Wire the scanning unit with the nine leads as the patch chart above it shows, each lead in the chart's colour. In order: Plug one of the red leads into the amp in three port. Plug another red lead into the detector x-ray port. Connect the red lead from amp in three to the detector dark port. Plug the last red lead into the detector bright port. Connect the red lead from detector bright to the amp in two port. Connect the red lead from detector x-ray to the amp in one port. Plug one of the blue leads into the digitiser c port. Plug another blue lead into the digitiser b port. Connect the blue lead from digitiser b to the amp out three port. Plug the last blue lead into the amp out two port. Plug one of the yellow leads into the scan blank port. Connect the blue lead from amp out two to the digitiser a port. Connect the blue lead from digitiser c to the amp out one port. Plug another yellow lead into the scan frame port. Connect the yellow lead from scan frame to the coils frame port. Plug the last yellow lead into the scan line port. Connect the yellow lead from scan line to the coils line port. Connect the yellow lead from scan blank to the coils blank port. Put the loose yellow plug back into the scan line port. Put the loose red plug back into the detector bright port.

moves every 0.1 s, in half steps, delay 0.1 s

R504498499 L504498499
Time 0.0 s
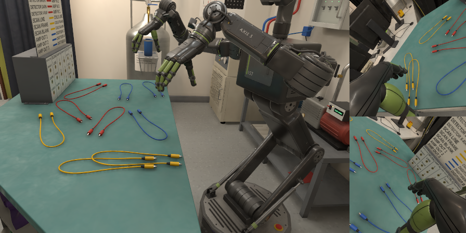C525 R469553550501600500410501457096t515488623i521606624m504606625r487607622l472604602e521549615 L503556431500600501590500543096t515512623i521394624m504394625r487393622l472396602e586537402

Lm500502500
Li498500500m500519499r500511501l500502501
R502496500 Li496500500m500544485r500542494l502524507
Li495500500m501555462r502563467l506554496
Lm502541456r503551448l507561468
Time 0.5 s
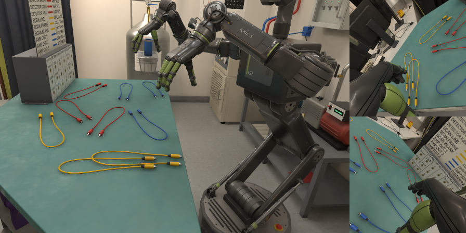C525 R469553550501600500410501457096t515488623i521606624m504606625r487607622l472604602e521549615 L503556431500600501590500543086t515512623i518395624m504428617r487423620l473411608e586537402

Li498500500m502518469l505539455
Lm501504487l501511465
Lm500501494l500500486
Lt500499500i500501500m500500495r500499495l500499493
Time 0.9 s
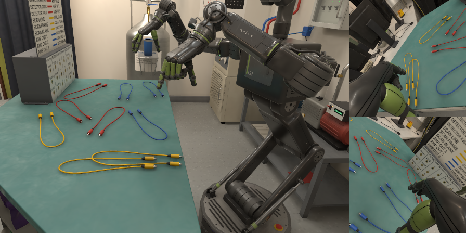C525 R469553550501600500410501457096t515488623i521606624m504606625r487607622l472604602e521549615 L503556431500600501590500543072t515512623i516395624m506456578r490461571l478462563e586537402

R508492500497502497500 L513500486502500501500t500489501i500511501m500500497
R513482503491504488500 L531504467507498504500t500486501i500512501
R522478505487506481500 L551520448514494507500t500486499i500515495
R533486506484508477500 L564540436519492510500t500489493i500514488
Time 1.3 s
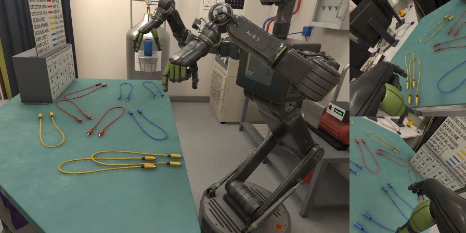C525 R471551551510599494409506459096t515488623i521606624m504606625r487607622l472604602e520548615 L509558425497600506589500545051t515498624i516409624m506456575r490460566l478461559e594541397

R535496510480508476500 L567554431521492511500t500487485i500513483
R534502512479508474500 L565558432524492512500t501490485i501510488
R530506513479510474500 L564560434526492514500t501489489i501510494
R530508511478510477500 L562562435526492514500t501489495i501510499
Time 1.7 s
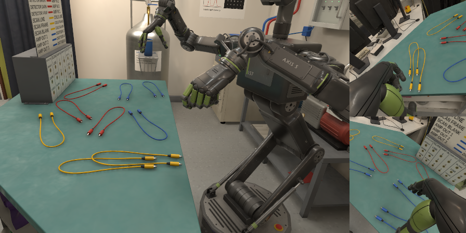C525 R479551553527594478408518464096t515488623i521606624m504606625r487607622l472604602e525549620 L523571410486596523586500550028t516484608i516425608m506456575r490460566l478461559e620552389

R529510509476508477500 L562564437524492514500t501490498i501505500
R529508509476508477500 L561566439522492515500t500497499i500504500
R530510511476508477500 L555564442518492512500i500502500
R530512511474508480500 L547558451513494509500t500501500
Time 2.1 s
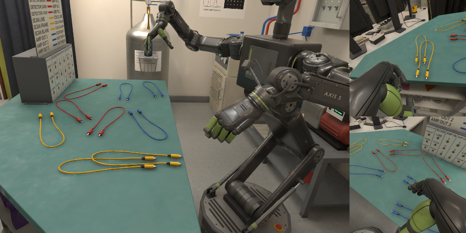C525 R486553554541582459410528466096t515488623i521606624m504606625r487607622l472604602e533549628 L535586397475589537583500556017t517476606i517432608m506456575r490460566l478461559e644553390

R530512511475508482500 L534548464507498504500t500498500
R530510511478508485500 L520534480t500501500i500501500
R523510511482506488500 L508520492t500497499i501505498m500500498r500500499l501500499
R518508508489504490500 L503506497t500499500i500501500m500500499r500500499l501500500
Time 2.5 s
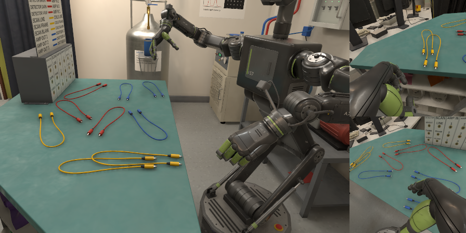C525 R492555556547568444412533466096t515488623i521606624m504606625r487607622l472604602e546544637 L540594392472587540583500556016t517476606i517434607m506456574r490460566l479461559e650552391

R511502503495504495500 Lt500496499i500503499
R504500501498502499500 Lt501499501i500498501m500500501r500500501l500500501
hold
hold
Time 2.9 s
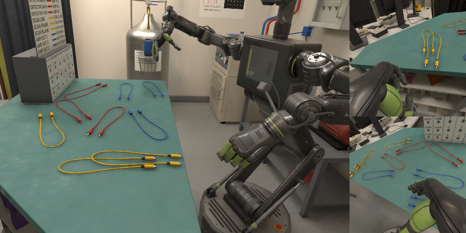C525 R494556556548565441412534466096t515488623i521606624m504606625r487607622l472604602e549542638 L540594391473587540583500556013t517473606i518434608m506457574r490460566l479461560e651552391

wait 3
R502498501
hold
hold
R502498500
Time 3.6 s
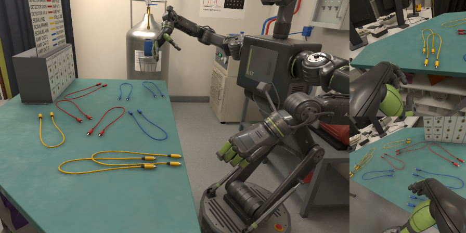C525 R494556556548565442412534466096t515488623i521606624m504606625r487607622l472604602e549542638 L540594392473587540583500556013t518473607i518433608m506457574r490460567l479461560e650552391

B501498495
B504492482
L500498502 B508484465
L495496505500500500500 B511477450
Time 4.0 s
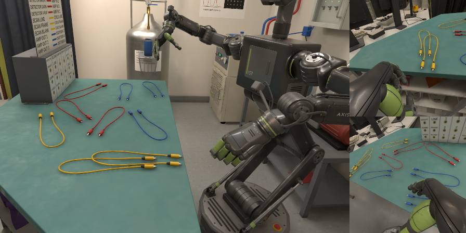C525 R494555564545566439411534471096t515488623i521606624m504606625r487607622l472604602e552542644 L531594397474587542586500552013t518473607i518433608m506457574r490460567l479461560e640552392

L494496508 B513472441
B514470437
B513471438
B511475445
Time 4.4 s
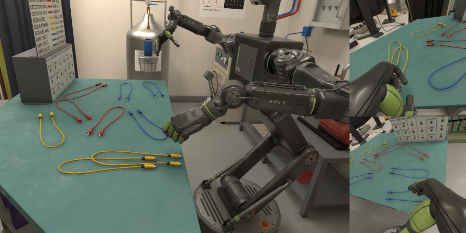C525 R492556593534565432407534486096t515488623i521606624m504606625r487607622l472604602e562542659 L501594423482587545593500537013t518473607i518433608m506457574r490460567l479461560e614552396

B509480457
B506488473
B503495487
B504496488
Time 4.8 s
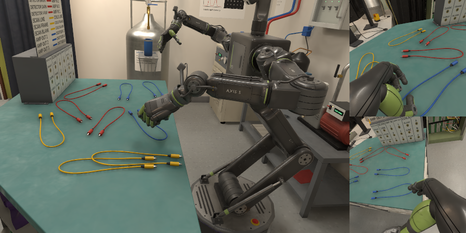C525 R495556613526565429406534497096t515488623i521606624m504606625r487607622l472604602e574542671 L485593442487587547597500526013t518473607i518433608m506457574r490460567l479461560e590552404

B509491475
B515485458
B520480445
B523477438
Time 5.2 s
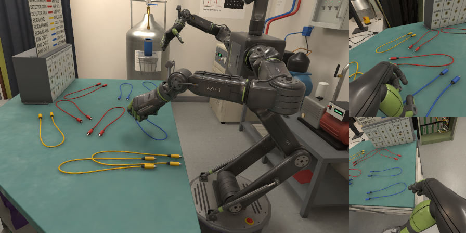C525 R499555629517566427406534508096t515488623i521606624m504606625r487607622l472604602e584542679 L468594461493587549599500514013t518473607i518433608m506457574r490460567l479461560e567552412

B523477437
B520479441
B517482450
B512487464
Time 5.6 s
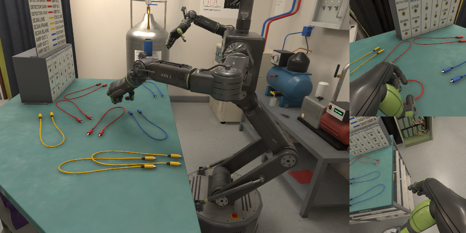C525 R506556655504565424409534524096t515488623i521606624m504606625r487607622l472604602e599542688 L446594495502587549600500497013t518473607i518433608m506457574r490460567l479461560e535552429

B506493481
B504498490
B508497483
B516493466
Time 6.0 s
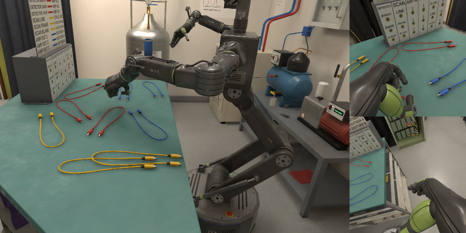C525 R510555661500566425411534530096t515488623i521606624m504606625r487607622l472604602e604542690 L441593504504587549600501491013t518473607i518433608m506457574r490460567l479461560e525552434

B523488450
B527485440
B529485437
B528486440
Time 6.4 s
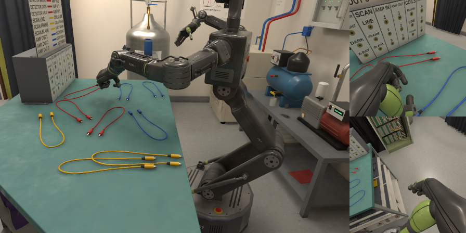C525 R517556679489565425416534543096t515488623i521606624m504606625r487607622l472604602e613542692 L426594534512587548597500476013t518473607i518433608m506457574r490460567l479461560e504552449

B524487447
B518490458
B511494474
hold
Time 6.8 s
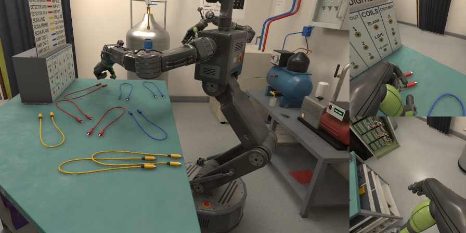C525 R528556695478565428424534554096t515488623i521606624m504606625r487607622l472604602e627542693 L416594566519587545592500462013t518473607i518433608m506457574r490460567l479461560e478552471

hold
hold
hold
hold
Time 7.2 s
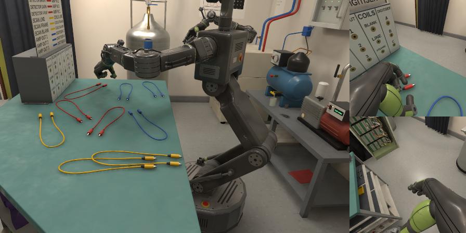C525 R529556694477565428424534555096t515488623i521606624m504606625r487607622l472604602e628542693 L417594566518587545592500462013t518473607i518433608m506457574r490460567l479461560e476552473

hold
hold
hold
L493510504t500497500i500502500
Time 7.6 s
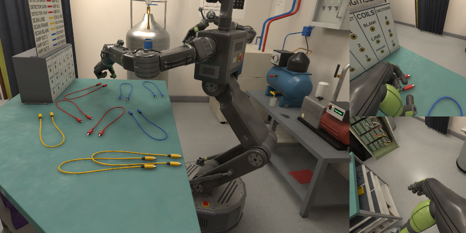C525 R529556695477565428424534555096t515488623i521606624m504606625r487607622l472604602e628542693 L416594566519587545592500462013t518473607i518433608m506457574r490460567l479461560e476552473

L480522509t500497499i500502499r500500499
L473536515500498500500t500492497i501508497m500500498r500500497l500499498
L471542516t500498499i500503499m500500499r500500499l500500499
L476536512500498500500t500493497i501507497m500500498r500500498l500500498
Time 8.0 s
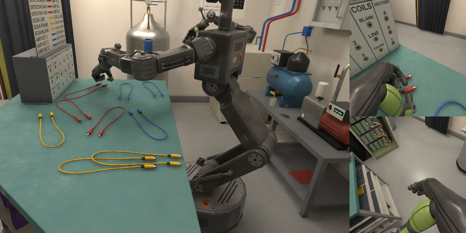C525 R529556695477565428424534555096t515488623i521606624m504606625r487607622l472604602e628542693 L411601569518587545593500462005t518468605i518439606m506457573r490460565l479461558e472557478

L485528506t500502501i500500501m500500501r500500501l500500501
L494524501t501496499i501505499m500500499r500500499l500500499
L500520500t500504502i499496502m500500502r500500502l500500502
L504516499
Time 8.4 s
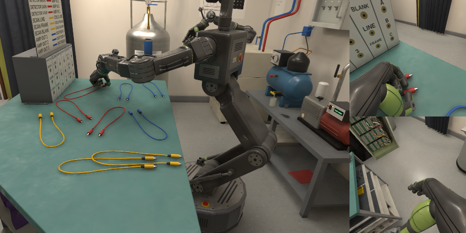C525 R529556695477565428424534555096t515488623i521606624m504606625r487607622l472604602e628542693 L409607570518587545593500463002t518466605i519441606m506457572r490460565l478461558e471559480

L506512499
L505508497
L505508497i500499501
L505508497
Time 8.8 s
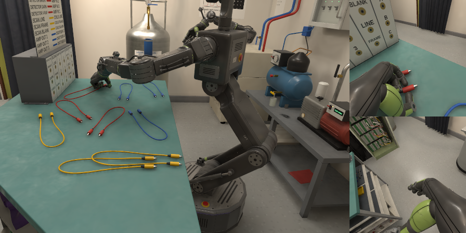C525 R529556695477565428424534555096t515488623i521606624m504606625r487607622l472604602e628542693 L410609570518587546593501463007t518468605i518437607m506457574r490460566l478461560e472559479

Lt499501501
hold
Lt499501502
hold
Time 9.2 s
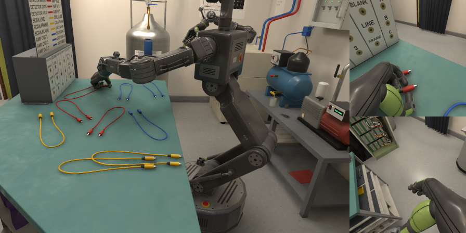C525 R529556695477565428424534555096t515488623i521606624m504606625r487607622l472604602e628542693 L410609570517587546593501463007t518468606i518436607m506457574r490460566l478461560e472559479

Lt498502502i499501501
hold
hold
Lt498503502
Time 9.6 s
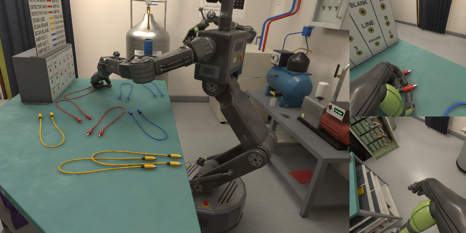C525 R529556695477565428424534555096t515488623i521606624m504606625r487607622l472604602e628542693 L410608570517587546593501463006t518468606i518437608m506457574r490460566l478461560e472559479

Lt499497501i500505501
Li501505500
Lt500496500i501505500
Li501506500
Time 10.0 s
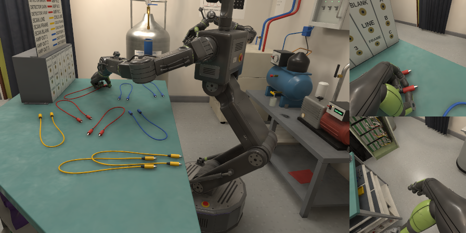C525 R529556695477565428424534555096t515488623i521606624m504606625r487607622l472604602e628542693 L410608570518587546593501463002t518466607i518441608m506457574r490460566l478461560e472559479

Lt499502500i500501500
Lt499498498i500504498m500500499r500500498l501500498
Lt500493496i501507496m500500497r500500497l501500497
Lt501489495i502510494
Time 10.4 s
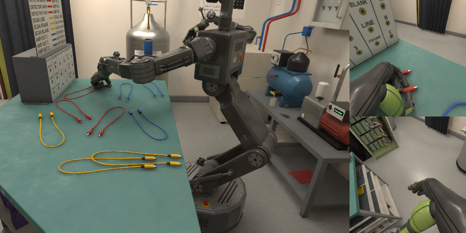C525 R529556695477565428424534555096t515488623i521606624m504606625r487607622l472604602e628542693 L410609570518587546593501463000t518466605i519443607m506457573r490460565l479461558e472559479

L501508498m500500497r500500497l501500497
Lm500500497r500500497
Lm500500497l500500498
Lm500500497r500500497l500500498
hold
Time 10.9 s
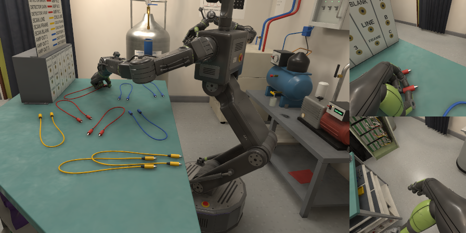C525 R529556695477565428424534555096t515488623i521606624m504606625r487607622l472604602e628542693 L410609570518587546593501463000t519465605i519444607m506457568r491460561l479461555e472559479

L502504500m500500497r500500497l500499498
L502494500
L501480498i501510495m500500497r499499498l500499498
L499456496t500492496i501508496m500499498
L500442494500492500500t500495498i501505498m500499498r500499499
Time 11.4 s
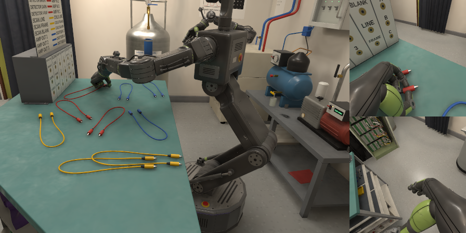C525 R529556695477565428424534555096t515488623i521606624m504606625r487607622l472604602e628542693 L410606569518587545593500463000t518465606i519444607m506457564r490459558l479460552e472558478

L501442487500474500500t500497498i501504498r500499499l500499499
L499446480500458500500m500499499
L497452474500448500500t500496498i501505498r500499499l500499499
L495458470500444502500t500494497i501506497r500498499
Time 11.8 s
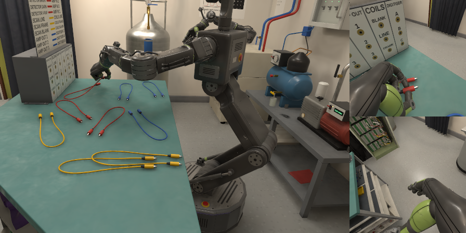C525 R529556695477565428424534555096t515488623i521606624m504606625r487607622l472604602e628542693 L410595567510587548598500480001t518465606i519444607m506455563r490459557l478459551e474555476

L492466467500444502500t500493497i501507496
L489474466500444500500t501492497i501508496
L485482465500444500500t501491496i502509495
L483490465500442500500t501490495i502510495
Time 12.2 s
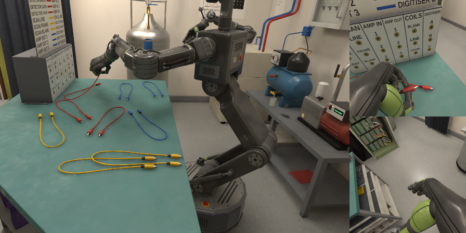C525 R529556695477565428424534555096t515488623i521606624m504606625r487607622l472604602e628542693 L406587559486587547596500528001t518465606i519444607m506455563r490457556l478458551e474554476

L482496470500442500500
L478502471500444500500t501489494i501511494e472512534
L477508473500444498500
L475510475500442498500
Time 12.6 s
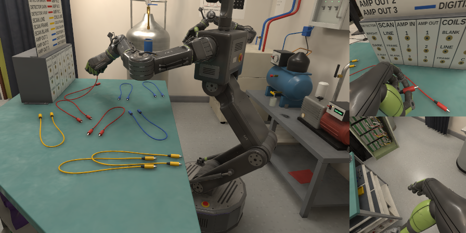C525 R529556695477565428424534555096t515488623i521606624m504606625r487607622l472604602e628542693 L401587551467587537575500566001t518465606i519444607m506455563r490457556l478458551e468557483

L474514478500444500500
L470516481500444500500
L468520481500442500500t501491495i502509495
L467522484500444500500t501489495i502510495
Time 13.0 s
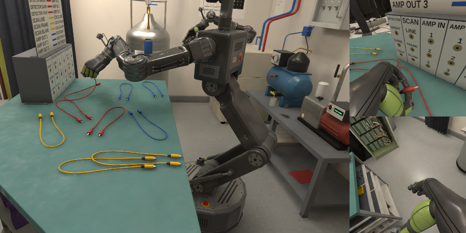C525 R529556695477565428424534555096t515488623i521606624m504606625r487607622l472604602e628542693 L395589547456587522545500589001t518465606i519444607m506455563r490457556l478458551e462561492

L464524487500444500500i502510494e470510570
L460524490500446500500e472508575
L461524491500456500500t501490495i501510494
L463524493500470500500t502489494i500511494
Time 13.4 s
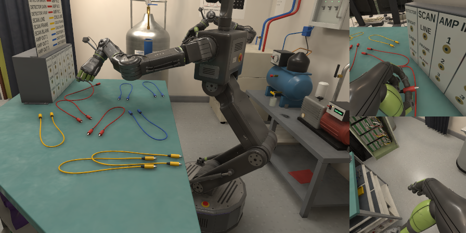C525 R529556695477565428424534555096t515488623i521606624m504606625r487607622l472604602e628542694 L385596543451587500500500600001t518465607i521444608m506455563r490457556l478458551e455565511

L471520493500484500500
L482514492
L491506496t502490494i497509494
Lt502493496i495506496
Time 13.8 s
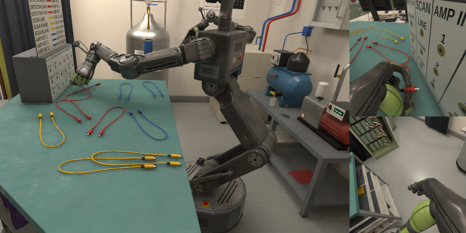C525 R529556695477565428424534555096t515488623i521606624m504606625r487607622l472604602e628542693 L380600541452587495489500599001t517466607i524445608m506455563r490457556l478458551e454565516

Lt502494497i496505497
Li499504497
L501498498i501504498
L500498498
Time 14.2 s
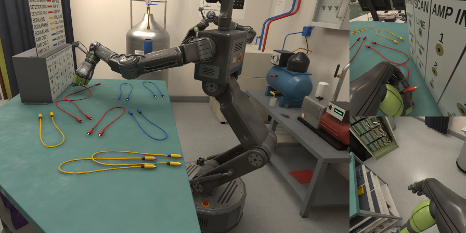C525 R529556695477565428424534555096t515488623i521606624m504606625r487607622l472604602e628542693 L379600541452587495489500599001t518465606i519444608m506455563r490457556l478458551e454565516

L494498500
L488500503500500498500
L483500504
L480498503501500498500
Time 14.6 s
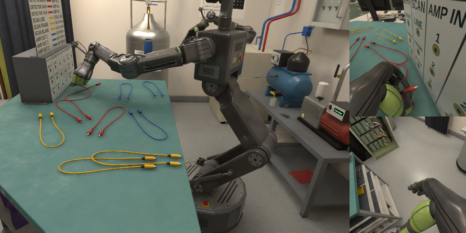C525 R529556695477565428424534555096t515488623i521606624m504606625r487607622l472604602e628542693 L378600542452588495489500599001t518465606i519444608m506455563r490457556l478458551e453565518

L484498500
L487498497
L489498497
L491498498
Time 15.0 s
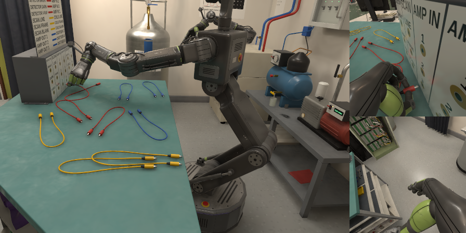C525 R529556695477565428424534555096t515488623i521606624m504606625r487607622l472604602e628542693 L374600542453588495489500599001t518465606i519444608m506455563r490457556l478458551e452564522

L491498498
L491498498
L493498498
L493498498
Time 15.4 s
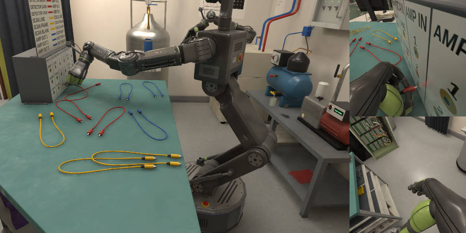C525 R529556695477565428424534555096t515488623i521606624m504606625r487607622l472604602e628542693 L372601542453588495489500599001t518465606i519444608m506455563r490457556l478458551e452563524

Li501506497
Lt502493497i501507496
Lt502492496i501508495
Lt502491496i502509495
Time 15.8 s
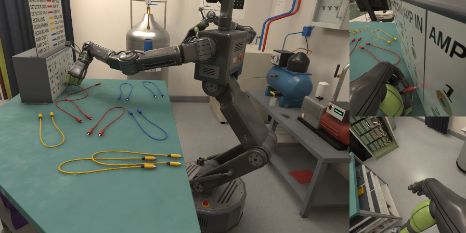C525 R529556695477565428424534555096t515488623i521606624m504606625r487607622l472604602e628542694 L371600542453588495489500599001t518465606i519444608m506455563r490457556l478458551e452563525

Lt502488494i502512493
L498496499t503481489i504517488m500500501r499500501l500500501
L496494501t503480488i502520486r499500500
L495494503t504480487i501521484
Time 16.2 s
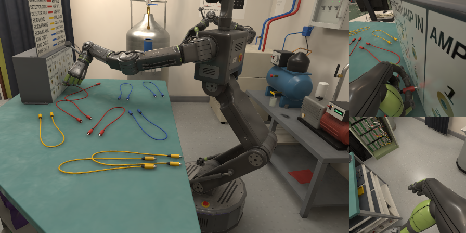C525 R529556695477565428424534555096t515488623i521606624m504606625r487607622l472604602e628542694 L371600542453588495489500599000t517464606i521443609m506455563r490457556l478458551e452563525

L496496501t505480487m500500499l501500500
L492496502i504520485
L490498501
L490498501
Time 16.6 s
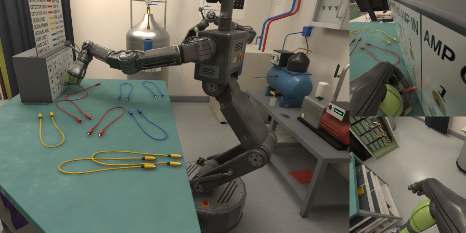C525 R529556695477565428424534555096t515488623i521606624m504606625r487607622l472604602e628542694 L370600542454588495489500599000t517464606i518443609m506455563r489457556l478458551e452563526

L488498503
L486498503
L486498503
L486498503
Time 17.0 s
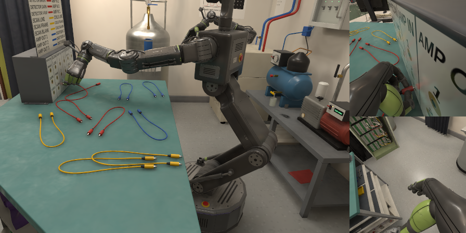C525 R529556695477565428424534555096t515488623i521606624m504606625r487607622l472604602e628542694 L369600542454588495489500599000t517464606i518443609m506455562r489457556l478458551e451562528

L484498504
L486498503500502500500
L488498503
hold
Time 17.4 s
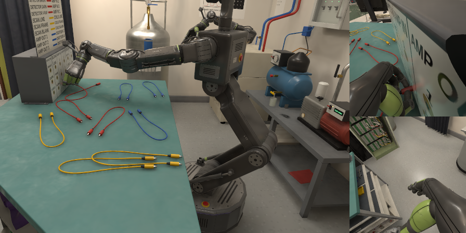C525 R529556695477565428424534555096t515488623i521606624m504606625r487607622l472604602e628542694 L368600542454589494489500599000t517464606i518443609m506455562r489457556l478458551e451562529

L492498500
L495498497
L499498496
L499498496t505481488i505521484
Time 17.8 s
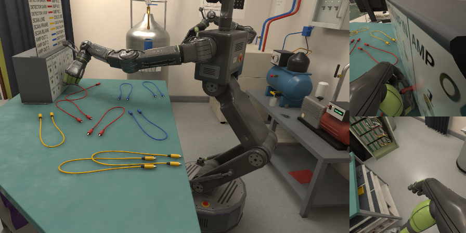C525 R529556695477565428424534555096t515488623i521606624m504606625r487607622l472604602e628542693 L368600542453588495489500599000t517464606i518443609m506455562r489457556l478458551e451562528

L499498496
hold
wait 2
Ri499500500m500491500r500498500
Ri497500500m500470494r500475500l501490505
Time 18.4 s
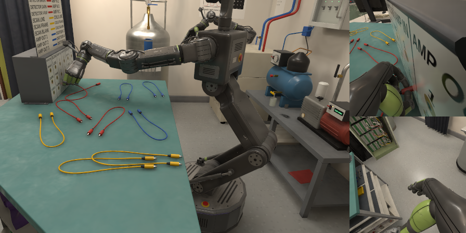C525 R529556695477565428424534555096t515488623i521606624m504606625r487607622l472604602e628542694 L368600542453588495490500599000t517464606i518443609m506455562r489457556l478458551e451562527

Ri495500500m501447474r501445484l504460505
Ri495500500m502449453r502441459l507438483
Rm502470457r502462446l506448457
Rr502487462l503476456
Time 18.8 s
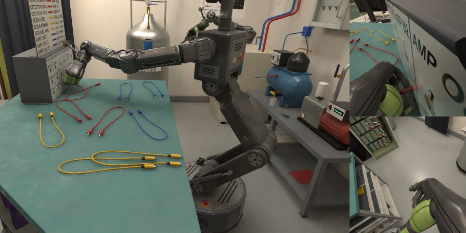C525 R529556695477565428424534555073t515488623i516605624m505547589r489545593l477550598e628542693 L368600542453588495490500599000t517464606i518443609m506455562r489457556l478458551e451562527

Rr501499484l500498474
Rl500500493
Rr500500499l501500498
Rr500500499l501500498
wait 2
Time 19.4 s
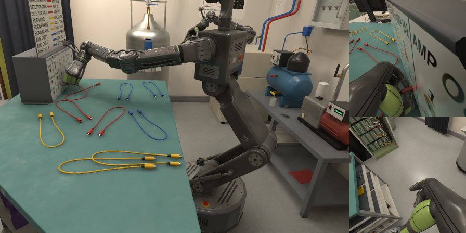C525 R529556695477565428424534555071t515488623i515605624m506543575r490540566l479539561e628542693 L368600542453588495490500599000t517464606i518443609m506455562r489457556l478458551e451562527

Lt505481489
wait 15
Rt500506502i500488502 Lt504486493i504516489
Rt500512501i500483498 Lt501496498i501505497
Ri500485496 L501500496t500501500i500499500
Rt500511499i500487486 Lt500504500i500496500
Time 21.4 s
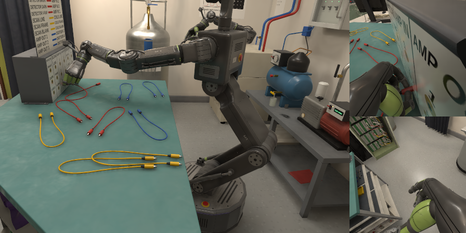C525 R529556695477565428424534555055t515496625i515590624m506543575r490540566l479539560e628542693 L369600542453588495490500599000t517465606i518443609m506455562r489457556l478458551e451562527

Rt500509495i501488485 Lt500506500i499493500m500500501r500500501
Rt500511488i501489488 L500500498t500510501i499489499m500501505r500500503l500500503
Rt500511483i501490495 Li499492499m500501506r500502506l501502505
Rt501510487 Lt500502500i499496499m500500506r500501503l500501503
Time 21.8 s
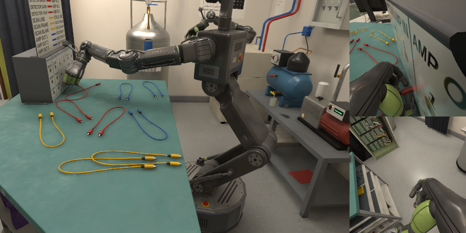C525 R529556695477565428424534555036t516508620i516576608m506543575r490540566l479539560e628542693 L368600542453588495490500599010t517471606i518436608m506455564r490457557l478458552e451562527

Rt501512493i501495500 Lm500500506r501503504l501502505
Rt501511498i500496500 Li500501500m500500505r501502504l501502503
Rt500503499i501496499m500500499l500500499 Lm500501504r500501505
Rt500506498i502489496m500500497r500500498l500500498 Lr500500502l500500502
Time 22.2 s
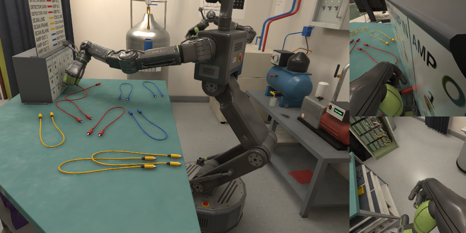C525 R529556695477565428424534555018t517522607i517569607m506543575r490540566l479539560e628542693 L368600542453588495490500599014t517473606i517432607m506456572r490460563l479461558e451562527

Rt500499500i500499500m500501500r499500500l500500499 Lr500499501
Rt500502500m500500501
Rt501503499i500500501m500500501r500501500
Rt501502500i500502501r500500501l500500501
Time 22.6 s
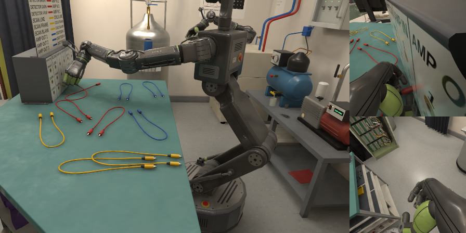C525 R529556695477565428424534555014t517525606i518566607m506544574r490540566l479539559e628542693 L368600542453588495490500599013t517473606i517433608m506457574r490460566l479461560e451562527

L501496498
Rt500499501i499503501 L503496497
L506494499
L510486499
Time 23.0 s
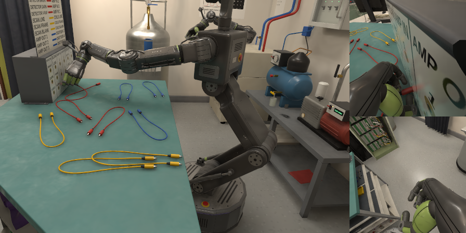C525 R529556695477565428424534555013t517527606i517567608m506543574r490540566l478539560e628542693 L369600542453588495490500599013t517473606i517433608m506457574r490460566l479461560e451562527

L514476498500502500500
L525472500502510501500
L535472499505520503500e508500436
L543470499505528503500e515496422
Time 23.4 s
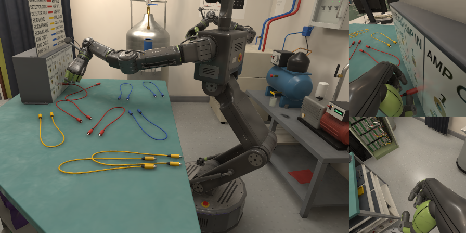C525 R529556695477565428424534555013t517527606i517567608m506543574r490540566l478539560e628542693 L373595543453588499495499600013t517473606i517433608m506457574r490460566l479461560e453562518

L545468499507532502500
L543470499507534502500
L542472502507536502500
L540474502507536502500
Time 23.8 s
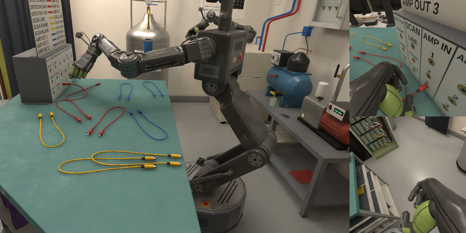C525 R529556695477565428424534555013t517527606i517567608m506543574r490540566l478539560e628542693 L382588543452586515520495598013t517473606i517433608m506457574r490460566l479461560e458561501

L537474501509534502500
L537476501508534500500
L537478501508536500500
L535476501508536500500
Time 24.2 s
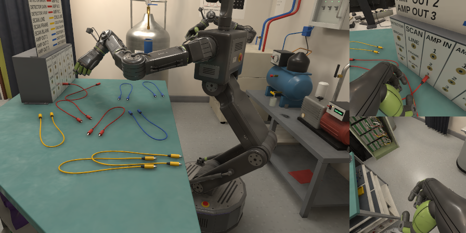C525 R529556695477565428424534555013t517527606i517567608m506543574r490540566l478539560e628542693 L391583545457584532545490589013t517473606i517433608m506457574r490460566l479461560e464558488

L535478501508534500500
L533478502508534500500
L532480502508534498500
L532478502508536498500
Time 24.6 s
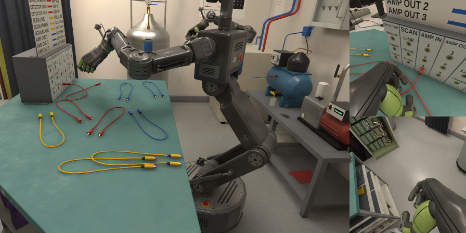C525 R529556695477565428424534555013t517527606i517567608m506543574r490540566l478539560e628542693 L398578546467582547567485573013t517473606i517433608m506457574r490460566l479461560e472553478

L533478502508536498500
L533480502508534498500
L532480502508534498500
L532480504507536496500
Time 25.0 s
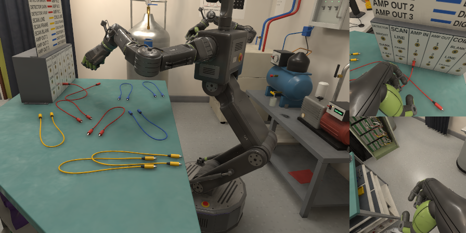C525 R529556695477565428424534555013t517527606i517567608m506543574r490540566l478539560e628542693 L405574547480580557582481555013t517473606i517433608m506457574r490460566l479461560e478549471

L534482504507534496500
L533482502507534496500
L534480504507536496500
L532480504507534496500
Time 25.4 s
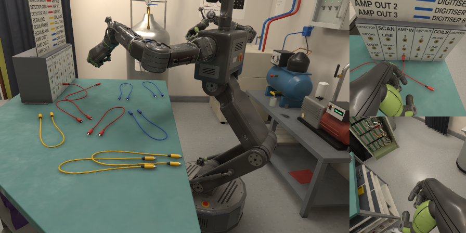C525 R529556695477565428424534555013t517527606i517567608m506543574r490540566l478539560e628542693 L414570548501576565593476527013t517473606i517433608m506457574r490460566l479461560e487543465

L534480504507534494500
L534480506507534494500
L536478505507536494500
L539478507505536495500
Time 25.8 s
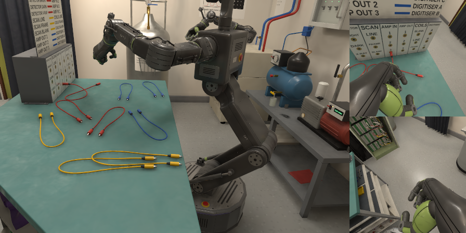C525 R529556695477565428424534555013t517527606i517567608m506543574r490540566l478539560e628542693 L423565550521572566596472500013t517473606i517433608m506457574r490460566l479461560e489541464

L539478507505534495500
L543478508504536493500
L546478509504536493500
L545478507504530493500
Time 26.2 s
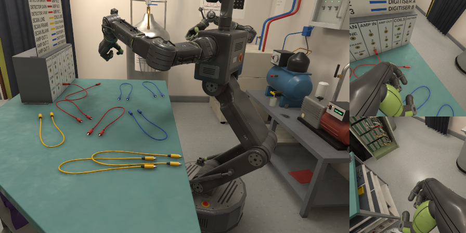C525 R529556695477565428424534555013t517527606i517567608m506543574r490540566l478539560e628542693 L433560551541569560591468474013t517473606i517433608m506457574r490460566l479461560e488542464

L541480506503524495500
L530484505501520496500
L519490503501514496500
L509496502
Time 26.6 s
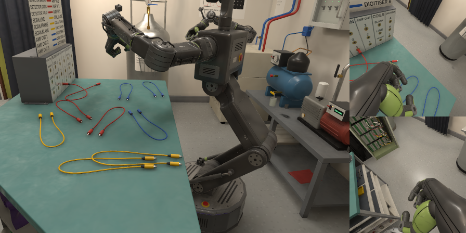C525 R529556695477565428424534555013t517527606i517567608m506543574r490540566l478539560e628542693 L441556552553566553584466458013t517473606i517433608m506457574r490460566l479461560e487542465

hold
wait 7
R497498497498500500500
R492494492490502502500
R483488484483506504500
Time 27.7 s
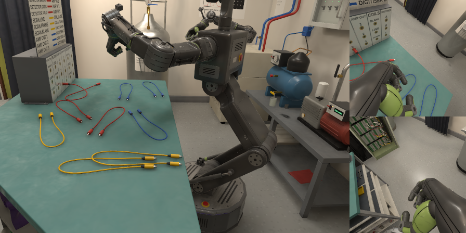C525 R529556694477564427424535555013t517527606i517567608m506543574r490540566l478539560e627542694 L442556552555565553583465457013t517473606i517433608m506457574r490460566l479461560e487542465

R473482476473508507500
R465474470463508509500
R462468466453510510500
R458460463444512508500
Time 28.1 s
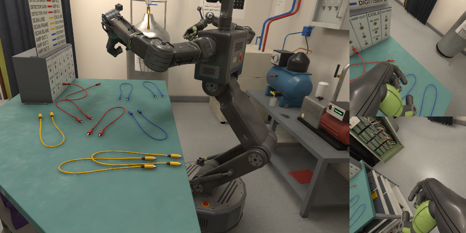C525 R522550688469544415425543550013t517527606i517567608m506543574r490540566l478539560e625544695 L442556552555565553583465457013t517473606i517433608m506457574r490460566l479461560e487542465

R453452462436514506500
R449444463425516505500
R449438470415514499500e476512512 Le500502500
R449436478405512493500e473512515
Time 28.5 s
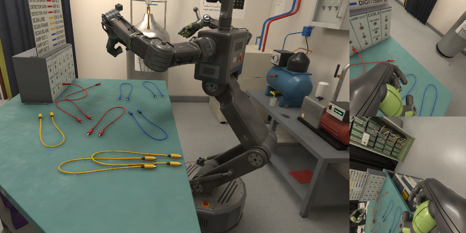C525 R511537679459495409428563529013t517527606i517567608m506543574r490540566l478539560e620548698 L442556552555565553583465457013t517473606i517433608m506457574r490460566l479461560e487543465

R447436487398510487500e470512514
R444444498392508480500e467512515
R442452509386506473500e464510513
R438466516380502465500e464508513
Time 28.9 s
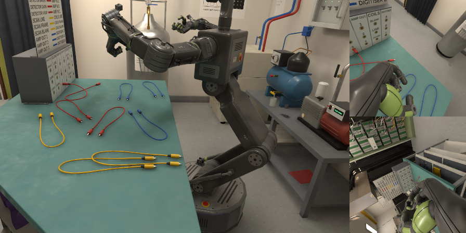C525 R498522678447439440439576477013t517527606i517567608m506543574r490540566l478539560e612550701 L442556552555565553583465457013t517473606i517433608m506457574r490460566l479461560e487543465

R433484521376498459500e458506513
R432504526375496454500e457506511
R431524528373496448500e461500510
R435542527375498445500e461498508
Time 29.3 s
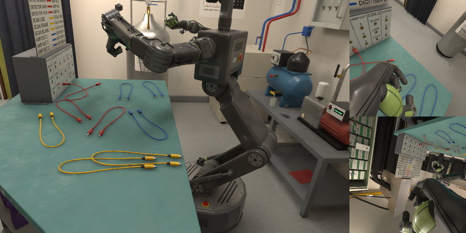C525 R482520685423436504462540417013t517527606i517567608m506543574r490540566l478539560e603551703 L442556552555565553583465457013t517473606i517433608m506457574r490460566l479461560e487543465

R443556527374500443500e465494507
R456566528376506443500
R470572528380512442500
R489572528382518443500
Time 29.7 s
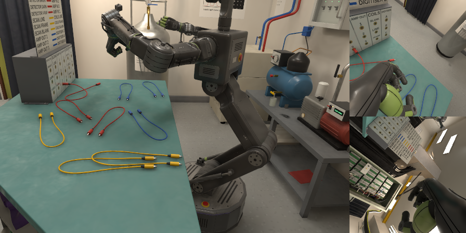C525 R469533692408491538464477409013t517527606i517567608m506543574r490540566l478539560e597550704 L442557552555565552583465457013t517473606i517433608m506457574r490460566l479461560e487543465

R505568530387526446500
R521562526394530449500e500488502
R532554519401532453500e506480499 Le502496500
R540542512411532457500e510484498
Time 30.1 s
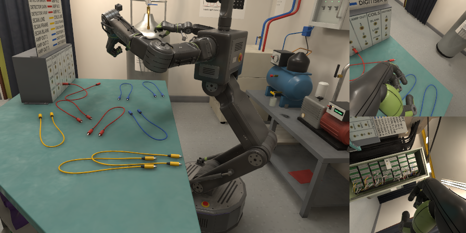C525 R470552698427562529432439458013t517527606i517567608m506543574r490540566l478539560e596547704 L442556552555565553583465457013t517473606i517433608m506457574r490460566l479461560e487543465

R545534505420532461500e510488498
R547524498428532463500e508486498
R546518492437528464500e508486498
R543512489445526469500
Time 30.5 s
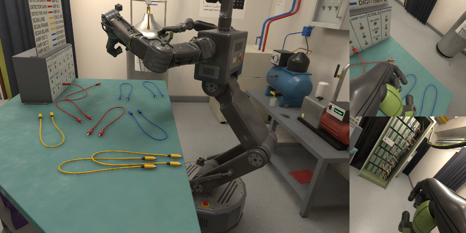C525 R480561698455589495411456513013t517527606i517567608m506543574r490540566l478539560e598543704 L442556552555565553583465457013t517473606i517433608m506457574r490460566l479461560e487543465

R538508488452522473500
R534504487461518477500
R530502488468516481500
R524500490476512486500
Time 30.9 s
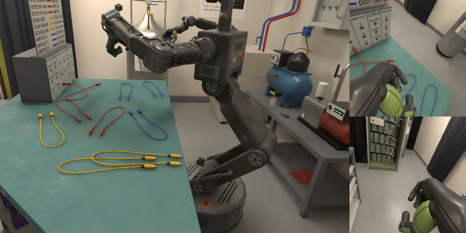C525 R490564694473590465410489542013t517527606i517567608m506543574r490540566l478539560e600542704 L442556552555565553583465457013t517473606i517433608m506457574r490460566l479461560e487543465

R516500492485506489500
R509498496492504494500
hold
hold
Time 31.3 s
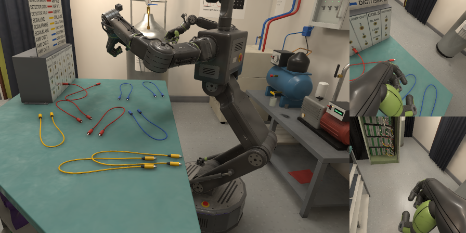C525 R493564692477587457412500547013t517527606i517567608m506543574r490540566l478539560e601542704 L442556552555565553583465457013t517473606i517433608m506457574r490460566l479461560e487543465

hold
B500501504
B498504515
B496508530
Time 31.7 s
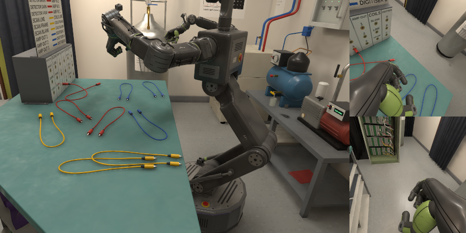C525 R490564691478587457411500546013t517527606i517567608m506543574r490540566l478539560e598542704 L442556550554565553584465458013t517473606i517433608m506457574r490460566l479461560e489543463

B494511545
B493514557
B492516565
B492517568
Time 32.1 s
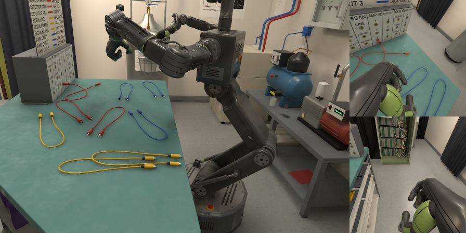C525 R472564669485587454405500530013t517527606i517567608m506543574r490540566l478539560e576542700 L447556522544565562590465473013t517473606i517433608m506457574r490460566l479461560e508543445

B492517567
B492516562
B493514555
B495510543
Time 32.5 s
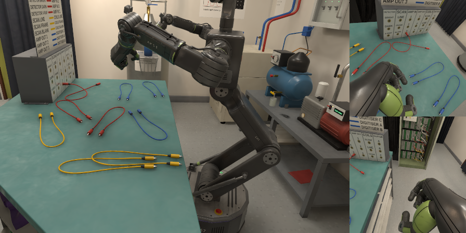C525 R456564644494587452401500513013t517527606i517567608m506543574r490540566l478539560e556542694 L457556495533565568593465489013t517473606i517433608m506457574r490460566l479461560e528543431

B496507528
B498503513
B500502509
B501505520
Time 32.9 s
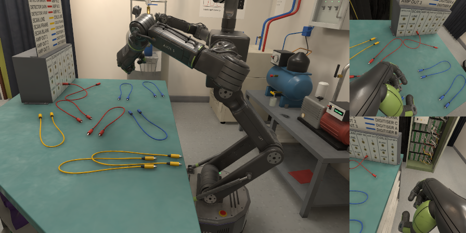C525 R451564633497587452400500505013t517527606i517567608m506543574r490540566l478539560e543542689 L464556484527565571594466496013t517473606i517433608m506457574r490460566l479461560e542543424

B500510536
B499514550
B499517560
B500519567
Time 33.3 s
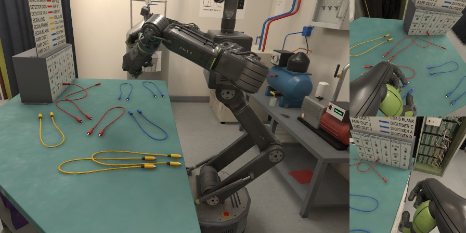C525 R442564614503587451400500494013t517527606i517567608m506543574r490540566l478539560e531542682 L472556468519565573594465507013t517473606i517433608m506457574r490460566l479461560e554543419

B500519569
B499518566
B499516560
B499513550
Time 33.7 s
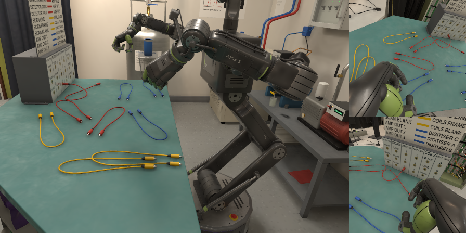C525 R432564578513587453404500473013t517527606i517567608m506543574r490540566l478539560e505542663 L492557442503565576590465526013t517473606i517433608m506457574r490460566l479461560e583543411

B500510537
B500506521
B500503510
B501503512
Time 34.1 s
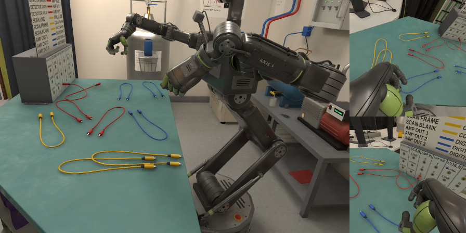C525 R431564560517588455407500464013t517527606i517567608m506543574r490540566l478539560e492542650 L504556431495565576587465535013t517473606i517433608m506457574r490460566l479461560e600543409

B503506526
B505510542
B506514554
B507517562
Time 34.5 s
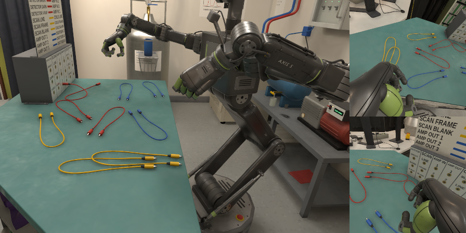C525 R429564540523587457412500453013t517527606i517567608m506543574r490540566l478539560e479542636 L517556420487566574582465545013t517473606i517433608m506457574r490460566l479461560e615543409

B507518567
B507517569
B506516564
B506514557
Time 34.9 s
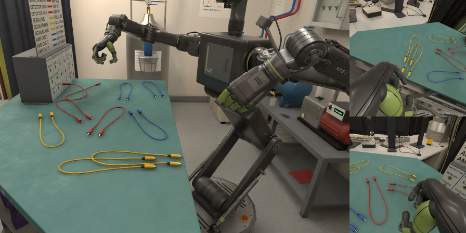C525 R432564503531587463423500436013t517527606i517567608m506543574r490540566l478539560e461542607 L542556403472565570571465561013t517473606i517433608m506457574r490460566l479461560e640543413

B505512546
B503508533
B501504516
hold
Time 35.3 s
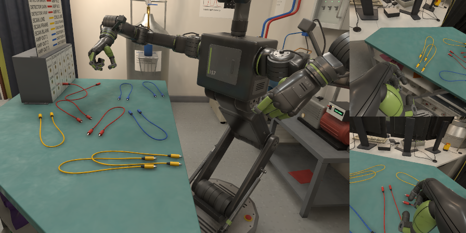C525 R436564484535588466430500428013t517527606i517567608m506543574r490540566l478539560e455542593 L557557397464565567565465568013t517473606i517433608m506457574r490460566l479461560e652543417

hold
hold
hold
hold
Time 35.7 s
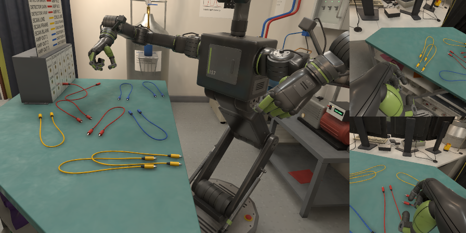C525 R436564485535587466430500428013t517527606i517567608m506543574r490540566l478539560e455542592 L556556398465565567565465568013t517473606i517433608m506457574r490460566l479461560e653543417

hold
hold
hold
R490520492
R478542479
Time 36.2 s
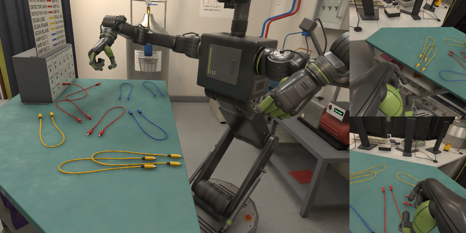C525 R436564485535587466430499428013t517527606i517567608m506543574r490540566l478539560e454542591 L557556398465565567565465568013t517473606i517433608m506457574r490460566l479461560e653543417

R469562469
R464576466
R465584468500498500500
R468584471
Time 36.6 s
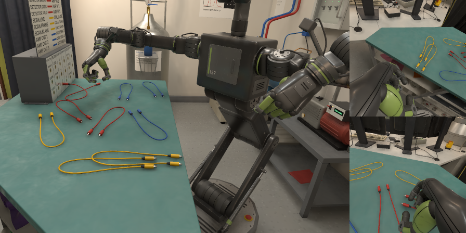C525 R430577479535587466431500428013t517527606i517567608m506543574r490540566l478539560e452545586 L557556397465565567565465568013t517473606i517433608m506457574r490460566l479461560e653543417

R479568481
R492550492
R498526499
Re500498500
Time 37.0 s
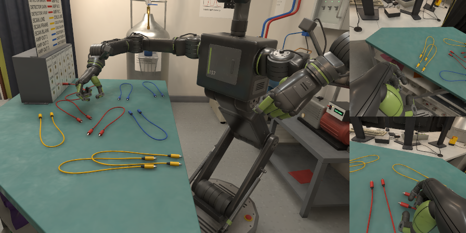C525 R425594474536587467431500427013t517527606i517567608m506543574r490540566l478539560e450551580 L556556397465565567565465568013t517473606i517433608m506457574r490460566l479461560e653543417

hold
hold
hold
hold
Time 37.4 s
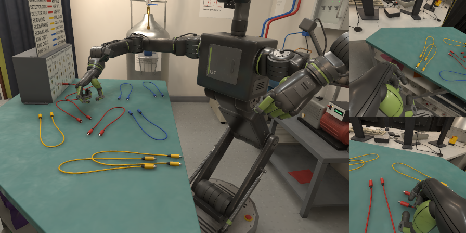C525 R425594473535587466431500428013t517527606i517567608m506543574r490540566l478539560e450550580 L556556397465565567565465568013t517473606i517433608m506457574r490460566l479461560e653543417

R500496502
hold
R500496502
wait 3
R496508493t500502499i500498499r500500499
R492522484500498500500t500508497i501492496m500500498r500501498l501501498
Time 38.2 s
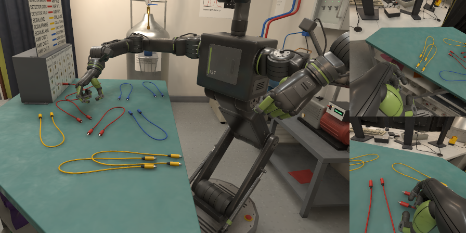C525 R424594473535587466431500428013t517527606i517567608m506543574r490540566l478539560e450551579 L557556398465565567565465568013t517473606i517433608m506457574r490460566l479461560e653543417

R490534476t500503499i500497499m500500501r500500499l500500499
R489540474500496500500t501509497i501492497m500500498r500500498l500500498
R491536480t500499501i500499501m500500501r500500501l500500501
R493530489t501505499i501493498m500500498r500501499l501500499
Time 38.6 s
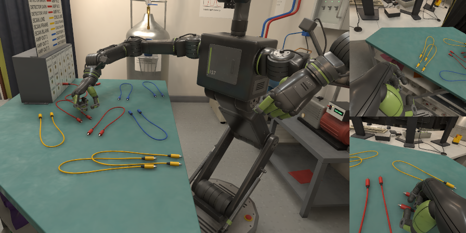C525 R422603467536587468433500426001t518535604i519559605m506543572r490540565l478539558e449554573 L556556397465565567565465568013t517473606i517433608m506457574r490460566l479461560e653543417

R497524497t500496503i499504503m500500502r500500502l501500501
R499520502i499504502r500500501
R503514503l500500501
R505510505
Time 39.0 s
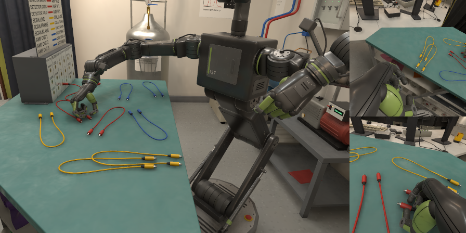C525 R422608467536587467433500426006t518531606i518563607m506543574r490540566l479539559e449557572 L557556397465565567565465568013t517473606i517433608m506457574r490460566l479461560e653543417

R503508505e501498506
R503506505e501498506
R503506505e501498504
Rt499499500
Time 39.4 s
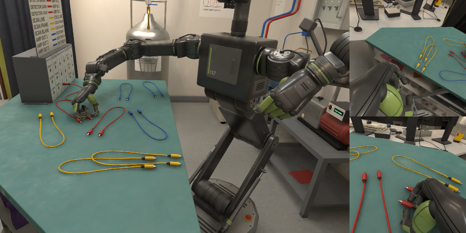C525 R422609467536587467433500426006t518532606i518563607m506543574r490540566l479539559e449556572 L557556397465565567565465568013t517473606i517433608m506457574r490460566l479461560e653543417

hold
hold
Ri500500501
Rt499498501
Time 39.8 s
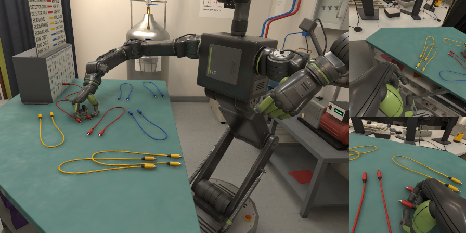C525 R422609467536587467433500426006t518531606i518563607m506543574r490540566l479539559e449556572 L557556397465565567565465568013t517473606i517433608m506457574r490460566l479461560e653543417

hold
hold
Rt499504501i500495501
Ri500495500
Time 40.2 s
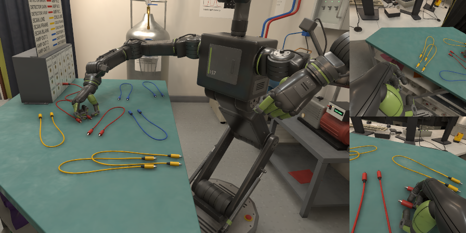C525 R422609467536587467433499426006t518531606i518562608m506543574r490540566l479539559e449556572 L557556397465565567565465568013t517473606i517433608m506457574r490460566l479461560e653543417

Rt500504500i501495500
Ri501495500
Rt500499500i500499500
Rt500501499i501496498m500500499r500500499
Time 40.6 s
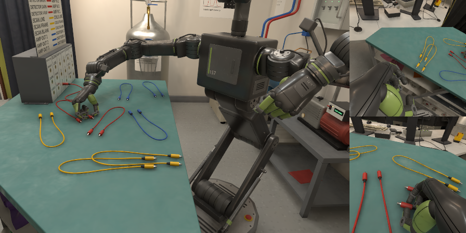C525 R422609467536587467433500426001t518534606i519558608m506543574r490540566l479539559e449556572 L557556397465565567565465568013t517473606i517433608m506457574r490460566l479461560e653543417

Rt500507497i501492496m500500497r500500497l500500497
Rt501511495i502489494l501500497
Rm500500497r500500497
Rm500500497r500500497l501501498
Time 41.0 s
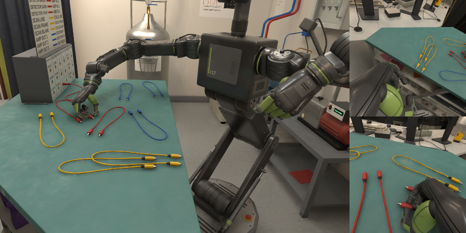C525 R422609467536587467433500426000t518535605i519556607m507543572r490540563l479539557e449556572 L557556397465565567565465568013t517473606i517433608m506457574r490460566l479461560e653543417

Ri501490495m500500497l501501498
Rm500500497r500500497l500500498
Rm500500497r500500497l500500498
hold
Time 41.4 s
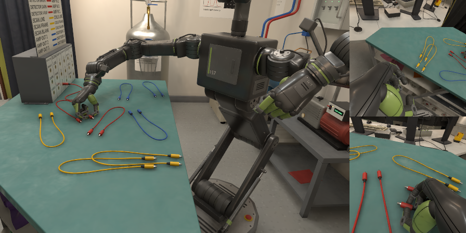C525 R422609467536587467433500426000t518535606i519556607m507543567r490540560l479540554e449556572 L557556397465565567565465568013t517473606i517433608m506457574r490460566l479461560e653543417

R500500502m500500497r500501497l500501498
R500490502
R501472504
R498452509t500508496i501493496m500501498r500501499l500501499
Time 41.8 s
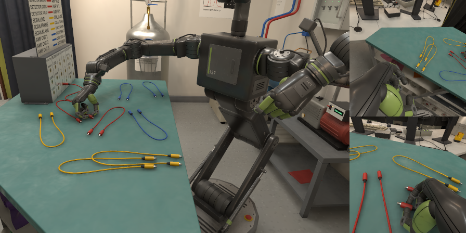C525 R422608467536587468433500426000t518535606i519556607m507543565r490541557l478541552e449556572 L556556397465565567565465568013t517473606i517433608m506457574r490460566l479461560e653543417

R498442515498506500500t500504498i501496498l500501499
R497442528498522499500r500501499l500501499
R491446539500538498500m500501499r499501499
R491456546502548500500t500505498r499502499
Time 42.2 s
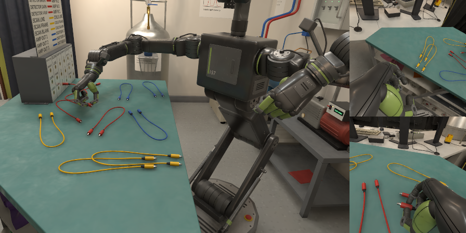C525 R421596472532587463425500434001t518534606i519556608m507544563r490542556l478542551e449551577 L557556397465565567565465568013t517473606i517433608m506457574r490460566l479461560e653543417

R489464546500552500500t500506497i501494497
R487474547500554500500t500507497i501493496r500501500
R485480545500554500500t501509496i502492495
R484482543500554500500t501510495i502491495e503490514
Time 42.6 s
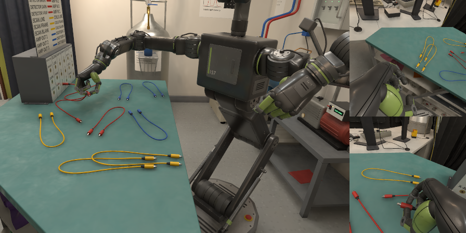C525 R417588483513587453404500473001t518535606i519556608m507545562r490543556l478542551e453547588 L557556397465565567565465568013t517473606i517433608m506457574r490460566l479461560e653543417

R486486541500554500500i501490494e501490506
R484490541500554500500t501511494e500494498
R484494541500554500500
R483498539500554498500
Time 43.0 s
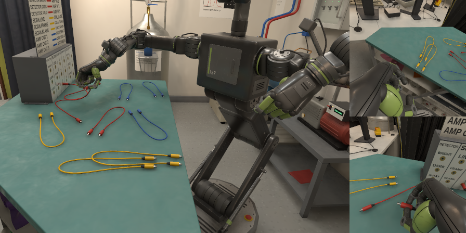C525 R413586490495587451400500509001t518535606i519556607m507545562r490543556l478542551e453546589 L557556398465565567565465568013t517473606i517433608m506457574r490460566l479461560e653543417

R483500537500554498500
R480502534502554500500
R478504535502554500500
R477508533501554498500
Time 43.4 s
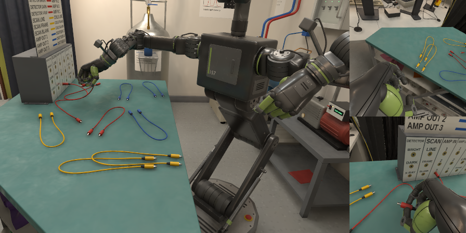C525 R408586498476587457412500548001t518535606i519556607m507545562r490543556l478542551e452546585 L557556398465565567565465568013t517473606i517433608m506457574r490460566l479461560e653543417

R475510531502554500500t501509495i502491495e486500460
R473510530500554500500t501508496i502492496e487498458
R470512528500554500500t501505498i501495498e489502455
R468518527502554500500t500504498e490506451
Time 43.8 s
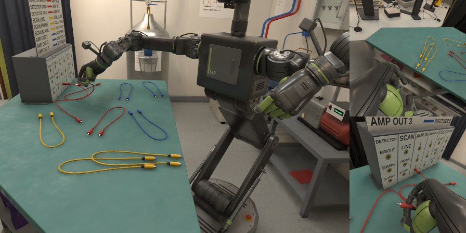C525 R401588506461587470439500580001t518535606i520556608m507545562r490543556l478542551e449547576 L556556397465565567565465568013t517473606i517433608m506457574r490460566l479461560e653543417

R463522524502552500500
R456524522500552500500
R454526516500548500500
R455528509500536500500t501505498i501495497
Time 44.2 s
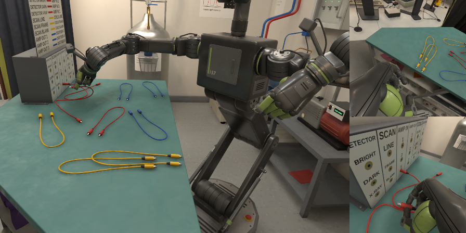C525 R391594511453587488476500597001t518534606i519556608m507545562r490543556l478542551e447549565 L556556397465565567565465568013t517473606i517433608m506457574r490460566l479461560e653543417

R460526506500522500500t501506497i501494496
R470518505t501508497i501493496
R483510504t501507497
R493504504t501505498i501496498
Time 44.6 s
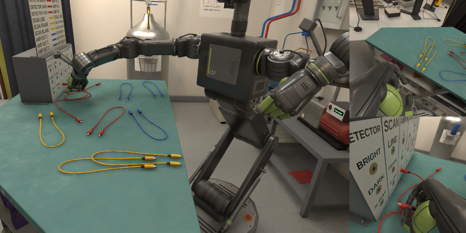C525 R383600512452587495490500599001t518535606i519556608m507545562r490543556l478542551e447552554 L556556397465565567565465568013t517473606i517433608m506457574r490460566l479461560e653543417

hold
hold
hold
R495498497500502500500
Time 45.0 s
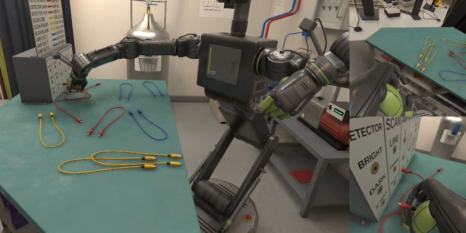C525 R383600512452587495489500599001t519535606i519556608m507545562r490543556l478542551e447552554 L557556397465565567565465568013t517473606i517433608m506457574r490460566l479461560e653543417

R490500492
R485500489500502500500
R481500490500504498500
R483498492
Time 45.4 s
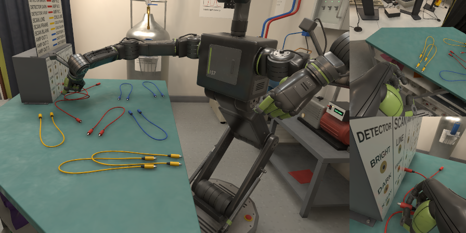C525 R379600510452588496492500600001t519535606i519556608m507545562r490543556l478542551e447553548 L556556397465565567565465568013t517473606i517433608m506457574r490460566l479461560e653543417

R489498497
R490498501
R490498501
R490498501
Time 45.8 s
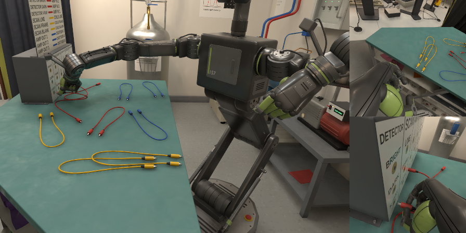C525 R377600509453588496492500600001t519535606i519556608m507545562r490543556l478542551e448553546 L557556397465565567565465568013t517473606i517433608m506457574r490460566l479461560e653543417

R490498501
R492498502
R494498501
R494498501i501495497
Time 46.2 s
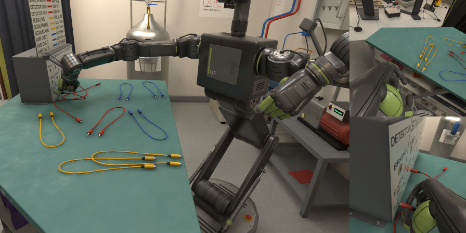C525 R375600509453588496492500600001t518535606i519556608m507545562r490543556l478542551e448553544 L557556397465565567565465568013t517473606i517433608m506457574r490460566l479461560e653543417

Rt501506497i501494496
Rt501507497i501493496
Rt501508496i501492495
Rt502511495i502489494m500500501
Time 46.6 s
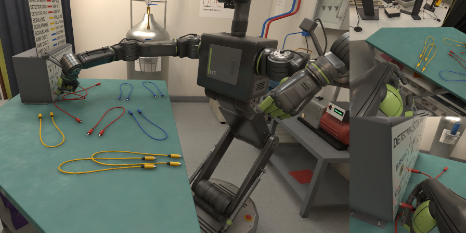C525 R375600509452588496492500600001t518535606i519556607m507545562r490543556l478542551e448553543 L557556397465565567565465568013t517473606i517433608m506457574r490460566l479461560e653543417

Rt503518490i504484489
R498498500t503520488i504482487
R496498501i504481487
R494498500
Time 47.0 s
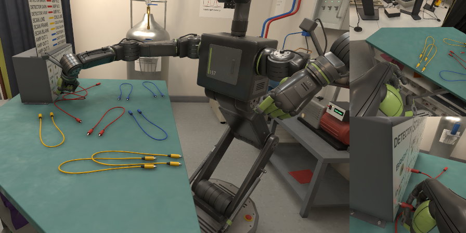C525 R375600508452588496492500600000t518535606i519556608m507545563r490543556l478542551e448553543 L557556397465565567565465568013t517473606i517433608m506457574r490460566l479461560e653543417

R491498498
R491498496
R489498497
R489498497
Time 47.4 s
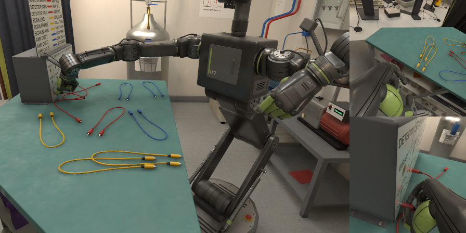C525 R374600508453588497493500600000t517536606i519557608m507545563r490543556l478542551e449553541 L557556397465565567565465568013t517473606i517433608m506457574r490460566l479461560e653543417

R488498495i505480485m500500499
R486498495
R486498495
R486498495
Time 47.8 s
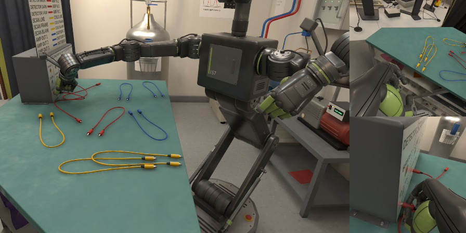C525 R373600508452588497493500600000t517536605i518557608m507545562r490543556l478542551e449553539 L557556398464565567565466568013t517473606i517433608m506457574r490460566l479461560e653543417

R490498494
R490498494
R489498497
R489498499
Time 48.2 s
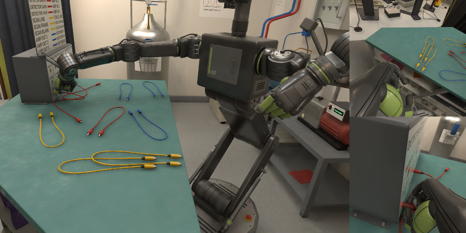C525 R372600508453588497493500600000t516537605i518557608m507545562r490543556l478542551e449553538 L557556398464565567565466568013t517473606i517433608m506457574r490460566l479461560e653543417

R494500501
R497500505
R499500504
hold
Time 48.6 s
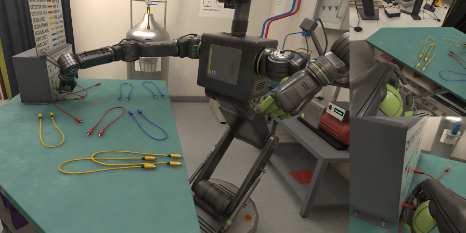C525 R372600508452588496492500600000t516536605i518557608m507545562r490543556l478542551e449553540 L557556397464565567565465568013t517473606i517433608m506457574r490460566l479461560e653543417

hold
hold
Rt502510495i502489494 L474492504496500499500
Rt499500500i500499500 L444488506489502499500
R499498502t500498500i500502500 L417500507484504500500
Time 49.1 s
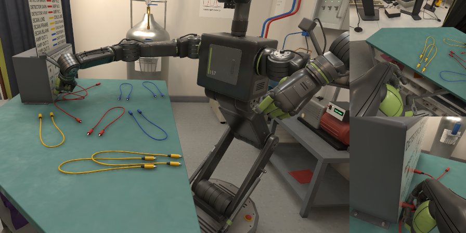C525 R372600508452588496492500600000t517536606i518557608m507545562r490543556l478542551e449553540 L553556397465567566565467569013t517473606i517433608m506457574r490460566l479461560e648545413

Rt500496500i499504500 L403512506480504501500
R501498504t500490500i499511499m500499503r500499502l500499501 L399520507475504500500
R503496503t501490501i499510499m500499506r500498505l501498505 L399524509473504501500
R509486504t501495501i499506500r500499504l500499503 L401528509472504503500
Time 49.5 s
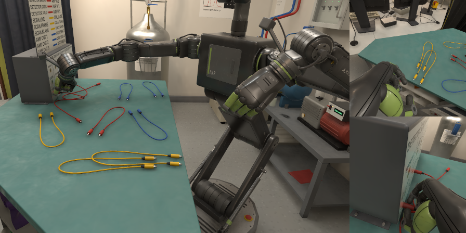C525 R372600508452588496492500600007t516531606i518562608m507545563r490543556l478542551e449553541 L534559398467575557567476570013t517473606i517433608m506457574r490460566l479461560e634550405

R516476504498498500500i500501500m500500506r500498506l501499505e495484520 L403532508472504505500
R526470506496490501500t500502500i500499500m500500506r500499505l501499504 L403534508475504506500e425516482
R537468509496482501500t500501500 L407536507479504505500
R546466511494474501500m500500503r500500502l500499502 L417536507483502504500
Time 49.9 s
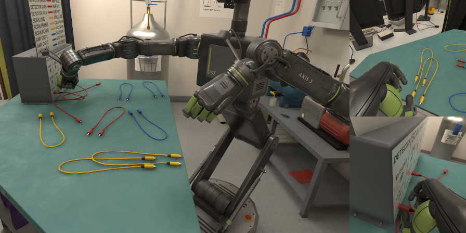C525 R376595509452587492487501599014t517526607i517567608m507544572r490540564l479539558e447549552 L509567399467585541570493571013t517473606i517433608m506457574r490460566l479461560e612556398

R550464510492468502500r500500502 L431538505486500503500
R550464510490466502500l500500501 L455532503
R548466508490466502500 L476524502
R543470508492466502500 L494512500499500502500
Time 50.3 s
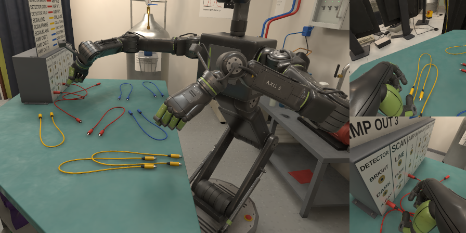C525 R387588510454586476464506593013t517527607i517567608m507544574r490540566l478539559e448547571 L496575399466587535571499570013t517473606i517433608m506457574r490460566l479461560e603559398

R541470508492466500500 L500504500
R541472508492466500500
R539474509492466500500
R537474509489466499500
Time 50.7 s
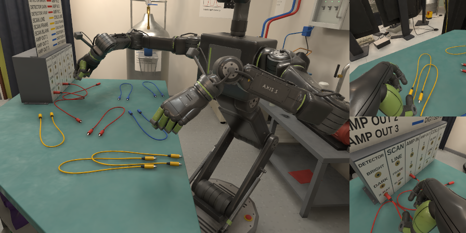C525 R395582511461584462443511582013t517527607i517567608m507544574r490540566l478539559e451546582 L495576399465587535571500570013t517473606i517433608m506457574r490460566l479461560e603560398

R537474509489466499500
R537474509491466498500
R539476509491464498500
R537476509491464498500
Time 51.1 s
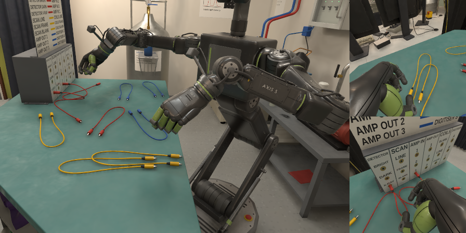C525 R404577513473581447425517564013t517527607i517567608m507544574r490540566l478539559e457545595 L495576399465587535571500570013t517473606i517433608m506457574r490460566l479461560e603560398

R537476509491466498500
R537476509493466496500
R537478509493466496500
R539476509491466496500
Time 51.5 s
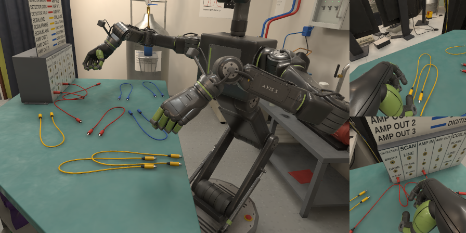C525 R413571515493577437410522537013t517527607i517567608m507544574r490540566l478539559e466545608 L495576399465587535571500570013t517473606i517433608m506457574r490460566l479461560e603560398

R539476509493466496500
R540476510492466494500
R542476510492466494500
R542474510492466494500
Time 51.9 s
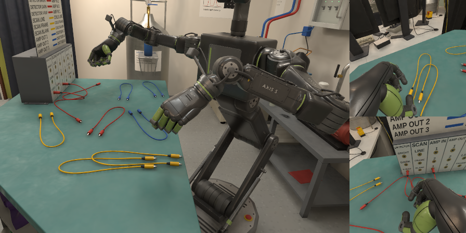C525 R422567517513573433404527512013t517527607i517567608m507544574r490540566l478539559e472545615 L495576399465587535571500570013t517473606i517433608m506457574r490460566l479461560e603560398

R544474511494464493500
R549474512494464493500
R551472512495466495500
R551472512495470495500e513508511
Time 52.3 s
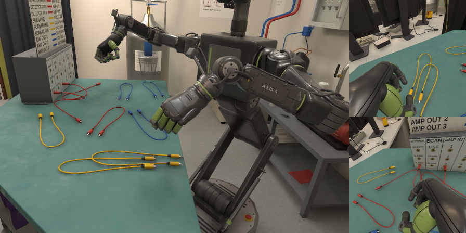C525 R432562519531569435406531488013t517527607i517567608m507544574r490540566l478539559e475545618 L495576399465587535571500570013t517473606i517433608m506457574r490460566l479461560e603560398

R547476513497474495500e511508510
R536480511497480495500e506504507
R524486506497486497500e503500505 L502496500500500500500
R515494502e500500502
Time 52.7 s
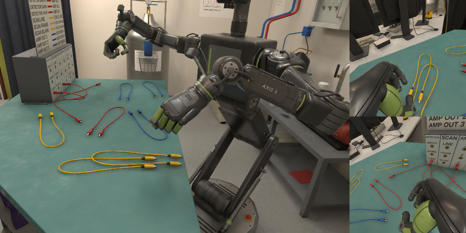C525 R442556522547566441412534468013t517527607i517567608m507544574r490540566l478539559e478546620 L495576399465587535571500570013t517473606i517433608m506457574r490460566l479461560e603560398

Re500500502
hold
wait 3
L504498501
R504498499 L506498500
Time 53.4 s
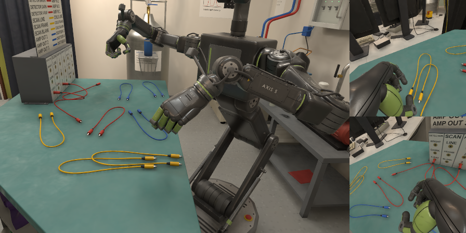C525 R443556522548565441412534466013t517527607i517567608m507544574r490540566l478539559e478546621 L495576399466587535571500570013t517473606i517433608m506457574r490460566l479461560e603560398

hold
hold
hold
B500499497
B499498488
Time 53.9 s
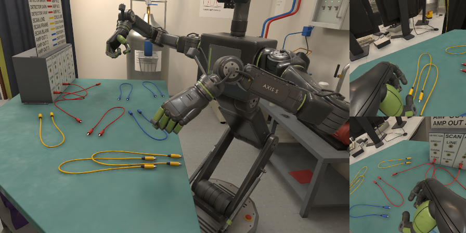C525 R443556522548565441412534466013t517527607i517567608m507544574r490540566l478539559e479546621 L495576399466587535571500570013t517473606i517433608m506457574r490460566l479461560e603560398

B498496474
B497493461
L501496504 B496491450
B495490440
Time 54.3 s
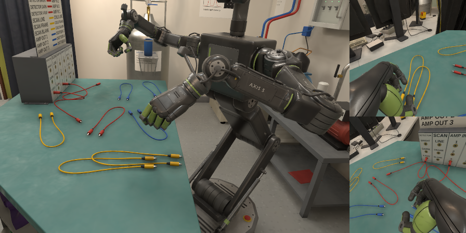C525 R443556533544565438410534473013t517527607i517567608m507544574r490540566l478539559e485546629 L486576407468587537576500565013t517473606i517433608m506457574r490460566l479461560e593560398

B495489433
B495488430
B494488428
B494488428
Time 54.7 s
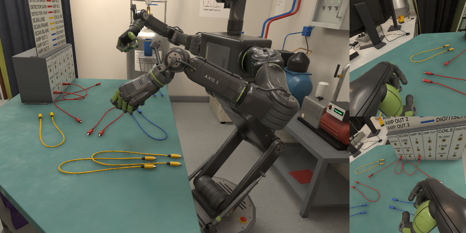C525 R447556568528565430406534494013t517527607i517567608m507544574r490540566l478539559e513546654 L460576435477587543589500546013t517473606i517433608m506457574r490460566l479461560e559560403

B495488431
B495489438
B496491446
B497493457
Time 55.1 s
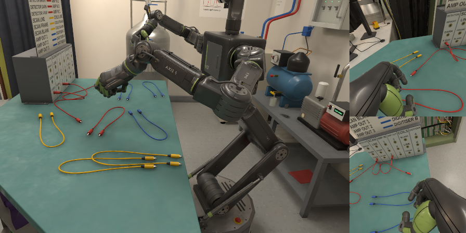C525 R457556598513565425407534513013t517527607i517567608m507544574r490540566l478539559e538546667 L443576465487587547596500527013t517473606i517433608m506457574r490460566l479461560e534560412

B498495469
B498497482
B499498492
B501498490
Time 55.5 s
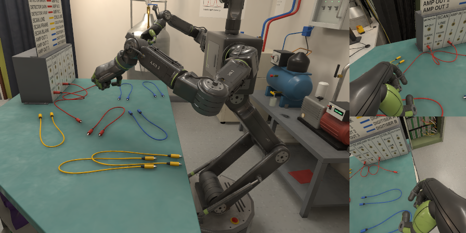C525 R463556608507565424408534521013t517527607i517567608m507544574r490540566l478539559e547546671 L438576477491587548598500519013t517473606i517433608m506457574r490460566l479461560e527560416

B501496478
B501493463
B502491451
B502489441
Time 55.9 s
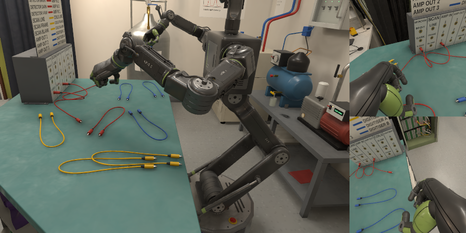C525 R467556616503565424410534527013t517527607i517567608m507544574r490540566l478539559e555546674 L434576487494587549599500513013t517473606i517433608m506457574r490460566l479461560e518560421

B502487434
B502487430
B501487427
B501487427
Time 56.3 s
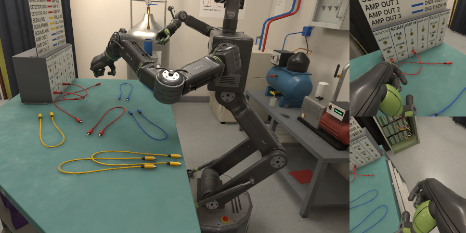C525 R485556644485565426418534546013t517527607i517567608m507544574r490540566l478539559e588546680 L424576525505587549599500490013t517473606i517433608m506457574r490460566l479461560e489560444

B502487431
B502488438
B502490446
B501492456
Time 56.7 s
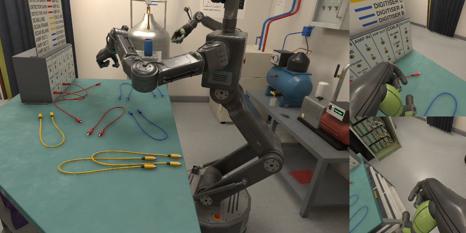C525 R507556664470565430429534562013t517527607i517567608m507544574r490540566l478539559e613546678 L423576561515587546595500470013t517473606i517433608m506457574r490460566l479461560e470560467

B501494468
B501497482
hold
hold
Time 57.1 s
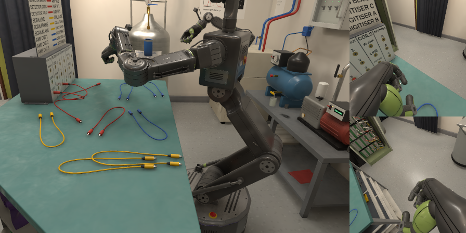C525 R517556671465565433435534567013t517527607i517567608m507544574r490540566l478539559e622546677 L425576575518587545593500462013t517473606i517433608m506457574r490460566l479461560e466560475

hold
hold
hold
L484508494
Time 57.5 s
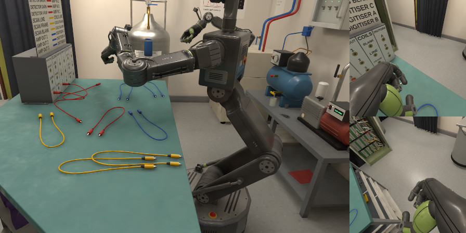C525 R517556670465565433435534567013t517527607i517567608m507544574r490540566l478539559e621546677 L425576574518587545593500462013t517473606i517433608m506457574r490460566l479461560e465560475

L465520486
L451530479500498500500
L443538479
L443546479500496500500
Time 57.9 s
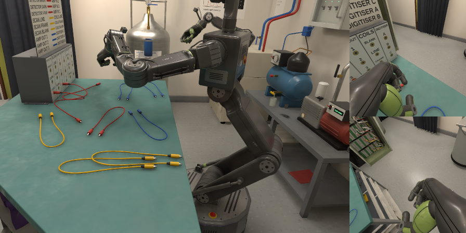C525 R517556671465565433435534567013t517527607i517567608m507544574r490540566l478539559e622546677 L416582571518587545593500463013t517473606i517433608m506457574r490460566l479461560e466562475

L448550482
L466544488
L484536494
L495518495
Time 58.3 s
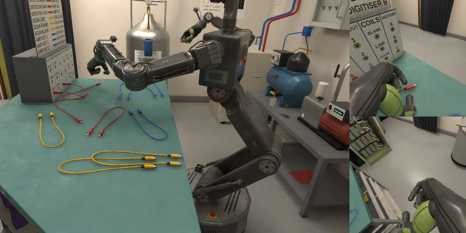C525 R517556671465565433435534568013t517527607i517567608m507544574r490540566l478539559e622546677 L407591569518587545593500464013t517473606i517433608m506457574r490460566l479461560e466565477

L499504496
hold
L501498498
L500500500t500499500
L493508506t500496499i500504499l500500499
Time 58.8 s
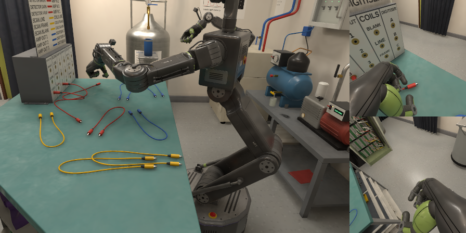C525 R517556671465565433435534567013t517527607i517567608m507544574r490540566l478539559e622546677 L406594568517587545593500464013t517473606i517433608m506457574r490460566l479461560e466566477

L485518514t500497500i500503500l501500500
L477528522t501495498i501505498m500500499r500500499l500500499
L473536525t500501500i500500501m500500501r499500500l500500501
L480534518t500498499i500504499m500500499r500500499l500500499
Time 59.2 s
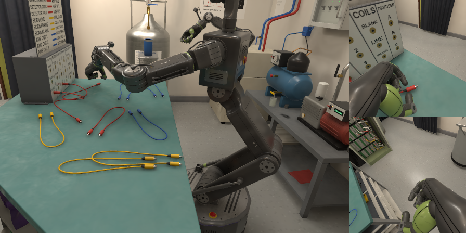C525 R517556671465565433435534568013t517527607i517567608m507544574r490540566l478539559e622546677 L403598572517587545593500464008t517470606i518436607m506457574r490459566l479461559e465568481

L488528509t500502501i500499501m500500501r500500501l500500501
L494526501t500501501
L498524499
L500520498
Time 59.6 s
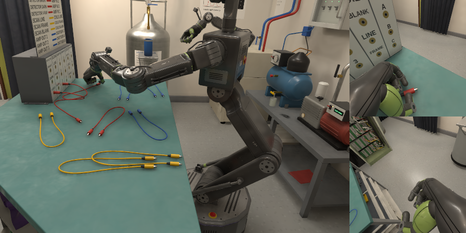C525 R517556671465565433435534567013t517527607i517567608m507544574r490540566l478539559e622546677 L399606575517587545593500464008t517470606i518437607m506457574r490460566l479461560e464572486

L502516500
hold
hold
hold
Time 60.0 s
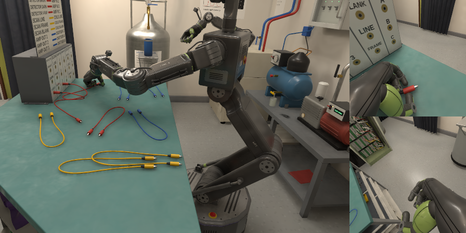C525 R517556671465565433435534567013t517527607i517567608m507544574r490540566l478539559e622546677 L399609575517587546593500464009t518470606i518436608m506457574r490460566l479461560e464573486

Lt500496501i500505501
Li500505500
L501504498i500505500
Lt499497500i500505500
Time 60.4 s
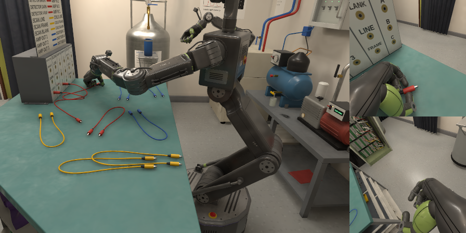C525 R517556671465565433435534567013t517527607i517567608m507544574r490540566l478539559e622546677 L399609575517587546593500464004t518467606i518440608m506457574r490460566l479461560e464572486

Li500505500
Lt499501500i500501500
Lt500497498i501505498m500500499r500500499l500500499
Lt501492496i502508495m500500497r500500497l501500497
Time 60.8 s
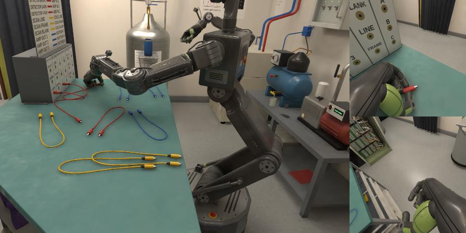C525 R517556671465565433435534567013t517527607i517567608m507544574r490540566l478539559e622546677 L399609575517587546593500464002t518466606i518443608m506457574r490460566l479461560e464573486

Lt501489495i502511494
Lm500500497r500500497l501499497
Lm500500497r500500497l501500497
Lm500500497
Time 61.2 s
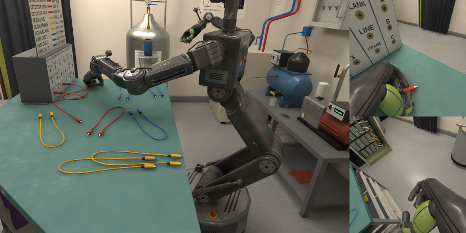C525 R517556671465565433435534567013t517527607i517567608m507544574r490540566l478539559e622546677 L399609575517587546593500464000t518465606i519444607m507457571r490460563l479461557e464573486

Lm500500497r500500497l500500498
hold
Lm500500497r500500497l500500498
L501496498
L501486498m500500497r499499498l500499498
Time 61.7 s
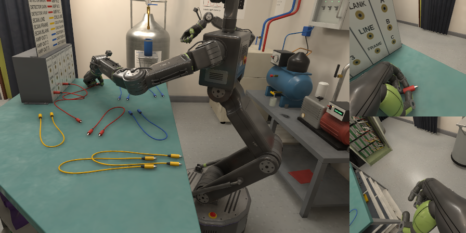C525 R517556671465565433435534567013t517527607i517567608m507544574r490540566l478539559e622546677 L399609575517587546593501464000t518465606i519444607m507457567r491460559l479460554e465573486

L503468495t500492496i502509496e496482493
L503450489502500500500t500495497i501506497m500499498r500499498e497476486
L506442476502490500500t500496498i501505498r500499499l500499499e500474475
L510438460500476500500m500499499
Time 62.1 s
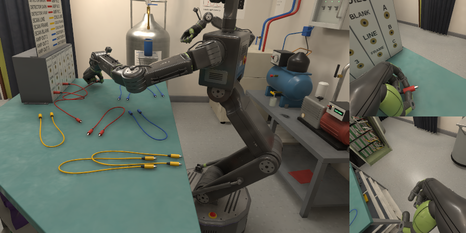C525 R517556671465565433435534567013t517527607i517567608m507544574r490540566l478539559e622546677 L399603574517587546593500465000t518465606i519444608m507456564r490459557l479459552e464569485

L511444448500462500500i501505497m500499499r500498499l500499499
L510454442500452500500t501494497i501506496
L510464442500450500500t501493497i501507496
L508470444500448500500t501492496i501508495
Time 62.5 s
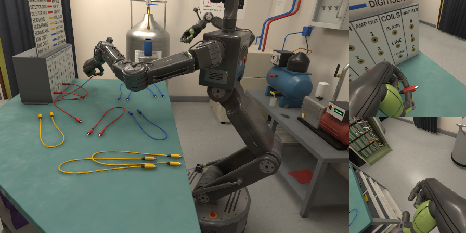C525 R517556670465565433435534567013t517527607i517567608m507544574r490540566l478539559e622546677 L401590562502587549600500495001t518465606i519444608m507455563r490457556l478458551e467564473

L508476444500448500500t501491495i502509494
L507480447500448500500t501490495i502510494
L505482447500446500500
L504486450500448500500
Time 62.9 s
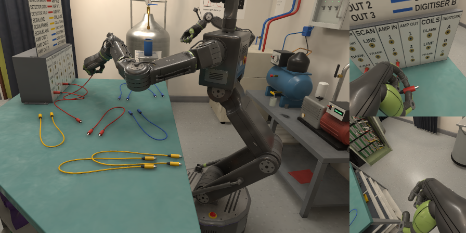C525 R517556671465565433435534567013t517527607i517567608m507544574r490540566l478539559e622546677 L402585550482587546594501535001t518465606i520444608m507455563r490457556l478458551e469563470

L504488450500448498500e495492505
L504490450500448498500
L500492451500446498500
L497494449500446498500
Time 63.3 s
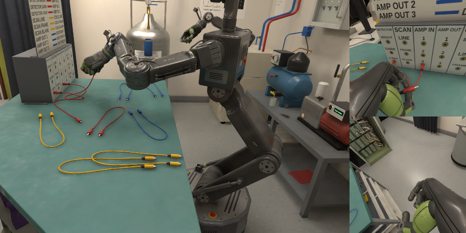C525 R517556671465565433435534567013t517527607i517567608m507544574r490540566l478539559e622546677 L402583540468587538576500565001t518465606i519444608m507455563r490457556l478458551e468562471

L495494448500448500500
L493496448500448500500
L489500447500448498500t501491496i501508495
L482504447500448498500t502490495i502509494e486486524
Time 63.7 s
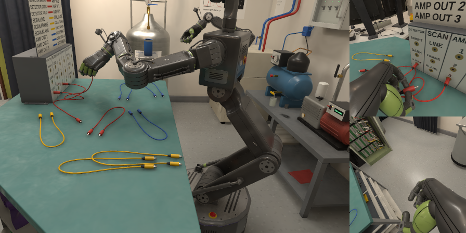C525 R517556671465565433435534567013t517527607i517567608m507544574r490540566l478539559e622546677 L400582528455587522544500590001t518465606i519444608m507455563r490457556l478458551e466562475

L474506447500448498500t501494497i501506496e484460519
L464510447500446500500t501496499i501504498e484458525
L457512451500454500500t501495498i501505497e484472533
L452516465500470500500e485486537
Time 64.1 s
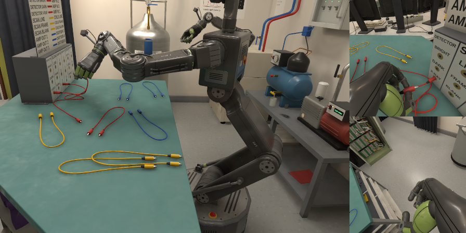C525 R517556671465565433435534568013t517527607i517567608m507544574r490540566l478539559e622546677 L393584514451587501500499600001t518466606i519444608m507455563r490457556l478458551e462555482

L457516476500482500500t500494497i501506497
L470510487t500493496i501507496
L482506494t501492496i502508495
Lt501493497i501507496
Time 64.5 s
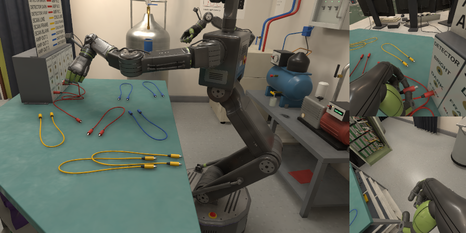C525 R517556671465565433435534568013t517527607i517567608m507544574r490540566l478539559e622546677 L384587510452587495489500599001t518465606i519444608m507455563r490457556l478458551e460555487

Lt501496499i501505498
hold
hold
Lt500495498
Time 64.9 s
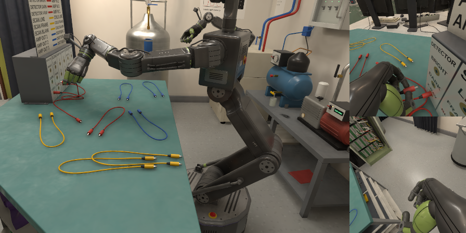C525 R517556671465565433435534567013t517527607i517567608m507544574r490540566l478539559e622546677 L384587510452587495489500599001t518466606i519444608m507455563r490457556l478458551e460555487

hold
L502498500
hold
L500498500
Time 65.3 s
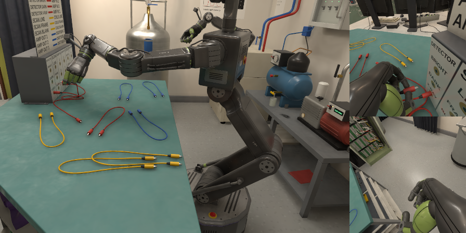C525 R517556671465565433435534567013t517527607i517567608m507544574r490540566l478539559e622546677 L384587510452587495489500599001t518466606i519444608m507455563r490457556l478458551e460555487

hold
L502498500
L502498500
L496498499
L487498499500498500500
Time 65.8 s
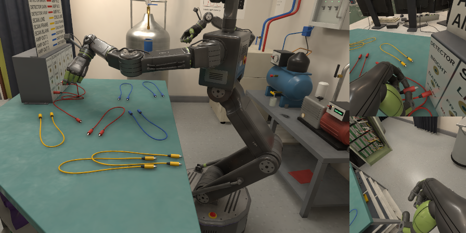C525 R517556671465565433435534567013t517527607i517567608m507544574r490540566l478539559e622546677 L384587510452587495489500599001t518466606i519444608m507455563r490457556l478458551e460555487

L480498501500496500500
L476498502500496498500
L480498501
L485496498
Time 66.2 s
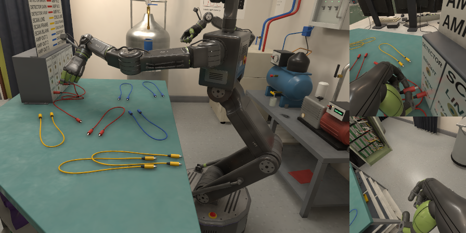C525 R517556671465565433435534568013t517527607i517567608m507544574r490540566l478539559e622546677 L379588511453588494487500599001t518466606i519444608m507455563r490457556l478458551e458554494

L489496497
L491498496
L491500498
L491498498
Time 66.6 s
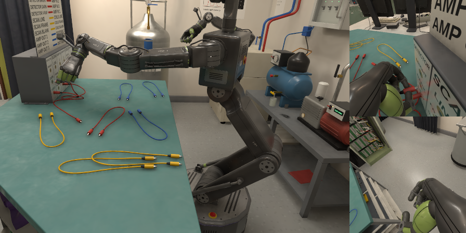C525 R517556671465565433435534567013t517527607i517567608m507544574r490540566l478539559e622546677 L376587510453588494487500599001t518466606i519444608m507455563r490457556l478458551e458553496

L493498498
L493498498
hold
Lt502494497i501506496
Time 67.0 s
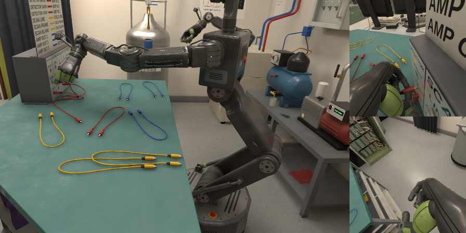C525 R517556671465565433435534567013t517527607i517567608m507544574r490540566l478539559e622546677 L374587510453588494487500599001t517466606i519444608m507455563r490457556l478458551e458553498

Lt502493497i501507496
Lt502492496i501508495
Lt502489495i502510494
Lt503483491i504516489m500500501r499500501l500500501
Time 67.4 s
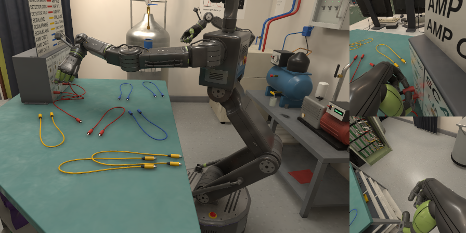C525 R517556671465565433435534567013t517527607i517567608m507544574r490540566l478539559e622546677 L374587510453588494487500599001t518465606i519444608m507455563r490457556l478458551e458553498

L498498499t503480488i504518486r499500500
L496498499t504479488i505519486
L494498500l501500500
L492498502m500500499
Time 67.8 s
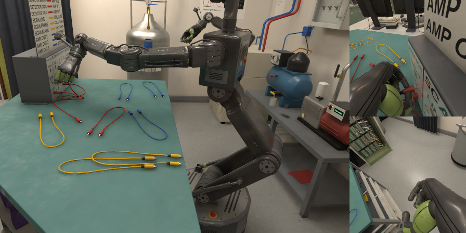C525 R517556671465565433435534567013t517527607i517567608m507544574r490540566l478539559e622546677 L374587511453588493487500599000t518465606i518444608m507455563r489457556l478458551e458553499

L490498502
L488498503
L486498503
L486498503
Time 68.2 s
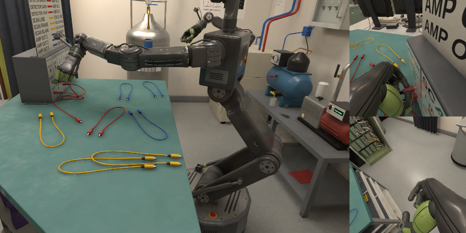C525 R518556670465565433434534567013t517527607i517567608m507544574r490540566l478539559e621546677 L373587511453588493486500599000t517464606i518443608m507455562r489457556l478458551e457552501

L486498503
L484498504
L484500502
L484500504
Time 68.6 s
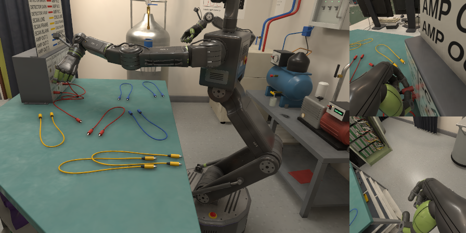C525 R518556670465565433434534567013t517527607i517567608m507544574r490540566l478539559e621546677 L372587511453588493486500599000t516464606i518443609m507455562r489457556l478458551e457552502

L486500503
L488498503
L492498500
L495498497
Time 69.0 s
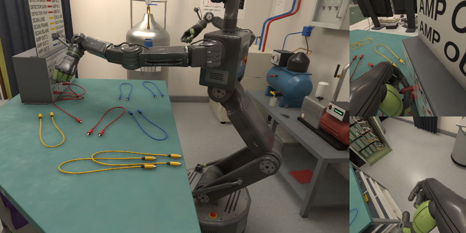C525 R518556670465565433434534567013t517527607i517567608m507544574r490540566l478539559e622546677 L372587510453588493486500599000t516463606i518443609m507455562r489457556l478458551e457552503

L501500496
L501500496t506482489i505521484
hold
hold
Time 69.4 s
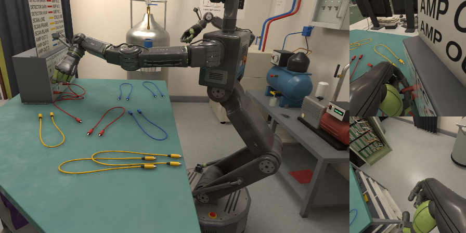C525 R517556671465565433435534568013t517527607i517567608m507544574r490540566l478539559e622546677 L372587510453588494487500599000t517464606i518443609m507455562r489457556l478458551e457552501

R483490484502502500500 Lt503490495i503512493
R463486468506506500500 L501498498t499500500i500501500
R443494455510508499500 Lt499502500i499498500
R428504446512512499500 Lt499504501i499496500
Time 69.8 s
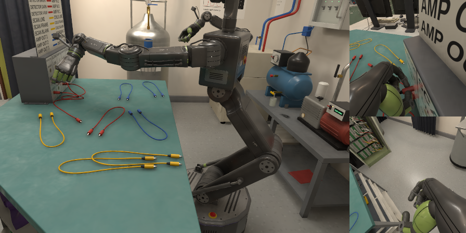C525 R510555665463568437437531571013t517527607i517567608m507544574r490540566l478539559e615545680 L372587510452588494487500599001t516465606i519442609m507455562r489457556l478458551e457552500

R418510438516514498500 L501498498t500510501i499489499m500501503r500501502l500501501
R415514433518516497500 L503494497t501510501i499490499m500501506r500500504l500500503
R416516431520518497500 L510484498t501505499i499494499r500501504l500501504
R416518431520520497500e356474512 L516476498m500500506r501503504
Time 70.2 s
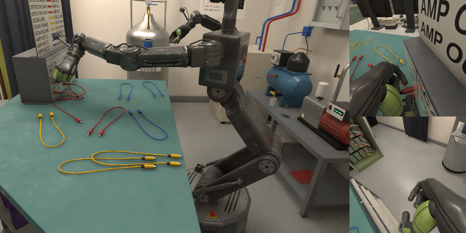C525 R491559651458576451446523581013t517527607i517567608m507544574r490540566l478539559e590542687 L373586510453588493487500599015t517475607i517432608m507456568r490458560l478459554e458552499

R415520433520520499500 L529476501502510501500i500501500m500500506r501502504l501503504
R415522433522520498500 L544476501505520503500t500499500r500501505l501502503
R416526431520520497500 L553476499507526504500l501501503e521500412
R417528433517518496500 L558474500509532504500m500500501
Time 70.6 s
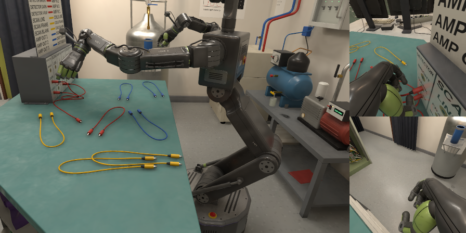C525 R474564639454583468458512590013t517527607i517567608m507544574r490540566l478539559e565538685 L379581511451587500497498600014t517473606i517433608m507456573r490460564l479461558e459552490

R415530435517516496500e363486434 L558474502509536504500l500500501
R418532438516514498500e380490427 L554476503507536504500l500500501
R433530447510510499500e409504436 L552478503509536502500
R450528459504504499500e438512450 L549480504509536502500
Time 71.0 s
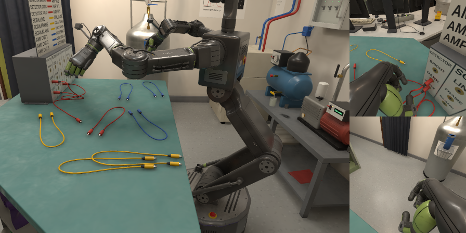C525 R454572623453587484469501595013t517527607i517567608m507544574r490540566l478539559e531536668 L392576512451584522526491596013t517473606i517433608m507456574r490460566l479461559e468551467

R469524477502502500500e466510472 L549480504509536502500
R485516491 L547478505508534500500
R497508497 L547480505510534499500
L544482503510536499500
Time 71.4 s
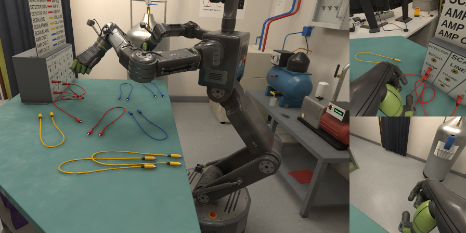C525 R449576620454588486470500595013t517527607i517567608m507544574r490540566l478539559e526537664 L401572513457582537548486587013t517473606i517433608m507456574r490460566l479461560e475550458

L544482501510536499500
L544482501510536499500
L544482503510536499500
L544482503508534500500
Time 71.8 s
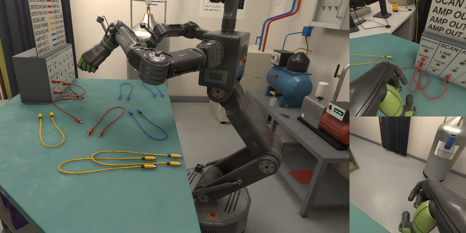C525 R449576620454587485470500595013t517527607i517567608m507544574r490540566l478539559e526537664 L411569514469578554569480569013t517473606i517433608m507456574r490460566l479461560e485548447

L544482503508534498500
L545482505509536496500
L545482505509536496500
L547482505510534498500
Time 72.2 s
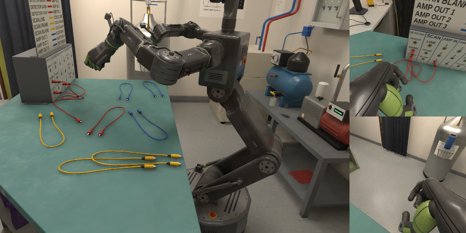C525 R449576620454587485470500595013t517527607i517567608m507544574r490540566l478539559e526537664 L422564516489574566586474544013t517473606i517433608m507456574r490460566l479461560e498545439

L549482504510534498500
L550480504509536496500
L553478505509536494500
L555478505507534494500
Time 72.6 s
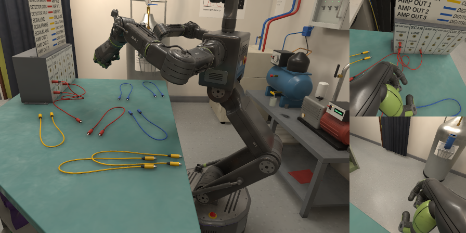C525 R449576620454587485470500595013t517527607i517567608m507544574r490540566l478539559e526537664 L434560517509570571594470518013t517473606i517433608m507456574r490460566l479461560e506543435

L555480505507532496500
L551482506507528496500
L540486504503520495500
L530490503501514498500
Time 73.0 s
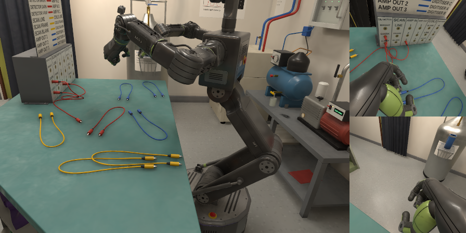C525 R449576620454587485470500595013t517527607i517567608m507544574r490540566l478539559e526537664 L444557518524566571594467499013t517473606i517433608m507456574r490460566l479461560e510542434

L517494502
hold
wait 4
R505498503 L503496503
hold
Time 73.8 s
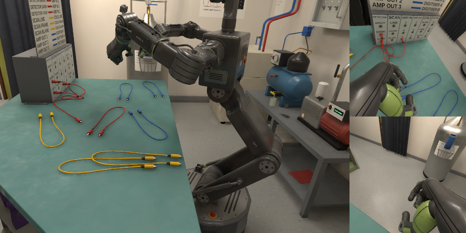C525 R449576620454587485470500595013t517527607i517567608m507544574r490540566l478539559e526537664 L447556518528566570594466494013t517473606i517433608m507456574r490460566l479461560e511542433

R503498503
hold
hold
hold
B500501507
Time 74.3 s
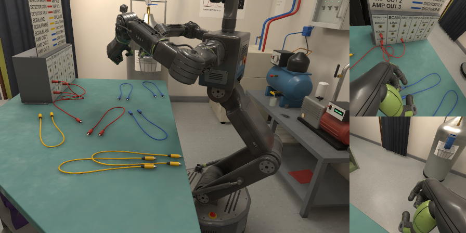C525 R449576620454587485470500595013t517527607i517567608m507544574r490540566l478539559e526537664 L447556518528566570594466494013t517473606i517433608m507456574r490460566l479461560e511542433

B499503519
L504498501 B498506533
B498508545
L503498497 B498510555
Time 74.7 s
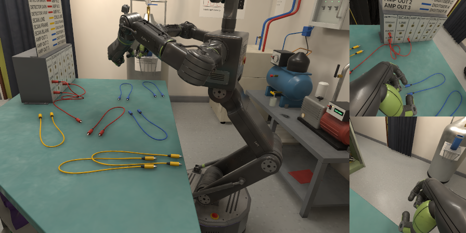C525 R443576607455587481461500592013t517527607i517567608m507544574r490540566l478539559e516537657 L450556505521566572594466503013t517473606i517433608m507456574r490460566l479461560e522542426

B497511563
B496512569
B496513573
L505496503500500500500 B496512573
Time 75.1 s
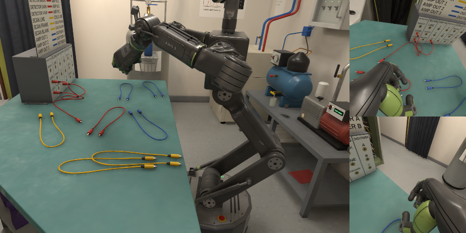C525 R435576578459587473445500584013t517527607i517567608m507544574r490540566l478539559e500537644 L460556479508566575592466520013t517473606i517433608m507456574r490460566l479461560e541542417

B496512571
B497511566
B497510558
B498508548
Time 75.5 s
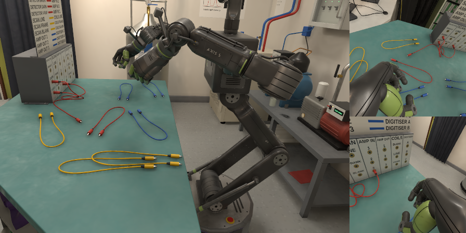C525 R433576541467587465427500569013t517527607i517567608m507544574r490540566l478539559e479537617 L480556451490565575585466541013t517473606i517433608m507456574r490460566l479461560e577542408

B499507537
B499505525
B499502512
B500501507
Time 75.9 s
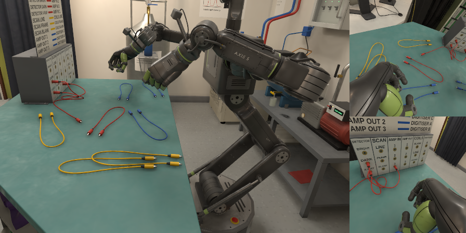C525 R434576528470587462422500563013t517527607i517567608m507544574r490540566l478539559e474537608 L488556442484565574581466547013t517473606i517433608m507456574r490460566l479461560e588542407

B501502515
B502505529
B503508543
L503500495 B503510553
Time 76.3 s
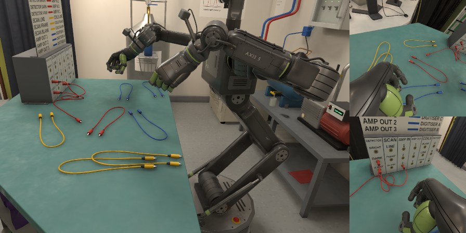C525 R435576515473587460417500556013t517527607i517567608m507544574r490540566l478539559e468537597 L496556434478566572577466554013t517473606i517433608m507456574r490460566l479461560e599542407

B503511562
B504512568
B504513572
B504513573
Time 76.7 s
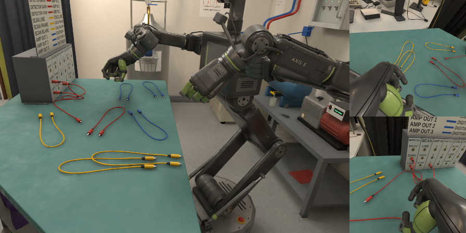C525 R442576482482587455407500538013t517527607i517567608m507544574r490540566l478539559e458537569 L519556415464565566564466569013t517473606i517433608m507456574r490460566l479461560e625542410

B504512571
B504511567
B503511560
B503509551
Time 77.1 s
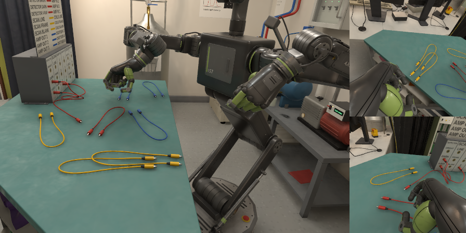C525 R456576451491587452402500518013t517527607i517567608m507544574r490540566l478539559e453537540 L545556402451565557549466580013t517473606i517433608m507456574r490460566l479461560e650542419

B502507539
B501505527
B501503514
hold
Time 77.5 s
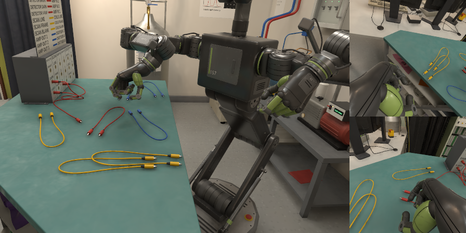C525 R464576439495587452400500509013t517527607i517567608m507544574r490540566l478539559e453537527 L558556398446565553541466584013t517473606i517433608m507456574r490460566l479461560e660542424

hold
hold
hold
hold
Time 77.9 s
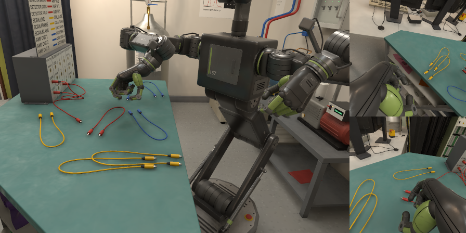C525 R464576440496587452400500509013t517527607i517567608m507544574r490540566l478539559e453537527 L557556398446565553541466584013t517473606i517433608m507456574r490460566l479461560e660542424

R479514499
R453532495
R436550494500498500500
R434562492
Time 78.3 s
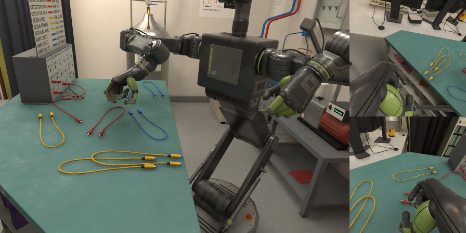C525 R455583438496588452400500508013t517527607i517567608m507544574r490540566l478539559e452542530 L557556398446565553541466584013t517473606i517433608m507456574r490460566l479461560e660542424

R450560496e495530512
R473548499e497520505
R490524501
R499506502
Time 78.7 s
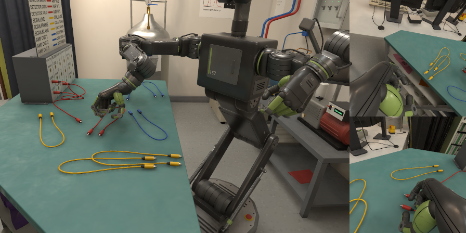C525 R448594437496587452400500508013t517527607i517567608m507544574r490540566l478539559e451547531 L557556398446565553541466584013t517473606i517433608m507456574r490460566l479461560e660542424

hold
hold
R493508504t501504500i501496500
R486520503t501505498i501495498r500500499l501500499
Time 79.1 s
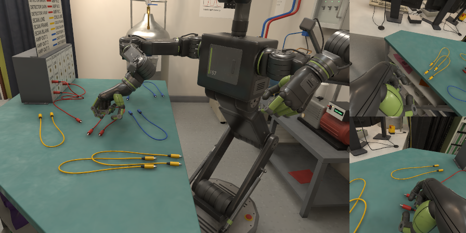C525 R448594437496587452400500508013t517527607i517567608m507544574r490540566l478539559e451547531 L557556398446565553541466584013t517473606i517433608m507456574r490460566l479461560e660542424

R481532505t500503500i500497500r500499500l501500500
R479536505498500500500t500505498i500495498m500500499r500500499l500500499
R483534504t500500501i500500501m500500501r500500501l500500501
R491526504t501503498i501495498m500500499r500500499l500500499
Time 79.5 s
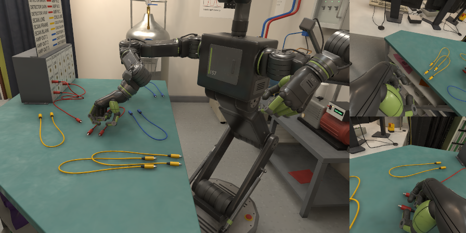C525 R443602437496587451400500508004t518533605i518561607m507544573r490540566l479539559e451552533 L557556398446565553541466584013t517473606i517433608m507456574r490460566l479461560e660542424

R497522503t500498501i500502501m500500501r500500501l500500501
R499520502
R502516501e502502493
R505510503
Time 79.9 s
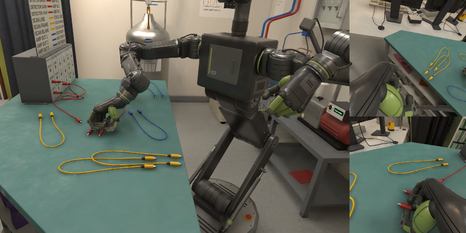C525 R443608437496587451400500508007t518531606i518563607m507544574r490540567l478539560e451554533 L557556398446565553541466584013t517473606i517433608m507456574r490460566l479461560e660542424

R507506502r500500499
R505508503
R502504501
hold
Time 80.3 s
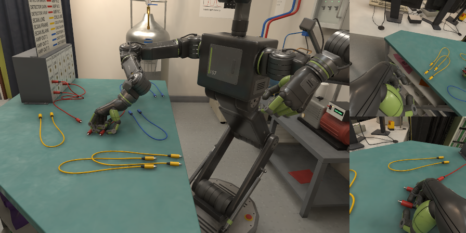C525 R444609437496587451400500508007t518531606i518563608m507544574r490540566l478539560e451554532 L557556398446565553541466584013t517473606i517433608m507456574r490460566l479461560e660542424

hold
hold
Rt500504501i500495501
Ri500495500
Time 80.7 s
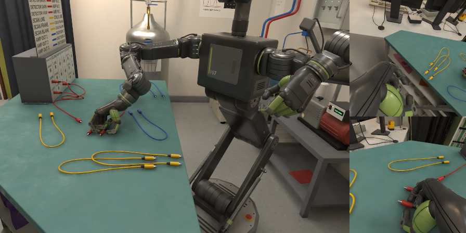C525 R444609437496587451400500508006t518532606i518562608m507544574r490540566l478539560e451554532 L557556398446565553541466584013t517473606i517433608m507456574r490460566l479461560e660542424

Ri500495500
Rt499502500i500495500
Rt499500499i500497499
Rt500505497i501493497m500500497r500500498l501500498
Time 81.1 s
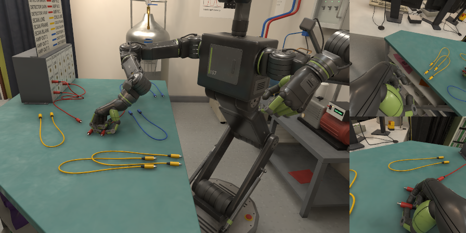C525 R444608437496587451400500508001t518535607i518558608m507544574r490540566l478539560e451554532 L557556398446565553541466584013t517473606i517433608m507456574r490460566l479461560e660542424

Rt501510495i502490494r500500497
Rt501511495i502490494m500500497r500500497l501501497
Ri502490495m500500497r500500497l501500497
Rm500500497r500500497l501500497
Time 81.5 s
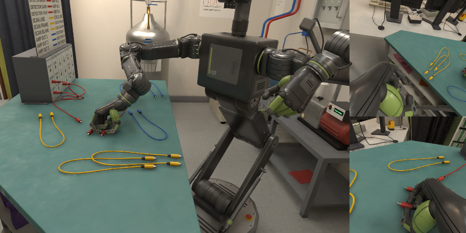C525 R444609437496587451400500508000t518535606i519557607m507544571r490540563l479540557e451554532 L557556398446565553541466584013t517473606i517433608m507456574r490460566l479461560e660542424

Rm500500497r500500497l500500498
Rm500500497r500500497l500500498
hold
R500496502m500500497r500501497l500501498
R500484502
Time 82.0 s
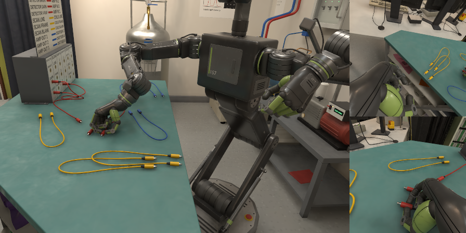C525 R444609437496587451400500508000t518536606i519557607m507544567r490540559l479539554e451554532 L557556398446565553541466584013t517473606i517433608m507456574r490460566l479461560e660542424

R500466506t500508496i501491496m500500497l500501498
R497452513t500505497i501495497m500501498r500501499
R490444527500504500500t500504498i501496498m500501498l500501499
R481434546500510500500r499501499e489466536
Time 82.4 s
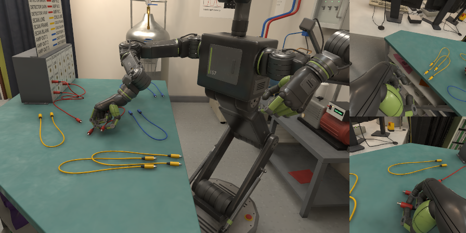C525 R443601439496587451400500508001t518535606i519556608m507545563r490541557l478541552e450550535 L557556398446565553541466584013t517473606i517433608m507456574r490460566l479461560e660542424

R471434565500520498500r499501499e489462544 Le500500500
R466440579500532498500i501495497r499502499e491470544
R462448586500542500500t501506497i501494497e493478539
R459454589500548500500t501507496i501493496r500501500e496476534
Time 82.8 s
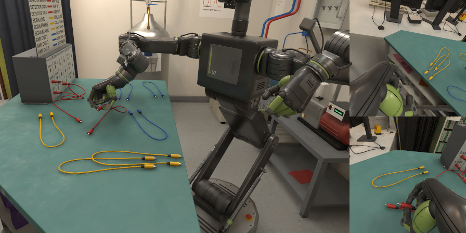C525 R437589451489587452403500523001t518535606i519557608m507545563r490542556l478541551e448545543 L557556398446565553541466584013t517473606i517433608m507456574r490460566l479461560e660542424

R457462589502550500500t501509496i502492496
R454466588502552500500t501510495i502491495
R453470584500552500500i502490494
R453476582500552500500t501511494 L499498504
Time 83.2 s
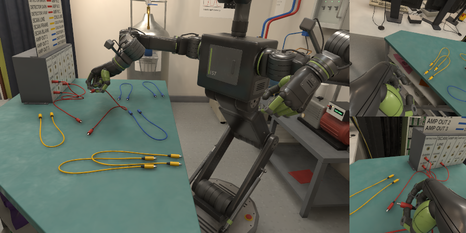C525 R425580472470587461421500561001t518535606i520556608m507545563r490543556l478541551e447541552 L557556398446565553541466584013t517473606i517433608m507456574r490460566l479461560e660543424

R449478581502552500500i500489494e500488516
R444480580502552500500e501484518
R440482579500552500500e502476516
R435486578500550500500t501508496i502493496e503470514
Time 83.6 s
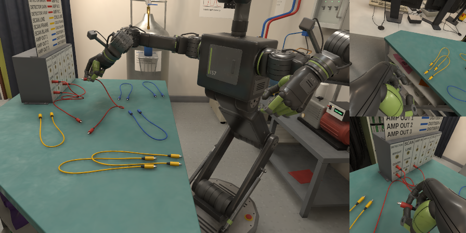C525 R413575490458587476451500587000t518535606i519556608m507545563r490543556l478541551e447537556 L557556398446565553541466584013t517473606i517433608m507456574r490460566l479461560e660542424

R428488572500546500500t501505498i501496498e503476505
R418494566500542500500e501492496
R418498552500532500500t500506497i500495497e501498487
R426504533502518501500t501507497i501493497
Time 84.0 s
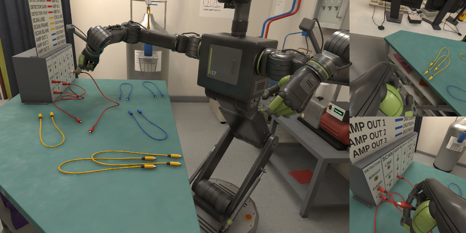C525 R398573504453587489479501598001t518535606i519556608m507545563r490543556l478541551e448534556 L557556398446565553541466584013t517473606i517433608m507456574r490460566l479461560e660542424

R444504516500508502500t500508496i501492496
R465504507t501509495i502492495
R482502501t501511495i502491495
Rt501509495i502492495
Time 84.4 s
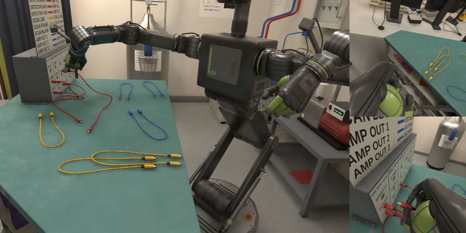C525 R384575509452587494489500599000t518535606i519556608m507545563r490543556l478541551e448535552 L557556398446565553541466584013t517473606i517433608m507456574r490460566l479461560e660543424

Rt500506497i500495497
Rt500505497
hold
hold
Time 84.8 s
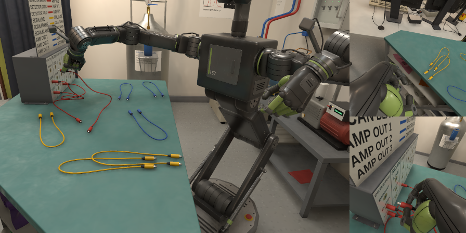C525 R384575509451587494488500599001t518535606i519556608m507545563r490543556l478541551e448535552 L557556398446565553541466584013t517473606i517433608m507456574r490460566l479461560e660543424

Ri501495498
hold
hold
R494500501
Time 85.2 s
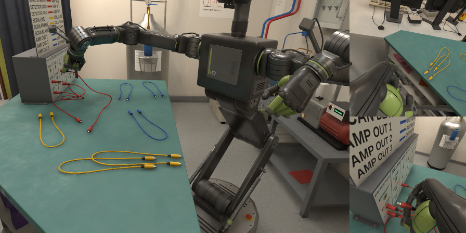C525 R384575509451587494488500599001t518535606i519556608m507545563r490543556l478541551e448535552 L557556398446565553541466584013t517473606i517433608m507456574r490460566l479461560e660543424

R486502503500504500500
R481502505500506500500
R478502504500506500500
R481502505500504500500
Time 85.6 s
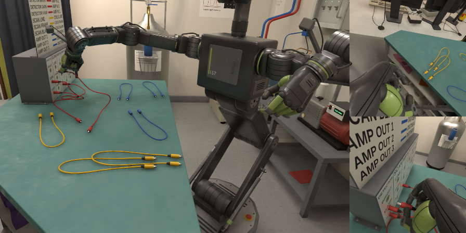C525 R381575509451587495491500600001t518535606i519556608m507545563r490543556l478541551e448536549 L557556398446565553541466584013t517473606i517433608m507456574r490460566l479461560e660543424

R486500503500502500500
R488498503
R490496501
R492498500
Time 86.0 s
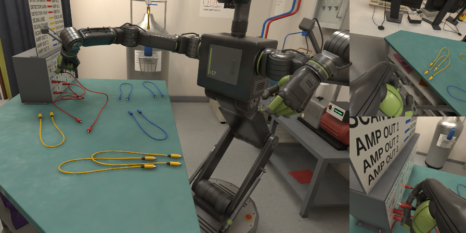C525 R377576509452587497493500600001t518535606i519556608m507545563r490543556l478541551e448537545 L557556398446565553541466584013t517473606i517433608m507456574r490460566l479461560e660542424

R492498500
R490498502
R492498502
hold
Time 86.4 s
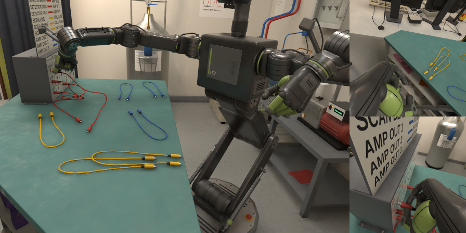C525 R375576509452587497493500600001t517535606i519556608m507545563r490543556l478541551e449537543 L557556398446565553541466584013t517473606i517433608m507456574r490460566l479461560e660543424

Rt502506497i501494496
Rt502507497i501493496
Rt502509496i502492495
Rt502510496i502491495
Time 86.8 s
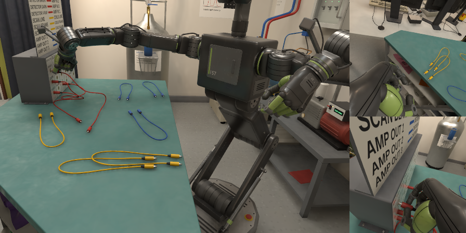C525 R375576509451587497493500600001t518535606i519556608m507545563r490543556l478541551e449537543 L557556398446565553541466584013t517473606i517433608m507456574r490460566l479461560e660543424

Rt502513494i502488493
R497494503t503519489i503482488m500500501
R496492501t503520488i503481486
Rt504521487i501479484
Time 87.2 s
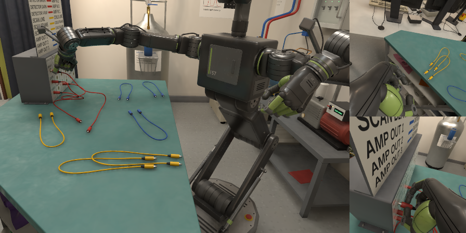C525 R374576509452587497493500600000t517536606i521556609m507545563r490543556l478541551e449537543 L557556398446565553541466584013t517473606i517433608m507456574r490460566l479461560e660543424

R496494499i504480485
R494494500m500500499
R492496500
R489496499
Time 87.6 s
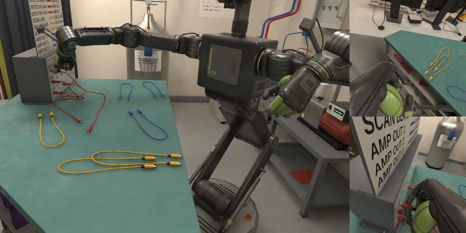C525 R374575508452588497493500600000t517536606i518556609m507545563r490543556l478541551e449537541 L557556398446565553541466584013t517473606i517433608m507456574r490460566l479461560e660543424

R489496497
R489496497
R489498497
R486498495
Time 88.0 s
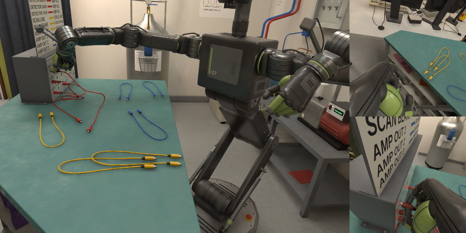C525 R373575508452587497494500600000t516537606i518557609m507545562r490543556l478541551e450537540 L558556398446565553541466584013t517473606i517433608m507456574r490460566l479461560e660543424

R484498496
R484498496
R484498496
R489500499
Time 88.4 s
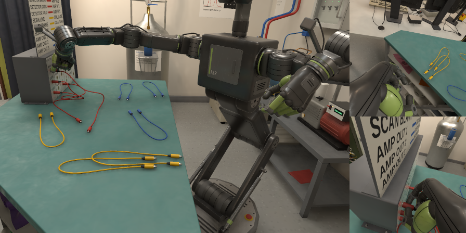C525 R372575508451587497494500600000t516537606i518557609m507545562r490543556l478541551e450537538 L558556398446565553541466584013t517473606i517433608m507456574r490460566l479461560e660543424

R490500501
R495500503
R500500506
R500500506
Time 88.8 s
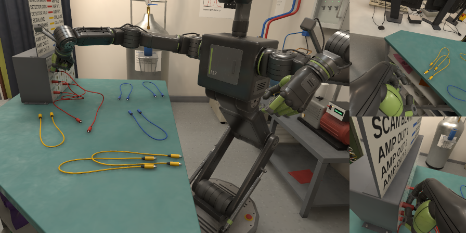C525 R372575508451587497493500600000t516537606i518557609m507545562r490543556l478541551e449537540 L558556398446565553541466584013t517473606i517433608m507456574r490460566l479461560e660543424

hold
hold
Rt503515491i503484490
R499500504t501506497i501494497
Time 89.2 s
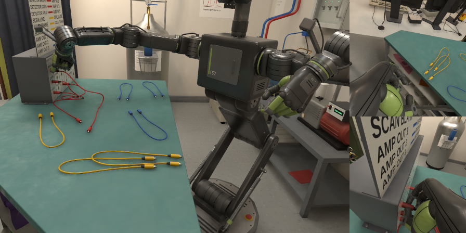C525 R372575508451587497493500600000t516537606i518557609m507545562r490543556l478541551e449537540 L557556398446565553541466584013t517473606i517433608m507456574r490460566l479461560e660543424

Rt500499500i500501500
R499498504t500497501i499503500
R501498504t500495501i499505500
R503496505t501491500i499512499m500499505r500498503l500499501
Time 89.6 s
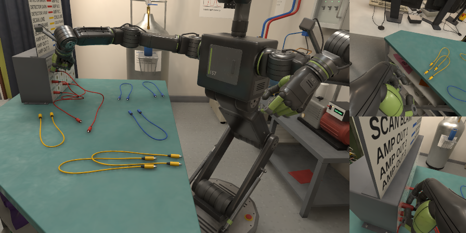C525 R372575508451587497493500600002t516534607i518559609m507545562r490543556l478541551e449537540 L557556398446565553541466584013t517473606i517433608m507456574r490460566l479461560e660543424

R507486504t501489500i499508499m500499506r500499503l501498505
R515478502t501495500m500500506r500498506l500499504
R532478502500492500500t501500500m499500506r500500504l500499503
R549482500500484500500m499500505r500500502l500500502e495482561
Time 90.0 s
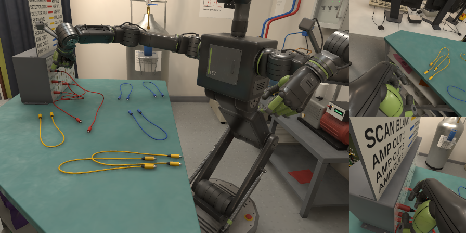C525 R376571508451587495490500600015t517525607i517568608m507544570r490541562l478540555e449535545 L557556398446565553541466584013t517473606i517433608m507456574r490460566l479461560e660542424

R569488488500472500500i500499500m500499504r500500502
R582492475500462500500r500500502l501500502
R582496458500456498500r500500502
R579500447500452498500m500500501r500500502l500500502
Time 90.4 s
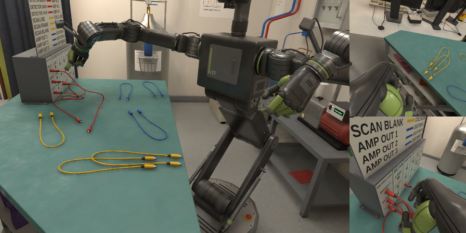C525 R391570504453587485469500595013t517527607i517567608m507543574r490541563l478540557e448533557 L557556398446565553541466584013t517473606i517433608m507456574r490460566l479461560e660542424

R571508440500448498500l500500502e501496520
R563512439500448500500e501496512
R556512438500450500500r500499501e500504508
R552514437500448498500e500504500
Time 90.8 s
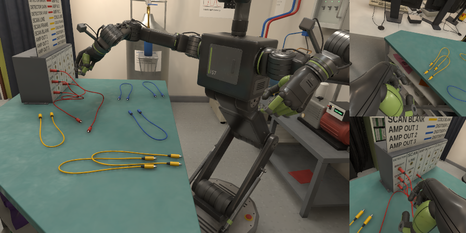C525 R408572488464587467432499573013t517527606i517567608m506543574r490541565l478539559e448533562 L557556398446565553541466584013t517473606i517433608m507456574r490460566l479461560e660542424

R550516436500448498500e500504498
R547518434500448500500e499506494
R544520431498450500500e498510490
R546522428498448499500e498508486
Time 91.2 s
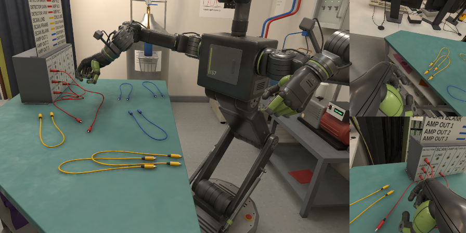C525 R419577473480587456409499541013t517527606i517567608m506543574r490540566l478539560e448534560 L557556398446565553541466584013t517473606i517433608m507456574r490460566l479461560e660542424

R545526425500448500500
R544530421500450500500
R544536414498452499500
R541540417498458500500
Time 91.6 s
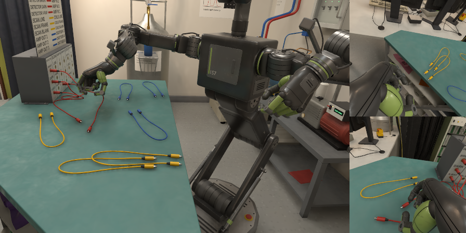C525 R429583457496588452400500508013t517527606i517567608m506543574r490540566l478539560e447537556 L557556398446565553541466584013t517473606i517433608m507456574r490460566l479461560e660542424

R534540431498472500500e502514452
R524538448498486500500
R513530472498494500500
R508522490
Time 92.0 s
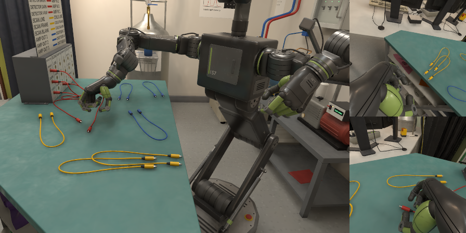C525 R437592442505587452401500489013t517527606i517567608m506543574r490540566l478539560e448542545 L557556398446565553541466584013t517473606i517433608m507456574r490460566l479461560e660542424

R502510500
hold
hold
hold
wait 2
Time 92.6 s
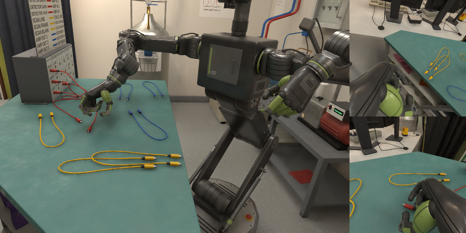C525 R437594442505587451401500489013t517527606i517567608m506543574r490540566l478539560e448542544 L557556398446565553541466584013t517473606i517433608m507456574r490460566l479461560e660542424

hold
R499496504
hold
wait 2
R490510502500502500500t500502499i500498499
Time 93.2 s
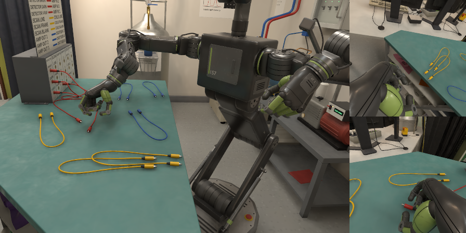C525 R437594442505587451401500489013t517527606i517567608m506543574r490540566l478539560e448542545 L557556398446565553541466584013t517473606i517433608m507456574r490460566l479461560e660542424

R482522503t500506498i501494498m500500498r500500498l501500499
R476534504500504500500t500502499i500498499m499500500r501500500l501500500
R475538506500504500500t501506498i501495498m500500498r500500498l501500498
R481534505t500499500i500499500m500500501r500500501l500500501
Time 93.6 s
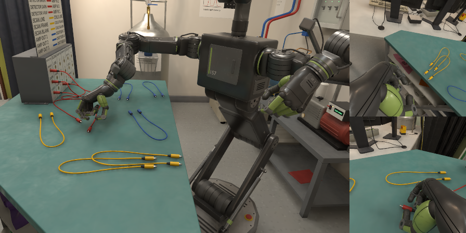C525 R432601442504587452400500492007t518531605i518563607m506543573r491540565l479539559e448546544 L557556398446565553541466584013t517473606i517433608m507456574r490460566l479461560e660542424

R488526503t500503500i500496499m500500498r499500499l500500499
R493524504t500497502i500503502m500500502r500500502l500500501
R497524503r500500501
R500520502e501506496
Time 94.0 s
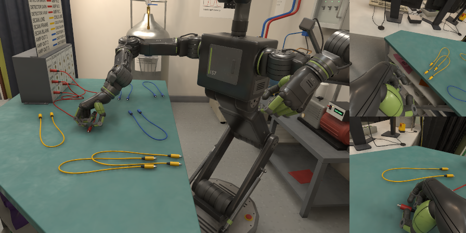C525 R430607442504587452400500492007t518531606i518563608m506543574r490540566l479539559e448550544 L557556398446565553541466584013t517473606i517433608m507456574r490460566l479461560e660542424

R500516502e501502496
hold
R501504504i499500500
hold
Rt499500501
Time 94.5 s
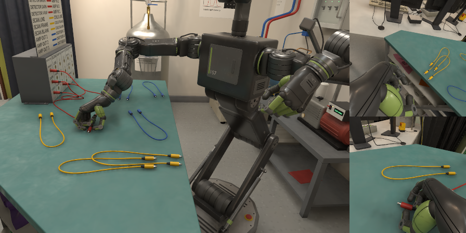C525 R430609442504587451400500492009t518530606i518564608m506543575r490540566l479539559e448550543 L557556398446565553541466584013t517473606i517433608m507456574r490460566l479461560e660542424

Rt499505500i500495500
hold
hold
Ri501495500
hold
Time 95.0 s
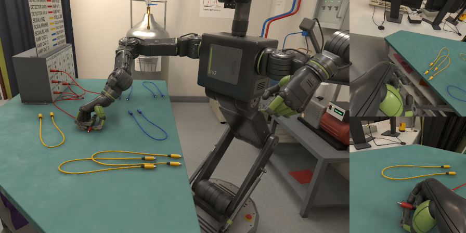C525 R430609442504587451400500492002t518534606i518560608m506543575r490540566l479539559e448550543 L557556398446565553541466584013t517473606i517433608m507456574r490460566l479461560e660542424

Rt499497500i500498500
Rt500502499i500496498m500500499r500500499
Rt500507497i501493496m500500497r500500497l500500497
Rt501511496i502490495
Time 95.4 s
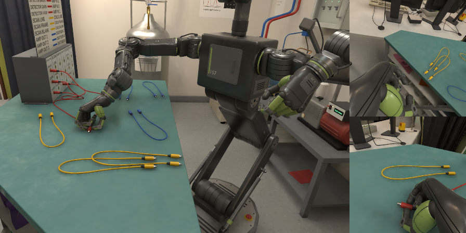C525 R430609442504587451400500492002t518533606i518557607m506543574r490540566l479539559e448550543 L557556398446565553541466584013t517473606i517433608m507456574r490460566l479461560e660542424

Rm500500497r500500497l501500497
Rt501510495m500500497r500500497l501501498
Rm500500497l501501498
Ri502490495m500500497r500500497l500500498
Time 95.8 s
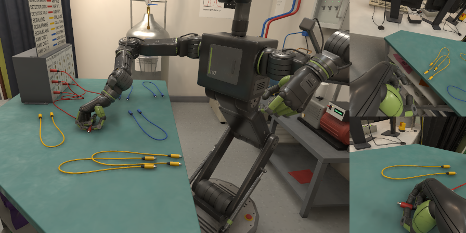C525 R430609442504587451400500492000t518535605i519556607m506543569r490540561l479540555e448550543 L557556398446565553541466584013t517473606i517433608m507456574r490460566l479461560e660542424

R500500502m500500497l500500498
R500490502m500500497r500501497l500500498
R499476504
R499460511t500507497i500493496m500500497r500501498l500501498
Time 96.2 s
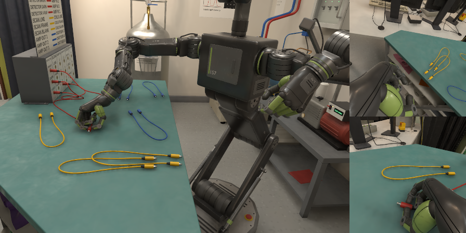C525 R430608442504587452400500492000t518535606i520556608m507543566r490540558l479540553e448550543 L557556398446565553541466584013t517473606i517433608m507456574r490460566l479461560e660542424

R497448521500502500500t500504498i499496497
R492442548500506500500m500501498r499501499
R485442572500512500500i500496498r499501499l500501499e495468563
R482448589500524498500i501495498m500501499e498470566
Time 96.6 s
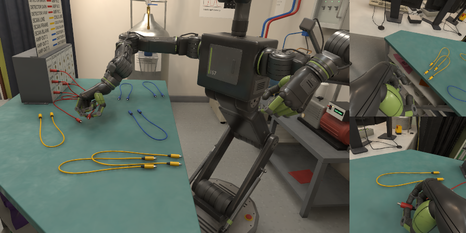C525 R429597449502587452400500495000t518535606i519556607m507544564r490541557l478541551e447545549 L557556398446565553541466584013t517473606i517433608m507456574r490460566l479461560e660542424

R478454601500536498500t500506497i501494497m500501499r500502499e502476564
R477464605500542500500t501507497i502493496e505482559
R473470606500548500500t501508496i502492496
R473476606500552500500t501509495i501491495
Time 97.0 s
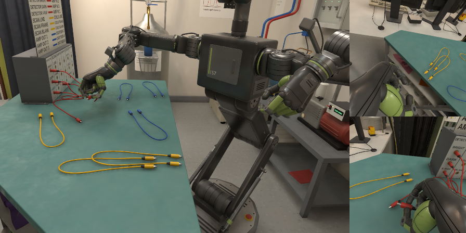C525 R422587474487587453404500527001t518535606i520556608m506545562r490543556l478542551e448540567 L557556398446565553541466584013t517473606i517433608m507456574r490460566l479461560e660543424

R473480604500552500500t501510495i501490494
R472484600502552500500
R471486598502554500500t501511495e507492527
R469488597500554500500
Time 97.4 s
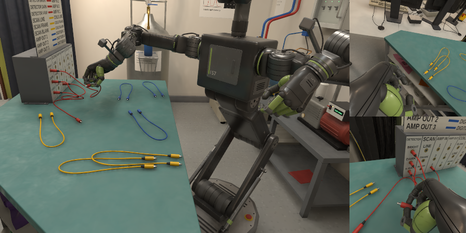C525 R415583496469587462422500563001t518535606i519556607m506545562r490543556l478542551e449539575 L557556398446565553541466584013t517473606i517433608m507456574r490460566l479461560e660543424

R465490596500554500500
R461494599502554500500
R457498598502552500500
R452502597500550500500t501509496i501491495e507498521
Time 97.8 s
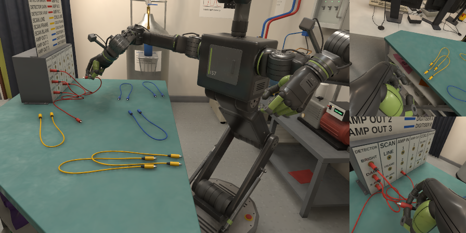C525 R407582515458587475449500586000t518535606i519556608m506545562r490543556l478542551e451540580 L557556398446565553541466584013t517473606i517433608m507456574r490460566l479461560e660543424

R446504594500548500500t501508496i501492496
R436506589500544500500t501505498i501495498
R429512578502538500500t500505498
R432516557502524500500i501494497
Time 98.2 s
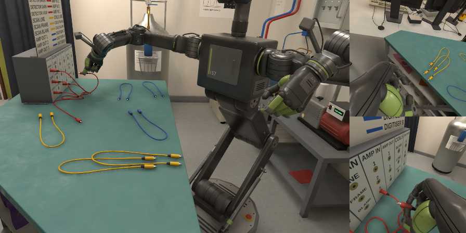C525 R391584538452587492485500599001t518535606i519556608m506545562r490543556l478542551e452541584 L557556398446565553541466584013t517473606i517433608m507456574r490460566l479461560e660543424

R440518532500510502500t500507497i501493496
R456512513500502502500t501508496i502492495
R474506503t501509496i502491495
R489502499t501508497i501492496
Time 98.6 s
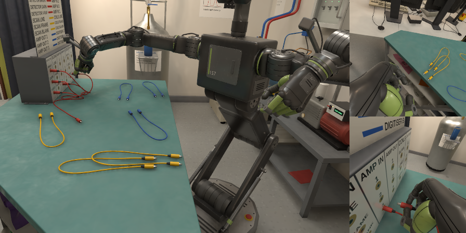C525 R380587542452587495489500599001t518535606i520556608m506545562r490543556l478542551e451542581 L557556398446566553541466584013t517473606i517433608m507456574r490460566l479461560e660543424

Rt500505498i500495497
hold
hold
hold
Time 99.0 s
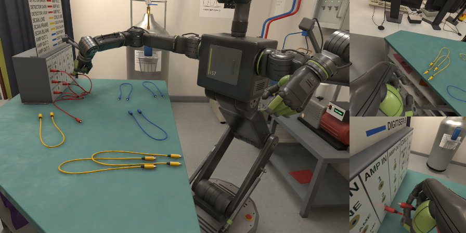C525 R380587542452587495489500599001t518535606i519556608m506545562r490543556l478542551e451542581 L557556398446566553541466584013t517473606i517433608m507456574r490460566l479461560e660543424

hold
R502498500
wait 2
R494498500500502500500
R487500497
R481500497500504500500
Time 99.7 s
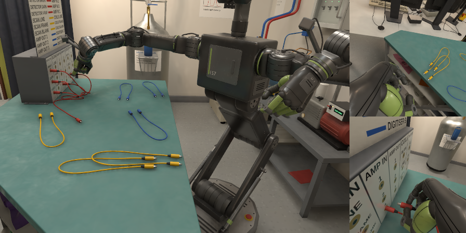C525 R379587542451587495490500599001t518535606i519556608m506545562r490543556l478542551e450542579 L557556398446566553541466584013t517473606i517433608m507456574r490460566l479461560e660543424

R479498499500506500500
R481498499
R485498500500502500500
R490498501
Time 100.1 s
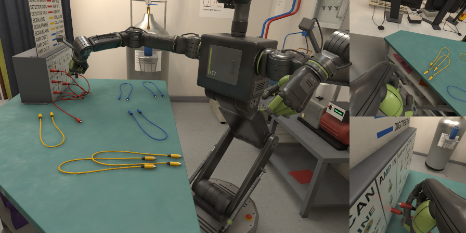C525 R374588541452587497493500600001t518535606i519556608m506545562r490543556l478542551e449543575 L557556398446566553541466584013t517473606i517433608m507456574r490460566l479461560e660543424

R492498500
R492498500e498492490
R490498501
R492498500
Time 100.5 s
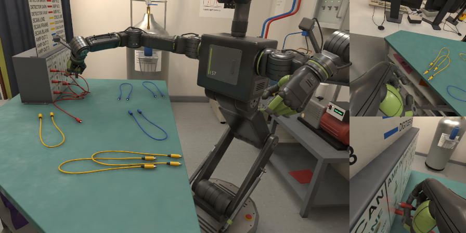C525 R372588541452588497493500600001t518535606i519556608m506545562r490543556l478542551e449542573 L557556398446566553541466584013t517473606i517433608m507456574r490460566l479461560e660542424

R494500500
R496498501t501505498i501494497
Rt502506497i502493496
Rt502508497i502492496
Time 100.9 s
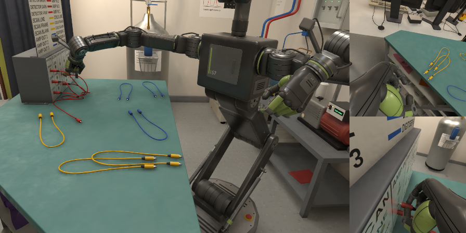C525 R371588540452587497493500600001t517535606i519556608m506545562r490543556l478542551e448542572 L557556398446565553541466584013t517473606i517433608m507456574r490460566l479461560e660542424

Rt502509496i502491495
R498498500t502512494i502488493m500500501
R498496499t503518489i503482488r500500501l500500501
R498496499t503520488i504481487
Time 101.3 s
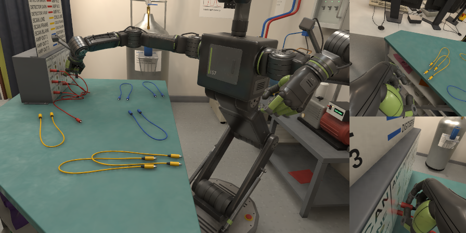C525 R371588540452587497493500600000t517535606i518556608m506545563r490543556l478542551e448542572 L557556398446565553541466584013t517473606i517433608m507456574r490460566l479461560e660542424

R496496499
R493496498i504480486r500500499l501500500
R493496498m500500499
R491496496
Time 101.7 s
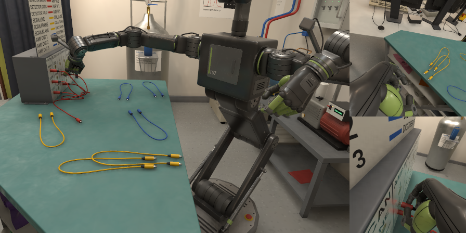C525 R371587540452588497493500600000t517536606i519556609m506545563r490543556l478542551e448542571 L557556398446565553541466584013t517473606i517433608m507456574r490460566l479461560e660542424

R490496494
R490496492
R488498493
R487498491
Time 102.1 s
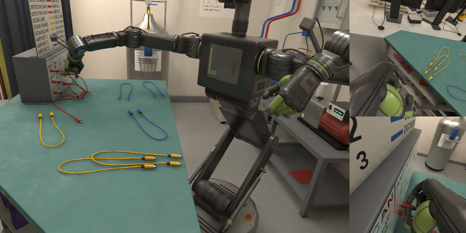C525 R370587540452588497494499600000t517536606i519557609m506545562r490543556l478542551e448542570 L557556398446565553541466584013t517473606i517433608m507456574r490460566l479461560e660542424

R487498491
R485498491
R485498491
R488498493
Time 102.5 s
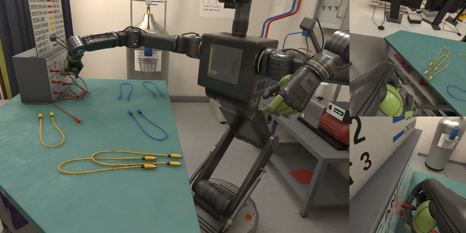C525 R369587540452587497494499600000t516537606i519557609m506545562r490543556l478542551e448542569 L557556399446565553541466584013t517473606i517433608m507456574r490460566l479461560e660542424

R490498494
R491498496t506519488i505479484
R494498500
R499500502
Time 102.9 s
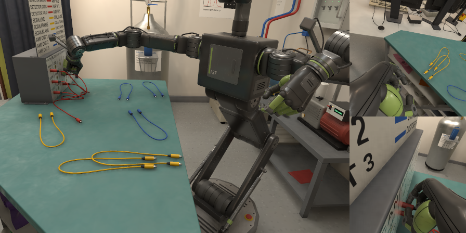C525 R369587540452587497493500600000t516537606i518557609m507545562r490543556l478542551e448542569 L558556398446565553541466584013t517473606i517433608m507456574r490460566l479461560e660542424

hold
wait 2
R498498500t503510495i502489493
R500498502t500501500i500499500
Rt500498500i500502500
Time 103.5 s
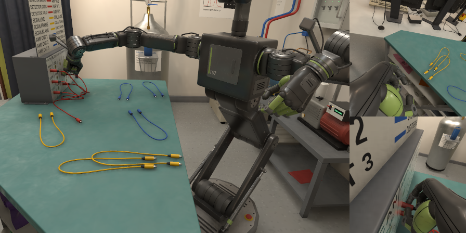C525 R369587540452587497493500600000t516536606i518557609m506545562r490543556l478542551e448542570 L557556398446565553541466584013t517473606i517433608m507456574r490460566l479461560e660542424

Rt500496500i500504500
R500498502t500490500i499511499m500499503r500499502l500499501
R502494501t501490500i499511499m500498507r500500504l501498505
R509486502t501495500i499506499m500499509r500499504l500499503
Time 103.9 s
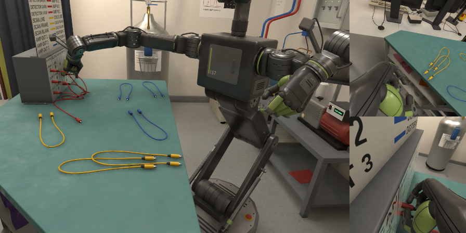C525 R369587540452587497493500600010t516529606i518564608m507544564r490542557l478541552e448542570 L557556398446566553541466584013t517473606i517433608m507456574r490460566l479461560e660542424

R517478502500498500500r500497504l501498504
R530474503500490500500i500499500m500500505r500498504l500498503
R543474499500478500500t500501500i500499500m500500503r500499505
R555476490500466500500l500500502
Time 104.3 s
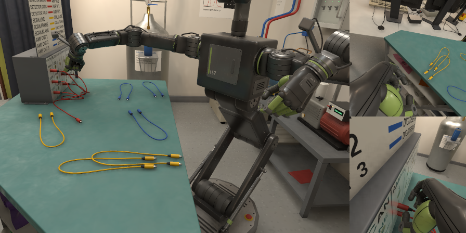C525 R372583540452587495489500599014t517526606i517568608m507543572r490540562l479539556e449540574 L557556398446565553541466584013t517473606i517433608m507456574r490460566l479461560e660542424

R561478480500458500500
R558480469500452498500r500500501l500500502
R554486459500448498500
R546490455498446500500e521496542
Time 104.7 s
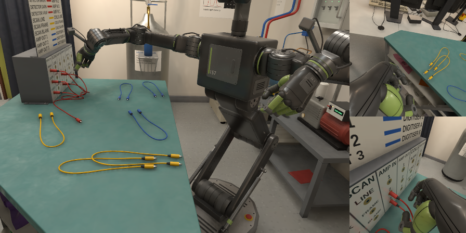C525 R387578534457588479455499589013t517527606i517567608m507543574r490540566l478539559e455541591 L557556398446565553541466584013t517473606i517433608m507456574r490460566l479461560e660542424

R540494453498448500500e517500533
R535496452500448498500e512508524
R531498451500448500500e511506520
R527500452500448500500e511504520
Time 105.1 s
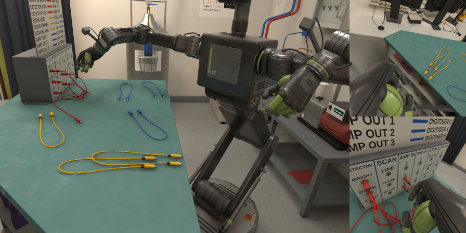C525 R395577524467588465427500568013t517527606i517567608m507543574r490540566l478539560e457541596 L557556398446565553541466584013t517473606i517433608m507456574r490460566l479461560e660542424

R524502450500446500500e511502518
R524504448498448499500
R522504447498448499500
R520504448500448500500
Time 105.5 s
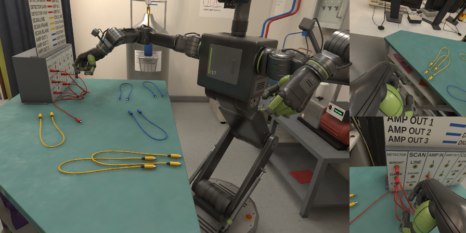C525 R402578511486588454404500529013t517527606i517567608m507543574r490540566l478539560e459542599 L557556398446566553541466584013t517473606i517433608m507456574r490460566l479461560e660542424

R520504448500446500500
R519508444498446500500
R518510442498448500500
R518510442500448500500
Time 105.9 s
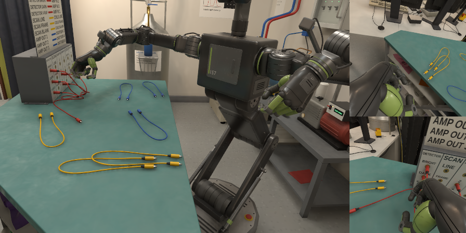C525 R408580499505588452401500488013t517527606i517567608m507543574r490540566l478539560e457542596 L557556398446566553541466584013t517473606i517433608m507456574r490460566l479461560e660542424

R518512440500448500500
R517514436498448500500
R518516432498446499500e475498444
R518520425500446500500
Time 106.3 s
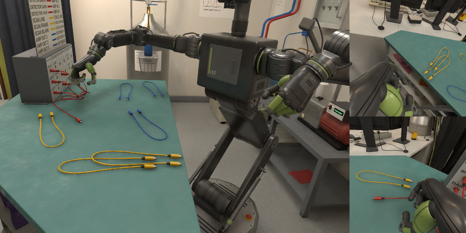C525 R413583485524587458413500451013t517527606i517567608m507543574r490540566l478539560e453542586 L557556398446566553541466584013t517473606i517433608m507456574r490460566l479461560e660542424

R518524423500450502500
R517532430500464500500
R514534443498478500500
R510528466
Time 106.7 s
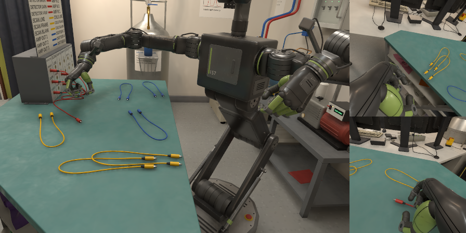C525 R417590469537587468433501426013t517527606i517567608m507543574r490540566l478539560e448546571 L557556398446566553541466584013t517473606i517433608m507456574r490460566l479461560e660542424

R505520486
R501508498500500500500
R500502502
hold
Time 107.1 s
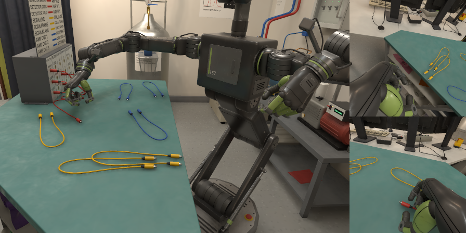C525 R418594465537587468435500424013t517527606i517567608m507543574r490540566l478539560e448547569 L557556398446565553541466584013t517473606i517433608m507456574r490460566l479461560e660542424

hold
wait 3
R501496504
hold
hold
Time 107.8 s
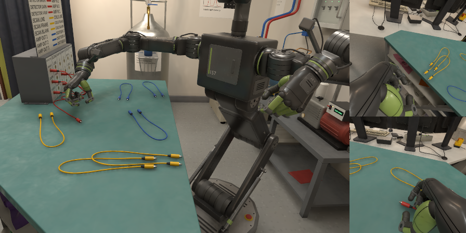C525 R418594465537587469435500424013t517527606i517567608m507543574r490540566l478539560e448547569 L557556398446565553541466584013t517473606i517433608m507456574r490460566l479461560e660542424

hold
R497508495t500501500i500498500
R492520484500502500500t501506498i501494497m500500498r500500498l501501498
R490532476t500502499i500497499m499500500r499500500l501501500
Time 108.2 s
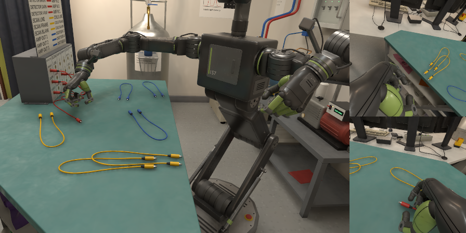C525 R417596464537587468435500424010t517529606i518565607m507543574r490540565l478539559e447548567 L557556398446565553541466584013t517473606i517433608m507456574r490460566l479461560e660542424

R487538474498502500500t501507498i501494498m500500498r500500498l501501498
R489536482t500499501i500499501m500500501r500500501l500500501e500512477
R494528491t501504499i501495499m500500498r500500498l500500499 Le500500500
R497524497t500497502i500503502m500500502r500500502l500500501
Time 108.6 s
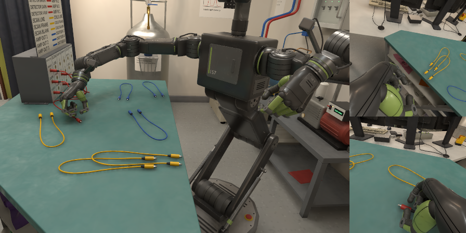C525 R415603459537587467434500425005t518532605i518561606m506543573r490540565l479539559e447551562 L557556398446565553541466584013t517473606i517433608m507456574r490460566l479461560e660542424

R500526500i499503501r500500501l500500501
R500516500
R500514502
R500508502
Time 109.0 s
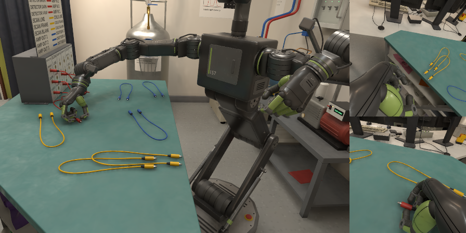C525 R414608459537587467434500425008t518530607i518564608m506543574r490540566l478539559e447554560 L557556398446565553541466584013t517473606i517433608m507456574r490460566l479461560e660542424

hold
Rt499499500
hold
Rt499505500i500496500
Rt499505500
Ri501496500
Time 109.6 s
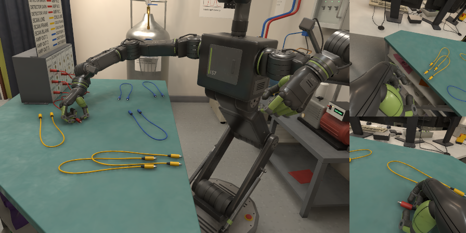C525 R414609459537587467434500425006t518532606i518562608m506543574r490540566l478539560e447554560 L557556398446565553541466584013t517473606i517433608m507456574r490460566l479461560e660542424

Ri501495500
hold
Ri499500500
Rt500501499i500498498m500500499l500500499
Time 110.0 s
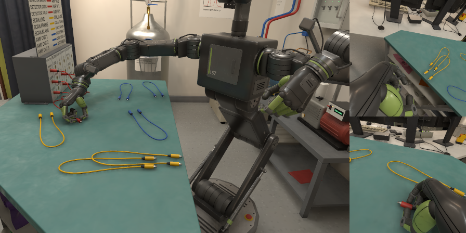C525 R414609459537587467434500425001t518534606i519558608m506543574r490540566l478539560e447554560 L557556398446565553541466584013t517473606i517433608m507456574r490460566l479461560e660542424

Rt501505497i501494496m500500497r500500497l501500497
Rt501508496i502491495
Rm500500497r500500497
Rt500508497i501492497m500500497r500500497l501500498
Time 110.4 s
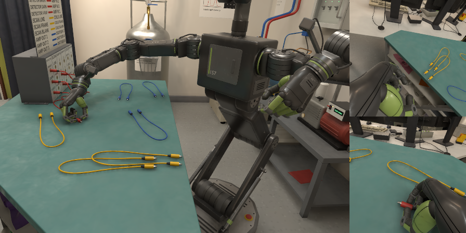C525 R414609459537587467434500425000t518535605i519557606m506543572r490540563l479539557e447554560 L557556398446565553541466584013t517473606i517433608m507456574r490460566l479461560e660542424

Rt500509496i501491496m500500497l501500498
Rm500500497r500500497l500500498
Rt501510496i502490496m500500497r500500497l500500498
R501490504m500500497l500500498
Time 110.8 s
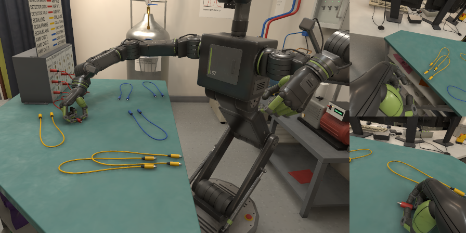C525 R414609459537587467434500425000t518535605i519557607m507543568r490540560l479539555e447554560 L557556398446565553541466584013t517473606i517433608m507456574r490460566l479461560e660542424

R501476504m500500497r500501497l500501498
R500458508t501509496i501492495m500500497l500501498
R501444520500502500500t500505498i500495497m500501498e500464525
R498434542500514500500t500504498i500496497r499501499l500501499e502456549
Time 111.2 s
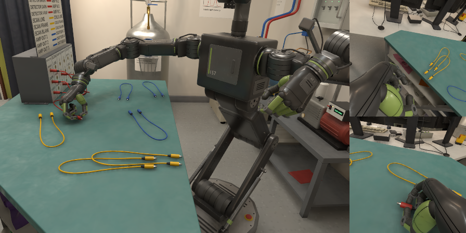C525 R414604459537587468434500425000t518535606i519556608m507543564r490541557l479540552e447552561 L557556398446565553541466584013t517473606i517433608m507456574r490460566l479461560e660542424

R497434563500528500500m500501499
R496444573500542500500m500501499r500502499l500501499
R495452576500550500500t501506497i501494497
R494462572500554500500t501507496i501493496
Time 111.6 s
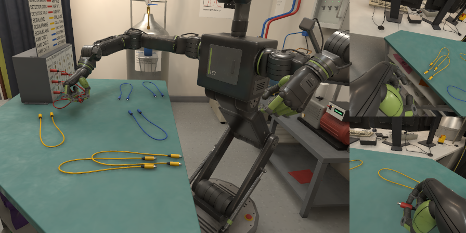C525 R413590473527587460417499444001t518535606i519557608m507545563r490542556l478541551e450541580 L557556398446565553541466584013t517473606i517433608m507456574r490460566l479461560e660542424

R495470567500556498500t501508496i502492496
R494474566500556498500t501509495i502491495
R494476564502556500500t501510495
R493478562502556500500i501490494
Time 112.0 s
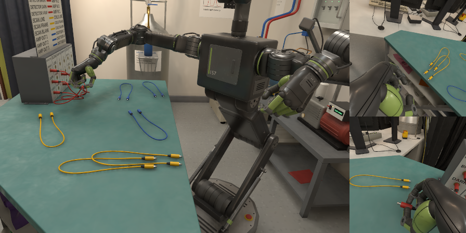C525 R411584486511587452403499477001t518535606i519556608m507545562r490543556l478542551e454540589 L557556398446565553541466584013t517473606i517433608m507456574r490460566l479461560e660542424

R493480560500556500500t501511495
R490482558500556500500e503492505
R490482558501556498500e502486500
R490484558501556498500
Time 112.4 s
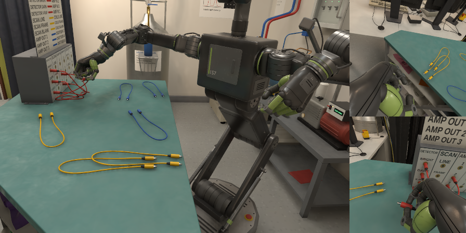C525 R408579501487587452403499525000t518536606i518556608m507545562r490543556l478542551e456539594 L557556398446565553541466584013t517473606i517433608m507456574r490460566l479461560e660542424

R490486558501556498500
R488486557501556498500
R484488558501556498500
R482490558502554500500
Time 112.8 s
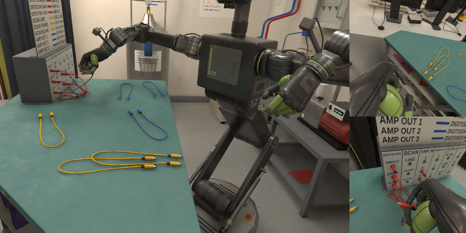C525 R404576514469587461422500562000t518536606i518556608m507545562r490543556l478542551e455538592 L557556398446565553541466584013t517473606i517433608m507456574r490460566l479461560e660543424

R480490559502556500500
R476490560501556498500
R470492561501556498500e490490478
R459494564502556500500t501509496i502491495e490490476
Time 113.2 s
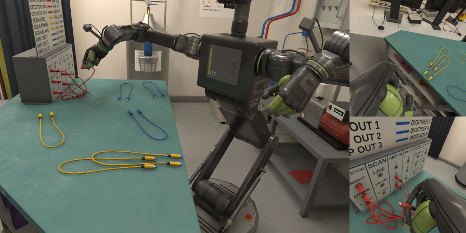C525 R398574528456587477455500589000t518536606i519556608m507545562r490543556l478542551e454537588 L557556398446565553541466584013t517473606i517433608m507456574r490460566l479461560e660542424

R448498563502552500500t501508496i502492496e492490475
R443504550500538498500t501507497i501493497
R441502534500522500500t501505498i501495497
R453504518i501494497
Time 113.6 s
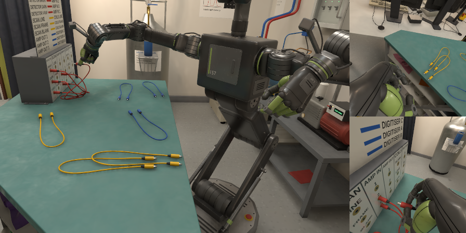C525 R386574541452588493487500599000t518536606i519557608m507545562r490543556l478542551e452535583 L557556398446566553541466584013t517473606i517433608m507456574r490460566l479461560e660542424

R472504503t501507497i501493496
R487500499t501506497i501494497
Rt500505498i500495497
hold
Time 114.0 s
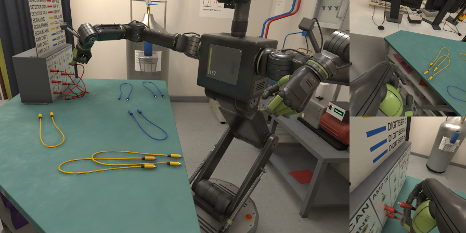C525 R380575542452587495489500599000t518535606i519556608m507545562r490543556l478542551e451536580 L557556398446566553541466584013t517473606i517433608m507456574r490460566l479461560e660542424

hold
R494500501500502500500t501505498
R487500499
R481500497500500498500
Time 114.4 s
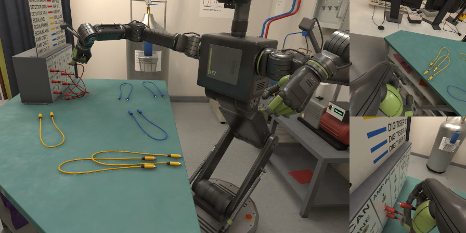C525 R379575542452587495489500599001t518535606i518556608m507545562r490543556l478542551e451536579 L557556398446566553541466584013t517473606i517433608m507456574r490460566l479461560e660542424

R479498497500500498500
R483498498
R485498500
R488498501500500500500
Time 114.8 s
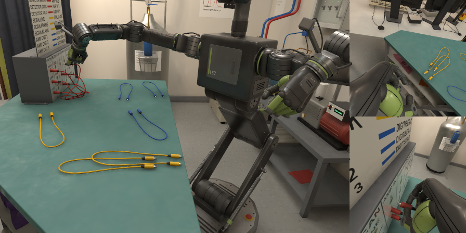C525 R375575541453588495489500599001t518535606i518556608m507545562r490543556l478542551e450535576 L557556398446566553541466584013t517473606i517433608m507456574r490460566l479461560e660542424

R490498501
R492498500
R492498500
R492498500
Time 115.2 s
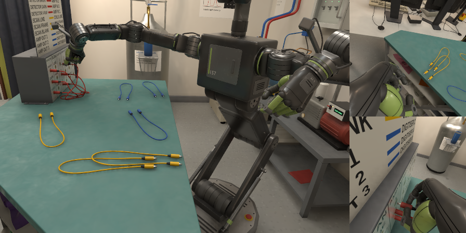C525 R372575541453588495490500599001t518535606i518556608m507545562r490543556l478542551e449536574 L557556398446566553541466584013t517473606i517433608m507456574r490460566l479461560e660542424

R494498500
hold
Rt501507497i501493497
Rt501508496i501492496
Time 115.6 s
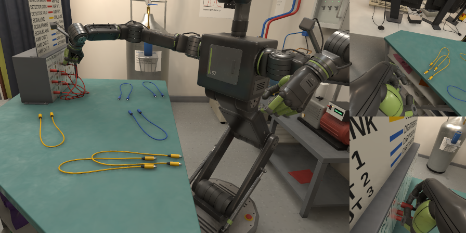C525 R371575541453588495490500599001t517535606i518556608m507545562r490543556l478542551e449536573 L557556398446565553541466584013t517473606i517433608m507456574r490460566l479461560e660542424

Rt502509495i502491495
Rt502512494i502489493m500500501
R498496500t503518489i504483488l500500501
R498496499t503520488i504481487
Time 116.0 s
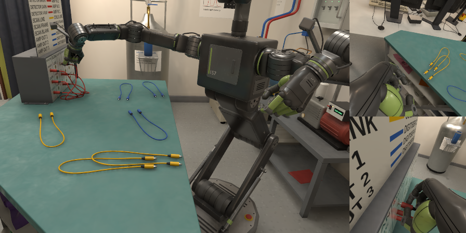C525 R371575541453588495489500599000t517536606i518556608m506545563r490543556l478542551e449536573 L557556398446565553541466584013t517473606i517433608m507456574r490460566l479461560e660542424

R496496499
R493496498m500500499r499500500
R493496496i504480486l501500500
R491498496
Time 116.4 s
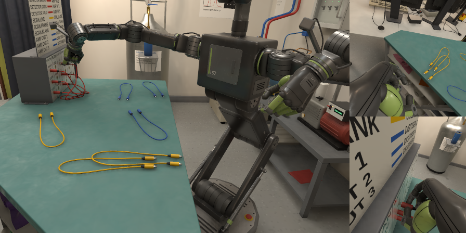C525 R371574540453588495490500599000t517536606i519557609m507545563r490543556l478542551e449535572 L557556398446565553541466584013t517473606i517433608m507456574r490460566l479461560e660542424

R490498494
R490498492
R488498493
R488498493
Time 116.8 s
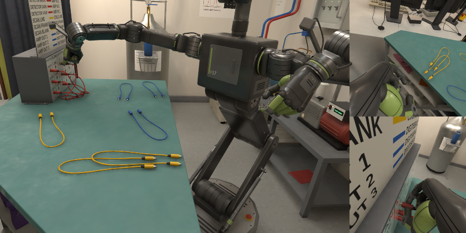C525 R370574540453588496490500600000t516537606i519557609m507545562r490543556l478542551e449535570 L557556398446565553541466584013t517473606i517433608m507456574r490460566l479461560e660542424

R486498493
R485500491
R485500491
R488500493
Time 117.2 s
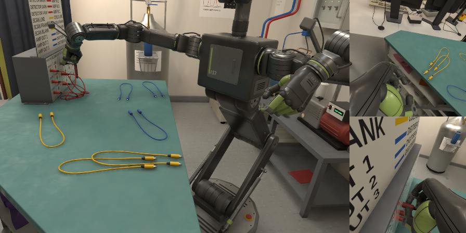C525 R369574540453588496490500600000t515537606i519557609m507545562r490543556l478542551e449536569 L557556399446565553541466584013t517473606i517433608m507456574r490460566l479461560e660542424

R490498494
R491498498
R494500501t506519488i505479484
R499500502
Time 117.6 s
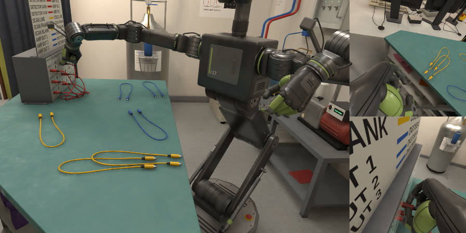C525 R369574540453588495490500599000t515537606i518557609m507545562r490543556l478542551e449536570 L558556398446565553541466584013t517473606i517433608m507456574r490460566l479461560e660542424

R499500502
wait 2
R499500502t503510495i502489493
R500500502t500501500i500499500
Rt500498500i500502500
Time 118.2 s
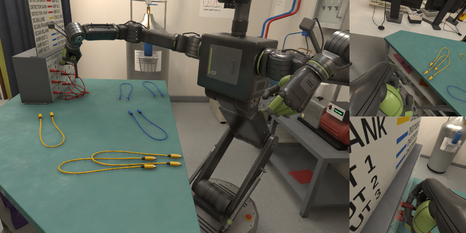C525 R369574540453588495489500599000t516537606i518557609m507545562r490543556l478542551e449536571 L557556398446565553541466584013t517473606i517433608m507456574r490460566l479461560e660542424

R500498502t500496500i500504500
Rt500490500i499511499m500499503r500499502l500499501
R503496503t501490500i499510499m500499506r500498504l500498504
R509486504t501494500i499506499m500500507r500499503l500499503
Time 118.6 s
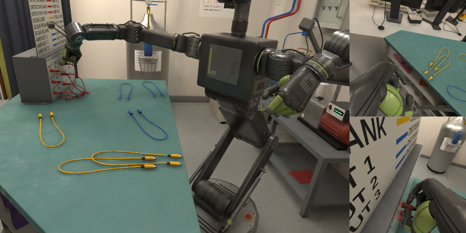C525 R369574540453588495489500599010t516529606i518565608m507544564r490542557l478541552e449536571 L557556398446566553541466584013t517473606i517433608m507456574r490460566l479461560e660542424

R517476502t501499500m500500506r500499506l501499506
R533478502500494500500i500499500m500500505e507488529
R551484499500486500500m500499504r500499505l501499504e512490548
R574490489500476500500r500500502
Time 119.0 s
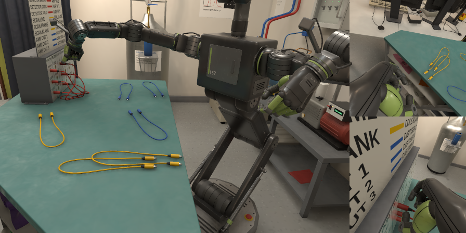C525 R374571540453588494486500599014t517526606i517568608m507544572r490541564l479539558e451534578 L557556398446565553541466584013t517473606i517433608m507456574r490460566l479461560e660542424

R589494477500468500500m500500502r500500502
R598498463500462500500
R599504452500456498500
R597510442500450498500
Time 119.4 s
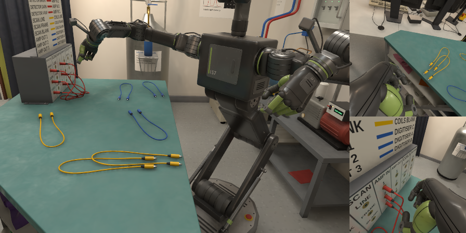C525 R394570534455588482461499592014t517526606i517567608m507544574r490540566l479539559e455536590 L557556398446566553541466584013t517473606i517433608m507456574r490460566l479461560e660542424

R592514439498448500500e513506528
R587516436498446500500e511500518
R582518434500444498500
R580522432500446498500
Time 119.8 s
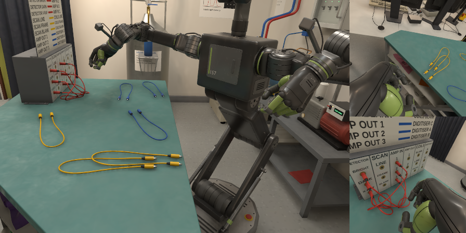C525 R415573520466587466428499570014t517526606i517567608m507544574r490540566l479539559e457537595 L557556398446565553541466584013t517473606i517433608m507456574r490460566l479461560e660543424

R579524430500446498500
R578526426500446500500
R576526425498448500500
R573528423498450499500e487496472
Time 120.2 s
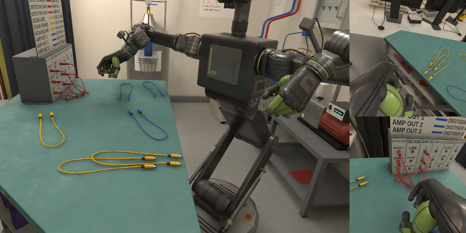C525 R431578506480588456408499540014t517526606i517567608m507544574r490540566l479539559e456538593 L557556398446565553541466584013t517473606i517433608m507456574r490460566l479461560e660542424

R573530422500452498500e483490457
R573534422500458500500
R569536423498464500500
R557534434498476499500
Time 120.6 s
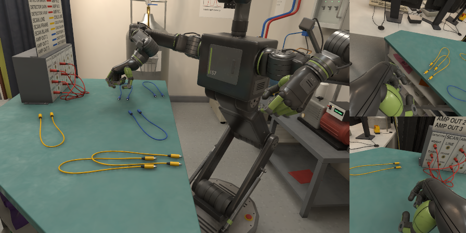C525 R449586489497588452400500506014t517526606i517567608m507544574r490540566l479539559e452537583 L557556398446566553541466584013t517473606i517433608m507456574r490460566l479461560e660542424

R545530449
R529524470500496500500e489502449
R514516484e496500468
R505508497
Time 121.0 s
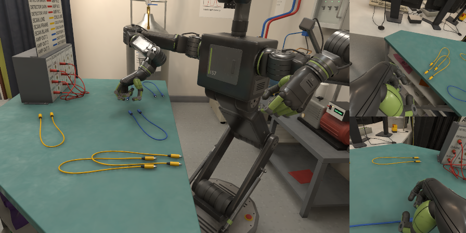C525 R459593477503588452400500494014t517526606i517567608m507544574r490540566l479539559e448538569 L557556398446565553541466584013t517473606i517433608m507456574r490460566l479461560e660542424

hold
hold
hold
hold
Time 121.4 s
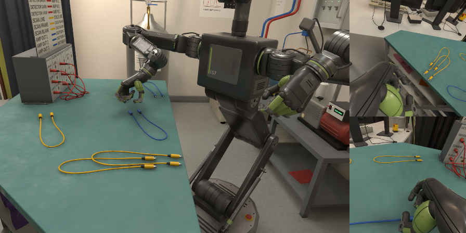C525 R460594476503587452400500494014t517526606i517567608m507544574r490540566l479539559e448539568 L557556398446565553541466584013t517473606i517433608m507456574r490460566l479461560e660542424

hold
R498498500
hold
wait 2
B498497500
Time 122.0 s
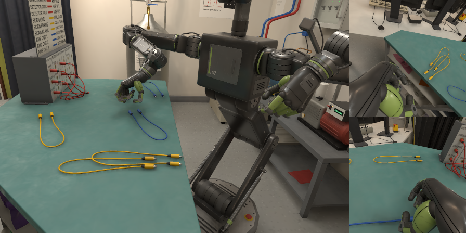C525 R460594476503587452400500494014t517526606i517567608m507544574r490540566l479539559e448539567 L557556398446565553541466584013t517473606i517433608m507456574r490460566l479461560e660542424

B492489501
B483478502
B475468502
B470460502
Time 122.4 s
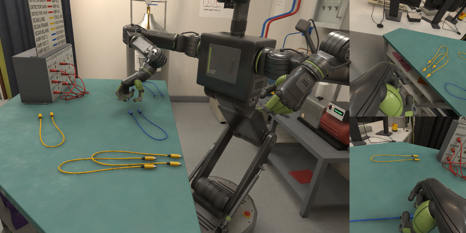C525 R459594486503588452400500494014t517526606i517567608m507544574r490540566l479539559e447539579 L557557408446565553541466584013t517473606i517433608m507456574r490460566l479461560e660542435

B466455503
R498500500 B465453503
B465455503
B469460502
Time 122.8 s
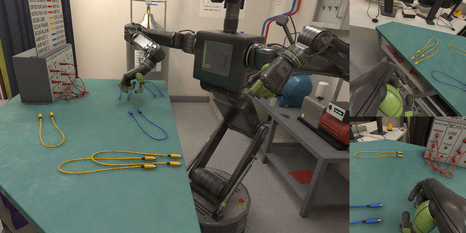C525 R457594511504587451400500493014t517526606i517567608m507544574r490540566l479539559e444539602 L555556435445566552540466585013t517473606i517433608m507456574r490460566l479461560e658542461

B475467502
B482476501
B490487501
R500500492
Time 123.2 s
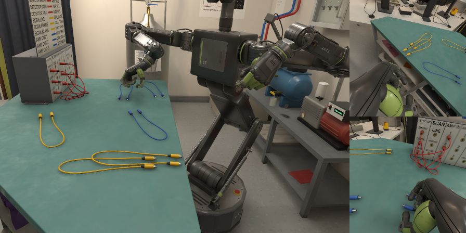C525 R455594525504587451400500492014t517526606i517567608m507544574r490540566l479539559e442539614 L554556449445566552540466585013t517473606i517433608m507456574r490460566l479461560e657542474

hold
hold
hold
hold
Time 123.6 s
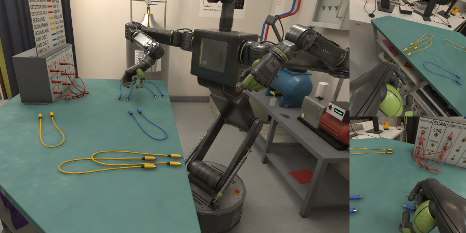C525 R456594523504588452400500492014t517526606i517567608m507544574r490540566l479539559e442539615 L554557447445565552540466585013t517473606i517433608m507456574r490460566l479461560e657542475

hold
hold
hold
hold
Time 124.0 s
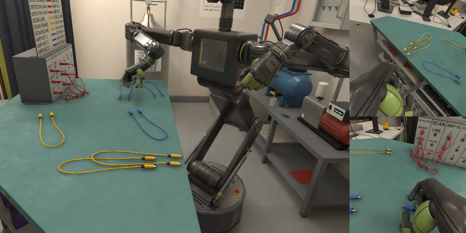C525 R456594524504587452400500492014t517526606i517567608m507544574r490540566l479539559e442539615 L554556448445566552540466585013t517473606i517433608m507456574r490460566l479461560e657542476

R493510504t500502500i500498499
R485522506500502500500t501508498i502492497m500500498r500500498l500500499
R479532507500504500500t500503500i500497499m500500499r501500500l500501500
R477540506t501509497i502491497m500500498r500500498l500501498
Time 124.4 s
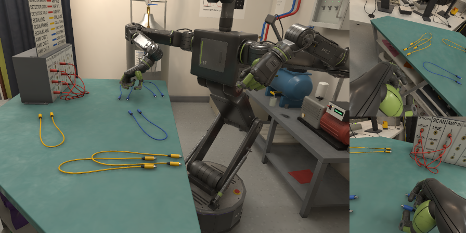C525 R453598525503588452400500494006t518531605i518562606m507544573r490540565l479539559e442541616 L554556448445565552540466585013t517473606i517433608m507456574r490460566l479461560e657542476

R483534504498502500500t500499501i500500501m500500501r500500501l500500501
R488526503t501505498i501493498m500500499r500500499l500500499
R495522503t500496502i499504502m500500502r500500501l500500501
R499520502r500500501
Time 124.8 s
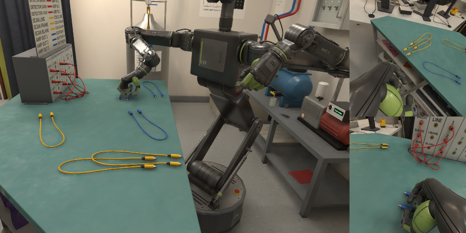C525 R450605525503587451400500494001t518535604i519558605m507544573r490540565l478539559e442545617 L554556448445565552540466585013t517473606i517433608m507456574r490460566l479461560e657542476

R500518502t499496502
R504512501e500500492
R507508502
R505506503
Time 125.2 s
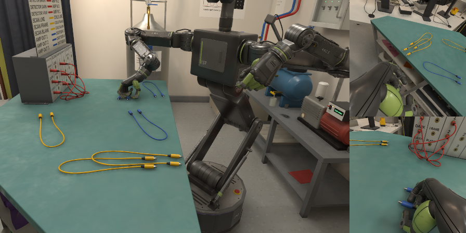C525 R451608525503587451400500494007t517531606i518563607m507544575r490540566l478540559e442546616 L554556448445565552540466585013t517473606i517433608m507456574r490460566l479461560e657542476

hold
R500504502l501499500
hold
L499498502
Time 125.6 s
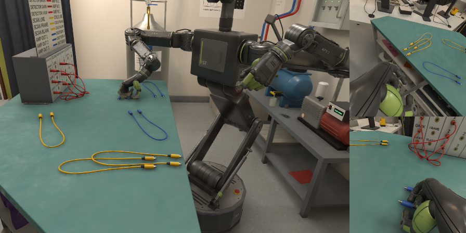C525 R451609525503587451400500494006t518532606i518563607m507544575r490540566l479539559e442546616 L554556448445565552540466585013t517473606i517433608m507456574r490460566l479461560e657542476

Rt499504501i500496501
hold
Ri500495500
Ri501495500
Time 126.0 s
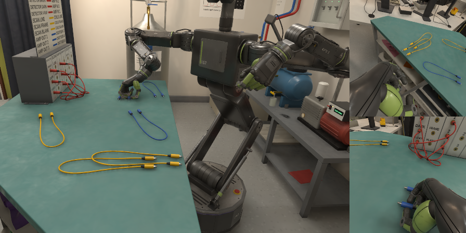C525 R451609525503587451400500494002t518535606i518560608m507544575r490540566l479539559e442546616 L554556448445565552540466585013t517473606i517433608m507456574r490460566l479461560e657542476

Rt500498500i500499500
Rt500502498i501496498m500500498r500500499l500501499
Rt500507496i501492495m500500497r500500497l500500498
Rt501511495i502490494m500500497l501500497
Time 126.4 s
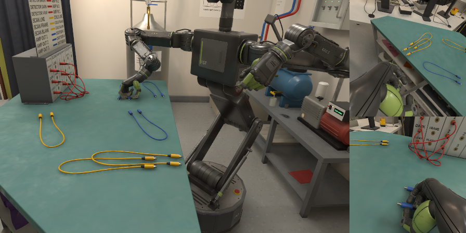C525 R451609525503587451400500494001t518535605i519557607m507544573r490540565l479539558e442546616 L554556448445565552540466585013t517473606i517433608m507456574r490460566l479461560e657542476

Rm500500497r500500497l501500497
Ri502491496m500500497r500500497
Rm500500497r500500497l500500498
Rm500500497r500500497l500500498
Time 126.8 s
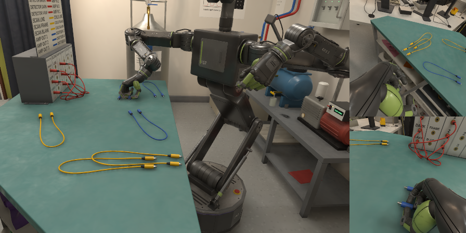C525 R451609525503587451400500494000t519536605i520557607m507544570r490540562l479539556e442546616 L554556448445565552540466585013t517473606i517433608m507456574r490460566l479461560e657542476

hold
R500500502m500500497r500501497l500501498
R500490502
R499478502m500500497l500501498
R496460507t500506497i500493497m500500497r499501498
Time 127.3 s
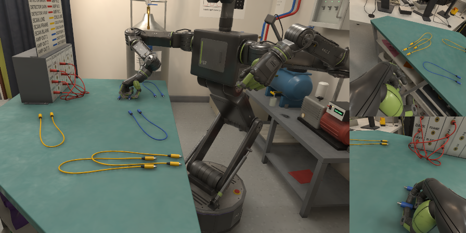C525 R451608525503587451400500494000t518536606i520557607m507544565r490541558l479540553e442546616 L554556448445565552540466585013t517473606i517433608m507456574r490460566l479461560e657542476

R490446517500502500500t500503498i500496498m500501498l500501499
R474440537500508500500i500496498r500501499l500501499
R458440560500518500500t500504498m500501499r500502499e517474568
R446448578500530500500e522480569
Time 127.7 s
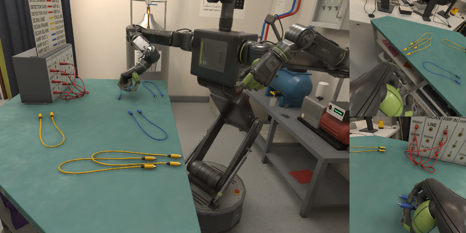C525 R447596531500587451400500499001t518535606i519557607m507545563r490542556l478541551e444540627 L554556448445565552540466585013t517473606i517433608m507456574r490460566l479461560e657542475

R439460584500542498500t500505498e522490561
R435470585500550498500t500506497i500495497
R434480583500554500500t501507497i501494497
R433486579500556502500t501508496i501493496
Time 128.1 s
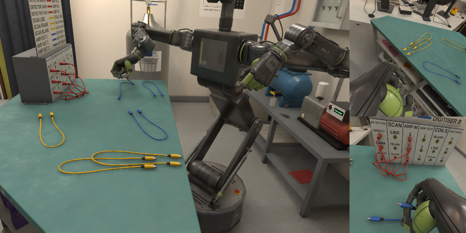C525 R432588549485587453405501532001t518535606i519557607m507545562r490543556l478541551e448540639 L554556448445565552540466585013t517473606i517433608m507456574r490460566l479461560e657542476

R434492575502556500500t501509495i502492495
R435496570502556500500t501510495i502491495
R433500569500556502500e500498502
R431504567500556500500t501511495i501490495e499494494
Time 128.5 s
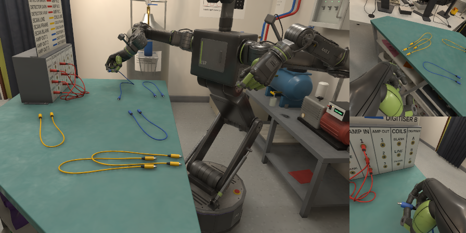C525 R417586565467587464427500568000t518535606i520556607m507545562r490543556l478541551e449541641 L554556448445565552540466585013t517473606i517433608m507456574r490460566l479461560e657542476

R428508566500554500500t501509496i501492496
R421514563502554500500t501510495i501491495
R415520563502554500500i502490495
R411526554500550502500i501491495
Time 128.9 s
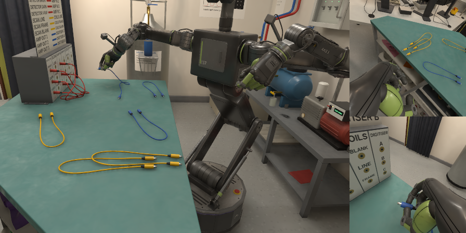C525 R399589580456588481461501592000t518535606i519556607m507545562r490543556l478541551e448541638 L554556448445565552540466585013t517473606i517433608m507456574r490460566l479461560e657542476

R409534546500544502500t501511495i502490495
R417536531500528500500i501490495e482504453
R434532517500514500500
R456522505t501511494
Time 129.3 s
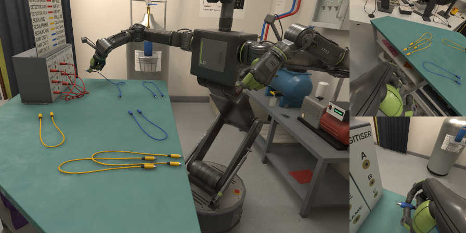C525 R379597589452588494488500599000t518535606i520556608m507545562r490543556l478541551e445542629 L554556448445566552540466585013t517473606i517433608m507456574r490460566l479461560e657542476

R475514500500500502500
R489506499t501509495i501492495
Rt501506497i501495497
Rt501505498i501496498
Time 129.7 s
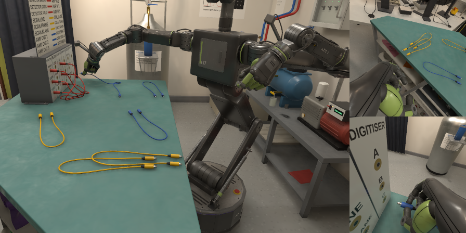C525 R374600589452587495489500599000t518535606i519556608m507545562r490543556l478541551e444543627 L554556448445566552540466585013t517473606i517433608m507456574r490460566l479461560e657542475

hold
hold
hold
hold
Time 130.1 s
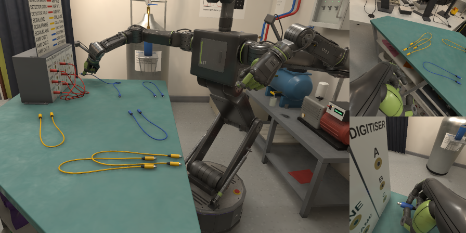C525 R374600589452587495489500599001t518535606i519557608m507545562r490543556l478541551e444543627 L554556448445566552540466585013t517473606i517433608m507456574r490460566l479461560e657542475

R502498500
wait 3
R496498501
R488498501500502500500
R481500499500504498500
R479500497500506498500
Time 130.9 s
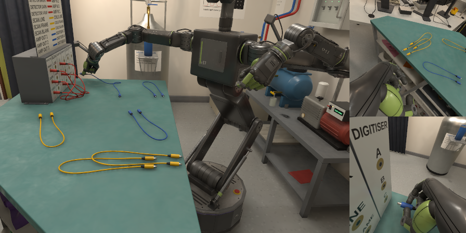C525 R373600589452587495490500600001t518535606i519557608m507545562r490543556l478541551e443544625 L554556448445566552540466585013t517473606i517433608m507456574r490460566l479461560e657542475

R483498498
R487498499
R490498501
R490498502
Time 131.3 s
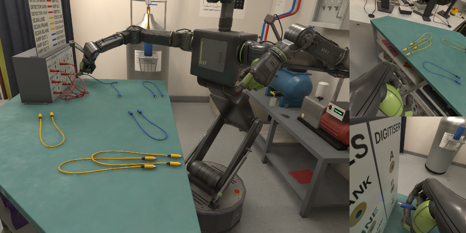C525 R369600588452588496492500600001t518535606i519557608m507545562r490543556l478541551e443544621 L554556448445566552540466585013t517473606i517433608m507456574r490460566l479461560e657542475

R490498501
R491498498
R492498500
R494498501
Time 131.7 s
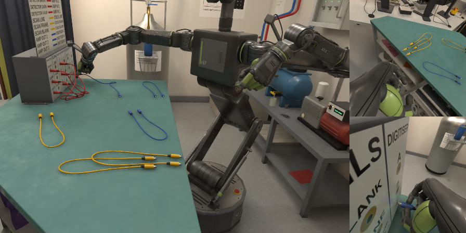C525 R367600588452588496492500600001t518535606i519557608m507545562r490543556l478541551e442544620 L554556448445566552540466585013t517473606i517433608m507456574r490460566l479461560e657542475

R496498501t501505497
Rt501507496i501494497
Ri501493496
R498498500t501509496i501492496
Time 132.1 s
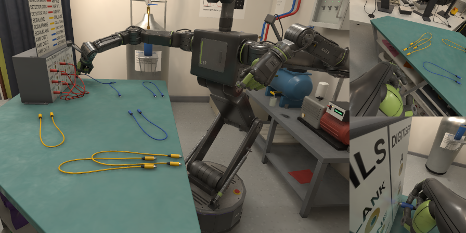C525 R366600588452588496492500600001t518535606i519557608m507545562r490543556l478541551e442544619 L554556448445565552540466585013t517473606i517433608m507456574r490460566l479461560e657542475

Rt501512494i502489494m500500501
R498496500t503518489i504484490r500500501l500500501
R498494499t503519487i504482488
R495494497t503520487i504481488
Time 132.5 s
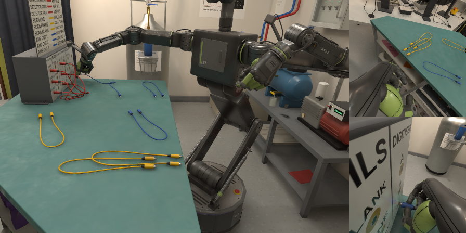C525 R366600588452588496492500600000t517536606i519557607m507545563r490543556l478542551e442544619 L554556448445565552540466585013t517473606i517433608m507456574r490460566l479461560e657542475

Rr500500499l500500499
R493496496
R490496494i504481487
R490496494
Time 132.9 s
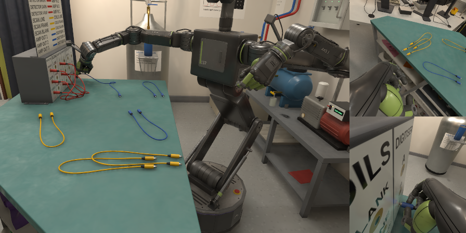C525 R365600588453588497493500600000t517537606i518557608m507545563r490543556l478542551e442544618 L554556448445565552540466585013t517473606i517433608m507456574r490460566l479461560e657542475

R490496492
R490496492
R488496493
R487496491
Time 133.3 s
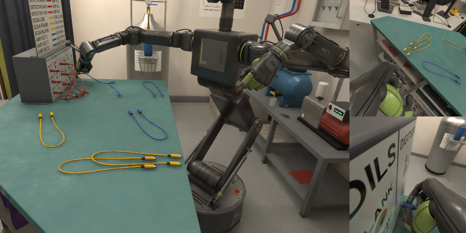C525 R365600588453588497493500600000t516537605i518557608m507545563r490543556l478542551e442545617 L554556448445565552540466585013t517473606i517433608m507456574r490460566l479461560e657542475

R485496491
R485498491
R485498491
R488498495t506518489m500500499
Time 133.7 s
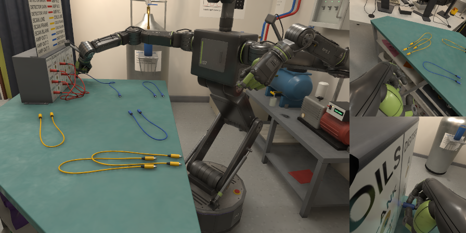C525 R364600588452588497493500600000t515537605i518557608m507545563r490543556l478542551e442545616 L554556448445565552540466585013t517473606i517433608m507456574r490460566l479461560e657542475

R493498498
R496498501
R500498502
R500498502
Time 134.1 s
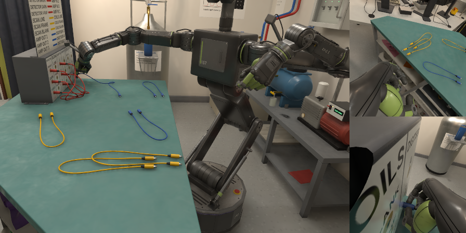C525 R364600588452588496493500600000t516537605i519557608m507545562r490543556l478542551e442545617 L554556448445565552540466585013t517473606i517433608m507456574r490460566l479461560e657542476

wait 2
Rt504515492i503485490
R500496502t501505497i501494497
Rt500499500i500501500
R500496502t500497500i500503500
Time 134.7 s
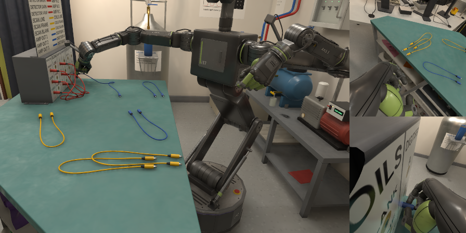C525 R364600588452588496492500600000t516536606i519557608m507545562r490543556l478542551e442545617 L554556448445565552540466585013t517473606i517433608m507456574r490460566l479461560e657542476

R502496501t500495501i499505500
R505494503t501491500i499510499m500499505r500498504l501499504
R509486502t501492502i499508499m500498507r500499504l500499503
R515476502t501496500m500499508r500498507l501498506
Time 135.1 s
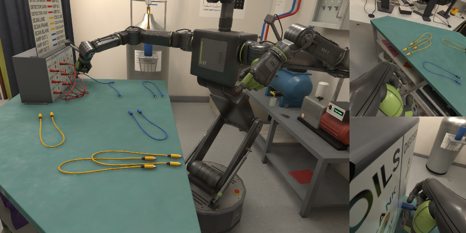C525 R364599588452588496492500600011t516528606i518565608m507544565r490542558l478541552e442544618 L554556448445566552540466585013t517473606i517433608m507456574r490460566l479461560e657542475

R531470500500494500500i500501500m500500506l500499503e508480533
R547470498500486500500m500500505r500500504
R567466489500478500500r500500502l500500502
R583464477500470500500i500499500r500500502
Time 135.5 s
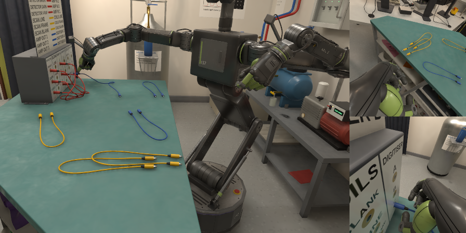C525 R372593587452588493485500599014t517526606i518568608m507543573r490541564l478539556e444541628 L554556448445565552540466585013t517473606i517433608m507456574r490460566l479461560e657542476

R594468464500462500500r500500502
R599474452500458500500l501500502
R597480444500454498500r500500501e514492531
R594484439500450498500
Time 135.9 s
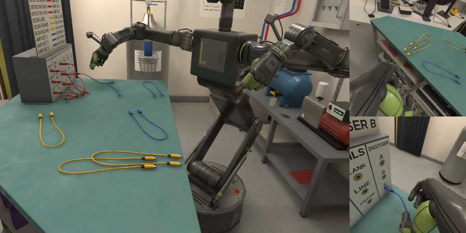C525 R391587580455587481461500592013t517526606i518567607m507543574r490541566l478539558e447540637 L554556448445565552540466585013t517473606i517433608m507456574r490460566l479461560e657542475

R593488435500448500500
R590492434500448500500
R590496432500446498500
R585498431500446498500e497492497
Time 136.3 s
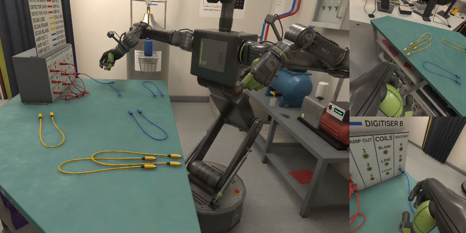C525 R415584564467587464426499567013t517526606i518567607m507543574r490541566l479539560e449540640 L554556448445565552540466585013t517473606i517433608m507456574r490460566l479461560e656542475

R583498429500444500500e495488489
R583498427500444500500
R583502427500446498500
R582504425500446498500
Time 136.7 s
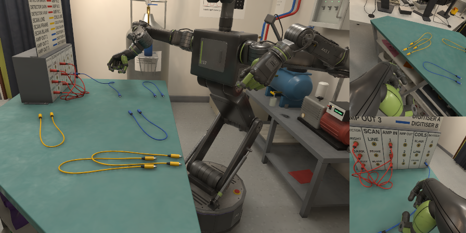C525 R432584550482588455406499535013t517526606i518567607m507543574r490541566l479539560e448538637 L554556448445565552540466585013t517473606i517433608m507456574r490460566l479461560e657542476

R582504423498446499500e487492458
R582506423498448499500e487486450
R579508422500450500500
R581508421500452500500
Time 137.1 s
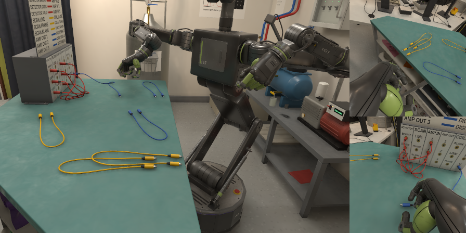C525 R454586531504587452400500491013t517526606i518567607m507543574r490541566l479539560e444536624 L554556448445566552540466585013t517473606i517433608m507456574r490460566l479461560e657542476

R581510420498454499500
R581512420498458499500e491494418
R579514420500464500500e496496404
R577516422500468500500e502502402
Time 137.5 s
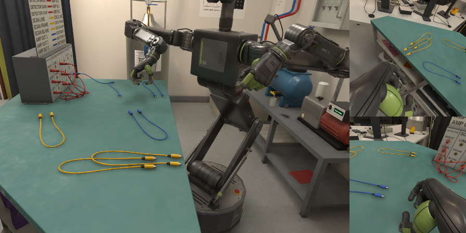C525 R473588513520587456409500458013t517526606i518567607m507543574r490541566l479539560e442535604 L554556448445566552540466585013t517473606i517433608m507456574r490460566l479461560e657542476

R566518434498482500500e506506410
R551516450e512508417
R533514469
R516510483500500498500
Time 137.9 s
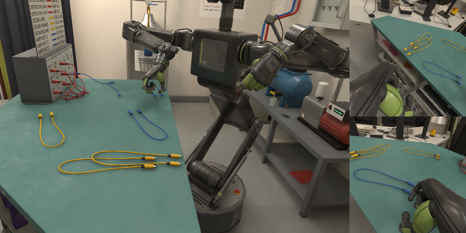C525 R487593500525588458415500448013t517526606i518567607m507543574r490541566l479539560e444537587 L554556448445565552540466585013t517473606i517433608m507456574r490460566l479461560e657542475

R507506494
hold
hold
hold
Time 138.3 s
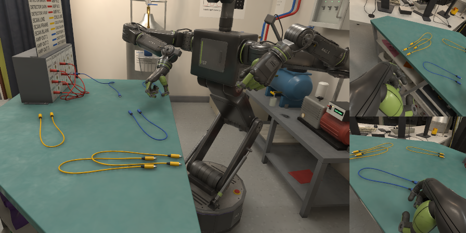C525 R489594498526587459415500448013t517526606i518567607m507543574r490541566l479539560e444538585 L554556448445565552540466585013t517473606i517433608m507456574r490460566l479461560e656542475

hold
R499498504
R497498505
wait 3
B496499496
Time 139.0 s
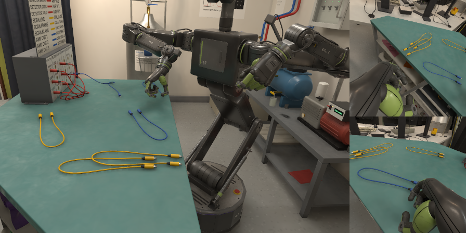C525 R488594498526587458415500448013t517526606i518567607m507543574r490541566l479539560e444538586 L554556448445565552540466585013t517473606i517433608m507456574r490460566l479461560e657542475

B485498483
B470497467
B458497453
B450496445
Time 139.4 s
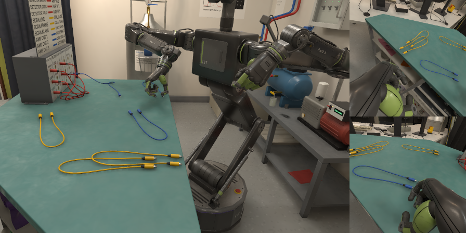C525 R488595510523587457411501454013t517526606i518567607m507543574r490541566l479539560e454537606 L550557455449565556546465582013t517473606i517433608m507456574r490460566l479461560e656542477

B449496444
B453496448
B463497459
B477498474
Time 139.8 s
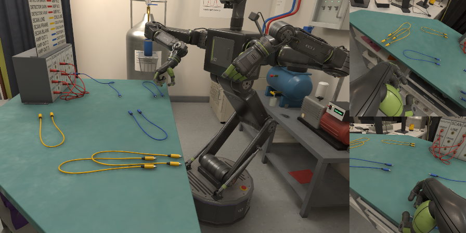C525 R495593538516587453405500468013t517526606i518567607m507543574r490541566l479539560e470538632 L548556474457566562557467575013t517473606i517433608m507456574r490460566l479461560e653542478

hold
hold
hold
hold
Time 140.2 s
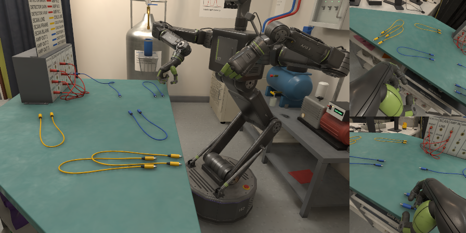C525 R496594544514587453404501472013t517526606i518567607m507543574r490541566l479539560e476538640 L546557478461565565561466572013t517473606i517433608m507456574r490460566l479461560e652542478

hold
hold
hold
hold
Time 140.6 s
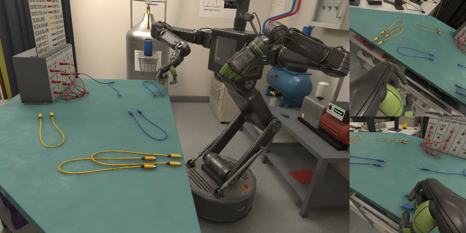C525 R496594545514587453404500472013t517526606i518567607m507543574r490541566l479539560e476538640 L547556479460565564561466572013t517473606i517433608m507456574r490460566l479461560e653542479

hold
hold
R494508501t500502500
R487520499t501506498i501495498m500500499r500500499l500500499
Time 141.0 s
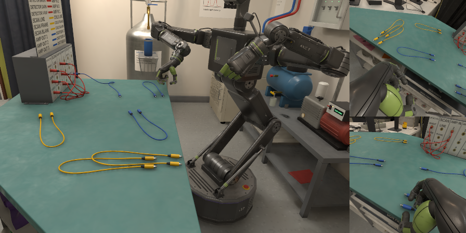C525 R496594544514587453404500472013t517526606i518567607m507543574r490541566l479539560e476538640 L546556478460565564561466572013t517473606i517433608m507456574r490460566l479461560e652542479

R481534497t500504500i500496500m499500500r500499500l500499500
R479540497500502500500t501506498i501494498m500500499r500500499l500500499
R483534498t500500501i500500501m500500501r500500501l500500501
R489526499t500503499i500496499m500501500r500500499l500500499
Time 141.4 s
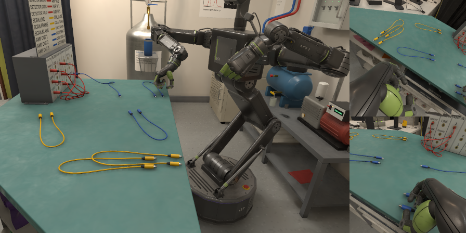C525 R492601543514587453404501473006t518531606i518562607m506543573r490540566l479539559e476542641 L546556479460565564561466572013t517473606i517433608m507456574r490460566l479461560e652542479

R496522501t500498501i500502501m500500501r500500501l500500501e500510494
R499520502i500501501
R503514503t500498501m500500501
R507510504
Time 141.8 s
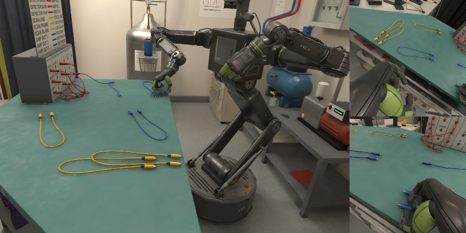C525 R490607543514587453404500473006t518531606i518563607m506543574r490540566l478539560e476546640 L546556478460565564561466572013t517473606i517433608m507456574r490460566l479461560e652542479

R505508505
R503508503
R503504503
R503504503
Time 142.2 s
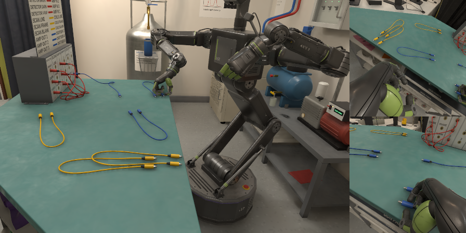C525 R491609543513587453404500473007t518531606i518563608m506543574r490540566l478539560e476547640 L546556479460565564561466572013t517473606i517433608m507456574r490460566l479461560e652542479

Ri499500500
R501504504500500500500t499499501
hold
hold
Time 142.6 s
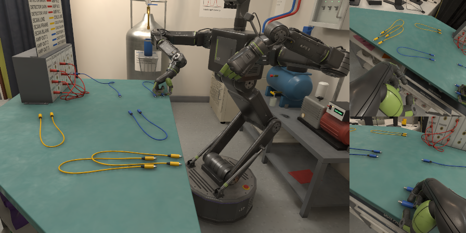C525 R492609543513587453404500473006t518532606i518563607m506543574r490540566l478539560e476548640 L546556479460565564561466572013t517473606i517433608m507456574r490460566l479461560e652542479

Rt499498501
Rt499504501i500496501
hold
Ri501495500
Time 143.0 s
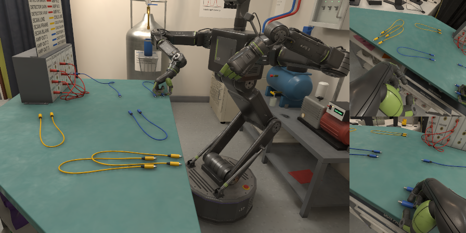C525 R492609543513587453404500473006t518532606i518562608m506543574r490540566l478539560e476548640 L546556479460565564561466572013t517473606i517433608m507456574r490460566l479461560e652542479

R500504502i501495500
Rt500499499i501498499
Rt500503498i501494497m500500498r500500498l501500498
Rt501508495i502490494m500500497r500500497l501500497
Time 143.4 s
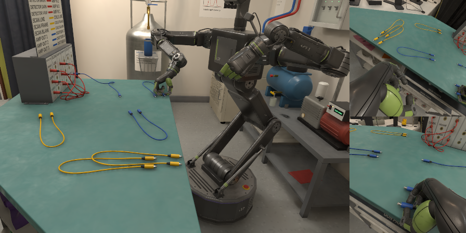C525 R492608543513587453404500473001t518535606i519558608m506543574r490540566l478539560e476548640 L547556479460565564561466572013t517473606i517433608m507456574r490460566l479461560e652542479

Rt501510495i502490494m500500497
Ri501490495m500500497r500500497l501500497
Rt500510496m500500497r500500497
Rm500500497r500500497l500500498
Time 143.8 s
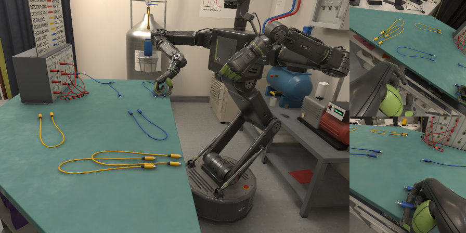C525 R492609543513587453404500473000t519535605i519556607m506544570r490540563l479539556e476548640 L546556479460565564561466572013t517473606i517433608m507456574r490460566l479461560e652542479

Rm500500497r500500497l500500498
hold
R500500502m500500497r500500497l500501498
R500490502
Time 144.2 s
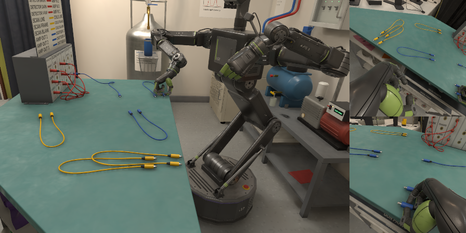C525 R492609543513587453404500473000t518535606i519556607m507544567r491540559l479539553e476548639 L546556479460565564561466572013t517473606i517433608m507456574r490460566l479461560e652542479

R500478502m500500497r499501498l500501498
R499458502t500507497i501494497e502470500
R500444502t500504498i501496498m500501498r500501499l500501499e501460504
R503440503r500501499l500501499e502462508
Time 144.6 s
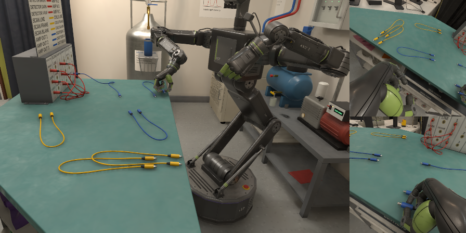C525 R492601543513587453404500473000t518535606i519557608m507544564r490541557l479541552e476542640 L546556478460565564561466572013t517473606i517433608m507456574r490460566l479461560e653542479

R503446503m500501499e502468508
R500466502r500501499e502478501
R500488502
hold
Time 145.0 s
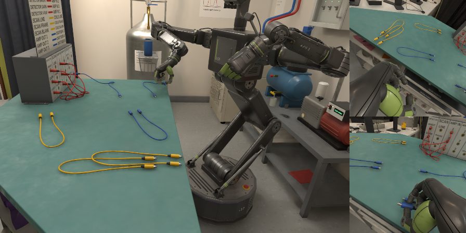C525 R492594543513587453404500473001t518535606i519557608m507545563r490542556l478541551e476537641 L546556479460565564561466572013t517473606i517433608m507456574r490460566l479461560e652542479

Rr499501500
B501500501
B508499506
B521497515
R494502500 B534496524
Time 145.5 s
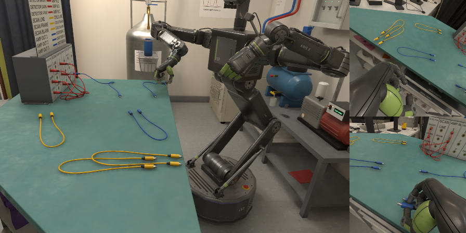C525 R492593542513587453404500472001t518535606i519557608m507545563r490542556l478541551e475537640 L547556478460565564560466572013t517473606i517433608m507456574r490460566l479461560e652542479

B543496529
B546495531
B542495529
B532497523
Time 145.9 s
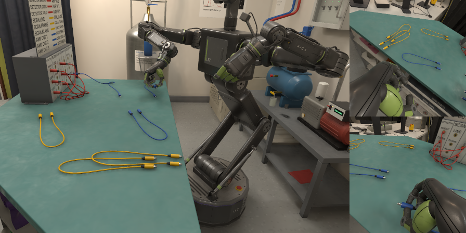C525 R477594524518587455407500463001t518535606i519557608m507545563r490543556l478541551e451537618 L538557466454565560553466578013t517473606i517433608m507456574r490460566l479461560e644542477

B519498513
hold
hold
hold
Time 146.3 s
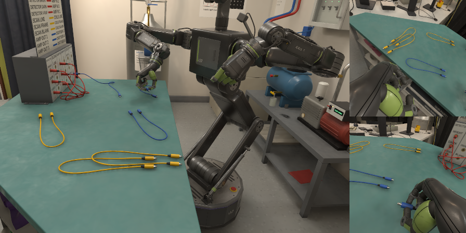C525 R474594518520587456408500460001t518535606i519557608m507545563r490543556l478541551e446537613 L537556461452565559550466579013t517473606i517433608m507456574r490460566l479461560e643542477

hold
hold
hold
hold
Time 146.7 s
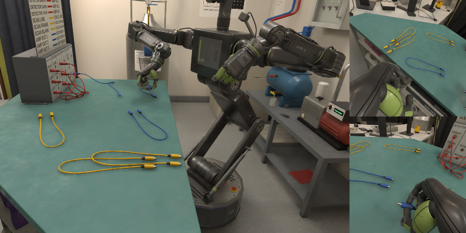C525 R474594519519587455408500460001t518535606i519557608m507545563r490543556l478541551e446537613 L537556462452565559550466579013t517473606i517433608m507456574r490460566l479461560e642542476

hold
hold
R486484518500508500500
R470472535500516500500t501504498
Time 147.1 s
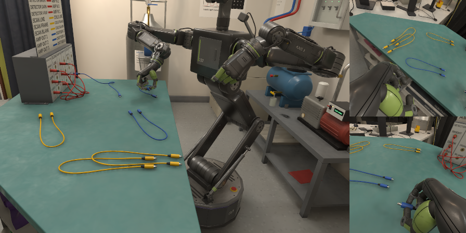C525 R474594519519587455408500461001t518535606i519557608m507545563r490543556l478541551e446537615 L537556462452565559550466579013t517473606i517433608m507456574r490460566l479461560e642542476

R452470556500526500500
R438474572500536500500e501484560
R430478580498544500500e503486561
R426480581500550500500t501506498i501494497e505492552
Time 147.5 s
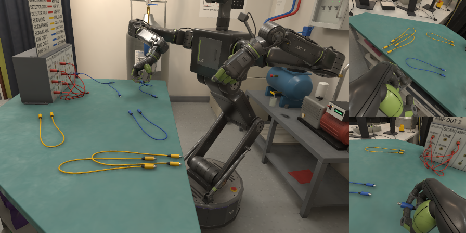C525 R462587531508587452401500483001t518535606i519557608m507545563r490543556l478541551e446534628 L537556462452565559550466579013t517473606i517433608m507456574r490460566l479461560e642542476

R423484579500554500500t501507497i501493496e506494546
R424486575500556500500t501508496i501492495e505496536
R426488573500556500500t501509496i502491495e505500528
R427488570500556500500t501510495i502490494e504500524
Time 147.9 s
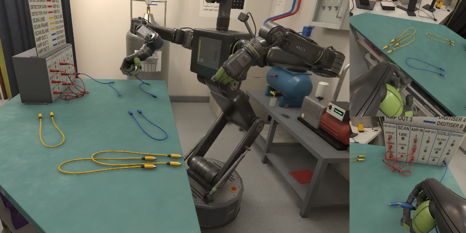C525 R444584548488587452403500524001t519535606i519556607m507545563r490543556l478541551e447533637 L537556462452565559550466579013t517473606i517433608m507456574r490460566l479461560e642542476

R429492570502556500500e504498516
R426492566502556500500t501511495e502498510
R426492564500556500500e501502506
R424496565500556500500e501502504
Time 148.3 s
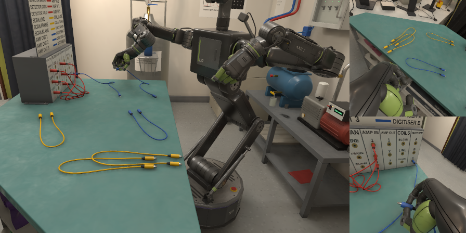C525 R427582563470587461421501562000t519535606i519556607m507545563r490543556l478541551e448533640 L537556462452565558550466579013t517473606i517433608m507456574r490460566l479461560e642542476

R420498566500556500500t501509496i502491496r500501499
R417498564500554500500t501508496i502492496
R411500562500554502500t501507497i501493496
R406504559500552502500t500506498i500494497e495504481
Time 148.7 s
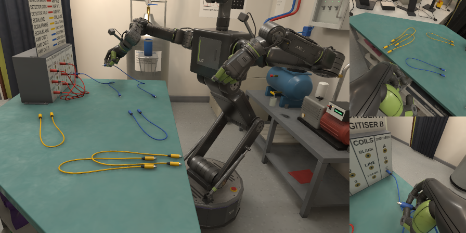C525 R407582577457587477454501589000t519535606i520556608m507545563r490543556l478541551e448535640 L537556462452565558550466579013t517473606i517433608m507456574r490460566l479461560e642542476

R401508556502548500500t501507497i501493496e493506471
R399510549500540500500t501508496i502492496e493506465
R410514535500526502500t501510495i502491495
R429514520500512502500i501490494
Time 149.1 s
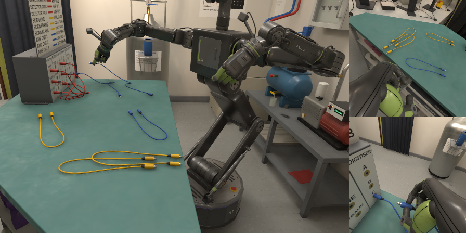C525 R387584588453588492484501599000t519535606i519556608m507545563r490543556l478541551e446536635 L537556462452566558550466579013t517473606i517433608m507456574r490460566l479461560e642542476

R453510508t501511494
R472506503
R487502499t501509495i502492495
Rt500506498i501494497
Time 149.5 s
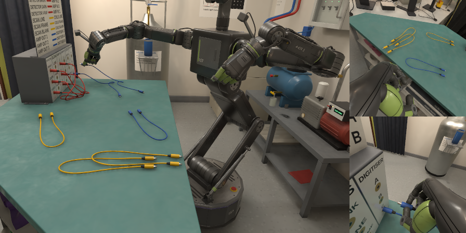C525 R375587591452587495489500599000t519535606i519556608m507545563r490543556l478541551e445538629 L537556462452565558550466579013t517473606i517433608m507456574r490460566l479461560e642542476

Rt500504498i501495497
R500498502
hold
Ri501496498
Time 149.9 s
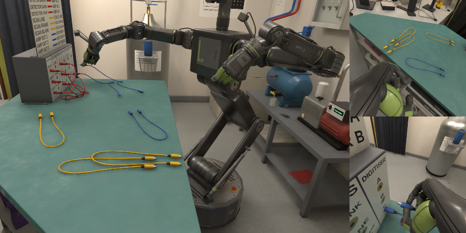C525 R375587590451587495489500599001t519534607i519556608m507545563r490543556l478541551e445538629 L537556462452565558550466579013t517473606i517433608m507456574r490460566l479461560e642542476

R494498500 L500498502
R487500497500500498500
R480500495
R478500495500500498500
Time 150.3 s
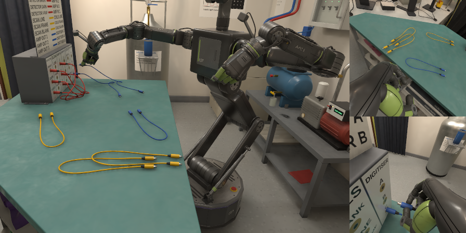C525 R373587590452588495489500599001t518534606i519556608m507545563r490543556l478541551e445539628 L537556462452565558550466579013t517473606i517433608m507456574r490460566l479461560e642542476

R481498497500500498500
R485498500
R490498501500500500500
R490498501
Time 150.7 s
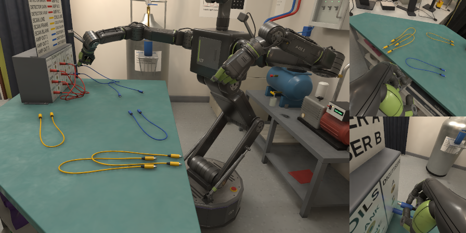C525 R369588589453588494489500599001t518534606i519556608m507545563r490543556l478541551e445539623 L537556462452565559550466579013t517473606i517433608m507456574r490460566l479461560e642542476

R490498501
R492498502
R492498500
R494498501
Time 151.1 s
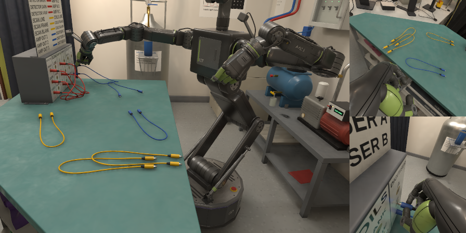C525 R366588588453588495489500599001t518535606i519556608m507545563r490543556l478541551e445540620 L537556462452565558550466579013t517473606i517433608m507456574r490460566l479461560e642542476

R496498501t501506497i501495497
Rt501507497i501493496
Rt502508497
Rt502509496i502491495
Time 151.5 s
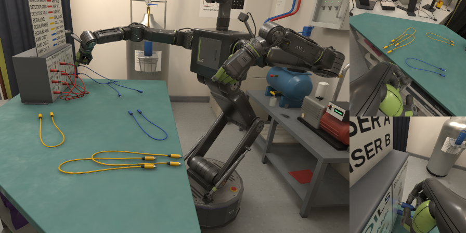C525 R366588588453588495489500599001t518535606i519556608m507545563r490543556l478541551e445540619 L537556462452565559550466579013t517473606i517433608m507456574r490460566l479461560e642542476

Rt502510496
Rt502513493i502487492
R498496500t503519489i503482487r500500501
R498494500t503520488i502481486
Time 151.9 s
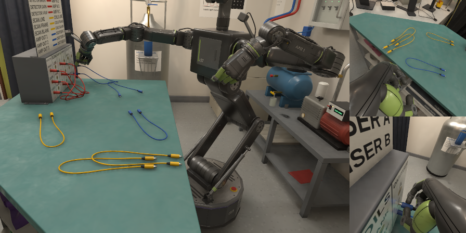C525 R366588588453588495489500599000t518535606i521557608m507545563r490543556l478541551e445540619 L537556462452565559550466579013t517473606i517433608m507456574r490460566l479461560e642542476

R496494499i503480486
R496496499t504520487i504481486r500500499
R493496498
R491496498
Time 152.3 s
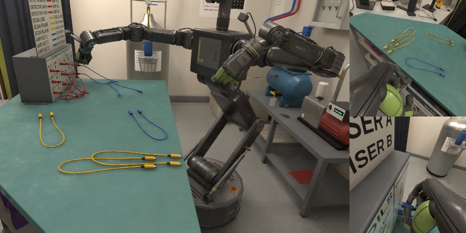C525 R365587588453588495489500599000t517536606i519556608m507545563r490543556l478541551e445540618 L537556462452565559550466579013t517473606i517433608m507456574r490460566l479461560e642542476

R489496497
R489496497
R489496497
R486496495
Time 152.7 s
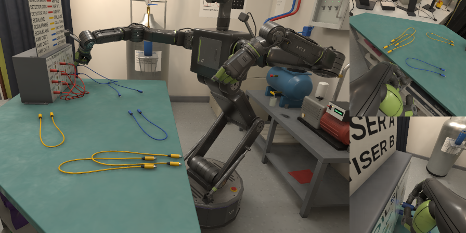C525 R365587588454588495490500599000t517536606i519557608m507545563r490543556l478541551e445541616 L538556462452565558551466579013t517473606i517433608m507456574r490460566l479461560e642542476

R486498495
R486498495
R488498495
R488496495
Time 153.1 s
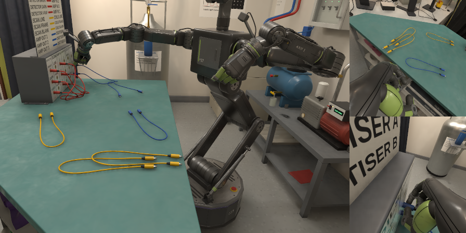C525 R364587588454588495490500599000t517537606i518557608m507545563r490543556l478541551e446541615 L537556462452565558551466579013t517473606i517433608m507456574r490460566l479461560e642542476

R489498497
R490498501
R493498504
R498498507
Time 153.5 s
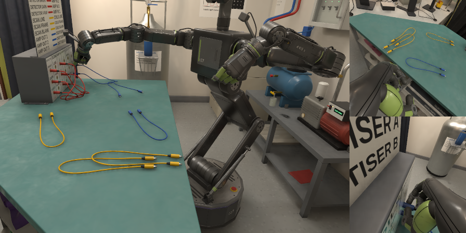C525 R364587588453588495490500599000t516537606i518557608m507545563r490543556l478541551e446541615 L538556462452565558551466579013t517473606i517433608m507456574r490460566l479461560e642542476

hold
hold
hold
R499498504t502515491i503485490
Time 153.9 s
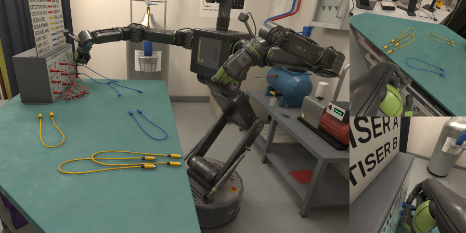C525 R364587588453588495489500599000t517536606i519557608m507545563r490543556l478541551e445541616 L537556462452565558550466579013t517473606i517433608m507456574r490460566l479461560e642542476

Rt501505497i501494497
R499498504t500499500i500501500
Rt500497501i500503500
R501496504t500495501i499506500
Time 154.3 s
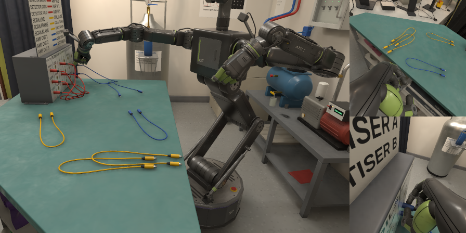C525 R364587588453588495489500599002t517535606i519558608m507545563r490543556l478541551e445541617 L537556462452565559550466579013t517473606i517433608m507456574r490460566l479461560e642542476

R503494503t500491500i498511500m500499505r500498504l500500503
R507486504t501491500i499508500m500499506r500499504l500499503
R516478504500498500500t501496500m500500507r500498507l501498506
R530474505500490500500m500500506l500499504e501476543
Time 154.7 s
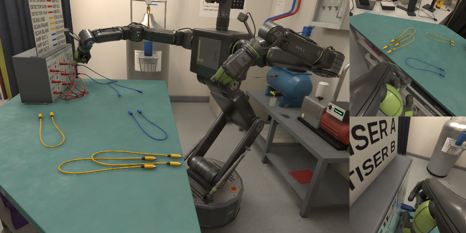C525 R365585588453588495489500599015t517526606i517567608m507544568r490542559l478541553e445540618 L537556462452565559550466579013t517473606i517433608m507456574r490460566l479461560e642542476

R547476505500478500500t500502500m500500505r500500503l500500503e504474573
R565478502500466500500t500501500r500500502l500500502e509478591
R574478500500458500500m500500502r500500502
R577482495500452500500
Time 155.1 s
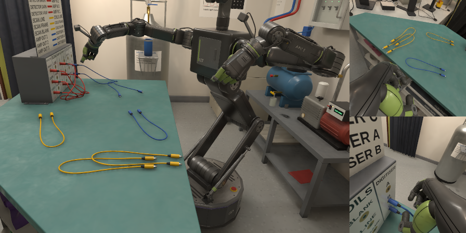C525 R378580588455588484465499594014t517527607i517567608m507544574r490541564l478540558e447534638 L537556462452565559550466579013t517473606i517433608m507456574r490460566l479461560e643542476

R578486488498448499500r500500502l501500501
R575490485500446498500
R570492484500446500500
R566496483498446500500
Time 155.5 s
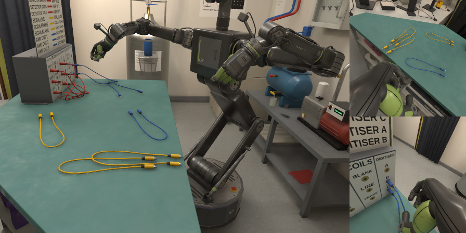C525 R393578585464588469435500576014t517527607i517567608m507544574r490541566l479539559e451535651 L537556462452565559550466579013t517473606i517433608m507456574r490460566l479461560e642542476

R564498484498446500500
R562498482500446500500e530506552
R561500480500446500500
R561502480500448498500
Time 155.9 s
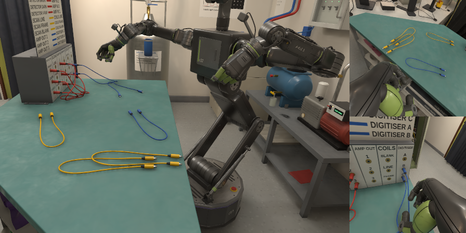C525 R410578580481588456408499539014t517527607i517567608m507544574r490541566l479540559e458538667 L537556462452565558550466579013t517473606i517433608m507456574r490460566l479461560e642543476

R559504479500448498500
R558506477500446500500
R558506477498446500500
R560506476498448499500
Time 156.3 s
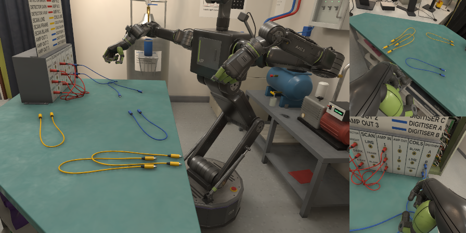C525 R422579575497588452400499504014t517527607i517567608m507544574r490541566l479540559e462541673 L537556462452565558551466579013t517473606i517433608m507456574r490460566l479461560e642543476

R560508474500448498500
R561510472500446500500
R565512471498446500500
R566514469498448499500
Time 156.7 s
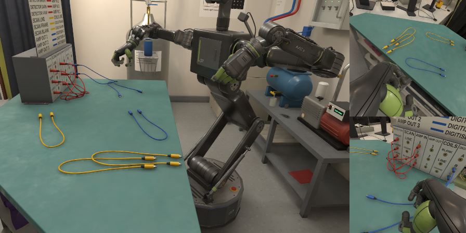C525 R439581569519588456408499460014t517527607i517567608m507544574r490541566l479540559e466543677 L537556462452565558550466579013t517473606i517433608m507456574r490460566l479461560e642543476

R570518466500448498500e491492490
R575524462500446500500
R579528461500448500500
R572534465500464500500
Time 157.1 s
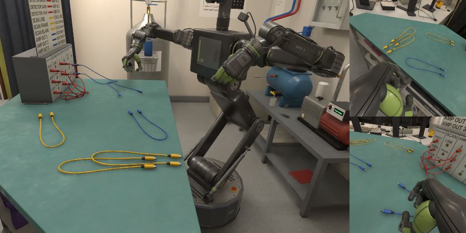C525 R456586561535587466431500427014t517527607i517567608m507544574r490541566l479540559e462542673 L537556462452566558550466579013t517473606i517433608m507456574r490460566l479461560e642543476

R557536473500482500500
R533530485
R515522494
R504512499
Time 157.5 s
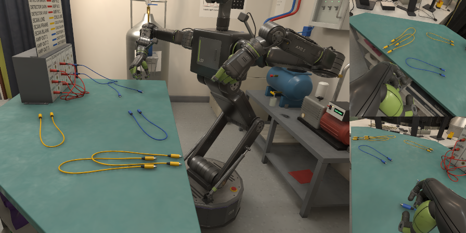C525 R465593557538587470438500422014t517527607i517567608m507544574r490541566l479540559e459543668 L537556462452565558550466579013t517473606i517433608m507456574r490460566l479461560e642543476

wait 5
R500500500
hold
hold
R498498500
hold
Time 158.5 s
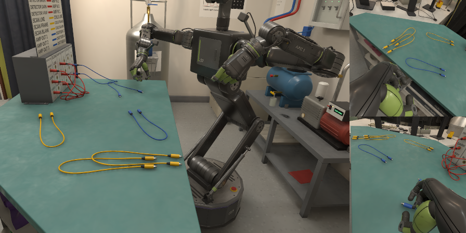C525 R465594557538587469437500422014t517527607i517567608m507544574r490541566l479540559e459543668 L537556462452565558550466579013t517473606i517433608m507456574r490460566l479461560e642543476

R498500500t500502500i500499500
R495510495t500504499i500496498m500500499r500500499
R489520488t500502500i500497500m499500500r500499500
R483532482500502500500t500504498i501495498m500500499r500500499
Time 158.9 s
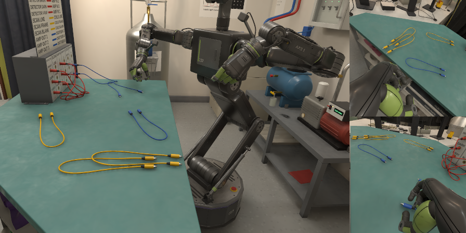C525 R464595556538587469437500422010t517529606i518565607m507544574r490541566l479540559e457543666 L537556462452565558550466579013t517473606i517433608m507456574r490460566l479461560e642543476

R480540480t500499500i500500501m500500501r500499500
R484536486t500503499i500496499m500500499r500500499
R490528492t500499501i500501501m500500501r500500501
R495524497500502500500t500499501
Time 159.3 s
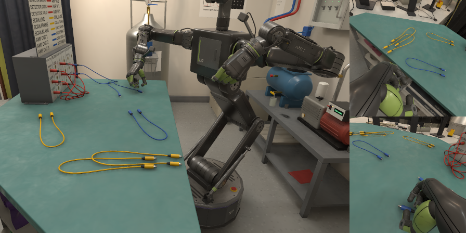C525 R461603552538587469437500422007t517531605i518562607m506544573r490540566l479540559e455545662 L537556462452565558550466579013t517473606i517433608m507456574r490460566l479461560e642543476

R498524500e496502493
R498520500
R498514500
R500508502
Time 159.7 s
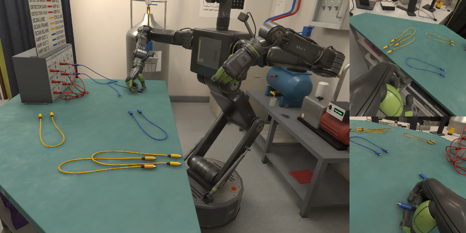C525 R460608552538587469436500423009t518530606i518564608m506544574r490540567l479540559e454546660 L537556462452565558550466579013t517473606i517433608m507456574r490460566l479461560e642542476

Ri499501500
R500506502
hold
Rt499504501i500496501
hold
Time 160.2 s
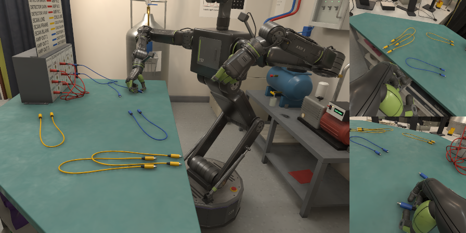C525 R460608552538587469437500423009t518530606i518564607m506544574r490540567l479540559e454546660 L537556462452565558550466579013t517473606i517433608m507456574r490460566l479461560e642542476

Ri501495500
Rt500503500i501495500
Ri500495500
Ri500498500
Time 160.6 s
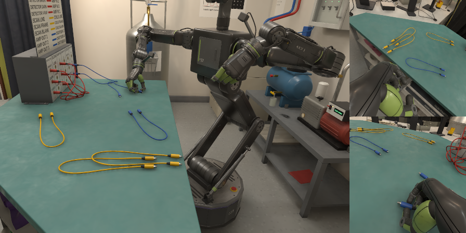C525 R460608552538587469436499423001t518534606i519558608m506544574r490540567l479540559e454546660 L537556462452565558550466579013t517473606i517433608m507456574r490460566l479461560e642542476

Rt499501499i500497499m500500499r500500499
Rt500506497i501493497m500500497r500500497l500500498
Rt500510495i502489495
Ri502490495m500500497r500500497l501500497
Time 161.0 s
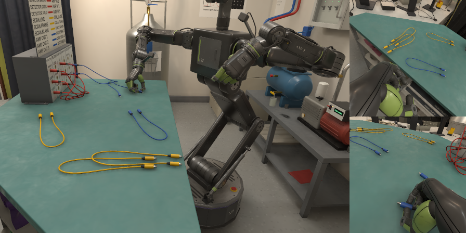C525 R460609552537587469436499423000t518535605i519556607m506544572r490540565l479540558e454546660 L537556462452565558550466579013t517473606i517433608m507456574r490460566l479461560e642542476

Rt501510495i502490495m500500497r500500497
Rm500500497r500500497l501501498
Rm500500497r500500497l500500498
R501502504
R501492504m500500497r500500497l500500498
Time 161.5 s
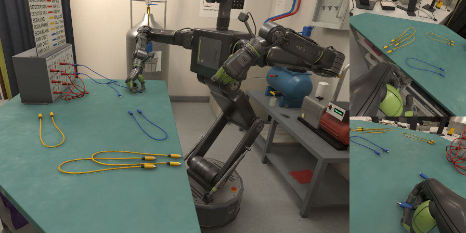C525 R460609552537587469436500423000t519535605i519556607m507544568r490540560l479540554e454546660 L537556462452565558550466579013t517473606i517433608m507456574r490460566l479461560e642542476

R500480502
R500460502t500508496i501491495m500500497r500501497l500501498
R500446502t500505498i501495497m500500497l500501498
R500440502t500504499i501496498m500501498
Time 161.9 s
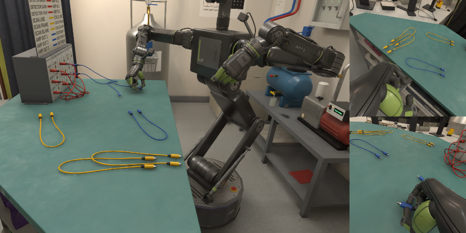C525 R460603552538587469436500423000t518535606i519556607m507544565r490540558l479541552e454545661 L537556462452565559550466579013t517473606i517433608m507456574r490460566l479461560e642542476

R499444502500502500500t500504498r499501499l500501499
R486460512500512500500m500501499
R473476523500522500500r500502499
R461488533498534499500
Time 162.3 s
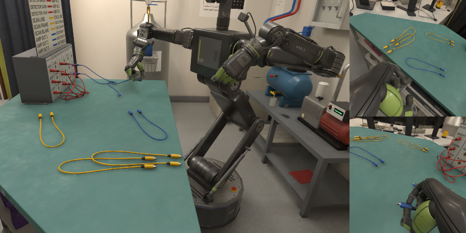C525 R458593553535587467431500427001t518535606i519556608m507545563r490541556l478542551e456542664 L537556462452565559550466579013t517473606i517433608m507456574r490460566l479461560e642542476

R452492539498544500500
R451496541500550500500
R453500541500554500500t500505498i501495498r499501500
R454500539500556500500e508498506
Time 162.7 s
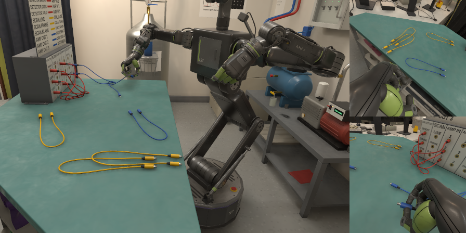C525 R446592562520587455409500459001t518535606i519556608m507545562r490543556l478542551e461544672 L537556462452565558550466579013t517473606i517433608m507456574r490460566l479461560e642542476

R456500536500556500500t501506497i501494496
R459498533500554500500t501507497i501493496
R461500533502554500500t501508496i501492495
R459502533502556500500t501510495i502491495
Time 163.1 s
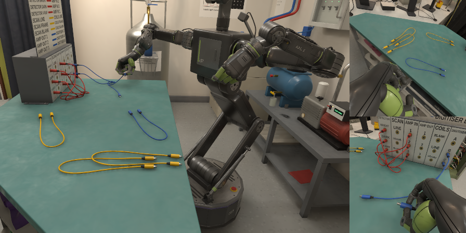C525 R435592570500587451400500500001t518535606i519556607m507545562r490543556l478542551e460543671 L537556462452565558550466579013t517473606i517433608m507456574r490460566l479461560e642543476

R459502533500556500500
R459502533500554500500i502490494
R459502533502554500500t501511495i501489494
R457502534502556500500e477490465
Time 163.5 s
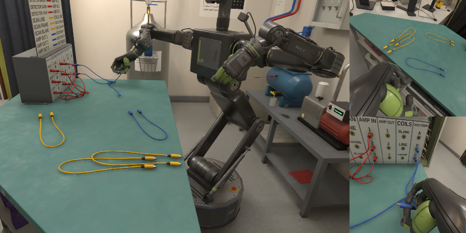C525 R425592577480587455409500541001t518535606i522556608m507545562r490543556l478542551e457543665 L537556462452565558550466579013t517473606i517433608m507456574r490460566l479461560e642543476

R453502535500556500500e479490460
R450504538500554500500t503512493e482496463
R448504540502552500500t504511494i495492495e485502473
R448502540500542500500t505513493i495491494e491498480
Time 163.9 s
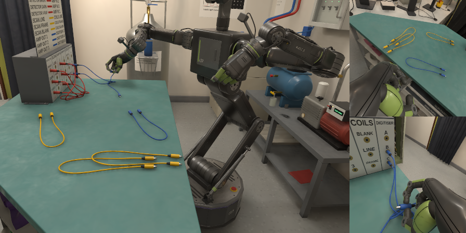C525 R413593586464587467434500575000t516535607i525554607m507545562r490543556l478542551e453542658 L537556462452565558550466579013t517473606i517433608m507456574r490460566l479461560e642542476

R452504537500530500500t504509495i495493496e497502495
R464502530500516500500t504506497i498495498e501502504
R478500520i500495498e503498505 Le500502500
R490500511t501506497
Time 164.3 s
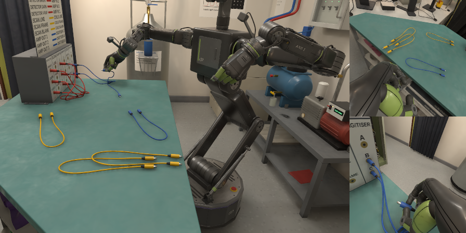C525 R405594592459587473445501583001t520535606i519555609m507545562r490543556l478542551e453542658 L537556462452566558550466579013t517473606i517433608m507456574r490460566l479461560e643542476

Ri501495497
hold
hold
hold
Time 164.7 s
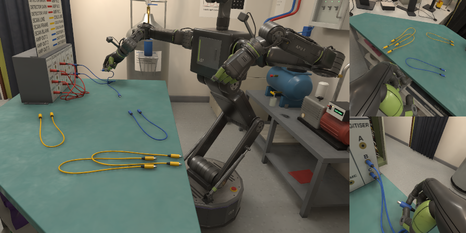C525 R404594592459587473445500583001t520535606i519556609m507545562r490543556l478542551e453542658 L537556462452565558550466579013t517473606i517433608m507456574r490460566l479461560e642542476

hold
hold
R502498500
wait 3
B502503505
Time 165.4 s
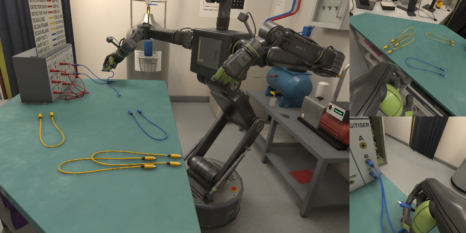C525 R405594592459587473445500583001t520535606i519556609m507545562r490543556l478542551e453542658 L537556462452565558550466579013t517473606i517433608m507456574r490460566l479461560e642542476

B507510519
B512518534
R502498491 B514522542
B513519537
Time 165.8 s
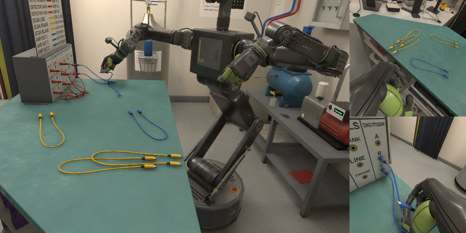C525 R405594575461587469439501579001t519535606i519556609m507545562r490543556l478542551e447542640 L546556455448566555545466583013t517473606i517433608m507456574r490460566l479461560e652542476

B508511522
Rt499506498
hold
hold
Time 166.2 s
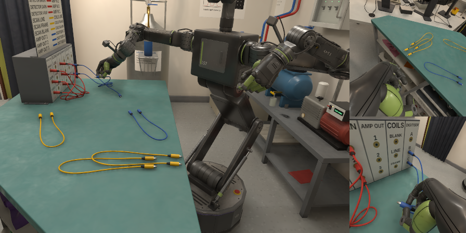C525 R406594559463587468435500576001t519535606i519556609m507545562r490543556l478542551e446542632 L554556447445565552540466585013t517473606i517433608m507456574r490460566l479461560e657542476

hold
hold
hold
hold
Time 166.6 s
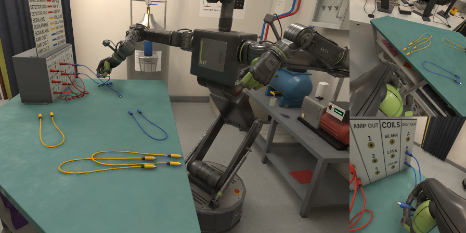C525 R406594560463587468435500576001t518535607i519556609m507545562r490543556l478542551e445542632 L554556448445565552540466585013t517473606i517433608m507456574r490460566l479461560e656542476

hold
R499494504500502500500
R496476501500510500500
R491458498500518500500
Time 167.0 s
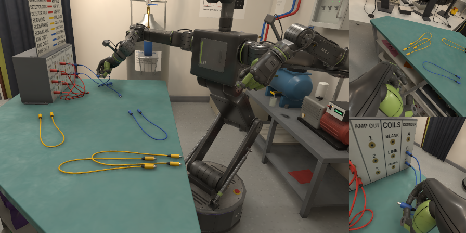C525 R406593561463587468435500576001t518535607i519556609m507545562r490543556l478542551e445542632 L554556448445565552540466585013t517473606i517433608m507456574r490460566l479461560e656542476

R472468497500526500500
R451490496500532500500
R445510495500536500500
R448520497500536500500
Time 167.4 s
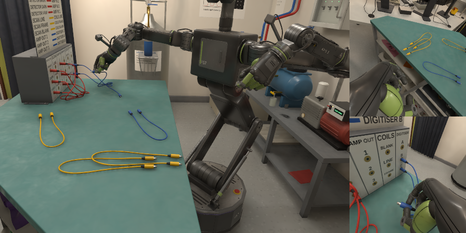C525 R399588560457587475451500587001t518535607i519556609m507545562r490543556l478542551e443540624 L554556448445565552540466585013t517473606i517433608m507456574r490460566l479461560e656542476

R449526494500534500500
R451528494500534500500i501494496e493506434
R451530496500530500500t500508496i501492495
R453528495500526502500t501509496
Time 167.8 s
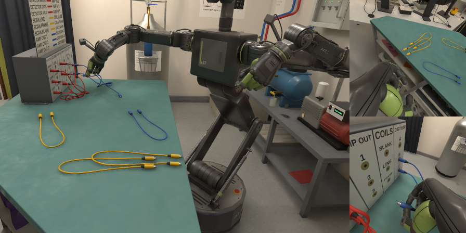C525 R386595559453588489479500598001t518535607i519556609m507545562r490543556l478542551e441542607 L554556448445566552540466585013t517473606i517433608m507456574r490460566l479461560e656542476

R463526499500516500500t501510495i502491494
R473516501t501511495i502490494
R486506502499500502500t501510495
Rt500506497i501494496
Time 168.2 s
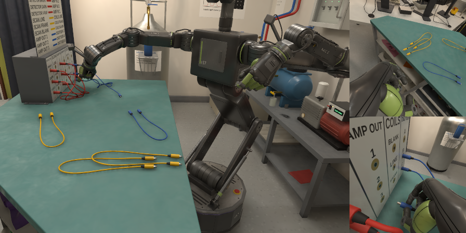C525 R378600558452588494489500599000t518535606i518556609m507545562r490543556l478542551e441545600 L554556448445565552540466585013t517473606i517433608m507456574r490460566l479461560e657542476

Ri501494497
R502498501500500500500
R500498502
R494500501
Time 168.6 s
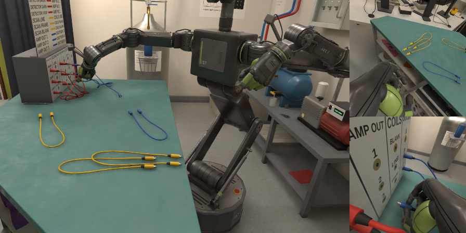C525 R378600558452587494488500599000t518535606i518556609m507545562r490543556l478542551e441545600 L554556448445565552540466585013t517473606i517433608m507456574r490460566l479461560e657542476

R488500501500498498500
R483498498501496496500
R479498499500496494500
R481500499
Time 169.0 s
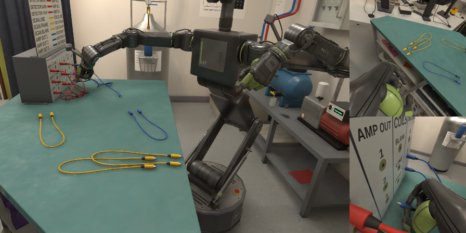C525 R376600558453588494487500599000t518535606i518556609m507545562r490543556l478542551e442546599 L554556448445565552540466585013t517473606i517433608m507456574r490460566l479461560e657542476

R487498499
R490498501
R490498501
R490498501
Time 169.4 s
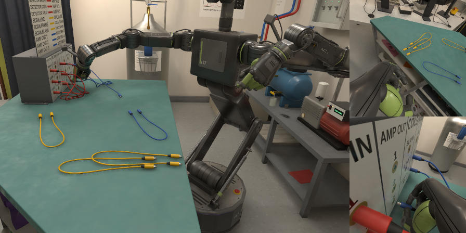C525 R372600557455589493486500599000t518535606i518556609m507545562r490543556l478542551e442546596 L554556448445565552540466585013t517473606i517433608m507456574r490460566l479461560e657542476

R490498502
R492498502
R494498501
R496498501
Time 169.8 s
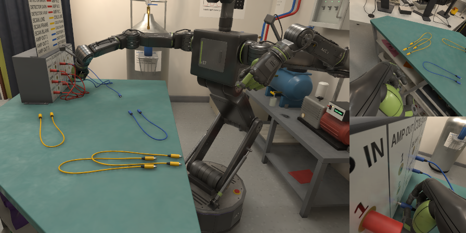C525 R370600557455589493486500599000t517535606i518556609m507545562r490543556l478542551e442547594 L554556448445565552540466585013t517473606i517433608m507456574r490460566l479461560e657542476

R496498501t501507497i501493496
Rt502508496i502492495
Rt502509496i502491495
Rt502512494i502488493m500500501
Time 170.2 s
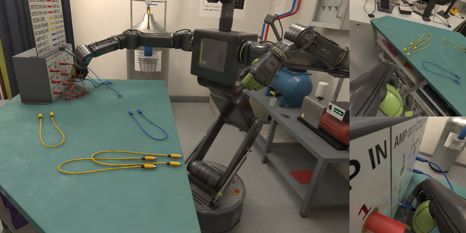C525 R370600557455589493486500599000t517535606i518556609m507545562r490543556l478542551e442547593 L554556448445565552540466585013t517473606i517433608m507456574r490460566l479461560e656542476

R498496500t503518489i504483488r500500501
R497496497t503521487i502480485
Ri501479484r500499500
R497496497r500500499
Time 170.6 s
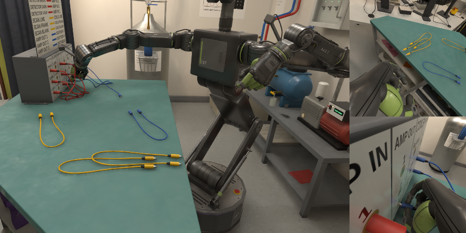C525 R369600557455589493486500599000t515536606i519556609m507545563r490543557l478542551e442547593 L554556448445566552540466585013t517473606i517433608m507456574r490460566l479461560e656542476

R495496497
R493498496m500500499
R490498494
R490498494
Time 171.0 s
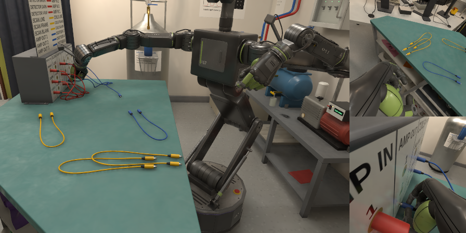C525 R369600556455589494487500599000t515536606i518556609m507545563r490543556l478542551e443547591 L554556448445565552540466585013t517473606i517433608m507456574r490460566l479461560e656542476

R490498492
R488498493
R488498493
R488498493
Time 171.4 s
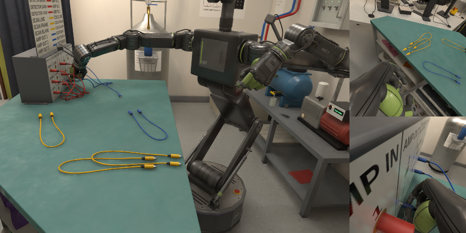C525 R368600556455589494487500599000t515537606i518557609m507545562r490543556l478542551e443547590 L554556448445565552540466585013t517473606i517433608m507456574r490460566l479461560e656542476

R488498493
R490498492
R490498494
R491500498
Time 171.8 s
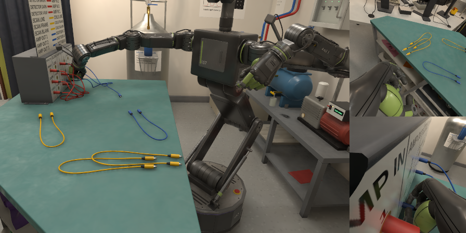C525 R367600556455589494487500599000t515537606i518557610m507545562r490543556l478542551e443548589 L554556448445565552540466585013t517473606i517433608m507456574r490460566l479461560e656542476

R494500501
R499500502
R499500502
R499500502
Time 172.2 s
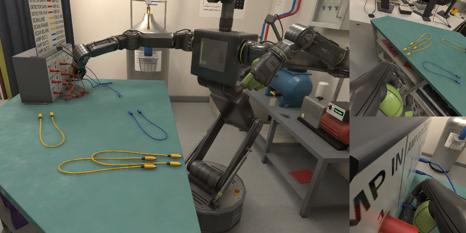C525 R367600556455589493486500599000t515537606i518557610m507545562r490543556l478542551e443547591 L554556448445565552540466585013t517473606i517433608m507456574r490460566l479461560e657542476

hold
hold
Rt505518489i505481486m500500501r500500501l500500501 L481494513498504499500
R500500502t503508497i502492493m500499505r500500503l500500503 L459494525495508497500
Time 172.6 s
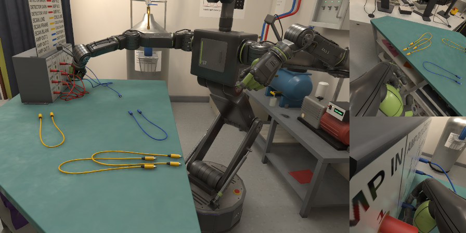C525 R367600556455589493486500599000t515536606i518556610m507545562r490543556l478542551e443547591 L554556448445566552540466585013t517473606i517433608m507456574r490460566l479461560e657542476

Rt503496499i500505497m500499506r500498505l501498506 L439504534493512498500
Rt502490501i499510498m500498508r500497508l501498507 L422514543489516497500
R501498504t502489502i499511499m500500504r500498506 L413522549487520497500
R503494503t500492501m500500506r500499505l500499503 L410528552485522498500
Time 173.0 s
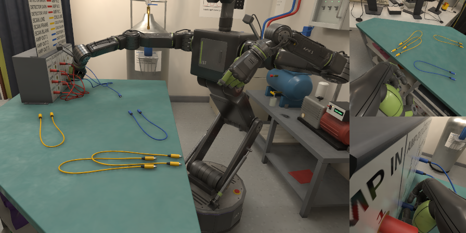C525 R367600556455589493486500599007t518530606i518563607m507543570r490540563l479540557e443547591 L539558456453570553549470582013t517473606i517433608m507456574r490460566l479461560e647545466

R509484504t500498500i500502501r500500502 L410532552483524498500
R516476504500498500500 L410532552481526499500
R526470506498490500500 L412534551482526501500e406518462
R539468507494480501500 L412536551482526503500
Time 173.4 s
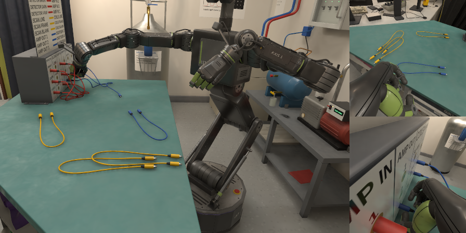C525 R371595556455589491483501598014t518526607i518567608m507543575r490540566l478539559e442544597 L516568468466579551566481573013t517473606i517433608m507456574r490460566l479461560e622551452

R548464510492472502500e498474587 L412538551482526503500
R552462511492466502500e505472592 L412540551483526504500
R554464511490464502500 L413542549483526506500
R552466509490464502500 L415544547485524506500e409524500
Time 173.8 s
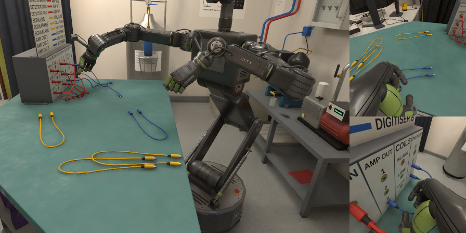C525 R382588558457587475459506591014t518526607i518567608m507543575r490540566l478539559e442539617 L497577480474584547580492560013t517473606i517433608m507456574r490460566l479461560e600557449

R546466509490464501500 L416548544487520505500e413524508
R543470508490464501500 L422552543489518507500e422526512
R543474508490464501500 L437550535493512506500e437528514
R543472508489464499500 L455542524495504503500
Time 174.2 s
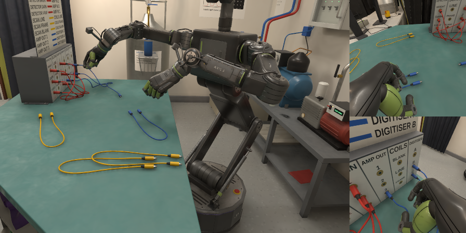C525 R392582559466584458436512576014t518526607i518567608m507543575r490540566l478539559e446539634 L479588489477587543588499548013t517473606i517433608m507456574r490460566l479461560e582563451

R543470508489464499500 L475532515
R541472508491464498500 L491522506500500502500
R541474508491464498500 L498510500
R541474506491464498500
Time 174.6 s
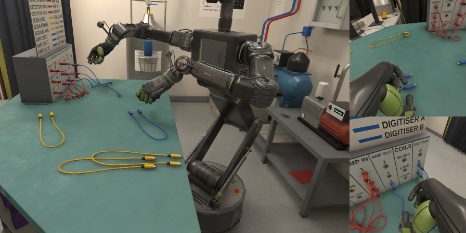C525 R401576561480581444418518555014t518526607i518567608m507543575r490540566l478539559e453541647 L475594491477587543588500548013t517473606i517433608m507456574r490460566l479461560e579566452

R541476506491464496500
R541474508491464496500
R542474510491464496500
R541474508490464494500
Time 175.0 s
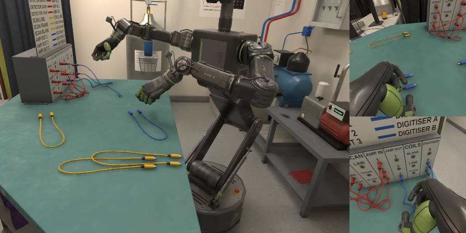C525 R410570562499577436407523529014t518526607i518567608m507543575r490540566l478539559e460544657 L475594491477587543588500548013t517473606i517433608m507456574r490460566l479461560e579566452

R543476508490464494500
R546474509490462494500
R548474508492462494500
R548474508492464494500
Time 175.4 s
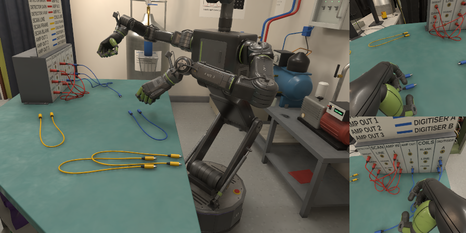C525 R421565564521572434404528500014t518526607i518567608m507543575r490540566l478539559e465547664 L475594491476587543588500548013t517473606i517433608m507456574r490460566l479461560e579566452

R550472510492464494500
R552470511494464493500
R554472511496468493500
R550474510497472495500
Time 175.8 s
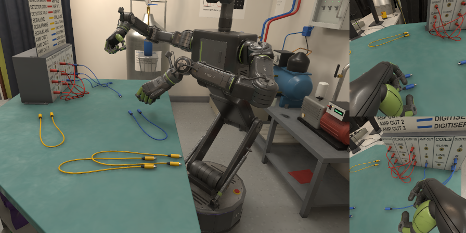C525 R431560566539568438408532477014t518526607i518567608m507543575r490540566l478539559e468548666 L475594491477587543588500548013t517473606i517433608m507456574r490460566l479461560e579566452

R541480508497478495500
R529486507497486497500
R516492504
R506496500500498500500
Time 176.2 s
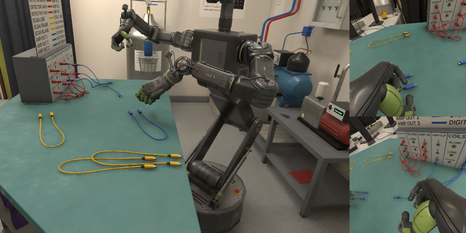C525 R439556569549565442413534464014t518526607i518567608m507543575r490540566l478539559e470549668 L475594491477587543588500548013t517473606i517433608m507456574r490460566l479461560e579566452

hold
hold
hold
L504498499
R506496499 L506498499
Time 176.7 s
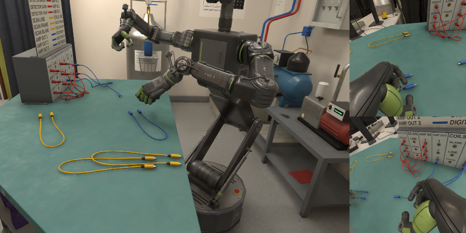C525 R439556568550565443413534464014t518526607i518567608m507543575r490540566l478539559e470549668 L475594491477587543588500548013t517473606i517433608m507456574r490460566l479461560e579566452

L505498497
hold
hold
hold
L491508498t500498499i500502499
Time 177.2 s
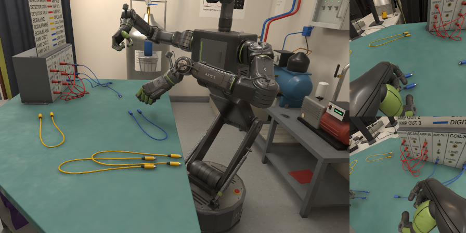C525 R439556568550565443413534464014t518526607i518567608m507543575r490540566l478539559e470549668 L475594490476587543588500548013t517473606i517433608m507456574r490460566l479461560e579566452

L479520497t501492498i501508497m500500499r500500498l500500498
L472532495500502500500t500497499i500503499m499500500r501500500l501500500
L467536494500504500500t501492497i502508497m500500498r500500498l500499498
L476534494t500501500i500501500m500500501r500500501l500500501
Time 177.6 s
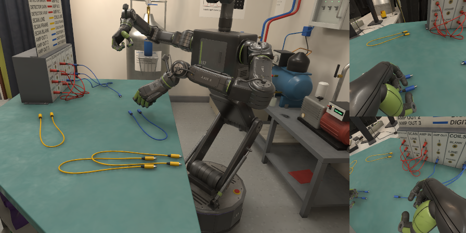C525 R439556568550565443413534464014t518526607i518567608m507543575r490540566l478539559e470549668 L470600490477587543588500547006t518468605i518438606m506456573r490460565l479461559e574569454

L487528497t501495499i501506498m500500498r500500499l500500499
L495522497t500504503i499496503m500500502r500500502l500500501
L500520500
L504516501t499504502
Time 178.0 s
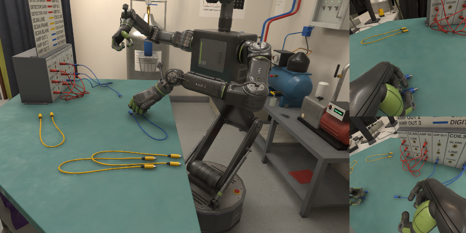C525 R439556568550565443413534464014t518526607i518567608m507543575r490540566l478539559e470549668 L467606489478587543589500546003t518466605i518440607m506456573r490460565l478461559e573572456

L507510502
L509506502
L506506500
L506506500
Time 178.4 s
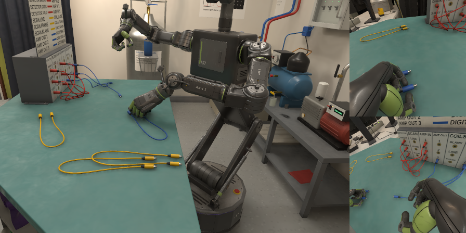C525 R439556568550565443413534464014t518526607i518567608m507543575r490540566l478539559e470549668 L467608489477587543589500546007t518469606i518437608m506456574r490460566l478461559e574573456

hold
hold
Lt499496500i500505500
hold
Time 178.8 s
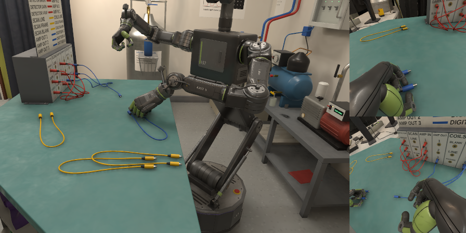C525 R439556568550565443413534464014t518526607i518567608m507543575r490540566l478539559e470549668 L468608489477587543589501546007t518468606i518437608m506456574r490460566l478461559e574573456

Li500505500
Lt500498500i501505500
L502506500t500501499i500502499
Lt500496498i501506497m500500497r500500498l501500499
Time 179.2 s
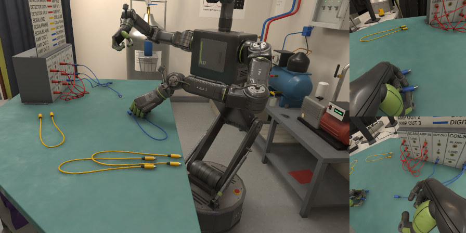C525 R439556568550565443413534464014t518526607i518567608m507543575r490540566l478539559e470549668 L468608489477587543589500546001t518465606i519442608m506456574r490460566l478461559e574573456

Lt501491496i502509495r500500497l501500497
Lt501490495i502510495m500500497
Lm500500497r500500497
Lt500490495m500500497r500500497l501500498
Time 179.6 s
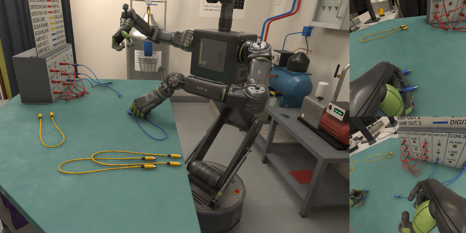C525 R439556568550565443413534464014t518526607i518567608m507543575r490540566l478539559e470549668 L468609489477587543589500546000t518465605i519443607m507456571r490460564l479461557e574573456

Lt500490496m500500497l501499498
Lm500500497r500500497l500499498
hold
L504502499m500500497r500500497l500500498
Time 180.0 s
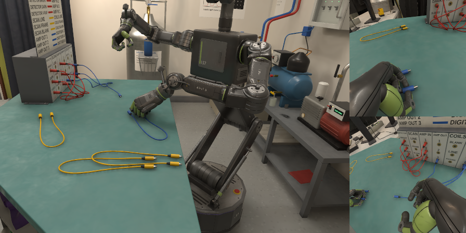C525 R439556568550565443413534464014t518526607i518567608m507543575r490540566l478539559e470549668 L468609489477587543589500546000t518465605i519443607m507456567r490460560l479460554e574573456

L504492499
L502478500m500500497r500499498l500499498
L502458501t501492496i502508496m500499498
L502444501t501496498i501505498m500499498r499499499l500499499e496466491
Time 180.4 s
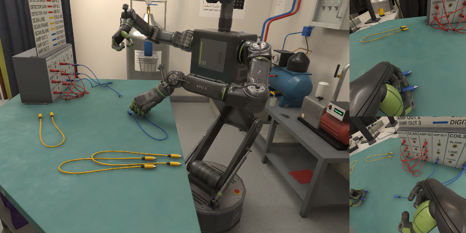C525 R439556568550565443413534464014t518526607i518567608m507543575r490540566l478539559e470549668 L468604489477587543589500547000t518464606i519443607m507456564r491459557l479459552e574571455

L502440501t500497498i500504498r499499499l500499499
L506444499500498500500
L517456487500490500500t500496498r500499499
L533470475500480500500r500498499
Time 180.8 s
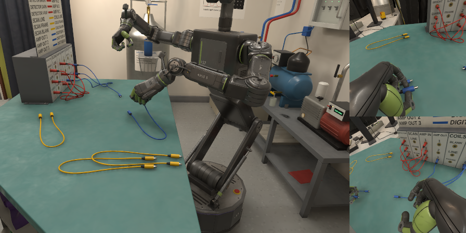C525 R439556568550565443413534464014t518526607i518567608m507543575r490540566l478539559e470549668 L469593488476587542587500549001t518465606i519443607m507455563r490458556l478458551e574565453

L549480465500468500500
L556486461500460500500
L558488460500454500500t501495498
L558490460500452500500t501494497i501505497
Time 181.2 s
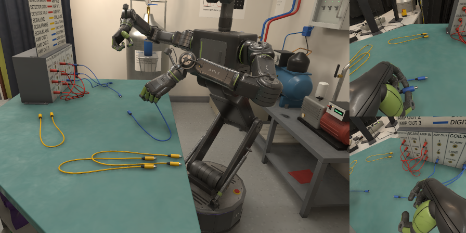C525 R439556568550565443413534464014t518526607i518567608m507543575r490540566l478539559e470549668 L480589480465587534569500572001t518465606i519443607m507455563r490457556l478458551e584564451

L556494461500450500500t501493497i501507497
L555494463500450500500t501492496
L555494463500450500500t501491495i502508496e514494498
L555496463500450500500t501490495i502509495e514492497
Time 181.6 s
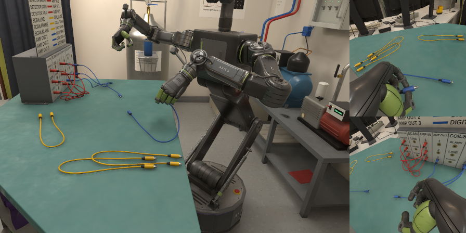C525 R439556568550565443413534464014t518526607i518567608m507543575r490540566l478539559e470549668 L490588472455587520541500591001t518465606i519444607m507455563r490457556l478458551e589564450

L555496463500450500500
L556496461500450498500t501489495i501510495
L559494458500450498500
L563496455500452500500
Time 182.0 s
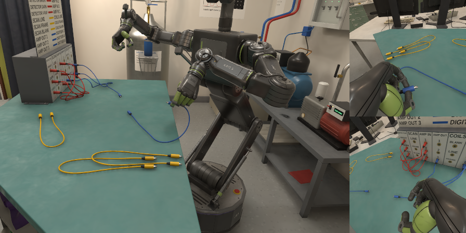C525 R439556568550565443413534464014t518526607i518567608m507543575r490540566l478539559e470549668 L504587462451587500500500600000t518465606i519444608m507455563r490457556l478458551e592564450

L561498456500462500500
L554498461500474498500e532492498
L540498471500486498500t501491495i502509495e529488499
L525498483t501494497i501506497
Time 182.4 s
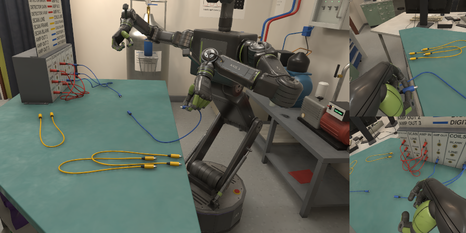C525 R439556568550565443413534464014t518526607i518567608m507543575r490540566l478539559e470548668 L515587453452587489479500598000t518465606i519444608m507455563r490457556l478458551e599563450

L513498493t501495498i501504498
hold
hold
hold
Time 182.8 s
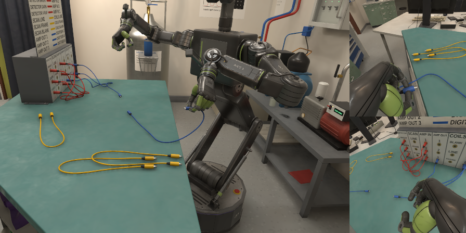C525 R439556568550565443413534464014t518526607i518567608m507543575r490540566l478539559e470548668 L516587452452587489479500598001t518465606i519444608m507455563r490457556l478458551e601562450

hold
B500500497
B500499488
B499499476
B499498464
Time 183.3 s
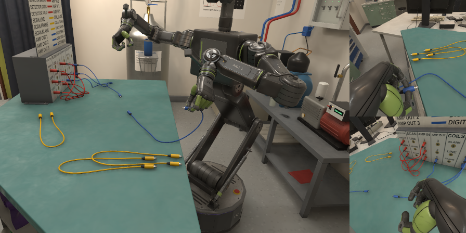C525 R439556570549565442413534465014t518526607i518567608m507543575r490540566l478539559e471548669 L514587453452587490480500598001t518465606i519444608m507455563r490457556l478458551e599562449

B499497453
B499497443
B499497435
B498496430
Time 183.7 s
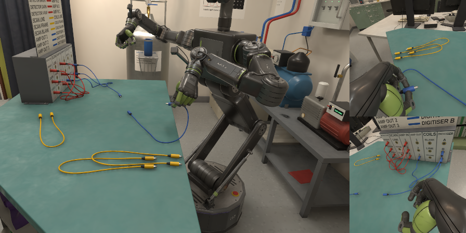C525 R440556592539565435408534480014t518526607i518567608m507543575r490540566l478539559e490548687 L494587464451587498496500600001t518465606i519444608m507455563r490457556l478458551e574562447

B498496427
B498496425
B498496427
B498496431
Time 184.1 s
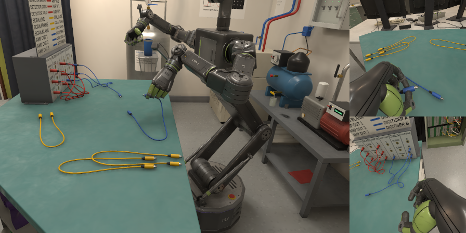C525 R445556619525565428406534499014t518526607i518567608m507543575r490540566l478539559e511549700 L474587482452587508516500599001t518465606i519444608m507455563r490457556l478458551e551562449

B499497436
B499497443
B499497453
B499498464
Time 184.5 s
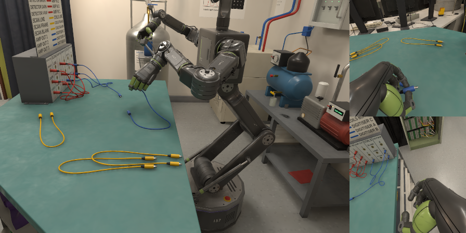C525 R457556645509565425408534519014t518526607i518567608m507543575r490540566l478539559e541549711 L455587506455587518537500593001t518465606i519444608m507455563r490457556l478458551e522562457

B500499476
B500499488
B500499493
B500499487
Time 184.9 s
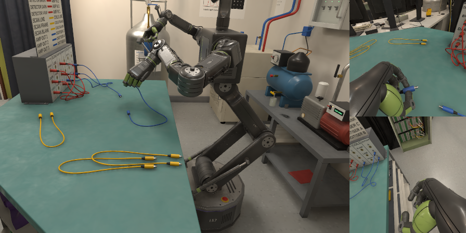C525 R462556653504565424409534525014t518526607i518567608m507543575r490540566l478539559e547548713 L451587514456587521543500590001t518465606i519444608m507455563r490457556l478458551e516562460

B500499474
B501498461
B501497450
B501497441
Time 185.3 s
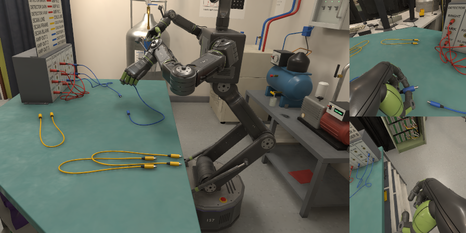C525 R469556663497565424412534533014t518526607i518567608m507543575r490540566l478539559e562548715 L445587525458587525551500586001t518465606i519444608m507455563r490457556l478458551e503562467

B501496434
B501496428
B501496426
B501496426
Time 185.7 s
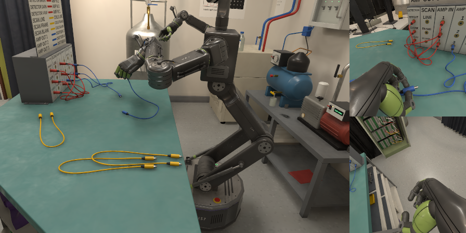C525 R488556683481565427421534551014t518526607i518567608m507543575r490540566l478539559e591549714 L436587553464587533568500573001t518465606i519444608m507455563r490457556l478458551e479562485

B501496428
B501496432
B501496438
B501497446
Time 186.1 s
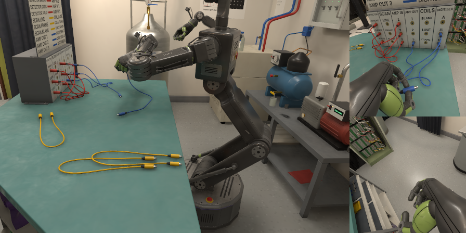C525 R508556697467565432432534565014t518526607i518567608m507543575r490540566l478539559e612549709 L433587580471587539581500559001t518465606i519444608m507455563r490457556l478458551e465562502

B501498456
B500498467
B500498479
B500499491
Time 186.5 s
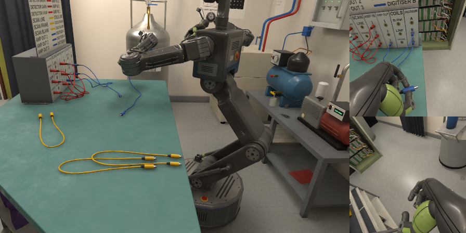C525 R525556705458565437442534574014t518526607i518567608m507543575r490540566l478539559e629549702 L434587600477587543588500547001t518465606i519444608m507455563r490457556l478458551e454562518

hold
hold
L489484480500492500500
L476470463500480500500
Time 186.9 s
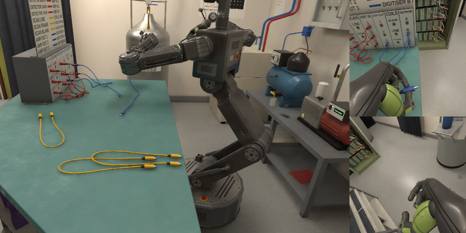C525 R527556706457565438443534575014t518526607i518567608m507543575r490540566l478539559e631549702 L434587602477587543589500546001t518465606i519444608m507455563r490457556l478458551e454562519

L459470444500466500500
L445476431500456500500e502468477
L438484425500450500500e502460477
L434490428500446500500e500458485
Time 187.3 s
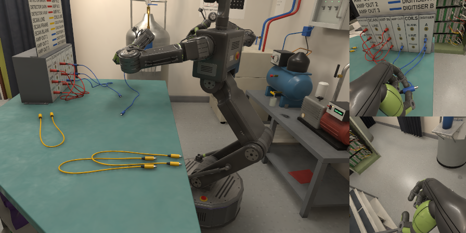C525 R527556706457565437443534575014t518526607i518567608m507543575r490540566l478539559e631548702 L425581591468587537576500565001t518465606i519444608m507455563r490457556l478458551e454558516

L433496432500444500500e498450492
Re500500502 L432498437500444500500i501505497e497446503
Re500502500 L427502440500444500500t501493497i501506497e495458514
L424506443500444500500t501492496i501507496e492472525
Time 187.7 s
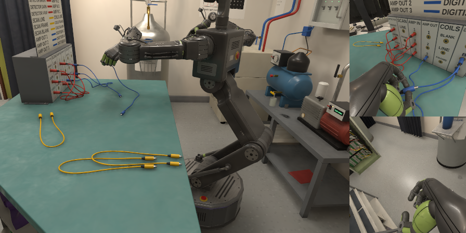C525 R527556706457565438443534575014t518526607i518567608m507543575r490540566l478539559e631548701 L408581573455588518537500593001t518465606i519444608m507455563r490457556l478458551e453545515

L414514446500444500500t501491495i501508495e487492538
L407518450500448502500t501490495i502509495e485504547
L414522462500462502500t501489494i502510494
L430522477500476500500
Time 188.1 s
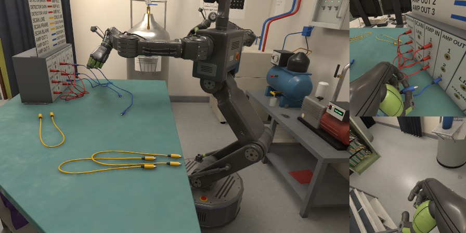C525 R527556706457565438443534575014t518526607i518567608m507543575r490540566l478539559e631548701 L388584561451587499497499600000t519465606i520444608m507455563r490457556l478458551e450545525

L453516487
L472508495499498502500
L489504497t501491495i502509495
Lt500494497i501506497
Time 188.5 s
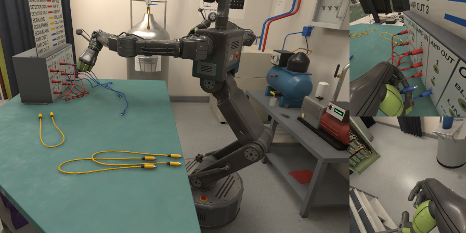C525 R527556706457565438443534575014t518526607i518567608m507543575r490540566l478539559e631548701 L378587558452587495489500599000t518465606i519444608m507455563r490457556l478458551e449546530

Lt500495498i501505498
L500498500
hold
Li501505497
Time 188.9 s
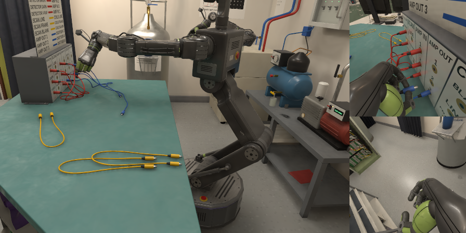C525 R527556706457565438443534575014t518526607i518567608m507543575r490540566l478539559e631548701 L378588558451587495490500599000t518465606i519443608m507455563r490457556l478458551e449546530

hold
L495498497500498500500
L486500495
L479500497502496500500
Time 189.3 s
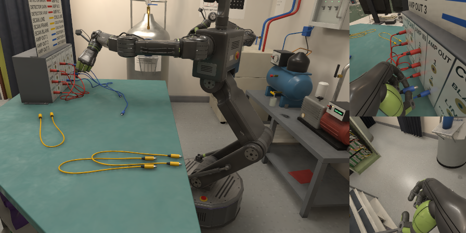C525 R527556706457565438443534575014t518526607i518567608m507543575r490540566l478539559e631548701 L377588558451587494489500599001t518465606i519444608m507455563r490457556l478458551e449546531

L477500498501494498500
L481498499500496500500
L487498497
L491498496
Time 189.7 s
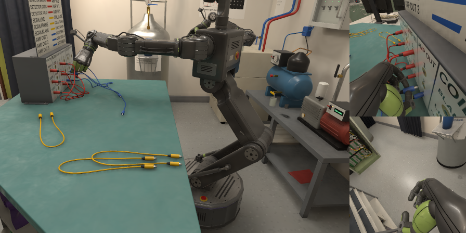C525 R527556706457565438443534575014t518526607i518567608m507543575r490540566l478539559e631548701 L372588558452588493486500599001t518465606i519444608m507455563r490457556l478458551e449546536

L491498498500500500500
L491498498
L491498498
L491498496
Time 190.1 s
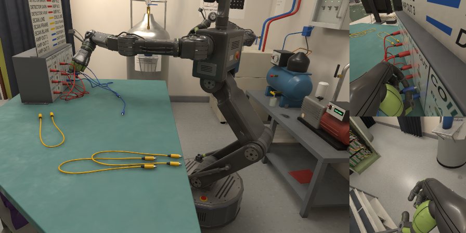C525 R527556706457565438443534575014t518526607i518567608m507543575r490540566l478539559e631548701 L370588558452588493486500599001t518465606i519444608m507455563r490457556l478458551e448546539

L493498498
L495498497i501506497
Lt501493497i501507496
Lt502492496
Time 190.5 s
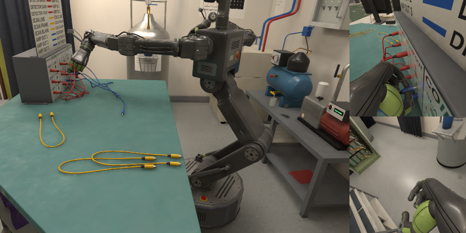C525 R527556706457565438443534575014t518526607i518567608m507543575r490540566l478539559e631548701 L369588558452588493486500599000t517465606i519443608m507455563r490457556l478458551e448546540

Lt502491496i502509495
Lt502488494i502511493
L498496499t503482489i504517488m500500501r500500501l500501501
Lt503480488i504519487
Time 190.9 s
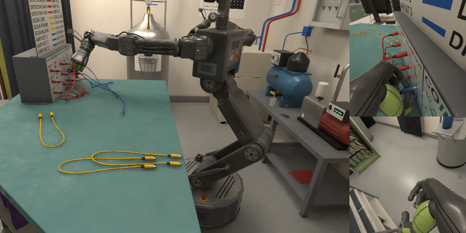C525 R527556706457565437443534575014t518526607i518567608m507543575r490540566l478539559e631548701 L369588558452587493486500599000t517465606i518443608m507455563r490457556l478458551e448546540

L496496499t504480488
L494496500r500500499l500500499
L490496501i505520486m500500499
L488496501
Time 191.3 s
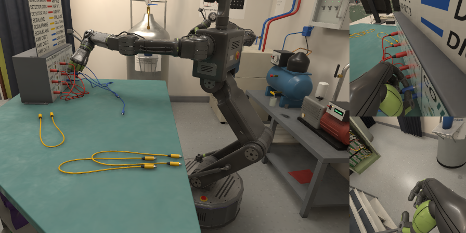C525 R527556706457565437443534575014t518526607i518567608m507543575r490540566l478539559e631548701 L369588558452588493486500599000t517463606i519443608m507455563r490457557l478459552e448546541

L488496501
L486496502
L484496502
L484498502
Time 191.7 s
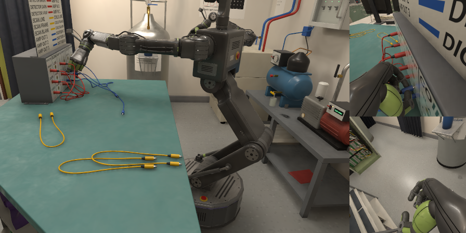C525 R528556706457565438443534575014t518526607i518567608m507543575r490540566l478539559e631548701 L368587559453588493485500599000t517463606i518443609m507455562r490457556l478459551e448546543

L486498502
L488498503
L486498503
L486498503
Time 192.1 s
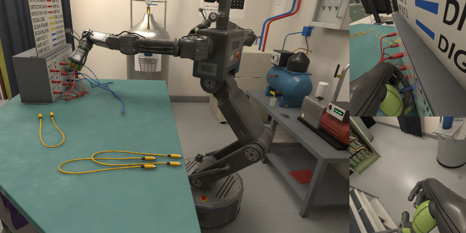C525 R528556706457565438443534575014t518526607i518567608m507543575r490540566l478539559e631548701 L367587558452588493485500599000t516463606i518443609m507455562r490457556l478459551e448546545

L486498502
L487498499
L493500496
L497500495
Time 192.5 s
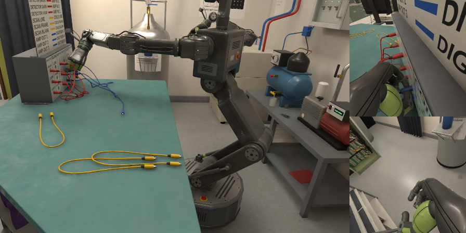C525 R528556706457565438443534575014t518526607i518567608m507543575r490540566l478539559e631548701 L366587558452588493485500599000t515463606i518443609m507455562r490457556l478459551e448546544

L497500495
hold
hold
L499500496t503485492i503516490
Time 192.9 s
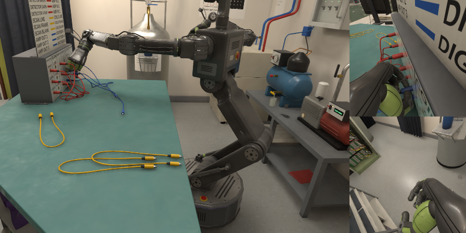C525 R527556706457565438443534575014t518526607i518567608m507543575r490540566l478539559e631548701 L366587558452587493486500599000t516463606i518443609m507455562r490457556l478459551e448546543

Lt501495497i501506497
L499498496t500501500i500499500
L499498496t500503500i499497500
Lt500505500i499495500
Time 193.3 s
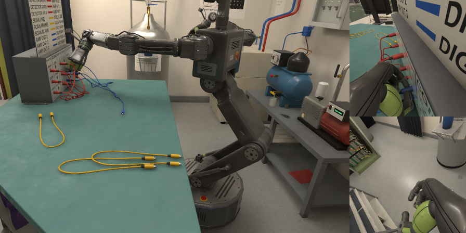C525 R527556706457565437443534575014t518526607i518567608m507543575r490540566l478539559e631548701 L367587558452587493486500599001t515464606i518442609m507455562r490457556l478459551e448546543

L503496497t501511501i499489499m500501505r500502504l501501504
L510486498t501510502i499492499m500501506r500501504l501501503
L516476498t501504500m500499507r500502507l501502506
L530474496500506500500i500500499m500500506l500501503e502486460
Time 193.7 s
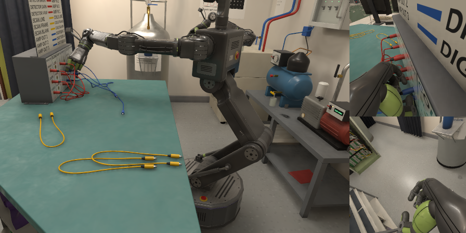C525 R527556706457565437443534575014t518526607i518567608m507543575r490540566l478539559e631548701 L367585558452587493486500599016t516475607i517432608m507456567r490459559l478460554e448545542

L547474490500512500500i500501500m500500505r500500504e507484430
L558474469500520500500m500501504r500500502l500500502e517488399
L565474446502526500500r500500502l501501502e527494380
L560480421501534498500r500500502l501501502e545500362
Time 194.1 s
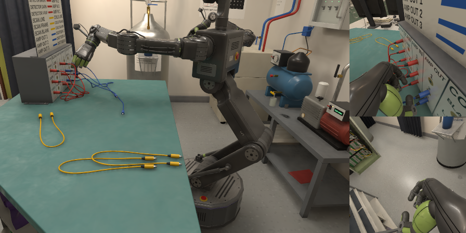C525 R527556706457565437443534575014t518526607i518567608m507543575r490540566l478539559e631549701 L378580554451587499498500600014t517473606i517433608m507456574r490459564l478461557e450542527

Re500498500 L551486400500540500500l501500502e566500355
L538500389500544500500r500500501
L529504387501548498500
L519504388501550498500
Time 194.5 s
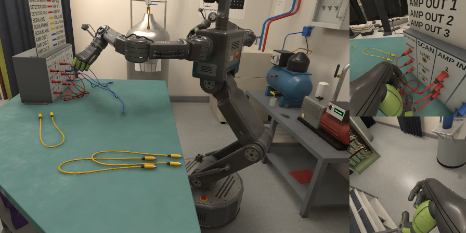C525 R527556706457565438443534575014t518526607i518567608m507543575r490540566l478539559e631548701 L389578530454587517533500594013t517473606i517433608m507457574r490459566l479461560e470544489

L515510389500550500500
L509514388500550500500
L505516389500548500500
L500520388502546500500
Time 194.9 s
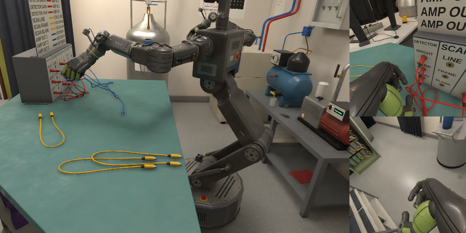C525 R527556706457565438443534575014t518526607i518567608m507543575r490540566l478539559e631548702 L391581506464588532566500575013t517473606i517433608m507457574r490460566l479461560e493547472

L497522389502544500500e556512477
L493528392500538502500e534514487
L492532395500534502500
L494534413500524500500
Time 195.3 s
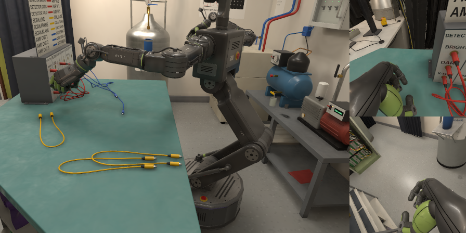C525 R527556706457565438443534575014t518526607i518567608m507543575r490540566l478539559e631548701 L391588482475587542585499552013t517473606i517433608m507457574r490460566l479461560e501549469

L493532434499512502500
L496526462
L497520482
L499510496
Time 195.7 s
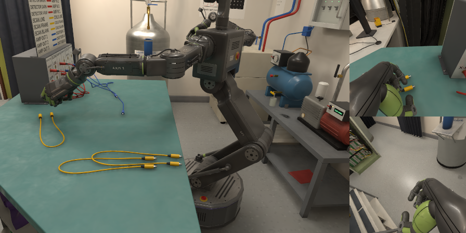C525 R527556705457565438443534575014t518526607i518567608m507543575r490540566l478539559e631548701 L390593472476587543588500547013t517473606i517433608m507457574r490460566l479461560e500550469

L500502500500500498500
L500500502
hold
hold
hold
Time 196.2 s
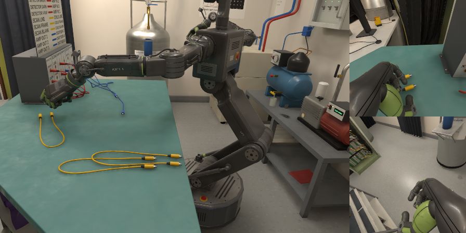C525 R527556706457565438443534575014t518526607i518567608m507543575r490540566l478539559e631548701 L390594471477587543588500548013t517473606i517433608m507457574r490460566l479461560e499550469

L499498504
L498498509
hold
L499498504
hold
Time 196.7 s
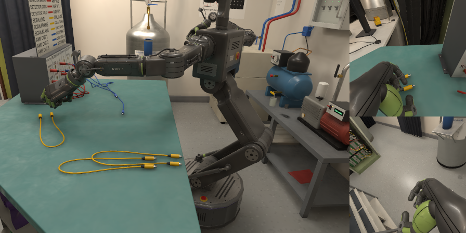C525 R527556706457565438443534575014t518526607i518567608m507543575r490540566l478539559e631548701 L390594472477587543588500547013t517473606i517433608m507456574r490460566l479461560e499550470

hold
hold
L491508498t501498500i501502499
L482520492500498500500t501492498i501508497m500500498r500500498l500500498
L475530490500496500500t501497500i501503499m499500500r500500499l500500499
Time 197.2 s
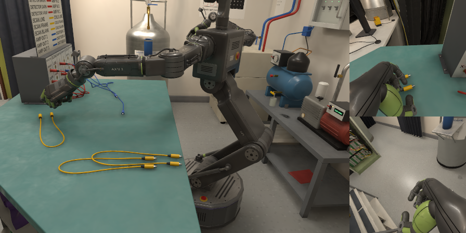C525 R527556706457565438443534575014t518526607i518567608m507543575r490540566l478539559e631548701 L389596472477587543588500548012t517472606i518434607m507456574r490460566l479461560e496549471

L473536490500496500500t501491497i501508497m500500498r500500498l500500498
L479532491t500502501i500500501m500500501r500500501l500500501
L488526495t500496498i501506498m500500499r500500499l500500499
L493522498t499504502i499496502m500500502r500500502l500500502
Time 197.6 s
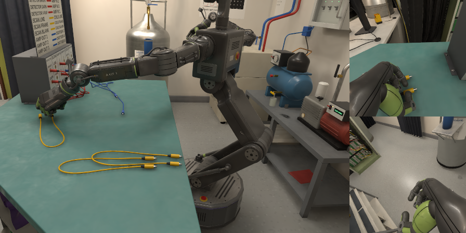C525 R527556706457565438443534575014t518526607i518567608m507543575r490540566l478539559e631548701 L384603470476587543587499549002t518466604i519441605m506457573r490460565l479461558e491549473

L498518500r500500501l500500501
L502514501498498500500t500503502
L505512503
L507510504
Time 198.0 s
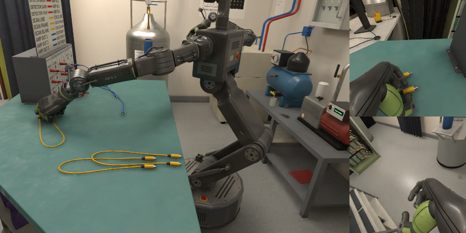C525 R527556706457565438443534575014t518526607i518567608m507543575r490540566l478539559e631548701 L383608469476587542587500550007t517469606i518437607m506457574r490460566l479461559e490549474

L505508505
L503508503i500500501
Lt499502501
hold
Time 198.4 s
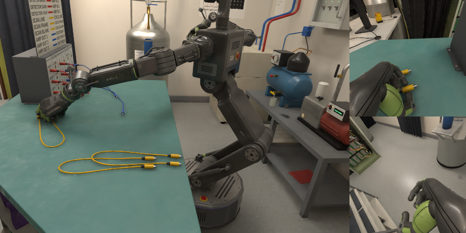C525 R528556706457565438443534575014t518526607i518567608m507543575r490540566l478539559e631548701 L384608470475587542586501550006t518468606i518437607m506457574r490460566l479461559e490549474

hold
Lt499502501m499500500
Lt498503501
Lt499497501i500504501
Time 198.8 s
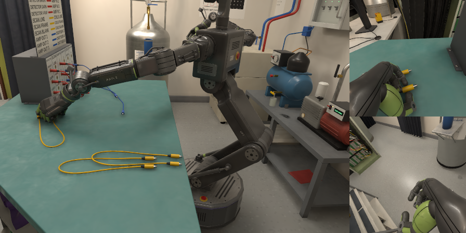C525 R527556706457565438443534575014t518526607i518567608m507543575r490540566l478539559e631548701 L384608470475587542586501550006t518468606i518437607m506457574r490460566l479461559e490549474

hold
Li500504501m501500500
Lt499497500i500505500
Li500505500
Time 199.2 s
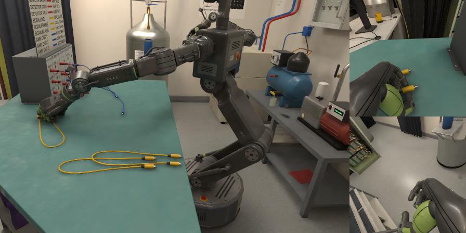C525 R528556706457565438443534575014t518526607i518567608m507543575r490540566l478539559e631548701 L384608470475587542586501550002t518466606i518440608m506457574r490460566l479461559e490549474

Lt499502500i500501500
Lt500497498i501505498m500500499r500500499l500500499
Lt501492496i502508496m500500497r500500497l501500497
Lt501489495i502510495m500500497
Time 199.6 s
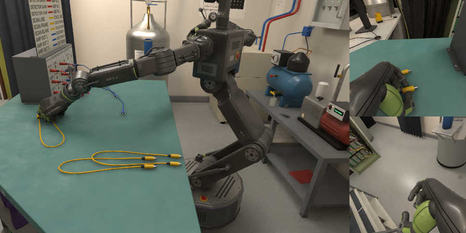C525 R528556706457565438443534575014t518526607i518567608m507543575r490540566l478539559e631548701 L384608470475587542586501550001t518466605i519443607m507457573r490460565l478461559e490549474

Lm500500497r500500497l501499497
Lm500500497r500500497l501499497
Lm500500497
Lm500500497r500500497l500500498
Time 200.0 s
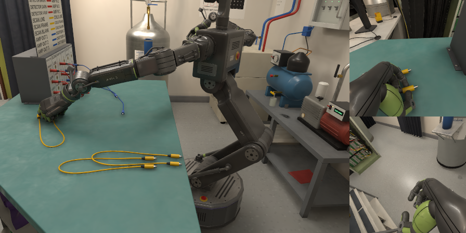C525 R528556706457565438443534575014t518526607i518567608m507543575r490540566l478539559e631548701 L384608470475587542586501550000t519465605i519443607m507457569r490460561l479460555e490549474

L500504502
L500492502m500500497r500499497l500500498
L501478504
L502458508t500492496i501508496m500500497r499499498l500499498
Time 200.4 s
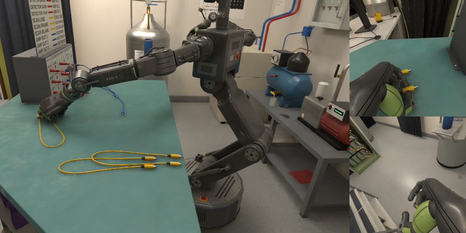C525 R527556706457565438443534575014t518526607i518567608m507543575r490540566l478539559e631548701 L384607470476587542586500550000t518465606i519443607m507457566r491459558l479460553e490549473

L509446518500498500500t500496498i501505498m500499498r499499498
L516440539500486500500i501504498m500499498
L523440556500476500500m500499499r500499499l500499499e537502484
L524448568500466500500t500495498i500505498m500499499r500498499
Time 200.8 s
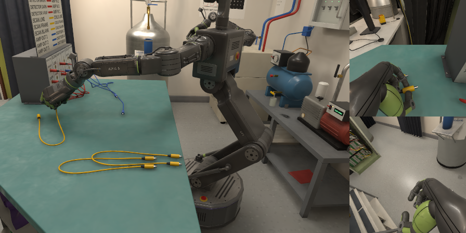C525 R527556705457565438443534575014t518526607i518567608m507543575r490540566l478539559e631548701 L387595478472587540581500558001t518465606i519443607m507456563r490458556l478459551e498549470

L523460575500460500500t500494497i500506497
L522472579500454500500t501492496i501507496
L521478583500450500500t501491496i502508496
L518486588500450500500t501490495i502509495
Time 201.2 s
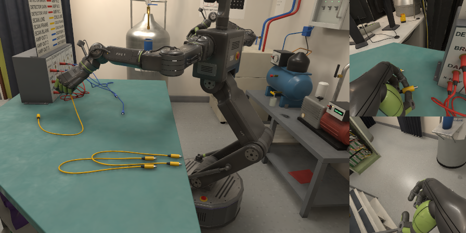C525 R527556706457565438443534575014t518526607i518567608m507543575r490540566l478539559e631548702 L392587494460587528557500582001t518465606i519443607m507455563r490457556l478458551e497548470

L516494589500448498500
L509502591500448498500t501489495i501510495
L501510595500448498500
L486524592500450498500
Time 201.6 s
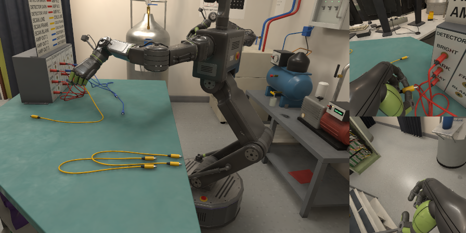C525 R527556706457565438443534575014t518526607i518567608m507543575r490540566l478539559e631548701 L394587513451587511522500598000t518464606i519444607m507455563r490457556l478458551e479546481

L466540587501450498500
L455548567500458498500e411504605
L452546539500474498500t501491495i502509495e439504584
L458534515500488498500t501490494i502510494
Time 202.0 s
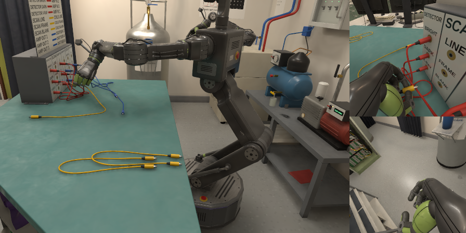C525 R527556706457565438443534575014t518526607i518567608m507543575r490540566l478539559e631548701 L385597527451587496491500600000t518464606i519444607m507455563r490457556l478458551e460547502

L472520503t501489494
L487508497t501491495i502509495
Lt500494497i501506497
Lt500495498i501505498
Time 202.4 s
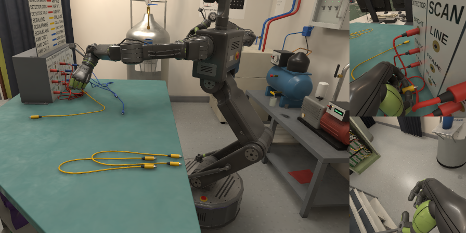C525 R527556706457565438443534575014t518526607i518567608m507543575r490540566l478539559e631548701 L381600527452587495490500600000t518465606i519444607m507455563r490457556l478458551e458548506

hold
hold
hold
hold
L501498496
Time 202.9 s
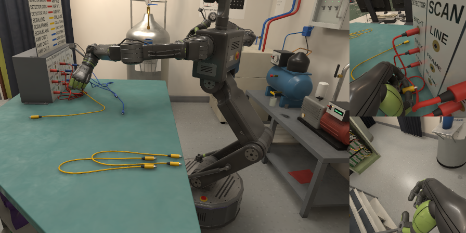C525 R527556706457565438443534575014t518526607i518567608m507543575r490540566l478539559e631548702 L381600527452587495490500600001t518465606i519443608m507455563r490457556l478458551e458548505

hold
hold
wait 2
L496500499500496502500
L487502499500494502500
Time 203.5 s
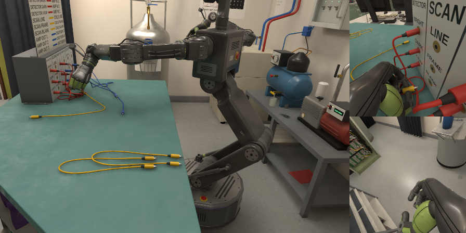C525 R527556706457565438443534575014t518526607i518567608m507543575r490540566l478539559e631548702 L381600527452587495490500600001t518465606i519443608m507455563r490457556l478458551e458548505

L479502499500490502500
L477502498500488502500
L483500498
L487498499500498500500
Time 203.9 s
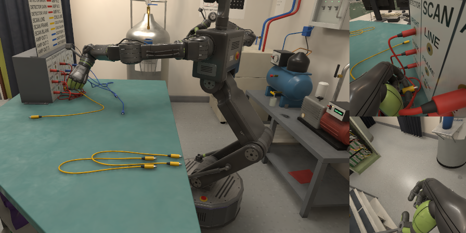C525 R527556706457565438443534575014t518526607i518567608m507543575r490540566l478539559e631548701 L376601526451587492483500598001t518465606i519443608m507455563r490457556l478458551e455549511

L489498499
L489498497
L491498496
L491500498
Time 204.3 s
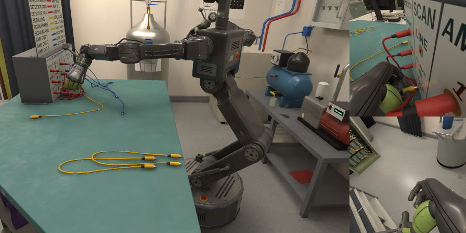C525 R527556706457565438443534575014t518526607i518567608m507543575r490540566l478539559e631548701 L373601526451587491482500598001t518465606i519443608m507455563r490457556l478458551e454549513

L491500498
L493498498
L496498499t501494497i501506497
Lt501493496i501507496
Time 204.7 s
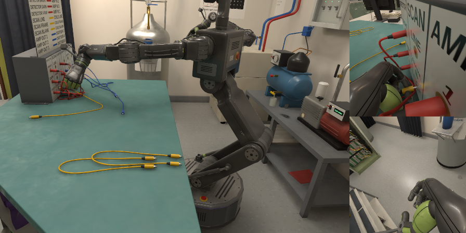C525 R527556706457565438443534575014t518526607i518567608m507543575r490540566l478539559e631548702 L372601526451587491482500598001t517465606i519443608m507455563r490457556l478458551e454549514

Lt501492496i501508496
Lt502491495i502509495
L498498499t502487494i502512494l500500501
L498494499t503481489i504517489m500500501r500501501
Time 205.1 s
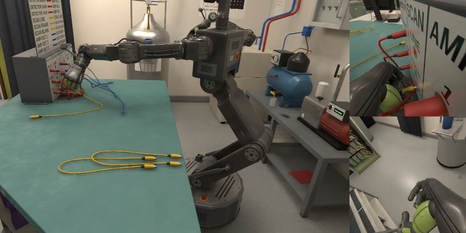C525 R527556706457565438443534575014t518526607i518567608m507543575r490540566l478539559e631548702 L372601526451587491482500598000t517465606i519444607m507455563r490457556l478458551e454549514

L496492501t503480488i502519487
L495492503t504480487
L494494501i503520486m500500499r500499499
L492496502
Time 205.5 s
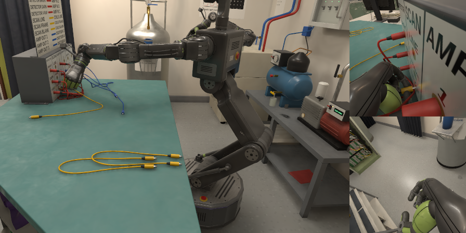C525 R527556706457565438443534575014t518526607i518567608m507543575r490540566l478539559e631548701 L372600526451587491482500598000t515463606i519443608m507455563r490458557l478458551e454549515

L490496502
L489496505
L487496505
L487496505
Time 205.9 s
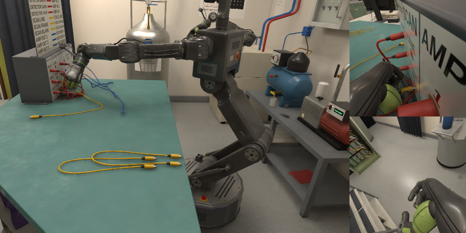C525 R527556706457565438443534575014t518526607i518567608m507543575r490540566l478539559e631548702 L371600526452587491482500598000t514463606i519443608m507455562r490457556l478458551e453549516

L487496505
L485496506
L483496506
L483496506
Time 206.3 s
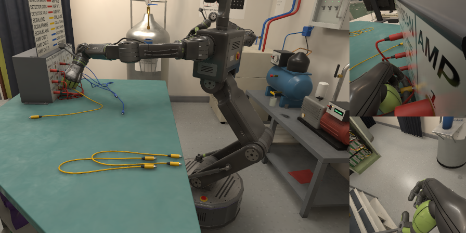C525 R528556706457565438443534575014t518526607i518567608m507543575r490540566l478539559e631548702 L370600526452587491481500598000t514463605i519443608m507455562r490457556l478458551e453550517

L483498506
L484498504
L486498502
L491498498
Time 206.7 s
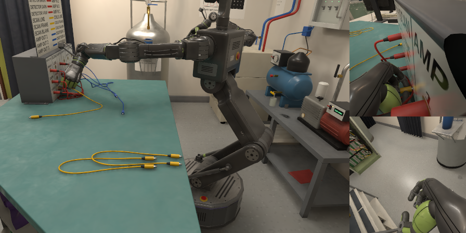C525 R528556706457565438443534575014t518526607i518567608m507543575r490540566l478539559e631548702 L370600526451587491481500598000t513463605i519443608m507455562r490457556l478458551e453550517

L495500497
L495500497
hold
hold
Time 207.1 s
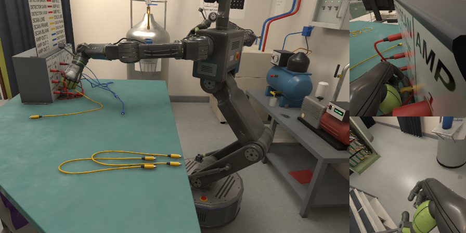C525 R528556706457565438443534575014t518526607i518567608m507543575r490540566l478539559e631548701 L370600526451587491482500598000t513463605i519443608m507455562r490457556l478458551e453550516

L496500499t507483490i504518488m500500501r500501501
L498500500t506492496i502509494m500501505r500502504l501502502
Lt505502500i500498498m500503508r500502507l501502506
Lt504507502i499493499m500501507r500502508l501502507
Lt503508503i498493500m499500506
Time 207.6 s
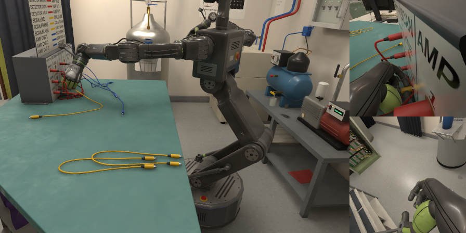C525 R527556706457565438443534575014t518526607i518567608m507543575r490540566l478539559e631548701 L370600526451587491482500598000t516464605i520442607m507457569r490459561l479461555e453550516

Lt501507501i498493501m499499505r500501504l500500502
L506498499m500500503r500500503l500500501
L510500498m500500503l500500501
L513502495r499500500
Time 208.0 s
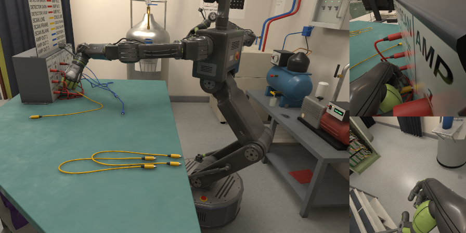C525 R527556706457565438443534575014t518526607i518567608m507543575r490540566l478539559e631548701 L370600526451587491482500598011t518472607i517435608m506457574r490460567l479461559e453550515

L513500495t500496499i501503499m500500499r500500498l500500499
Lt500492497i501507497m500500497r500500497l501500497
Lt500490497i501508497r500500497
L502500500t500493497i501506498m500500497r500500497l501499497
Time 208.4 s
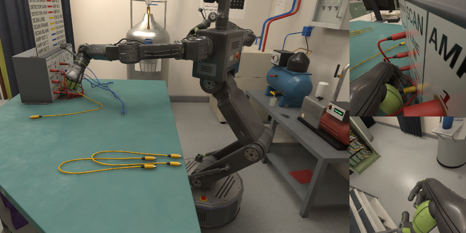C525 R527556706457565438443534575014t518526607i518567608m507543575r490540566l478539559e631548701 L372600526451587491482500598003t518467605i519441605m506457572r490460564l479461557e454550514

Lt499504501i499496502m500500502r500500502l500500502
Lt500506502i499494503l500500502
L501498498t499503501i499498502m500500503l500501503
Lt501490496i502510496m500499500r500499499l500499500
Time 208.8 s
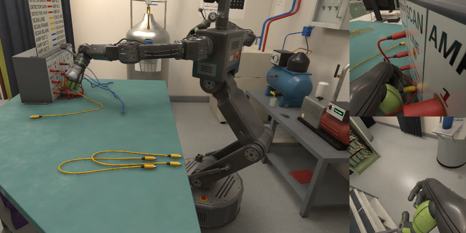C525 R527556706457565438443534575014t518526607i518567608m507543575r490540566l478539559e631548701 L372600526451587491482500598008t518470606i518438607m506457573r490460566l479461559e454550514

L503496497t502480490i504518490m500500497r500500497l500500498
Lt503478488i504520488r500500497l501500497
Lt503479488m500500497r500500497l501499498
Li504518489m500500497r500500497l501499498
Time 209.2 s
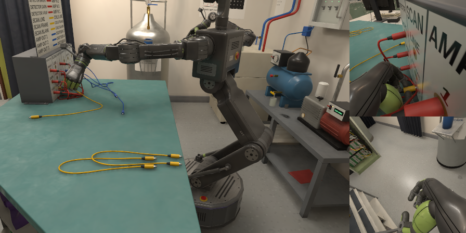C525 R527556706457565438443534575014t518526607i518567608m507543575r490540566l478539559e631548702 L372600526451587492483500598000t518465605i519443606m506457570r490460563l479461556e454550514

Lt503478486i504519487m500500497r500500497l500500498
Lm500500497r500500497l500500498
Lt503478485i505520486m500500497r500500497l500500498
hold
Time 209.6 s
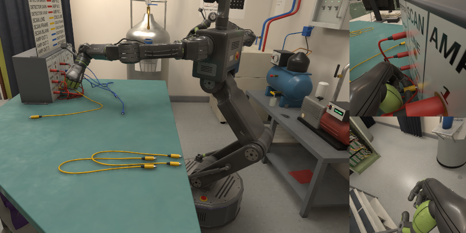C525 R527556706457565438443534575014t518526607i518567608m507543575r490540566l478539559e631548701 L372600526451587492483500599000t518464606i519443607m506457567r490460560l479460554e454549514

Lt503478485i505521485m500499497r500499498l500499498
hold
hold
Lm500499499r499499499l500499499
hold
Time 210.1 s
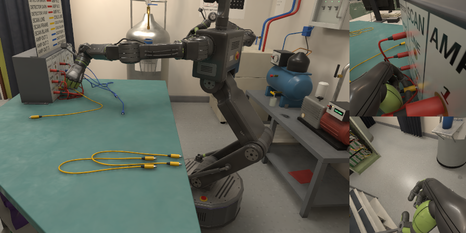C525 R527556706457565437443534575014t518526607i518567608m507543575r490540566l478539559e631548702 L372600526451587492483500599000t518464607i518443608m506455563r490458557l478458551e454549513

L501498496
L499498496r500499499
L497496497
L496496499
L494498500
L494498500
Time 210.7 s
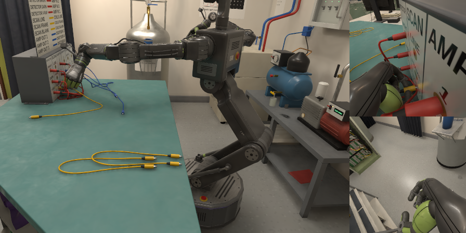C525 R527556706457565437443534575014t518526607i518567608m507543575r490540566l478539559e631548702 L372600526451587491482500598000t517464606i518443608m506455563r490458556l478458551e454550514

L494498500
L492498500
L490498502
L488498503
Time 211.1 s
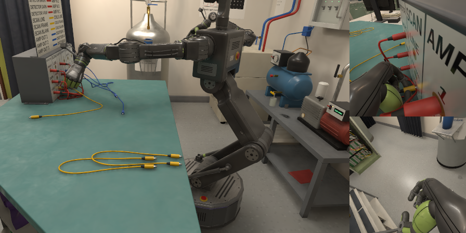C525 R527556706457565438443534575014t518526607i518567608m507543575r490540566l478539559e631548702 L372600527451587491482500598000t517463606i518443608m506455563r490458556l478458551e454550515

L486498502
L486498502
L484498502
Lt505478485i505523484r500499500
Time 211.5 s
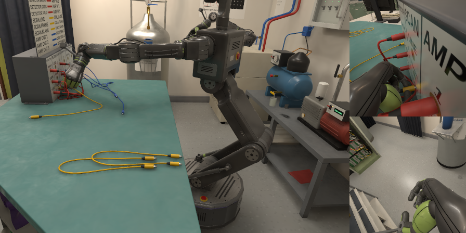C525 R528556706457565438443534575014t518526607i518567608m507543575r490540566l478539559e631548702 L371599527451587491482500598000t516463606i518442608m506455563r490458556l478458551e453550516

L485500500
L487500497
L492500494
L496502493
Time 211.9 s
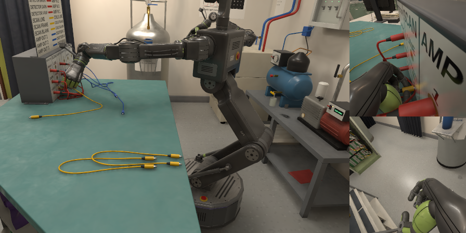C525 R528556706457565438443534575014t518526607i518567608m507543575r490540566l478539559e631548701 L371599526451587491482500598000t515463606i518442609m506455563r490457556l478458551e453550515

hold
L497500495
hold
hold
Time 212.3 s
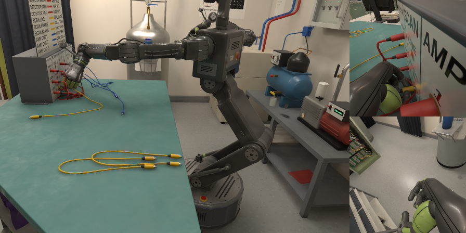C525 R527556706457565438443534575014t518526607i518567608m507543575r490540566l478539559e631548701 L371599526451587491483500598000t515463606i519443609m506455563r490457556l478458551e454550515

L497502497t506480487i505521485m500500501
L498502499t504490494i502511492m500501505r500502504l500501501
Lt503502499i500498497m500499507r500504506l500501504
L498500499t502507501i499494499m500501509r500502505l501502505
Lt502507501i499493500r500500503
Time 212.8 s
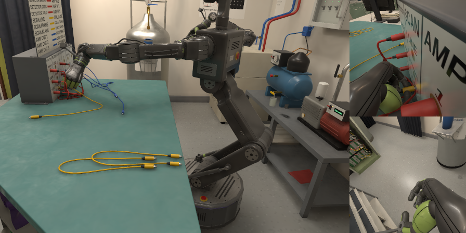C525 R527556706457565438443534575014t518526607i518567608m507543575r490540566l478539559e631548702 L371600526451587491482500598001t516465605i518442607m507455568r490460561l478459553e454550515

Lt501506501i499493501r500500502l500501502
L504498499t500502500m500500502r500500503l500500502
L508500498t500499500m500500502
L507500496t500499500r500500503l501501503e501492496
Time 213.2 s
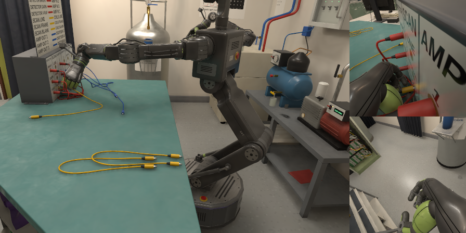C525 R527556706457565438443534575014t518526607i518567608m507543575r490540566l478539559e631548701 L371600526451587491482500598010t518471606i518435607m507456573r490460564l478460557e454550514

L507500496t500497499i500503499m500500499r500500501l501501501
Lt500496498i501505498m500500497r500500497l500500498
Lt500496498i501505498r500500497l501500497
Lt500502501i500499501m500500502r500500501l500500502
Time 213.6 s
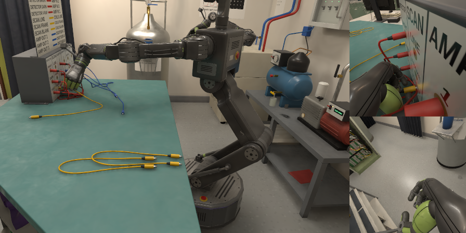C525 R527556706457565438443534575014t518526607i518567608m507543575r490540566l478539559e631548701 L372600526451587491482500598005t518467605i518438606m507456572r490460564l479461557e454549514

Lm500500502r500500502l500500502
Lm500500502r500500502l500500502
Lm499500502r500500501l500500501
Lt500496500i500504501m500500501
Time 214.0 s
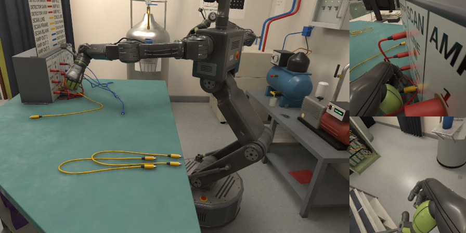C525 R527556706457565438443534575014t518526607i518567608m507543575r490540566l478539559e631548701 L372600526451587491482500598008t518470606i518437607m507456573r490460565l479461559e454549514

L501496498t500495500m500500501
Li500505500
Lt500499500i501505500
Lt500503500i501505500
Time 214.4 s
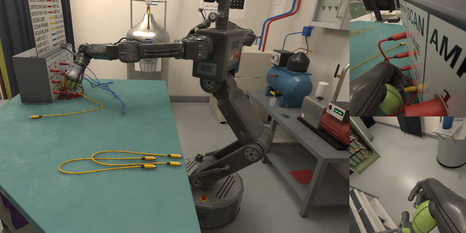C525 R527556706457565438443534575014t518526607i518567608m507543575r490540566l478539559e631548701 L372600526451587491482500598003t517466607i518441608m506457574r490460566l479461559e454549514

Lt500502499i500501499
L502498500t501491495i502509494m500500498r500499499l500500499
Lt502481490i503516489m500500497r500500497l501500497
Lt503476486i504520485m500500497
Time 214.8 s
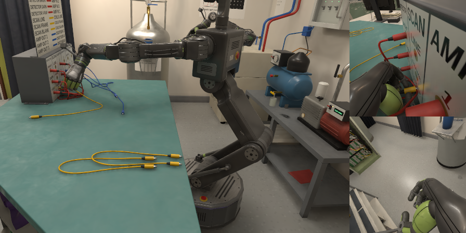C525 R527556706457565438443534575014t518526607i518567608m507543575r490540566l478539559e631548701 L372600526451587491482500598001t518466606i519444607m506457573r490460565l479461559e454549514

Lm500500497r500500497l501499497
Lt502481489i503518488m500500497r500500497l501499497
Lt502485492i503515491m500500497r500500497
Lt501489495i502511494m500500497r500500497l500500498
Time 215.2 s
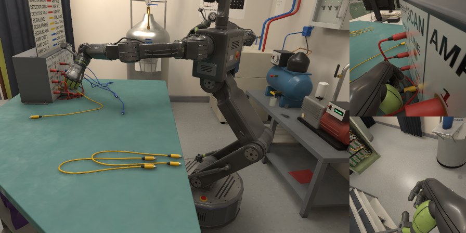C525 R527556706457565438443534575014t518526607i518567608m507543575r490540566l478539559e631548701 L372600526451587491482500598000t517465606i519444608m507457569r490460561l479460555e454549514

Lm500500497r500500497l500500498
Lm500500497l500500498
Li501512493m500500497r500499498l500499498
Lt501488494m500500497
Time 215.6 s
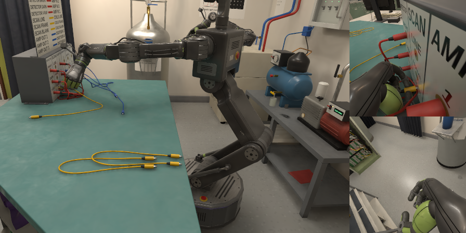C525 R527556706457565438443534575014t518526607i518567608m507543575r490540566l478539559e631548701 L372600526451587491482500598000t517465607i521444608m507456566r491460558l479460552e454549514

L500498500m500499498r499499499
L498496500
L497496503m500499499r499499499l500499499
L497496503t502487493i503513492
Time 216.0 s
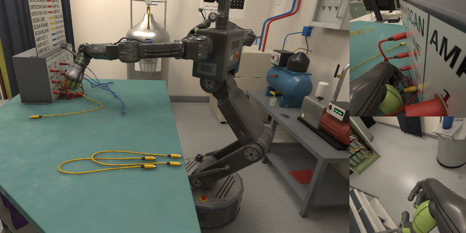C525 R527556706457565438443534575014t518526607i518567608m507543575r490540566l478539559e631548701 L372600526451587491482500598000t517465606i519444608m507456563r490459557l479459552e454549514

L495498503t502485492i503515491r500499499
L493498504t503483490i504517489r500498499
L491498504t503481488i504519487
L491498504t504479487i505521485
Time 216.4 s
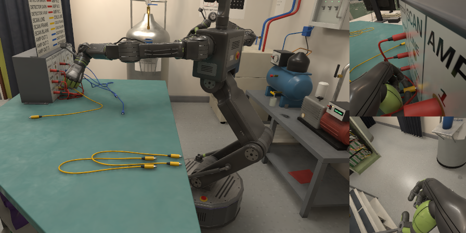C525 R527556706457565438443534575014t518526607i518567608m507543575r490540566l478539559e631548701 L372599526451587491482500598000t516464606i518444609m507455563r490457556l478458551e454549515

L489498505t505477485i506522483
L487498505
L485498506
L484498504
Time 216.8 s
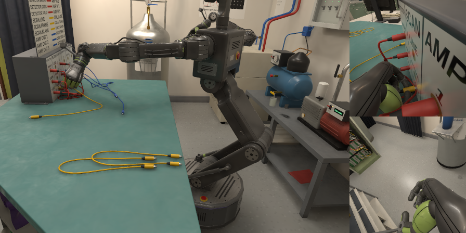C525 R528556706457565438443534575014t518526607i518567608m507543575r490540566l478539559e631548701 L372599526451587491481500598000t516464606i518444609m507455563r490457556l478458551e453549516

L483498504
hold
L484500502
L489500499
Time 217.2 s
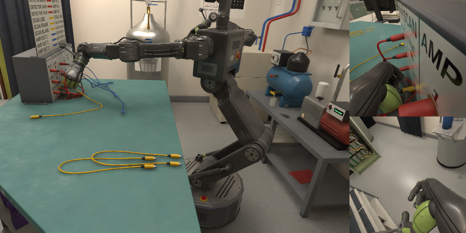C525 R528556706457565438443534575014t518526607i518567608m507543575r490540566l478539559e631548701 L371599526452587491481500598000t515463606i518443609m507455563r490457556l478458551e453549516

L493500496
L495500495
L495500497
hold
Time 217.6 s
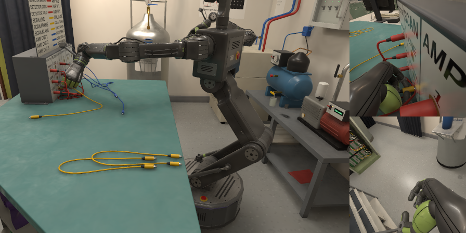C525 R528556706457565438443534575014t518526607i518567608m507543575r490540566l478539559e631548701 L371599526451587491482500598000t515464606i518443609m507455563r490457556l478458551e453549515

hold
L496502499t506480487i505521484m500500501r500500501l500500501
L498502499t504489495i502511492m500501505r500501502l500500503
Lt503502499i500498497m500502508r500502505l501502507
Lt502506501i499493499m500501506r500502508l501502504
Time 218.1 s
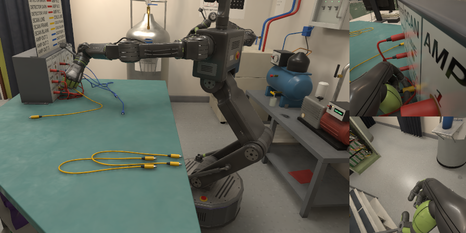C525 R527556706457565438443534575014t518526607i518567608m507543575r490540566l478539559e631548701 L371599526451587491482500598000t515464606i518443609m507456566r490457557l478458552e454549515

Lt502507502i499492500m500500504l500501503
L500500500t501506502i499493501m500500502r500501505l500500502
L504498499t500502500m500500502
L508498498t500500499i500497500m500500503r500500502l500500502
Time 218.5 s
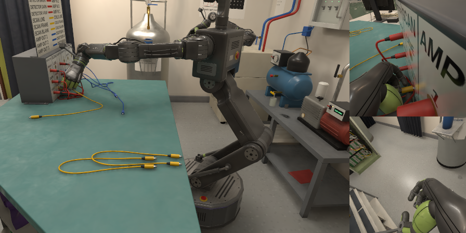C525 R527556706457565438443534575014t518526607i518567608m507543575r490540566l478539559e631548701 L371600526451587491482500598009t517470607i518436608m507457571r490459565l478460557e453549515

L507500496t500499499
L507500496t500498499i500501499l501501501
Lt500495499i500504499m500500499r500500498l501501499
Lt501493498i501507498m500500497r500500497l501500497
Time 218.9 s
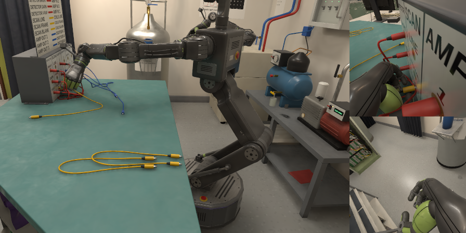C525 R527556706457565438443534575014t518526607i518567608m507543575r490540566l478539559e631548701 L372600526451587491482500598009t517470606i518435607m507457573r490459566l478460559e454549514

Lt501493497i501507498m500500497r500500497
Lt500504501i500498501m500500502r500500501l500500502
Lm500500502l500501502
Lt500501501i500501501m500499503l500500503
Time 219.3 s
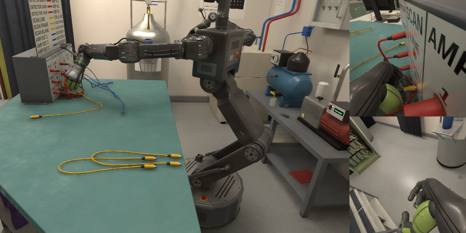C525 R527556706457565438443534575014t518526607i518567608m507543575r490540566l478539559e631548701 L372600526451587491482500598002t518465605i518441606m507457571r490460564l479461557e454549514

Lt501489495i502512495m500499499r500500499l500500499
L503496497t502480489i504519489m500500497r500500497l501500497
Lt503479487i504519488l501500497
Lm500500497r500500497l501499497
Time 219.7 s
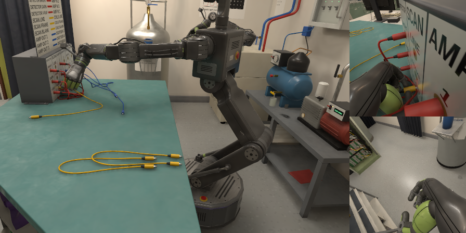C525 R527556706457565438443534575014t518526607i518567608m507543575r490540566l478539559e631548701 L372600526451587492482500598001t518465605i519443606m507456571r490460563l479461557e454549514

Lt502478487m500500497r500500497
L501498498i504519487m500500497l500500498
Lt502478485m500500497r500500497l500500498
Li505520486m500500497l500500498
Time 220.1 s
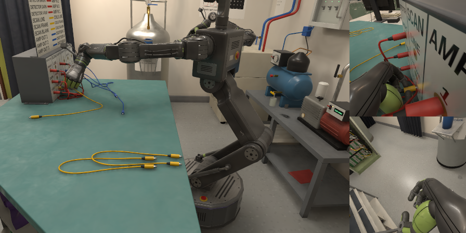C525 R527556706457565438443534575014t518526607i518567608m507543575r490540566l478539559e631548701 L372600526451587492483500598000t518464606i519443607m507457567r490460560l479460554e454549514

hold
Lm500499497r500499498l500499498
hold
hold
Lr499499499l500499499
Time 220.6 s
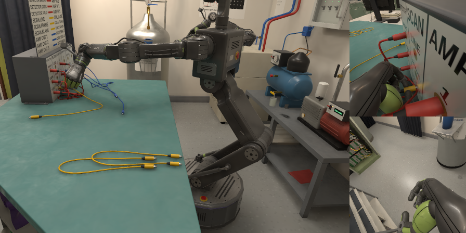C525 R527556706457565438443534575014t518526607i518567608m507543575r490540566l478539559e631548701 L372600526451587491483500598000t518464606i518443608m507455563r490459557l478459551e454549514

L500498498
L498498499
L496498499r500498499
L496498499
L494498501
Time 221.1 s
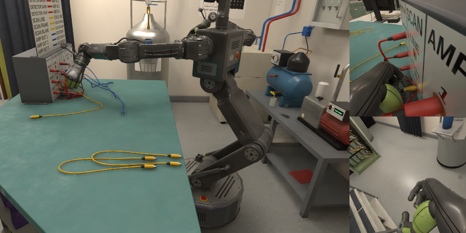C525 R527556706457565437443534575014t518526607i518567608m507543575r490540566l478539559e631548701 L372600526451587491482500598000t518463606i518442608m507455563r490457556l478458551e454549514

L492498502
L492498502
L490498502
L488498503
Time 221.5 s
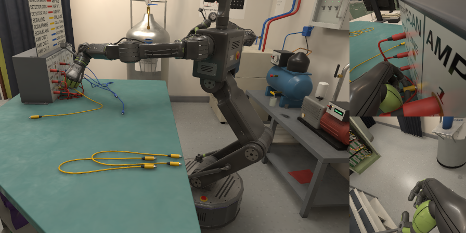C525 R527556706457565438443534575014t518526607i518567608m507543575r490540566l478539559e631548701 L372600527451587491482500598000t517463606i518442608m507455563r490457556l478458550e453549515

L486498503
L486498503t504478486i505523484
L486498503
L484500502
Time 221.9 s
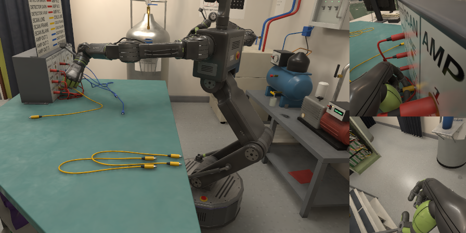C525 R528556706457565438443534575014t518526607i518567608m507543575r490540566l478539559e631548701 L371599527451587491482500598000t516462605i518442608m507455563r490457556l478458550e453549516

L485500500
L487500497
L493500496
L497502495
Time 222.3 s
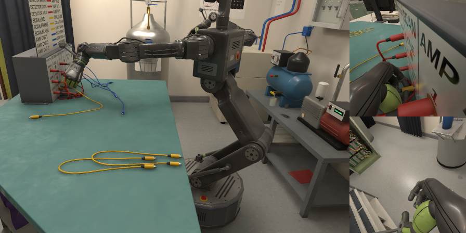C525 R528556706457565438443534575014t518526607i518567608m507543575r490540566l478539559e631548701 L371599527451587491482500598000t514462605i518442609m507455563r490457556l478458550e453549516

L497502495
hold
hold
L499500496t506477485i505524482
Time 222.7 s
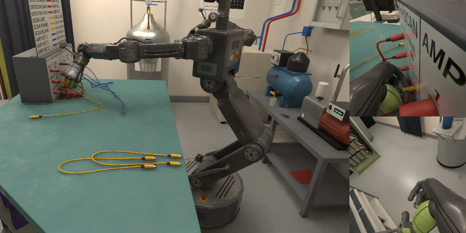C525 R527556706457565438443534575014t518526607i518567608m507543575r490540566l478539559e631548701 L371599526451587491482500598000t514463605i518442609m507455563r490457556l478458550e453549515

L501500498
L505500497
L508500498
L512500497
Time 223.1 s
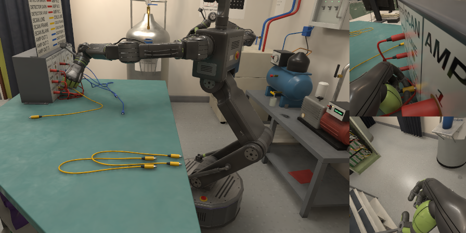C525 R527556706457565438443534575014t518526607i518567608m507543575r490540566l478539559e631548701 L371600526451587492482500598000t515463606i519443609m507455563r490457556l478458550e454549514

L514500498
L516498498t505475483
L516496498
L516498500
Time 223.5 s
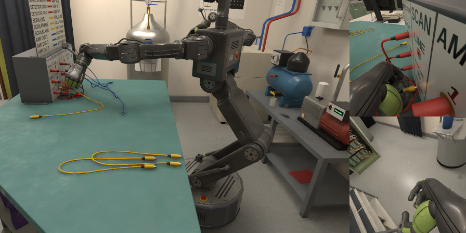C525 R527556706457565438443534575014t518526607i518567608m507543575r490540566l478539559e631548701 L374599526451587491482500598000t516463606i519443609m507455563r490457556l478458550e455549512

L519498503
L521492503
L523486502
L521480501
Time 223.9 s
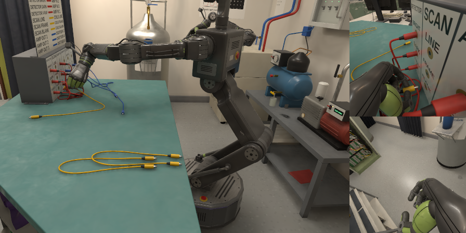C525 R527556706457565438443534575014t518526607i518567608m507543575r490540566l478539559e631548701 L378599527451587491482500598000t516463607i519443609m507455563r490457556l478458550e456549509

L517476502
L513474501
L508474498
L504484499
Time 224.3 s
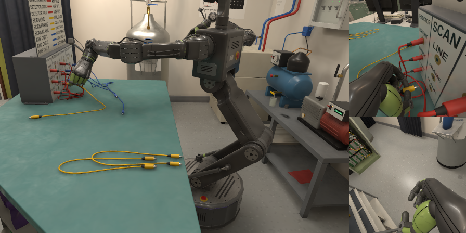C525 R527556706457565438443534575014t518526607i518567608m507543575r490540566l478539559e631548701 L381594527451587492482500598000t516463607i519443609m507455563r490457556l478458550e457548507

L502494500
hold
hold
L492498500499502496500t505479486i505521485e494492508
L482500501500504494500t504481488i504519487
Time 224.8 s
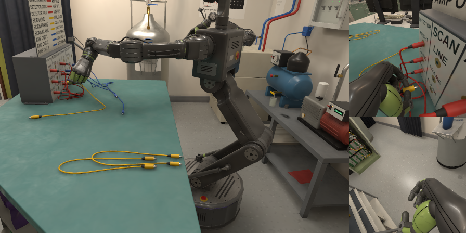C525 R527556706457565438443534575014t518526607i518567608m507543575r490540566l478539559e631548701 L381593527452587491482500598000t516463607i519443609m507455563r490457556l478458550e457547506

L475500500t504483490i504517489
L475504498t504484491i504516490
L479508497t503485491i503515490
L485512498500500500500t503486492i503514491
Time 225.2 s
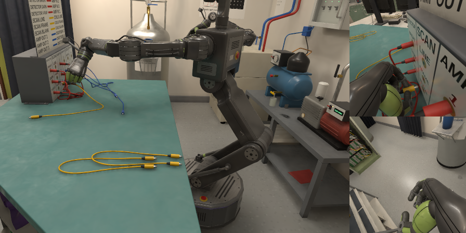C525 R527556706457565438443534575014t518526607i518567608m507543575r490540566l478539559e631548701 L375594527454588492484500599000t516463607i518443609m507455563r490457556l478458550e455547511

L493514498
L498516499
L500518500t503487493i502513492
L502516500
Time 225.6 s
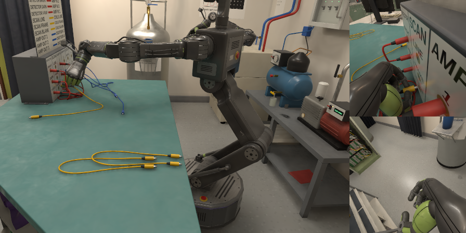C525 R527556706457565438443534575014t518526607i518567608m507543575r490540566l478539559e631548701 L374598527454588492484500599000t516464607i519443609m507455563r490457556l478458550e454548513

L502510500
L502506500
hold
hold
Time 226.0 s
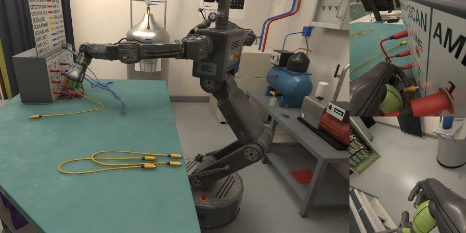C525 R527556706457565438443534575014t518526607i518567608m507543575r490540566l478539559e631548701 L374600527454588492484500599000t516464607i521444609m507455563r490457556l478458550e454549513

hold
L501498496
hold
L501500496
L499500496
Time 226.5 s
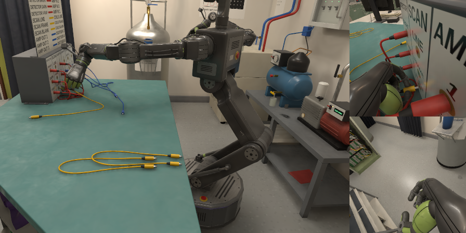C525 R527556706457565438443534575014t518526607i518567608m507543575r490540566l478539559e631548701 L374600526454588492484500599000t516464607i521444609m507455563r490457556l478458550e454549513

L497498497
L496498499
L494498500
L492496500
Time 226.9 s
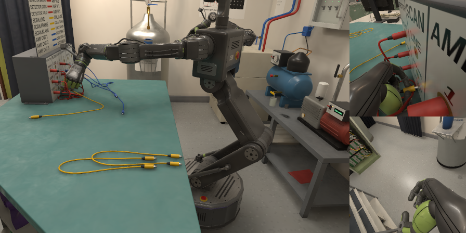C525 R527556706457565438443534575014t518526607i518567608m507543575r490540566l478539559e631548701 L373600526454588492484500599000t516464607i521444609m507455563r490457556l478458550e454549513

hold
L496498499
hold
hold
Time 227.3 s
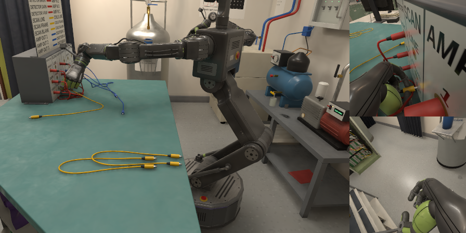C525 R527556706457565438443534575014t518526607i518567608m507543575r490540566l478539559e631548701 L373600526454588492484500599000t515464607i521443609m507455563r490457556l478458550e454549514

L496496501t504485492i501515491
L495494503t505479487i502520486l500500501
L495494503t505478486i503521485
L492496502
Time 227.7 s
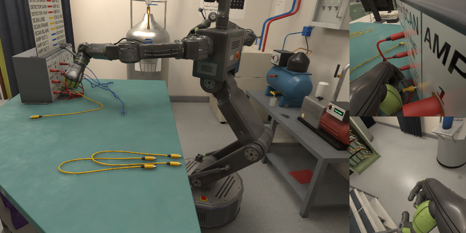C525 R527556706457565438443534575014t518526607i518567608m507543575r490540566l478539559e631548701 L372600526454588492484500599000t515463607i518443609m507455563r490457556l478458551e454549514

L490496502
L489498505
L489498505
L487496505
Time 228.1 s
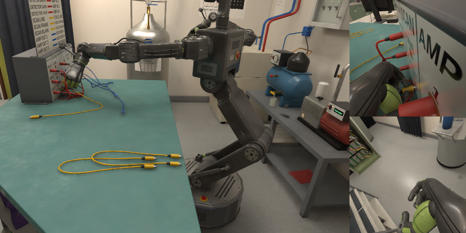C525 R528556706457565438443534575014t518526607i518567608m507543575r490540566l478539559e631548701 L372600527454588492483500599000t514462606i518443609m507455563r490457556l478458551e453549516

L485496506
L485498506
L485498506
L485498506
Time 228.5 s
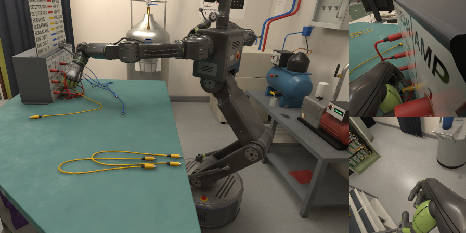C525 R528556706457565438443534575014t518526607i518567608m507543575r490540566l478539559e631548701 L370600527454588492483500599000t514462606i518443610m507455563r490457556l478458551e453549517

L487498505
L485498506
L484498504
L488500501
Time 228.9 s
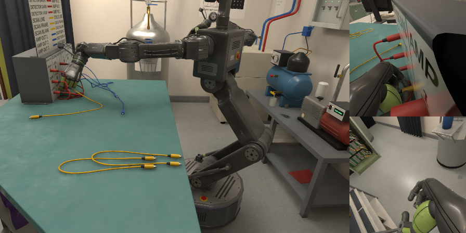C525 R528556706457565438443534575014t518526607i518567608m507543575r490540566l478539559e631548701 L370600527454589492483500599000t513462606i518443610m507455563r490457556l478458551e453550518

L491500498
L495500497
L497500497
hold
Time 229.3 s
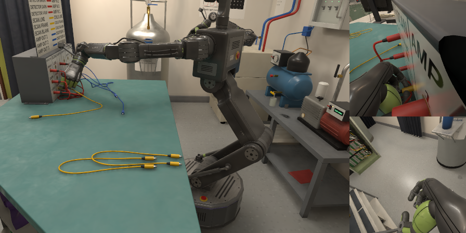C525 R527556706457565438443534575014t518526607i518567608m507543575r490540566l478539559e631548701 L370600526454588492484500599000t514462606i518443610m507455563r490457556l478458551e453549516

hold
R485490481502500500500
R465482461504500499500 L498500499t505486492i503515489m500500502r500501502l501501501
R446484444508502498500 Lt504500497i501501495m500501507r500501503l501502505
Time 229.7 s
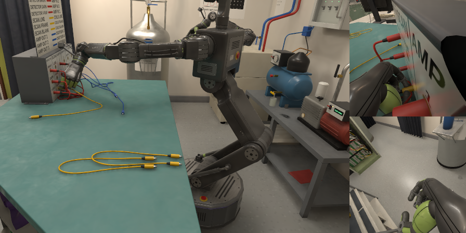C525 R524554702457566438443533575014t518526607i518567608m507543575r490540566l478539559e629546703 L370600526454588492484500599000t514463606i519443610m507455563r490457556l478459551e453549516

R434490428510502498500 Lt503509500i499491498m499502508r500502508l500501505
R425492418512502499500 L500496498t502511501i498490499m499501509r500502507l500501504
R420496413512502499500 L503494497t501511502i498490501
R422498413514502498500e393454534 L508486498t501508501i499496500m500499503r500501503l501500502
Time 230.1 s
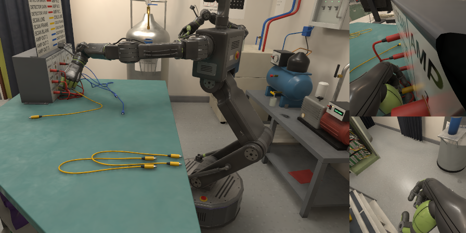C525 R508553685458572445445528579014t518526607i518567608m507543575r490540566l478539559e612539711 L370599526454588492484500599013t517473607i517433608m506457574r490460564l478460557e453549516

R424500412516502498500e380446524 L515476500500502500500e504484484
R423500410516502498500e367442513 L530468503502510501500i500501500
R421502411514502498500e359442499 L542466504505518503500t500498499l500500501
R421504411516502500500e355442481 L551466506507526504500t499497499
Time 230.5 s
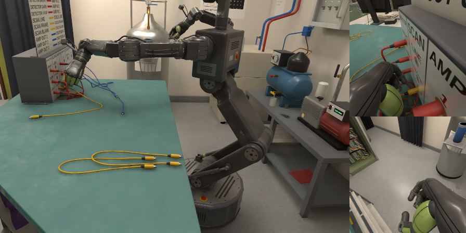C525 R493554668459578453446520582014t518526607i518567608m507543575r490540566l478539559e591530714 L374594527453588496489499599018t518477607i517432608m506457574r490460566l479460558e455547511

R421504411516502500500e354446463 L555462507507532504500t499497500
R421506411515502500500e359452447 L554462509507536504500l500501501
R422508413515502500500e365460433 L551464512507536504500t500499500
R424508414515502500500e375470423 L547468515509536502500
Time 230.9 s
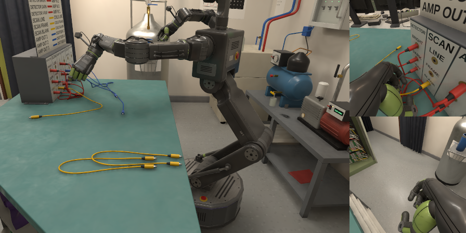C525 R475556648459583464447510584014t518526607i518567608m507543575r490540566l478539559e560518707 L385587529450586512514494599014t517474607i517433608m506457574r490460566l478461559e465545495

R424510414515502500500e385478414 L545470515509536502500l501500500
R424512412513502501500e396486407 L543470516509536502500
R427514415510502499500e409492403 L543470516509536502500
R439516429506500500500 L542472518509536502500
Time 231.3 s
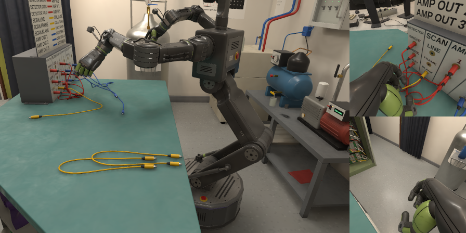C525 R455560626459587474449501586014t518526607i518567608m507543575r490540566l478539559e529512682 L396580534456583533543488589014t517473606i517433608m506457574r490460566l479461559e478545482

R453514446 L540474519509534502500
R471514466 L538474521510534499500
R485512483 L538476521510536499500
R495506495 L538476521508536500500
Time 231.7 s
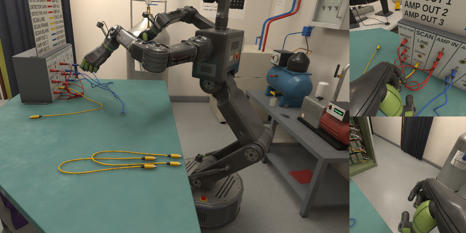C525 R447564617459588475448500586014t518526607i518567608m507543575r490540566l478539559e522515673 L405575539466580550565482573014t517473606i517433608m506457574r490460566l479461559e486547476

R501500498 L538476519508536500500
L536476522510536499500
L537476524510536498500
L537478524509534496500
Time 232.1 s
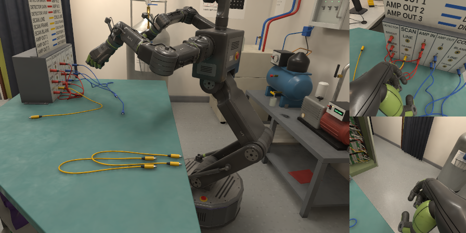C525 R447564617458587475448500585014t518526607i518567608m507543575r490540566l478539559e521515673 L413570544482577562583477552014t517473606i517433608m506457574r490460566l479461559e493548472

L537478526509534496500
L538478527508536498500
L540476527508536498500
L540476529509536496500
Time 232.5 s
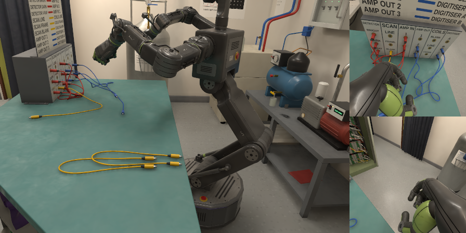C525 R447564617458587475448500585014t518526607i518567608m507543575r490540566l478539559e522515673 L421566549499573568592474530014t517473606i517433608m506457574r490460566l479461559e495548471

L541478533509536494500
L542476537507536494500
L545474538507534494500
L543476539507532494500
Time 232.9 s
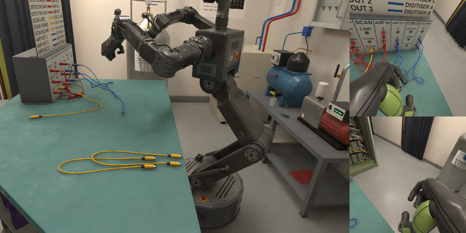C525 R447564617458587475448500585014t518526607i518567608m507543575r490540566l478539559e522515673 L430561556521569570595469503014t517473606i517433608m506457574r490460566l479461559e495548471

L540480535505528495500
L532482527503520497500
R502498501 L523486519501512498500
L515492511
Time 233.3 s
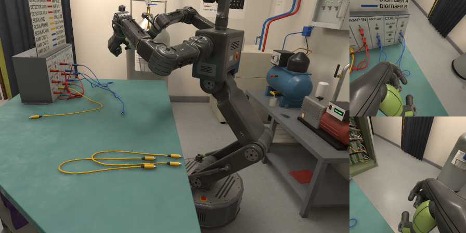C525 R447564617458587475448500585014t518526607i518567608m507543575r490540566l478539559e522515673 L438557563535566567593466484014t517473606i517433608m506457574r490460566l479461559e491547473

L507496504500502500500
hold
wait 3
R505498503
R505496505 L505498503
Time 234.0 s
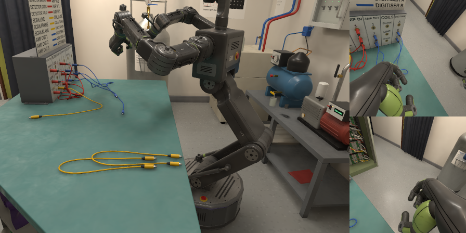C525 R447564617458587475448500585014t518526607i518567608m507543575r490540566l478539559e522515673 L439556564537565566592466483014t517473606i517433608m506457574r490460566l479461559e490547473

R505496505
hold
hold
hold
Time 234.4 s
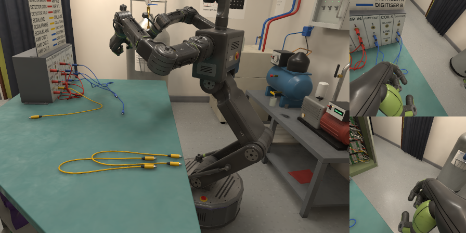C525 R448564618458587475448500585014t518526607i518567608m507543575r490540566l478539559e522515674 L439557564537565566592466483014t517473606i517433608m506457574r490460566l479461559e490547473

B500500501
B500500507
B500500516
B500500525
B500500533
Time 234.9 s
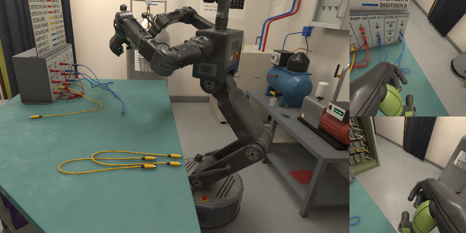C525 R446564614459587473445500584014t518526607i518567608m507543575r490540566l478539559e520515673 L440557560535566567593466486014t517473606i517433608m506457574r490460566l479461559e493547472

B500500541
B500501548
B500501554
B500500560
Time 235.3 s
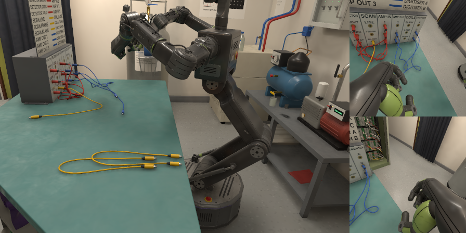C525 R443564595464587467433500574014t518526607i518567608m507543575r490540566l478539559e506515664 L445557541524565572594466500014t517473606i517433608m506457574r490460566l479461559e513547461

B500500566
B500500571
B500501574
B501501576
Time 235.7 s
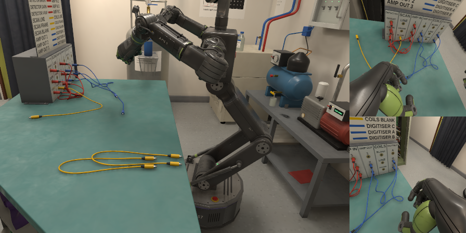C525 R444564569472587460419500558014t518526607i518567608m507543575r490540566l478539559e490515649 L458556516508565575592466521014t517473606i517433608m506457574r490460566l479461559e540547453

B501500579
B500500581
B500501580
B500501580
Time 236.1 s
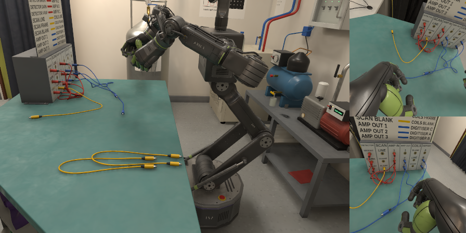C525 R451564539482587455407500536014t518526607i518567608m507543575r490540566l478539559e477515629 L477557492489565575584466542014t517473606i517433608m506457574r490460566l479461559e573547451

B500500579
B500500575
B500501572
B500501568
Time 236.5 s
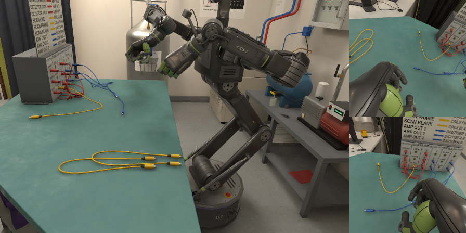C525 R465564514493587452401500514014t518526607i518567608m507543575r490540566l478539559e469515607 L501556474472565570572466561014t517473606i517433608m506457574r490460566l479461559e604547456

B500500563
B500500557
B500500551
B500500544
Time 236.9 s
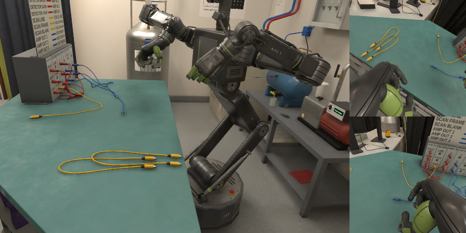C525 R479564497502587451400500496014t518526607i518567608m507543575r490540566l478539559e466515589 L523556464460565564559466573014t517473606i517433608m506457574r490460566l479461559e627547465

B501500537
B501501528
B500501520
B500500512
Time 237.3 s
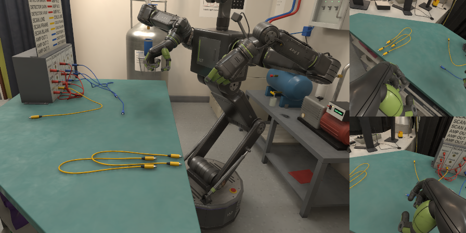C525 R487564490506587452401500487014t518526607i518567608m507543575r490540566l478539559e466515581 L533556461454565560553466578014t517473606i517433608m506457574r490460566l479461559e636547470

hold
R499498504
hold
hold
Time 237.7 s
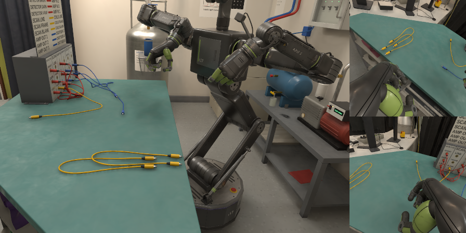C525 R488564489507587452401500486014t518526607i518567608m507543575r490540566l478539559e466515579 L534556460454566560552466578014t517473606i517433608m506457574r490460566l479461559e638547472

hold
hold
hold
R475514500
R448534499
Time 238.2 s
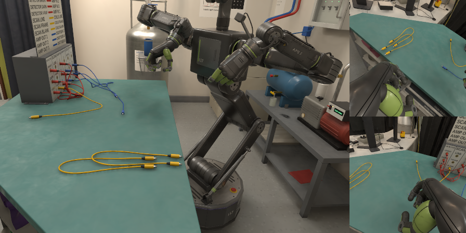C525 R488564488507587452401500485014t518526607i518567608m507543575r490540566l478539559e465516579 L535556460453565560552466578014t517473606i517433608m506457574r490460566l479461559e638547472

R429550496
R420560494
R416566495e475544515
R420566496e479542514
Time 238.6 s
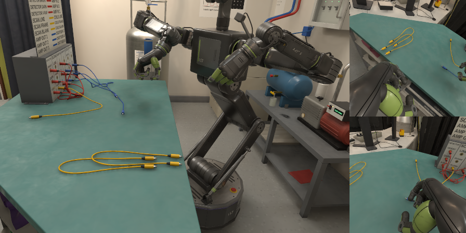C525 R472577487507587452401500485014t518526607i518567608m507543575r490540566l478539559e459526583 L534557460454566560552466578014t517473606i517433608m506457574r490460566l479461559e638547472

R435564496e485542506
R448558499e489536505
R467546500e494530500
R484532502e498518499
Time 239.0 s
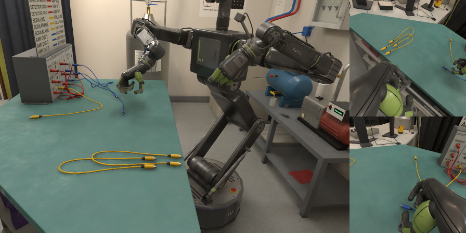C525 R458591485507587452401500485014t518526607i518567608m507543575r490540566l478539559e456534585 L534557460454565560552466578014t517473606i517433608m506457574r490460566l479461559e638547472

R495514503e500510498
R500502502e500504500
hold
hold
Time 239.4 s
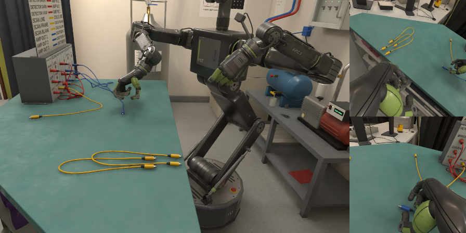C525 R457594485507587452401500485014t518526607i518567608m507543575r490540566l478539559e456535585 L535557460454565560552466578014t517473606i517433608m506457574r490460566l479461559e638547472

hold
hold
R502496501
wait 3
R494510501500498500500t500502499i500498499
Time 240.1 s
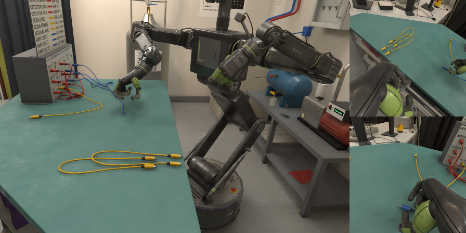C525 R457594485507587452401500486014t518526607i518567608m507543575r490540566l478539559e456535584 L534557460454565560552466578014t517473606i517433608m506457574r490460566l479461559e638547472

R487522499500496500500t500507497i501494497m500500498r500500498l501500499
R481534499500494500500t500503499i500497499m500500499r500500499l501500500
R481538497498494500500t500506498i501494498m500500497r500500498l500501498
R485534500t500499501i500500501m500500501r500500501l500500501
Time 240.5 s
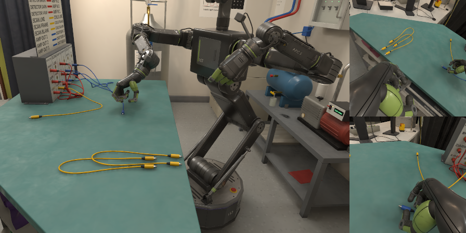C525 R454600484509587452402500482007t518531605i518563606m507543573r490540565l479539559e455540585 L534557460454565560552466578014t517473606i517433608m506457574r490460566l479461559e638547472

R490524501t500503499i500496499m500500499r500500499l500500499e502512493
R497522503t500497502i499503502m500500502r500500502l500500501
R499522502r500500501l500500501
R499520502
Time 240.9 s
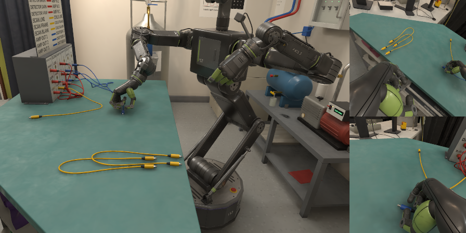C525 R452606483509587452402500481006t518532606i518562607m507543573r490540565l479539559e455543584 L534557460454565560552466578014t517473606i517433608m506457574r490460566l479461559e638547472

R500516502500498500500t500499500
R500508502
hold
Ri500501500
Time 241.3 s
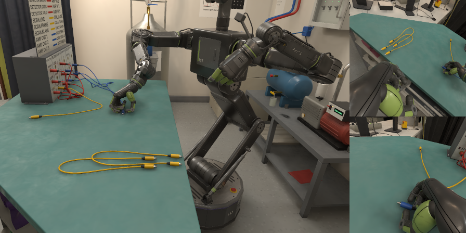C525 R452609483510587452402500480009t518530606i518564608m507543574r490540566l478539560e455544584 L535556460453565560552466578014t517473606i517433608m506457574r490460566l479461559e638547472

hold
hold
R501502504t499499501
Ri500501501
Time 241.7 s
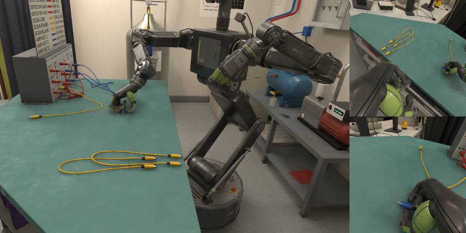C525 R452609483510587452402500480009t518530606i518564607m507543574r490540566l478539560e455545584 L534556460454565560552466578014t517473606i517433608m506457574r490460566l479461559e638547472

Rt499504501i500496501
hold
Ri500495500
Rt500503500i501495500
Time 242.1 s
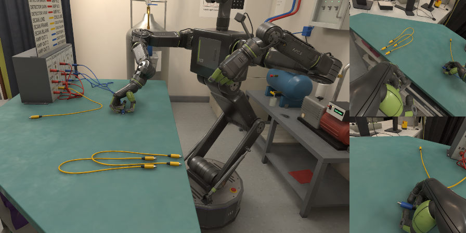C525 R452609483510587452402500480005t518532606i518562608m507543574r490540566l478539560e455544584 L535556460454565560552466578014t517473606i517433608m506457574r490460566l479461559e638547472

Ri501495500
Rt499499500i500498500
Rt499502498i500496498m500500499r500500499l500500499
Rt500507496i501492496m500500497r500500497l501500497
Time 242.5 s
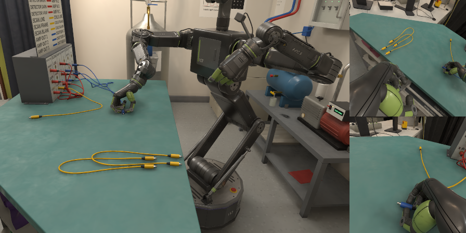C525 R452609483510587452402500480001t518534607i519558608m507543574r490540566l478539560e455544584 L534556460454565560552466578014t517473606i517433608m506457574r490460566l479461559e638547472

Rt500511495i502490494
Ri502490495m500500497r500500497l501501497
Rm500500497r500500497l501501497
Rt501510495m500500497
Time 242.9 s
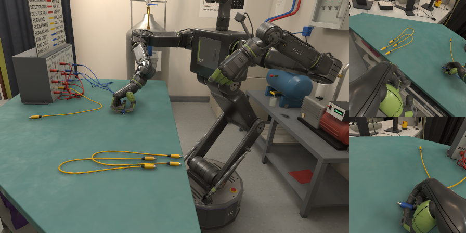C525 R452609483510587452402500480000t518535605i519556607m507544571r490540562l479540556e455545584 L534556460454565560552466578014t517473606i517433608m506457574r490460566l479461559e638547472

Rm500500497r500500497l500500498
hold
Rm500500497r500501497l500500498
R500496502
R500486502m500500497r500501498l500501498
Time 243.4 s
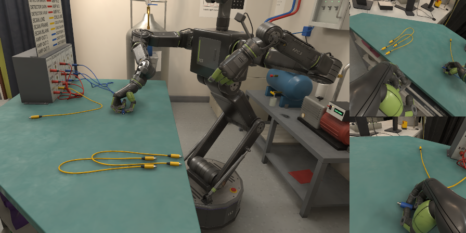C525 R452609483510587452402500480000t518535606i519556607m507544566r490540558l479540553e455544584 L534556460454565560552466578014t517473606i517433608m506457574r490460566l479461559e638547472

R500468506t500509496i501491496r500501498
R496452516t500505498i501494498m500501498e494468516
R488444532500502500500t500504498i501496498r499501499l500501499e490460525
R479440555500506500500m500501499r499502499e482458550
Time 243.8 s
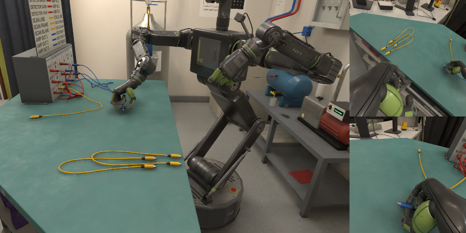C525 R451602485509587452402500481000t518535606i519556608m507544564r490541556l478541551e454538588 L534556460454565560552466578014t517473606i517433608m506457574r490460566l479461559e638547472

R468440576500512500500e478464566
R461446590500524500500i501495497e480466569
R457454598500534500500t500506497i501494496e487466563
R455460600500540500500t500507497i501493496e491472560
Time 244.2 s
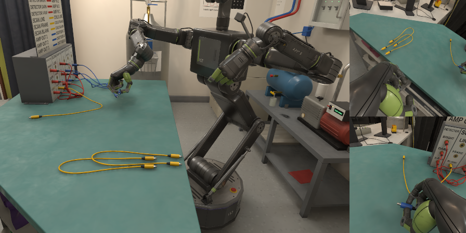C525 R444591500504587451400500491001t518535606i519556608m507545563r490543556l478542551e450532599 L534556460454565560552466578014t517473606i517433608m506457574r490460566l479461559e638547472

R455466600500546498500t501508496i501492495e493478555
R453470601501550498500t501509495i502491495e496482549
R452472601502552500500t501510495i502490495e499484544
R449474600502552500500e500486539
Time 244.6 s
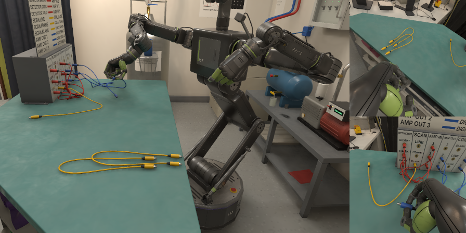C525 R432582524486587453404500529001t518535606i519556607m507545563r490543556l478542551e448526615 L534556460454565560552466578014t517473606i517433608m506457574r490460566l479461559e638547472

R447478600502554500500t501511495e500490539
R447480598500556500500i502490494e500494533
R446482596500556500500e502496531
R444482597502554500500e501498529
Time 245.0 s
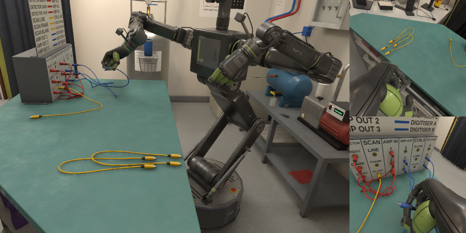C525 R421578543470587461421501561000t518535606i519556608m507545563r490543556l478542551e448525621 L534557460454565560552466578014t517473606i517433608m506457574r490460566l479461559e638547472

R440484598502554500500e501500529
R437486594500552500500e501502527
R433490593500550500500t502510494e500506523
R431492592502546500500t501507496i498493496e501504518
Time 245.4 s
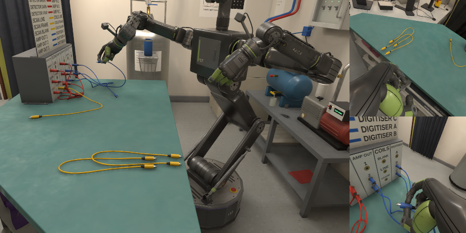C525 R405574566456587478456501590001t518535606i522556608m507545563r490543556l478542551e448525630 L534556460453565560552466578014t517473606i517433608m506457574r490460566l479461559e638547472

R427494585502542500500t501506497i498494497
R419494579500538500500t501507497
R418500566500530502500t501508496i501493496
R425504546500514502500t502509495i502492495
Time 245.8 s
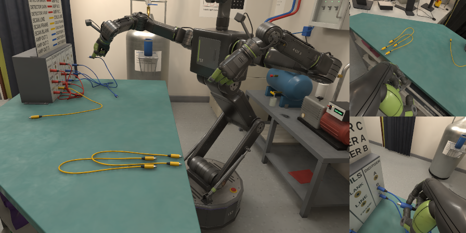C525 R387574585452588492485500599001t518535606i519556608m507545563r490543556l478542551e448528630 L534557460454565560552466578014t517473606i517433608m506457574r490460566l479461559e638547472

R442504525t502510495i502491495
R462502512500500502500t501511494i502490494
R480502503
R492500500t501510496i502491495
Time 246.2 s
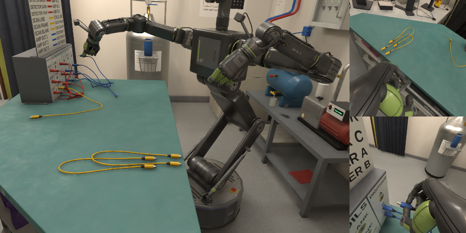C525 R375575590452588495489500599000t519535606i519556608m507545563r490543556l478542551e447530628 L534556460454566560552466578014t517473606i517433608m506457574r490460566l479461559e638547472

Rt500506498i501494497
Rt500505498i500495497
hold
Ri501495497
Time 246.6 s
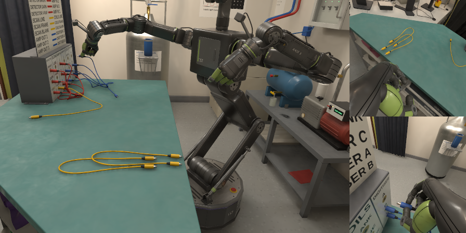C525 R375575590452587495489500599001t518535606i519556608m507545563r490543556l478542551e447530627 L534556460454566560552466578014t517473606i517433608m506457574r490460566l479461559e638547472

hold
hold
R496498501
R490498501500498498500
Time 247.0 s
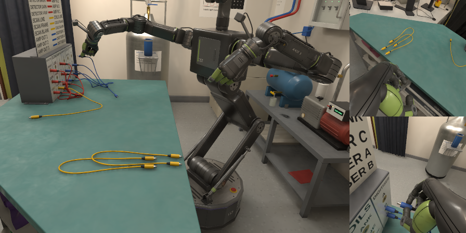C525 R374575590451587495489500599001t518535606i519556608m507545563r490543556l478542551e447530627 L534556460454565560552466578014t517473606i517433608m506457574r490460566l479461559e638547472

R483498498
R479498499499498496500e500494477
R482498501e498496478
R488496501
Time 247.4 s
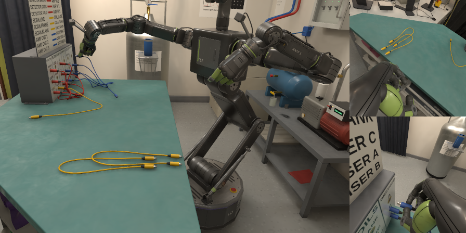C525 R370575589454588494488500599001t518535606i519556608m507545563r490543556l478542551e447530623 L534557460454566560552466578014t517473606i517433608m506457574r490460566l479461559e638547472

R490498501
R490498501
R490498501
R490498502
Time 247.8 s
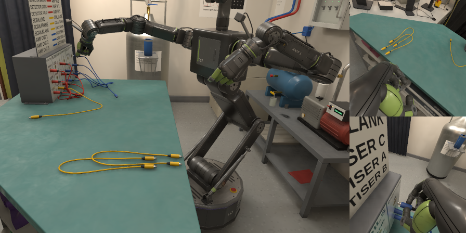C525 R368575588454588494488500599001t518535606i519556608m507545563r490543556l478542551e447530621 L534556460454566560552466578014t517473606i517433608m506457574r490460566l479461559e638547472

R492498502
R494498500
Ri501494497
Rt501506497i501493496
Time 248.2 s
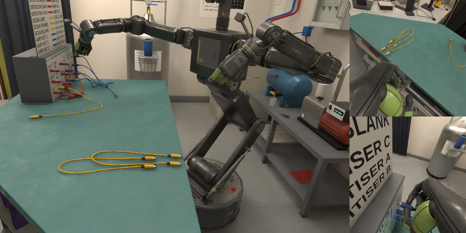C525 R366575588454588494488500599001t518535606i519556608m507545563r490543556l478542551e447531619 L535556460454565560552466578014t517473606i517433608m506457574r490460566l479461559e638547472

Rt501508496i501492495
R499498502t502509496i502491495
Rt502510495i502490494
Rt502511495i502489494
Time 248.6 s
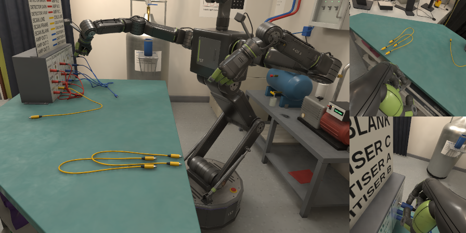C525 R366575588454588494488500599000t518535606i519556608m507545563r490543556l478542551e447531619 L534556460454565560552466578014t517473606i517433608m506457574r490460566l479461559e638547472

hold
Rt502516491i503484490
R498496500t503520488i504481486
R496496501t503520487
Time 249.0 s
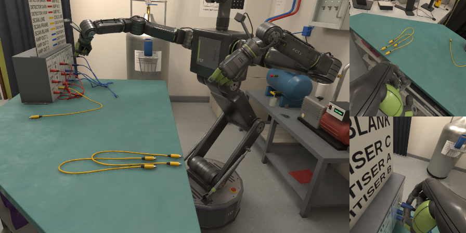C525 R366575588454588494488500599000t518535606i519556608m507545563r490543556l478542551e447531619 L534556460454565560552466578014t517473606i517433608m506457574r490460566l479461559e638547472

R495496497i504480485
R493496498
R491496496
R491496496
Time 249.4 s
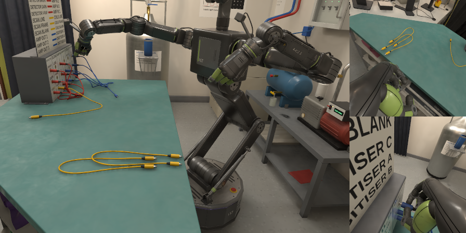C525 R366575588454588494488500599000t517536606i519556608m507545563r490543556l478542551e447531617 L535556461454565560552466578014t517473606i517433608m506457574r490460566l479461559e638547472

R490496494
R488498493
R488498493
R488498493
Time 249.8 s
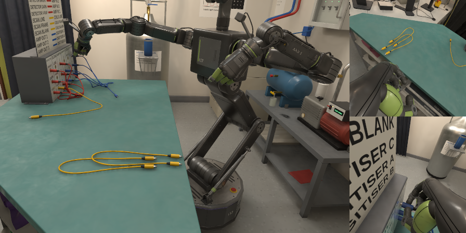C525 R365574588454589494488500599000t516536606i518556608m507545563r490543556l478542551e447532616 L535556461453565560552466578014t517473606i517433608m506457574r490460566l479461559e638547472

R486498493
R488498493
R490498492
R488498493
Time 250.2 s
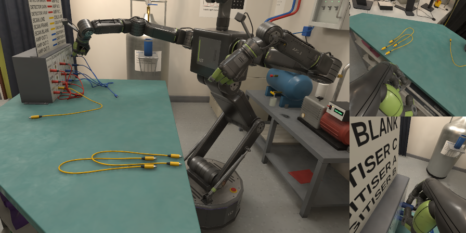C525 R364574588454589494489500599000t516536606i518557608m507545563r490543556l478542551e447532615 L535556461453566560552466578014t517473606i517433608m506457574r490460566l479461559e638547472

R489498497
R489498499
R495498503
R497498503
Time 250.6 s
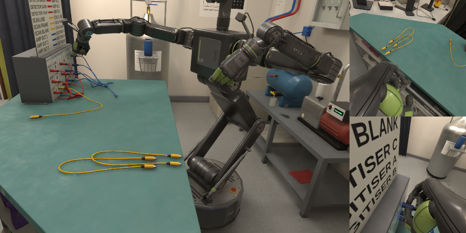C525 R364574588454588494488500599000t516536606i518557609m507545563r490543556l478542551e447532616 L535556461453565560552466578014t517473606i517433608m506457574r490460566l479461559e638547472

R497498503
hold
hold
R499498502t502511495i502489494
Rt500501500i500499500
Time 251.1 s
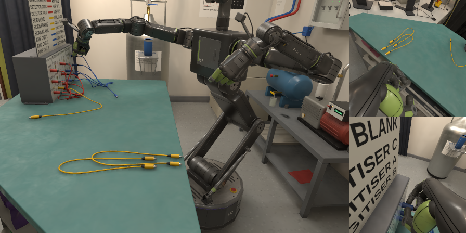C525 R364574588454588494488500599000t516536606i518557609m507545563r490543556l478542551e447532616 L535556460453565560552466578014t517473606i517433608m506457574r490460566l479461559e638547472

R500498502t500498500i500502500
Rt500495500i500504499
R501498504t500490501i499511499m500499503r500499502l500499501
R503496503t501490502i499511499m500499506r501497503l501497503
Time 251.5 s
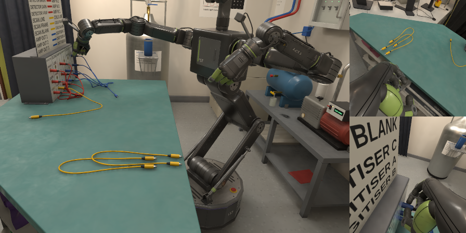C525 R364574588453588494488500599003t516534606i518559609m507545563r490543556l478542551e447531617 L534557460454565560552466578014t517473606i517433608m506457574r490460566l479461559e638547472

R509486504t501496500i499506500r500499505l500499504
R516476504500498500500m499500506r500499503l500499503
R530478505500490500500i500499500m499500506r500501505l500501504
R547484505500478500500r500499505l501499505
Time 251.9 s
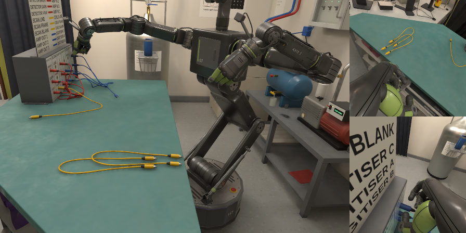C525 R365572588454588494487500599014t517526607i517568608m507544569r490541560l478540554e447530619 L534557460454565560552466578014t517473606i517433608m506457574r490460566l479461559e638547472

R563490503500466500500r500499505e511480590
R570494499500458500500r500500502e517484593
R573498494500452500500r500500501e521494590
R571502488500448500500
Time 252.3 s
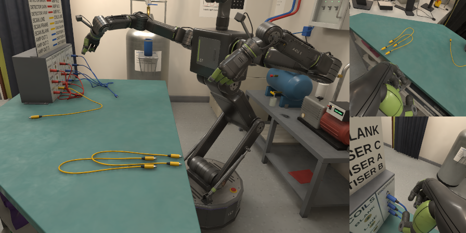C525 R378570588456588483464500593013t517527606i517568608m506544574r490540566l479539559e449526637 L534556461454565560552466578014t517473606i517433608m506457574r490460566l479461559e638547472

R566506485498448500500
R562512484498448499500
R559512481500448498500
R557514479500448500500
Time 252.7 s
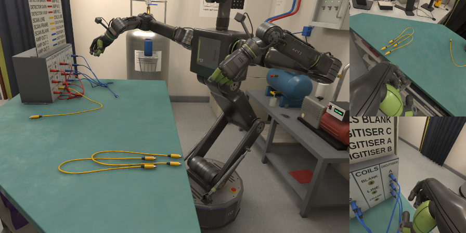C525 R395572583467588465427500568013t517527606i517568608m506544574r490540566l479539559e455530657 L534556460454565560552466578014t517473606i517433608m506457574r490460566l479461559e638547472

R554516478498448500500
R554520476498448500500e524516545
R551522475498448500500
R553522472500448498500
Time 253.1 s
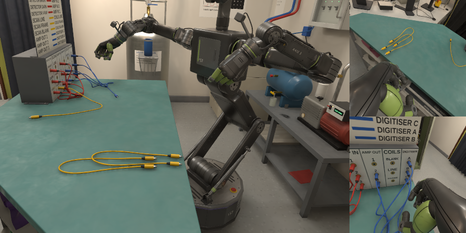C525 R408576578483588455406499535013t517527606i517568608m506544574r490540566l479539559e460534667 L534556461454566560552466578014t517473606i517433608m506457574r490460566l479461559e638547472

R554526470500448498500
R553530466498448500500
R555536463498448500500
R558540460500450500500
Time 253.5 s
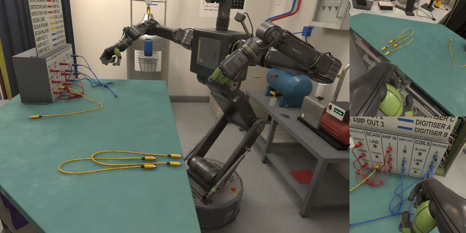C525 R421582570502587452400500495013t517527606i517568608m506544574r490540566l479539559e462538671 L534556461454566560552466578014t517473606i517433608m506457574r490460566l479461559e638547472

R553542464500462500500
R543542468498476499500
R528534479498488499500
R514522490
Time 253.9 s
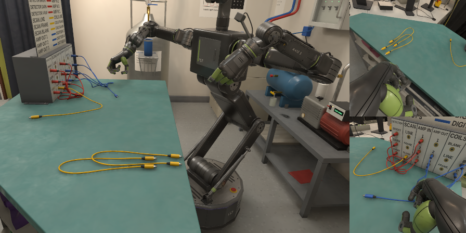C525 R432592563515587453405500470013t517527606i517568608m506544574r490540566l479539559e460540669 L534556461454566560552466578014t517473606i517433608m506457574r490460566l479461559e638547472

R506510499
hold
hold
hold
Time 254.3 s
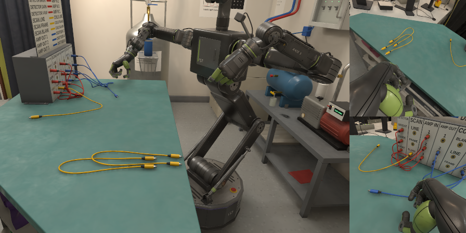C525 R434594562515587453405500470013t517527606i517568608m506544574r490540566l479539559e460541668 L534556461454566560552466578014t517473606i517433608m506457574r490460566l479461559e638547472

hold
hold
R498500500
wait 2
R500498500
Re499490494
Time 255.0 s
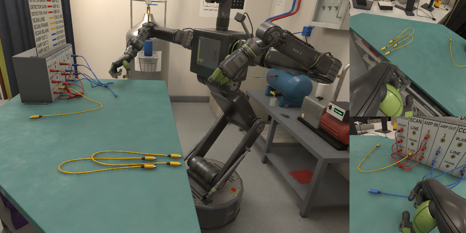C525 R433594562515587453405500470013t517527606i517568608m506544574r490540566l479539559e460541668 L534556461454566560552466578014t517473606i517433608m506457574r490460566l479461559e638547472

hold
hold
B500501501
B502505511
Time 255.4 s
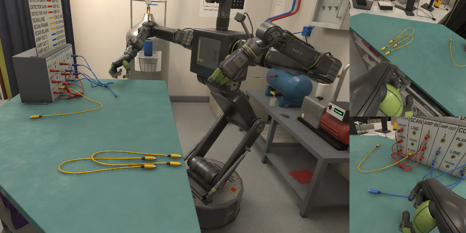C525 R433594562515587453405500470013t517527606i517568608m506544574r490540566l479539559e460539668 L535556460453566559552466578014t517473606i517433608m506457574r490460566l479461559e638547472

B506512529
B509518543
B509520546
B508517538
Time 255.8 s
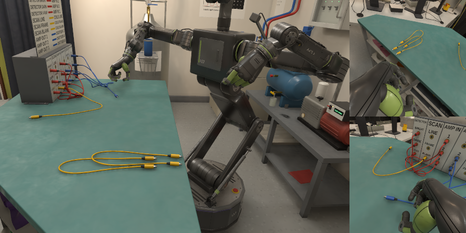C525 R438594540520587455409500459013t517527606i517568608m506544574r490540566l479539559e452539648 L550556450447566554543466584014t517473606i517433608m506457574r490460566l479461559e652547473

B505509520
hold
hold
hold
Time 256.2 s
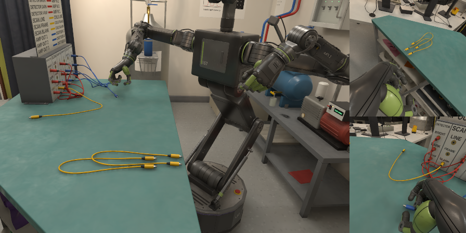C525 R440594533522587456410500456013t517527606i517568608m506544574r490540566l479539559e451539642 L555556448445566552540466585014t517473606i517433608m506457574r490460566l479461559e656547474

hold
hold
hold
hold
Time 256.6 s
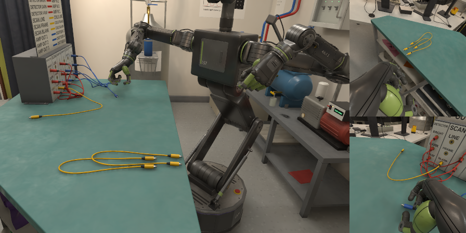C525 R440594533522587456410500456013t517527606i517568608m506544574r490540566l479539559e450539642 L555557447445565552540466585014t517473606i517433608m506457574r490460566l479461559e656547474

hold
R490510501500498500500t500502500i500497500
R481522499500496500500t500502499i500497499
R476532496500494500500t501507498i501493497m500500498r500500498l500500498
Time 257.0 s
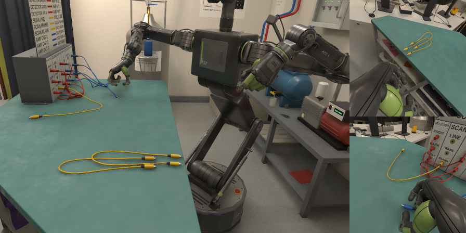C525 R438596532522587456411500455011t517528606i517566608m506544574r490540566l479539559e450540641 L555556448445566552540466585014t517473606i517433608m506457574r490460566l479461559e656547474

R476538494500492500500t500501499i500498499m501500500r499500500l501500500
R480534495500494500500t501505498i501494498m500500498r500500498l500500498
R487526497t500498501i500500501m500500501r500500501l500500501
R494524500i500502502m500500502
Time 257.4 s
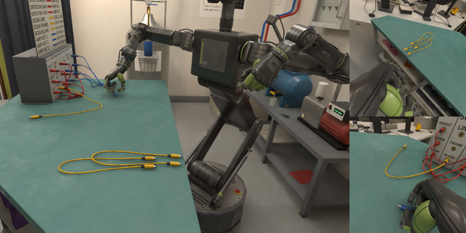C525 R434604531525587457413501451004t518532605i518561606m506543572r490540564l478539558e449541638 L555556447445566552540466585014t517473606i517433608m506457574r490460566l479461559e656547474

R498524500m500500502
R500520502
R500514502
R500506500
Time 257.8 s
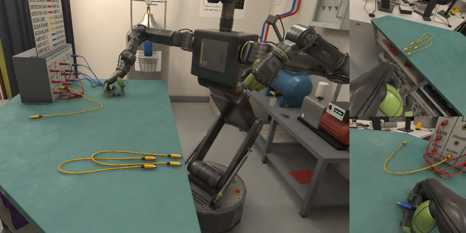C525 R434608531524587457413500451009t518530606i518564608m506543574r490540566l478539559e448543637 L555556447445566552540466585014t517473606i517433608m506457574r490460566l479461559e656547474

Ri499501500
R500504502
Rt499500501
Rt499504501i500496501
Rt500504501
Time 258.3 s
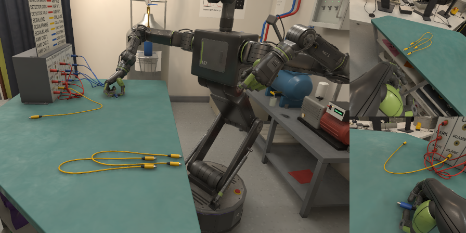C525 R434609531524587457413500451008t518530606i518564607m506543574r490540566l478539559e448543637 L555556448445565552540466585014t517473606i517433608m506457574r490460566l479461559e656547474

Rt500504500i501495500
Rt500503500i501495500
Ri501495500
Rt499499500i499500500
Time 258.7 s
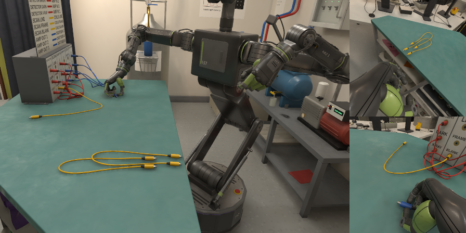C525 R434608531524587457413500451001t518534606i519558608m506543574r490540566l478539559e448543637 L555556448445566552540466585014t517473606i517433608m506457574r490460566l479461559e656547474

Rt499501498i500497498m500500499r500500499l501500499
Rt500505497i501494496m500500497r500500497l501500497
Rt501509495i502491495
Rt501510496i502490496m500500497r500500497l501500497
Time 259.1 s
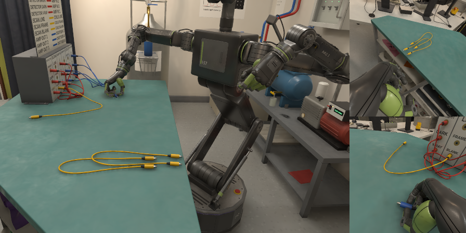C525 R434609531524587457413500451001t518534605i519557607m506543573r490540565l479539558e448543637 L555556447445565552540466585014t517473606i517433608m506457574r490460566l479461559e656547474

Rm500500497r500500497l501501497
Rm500500497
Rm500500497r500500497l500500498
R500502502i501491495m500500497r500501497l500500498
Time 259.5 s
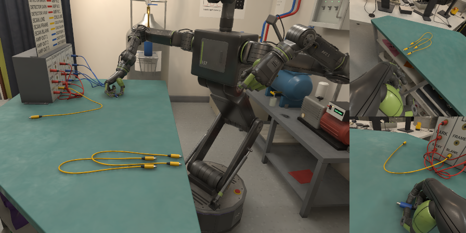C525 R434609531524587457413500451000t518535605i520556607m506543569r490540560l479540554e448543637 L555556448445566552540466585014t517473606i517433608m506457574r490460566l479461559e656547474

R500492502
R500478502m500500497r500501498l500501498
R499458502t500506497i500494497m500500497r500501498e505482511
R496442507500502500500t500503498i500496498e508478516
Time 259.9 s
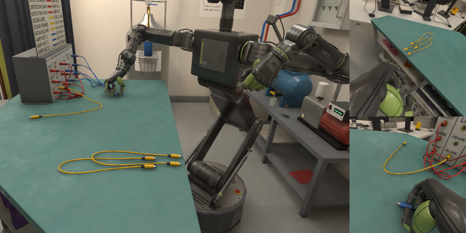C525 R434606531524587457413500451000t518535606i519556607m506543565r490541558l479540552e449541638 L555556447445566552540466585014t517473606i517433608m506457574r490460566l479461559e656547474

R486434518500518500500m500501498r499501499l500501499e511484520
R480434526500536500500r499501499e511490520
R474438529500548500500t500504498m500501499e507486511
R469446533500554500500t500505498i501494497m500501500r500501499
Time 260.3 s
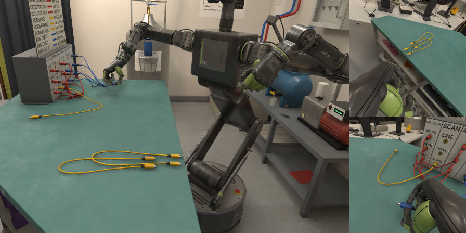C525 R430592535516587453405500468001t518535606i519556608m506544563r490542556l478541551e451538642 L555556448445566552540466585014t517473606i517433608m506457574r490460566l479461559e656547474

R467456533500554500500t501507497
R467462531500556500500t501508496i502492496r500501500
R466468529500556500500t501509495i502491495
R464472530502556500500t501510495
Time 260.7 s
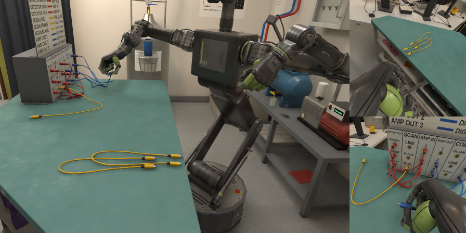C525 R421582542495587451400500510001t518535606i519556608m506545563r490543556l478541551e450536640 L555556448445566552540466585014t517473606i517433608m506457574r490460566l479461559e656547474

R462474528502556500500
R461476526500558500500t501511495i501489494e488474460
R461480526500558500500e488472453
R461482524502556500500e488478453
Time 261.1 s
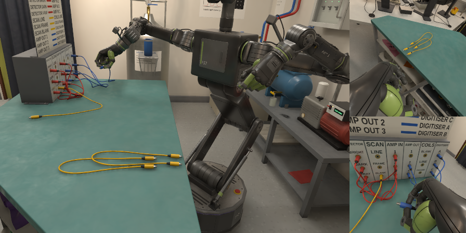C525 R413578547478587456411501546001t518535606i519556608m506545563r490543556l478541551e448532634 L555556448445566552540466585014t517473606i517433608m506457574r490460566l479461559e656547474

R456486524502556500500e489482449
R454488522502556500500t501510495i502490495e490484445
R452488521500556500500t501509496i502491495e490490445
R447492520500556502500t501508496i501492496e491492442
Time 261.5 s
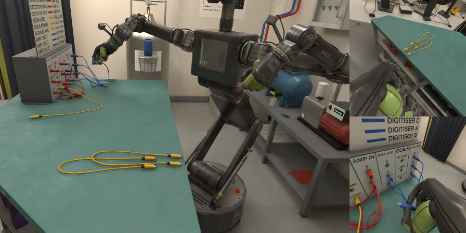C525 R402574553461587472443501582001t518535606i519556608m506545563r490543556l478541551e445527620 L555556447445566552540466585014t517473606i517433608m506457574r490460566l479461559e656547474

R441496519502554500500t501505498i501495497
R434498517502552500500
R435500511500542502500i501495497
R439504505500528502500t501507497i501494497
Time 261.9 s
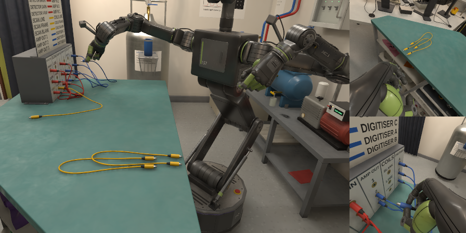C525 R387574557453588490480500598001t518535606i519556608m506545563r490543556l478541551e444528605 L555556447445566552540466585014t517473606i517433608m506457574r490460566l479461559e656547474

R453504504500514500500t501508496i501493496
R470502504t501509495i502492495
R486500503t500508496i501493496
Rt500505497i500495497
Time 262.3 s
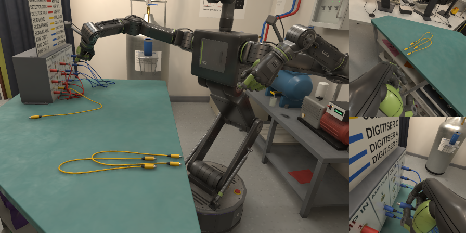C525 R378575558452588495489500599001t518535606i520556608m506545563r490543556l478541551e444530600 L555557447445566552540466585014t517473606i517433608m506457574r490460566l479461559e656547474

hold
R500498502499500502500
hold
hold
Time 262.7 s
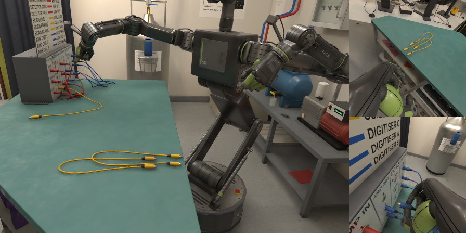C525 R378575558451587495489500599001t517535606i519556608m506545563r490543556l478541551e444530600 L555556447445566552540466585014t517473606i517433608m506457574r490460566l479461559e656547474

hold
hold
R502498501
hold
R502498501
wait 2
R494498501
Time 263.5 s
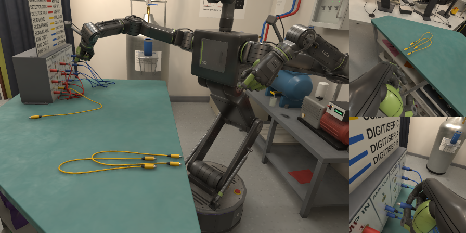C525 R378575558451587494489500599001t517535606i519556608m506545563r490543556l478541551e444530600 L555556447445566552540466585014t517473606i517433608m506457574r490460566l479461559e656547474

R488498501500502498500
R482498501501504498500
R478498502501506498500
R482498501
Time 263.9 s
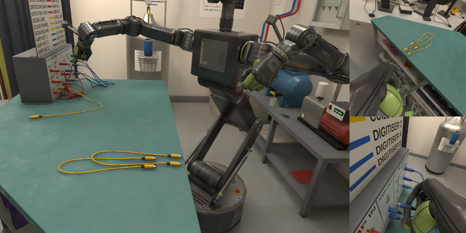C525 R375575557452588496491500600001t517535606i519556608m506545563r490543556l478541551e444530597 L555556447445566552540466585014t517473606i517433608m506457574r490460566l479461559e656547474

R488498501
R490498501
R488498503
R490498502
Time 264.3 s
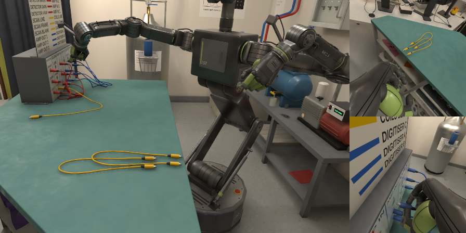C525 R372575557453588496492500600001t517535606i519556608m506545563r490543556l478541551e445531593 L555556447445566552540466585014t517473606i517433608m506457574r490460566l479461559e656547474

R492498500
R492498500
R492498502
hold
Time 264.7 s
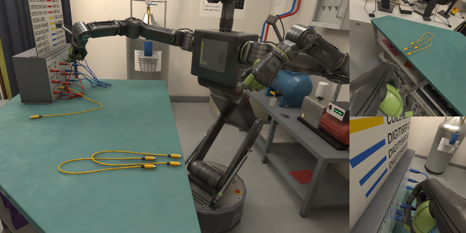C525 R370575557453588497492500600001t517535606i519556608m506545563r490543556l478541551e445532591 L555556447445565552540466585014t517473606i517433608m506457574r490460566l479461559e656547474

Rt501506498i501494497
Rt502507497i502493496
Rt502508496i502492495
Rt502510496i502491495
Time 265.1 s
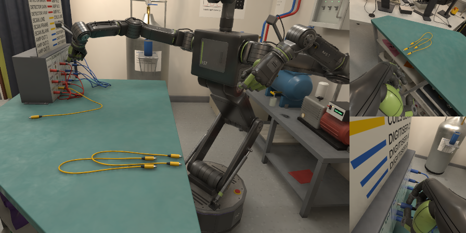C525 R370575557452588497492500600001t517535606i519556608m506545563r490543556l478541551e445532590 L555556447445565552540466585014t517473606i517433608m506457574r490460566l479461559e656547474

Rt503513494i502488493
R498498500t503519489i503482487m500500501
R498498500t504520488i504481486
R496498501t504520488i505480486
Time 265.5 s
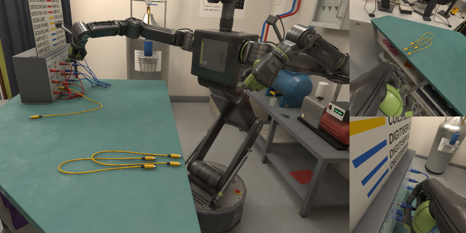C525 R370575556452588497492500600000t517535606i518556608m506545563r490543556l478541551e445532590 L555557447445565552540466585014t517473606i517433608m506457574r490460566l479461559e656547474

R494498500m500500499
R491498498
R491498498i505480485
R489498499
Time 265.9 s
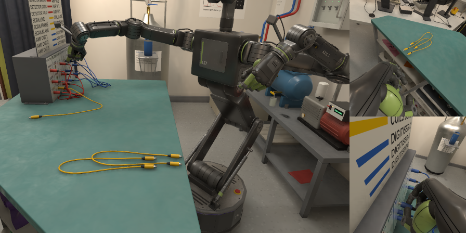C525 R369575556453588497492500600000t517536606i518556609m506545563r490543556l478541551e445532588 L555556447445565552540466585014t517473606i517433608m506457574r490460566l479461559e656547474

R489498497
R489498497
R486498495
R486498495
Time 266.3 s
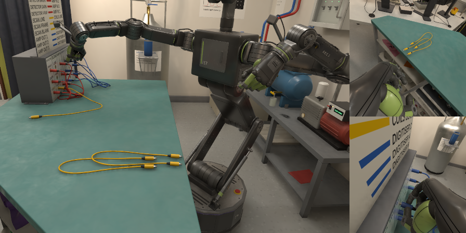C525 R369575556453588497493500600000t516536606i518557609m506545562r490543556l478541551e446533586 L556556448445565552540466585014t517473606i517433608m506457574r490460566l479461559e656547474

R486500495
R486500495
hold
R489498499
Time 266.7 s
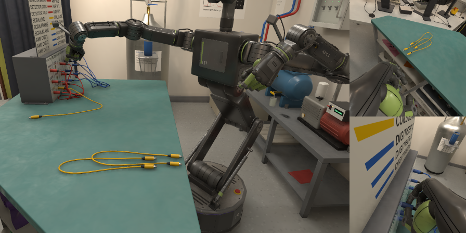C525 R368575556453588497493500600000t516536606i518557609m506545562r490543556l478541551e446534585 L556556448445565552540466585014t517473606i517433608m506457574r490460566l479461559e656547474

R490500501
R495500503
R497500505
R499500504
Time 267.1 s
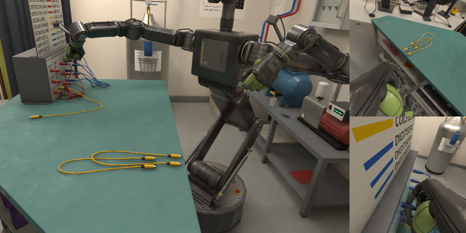C525 R368575556452588496492500600000t516536606i518557609m506545562r490543556l478541551e445533587 L555556447445565552540466585014t517473606i517433608m506457574r490460566l479461559e656547474

R499500504
hold
hold
Rt502510495i502488493
R501500504t499500500i500499500
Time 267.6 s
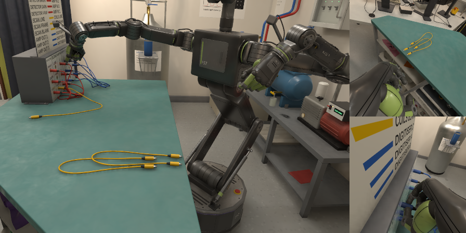C525 R368575556452588496492500600000t516536606i519557609m506545562r490543556l478541551e445533587 L555557447445565552540466585014t517473606i517433608m506457574r490460566l479461559e656547474

R499498504t499498500i498502500
Rt499496501i495504499
R501498504t500489500i498511499m500499503r500499502l500499501
R505494503t497477503i496524499m500499506r500500504l501498505
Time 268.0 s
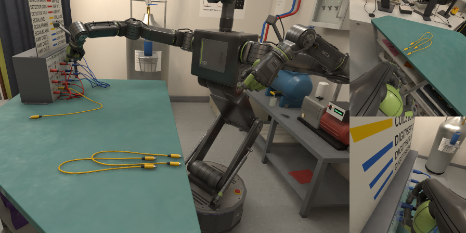C525 R368575556452588496492500600004t516533606i518560609m506545562r490543556l478541551e445533588 L555557447445566552540466585014t517473606i517433608m506457574r490460566l479461559e656547474

R509484504t498480510i498523509m500500507r500499504l500499504
R516476504498498500500t498484511i498515509m500500506r500497504l500499503e500476515
R533478502498490500500t501493508i500506508m500500505r500498504l500499504e496472542
R555484496500482500500t501497503i500502503m500499504r500499505l501499504
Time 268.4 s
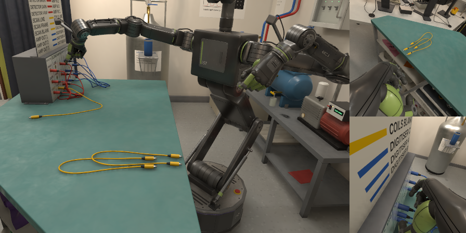C525 R372571556452588494489500599041t514508618i515585618m506544571r490540562l478539556e445529594 L555556447445565552540466585014t517473606i517433608m506457574r490460566l479461559e656547474

R574490483500470500500t501499501
R589494469500458500500m500500502
R596496457500450500500r500500501l500500501e504486555
R596498449500446500500e505488542
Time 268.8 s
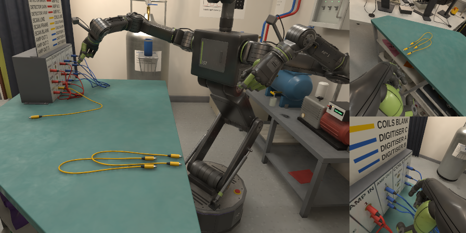C525 R390570550455587481460500592042t515508619i515586619m506544574r490540565l479539559e445525608 L555556448445565552540466585014t517473606i517433608m506457574r490460566l479461559e656547474

R591504446500444498500e504492530
R585506443500442498500
R577506445500442498500
R572506444500442500500
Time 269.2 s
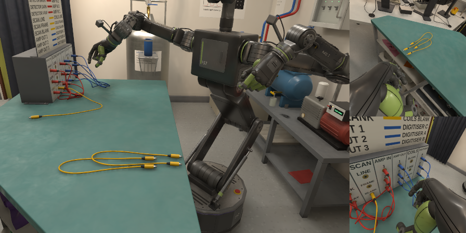C525 R410571537468588464425500567042t515507619i515586619m506544574r490540566l478539560e445525613 L555557447445565552540466585014t517473606i517433608m506457574r490460566l479461559e656547474

R569508445500444500500e501500510
R567508446498444499500e502498508
R565508446498442499500
R565508446500442500500
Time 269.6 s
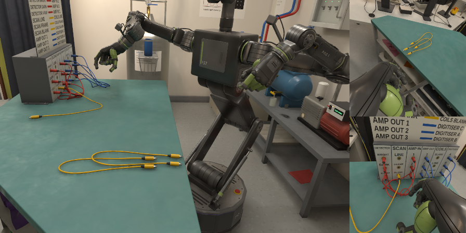C525 R424573525483588455406500534042t515507619i515586619m506544574r490540566l478539560e445525614 L555557447445565552540466585014t517473606i517433608m506457574r490460566l479461559e656547474

R563508447500444500500
R560510445498444500500e499504494
R560510443498444499500
R560508443500442498500
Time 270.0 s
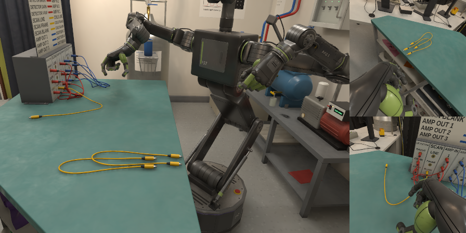C525 R441576511507588452401500486042t515508619i515586619m506544574r490540566l478539560e445526613 L555556447445565552540466585014t517473606i517433608m506457574r490460566l479461559e656547474

R560510443500442500500
R561512441498444500500e496506470
R561512439498444499500e498502461
R563512439500444498500e499504455
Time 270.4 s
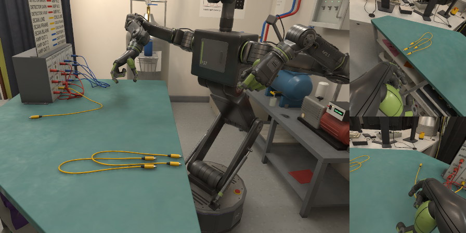C525 R456579498527588460417500445042t515508619i515586619m506544574r490540566l478539560e444528606 L555556447445566552540466585014t517473606i517433608m506457574r490460566l479461559e656547474

R564514436500444500500e500508444
R565514432498444500500e504510433
R567516429498444499500e507514424
R572518426500444498500
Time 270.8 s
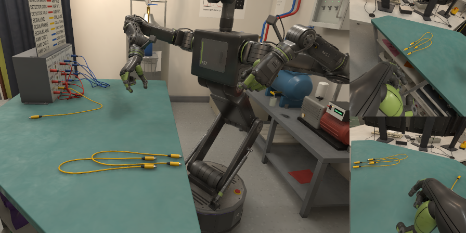C525 R472582484541587475447500415042t515508619i515586619m506544574r490540566l478539560e445530592 L555557447445566552540466585014t517473606i517433608m506457574r490460566l479461559e656547474

R577518422500444500500
R580522418500446500500
R583524415498450499500
R581526420498456499500
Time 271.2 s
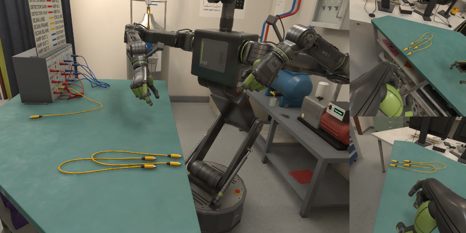C525 R490587466548587493486500401042t515508619i515586619m506544574r490540566l478539560e452541569 L555557447445566552540466585014t517473606i517433608m506457574r490460566l479461559e656547474

R569524433498474500500e554534414
R555522447e546512439
R533516467
R517514485
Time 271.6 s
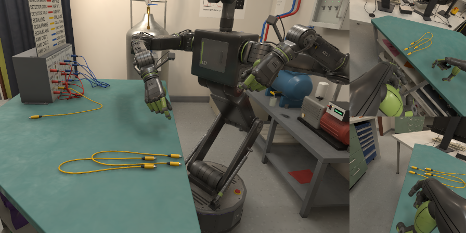C525 R502592455549587499498500400042t515508619i515586619m506544574r490540566l478539560e460546556 L555557447445565552540466585014t517473606i517433608m506457574r490460566l479461559e656547474

R507506494
hold
R500498502500500500500
hold
B501501500
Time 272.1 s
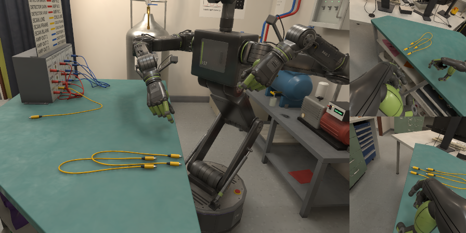C525 R503594453549587499497500400042t515508619i515586619m506544574r490540566l478539560e463548553 L555556447445565552540466585014t517473606i517433608m506457574r490460566l479461559e656547474

B505506500
B513516500
R500500498 B522527500
B529536500
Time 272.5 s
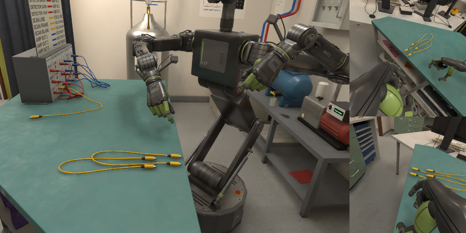C525 R504593448549587498497499400042t515508619i515586619m506544574r490540566l478539560e463548544 L556556443445566552540466585014t517473606i517433608m506457574r490460566l479461559e657547466

B534542500
B537545500
B537545500
B534541500
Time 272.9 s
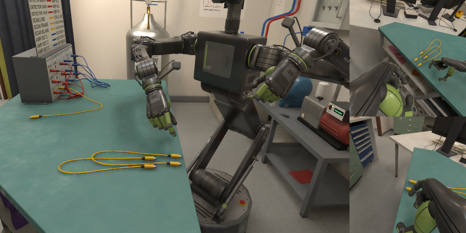C525 R506594426549587499497500400042t515508619i515586619m506544574r490540566l478539560e465548526 L558557420445565552540466585014t517473606i517433608m506457574r490460566l479461559e658547447

B529535500
B522527501
B514517500
hold
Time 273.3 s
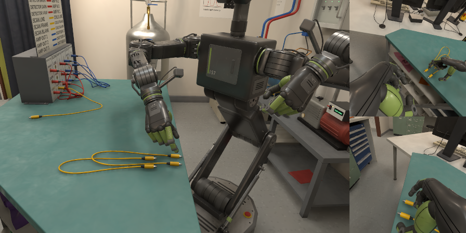C525 R507594404549587499497500400042t515508619i515586619m506544574r490540566l478539560e466547504 L559557398445565552540465585014t517473606i517433608m506457574r490460566l479461559e660547425

hold
hold
hold
hold
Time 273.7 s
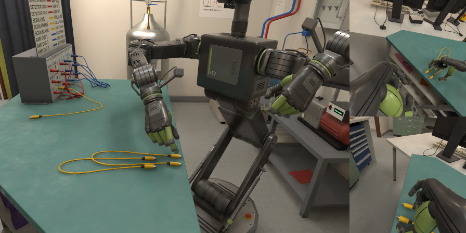C525 R507593405549587498497499400042t515508619i515586619m506544574r490540566l478539560e466547504 L559556399445566552540466585014t517473606i517433608m506457574r490460566l479461559e660547425

hold
hold
hold
hold
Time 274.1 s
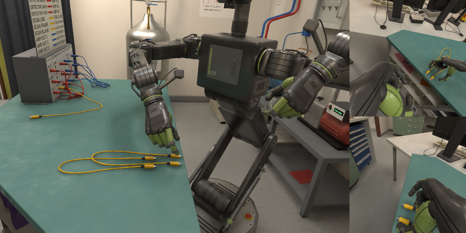C525 R507594403549587499497500400042t515508619i515586619m506544574r490540566l478539560e466547504 L559557398445565552540465585014t517473606i517433608m506457574r490460566l479461559e660547425

hold
R496502484
R494506467
R492516454
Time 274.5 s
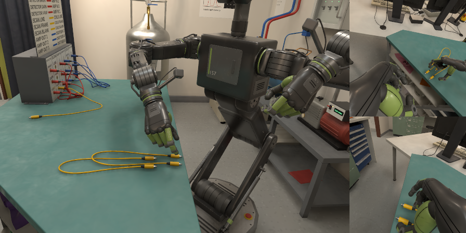C525 R507594402549587498497500400042t515508619i515586619m506544574r490540566l478539560e468548502 L559556398445566552540466585014t517473606i517433608m506457574r490460566l479461559e660547425

R490524451
R494530467
R496530484
R497526497
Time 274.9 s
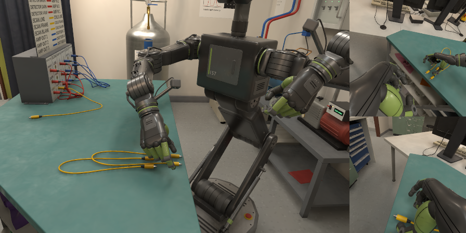C525 R505599392549587499497500400042t515508619i515586619m506544574r490540566l478539560e478554494 L559557398445565552540466585014t517473606i517433608m506457574r490460566l479461559e660547425

R499522502
R500516502
R501510498
R501502489
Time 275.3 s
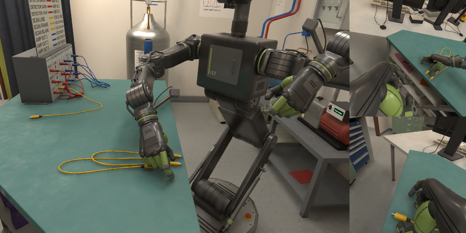C525 R505605391549587498497500400042t515507619i515586619m506544574r490540566l478539560e481558492 L559556398445566552540466585014t517473606i517433608m506457574r490460566l479461559e660547425

R500502484
R499500480
R499500482
R500496492
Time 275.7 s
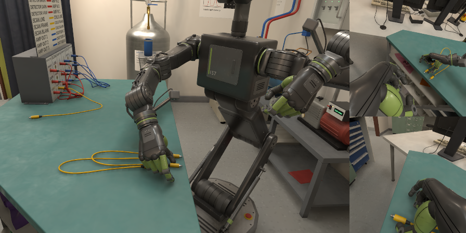C525 R505605387549587499497500400043t516507619i515586619m506544574r490540566l478539560e491557486 L559557398445565552540466585014t517473606i517433608m506457574r490460566l479461559e660547425

R500490502t498501499
R499476504
R500464506
R501472506
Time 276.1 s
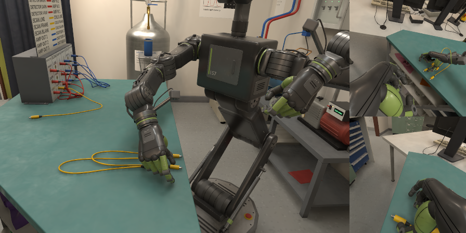C525 R505602386549587498497500400042t514508618i515586619m506544574r490540566l478539560e489555487 L559557398445565552540466585014t517473606i517433608m506457574r490460566l479461559e660547424

Rt501499501
hold
hold
hold
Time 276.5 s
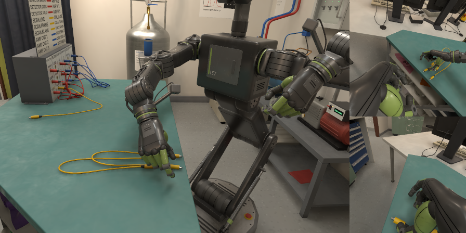C525 R505600386549587498497500400042t515507618i515586619m506544574r490540566l478539560e489555487 L559556398445565552540466585014t517473606i517433608m506457574r490460566l479461559e660547425

hold
R500496506
hold
R500496506
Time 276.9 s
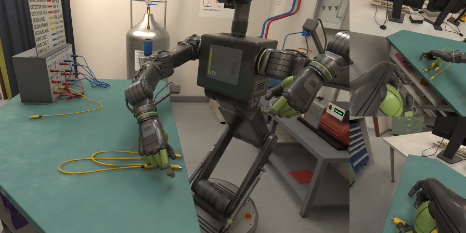C525 R505600387549587498497500400043t515507619i515586619m506544574r490540566l478539560e489555487 L559557398445565552540466585014t517473606i517433608m506457574r490460566l479461559e660547425

hold
hold
hold
R501496510t500508492i501489488
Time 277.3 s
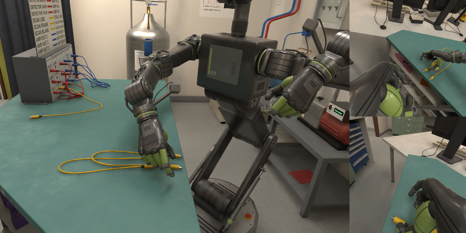C525 R505600387549587498497500400043t515507619i515586619m506544574r490540566l478539560e488555488 L559557398445565552540466585014t517473606i517433608m506457574r490460566l479461559e660547425

R503494520t501512488
R501494529t501511489i501490491
R504492532t501509494i501492498e458490523
R504492532t501505499i501495500e464488522
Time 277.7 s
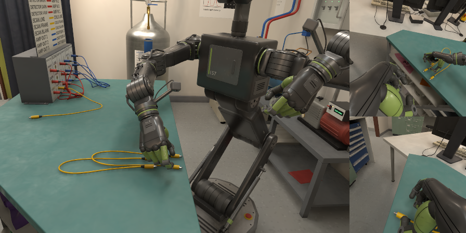C525 R505599391549587498497500400025t516519607i516574608m506544574r490540566l478539560e481555491 L559557398445565552540466585014t517473606i517433608m506457574r490460566l479461559e660547425

R506494531t501503500i501495500e469492522
R505494528t500501500e475494517
R503494520e486498510
Rt500503500e495498505
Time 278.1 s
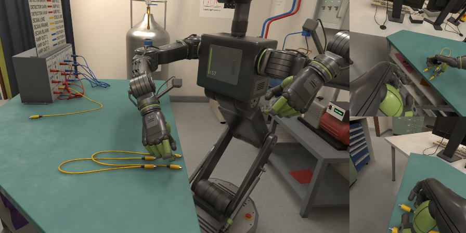C525 R506598397549587498497500400017t517523607i518567608m506544574r490540566l478539560e473552498 L559556398445565552540466585014t517473606i517433608m506457574r490460566l479461559e660547425

R500498506t500501499i500498499
Rt501504499i501495498m500500498r500500499l501501499
Rt500501499i500498499m500500499r500499500l501500500
Rt500505499i500497499m500500498r500500498l501501498
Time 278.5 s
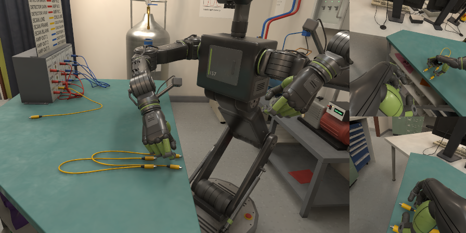C525 R506598397549587498497500400012t517526606i518564606m506544573r490540565l479539559e472552498 L559556398445565552540466585014t517473606i517433608m506457574r490460566l479461559e660548424

Rt500501501i499503501m500500501r500500501l500500501
hold
hold
Rt500499500
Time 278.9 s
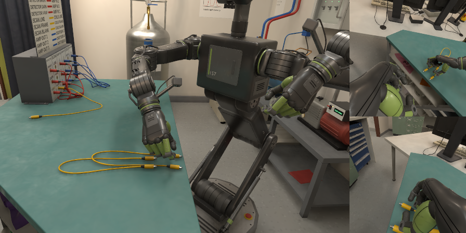C525 R506598397549587498497500400013t517527606i517567607m506544574r490540566l479539560e472552498 L559557398445565552540466585014t517473606i517433608m506457574r490460566l479461559e660548424

hold
R500498502
R500498500
hold
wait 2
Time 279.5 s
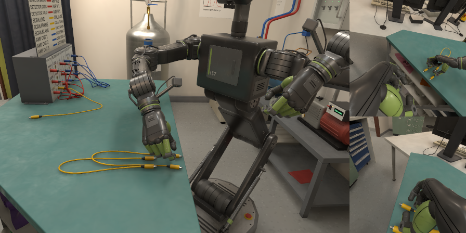C525 R506598397549587499497500400013t517527606i517567607m506544574r490540566l479539560e473552498 L559557398445565552540466585014t517473606i517433608m506457574r490460566l479461559e660548424

R501506496500506500500t500502500i500499500
R501516487500512500500t501506498i501494498m500500498r500500498l500500498
R501524487500514500500t500502499i500498499m500499500r500500499l500500499
R499526490500512500500t501507498i501494498m500500498r500500498l500500498
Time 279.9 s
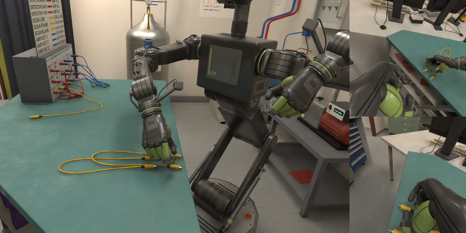C525 R506602394549587495490500401007t518531605i518563606m506544573r490540565l478539559e474553497 L559557398445565552540466585014t517473606i517433608m506457574r490460566l479461559e660548424

R501526496t500499500i500499500m500500501r500500501l501500501
R500524500500502500500t501504499i501495499m500500498r500500498l501500499
R499520502t500496502i500503502m500500502r500500501l500500501
R500514502i499503502r500500501l500500501
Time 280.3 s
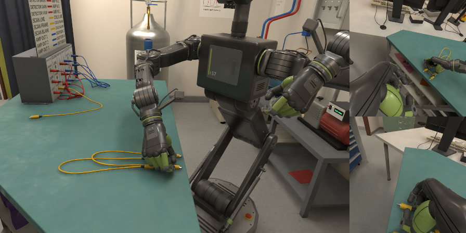C525 R506607393549587494487500401004t518533605i518560606m506543572r490540564l479539558e475556496 L559557398445565552540466585014t517473606i517433608m506457574r490460566l479461559e660548424

R501514504
R501512506
hold
Rl499500501
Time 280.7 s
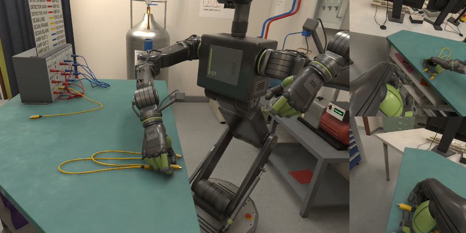C525 R506607393547588493487499401009t518529607i518564608m506543574r490540566l479539559e476556496 L559556398445565552540466585014t517473606i517433608m506457574r490460566l479461559e660548424

hold
hold
Rt500501500i500499500
R501508506t500505500i501495500
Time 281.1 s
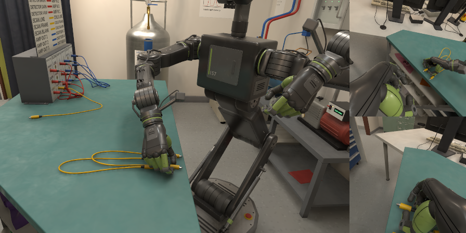C525 R506607393547588493487499401009t518529607i518564608m506543574r490540566l479539559e476556496 L559556398445565552540466585014t517473606i517433608m506457574r490460566l479461559e660548424

R501506506
Ri501495500
Rt500502500i501495500
Ri500495500
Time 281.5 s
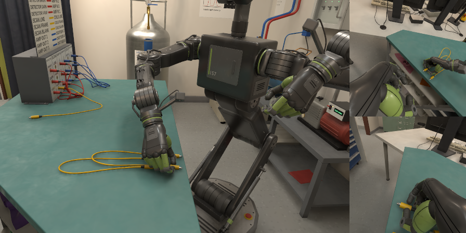C525 R506607393547588494487500401002t518534607i519559608m506543574r490540566l479539559e476556496 L559557398445565552540466585014t517473606i517433608m506457574r490460566l479461559e660548424

Rt500497500i500495500
Rt500500499i500498499
Rt500505496i501495496m500500497r500500498l500500498
Rt501511494i502493494r500500497
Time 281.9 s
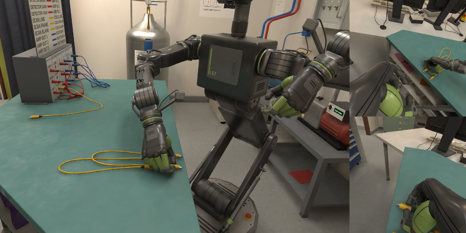C525 R506607393547588494487500401001t518533607i519555608m507543574r490540566l479539559e476556496 L559556398445565552540466585014t517473606i517433608m506457574r490460566l479461559e660548424

Rt501511494i502491494m500500497l501501497
Rt501511495i502489494m500500497r500500497l501501498
Rm500500497r500500497l500501498
Rm500500497r500500497l500500498
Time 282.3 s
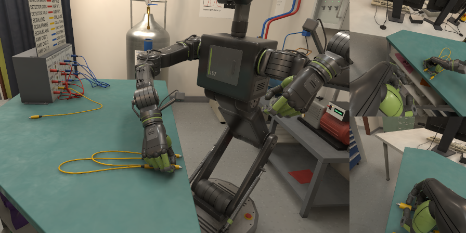C525 R506607393547588494487500401001t518534606i520556608m507544570r490540562l480540556e476556496 L559556398445565552540466585014t517473606i517433608m506457574r490460566l479461559e660548424

Rt501511494m500500497r500500497l500500498
hold
Rm500500497r500501497l500500498
hold
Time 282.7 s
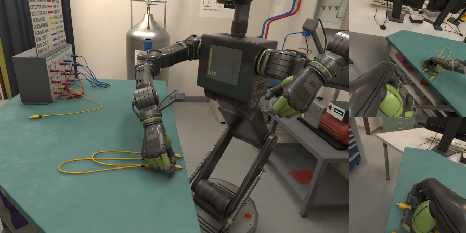C525 R506607393547588494487500401001t518534607i520556608m507544567r491540559l479540553e476556496 L559556398445565552540466585014t517473606i517433608m506457574r490460566l479461559e660548424

Rm500500497l500501498
hold
R503498505m500501498r499501499l499501499
R503488505
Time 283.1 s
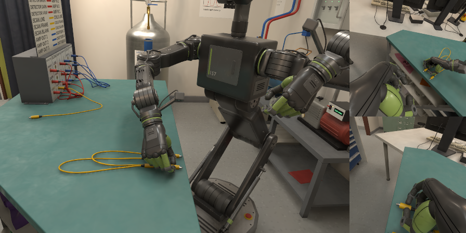C525 R506607393548588494487500401001t518534606i520556608m507544563r491541557l479541551e476556496 L559557398445565552540466585014t517473606i517433608m506457574r490460566l479461559e660548424

R501468506
R501450504t500508496i500492495m500501500r500502499e496468501
R501442504t500505498i500495497e497462503
R501442504e498464500
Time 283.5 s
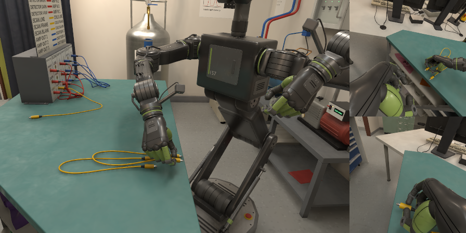C525 R506599393548587494487500401001t518534607i519556608m507545563r490543556l478542551e474550496 L559556398445565552540466585014t517473606i517433608m506457574r490460566l479461559e660547425

R499458504e500482502
Re503494495
R500496502
hold
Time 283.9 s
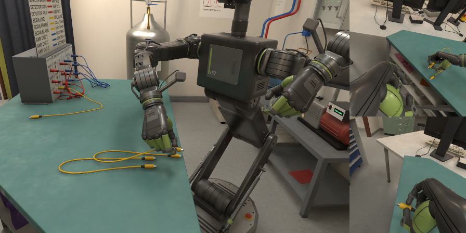C525 R506594393549587494487501401001t518534607i519556608m507545563r490543556l478542551e474548497 L559556398445565552540466585014t517473606i517433608m506457574r490460566l479461559e660547425

hold
R498494507498502500500
R485486522498508500500
R472478542500516500500
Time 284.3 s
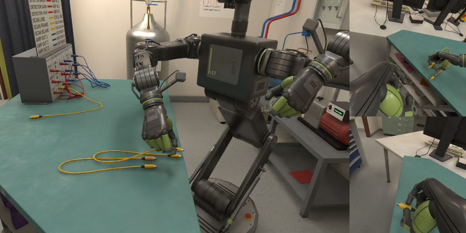C525 R506593394548587493486500401001t518534607i519556608m507545563r490543556l478542551e473547497 L559557398445565552540466585014t517473606i517433608m506457574r490460566l479461559e660547425

R457476565500528500500
R445478582500536500500i500494497e444422580
R437480594500544500500t501507496i501493496e456410586
R436482597500550498500t501509496i501492495
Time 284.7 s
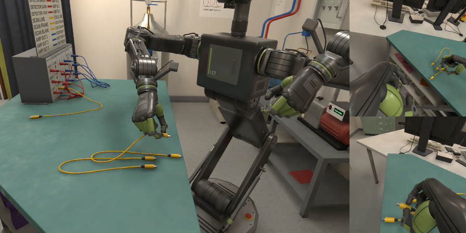C525 R493588411544587480459500409001t518534607i519556608m507545563r490543556l478542551e459530516 L559556398445565552540466585014t517473606i517433608m506457574r490460566l479461559e660547425

R438486596500552498500t501510495i502491494
R437488594502554500500t501511494i502490493
R435488593502556500500i502489493
R436490591500558500500t501511494
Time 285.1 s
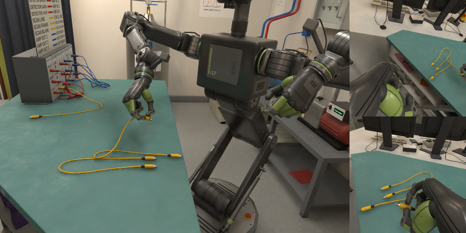C525 R478586431533587464426500432001t518534607i524555608m507545563r490543556l478542551e453523535 L559556398445565552540466585014t517473606i517433608m506457574r490460566l479461559e660547425

R439490586500558500500e490490556
R443492583502556500500t501507497i500494498e495486547
R442492581502556500500e496490542
R442494581502556500500t500502502i499501502m500498512r500497510l501497509e499492535
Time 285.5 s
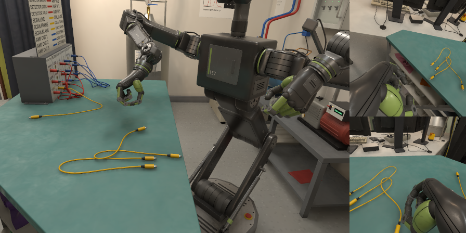C525 R464584448516587453405500469000t518539605i520550606m507545563r490543556l478542551e451521547 L559556398445565552540466585014t517473606i517433608m506457574r490460566l479461559e660547425

R440494581502558500500t500503502i500501502
R443496576502556500500
R465496548502536501500t500502499i500497499m499501502
Rm500500498r500500498l500501498
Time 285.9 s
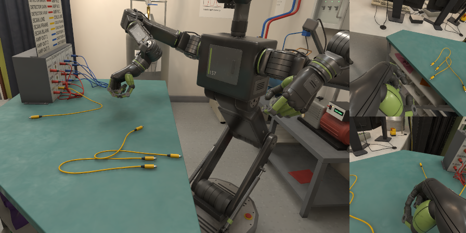C525 R452583463498587450400500505000t517540607i519552608m506543574r490540566l479538560e450521554 L559556398445565552540466585014t517473606i517433608m506457574r490460566l479461559e660547425

Rt501502498m500500497r500500497
R500498502500500500500r500500498l501500498
R499494504498492500500t501501499i500500499
R500490506500480500500t500494501i499508500m500500501r500500501l500500501
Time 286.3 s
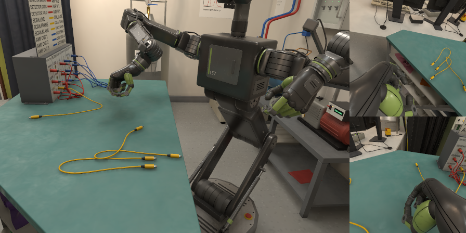C525 R452583463497587450400500505000t517540607i519551608m507543572r490540563l479539557e450521553 L559557398445565552540466585014t517473606i517433608m506457574r490460566l479461559e660547425

R501492512500466500500t500489500i498514500m500500502r500500502l500500502
R502496516500456500500t500488501i498514500
R502500516500450500500m500500502r500500502e502516572
R504502516500446500500t500497499e507514566
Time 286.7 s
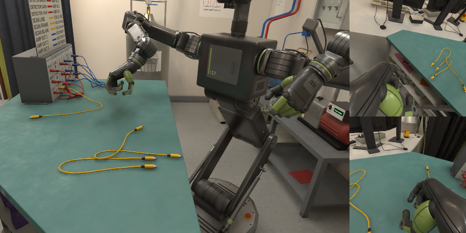C525 R453582465511587452403500478010t517529607i518565608m507543573r490540565l479539559e450523564 L559556398445565552540466585014t517473606i517433608m506457574r490460566l479461559e660547425

R503504514500446500500t500499499e507516558
R503506514500444500500e507516550
R501506512500444500500e506510533
R501506510500448500500
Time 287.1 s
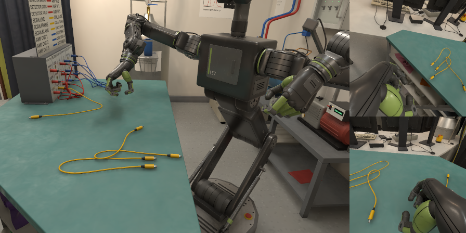C525 R455584468532587462423500436013t518527606i517567608m507543574r490540566l479539559e451527578 L559556398445565552540466585014t517473606i517433608m506457574r490460566l479461559e660547425

R502504510500448500500e499518511
R502506510500448500500e493538504
R502506510500448500500e489550499
R503506512500446500500
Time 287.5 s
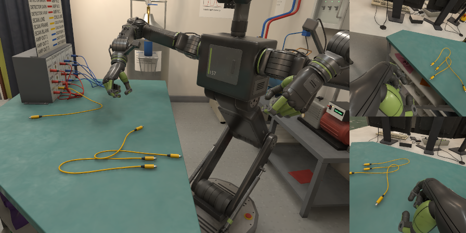C525 R455585470544587477453501412013t518527606i517567608m507543574r490540566l479539559e450534579 L559556398445566552540466585014t517473606i517433608m506457574r490460566l479461559e660547425

R505506511498442500500
R506506509498442500500
R506508509500442500500
R506508509500444500500
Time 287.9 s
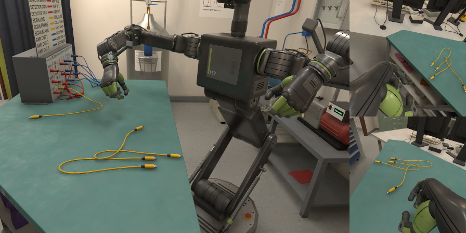C525 R457587473549587498495500400013t518527606i517567608m507543574r490540566l479539559e448540573 L559556398445566552540466585014t517473606i517433608m506457574r490460566l479461559e660547425

R506508509500444500500
R505508511499444502500
R507510511498444500500e495504441
R507512511500444500500
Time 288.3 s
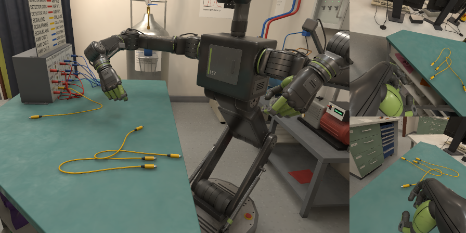C525 R458589476546587518537500407013t518527606i517567608m507543574r490540566l479539559e446543561 L559557398445566552540466585014t517473606i517433608m506457574r490460566l479461559e660548425

R507510511500448502500
R504510509500456500500
R504512509500466500500
R504512507500482500500
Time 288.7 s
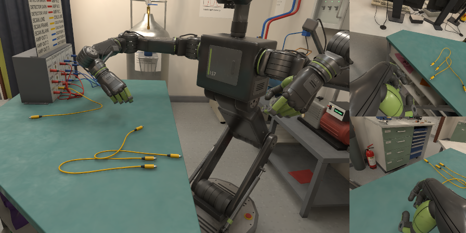C525 R458592478537587532566500425013t518527606i517567608m507543574r490540566l479539559e446545550 L559557398445565552540466585014t517473606i517433608m506457574r490460566l479461559e660548424

R501510506500492502500
R501506506
R501502504500500500500
hold
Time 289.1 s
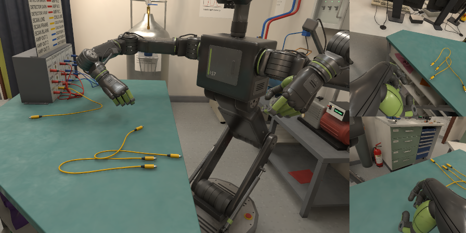C525 R459594478535587533569500427013t518527606i517567608m507543574r490540566l479539559e446546549 L559556398445565552540466585014t517473606i517433608m506457574r490460566l479461559e660548424

hold
B501502503
B505507516
B511515533
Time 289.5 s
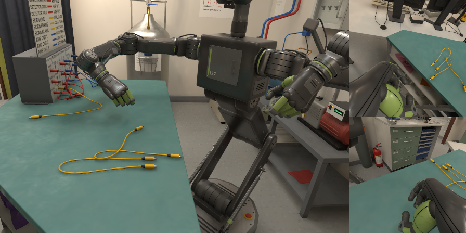C525 R459594476535587534570500428013t518527606i517567608m507543574r490540566l479539559e446546545 L561556397444566551538466586014t517473606i517433608m506457574r490460566l479461559e662548425

R503498495 B514521543
B513520541
B509513528
hold
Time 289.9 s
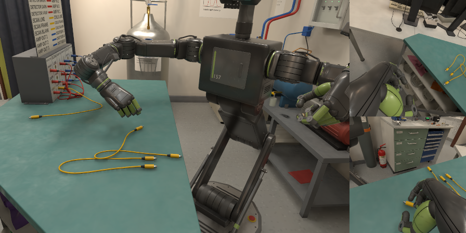C525 R468594453531587538577500436013t518527606i517567608m507543574r490540566l479539559e446546525 L578557386439565545529465589014t517473606i517433608m506457574r490460566l479461559e673548426

hold
hold
hold
hold
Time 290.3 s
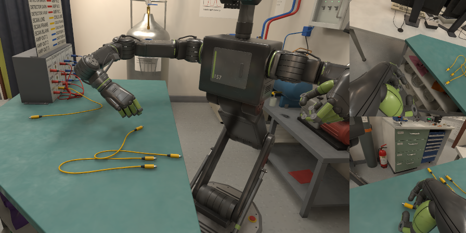C525 R467594454531587537577500437013t518527606i517567608m507543574r490540566l479539559e446546522 L578556388439566544528466590014t517473606i517433608m506457574r490460566l479461559e675548427

hold
hold
hold
hold
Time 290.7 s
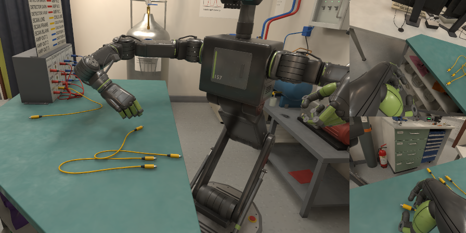C525 R468594453531587538577500437013t518527606i517567608m507543574r490540566l479539559e446546521 L579557387439565544528466590014t517473606i517433608m506457574r490460566l479461559e675548427

hold
R505508497t500501500i500499500
R512520491t500505499i501496499m500500498r500500499l500500499
R517532487t500502499i500498499m499500500r499500500l500500501
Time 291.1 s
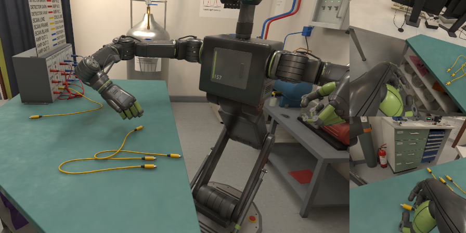C525 R469596452531587538577500437011t518528606i518566607m507543574r490540566l479539559e447547520 L578556387439565544528466590014t517473606i517433608m506457574r490460566l479461559e675548427

R519538485500498500500t500506498i501495498m500500498r500500498l500500499
R514534490t500499500i500499500m500500501r500500501l500500501
R507526496t500503499i500496499m500500498r500501498l500501498
R502524500t500498502i499502502m500500501r500500501l500500501
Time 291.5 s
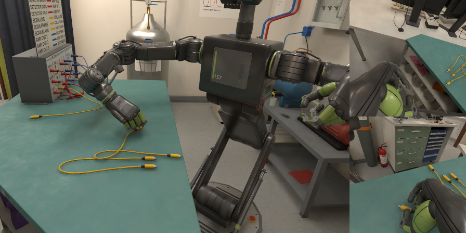C525 R472604449531587539578500438006t518531605i518562606m506543573r490540565l478539559e448551517 L578557387439565544528466590014t517473606i517433608m506457574r490460566l479461559e675548427

R502524501
R500520502
R500514502t500499500i500501500
R500508502
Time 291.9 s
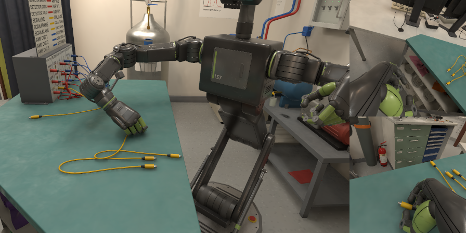C525 R473609449531587538578500437008t518530607i518564608m506543574r490540566l478539560e448554516 L578556387439565544528466590014t517473606i517433608m506457574r490460566l479461559e675548427

hold
hold
Rt499505500i500495500
Rt500505500
hold
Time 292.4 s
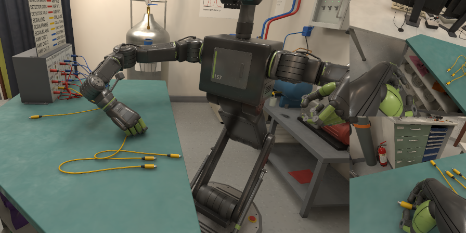C525 R473609449531587538578500437004t518533606i518561608m506543574r490540566l478539560e448554516 L578557387439565544528466590014t517473606i517433608m506457574r490460566l479461559e675548427

Ri501495500
hold
Rt499497500i500500501
R499500504t500501498i500498498m500500499r500500499l501500499
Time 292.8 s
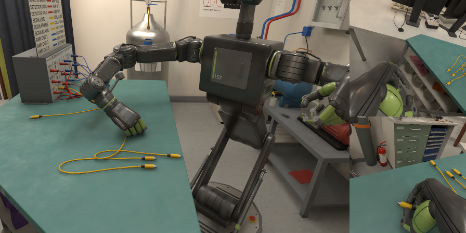C525 R473609449531587538578500437001t518534606i519558608m506543574r490540566l478539560e448554516 L578557387439565544528466590014t517473606i517433608m506457574r490460566l479461559e675548427

Rt501506496i501494496m500500497r500500497l501500497
Rt501510496i502492495
Ri501492496m500500497r500500497l501500497
Rt500504499i501495498m500500497r500500497l501501497
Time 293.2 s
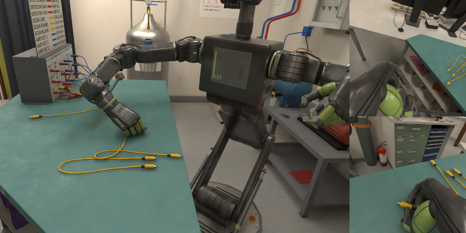C525 R473609449531587538578500437000t518535605i519557607m506543571r490540563l479539557e448554516 L578557387439565544528466590014t517473606i517433608m506457574r490460566l479461559e675548427

Rt500503499i500496499m500500497
Rm500500497r500500497l500500498
Rt500504499m500500497r500500497l500500498
Ri501495498m500500497l500500498
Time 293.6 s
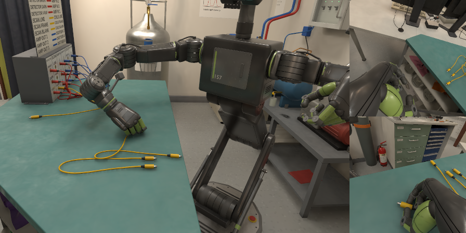C525 R473609449531587538578500437000t518535605i519557607m507543567r490540559l479539554e448554516 L578557387439565544528466590014t517473606i517433608m506457574r490460566l479461559e675548427

R500494502e500490500
R500482502m500501498r500501498l500501499
R498466507
R491452515
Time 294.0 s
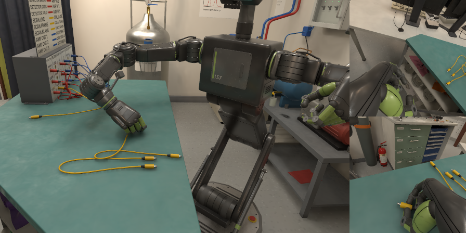C525 R473606449531587538578500438000t518535606i519556607m507544564r490540557l479540552e448552516 L578557387439565544528466590014t517473606i517433608m506457574r490460566l479461559e675548427

R480446528500506500500m500501499r499501499l500501499
R466446546500514500500
R457450556500528500500e486474582
R457462556500542498500r500502499e489480602
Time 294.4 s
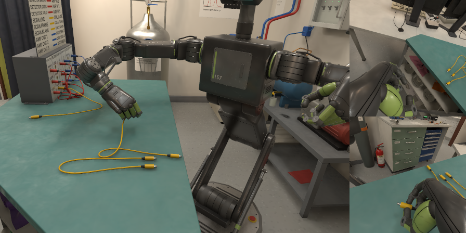C525 R466594458534587534570500429001t518535606i519556608m507545563r490541556l478541551e445546530 L578556387439565544528466590014t517473606i517433608m506457574r490460566l479461559e675548427

R460472552500552498500e496488606 Le500498500
R461478549500554500500
R464482546500554500500
R466482544500554500500
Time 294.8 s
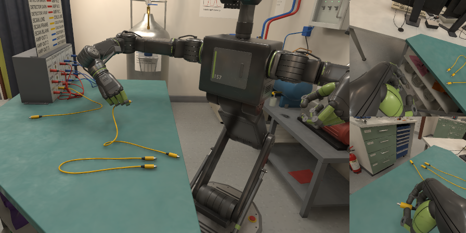C525 R458589466544587520541500409001t518535606i519556608m507545563r490543556l478541551e444545547 L578557387439566544528466590014t517473606i517433608m506457574r490460566l479461559e675548427

R466486544500556500500
R467488541500554500500
R469488539500554500500
R469488539500554500500t501506497i501495497
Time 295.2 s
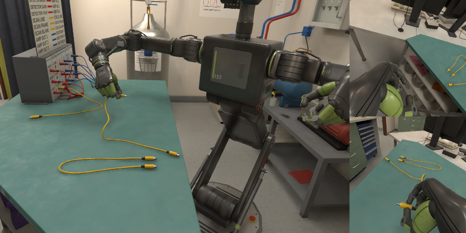C525 R450586476549587497494500400001t518535606i519556607m507545563r490543556l478541551e451545572 L578556387439566544528466590014t517473606i517433608m506457574r490460566l479461559e675548427

R471490538500554500500t501505498i501495498
R472492536500554500500t501506497i501494497
R472492536500556500500t501507497i501493497
R470492537500556500500t501508496i501492496
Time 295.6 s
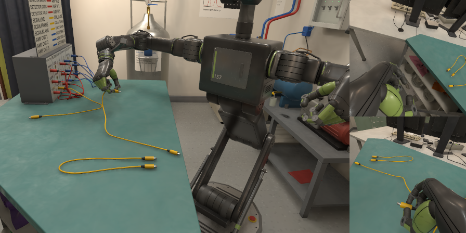C525 R444585482544587480459500409001t518535606i519556608m507545563r490543556l478541551e457547584 L578556387439566544528466590014t517473606i517433608m506457574r490460566l479461559e675548427

R472494534500554500500t501510495i502491495e538512544
R472494534502554500500t501511495i502490494e534514537
R472494534502556500500e531512531
R471494532500556500500i502489494e528508528
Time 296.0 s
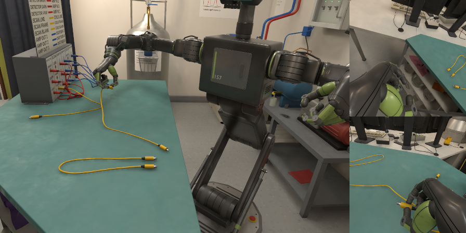C525 R436583490530587462422500438000t518535606i519556608m507545563r490543556l478541551e467550596 L578556387439566544528466590014t517473606i517433608m506457574r490460566l479461559e674548426

R471496532500554500500e522508521
R471496532500554500500
R471496532500556500500
R471496530500556500500
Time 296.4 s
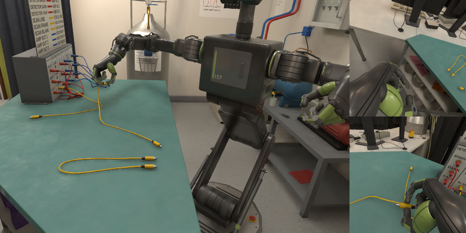C525 R430582496514587453405499470001t517535607i523556608m507545563r490543556l478541551e470551599 L578556387439566544528466590014t517473606i517433608m506457574r490460566l479461559e675548427

R471498530501556498500t502512493
R473498530502554500500
R471498530500556500500
R468498529500556500500
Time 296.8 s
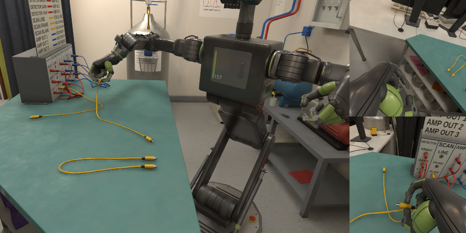C525 R422582503494587451401500512001t517535607i523556608m507545563r490543556l478541551e470550598 L578556387439566544528466590014t517473606i517433608m506457574r490460566l479461559e675548427

R468498529500554500500
R468500529502554500500t503512493i497489493
R466500529502556500500
R464500530500556500500
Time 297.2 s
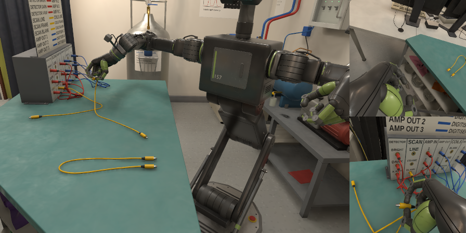C525 R413582511472587459417500556000t517535607i527554608m507545563r490543556l478541551e463548591 L578556387439566544528466590014t517473606i517433608m506457574r490460566l479461559e675548427

R462502528500554500500t504513493i494490493
R462502528501554498500t505511494i494492494
R458504529501556498500t505510495i495493495m500500499
R454504528500556500500t503506497i499496497
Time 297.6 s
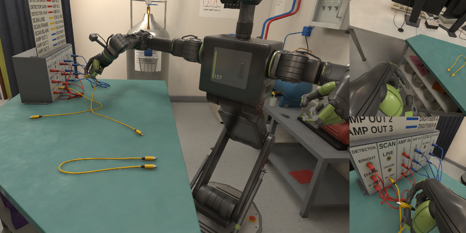C525 R404582518459587474448501585000t519535606i519556608m507545563r490543556l478541551e456547582 L578556387439566544528466590014t517473606i517433608m506457574r490460566l479461559e675548427

R449506527500554502500i501496498
R443508529502554500500e474490447
R439512526502544500500t500506497i501495497e479488450
R437514518500524500500
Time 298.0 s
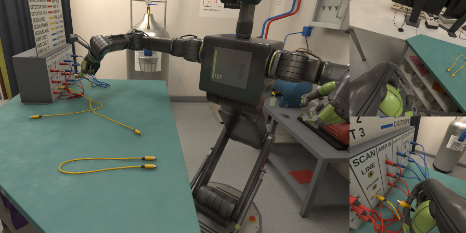C525 R392584524453588491481500598000t520535606i519556608m507545562r490543556l478541551e452546574 L578556387439566544528466590014t517473606i517433608m506457574r490460566l479461559e675548427

R448512513500510500500t500507497i501493496
R465508507t500508496i501492495
R480504501t500509496i501491495
Rt501506498i501494497
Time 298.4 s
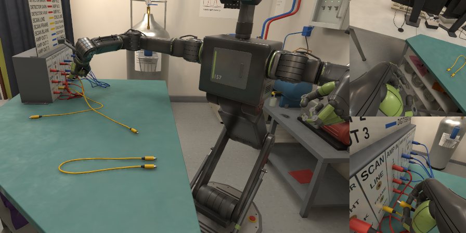C525 R382587526452588495489500599000t519535606i519556608m507545562r490543556l478541551e449545568 L578556387439566544528466590014t517473606i517433608m506457574r490460566l479461559e675548427

Rt501505498i501495497
hold
hold
Rt500505497
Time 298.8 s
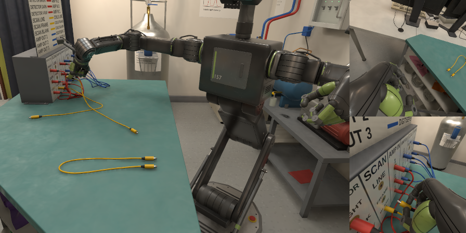C525 R382587526452587495489500599000t519535606i519556608m507545562r490543556l478541551e449545567 L578556387439566544528466590014t517473606i517433608m506457574r490460566l479461559e675548427

hold
R501500498
hold
hold
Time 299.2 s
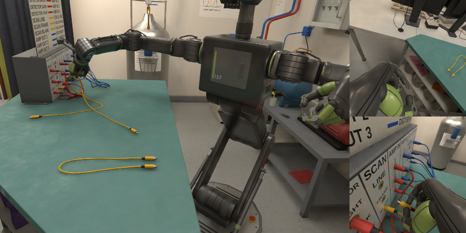C525 R382587526452587495489500599001t519535606i519556608m507545562r490543556l478541551e449545567 L578556387439566544528466590014t517473606i517433608m506457574r490460566l479461559e675548427

hold
R494500500500498498500
R487500499500496498500
R481502499501494496500
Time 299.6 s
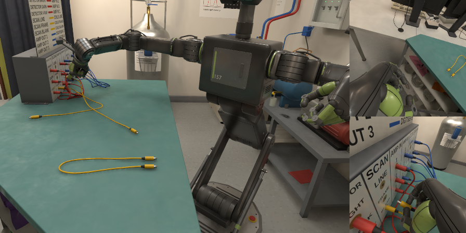C525 R381588526453588494488500599001t519535606i519556608m507545562r490543556l478541551e449545567 L578556387439566544528466590014t517473606i517433608m506457574r490460566l479461559e675548427

R479502499500492494500
R481500499501494496500
R485498498
R489498499
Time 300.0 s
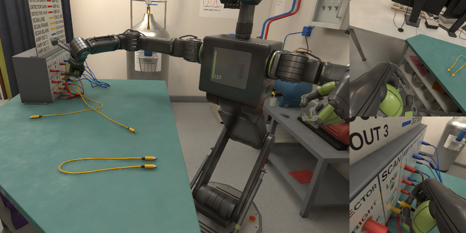C525 R376588525456590493483500599001t519535606i519556608m507545562r490543556l478541551e448545565 L578556387439566544528466590014t517473606i517433608m506457574r490460566l479461559e675548427

R492498500
R490498501
R489498499
R491498498
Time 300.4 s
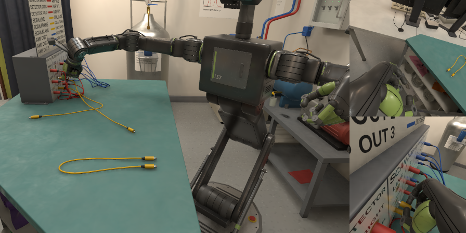C525 R374588525456589493484500599001t519535606i519556608m507545562r490543556l478541551e447545563 L578556387439566544528466590014t517473606i517433608m506457574r490460566l479461559e675548427

R494498500
Ri501493496
Rt500507497
Rt501508497i502491495
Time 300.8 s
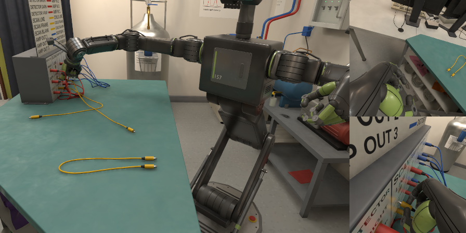C525 R373588525456589493483500599001t518535606i518556608m507545562r490543556l478541551e447545562 L578556387439566544528466590014t517473606i517433608m506457574r490460566l479461559e675548427

Rt501509496i502490494
R498498500t501512494i502488492m500500501
Rt502515492i503485490
R496498499
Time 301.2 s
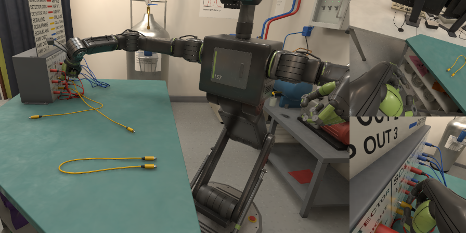C525 R373588525456589493484500599000t518536606i521557609m507545563r490543556l478541551e447545562 L578556387439566544528466590014t517473606i517433608m506457574r490460566l479461559e675548427

R495496497i500484489
R495496497
hold
hold
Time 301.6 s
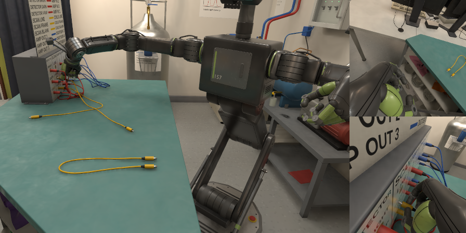C525 R373588525456589493484500599000t516536606i519556608m507545563r490543556l478541551e447545561 L579556387439566544528466590014t517473606i517433608m506457574r490460566l479461559e675548427

hold
R498496499t504518489i504482486
R495492497t504519488i504481485
R495492495t505520488i505480485
R492494494
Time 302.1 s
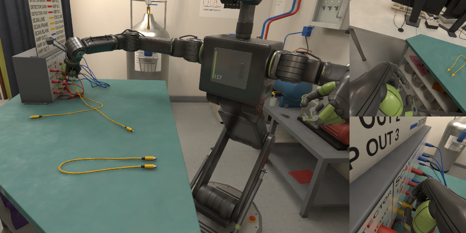C525 R372588525456590493484500599000t516536606i519556608m507545563r490543556l478541551e447545561 L578556387439566544528466590014t517473606i517433608m506457574r490460566l479461559e675548427

R490494492
R490494492
R487496491498498500500
R487496489
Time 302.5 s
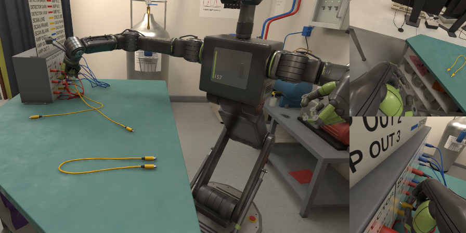C525 R372588524456590493484500599000t516536606i518557609m507545563r490543556l478541551e447545560 L579556387439566544528466590014t517473606i517433608m506457574r490460566l479461559e674548427

R487496489
R485496489
R484496487t504519488i505480486
R482496488
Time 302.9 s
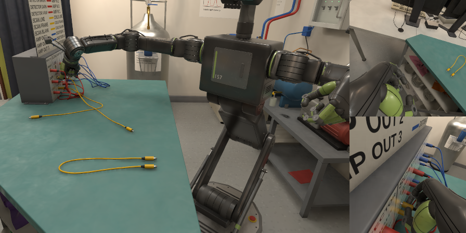C525 R371587524456590493484500599000t516537606i518557609m507545563r490543556l478541551e446545559 L579556388439565544528466590014t517473606i517433608m506457574r490460566l479461559e675548427

R485498489
hold
R485498491
R486498493
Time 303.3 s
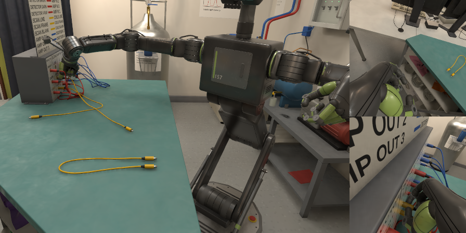C525 R371587524456590493484500599000t515537606i518557609m507545563r490543556l478541551e446545559 L579556388439565544528466590014t517473606i517433608m506457574r490460566l479461559e675548427

R491498498
R494500501
R496500499
R496500499
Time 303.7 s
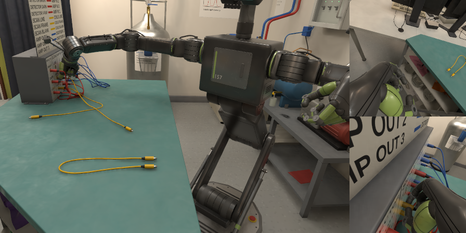C525 R370587524456590492483500599000t515537606i518557609m507545563r490543556l478541551e446545560 L579556387439565544528466590014t517473606i517433608m506457574r490460566l479461559e675548427

hold
R496500499500500500500
Rt504515491i504484489
R498500499t501505497i501494497
R500500500t500499500i500501500
Rt500497500i500503500
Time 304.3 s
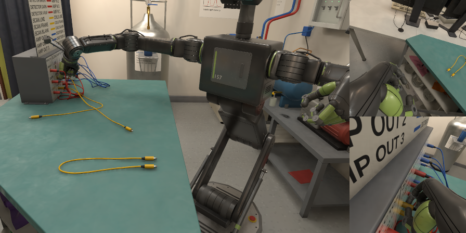C525 R371587524456590493484500599000t515537606i518557609m507545563r490543556l478541551e446545560 L579556387439566544528466590014t517473606i517433608m506457574r490460566l479461559e675548427

R500498500t500495500i500505500
Rt500489501i498511499m500499505r500498504l500500503
R502494501t501491502i499509499m500500506r500499504l500499503
R509486502t501496500i499505499m500500506r500498507l501498506
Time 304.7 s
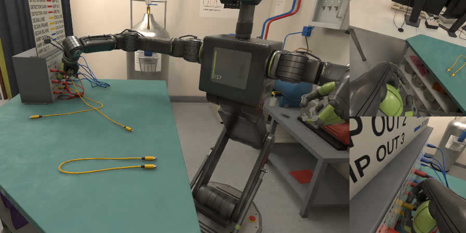C525 R370587524456590492483500599008t515531606i518563609m507545564r490542556l478541552e447545560 L578556387439566544528466590014t517473606i517433608m506457574r490460566l479461559e675548427

R517476502500498500500t502500500m500500506l500499503
R533474500500490500500i500499500m500499505r500500504l500500503
R549476498500482500500t501501500r500500502l500500502
R567476489500470500500r500500502
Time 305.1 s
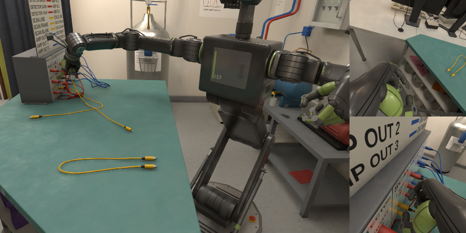C525 R374583524456590491480500598015t517526606i517568608m507544573r490541563l478540557e448544564 L578556387439566544528466590014t517473606i517433608m506457574r490460566l479461559e675548427

R581476479500458500500
R587480468498452500500r500500502l501500501
R585486460498448500500
R577492454500446500500
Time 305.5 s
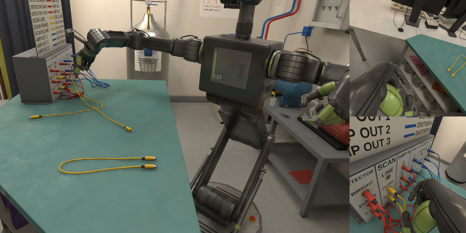C525 R394578518461589476449500586013t517527606i517567608m507544574r490541566l479540559e454546579 L578556387439566544528466590014t517473606i517433608m506457574r490460566l479461559e675548427

R571496453500446500500l500499501
R566498452498446500500
R564500451498446500500
R561500449500446498500
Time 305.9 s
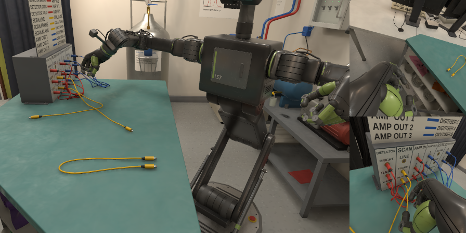C525 R410578507473589462419500558013t517527606i517567608m507544574r490541566l479539560e459547586 L578556387439566544528466590014t517473606i517433608m506457574r490460566l479461559e675548427

R557502450500446498500
R556504451498446500500
R555504449498446500500
R555504447498448499500
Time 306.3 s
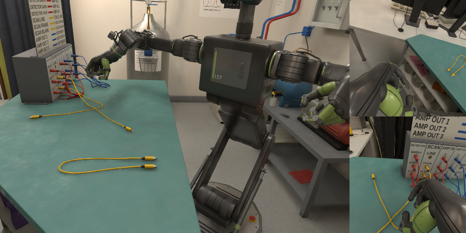C525 R422578498488589455403500525013t517527606i517567608m507544574r490541566l479539560e461547589 L578556387439566544528466590014t517473606i517433608m506457574r490460566l479461559e675548427

R554506445498448499500
R554508443498446500500
R555510441498446500500
R556512438498446499500
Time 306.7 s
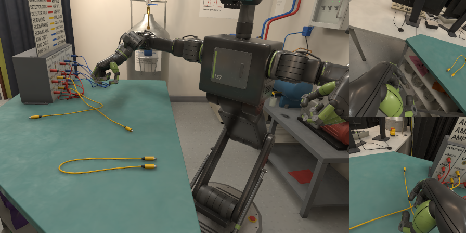C525 R437580484509588454402500480013t517527606i517567608m507544574r490541566l479539560e460547588 L578556387439566544528466590014t517473606i517433608m506457574r490460566l479461559e675548427

R558514436498446499500
R559514431498448499500
R562518426500448498500e468488446 Le500500498
R567524421500450500500e465484435
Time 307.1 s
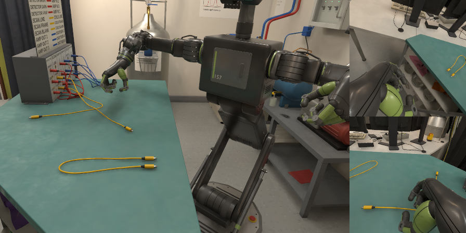C525 R452583470528587460418500442013t517527606i517567608m507544574r490541566l479539560e454546579 L578556387439566544528466590014t517473606i517433608m506457574r490460566l479461559e674548426

R567528421498454500500e465490426
R559534433500470498500e471496429 Le500500500
R543530450500488498500
R526526471
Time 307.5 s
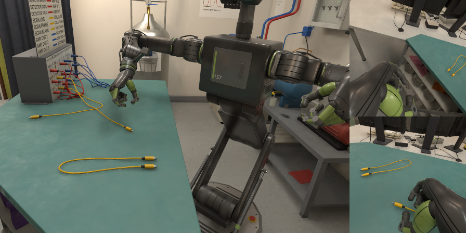C525 R465589456538587470437500422013t517527606i517567608m507544574r490541566l479539560e448545566 L578556387439566544528466590014t517473606i517433608m506457574r490460566l479461559e674548426

R511520487
R503510497498500500500
hold
hold
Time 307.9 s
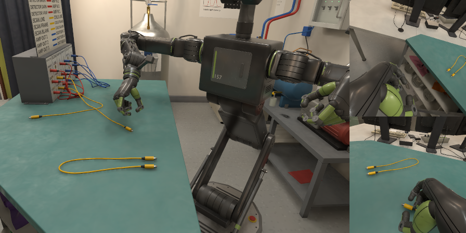C525 R469594451539587470438500421013t517527606i517567608m507544574r490541566l479539560e447545561 L578556387439566544528466590014t517473606i517433608m506457574r490460566l479461559e674548426

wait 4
R499498502
hold
hold
R492510494500502500500t500501500i500499500
R486522487500504502500t500504499i501496499r500500499l500500499
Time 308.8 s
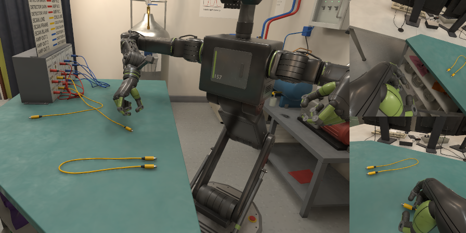C525 R468594451539587469438500421013t517527606i517567608m507544574r490541566l479539560e447545561 L578556387439566544528466590014t517473606i517433608m506457574r490460566l479461559e674548427

R483532484500506502500t500502500i500497500
R481538484500506500500t500504498i501495498m500500499
R486534487500504500500t500499500i499500500m500500501
R492526494t500502499i500496499m500500499r500500499
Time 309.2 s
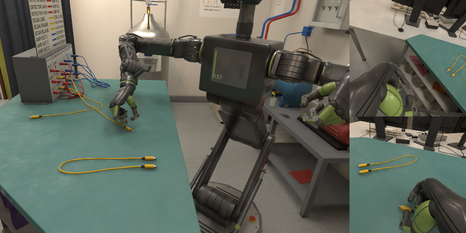C525 R464602447537587468435500424007t517531605i518563607m507544573r490541566l478539559e446548556 L578556387439566544528466590014t517473606i517433608m506457574r490460566l479461559e674548427

R496524499t500499501i500501501m500500501r500500501l500500501
R498524500t500499501r500500501
R500522500
R500516500
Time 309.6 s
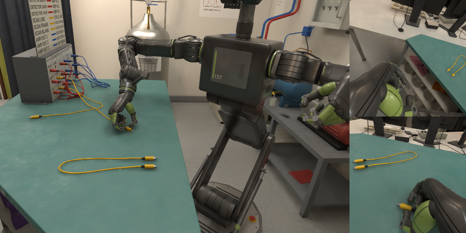C525 R464608447537587468435500424009t517530606i518564608m507544574r490540566l478539560e445551555 L578556387439566544528466590014t517473606i517433608m506457574r490460566l479461559e674548426

hold
R499504502
hold
Ri499501500
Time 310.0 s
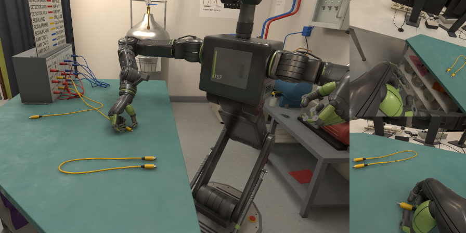C525 R464608446537587468435500424009t518530606i518564607m507544574r490540566l478539560e445551555 L579556387439566544528466590014t517473606i517433608m506457574r490460566l479461559e674548426

Rt499504501i500496501
hold
Ri501495500
Rt500503500i501495500
Ri501495500
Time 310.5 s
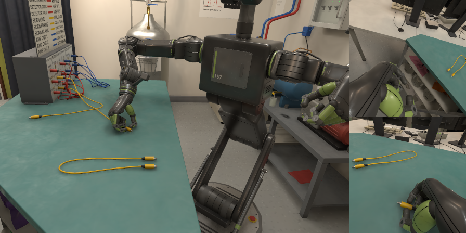C525 R464608446537587468435499424003t518533606i518559608m507544574r490540566l478539560e445551555 L579556387439566544528466590014t517473606i517433608m506457574r490460566l479461559e674548427

Rt499501500i500497500
Rt499502499i500496498m500500499r500500499l501500499
Rt500507496i501492495m500500497r500500497l501500497
Rt501511495i502489494
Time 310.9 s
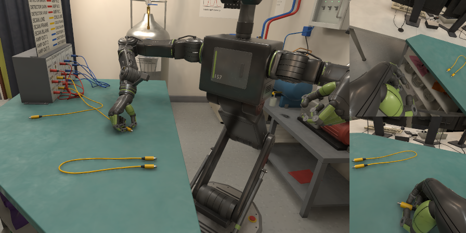C525 R464608446537587468435499424001t518534606i518557608m507544574r490540566l479539559e445551555 L579556387439566544528466590014t517473606i517433608m506457574r490460566l479461559e674548427

Rm500500497r500500497l501500497
Rm500500497r500500497l501501497
Rm500500497r500500497
Rm500500497r500500497l500500498
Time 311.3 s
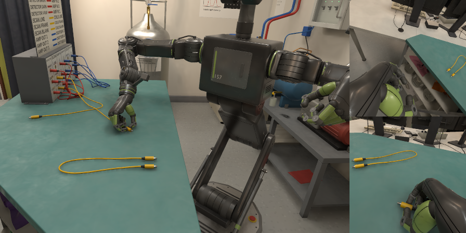C525 R464609446537587468435499424000t518535606i519556607m507544570r490540562l479539555e445551555 L579556387439566544528466590014t517473606i517433608m506457574r490460566l479461559e674548427

R499502502m500500497r500500497l500500498
R499492502
R499478504m500500497r500501497l500501498
R495460514t501508496i502491495m500500497e502480516
R489450528t500505497i501494497e505476534
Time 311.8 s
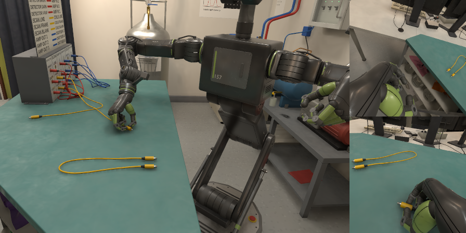C525 R464606447537587468435500424000t518535606i519556608m507544565r490541558l479540552e446549556 L578556387439566544528466590014t517473606i517433608m506457574r490460566l479461559e674548426

R479446555500502500500t500504498i501495498m500501498r499501499l500501499e518480562 Le500500500
R466450579500508500500
R457458598500522498500i501495497r499501499l500501499
R454464609500538498500t501506497i501494496r500502499
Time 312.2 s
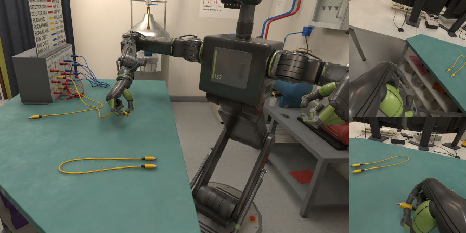C525 R458596458535588467432499426001t518535606i519556608m507545563r490542557l478541551e449546569 L578557387439565544528466590014t517473606i517433608m506457574r490460566l479461559e674548426

R452472611500548500500t501507497i501493496
R450478610500554500500t501508496i502492495
R451484606502556500500t501509496i502491495
R452486601502558500500t501510495i502490494e561520561
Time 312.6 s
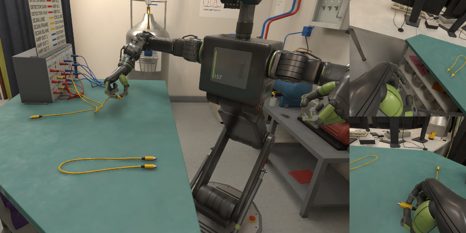C525 R445589484520587455409500458001t518535606i520556608m507545563r490543556l478542551e466549595 L579556387439566544528466590014t517473606i517433608m506457574r490460566l479461559e674548426

R452490595500558500500
R453494590500558500500t501511494i500489493
R455496590502558500500t502512494
R454496586502558500500
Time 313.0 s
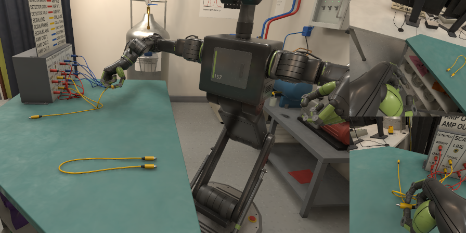C525 R434587505500587451400500501001t517534606i524555608m507545563r490543556l478542551e477552604 L579556387439566544528466590014t517473606i517433608m506457574r490460566l479461559e674548426

R453498584502558500500e520508515
R453498584500558500500e514508507
R451500583500558500500e507506502
R449500583502558500500
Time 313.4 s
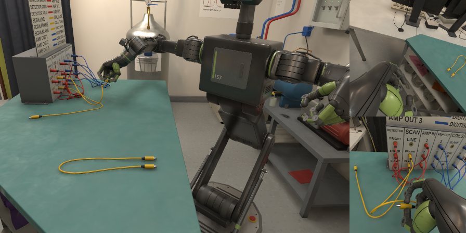C525 R423587524479587455410501543000t517535607i525555607m507545563r490543556l478542551e481554607 L579556387439566544528466590014t517473606i517433608m506457574r490460566l479461559e674549426

R447502584502558500500t504512493i496489493
R445506584502558501500
R441508583500558502500
R437510586500558500500
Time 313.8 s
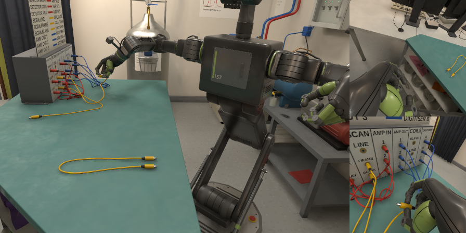C525 R411588543462587469437500577000t518535606i522555608m507545563r490543556l478542551e480553606 L579556387439566544528466590014t517473606i517433608m506457574r490460566l479461559e674548426

R432514588502556500500e475498484
R425518587502554500500e467502475
R417524581502550500500
R415530573502542501500t504512494i499489494
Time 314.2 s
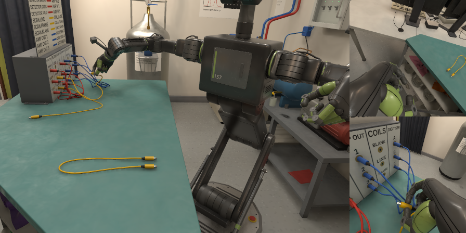C525 R397591561454587484469501595000t518535606i522555608m507545563r490543556l478542551e475552603 L579556387439566544528466590014t517473606i517433608m506457574r490460566l479461559e674548426

R423532553500524502500
R436530531500508502500t500512494
R454524514
R472516503
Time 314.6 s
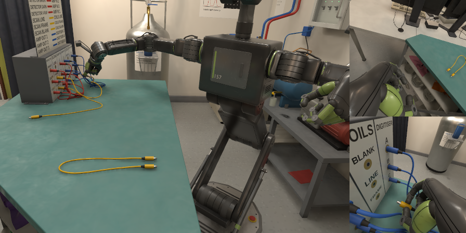C525 R379598574452587494489501599000t519535606i521555609m507545563r490543556l478542551e466550595 L578556387439566544528466590014t517473606i517433608m506457574r490460566l479461559e674548426

R487508499t501510495i500490494
Rt501507497i500493496
Rt501506498i500494497
hold
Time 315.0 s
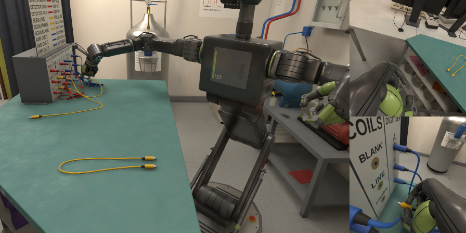C525 R376600574452587494489500599000t518535606i519555609m507545563r490543556l478542551e465550594 L578556387439566544528466590014t517473606i517433608m506457574r490460566l479461559e674548426

hold
hold
R500500498
R499500496
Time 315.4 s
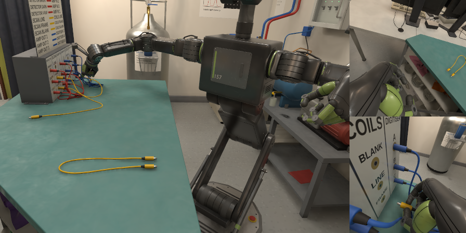C525 R376600574451587494489500599000t518535607i519555609m507545563r490543556l478542551e465550594 L578556387439566544528466590014t517473606i517433608m506457574r490460566l479461559e674548426

hold
hold
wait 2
R493500498
R487500497500500498500
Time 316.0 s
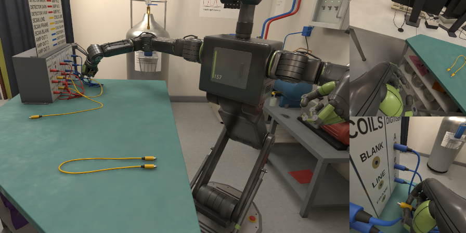C525 R376600574451587494489500599000t518535607i519555609m507545563r490543556l478542551e465550594 L578556387439566544528466590014t517473606i517433608m506457574r490460566l479461559e674548426

R481498497501500496500
R476498496
R479498497
R485498498
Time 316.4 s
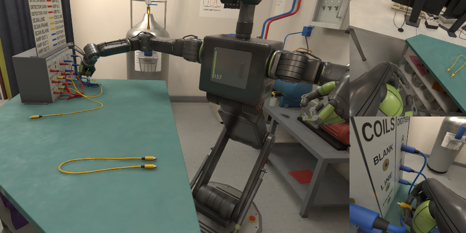C525 R372600573453588495489500599000t518535607i519555609m507545563r490543556l478542551e462549590 L578556387439566544528466590014t517473606i517433608m506457574r490460566l479461559e674548426

R487498499
R489500499
R489500499
R489500499
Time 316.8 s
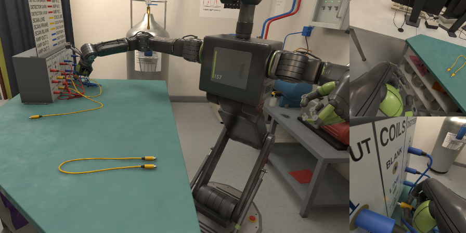C525 R369600573453588495489500599000t518535607i519555609m507545563r490543556l478542551e460549588 L578556387439566544528466590014t517473606i517433608m506457574r490460566l479461559e674548426

R491500498
R493500498
R493500498t501507497i501493496
Rt501508496i501492495
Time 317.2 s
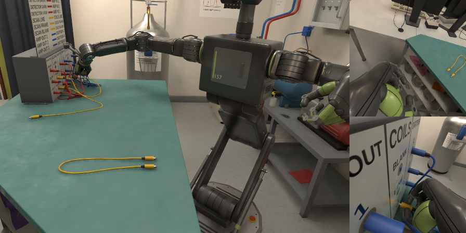C525 R367600573453588495489500599000t517535607i519555609m507545563r490543556l478542551e459548587 L579556387439566544528466590014t517473606i517433608m506457574r490460566l479461559e674548426

Rt502509495i502491494
R498500499t502511495i502490494
Rt502514493i503487492
R497498497t503520488i504481487m500500501l500500501
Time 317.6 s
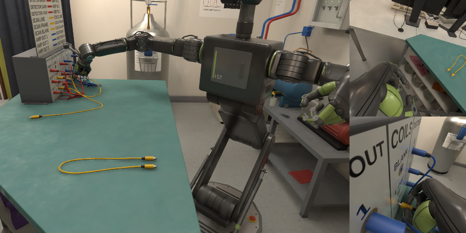C525 R367600573453588495489500599000t517535606i519555609m507545563r490543556l478542551e459548587 L579556387439566544528466590014t517473606i517433608m506457574r490460566l479461559e674548426

R497496495500502498500t504521487i505480486
R494496493i505480485
R492496494m500500499
R492498492l500500499
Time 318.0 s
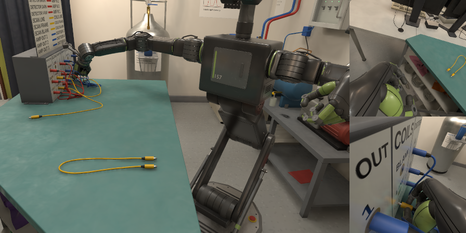C525 R367600572454589495490500599000t517535606i518555609m507545563r490543556l478542551e459548586 L579556388439566544528466590014t517473606i517433608m506457574r490460566l479461559e674548426

R489498490
R487496491
R487496489
R487496489
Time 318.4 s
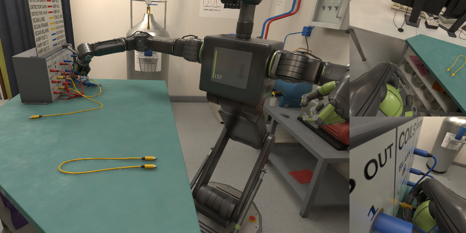C525 R367600572454589496490500600000t517536606i518556609m507545562r490544556l478542551e458548585 L579556388439566544528466590014t517473606i517433608m506457574r490460566l479461559e674548426

R486496487
R484498487
R482498488
R482496486
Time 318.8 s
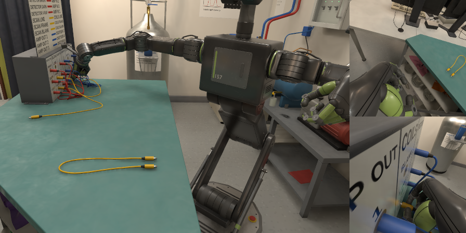C525 R366600572454589496491500600000t516536606i518556609m507545562r490544556l478542551e457548584 L579556388439566544528466590014t517473606i517433608m506457574r490460566l479461559e674548426

R484498487
R487498489
R488498493
R491498496
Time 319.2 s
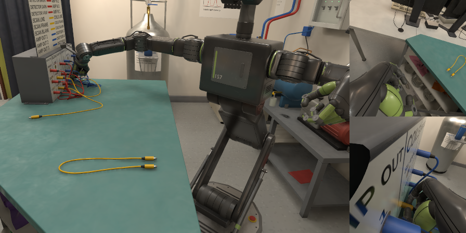C525 R365600572454589496491500600000t516536606i518556609m507545562r490544556l478542551e457548583 L579556388439565544528466590014t517473606i517433608m506457574r490460566l479461559e674548426

R494500500
R496500499
hold
hold
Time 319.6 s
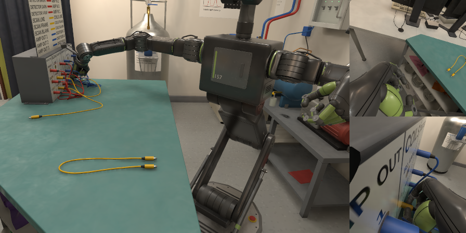C525 R365600572454589495490500599000t516536606i518556609m507545562r490544556l478542551e457548584 L579556387439566544528466590014t517473606i517433608m506457574r490460566l479461559e674548426

R498500499t503518489i504482487m500500501r500499501l501500501
R500500498t502509495i502493493m500499505r500498503
R500498500t501497501i500506498m500498508r500499505l501498505
Rt501491501i499511499m499500506r500498506l501498508
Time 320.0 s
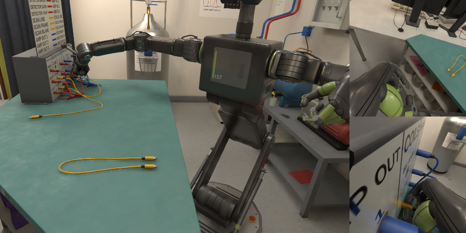C525 R365600572454589495490500599000t517536606i519557607m507543567r490542559l478541552e458548585 L578556387439566544528466590014t517473606i517433608m506457574r490460566l479461559e674548426

R500496500t500490501i498512500m499500506r500499504
R502494500t500490501i498508501m500500505r500500502
R508486500t500494500i500502500m500500504r500500502
R516478500500498500500t500499499i500499500r500500502
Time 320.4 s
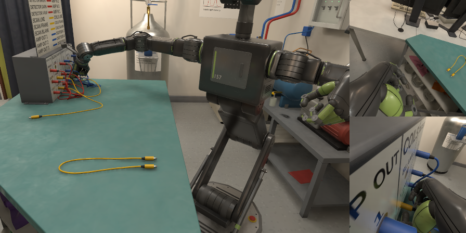C525 R366598572454589495490500599016t517524607i517568608m506543574r490541563l479539559e458548586 L578556387439566544528466590014t517473606i517433608m506457574r490460566l479461559e674548426

R530472496500492500500t500502499r500500502
R545468491500484500500t500503500r500500502
R561464474500476502500t500502500
R574466456500468500500r500499501e552522551
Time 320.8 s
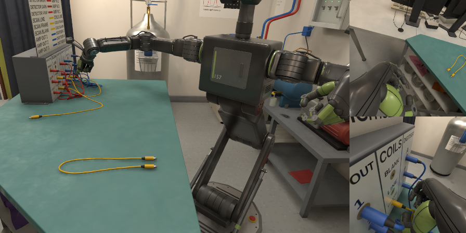C525 R374593571454588491481500598014t517526606i517567608m506544574r490541565l479539559e463549592 L578556387439566544528466590014t517473606i517433608m506457574r490460566l479461559e674548426

R580470440500460500500e551522547
R580474426500456500500
R576478419500452500500
R571484414500448498500
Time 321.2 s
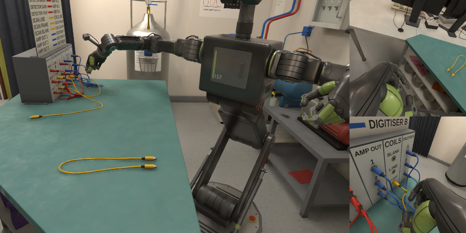C525 R394586554459588476448499585013t517527606i517567608m506544574r490540566l479539559e475553603 L579556387439566544528466590014t517473606i517433608m506457574r490460566l479461559e674548426

R568486412498446499500
R564490411498444499500e519514512
R560492412500444498500
R556492413500444500500
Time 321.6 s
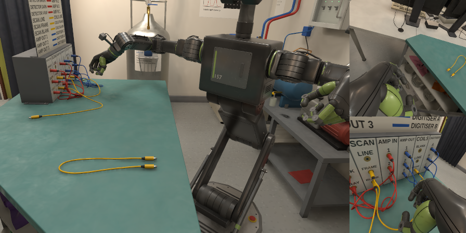C525 R407584537471588463421500561013t517527606i517567608m506544574r490540566l479539559e479554606 L579556387439566544528466590014t517473606i517433608m506457574r490460566l479461559e674548426

R554496414498444500500
R552496414498446499500
R552496414500446498500
R550498415500446500500e480500487
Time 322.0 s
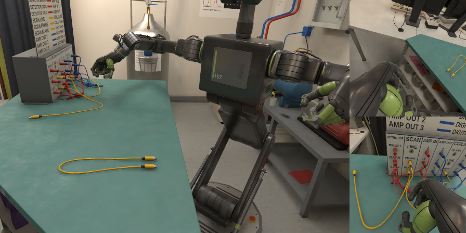C525 R422583516491588454402500519013t517527606i517567608m506544574r490540566l479539559e478554605 L579556387439566544528466590014t517473606i517433608m506457574r490460566l479461559e674548426

R549498415498446500500e478500485 Le500500500
R547498416498444499500e472494480
R547498416498444499500e466488473
R547500416500446500500
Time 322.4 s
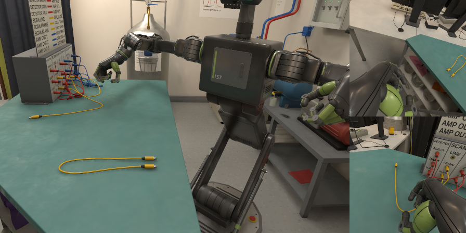C525 R435582498511588453403500477013t517527606i517567608m506544574r490540566l479539559e472552600 L579556387439566544528466590014t517473606i517433608m506457574r490460566l479461559e674548426

R546500414500446500500
R548502411498446499500
R549502409498446499500
R549502409500446500500
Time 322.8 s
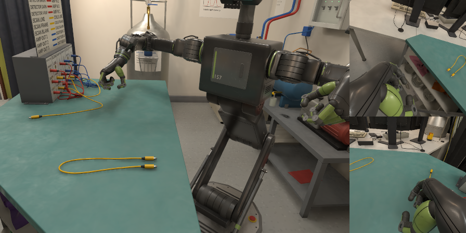C525 R445583481527588460417500444013t517527606i517567608m506544574r490540566l479539559e464549593 L578556387439566544528466590014t517473606i517433608m506457574r490460566l479461559e674548426

R550502407500448500500
R552504404498448499500
R551506402498446499500e454478400
R553506400500446500500e458476385
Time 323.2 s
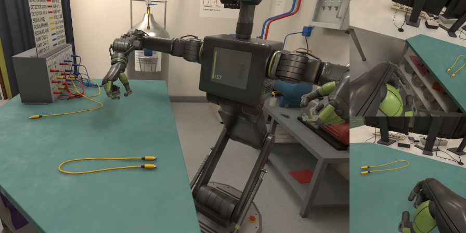C525 R458584461541587474447500415013t517527606i517567608m506544574r490540566l479539559e452545574 L578556387439566544528466590014t517473606i517433608m506457574r490460566l479461559e674548426

R556506397500450500500
R556510397500452500500
R556508397498454500500
R556510397498458500500
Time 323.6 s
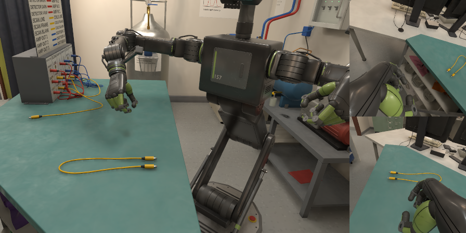C525 R472586436548587494487501401013t517527606i517567608m506544574r490540566l479539559e444543539 L578557387439566544528466590014t517473606i517433608m506457574r490460566l479461559e674548426

R555514399498466500500e513516367
R554518404498474499500e523516381
R545518418498486500500e527512402
R534520438e524510432
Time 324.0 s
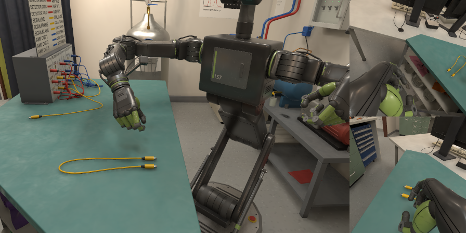C525 R484591415549587504508500400013t517527606i517567608m506544574r490540566l479539559e449547513 L578557387439566544528466590014t517473606i517433608m506457574r490460566l479461559e674548427

R520518464
R508514483
R501508496
hold
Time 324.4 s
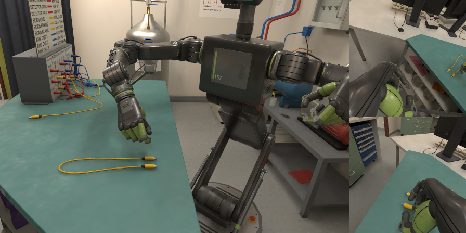C525 R487594409549587504508500400013t517527606i517567608m506544574r490540566l479539559e451549507 L578556387439566544528466590014t517473606i517433608m506457574r490460566l479461559e674549426

hold
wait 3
R499496504
R500494506
hold
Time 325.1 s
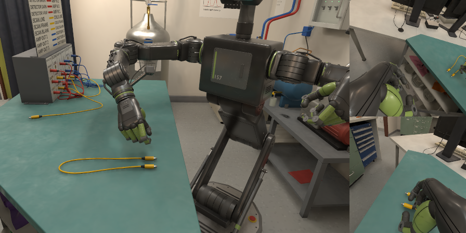C525 R487594409548587504508500400013t517527606i517567608m506544574r490540566l479539559e451548508 L578557387439565544528466590014t517473606i517433608m506457574r490460566l479461559e674549426

hold
hold
R500510492t500501500
R500522484500498498500t500505498i501495498m500500499r500500499l500500499
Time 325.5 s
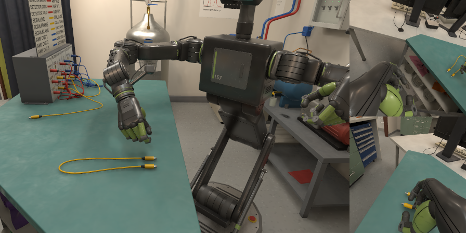C525 R487595409548587504508500400013t517527606i517567608m506544574r490540566l479539559e451549507 L578556387439565544528466590014t517473606i517433608m506457574r490460566l479461559e674549426

R500532477t500504500i500496500m501500500r499500500l500499500
R498538476500498500500t500506498i501494498m500500499r500500499
R499534482t500501501i500499501m500500501r500500501l500500501
R499526490t501503499i501495499m500500499r500500499l500500499
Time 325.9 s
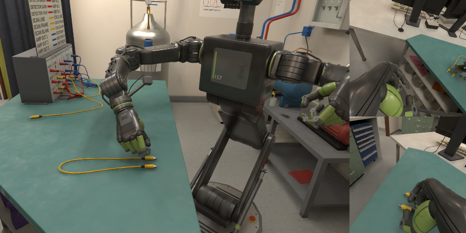C525 R487603403549587505509500400005t517533605i518562606m506543574r490540566l479539559e455555501 L578557387439565544528466590014t517473606i517433608m506457574r490460566l479461559e674549426

R499522496t500498501i500501501m500500501r500500501l501500500
R500520500
R499514502l500500501
R500510506
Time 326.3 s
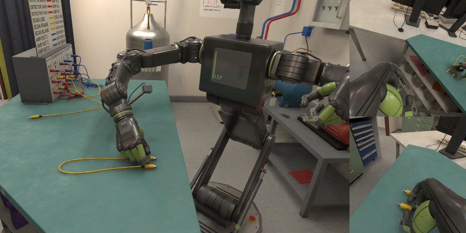C525 R487607402549587505509500400007t518531606i518562607m506543574r490540566l479539559e456557500 L578556387439566544528466590014t517473606i517433608m506457574r490460566l479461559e674549426

R500510506e499498504
R500508506
R499502504
hold
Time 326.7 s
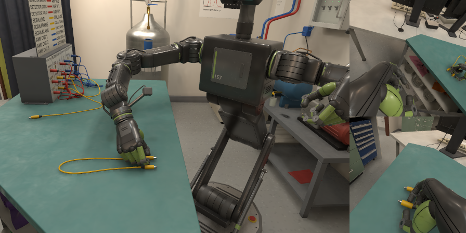C525 R487609403549587504509500400007t518531606i518563607m506543574r490540566l478539560e455557500 L579556387439565544528466590014t517473606i517433608m506457574r490460566l479461559e674548426

Rt499500501
Ri499501501
Rt499504501i500496501
hold
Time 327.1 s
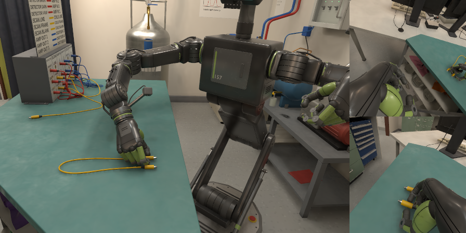C525 R487608403549587504509500400006t518532606i518562608m506543574r490540566l478539560e455557500 L579556387439565544528466590014t517473606i517433608m506457574r490460566l479461559e674548426

Rt500504500i501495500
Ri501495500
Rt500498500i500499500
Rt500502498i501496497m500500499r500500499l501500499
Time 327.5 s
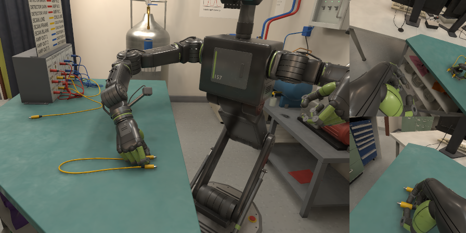C525 R487608403549587504509500400001t518534606i519558608m506543574r490540566l478539560e455557500 L578557387439565544528466590014t517473606i517433608m506457574r490460566l479461559e674548426

Rt500507496i501492495m500500497r500500497l501500497
Rt501511495i502489494
Rm500500497r500500497l501500497
Rm500500497r500500497l501501497
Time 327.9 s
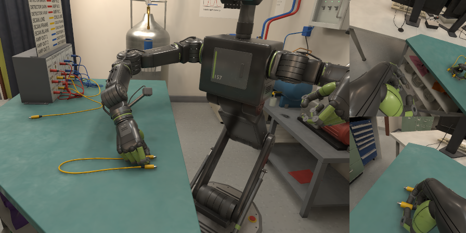C525 R487609403549587504509500400000t518535605i519556607m506544572r490540564l479539557e455557500 L578556387439565544528466590014t517473606i517433608m506457574r490460566l479461559e674548426

Rm500500497r500500497
Rm500500497r500500497l500500498
Rm500500497r500500497l500500498
hold
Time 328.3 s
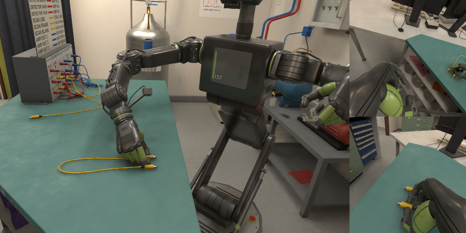C525 R487609403549587504509500400000t518535605i520557607m507544568r490540560l479539554e455557500 L578556387439565544528466590014t517473606i517433608m506457574r490460566l479461559e674548426

R500490502m500500497r500501498l500501498
R499476504
R495458512t501508496i501492496m500500497r500501498
R488448524t500505498i500495498m500501498r500501498l500501499
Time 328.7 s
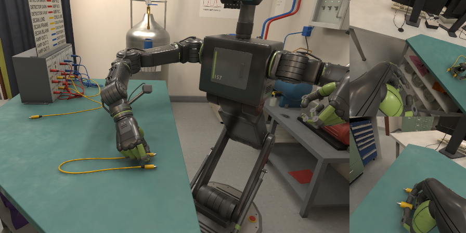C525 R487606404549587505509500400000t518535606i520556607m507544565r490540558l479540552e455556501 L578557387439565544528466590014t517473606i517433608m506457574r490460566l479461559e674548426

R473444548t500504498i500496498
R460444570500506500500m500501499r499501499l500501499
R450448585500524498500i500495498r499502499e462458603 Le502500500
R443456593500542500500t501506497i501494497
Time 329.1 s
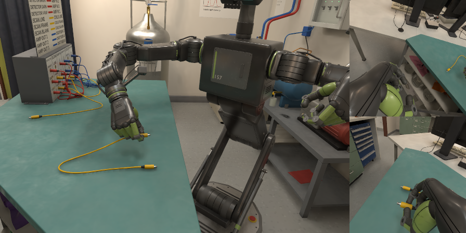C525 R480594415549587502504500400001t518535606i519557608m507545563r490541556l478541551e449551511 L578557387439565544528466590014t517473606i517433608m506457574r490460566l479461559e674548426

R445464592500552500500t500505498i501495497
R452470587500554498500i501494497
R454474580501554498500t500507497i501493496
R455478575502554500500t501508496i501492496
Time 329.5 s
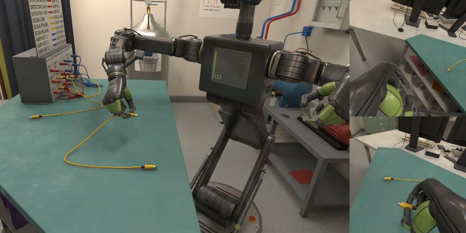C525 R466586435545587480461499408001t517535606i519556608m507545563r490543556l478542551e445540544 L578556387439565544528466590014t517473606i517433608m506457574r490460566l479461559e674548427

R454482572502554500500t501509495i502491495
R456482569500554498500t501510495i502490495e515494575
R458484569500556500500
R461484566502554500500t502511495
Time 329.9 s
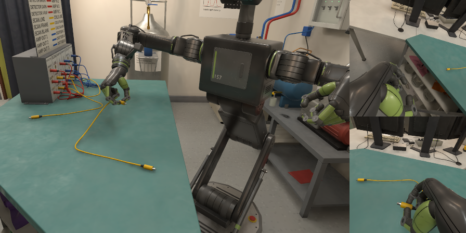C525 R456582450533587463427499432000t517535606i519556608m507545563r490543556l478542551e448539562 L578556387439565544528466590014t517473606i517433608m506457574r490460566l479461559e674548426

R461486564502554500500i502490494
R460486562502556500500
R460488560502556500500
R460488560502554500500
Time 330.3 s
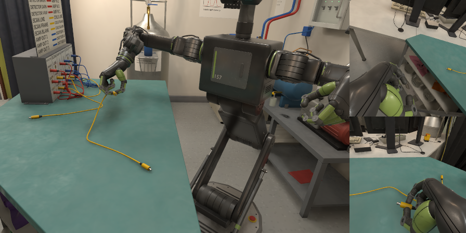C525 R446579463516587453405500468000t518535606i520556608m507545563r490543556l478542551e451541571 L578556387439566544528466590014t517473606i517433608m506457574r490460566l479461559e674548426

R460490560502554500500
R462490559502556500500
R462490559502556500500
R459492558502554500500
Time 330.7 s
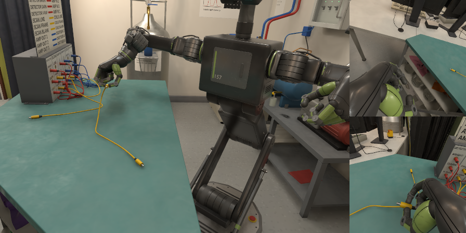C525 R437577476496587450400500509000t518535606i520556608m507545563r490543556l478542551e452542574 L578556387439566544528466590014t517473606i517433608m506457574r490460566l479461559e674548426

R457492558502554500500
R457492558502556500500
R457494558504556499500e496488493
R455494559503556497500
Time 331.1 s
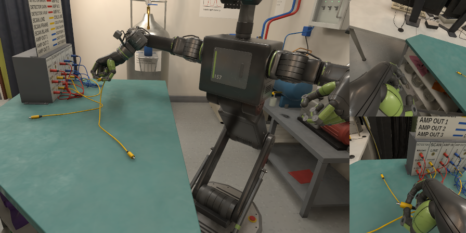C525 R426575490476587456413500548000t518535606i520556608m507545563r490543556l478542551e452541574 L578556387439566544528466590014t517473606i517433608m506457574r490460566l479461559e674548426

R453492559502556500500
R451494560502554500500
R447494561502554500500
R444494562501554498500t501508496i500493496
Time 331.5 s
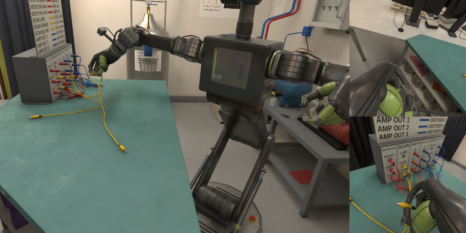C525 R415574503461587470440500580000t518535606i520556608m507545563r490543556l478542551e451540573 L578556387439566544528466590014t517473606i517433608m506457574r490460566l479461559e674548426

R438496565501554498500t501509495i500492495
R432496567502554500500t501506497i499495497e498484490
R422498567502552501500e497478486
R415498563500546502500t501507497i501494497e496486484
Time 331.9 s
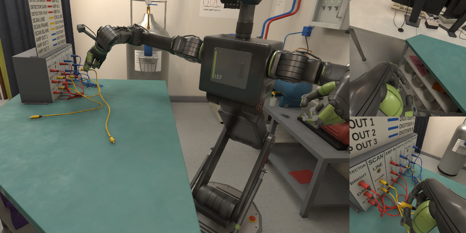C525 R398573519453587489477500597001t518535606i519556608m507545563r490543556l478542551e451538571 L578556387439566544528466590014t517473606i517433608m506457574r490460566l479461559e674548427

R420504549500526500500t501508496i502492496
R432504534t501509496
R453504516t501510495i501490495
R470504504t501511494i501489494
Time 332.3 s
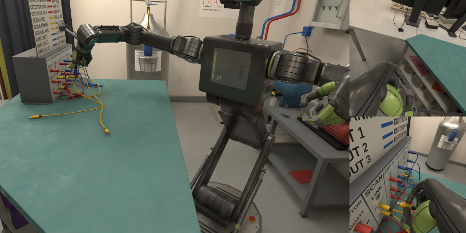C525 R383574527452588495489500599000t518535606i519556608m507545563r490543556l478542551e450538568 L578556387439566544528466590014t517473606i517433608m506457574r490460566l479461559e674549426

Rt501509496i501491495
R498498499t500506497i501494497
Rt500505498i501495498
hold
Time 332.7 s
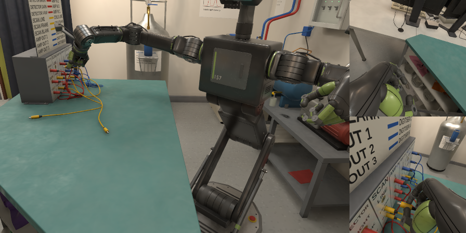C525 R381575527452587494489500599001t518535606i519556608m507545563r490543556l478542551e450537567 L578556387439566544528466590014t517473606i517433608m506457574r490460566l479461559e674549426

Ri501495497
hold
R501500498
R503500497
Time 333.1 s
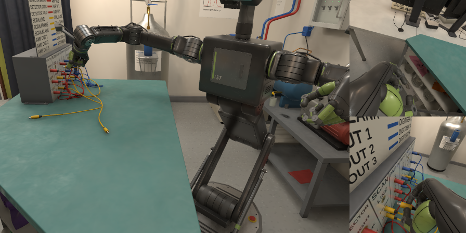C525 R381575526452587494488500599001t518535606i519556608m507545563r490543556l478542551e449538567 L578556387439566544528466590014t517473606i517433608m506457574r490460566l479461559e674549426

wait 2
R500498500
hold
R498498500500502500500e499488496 Le503486505
R492498500
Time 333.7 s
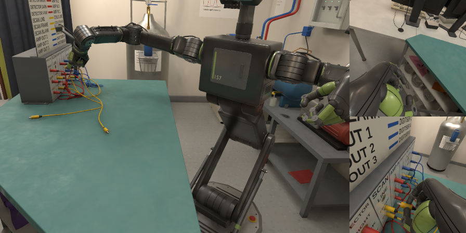C525 R381575526452587494489500599001t518535606i519556608m507545563r490543556l478542551e449537567 L578556387439566544528466590014t517473606i517433608m506457574r490460566l479461559e675548427

R485498498500504500500
R479500499500506498500
R479496497
R483496498500502500500
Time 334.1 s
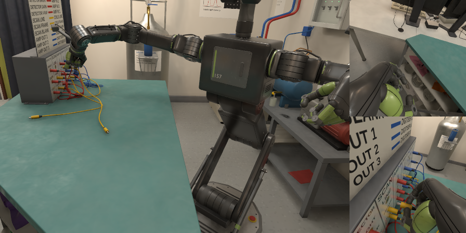C525 R377575526452588496492501600001t518535606i519556608m507545563r490543556l478542551e448535563 L578556387439566544528466590014t517473606i517433608m506457574r490460566l479461559e675547427

R487498499
R489498499
R490498501
R492498500
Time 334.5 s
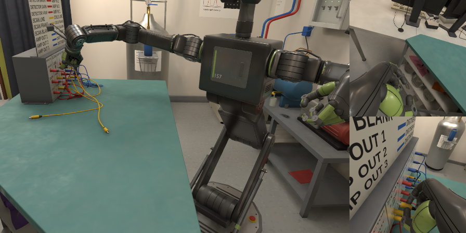C525 R374575525452588496493500600001t518535606i519556608m507545563r490543556l478542551e448535560 L578556387439566544528466590014t517473606i517433608m506457574r490460566l479461559e675547427

R492498500
R494498500
R496498499
Rt501506497i501494496
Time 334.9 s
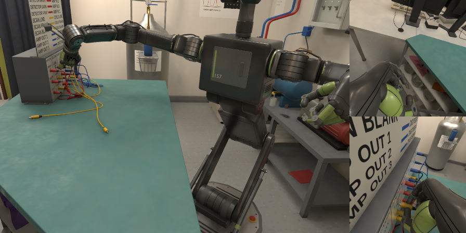C525 R373575525452588496492500600001t517535606i519556608m507545563r490543556l478542551e447535559 L578556387439566544528466590014t517473606i517433608m506457574r490460566l479461559e675547427

Rt502507497i502493496
Rt502508496i502492495
R498498500t502509496i502491495
Rt502515492i502486491m500500501r500500501l500500501
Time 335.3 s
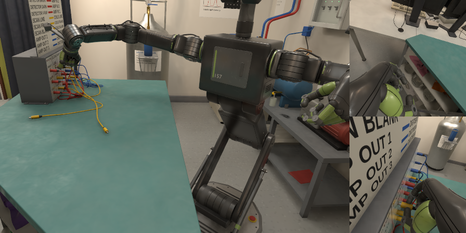C525 R373575525452588496492500600000t517535606i520556608m507545563r490543556l478542551e447535559 L578556387439566544528466590014t517473606i517433608m506457574r490460566l479461559e675547427

R497496497t503520488i503482487
Ri503481487
R495496495r500500499
R493496496m500500499l501500499
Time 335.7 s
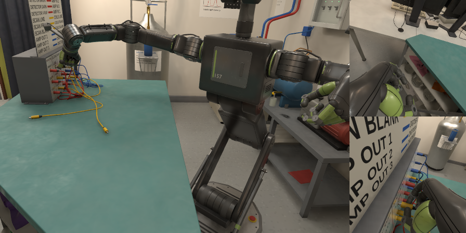C525 R373575525452588496493500600000t517536606i519556608m506545563r490543557l478542552e447534558 L578556387439566544528466590014t517473606i517433608m506457574r490460566l479461559e675547427

R490496494
R490498492
R490498492
R488496493
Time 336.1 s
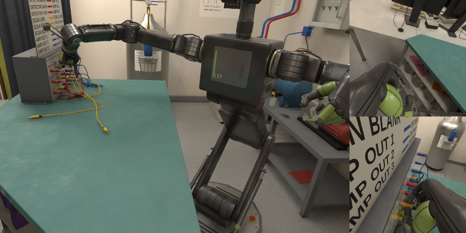C525 R372574524452588497493500600000t517536606i519557608m507545563r490543556l478542551e447534557 L579556387439566544528466590014t517473606i517433608m506457574r490460566l479461559e675547427

R487498491
R485498491
R485498491
R485498491
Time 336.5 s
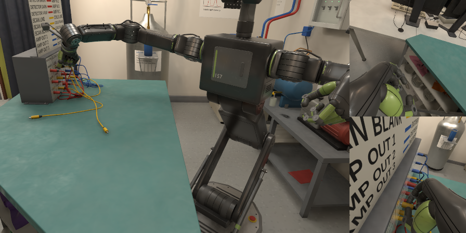C525 R371574524452588497493500600000t516537605i518557608m507545562r490543556l478542551e447534556 L579556388439565544528466590014t517473606i517433608m506457574r490460566l479461559e675547427

R485498491
R488498493
R490498494
R491498498
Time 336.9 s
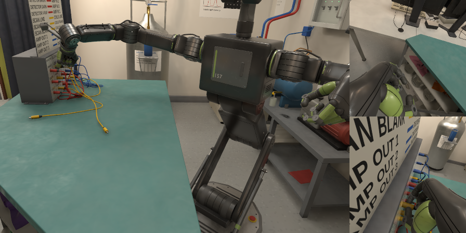C525 R370574524452588497493500600000t516537605i518557608m507545562r490543556l478542551e447534556 L579556388439565544528466590014t517473606i517433608m506457574r490460566l479461559e675547427

R496498501
R499498502i505480485r500501500
hold
hold
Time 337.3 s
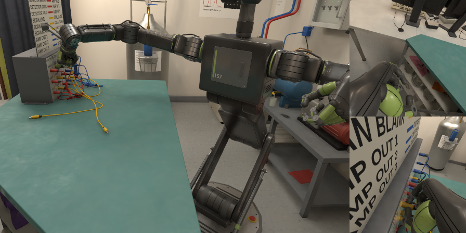C525 R370574524452588496492500600000t516537606i518557608m507545562r490543556l478542551e447534557 L579556387439566544528466590014t517473606i517433608m506457574r490460566l479461559e675547427

hold
R498498500t502510495i502489493
R500498502t500501500i500499500
Rt500498500i500502500
Rt500496501i500504500
R500496502t500491500i499510499m500499503r500499502l500499501
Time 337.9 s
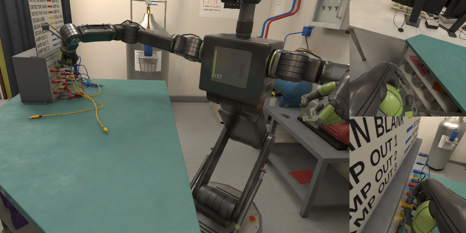C525 R371574524452588496492500600001t516535606i518558609m507545562r490543556l478542551e447534557 L578556387439566544528466590014t517473606i517433608m506457574r490460566l479461559e675547427

R502494501t501490501i499510499m500499507r500500504l500498505
R509486502t501495500i499506500m500499509r500499504l500499504
R517478502500498500500r500497504l501498504
R533478500500490500500i500499500m500500505r500497504l501499504
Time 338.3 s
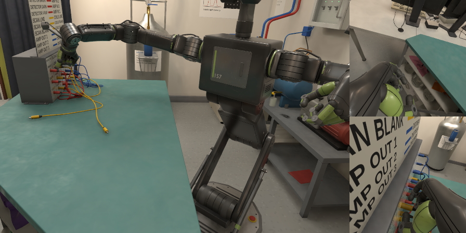C525 R371572525452588496492500600015t517526607i517568608m507543570r490542560l478540555e447534559 L578556387439566544528466590014t517473606i517433608m506457574r490460566l479461559e675547427

R551484497500482500500r500499505l501499504
R570488484500470500500
R583490469500458500500r500500502
R584496458500452500500r500500501l500500501
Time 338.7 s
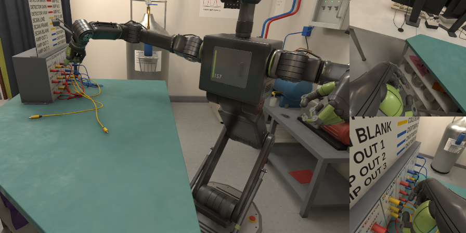C525 R384569522453588488474500597014t517526606i517567608m507543574r490540565l479539559e451537571 L578556387439566544528466590014t517473606i517433608m506457574r490460566l479461559e675547427

R578500449500448500500r500500501e519510541
R570504443500446500500
R565508440500446498500
R557510442500446498500
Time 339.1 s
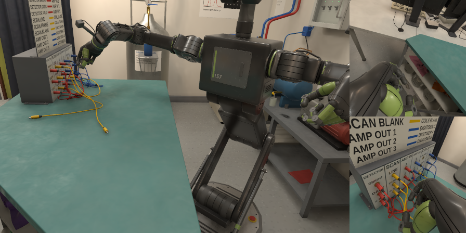C525 R400569512459587473443499582014t517526606i517567608m507543574r490540566l479539560e453539577 L578556387439566544528466590014t517473606i517433608m506457574r490460566l479461559e675547427

R554510443500444498500
R551512442500444500500
R549512440498446500500
R546512439498446499500
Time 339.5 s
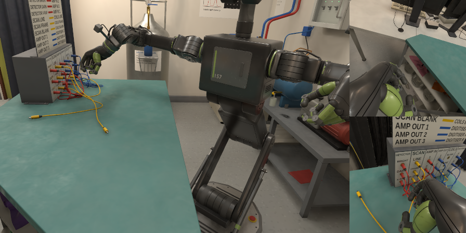C525 R414573496477588458412499547014t517526606i517567608m507543574r490540566l479539560e455542581 L578556387439566544528466590014t517473606i517433608m506457574r490460566l479461559e675547427

R544514439498448499500
R546516437498446500500
R545516433500446500500
R544518431500446500500
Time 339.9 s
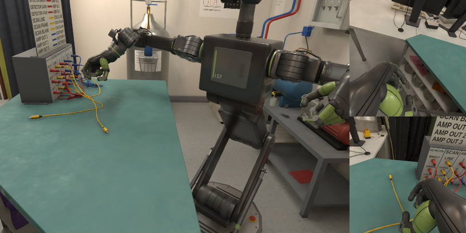C525 R426576482496587452400500508014t517526606i517567608m507543574r490540566l479539560e455543580 L578556387439566544528466590014t517473606i517433608m506457574r490460566l479461559e675547427

R546520428498446500500
R547524424498446499500e485480467
R548528420500448498500
R548532413498448500500
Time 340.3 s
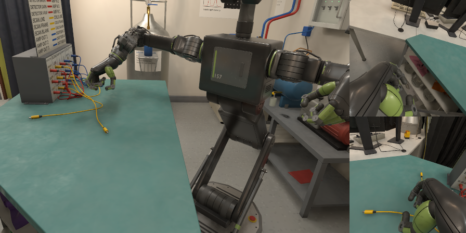C525 R437581466516587454405500467014t517526606i517567608m507543574r490540566l479539560e451539572 L578556387439566544528466590014t517473606i517433608m506457574r490460566l479461559e675547427

R549538411498452500500
R542538423500470500500
R531536443500486500500
R518530466
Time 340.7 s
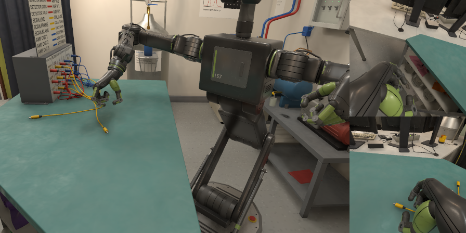C525 R448590449529588461419500441014t517526606i517567608m507543574r490540566l479539560e447536557 L578557387439566544528466590014t517473606i517433608m506457574r490460566l479461559e675547427

R509522485
R501510498
hold
hold
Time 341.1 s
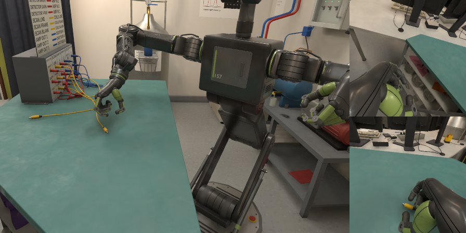C525 R450594446529587461420500441014t517526606i517567608m507543574r490540566l479539560e446537555 L578556387439566544528466590014t517473606i517433608m506457574r490460566l479461559e675547427

hold
hold
hold
R499498502
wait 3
R491508498500502500500t500502499i500498499
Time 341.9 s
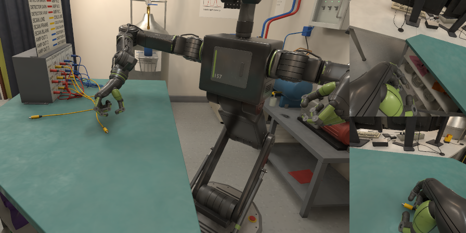C525 R450594446529587461419500441014t517526606i517567608m507543574r490540566l479539560e446537555 L578556387439566544528466590014t517473606i517433608m506457574r490460566l479461559e675547427

R484520494500504500500t501507498i501494498m500500498r500500498l500501498
R479532491500506500500t500503499i500498499m499500500r500500499l500501500
R477538489498506500500t501507498i501494498m500500498r500500498l500500498e496508476
R482534492498504500500t500499501i500499501m500500501r500500501l500500501
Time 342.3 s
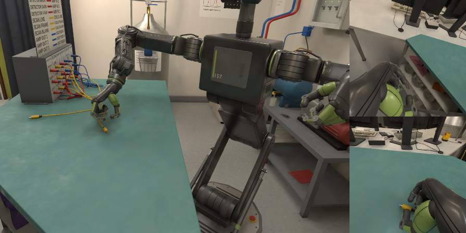C525 R446601443528587459417500444006t518531605i518563606m506543573r490540565l479539559e445539552 L578556387439566544528466590014t517473606i517433608m506457574r490460566l479461559e675547427

R488526495t500503499i500495499m500500499r500500499l500500499
R496524499500502500500t499496502i499503502m500500502r500500502l500500501
R498524500t500497501
R499522502
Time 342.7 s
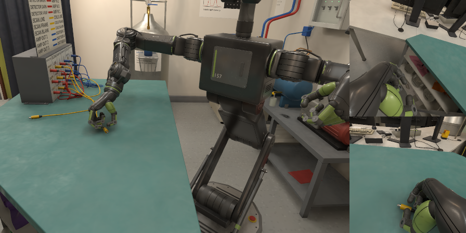C525 R444606442527587459417500445006t517532606i518562607m506543573r490540565l478539559e445541550 L578557387439566544528466590014t517473606i517433608m506457574r490460566l479461559e675547427

R500516502
hold
R500504502
hold
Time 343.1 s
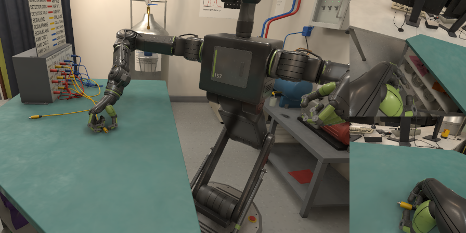C525 R444609442527587459417500445009t518530606i518564607m506543574r490540566l478539559e445542549 L578556387439566544528466590014t517473606i517433608m506457574r490460566l479461559e675547427

hold
Rt500504501i501496501
hold
Ri501495500
Rt499503500i500495500
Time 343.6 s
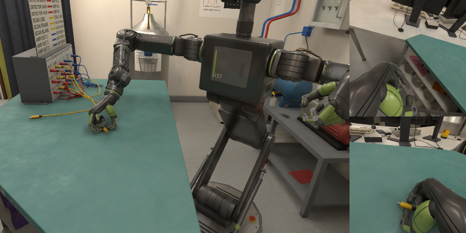C525 R444609442527587459417500445004t518533606i519560608m506543574r490540566l478539559e445542549 L579556387439565544528466590014t517473606i517433608m506457574r490460566l479461559e675547427

Ri500495500
Rt499498500i500497500
Rt500502498i501496498m500500499r500500499
Rt500508496i501492495m500500497r500500497l501500497
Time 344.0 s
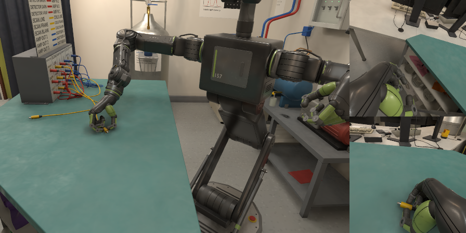C525 R444609442527587459417500445002t518533606i519557608m506543574r490540566l478539559e445542549 L579556387439565544528466590014t517473606i517433608m506457574r490460566l479461559e675547427

Rt501511495i502490494
Rm500500497r500500497
Rt501510495i502490495m500500497r500500497l501501498
Rt500510496m500500497r500500497l501501498
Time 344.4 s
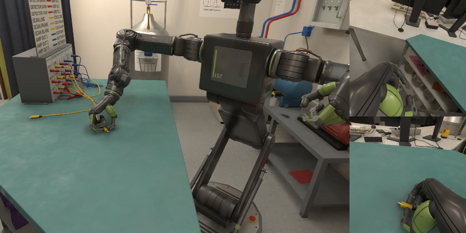C525 R444609442527587459417500445000t519535605i520556607m506543570r490540562l479539556e445542549 L579556387439565544528466590014t517473606i517433608m506457574r490460566l479461559e675547427

Rm500500497r500500497l500500498
Rm500500497r500500497l500500498
hold
R500496502m500500497r500501497l500501498
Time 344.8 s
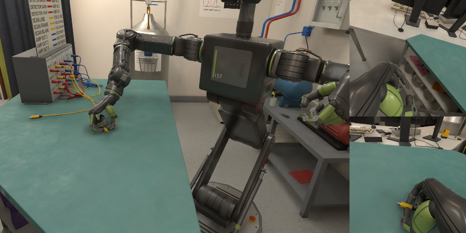C525 R444609442527587459417500445000t518535606i519556607m506543566r490540559l479540553e445542549 L579556387439565544528466590014t517473606i517433608m506457574r490460566l479461559e675547427

R500484502
R498468507t501509496i501492496m500501498l500501498
R497454519t501505497i501495497m500501498r499501499
R490446542500502500500t501504498i500496498l500501499
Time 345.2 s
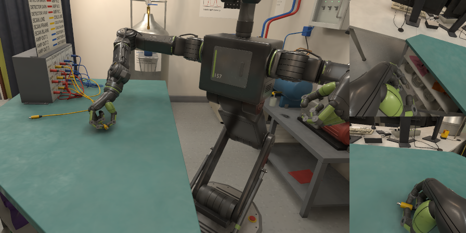C525 R444603444527587459416500445000t518535606i519556608m506544564r490541557l479541551e445540552 L578557387439565544528466590014t517473606i517433608m506457574r490460566l479461559e675547427

R482444568500504500500m500501499r499501499
R474450593500514500500r500502499
R470458607500528498500
R469466613500540498500t500506497i501494497
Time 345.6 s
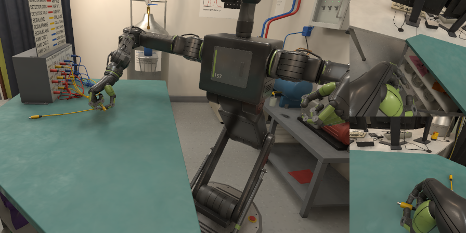C525 R439593460523587457412500452001t518534606i519556608m506545563r490543556l478542551e449540566 L578556387439565544528466590014t517473606i517433608m506457574r490460566l479461559e675547427

R468472616500548500500t500507496i501493496
R466476616502552500500t501508496i502492496
R465478614502556500500t501509496i502491495
R466482608502558500500t501510495i502490494e544536551
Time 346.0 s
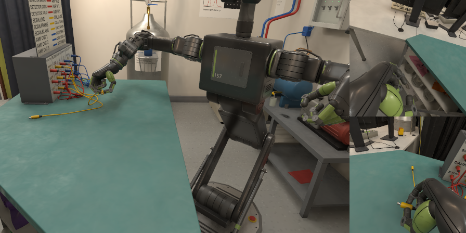C525 R429586488504587451400500493001t518535606i519556608m506545563r490543556l478542551e462548590 L578556387439565544528466590014t517473606i517433608m506457574r490460566l479461559e675547427

R465486604502558500500
R464488602500558500500t502511494i502489494
R464490600500558500500
R463492598502558500500
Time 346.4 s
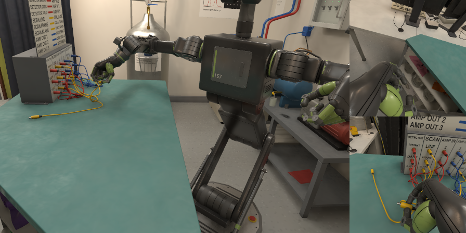C525 R421583510483587453407500536001t518535606i519555607m506545563r490543556l478542551e470555598 L578556387439566544528466590014t517473606i517433608m506457574r490460566l479461559e675547427

R463492596502558500500e515514511
R459494597502558500500e513514509
R457496598502558500500e507506504
R453496601502560500500e503502503
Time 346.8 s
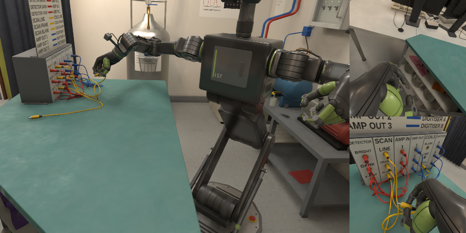C525 R412582530467587463426501568001t518535606i519555608m506545563r490543556l478542551e473557600 L579556387439566544528466590014t517473606i517433608m506457574r490460566l479461559e675547427

R450498602502558500500
R445500601502556500500
R439502600502554501500
R432506598500550502500
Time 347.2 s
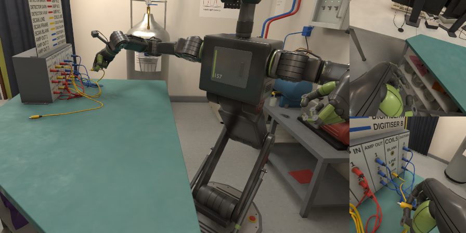C525 R398582556455587483466501594001t518535606i519555608m506545563r490543556l478542551e473557601 L578556387439566544528466590014t517473606i517433608m506457574r490460566l479461559e675547427

R427510593500546500500e479492483
R425514577502532500500
R428514551502516501500
R443514529
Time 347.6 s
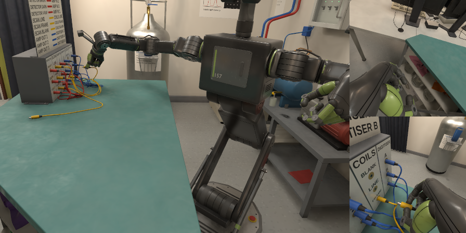C525 R384585572453588494488501599001t518535606i519555608m506545563r490543556l478542551e469555598 L578556388439566544528466590014t517473606i517433608m506457574r490460566l479461559e675547427

R459508510
R478504502
Rt501510495i502491495
R500498498t500506497i501494497
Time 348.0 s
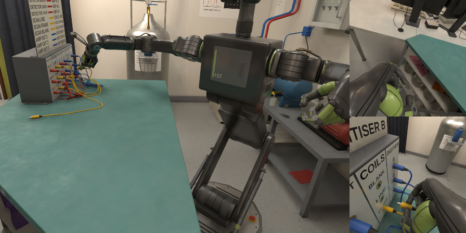C525 R376587574452588495489500599001t518535606i519555608m506545563r490543556l478542551e466552595 L578556387439566544528466590014t517473606i517433608m506457574r490460566l479461559e675547427

Rt500505498i501495498
R500498498
hold
R496498499
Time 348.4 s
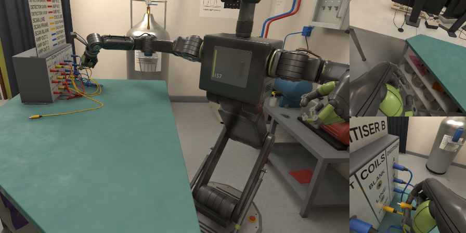C525 R376587574452587495489500599001t518534606i519556608m506545563r490543556l478542551e466552594 L578556387439566544528466590014t517473606i517433608m506457574r490460566l479461559e675547427

R491498498500502500500
R484498496
R476498494500504498500
R476498496
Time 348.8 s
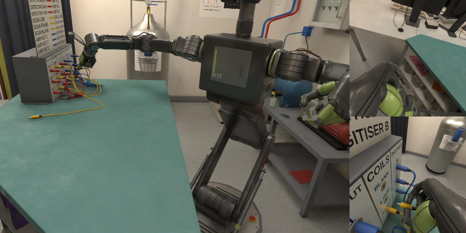C525 R373587574452588495491501600001t518534606i519556608m506545563r490543556l478542551e463550591 L578556388439566544528466590014t517473606i517433608m506457574r490460566l479461559e675547427

R482496494502502500500
R487496497
R489498499
R489498499
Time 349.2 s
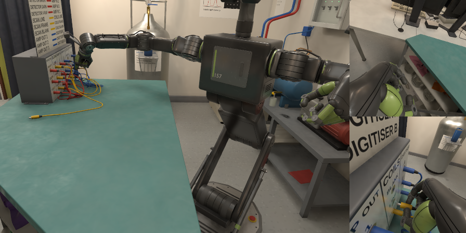C525 R370587573452588496492500600001t518534606i519556608m506545563r490543556l478542551e461548589 L578556387439566544528466590014t517473606i517433608m506457574r490460566l479461559e675547427

R489498499
R491498498
R493498498
R495496497
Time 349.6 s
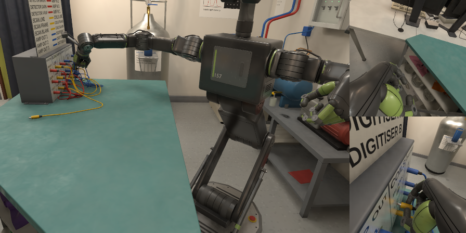C525 R367587573452588496492500600001t517534606i519556608m506545563r490543556l478542551e459547587 L578556387439566544528466590014t517473606i517433608m506457574r490460566l479461559e675547427

Rt501507497i501493496
Rt501508497i501492496
Rt502509496i501491495
Rt502510495i501490494
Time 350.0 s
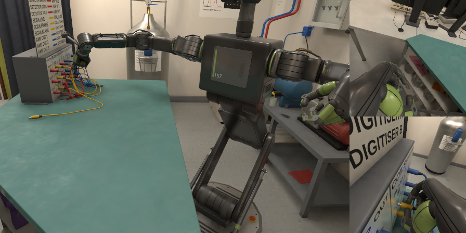C525 R367587573452588496492500600001t517535606i520556608m506545563r490543556l478542551e459547587 L578556387439566544528466590014t517473606i517433608m506457574r490460566l479461559e675547427

Rt502511495i501489494
R497498497t503517491i503484490m500500501
R497496495t503521487i504481487
R496494493
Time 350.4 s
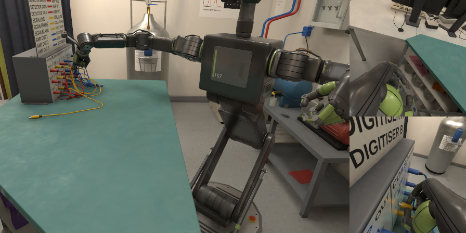C525 R367587573452588496492500600000t517535606i519555608m506545563r490543556l478542551e459547586 L579556387439566544528466590014t517473606i517433608m506457574r490460566l479461559e675547427

R496496491
R494496491i505480486m500500499
R491496490
R489496488
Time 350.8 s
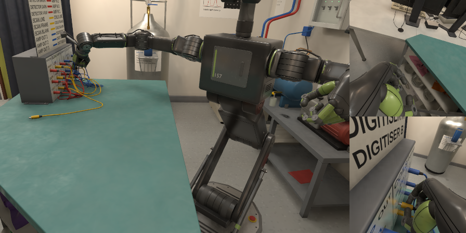C525 R367587573453588497493500600000t516536606i519556608m506545563r490543556l478542551e459546586 L578556388439566544528466590014t517473606i517433608m506457574r490460566l479461559e675547427

R489496488
R488496486
R488496486
R486496485
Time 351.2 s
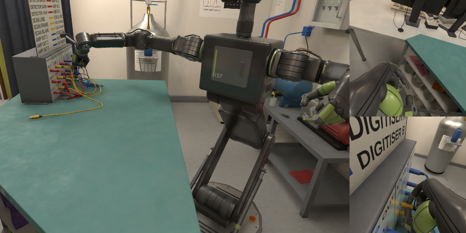C525 R366587572453588497493500600000t516536606i518556608m506545562r490543556l478542551e458546585 L579556388439566544528466590014t517473606i517433608m506457574r490460566l479461559e675547427

R484496486
R484496486
R484496486
R487496489
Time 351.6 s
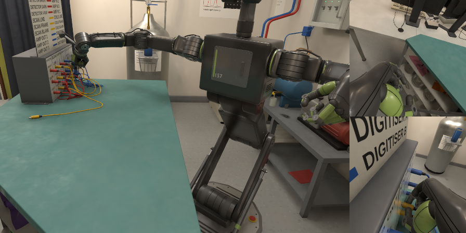C525 R365587572453588497494500600000t515537606i518556609m506545562r490543556l478542551e457545583 L579556388439566544528466590014t517473606i517433608m506457574r490460566l479461559e675547427

R489496490
R492496494
R498498499
R498498499
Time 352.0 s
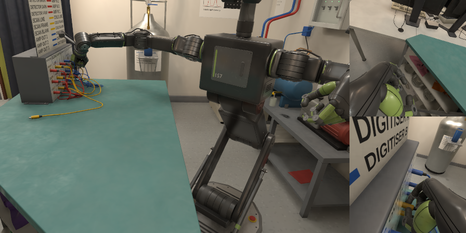C525 R365587572453588497493500600000t515536606i518556609m506545562r490543556l478542551e457545584 L579556388439566544528466590014t517473606i517433608m506457574r490460566l479461559e675547427

R498498499
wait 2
R500498498t502510495i502489493
R501498498t500500499i500499500
Rt500498500i500502500
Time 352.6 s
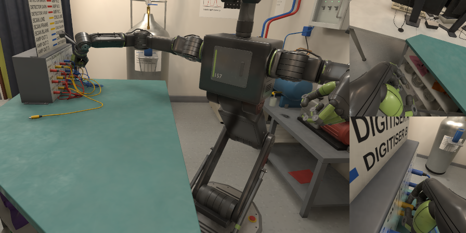C525 R365587572452588497492500600000t516536606i518556609m506545562r490543556l478542551e458546585 L578556387439566544528466590014t517473606i517433608m506457574r490460566l479461559e675547427

R500498498t500496500i500504500
R501496498t500490500i499511499m500499503r500499502l500499501
R504494499t500489500i498512499m500499506r500496503l501497503
R508486500t501495500i499507499r500499505l500499504
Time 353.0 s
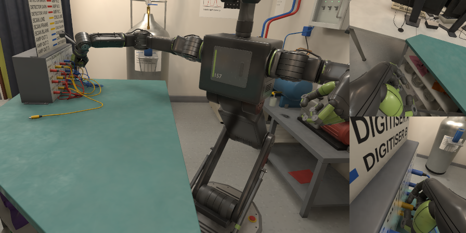C525 R365586572452588496492500600007t516531606i518561609m506545563r490543556l478542551e458546585 L578556387439566544528466590014t517473606i517433608m506457574r490460566l479461559e675547427

R515478500t501500500i500501499m500500506r500499504l500499503
R530474496i500498500m500500506r500501505l500501504
R545474489500498500500l501499504
R555474463500494500500r500500503l501499504
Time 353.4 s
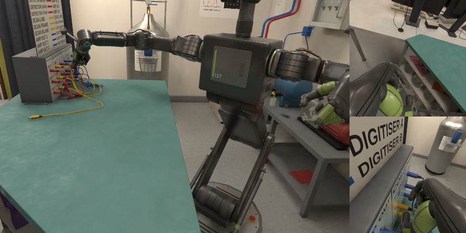C525 R369583572452588496492500600015t517526606i517568608m506544571r490541562l478540555e460547587 L578556387439566544528466590014t517473606i517433608m506457574r490460566l479461559e675547427

R555474434500494500500m500500501r500500502
R543478409500492500500t500500501
R529486394500490500500r500499501
R516494386500490498500r500499501
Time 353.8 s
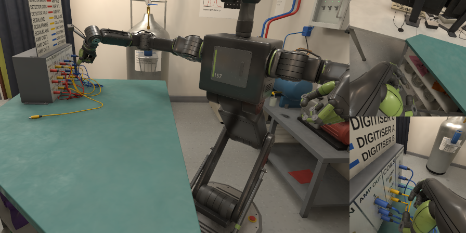C525 R380577559452587494487500599014t517526606i517567608m506544574r490541565l479539559e461548589 L578556388439566544528466590014t517473606i517433608m506457574r490460566l479461559e675547427

R508500385500490498500
R504502386500490500500e464464433
R500504386500490500500
R496504387500490500500
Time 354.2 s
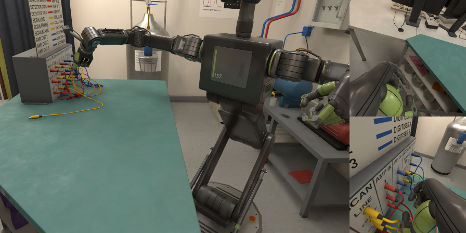C525 R383578531453588490479500598014t517527607i517567608m506544574r490540566l479539559e451539572 L578556387439566544528466590014t517473606i517433608m506457574r490460566l479461559e675547427

R494508386500488500500
R490510389498488500500
R490512387498488500500e480484406
R489512385500488500500t500499500e488484404
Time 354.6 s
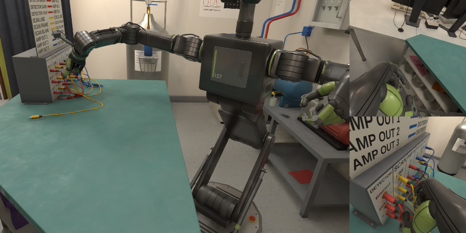C525 R381580507453587487472500596012t517529606i517569608m506544574r490540566l479539559e446535553 L578556387439566544528466590014t517473606i517433608m506457574r490460566l479461559e675547427

R488514379500488500500t500497501i501496499
R484518380500490500500
R480520373498486500500i501491498
R478528374502488500500i501490498m500499501
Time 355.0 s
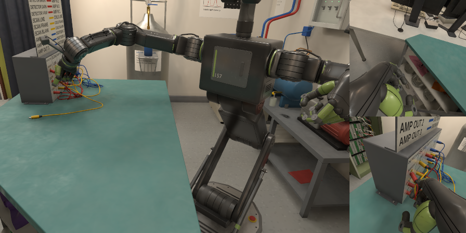C525 R379584482455587482465501594015t517527606i517570608m506544574r490540566l479539559e446536529 L579556388439566544528466590014t517473606i517433608m506457574r490460566l479461559e675547427

R481528391502492501500
R485526415500494502500i501496499
R489524435m499499499
R496522453
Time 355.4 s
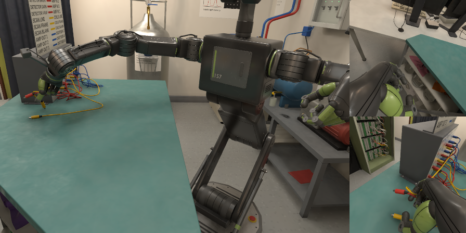C525 R375591461456588482461500592014t517526607i517568608m507544576r490540566l479539559e452543505 L578556387439566544528466590014t517473606i517433608m506457574r490460566l479461559e675547427

R500518469
R499510482
Rm500500499
Ri500494498
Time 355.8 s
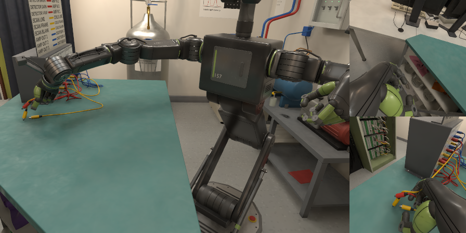C525 R374594456455587481461500592014t517526607i518568608m506543575r490540566l479539559e455546500 L578556387439566544528466590014t517473606i517433608m506457574r490460566l479461559e675547427

hold
hold
hold
Ri500496499
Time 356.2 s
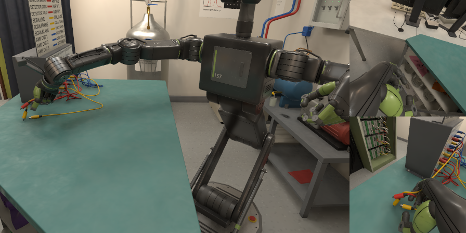C525 R375594456455587481461500592013t517526607i517566607m506543574r490540566l479539559e455546500 L578556387439566544528466590014t517473606i517433608m506457574r490460566l479461559e675547427

R500498498t500503500i500498500
R497508505500496500500t500504499i500496499
R495520514500492500500t500503500i500500501
R491530521500488500500t501503498i501495498m500500499r500500499l500500499e480498542 Le500500498
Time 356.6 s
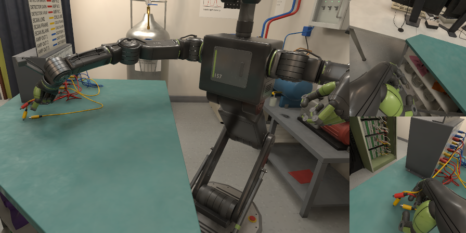C525 R374595456455587480460500592011t517528606i517567608m506543574r490540566l479539559e454546501 L578556387439566544528466590014t517473606i517433608m506457574r490460566l479461559e675547427

R490534525500486502500t501507497i502491496m500500497r500500497l500500498
R491530523502490501500t500500499i500497499m501500500r499500500l500501500
R496526516t500503499i500495498m500501499r500500499l500501499
R498522509500498500500t499496502i499502502m500501503r500500502l500500502
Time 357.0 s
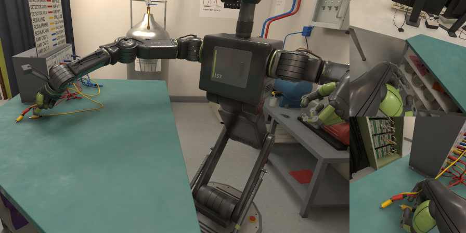C525 R373603460457587477452500588004t518534604i518563606m506543572r490540564l479539558e450547509 L578556387439566544528466590014t517473606i517433608m506457574r490460566l479461559e675547427

R500522506t500497502
R499522502m500501504l500500501
R500518500
Ri500498500
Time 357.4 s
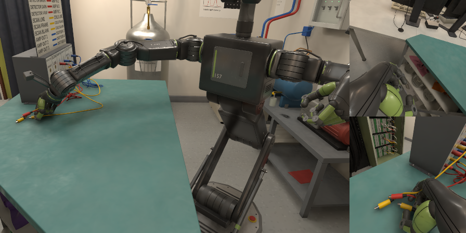C525 R372608461457587477452500587010t518530606i517567608m506543574r490540566l478539560e450550510 L578556387439566544528466590014t517473606i517433608m506457574r490460566l479461559e675547427

R502504500i500497500
Ri500499500
Rt500503499i501497499m500500499r500500499
Rt500506498i501494498m500500497r500500497l501500498
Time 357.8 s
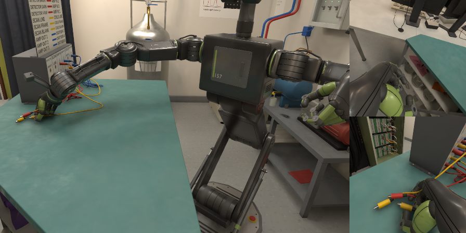C525 R372608461457587477452499587010t518530606i517567608m506543575r490540566l478539559e450550510 L579556387439565544528466590014t517473606i517433608m506457574r490460566l479461559e675547427

Rt500508497i501492497
Ri501492497m500500497r500500497l501500497
Rm500500497r500500497
Rt500493503i500502502m500500503r500500502l500500502
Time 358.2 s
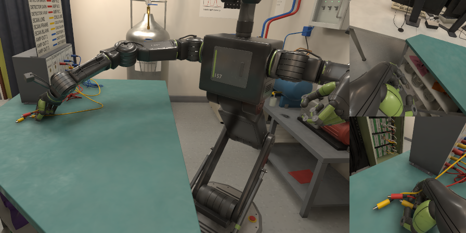C525 R372609462457587477452499588001t518537604i518562606m506543571r490540563l479540557e450550510 L578556387439566544528466590014t517473606i517433608m506457574r490460566l479461559e675547427

Rt499491503m500500505r500500502l500499502
Rt499491503i499503503m500501505l500500502
Rm500501503r500500502l500500501
Rl500500501
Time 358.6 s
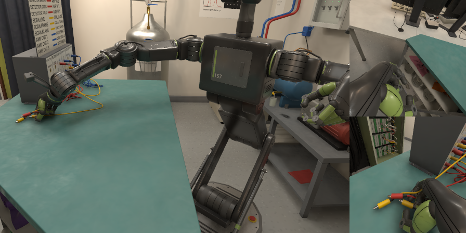C525 R372608461457587476452500587010t518529606i518566608m506543575r490540564l479539558e450550510 L579556387439565544528466590014t517473606i517433608m506457574r490460566l479461559e675547427

Rt500504500i500499500m499500500
Rm500500499
hold
hold
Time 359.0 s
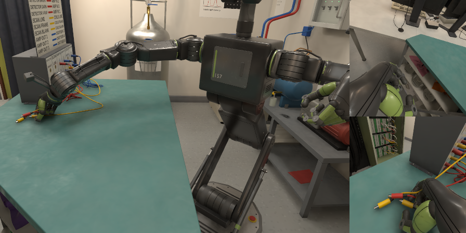C525 R372608461457587476452500587008t518532606i518566608m506543575r490540566l479539559e450550510 L579556387439565544528466590014t517473606i517433608m506457574r490460566l479461559e675547427

Rt500501500
Rt500498500i500499500
Rt500501499i501495498m500500499r500501499l500500499
Rt500505497i501491496m500500497r500500497l501500497
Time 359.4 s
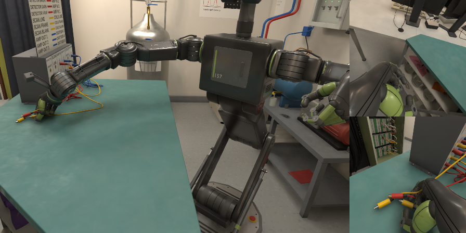C525 R372609461457587477452500587007t518532606i518566608m507543574r490540566l479539559e450550510 L579556387439565544528466590014t517473606i517433608m506457574r490460566l479461559e675547427

Rt501509496i502488495m500500497
Rm500500497r500500497l501501497
Rt500505498m500500497r500500497l501500497
Rt500505498i501493498m500500497r500500497l500500498
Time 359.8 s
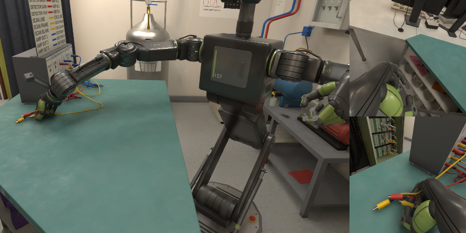C525 R372609462457587477452500588000t518538604i519560605m507543570r490540562l479540555e450550510 L578556387439566544528466590014t517473606i517433608m506457574r490460566l479461559e675547427

Ri501492498m500500497r500500497l500500498
Rt501506497m500500497r500500497l500500498
Rt501507497i501491497m500500497l500501498
Rt501508497m500500497r500501498l500501498
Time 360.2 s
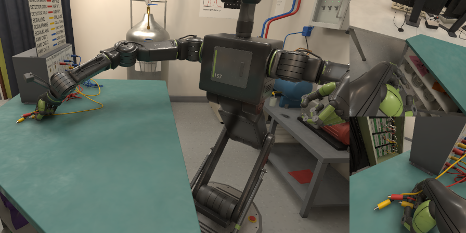C525 R372609461457587476451500587000t518538604i519559606m507543566r491540558l479540553e450550510 L578556387439566544528466590014t517473606i517433608m506457574r490460566l479461559e675547427

Rm500500497
Ri502491496m500501498l500501499
Rr499501499l500501499
hold
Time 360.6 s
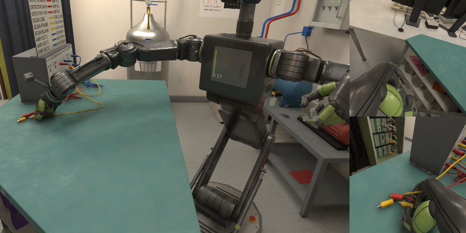C525 R372609461457587476451500587000t518538605i519559607m507544563r490541557l478541551e450550510 L578556387439565544528466590014t517473606i517433608m506457574r490460566l479461559e675547427

R500494500
R500484502i501490496m500501499r500502499
R502468508t501507496i501492496
R504452517t500504498i500495498
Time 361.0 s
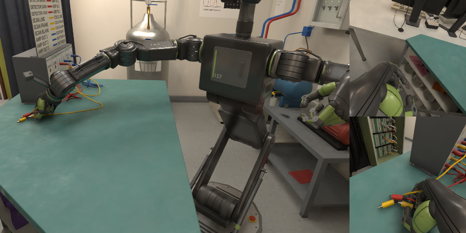C525 R372606461457587476451500587000t518537605i519558607m507545563r490543556l478541551e449548511 L578557387439566544528466590014t517473606i517433608m506457574r490460566l479461559e675547427

R510442539i500496498
R518440563500502500500e479450580
R521444583500506498500i501495498
R525448597500508498500t501506497i501494497
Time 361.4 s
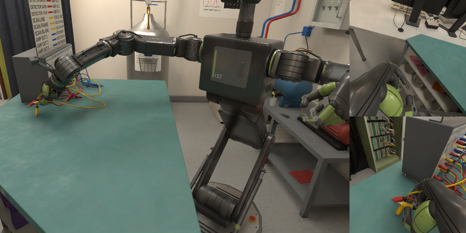C525 R375595471457587477452499588000t517537605i518558607m507545563r490543556l478541551e446541522 L578556387439565544528466590014t517473606i517433608m506457574r490460566l479461559e675547427

R526456603500510500500t501507497i501493497
R527462607500512500500t501508496i501492496
R526466609500514498500t501509496i502491496e508494597
R524468610500514498500t501510495i502490495e516494595
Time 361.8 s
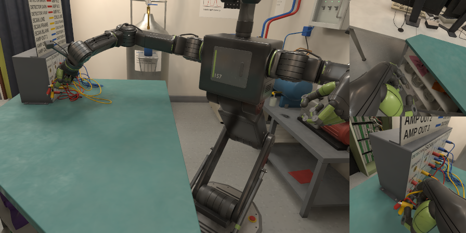C525 R380585494455587480459500591000t517537605i518558607m507545562r490543556l478541551e445536546 L578556387439565544528466590014t517473606i517433608m506457574r490460566l479461559e675547427

R524472610502514500500
R522474612502514500500
R520476612500516498500
R518480611500516498500
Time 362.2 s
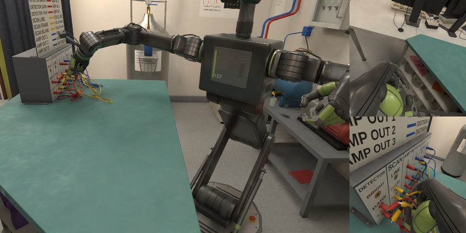C525 R385579518453587485469500595000t517537606i519558608m507545562r490543556l478541551e449537566 L578556387439565544528466590014t517473606i517433608m506457574r490460566l479461559e675547427

R516482610500514500500
R514482610500514500500t501509496i501491496
R510484611502514500500t501508496i501492496
R506486612502512500500t501505498i501495498
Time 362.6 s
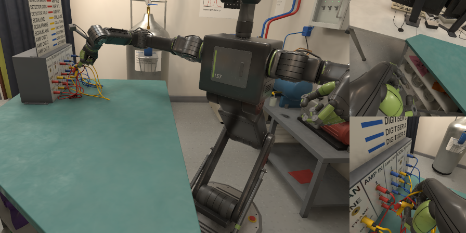C525 R387575546452587490481500598000t517537606i518558608m507545562r490543556l478541551e459547587 L578556387439566544528466590014t517473606i517433608m506457574r490460566l479461559e675547427

R496490613500512500500
R485492609500512500500
R469498590t501506497i501494497e519520518
R456504563t501508496i501493496e502510501
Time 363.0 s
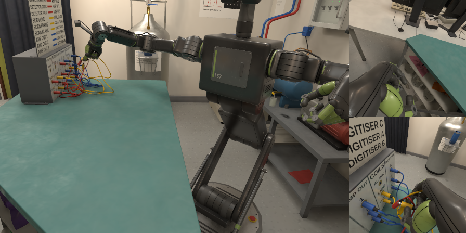C525 R384573570452587494488501599000t518537606i518558608m507545562r490543556l478541551e466553595 L578556388439566544528466590014t517473606i517433608m506457574r490460566l479461559e675547427

R457504534502502501500t501509496i502492496
R468502510t501510495i502491495
R481502499t501511494i502490494
hold
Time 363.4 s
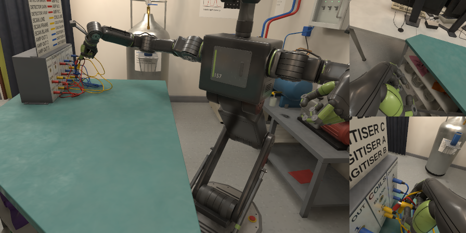C525 R376575575452587495489500599000t518537606i519558608m507545562r490543556l478541551e465552593 L578556387439566544528466590014t517473606i517433608m506457574r490460566l479461559e675547427

Ri502489494
hold
hold
hold
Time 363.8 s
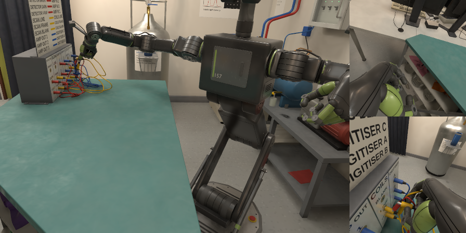C525 R376575574451587495489500599000t517537606i520558608m507545562r490543556l478541551e464551593 L578556387439566544528466590014t517473606i517433608m506457574r490460566l479461559e675547427

hold
R501498496
hold
hold
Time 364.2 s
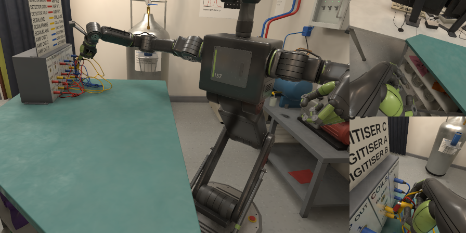C525 R376575574451587495489500599000t517537606i520558608m507545562r490543556l478541551e464551593 L578556387439566544528466590014t517473606i517433608m506457574r490460566l479461559e675547427

hold
hold
hold
hold
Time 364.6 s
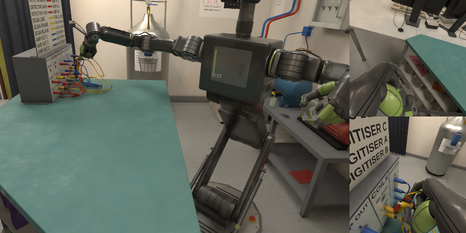C525 R376575574451587495489500599000t517537606i520558608m507545562r490543556l478541551e464551593 L578556387439566544528466590014t517473606i517433608m506457574r490460566l479461559e675547427

hold
hold
hold
hold
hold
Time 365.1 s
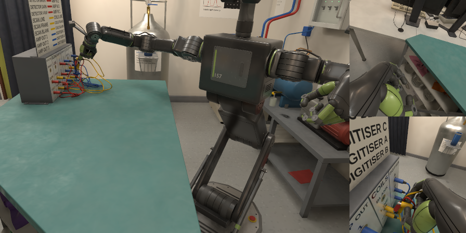C525 R376575574451587495489500599000t517537606i520558608m507545562r490543556l478541551e464551593 L578556387439566544528466590014t517473606i517433608m506457574r490460566l479461559e675547427

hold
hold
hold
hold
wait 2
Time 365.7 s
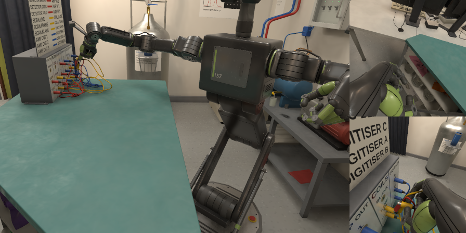C525 R376575574451587495489500599000t517537606i520558608m507545562r490543556l478541551e464551593 L578556387439566544528466590014t517473606i517433608m506457574r490460566l479461559e675547427

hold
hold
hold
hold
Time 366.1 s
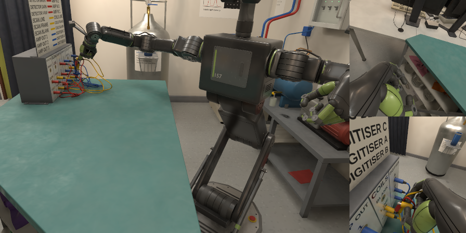C525 R376575574451587495489500599000t517537606i520558608m507545562r490543556l478541551e464551593 L578556387439566544528466590014t517473606i517433608m506457574r490460566l479461559e675547427

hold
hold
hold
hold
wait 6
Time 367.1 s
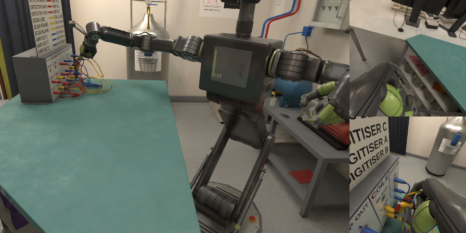C525 R376575574451587495489500599000t517537606i520558608m507545562r490543556l478541551e464551593 L578556387439566544528466590014t517473606i517433608m506457574r490460566l479461559e675547427

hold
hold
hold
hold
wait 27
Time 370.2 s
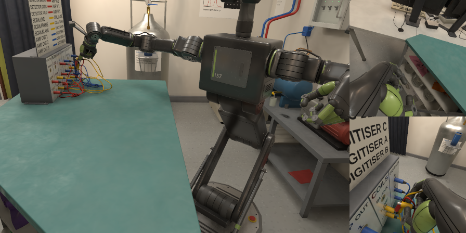C525 R376575574451587495489500599000t517537606i520558608m507545562r490543556l478541551e464551593 L578556387439566544528466590014t517473606i517433608m506457574r490460566l479461559e675547427

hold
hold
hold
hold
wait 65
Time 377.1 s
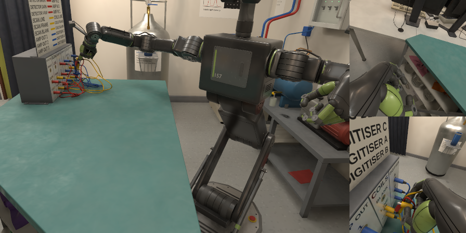C525 R376575574451587495489500599000t517537606i520558608m507545562r490543556l478541551e464551593 L578556387439566544528466590014t517473606i517433608m506457574r490460566l479461559e675547427

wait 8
R518492499
R539486498
R556482492
R564478486
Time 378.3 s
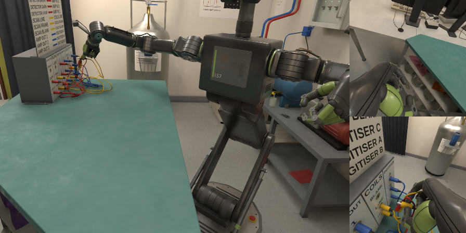C525 R384572573451587495489500599000t517537606i520558608m507545562r490543556l478541551e467554596 L578556387439566544528466590014t517473606i517433608m506457574r490460566l479461559e675547427

R555482482
R538488480500500498500
R530490480
R530488480e503490505
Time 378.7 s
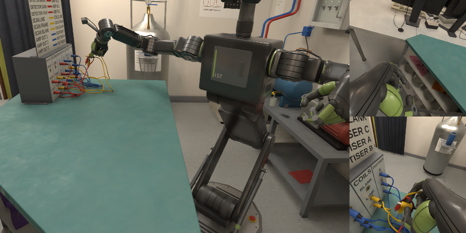C525 R394570570451587495489500599000t517537606i520558608m507545562r490543556l478541551e470555598 L578556387439566544528466590014t517473606i517433608m506457574r490460566l479461559e675547427

R533488475500498500500e507470511
R536486464500494500500t501509495i499492495e507460511
R540486453500490500500t501507496i499493496e506456507 Le499504496
R537490449500476500500t501506497i500494497e512472514
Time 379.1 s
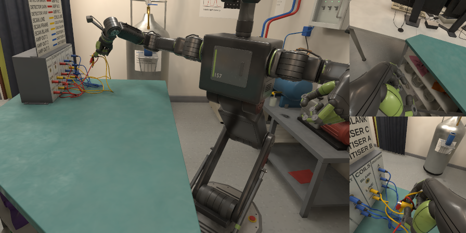C525 R402567562452587492485500599000t517537606i518558608m507545562r490543556l478541551e471548600 L578556388439566544528466590014t517473606i517433608m506457574r490460566l479461559e675547427

R529496453502458500500t501507497e522492521
R525496459500450500500t501508496i501492496
R521500462500448498500t502509495i502491495
R515502463500448500500t502510494i502490494
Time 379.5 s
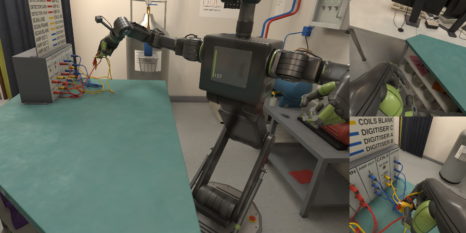C525 R407567553456587479456500590000t517537606i518558608m507545562r490543556l478541551e475547603 L578556387439566544528466590014t517473606i517433608m506457574r490460566l479461559e675548427

R513504464498450500500t501509495i502491495
R511504464498450499500t501510495
R510506465500448500500t501511494i502489494
R510508466500448500500e528514513
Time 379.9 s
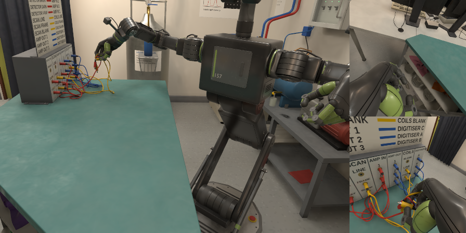C525 R411568544468587463425500566000t517537606i519558608m507545562r490543556l478541551e483548608 L579556387439566544528466590014t517473606i517433608m506457574r490460566l479461559e675548427

R510508466500450500500e524520512
R508510467498450500500e521512509
R509514469498448500500e521510509
R507514469500448500500
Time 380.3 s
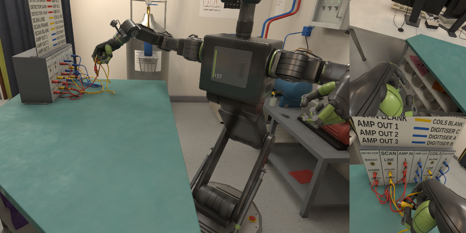C525 R415571536487587453404500528000t517537606i518558608m507545562r490543556l478541551e489551612 L579556388439566544528466590014t517473606i517433608m506457574r490460566l479461559e675548427

R507514469500450500500
R507516469500450500500
R507518469500448500500
R507522471500448500500
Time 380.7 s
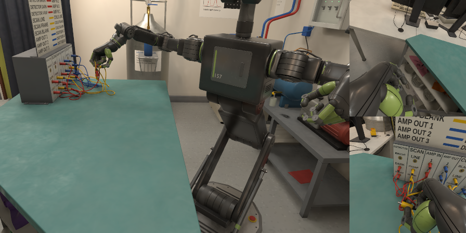C525 R417574530503587451400500494000t517537606i518558608m507545562r490543556l478541551e489552612 L579556388439566544528466590014t517473606i517433608m506457574r490460566l479461559e675548427

R507522471498450500500t501510495i502490495e481512488
R507524471498450500500i502491495
R508528473500448500500t501506497i501494497
R508532475500448500500t501505497i501495497
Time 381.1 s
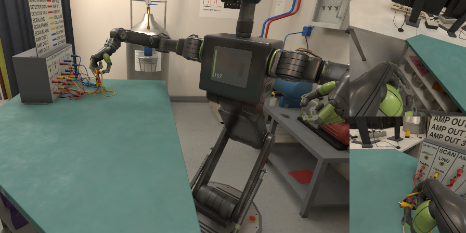C525 R419580524521587456410500457000t517537606i519558608m507545562r490543556l478541551e485553609 L578556388439566544528466590014t517473606i517433608m506457574r490460566l479461559e675548427

R509532477500448500500
R509536479500448502500t501506497
R510540481500448502500t501507497i501493497
R513546484500450500500t501508496i501492496
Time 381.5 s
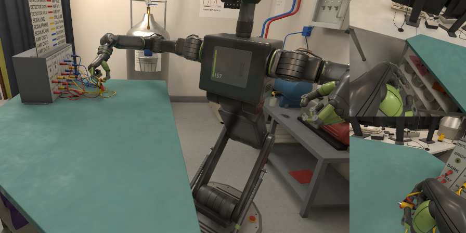C525 R422589520538587470438500422000t517537606i518558608m507545562r490543556l478541551e475553603 L578556387439566544528466590014t517473606i517433608m506457574r490460566l479461559e675548427

R513552486498452500500t501510495i502491495
R514554490498466500500i502490494
R514552497t501512494i502489494
R511540501t502511494i502490494
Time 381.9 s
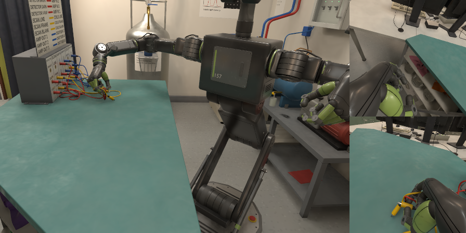C525 R425601518545587479459500409000t517537606i518558608m507545562r490543556l478541551e470551598 L578556387439566544528466590014t517473606i517433608m506457574r490460566l479461559e675548427

R507526502t501507496i501493496
R504518501t501505497i501495497
R502518500
R500518500t501505498
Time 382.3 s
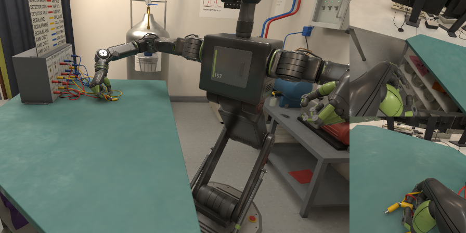C525 R426606518545587479458499409000t518537606i518558608m507545562r490543556l478541551e470551598 L579556387439566544528466590014t517473606i517433608m506457574r490460566l479461559e675548427

R500518502t500506498i501494498
R499518502t500508497i501493497
R499518502t500509497i501492497
Rt501510496i502491497
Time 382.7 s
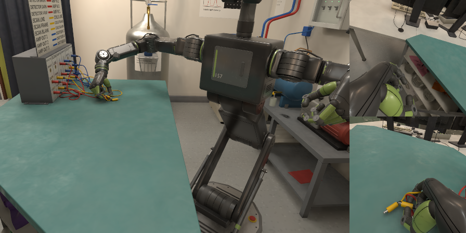C525 R426606518544587478458499409000t518537605i519558606m507545562r490543556l478541551e470551598 L579556387439565544528466590014t517473606i517433608m506457574r490460566l479461559e675548427

R499518502t501511496i502490497
Rt501512495i502490496
R500518502
hold
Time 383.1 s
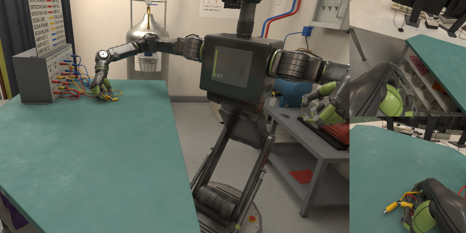C525 R426606518544587478458498409000t519536605i520558606m507545562r490543556l478541551e470551598 L579556387439565544528466590014t517473606i517433608m506457574r490460566l479461559e675548427

hold
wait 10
Rt500512495
Rt500508497i500493498m500499502r500500501l500500501
Rt499499501i499501500m500499507r500499504l501499505
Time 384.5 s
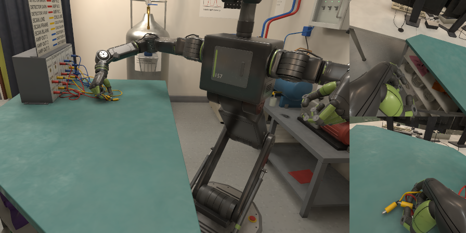C525 R426606518544587478458498409000t519536605i520558606m507545562r490543556l478541551e470551598 L579556387439565544528466590014t517473606i517433608m506457574r490460566l479461559e675548427

Rt499492501i498508501m499500508r500497507
Rt499490502i498509502m499501508r500498506l501498507
Rt499490502i497511505m500500504
Rt499496500i497510506m500500504r500500502l500499503
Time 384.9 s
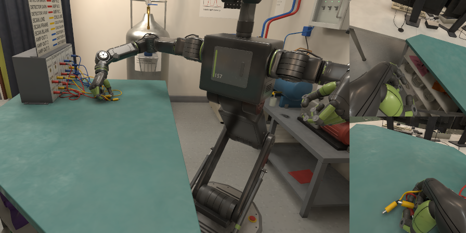C525 R426607518544587478458499409010t518528607i519562603m506544570r490540563l479539557e470551598 L579556387439566544528466590014t517473606i517433608m506457574r490460566l479461559e675548427

Ri498508504m500500505r500500502
Rt500501499m500500505r500500502l500500501
Ri499502501m500500505r500500502
Rm500499504
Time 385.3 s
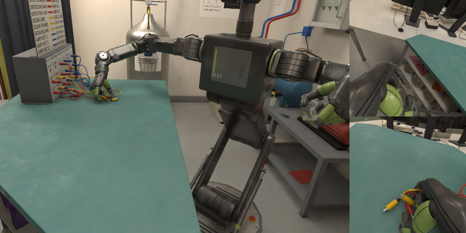C525 R426608519544587479458499409016t517526606i517571609m506544575r490540565l479539559e470551598 L579556388439566544528466590014t517473606i517433608m506457574r490460566l479461559e675548427

Rt500501500i500499500
Rm499500501
R502498500i500498499m499500501e502508501
R504490499t499501500i500498499
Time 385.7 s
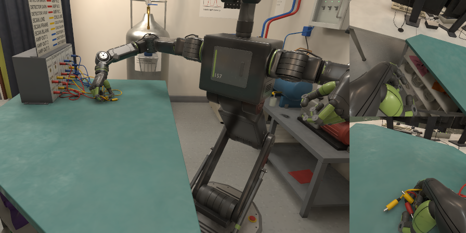C525 R426608519544587479458499409015t518526606i517570609m506543577r490540566l479539560e470551598 L579556387439566544528466590014t517473606i517433608m506457574r490460566l479461559e675548427

R505482497502498500500i500497499m500499500
R509476494m500500499
R513476486i500498499m500500498
R516478475i500498499
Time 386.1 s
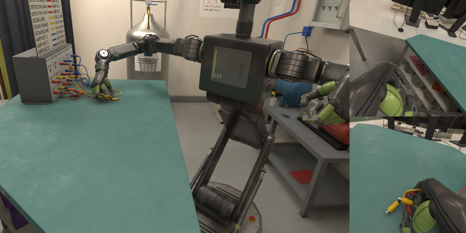C525 R428604518544587480459500409013t517527606i517568608m506543577r490540566l479539560e471552599 L578556387439566544528466590014t517473606i517433608m506457574r490460566l479461559e675548427

R517484463t500499500m501501498
R517490454
R516496450
R516500450
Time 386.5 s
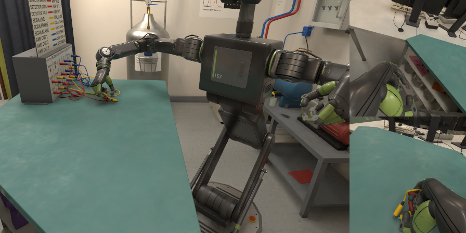C525 R431601511545587480459500409013t517527606i517567608m506543574r490540566l479539560e469551598 L578556387439566544528466590014t517473606i517433608m506457574r490460566l479461559e675548427

R515502455
R513502464
R509500477
hold
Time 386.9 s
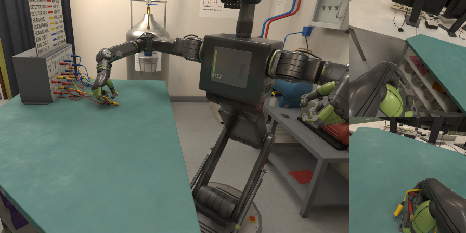C525 R435602501545587480459500409013t517527606i517567608m507544574r490540566l479539560e465550594 L578556387439566544528466590014t517473606i517433608m506457574r490460566l479461559e675548427

hold
Rm499500500
hold
hold
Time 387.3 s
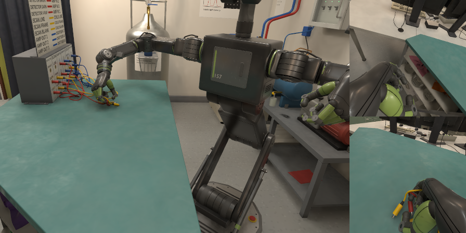C525 R435602500545587480459500409013t517527606i517567608m506544574r490540566l479539560e465550594 L578556387439566544528466590014t517473606i517433608m506457574r490460566l479461559e675548427

hold
R500500500
hold
hold
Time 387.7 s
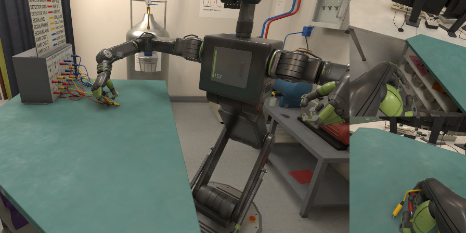C525 R435602500545587480459500409013t517527606i517566607m506543574r490540566l479539560e465550594 L578556387439566544528466590014t517473606i517433608m506457574r490460566l479461559e675548427

hold
Ri500501500m500501501
hold
hold
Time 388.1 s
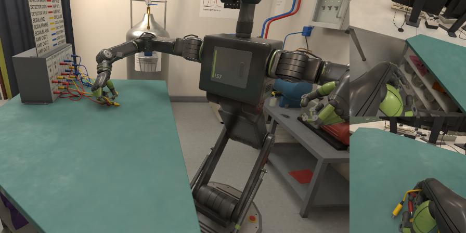C525 R435602500545587480459500409013t517527606i517567607m506544574r490540566l479539560e465550594 L578556387439566544528466590014t517473606i517433608m506457574r490460566l479461559e675548427

hold
Rr499500501
R498496499t499489502i498513501m501500500
R494494493t498483510i497522511
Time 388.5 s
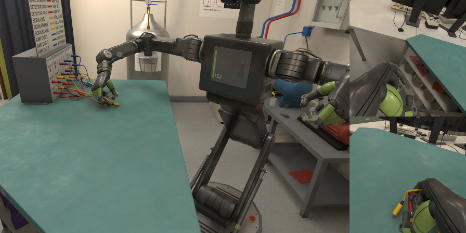C525 R435602500545587480459500409015t517526606i517568608m506544575r490540566l479539560e465550594 L578556387439566544528466590014t517473606i517433608m506457574r490460566l479461559e675548427

R489494488t497485509i497523510m500499500
R484494486t498492506i499513507r501500499
R481494484t500496502i501500501
R479496483i501494500
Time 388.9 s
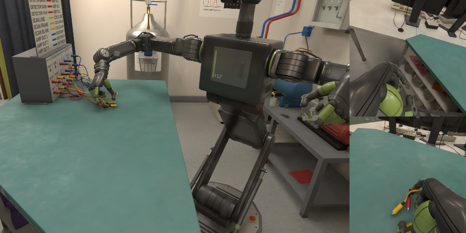C525 R431601497545587480459500409043t514509616i514591618m506543575r490540566l479539560e462549590 L578556387439566544528466590014t517473606i517433608m506457574r490460566l479461559e675548427

R479496481t501499501m500500499
R479494481
R479492481
R479494481i500499500
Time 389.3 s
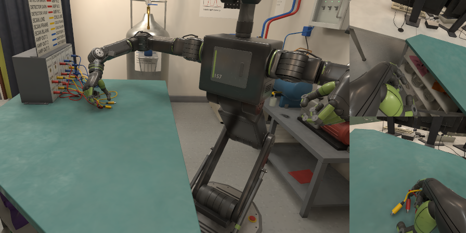C525 R427600493545587480459500409041t515508617i515586618m506543574r490540566l479539560e458548585 L578556387439566544528466590014t517473606i517433608m506457574r490460566l479461559e675548427

R481494484
R484492486
R486490487
R489484490m500500501
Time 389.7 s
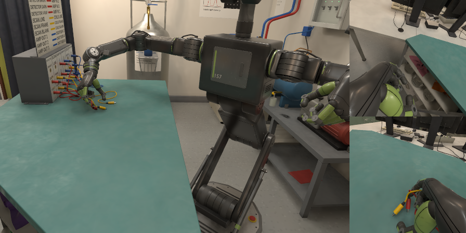C525 R423599490545587480459500409041t515508617i515585618m506543574r490540566l479539560e455547581 L578556387439566544528466590014t517473606i517433608m506457574r490460566l479461559e675548427

R492474494
R495464495
R497460497
R500462500
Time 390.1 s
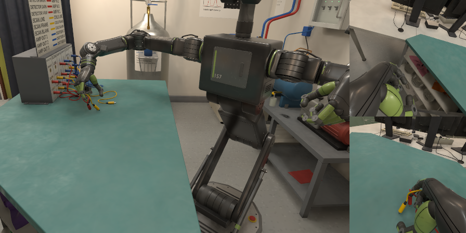C525 R421593489545587480459500409041t515508617i515585618m506543575r490540566l479539560e455546580 L578556387439566544528466590014t517473606i517433608m506457574r490460566l479461559e675548427

R500472500
Rm500501500
hold
hold
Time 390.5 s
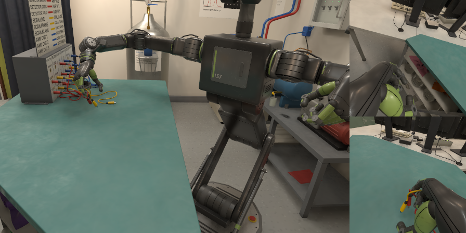C525 R421588489544587480459500409041t515508617i515585618m506544575r490540566l479539560e455545580 L578556387439566544528466590014t517473606i517433608m506457574r490460566l479461559e675548427

hold
hold
hold
hold
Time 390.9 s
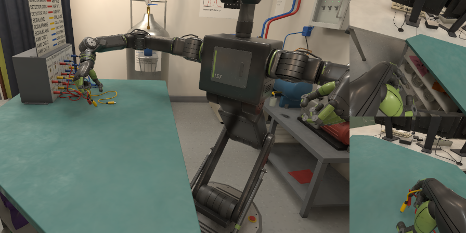C525 R421588489545587480459500409041t515508617i515585618m506544575r490540566l479539560e455545580 L578556387439566544528466590014t517473606i517433608m506457574r490460566l479461559e675548427

Ri500500499m500500499
hold
Rm500499500
Rm500499500
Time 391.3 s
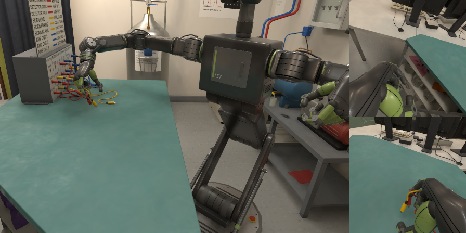C525 R421588489545587480459500409041t515508617i515585617m506544574r490540566l479539560e455545580 L578556387439566544528466590014t517473606i517433608m506457574r490460566l479461559e675548427

hold
hold
Ri500500501
hold
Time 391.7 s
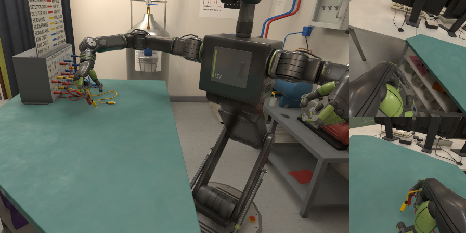C525 R421588489545587480459500409041t515508617i515585618m506543574r490540566l479539560e455545580 L578556387439566544528466590014t517473606i517433608m506457574r490460566l479461559e675548427

hold
hold
Rm500501501
hold
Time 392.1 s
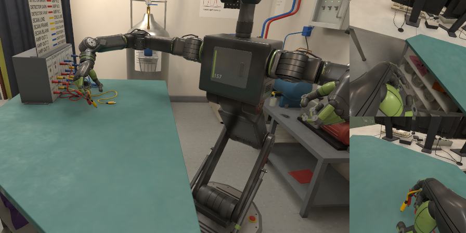C525 R421588489545587480459500409041t515508617i515585618m506543574r490540566l479539560e455545580 L578556387439566544528466590014t517473606i517433608m506457574r490460566l479461559e675548427

hold
hold
Ri501499500
hold
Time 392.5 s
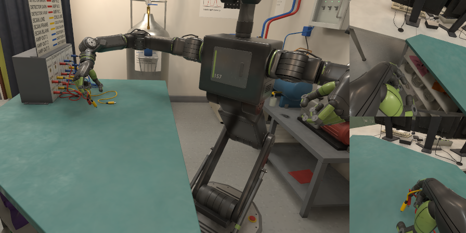C525 R421588489545587480459500409041t515508617i515585618m506544575r490540566l479539560e455545580 L578556387439566544528466590014t517473606i517433608m506457574r490460566l479461559e675548427

R500500498
R494508493
R489518488i500500499e494492485
R485524489e491492482
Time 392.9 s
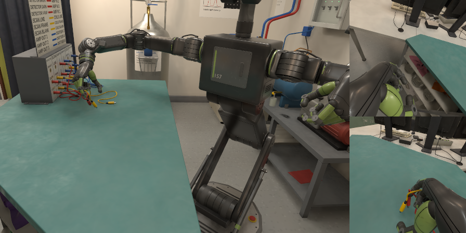C525 R420591487545587480459500409041t515508617i516585618m506544575r490540566l479539560e454545578 L578556387439566544528466590014t517473606i517433608m506457574r490460566l479461559e675548427

R480528493e491496480
R475528500m500500499e491500482
R474524504
R476522510i500500501m500499499
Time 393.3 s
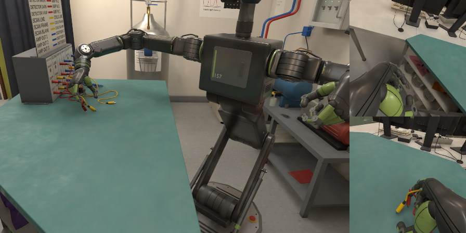C525 R415597487545587480459500409041t515508617i515585617m506544574r490540566l479539560e452544574 L578556387439566544528466590014t517473606i517433608m506457574r490460566l479461559e675548427

R477516514
R481510515m500500501
R488506511
R496502507
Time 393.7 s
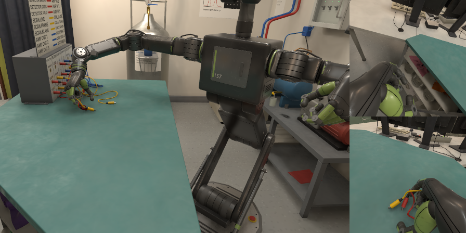C525 R410600490545587480459500409041t515508617i515585618m506544574r490540566l479539560e451545573 L578556387439566544528466590014t517473606i517433608m506457574r490460566l479461559e675548427

hold
hold
hold
hold
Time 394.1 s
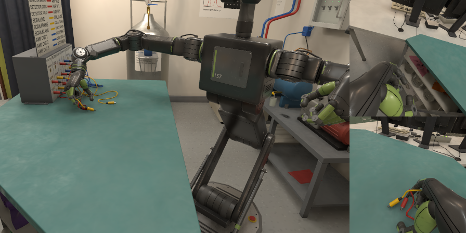C525 R410600490545587480459500409041t515508617i515585618m506544575r490540566l479539560e451545573 L578556387439566544528466590014t517473606i517433608m506457574r490460566l479461559e675548427

hold
Ri502498501
Ri503497502
Ri503500502
Ri504508500
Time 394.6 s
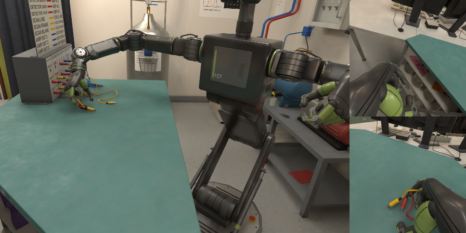C525 R410600490545587480459500409040t515508617i518583620m506544575r490540566l479539560e451545573 L578556387439566544528466590014t517473606i517433608m506457574r490460566l479461559e675548427

Ri504508500
Ri504508500
Ri502508500
Ri501508499
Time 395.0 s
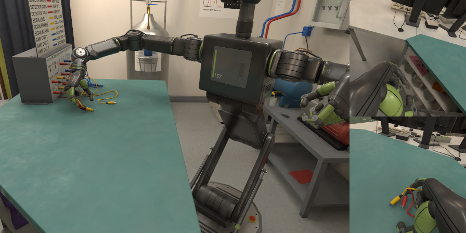C525 R410600490545587480459500409045t515508617i522592620m506544575r490540566l479539560e451545573 L578556387439566544528466590014t517473606i517433608m506457574r490460566l479461559e675548427

Ri501508499
Ri501508499
Ri501508498
Ri500508498
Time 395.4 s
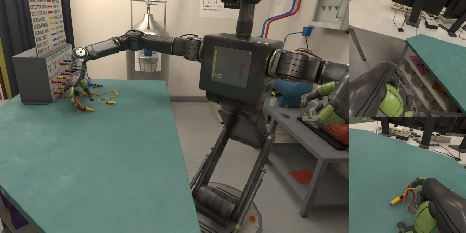C525 R410600490545587480459500409049t515508617i523601619m506544575r490540566l479539560e451545573 L578556387439566544528466590014t517473606i517433608m506457574r490460566l479461559e675548427

Ri500508498
Ri500508497
Ri501508497
Ri501507497
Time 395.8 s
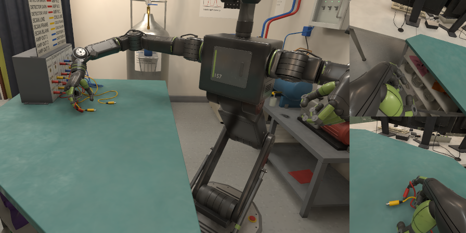C525 R410600490545587480459500409054t515508617i523611617m506544575r490540566l479539560e451545573 L578556387439566544528466590014t517473606i517433608m506457574r490460566l479461559e675548427

hold
Ri500504499
hold
Ri500502500
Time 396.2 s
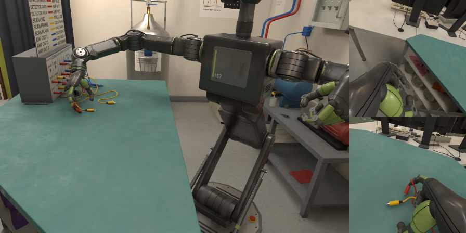C525 R410600490545587480459500409058t515508617i524619614m506544575r490540566l479539560e451545573 L578556387439566544528466590014t517473606i517433608m506457574r490460566l479461559e675548427

Ri500503499
Rt499500500i498499501
R505496495500500502500t500494507i492473512
R511492487503500505500t500493507i492473512
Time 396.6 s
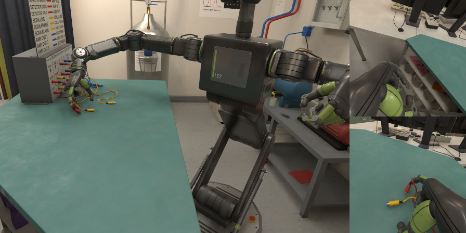C525 R410600490544587480459500409059t515508617i523620614m506544575r490540566l479539560e451545573 L578556387439566544528466590014t517473606i517433608m506457574r490460566l479461559e675548427

R517490479505500513500i494475509
R522490474509500518500t500496501
R524492471510500522500i499498500
R525496469513502526500
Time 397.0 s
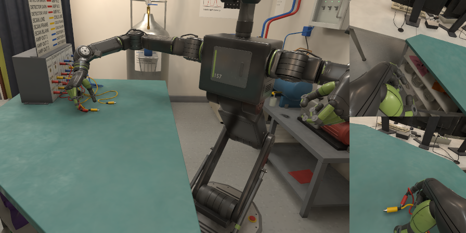C525 R414599485535593485459500409052t515500624i515591626m506544575r490540566l479539560e452544574 L578556387439566544528466590014t517473606i517433608m506457574r490460566l479461559e675548427

R524500471513502528500i500503499
R520502474514500530500
R516506483514500530500
R510508489514500530500e499490494
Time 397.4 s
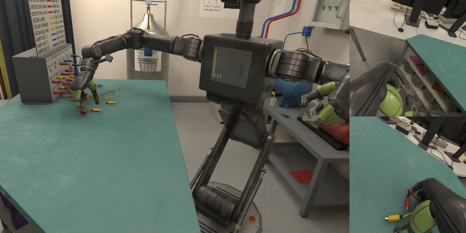C525 R418599479514599494458500409054t515499624i515594625m506544575r490540566l479539560e452543574 L578556387439566544528466590014t517473606i517433608m506457574r490460566l479461559e675548427

R503508495513500528500e499486494
R496504501511500526500
R489498505509500518500
R485490508505500511500
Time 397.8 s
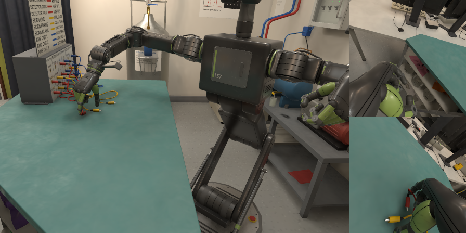C525 R417601479494600503458500409054t515499624i515594625m506544575r490540566l479539560e451541572 L578556387439566544528466590014t517473606i517433608m506457574r490460566l479461559e675548427

R484478508
R482470511
R485474508
hold
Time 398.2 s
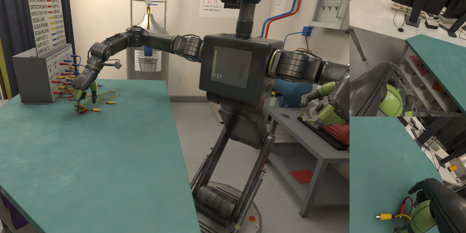C525 R413596481490599504458500409055t515499624i515594625m506544575r490540566l479539560e452540573 L578556387439566544528466590014t517473606i517433608m506457574r490460566l479461559e675548427

R500496500
hold
Rt500502500i500497500
R502488510500506500500t501507498i500489491
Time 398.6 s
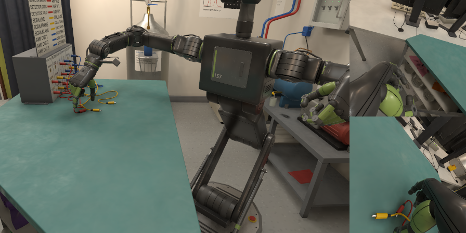C525 R413595481490599504458500409054t515499624i515594625m506544575r490540566l479539560e452540573 L578556387439566544528466590014t517473606i517433608m506457574r490460566l479461559e675548427

R504470526499518496500t501511491i501486484
R505456544496530493500t501513483i502488484
R505452559494540491500t500509485i501491491
R503456569494548491500t500510490i501490497
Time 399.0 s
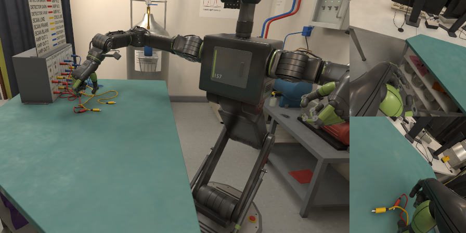C525 R414588488494600503444500417032t517513612i516578609m506544575r490540566l479539560e454542578 L578556387439566544528466590014t517473606i517433608m506457574r490460566l479461559e675548427

R502460574494552491500t501511497i501495500
R500466572492552492500t501510499i500495500
R497470569490552492500t500499500i500499500m500500499
R495474567490554492500t500500499i501495498m500500498r500500499l500500498
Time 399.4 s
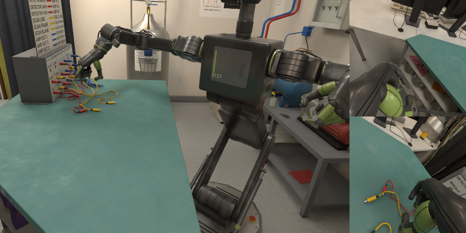C525 R414580503501600497416499445017t517525607i517570608m506544575r490540566l479539560e460548588 L578556387439566544528466590014t517473606i517433608m506457574r490460566l479461559e675548427

R495476567490554492500t500499500i500498500m500500499r499500500l501500500
R494480566490554494500t500503500m500500501r500500501l500500501
R491482562489554497500m500500501r500500501l500500501e519524516
R489484561489554499500t501505499i501495499m500500499r500500499l500500499e516526513
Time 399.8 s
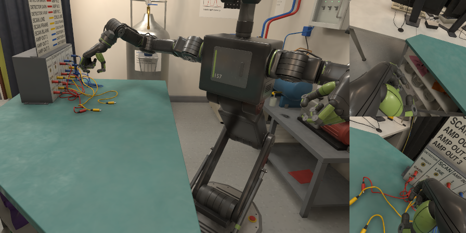C525 R412575518502599487401500484016t517524607i517568608m506544574r490540566l479539560e466553594 L578556387439566544528466590014t517473606i517433608m506457574r490460566l479461559e675548427

R487486561489554499500t500501500i500499500m500500501r499500500l500500499
R485488562490554501500t501503499i501496499m500500499r500500499
R485488562488554503500t500500501i499502500m500500501r500500501l500500501
R484490560489554505500i500502500
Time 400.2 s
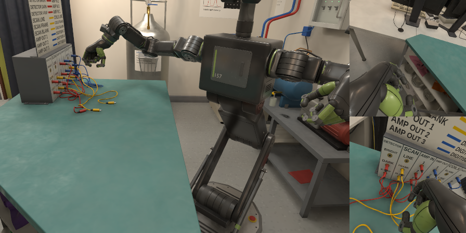C525 R408572533493597477405500530011t517528606i518565607m506544574r490540566l478539559e470558598 L578556387439566544528466590014t517473606i517433608m506457574r490460566l479461559e675548427

R480494561491554504500t500499500
R478494559491552504500
R476496560491552506500e502508500
R472498559492554508500e500508498
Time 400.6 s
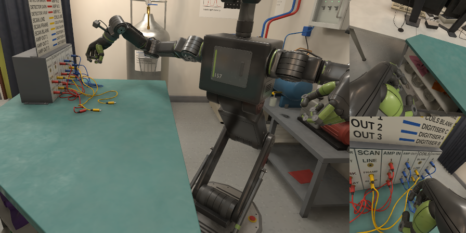C525 R403570547479594475425501566013t517527606i518567607m506544574r490540566l478539560e472560599 L578556387439566544528466590014t517473606i517433608m506457574r490460566l479461559e675548427

R468500560492554510500
R464504561494554510500
R458508562496554509500
R449510560497554511500
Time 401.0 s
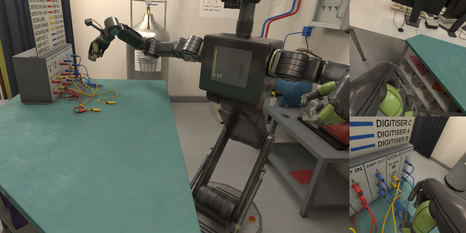C525 R394571561463591482458501591013t517527606i518567607m506544574r490540566l478539560e471558598 L578556387439566544528466590014t517473606i517433608m506457574r490460566l479461559e675547427

R439516561499554513500
R435520552501542510500
R435522535500524506500
R447518520499510504500
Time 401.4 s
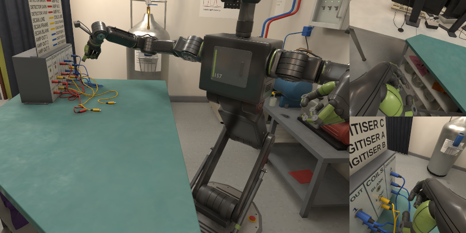C525 R381575572453588493486500599013t517527606i518567607m506544574r490540566l478539560e467554595 L578556387439566544528466590014t517473606i517433608m506457574r490460566l479461559e675547427

R465512507500504502500
R484506500
R495500497
hold
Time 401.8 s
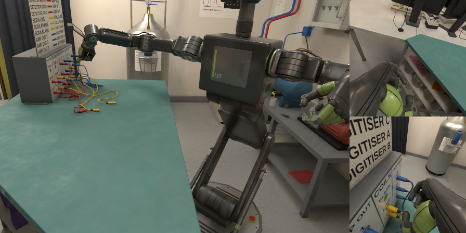C525 R374578574452587495490500599013t517527606i518567607m506544574r490540566l478539560e464551592 L578556387439566544528466590014t517473606i517433608m506457574r490460566l479461559e675547427

hold
hold
hold
R479518497
R461536493t500503499i500497499m500500499r500500499l501500499
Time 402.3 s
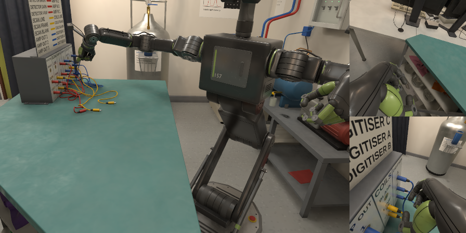C525 R373578574452587495489500599013t517527606i518567607m506544574r490540566l478539560e463551592 L578556387439566544528466590014t517473606i517433608m506457574r490460566l479461559e675547427

R466534494t500501500i499500500m499500500l501500500
R479526497t500503499i500497499m500500499l500500499
R489518499t500499501i500500501m500500501l500500501
R496510499t500502500i500497500m500500499l500500499
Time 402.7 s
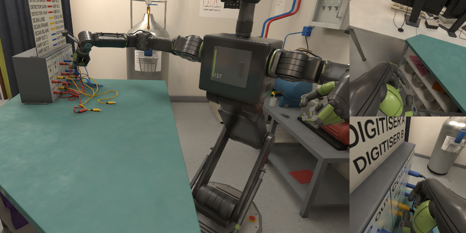C525 R367586573452587495489500599010t517529606i518565607m506543574r490540566l479539559e460547588 L578556387439566544528466590014t517473606i517433608m506457574r490460566l479461559e675547427

R500504498t500499501i500500501m500500501l501500500
hold
Ri500501500m500500501r500500501l500500501
hold
hold
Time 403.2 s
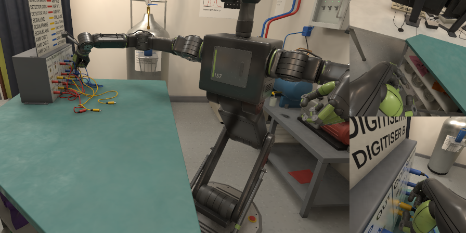C525 R366587573452587494489500599011t517528606i518566608m506543574r490540566l479539560e460547587 L578556387439566544528466590014t517473606i517433608m506457574r490460566l479461559e675547427

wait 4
Rt500505500i500495500
hold
Ri500495500
Rt500499500i501495500
R502498500t500497500i501495500
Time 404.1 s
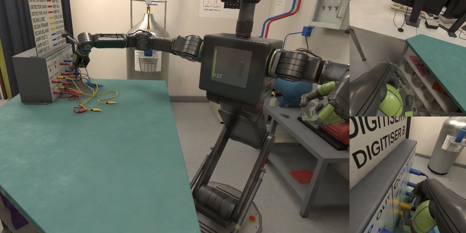C525 R366587573452587494489500599005t517532607i518561608m506543574r490540566l478539560e460547587 L578556387439566544528466590014t517473606i517433608m506457574r490460566l479461559e675547427

Ri501495500
Ri500495500
Ri500495500
Rt500504499i500497498m500500499r500500499l500500499
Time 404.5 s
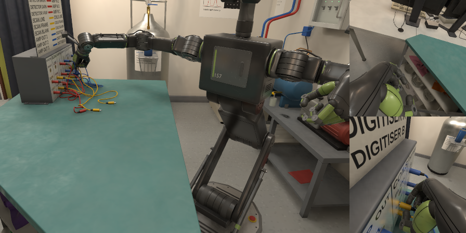C525 R367587573452587495489500599005t517529607i519555608m506543574r490540566l478539560e460547588 L578556387439566544528466590014t517473606i517433608m506457574r490460566l479461559e675547427

Rt501510496i502493495m500500497r500500497l501500497
Rt502515493i503489491
Rt502514493i503488491m500500497r500500497l501501497
Rt502514493i503485490m500500497r500500497l501500497
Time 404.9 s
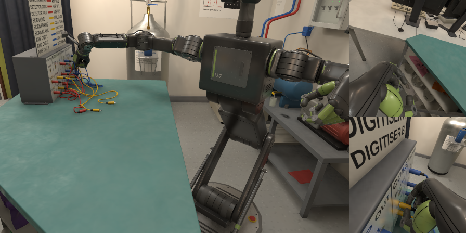C525 R366587573452587494489500599000t518534606i519555608m506543572r490540564l479539557e460547588 L578556387439566544528466590014t517473606i517433608m506457574r490460566l479461559e675547427

Rm500500497r500500497l501500498
Rm500500497r500500497l500500498
Rm500500497r500500497l500500498
hold
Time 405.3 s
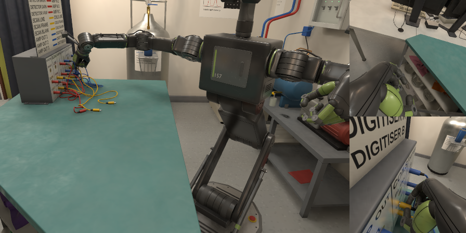C525 R367587573452587495489500599000t518534606i519555608m506543568r490540561l479539555e460547587 L578556387439566544528466590014t517473606i517433608m506457574r490460566l479461559e675547427

R501496498t502519488i505479485m500500497r500501498l500501498
R501494496t502521487i505478483m500500497r500501498
R499494494t503522486i506477482
R496494493m500501498r500501499l500501499
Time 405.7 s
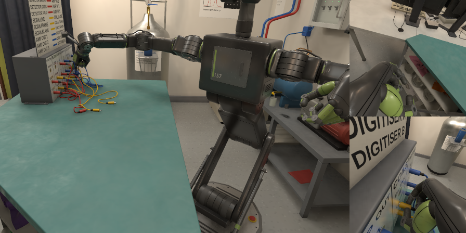C525 R367587573452588495490500599000t517535606i519555609m506543564r490541557l479540552e460547587 L578556388439566544528466590014t517473606i517433608m506457574r490460566l479461559e675547427

R496494491
R496494491
R495494489m500501500r499501499l500501499
R495494489
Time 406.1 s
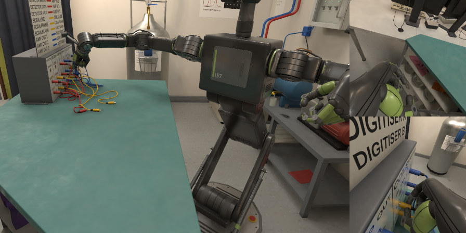C525 R367586572452588495490500600000t517535606i519555609m506545563r490541557l478541551e459547587 L578556388439566544528466590014t517473606i517433608m506457574r490460566l479461559e675547427

R493494487
hold
R490494486
R488494486
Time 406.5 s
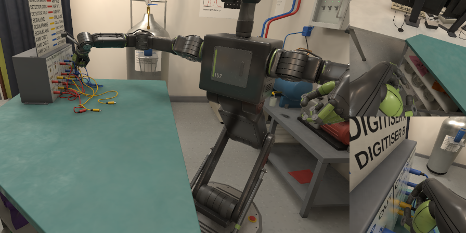C525 R366587572452588495490500600000t517535606i518555609m506545563r490542556l478542551e459547586 L579556388439566544528466590014t517473606i517433608m506457574r490460566l479461559e675547427

R488494486
R486494487
hold
R487494491
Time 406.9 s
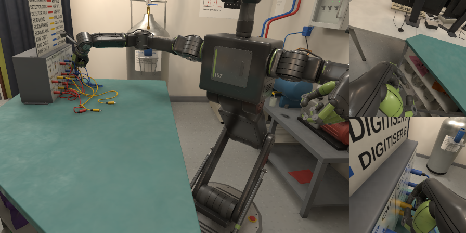C525 R366587572452588495491500600000t517536606i518555609m506545563r490542556l478542551e458546586 L579556388439566544528466590014t517473606i517433608m506457574r490460566l479461559e675547427

R490494494
R495496497
R498496499
hold
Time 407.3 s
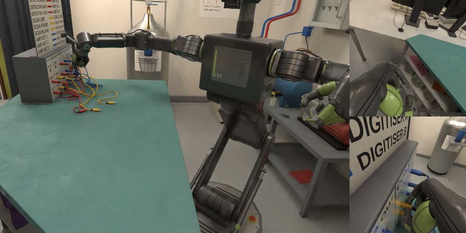C525 R366587572452587495490500599000t516535606i518555609m506545563r490542556l478542551e459547586 L579556387439566544528466590014t517473606i517433608m506457574r490460566l479461559e675547427

hold
R499496496t503516491i504481486r500501500
Rt501506497i502493496
R500496498t500499500i500501500r500499500
R500494498t499497500i499503500r500499500
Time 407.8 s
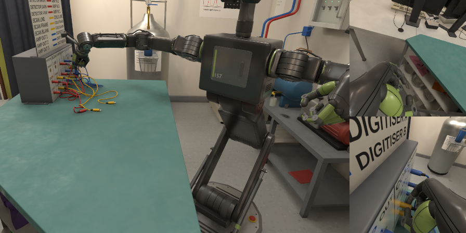C525 R366587572452587495489500599000t517535606i519555609m506545563r490542556l478542551e459547587 L578556388439566544528466590014t517473606i517433608m506457574r490460566l479461559e675547427

R500494498t500495501i499505500
R501494498t499489501i498512498m500499505r500500503l500498504
R508486500t501493501m500500506r500499503l500499503
R515478502500498500500t501498499i499506499m500500506r500499507l501498506
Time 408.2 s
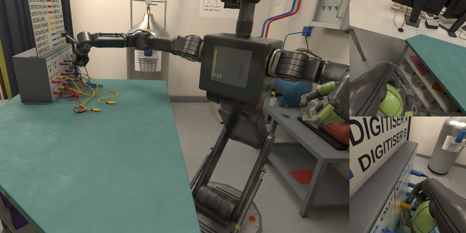C525 R366585572452587495489500599013t516526607i517565608m506544566r490541558l478541553e460547587 L578556387439566544528466590014t517473606i517433608m506457574r490460566l479461559e675547427

R525478500500488500500m500500506l501500503
R535480499500476500500i500499500m500499505l500500503e537542538
R545482497500462500500i500499500m500499504r500500502l500500502
R551482491500454500500r500500502
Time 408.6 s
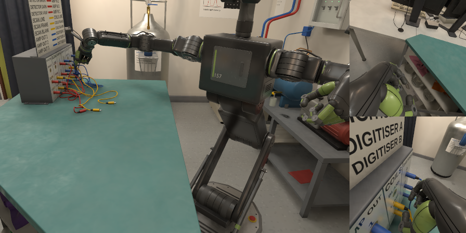C525 R372581572453587488476500597014t517527606i517568608m506544573r490540564l478540557e467555595 L578556387439566544528466590014t517473606i517433608m506457574r490460566l479461559e675548427

R554482486500448500500r500500502
R551484481498444500500l500500501
R545490476498444500500
R543492473500444500500e544538520
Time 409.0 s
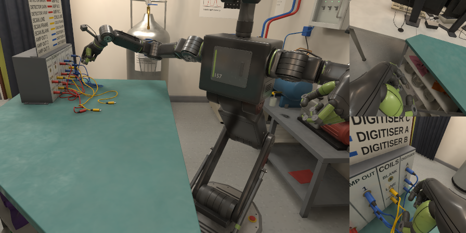C525 R384577569461587470440500580013t517527606i517567608m506544574r490540566l478540559e479565603 L578556388439566544528466590014t517473606i517433608m506457574r490460566l479461559e675548427

R540494471500444500500l501499501e539532515
R538496470500442500500e532524511
R533498469500442500500e527522508
R531498469498444500500e517516504
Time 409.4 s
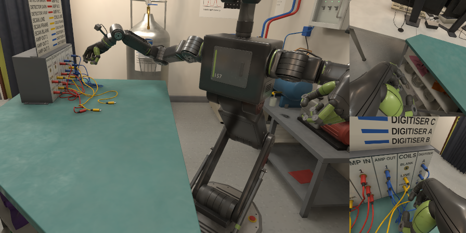C525 R393577563475588459415500552013t517527606i517567608m506544574r490540566l479539560e485570606 L578556388439566544528466590014t517473606i517433608m506457574r490460566l479461559e675548427

R531500467498444500500e511512501
R530500465500442500500e504508499
R528502466500442500500e497504497
R528502464500444500500e490500494
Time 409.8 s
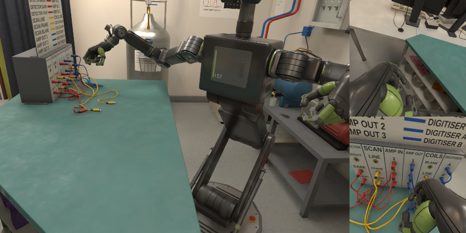C525 R402577555497587451400500506013t517527606i517567608m506544574r490540566l479539560e488573606 L579556388439566544528466590014t517473606i517433608m506457574r490460566l479461559e675548427

R527502462500444500500e483498492
R526504463500442500500e479494491
R526504463500442500500e474490488
R527506460500444500500e472488487
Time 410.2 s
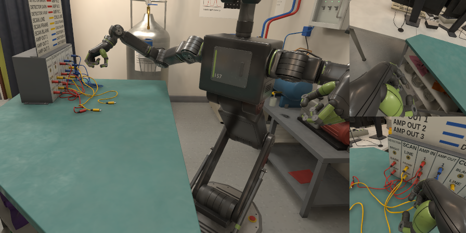C525 R408578547518587455407500463013t517527606i517567608m506544574r490540566l479539560e483572604 L579556388439566544528466590014t517473606i517433608m506457574r490460566l479461559e675548427

R527506460498444500500e469486485
R525506461498444500500
R525508459500444500500
R528510456500444500500
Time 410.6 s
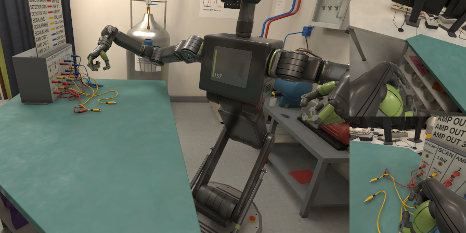C525 R415580539535587466431500427013t517527606i517567608m506544574r490540566l479539560e476567600 L578556388439566544528466590014t517473606i517433608m506457574r490460566l479461559e675548427

R527510454500444500500
R527510454500444500500
R529512451500444500500
R530516449500444500500
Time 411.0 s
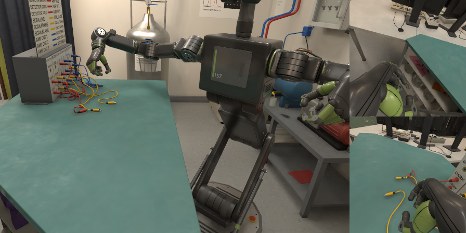C525 R422582530546587485468500405013t517527606i517567608m506544574r490540566l479539560e467558595 L578556387439566544528466590014t517473606i517433608m506457574r490460566l479461559e675548427

R532520446500444500500
R531524445498448500500
R530528447498462500500
R525532454500476500500
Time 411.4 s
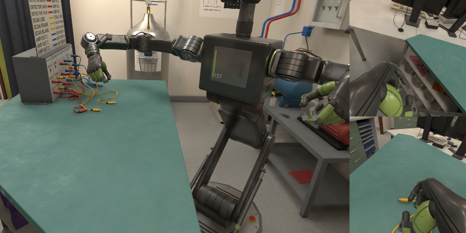C525 R429588519549587504509500400013t517527606i517567608m506544574r490540566l479539560e458547586 L578556387439566544528466590014t517473606i517433608m506457574r490460566l479461559e675548427

R517528471500488500500
R509522485
R503512495
hold
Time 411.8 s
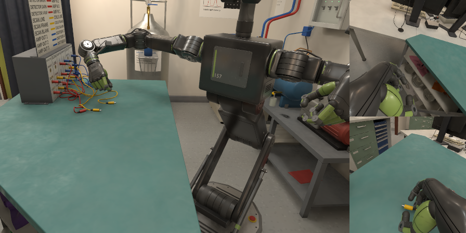C525 R432593513549587509517500401013t517527606i517567608m506544574r490540566l479539560e457545583 L578556387439566544528466590014t517473606i517433608m506457574r490460566l479461559e675548427

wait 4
R502500500
hold
hold
hold
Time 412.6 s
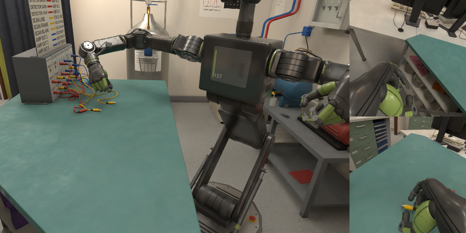C525 R432594513548587508517500401013t517527606i517567608m506544574r490540566l479539560e457545583 L578556387439566544528466590014t517473606i517433608m506457574r490460566l479461559e675548427

R500508492t500502500i500498499
R497520482500496502500t500506498i501494497m500500498r500500498l500500498
R498530476500494502500t500502499i500497499m499500500r500500499l500500499
R500536475500494500500t501507498i501494498m500500498r500500498l500500498e483498473
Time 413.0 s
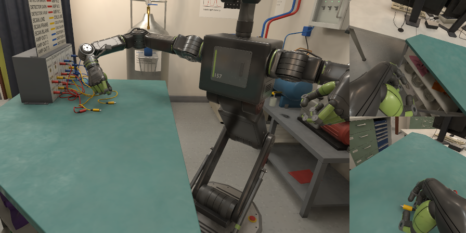C525 R432598510548587510519500402007t517531605i518563606m506544573r490540565l479539558e454543579 L578556387439566544528466590014t517473606i517433608m506457574r490460566l479461559e675548427

R499534482498494500500t500499501i500500501m500500501r500500501l500500501e486506479
R499526490t501504499i501495499m500500499r500500499l500500499
R500522494t499497502i499503502m500500502r500500502l500500502
R501524498
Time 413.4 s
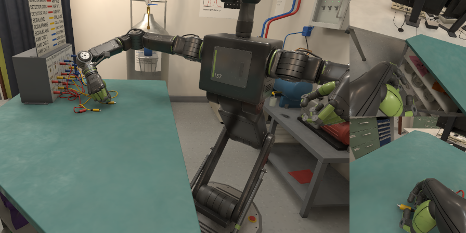C525 R432605507548587510522500402004t518533605i518561606m506543573r490540565l478539558e452544575 L578556387439566544528466590014t517473606i517433608m506457574r490460566l479461559e675548427

R500520500
R500514500t500498500
R500508500
hold
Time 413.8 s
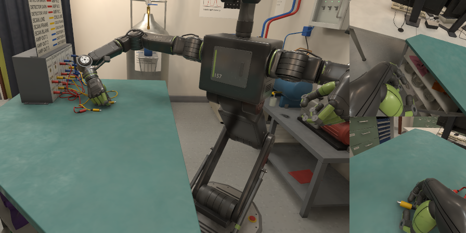C525 R432609507547587510522500402009t518530606i518564608m506543574r490540566l478539560e452544574 L578556387439566544528466590014t517473606i517433608m506457574r490460566l479461559e675548427

hold
Rt500500501
Rt500504501i501495500
hold
hold
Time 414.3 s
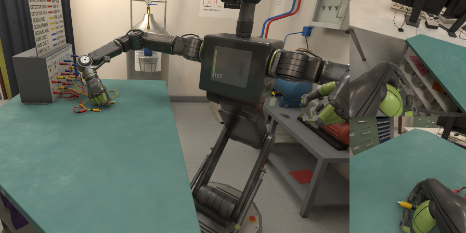C525 R432609507547588510522499402006t518531606i518562608m506543574r490540566l478539560e452544574 L578556387439566544528466590014t517473606i517433608m506457574r490460566l479461559e675548427

Rt499503500i500495500
hold
Ri500498500
Rt500502499i501497498m500500499r500500499l501500499
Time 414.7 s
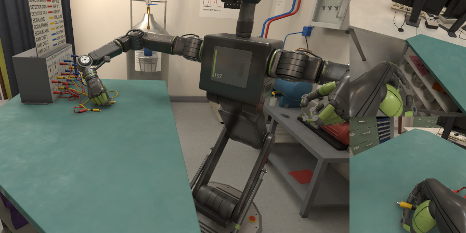C525 R432609507547588510522499402001t518534606i518558608m506543574r490540566l478539560e452544574 L579556387439566544528466590014t517473606i517433608m506457574r490460566l479461559e675548427

Rt500506497i501493496m500500497r500500497l501500497
R500502502t500510495i502489494
Ri502490495m500500497r500500497l501500497
Rm500500497r500500497l501500497
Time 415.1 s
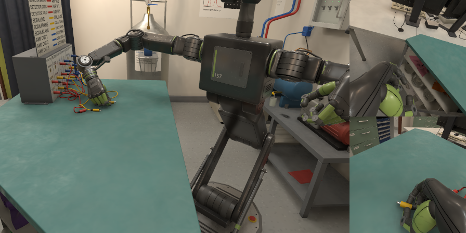C525 R432609507547588510522500402000t519535605i519556607m506543572r490540564l479539557e452544574 L578556387439566544528466590014t517473606i517433608m506457574r490460566l479461559e675548427

Rt500510496m500500497r500500497
Ri501490495m500500497r500500497l500500498
R502498501m500500497r500500497l500500498
R502490501e502506508
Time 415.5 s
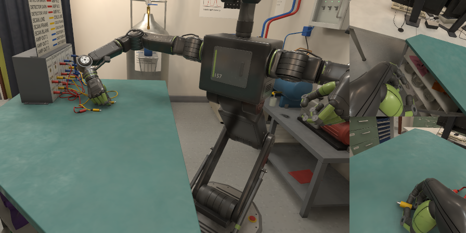C525 R432609507547588510522500402000t518535606i519556607m506544567r490540560l479539554e452544574 L578556387439566544528466590014t517473606i517433608m506457574r490460566l479461559e675548427

R500476502t501510495m500500497r500501498l500501498e502506510
R498458507t500507497i501493497m500500497r500501498e505502513
R496446516500502500500t500504498i501496498e511498520
R489442532502516500500m500501498r500501499l500501499e522504538
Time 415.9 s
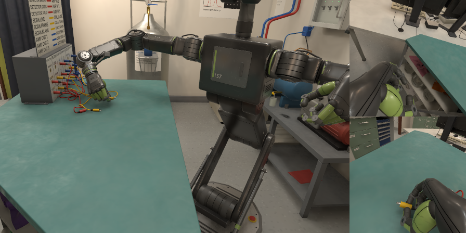C525 R432601509547588510521500402000t518535606i519556608m506544564r490541557l479540552e454545578 L578556387439566544528466590014t517473606i517433608m506457574r490460566l479461559e675548427

R482442544502530500500
R480450551500542500500m500501499r499501499l500501499
R482460550500552498500t501506497i501494497r499501499l500501499
R481468548500556498500t501505498i501495498r499501499
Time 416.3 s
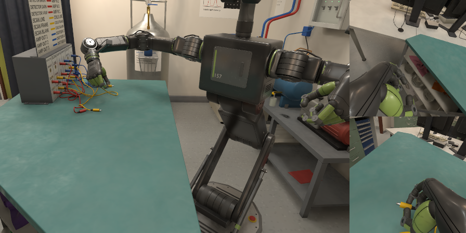C525 R428591517548588498496500400001t518535606i519556608m506545563r490541557l478541551e460548587 L578556387439566544528466590014t517473606i517433608m506457574r490460566l479461559e675548427

R481474546500556500500t501506497i501494497r500502499
R482476544502556500500t501507496i501493496
R482478542502556500500t501508496i501492495
R481480540500556500500t501509495i502491495
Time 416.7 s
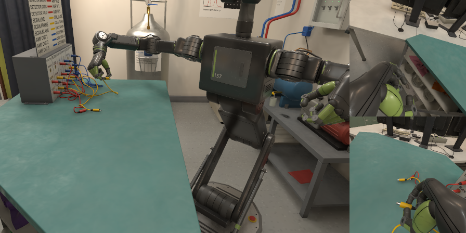C525 R422584528542588475449500414001t518535606i519556607m506545563r490543556l478542550e475555602 L578556387439566544528466590014t517473606i517433608m506457574r490460566l479461559e675548427

R483482539500556500500t501510495i502490495
R483484539500556500500
R483484537500556500500t501510496i501491496e548512525
R482486536502556500500t501511495i501491495
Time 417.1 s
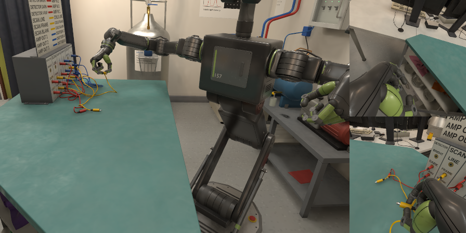C525 R418581535529587461421500439000t518535606i519556607m506545563r490543556l478542550e484557608 L578556388439566544528466590014t517473606i517433608m506457574r490460566l479461559e675548427

R480486536502556500500t501510495
R482488536500556498500t501511494
R482488536500558500500t501509495e533496514
R480488534500558500500t501508496i502492496
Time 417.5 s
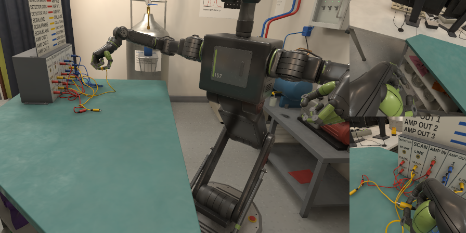C525 R414578543511587452402500478000t518535606i519556608m506545563r490543556l478542550e493557613 L579556388439566544528466590014t517473606i517433608m506457574r490460566l479461559e675547427

R479488532500556500500t501507497i502493497
R480490534500556500500t501506497i501494497
R478490535500558500500i500495497e498492499
R477490533500558500500t500505497
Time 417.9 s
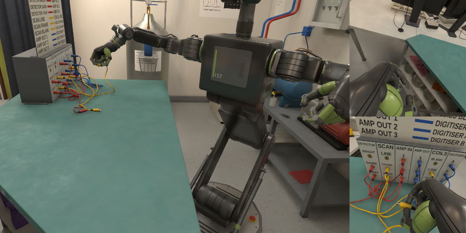C525 R408576552487587453404500527001t518535606i519556608m506545563r490543556l478542550e497554614 L579556388439566544528466590014t517473606i517433608m506457574r490460566l479461559e675547427

R475490531500556500500t500506497i501494497
R473492532501556498500t501508496i502493496
R473492532501558498500t501507497i501494497
R471492530500558500500i501493496
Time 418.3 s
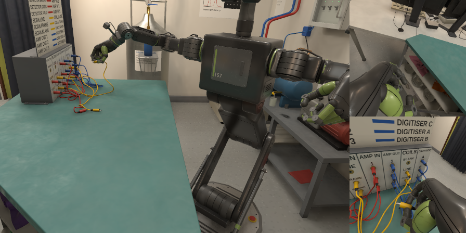C525 R401574560469587463424500565001t518535606i519556608m506545563r490543556l478542550e491551612 L579556388439566544528466590014t517473606i517433608m506457574r490460566l479461559e675547427

R467492531500556500500t501509496i501492496e453492479
R465494532500556500500t501510495i502491495e445494471
R461496533502558500500t501511494i502490494
R454498530502558500500
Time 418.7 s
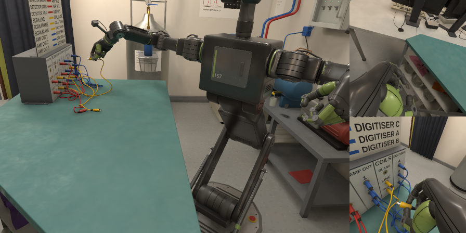C525 R393573568455587479458500591000t518535606i519556608m506545563r490543556l478542550e480549606 L579556388439566544528466590014t517473606i517433608m506457574r490460566l479461559e675548427

R447500526500554500500
R441502521500540500500
R442504515502524500500
R456504507502510500500
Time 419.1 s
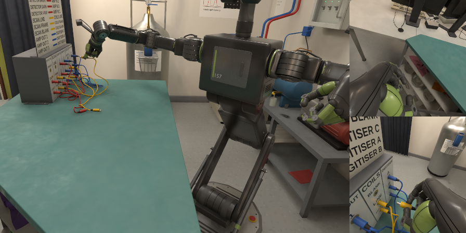C525 R380573574451587494488500599000t518535606i519556608m506545562r490543556l478542550e467547596 L578556387439566544528466590014t517473606i517433608m506457574r490460566l479461559e675548427

R471504501
R487500499500500500500t501509495i502492495
R498498499t501506497i501495497
Rt501505498i501496498
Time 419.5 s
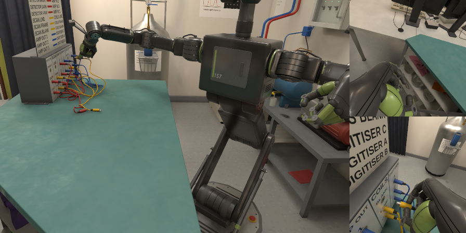C525 R376574574452587495489500599001t518535606i519556608m506545562r490543556l478542550e465546594 L578556387439566544528466590014t517473606i517433608m506457574r490460566l479461559e675548427

Ri500495498
hold
R495500497
R489502497500502500500
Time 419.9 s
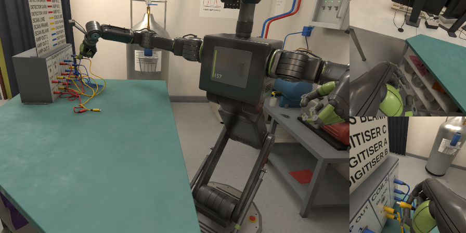C525 R376574574452587495489500599001t518535606i519556608m506545562r490543556l478542550e465546594 L578556387439566544528466590014t517473606i517433608m506457574r490460566l479461559e675548427

R482504494500504500500
R478504493502506500500
R480502495
R484500496
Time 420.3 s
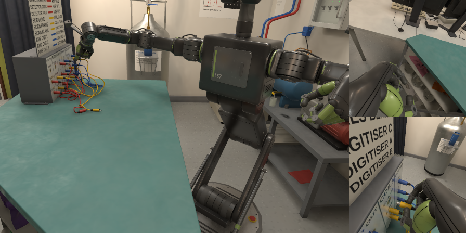C525 R371576573452588497493499600001t518535606i519556608m506545562r490543556l478542550e461546589 L578556387439566544528466590014t517473606i517433608m506457574r490460566l479461559e675548427

R489498497
R491498498
R491498498
R489498499
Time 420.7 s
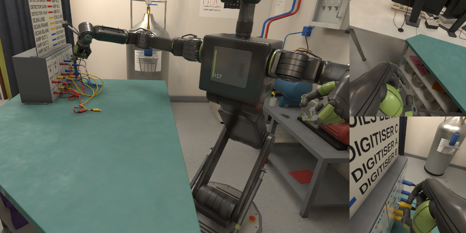C525 R369576573452588497493499600001t518535606i519556608m506545562r490543556l478542550e460546587 L578556387439566544528466590014t517473606i517433608m506457574r490460566l479461559e675548427

R491498498
R493498498
Ri501494497
Rt501507497i501493496
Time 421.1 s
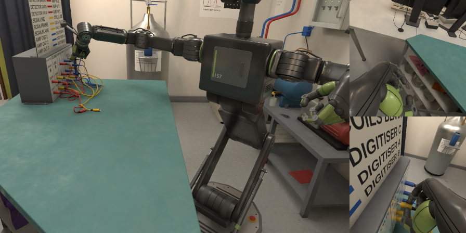C525 R368576573452588497493499600001t518535606i519556608m506545562r490543556l478542550e459546586 L579556387439566544528466590014t517473606i517433608m506457574r490460566l479461559e675548427

R498498499t501508496i501492495
Rt502509496i502491495
Rt502512494i502489493r500500501l500500501
R497496497t503518490i504483489m500500501
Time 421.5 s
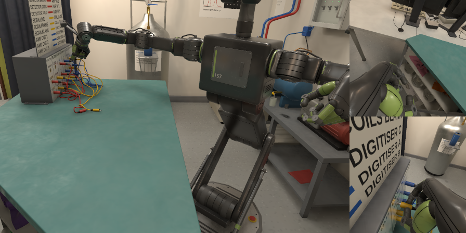C525 R368575573452588497493499600000t518535606i521556608m506545562r490543556l478542551e459546586 L578556387439566544528466590014t517473606i517433608m506457574r490460566l479461559e675548427

R497492495t503520488i502481486
R495492489i500480485
R496494491t505520488r500500499
R494496491498500500500i504481486m500500499
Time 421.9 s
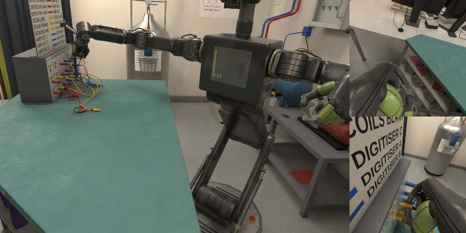C525 R367575572452588497493499600000t516536606i519556608m506545563r490543557l478542551e458546586 L578556388439566544528466590014t517473606i517433608m506457574r490460566l479461559e675548427

R491496490
R491496488
R489496488
R489498488
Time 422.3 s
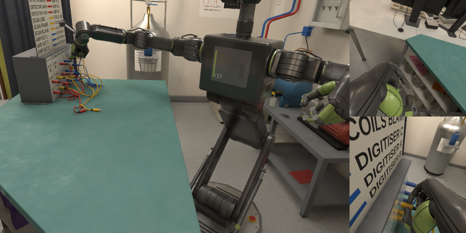C525 R367575572452588497494500600000t517536606i519556608m506545562r490543556l478542551e458546585 L579556388439566544528466590014t517473606i517433608m506457574r490460566l479461559e675548427

R488498486
R486498487
R484498487
R484498487
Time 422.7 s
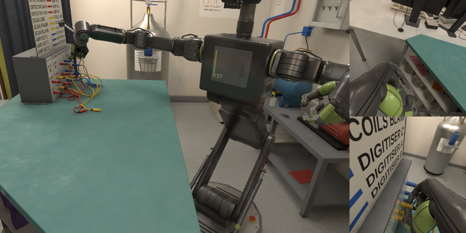C525 R366575572452588497494500600000t517536606i518556608m506545562r490543556l478542551e457545583 L579556388439566544528466590014t517473606i517433608m506457574r490460566l479461559e674548427

R484498487
R487498491
R490496494
R493498498
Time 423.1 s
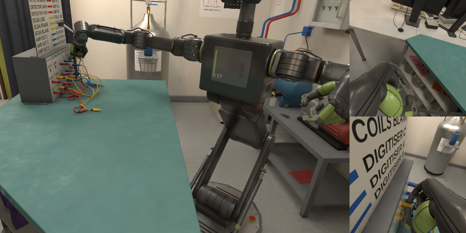C525 R365575572452588497494500600000t517536606i518557608m506545562r490543556l478542551e457545583 L579556388439566544528466590014t517473606i517433608m506457574r490460566l479461559e674548427

R498498500
hold
R498498499
hold
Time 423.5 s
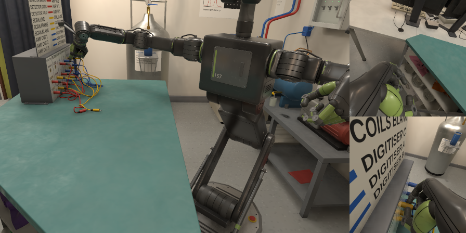C525 R365575572452588496493500600000t517536606i518556608m506545562r490543556l478542551e457546584 L579556387439566544528466590014t517473606i517433608m506457574r490460566l479461559e675548427

hold
R500498498t503510495i503489493 L511504485498510499500
Rt499500500i500499500 L520510472493522496500
R500496498t499498500i498501500 L526524464488532495500
Rt499496501i494503499 L527538462484540496500
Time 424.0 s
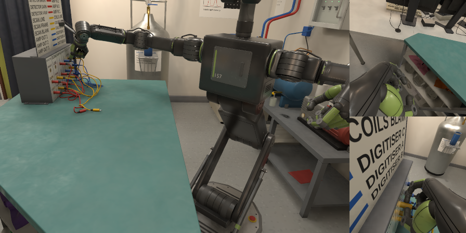C525 R365575572452587496493500600001t516535606i520558609m506545562r490543556l478542551e457546584 L583559383447570549540470586014t517473606i517433608m506457574r490460566l479461559e674547425

R502496500t500491501i497510499m500499503r500499502l500500501 L529544462483546496500
R504494499t501490501i498511498m500499507r500497503l501497503 L528544464481548497500
R508486500t501496499i498508499m500498507r500499505l500499503 L527544466479550499500
R517478502500498500500t501500499i500502500m500500506r500499503l501498505 L525544469480550503500
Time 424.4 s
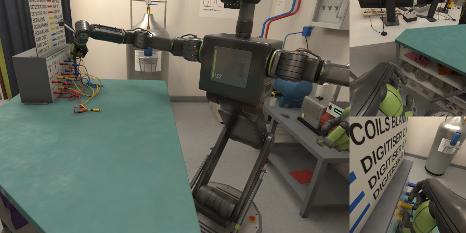C525 R366573572452588496493500600015t517525607i517568607m506543568r490541559l478540554e458545585 L589570375468578554569480570014t517473606i517433608m506457574r490460566l479461559e670546421

R537476501498490500500i500499500m500500505r500500502 L525546469481548505500
R557478496496482501500r500500504l501499504 L526548471479548507500
R571480488494474501500i500499500m500500503 L527552470480550509500
R577480476492468502500e559516559 L527554468482548511500e481500484
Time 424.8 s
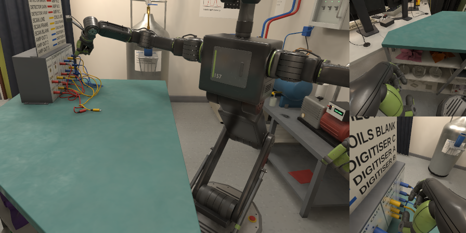C525 R377569571452587488480502598013t517527606i517567607m506543573r490541564l479539559e466546595 L595581368484584551590492542014t517473606i517433608m506457574r490460566l479461559e665545415

R572482467492464502500r500500502l500500501 L523554469486540510500e465500470
R565486463492464502500 L520552474492530508500e468502471
R558488458492464500500r500499501 L514540484497516503500
R553488458492464500500r500499501 L508526492498506500500
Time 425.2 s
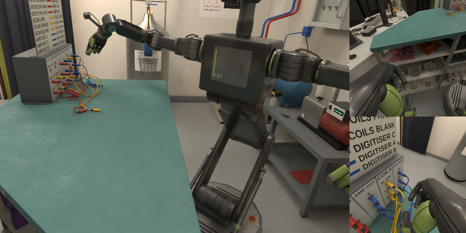C525 R392565562456585471455507589013t517527606i517567608m506543574r490541565l478539559e477549604 L600592363490587548598500521014t517473606i517433608m506457574r490460566l479461559e659546410

R549490459492464500500 L503512497
R545490458489464499500
R542490456489464499500
R540492455491464498500e519518510
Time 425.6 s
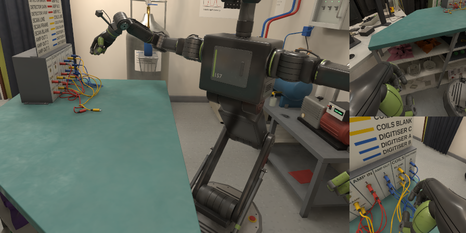C525 R402563553465583456435512575013t517527606i517567608m506543574r490540566l478539559e482551608 L601594363490587548598500520014t517473606i517433608m506457574r490460566l479461559e658546410

R538492453491464498500e514518507
R536492454491464498500e512514505
R534492454493466498500e504510501
R534494454493464496500
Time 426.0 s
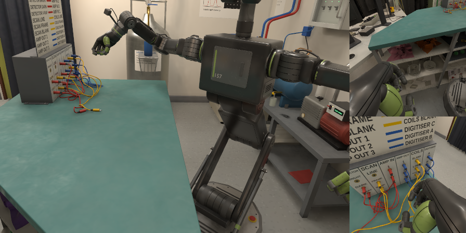C525 R411562543479580444418517555013t517527606i517567608m506543574r490540566l478539559e486555609 L601594362490587548598500520014t517473606i517433608m506457574r490460566l479461559e658546410

R533494452491464496500
R533494452491466496500
R533494450493466496500
R533494450493464496500
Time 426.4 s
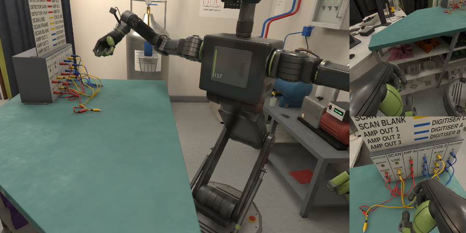C525 R421560531500577436406522527013t517527606i517567608m506543574r490540566l478539559e485556609 L601594362490587548598500520014t517473606i517433608m506457574r490460566l479461559e658546410

R532494448493464496500
R532494446494464493500e479504489
R531494445494466493500e473502484
R533494442494466493500
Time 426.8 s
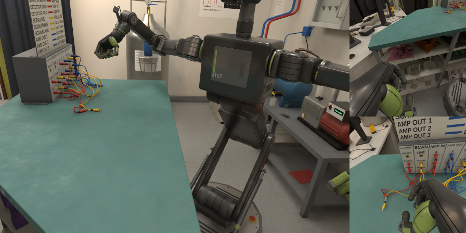C525 R429559519521573435404527500013t517527606i517567608m506543574r490540566l478539559e481556606 L601594362490587548598500520014t517473606i517433608m506457574r490460566l479461559e659546410

R535494442494464493500
R534494440494464493500
R537492433494466493500
R538494430494466493500
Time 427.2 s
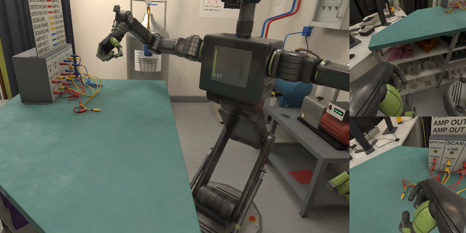C525 R439558505542569441409531473013t517527606i517567608m506543574r490540566l478539559e473552602 L601594362490587548598500520014t517473606i517433608m506457574r490460566l479461559e658546410

R537494433497470495500
R534494438497474495500
R525496452497482495500
R517496469499488496500
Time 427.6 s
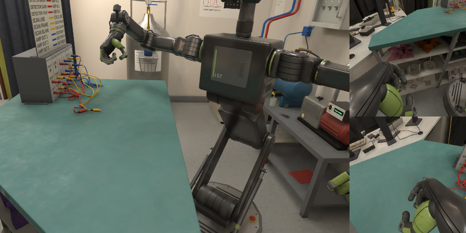C525 R446557493555566448417534456013t517527606i517567608m506543574r490540566l478539559e467549596 L601594362490587548598500520014t517473606i517433608m506457574r490460566l479461559e658546410

R509498485
hold
hold
hold
R500498502
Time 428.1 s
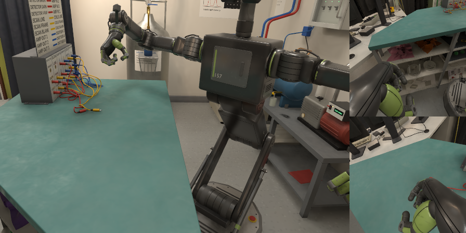C525 R448557490557565450419535453013t517527606i517567608m506543574r490540566l478539559e464547593 L601594362490587548598500520014t517473606i517433608m506457574r490460566l479461559e658546410

L500498500
R499498504 L501498498
hold
hold
hold
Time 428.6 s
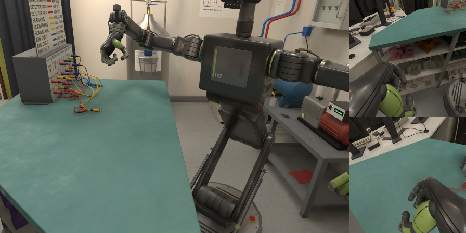C525 R448556491557565450419535453013t517527606i517567608m506543574r490540566l478539559e465548593 L601594362490587548598500520014t517473606i517433608m506457574r490460566l479461559e658546409

B500500499
B500501494
B500502488
B500503482
B500503476
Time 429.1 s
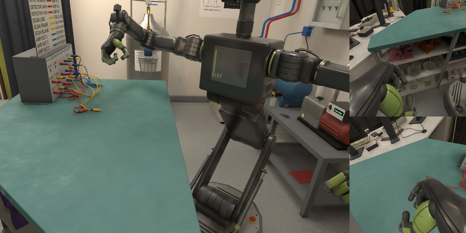C525 R447556494555565449418535455013t517527606i517567608m506543574r490540566l478539559e468548597 L596594361492587548599500517014t517473606i517433608m506457574r490460566l479461559e655546406

B500504469
B500505463
B500506458
B500506453
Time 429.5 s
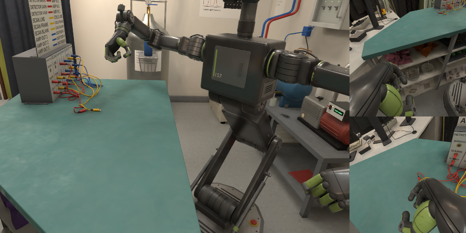C525 R448556507549565443413535465013t517527606i517567608m506543574r490540566l478539559e479548606 L581594358497587549600500506014t517473606i517433608m506457574r490460566l479461559e645546396

B500507447
B500508442
B500508438
B500509435
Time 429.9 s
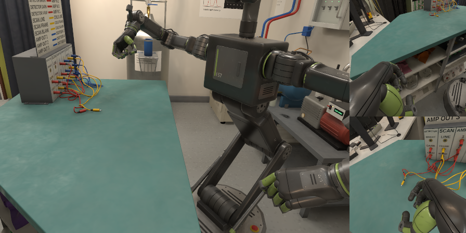C525 R451556527539565435408535481013t517527606i517567608m506543574r490540566l478539559e500548619 L556594356506587549599500488014t517473606i517433608m506457574r490460566l479461559e625546383

B500510431
B500510427
B500510423
B500510421
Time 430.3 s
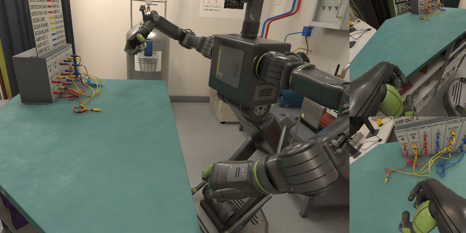C525 R460556551523565428406535502013t517527606i517567608m506543574r490540566l478539559e528548630 L525594361516587546594500466014t517473606i517433608m506457574r490460566l479461559e598546372

B500511420
B500511419
B500511418
B500511416
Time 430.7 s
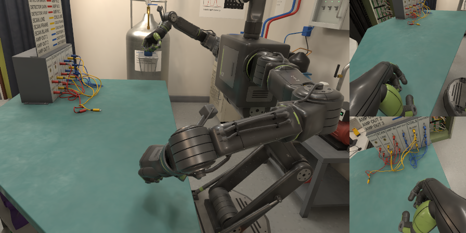C525 R477556574504565424410535525013t517527606i517567608m506543574r490540566l478539559e562548634 L492594375527587541583500444014t517473606i517433608m506457574r490460566l479461559e566546367

B501512416
B501512417
B500511418
B500510420
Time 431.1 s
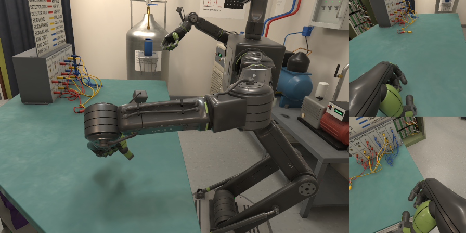C525 R496556591487565425418535545013t517527606i517567608m506543574r490540566l478539559e588548631 L466594394536587533568500427014t517473606i517433608m506457574r490460566l479461559e540546368

B500510422
B500511423
B500510426
B500510429
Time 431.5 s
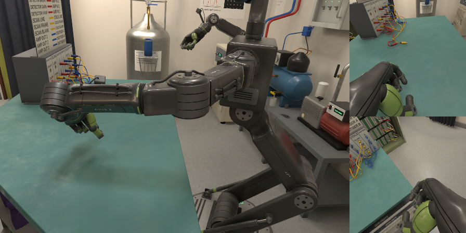C525 R523556606468565431432535565013t517527606i517567608m506543574r490540566l478539559e627548617 L441594423543587522546500411014t517473606i517433608m506457574r490460566l479461559e503546381

B500509433
B500508437
B500508442
B500508447
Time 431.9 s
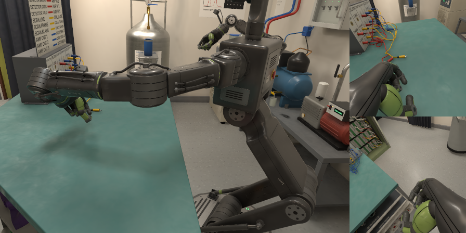C525 R543556611456565438445535576013t517527606i517567608m506543574r490540566l478539559e644548606 L430594445547587515530500405014t517473606i517433608m506457574r490460566l479461559e485546391

B500507451
B500506456
B500505462
B500504468
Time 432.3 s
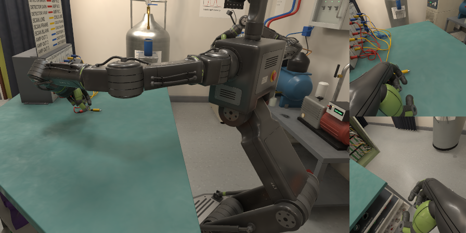C525 R561556612447565446458535584013t517527606i517567608m506543574r490540566l478539559e662548589 L423594467548587507514500401014t517473606i517433608m506457574r490460566l479461559e467546407

B500503474
B500503480
B500502487
B500501493
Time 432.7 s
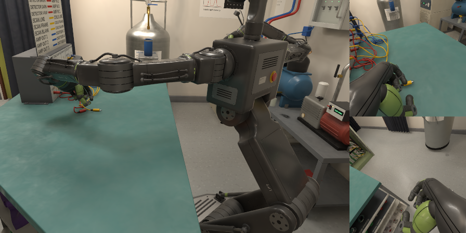C525 R568556612444565449463535586013t517527606i517567608m506543574r490540566l478539559e668548582 L421594476549587504508500400014t517473606i517433608m506457574r490460566l479461559e461546413

hold
hold
hold
L502508514500502500500t500499500i500502500
L503518526500504500500t501493498i501506498m500500498r500499498l500500499
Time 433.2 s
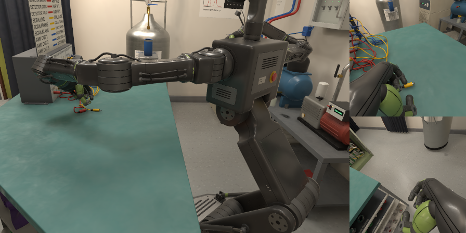C525 R569556612443565450463535586013t517527606i517567608m506543574r490540566l478539559e668548582 L421594477549587504507500400014t517473606i517433608m506457574r490460566l479461559e461546414

L504530538500508500500t500497499i500503499m500500499r500499500l499500500
L502536541500508500500t501492497i501507497m500500498r500500498l500500498
L502534532t500501500i500501500m500500501r500500501l500500501
L503528520500502500500t500497500i501505499m500500499r500500498l501500499
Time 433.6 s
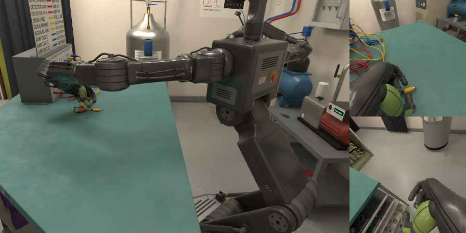C525 R569556612444565450463535586013t517527606i517567608m506543574r490540566l478539559e668548582 L422601485549587501502500400004t518467604i518438606m506457572r490460565l478461558e457548421

L502524510t499504502i499497502m500500502r500500501l500500501
L500524502t500503502r500500501
L500520498500500502500l500500501
L500516500
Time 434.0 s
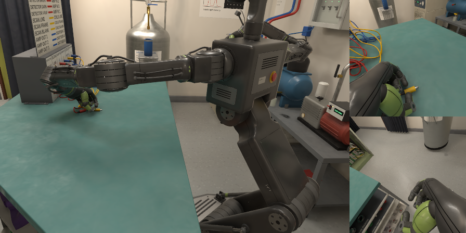C525 R569556612444565450463535586013t517527606i517567608m506543574r490540566l478539559e668548582 L422607487549587501502500400007t517469606i518437607m506457574r490460565l478461559e457550422

L502508500l501500501
hold
Lr500500501
hold
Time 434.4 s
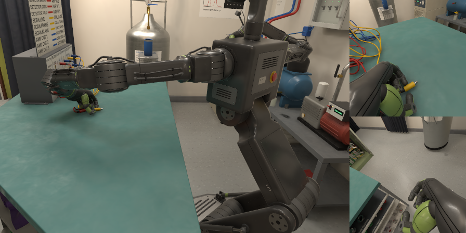C525 R569556612443565450463535586013t517527606i517567608m506543574r490540566l478539559e668548582 L422608487548588501501500400009t518470607i518436608m506457574r490459565l479461560e457550422

hold
Lr499501501
hold
Lt499498500i500502500
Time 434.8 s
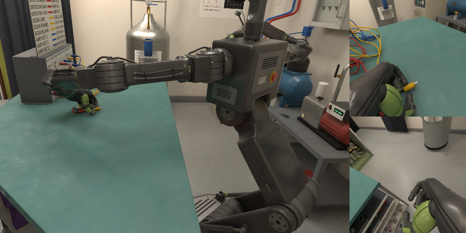C525 R569556612443565450463535586013t517527606i517567608m506543574r490540566l478539559e668548582 L422608487548588501502500400009t518470606i518436608m506457574r490460566l479461560e457550422

Lt500495500i501505500
Lr501500500
Li501505500
Li500505500
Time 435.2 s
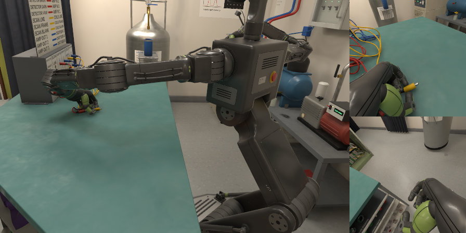C525 R569556612443565450463535586013t517527606i517567608m506543574r490540566l478539559e668548582 L422608487548588501502500400003t518466606i518440608m506457574r490460567l479461560e457550422

Lt499501500i499500500
Lt500498498i501505498m500500499r500499498l500500499
Lt501492496i502509496m500500497r500500497l500500497
Lt501490495i502511494
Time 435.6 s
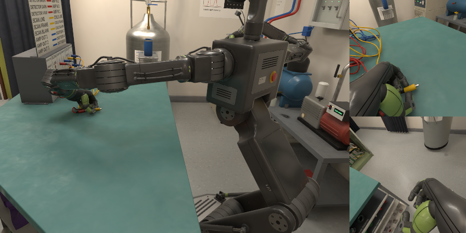C525 R569556612443565450463535586013t517527606i517567608m506543574r490540566l478539559e668548582 L422609487548588501502500400001t518466606i519443608m506457574r491460566l479461559e457550422

Lt501489495i502510494m500500497r500500497l501500497
Lm500500497r500500497l501500497
Li502509495m500500497
Lm500500497r499500497l500500498
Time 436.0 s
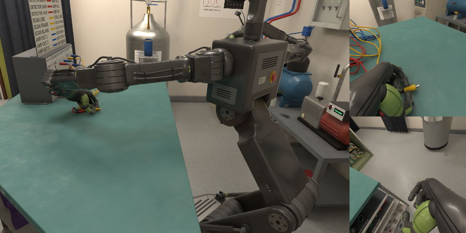C525 R569556612443565450463535586013t517527606i517567608m506543574r490540566l478539559e668548582 L422609487548587501501500400000t518465606i521444607m506457570r491460562l480461556e457550422

Li499510495m500500497r499500497l500500498
Lm500500497l500500498
Lm500500497r500499497l500499498
L500494500m500500497
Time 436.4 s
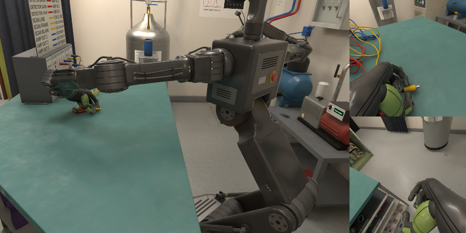C525 R569556612443565450463535586013t517527606i517567608m506543574r490540566l478539559e668548582 L422609487549587501502500400000t518465606i520444607m506457566r490460559l479461553e457550422

L500484500
L500468500t501491496i501509495m500499498r500499499l500499499
L502452500t500494498i500506497
L502442500t500495498i500505498m500498499r500499499l500499499
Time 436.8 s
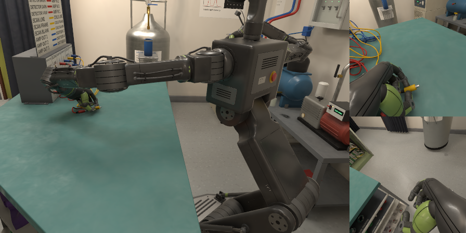C525 R568556612444565450463535586013t517527606i517567608m506543574r490540566l478539559e668548582 L422604487549587501502500400000t518465606i520444608m506456563r490459557l478459552e457549421

L502440500m500499500r500498499l500499499
L502456500
L502480500i501506497
L500494500
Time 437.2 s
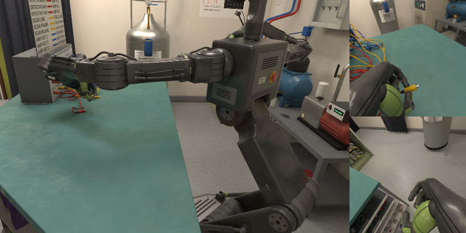C525 R569556612443565450463535586013t517527606i517567608m506543574r490540566l478539559e668548582 L422594487549587501502500400001t517465606i519444608m506455563r490457556l478458551e458547420

hold
hold
hold
B502498500
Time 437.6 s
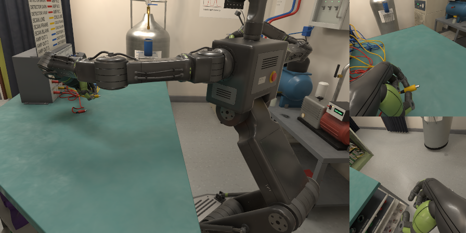C525 R569556612444565450463535586013t517527606i517567608m506543574r490540566l478539559e668548582 L422594487549587501502500400001t517465606i519444608m506455563r490457556l478458551e457547420

B508492500
B516483499
B524474499
B531467500
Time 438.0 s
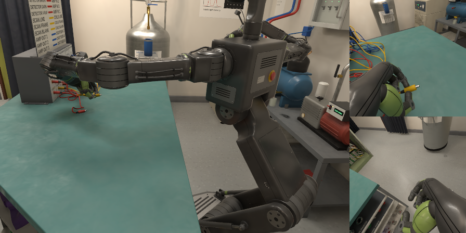C525 R569556620443566450464534587013t517527606i517567608m506543574r490540566l478539559e669548591 L422594495549587501502501400001t517465606i519444608m506455563r490457556l478458551e458547430

B536461500
B540457500
B542455500
B543454500
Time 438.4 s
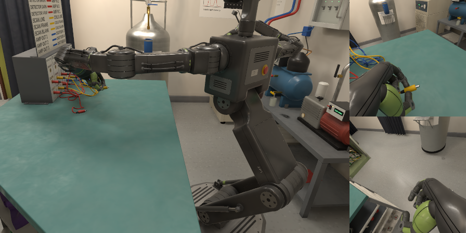C525 R571556647443565450464535586013t517527606i517567608m506543574r490540566l478539559e670548616 L424593521549587501501500400001t517465606i519444608m506455563r490457556l478458551e459547455

B542455499
B539458499
B536462500
B530468500
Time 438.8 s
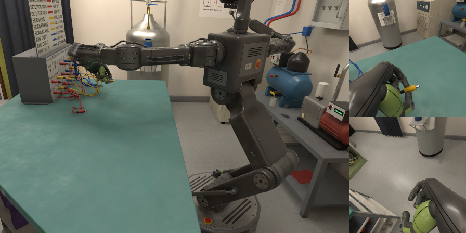C525 R572557670443565450464535586013t517527606i517567608m506543574r490540566l478539559e671548636 L425594545549587500501500400001t517465606i519444608m506455563r490457556l478458551e460547476

B523476500
B514484500
B506493500
hold
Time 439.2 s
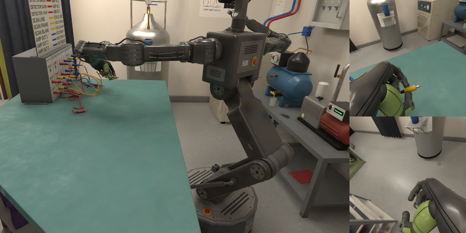C525 R572557684443565450464535586013t517527606i517567608m506543574r490540566l478539559e672548652 L425594559549587500501500400001t517465606i519444608m506455563r490457556l478458551e461547491

hold
hold
hold
hold
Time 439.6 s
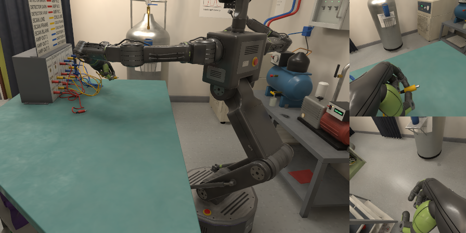C525 R572556682443565450464535586013t517527606i517567608m506543574r490540566l478539559e672548652 L425594557549587501501500400001t517465606i519444608m506455563r490457556l478458551e461547491

hold
hold
hold
hold
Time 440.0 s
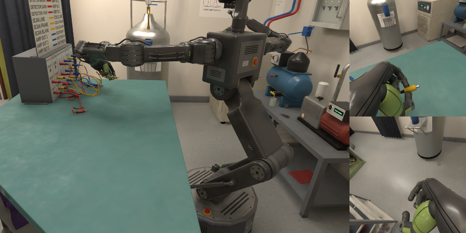C525 R572556683443565450464535586013t517527606i517567608m506543574r490540566l478539559e672548652 L425594558549587501501500400001t517465606i519444608m506455563r490457556l478458551e461547491

hold
hold
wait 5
L499488496500488500500
L496478491500474500500
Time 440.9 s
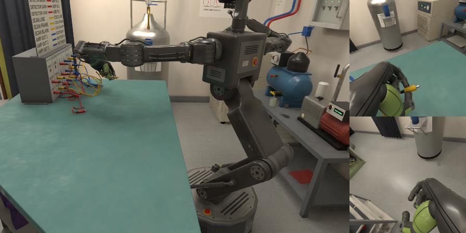C525 R572556683443565450464535586013t517527606i517567608m506543574r490540566l478539559e672548652 L425593558549587502505500400001t517465606i519444608m506455563r490457556l478458551e461547490

L494472483500462500500
L490470478500454500500
L487472474500450500500
L485474475500446500500
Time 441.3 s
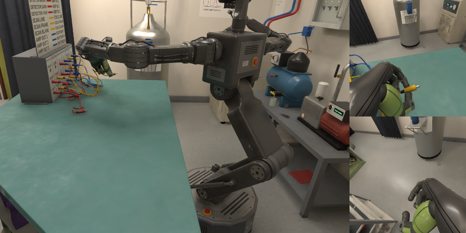C525 R572556683443565450464535586013t517527606i517567608m506543574r490540566l478539559e672548652 L423587554546587518537500407001t517465606i519444608m506455563r490457556l478458551e468546478

L485478475500444500500
L485480475500442502500t501494497
L486480477500444502500
L484482477500444500500t501493497i501507497
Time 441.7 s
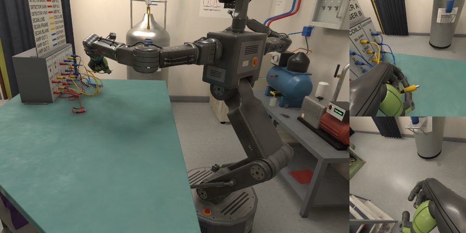C525 R572556682443565450464535586013t517527606i517567608m506543574r490540566l478539559e672548652 L419582549533587535573500431001t517465606i519444608m506455563r490457556l478458551e478546467

L484484479500444500500t501492496i501508496
L485486481500444500500t501491496i501509495e530502474
L485486481500442500500t501490495i502510494e524502480
L483486482501442498500t501489495i502511494e517500485
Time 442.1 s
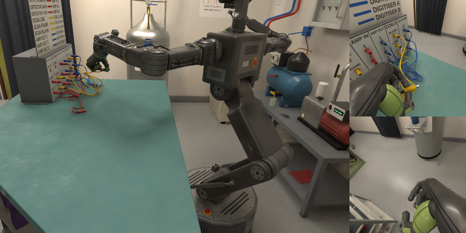C525 R573557682443565450464535586013t517527606i517567608m506543574r490540566l478539559e672548652 L415580545518587545593500463001t517465606i518444608m506455563r490457556l478458551e484546462

L482488480502444500500t501488494e510498491
L483490482500444500500t502488494e503498495
L481488482500442500500e493498504
L480488485500442500500e484498510
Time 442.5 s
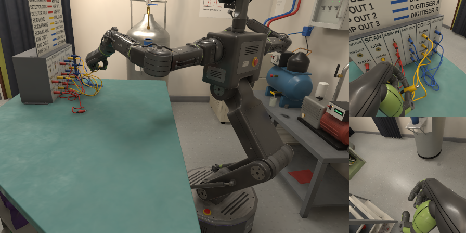C525 R573556682443565450464535586013t517527606i517567608m506543574r490540566l478539559e672548652 L410577540494587549599500511000t517465606i519444608m506455563r490457556l478458551e486546460

L480490485500444500500e476498519
L480490485500444500500e471498524
L480492485500442500500
L480494487500442498500
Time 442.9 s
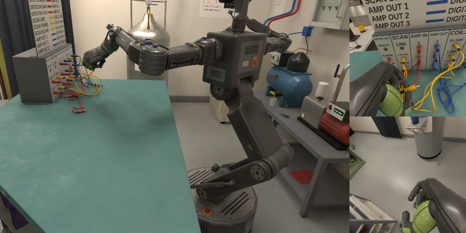C525 R573556682443565450464535586013t517527606i517567608m506543574r490540566l478539559e672548652 L405575537477587544588500547000t517465606i519444608m506455563r490457556l478458551e482546463

L478494487500444498500
L476494488498444499500
L474496488498444500500
L472496489500442500500
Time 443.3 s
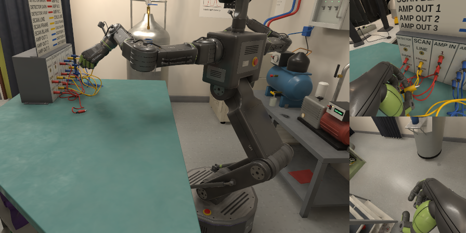C525 R573556682443565450464535586013t517527606i517567608m506543574r490540566l478539559e672548652 L400574533461587530561500580000t517465606i519444608m506455563r490457556l478458551e473545472

L470496489500442498500
L468498489500444498500
L465500492500444500500e463494572
L463500491498446500500t502490495i502509494e465492575
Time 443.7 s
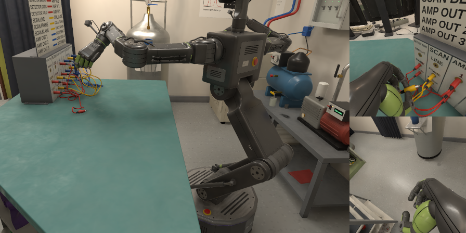C525 R572556683443565450464535586013t517527606i517567608m506543574r490540566l478539559e672547652 L391574529452587508515499599000t517465606i519444608m506455563r490457556l478458551e462545489

L463502493498456500500t502489495i502510494e472496569
L463504493500468500500t501493496i501507496e478498559
L469502493500482500500t501491496i501508496
L478500495t501490495i502509495
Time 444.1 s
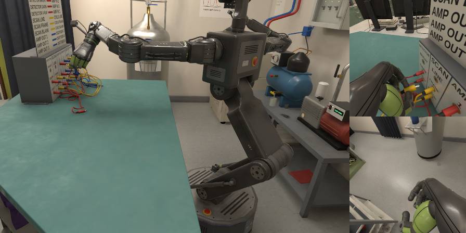C525 R572557683443565450464535586013t517527606i517567608m506543574r490540566l478539559e672547652 L384574528452587496491500600001t517465606i519444608m506455563r490457556l478458551e457544500

L489500497t501491495i501508495
Lt501495497i501505497
hold
hold
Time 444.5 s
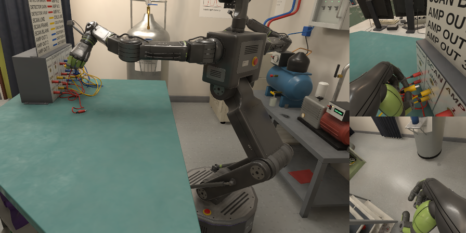C525 R572556683443565450464535586013t517527606i517567608m506543574r490540566l478539559e672547652 L382575527452587495490500599001t517466606i519444608m506455563r490457556l478458551e456544503

hold
L493500498500498502500
L487504497500494502500
L481506499500490502500
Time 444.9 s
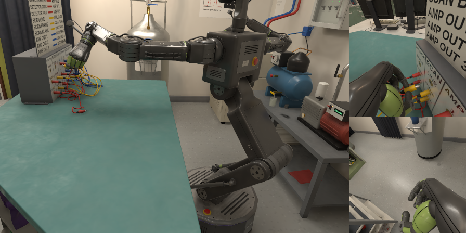C525 R572556683443565450464535586013t517527606i517567608m506543574r490540566l478539559e672547652 L380575527451587494488500599001t517466606i519444608m506455563r490457556l478458551e456544504

L479506499499488502500
L481504499
L487502497500498500500
L491500496
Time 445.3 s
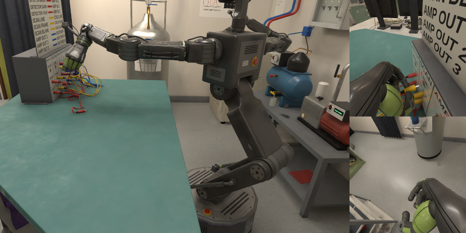C525 R572557683443565450464535586013t517527606i517567608m506543574r490540566l478539559e672547652 L376577526451587491482500598001t517466606i519444608m506455563r490457556l478458551e455545510

L491498496
L491496498
L492496500
L491498498
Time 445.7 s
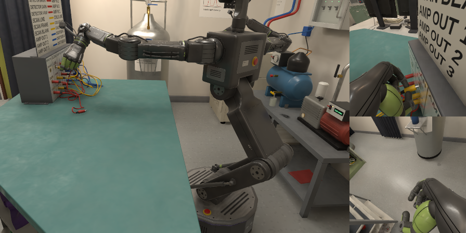C525 R572556683443565450464535586013t517527606i517567608m506543574r490540566l478539559e672547652 L374577526451587491482500598001t517466606i519444608m506455563r490457556l478458551e454544512

L493498498
L496498499t501493498i501507497
Lt502492497i502508496
Lt502491496i502509495
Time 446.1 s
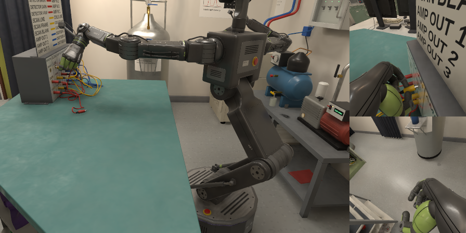C525 R573556683443565450464535586013t517527606i517567608m506543574r490540566l478539559e672547652 L373577526451587491482500598001t516465606i519444608m506455563r490457556l478458551e454544513

L498498499t503490495i502510494
L500498498t503489494i502511493
L515498500t503489495
L530498503
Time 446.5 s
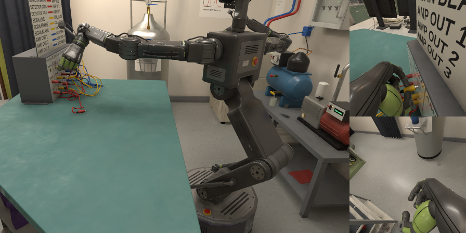C525 R573556683443565450464535586013t517527606i517567608m506543574r490540566l478539559e672547652 L373577526451587491482500598000t517464606i523444608m506455563r490457556l478458551e454544513

L536496505t501489495
L538498503t502493497i495506497
L525498500t502494497i494505498
L510498498t502495498i495505498
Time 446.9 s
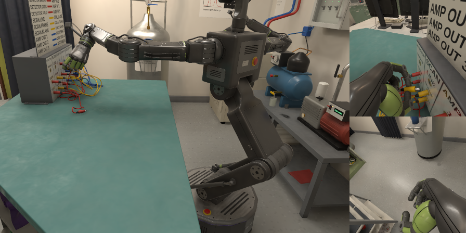C525 R572556683443565450464535586013t517527606i517567608m506543574r490540566l478539559e672547652 L381577527451587491482500598000t516465606i521444608m506455563r490457556l478458551e456545506

Lt502495498
Li501506496
Lt501495497
hold
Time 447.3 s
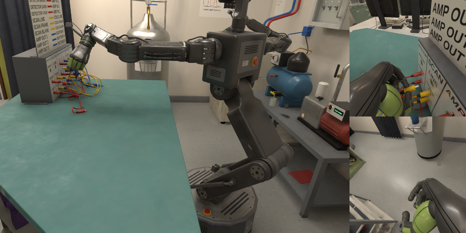C525 R572556683443565450464535586013t517527606i517567608m506543574r490540566l478539559e672547652 L381577527451587491482500598001t517465607i519444608m506455563r490457556l478458551e456545506

hold
L489498499500498500500
L479498499500496498500
L477498498500496498500t500494498
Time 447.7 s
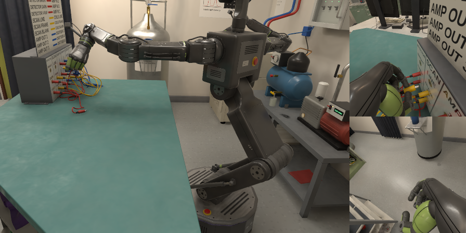C525 R572556683443565450464535586013t517527606i517567608m506543574r490540566l478539559e672547652 L379577527451587491481500598001t517466606i519444608m506455563r490457556l478458551e455545507

L479498497
L484498496
L489498497
L491498498
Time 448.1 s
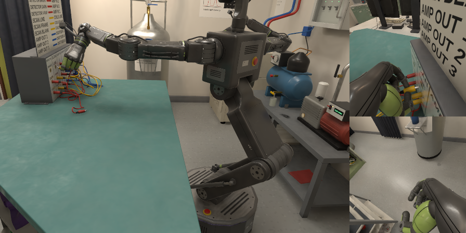C525 R572556683443565450464535586013t517527606i517567608m506543574r490540566l478539559e672547652 L374577526452587490480500598001t515466607i519444608m506455563r490457556l478458551e454545513

L491498498
L493498498
L493498498
Lt501494497i501506497
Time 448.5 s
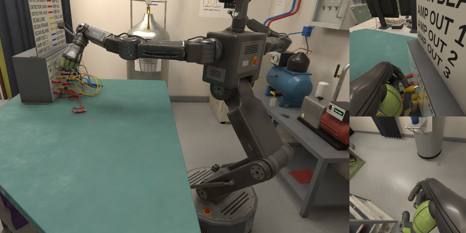C525 R572556683443565450464535586013t517527606i517567608m506543574r490540566l478539559e672547652 L373577526452587490480500598001t515466607i519444608m506455563r490457556l478458551e454545514

Lt501493497i501507496
Lt501492496i501509495
Lt502491496
Lt502488494i502512492r499500500
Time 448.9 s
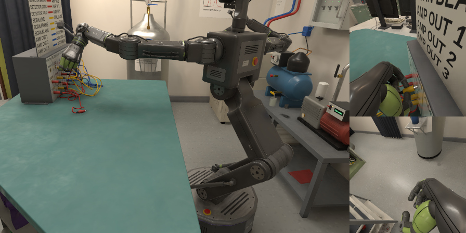C525 R572556683443565450464535586013t517527606i517567608m506543574r490540566l478539559e672547652 L373577526452587490480500598001t514465606i519444608m506455563r490457556l478458551e454545515

L498498500t503485492i503515490
hold
L494498501502500500500i501515491
Li502515490
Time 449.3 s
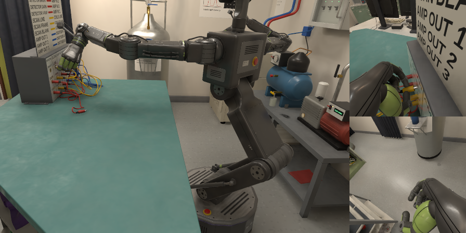C525 R573556683443565450464535586013t517527606i517567608m506543574r490540566l478539559e672547652 L372577525452587490480500598000t513464605i520444608m506455563r490457556l478458551e454545515

hold
hold
hold
hold
L511498503t503488494
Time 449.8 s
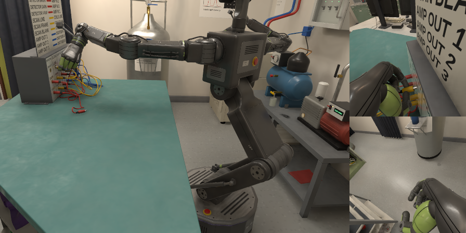C525 R573556683443565450464535586013t517527606i517567608m506543574r490540566l478539559e672547652 L372577525452587490479500598000t513463605i519444608m506455563r490457556l478458551e454544516

L526498506
L534500504t502489495i503514491
L533498500t503493497i502510494r500499500
L522496498t504494498i502508495
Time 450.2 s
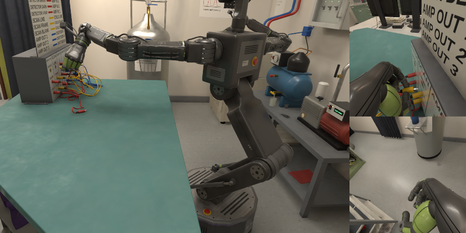C525 R572556683443565450464535586013t517527606i517567608m506543574r490540566l478539559e672547652 L376577527452587490480500598000t512464605i519445608m506455563r490457556l478458551e454545511

Lt504496498i501506496
Lt504496499i501506497
hold
Lt502495498i501506497
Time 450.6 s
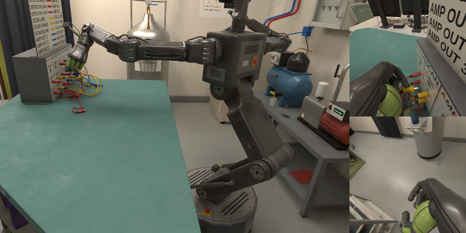C525 R572556683443565450464535586013t517527606i517567608m506543574r490540566l478539559e672547652 L379577527452587490480500598001t514465606i519445608m506455563r490457556l478458551e455546509

L502498500
hold
hold
L496496499500498498500
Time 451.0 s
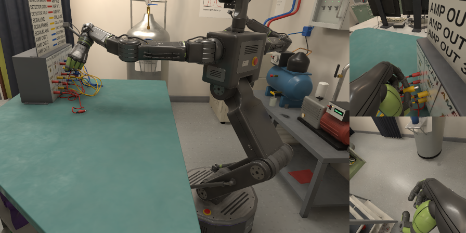C525 R572556683443565450464535586013t517527606i517567608m506543574r490540566l478539559e672547652 L379577527452587490480500598001t514466606i519445608m506455563r490457556l478458551e455546509

L487496497
L483494498500498498500
L485494498
L487496497
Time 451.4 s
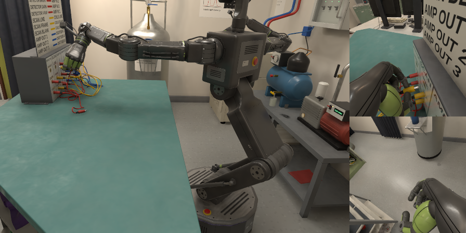C525 R572556683443565450464535586013t517527606i517567608m506543574r490540566l478539559e672547652 L376576526454588489478500598001t514466606i519445608m506455563r490457556l478458551e454545513

L489498497
L491498496
L491498498
L492498500
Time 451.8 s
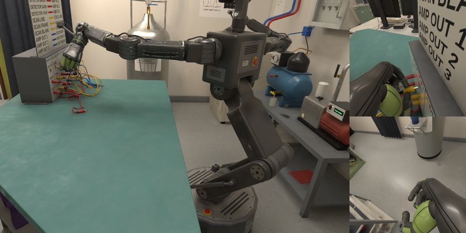C525 R572556683443565450464535586013t517527606i517567608m506543574r490540566l478539559e672547652 L373577526454588489478500598001t514465606i519445608m506455563r490457556l478458551e454544516

L493496498
L495496497t502494497i501507496
Lt502492496i501508495
Li502509495
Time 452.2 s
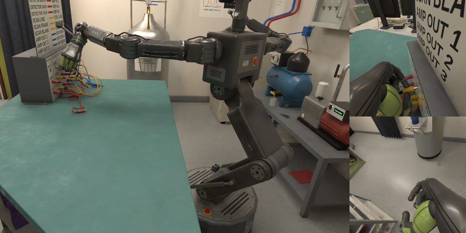C525 R573556683443565450464535586013t517527606i517567608m506543574r490540566l478539559e672547652 L373576526454588489478500598001t514465606i519445608m506455563r490457556l478458551e454544517

Lt502491496i502510494
Lt503489495i503512493
L498496500t504483491i503517488l500500501
L498494500t505480488i505519485
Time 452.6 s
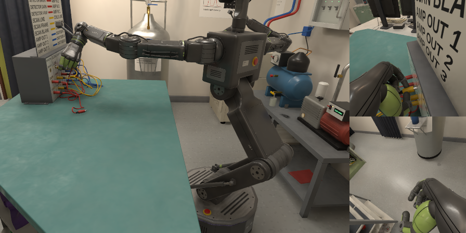C525 R573556683443565450464535586013t517527606i517567608m506543574r490540566l478539559e672547652 L372576526454588489478500598000t513465606i519445608m506455563r490457556l478458551e454544517

L498492500i505520485
L498490500t507480488i504519487l501500500
L499490502
L497492505
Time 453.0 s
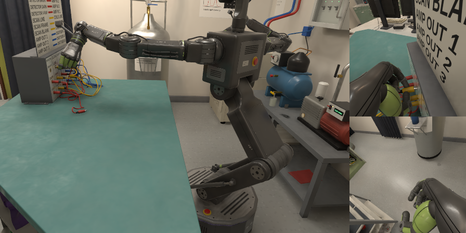C525 R572556683443565450464535586013t517527606i517567608m506543574r490540566l478539559e672547652 L372575526454588489478501598000t513464606i519444608m506455563r490457556l478458551e454544518

hold
L493494504
L491494504
L489494505
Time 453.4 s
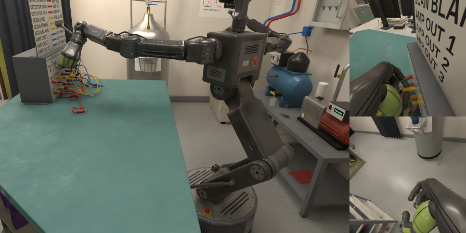C525 R573556683443565450464535586013t517527606i517567608m506543574r490540566l478539559e672547652 L372575526454588489478501597000t513464606i519444608m506455563r490457556l478458551e454543519

L489494505
L487496505
L487498505t507480487i505521485
L485498506
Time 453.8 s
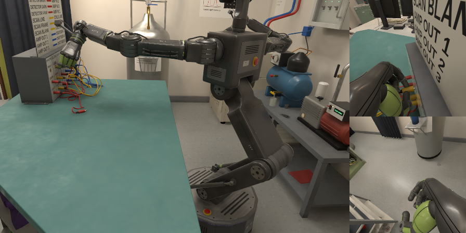C525 R573556683443565450464535586013t517527606i517567608m506543574r490540566l478539559e672547652 L371575526454588489477501597000t513463606i518444609m506455563r490457556l478458551e454543521

L484498504
L487498505
L487498505
L485498506
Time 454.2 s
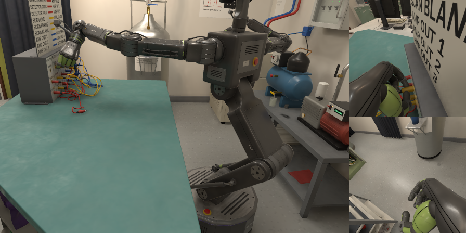C525 R573556682443565450464535586013t517527606i517567608m506543574r490540566l478539559e672547652 L370575526454588489477501597000t513463606i518444609m506455563r490457556l478458551e454543523

L484498504
L486498502
L491500498
L497500497
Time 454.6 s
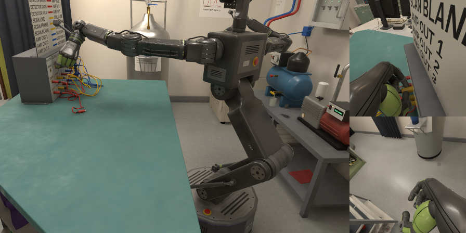C525 R573556683443565450464535586013t517527606i517567608m506543574r490540566l478539559e672547652 L370575526454588489478500597000t512463606i518444609m506455563r490457556l478458551e453543523

L497500497e500492492
hold
hold
hold
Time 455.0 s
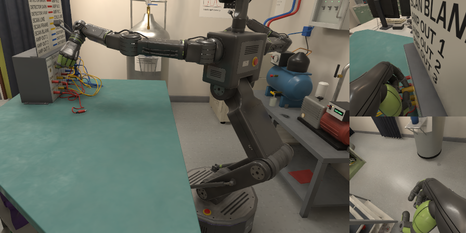C525 R573556683443565450464535586013t517527606i517567608m506543574r490540566l478539559e672548652 L370575526454588489478500598000t513463606i518444609m506455563r490457556l478458551e453542521

L500498498t507481489i504520486
L501498498t506490494i502510492m500501504r500501502l500501501
Lt505502500i500496497m500501506r500502506l501501504
Lt504509501i499489499m500501506l501502505
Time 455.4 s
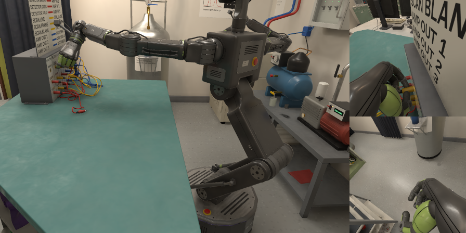C525 R572556683443565450464535586013t517527606i517567608m506543574r490540566l478539559e672548652 L370575526454588489478500598000t515464606i518443608m506456566r490458558l478459553e454542520

L501496498t503510501i499488500l500501503
L504492499t501510501m500500502r500500502l500500502
L510484499t500503500i499498500m500500505r500500502l500500502
L516478500i500501500r500500502
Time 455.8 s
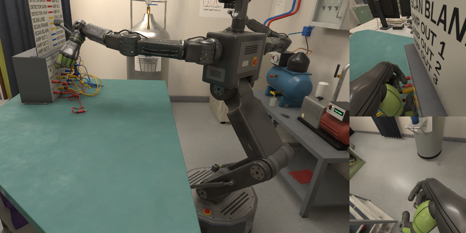C525 R572557683443565450464535586013t517527606i517567608m506543574r490540566l478539559e672548652 L371573526454588489478500598016t518475607i517432608m506456571r490459563l478460557e454542519

L527480499500510500500t500498500r500500502l500500502
L539484498502524500500
L551486491502536500500r500501501l500500501
L559486487500544500500r500501501
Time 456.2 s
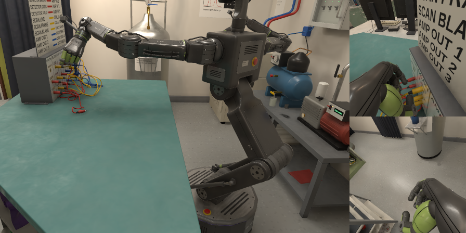C525 R572557683443565450464535586013t517527606i517567608m506543574r490540566l478539559e672548652 L377570527453588495490500600014t518473607i517433608m506456574r490459565l478460558e455542510

L562488482500550500500l501501501
L559490479500554500500
L553494474500556498500r500500501
L548498469501556498500
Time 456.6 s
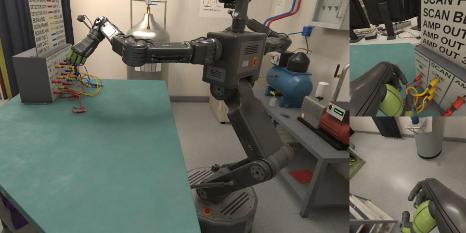C525 R572556683443565450464535586013t517527606i517567608m506543574r490540566l478539559e672548652 L391568522455588515533501594013t518473607i517433608m506456574r490460566l479461559e467544480

L543502464502554500500
L538502461502554500500
L531504461500556500500e580512426
Re498504500 L527508460500556500500e579518438
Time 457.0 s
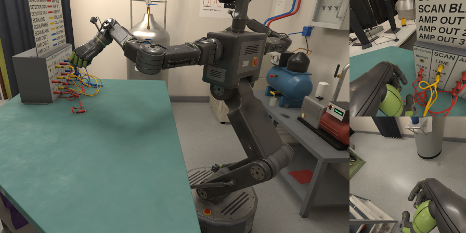C525 R573556682443565450464535586013t517527606i517567608m506543574r490540566l478539559e672548652 L400569515465588533569500572013t518473607i517433608m506456574r490460566l479461559e484546462

L525510461501554498500e576520450
L523510459501554498500
L518514458500556500500
L516516457500556500500
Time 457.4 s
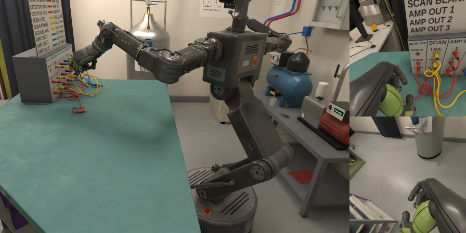C525 R573556682443565450464535586013t517527606i517567608m506543574r490540566l478539559e672547652 L406571506482588544593500538013t518473607i517433608m506456574r490460566l479461559e499550453

L514516457502554500500
L514518457502554500500
L511522456500554500500e502526501
L509524456500556500500
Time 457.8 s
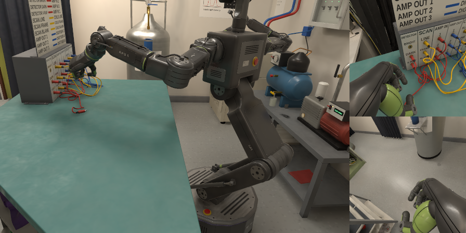C525 R573556682443565450464535586013t517527606i517567608m506543574r490540566l478539559e672547652 L409575497499587549600499503013t518473607i517433608m506456574r490460566l479461559e504552451

L509526456500556502500
L509530454500556502500
L508536452500556500500
L508542452500554500500
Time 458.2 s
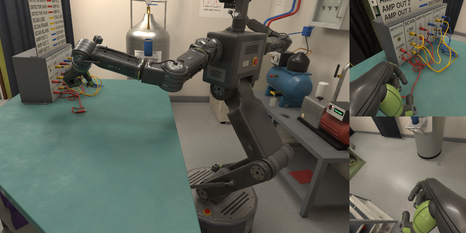C525 R573556682443565450464535586013t517527606i517567608m506543574r490540566l478539559e672547652 L412583485521587545590500457013t518473607i517433608m506456574r490460566l479461559e497555454

L506546457500540500500
L504546466498526500500
L503536481498512500500
L502524491
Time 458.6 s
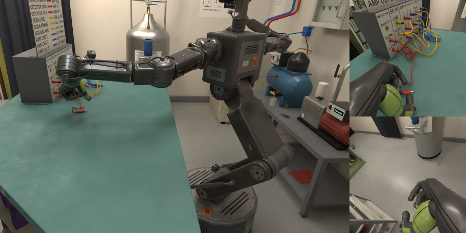C525 R572556682443565450464535586013t517527606i517567608m506543574r490540566l478539559e672547652 L414592477530587539579500439013t518473607i517433608m506456574r490460566l479461559e490554458

L501512498
hold
L500500502
hold
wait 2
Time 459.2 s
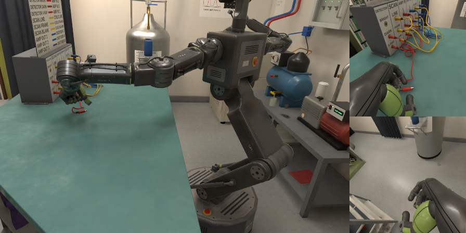C525 R573556682443565450464535586013t517527606i517567608m506543574r490540566l478539559e672547652 L414594477530587539579500439013t518473607i517433608m506456574r490460566l479461559e489555459

hold
L499498504500502500500
hold
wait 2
L504478516500504500500
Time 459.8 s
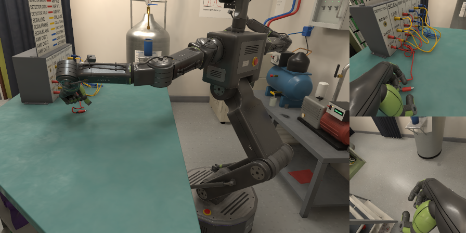C525 R572556682443565450464535586013t517527606i517567608m506543574r490540566l478539559e672547652 L414594477530587539579500438013t518473607i517433608m506456574r490460566l479461559e489555459

L510458532500510500500
L517452551498516500500
L521452567500520500500
L523456575500522500500
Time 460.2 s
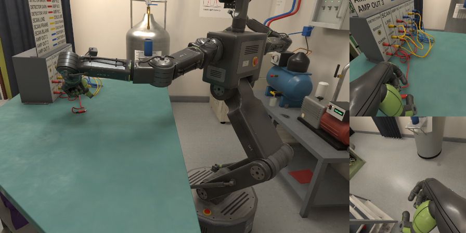C525 R573556682443565450464535586013t517527606i517567608m506543574r490540566l478539559e672547652 L417586485533587535573500431013t518473607i517433608m506456574r490460566l479461559e490553458

L524460578500524500500
L525464580500524500500
L524468578500524500500
L523476573502518500500e484502510
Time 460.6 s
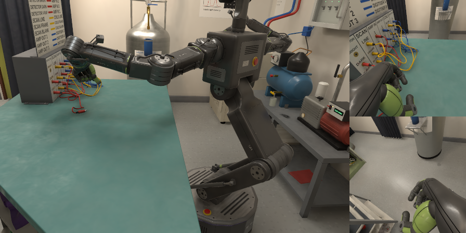C525 R573556682443565450464535586013t517527606i517567608m506543574r490540566l478539559e672547652 L422579500538587529561500421013t518473607i517433608m506456574r490460566l479461559e488552459

L521484565502512500500
L514496546500506500500
L509506527
L503506512
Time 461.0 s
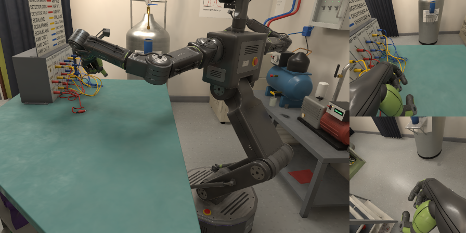C525 R573556682443565450464535586013t517527606i517567608m506543574r490540566l478539559e672547652 L426576514541588525552500415013t518473607i517433608m506456574r490460566l479461559e486552460

L501502504502500500500
hold
L500498500
hold
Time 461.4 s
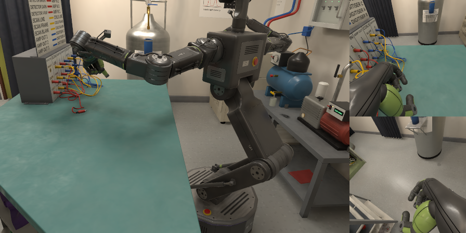C525 R572556682443565450464535586013t517527606i517567608m506543574r490540566l478539559e672547652 L426577515542587526552500415013t518473607i517433608m506456574r490460566l479461559e487553460

hold
B501501505
B504504518
B508508536
B511512550
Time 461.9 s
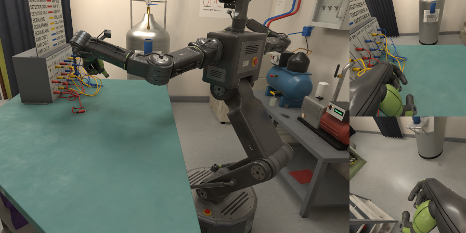C525 R569556682444565449462535586013t517527606i517567608m506543574r490540566l478539559e669547654 L427576511541587527554500416013t518473607i517433608m506456574r490460566l479461559e488553458

B512513557
B512513555
B510511547
B507507532
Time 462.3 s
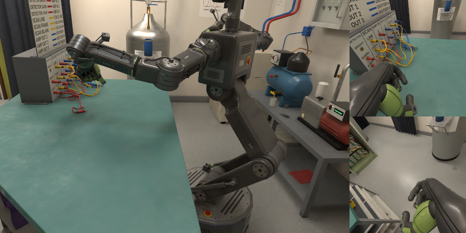C525 R537556678455565439447535577013t517527606i517567608m506543574r490540566l478539559e639547669 L428577484536587534568500427013t518473607i517433608m506456574r490460566l479461559e500553442

B503503514
hold
hold
hold
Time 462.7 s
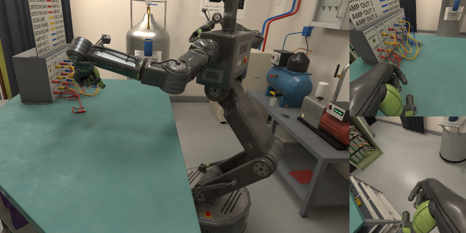C525 R531556676457565438444535575013t517527606i517567608m506543574r490540566l478539559e635547671 L430576478534587535571500430013t518473607i517433608m506456574r490460566l479461559e501553440

hold
hold
L482510501
R500500502 L465520499
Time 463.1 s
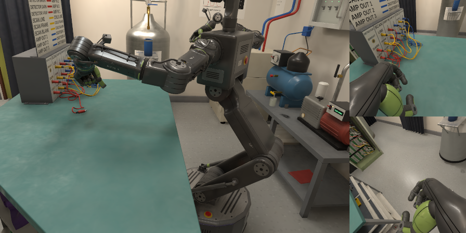C525 R531556676457565438444535575013t517527606i517567608m506543574r490540566l478539559e635547671 L429577478534587535571501430013t518473607i517433608m506456574r490460566l479461559e500552440

L451530496
L443540496
L441548496
L450550496
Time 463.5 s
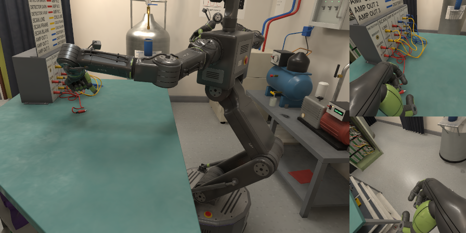C525 R531556676457565438444535575013t517527606i517567608m506543574r490540566l478539559e635547671 L418585477535587535571500430013t518473607i517433608m506456574r490460566l479461559e489548445

L467544498
L484534500
L494520500
hold
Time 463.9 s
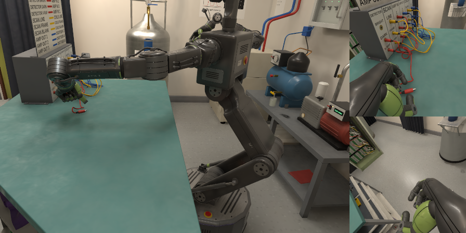C525 R531556676457565438444535575013t517527606i517567608m506543574r490540566l478539559e635547671 L412594476535587535571500430013t518473607i517433608m506456574r490460566l479461559e484546449

hold
hold
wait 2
L502496501
hold
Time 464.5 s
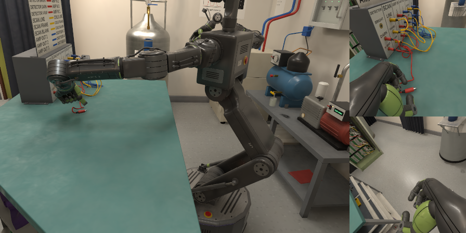C525 R531556676457565438444535575013t517527606i517567608m506543574r490540566l478539559e635547671 L411594476534587535571500430013t518473607i517433608m506456574r490460566l479461559e484546449

hold
hold
L496508507500504500500t500498499i500502499
L491520513500508500500t500494498i501506498m500500498r500500498l500500499
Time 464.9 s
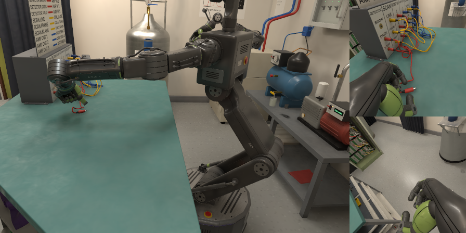C525 R531556676457565438444535575013t517527606i517567608m506543574r490540566l478539559e635547671 L412594476534587535571500430013t518473607i517433608m506456574r490460566l479461559e484546449

L486532518500512498500t500498499i500502499m500501500r500500499l500501500
L484536519500514500500t500494498i501505498m500500498r500500498l500500498
L487532516498510500500t500501500i500501500m500500501r500500501l500500501
L494524510t500497499i500504499m500500498r500500498l500499499
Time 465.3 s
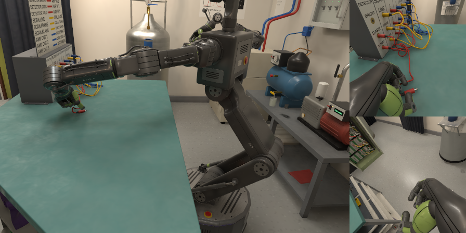C525 R531556676457565438444535575013t517527606i517567608m506543574r490540566l478539559e635547671 L409602480538587532564500423005t518468605i518438606m506457573r490460565l479461558e477546455

L499522504t500503502i499497502m500500502r500500501l500500501
L500524500r500500501
L500520500
L500514502
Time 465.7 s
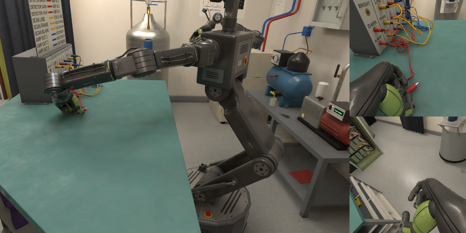C525 R531556676457565438444535575013t517527606i517567608m506543574r490540566l478539559e635547671 L408608480538587531564499423009t518470606i518436608m506457574r490460566l478461559e473548458

L500508502
hold
hold
hold
L503484497t499504501i499497501
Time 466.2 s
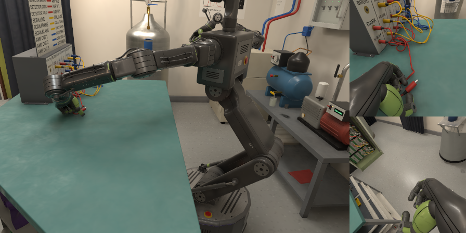C525 R531556676457565438444535575013t517527606i517567608m506543574r490540566l478539559e635547671 L408608481538587531564500423009t518470606i518436607m506457574r490460566l478461559e473548458

L506462492t499505501i499496501
L513444484t500503500
L519436479i500499500
L521446478t500499499
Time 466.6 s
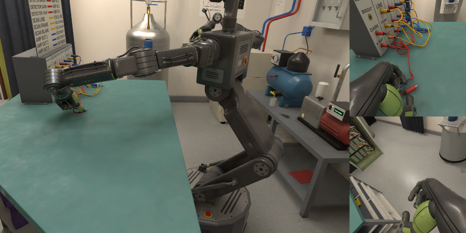C525 R531556676457565438444535575013t517527606i517567608m506543574r490540566l478539559e635547671 L409602479538587531564499423015t517474607i517432608m506457574r490460566l478461559e476547455

L516462481
L508480492i500501500
hold
L500498502
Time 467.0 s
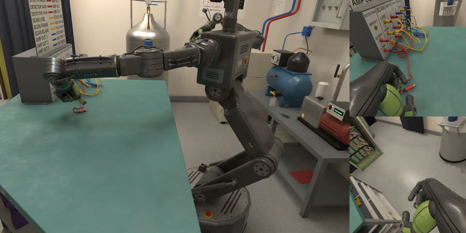C525 R531556676457565438444535575013t517527606i517567608m506543574r490540566l478539559e635547671 L412593475538587531564500423014t517473606i517433608m506457574r490460566l478461559e480546452

hold
L500500502t500498500
L496510509500496500500t500496499i501504498m500500499r500500499
L492522518500488500500t500497500i500503499m499500500r500500501
L488532524502480500500t501496499i501505498m500500499r500500499l501500499
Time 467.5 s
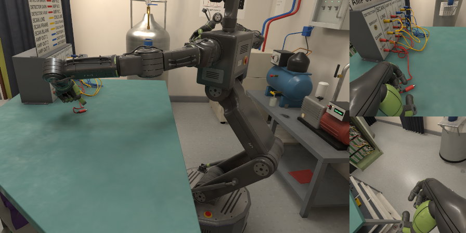C525 R531556676457565438444535575013t517527606i517567608m506543574r490540566l478539559e635547671 L412594476537587531565499424012t517472606i517434608m506457574r490460566l478461559e480546452

L486540526502476501500t500500501i500500501m500500501r500500501l501500500
L491536521500484502500t500498499i500503499m500500499r500500499l501500499
L495528512500492500500t500502501i500499501m500500501r500500501l500500501
L496524507
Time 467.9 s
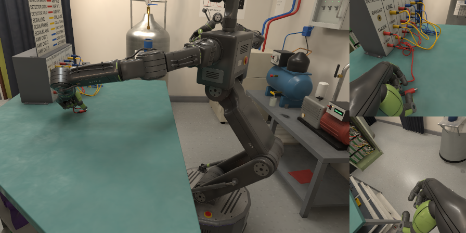C525 R531556676457565438444535575013t517527606i517567608m506543574r490540566l478539559e635547671 L409603481533587537575500434007t517469606i518437607m506457573r490460566l479461559e482547450

L499526502
L500522500
L500516502
hold
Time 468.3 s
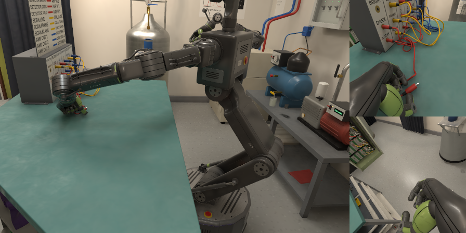C525 R531556676457565438444535575013t517527606i517567608m506543574r490540566l478539559e635547671 L409608481532587537576500435009t518471607i518436608m506457574r490460566l479461560e481548451

L500504502498500500500t499500500i499499500
hold
hold
L503484497t499503501i499496501
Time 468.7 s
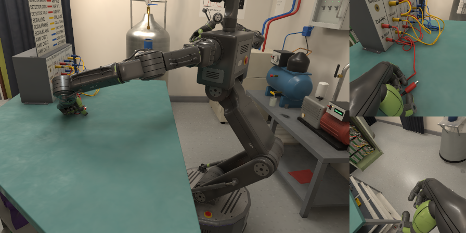C525 R531556676457565438444535575013t517527606i517567608m506543574r490540566l478539559e635547671 L409608482532587537576500435009t518471606i518436607m506457574r490460566l479461560e481548451

L507464494
L515446488
L524436480
L524444480i500501500
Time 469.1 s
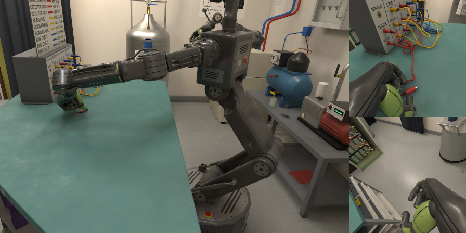C525 R531556676457565438444535575013t517527606i517567608m506543574r490540566l478539559e635547671 L411600479532587537576500435014t517473607i517432608m506457574r490460566l479461560e487547447

L517462485
L509480494
L502494500
hold
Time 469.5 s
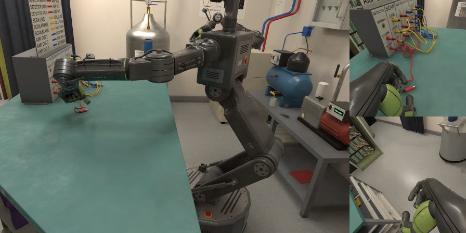C525 R531556676457565438444535575013t517527606i517567608m506543574r490540566l478539559e635547671 L414593476532587537576500435014t517474607i517433608m506457574r490460566l479461560e489547445

hold
L496510507t500498499
L487522516500498500500t501496498i501504498m500500499r500500499l500500499
L483532521t500497500i500503500m500499500l501500500
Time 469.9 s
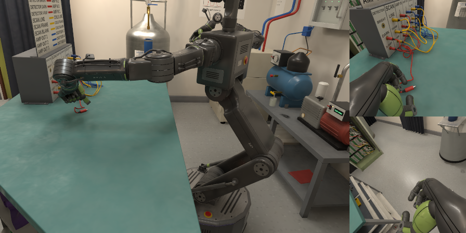C525 R531556676457565438444535575013t517527606i517567608m506543574r490540566l478539559e635547671 L413595477532587537576500435013t517473606i517433608m506457574r490460566l479461560e488547446

L481540523500498500500t501496499i501505498m500500499l500500499
L486536518t500500501i500500501m500500501l501500500
L492528510t500498499i500503499m500500499l500500499
L495524505t500501501i500498501m500500501r500500501l500500501
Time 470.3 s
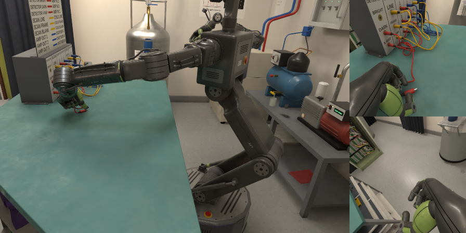C525 R531556676457565438444535575013t517527606i517567608m506543574r490540566l478539559e635547671 L410603481532587538577500436008t518469606i518437607m506457574r490460566l479461559e484547449

L499524502
L500522502m500500501
L500516502t500501500
hold
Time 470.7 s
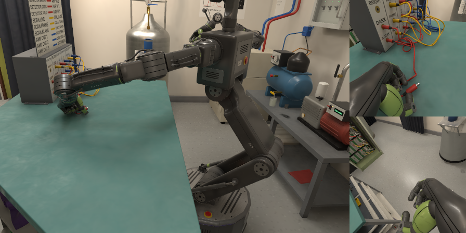C525 R531556676457565438444535575013t517527606i517567608m506543574r490540566l478539559e635547671 L409608482531587538577500436009t518470607i518436608m506457575r490460566l479461560e482548450

L502504500i499500500
hold
Li499500501
L502500500t499504501i499497501
L503486497
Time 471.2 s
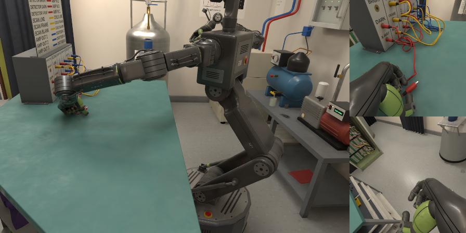C525 R531556676457565438444535575013t517527606i517567608m506543574r490540566l478539559e635547671 L409608482531587538577500436010t518471606i518435608m506457575r490460567l479461560e483548450

L509466494t499504500i499496500
L515444488t500501500
L522434480t500499500i500500499
L524446481i500501500
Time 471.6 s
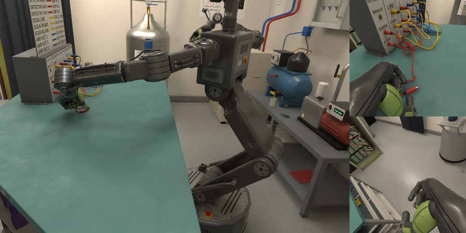C525 R531556676457565438444535575013t517527606i517567608m506543574r490540566l478539559e635547671 L412598479531587538577500436015t517474607i517432608m506457575r490460567l479461560e488547446

L519464485
L511480493
hold
hold
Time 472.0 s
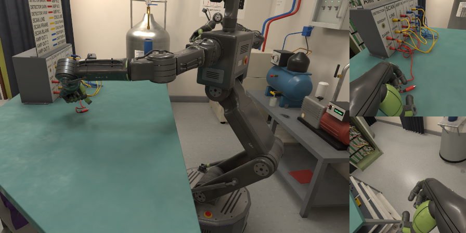C525 R531556676457565438444535575013t517527606i517567608m506543574r490540566l478539559e635547671 L415593477531587538577500436013t517473607i517433608m506457575r490460567l479461560e491547444

hold
L494510510500498500500t500499500i500501500
L488522518498494500500t501496498i501504498m500500499r500500499l500500499
L483534523498492499500t500498500i500503500
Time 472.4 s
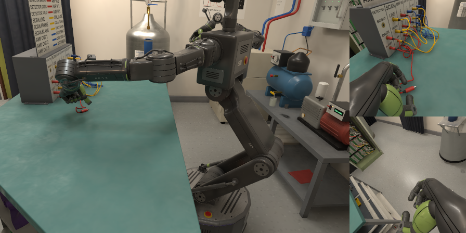C525 R531556676457565438444535575013t517527606i517567608m506543574r490540566l478539559e635547671 L413596479531587538578500437012t517472606i517434607m506457574r490460566l478461560e490547445

L483538523500492500500t501495498i501505498m500500499r500500498
L486536518500494500500t500500501i500500501m500500501r500500501
L490528511t500497499i500504499m500500499r500500499
L495526505t500502501i500499501m500500501r500500501
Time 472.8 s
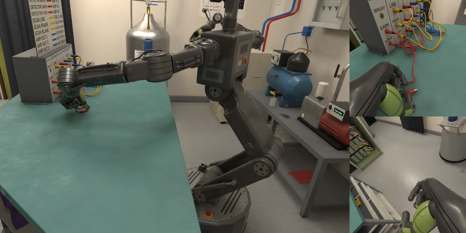C525 R531556676457565438444535575013t517527606i517567608m506543574r490540566l478539559e635547671 L410604483530587539580499441007t518469606i518437607m506457574r490460566l478461559e487547447

L499524502i500499501
L500520502
L500514500
L500508500
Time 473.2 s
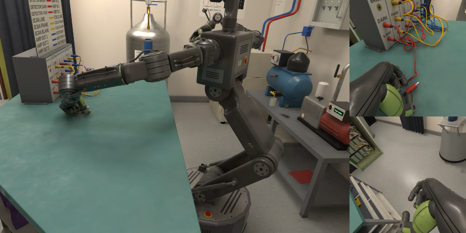C525 R531556676457565438444535575013t517527606i517567608m506543574r490540566l478539559e635547671 L410608483529587539580500441009t518470606i518437607m506457574r490460566l478461559e486548448

hold
Li499498501
hold
L502500500t499503501i498495501
L503484497t499504500i498494501
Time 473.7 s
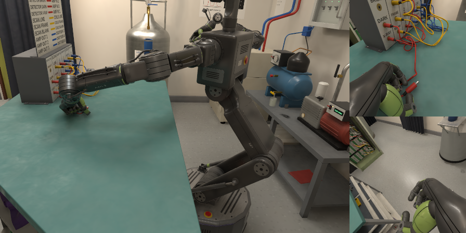C525 R531556676457565438444535575013t517527606i517567608m506543574r490540566l478539559e635547671 L410608483529587539580500441009t518470606i518437607m506457574r490460566l478461559e486548448

L507464494
L516446490t500501500i499498500
L525438483i500501500
L524446481t500499500
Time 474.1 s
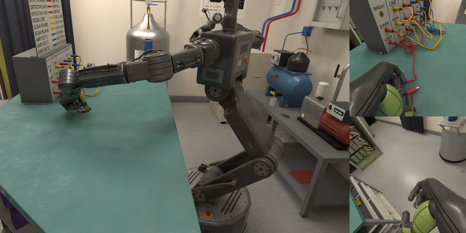C525 R531556676457565438444535575013t517527606i517567608m506543574r490540566l478539559e635547671 L412600481529587539581499441015t517474607i517431608m506457575r490460566l478461559e491547444

L519462487500500500500i500502500e524508488
L511480493
L502492500
hold
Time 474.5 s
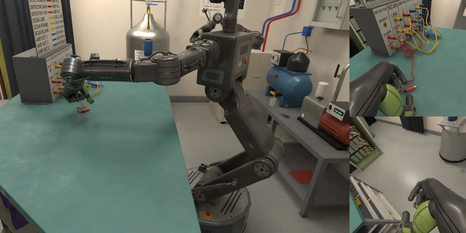C525 R531556676457565438444535575013t517527606i517567608m506543574r490540566l478539559e635548671 L416593478529587539581500441013t517473606i517433608m506457575r490460566l478461559e495548443

hold
hold
hold
L496510509500494500500i500502499
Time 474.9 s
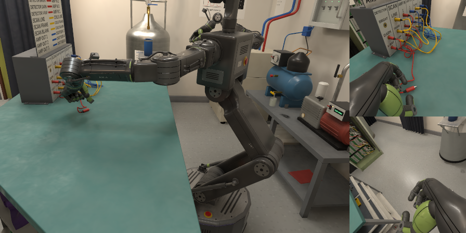C525 R531556676457565438444535575013t517527606i517567608m506543574r490540566l478539559e635548671 L416593478529587539581500441013t517473606i517433608m506457575r490460566l478461559e494548443

L492522518500490500500t500495498i501507497m500500498r500500498l501500499
L490534525500484500500t500499500i500503499m500500499r500500499l501500500
L489540528500482500500t501493498i501506498m500500498r500500498l501500499
L491536521500486502500t501500500i500500501m500500501r500500501l500500501
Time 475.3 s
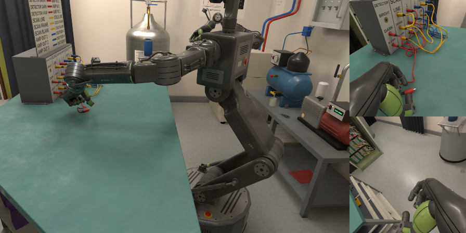C525 R531556676457565438444535575013t517527606i517567608m506543574r490540566l478539559e635548671 L413600483525587542586499450008t517470606i518438606m507457573r490460565l479461559e495548442

L493528514t501496499i501504499m500500499r500500499l500500499
L495526505500498500500t500503502i499497502m500500502r500500501l500500501
L499526502i499497501r500500501
L500522500
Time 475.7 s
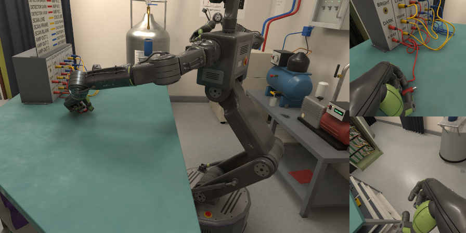C525 R531556676457565438444535575013t517527606i517567608m506543574r490540566l478539559e635548671 L412606485524587543588500452006t518469606i518438607m507457574r490460565l479461559e494548443

L500516502t500501500
hold
hold
L500504500500500500500
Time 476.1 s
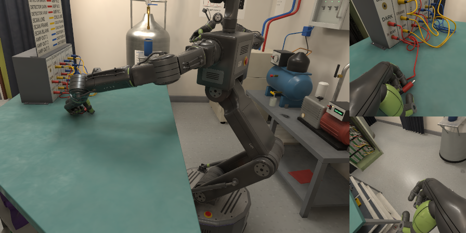C525 R531556676457565438444535575013t517527606i517567608m506543574r490540566l478539559e635548671 L412608485523587543588500453009t518471606i518436607m507457575r490460566l479461559e493548443

Li500499501
Lt499500501
Lt499495501i500504501
L500504502t499495500
Li500505500
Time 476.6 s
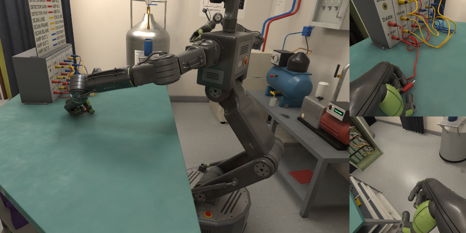C525 R531556676457565438444535575013t517527606i517567608m506543574r490540566l478539559e635548671 L412608485523587543588501453005t518467607i518438608m507457575r490460566l479461559e493548443

Li501505500
Lt500499500i501505500
Lt500503500i500501500
Lt500497498i500505497m500500498r500500499l500500499
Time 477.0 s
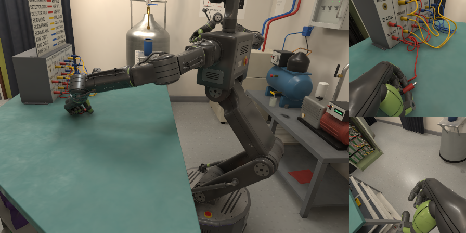C525 R531556676457565438444535575013t517527606i517567608m506543574r490540566l478539559e635548671 L412608485523587543588501453002t518466606i519441608m507457575r490460566l479461559e493548443

Lt500492496i501509495m500500497r500500497l500500497
Lt501489495i502511494m500500497l501500497
Li502510495m500500497r500500497
Lm500500497r500500497l501499497
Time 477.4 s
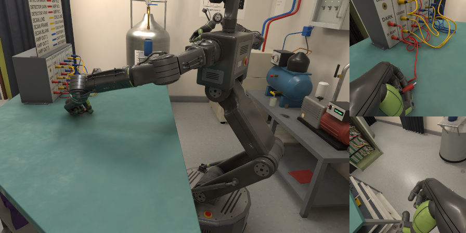C525 R531556676457565438444535575013t517527606i517567608m506543574r490540566l478539559e635548671 L412609485523587543588501453000t518465605i519443607m507457572r490460563l479461557e493548443

Lm500500497
Lt501491496m500500497r500500497
Lm500500497r500500497l500500498
hold
Lm500500497r500499497l500500498
hold
L502498500
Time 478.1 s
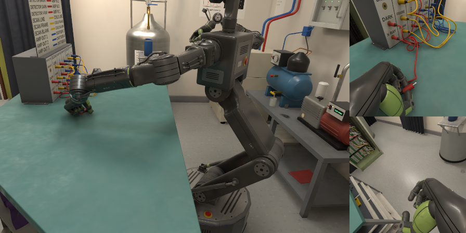C525 R531556676457565438444535575013t517527606i517567608m506543574r490540566l478539559e635548671 L412609485523587543588500453000t518465605i519443607m507457565r490459558l479460552e493548443

L502488500m500499498r499499498l500499499
L500472502
L499454504t500493497i501508497
L500444508500492500500t500496499i501505499m500499499r500499499l500499499
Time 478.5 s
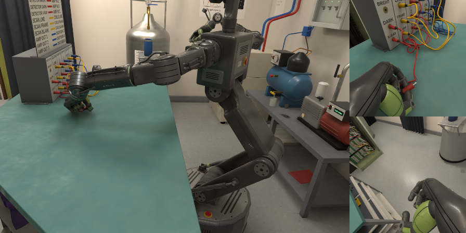C525 R531556676457565438444535575013t517527606i517567608m506543574r490540566l478539559e635548671 L412605485523587543588500452000t518465605i519443607m507456563r490458556l478459551e494548443

L501444512500474498500i501505498
Re500500498 L502448516498458499500l500499500e545504480
L501452520498448500500t500494497i501507496
L498454523500446500500t500493497i501508496
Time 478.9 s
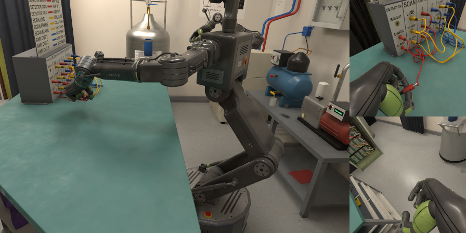C525 R531556676457565438444535575013t517527606i517567608m506543574r490540566l478539559e635548671 L412592489510588547598500479001t517465606i519443608m507455562r490457556l478458551e503548439

L496462524500446500500t501491496i502509496
L494466526500444500500i502509495
Re500500498 L494468526500444500500t502489495i502510494e498494500
L492470527500444500500i501511494
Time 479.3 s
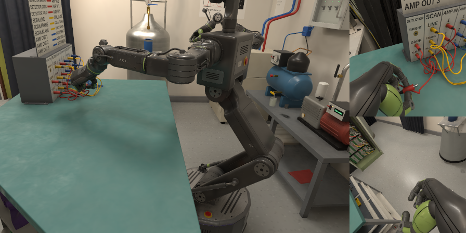C525 R531556676457565438444535575013t517527606i517567608m506543574r490540566l478539559e635548671 L411585494493588548599499515001t517465606i519444608m507455562r490457556l478458551e506545438

L489470528500444502500
L489474528500446500500
L486478526500446500500
L482480527500444500500
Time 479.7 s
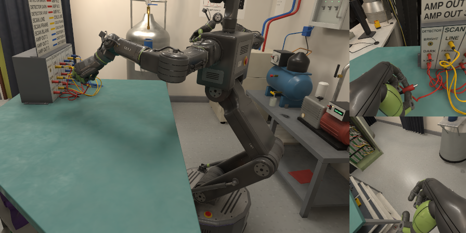C525 R531556676457565438444535575013t517527606i517567608m506543574r490540566l478539559e635548671 L407578500472587540582500558000t517465606i518444608m507455562r490457556l478458551e496545442

L481480530500444500500
L479482530500444500500e415500557
L474486529500444500500e416498567
Re502496500 L470490526500446498500e418496575
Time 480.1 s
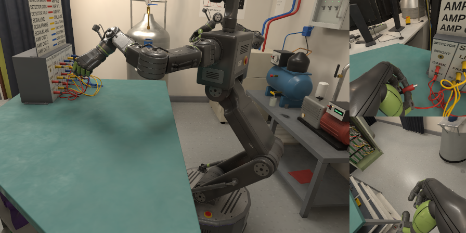C525 R531556676457565438444535575013t517527606i517567608m506543574r490540566l478539559e635547671 L402574506457587525550500586000t517465606i519444608m507455562r490457556l478458551e479545453

L467492525500446498500e424500583
L463492524500446500500t502490495i502510494e430500588
L455498520500446500500t502489495i502511494e437496592
L452500514500450500500t502491496i502508495
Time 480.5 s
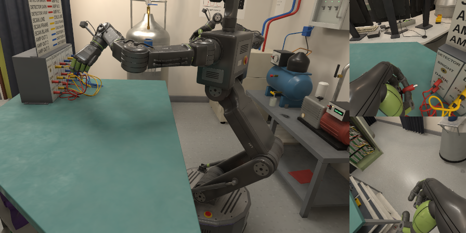C525 R531557676457565438444535575013t517527606i517567608m506543574r490540566l478539559e635548671 L393573510452587506511499599000t517465606i518444608m507455562r490457556l478458551e463545472

L453502510500460500500t501493497i501507496
L458504505498474500500t502492496
L467504498498488500500t502491496i502509495
L479504497
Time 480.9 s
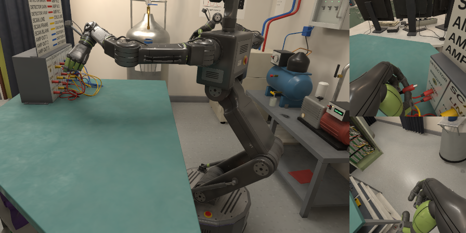C525 R531557677457565438444535575013t517527606i517567608m506543574r490540566l478539559e635548671 L384574511452588495490500599001t517465606i519444608m507455562r490457556l478458551e456545485

Lt501495498i501505497
hold
L501498498
hold
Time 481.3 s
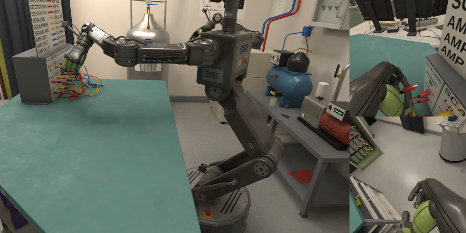C525 R531556676457565438444535575013t517527606i517567608m506543574r490540566l478539559e635548671 L382575511452587495490500599001t517465606i519443608m507455562r490457556l478458551e456545486

hold
hold
L501498498
hold
L501498498
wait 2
L496500499
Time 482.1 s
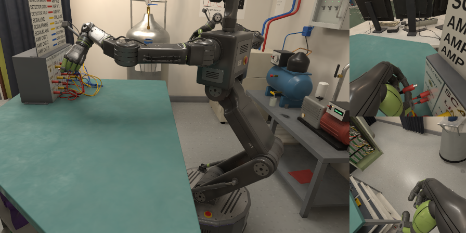C525 R531557676457565438444535575013t517527606i517567608m506543574r490540566l478539559e635548671 L382575511452587495490500599001t517465606i519443608m507455562r490457556l478458551e456545486

L487504499500498500500
L482506501500496500500
L480506501501494498500
L482504501
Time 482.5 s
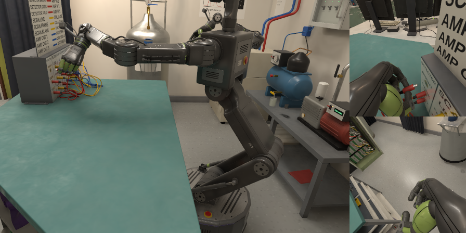C525 R531557676457565438444535575013t517527606i517567608m506543574r490540566l478539559e635548671 L378576511453588494487500599001t517465606i519443608m507455562r490457556l478458551e455545490

L485500500
L489498497
L491498496
L491498498
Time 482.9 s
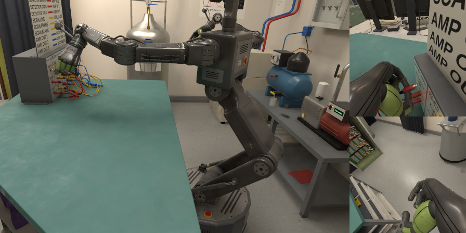C525 R531557676457565438444535575013t517527606i517567608m506543574r490540566l478539559e635548671 L375577511453588494487500599001t517465606i519443608m507455562r490457556l478458551e454545492

L491498498
L493498498
L493496498i501506497
Lt502493497i502507496
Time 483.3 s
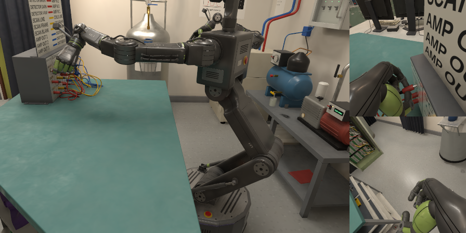C525 R531557676457565438444535575013t517527606i517567608m506543574r490540566l478539559e635548671 L374577511453588494487500599001t516465606i518443608m507455562r490457556l478458551e454545494

Lt502492496i502508495
Lt502491496i502509495
Lt502490495i501510494
Lt502489495i501511494
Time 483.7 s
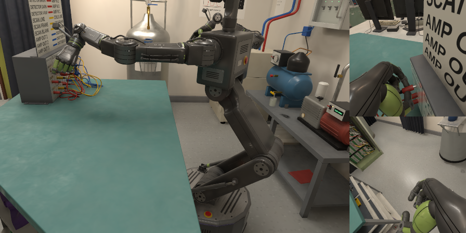C525 R531557676457565438444535575013t517527606i517567608m506543574r490540566l478539559e635548671 L374577510453588494487500599000t516465606i519443608m507455562r490457556l478458551e454545494

Lt503489495
L498496499
L500494498
L499492496
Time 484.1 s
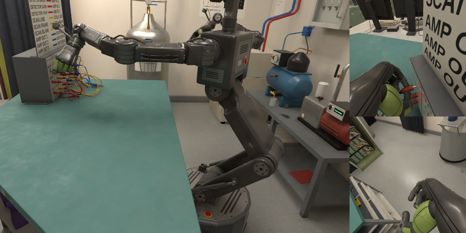C525 R531557676457565438444535575013t517527606i517567608m506543574r490540566l478539559e635548671 L374576510453588494487500599000t516464606i518443608m507455562r490457556l478458551e454545494

L497490497
L497490497
L497492497
L497494497
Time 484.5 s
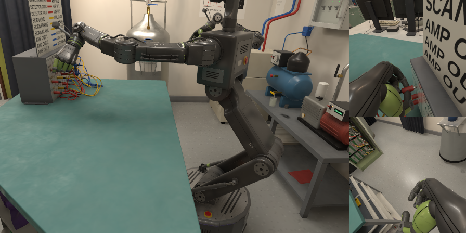C525 R531557676457565438444535575013t517527606i517567608m506543574r490540566l478539559e635548671 L374575510453588494487500599000t516464606i518443608m507455562r490457556l478458551e454544494

hold
hold
L497494497t503487493i503513492m500500501
L496492499t504481488i504518487
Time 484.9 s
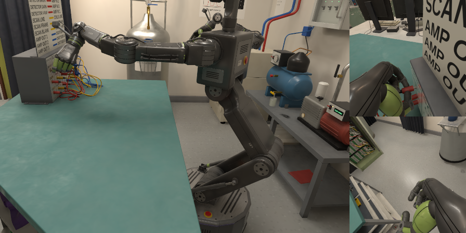C525 R531557676457565438444535575013t517527606i517567608m506543574r490540566l478539559e635548671 L374575510453588494487500599000t516464606i518444608m507455562r490457556l478458551e454544494

L494494500t504480488i504519487
L494496500
L492496500
L490496502
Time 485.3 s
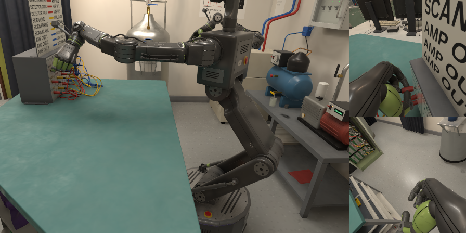C525 R531556676457565438444535575013t517527606i517567608m506543574r490540566l478539559e635548671 L373575510453588493486500599000t515464605i519444608m507455563r490457556l478458551e453544495

L488496503
L486496503
L484496504
L484498504
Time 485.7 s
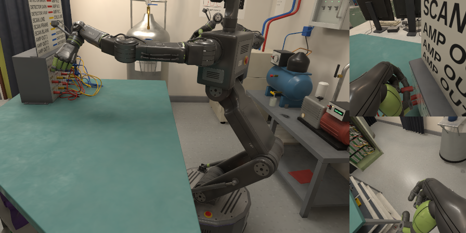C525 R532556676457565438444535575013t517527606i517567608m506543574r490540566l478539559e635548671 L373574510453588493486500599000t514463605i519443608m507455563r490457556l478458551e453544496

L483498504
L481498505500502502500
L481498505
L480500503
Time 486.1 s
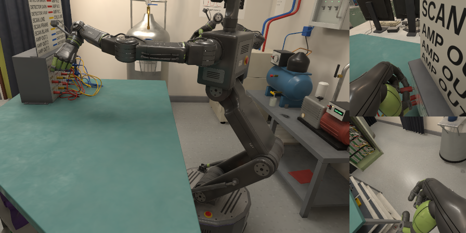C525 R532556676457565438444535575013t517527606i517567608m506543574r490540566l478539559e635548671 L372574510453588493486500599000t513463605i519443609m507455563r490457556l478458551e453544497

L480500501
L484500500
L489500497
L493500496
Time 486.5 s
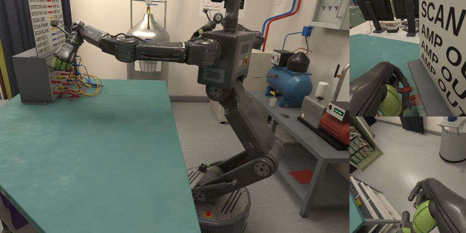C525 R532556676457565438444535575013t517527606i517567608m506543574r490540566l478539559e635548671 L372574510452588493487500599000t512463605i519443609m507455563r490457556l478458551e453544496

L493500496
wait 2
L491502498t508478486i505522483m500500499
L490504501
L488504501i505523483
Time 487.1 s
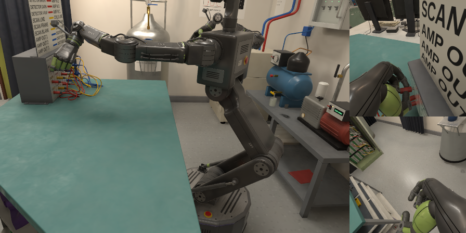C525 R532556676457565438444535575013t517527606i517567608m506543574r490540566l478539559e635548671 L372574510452588494487500599000t512463605i519443609m507455563r490457556l478458551e453544496

L486504502
hold
L484504502
L484504504
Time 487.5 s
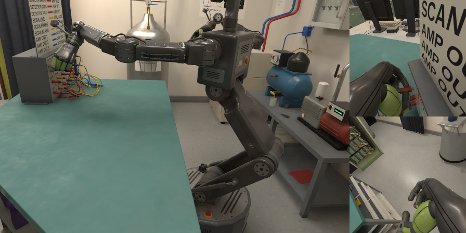C525 R532556676457565438444535575013t517527606i517567608m506543574r490540566l478539559e635548671 L372574510452588493486500599000t512463605i518443609m507455562r490457556l478458551e453544496

hold
L483504504
L481504505
hold
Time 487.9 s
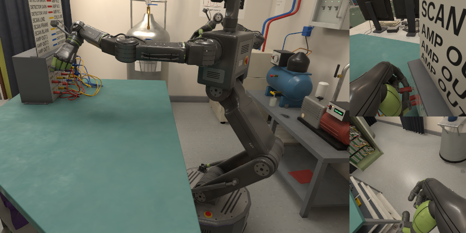C525 R532556676457565438444535575013t517527606i517567608m506543574r490540566l478539559e635548671 L372574510453588493486500599000t512463605i518443609m507455562r490457556l478458551e453544497

L481504505
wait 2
L482504503
L482504501
L485504498
L489504497
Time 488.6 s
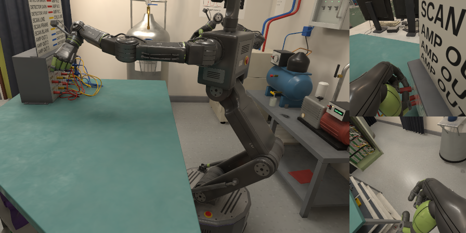C525 R532556676457565438444535575013t517527606i517567608m506543574r490540566l478539559e635548671 L372574510452588493486500599000t512463605i518443609m507455562r490457556l478458551e453544497

L489504497
hold
hold
L494502500t508480488i505521485m500500501r499500500e499492502
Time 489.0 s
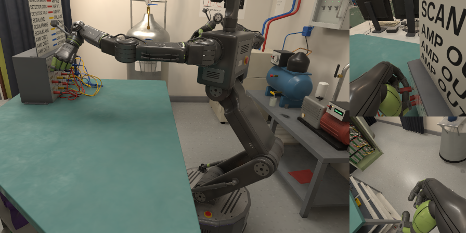C525 R532556676457565438444535575013t517527606i517567608m506543574r490540566l478539559e635548671 L372574510452588494487500599000t512463605i518443609m507455562r490457556l478458551e453544496

L498502499t507490495i503511492m500501505r500502503l501502503
L498500499t505502501i500498498m500503508r500503508l501502506
Lt504507502i498493499m500501507r500501505l501502507
Lt504507502i493492499m499500506r500500503
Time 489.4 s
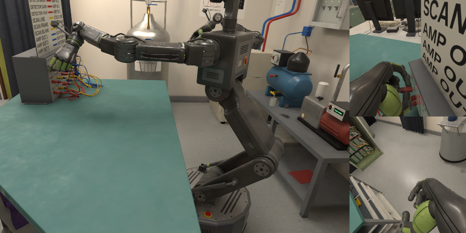C525 R531556676457565438444535575013t517527606i517567608m506543574r490540566l478539559e635548671 L372574510452588494487500599000t514464605i524443608m507456567r490459560l479460554e453543495

Lt502506501m499499505r500500504l500501503
L506500499t500501500i498498500m500500502r500501505
L512500497i500500501m500500502r500500503
L516500496
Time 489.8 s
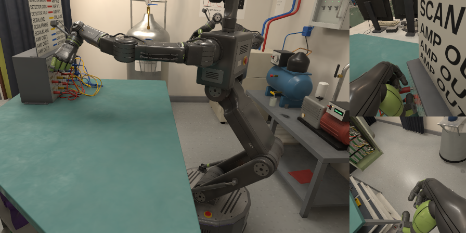C525 R531557676457565438444535575013t517527606i517567608m506543574r490540566l478539559e635548671 L372575510452588494487500599009t518470607i518435607m506457573r490460567l478461559e454543494

L514500497i500501500m500500501r500500499
hold
L504498499
hold
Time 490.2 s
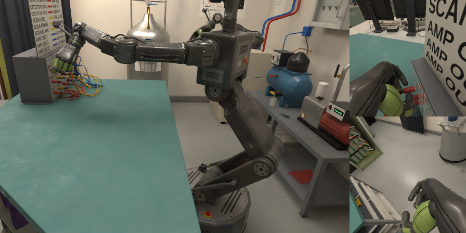C525 R531557676457565438444535575013t517527606i517567608m506543574r490540566l478539559e635548671 L374575510452588494487500599009t517470607i518436608m506457574r490460566l478461559e454544493

hold
Lt500495500i501505500
hold
Li501505500
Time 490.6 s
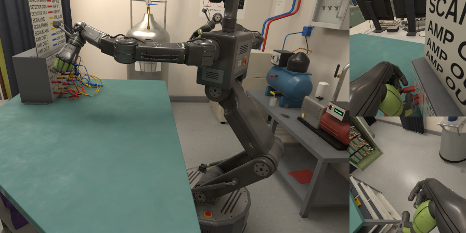C525 R531557676457565438444535575013t517527606i517567608m506543574r490540566l478539559e635548671 L374575510452588494487500599003t517467607i518439608m506457574r490460566l478461559e454544493

Li500505500
Lt500500499i500505500
Lt500499498i500504498
Lt501491494i502510493m500500497r500500497l501499498
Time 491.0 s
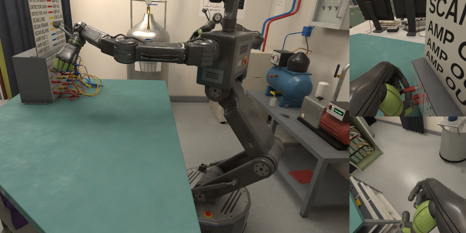C525 R531557676457565438444535575013t517527606i517567608m506543574r490540566l478539559e635548671 L374575510452588494487500599001t517466607i518443609m506457574r490460566l478461559e454544493

Lt502483490i503515489
Lt503482489i504516488m500500497r500500497l501499497
Lt502484491i503516490m500500497r500500497
Lt501488494i502512493m500500497r500500497l500500498
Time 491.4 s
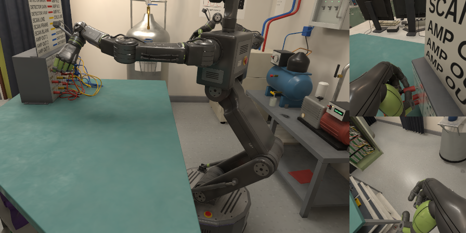C525 R531557676457565438444535575013t517527606i517567608m506543574r490540566l478539559e635548671 L374575510452588494487500599000t518465606i519443608m506457571r490460563l479460556e454544493

Li502511494m500500497r500500497l500500498
Lt501490495m500500497r500500497l500500498
Lm500500497l500499498
L501498498m500500497r500499497l500499498
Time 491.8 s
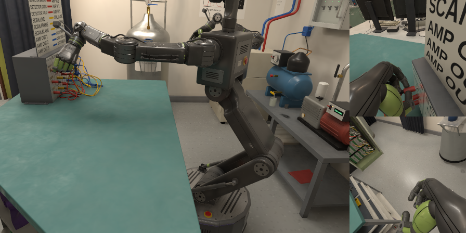C525 R531557676457565438444535575013t517527606i517567608m506543574r490540566l478539559e635548671 L374575510452588494487500599000t518465606i519444608m506457567r490460559l479460554e454544493

hold
Lm500499498r500499498l500499498
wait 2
Lm500499499r500499499
L500496500
L499496502
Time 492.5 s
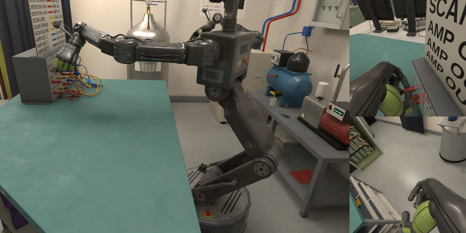C525 R531557676457565438444535575013t517527606i517567608m506543574r490540566l478539559e635548671 L374575510452588494487500599001t518465606i519444608m506455563r490458556l478458551e454544493

L497498503t501489494i502512493r499499499
L494498501
L492498502t502486493i503514491
L490498502t502484491i503516489
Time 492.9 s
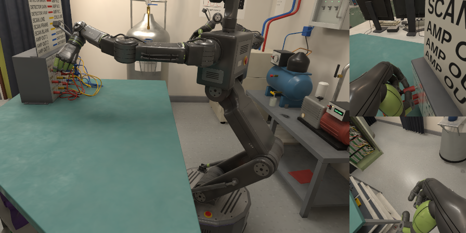C525 R531557676457565438444535575013t517527606i517567608m506543574r490540566l478539559e635548671 L374574510453588494487500599001t517465606i518444608m506455563r490457556l478458551e454544494

L490498502t503482490i504518487
L488498503t504480488i505520485
L488500503t505479487i505522483
L488500503
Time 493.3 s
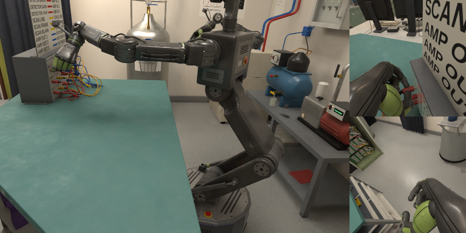C525 R531556676457565438444535575013t517527606i517567608m506543574r490540566l478539559e635548671 L373574511453588493486500599000t516464606i518443608m506455563r489457556l478458551e453544495

L486500503
L484500502t505479487
L484500502
L484500500t504479486
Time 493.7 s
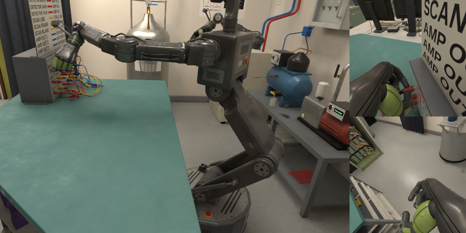C525 R532556676457565438444535575013t517527606i517567608m506543574r490540566l478539559e635548671 L373574511453588493486500599000t516464606i518443609m506455563r489457556l478458551e453544496

L487500499
L495500497
L503500495
L503500495
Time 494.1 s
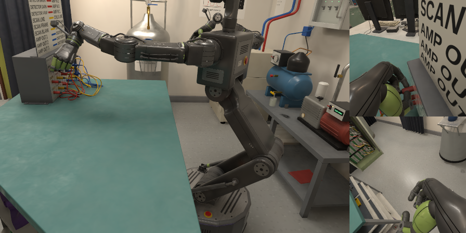C525 R531556676457565438444535575013t517527606i517567608m506543574r490540566l478539559e635548671 L372574510452588494487500599000t515464606i518443609m506455563r489457556l478458551e453544496

Lt505480487i505520484
Lt504485490i504517488m500500499r500499499l500500499
Lt504489494i503513492
Lt502493496i502508495
Lt501497499i501503499l500500501
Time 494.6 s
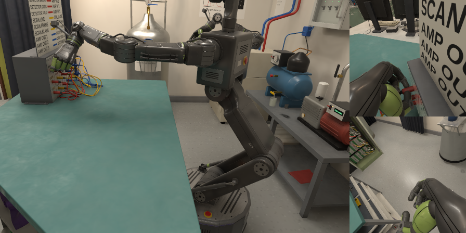C525 R531557677457565438444535575013t517527606i517567608m506543574r490540566l478539559e635548671 L372575510452588494487500599000t516464606i518444609m506455562r490457555l478458550e453544495

Lt500501500i500499500m500500501r500501501
Lt499503500i499496500
Lt500505501i499494500
Lt499516501i497482499m500501505r500501504l500500502
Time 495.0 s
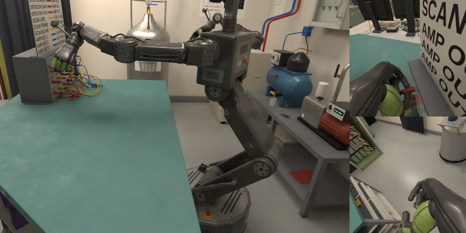C525 R531557676457565438444535575013t517527606i517567608m506543574r490540566l478539559e635548671 L372574510452588494487500599004t515467606i518441609m506455563r490458556l477458551e453544495

Lt499516501i498485499m500500506l501502505
Lt501510501m500500506r500502507l502503504
Lt501502499m500500506r500501505l501502505
Lm500501505r500500503l500500503
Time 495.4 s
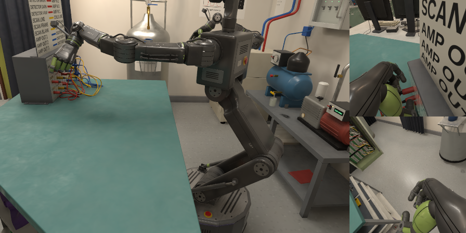C525 R531557676457565438444535575013t517527606i517567608m506543574r490540566l478539559e635548671 L372575510452588494487500599026t515482607i516426608m506455569r490459561l478460555e453544495

Lr500500502l500500503
Lm500501502r500500502
L502496500
hold
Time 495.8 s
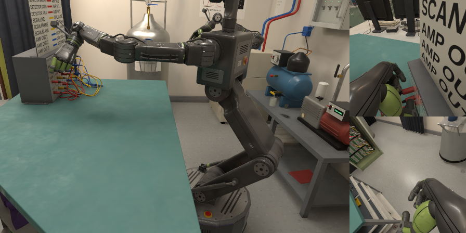C525 R531557676457565438444535575013t517527606i517567608m506543574r490540566l478539559e635548671 L372575510452588494487500599025t516481606i516425608m506457574r490460565l478461559e453544495

L504494499r500500501
L510486499
L516478500
L533476500
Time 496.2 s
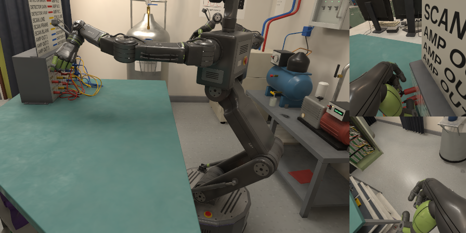C525 R531557676457565438444535575013t517527606i517567608m506543574r490540566l478539559e635548671 L374572510452588494487500599025t516481606i516425608m506457574r490460566l478461559e454543494

L552476501e510488465
L565474504e516464457
L572474506e522436457
L578474507500500500500e529422460
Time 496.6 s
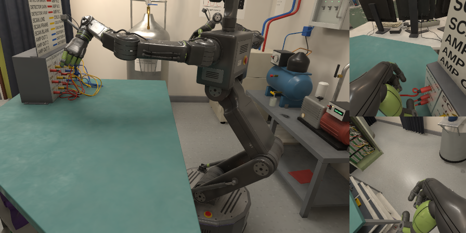C525 R531556676457565438444535575013t517527606i517567608m506543574r490540566l478539559e635548671 L385567511452587494487500599025t516481606i516425608m506457574r490460566l478461559e456539487

L588468506e534416464
L586466505e534422473
L569470503e529438484
L542482502e519460493
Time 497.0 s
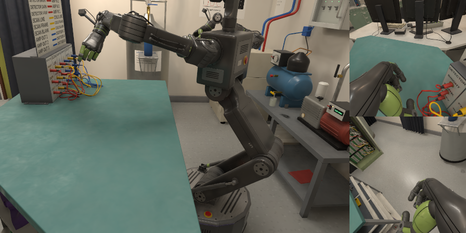C525 R531557676457565438444535575013t517527606i517567608m506543574r490540566l478539559e635548671 L404560513451587494487500599025t516481606i516425608m506457574r490460566l478461559e465519478

L518492499
hold
hold
L500498498
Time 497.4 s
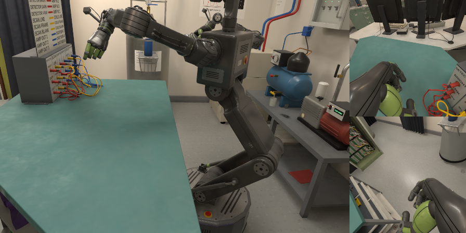C525 R531557676457565438444535575013t517527606i517567608m506543574r490540566l478539559e635548671 L406559513452587494487500599025t516481606i516425608m506457574r490460566l478461559e466517478

hold
hold
hold
hold
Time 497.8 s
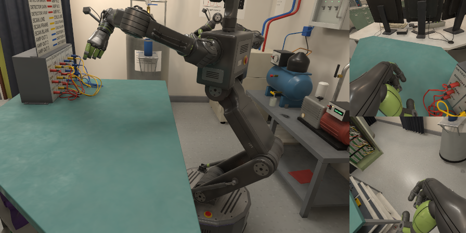C525 R531557676457565438444535575013t517527606i517567608m506543574r490540566l478539559e635548671 L406559513452587494487500599025t516481606i516425608m506457574r490460566l478461559e466517478

hold
hold
hold
hold
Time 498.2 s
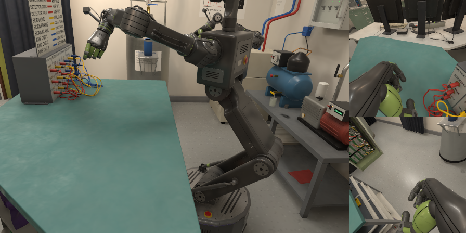C525 R531557676457565438444535575013t517527606i517567608m506543574r490540566l478539559e635548671 L406559513452587494487500599025t516481606i516425608m506457574r490460566l478461559e466517478

done
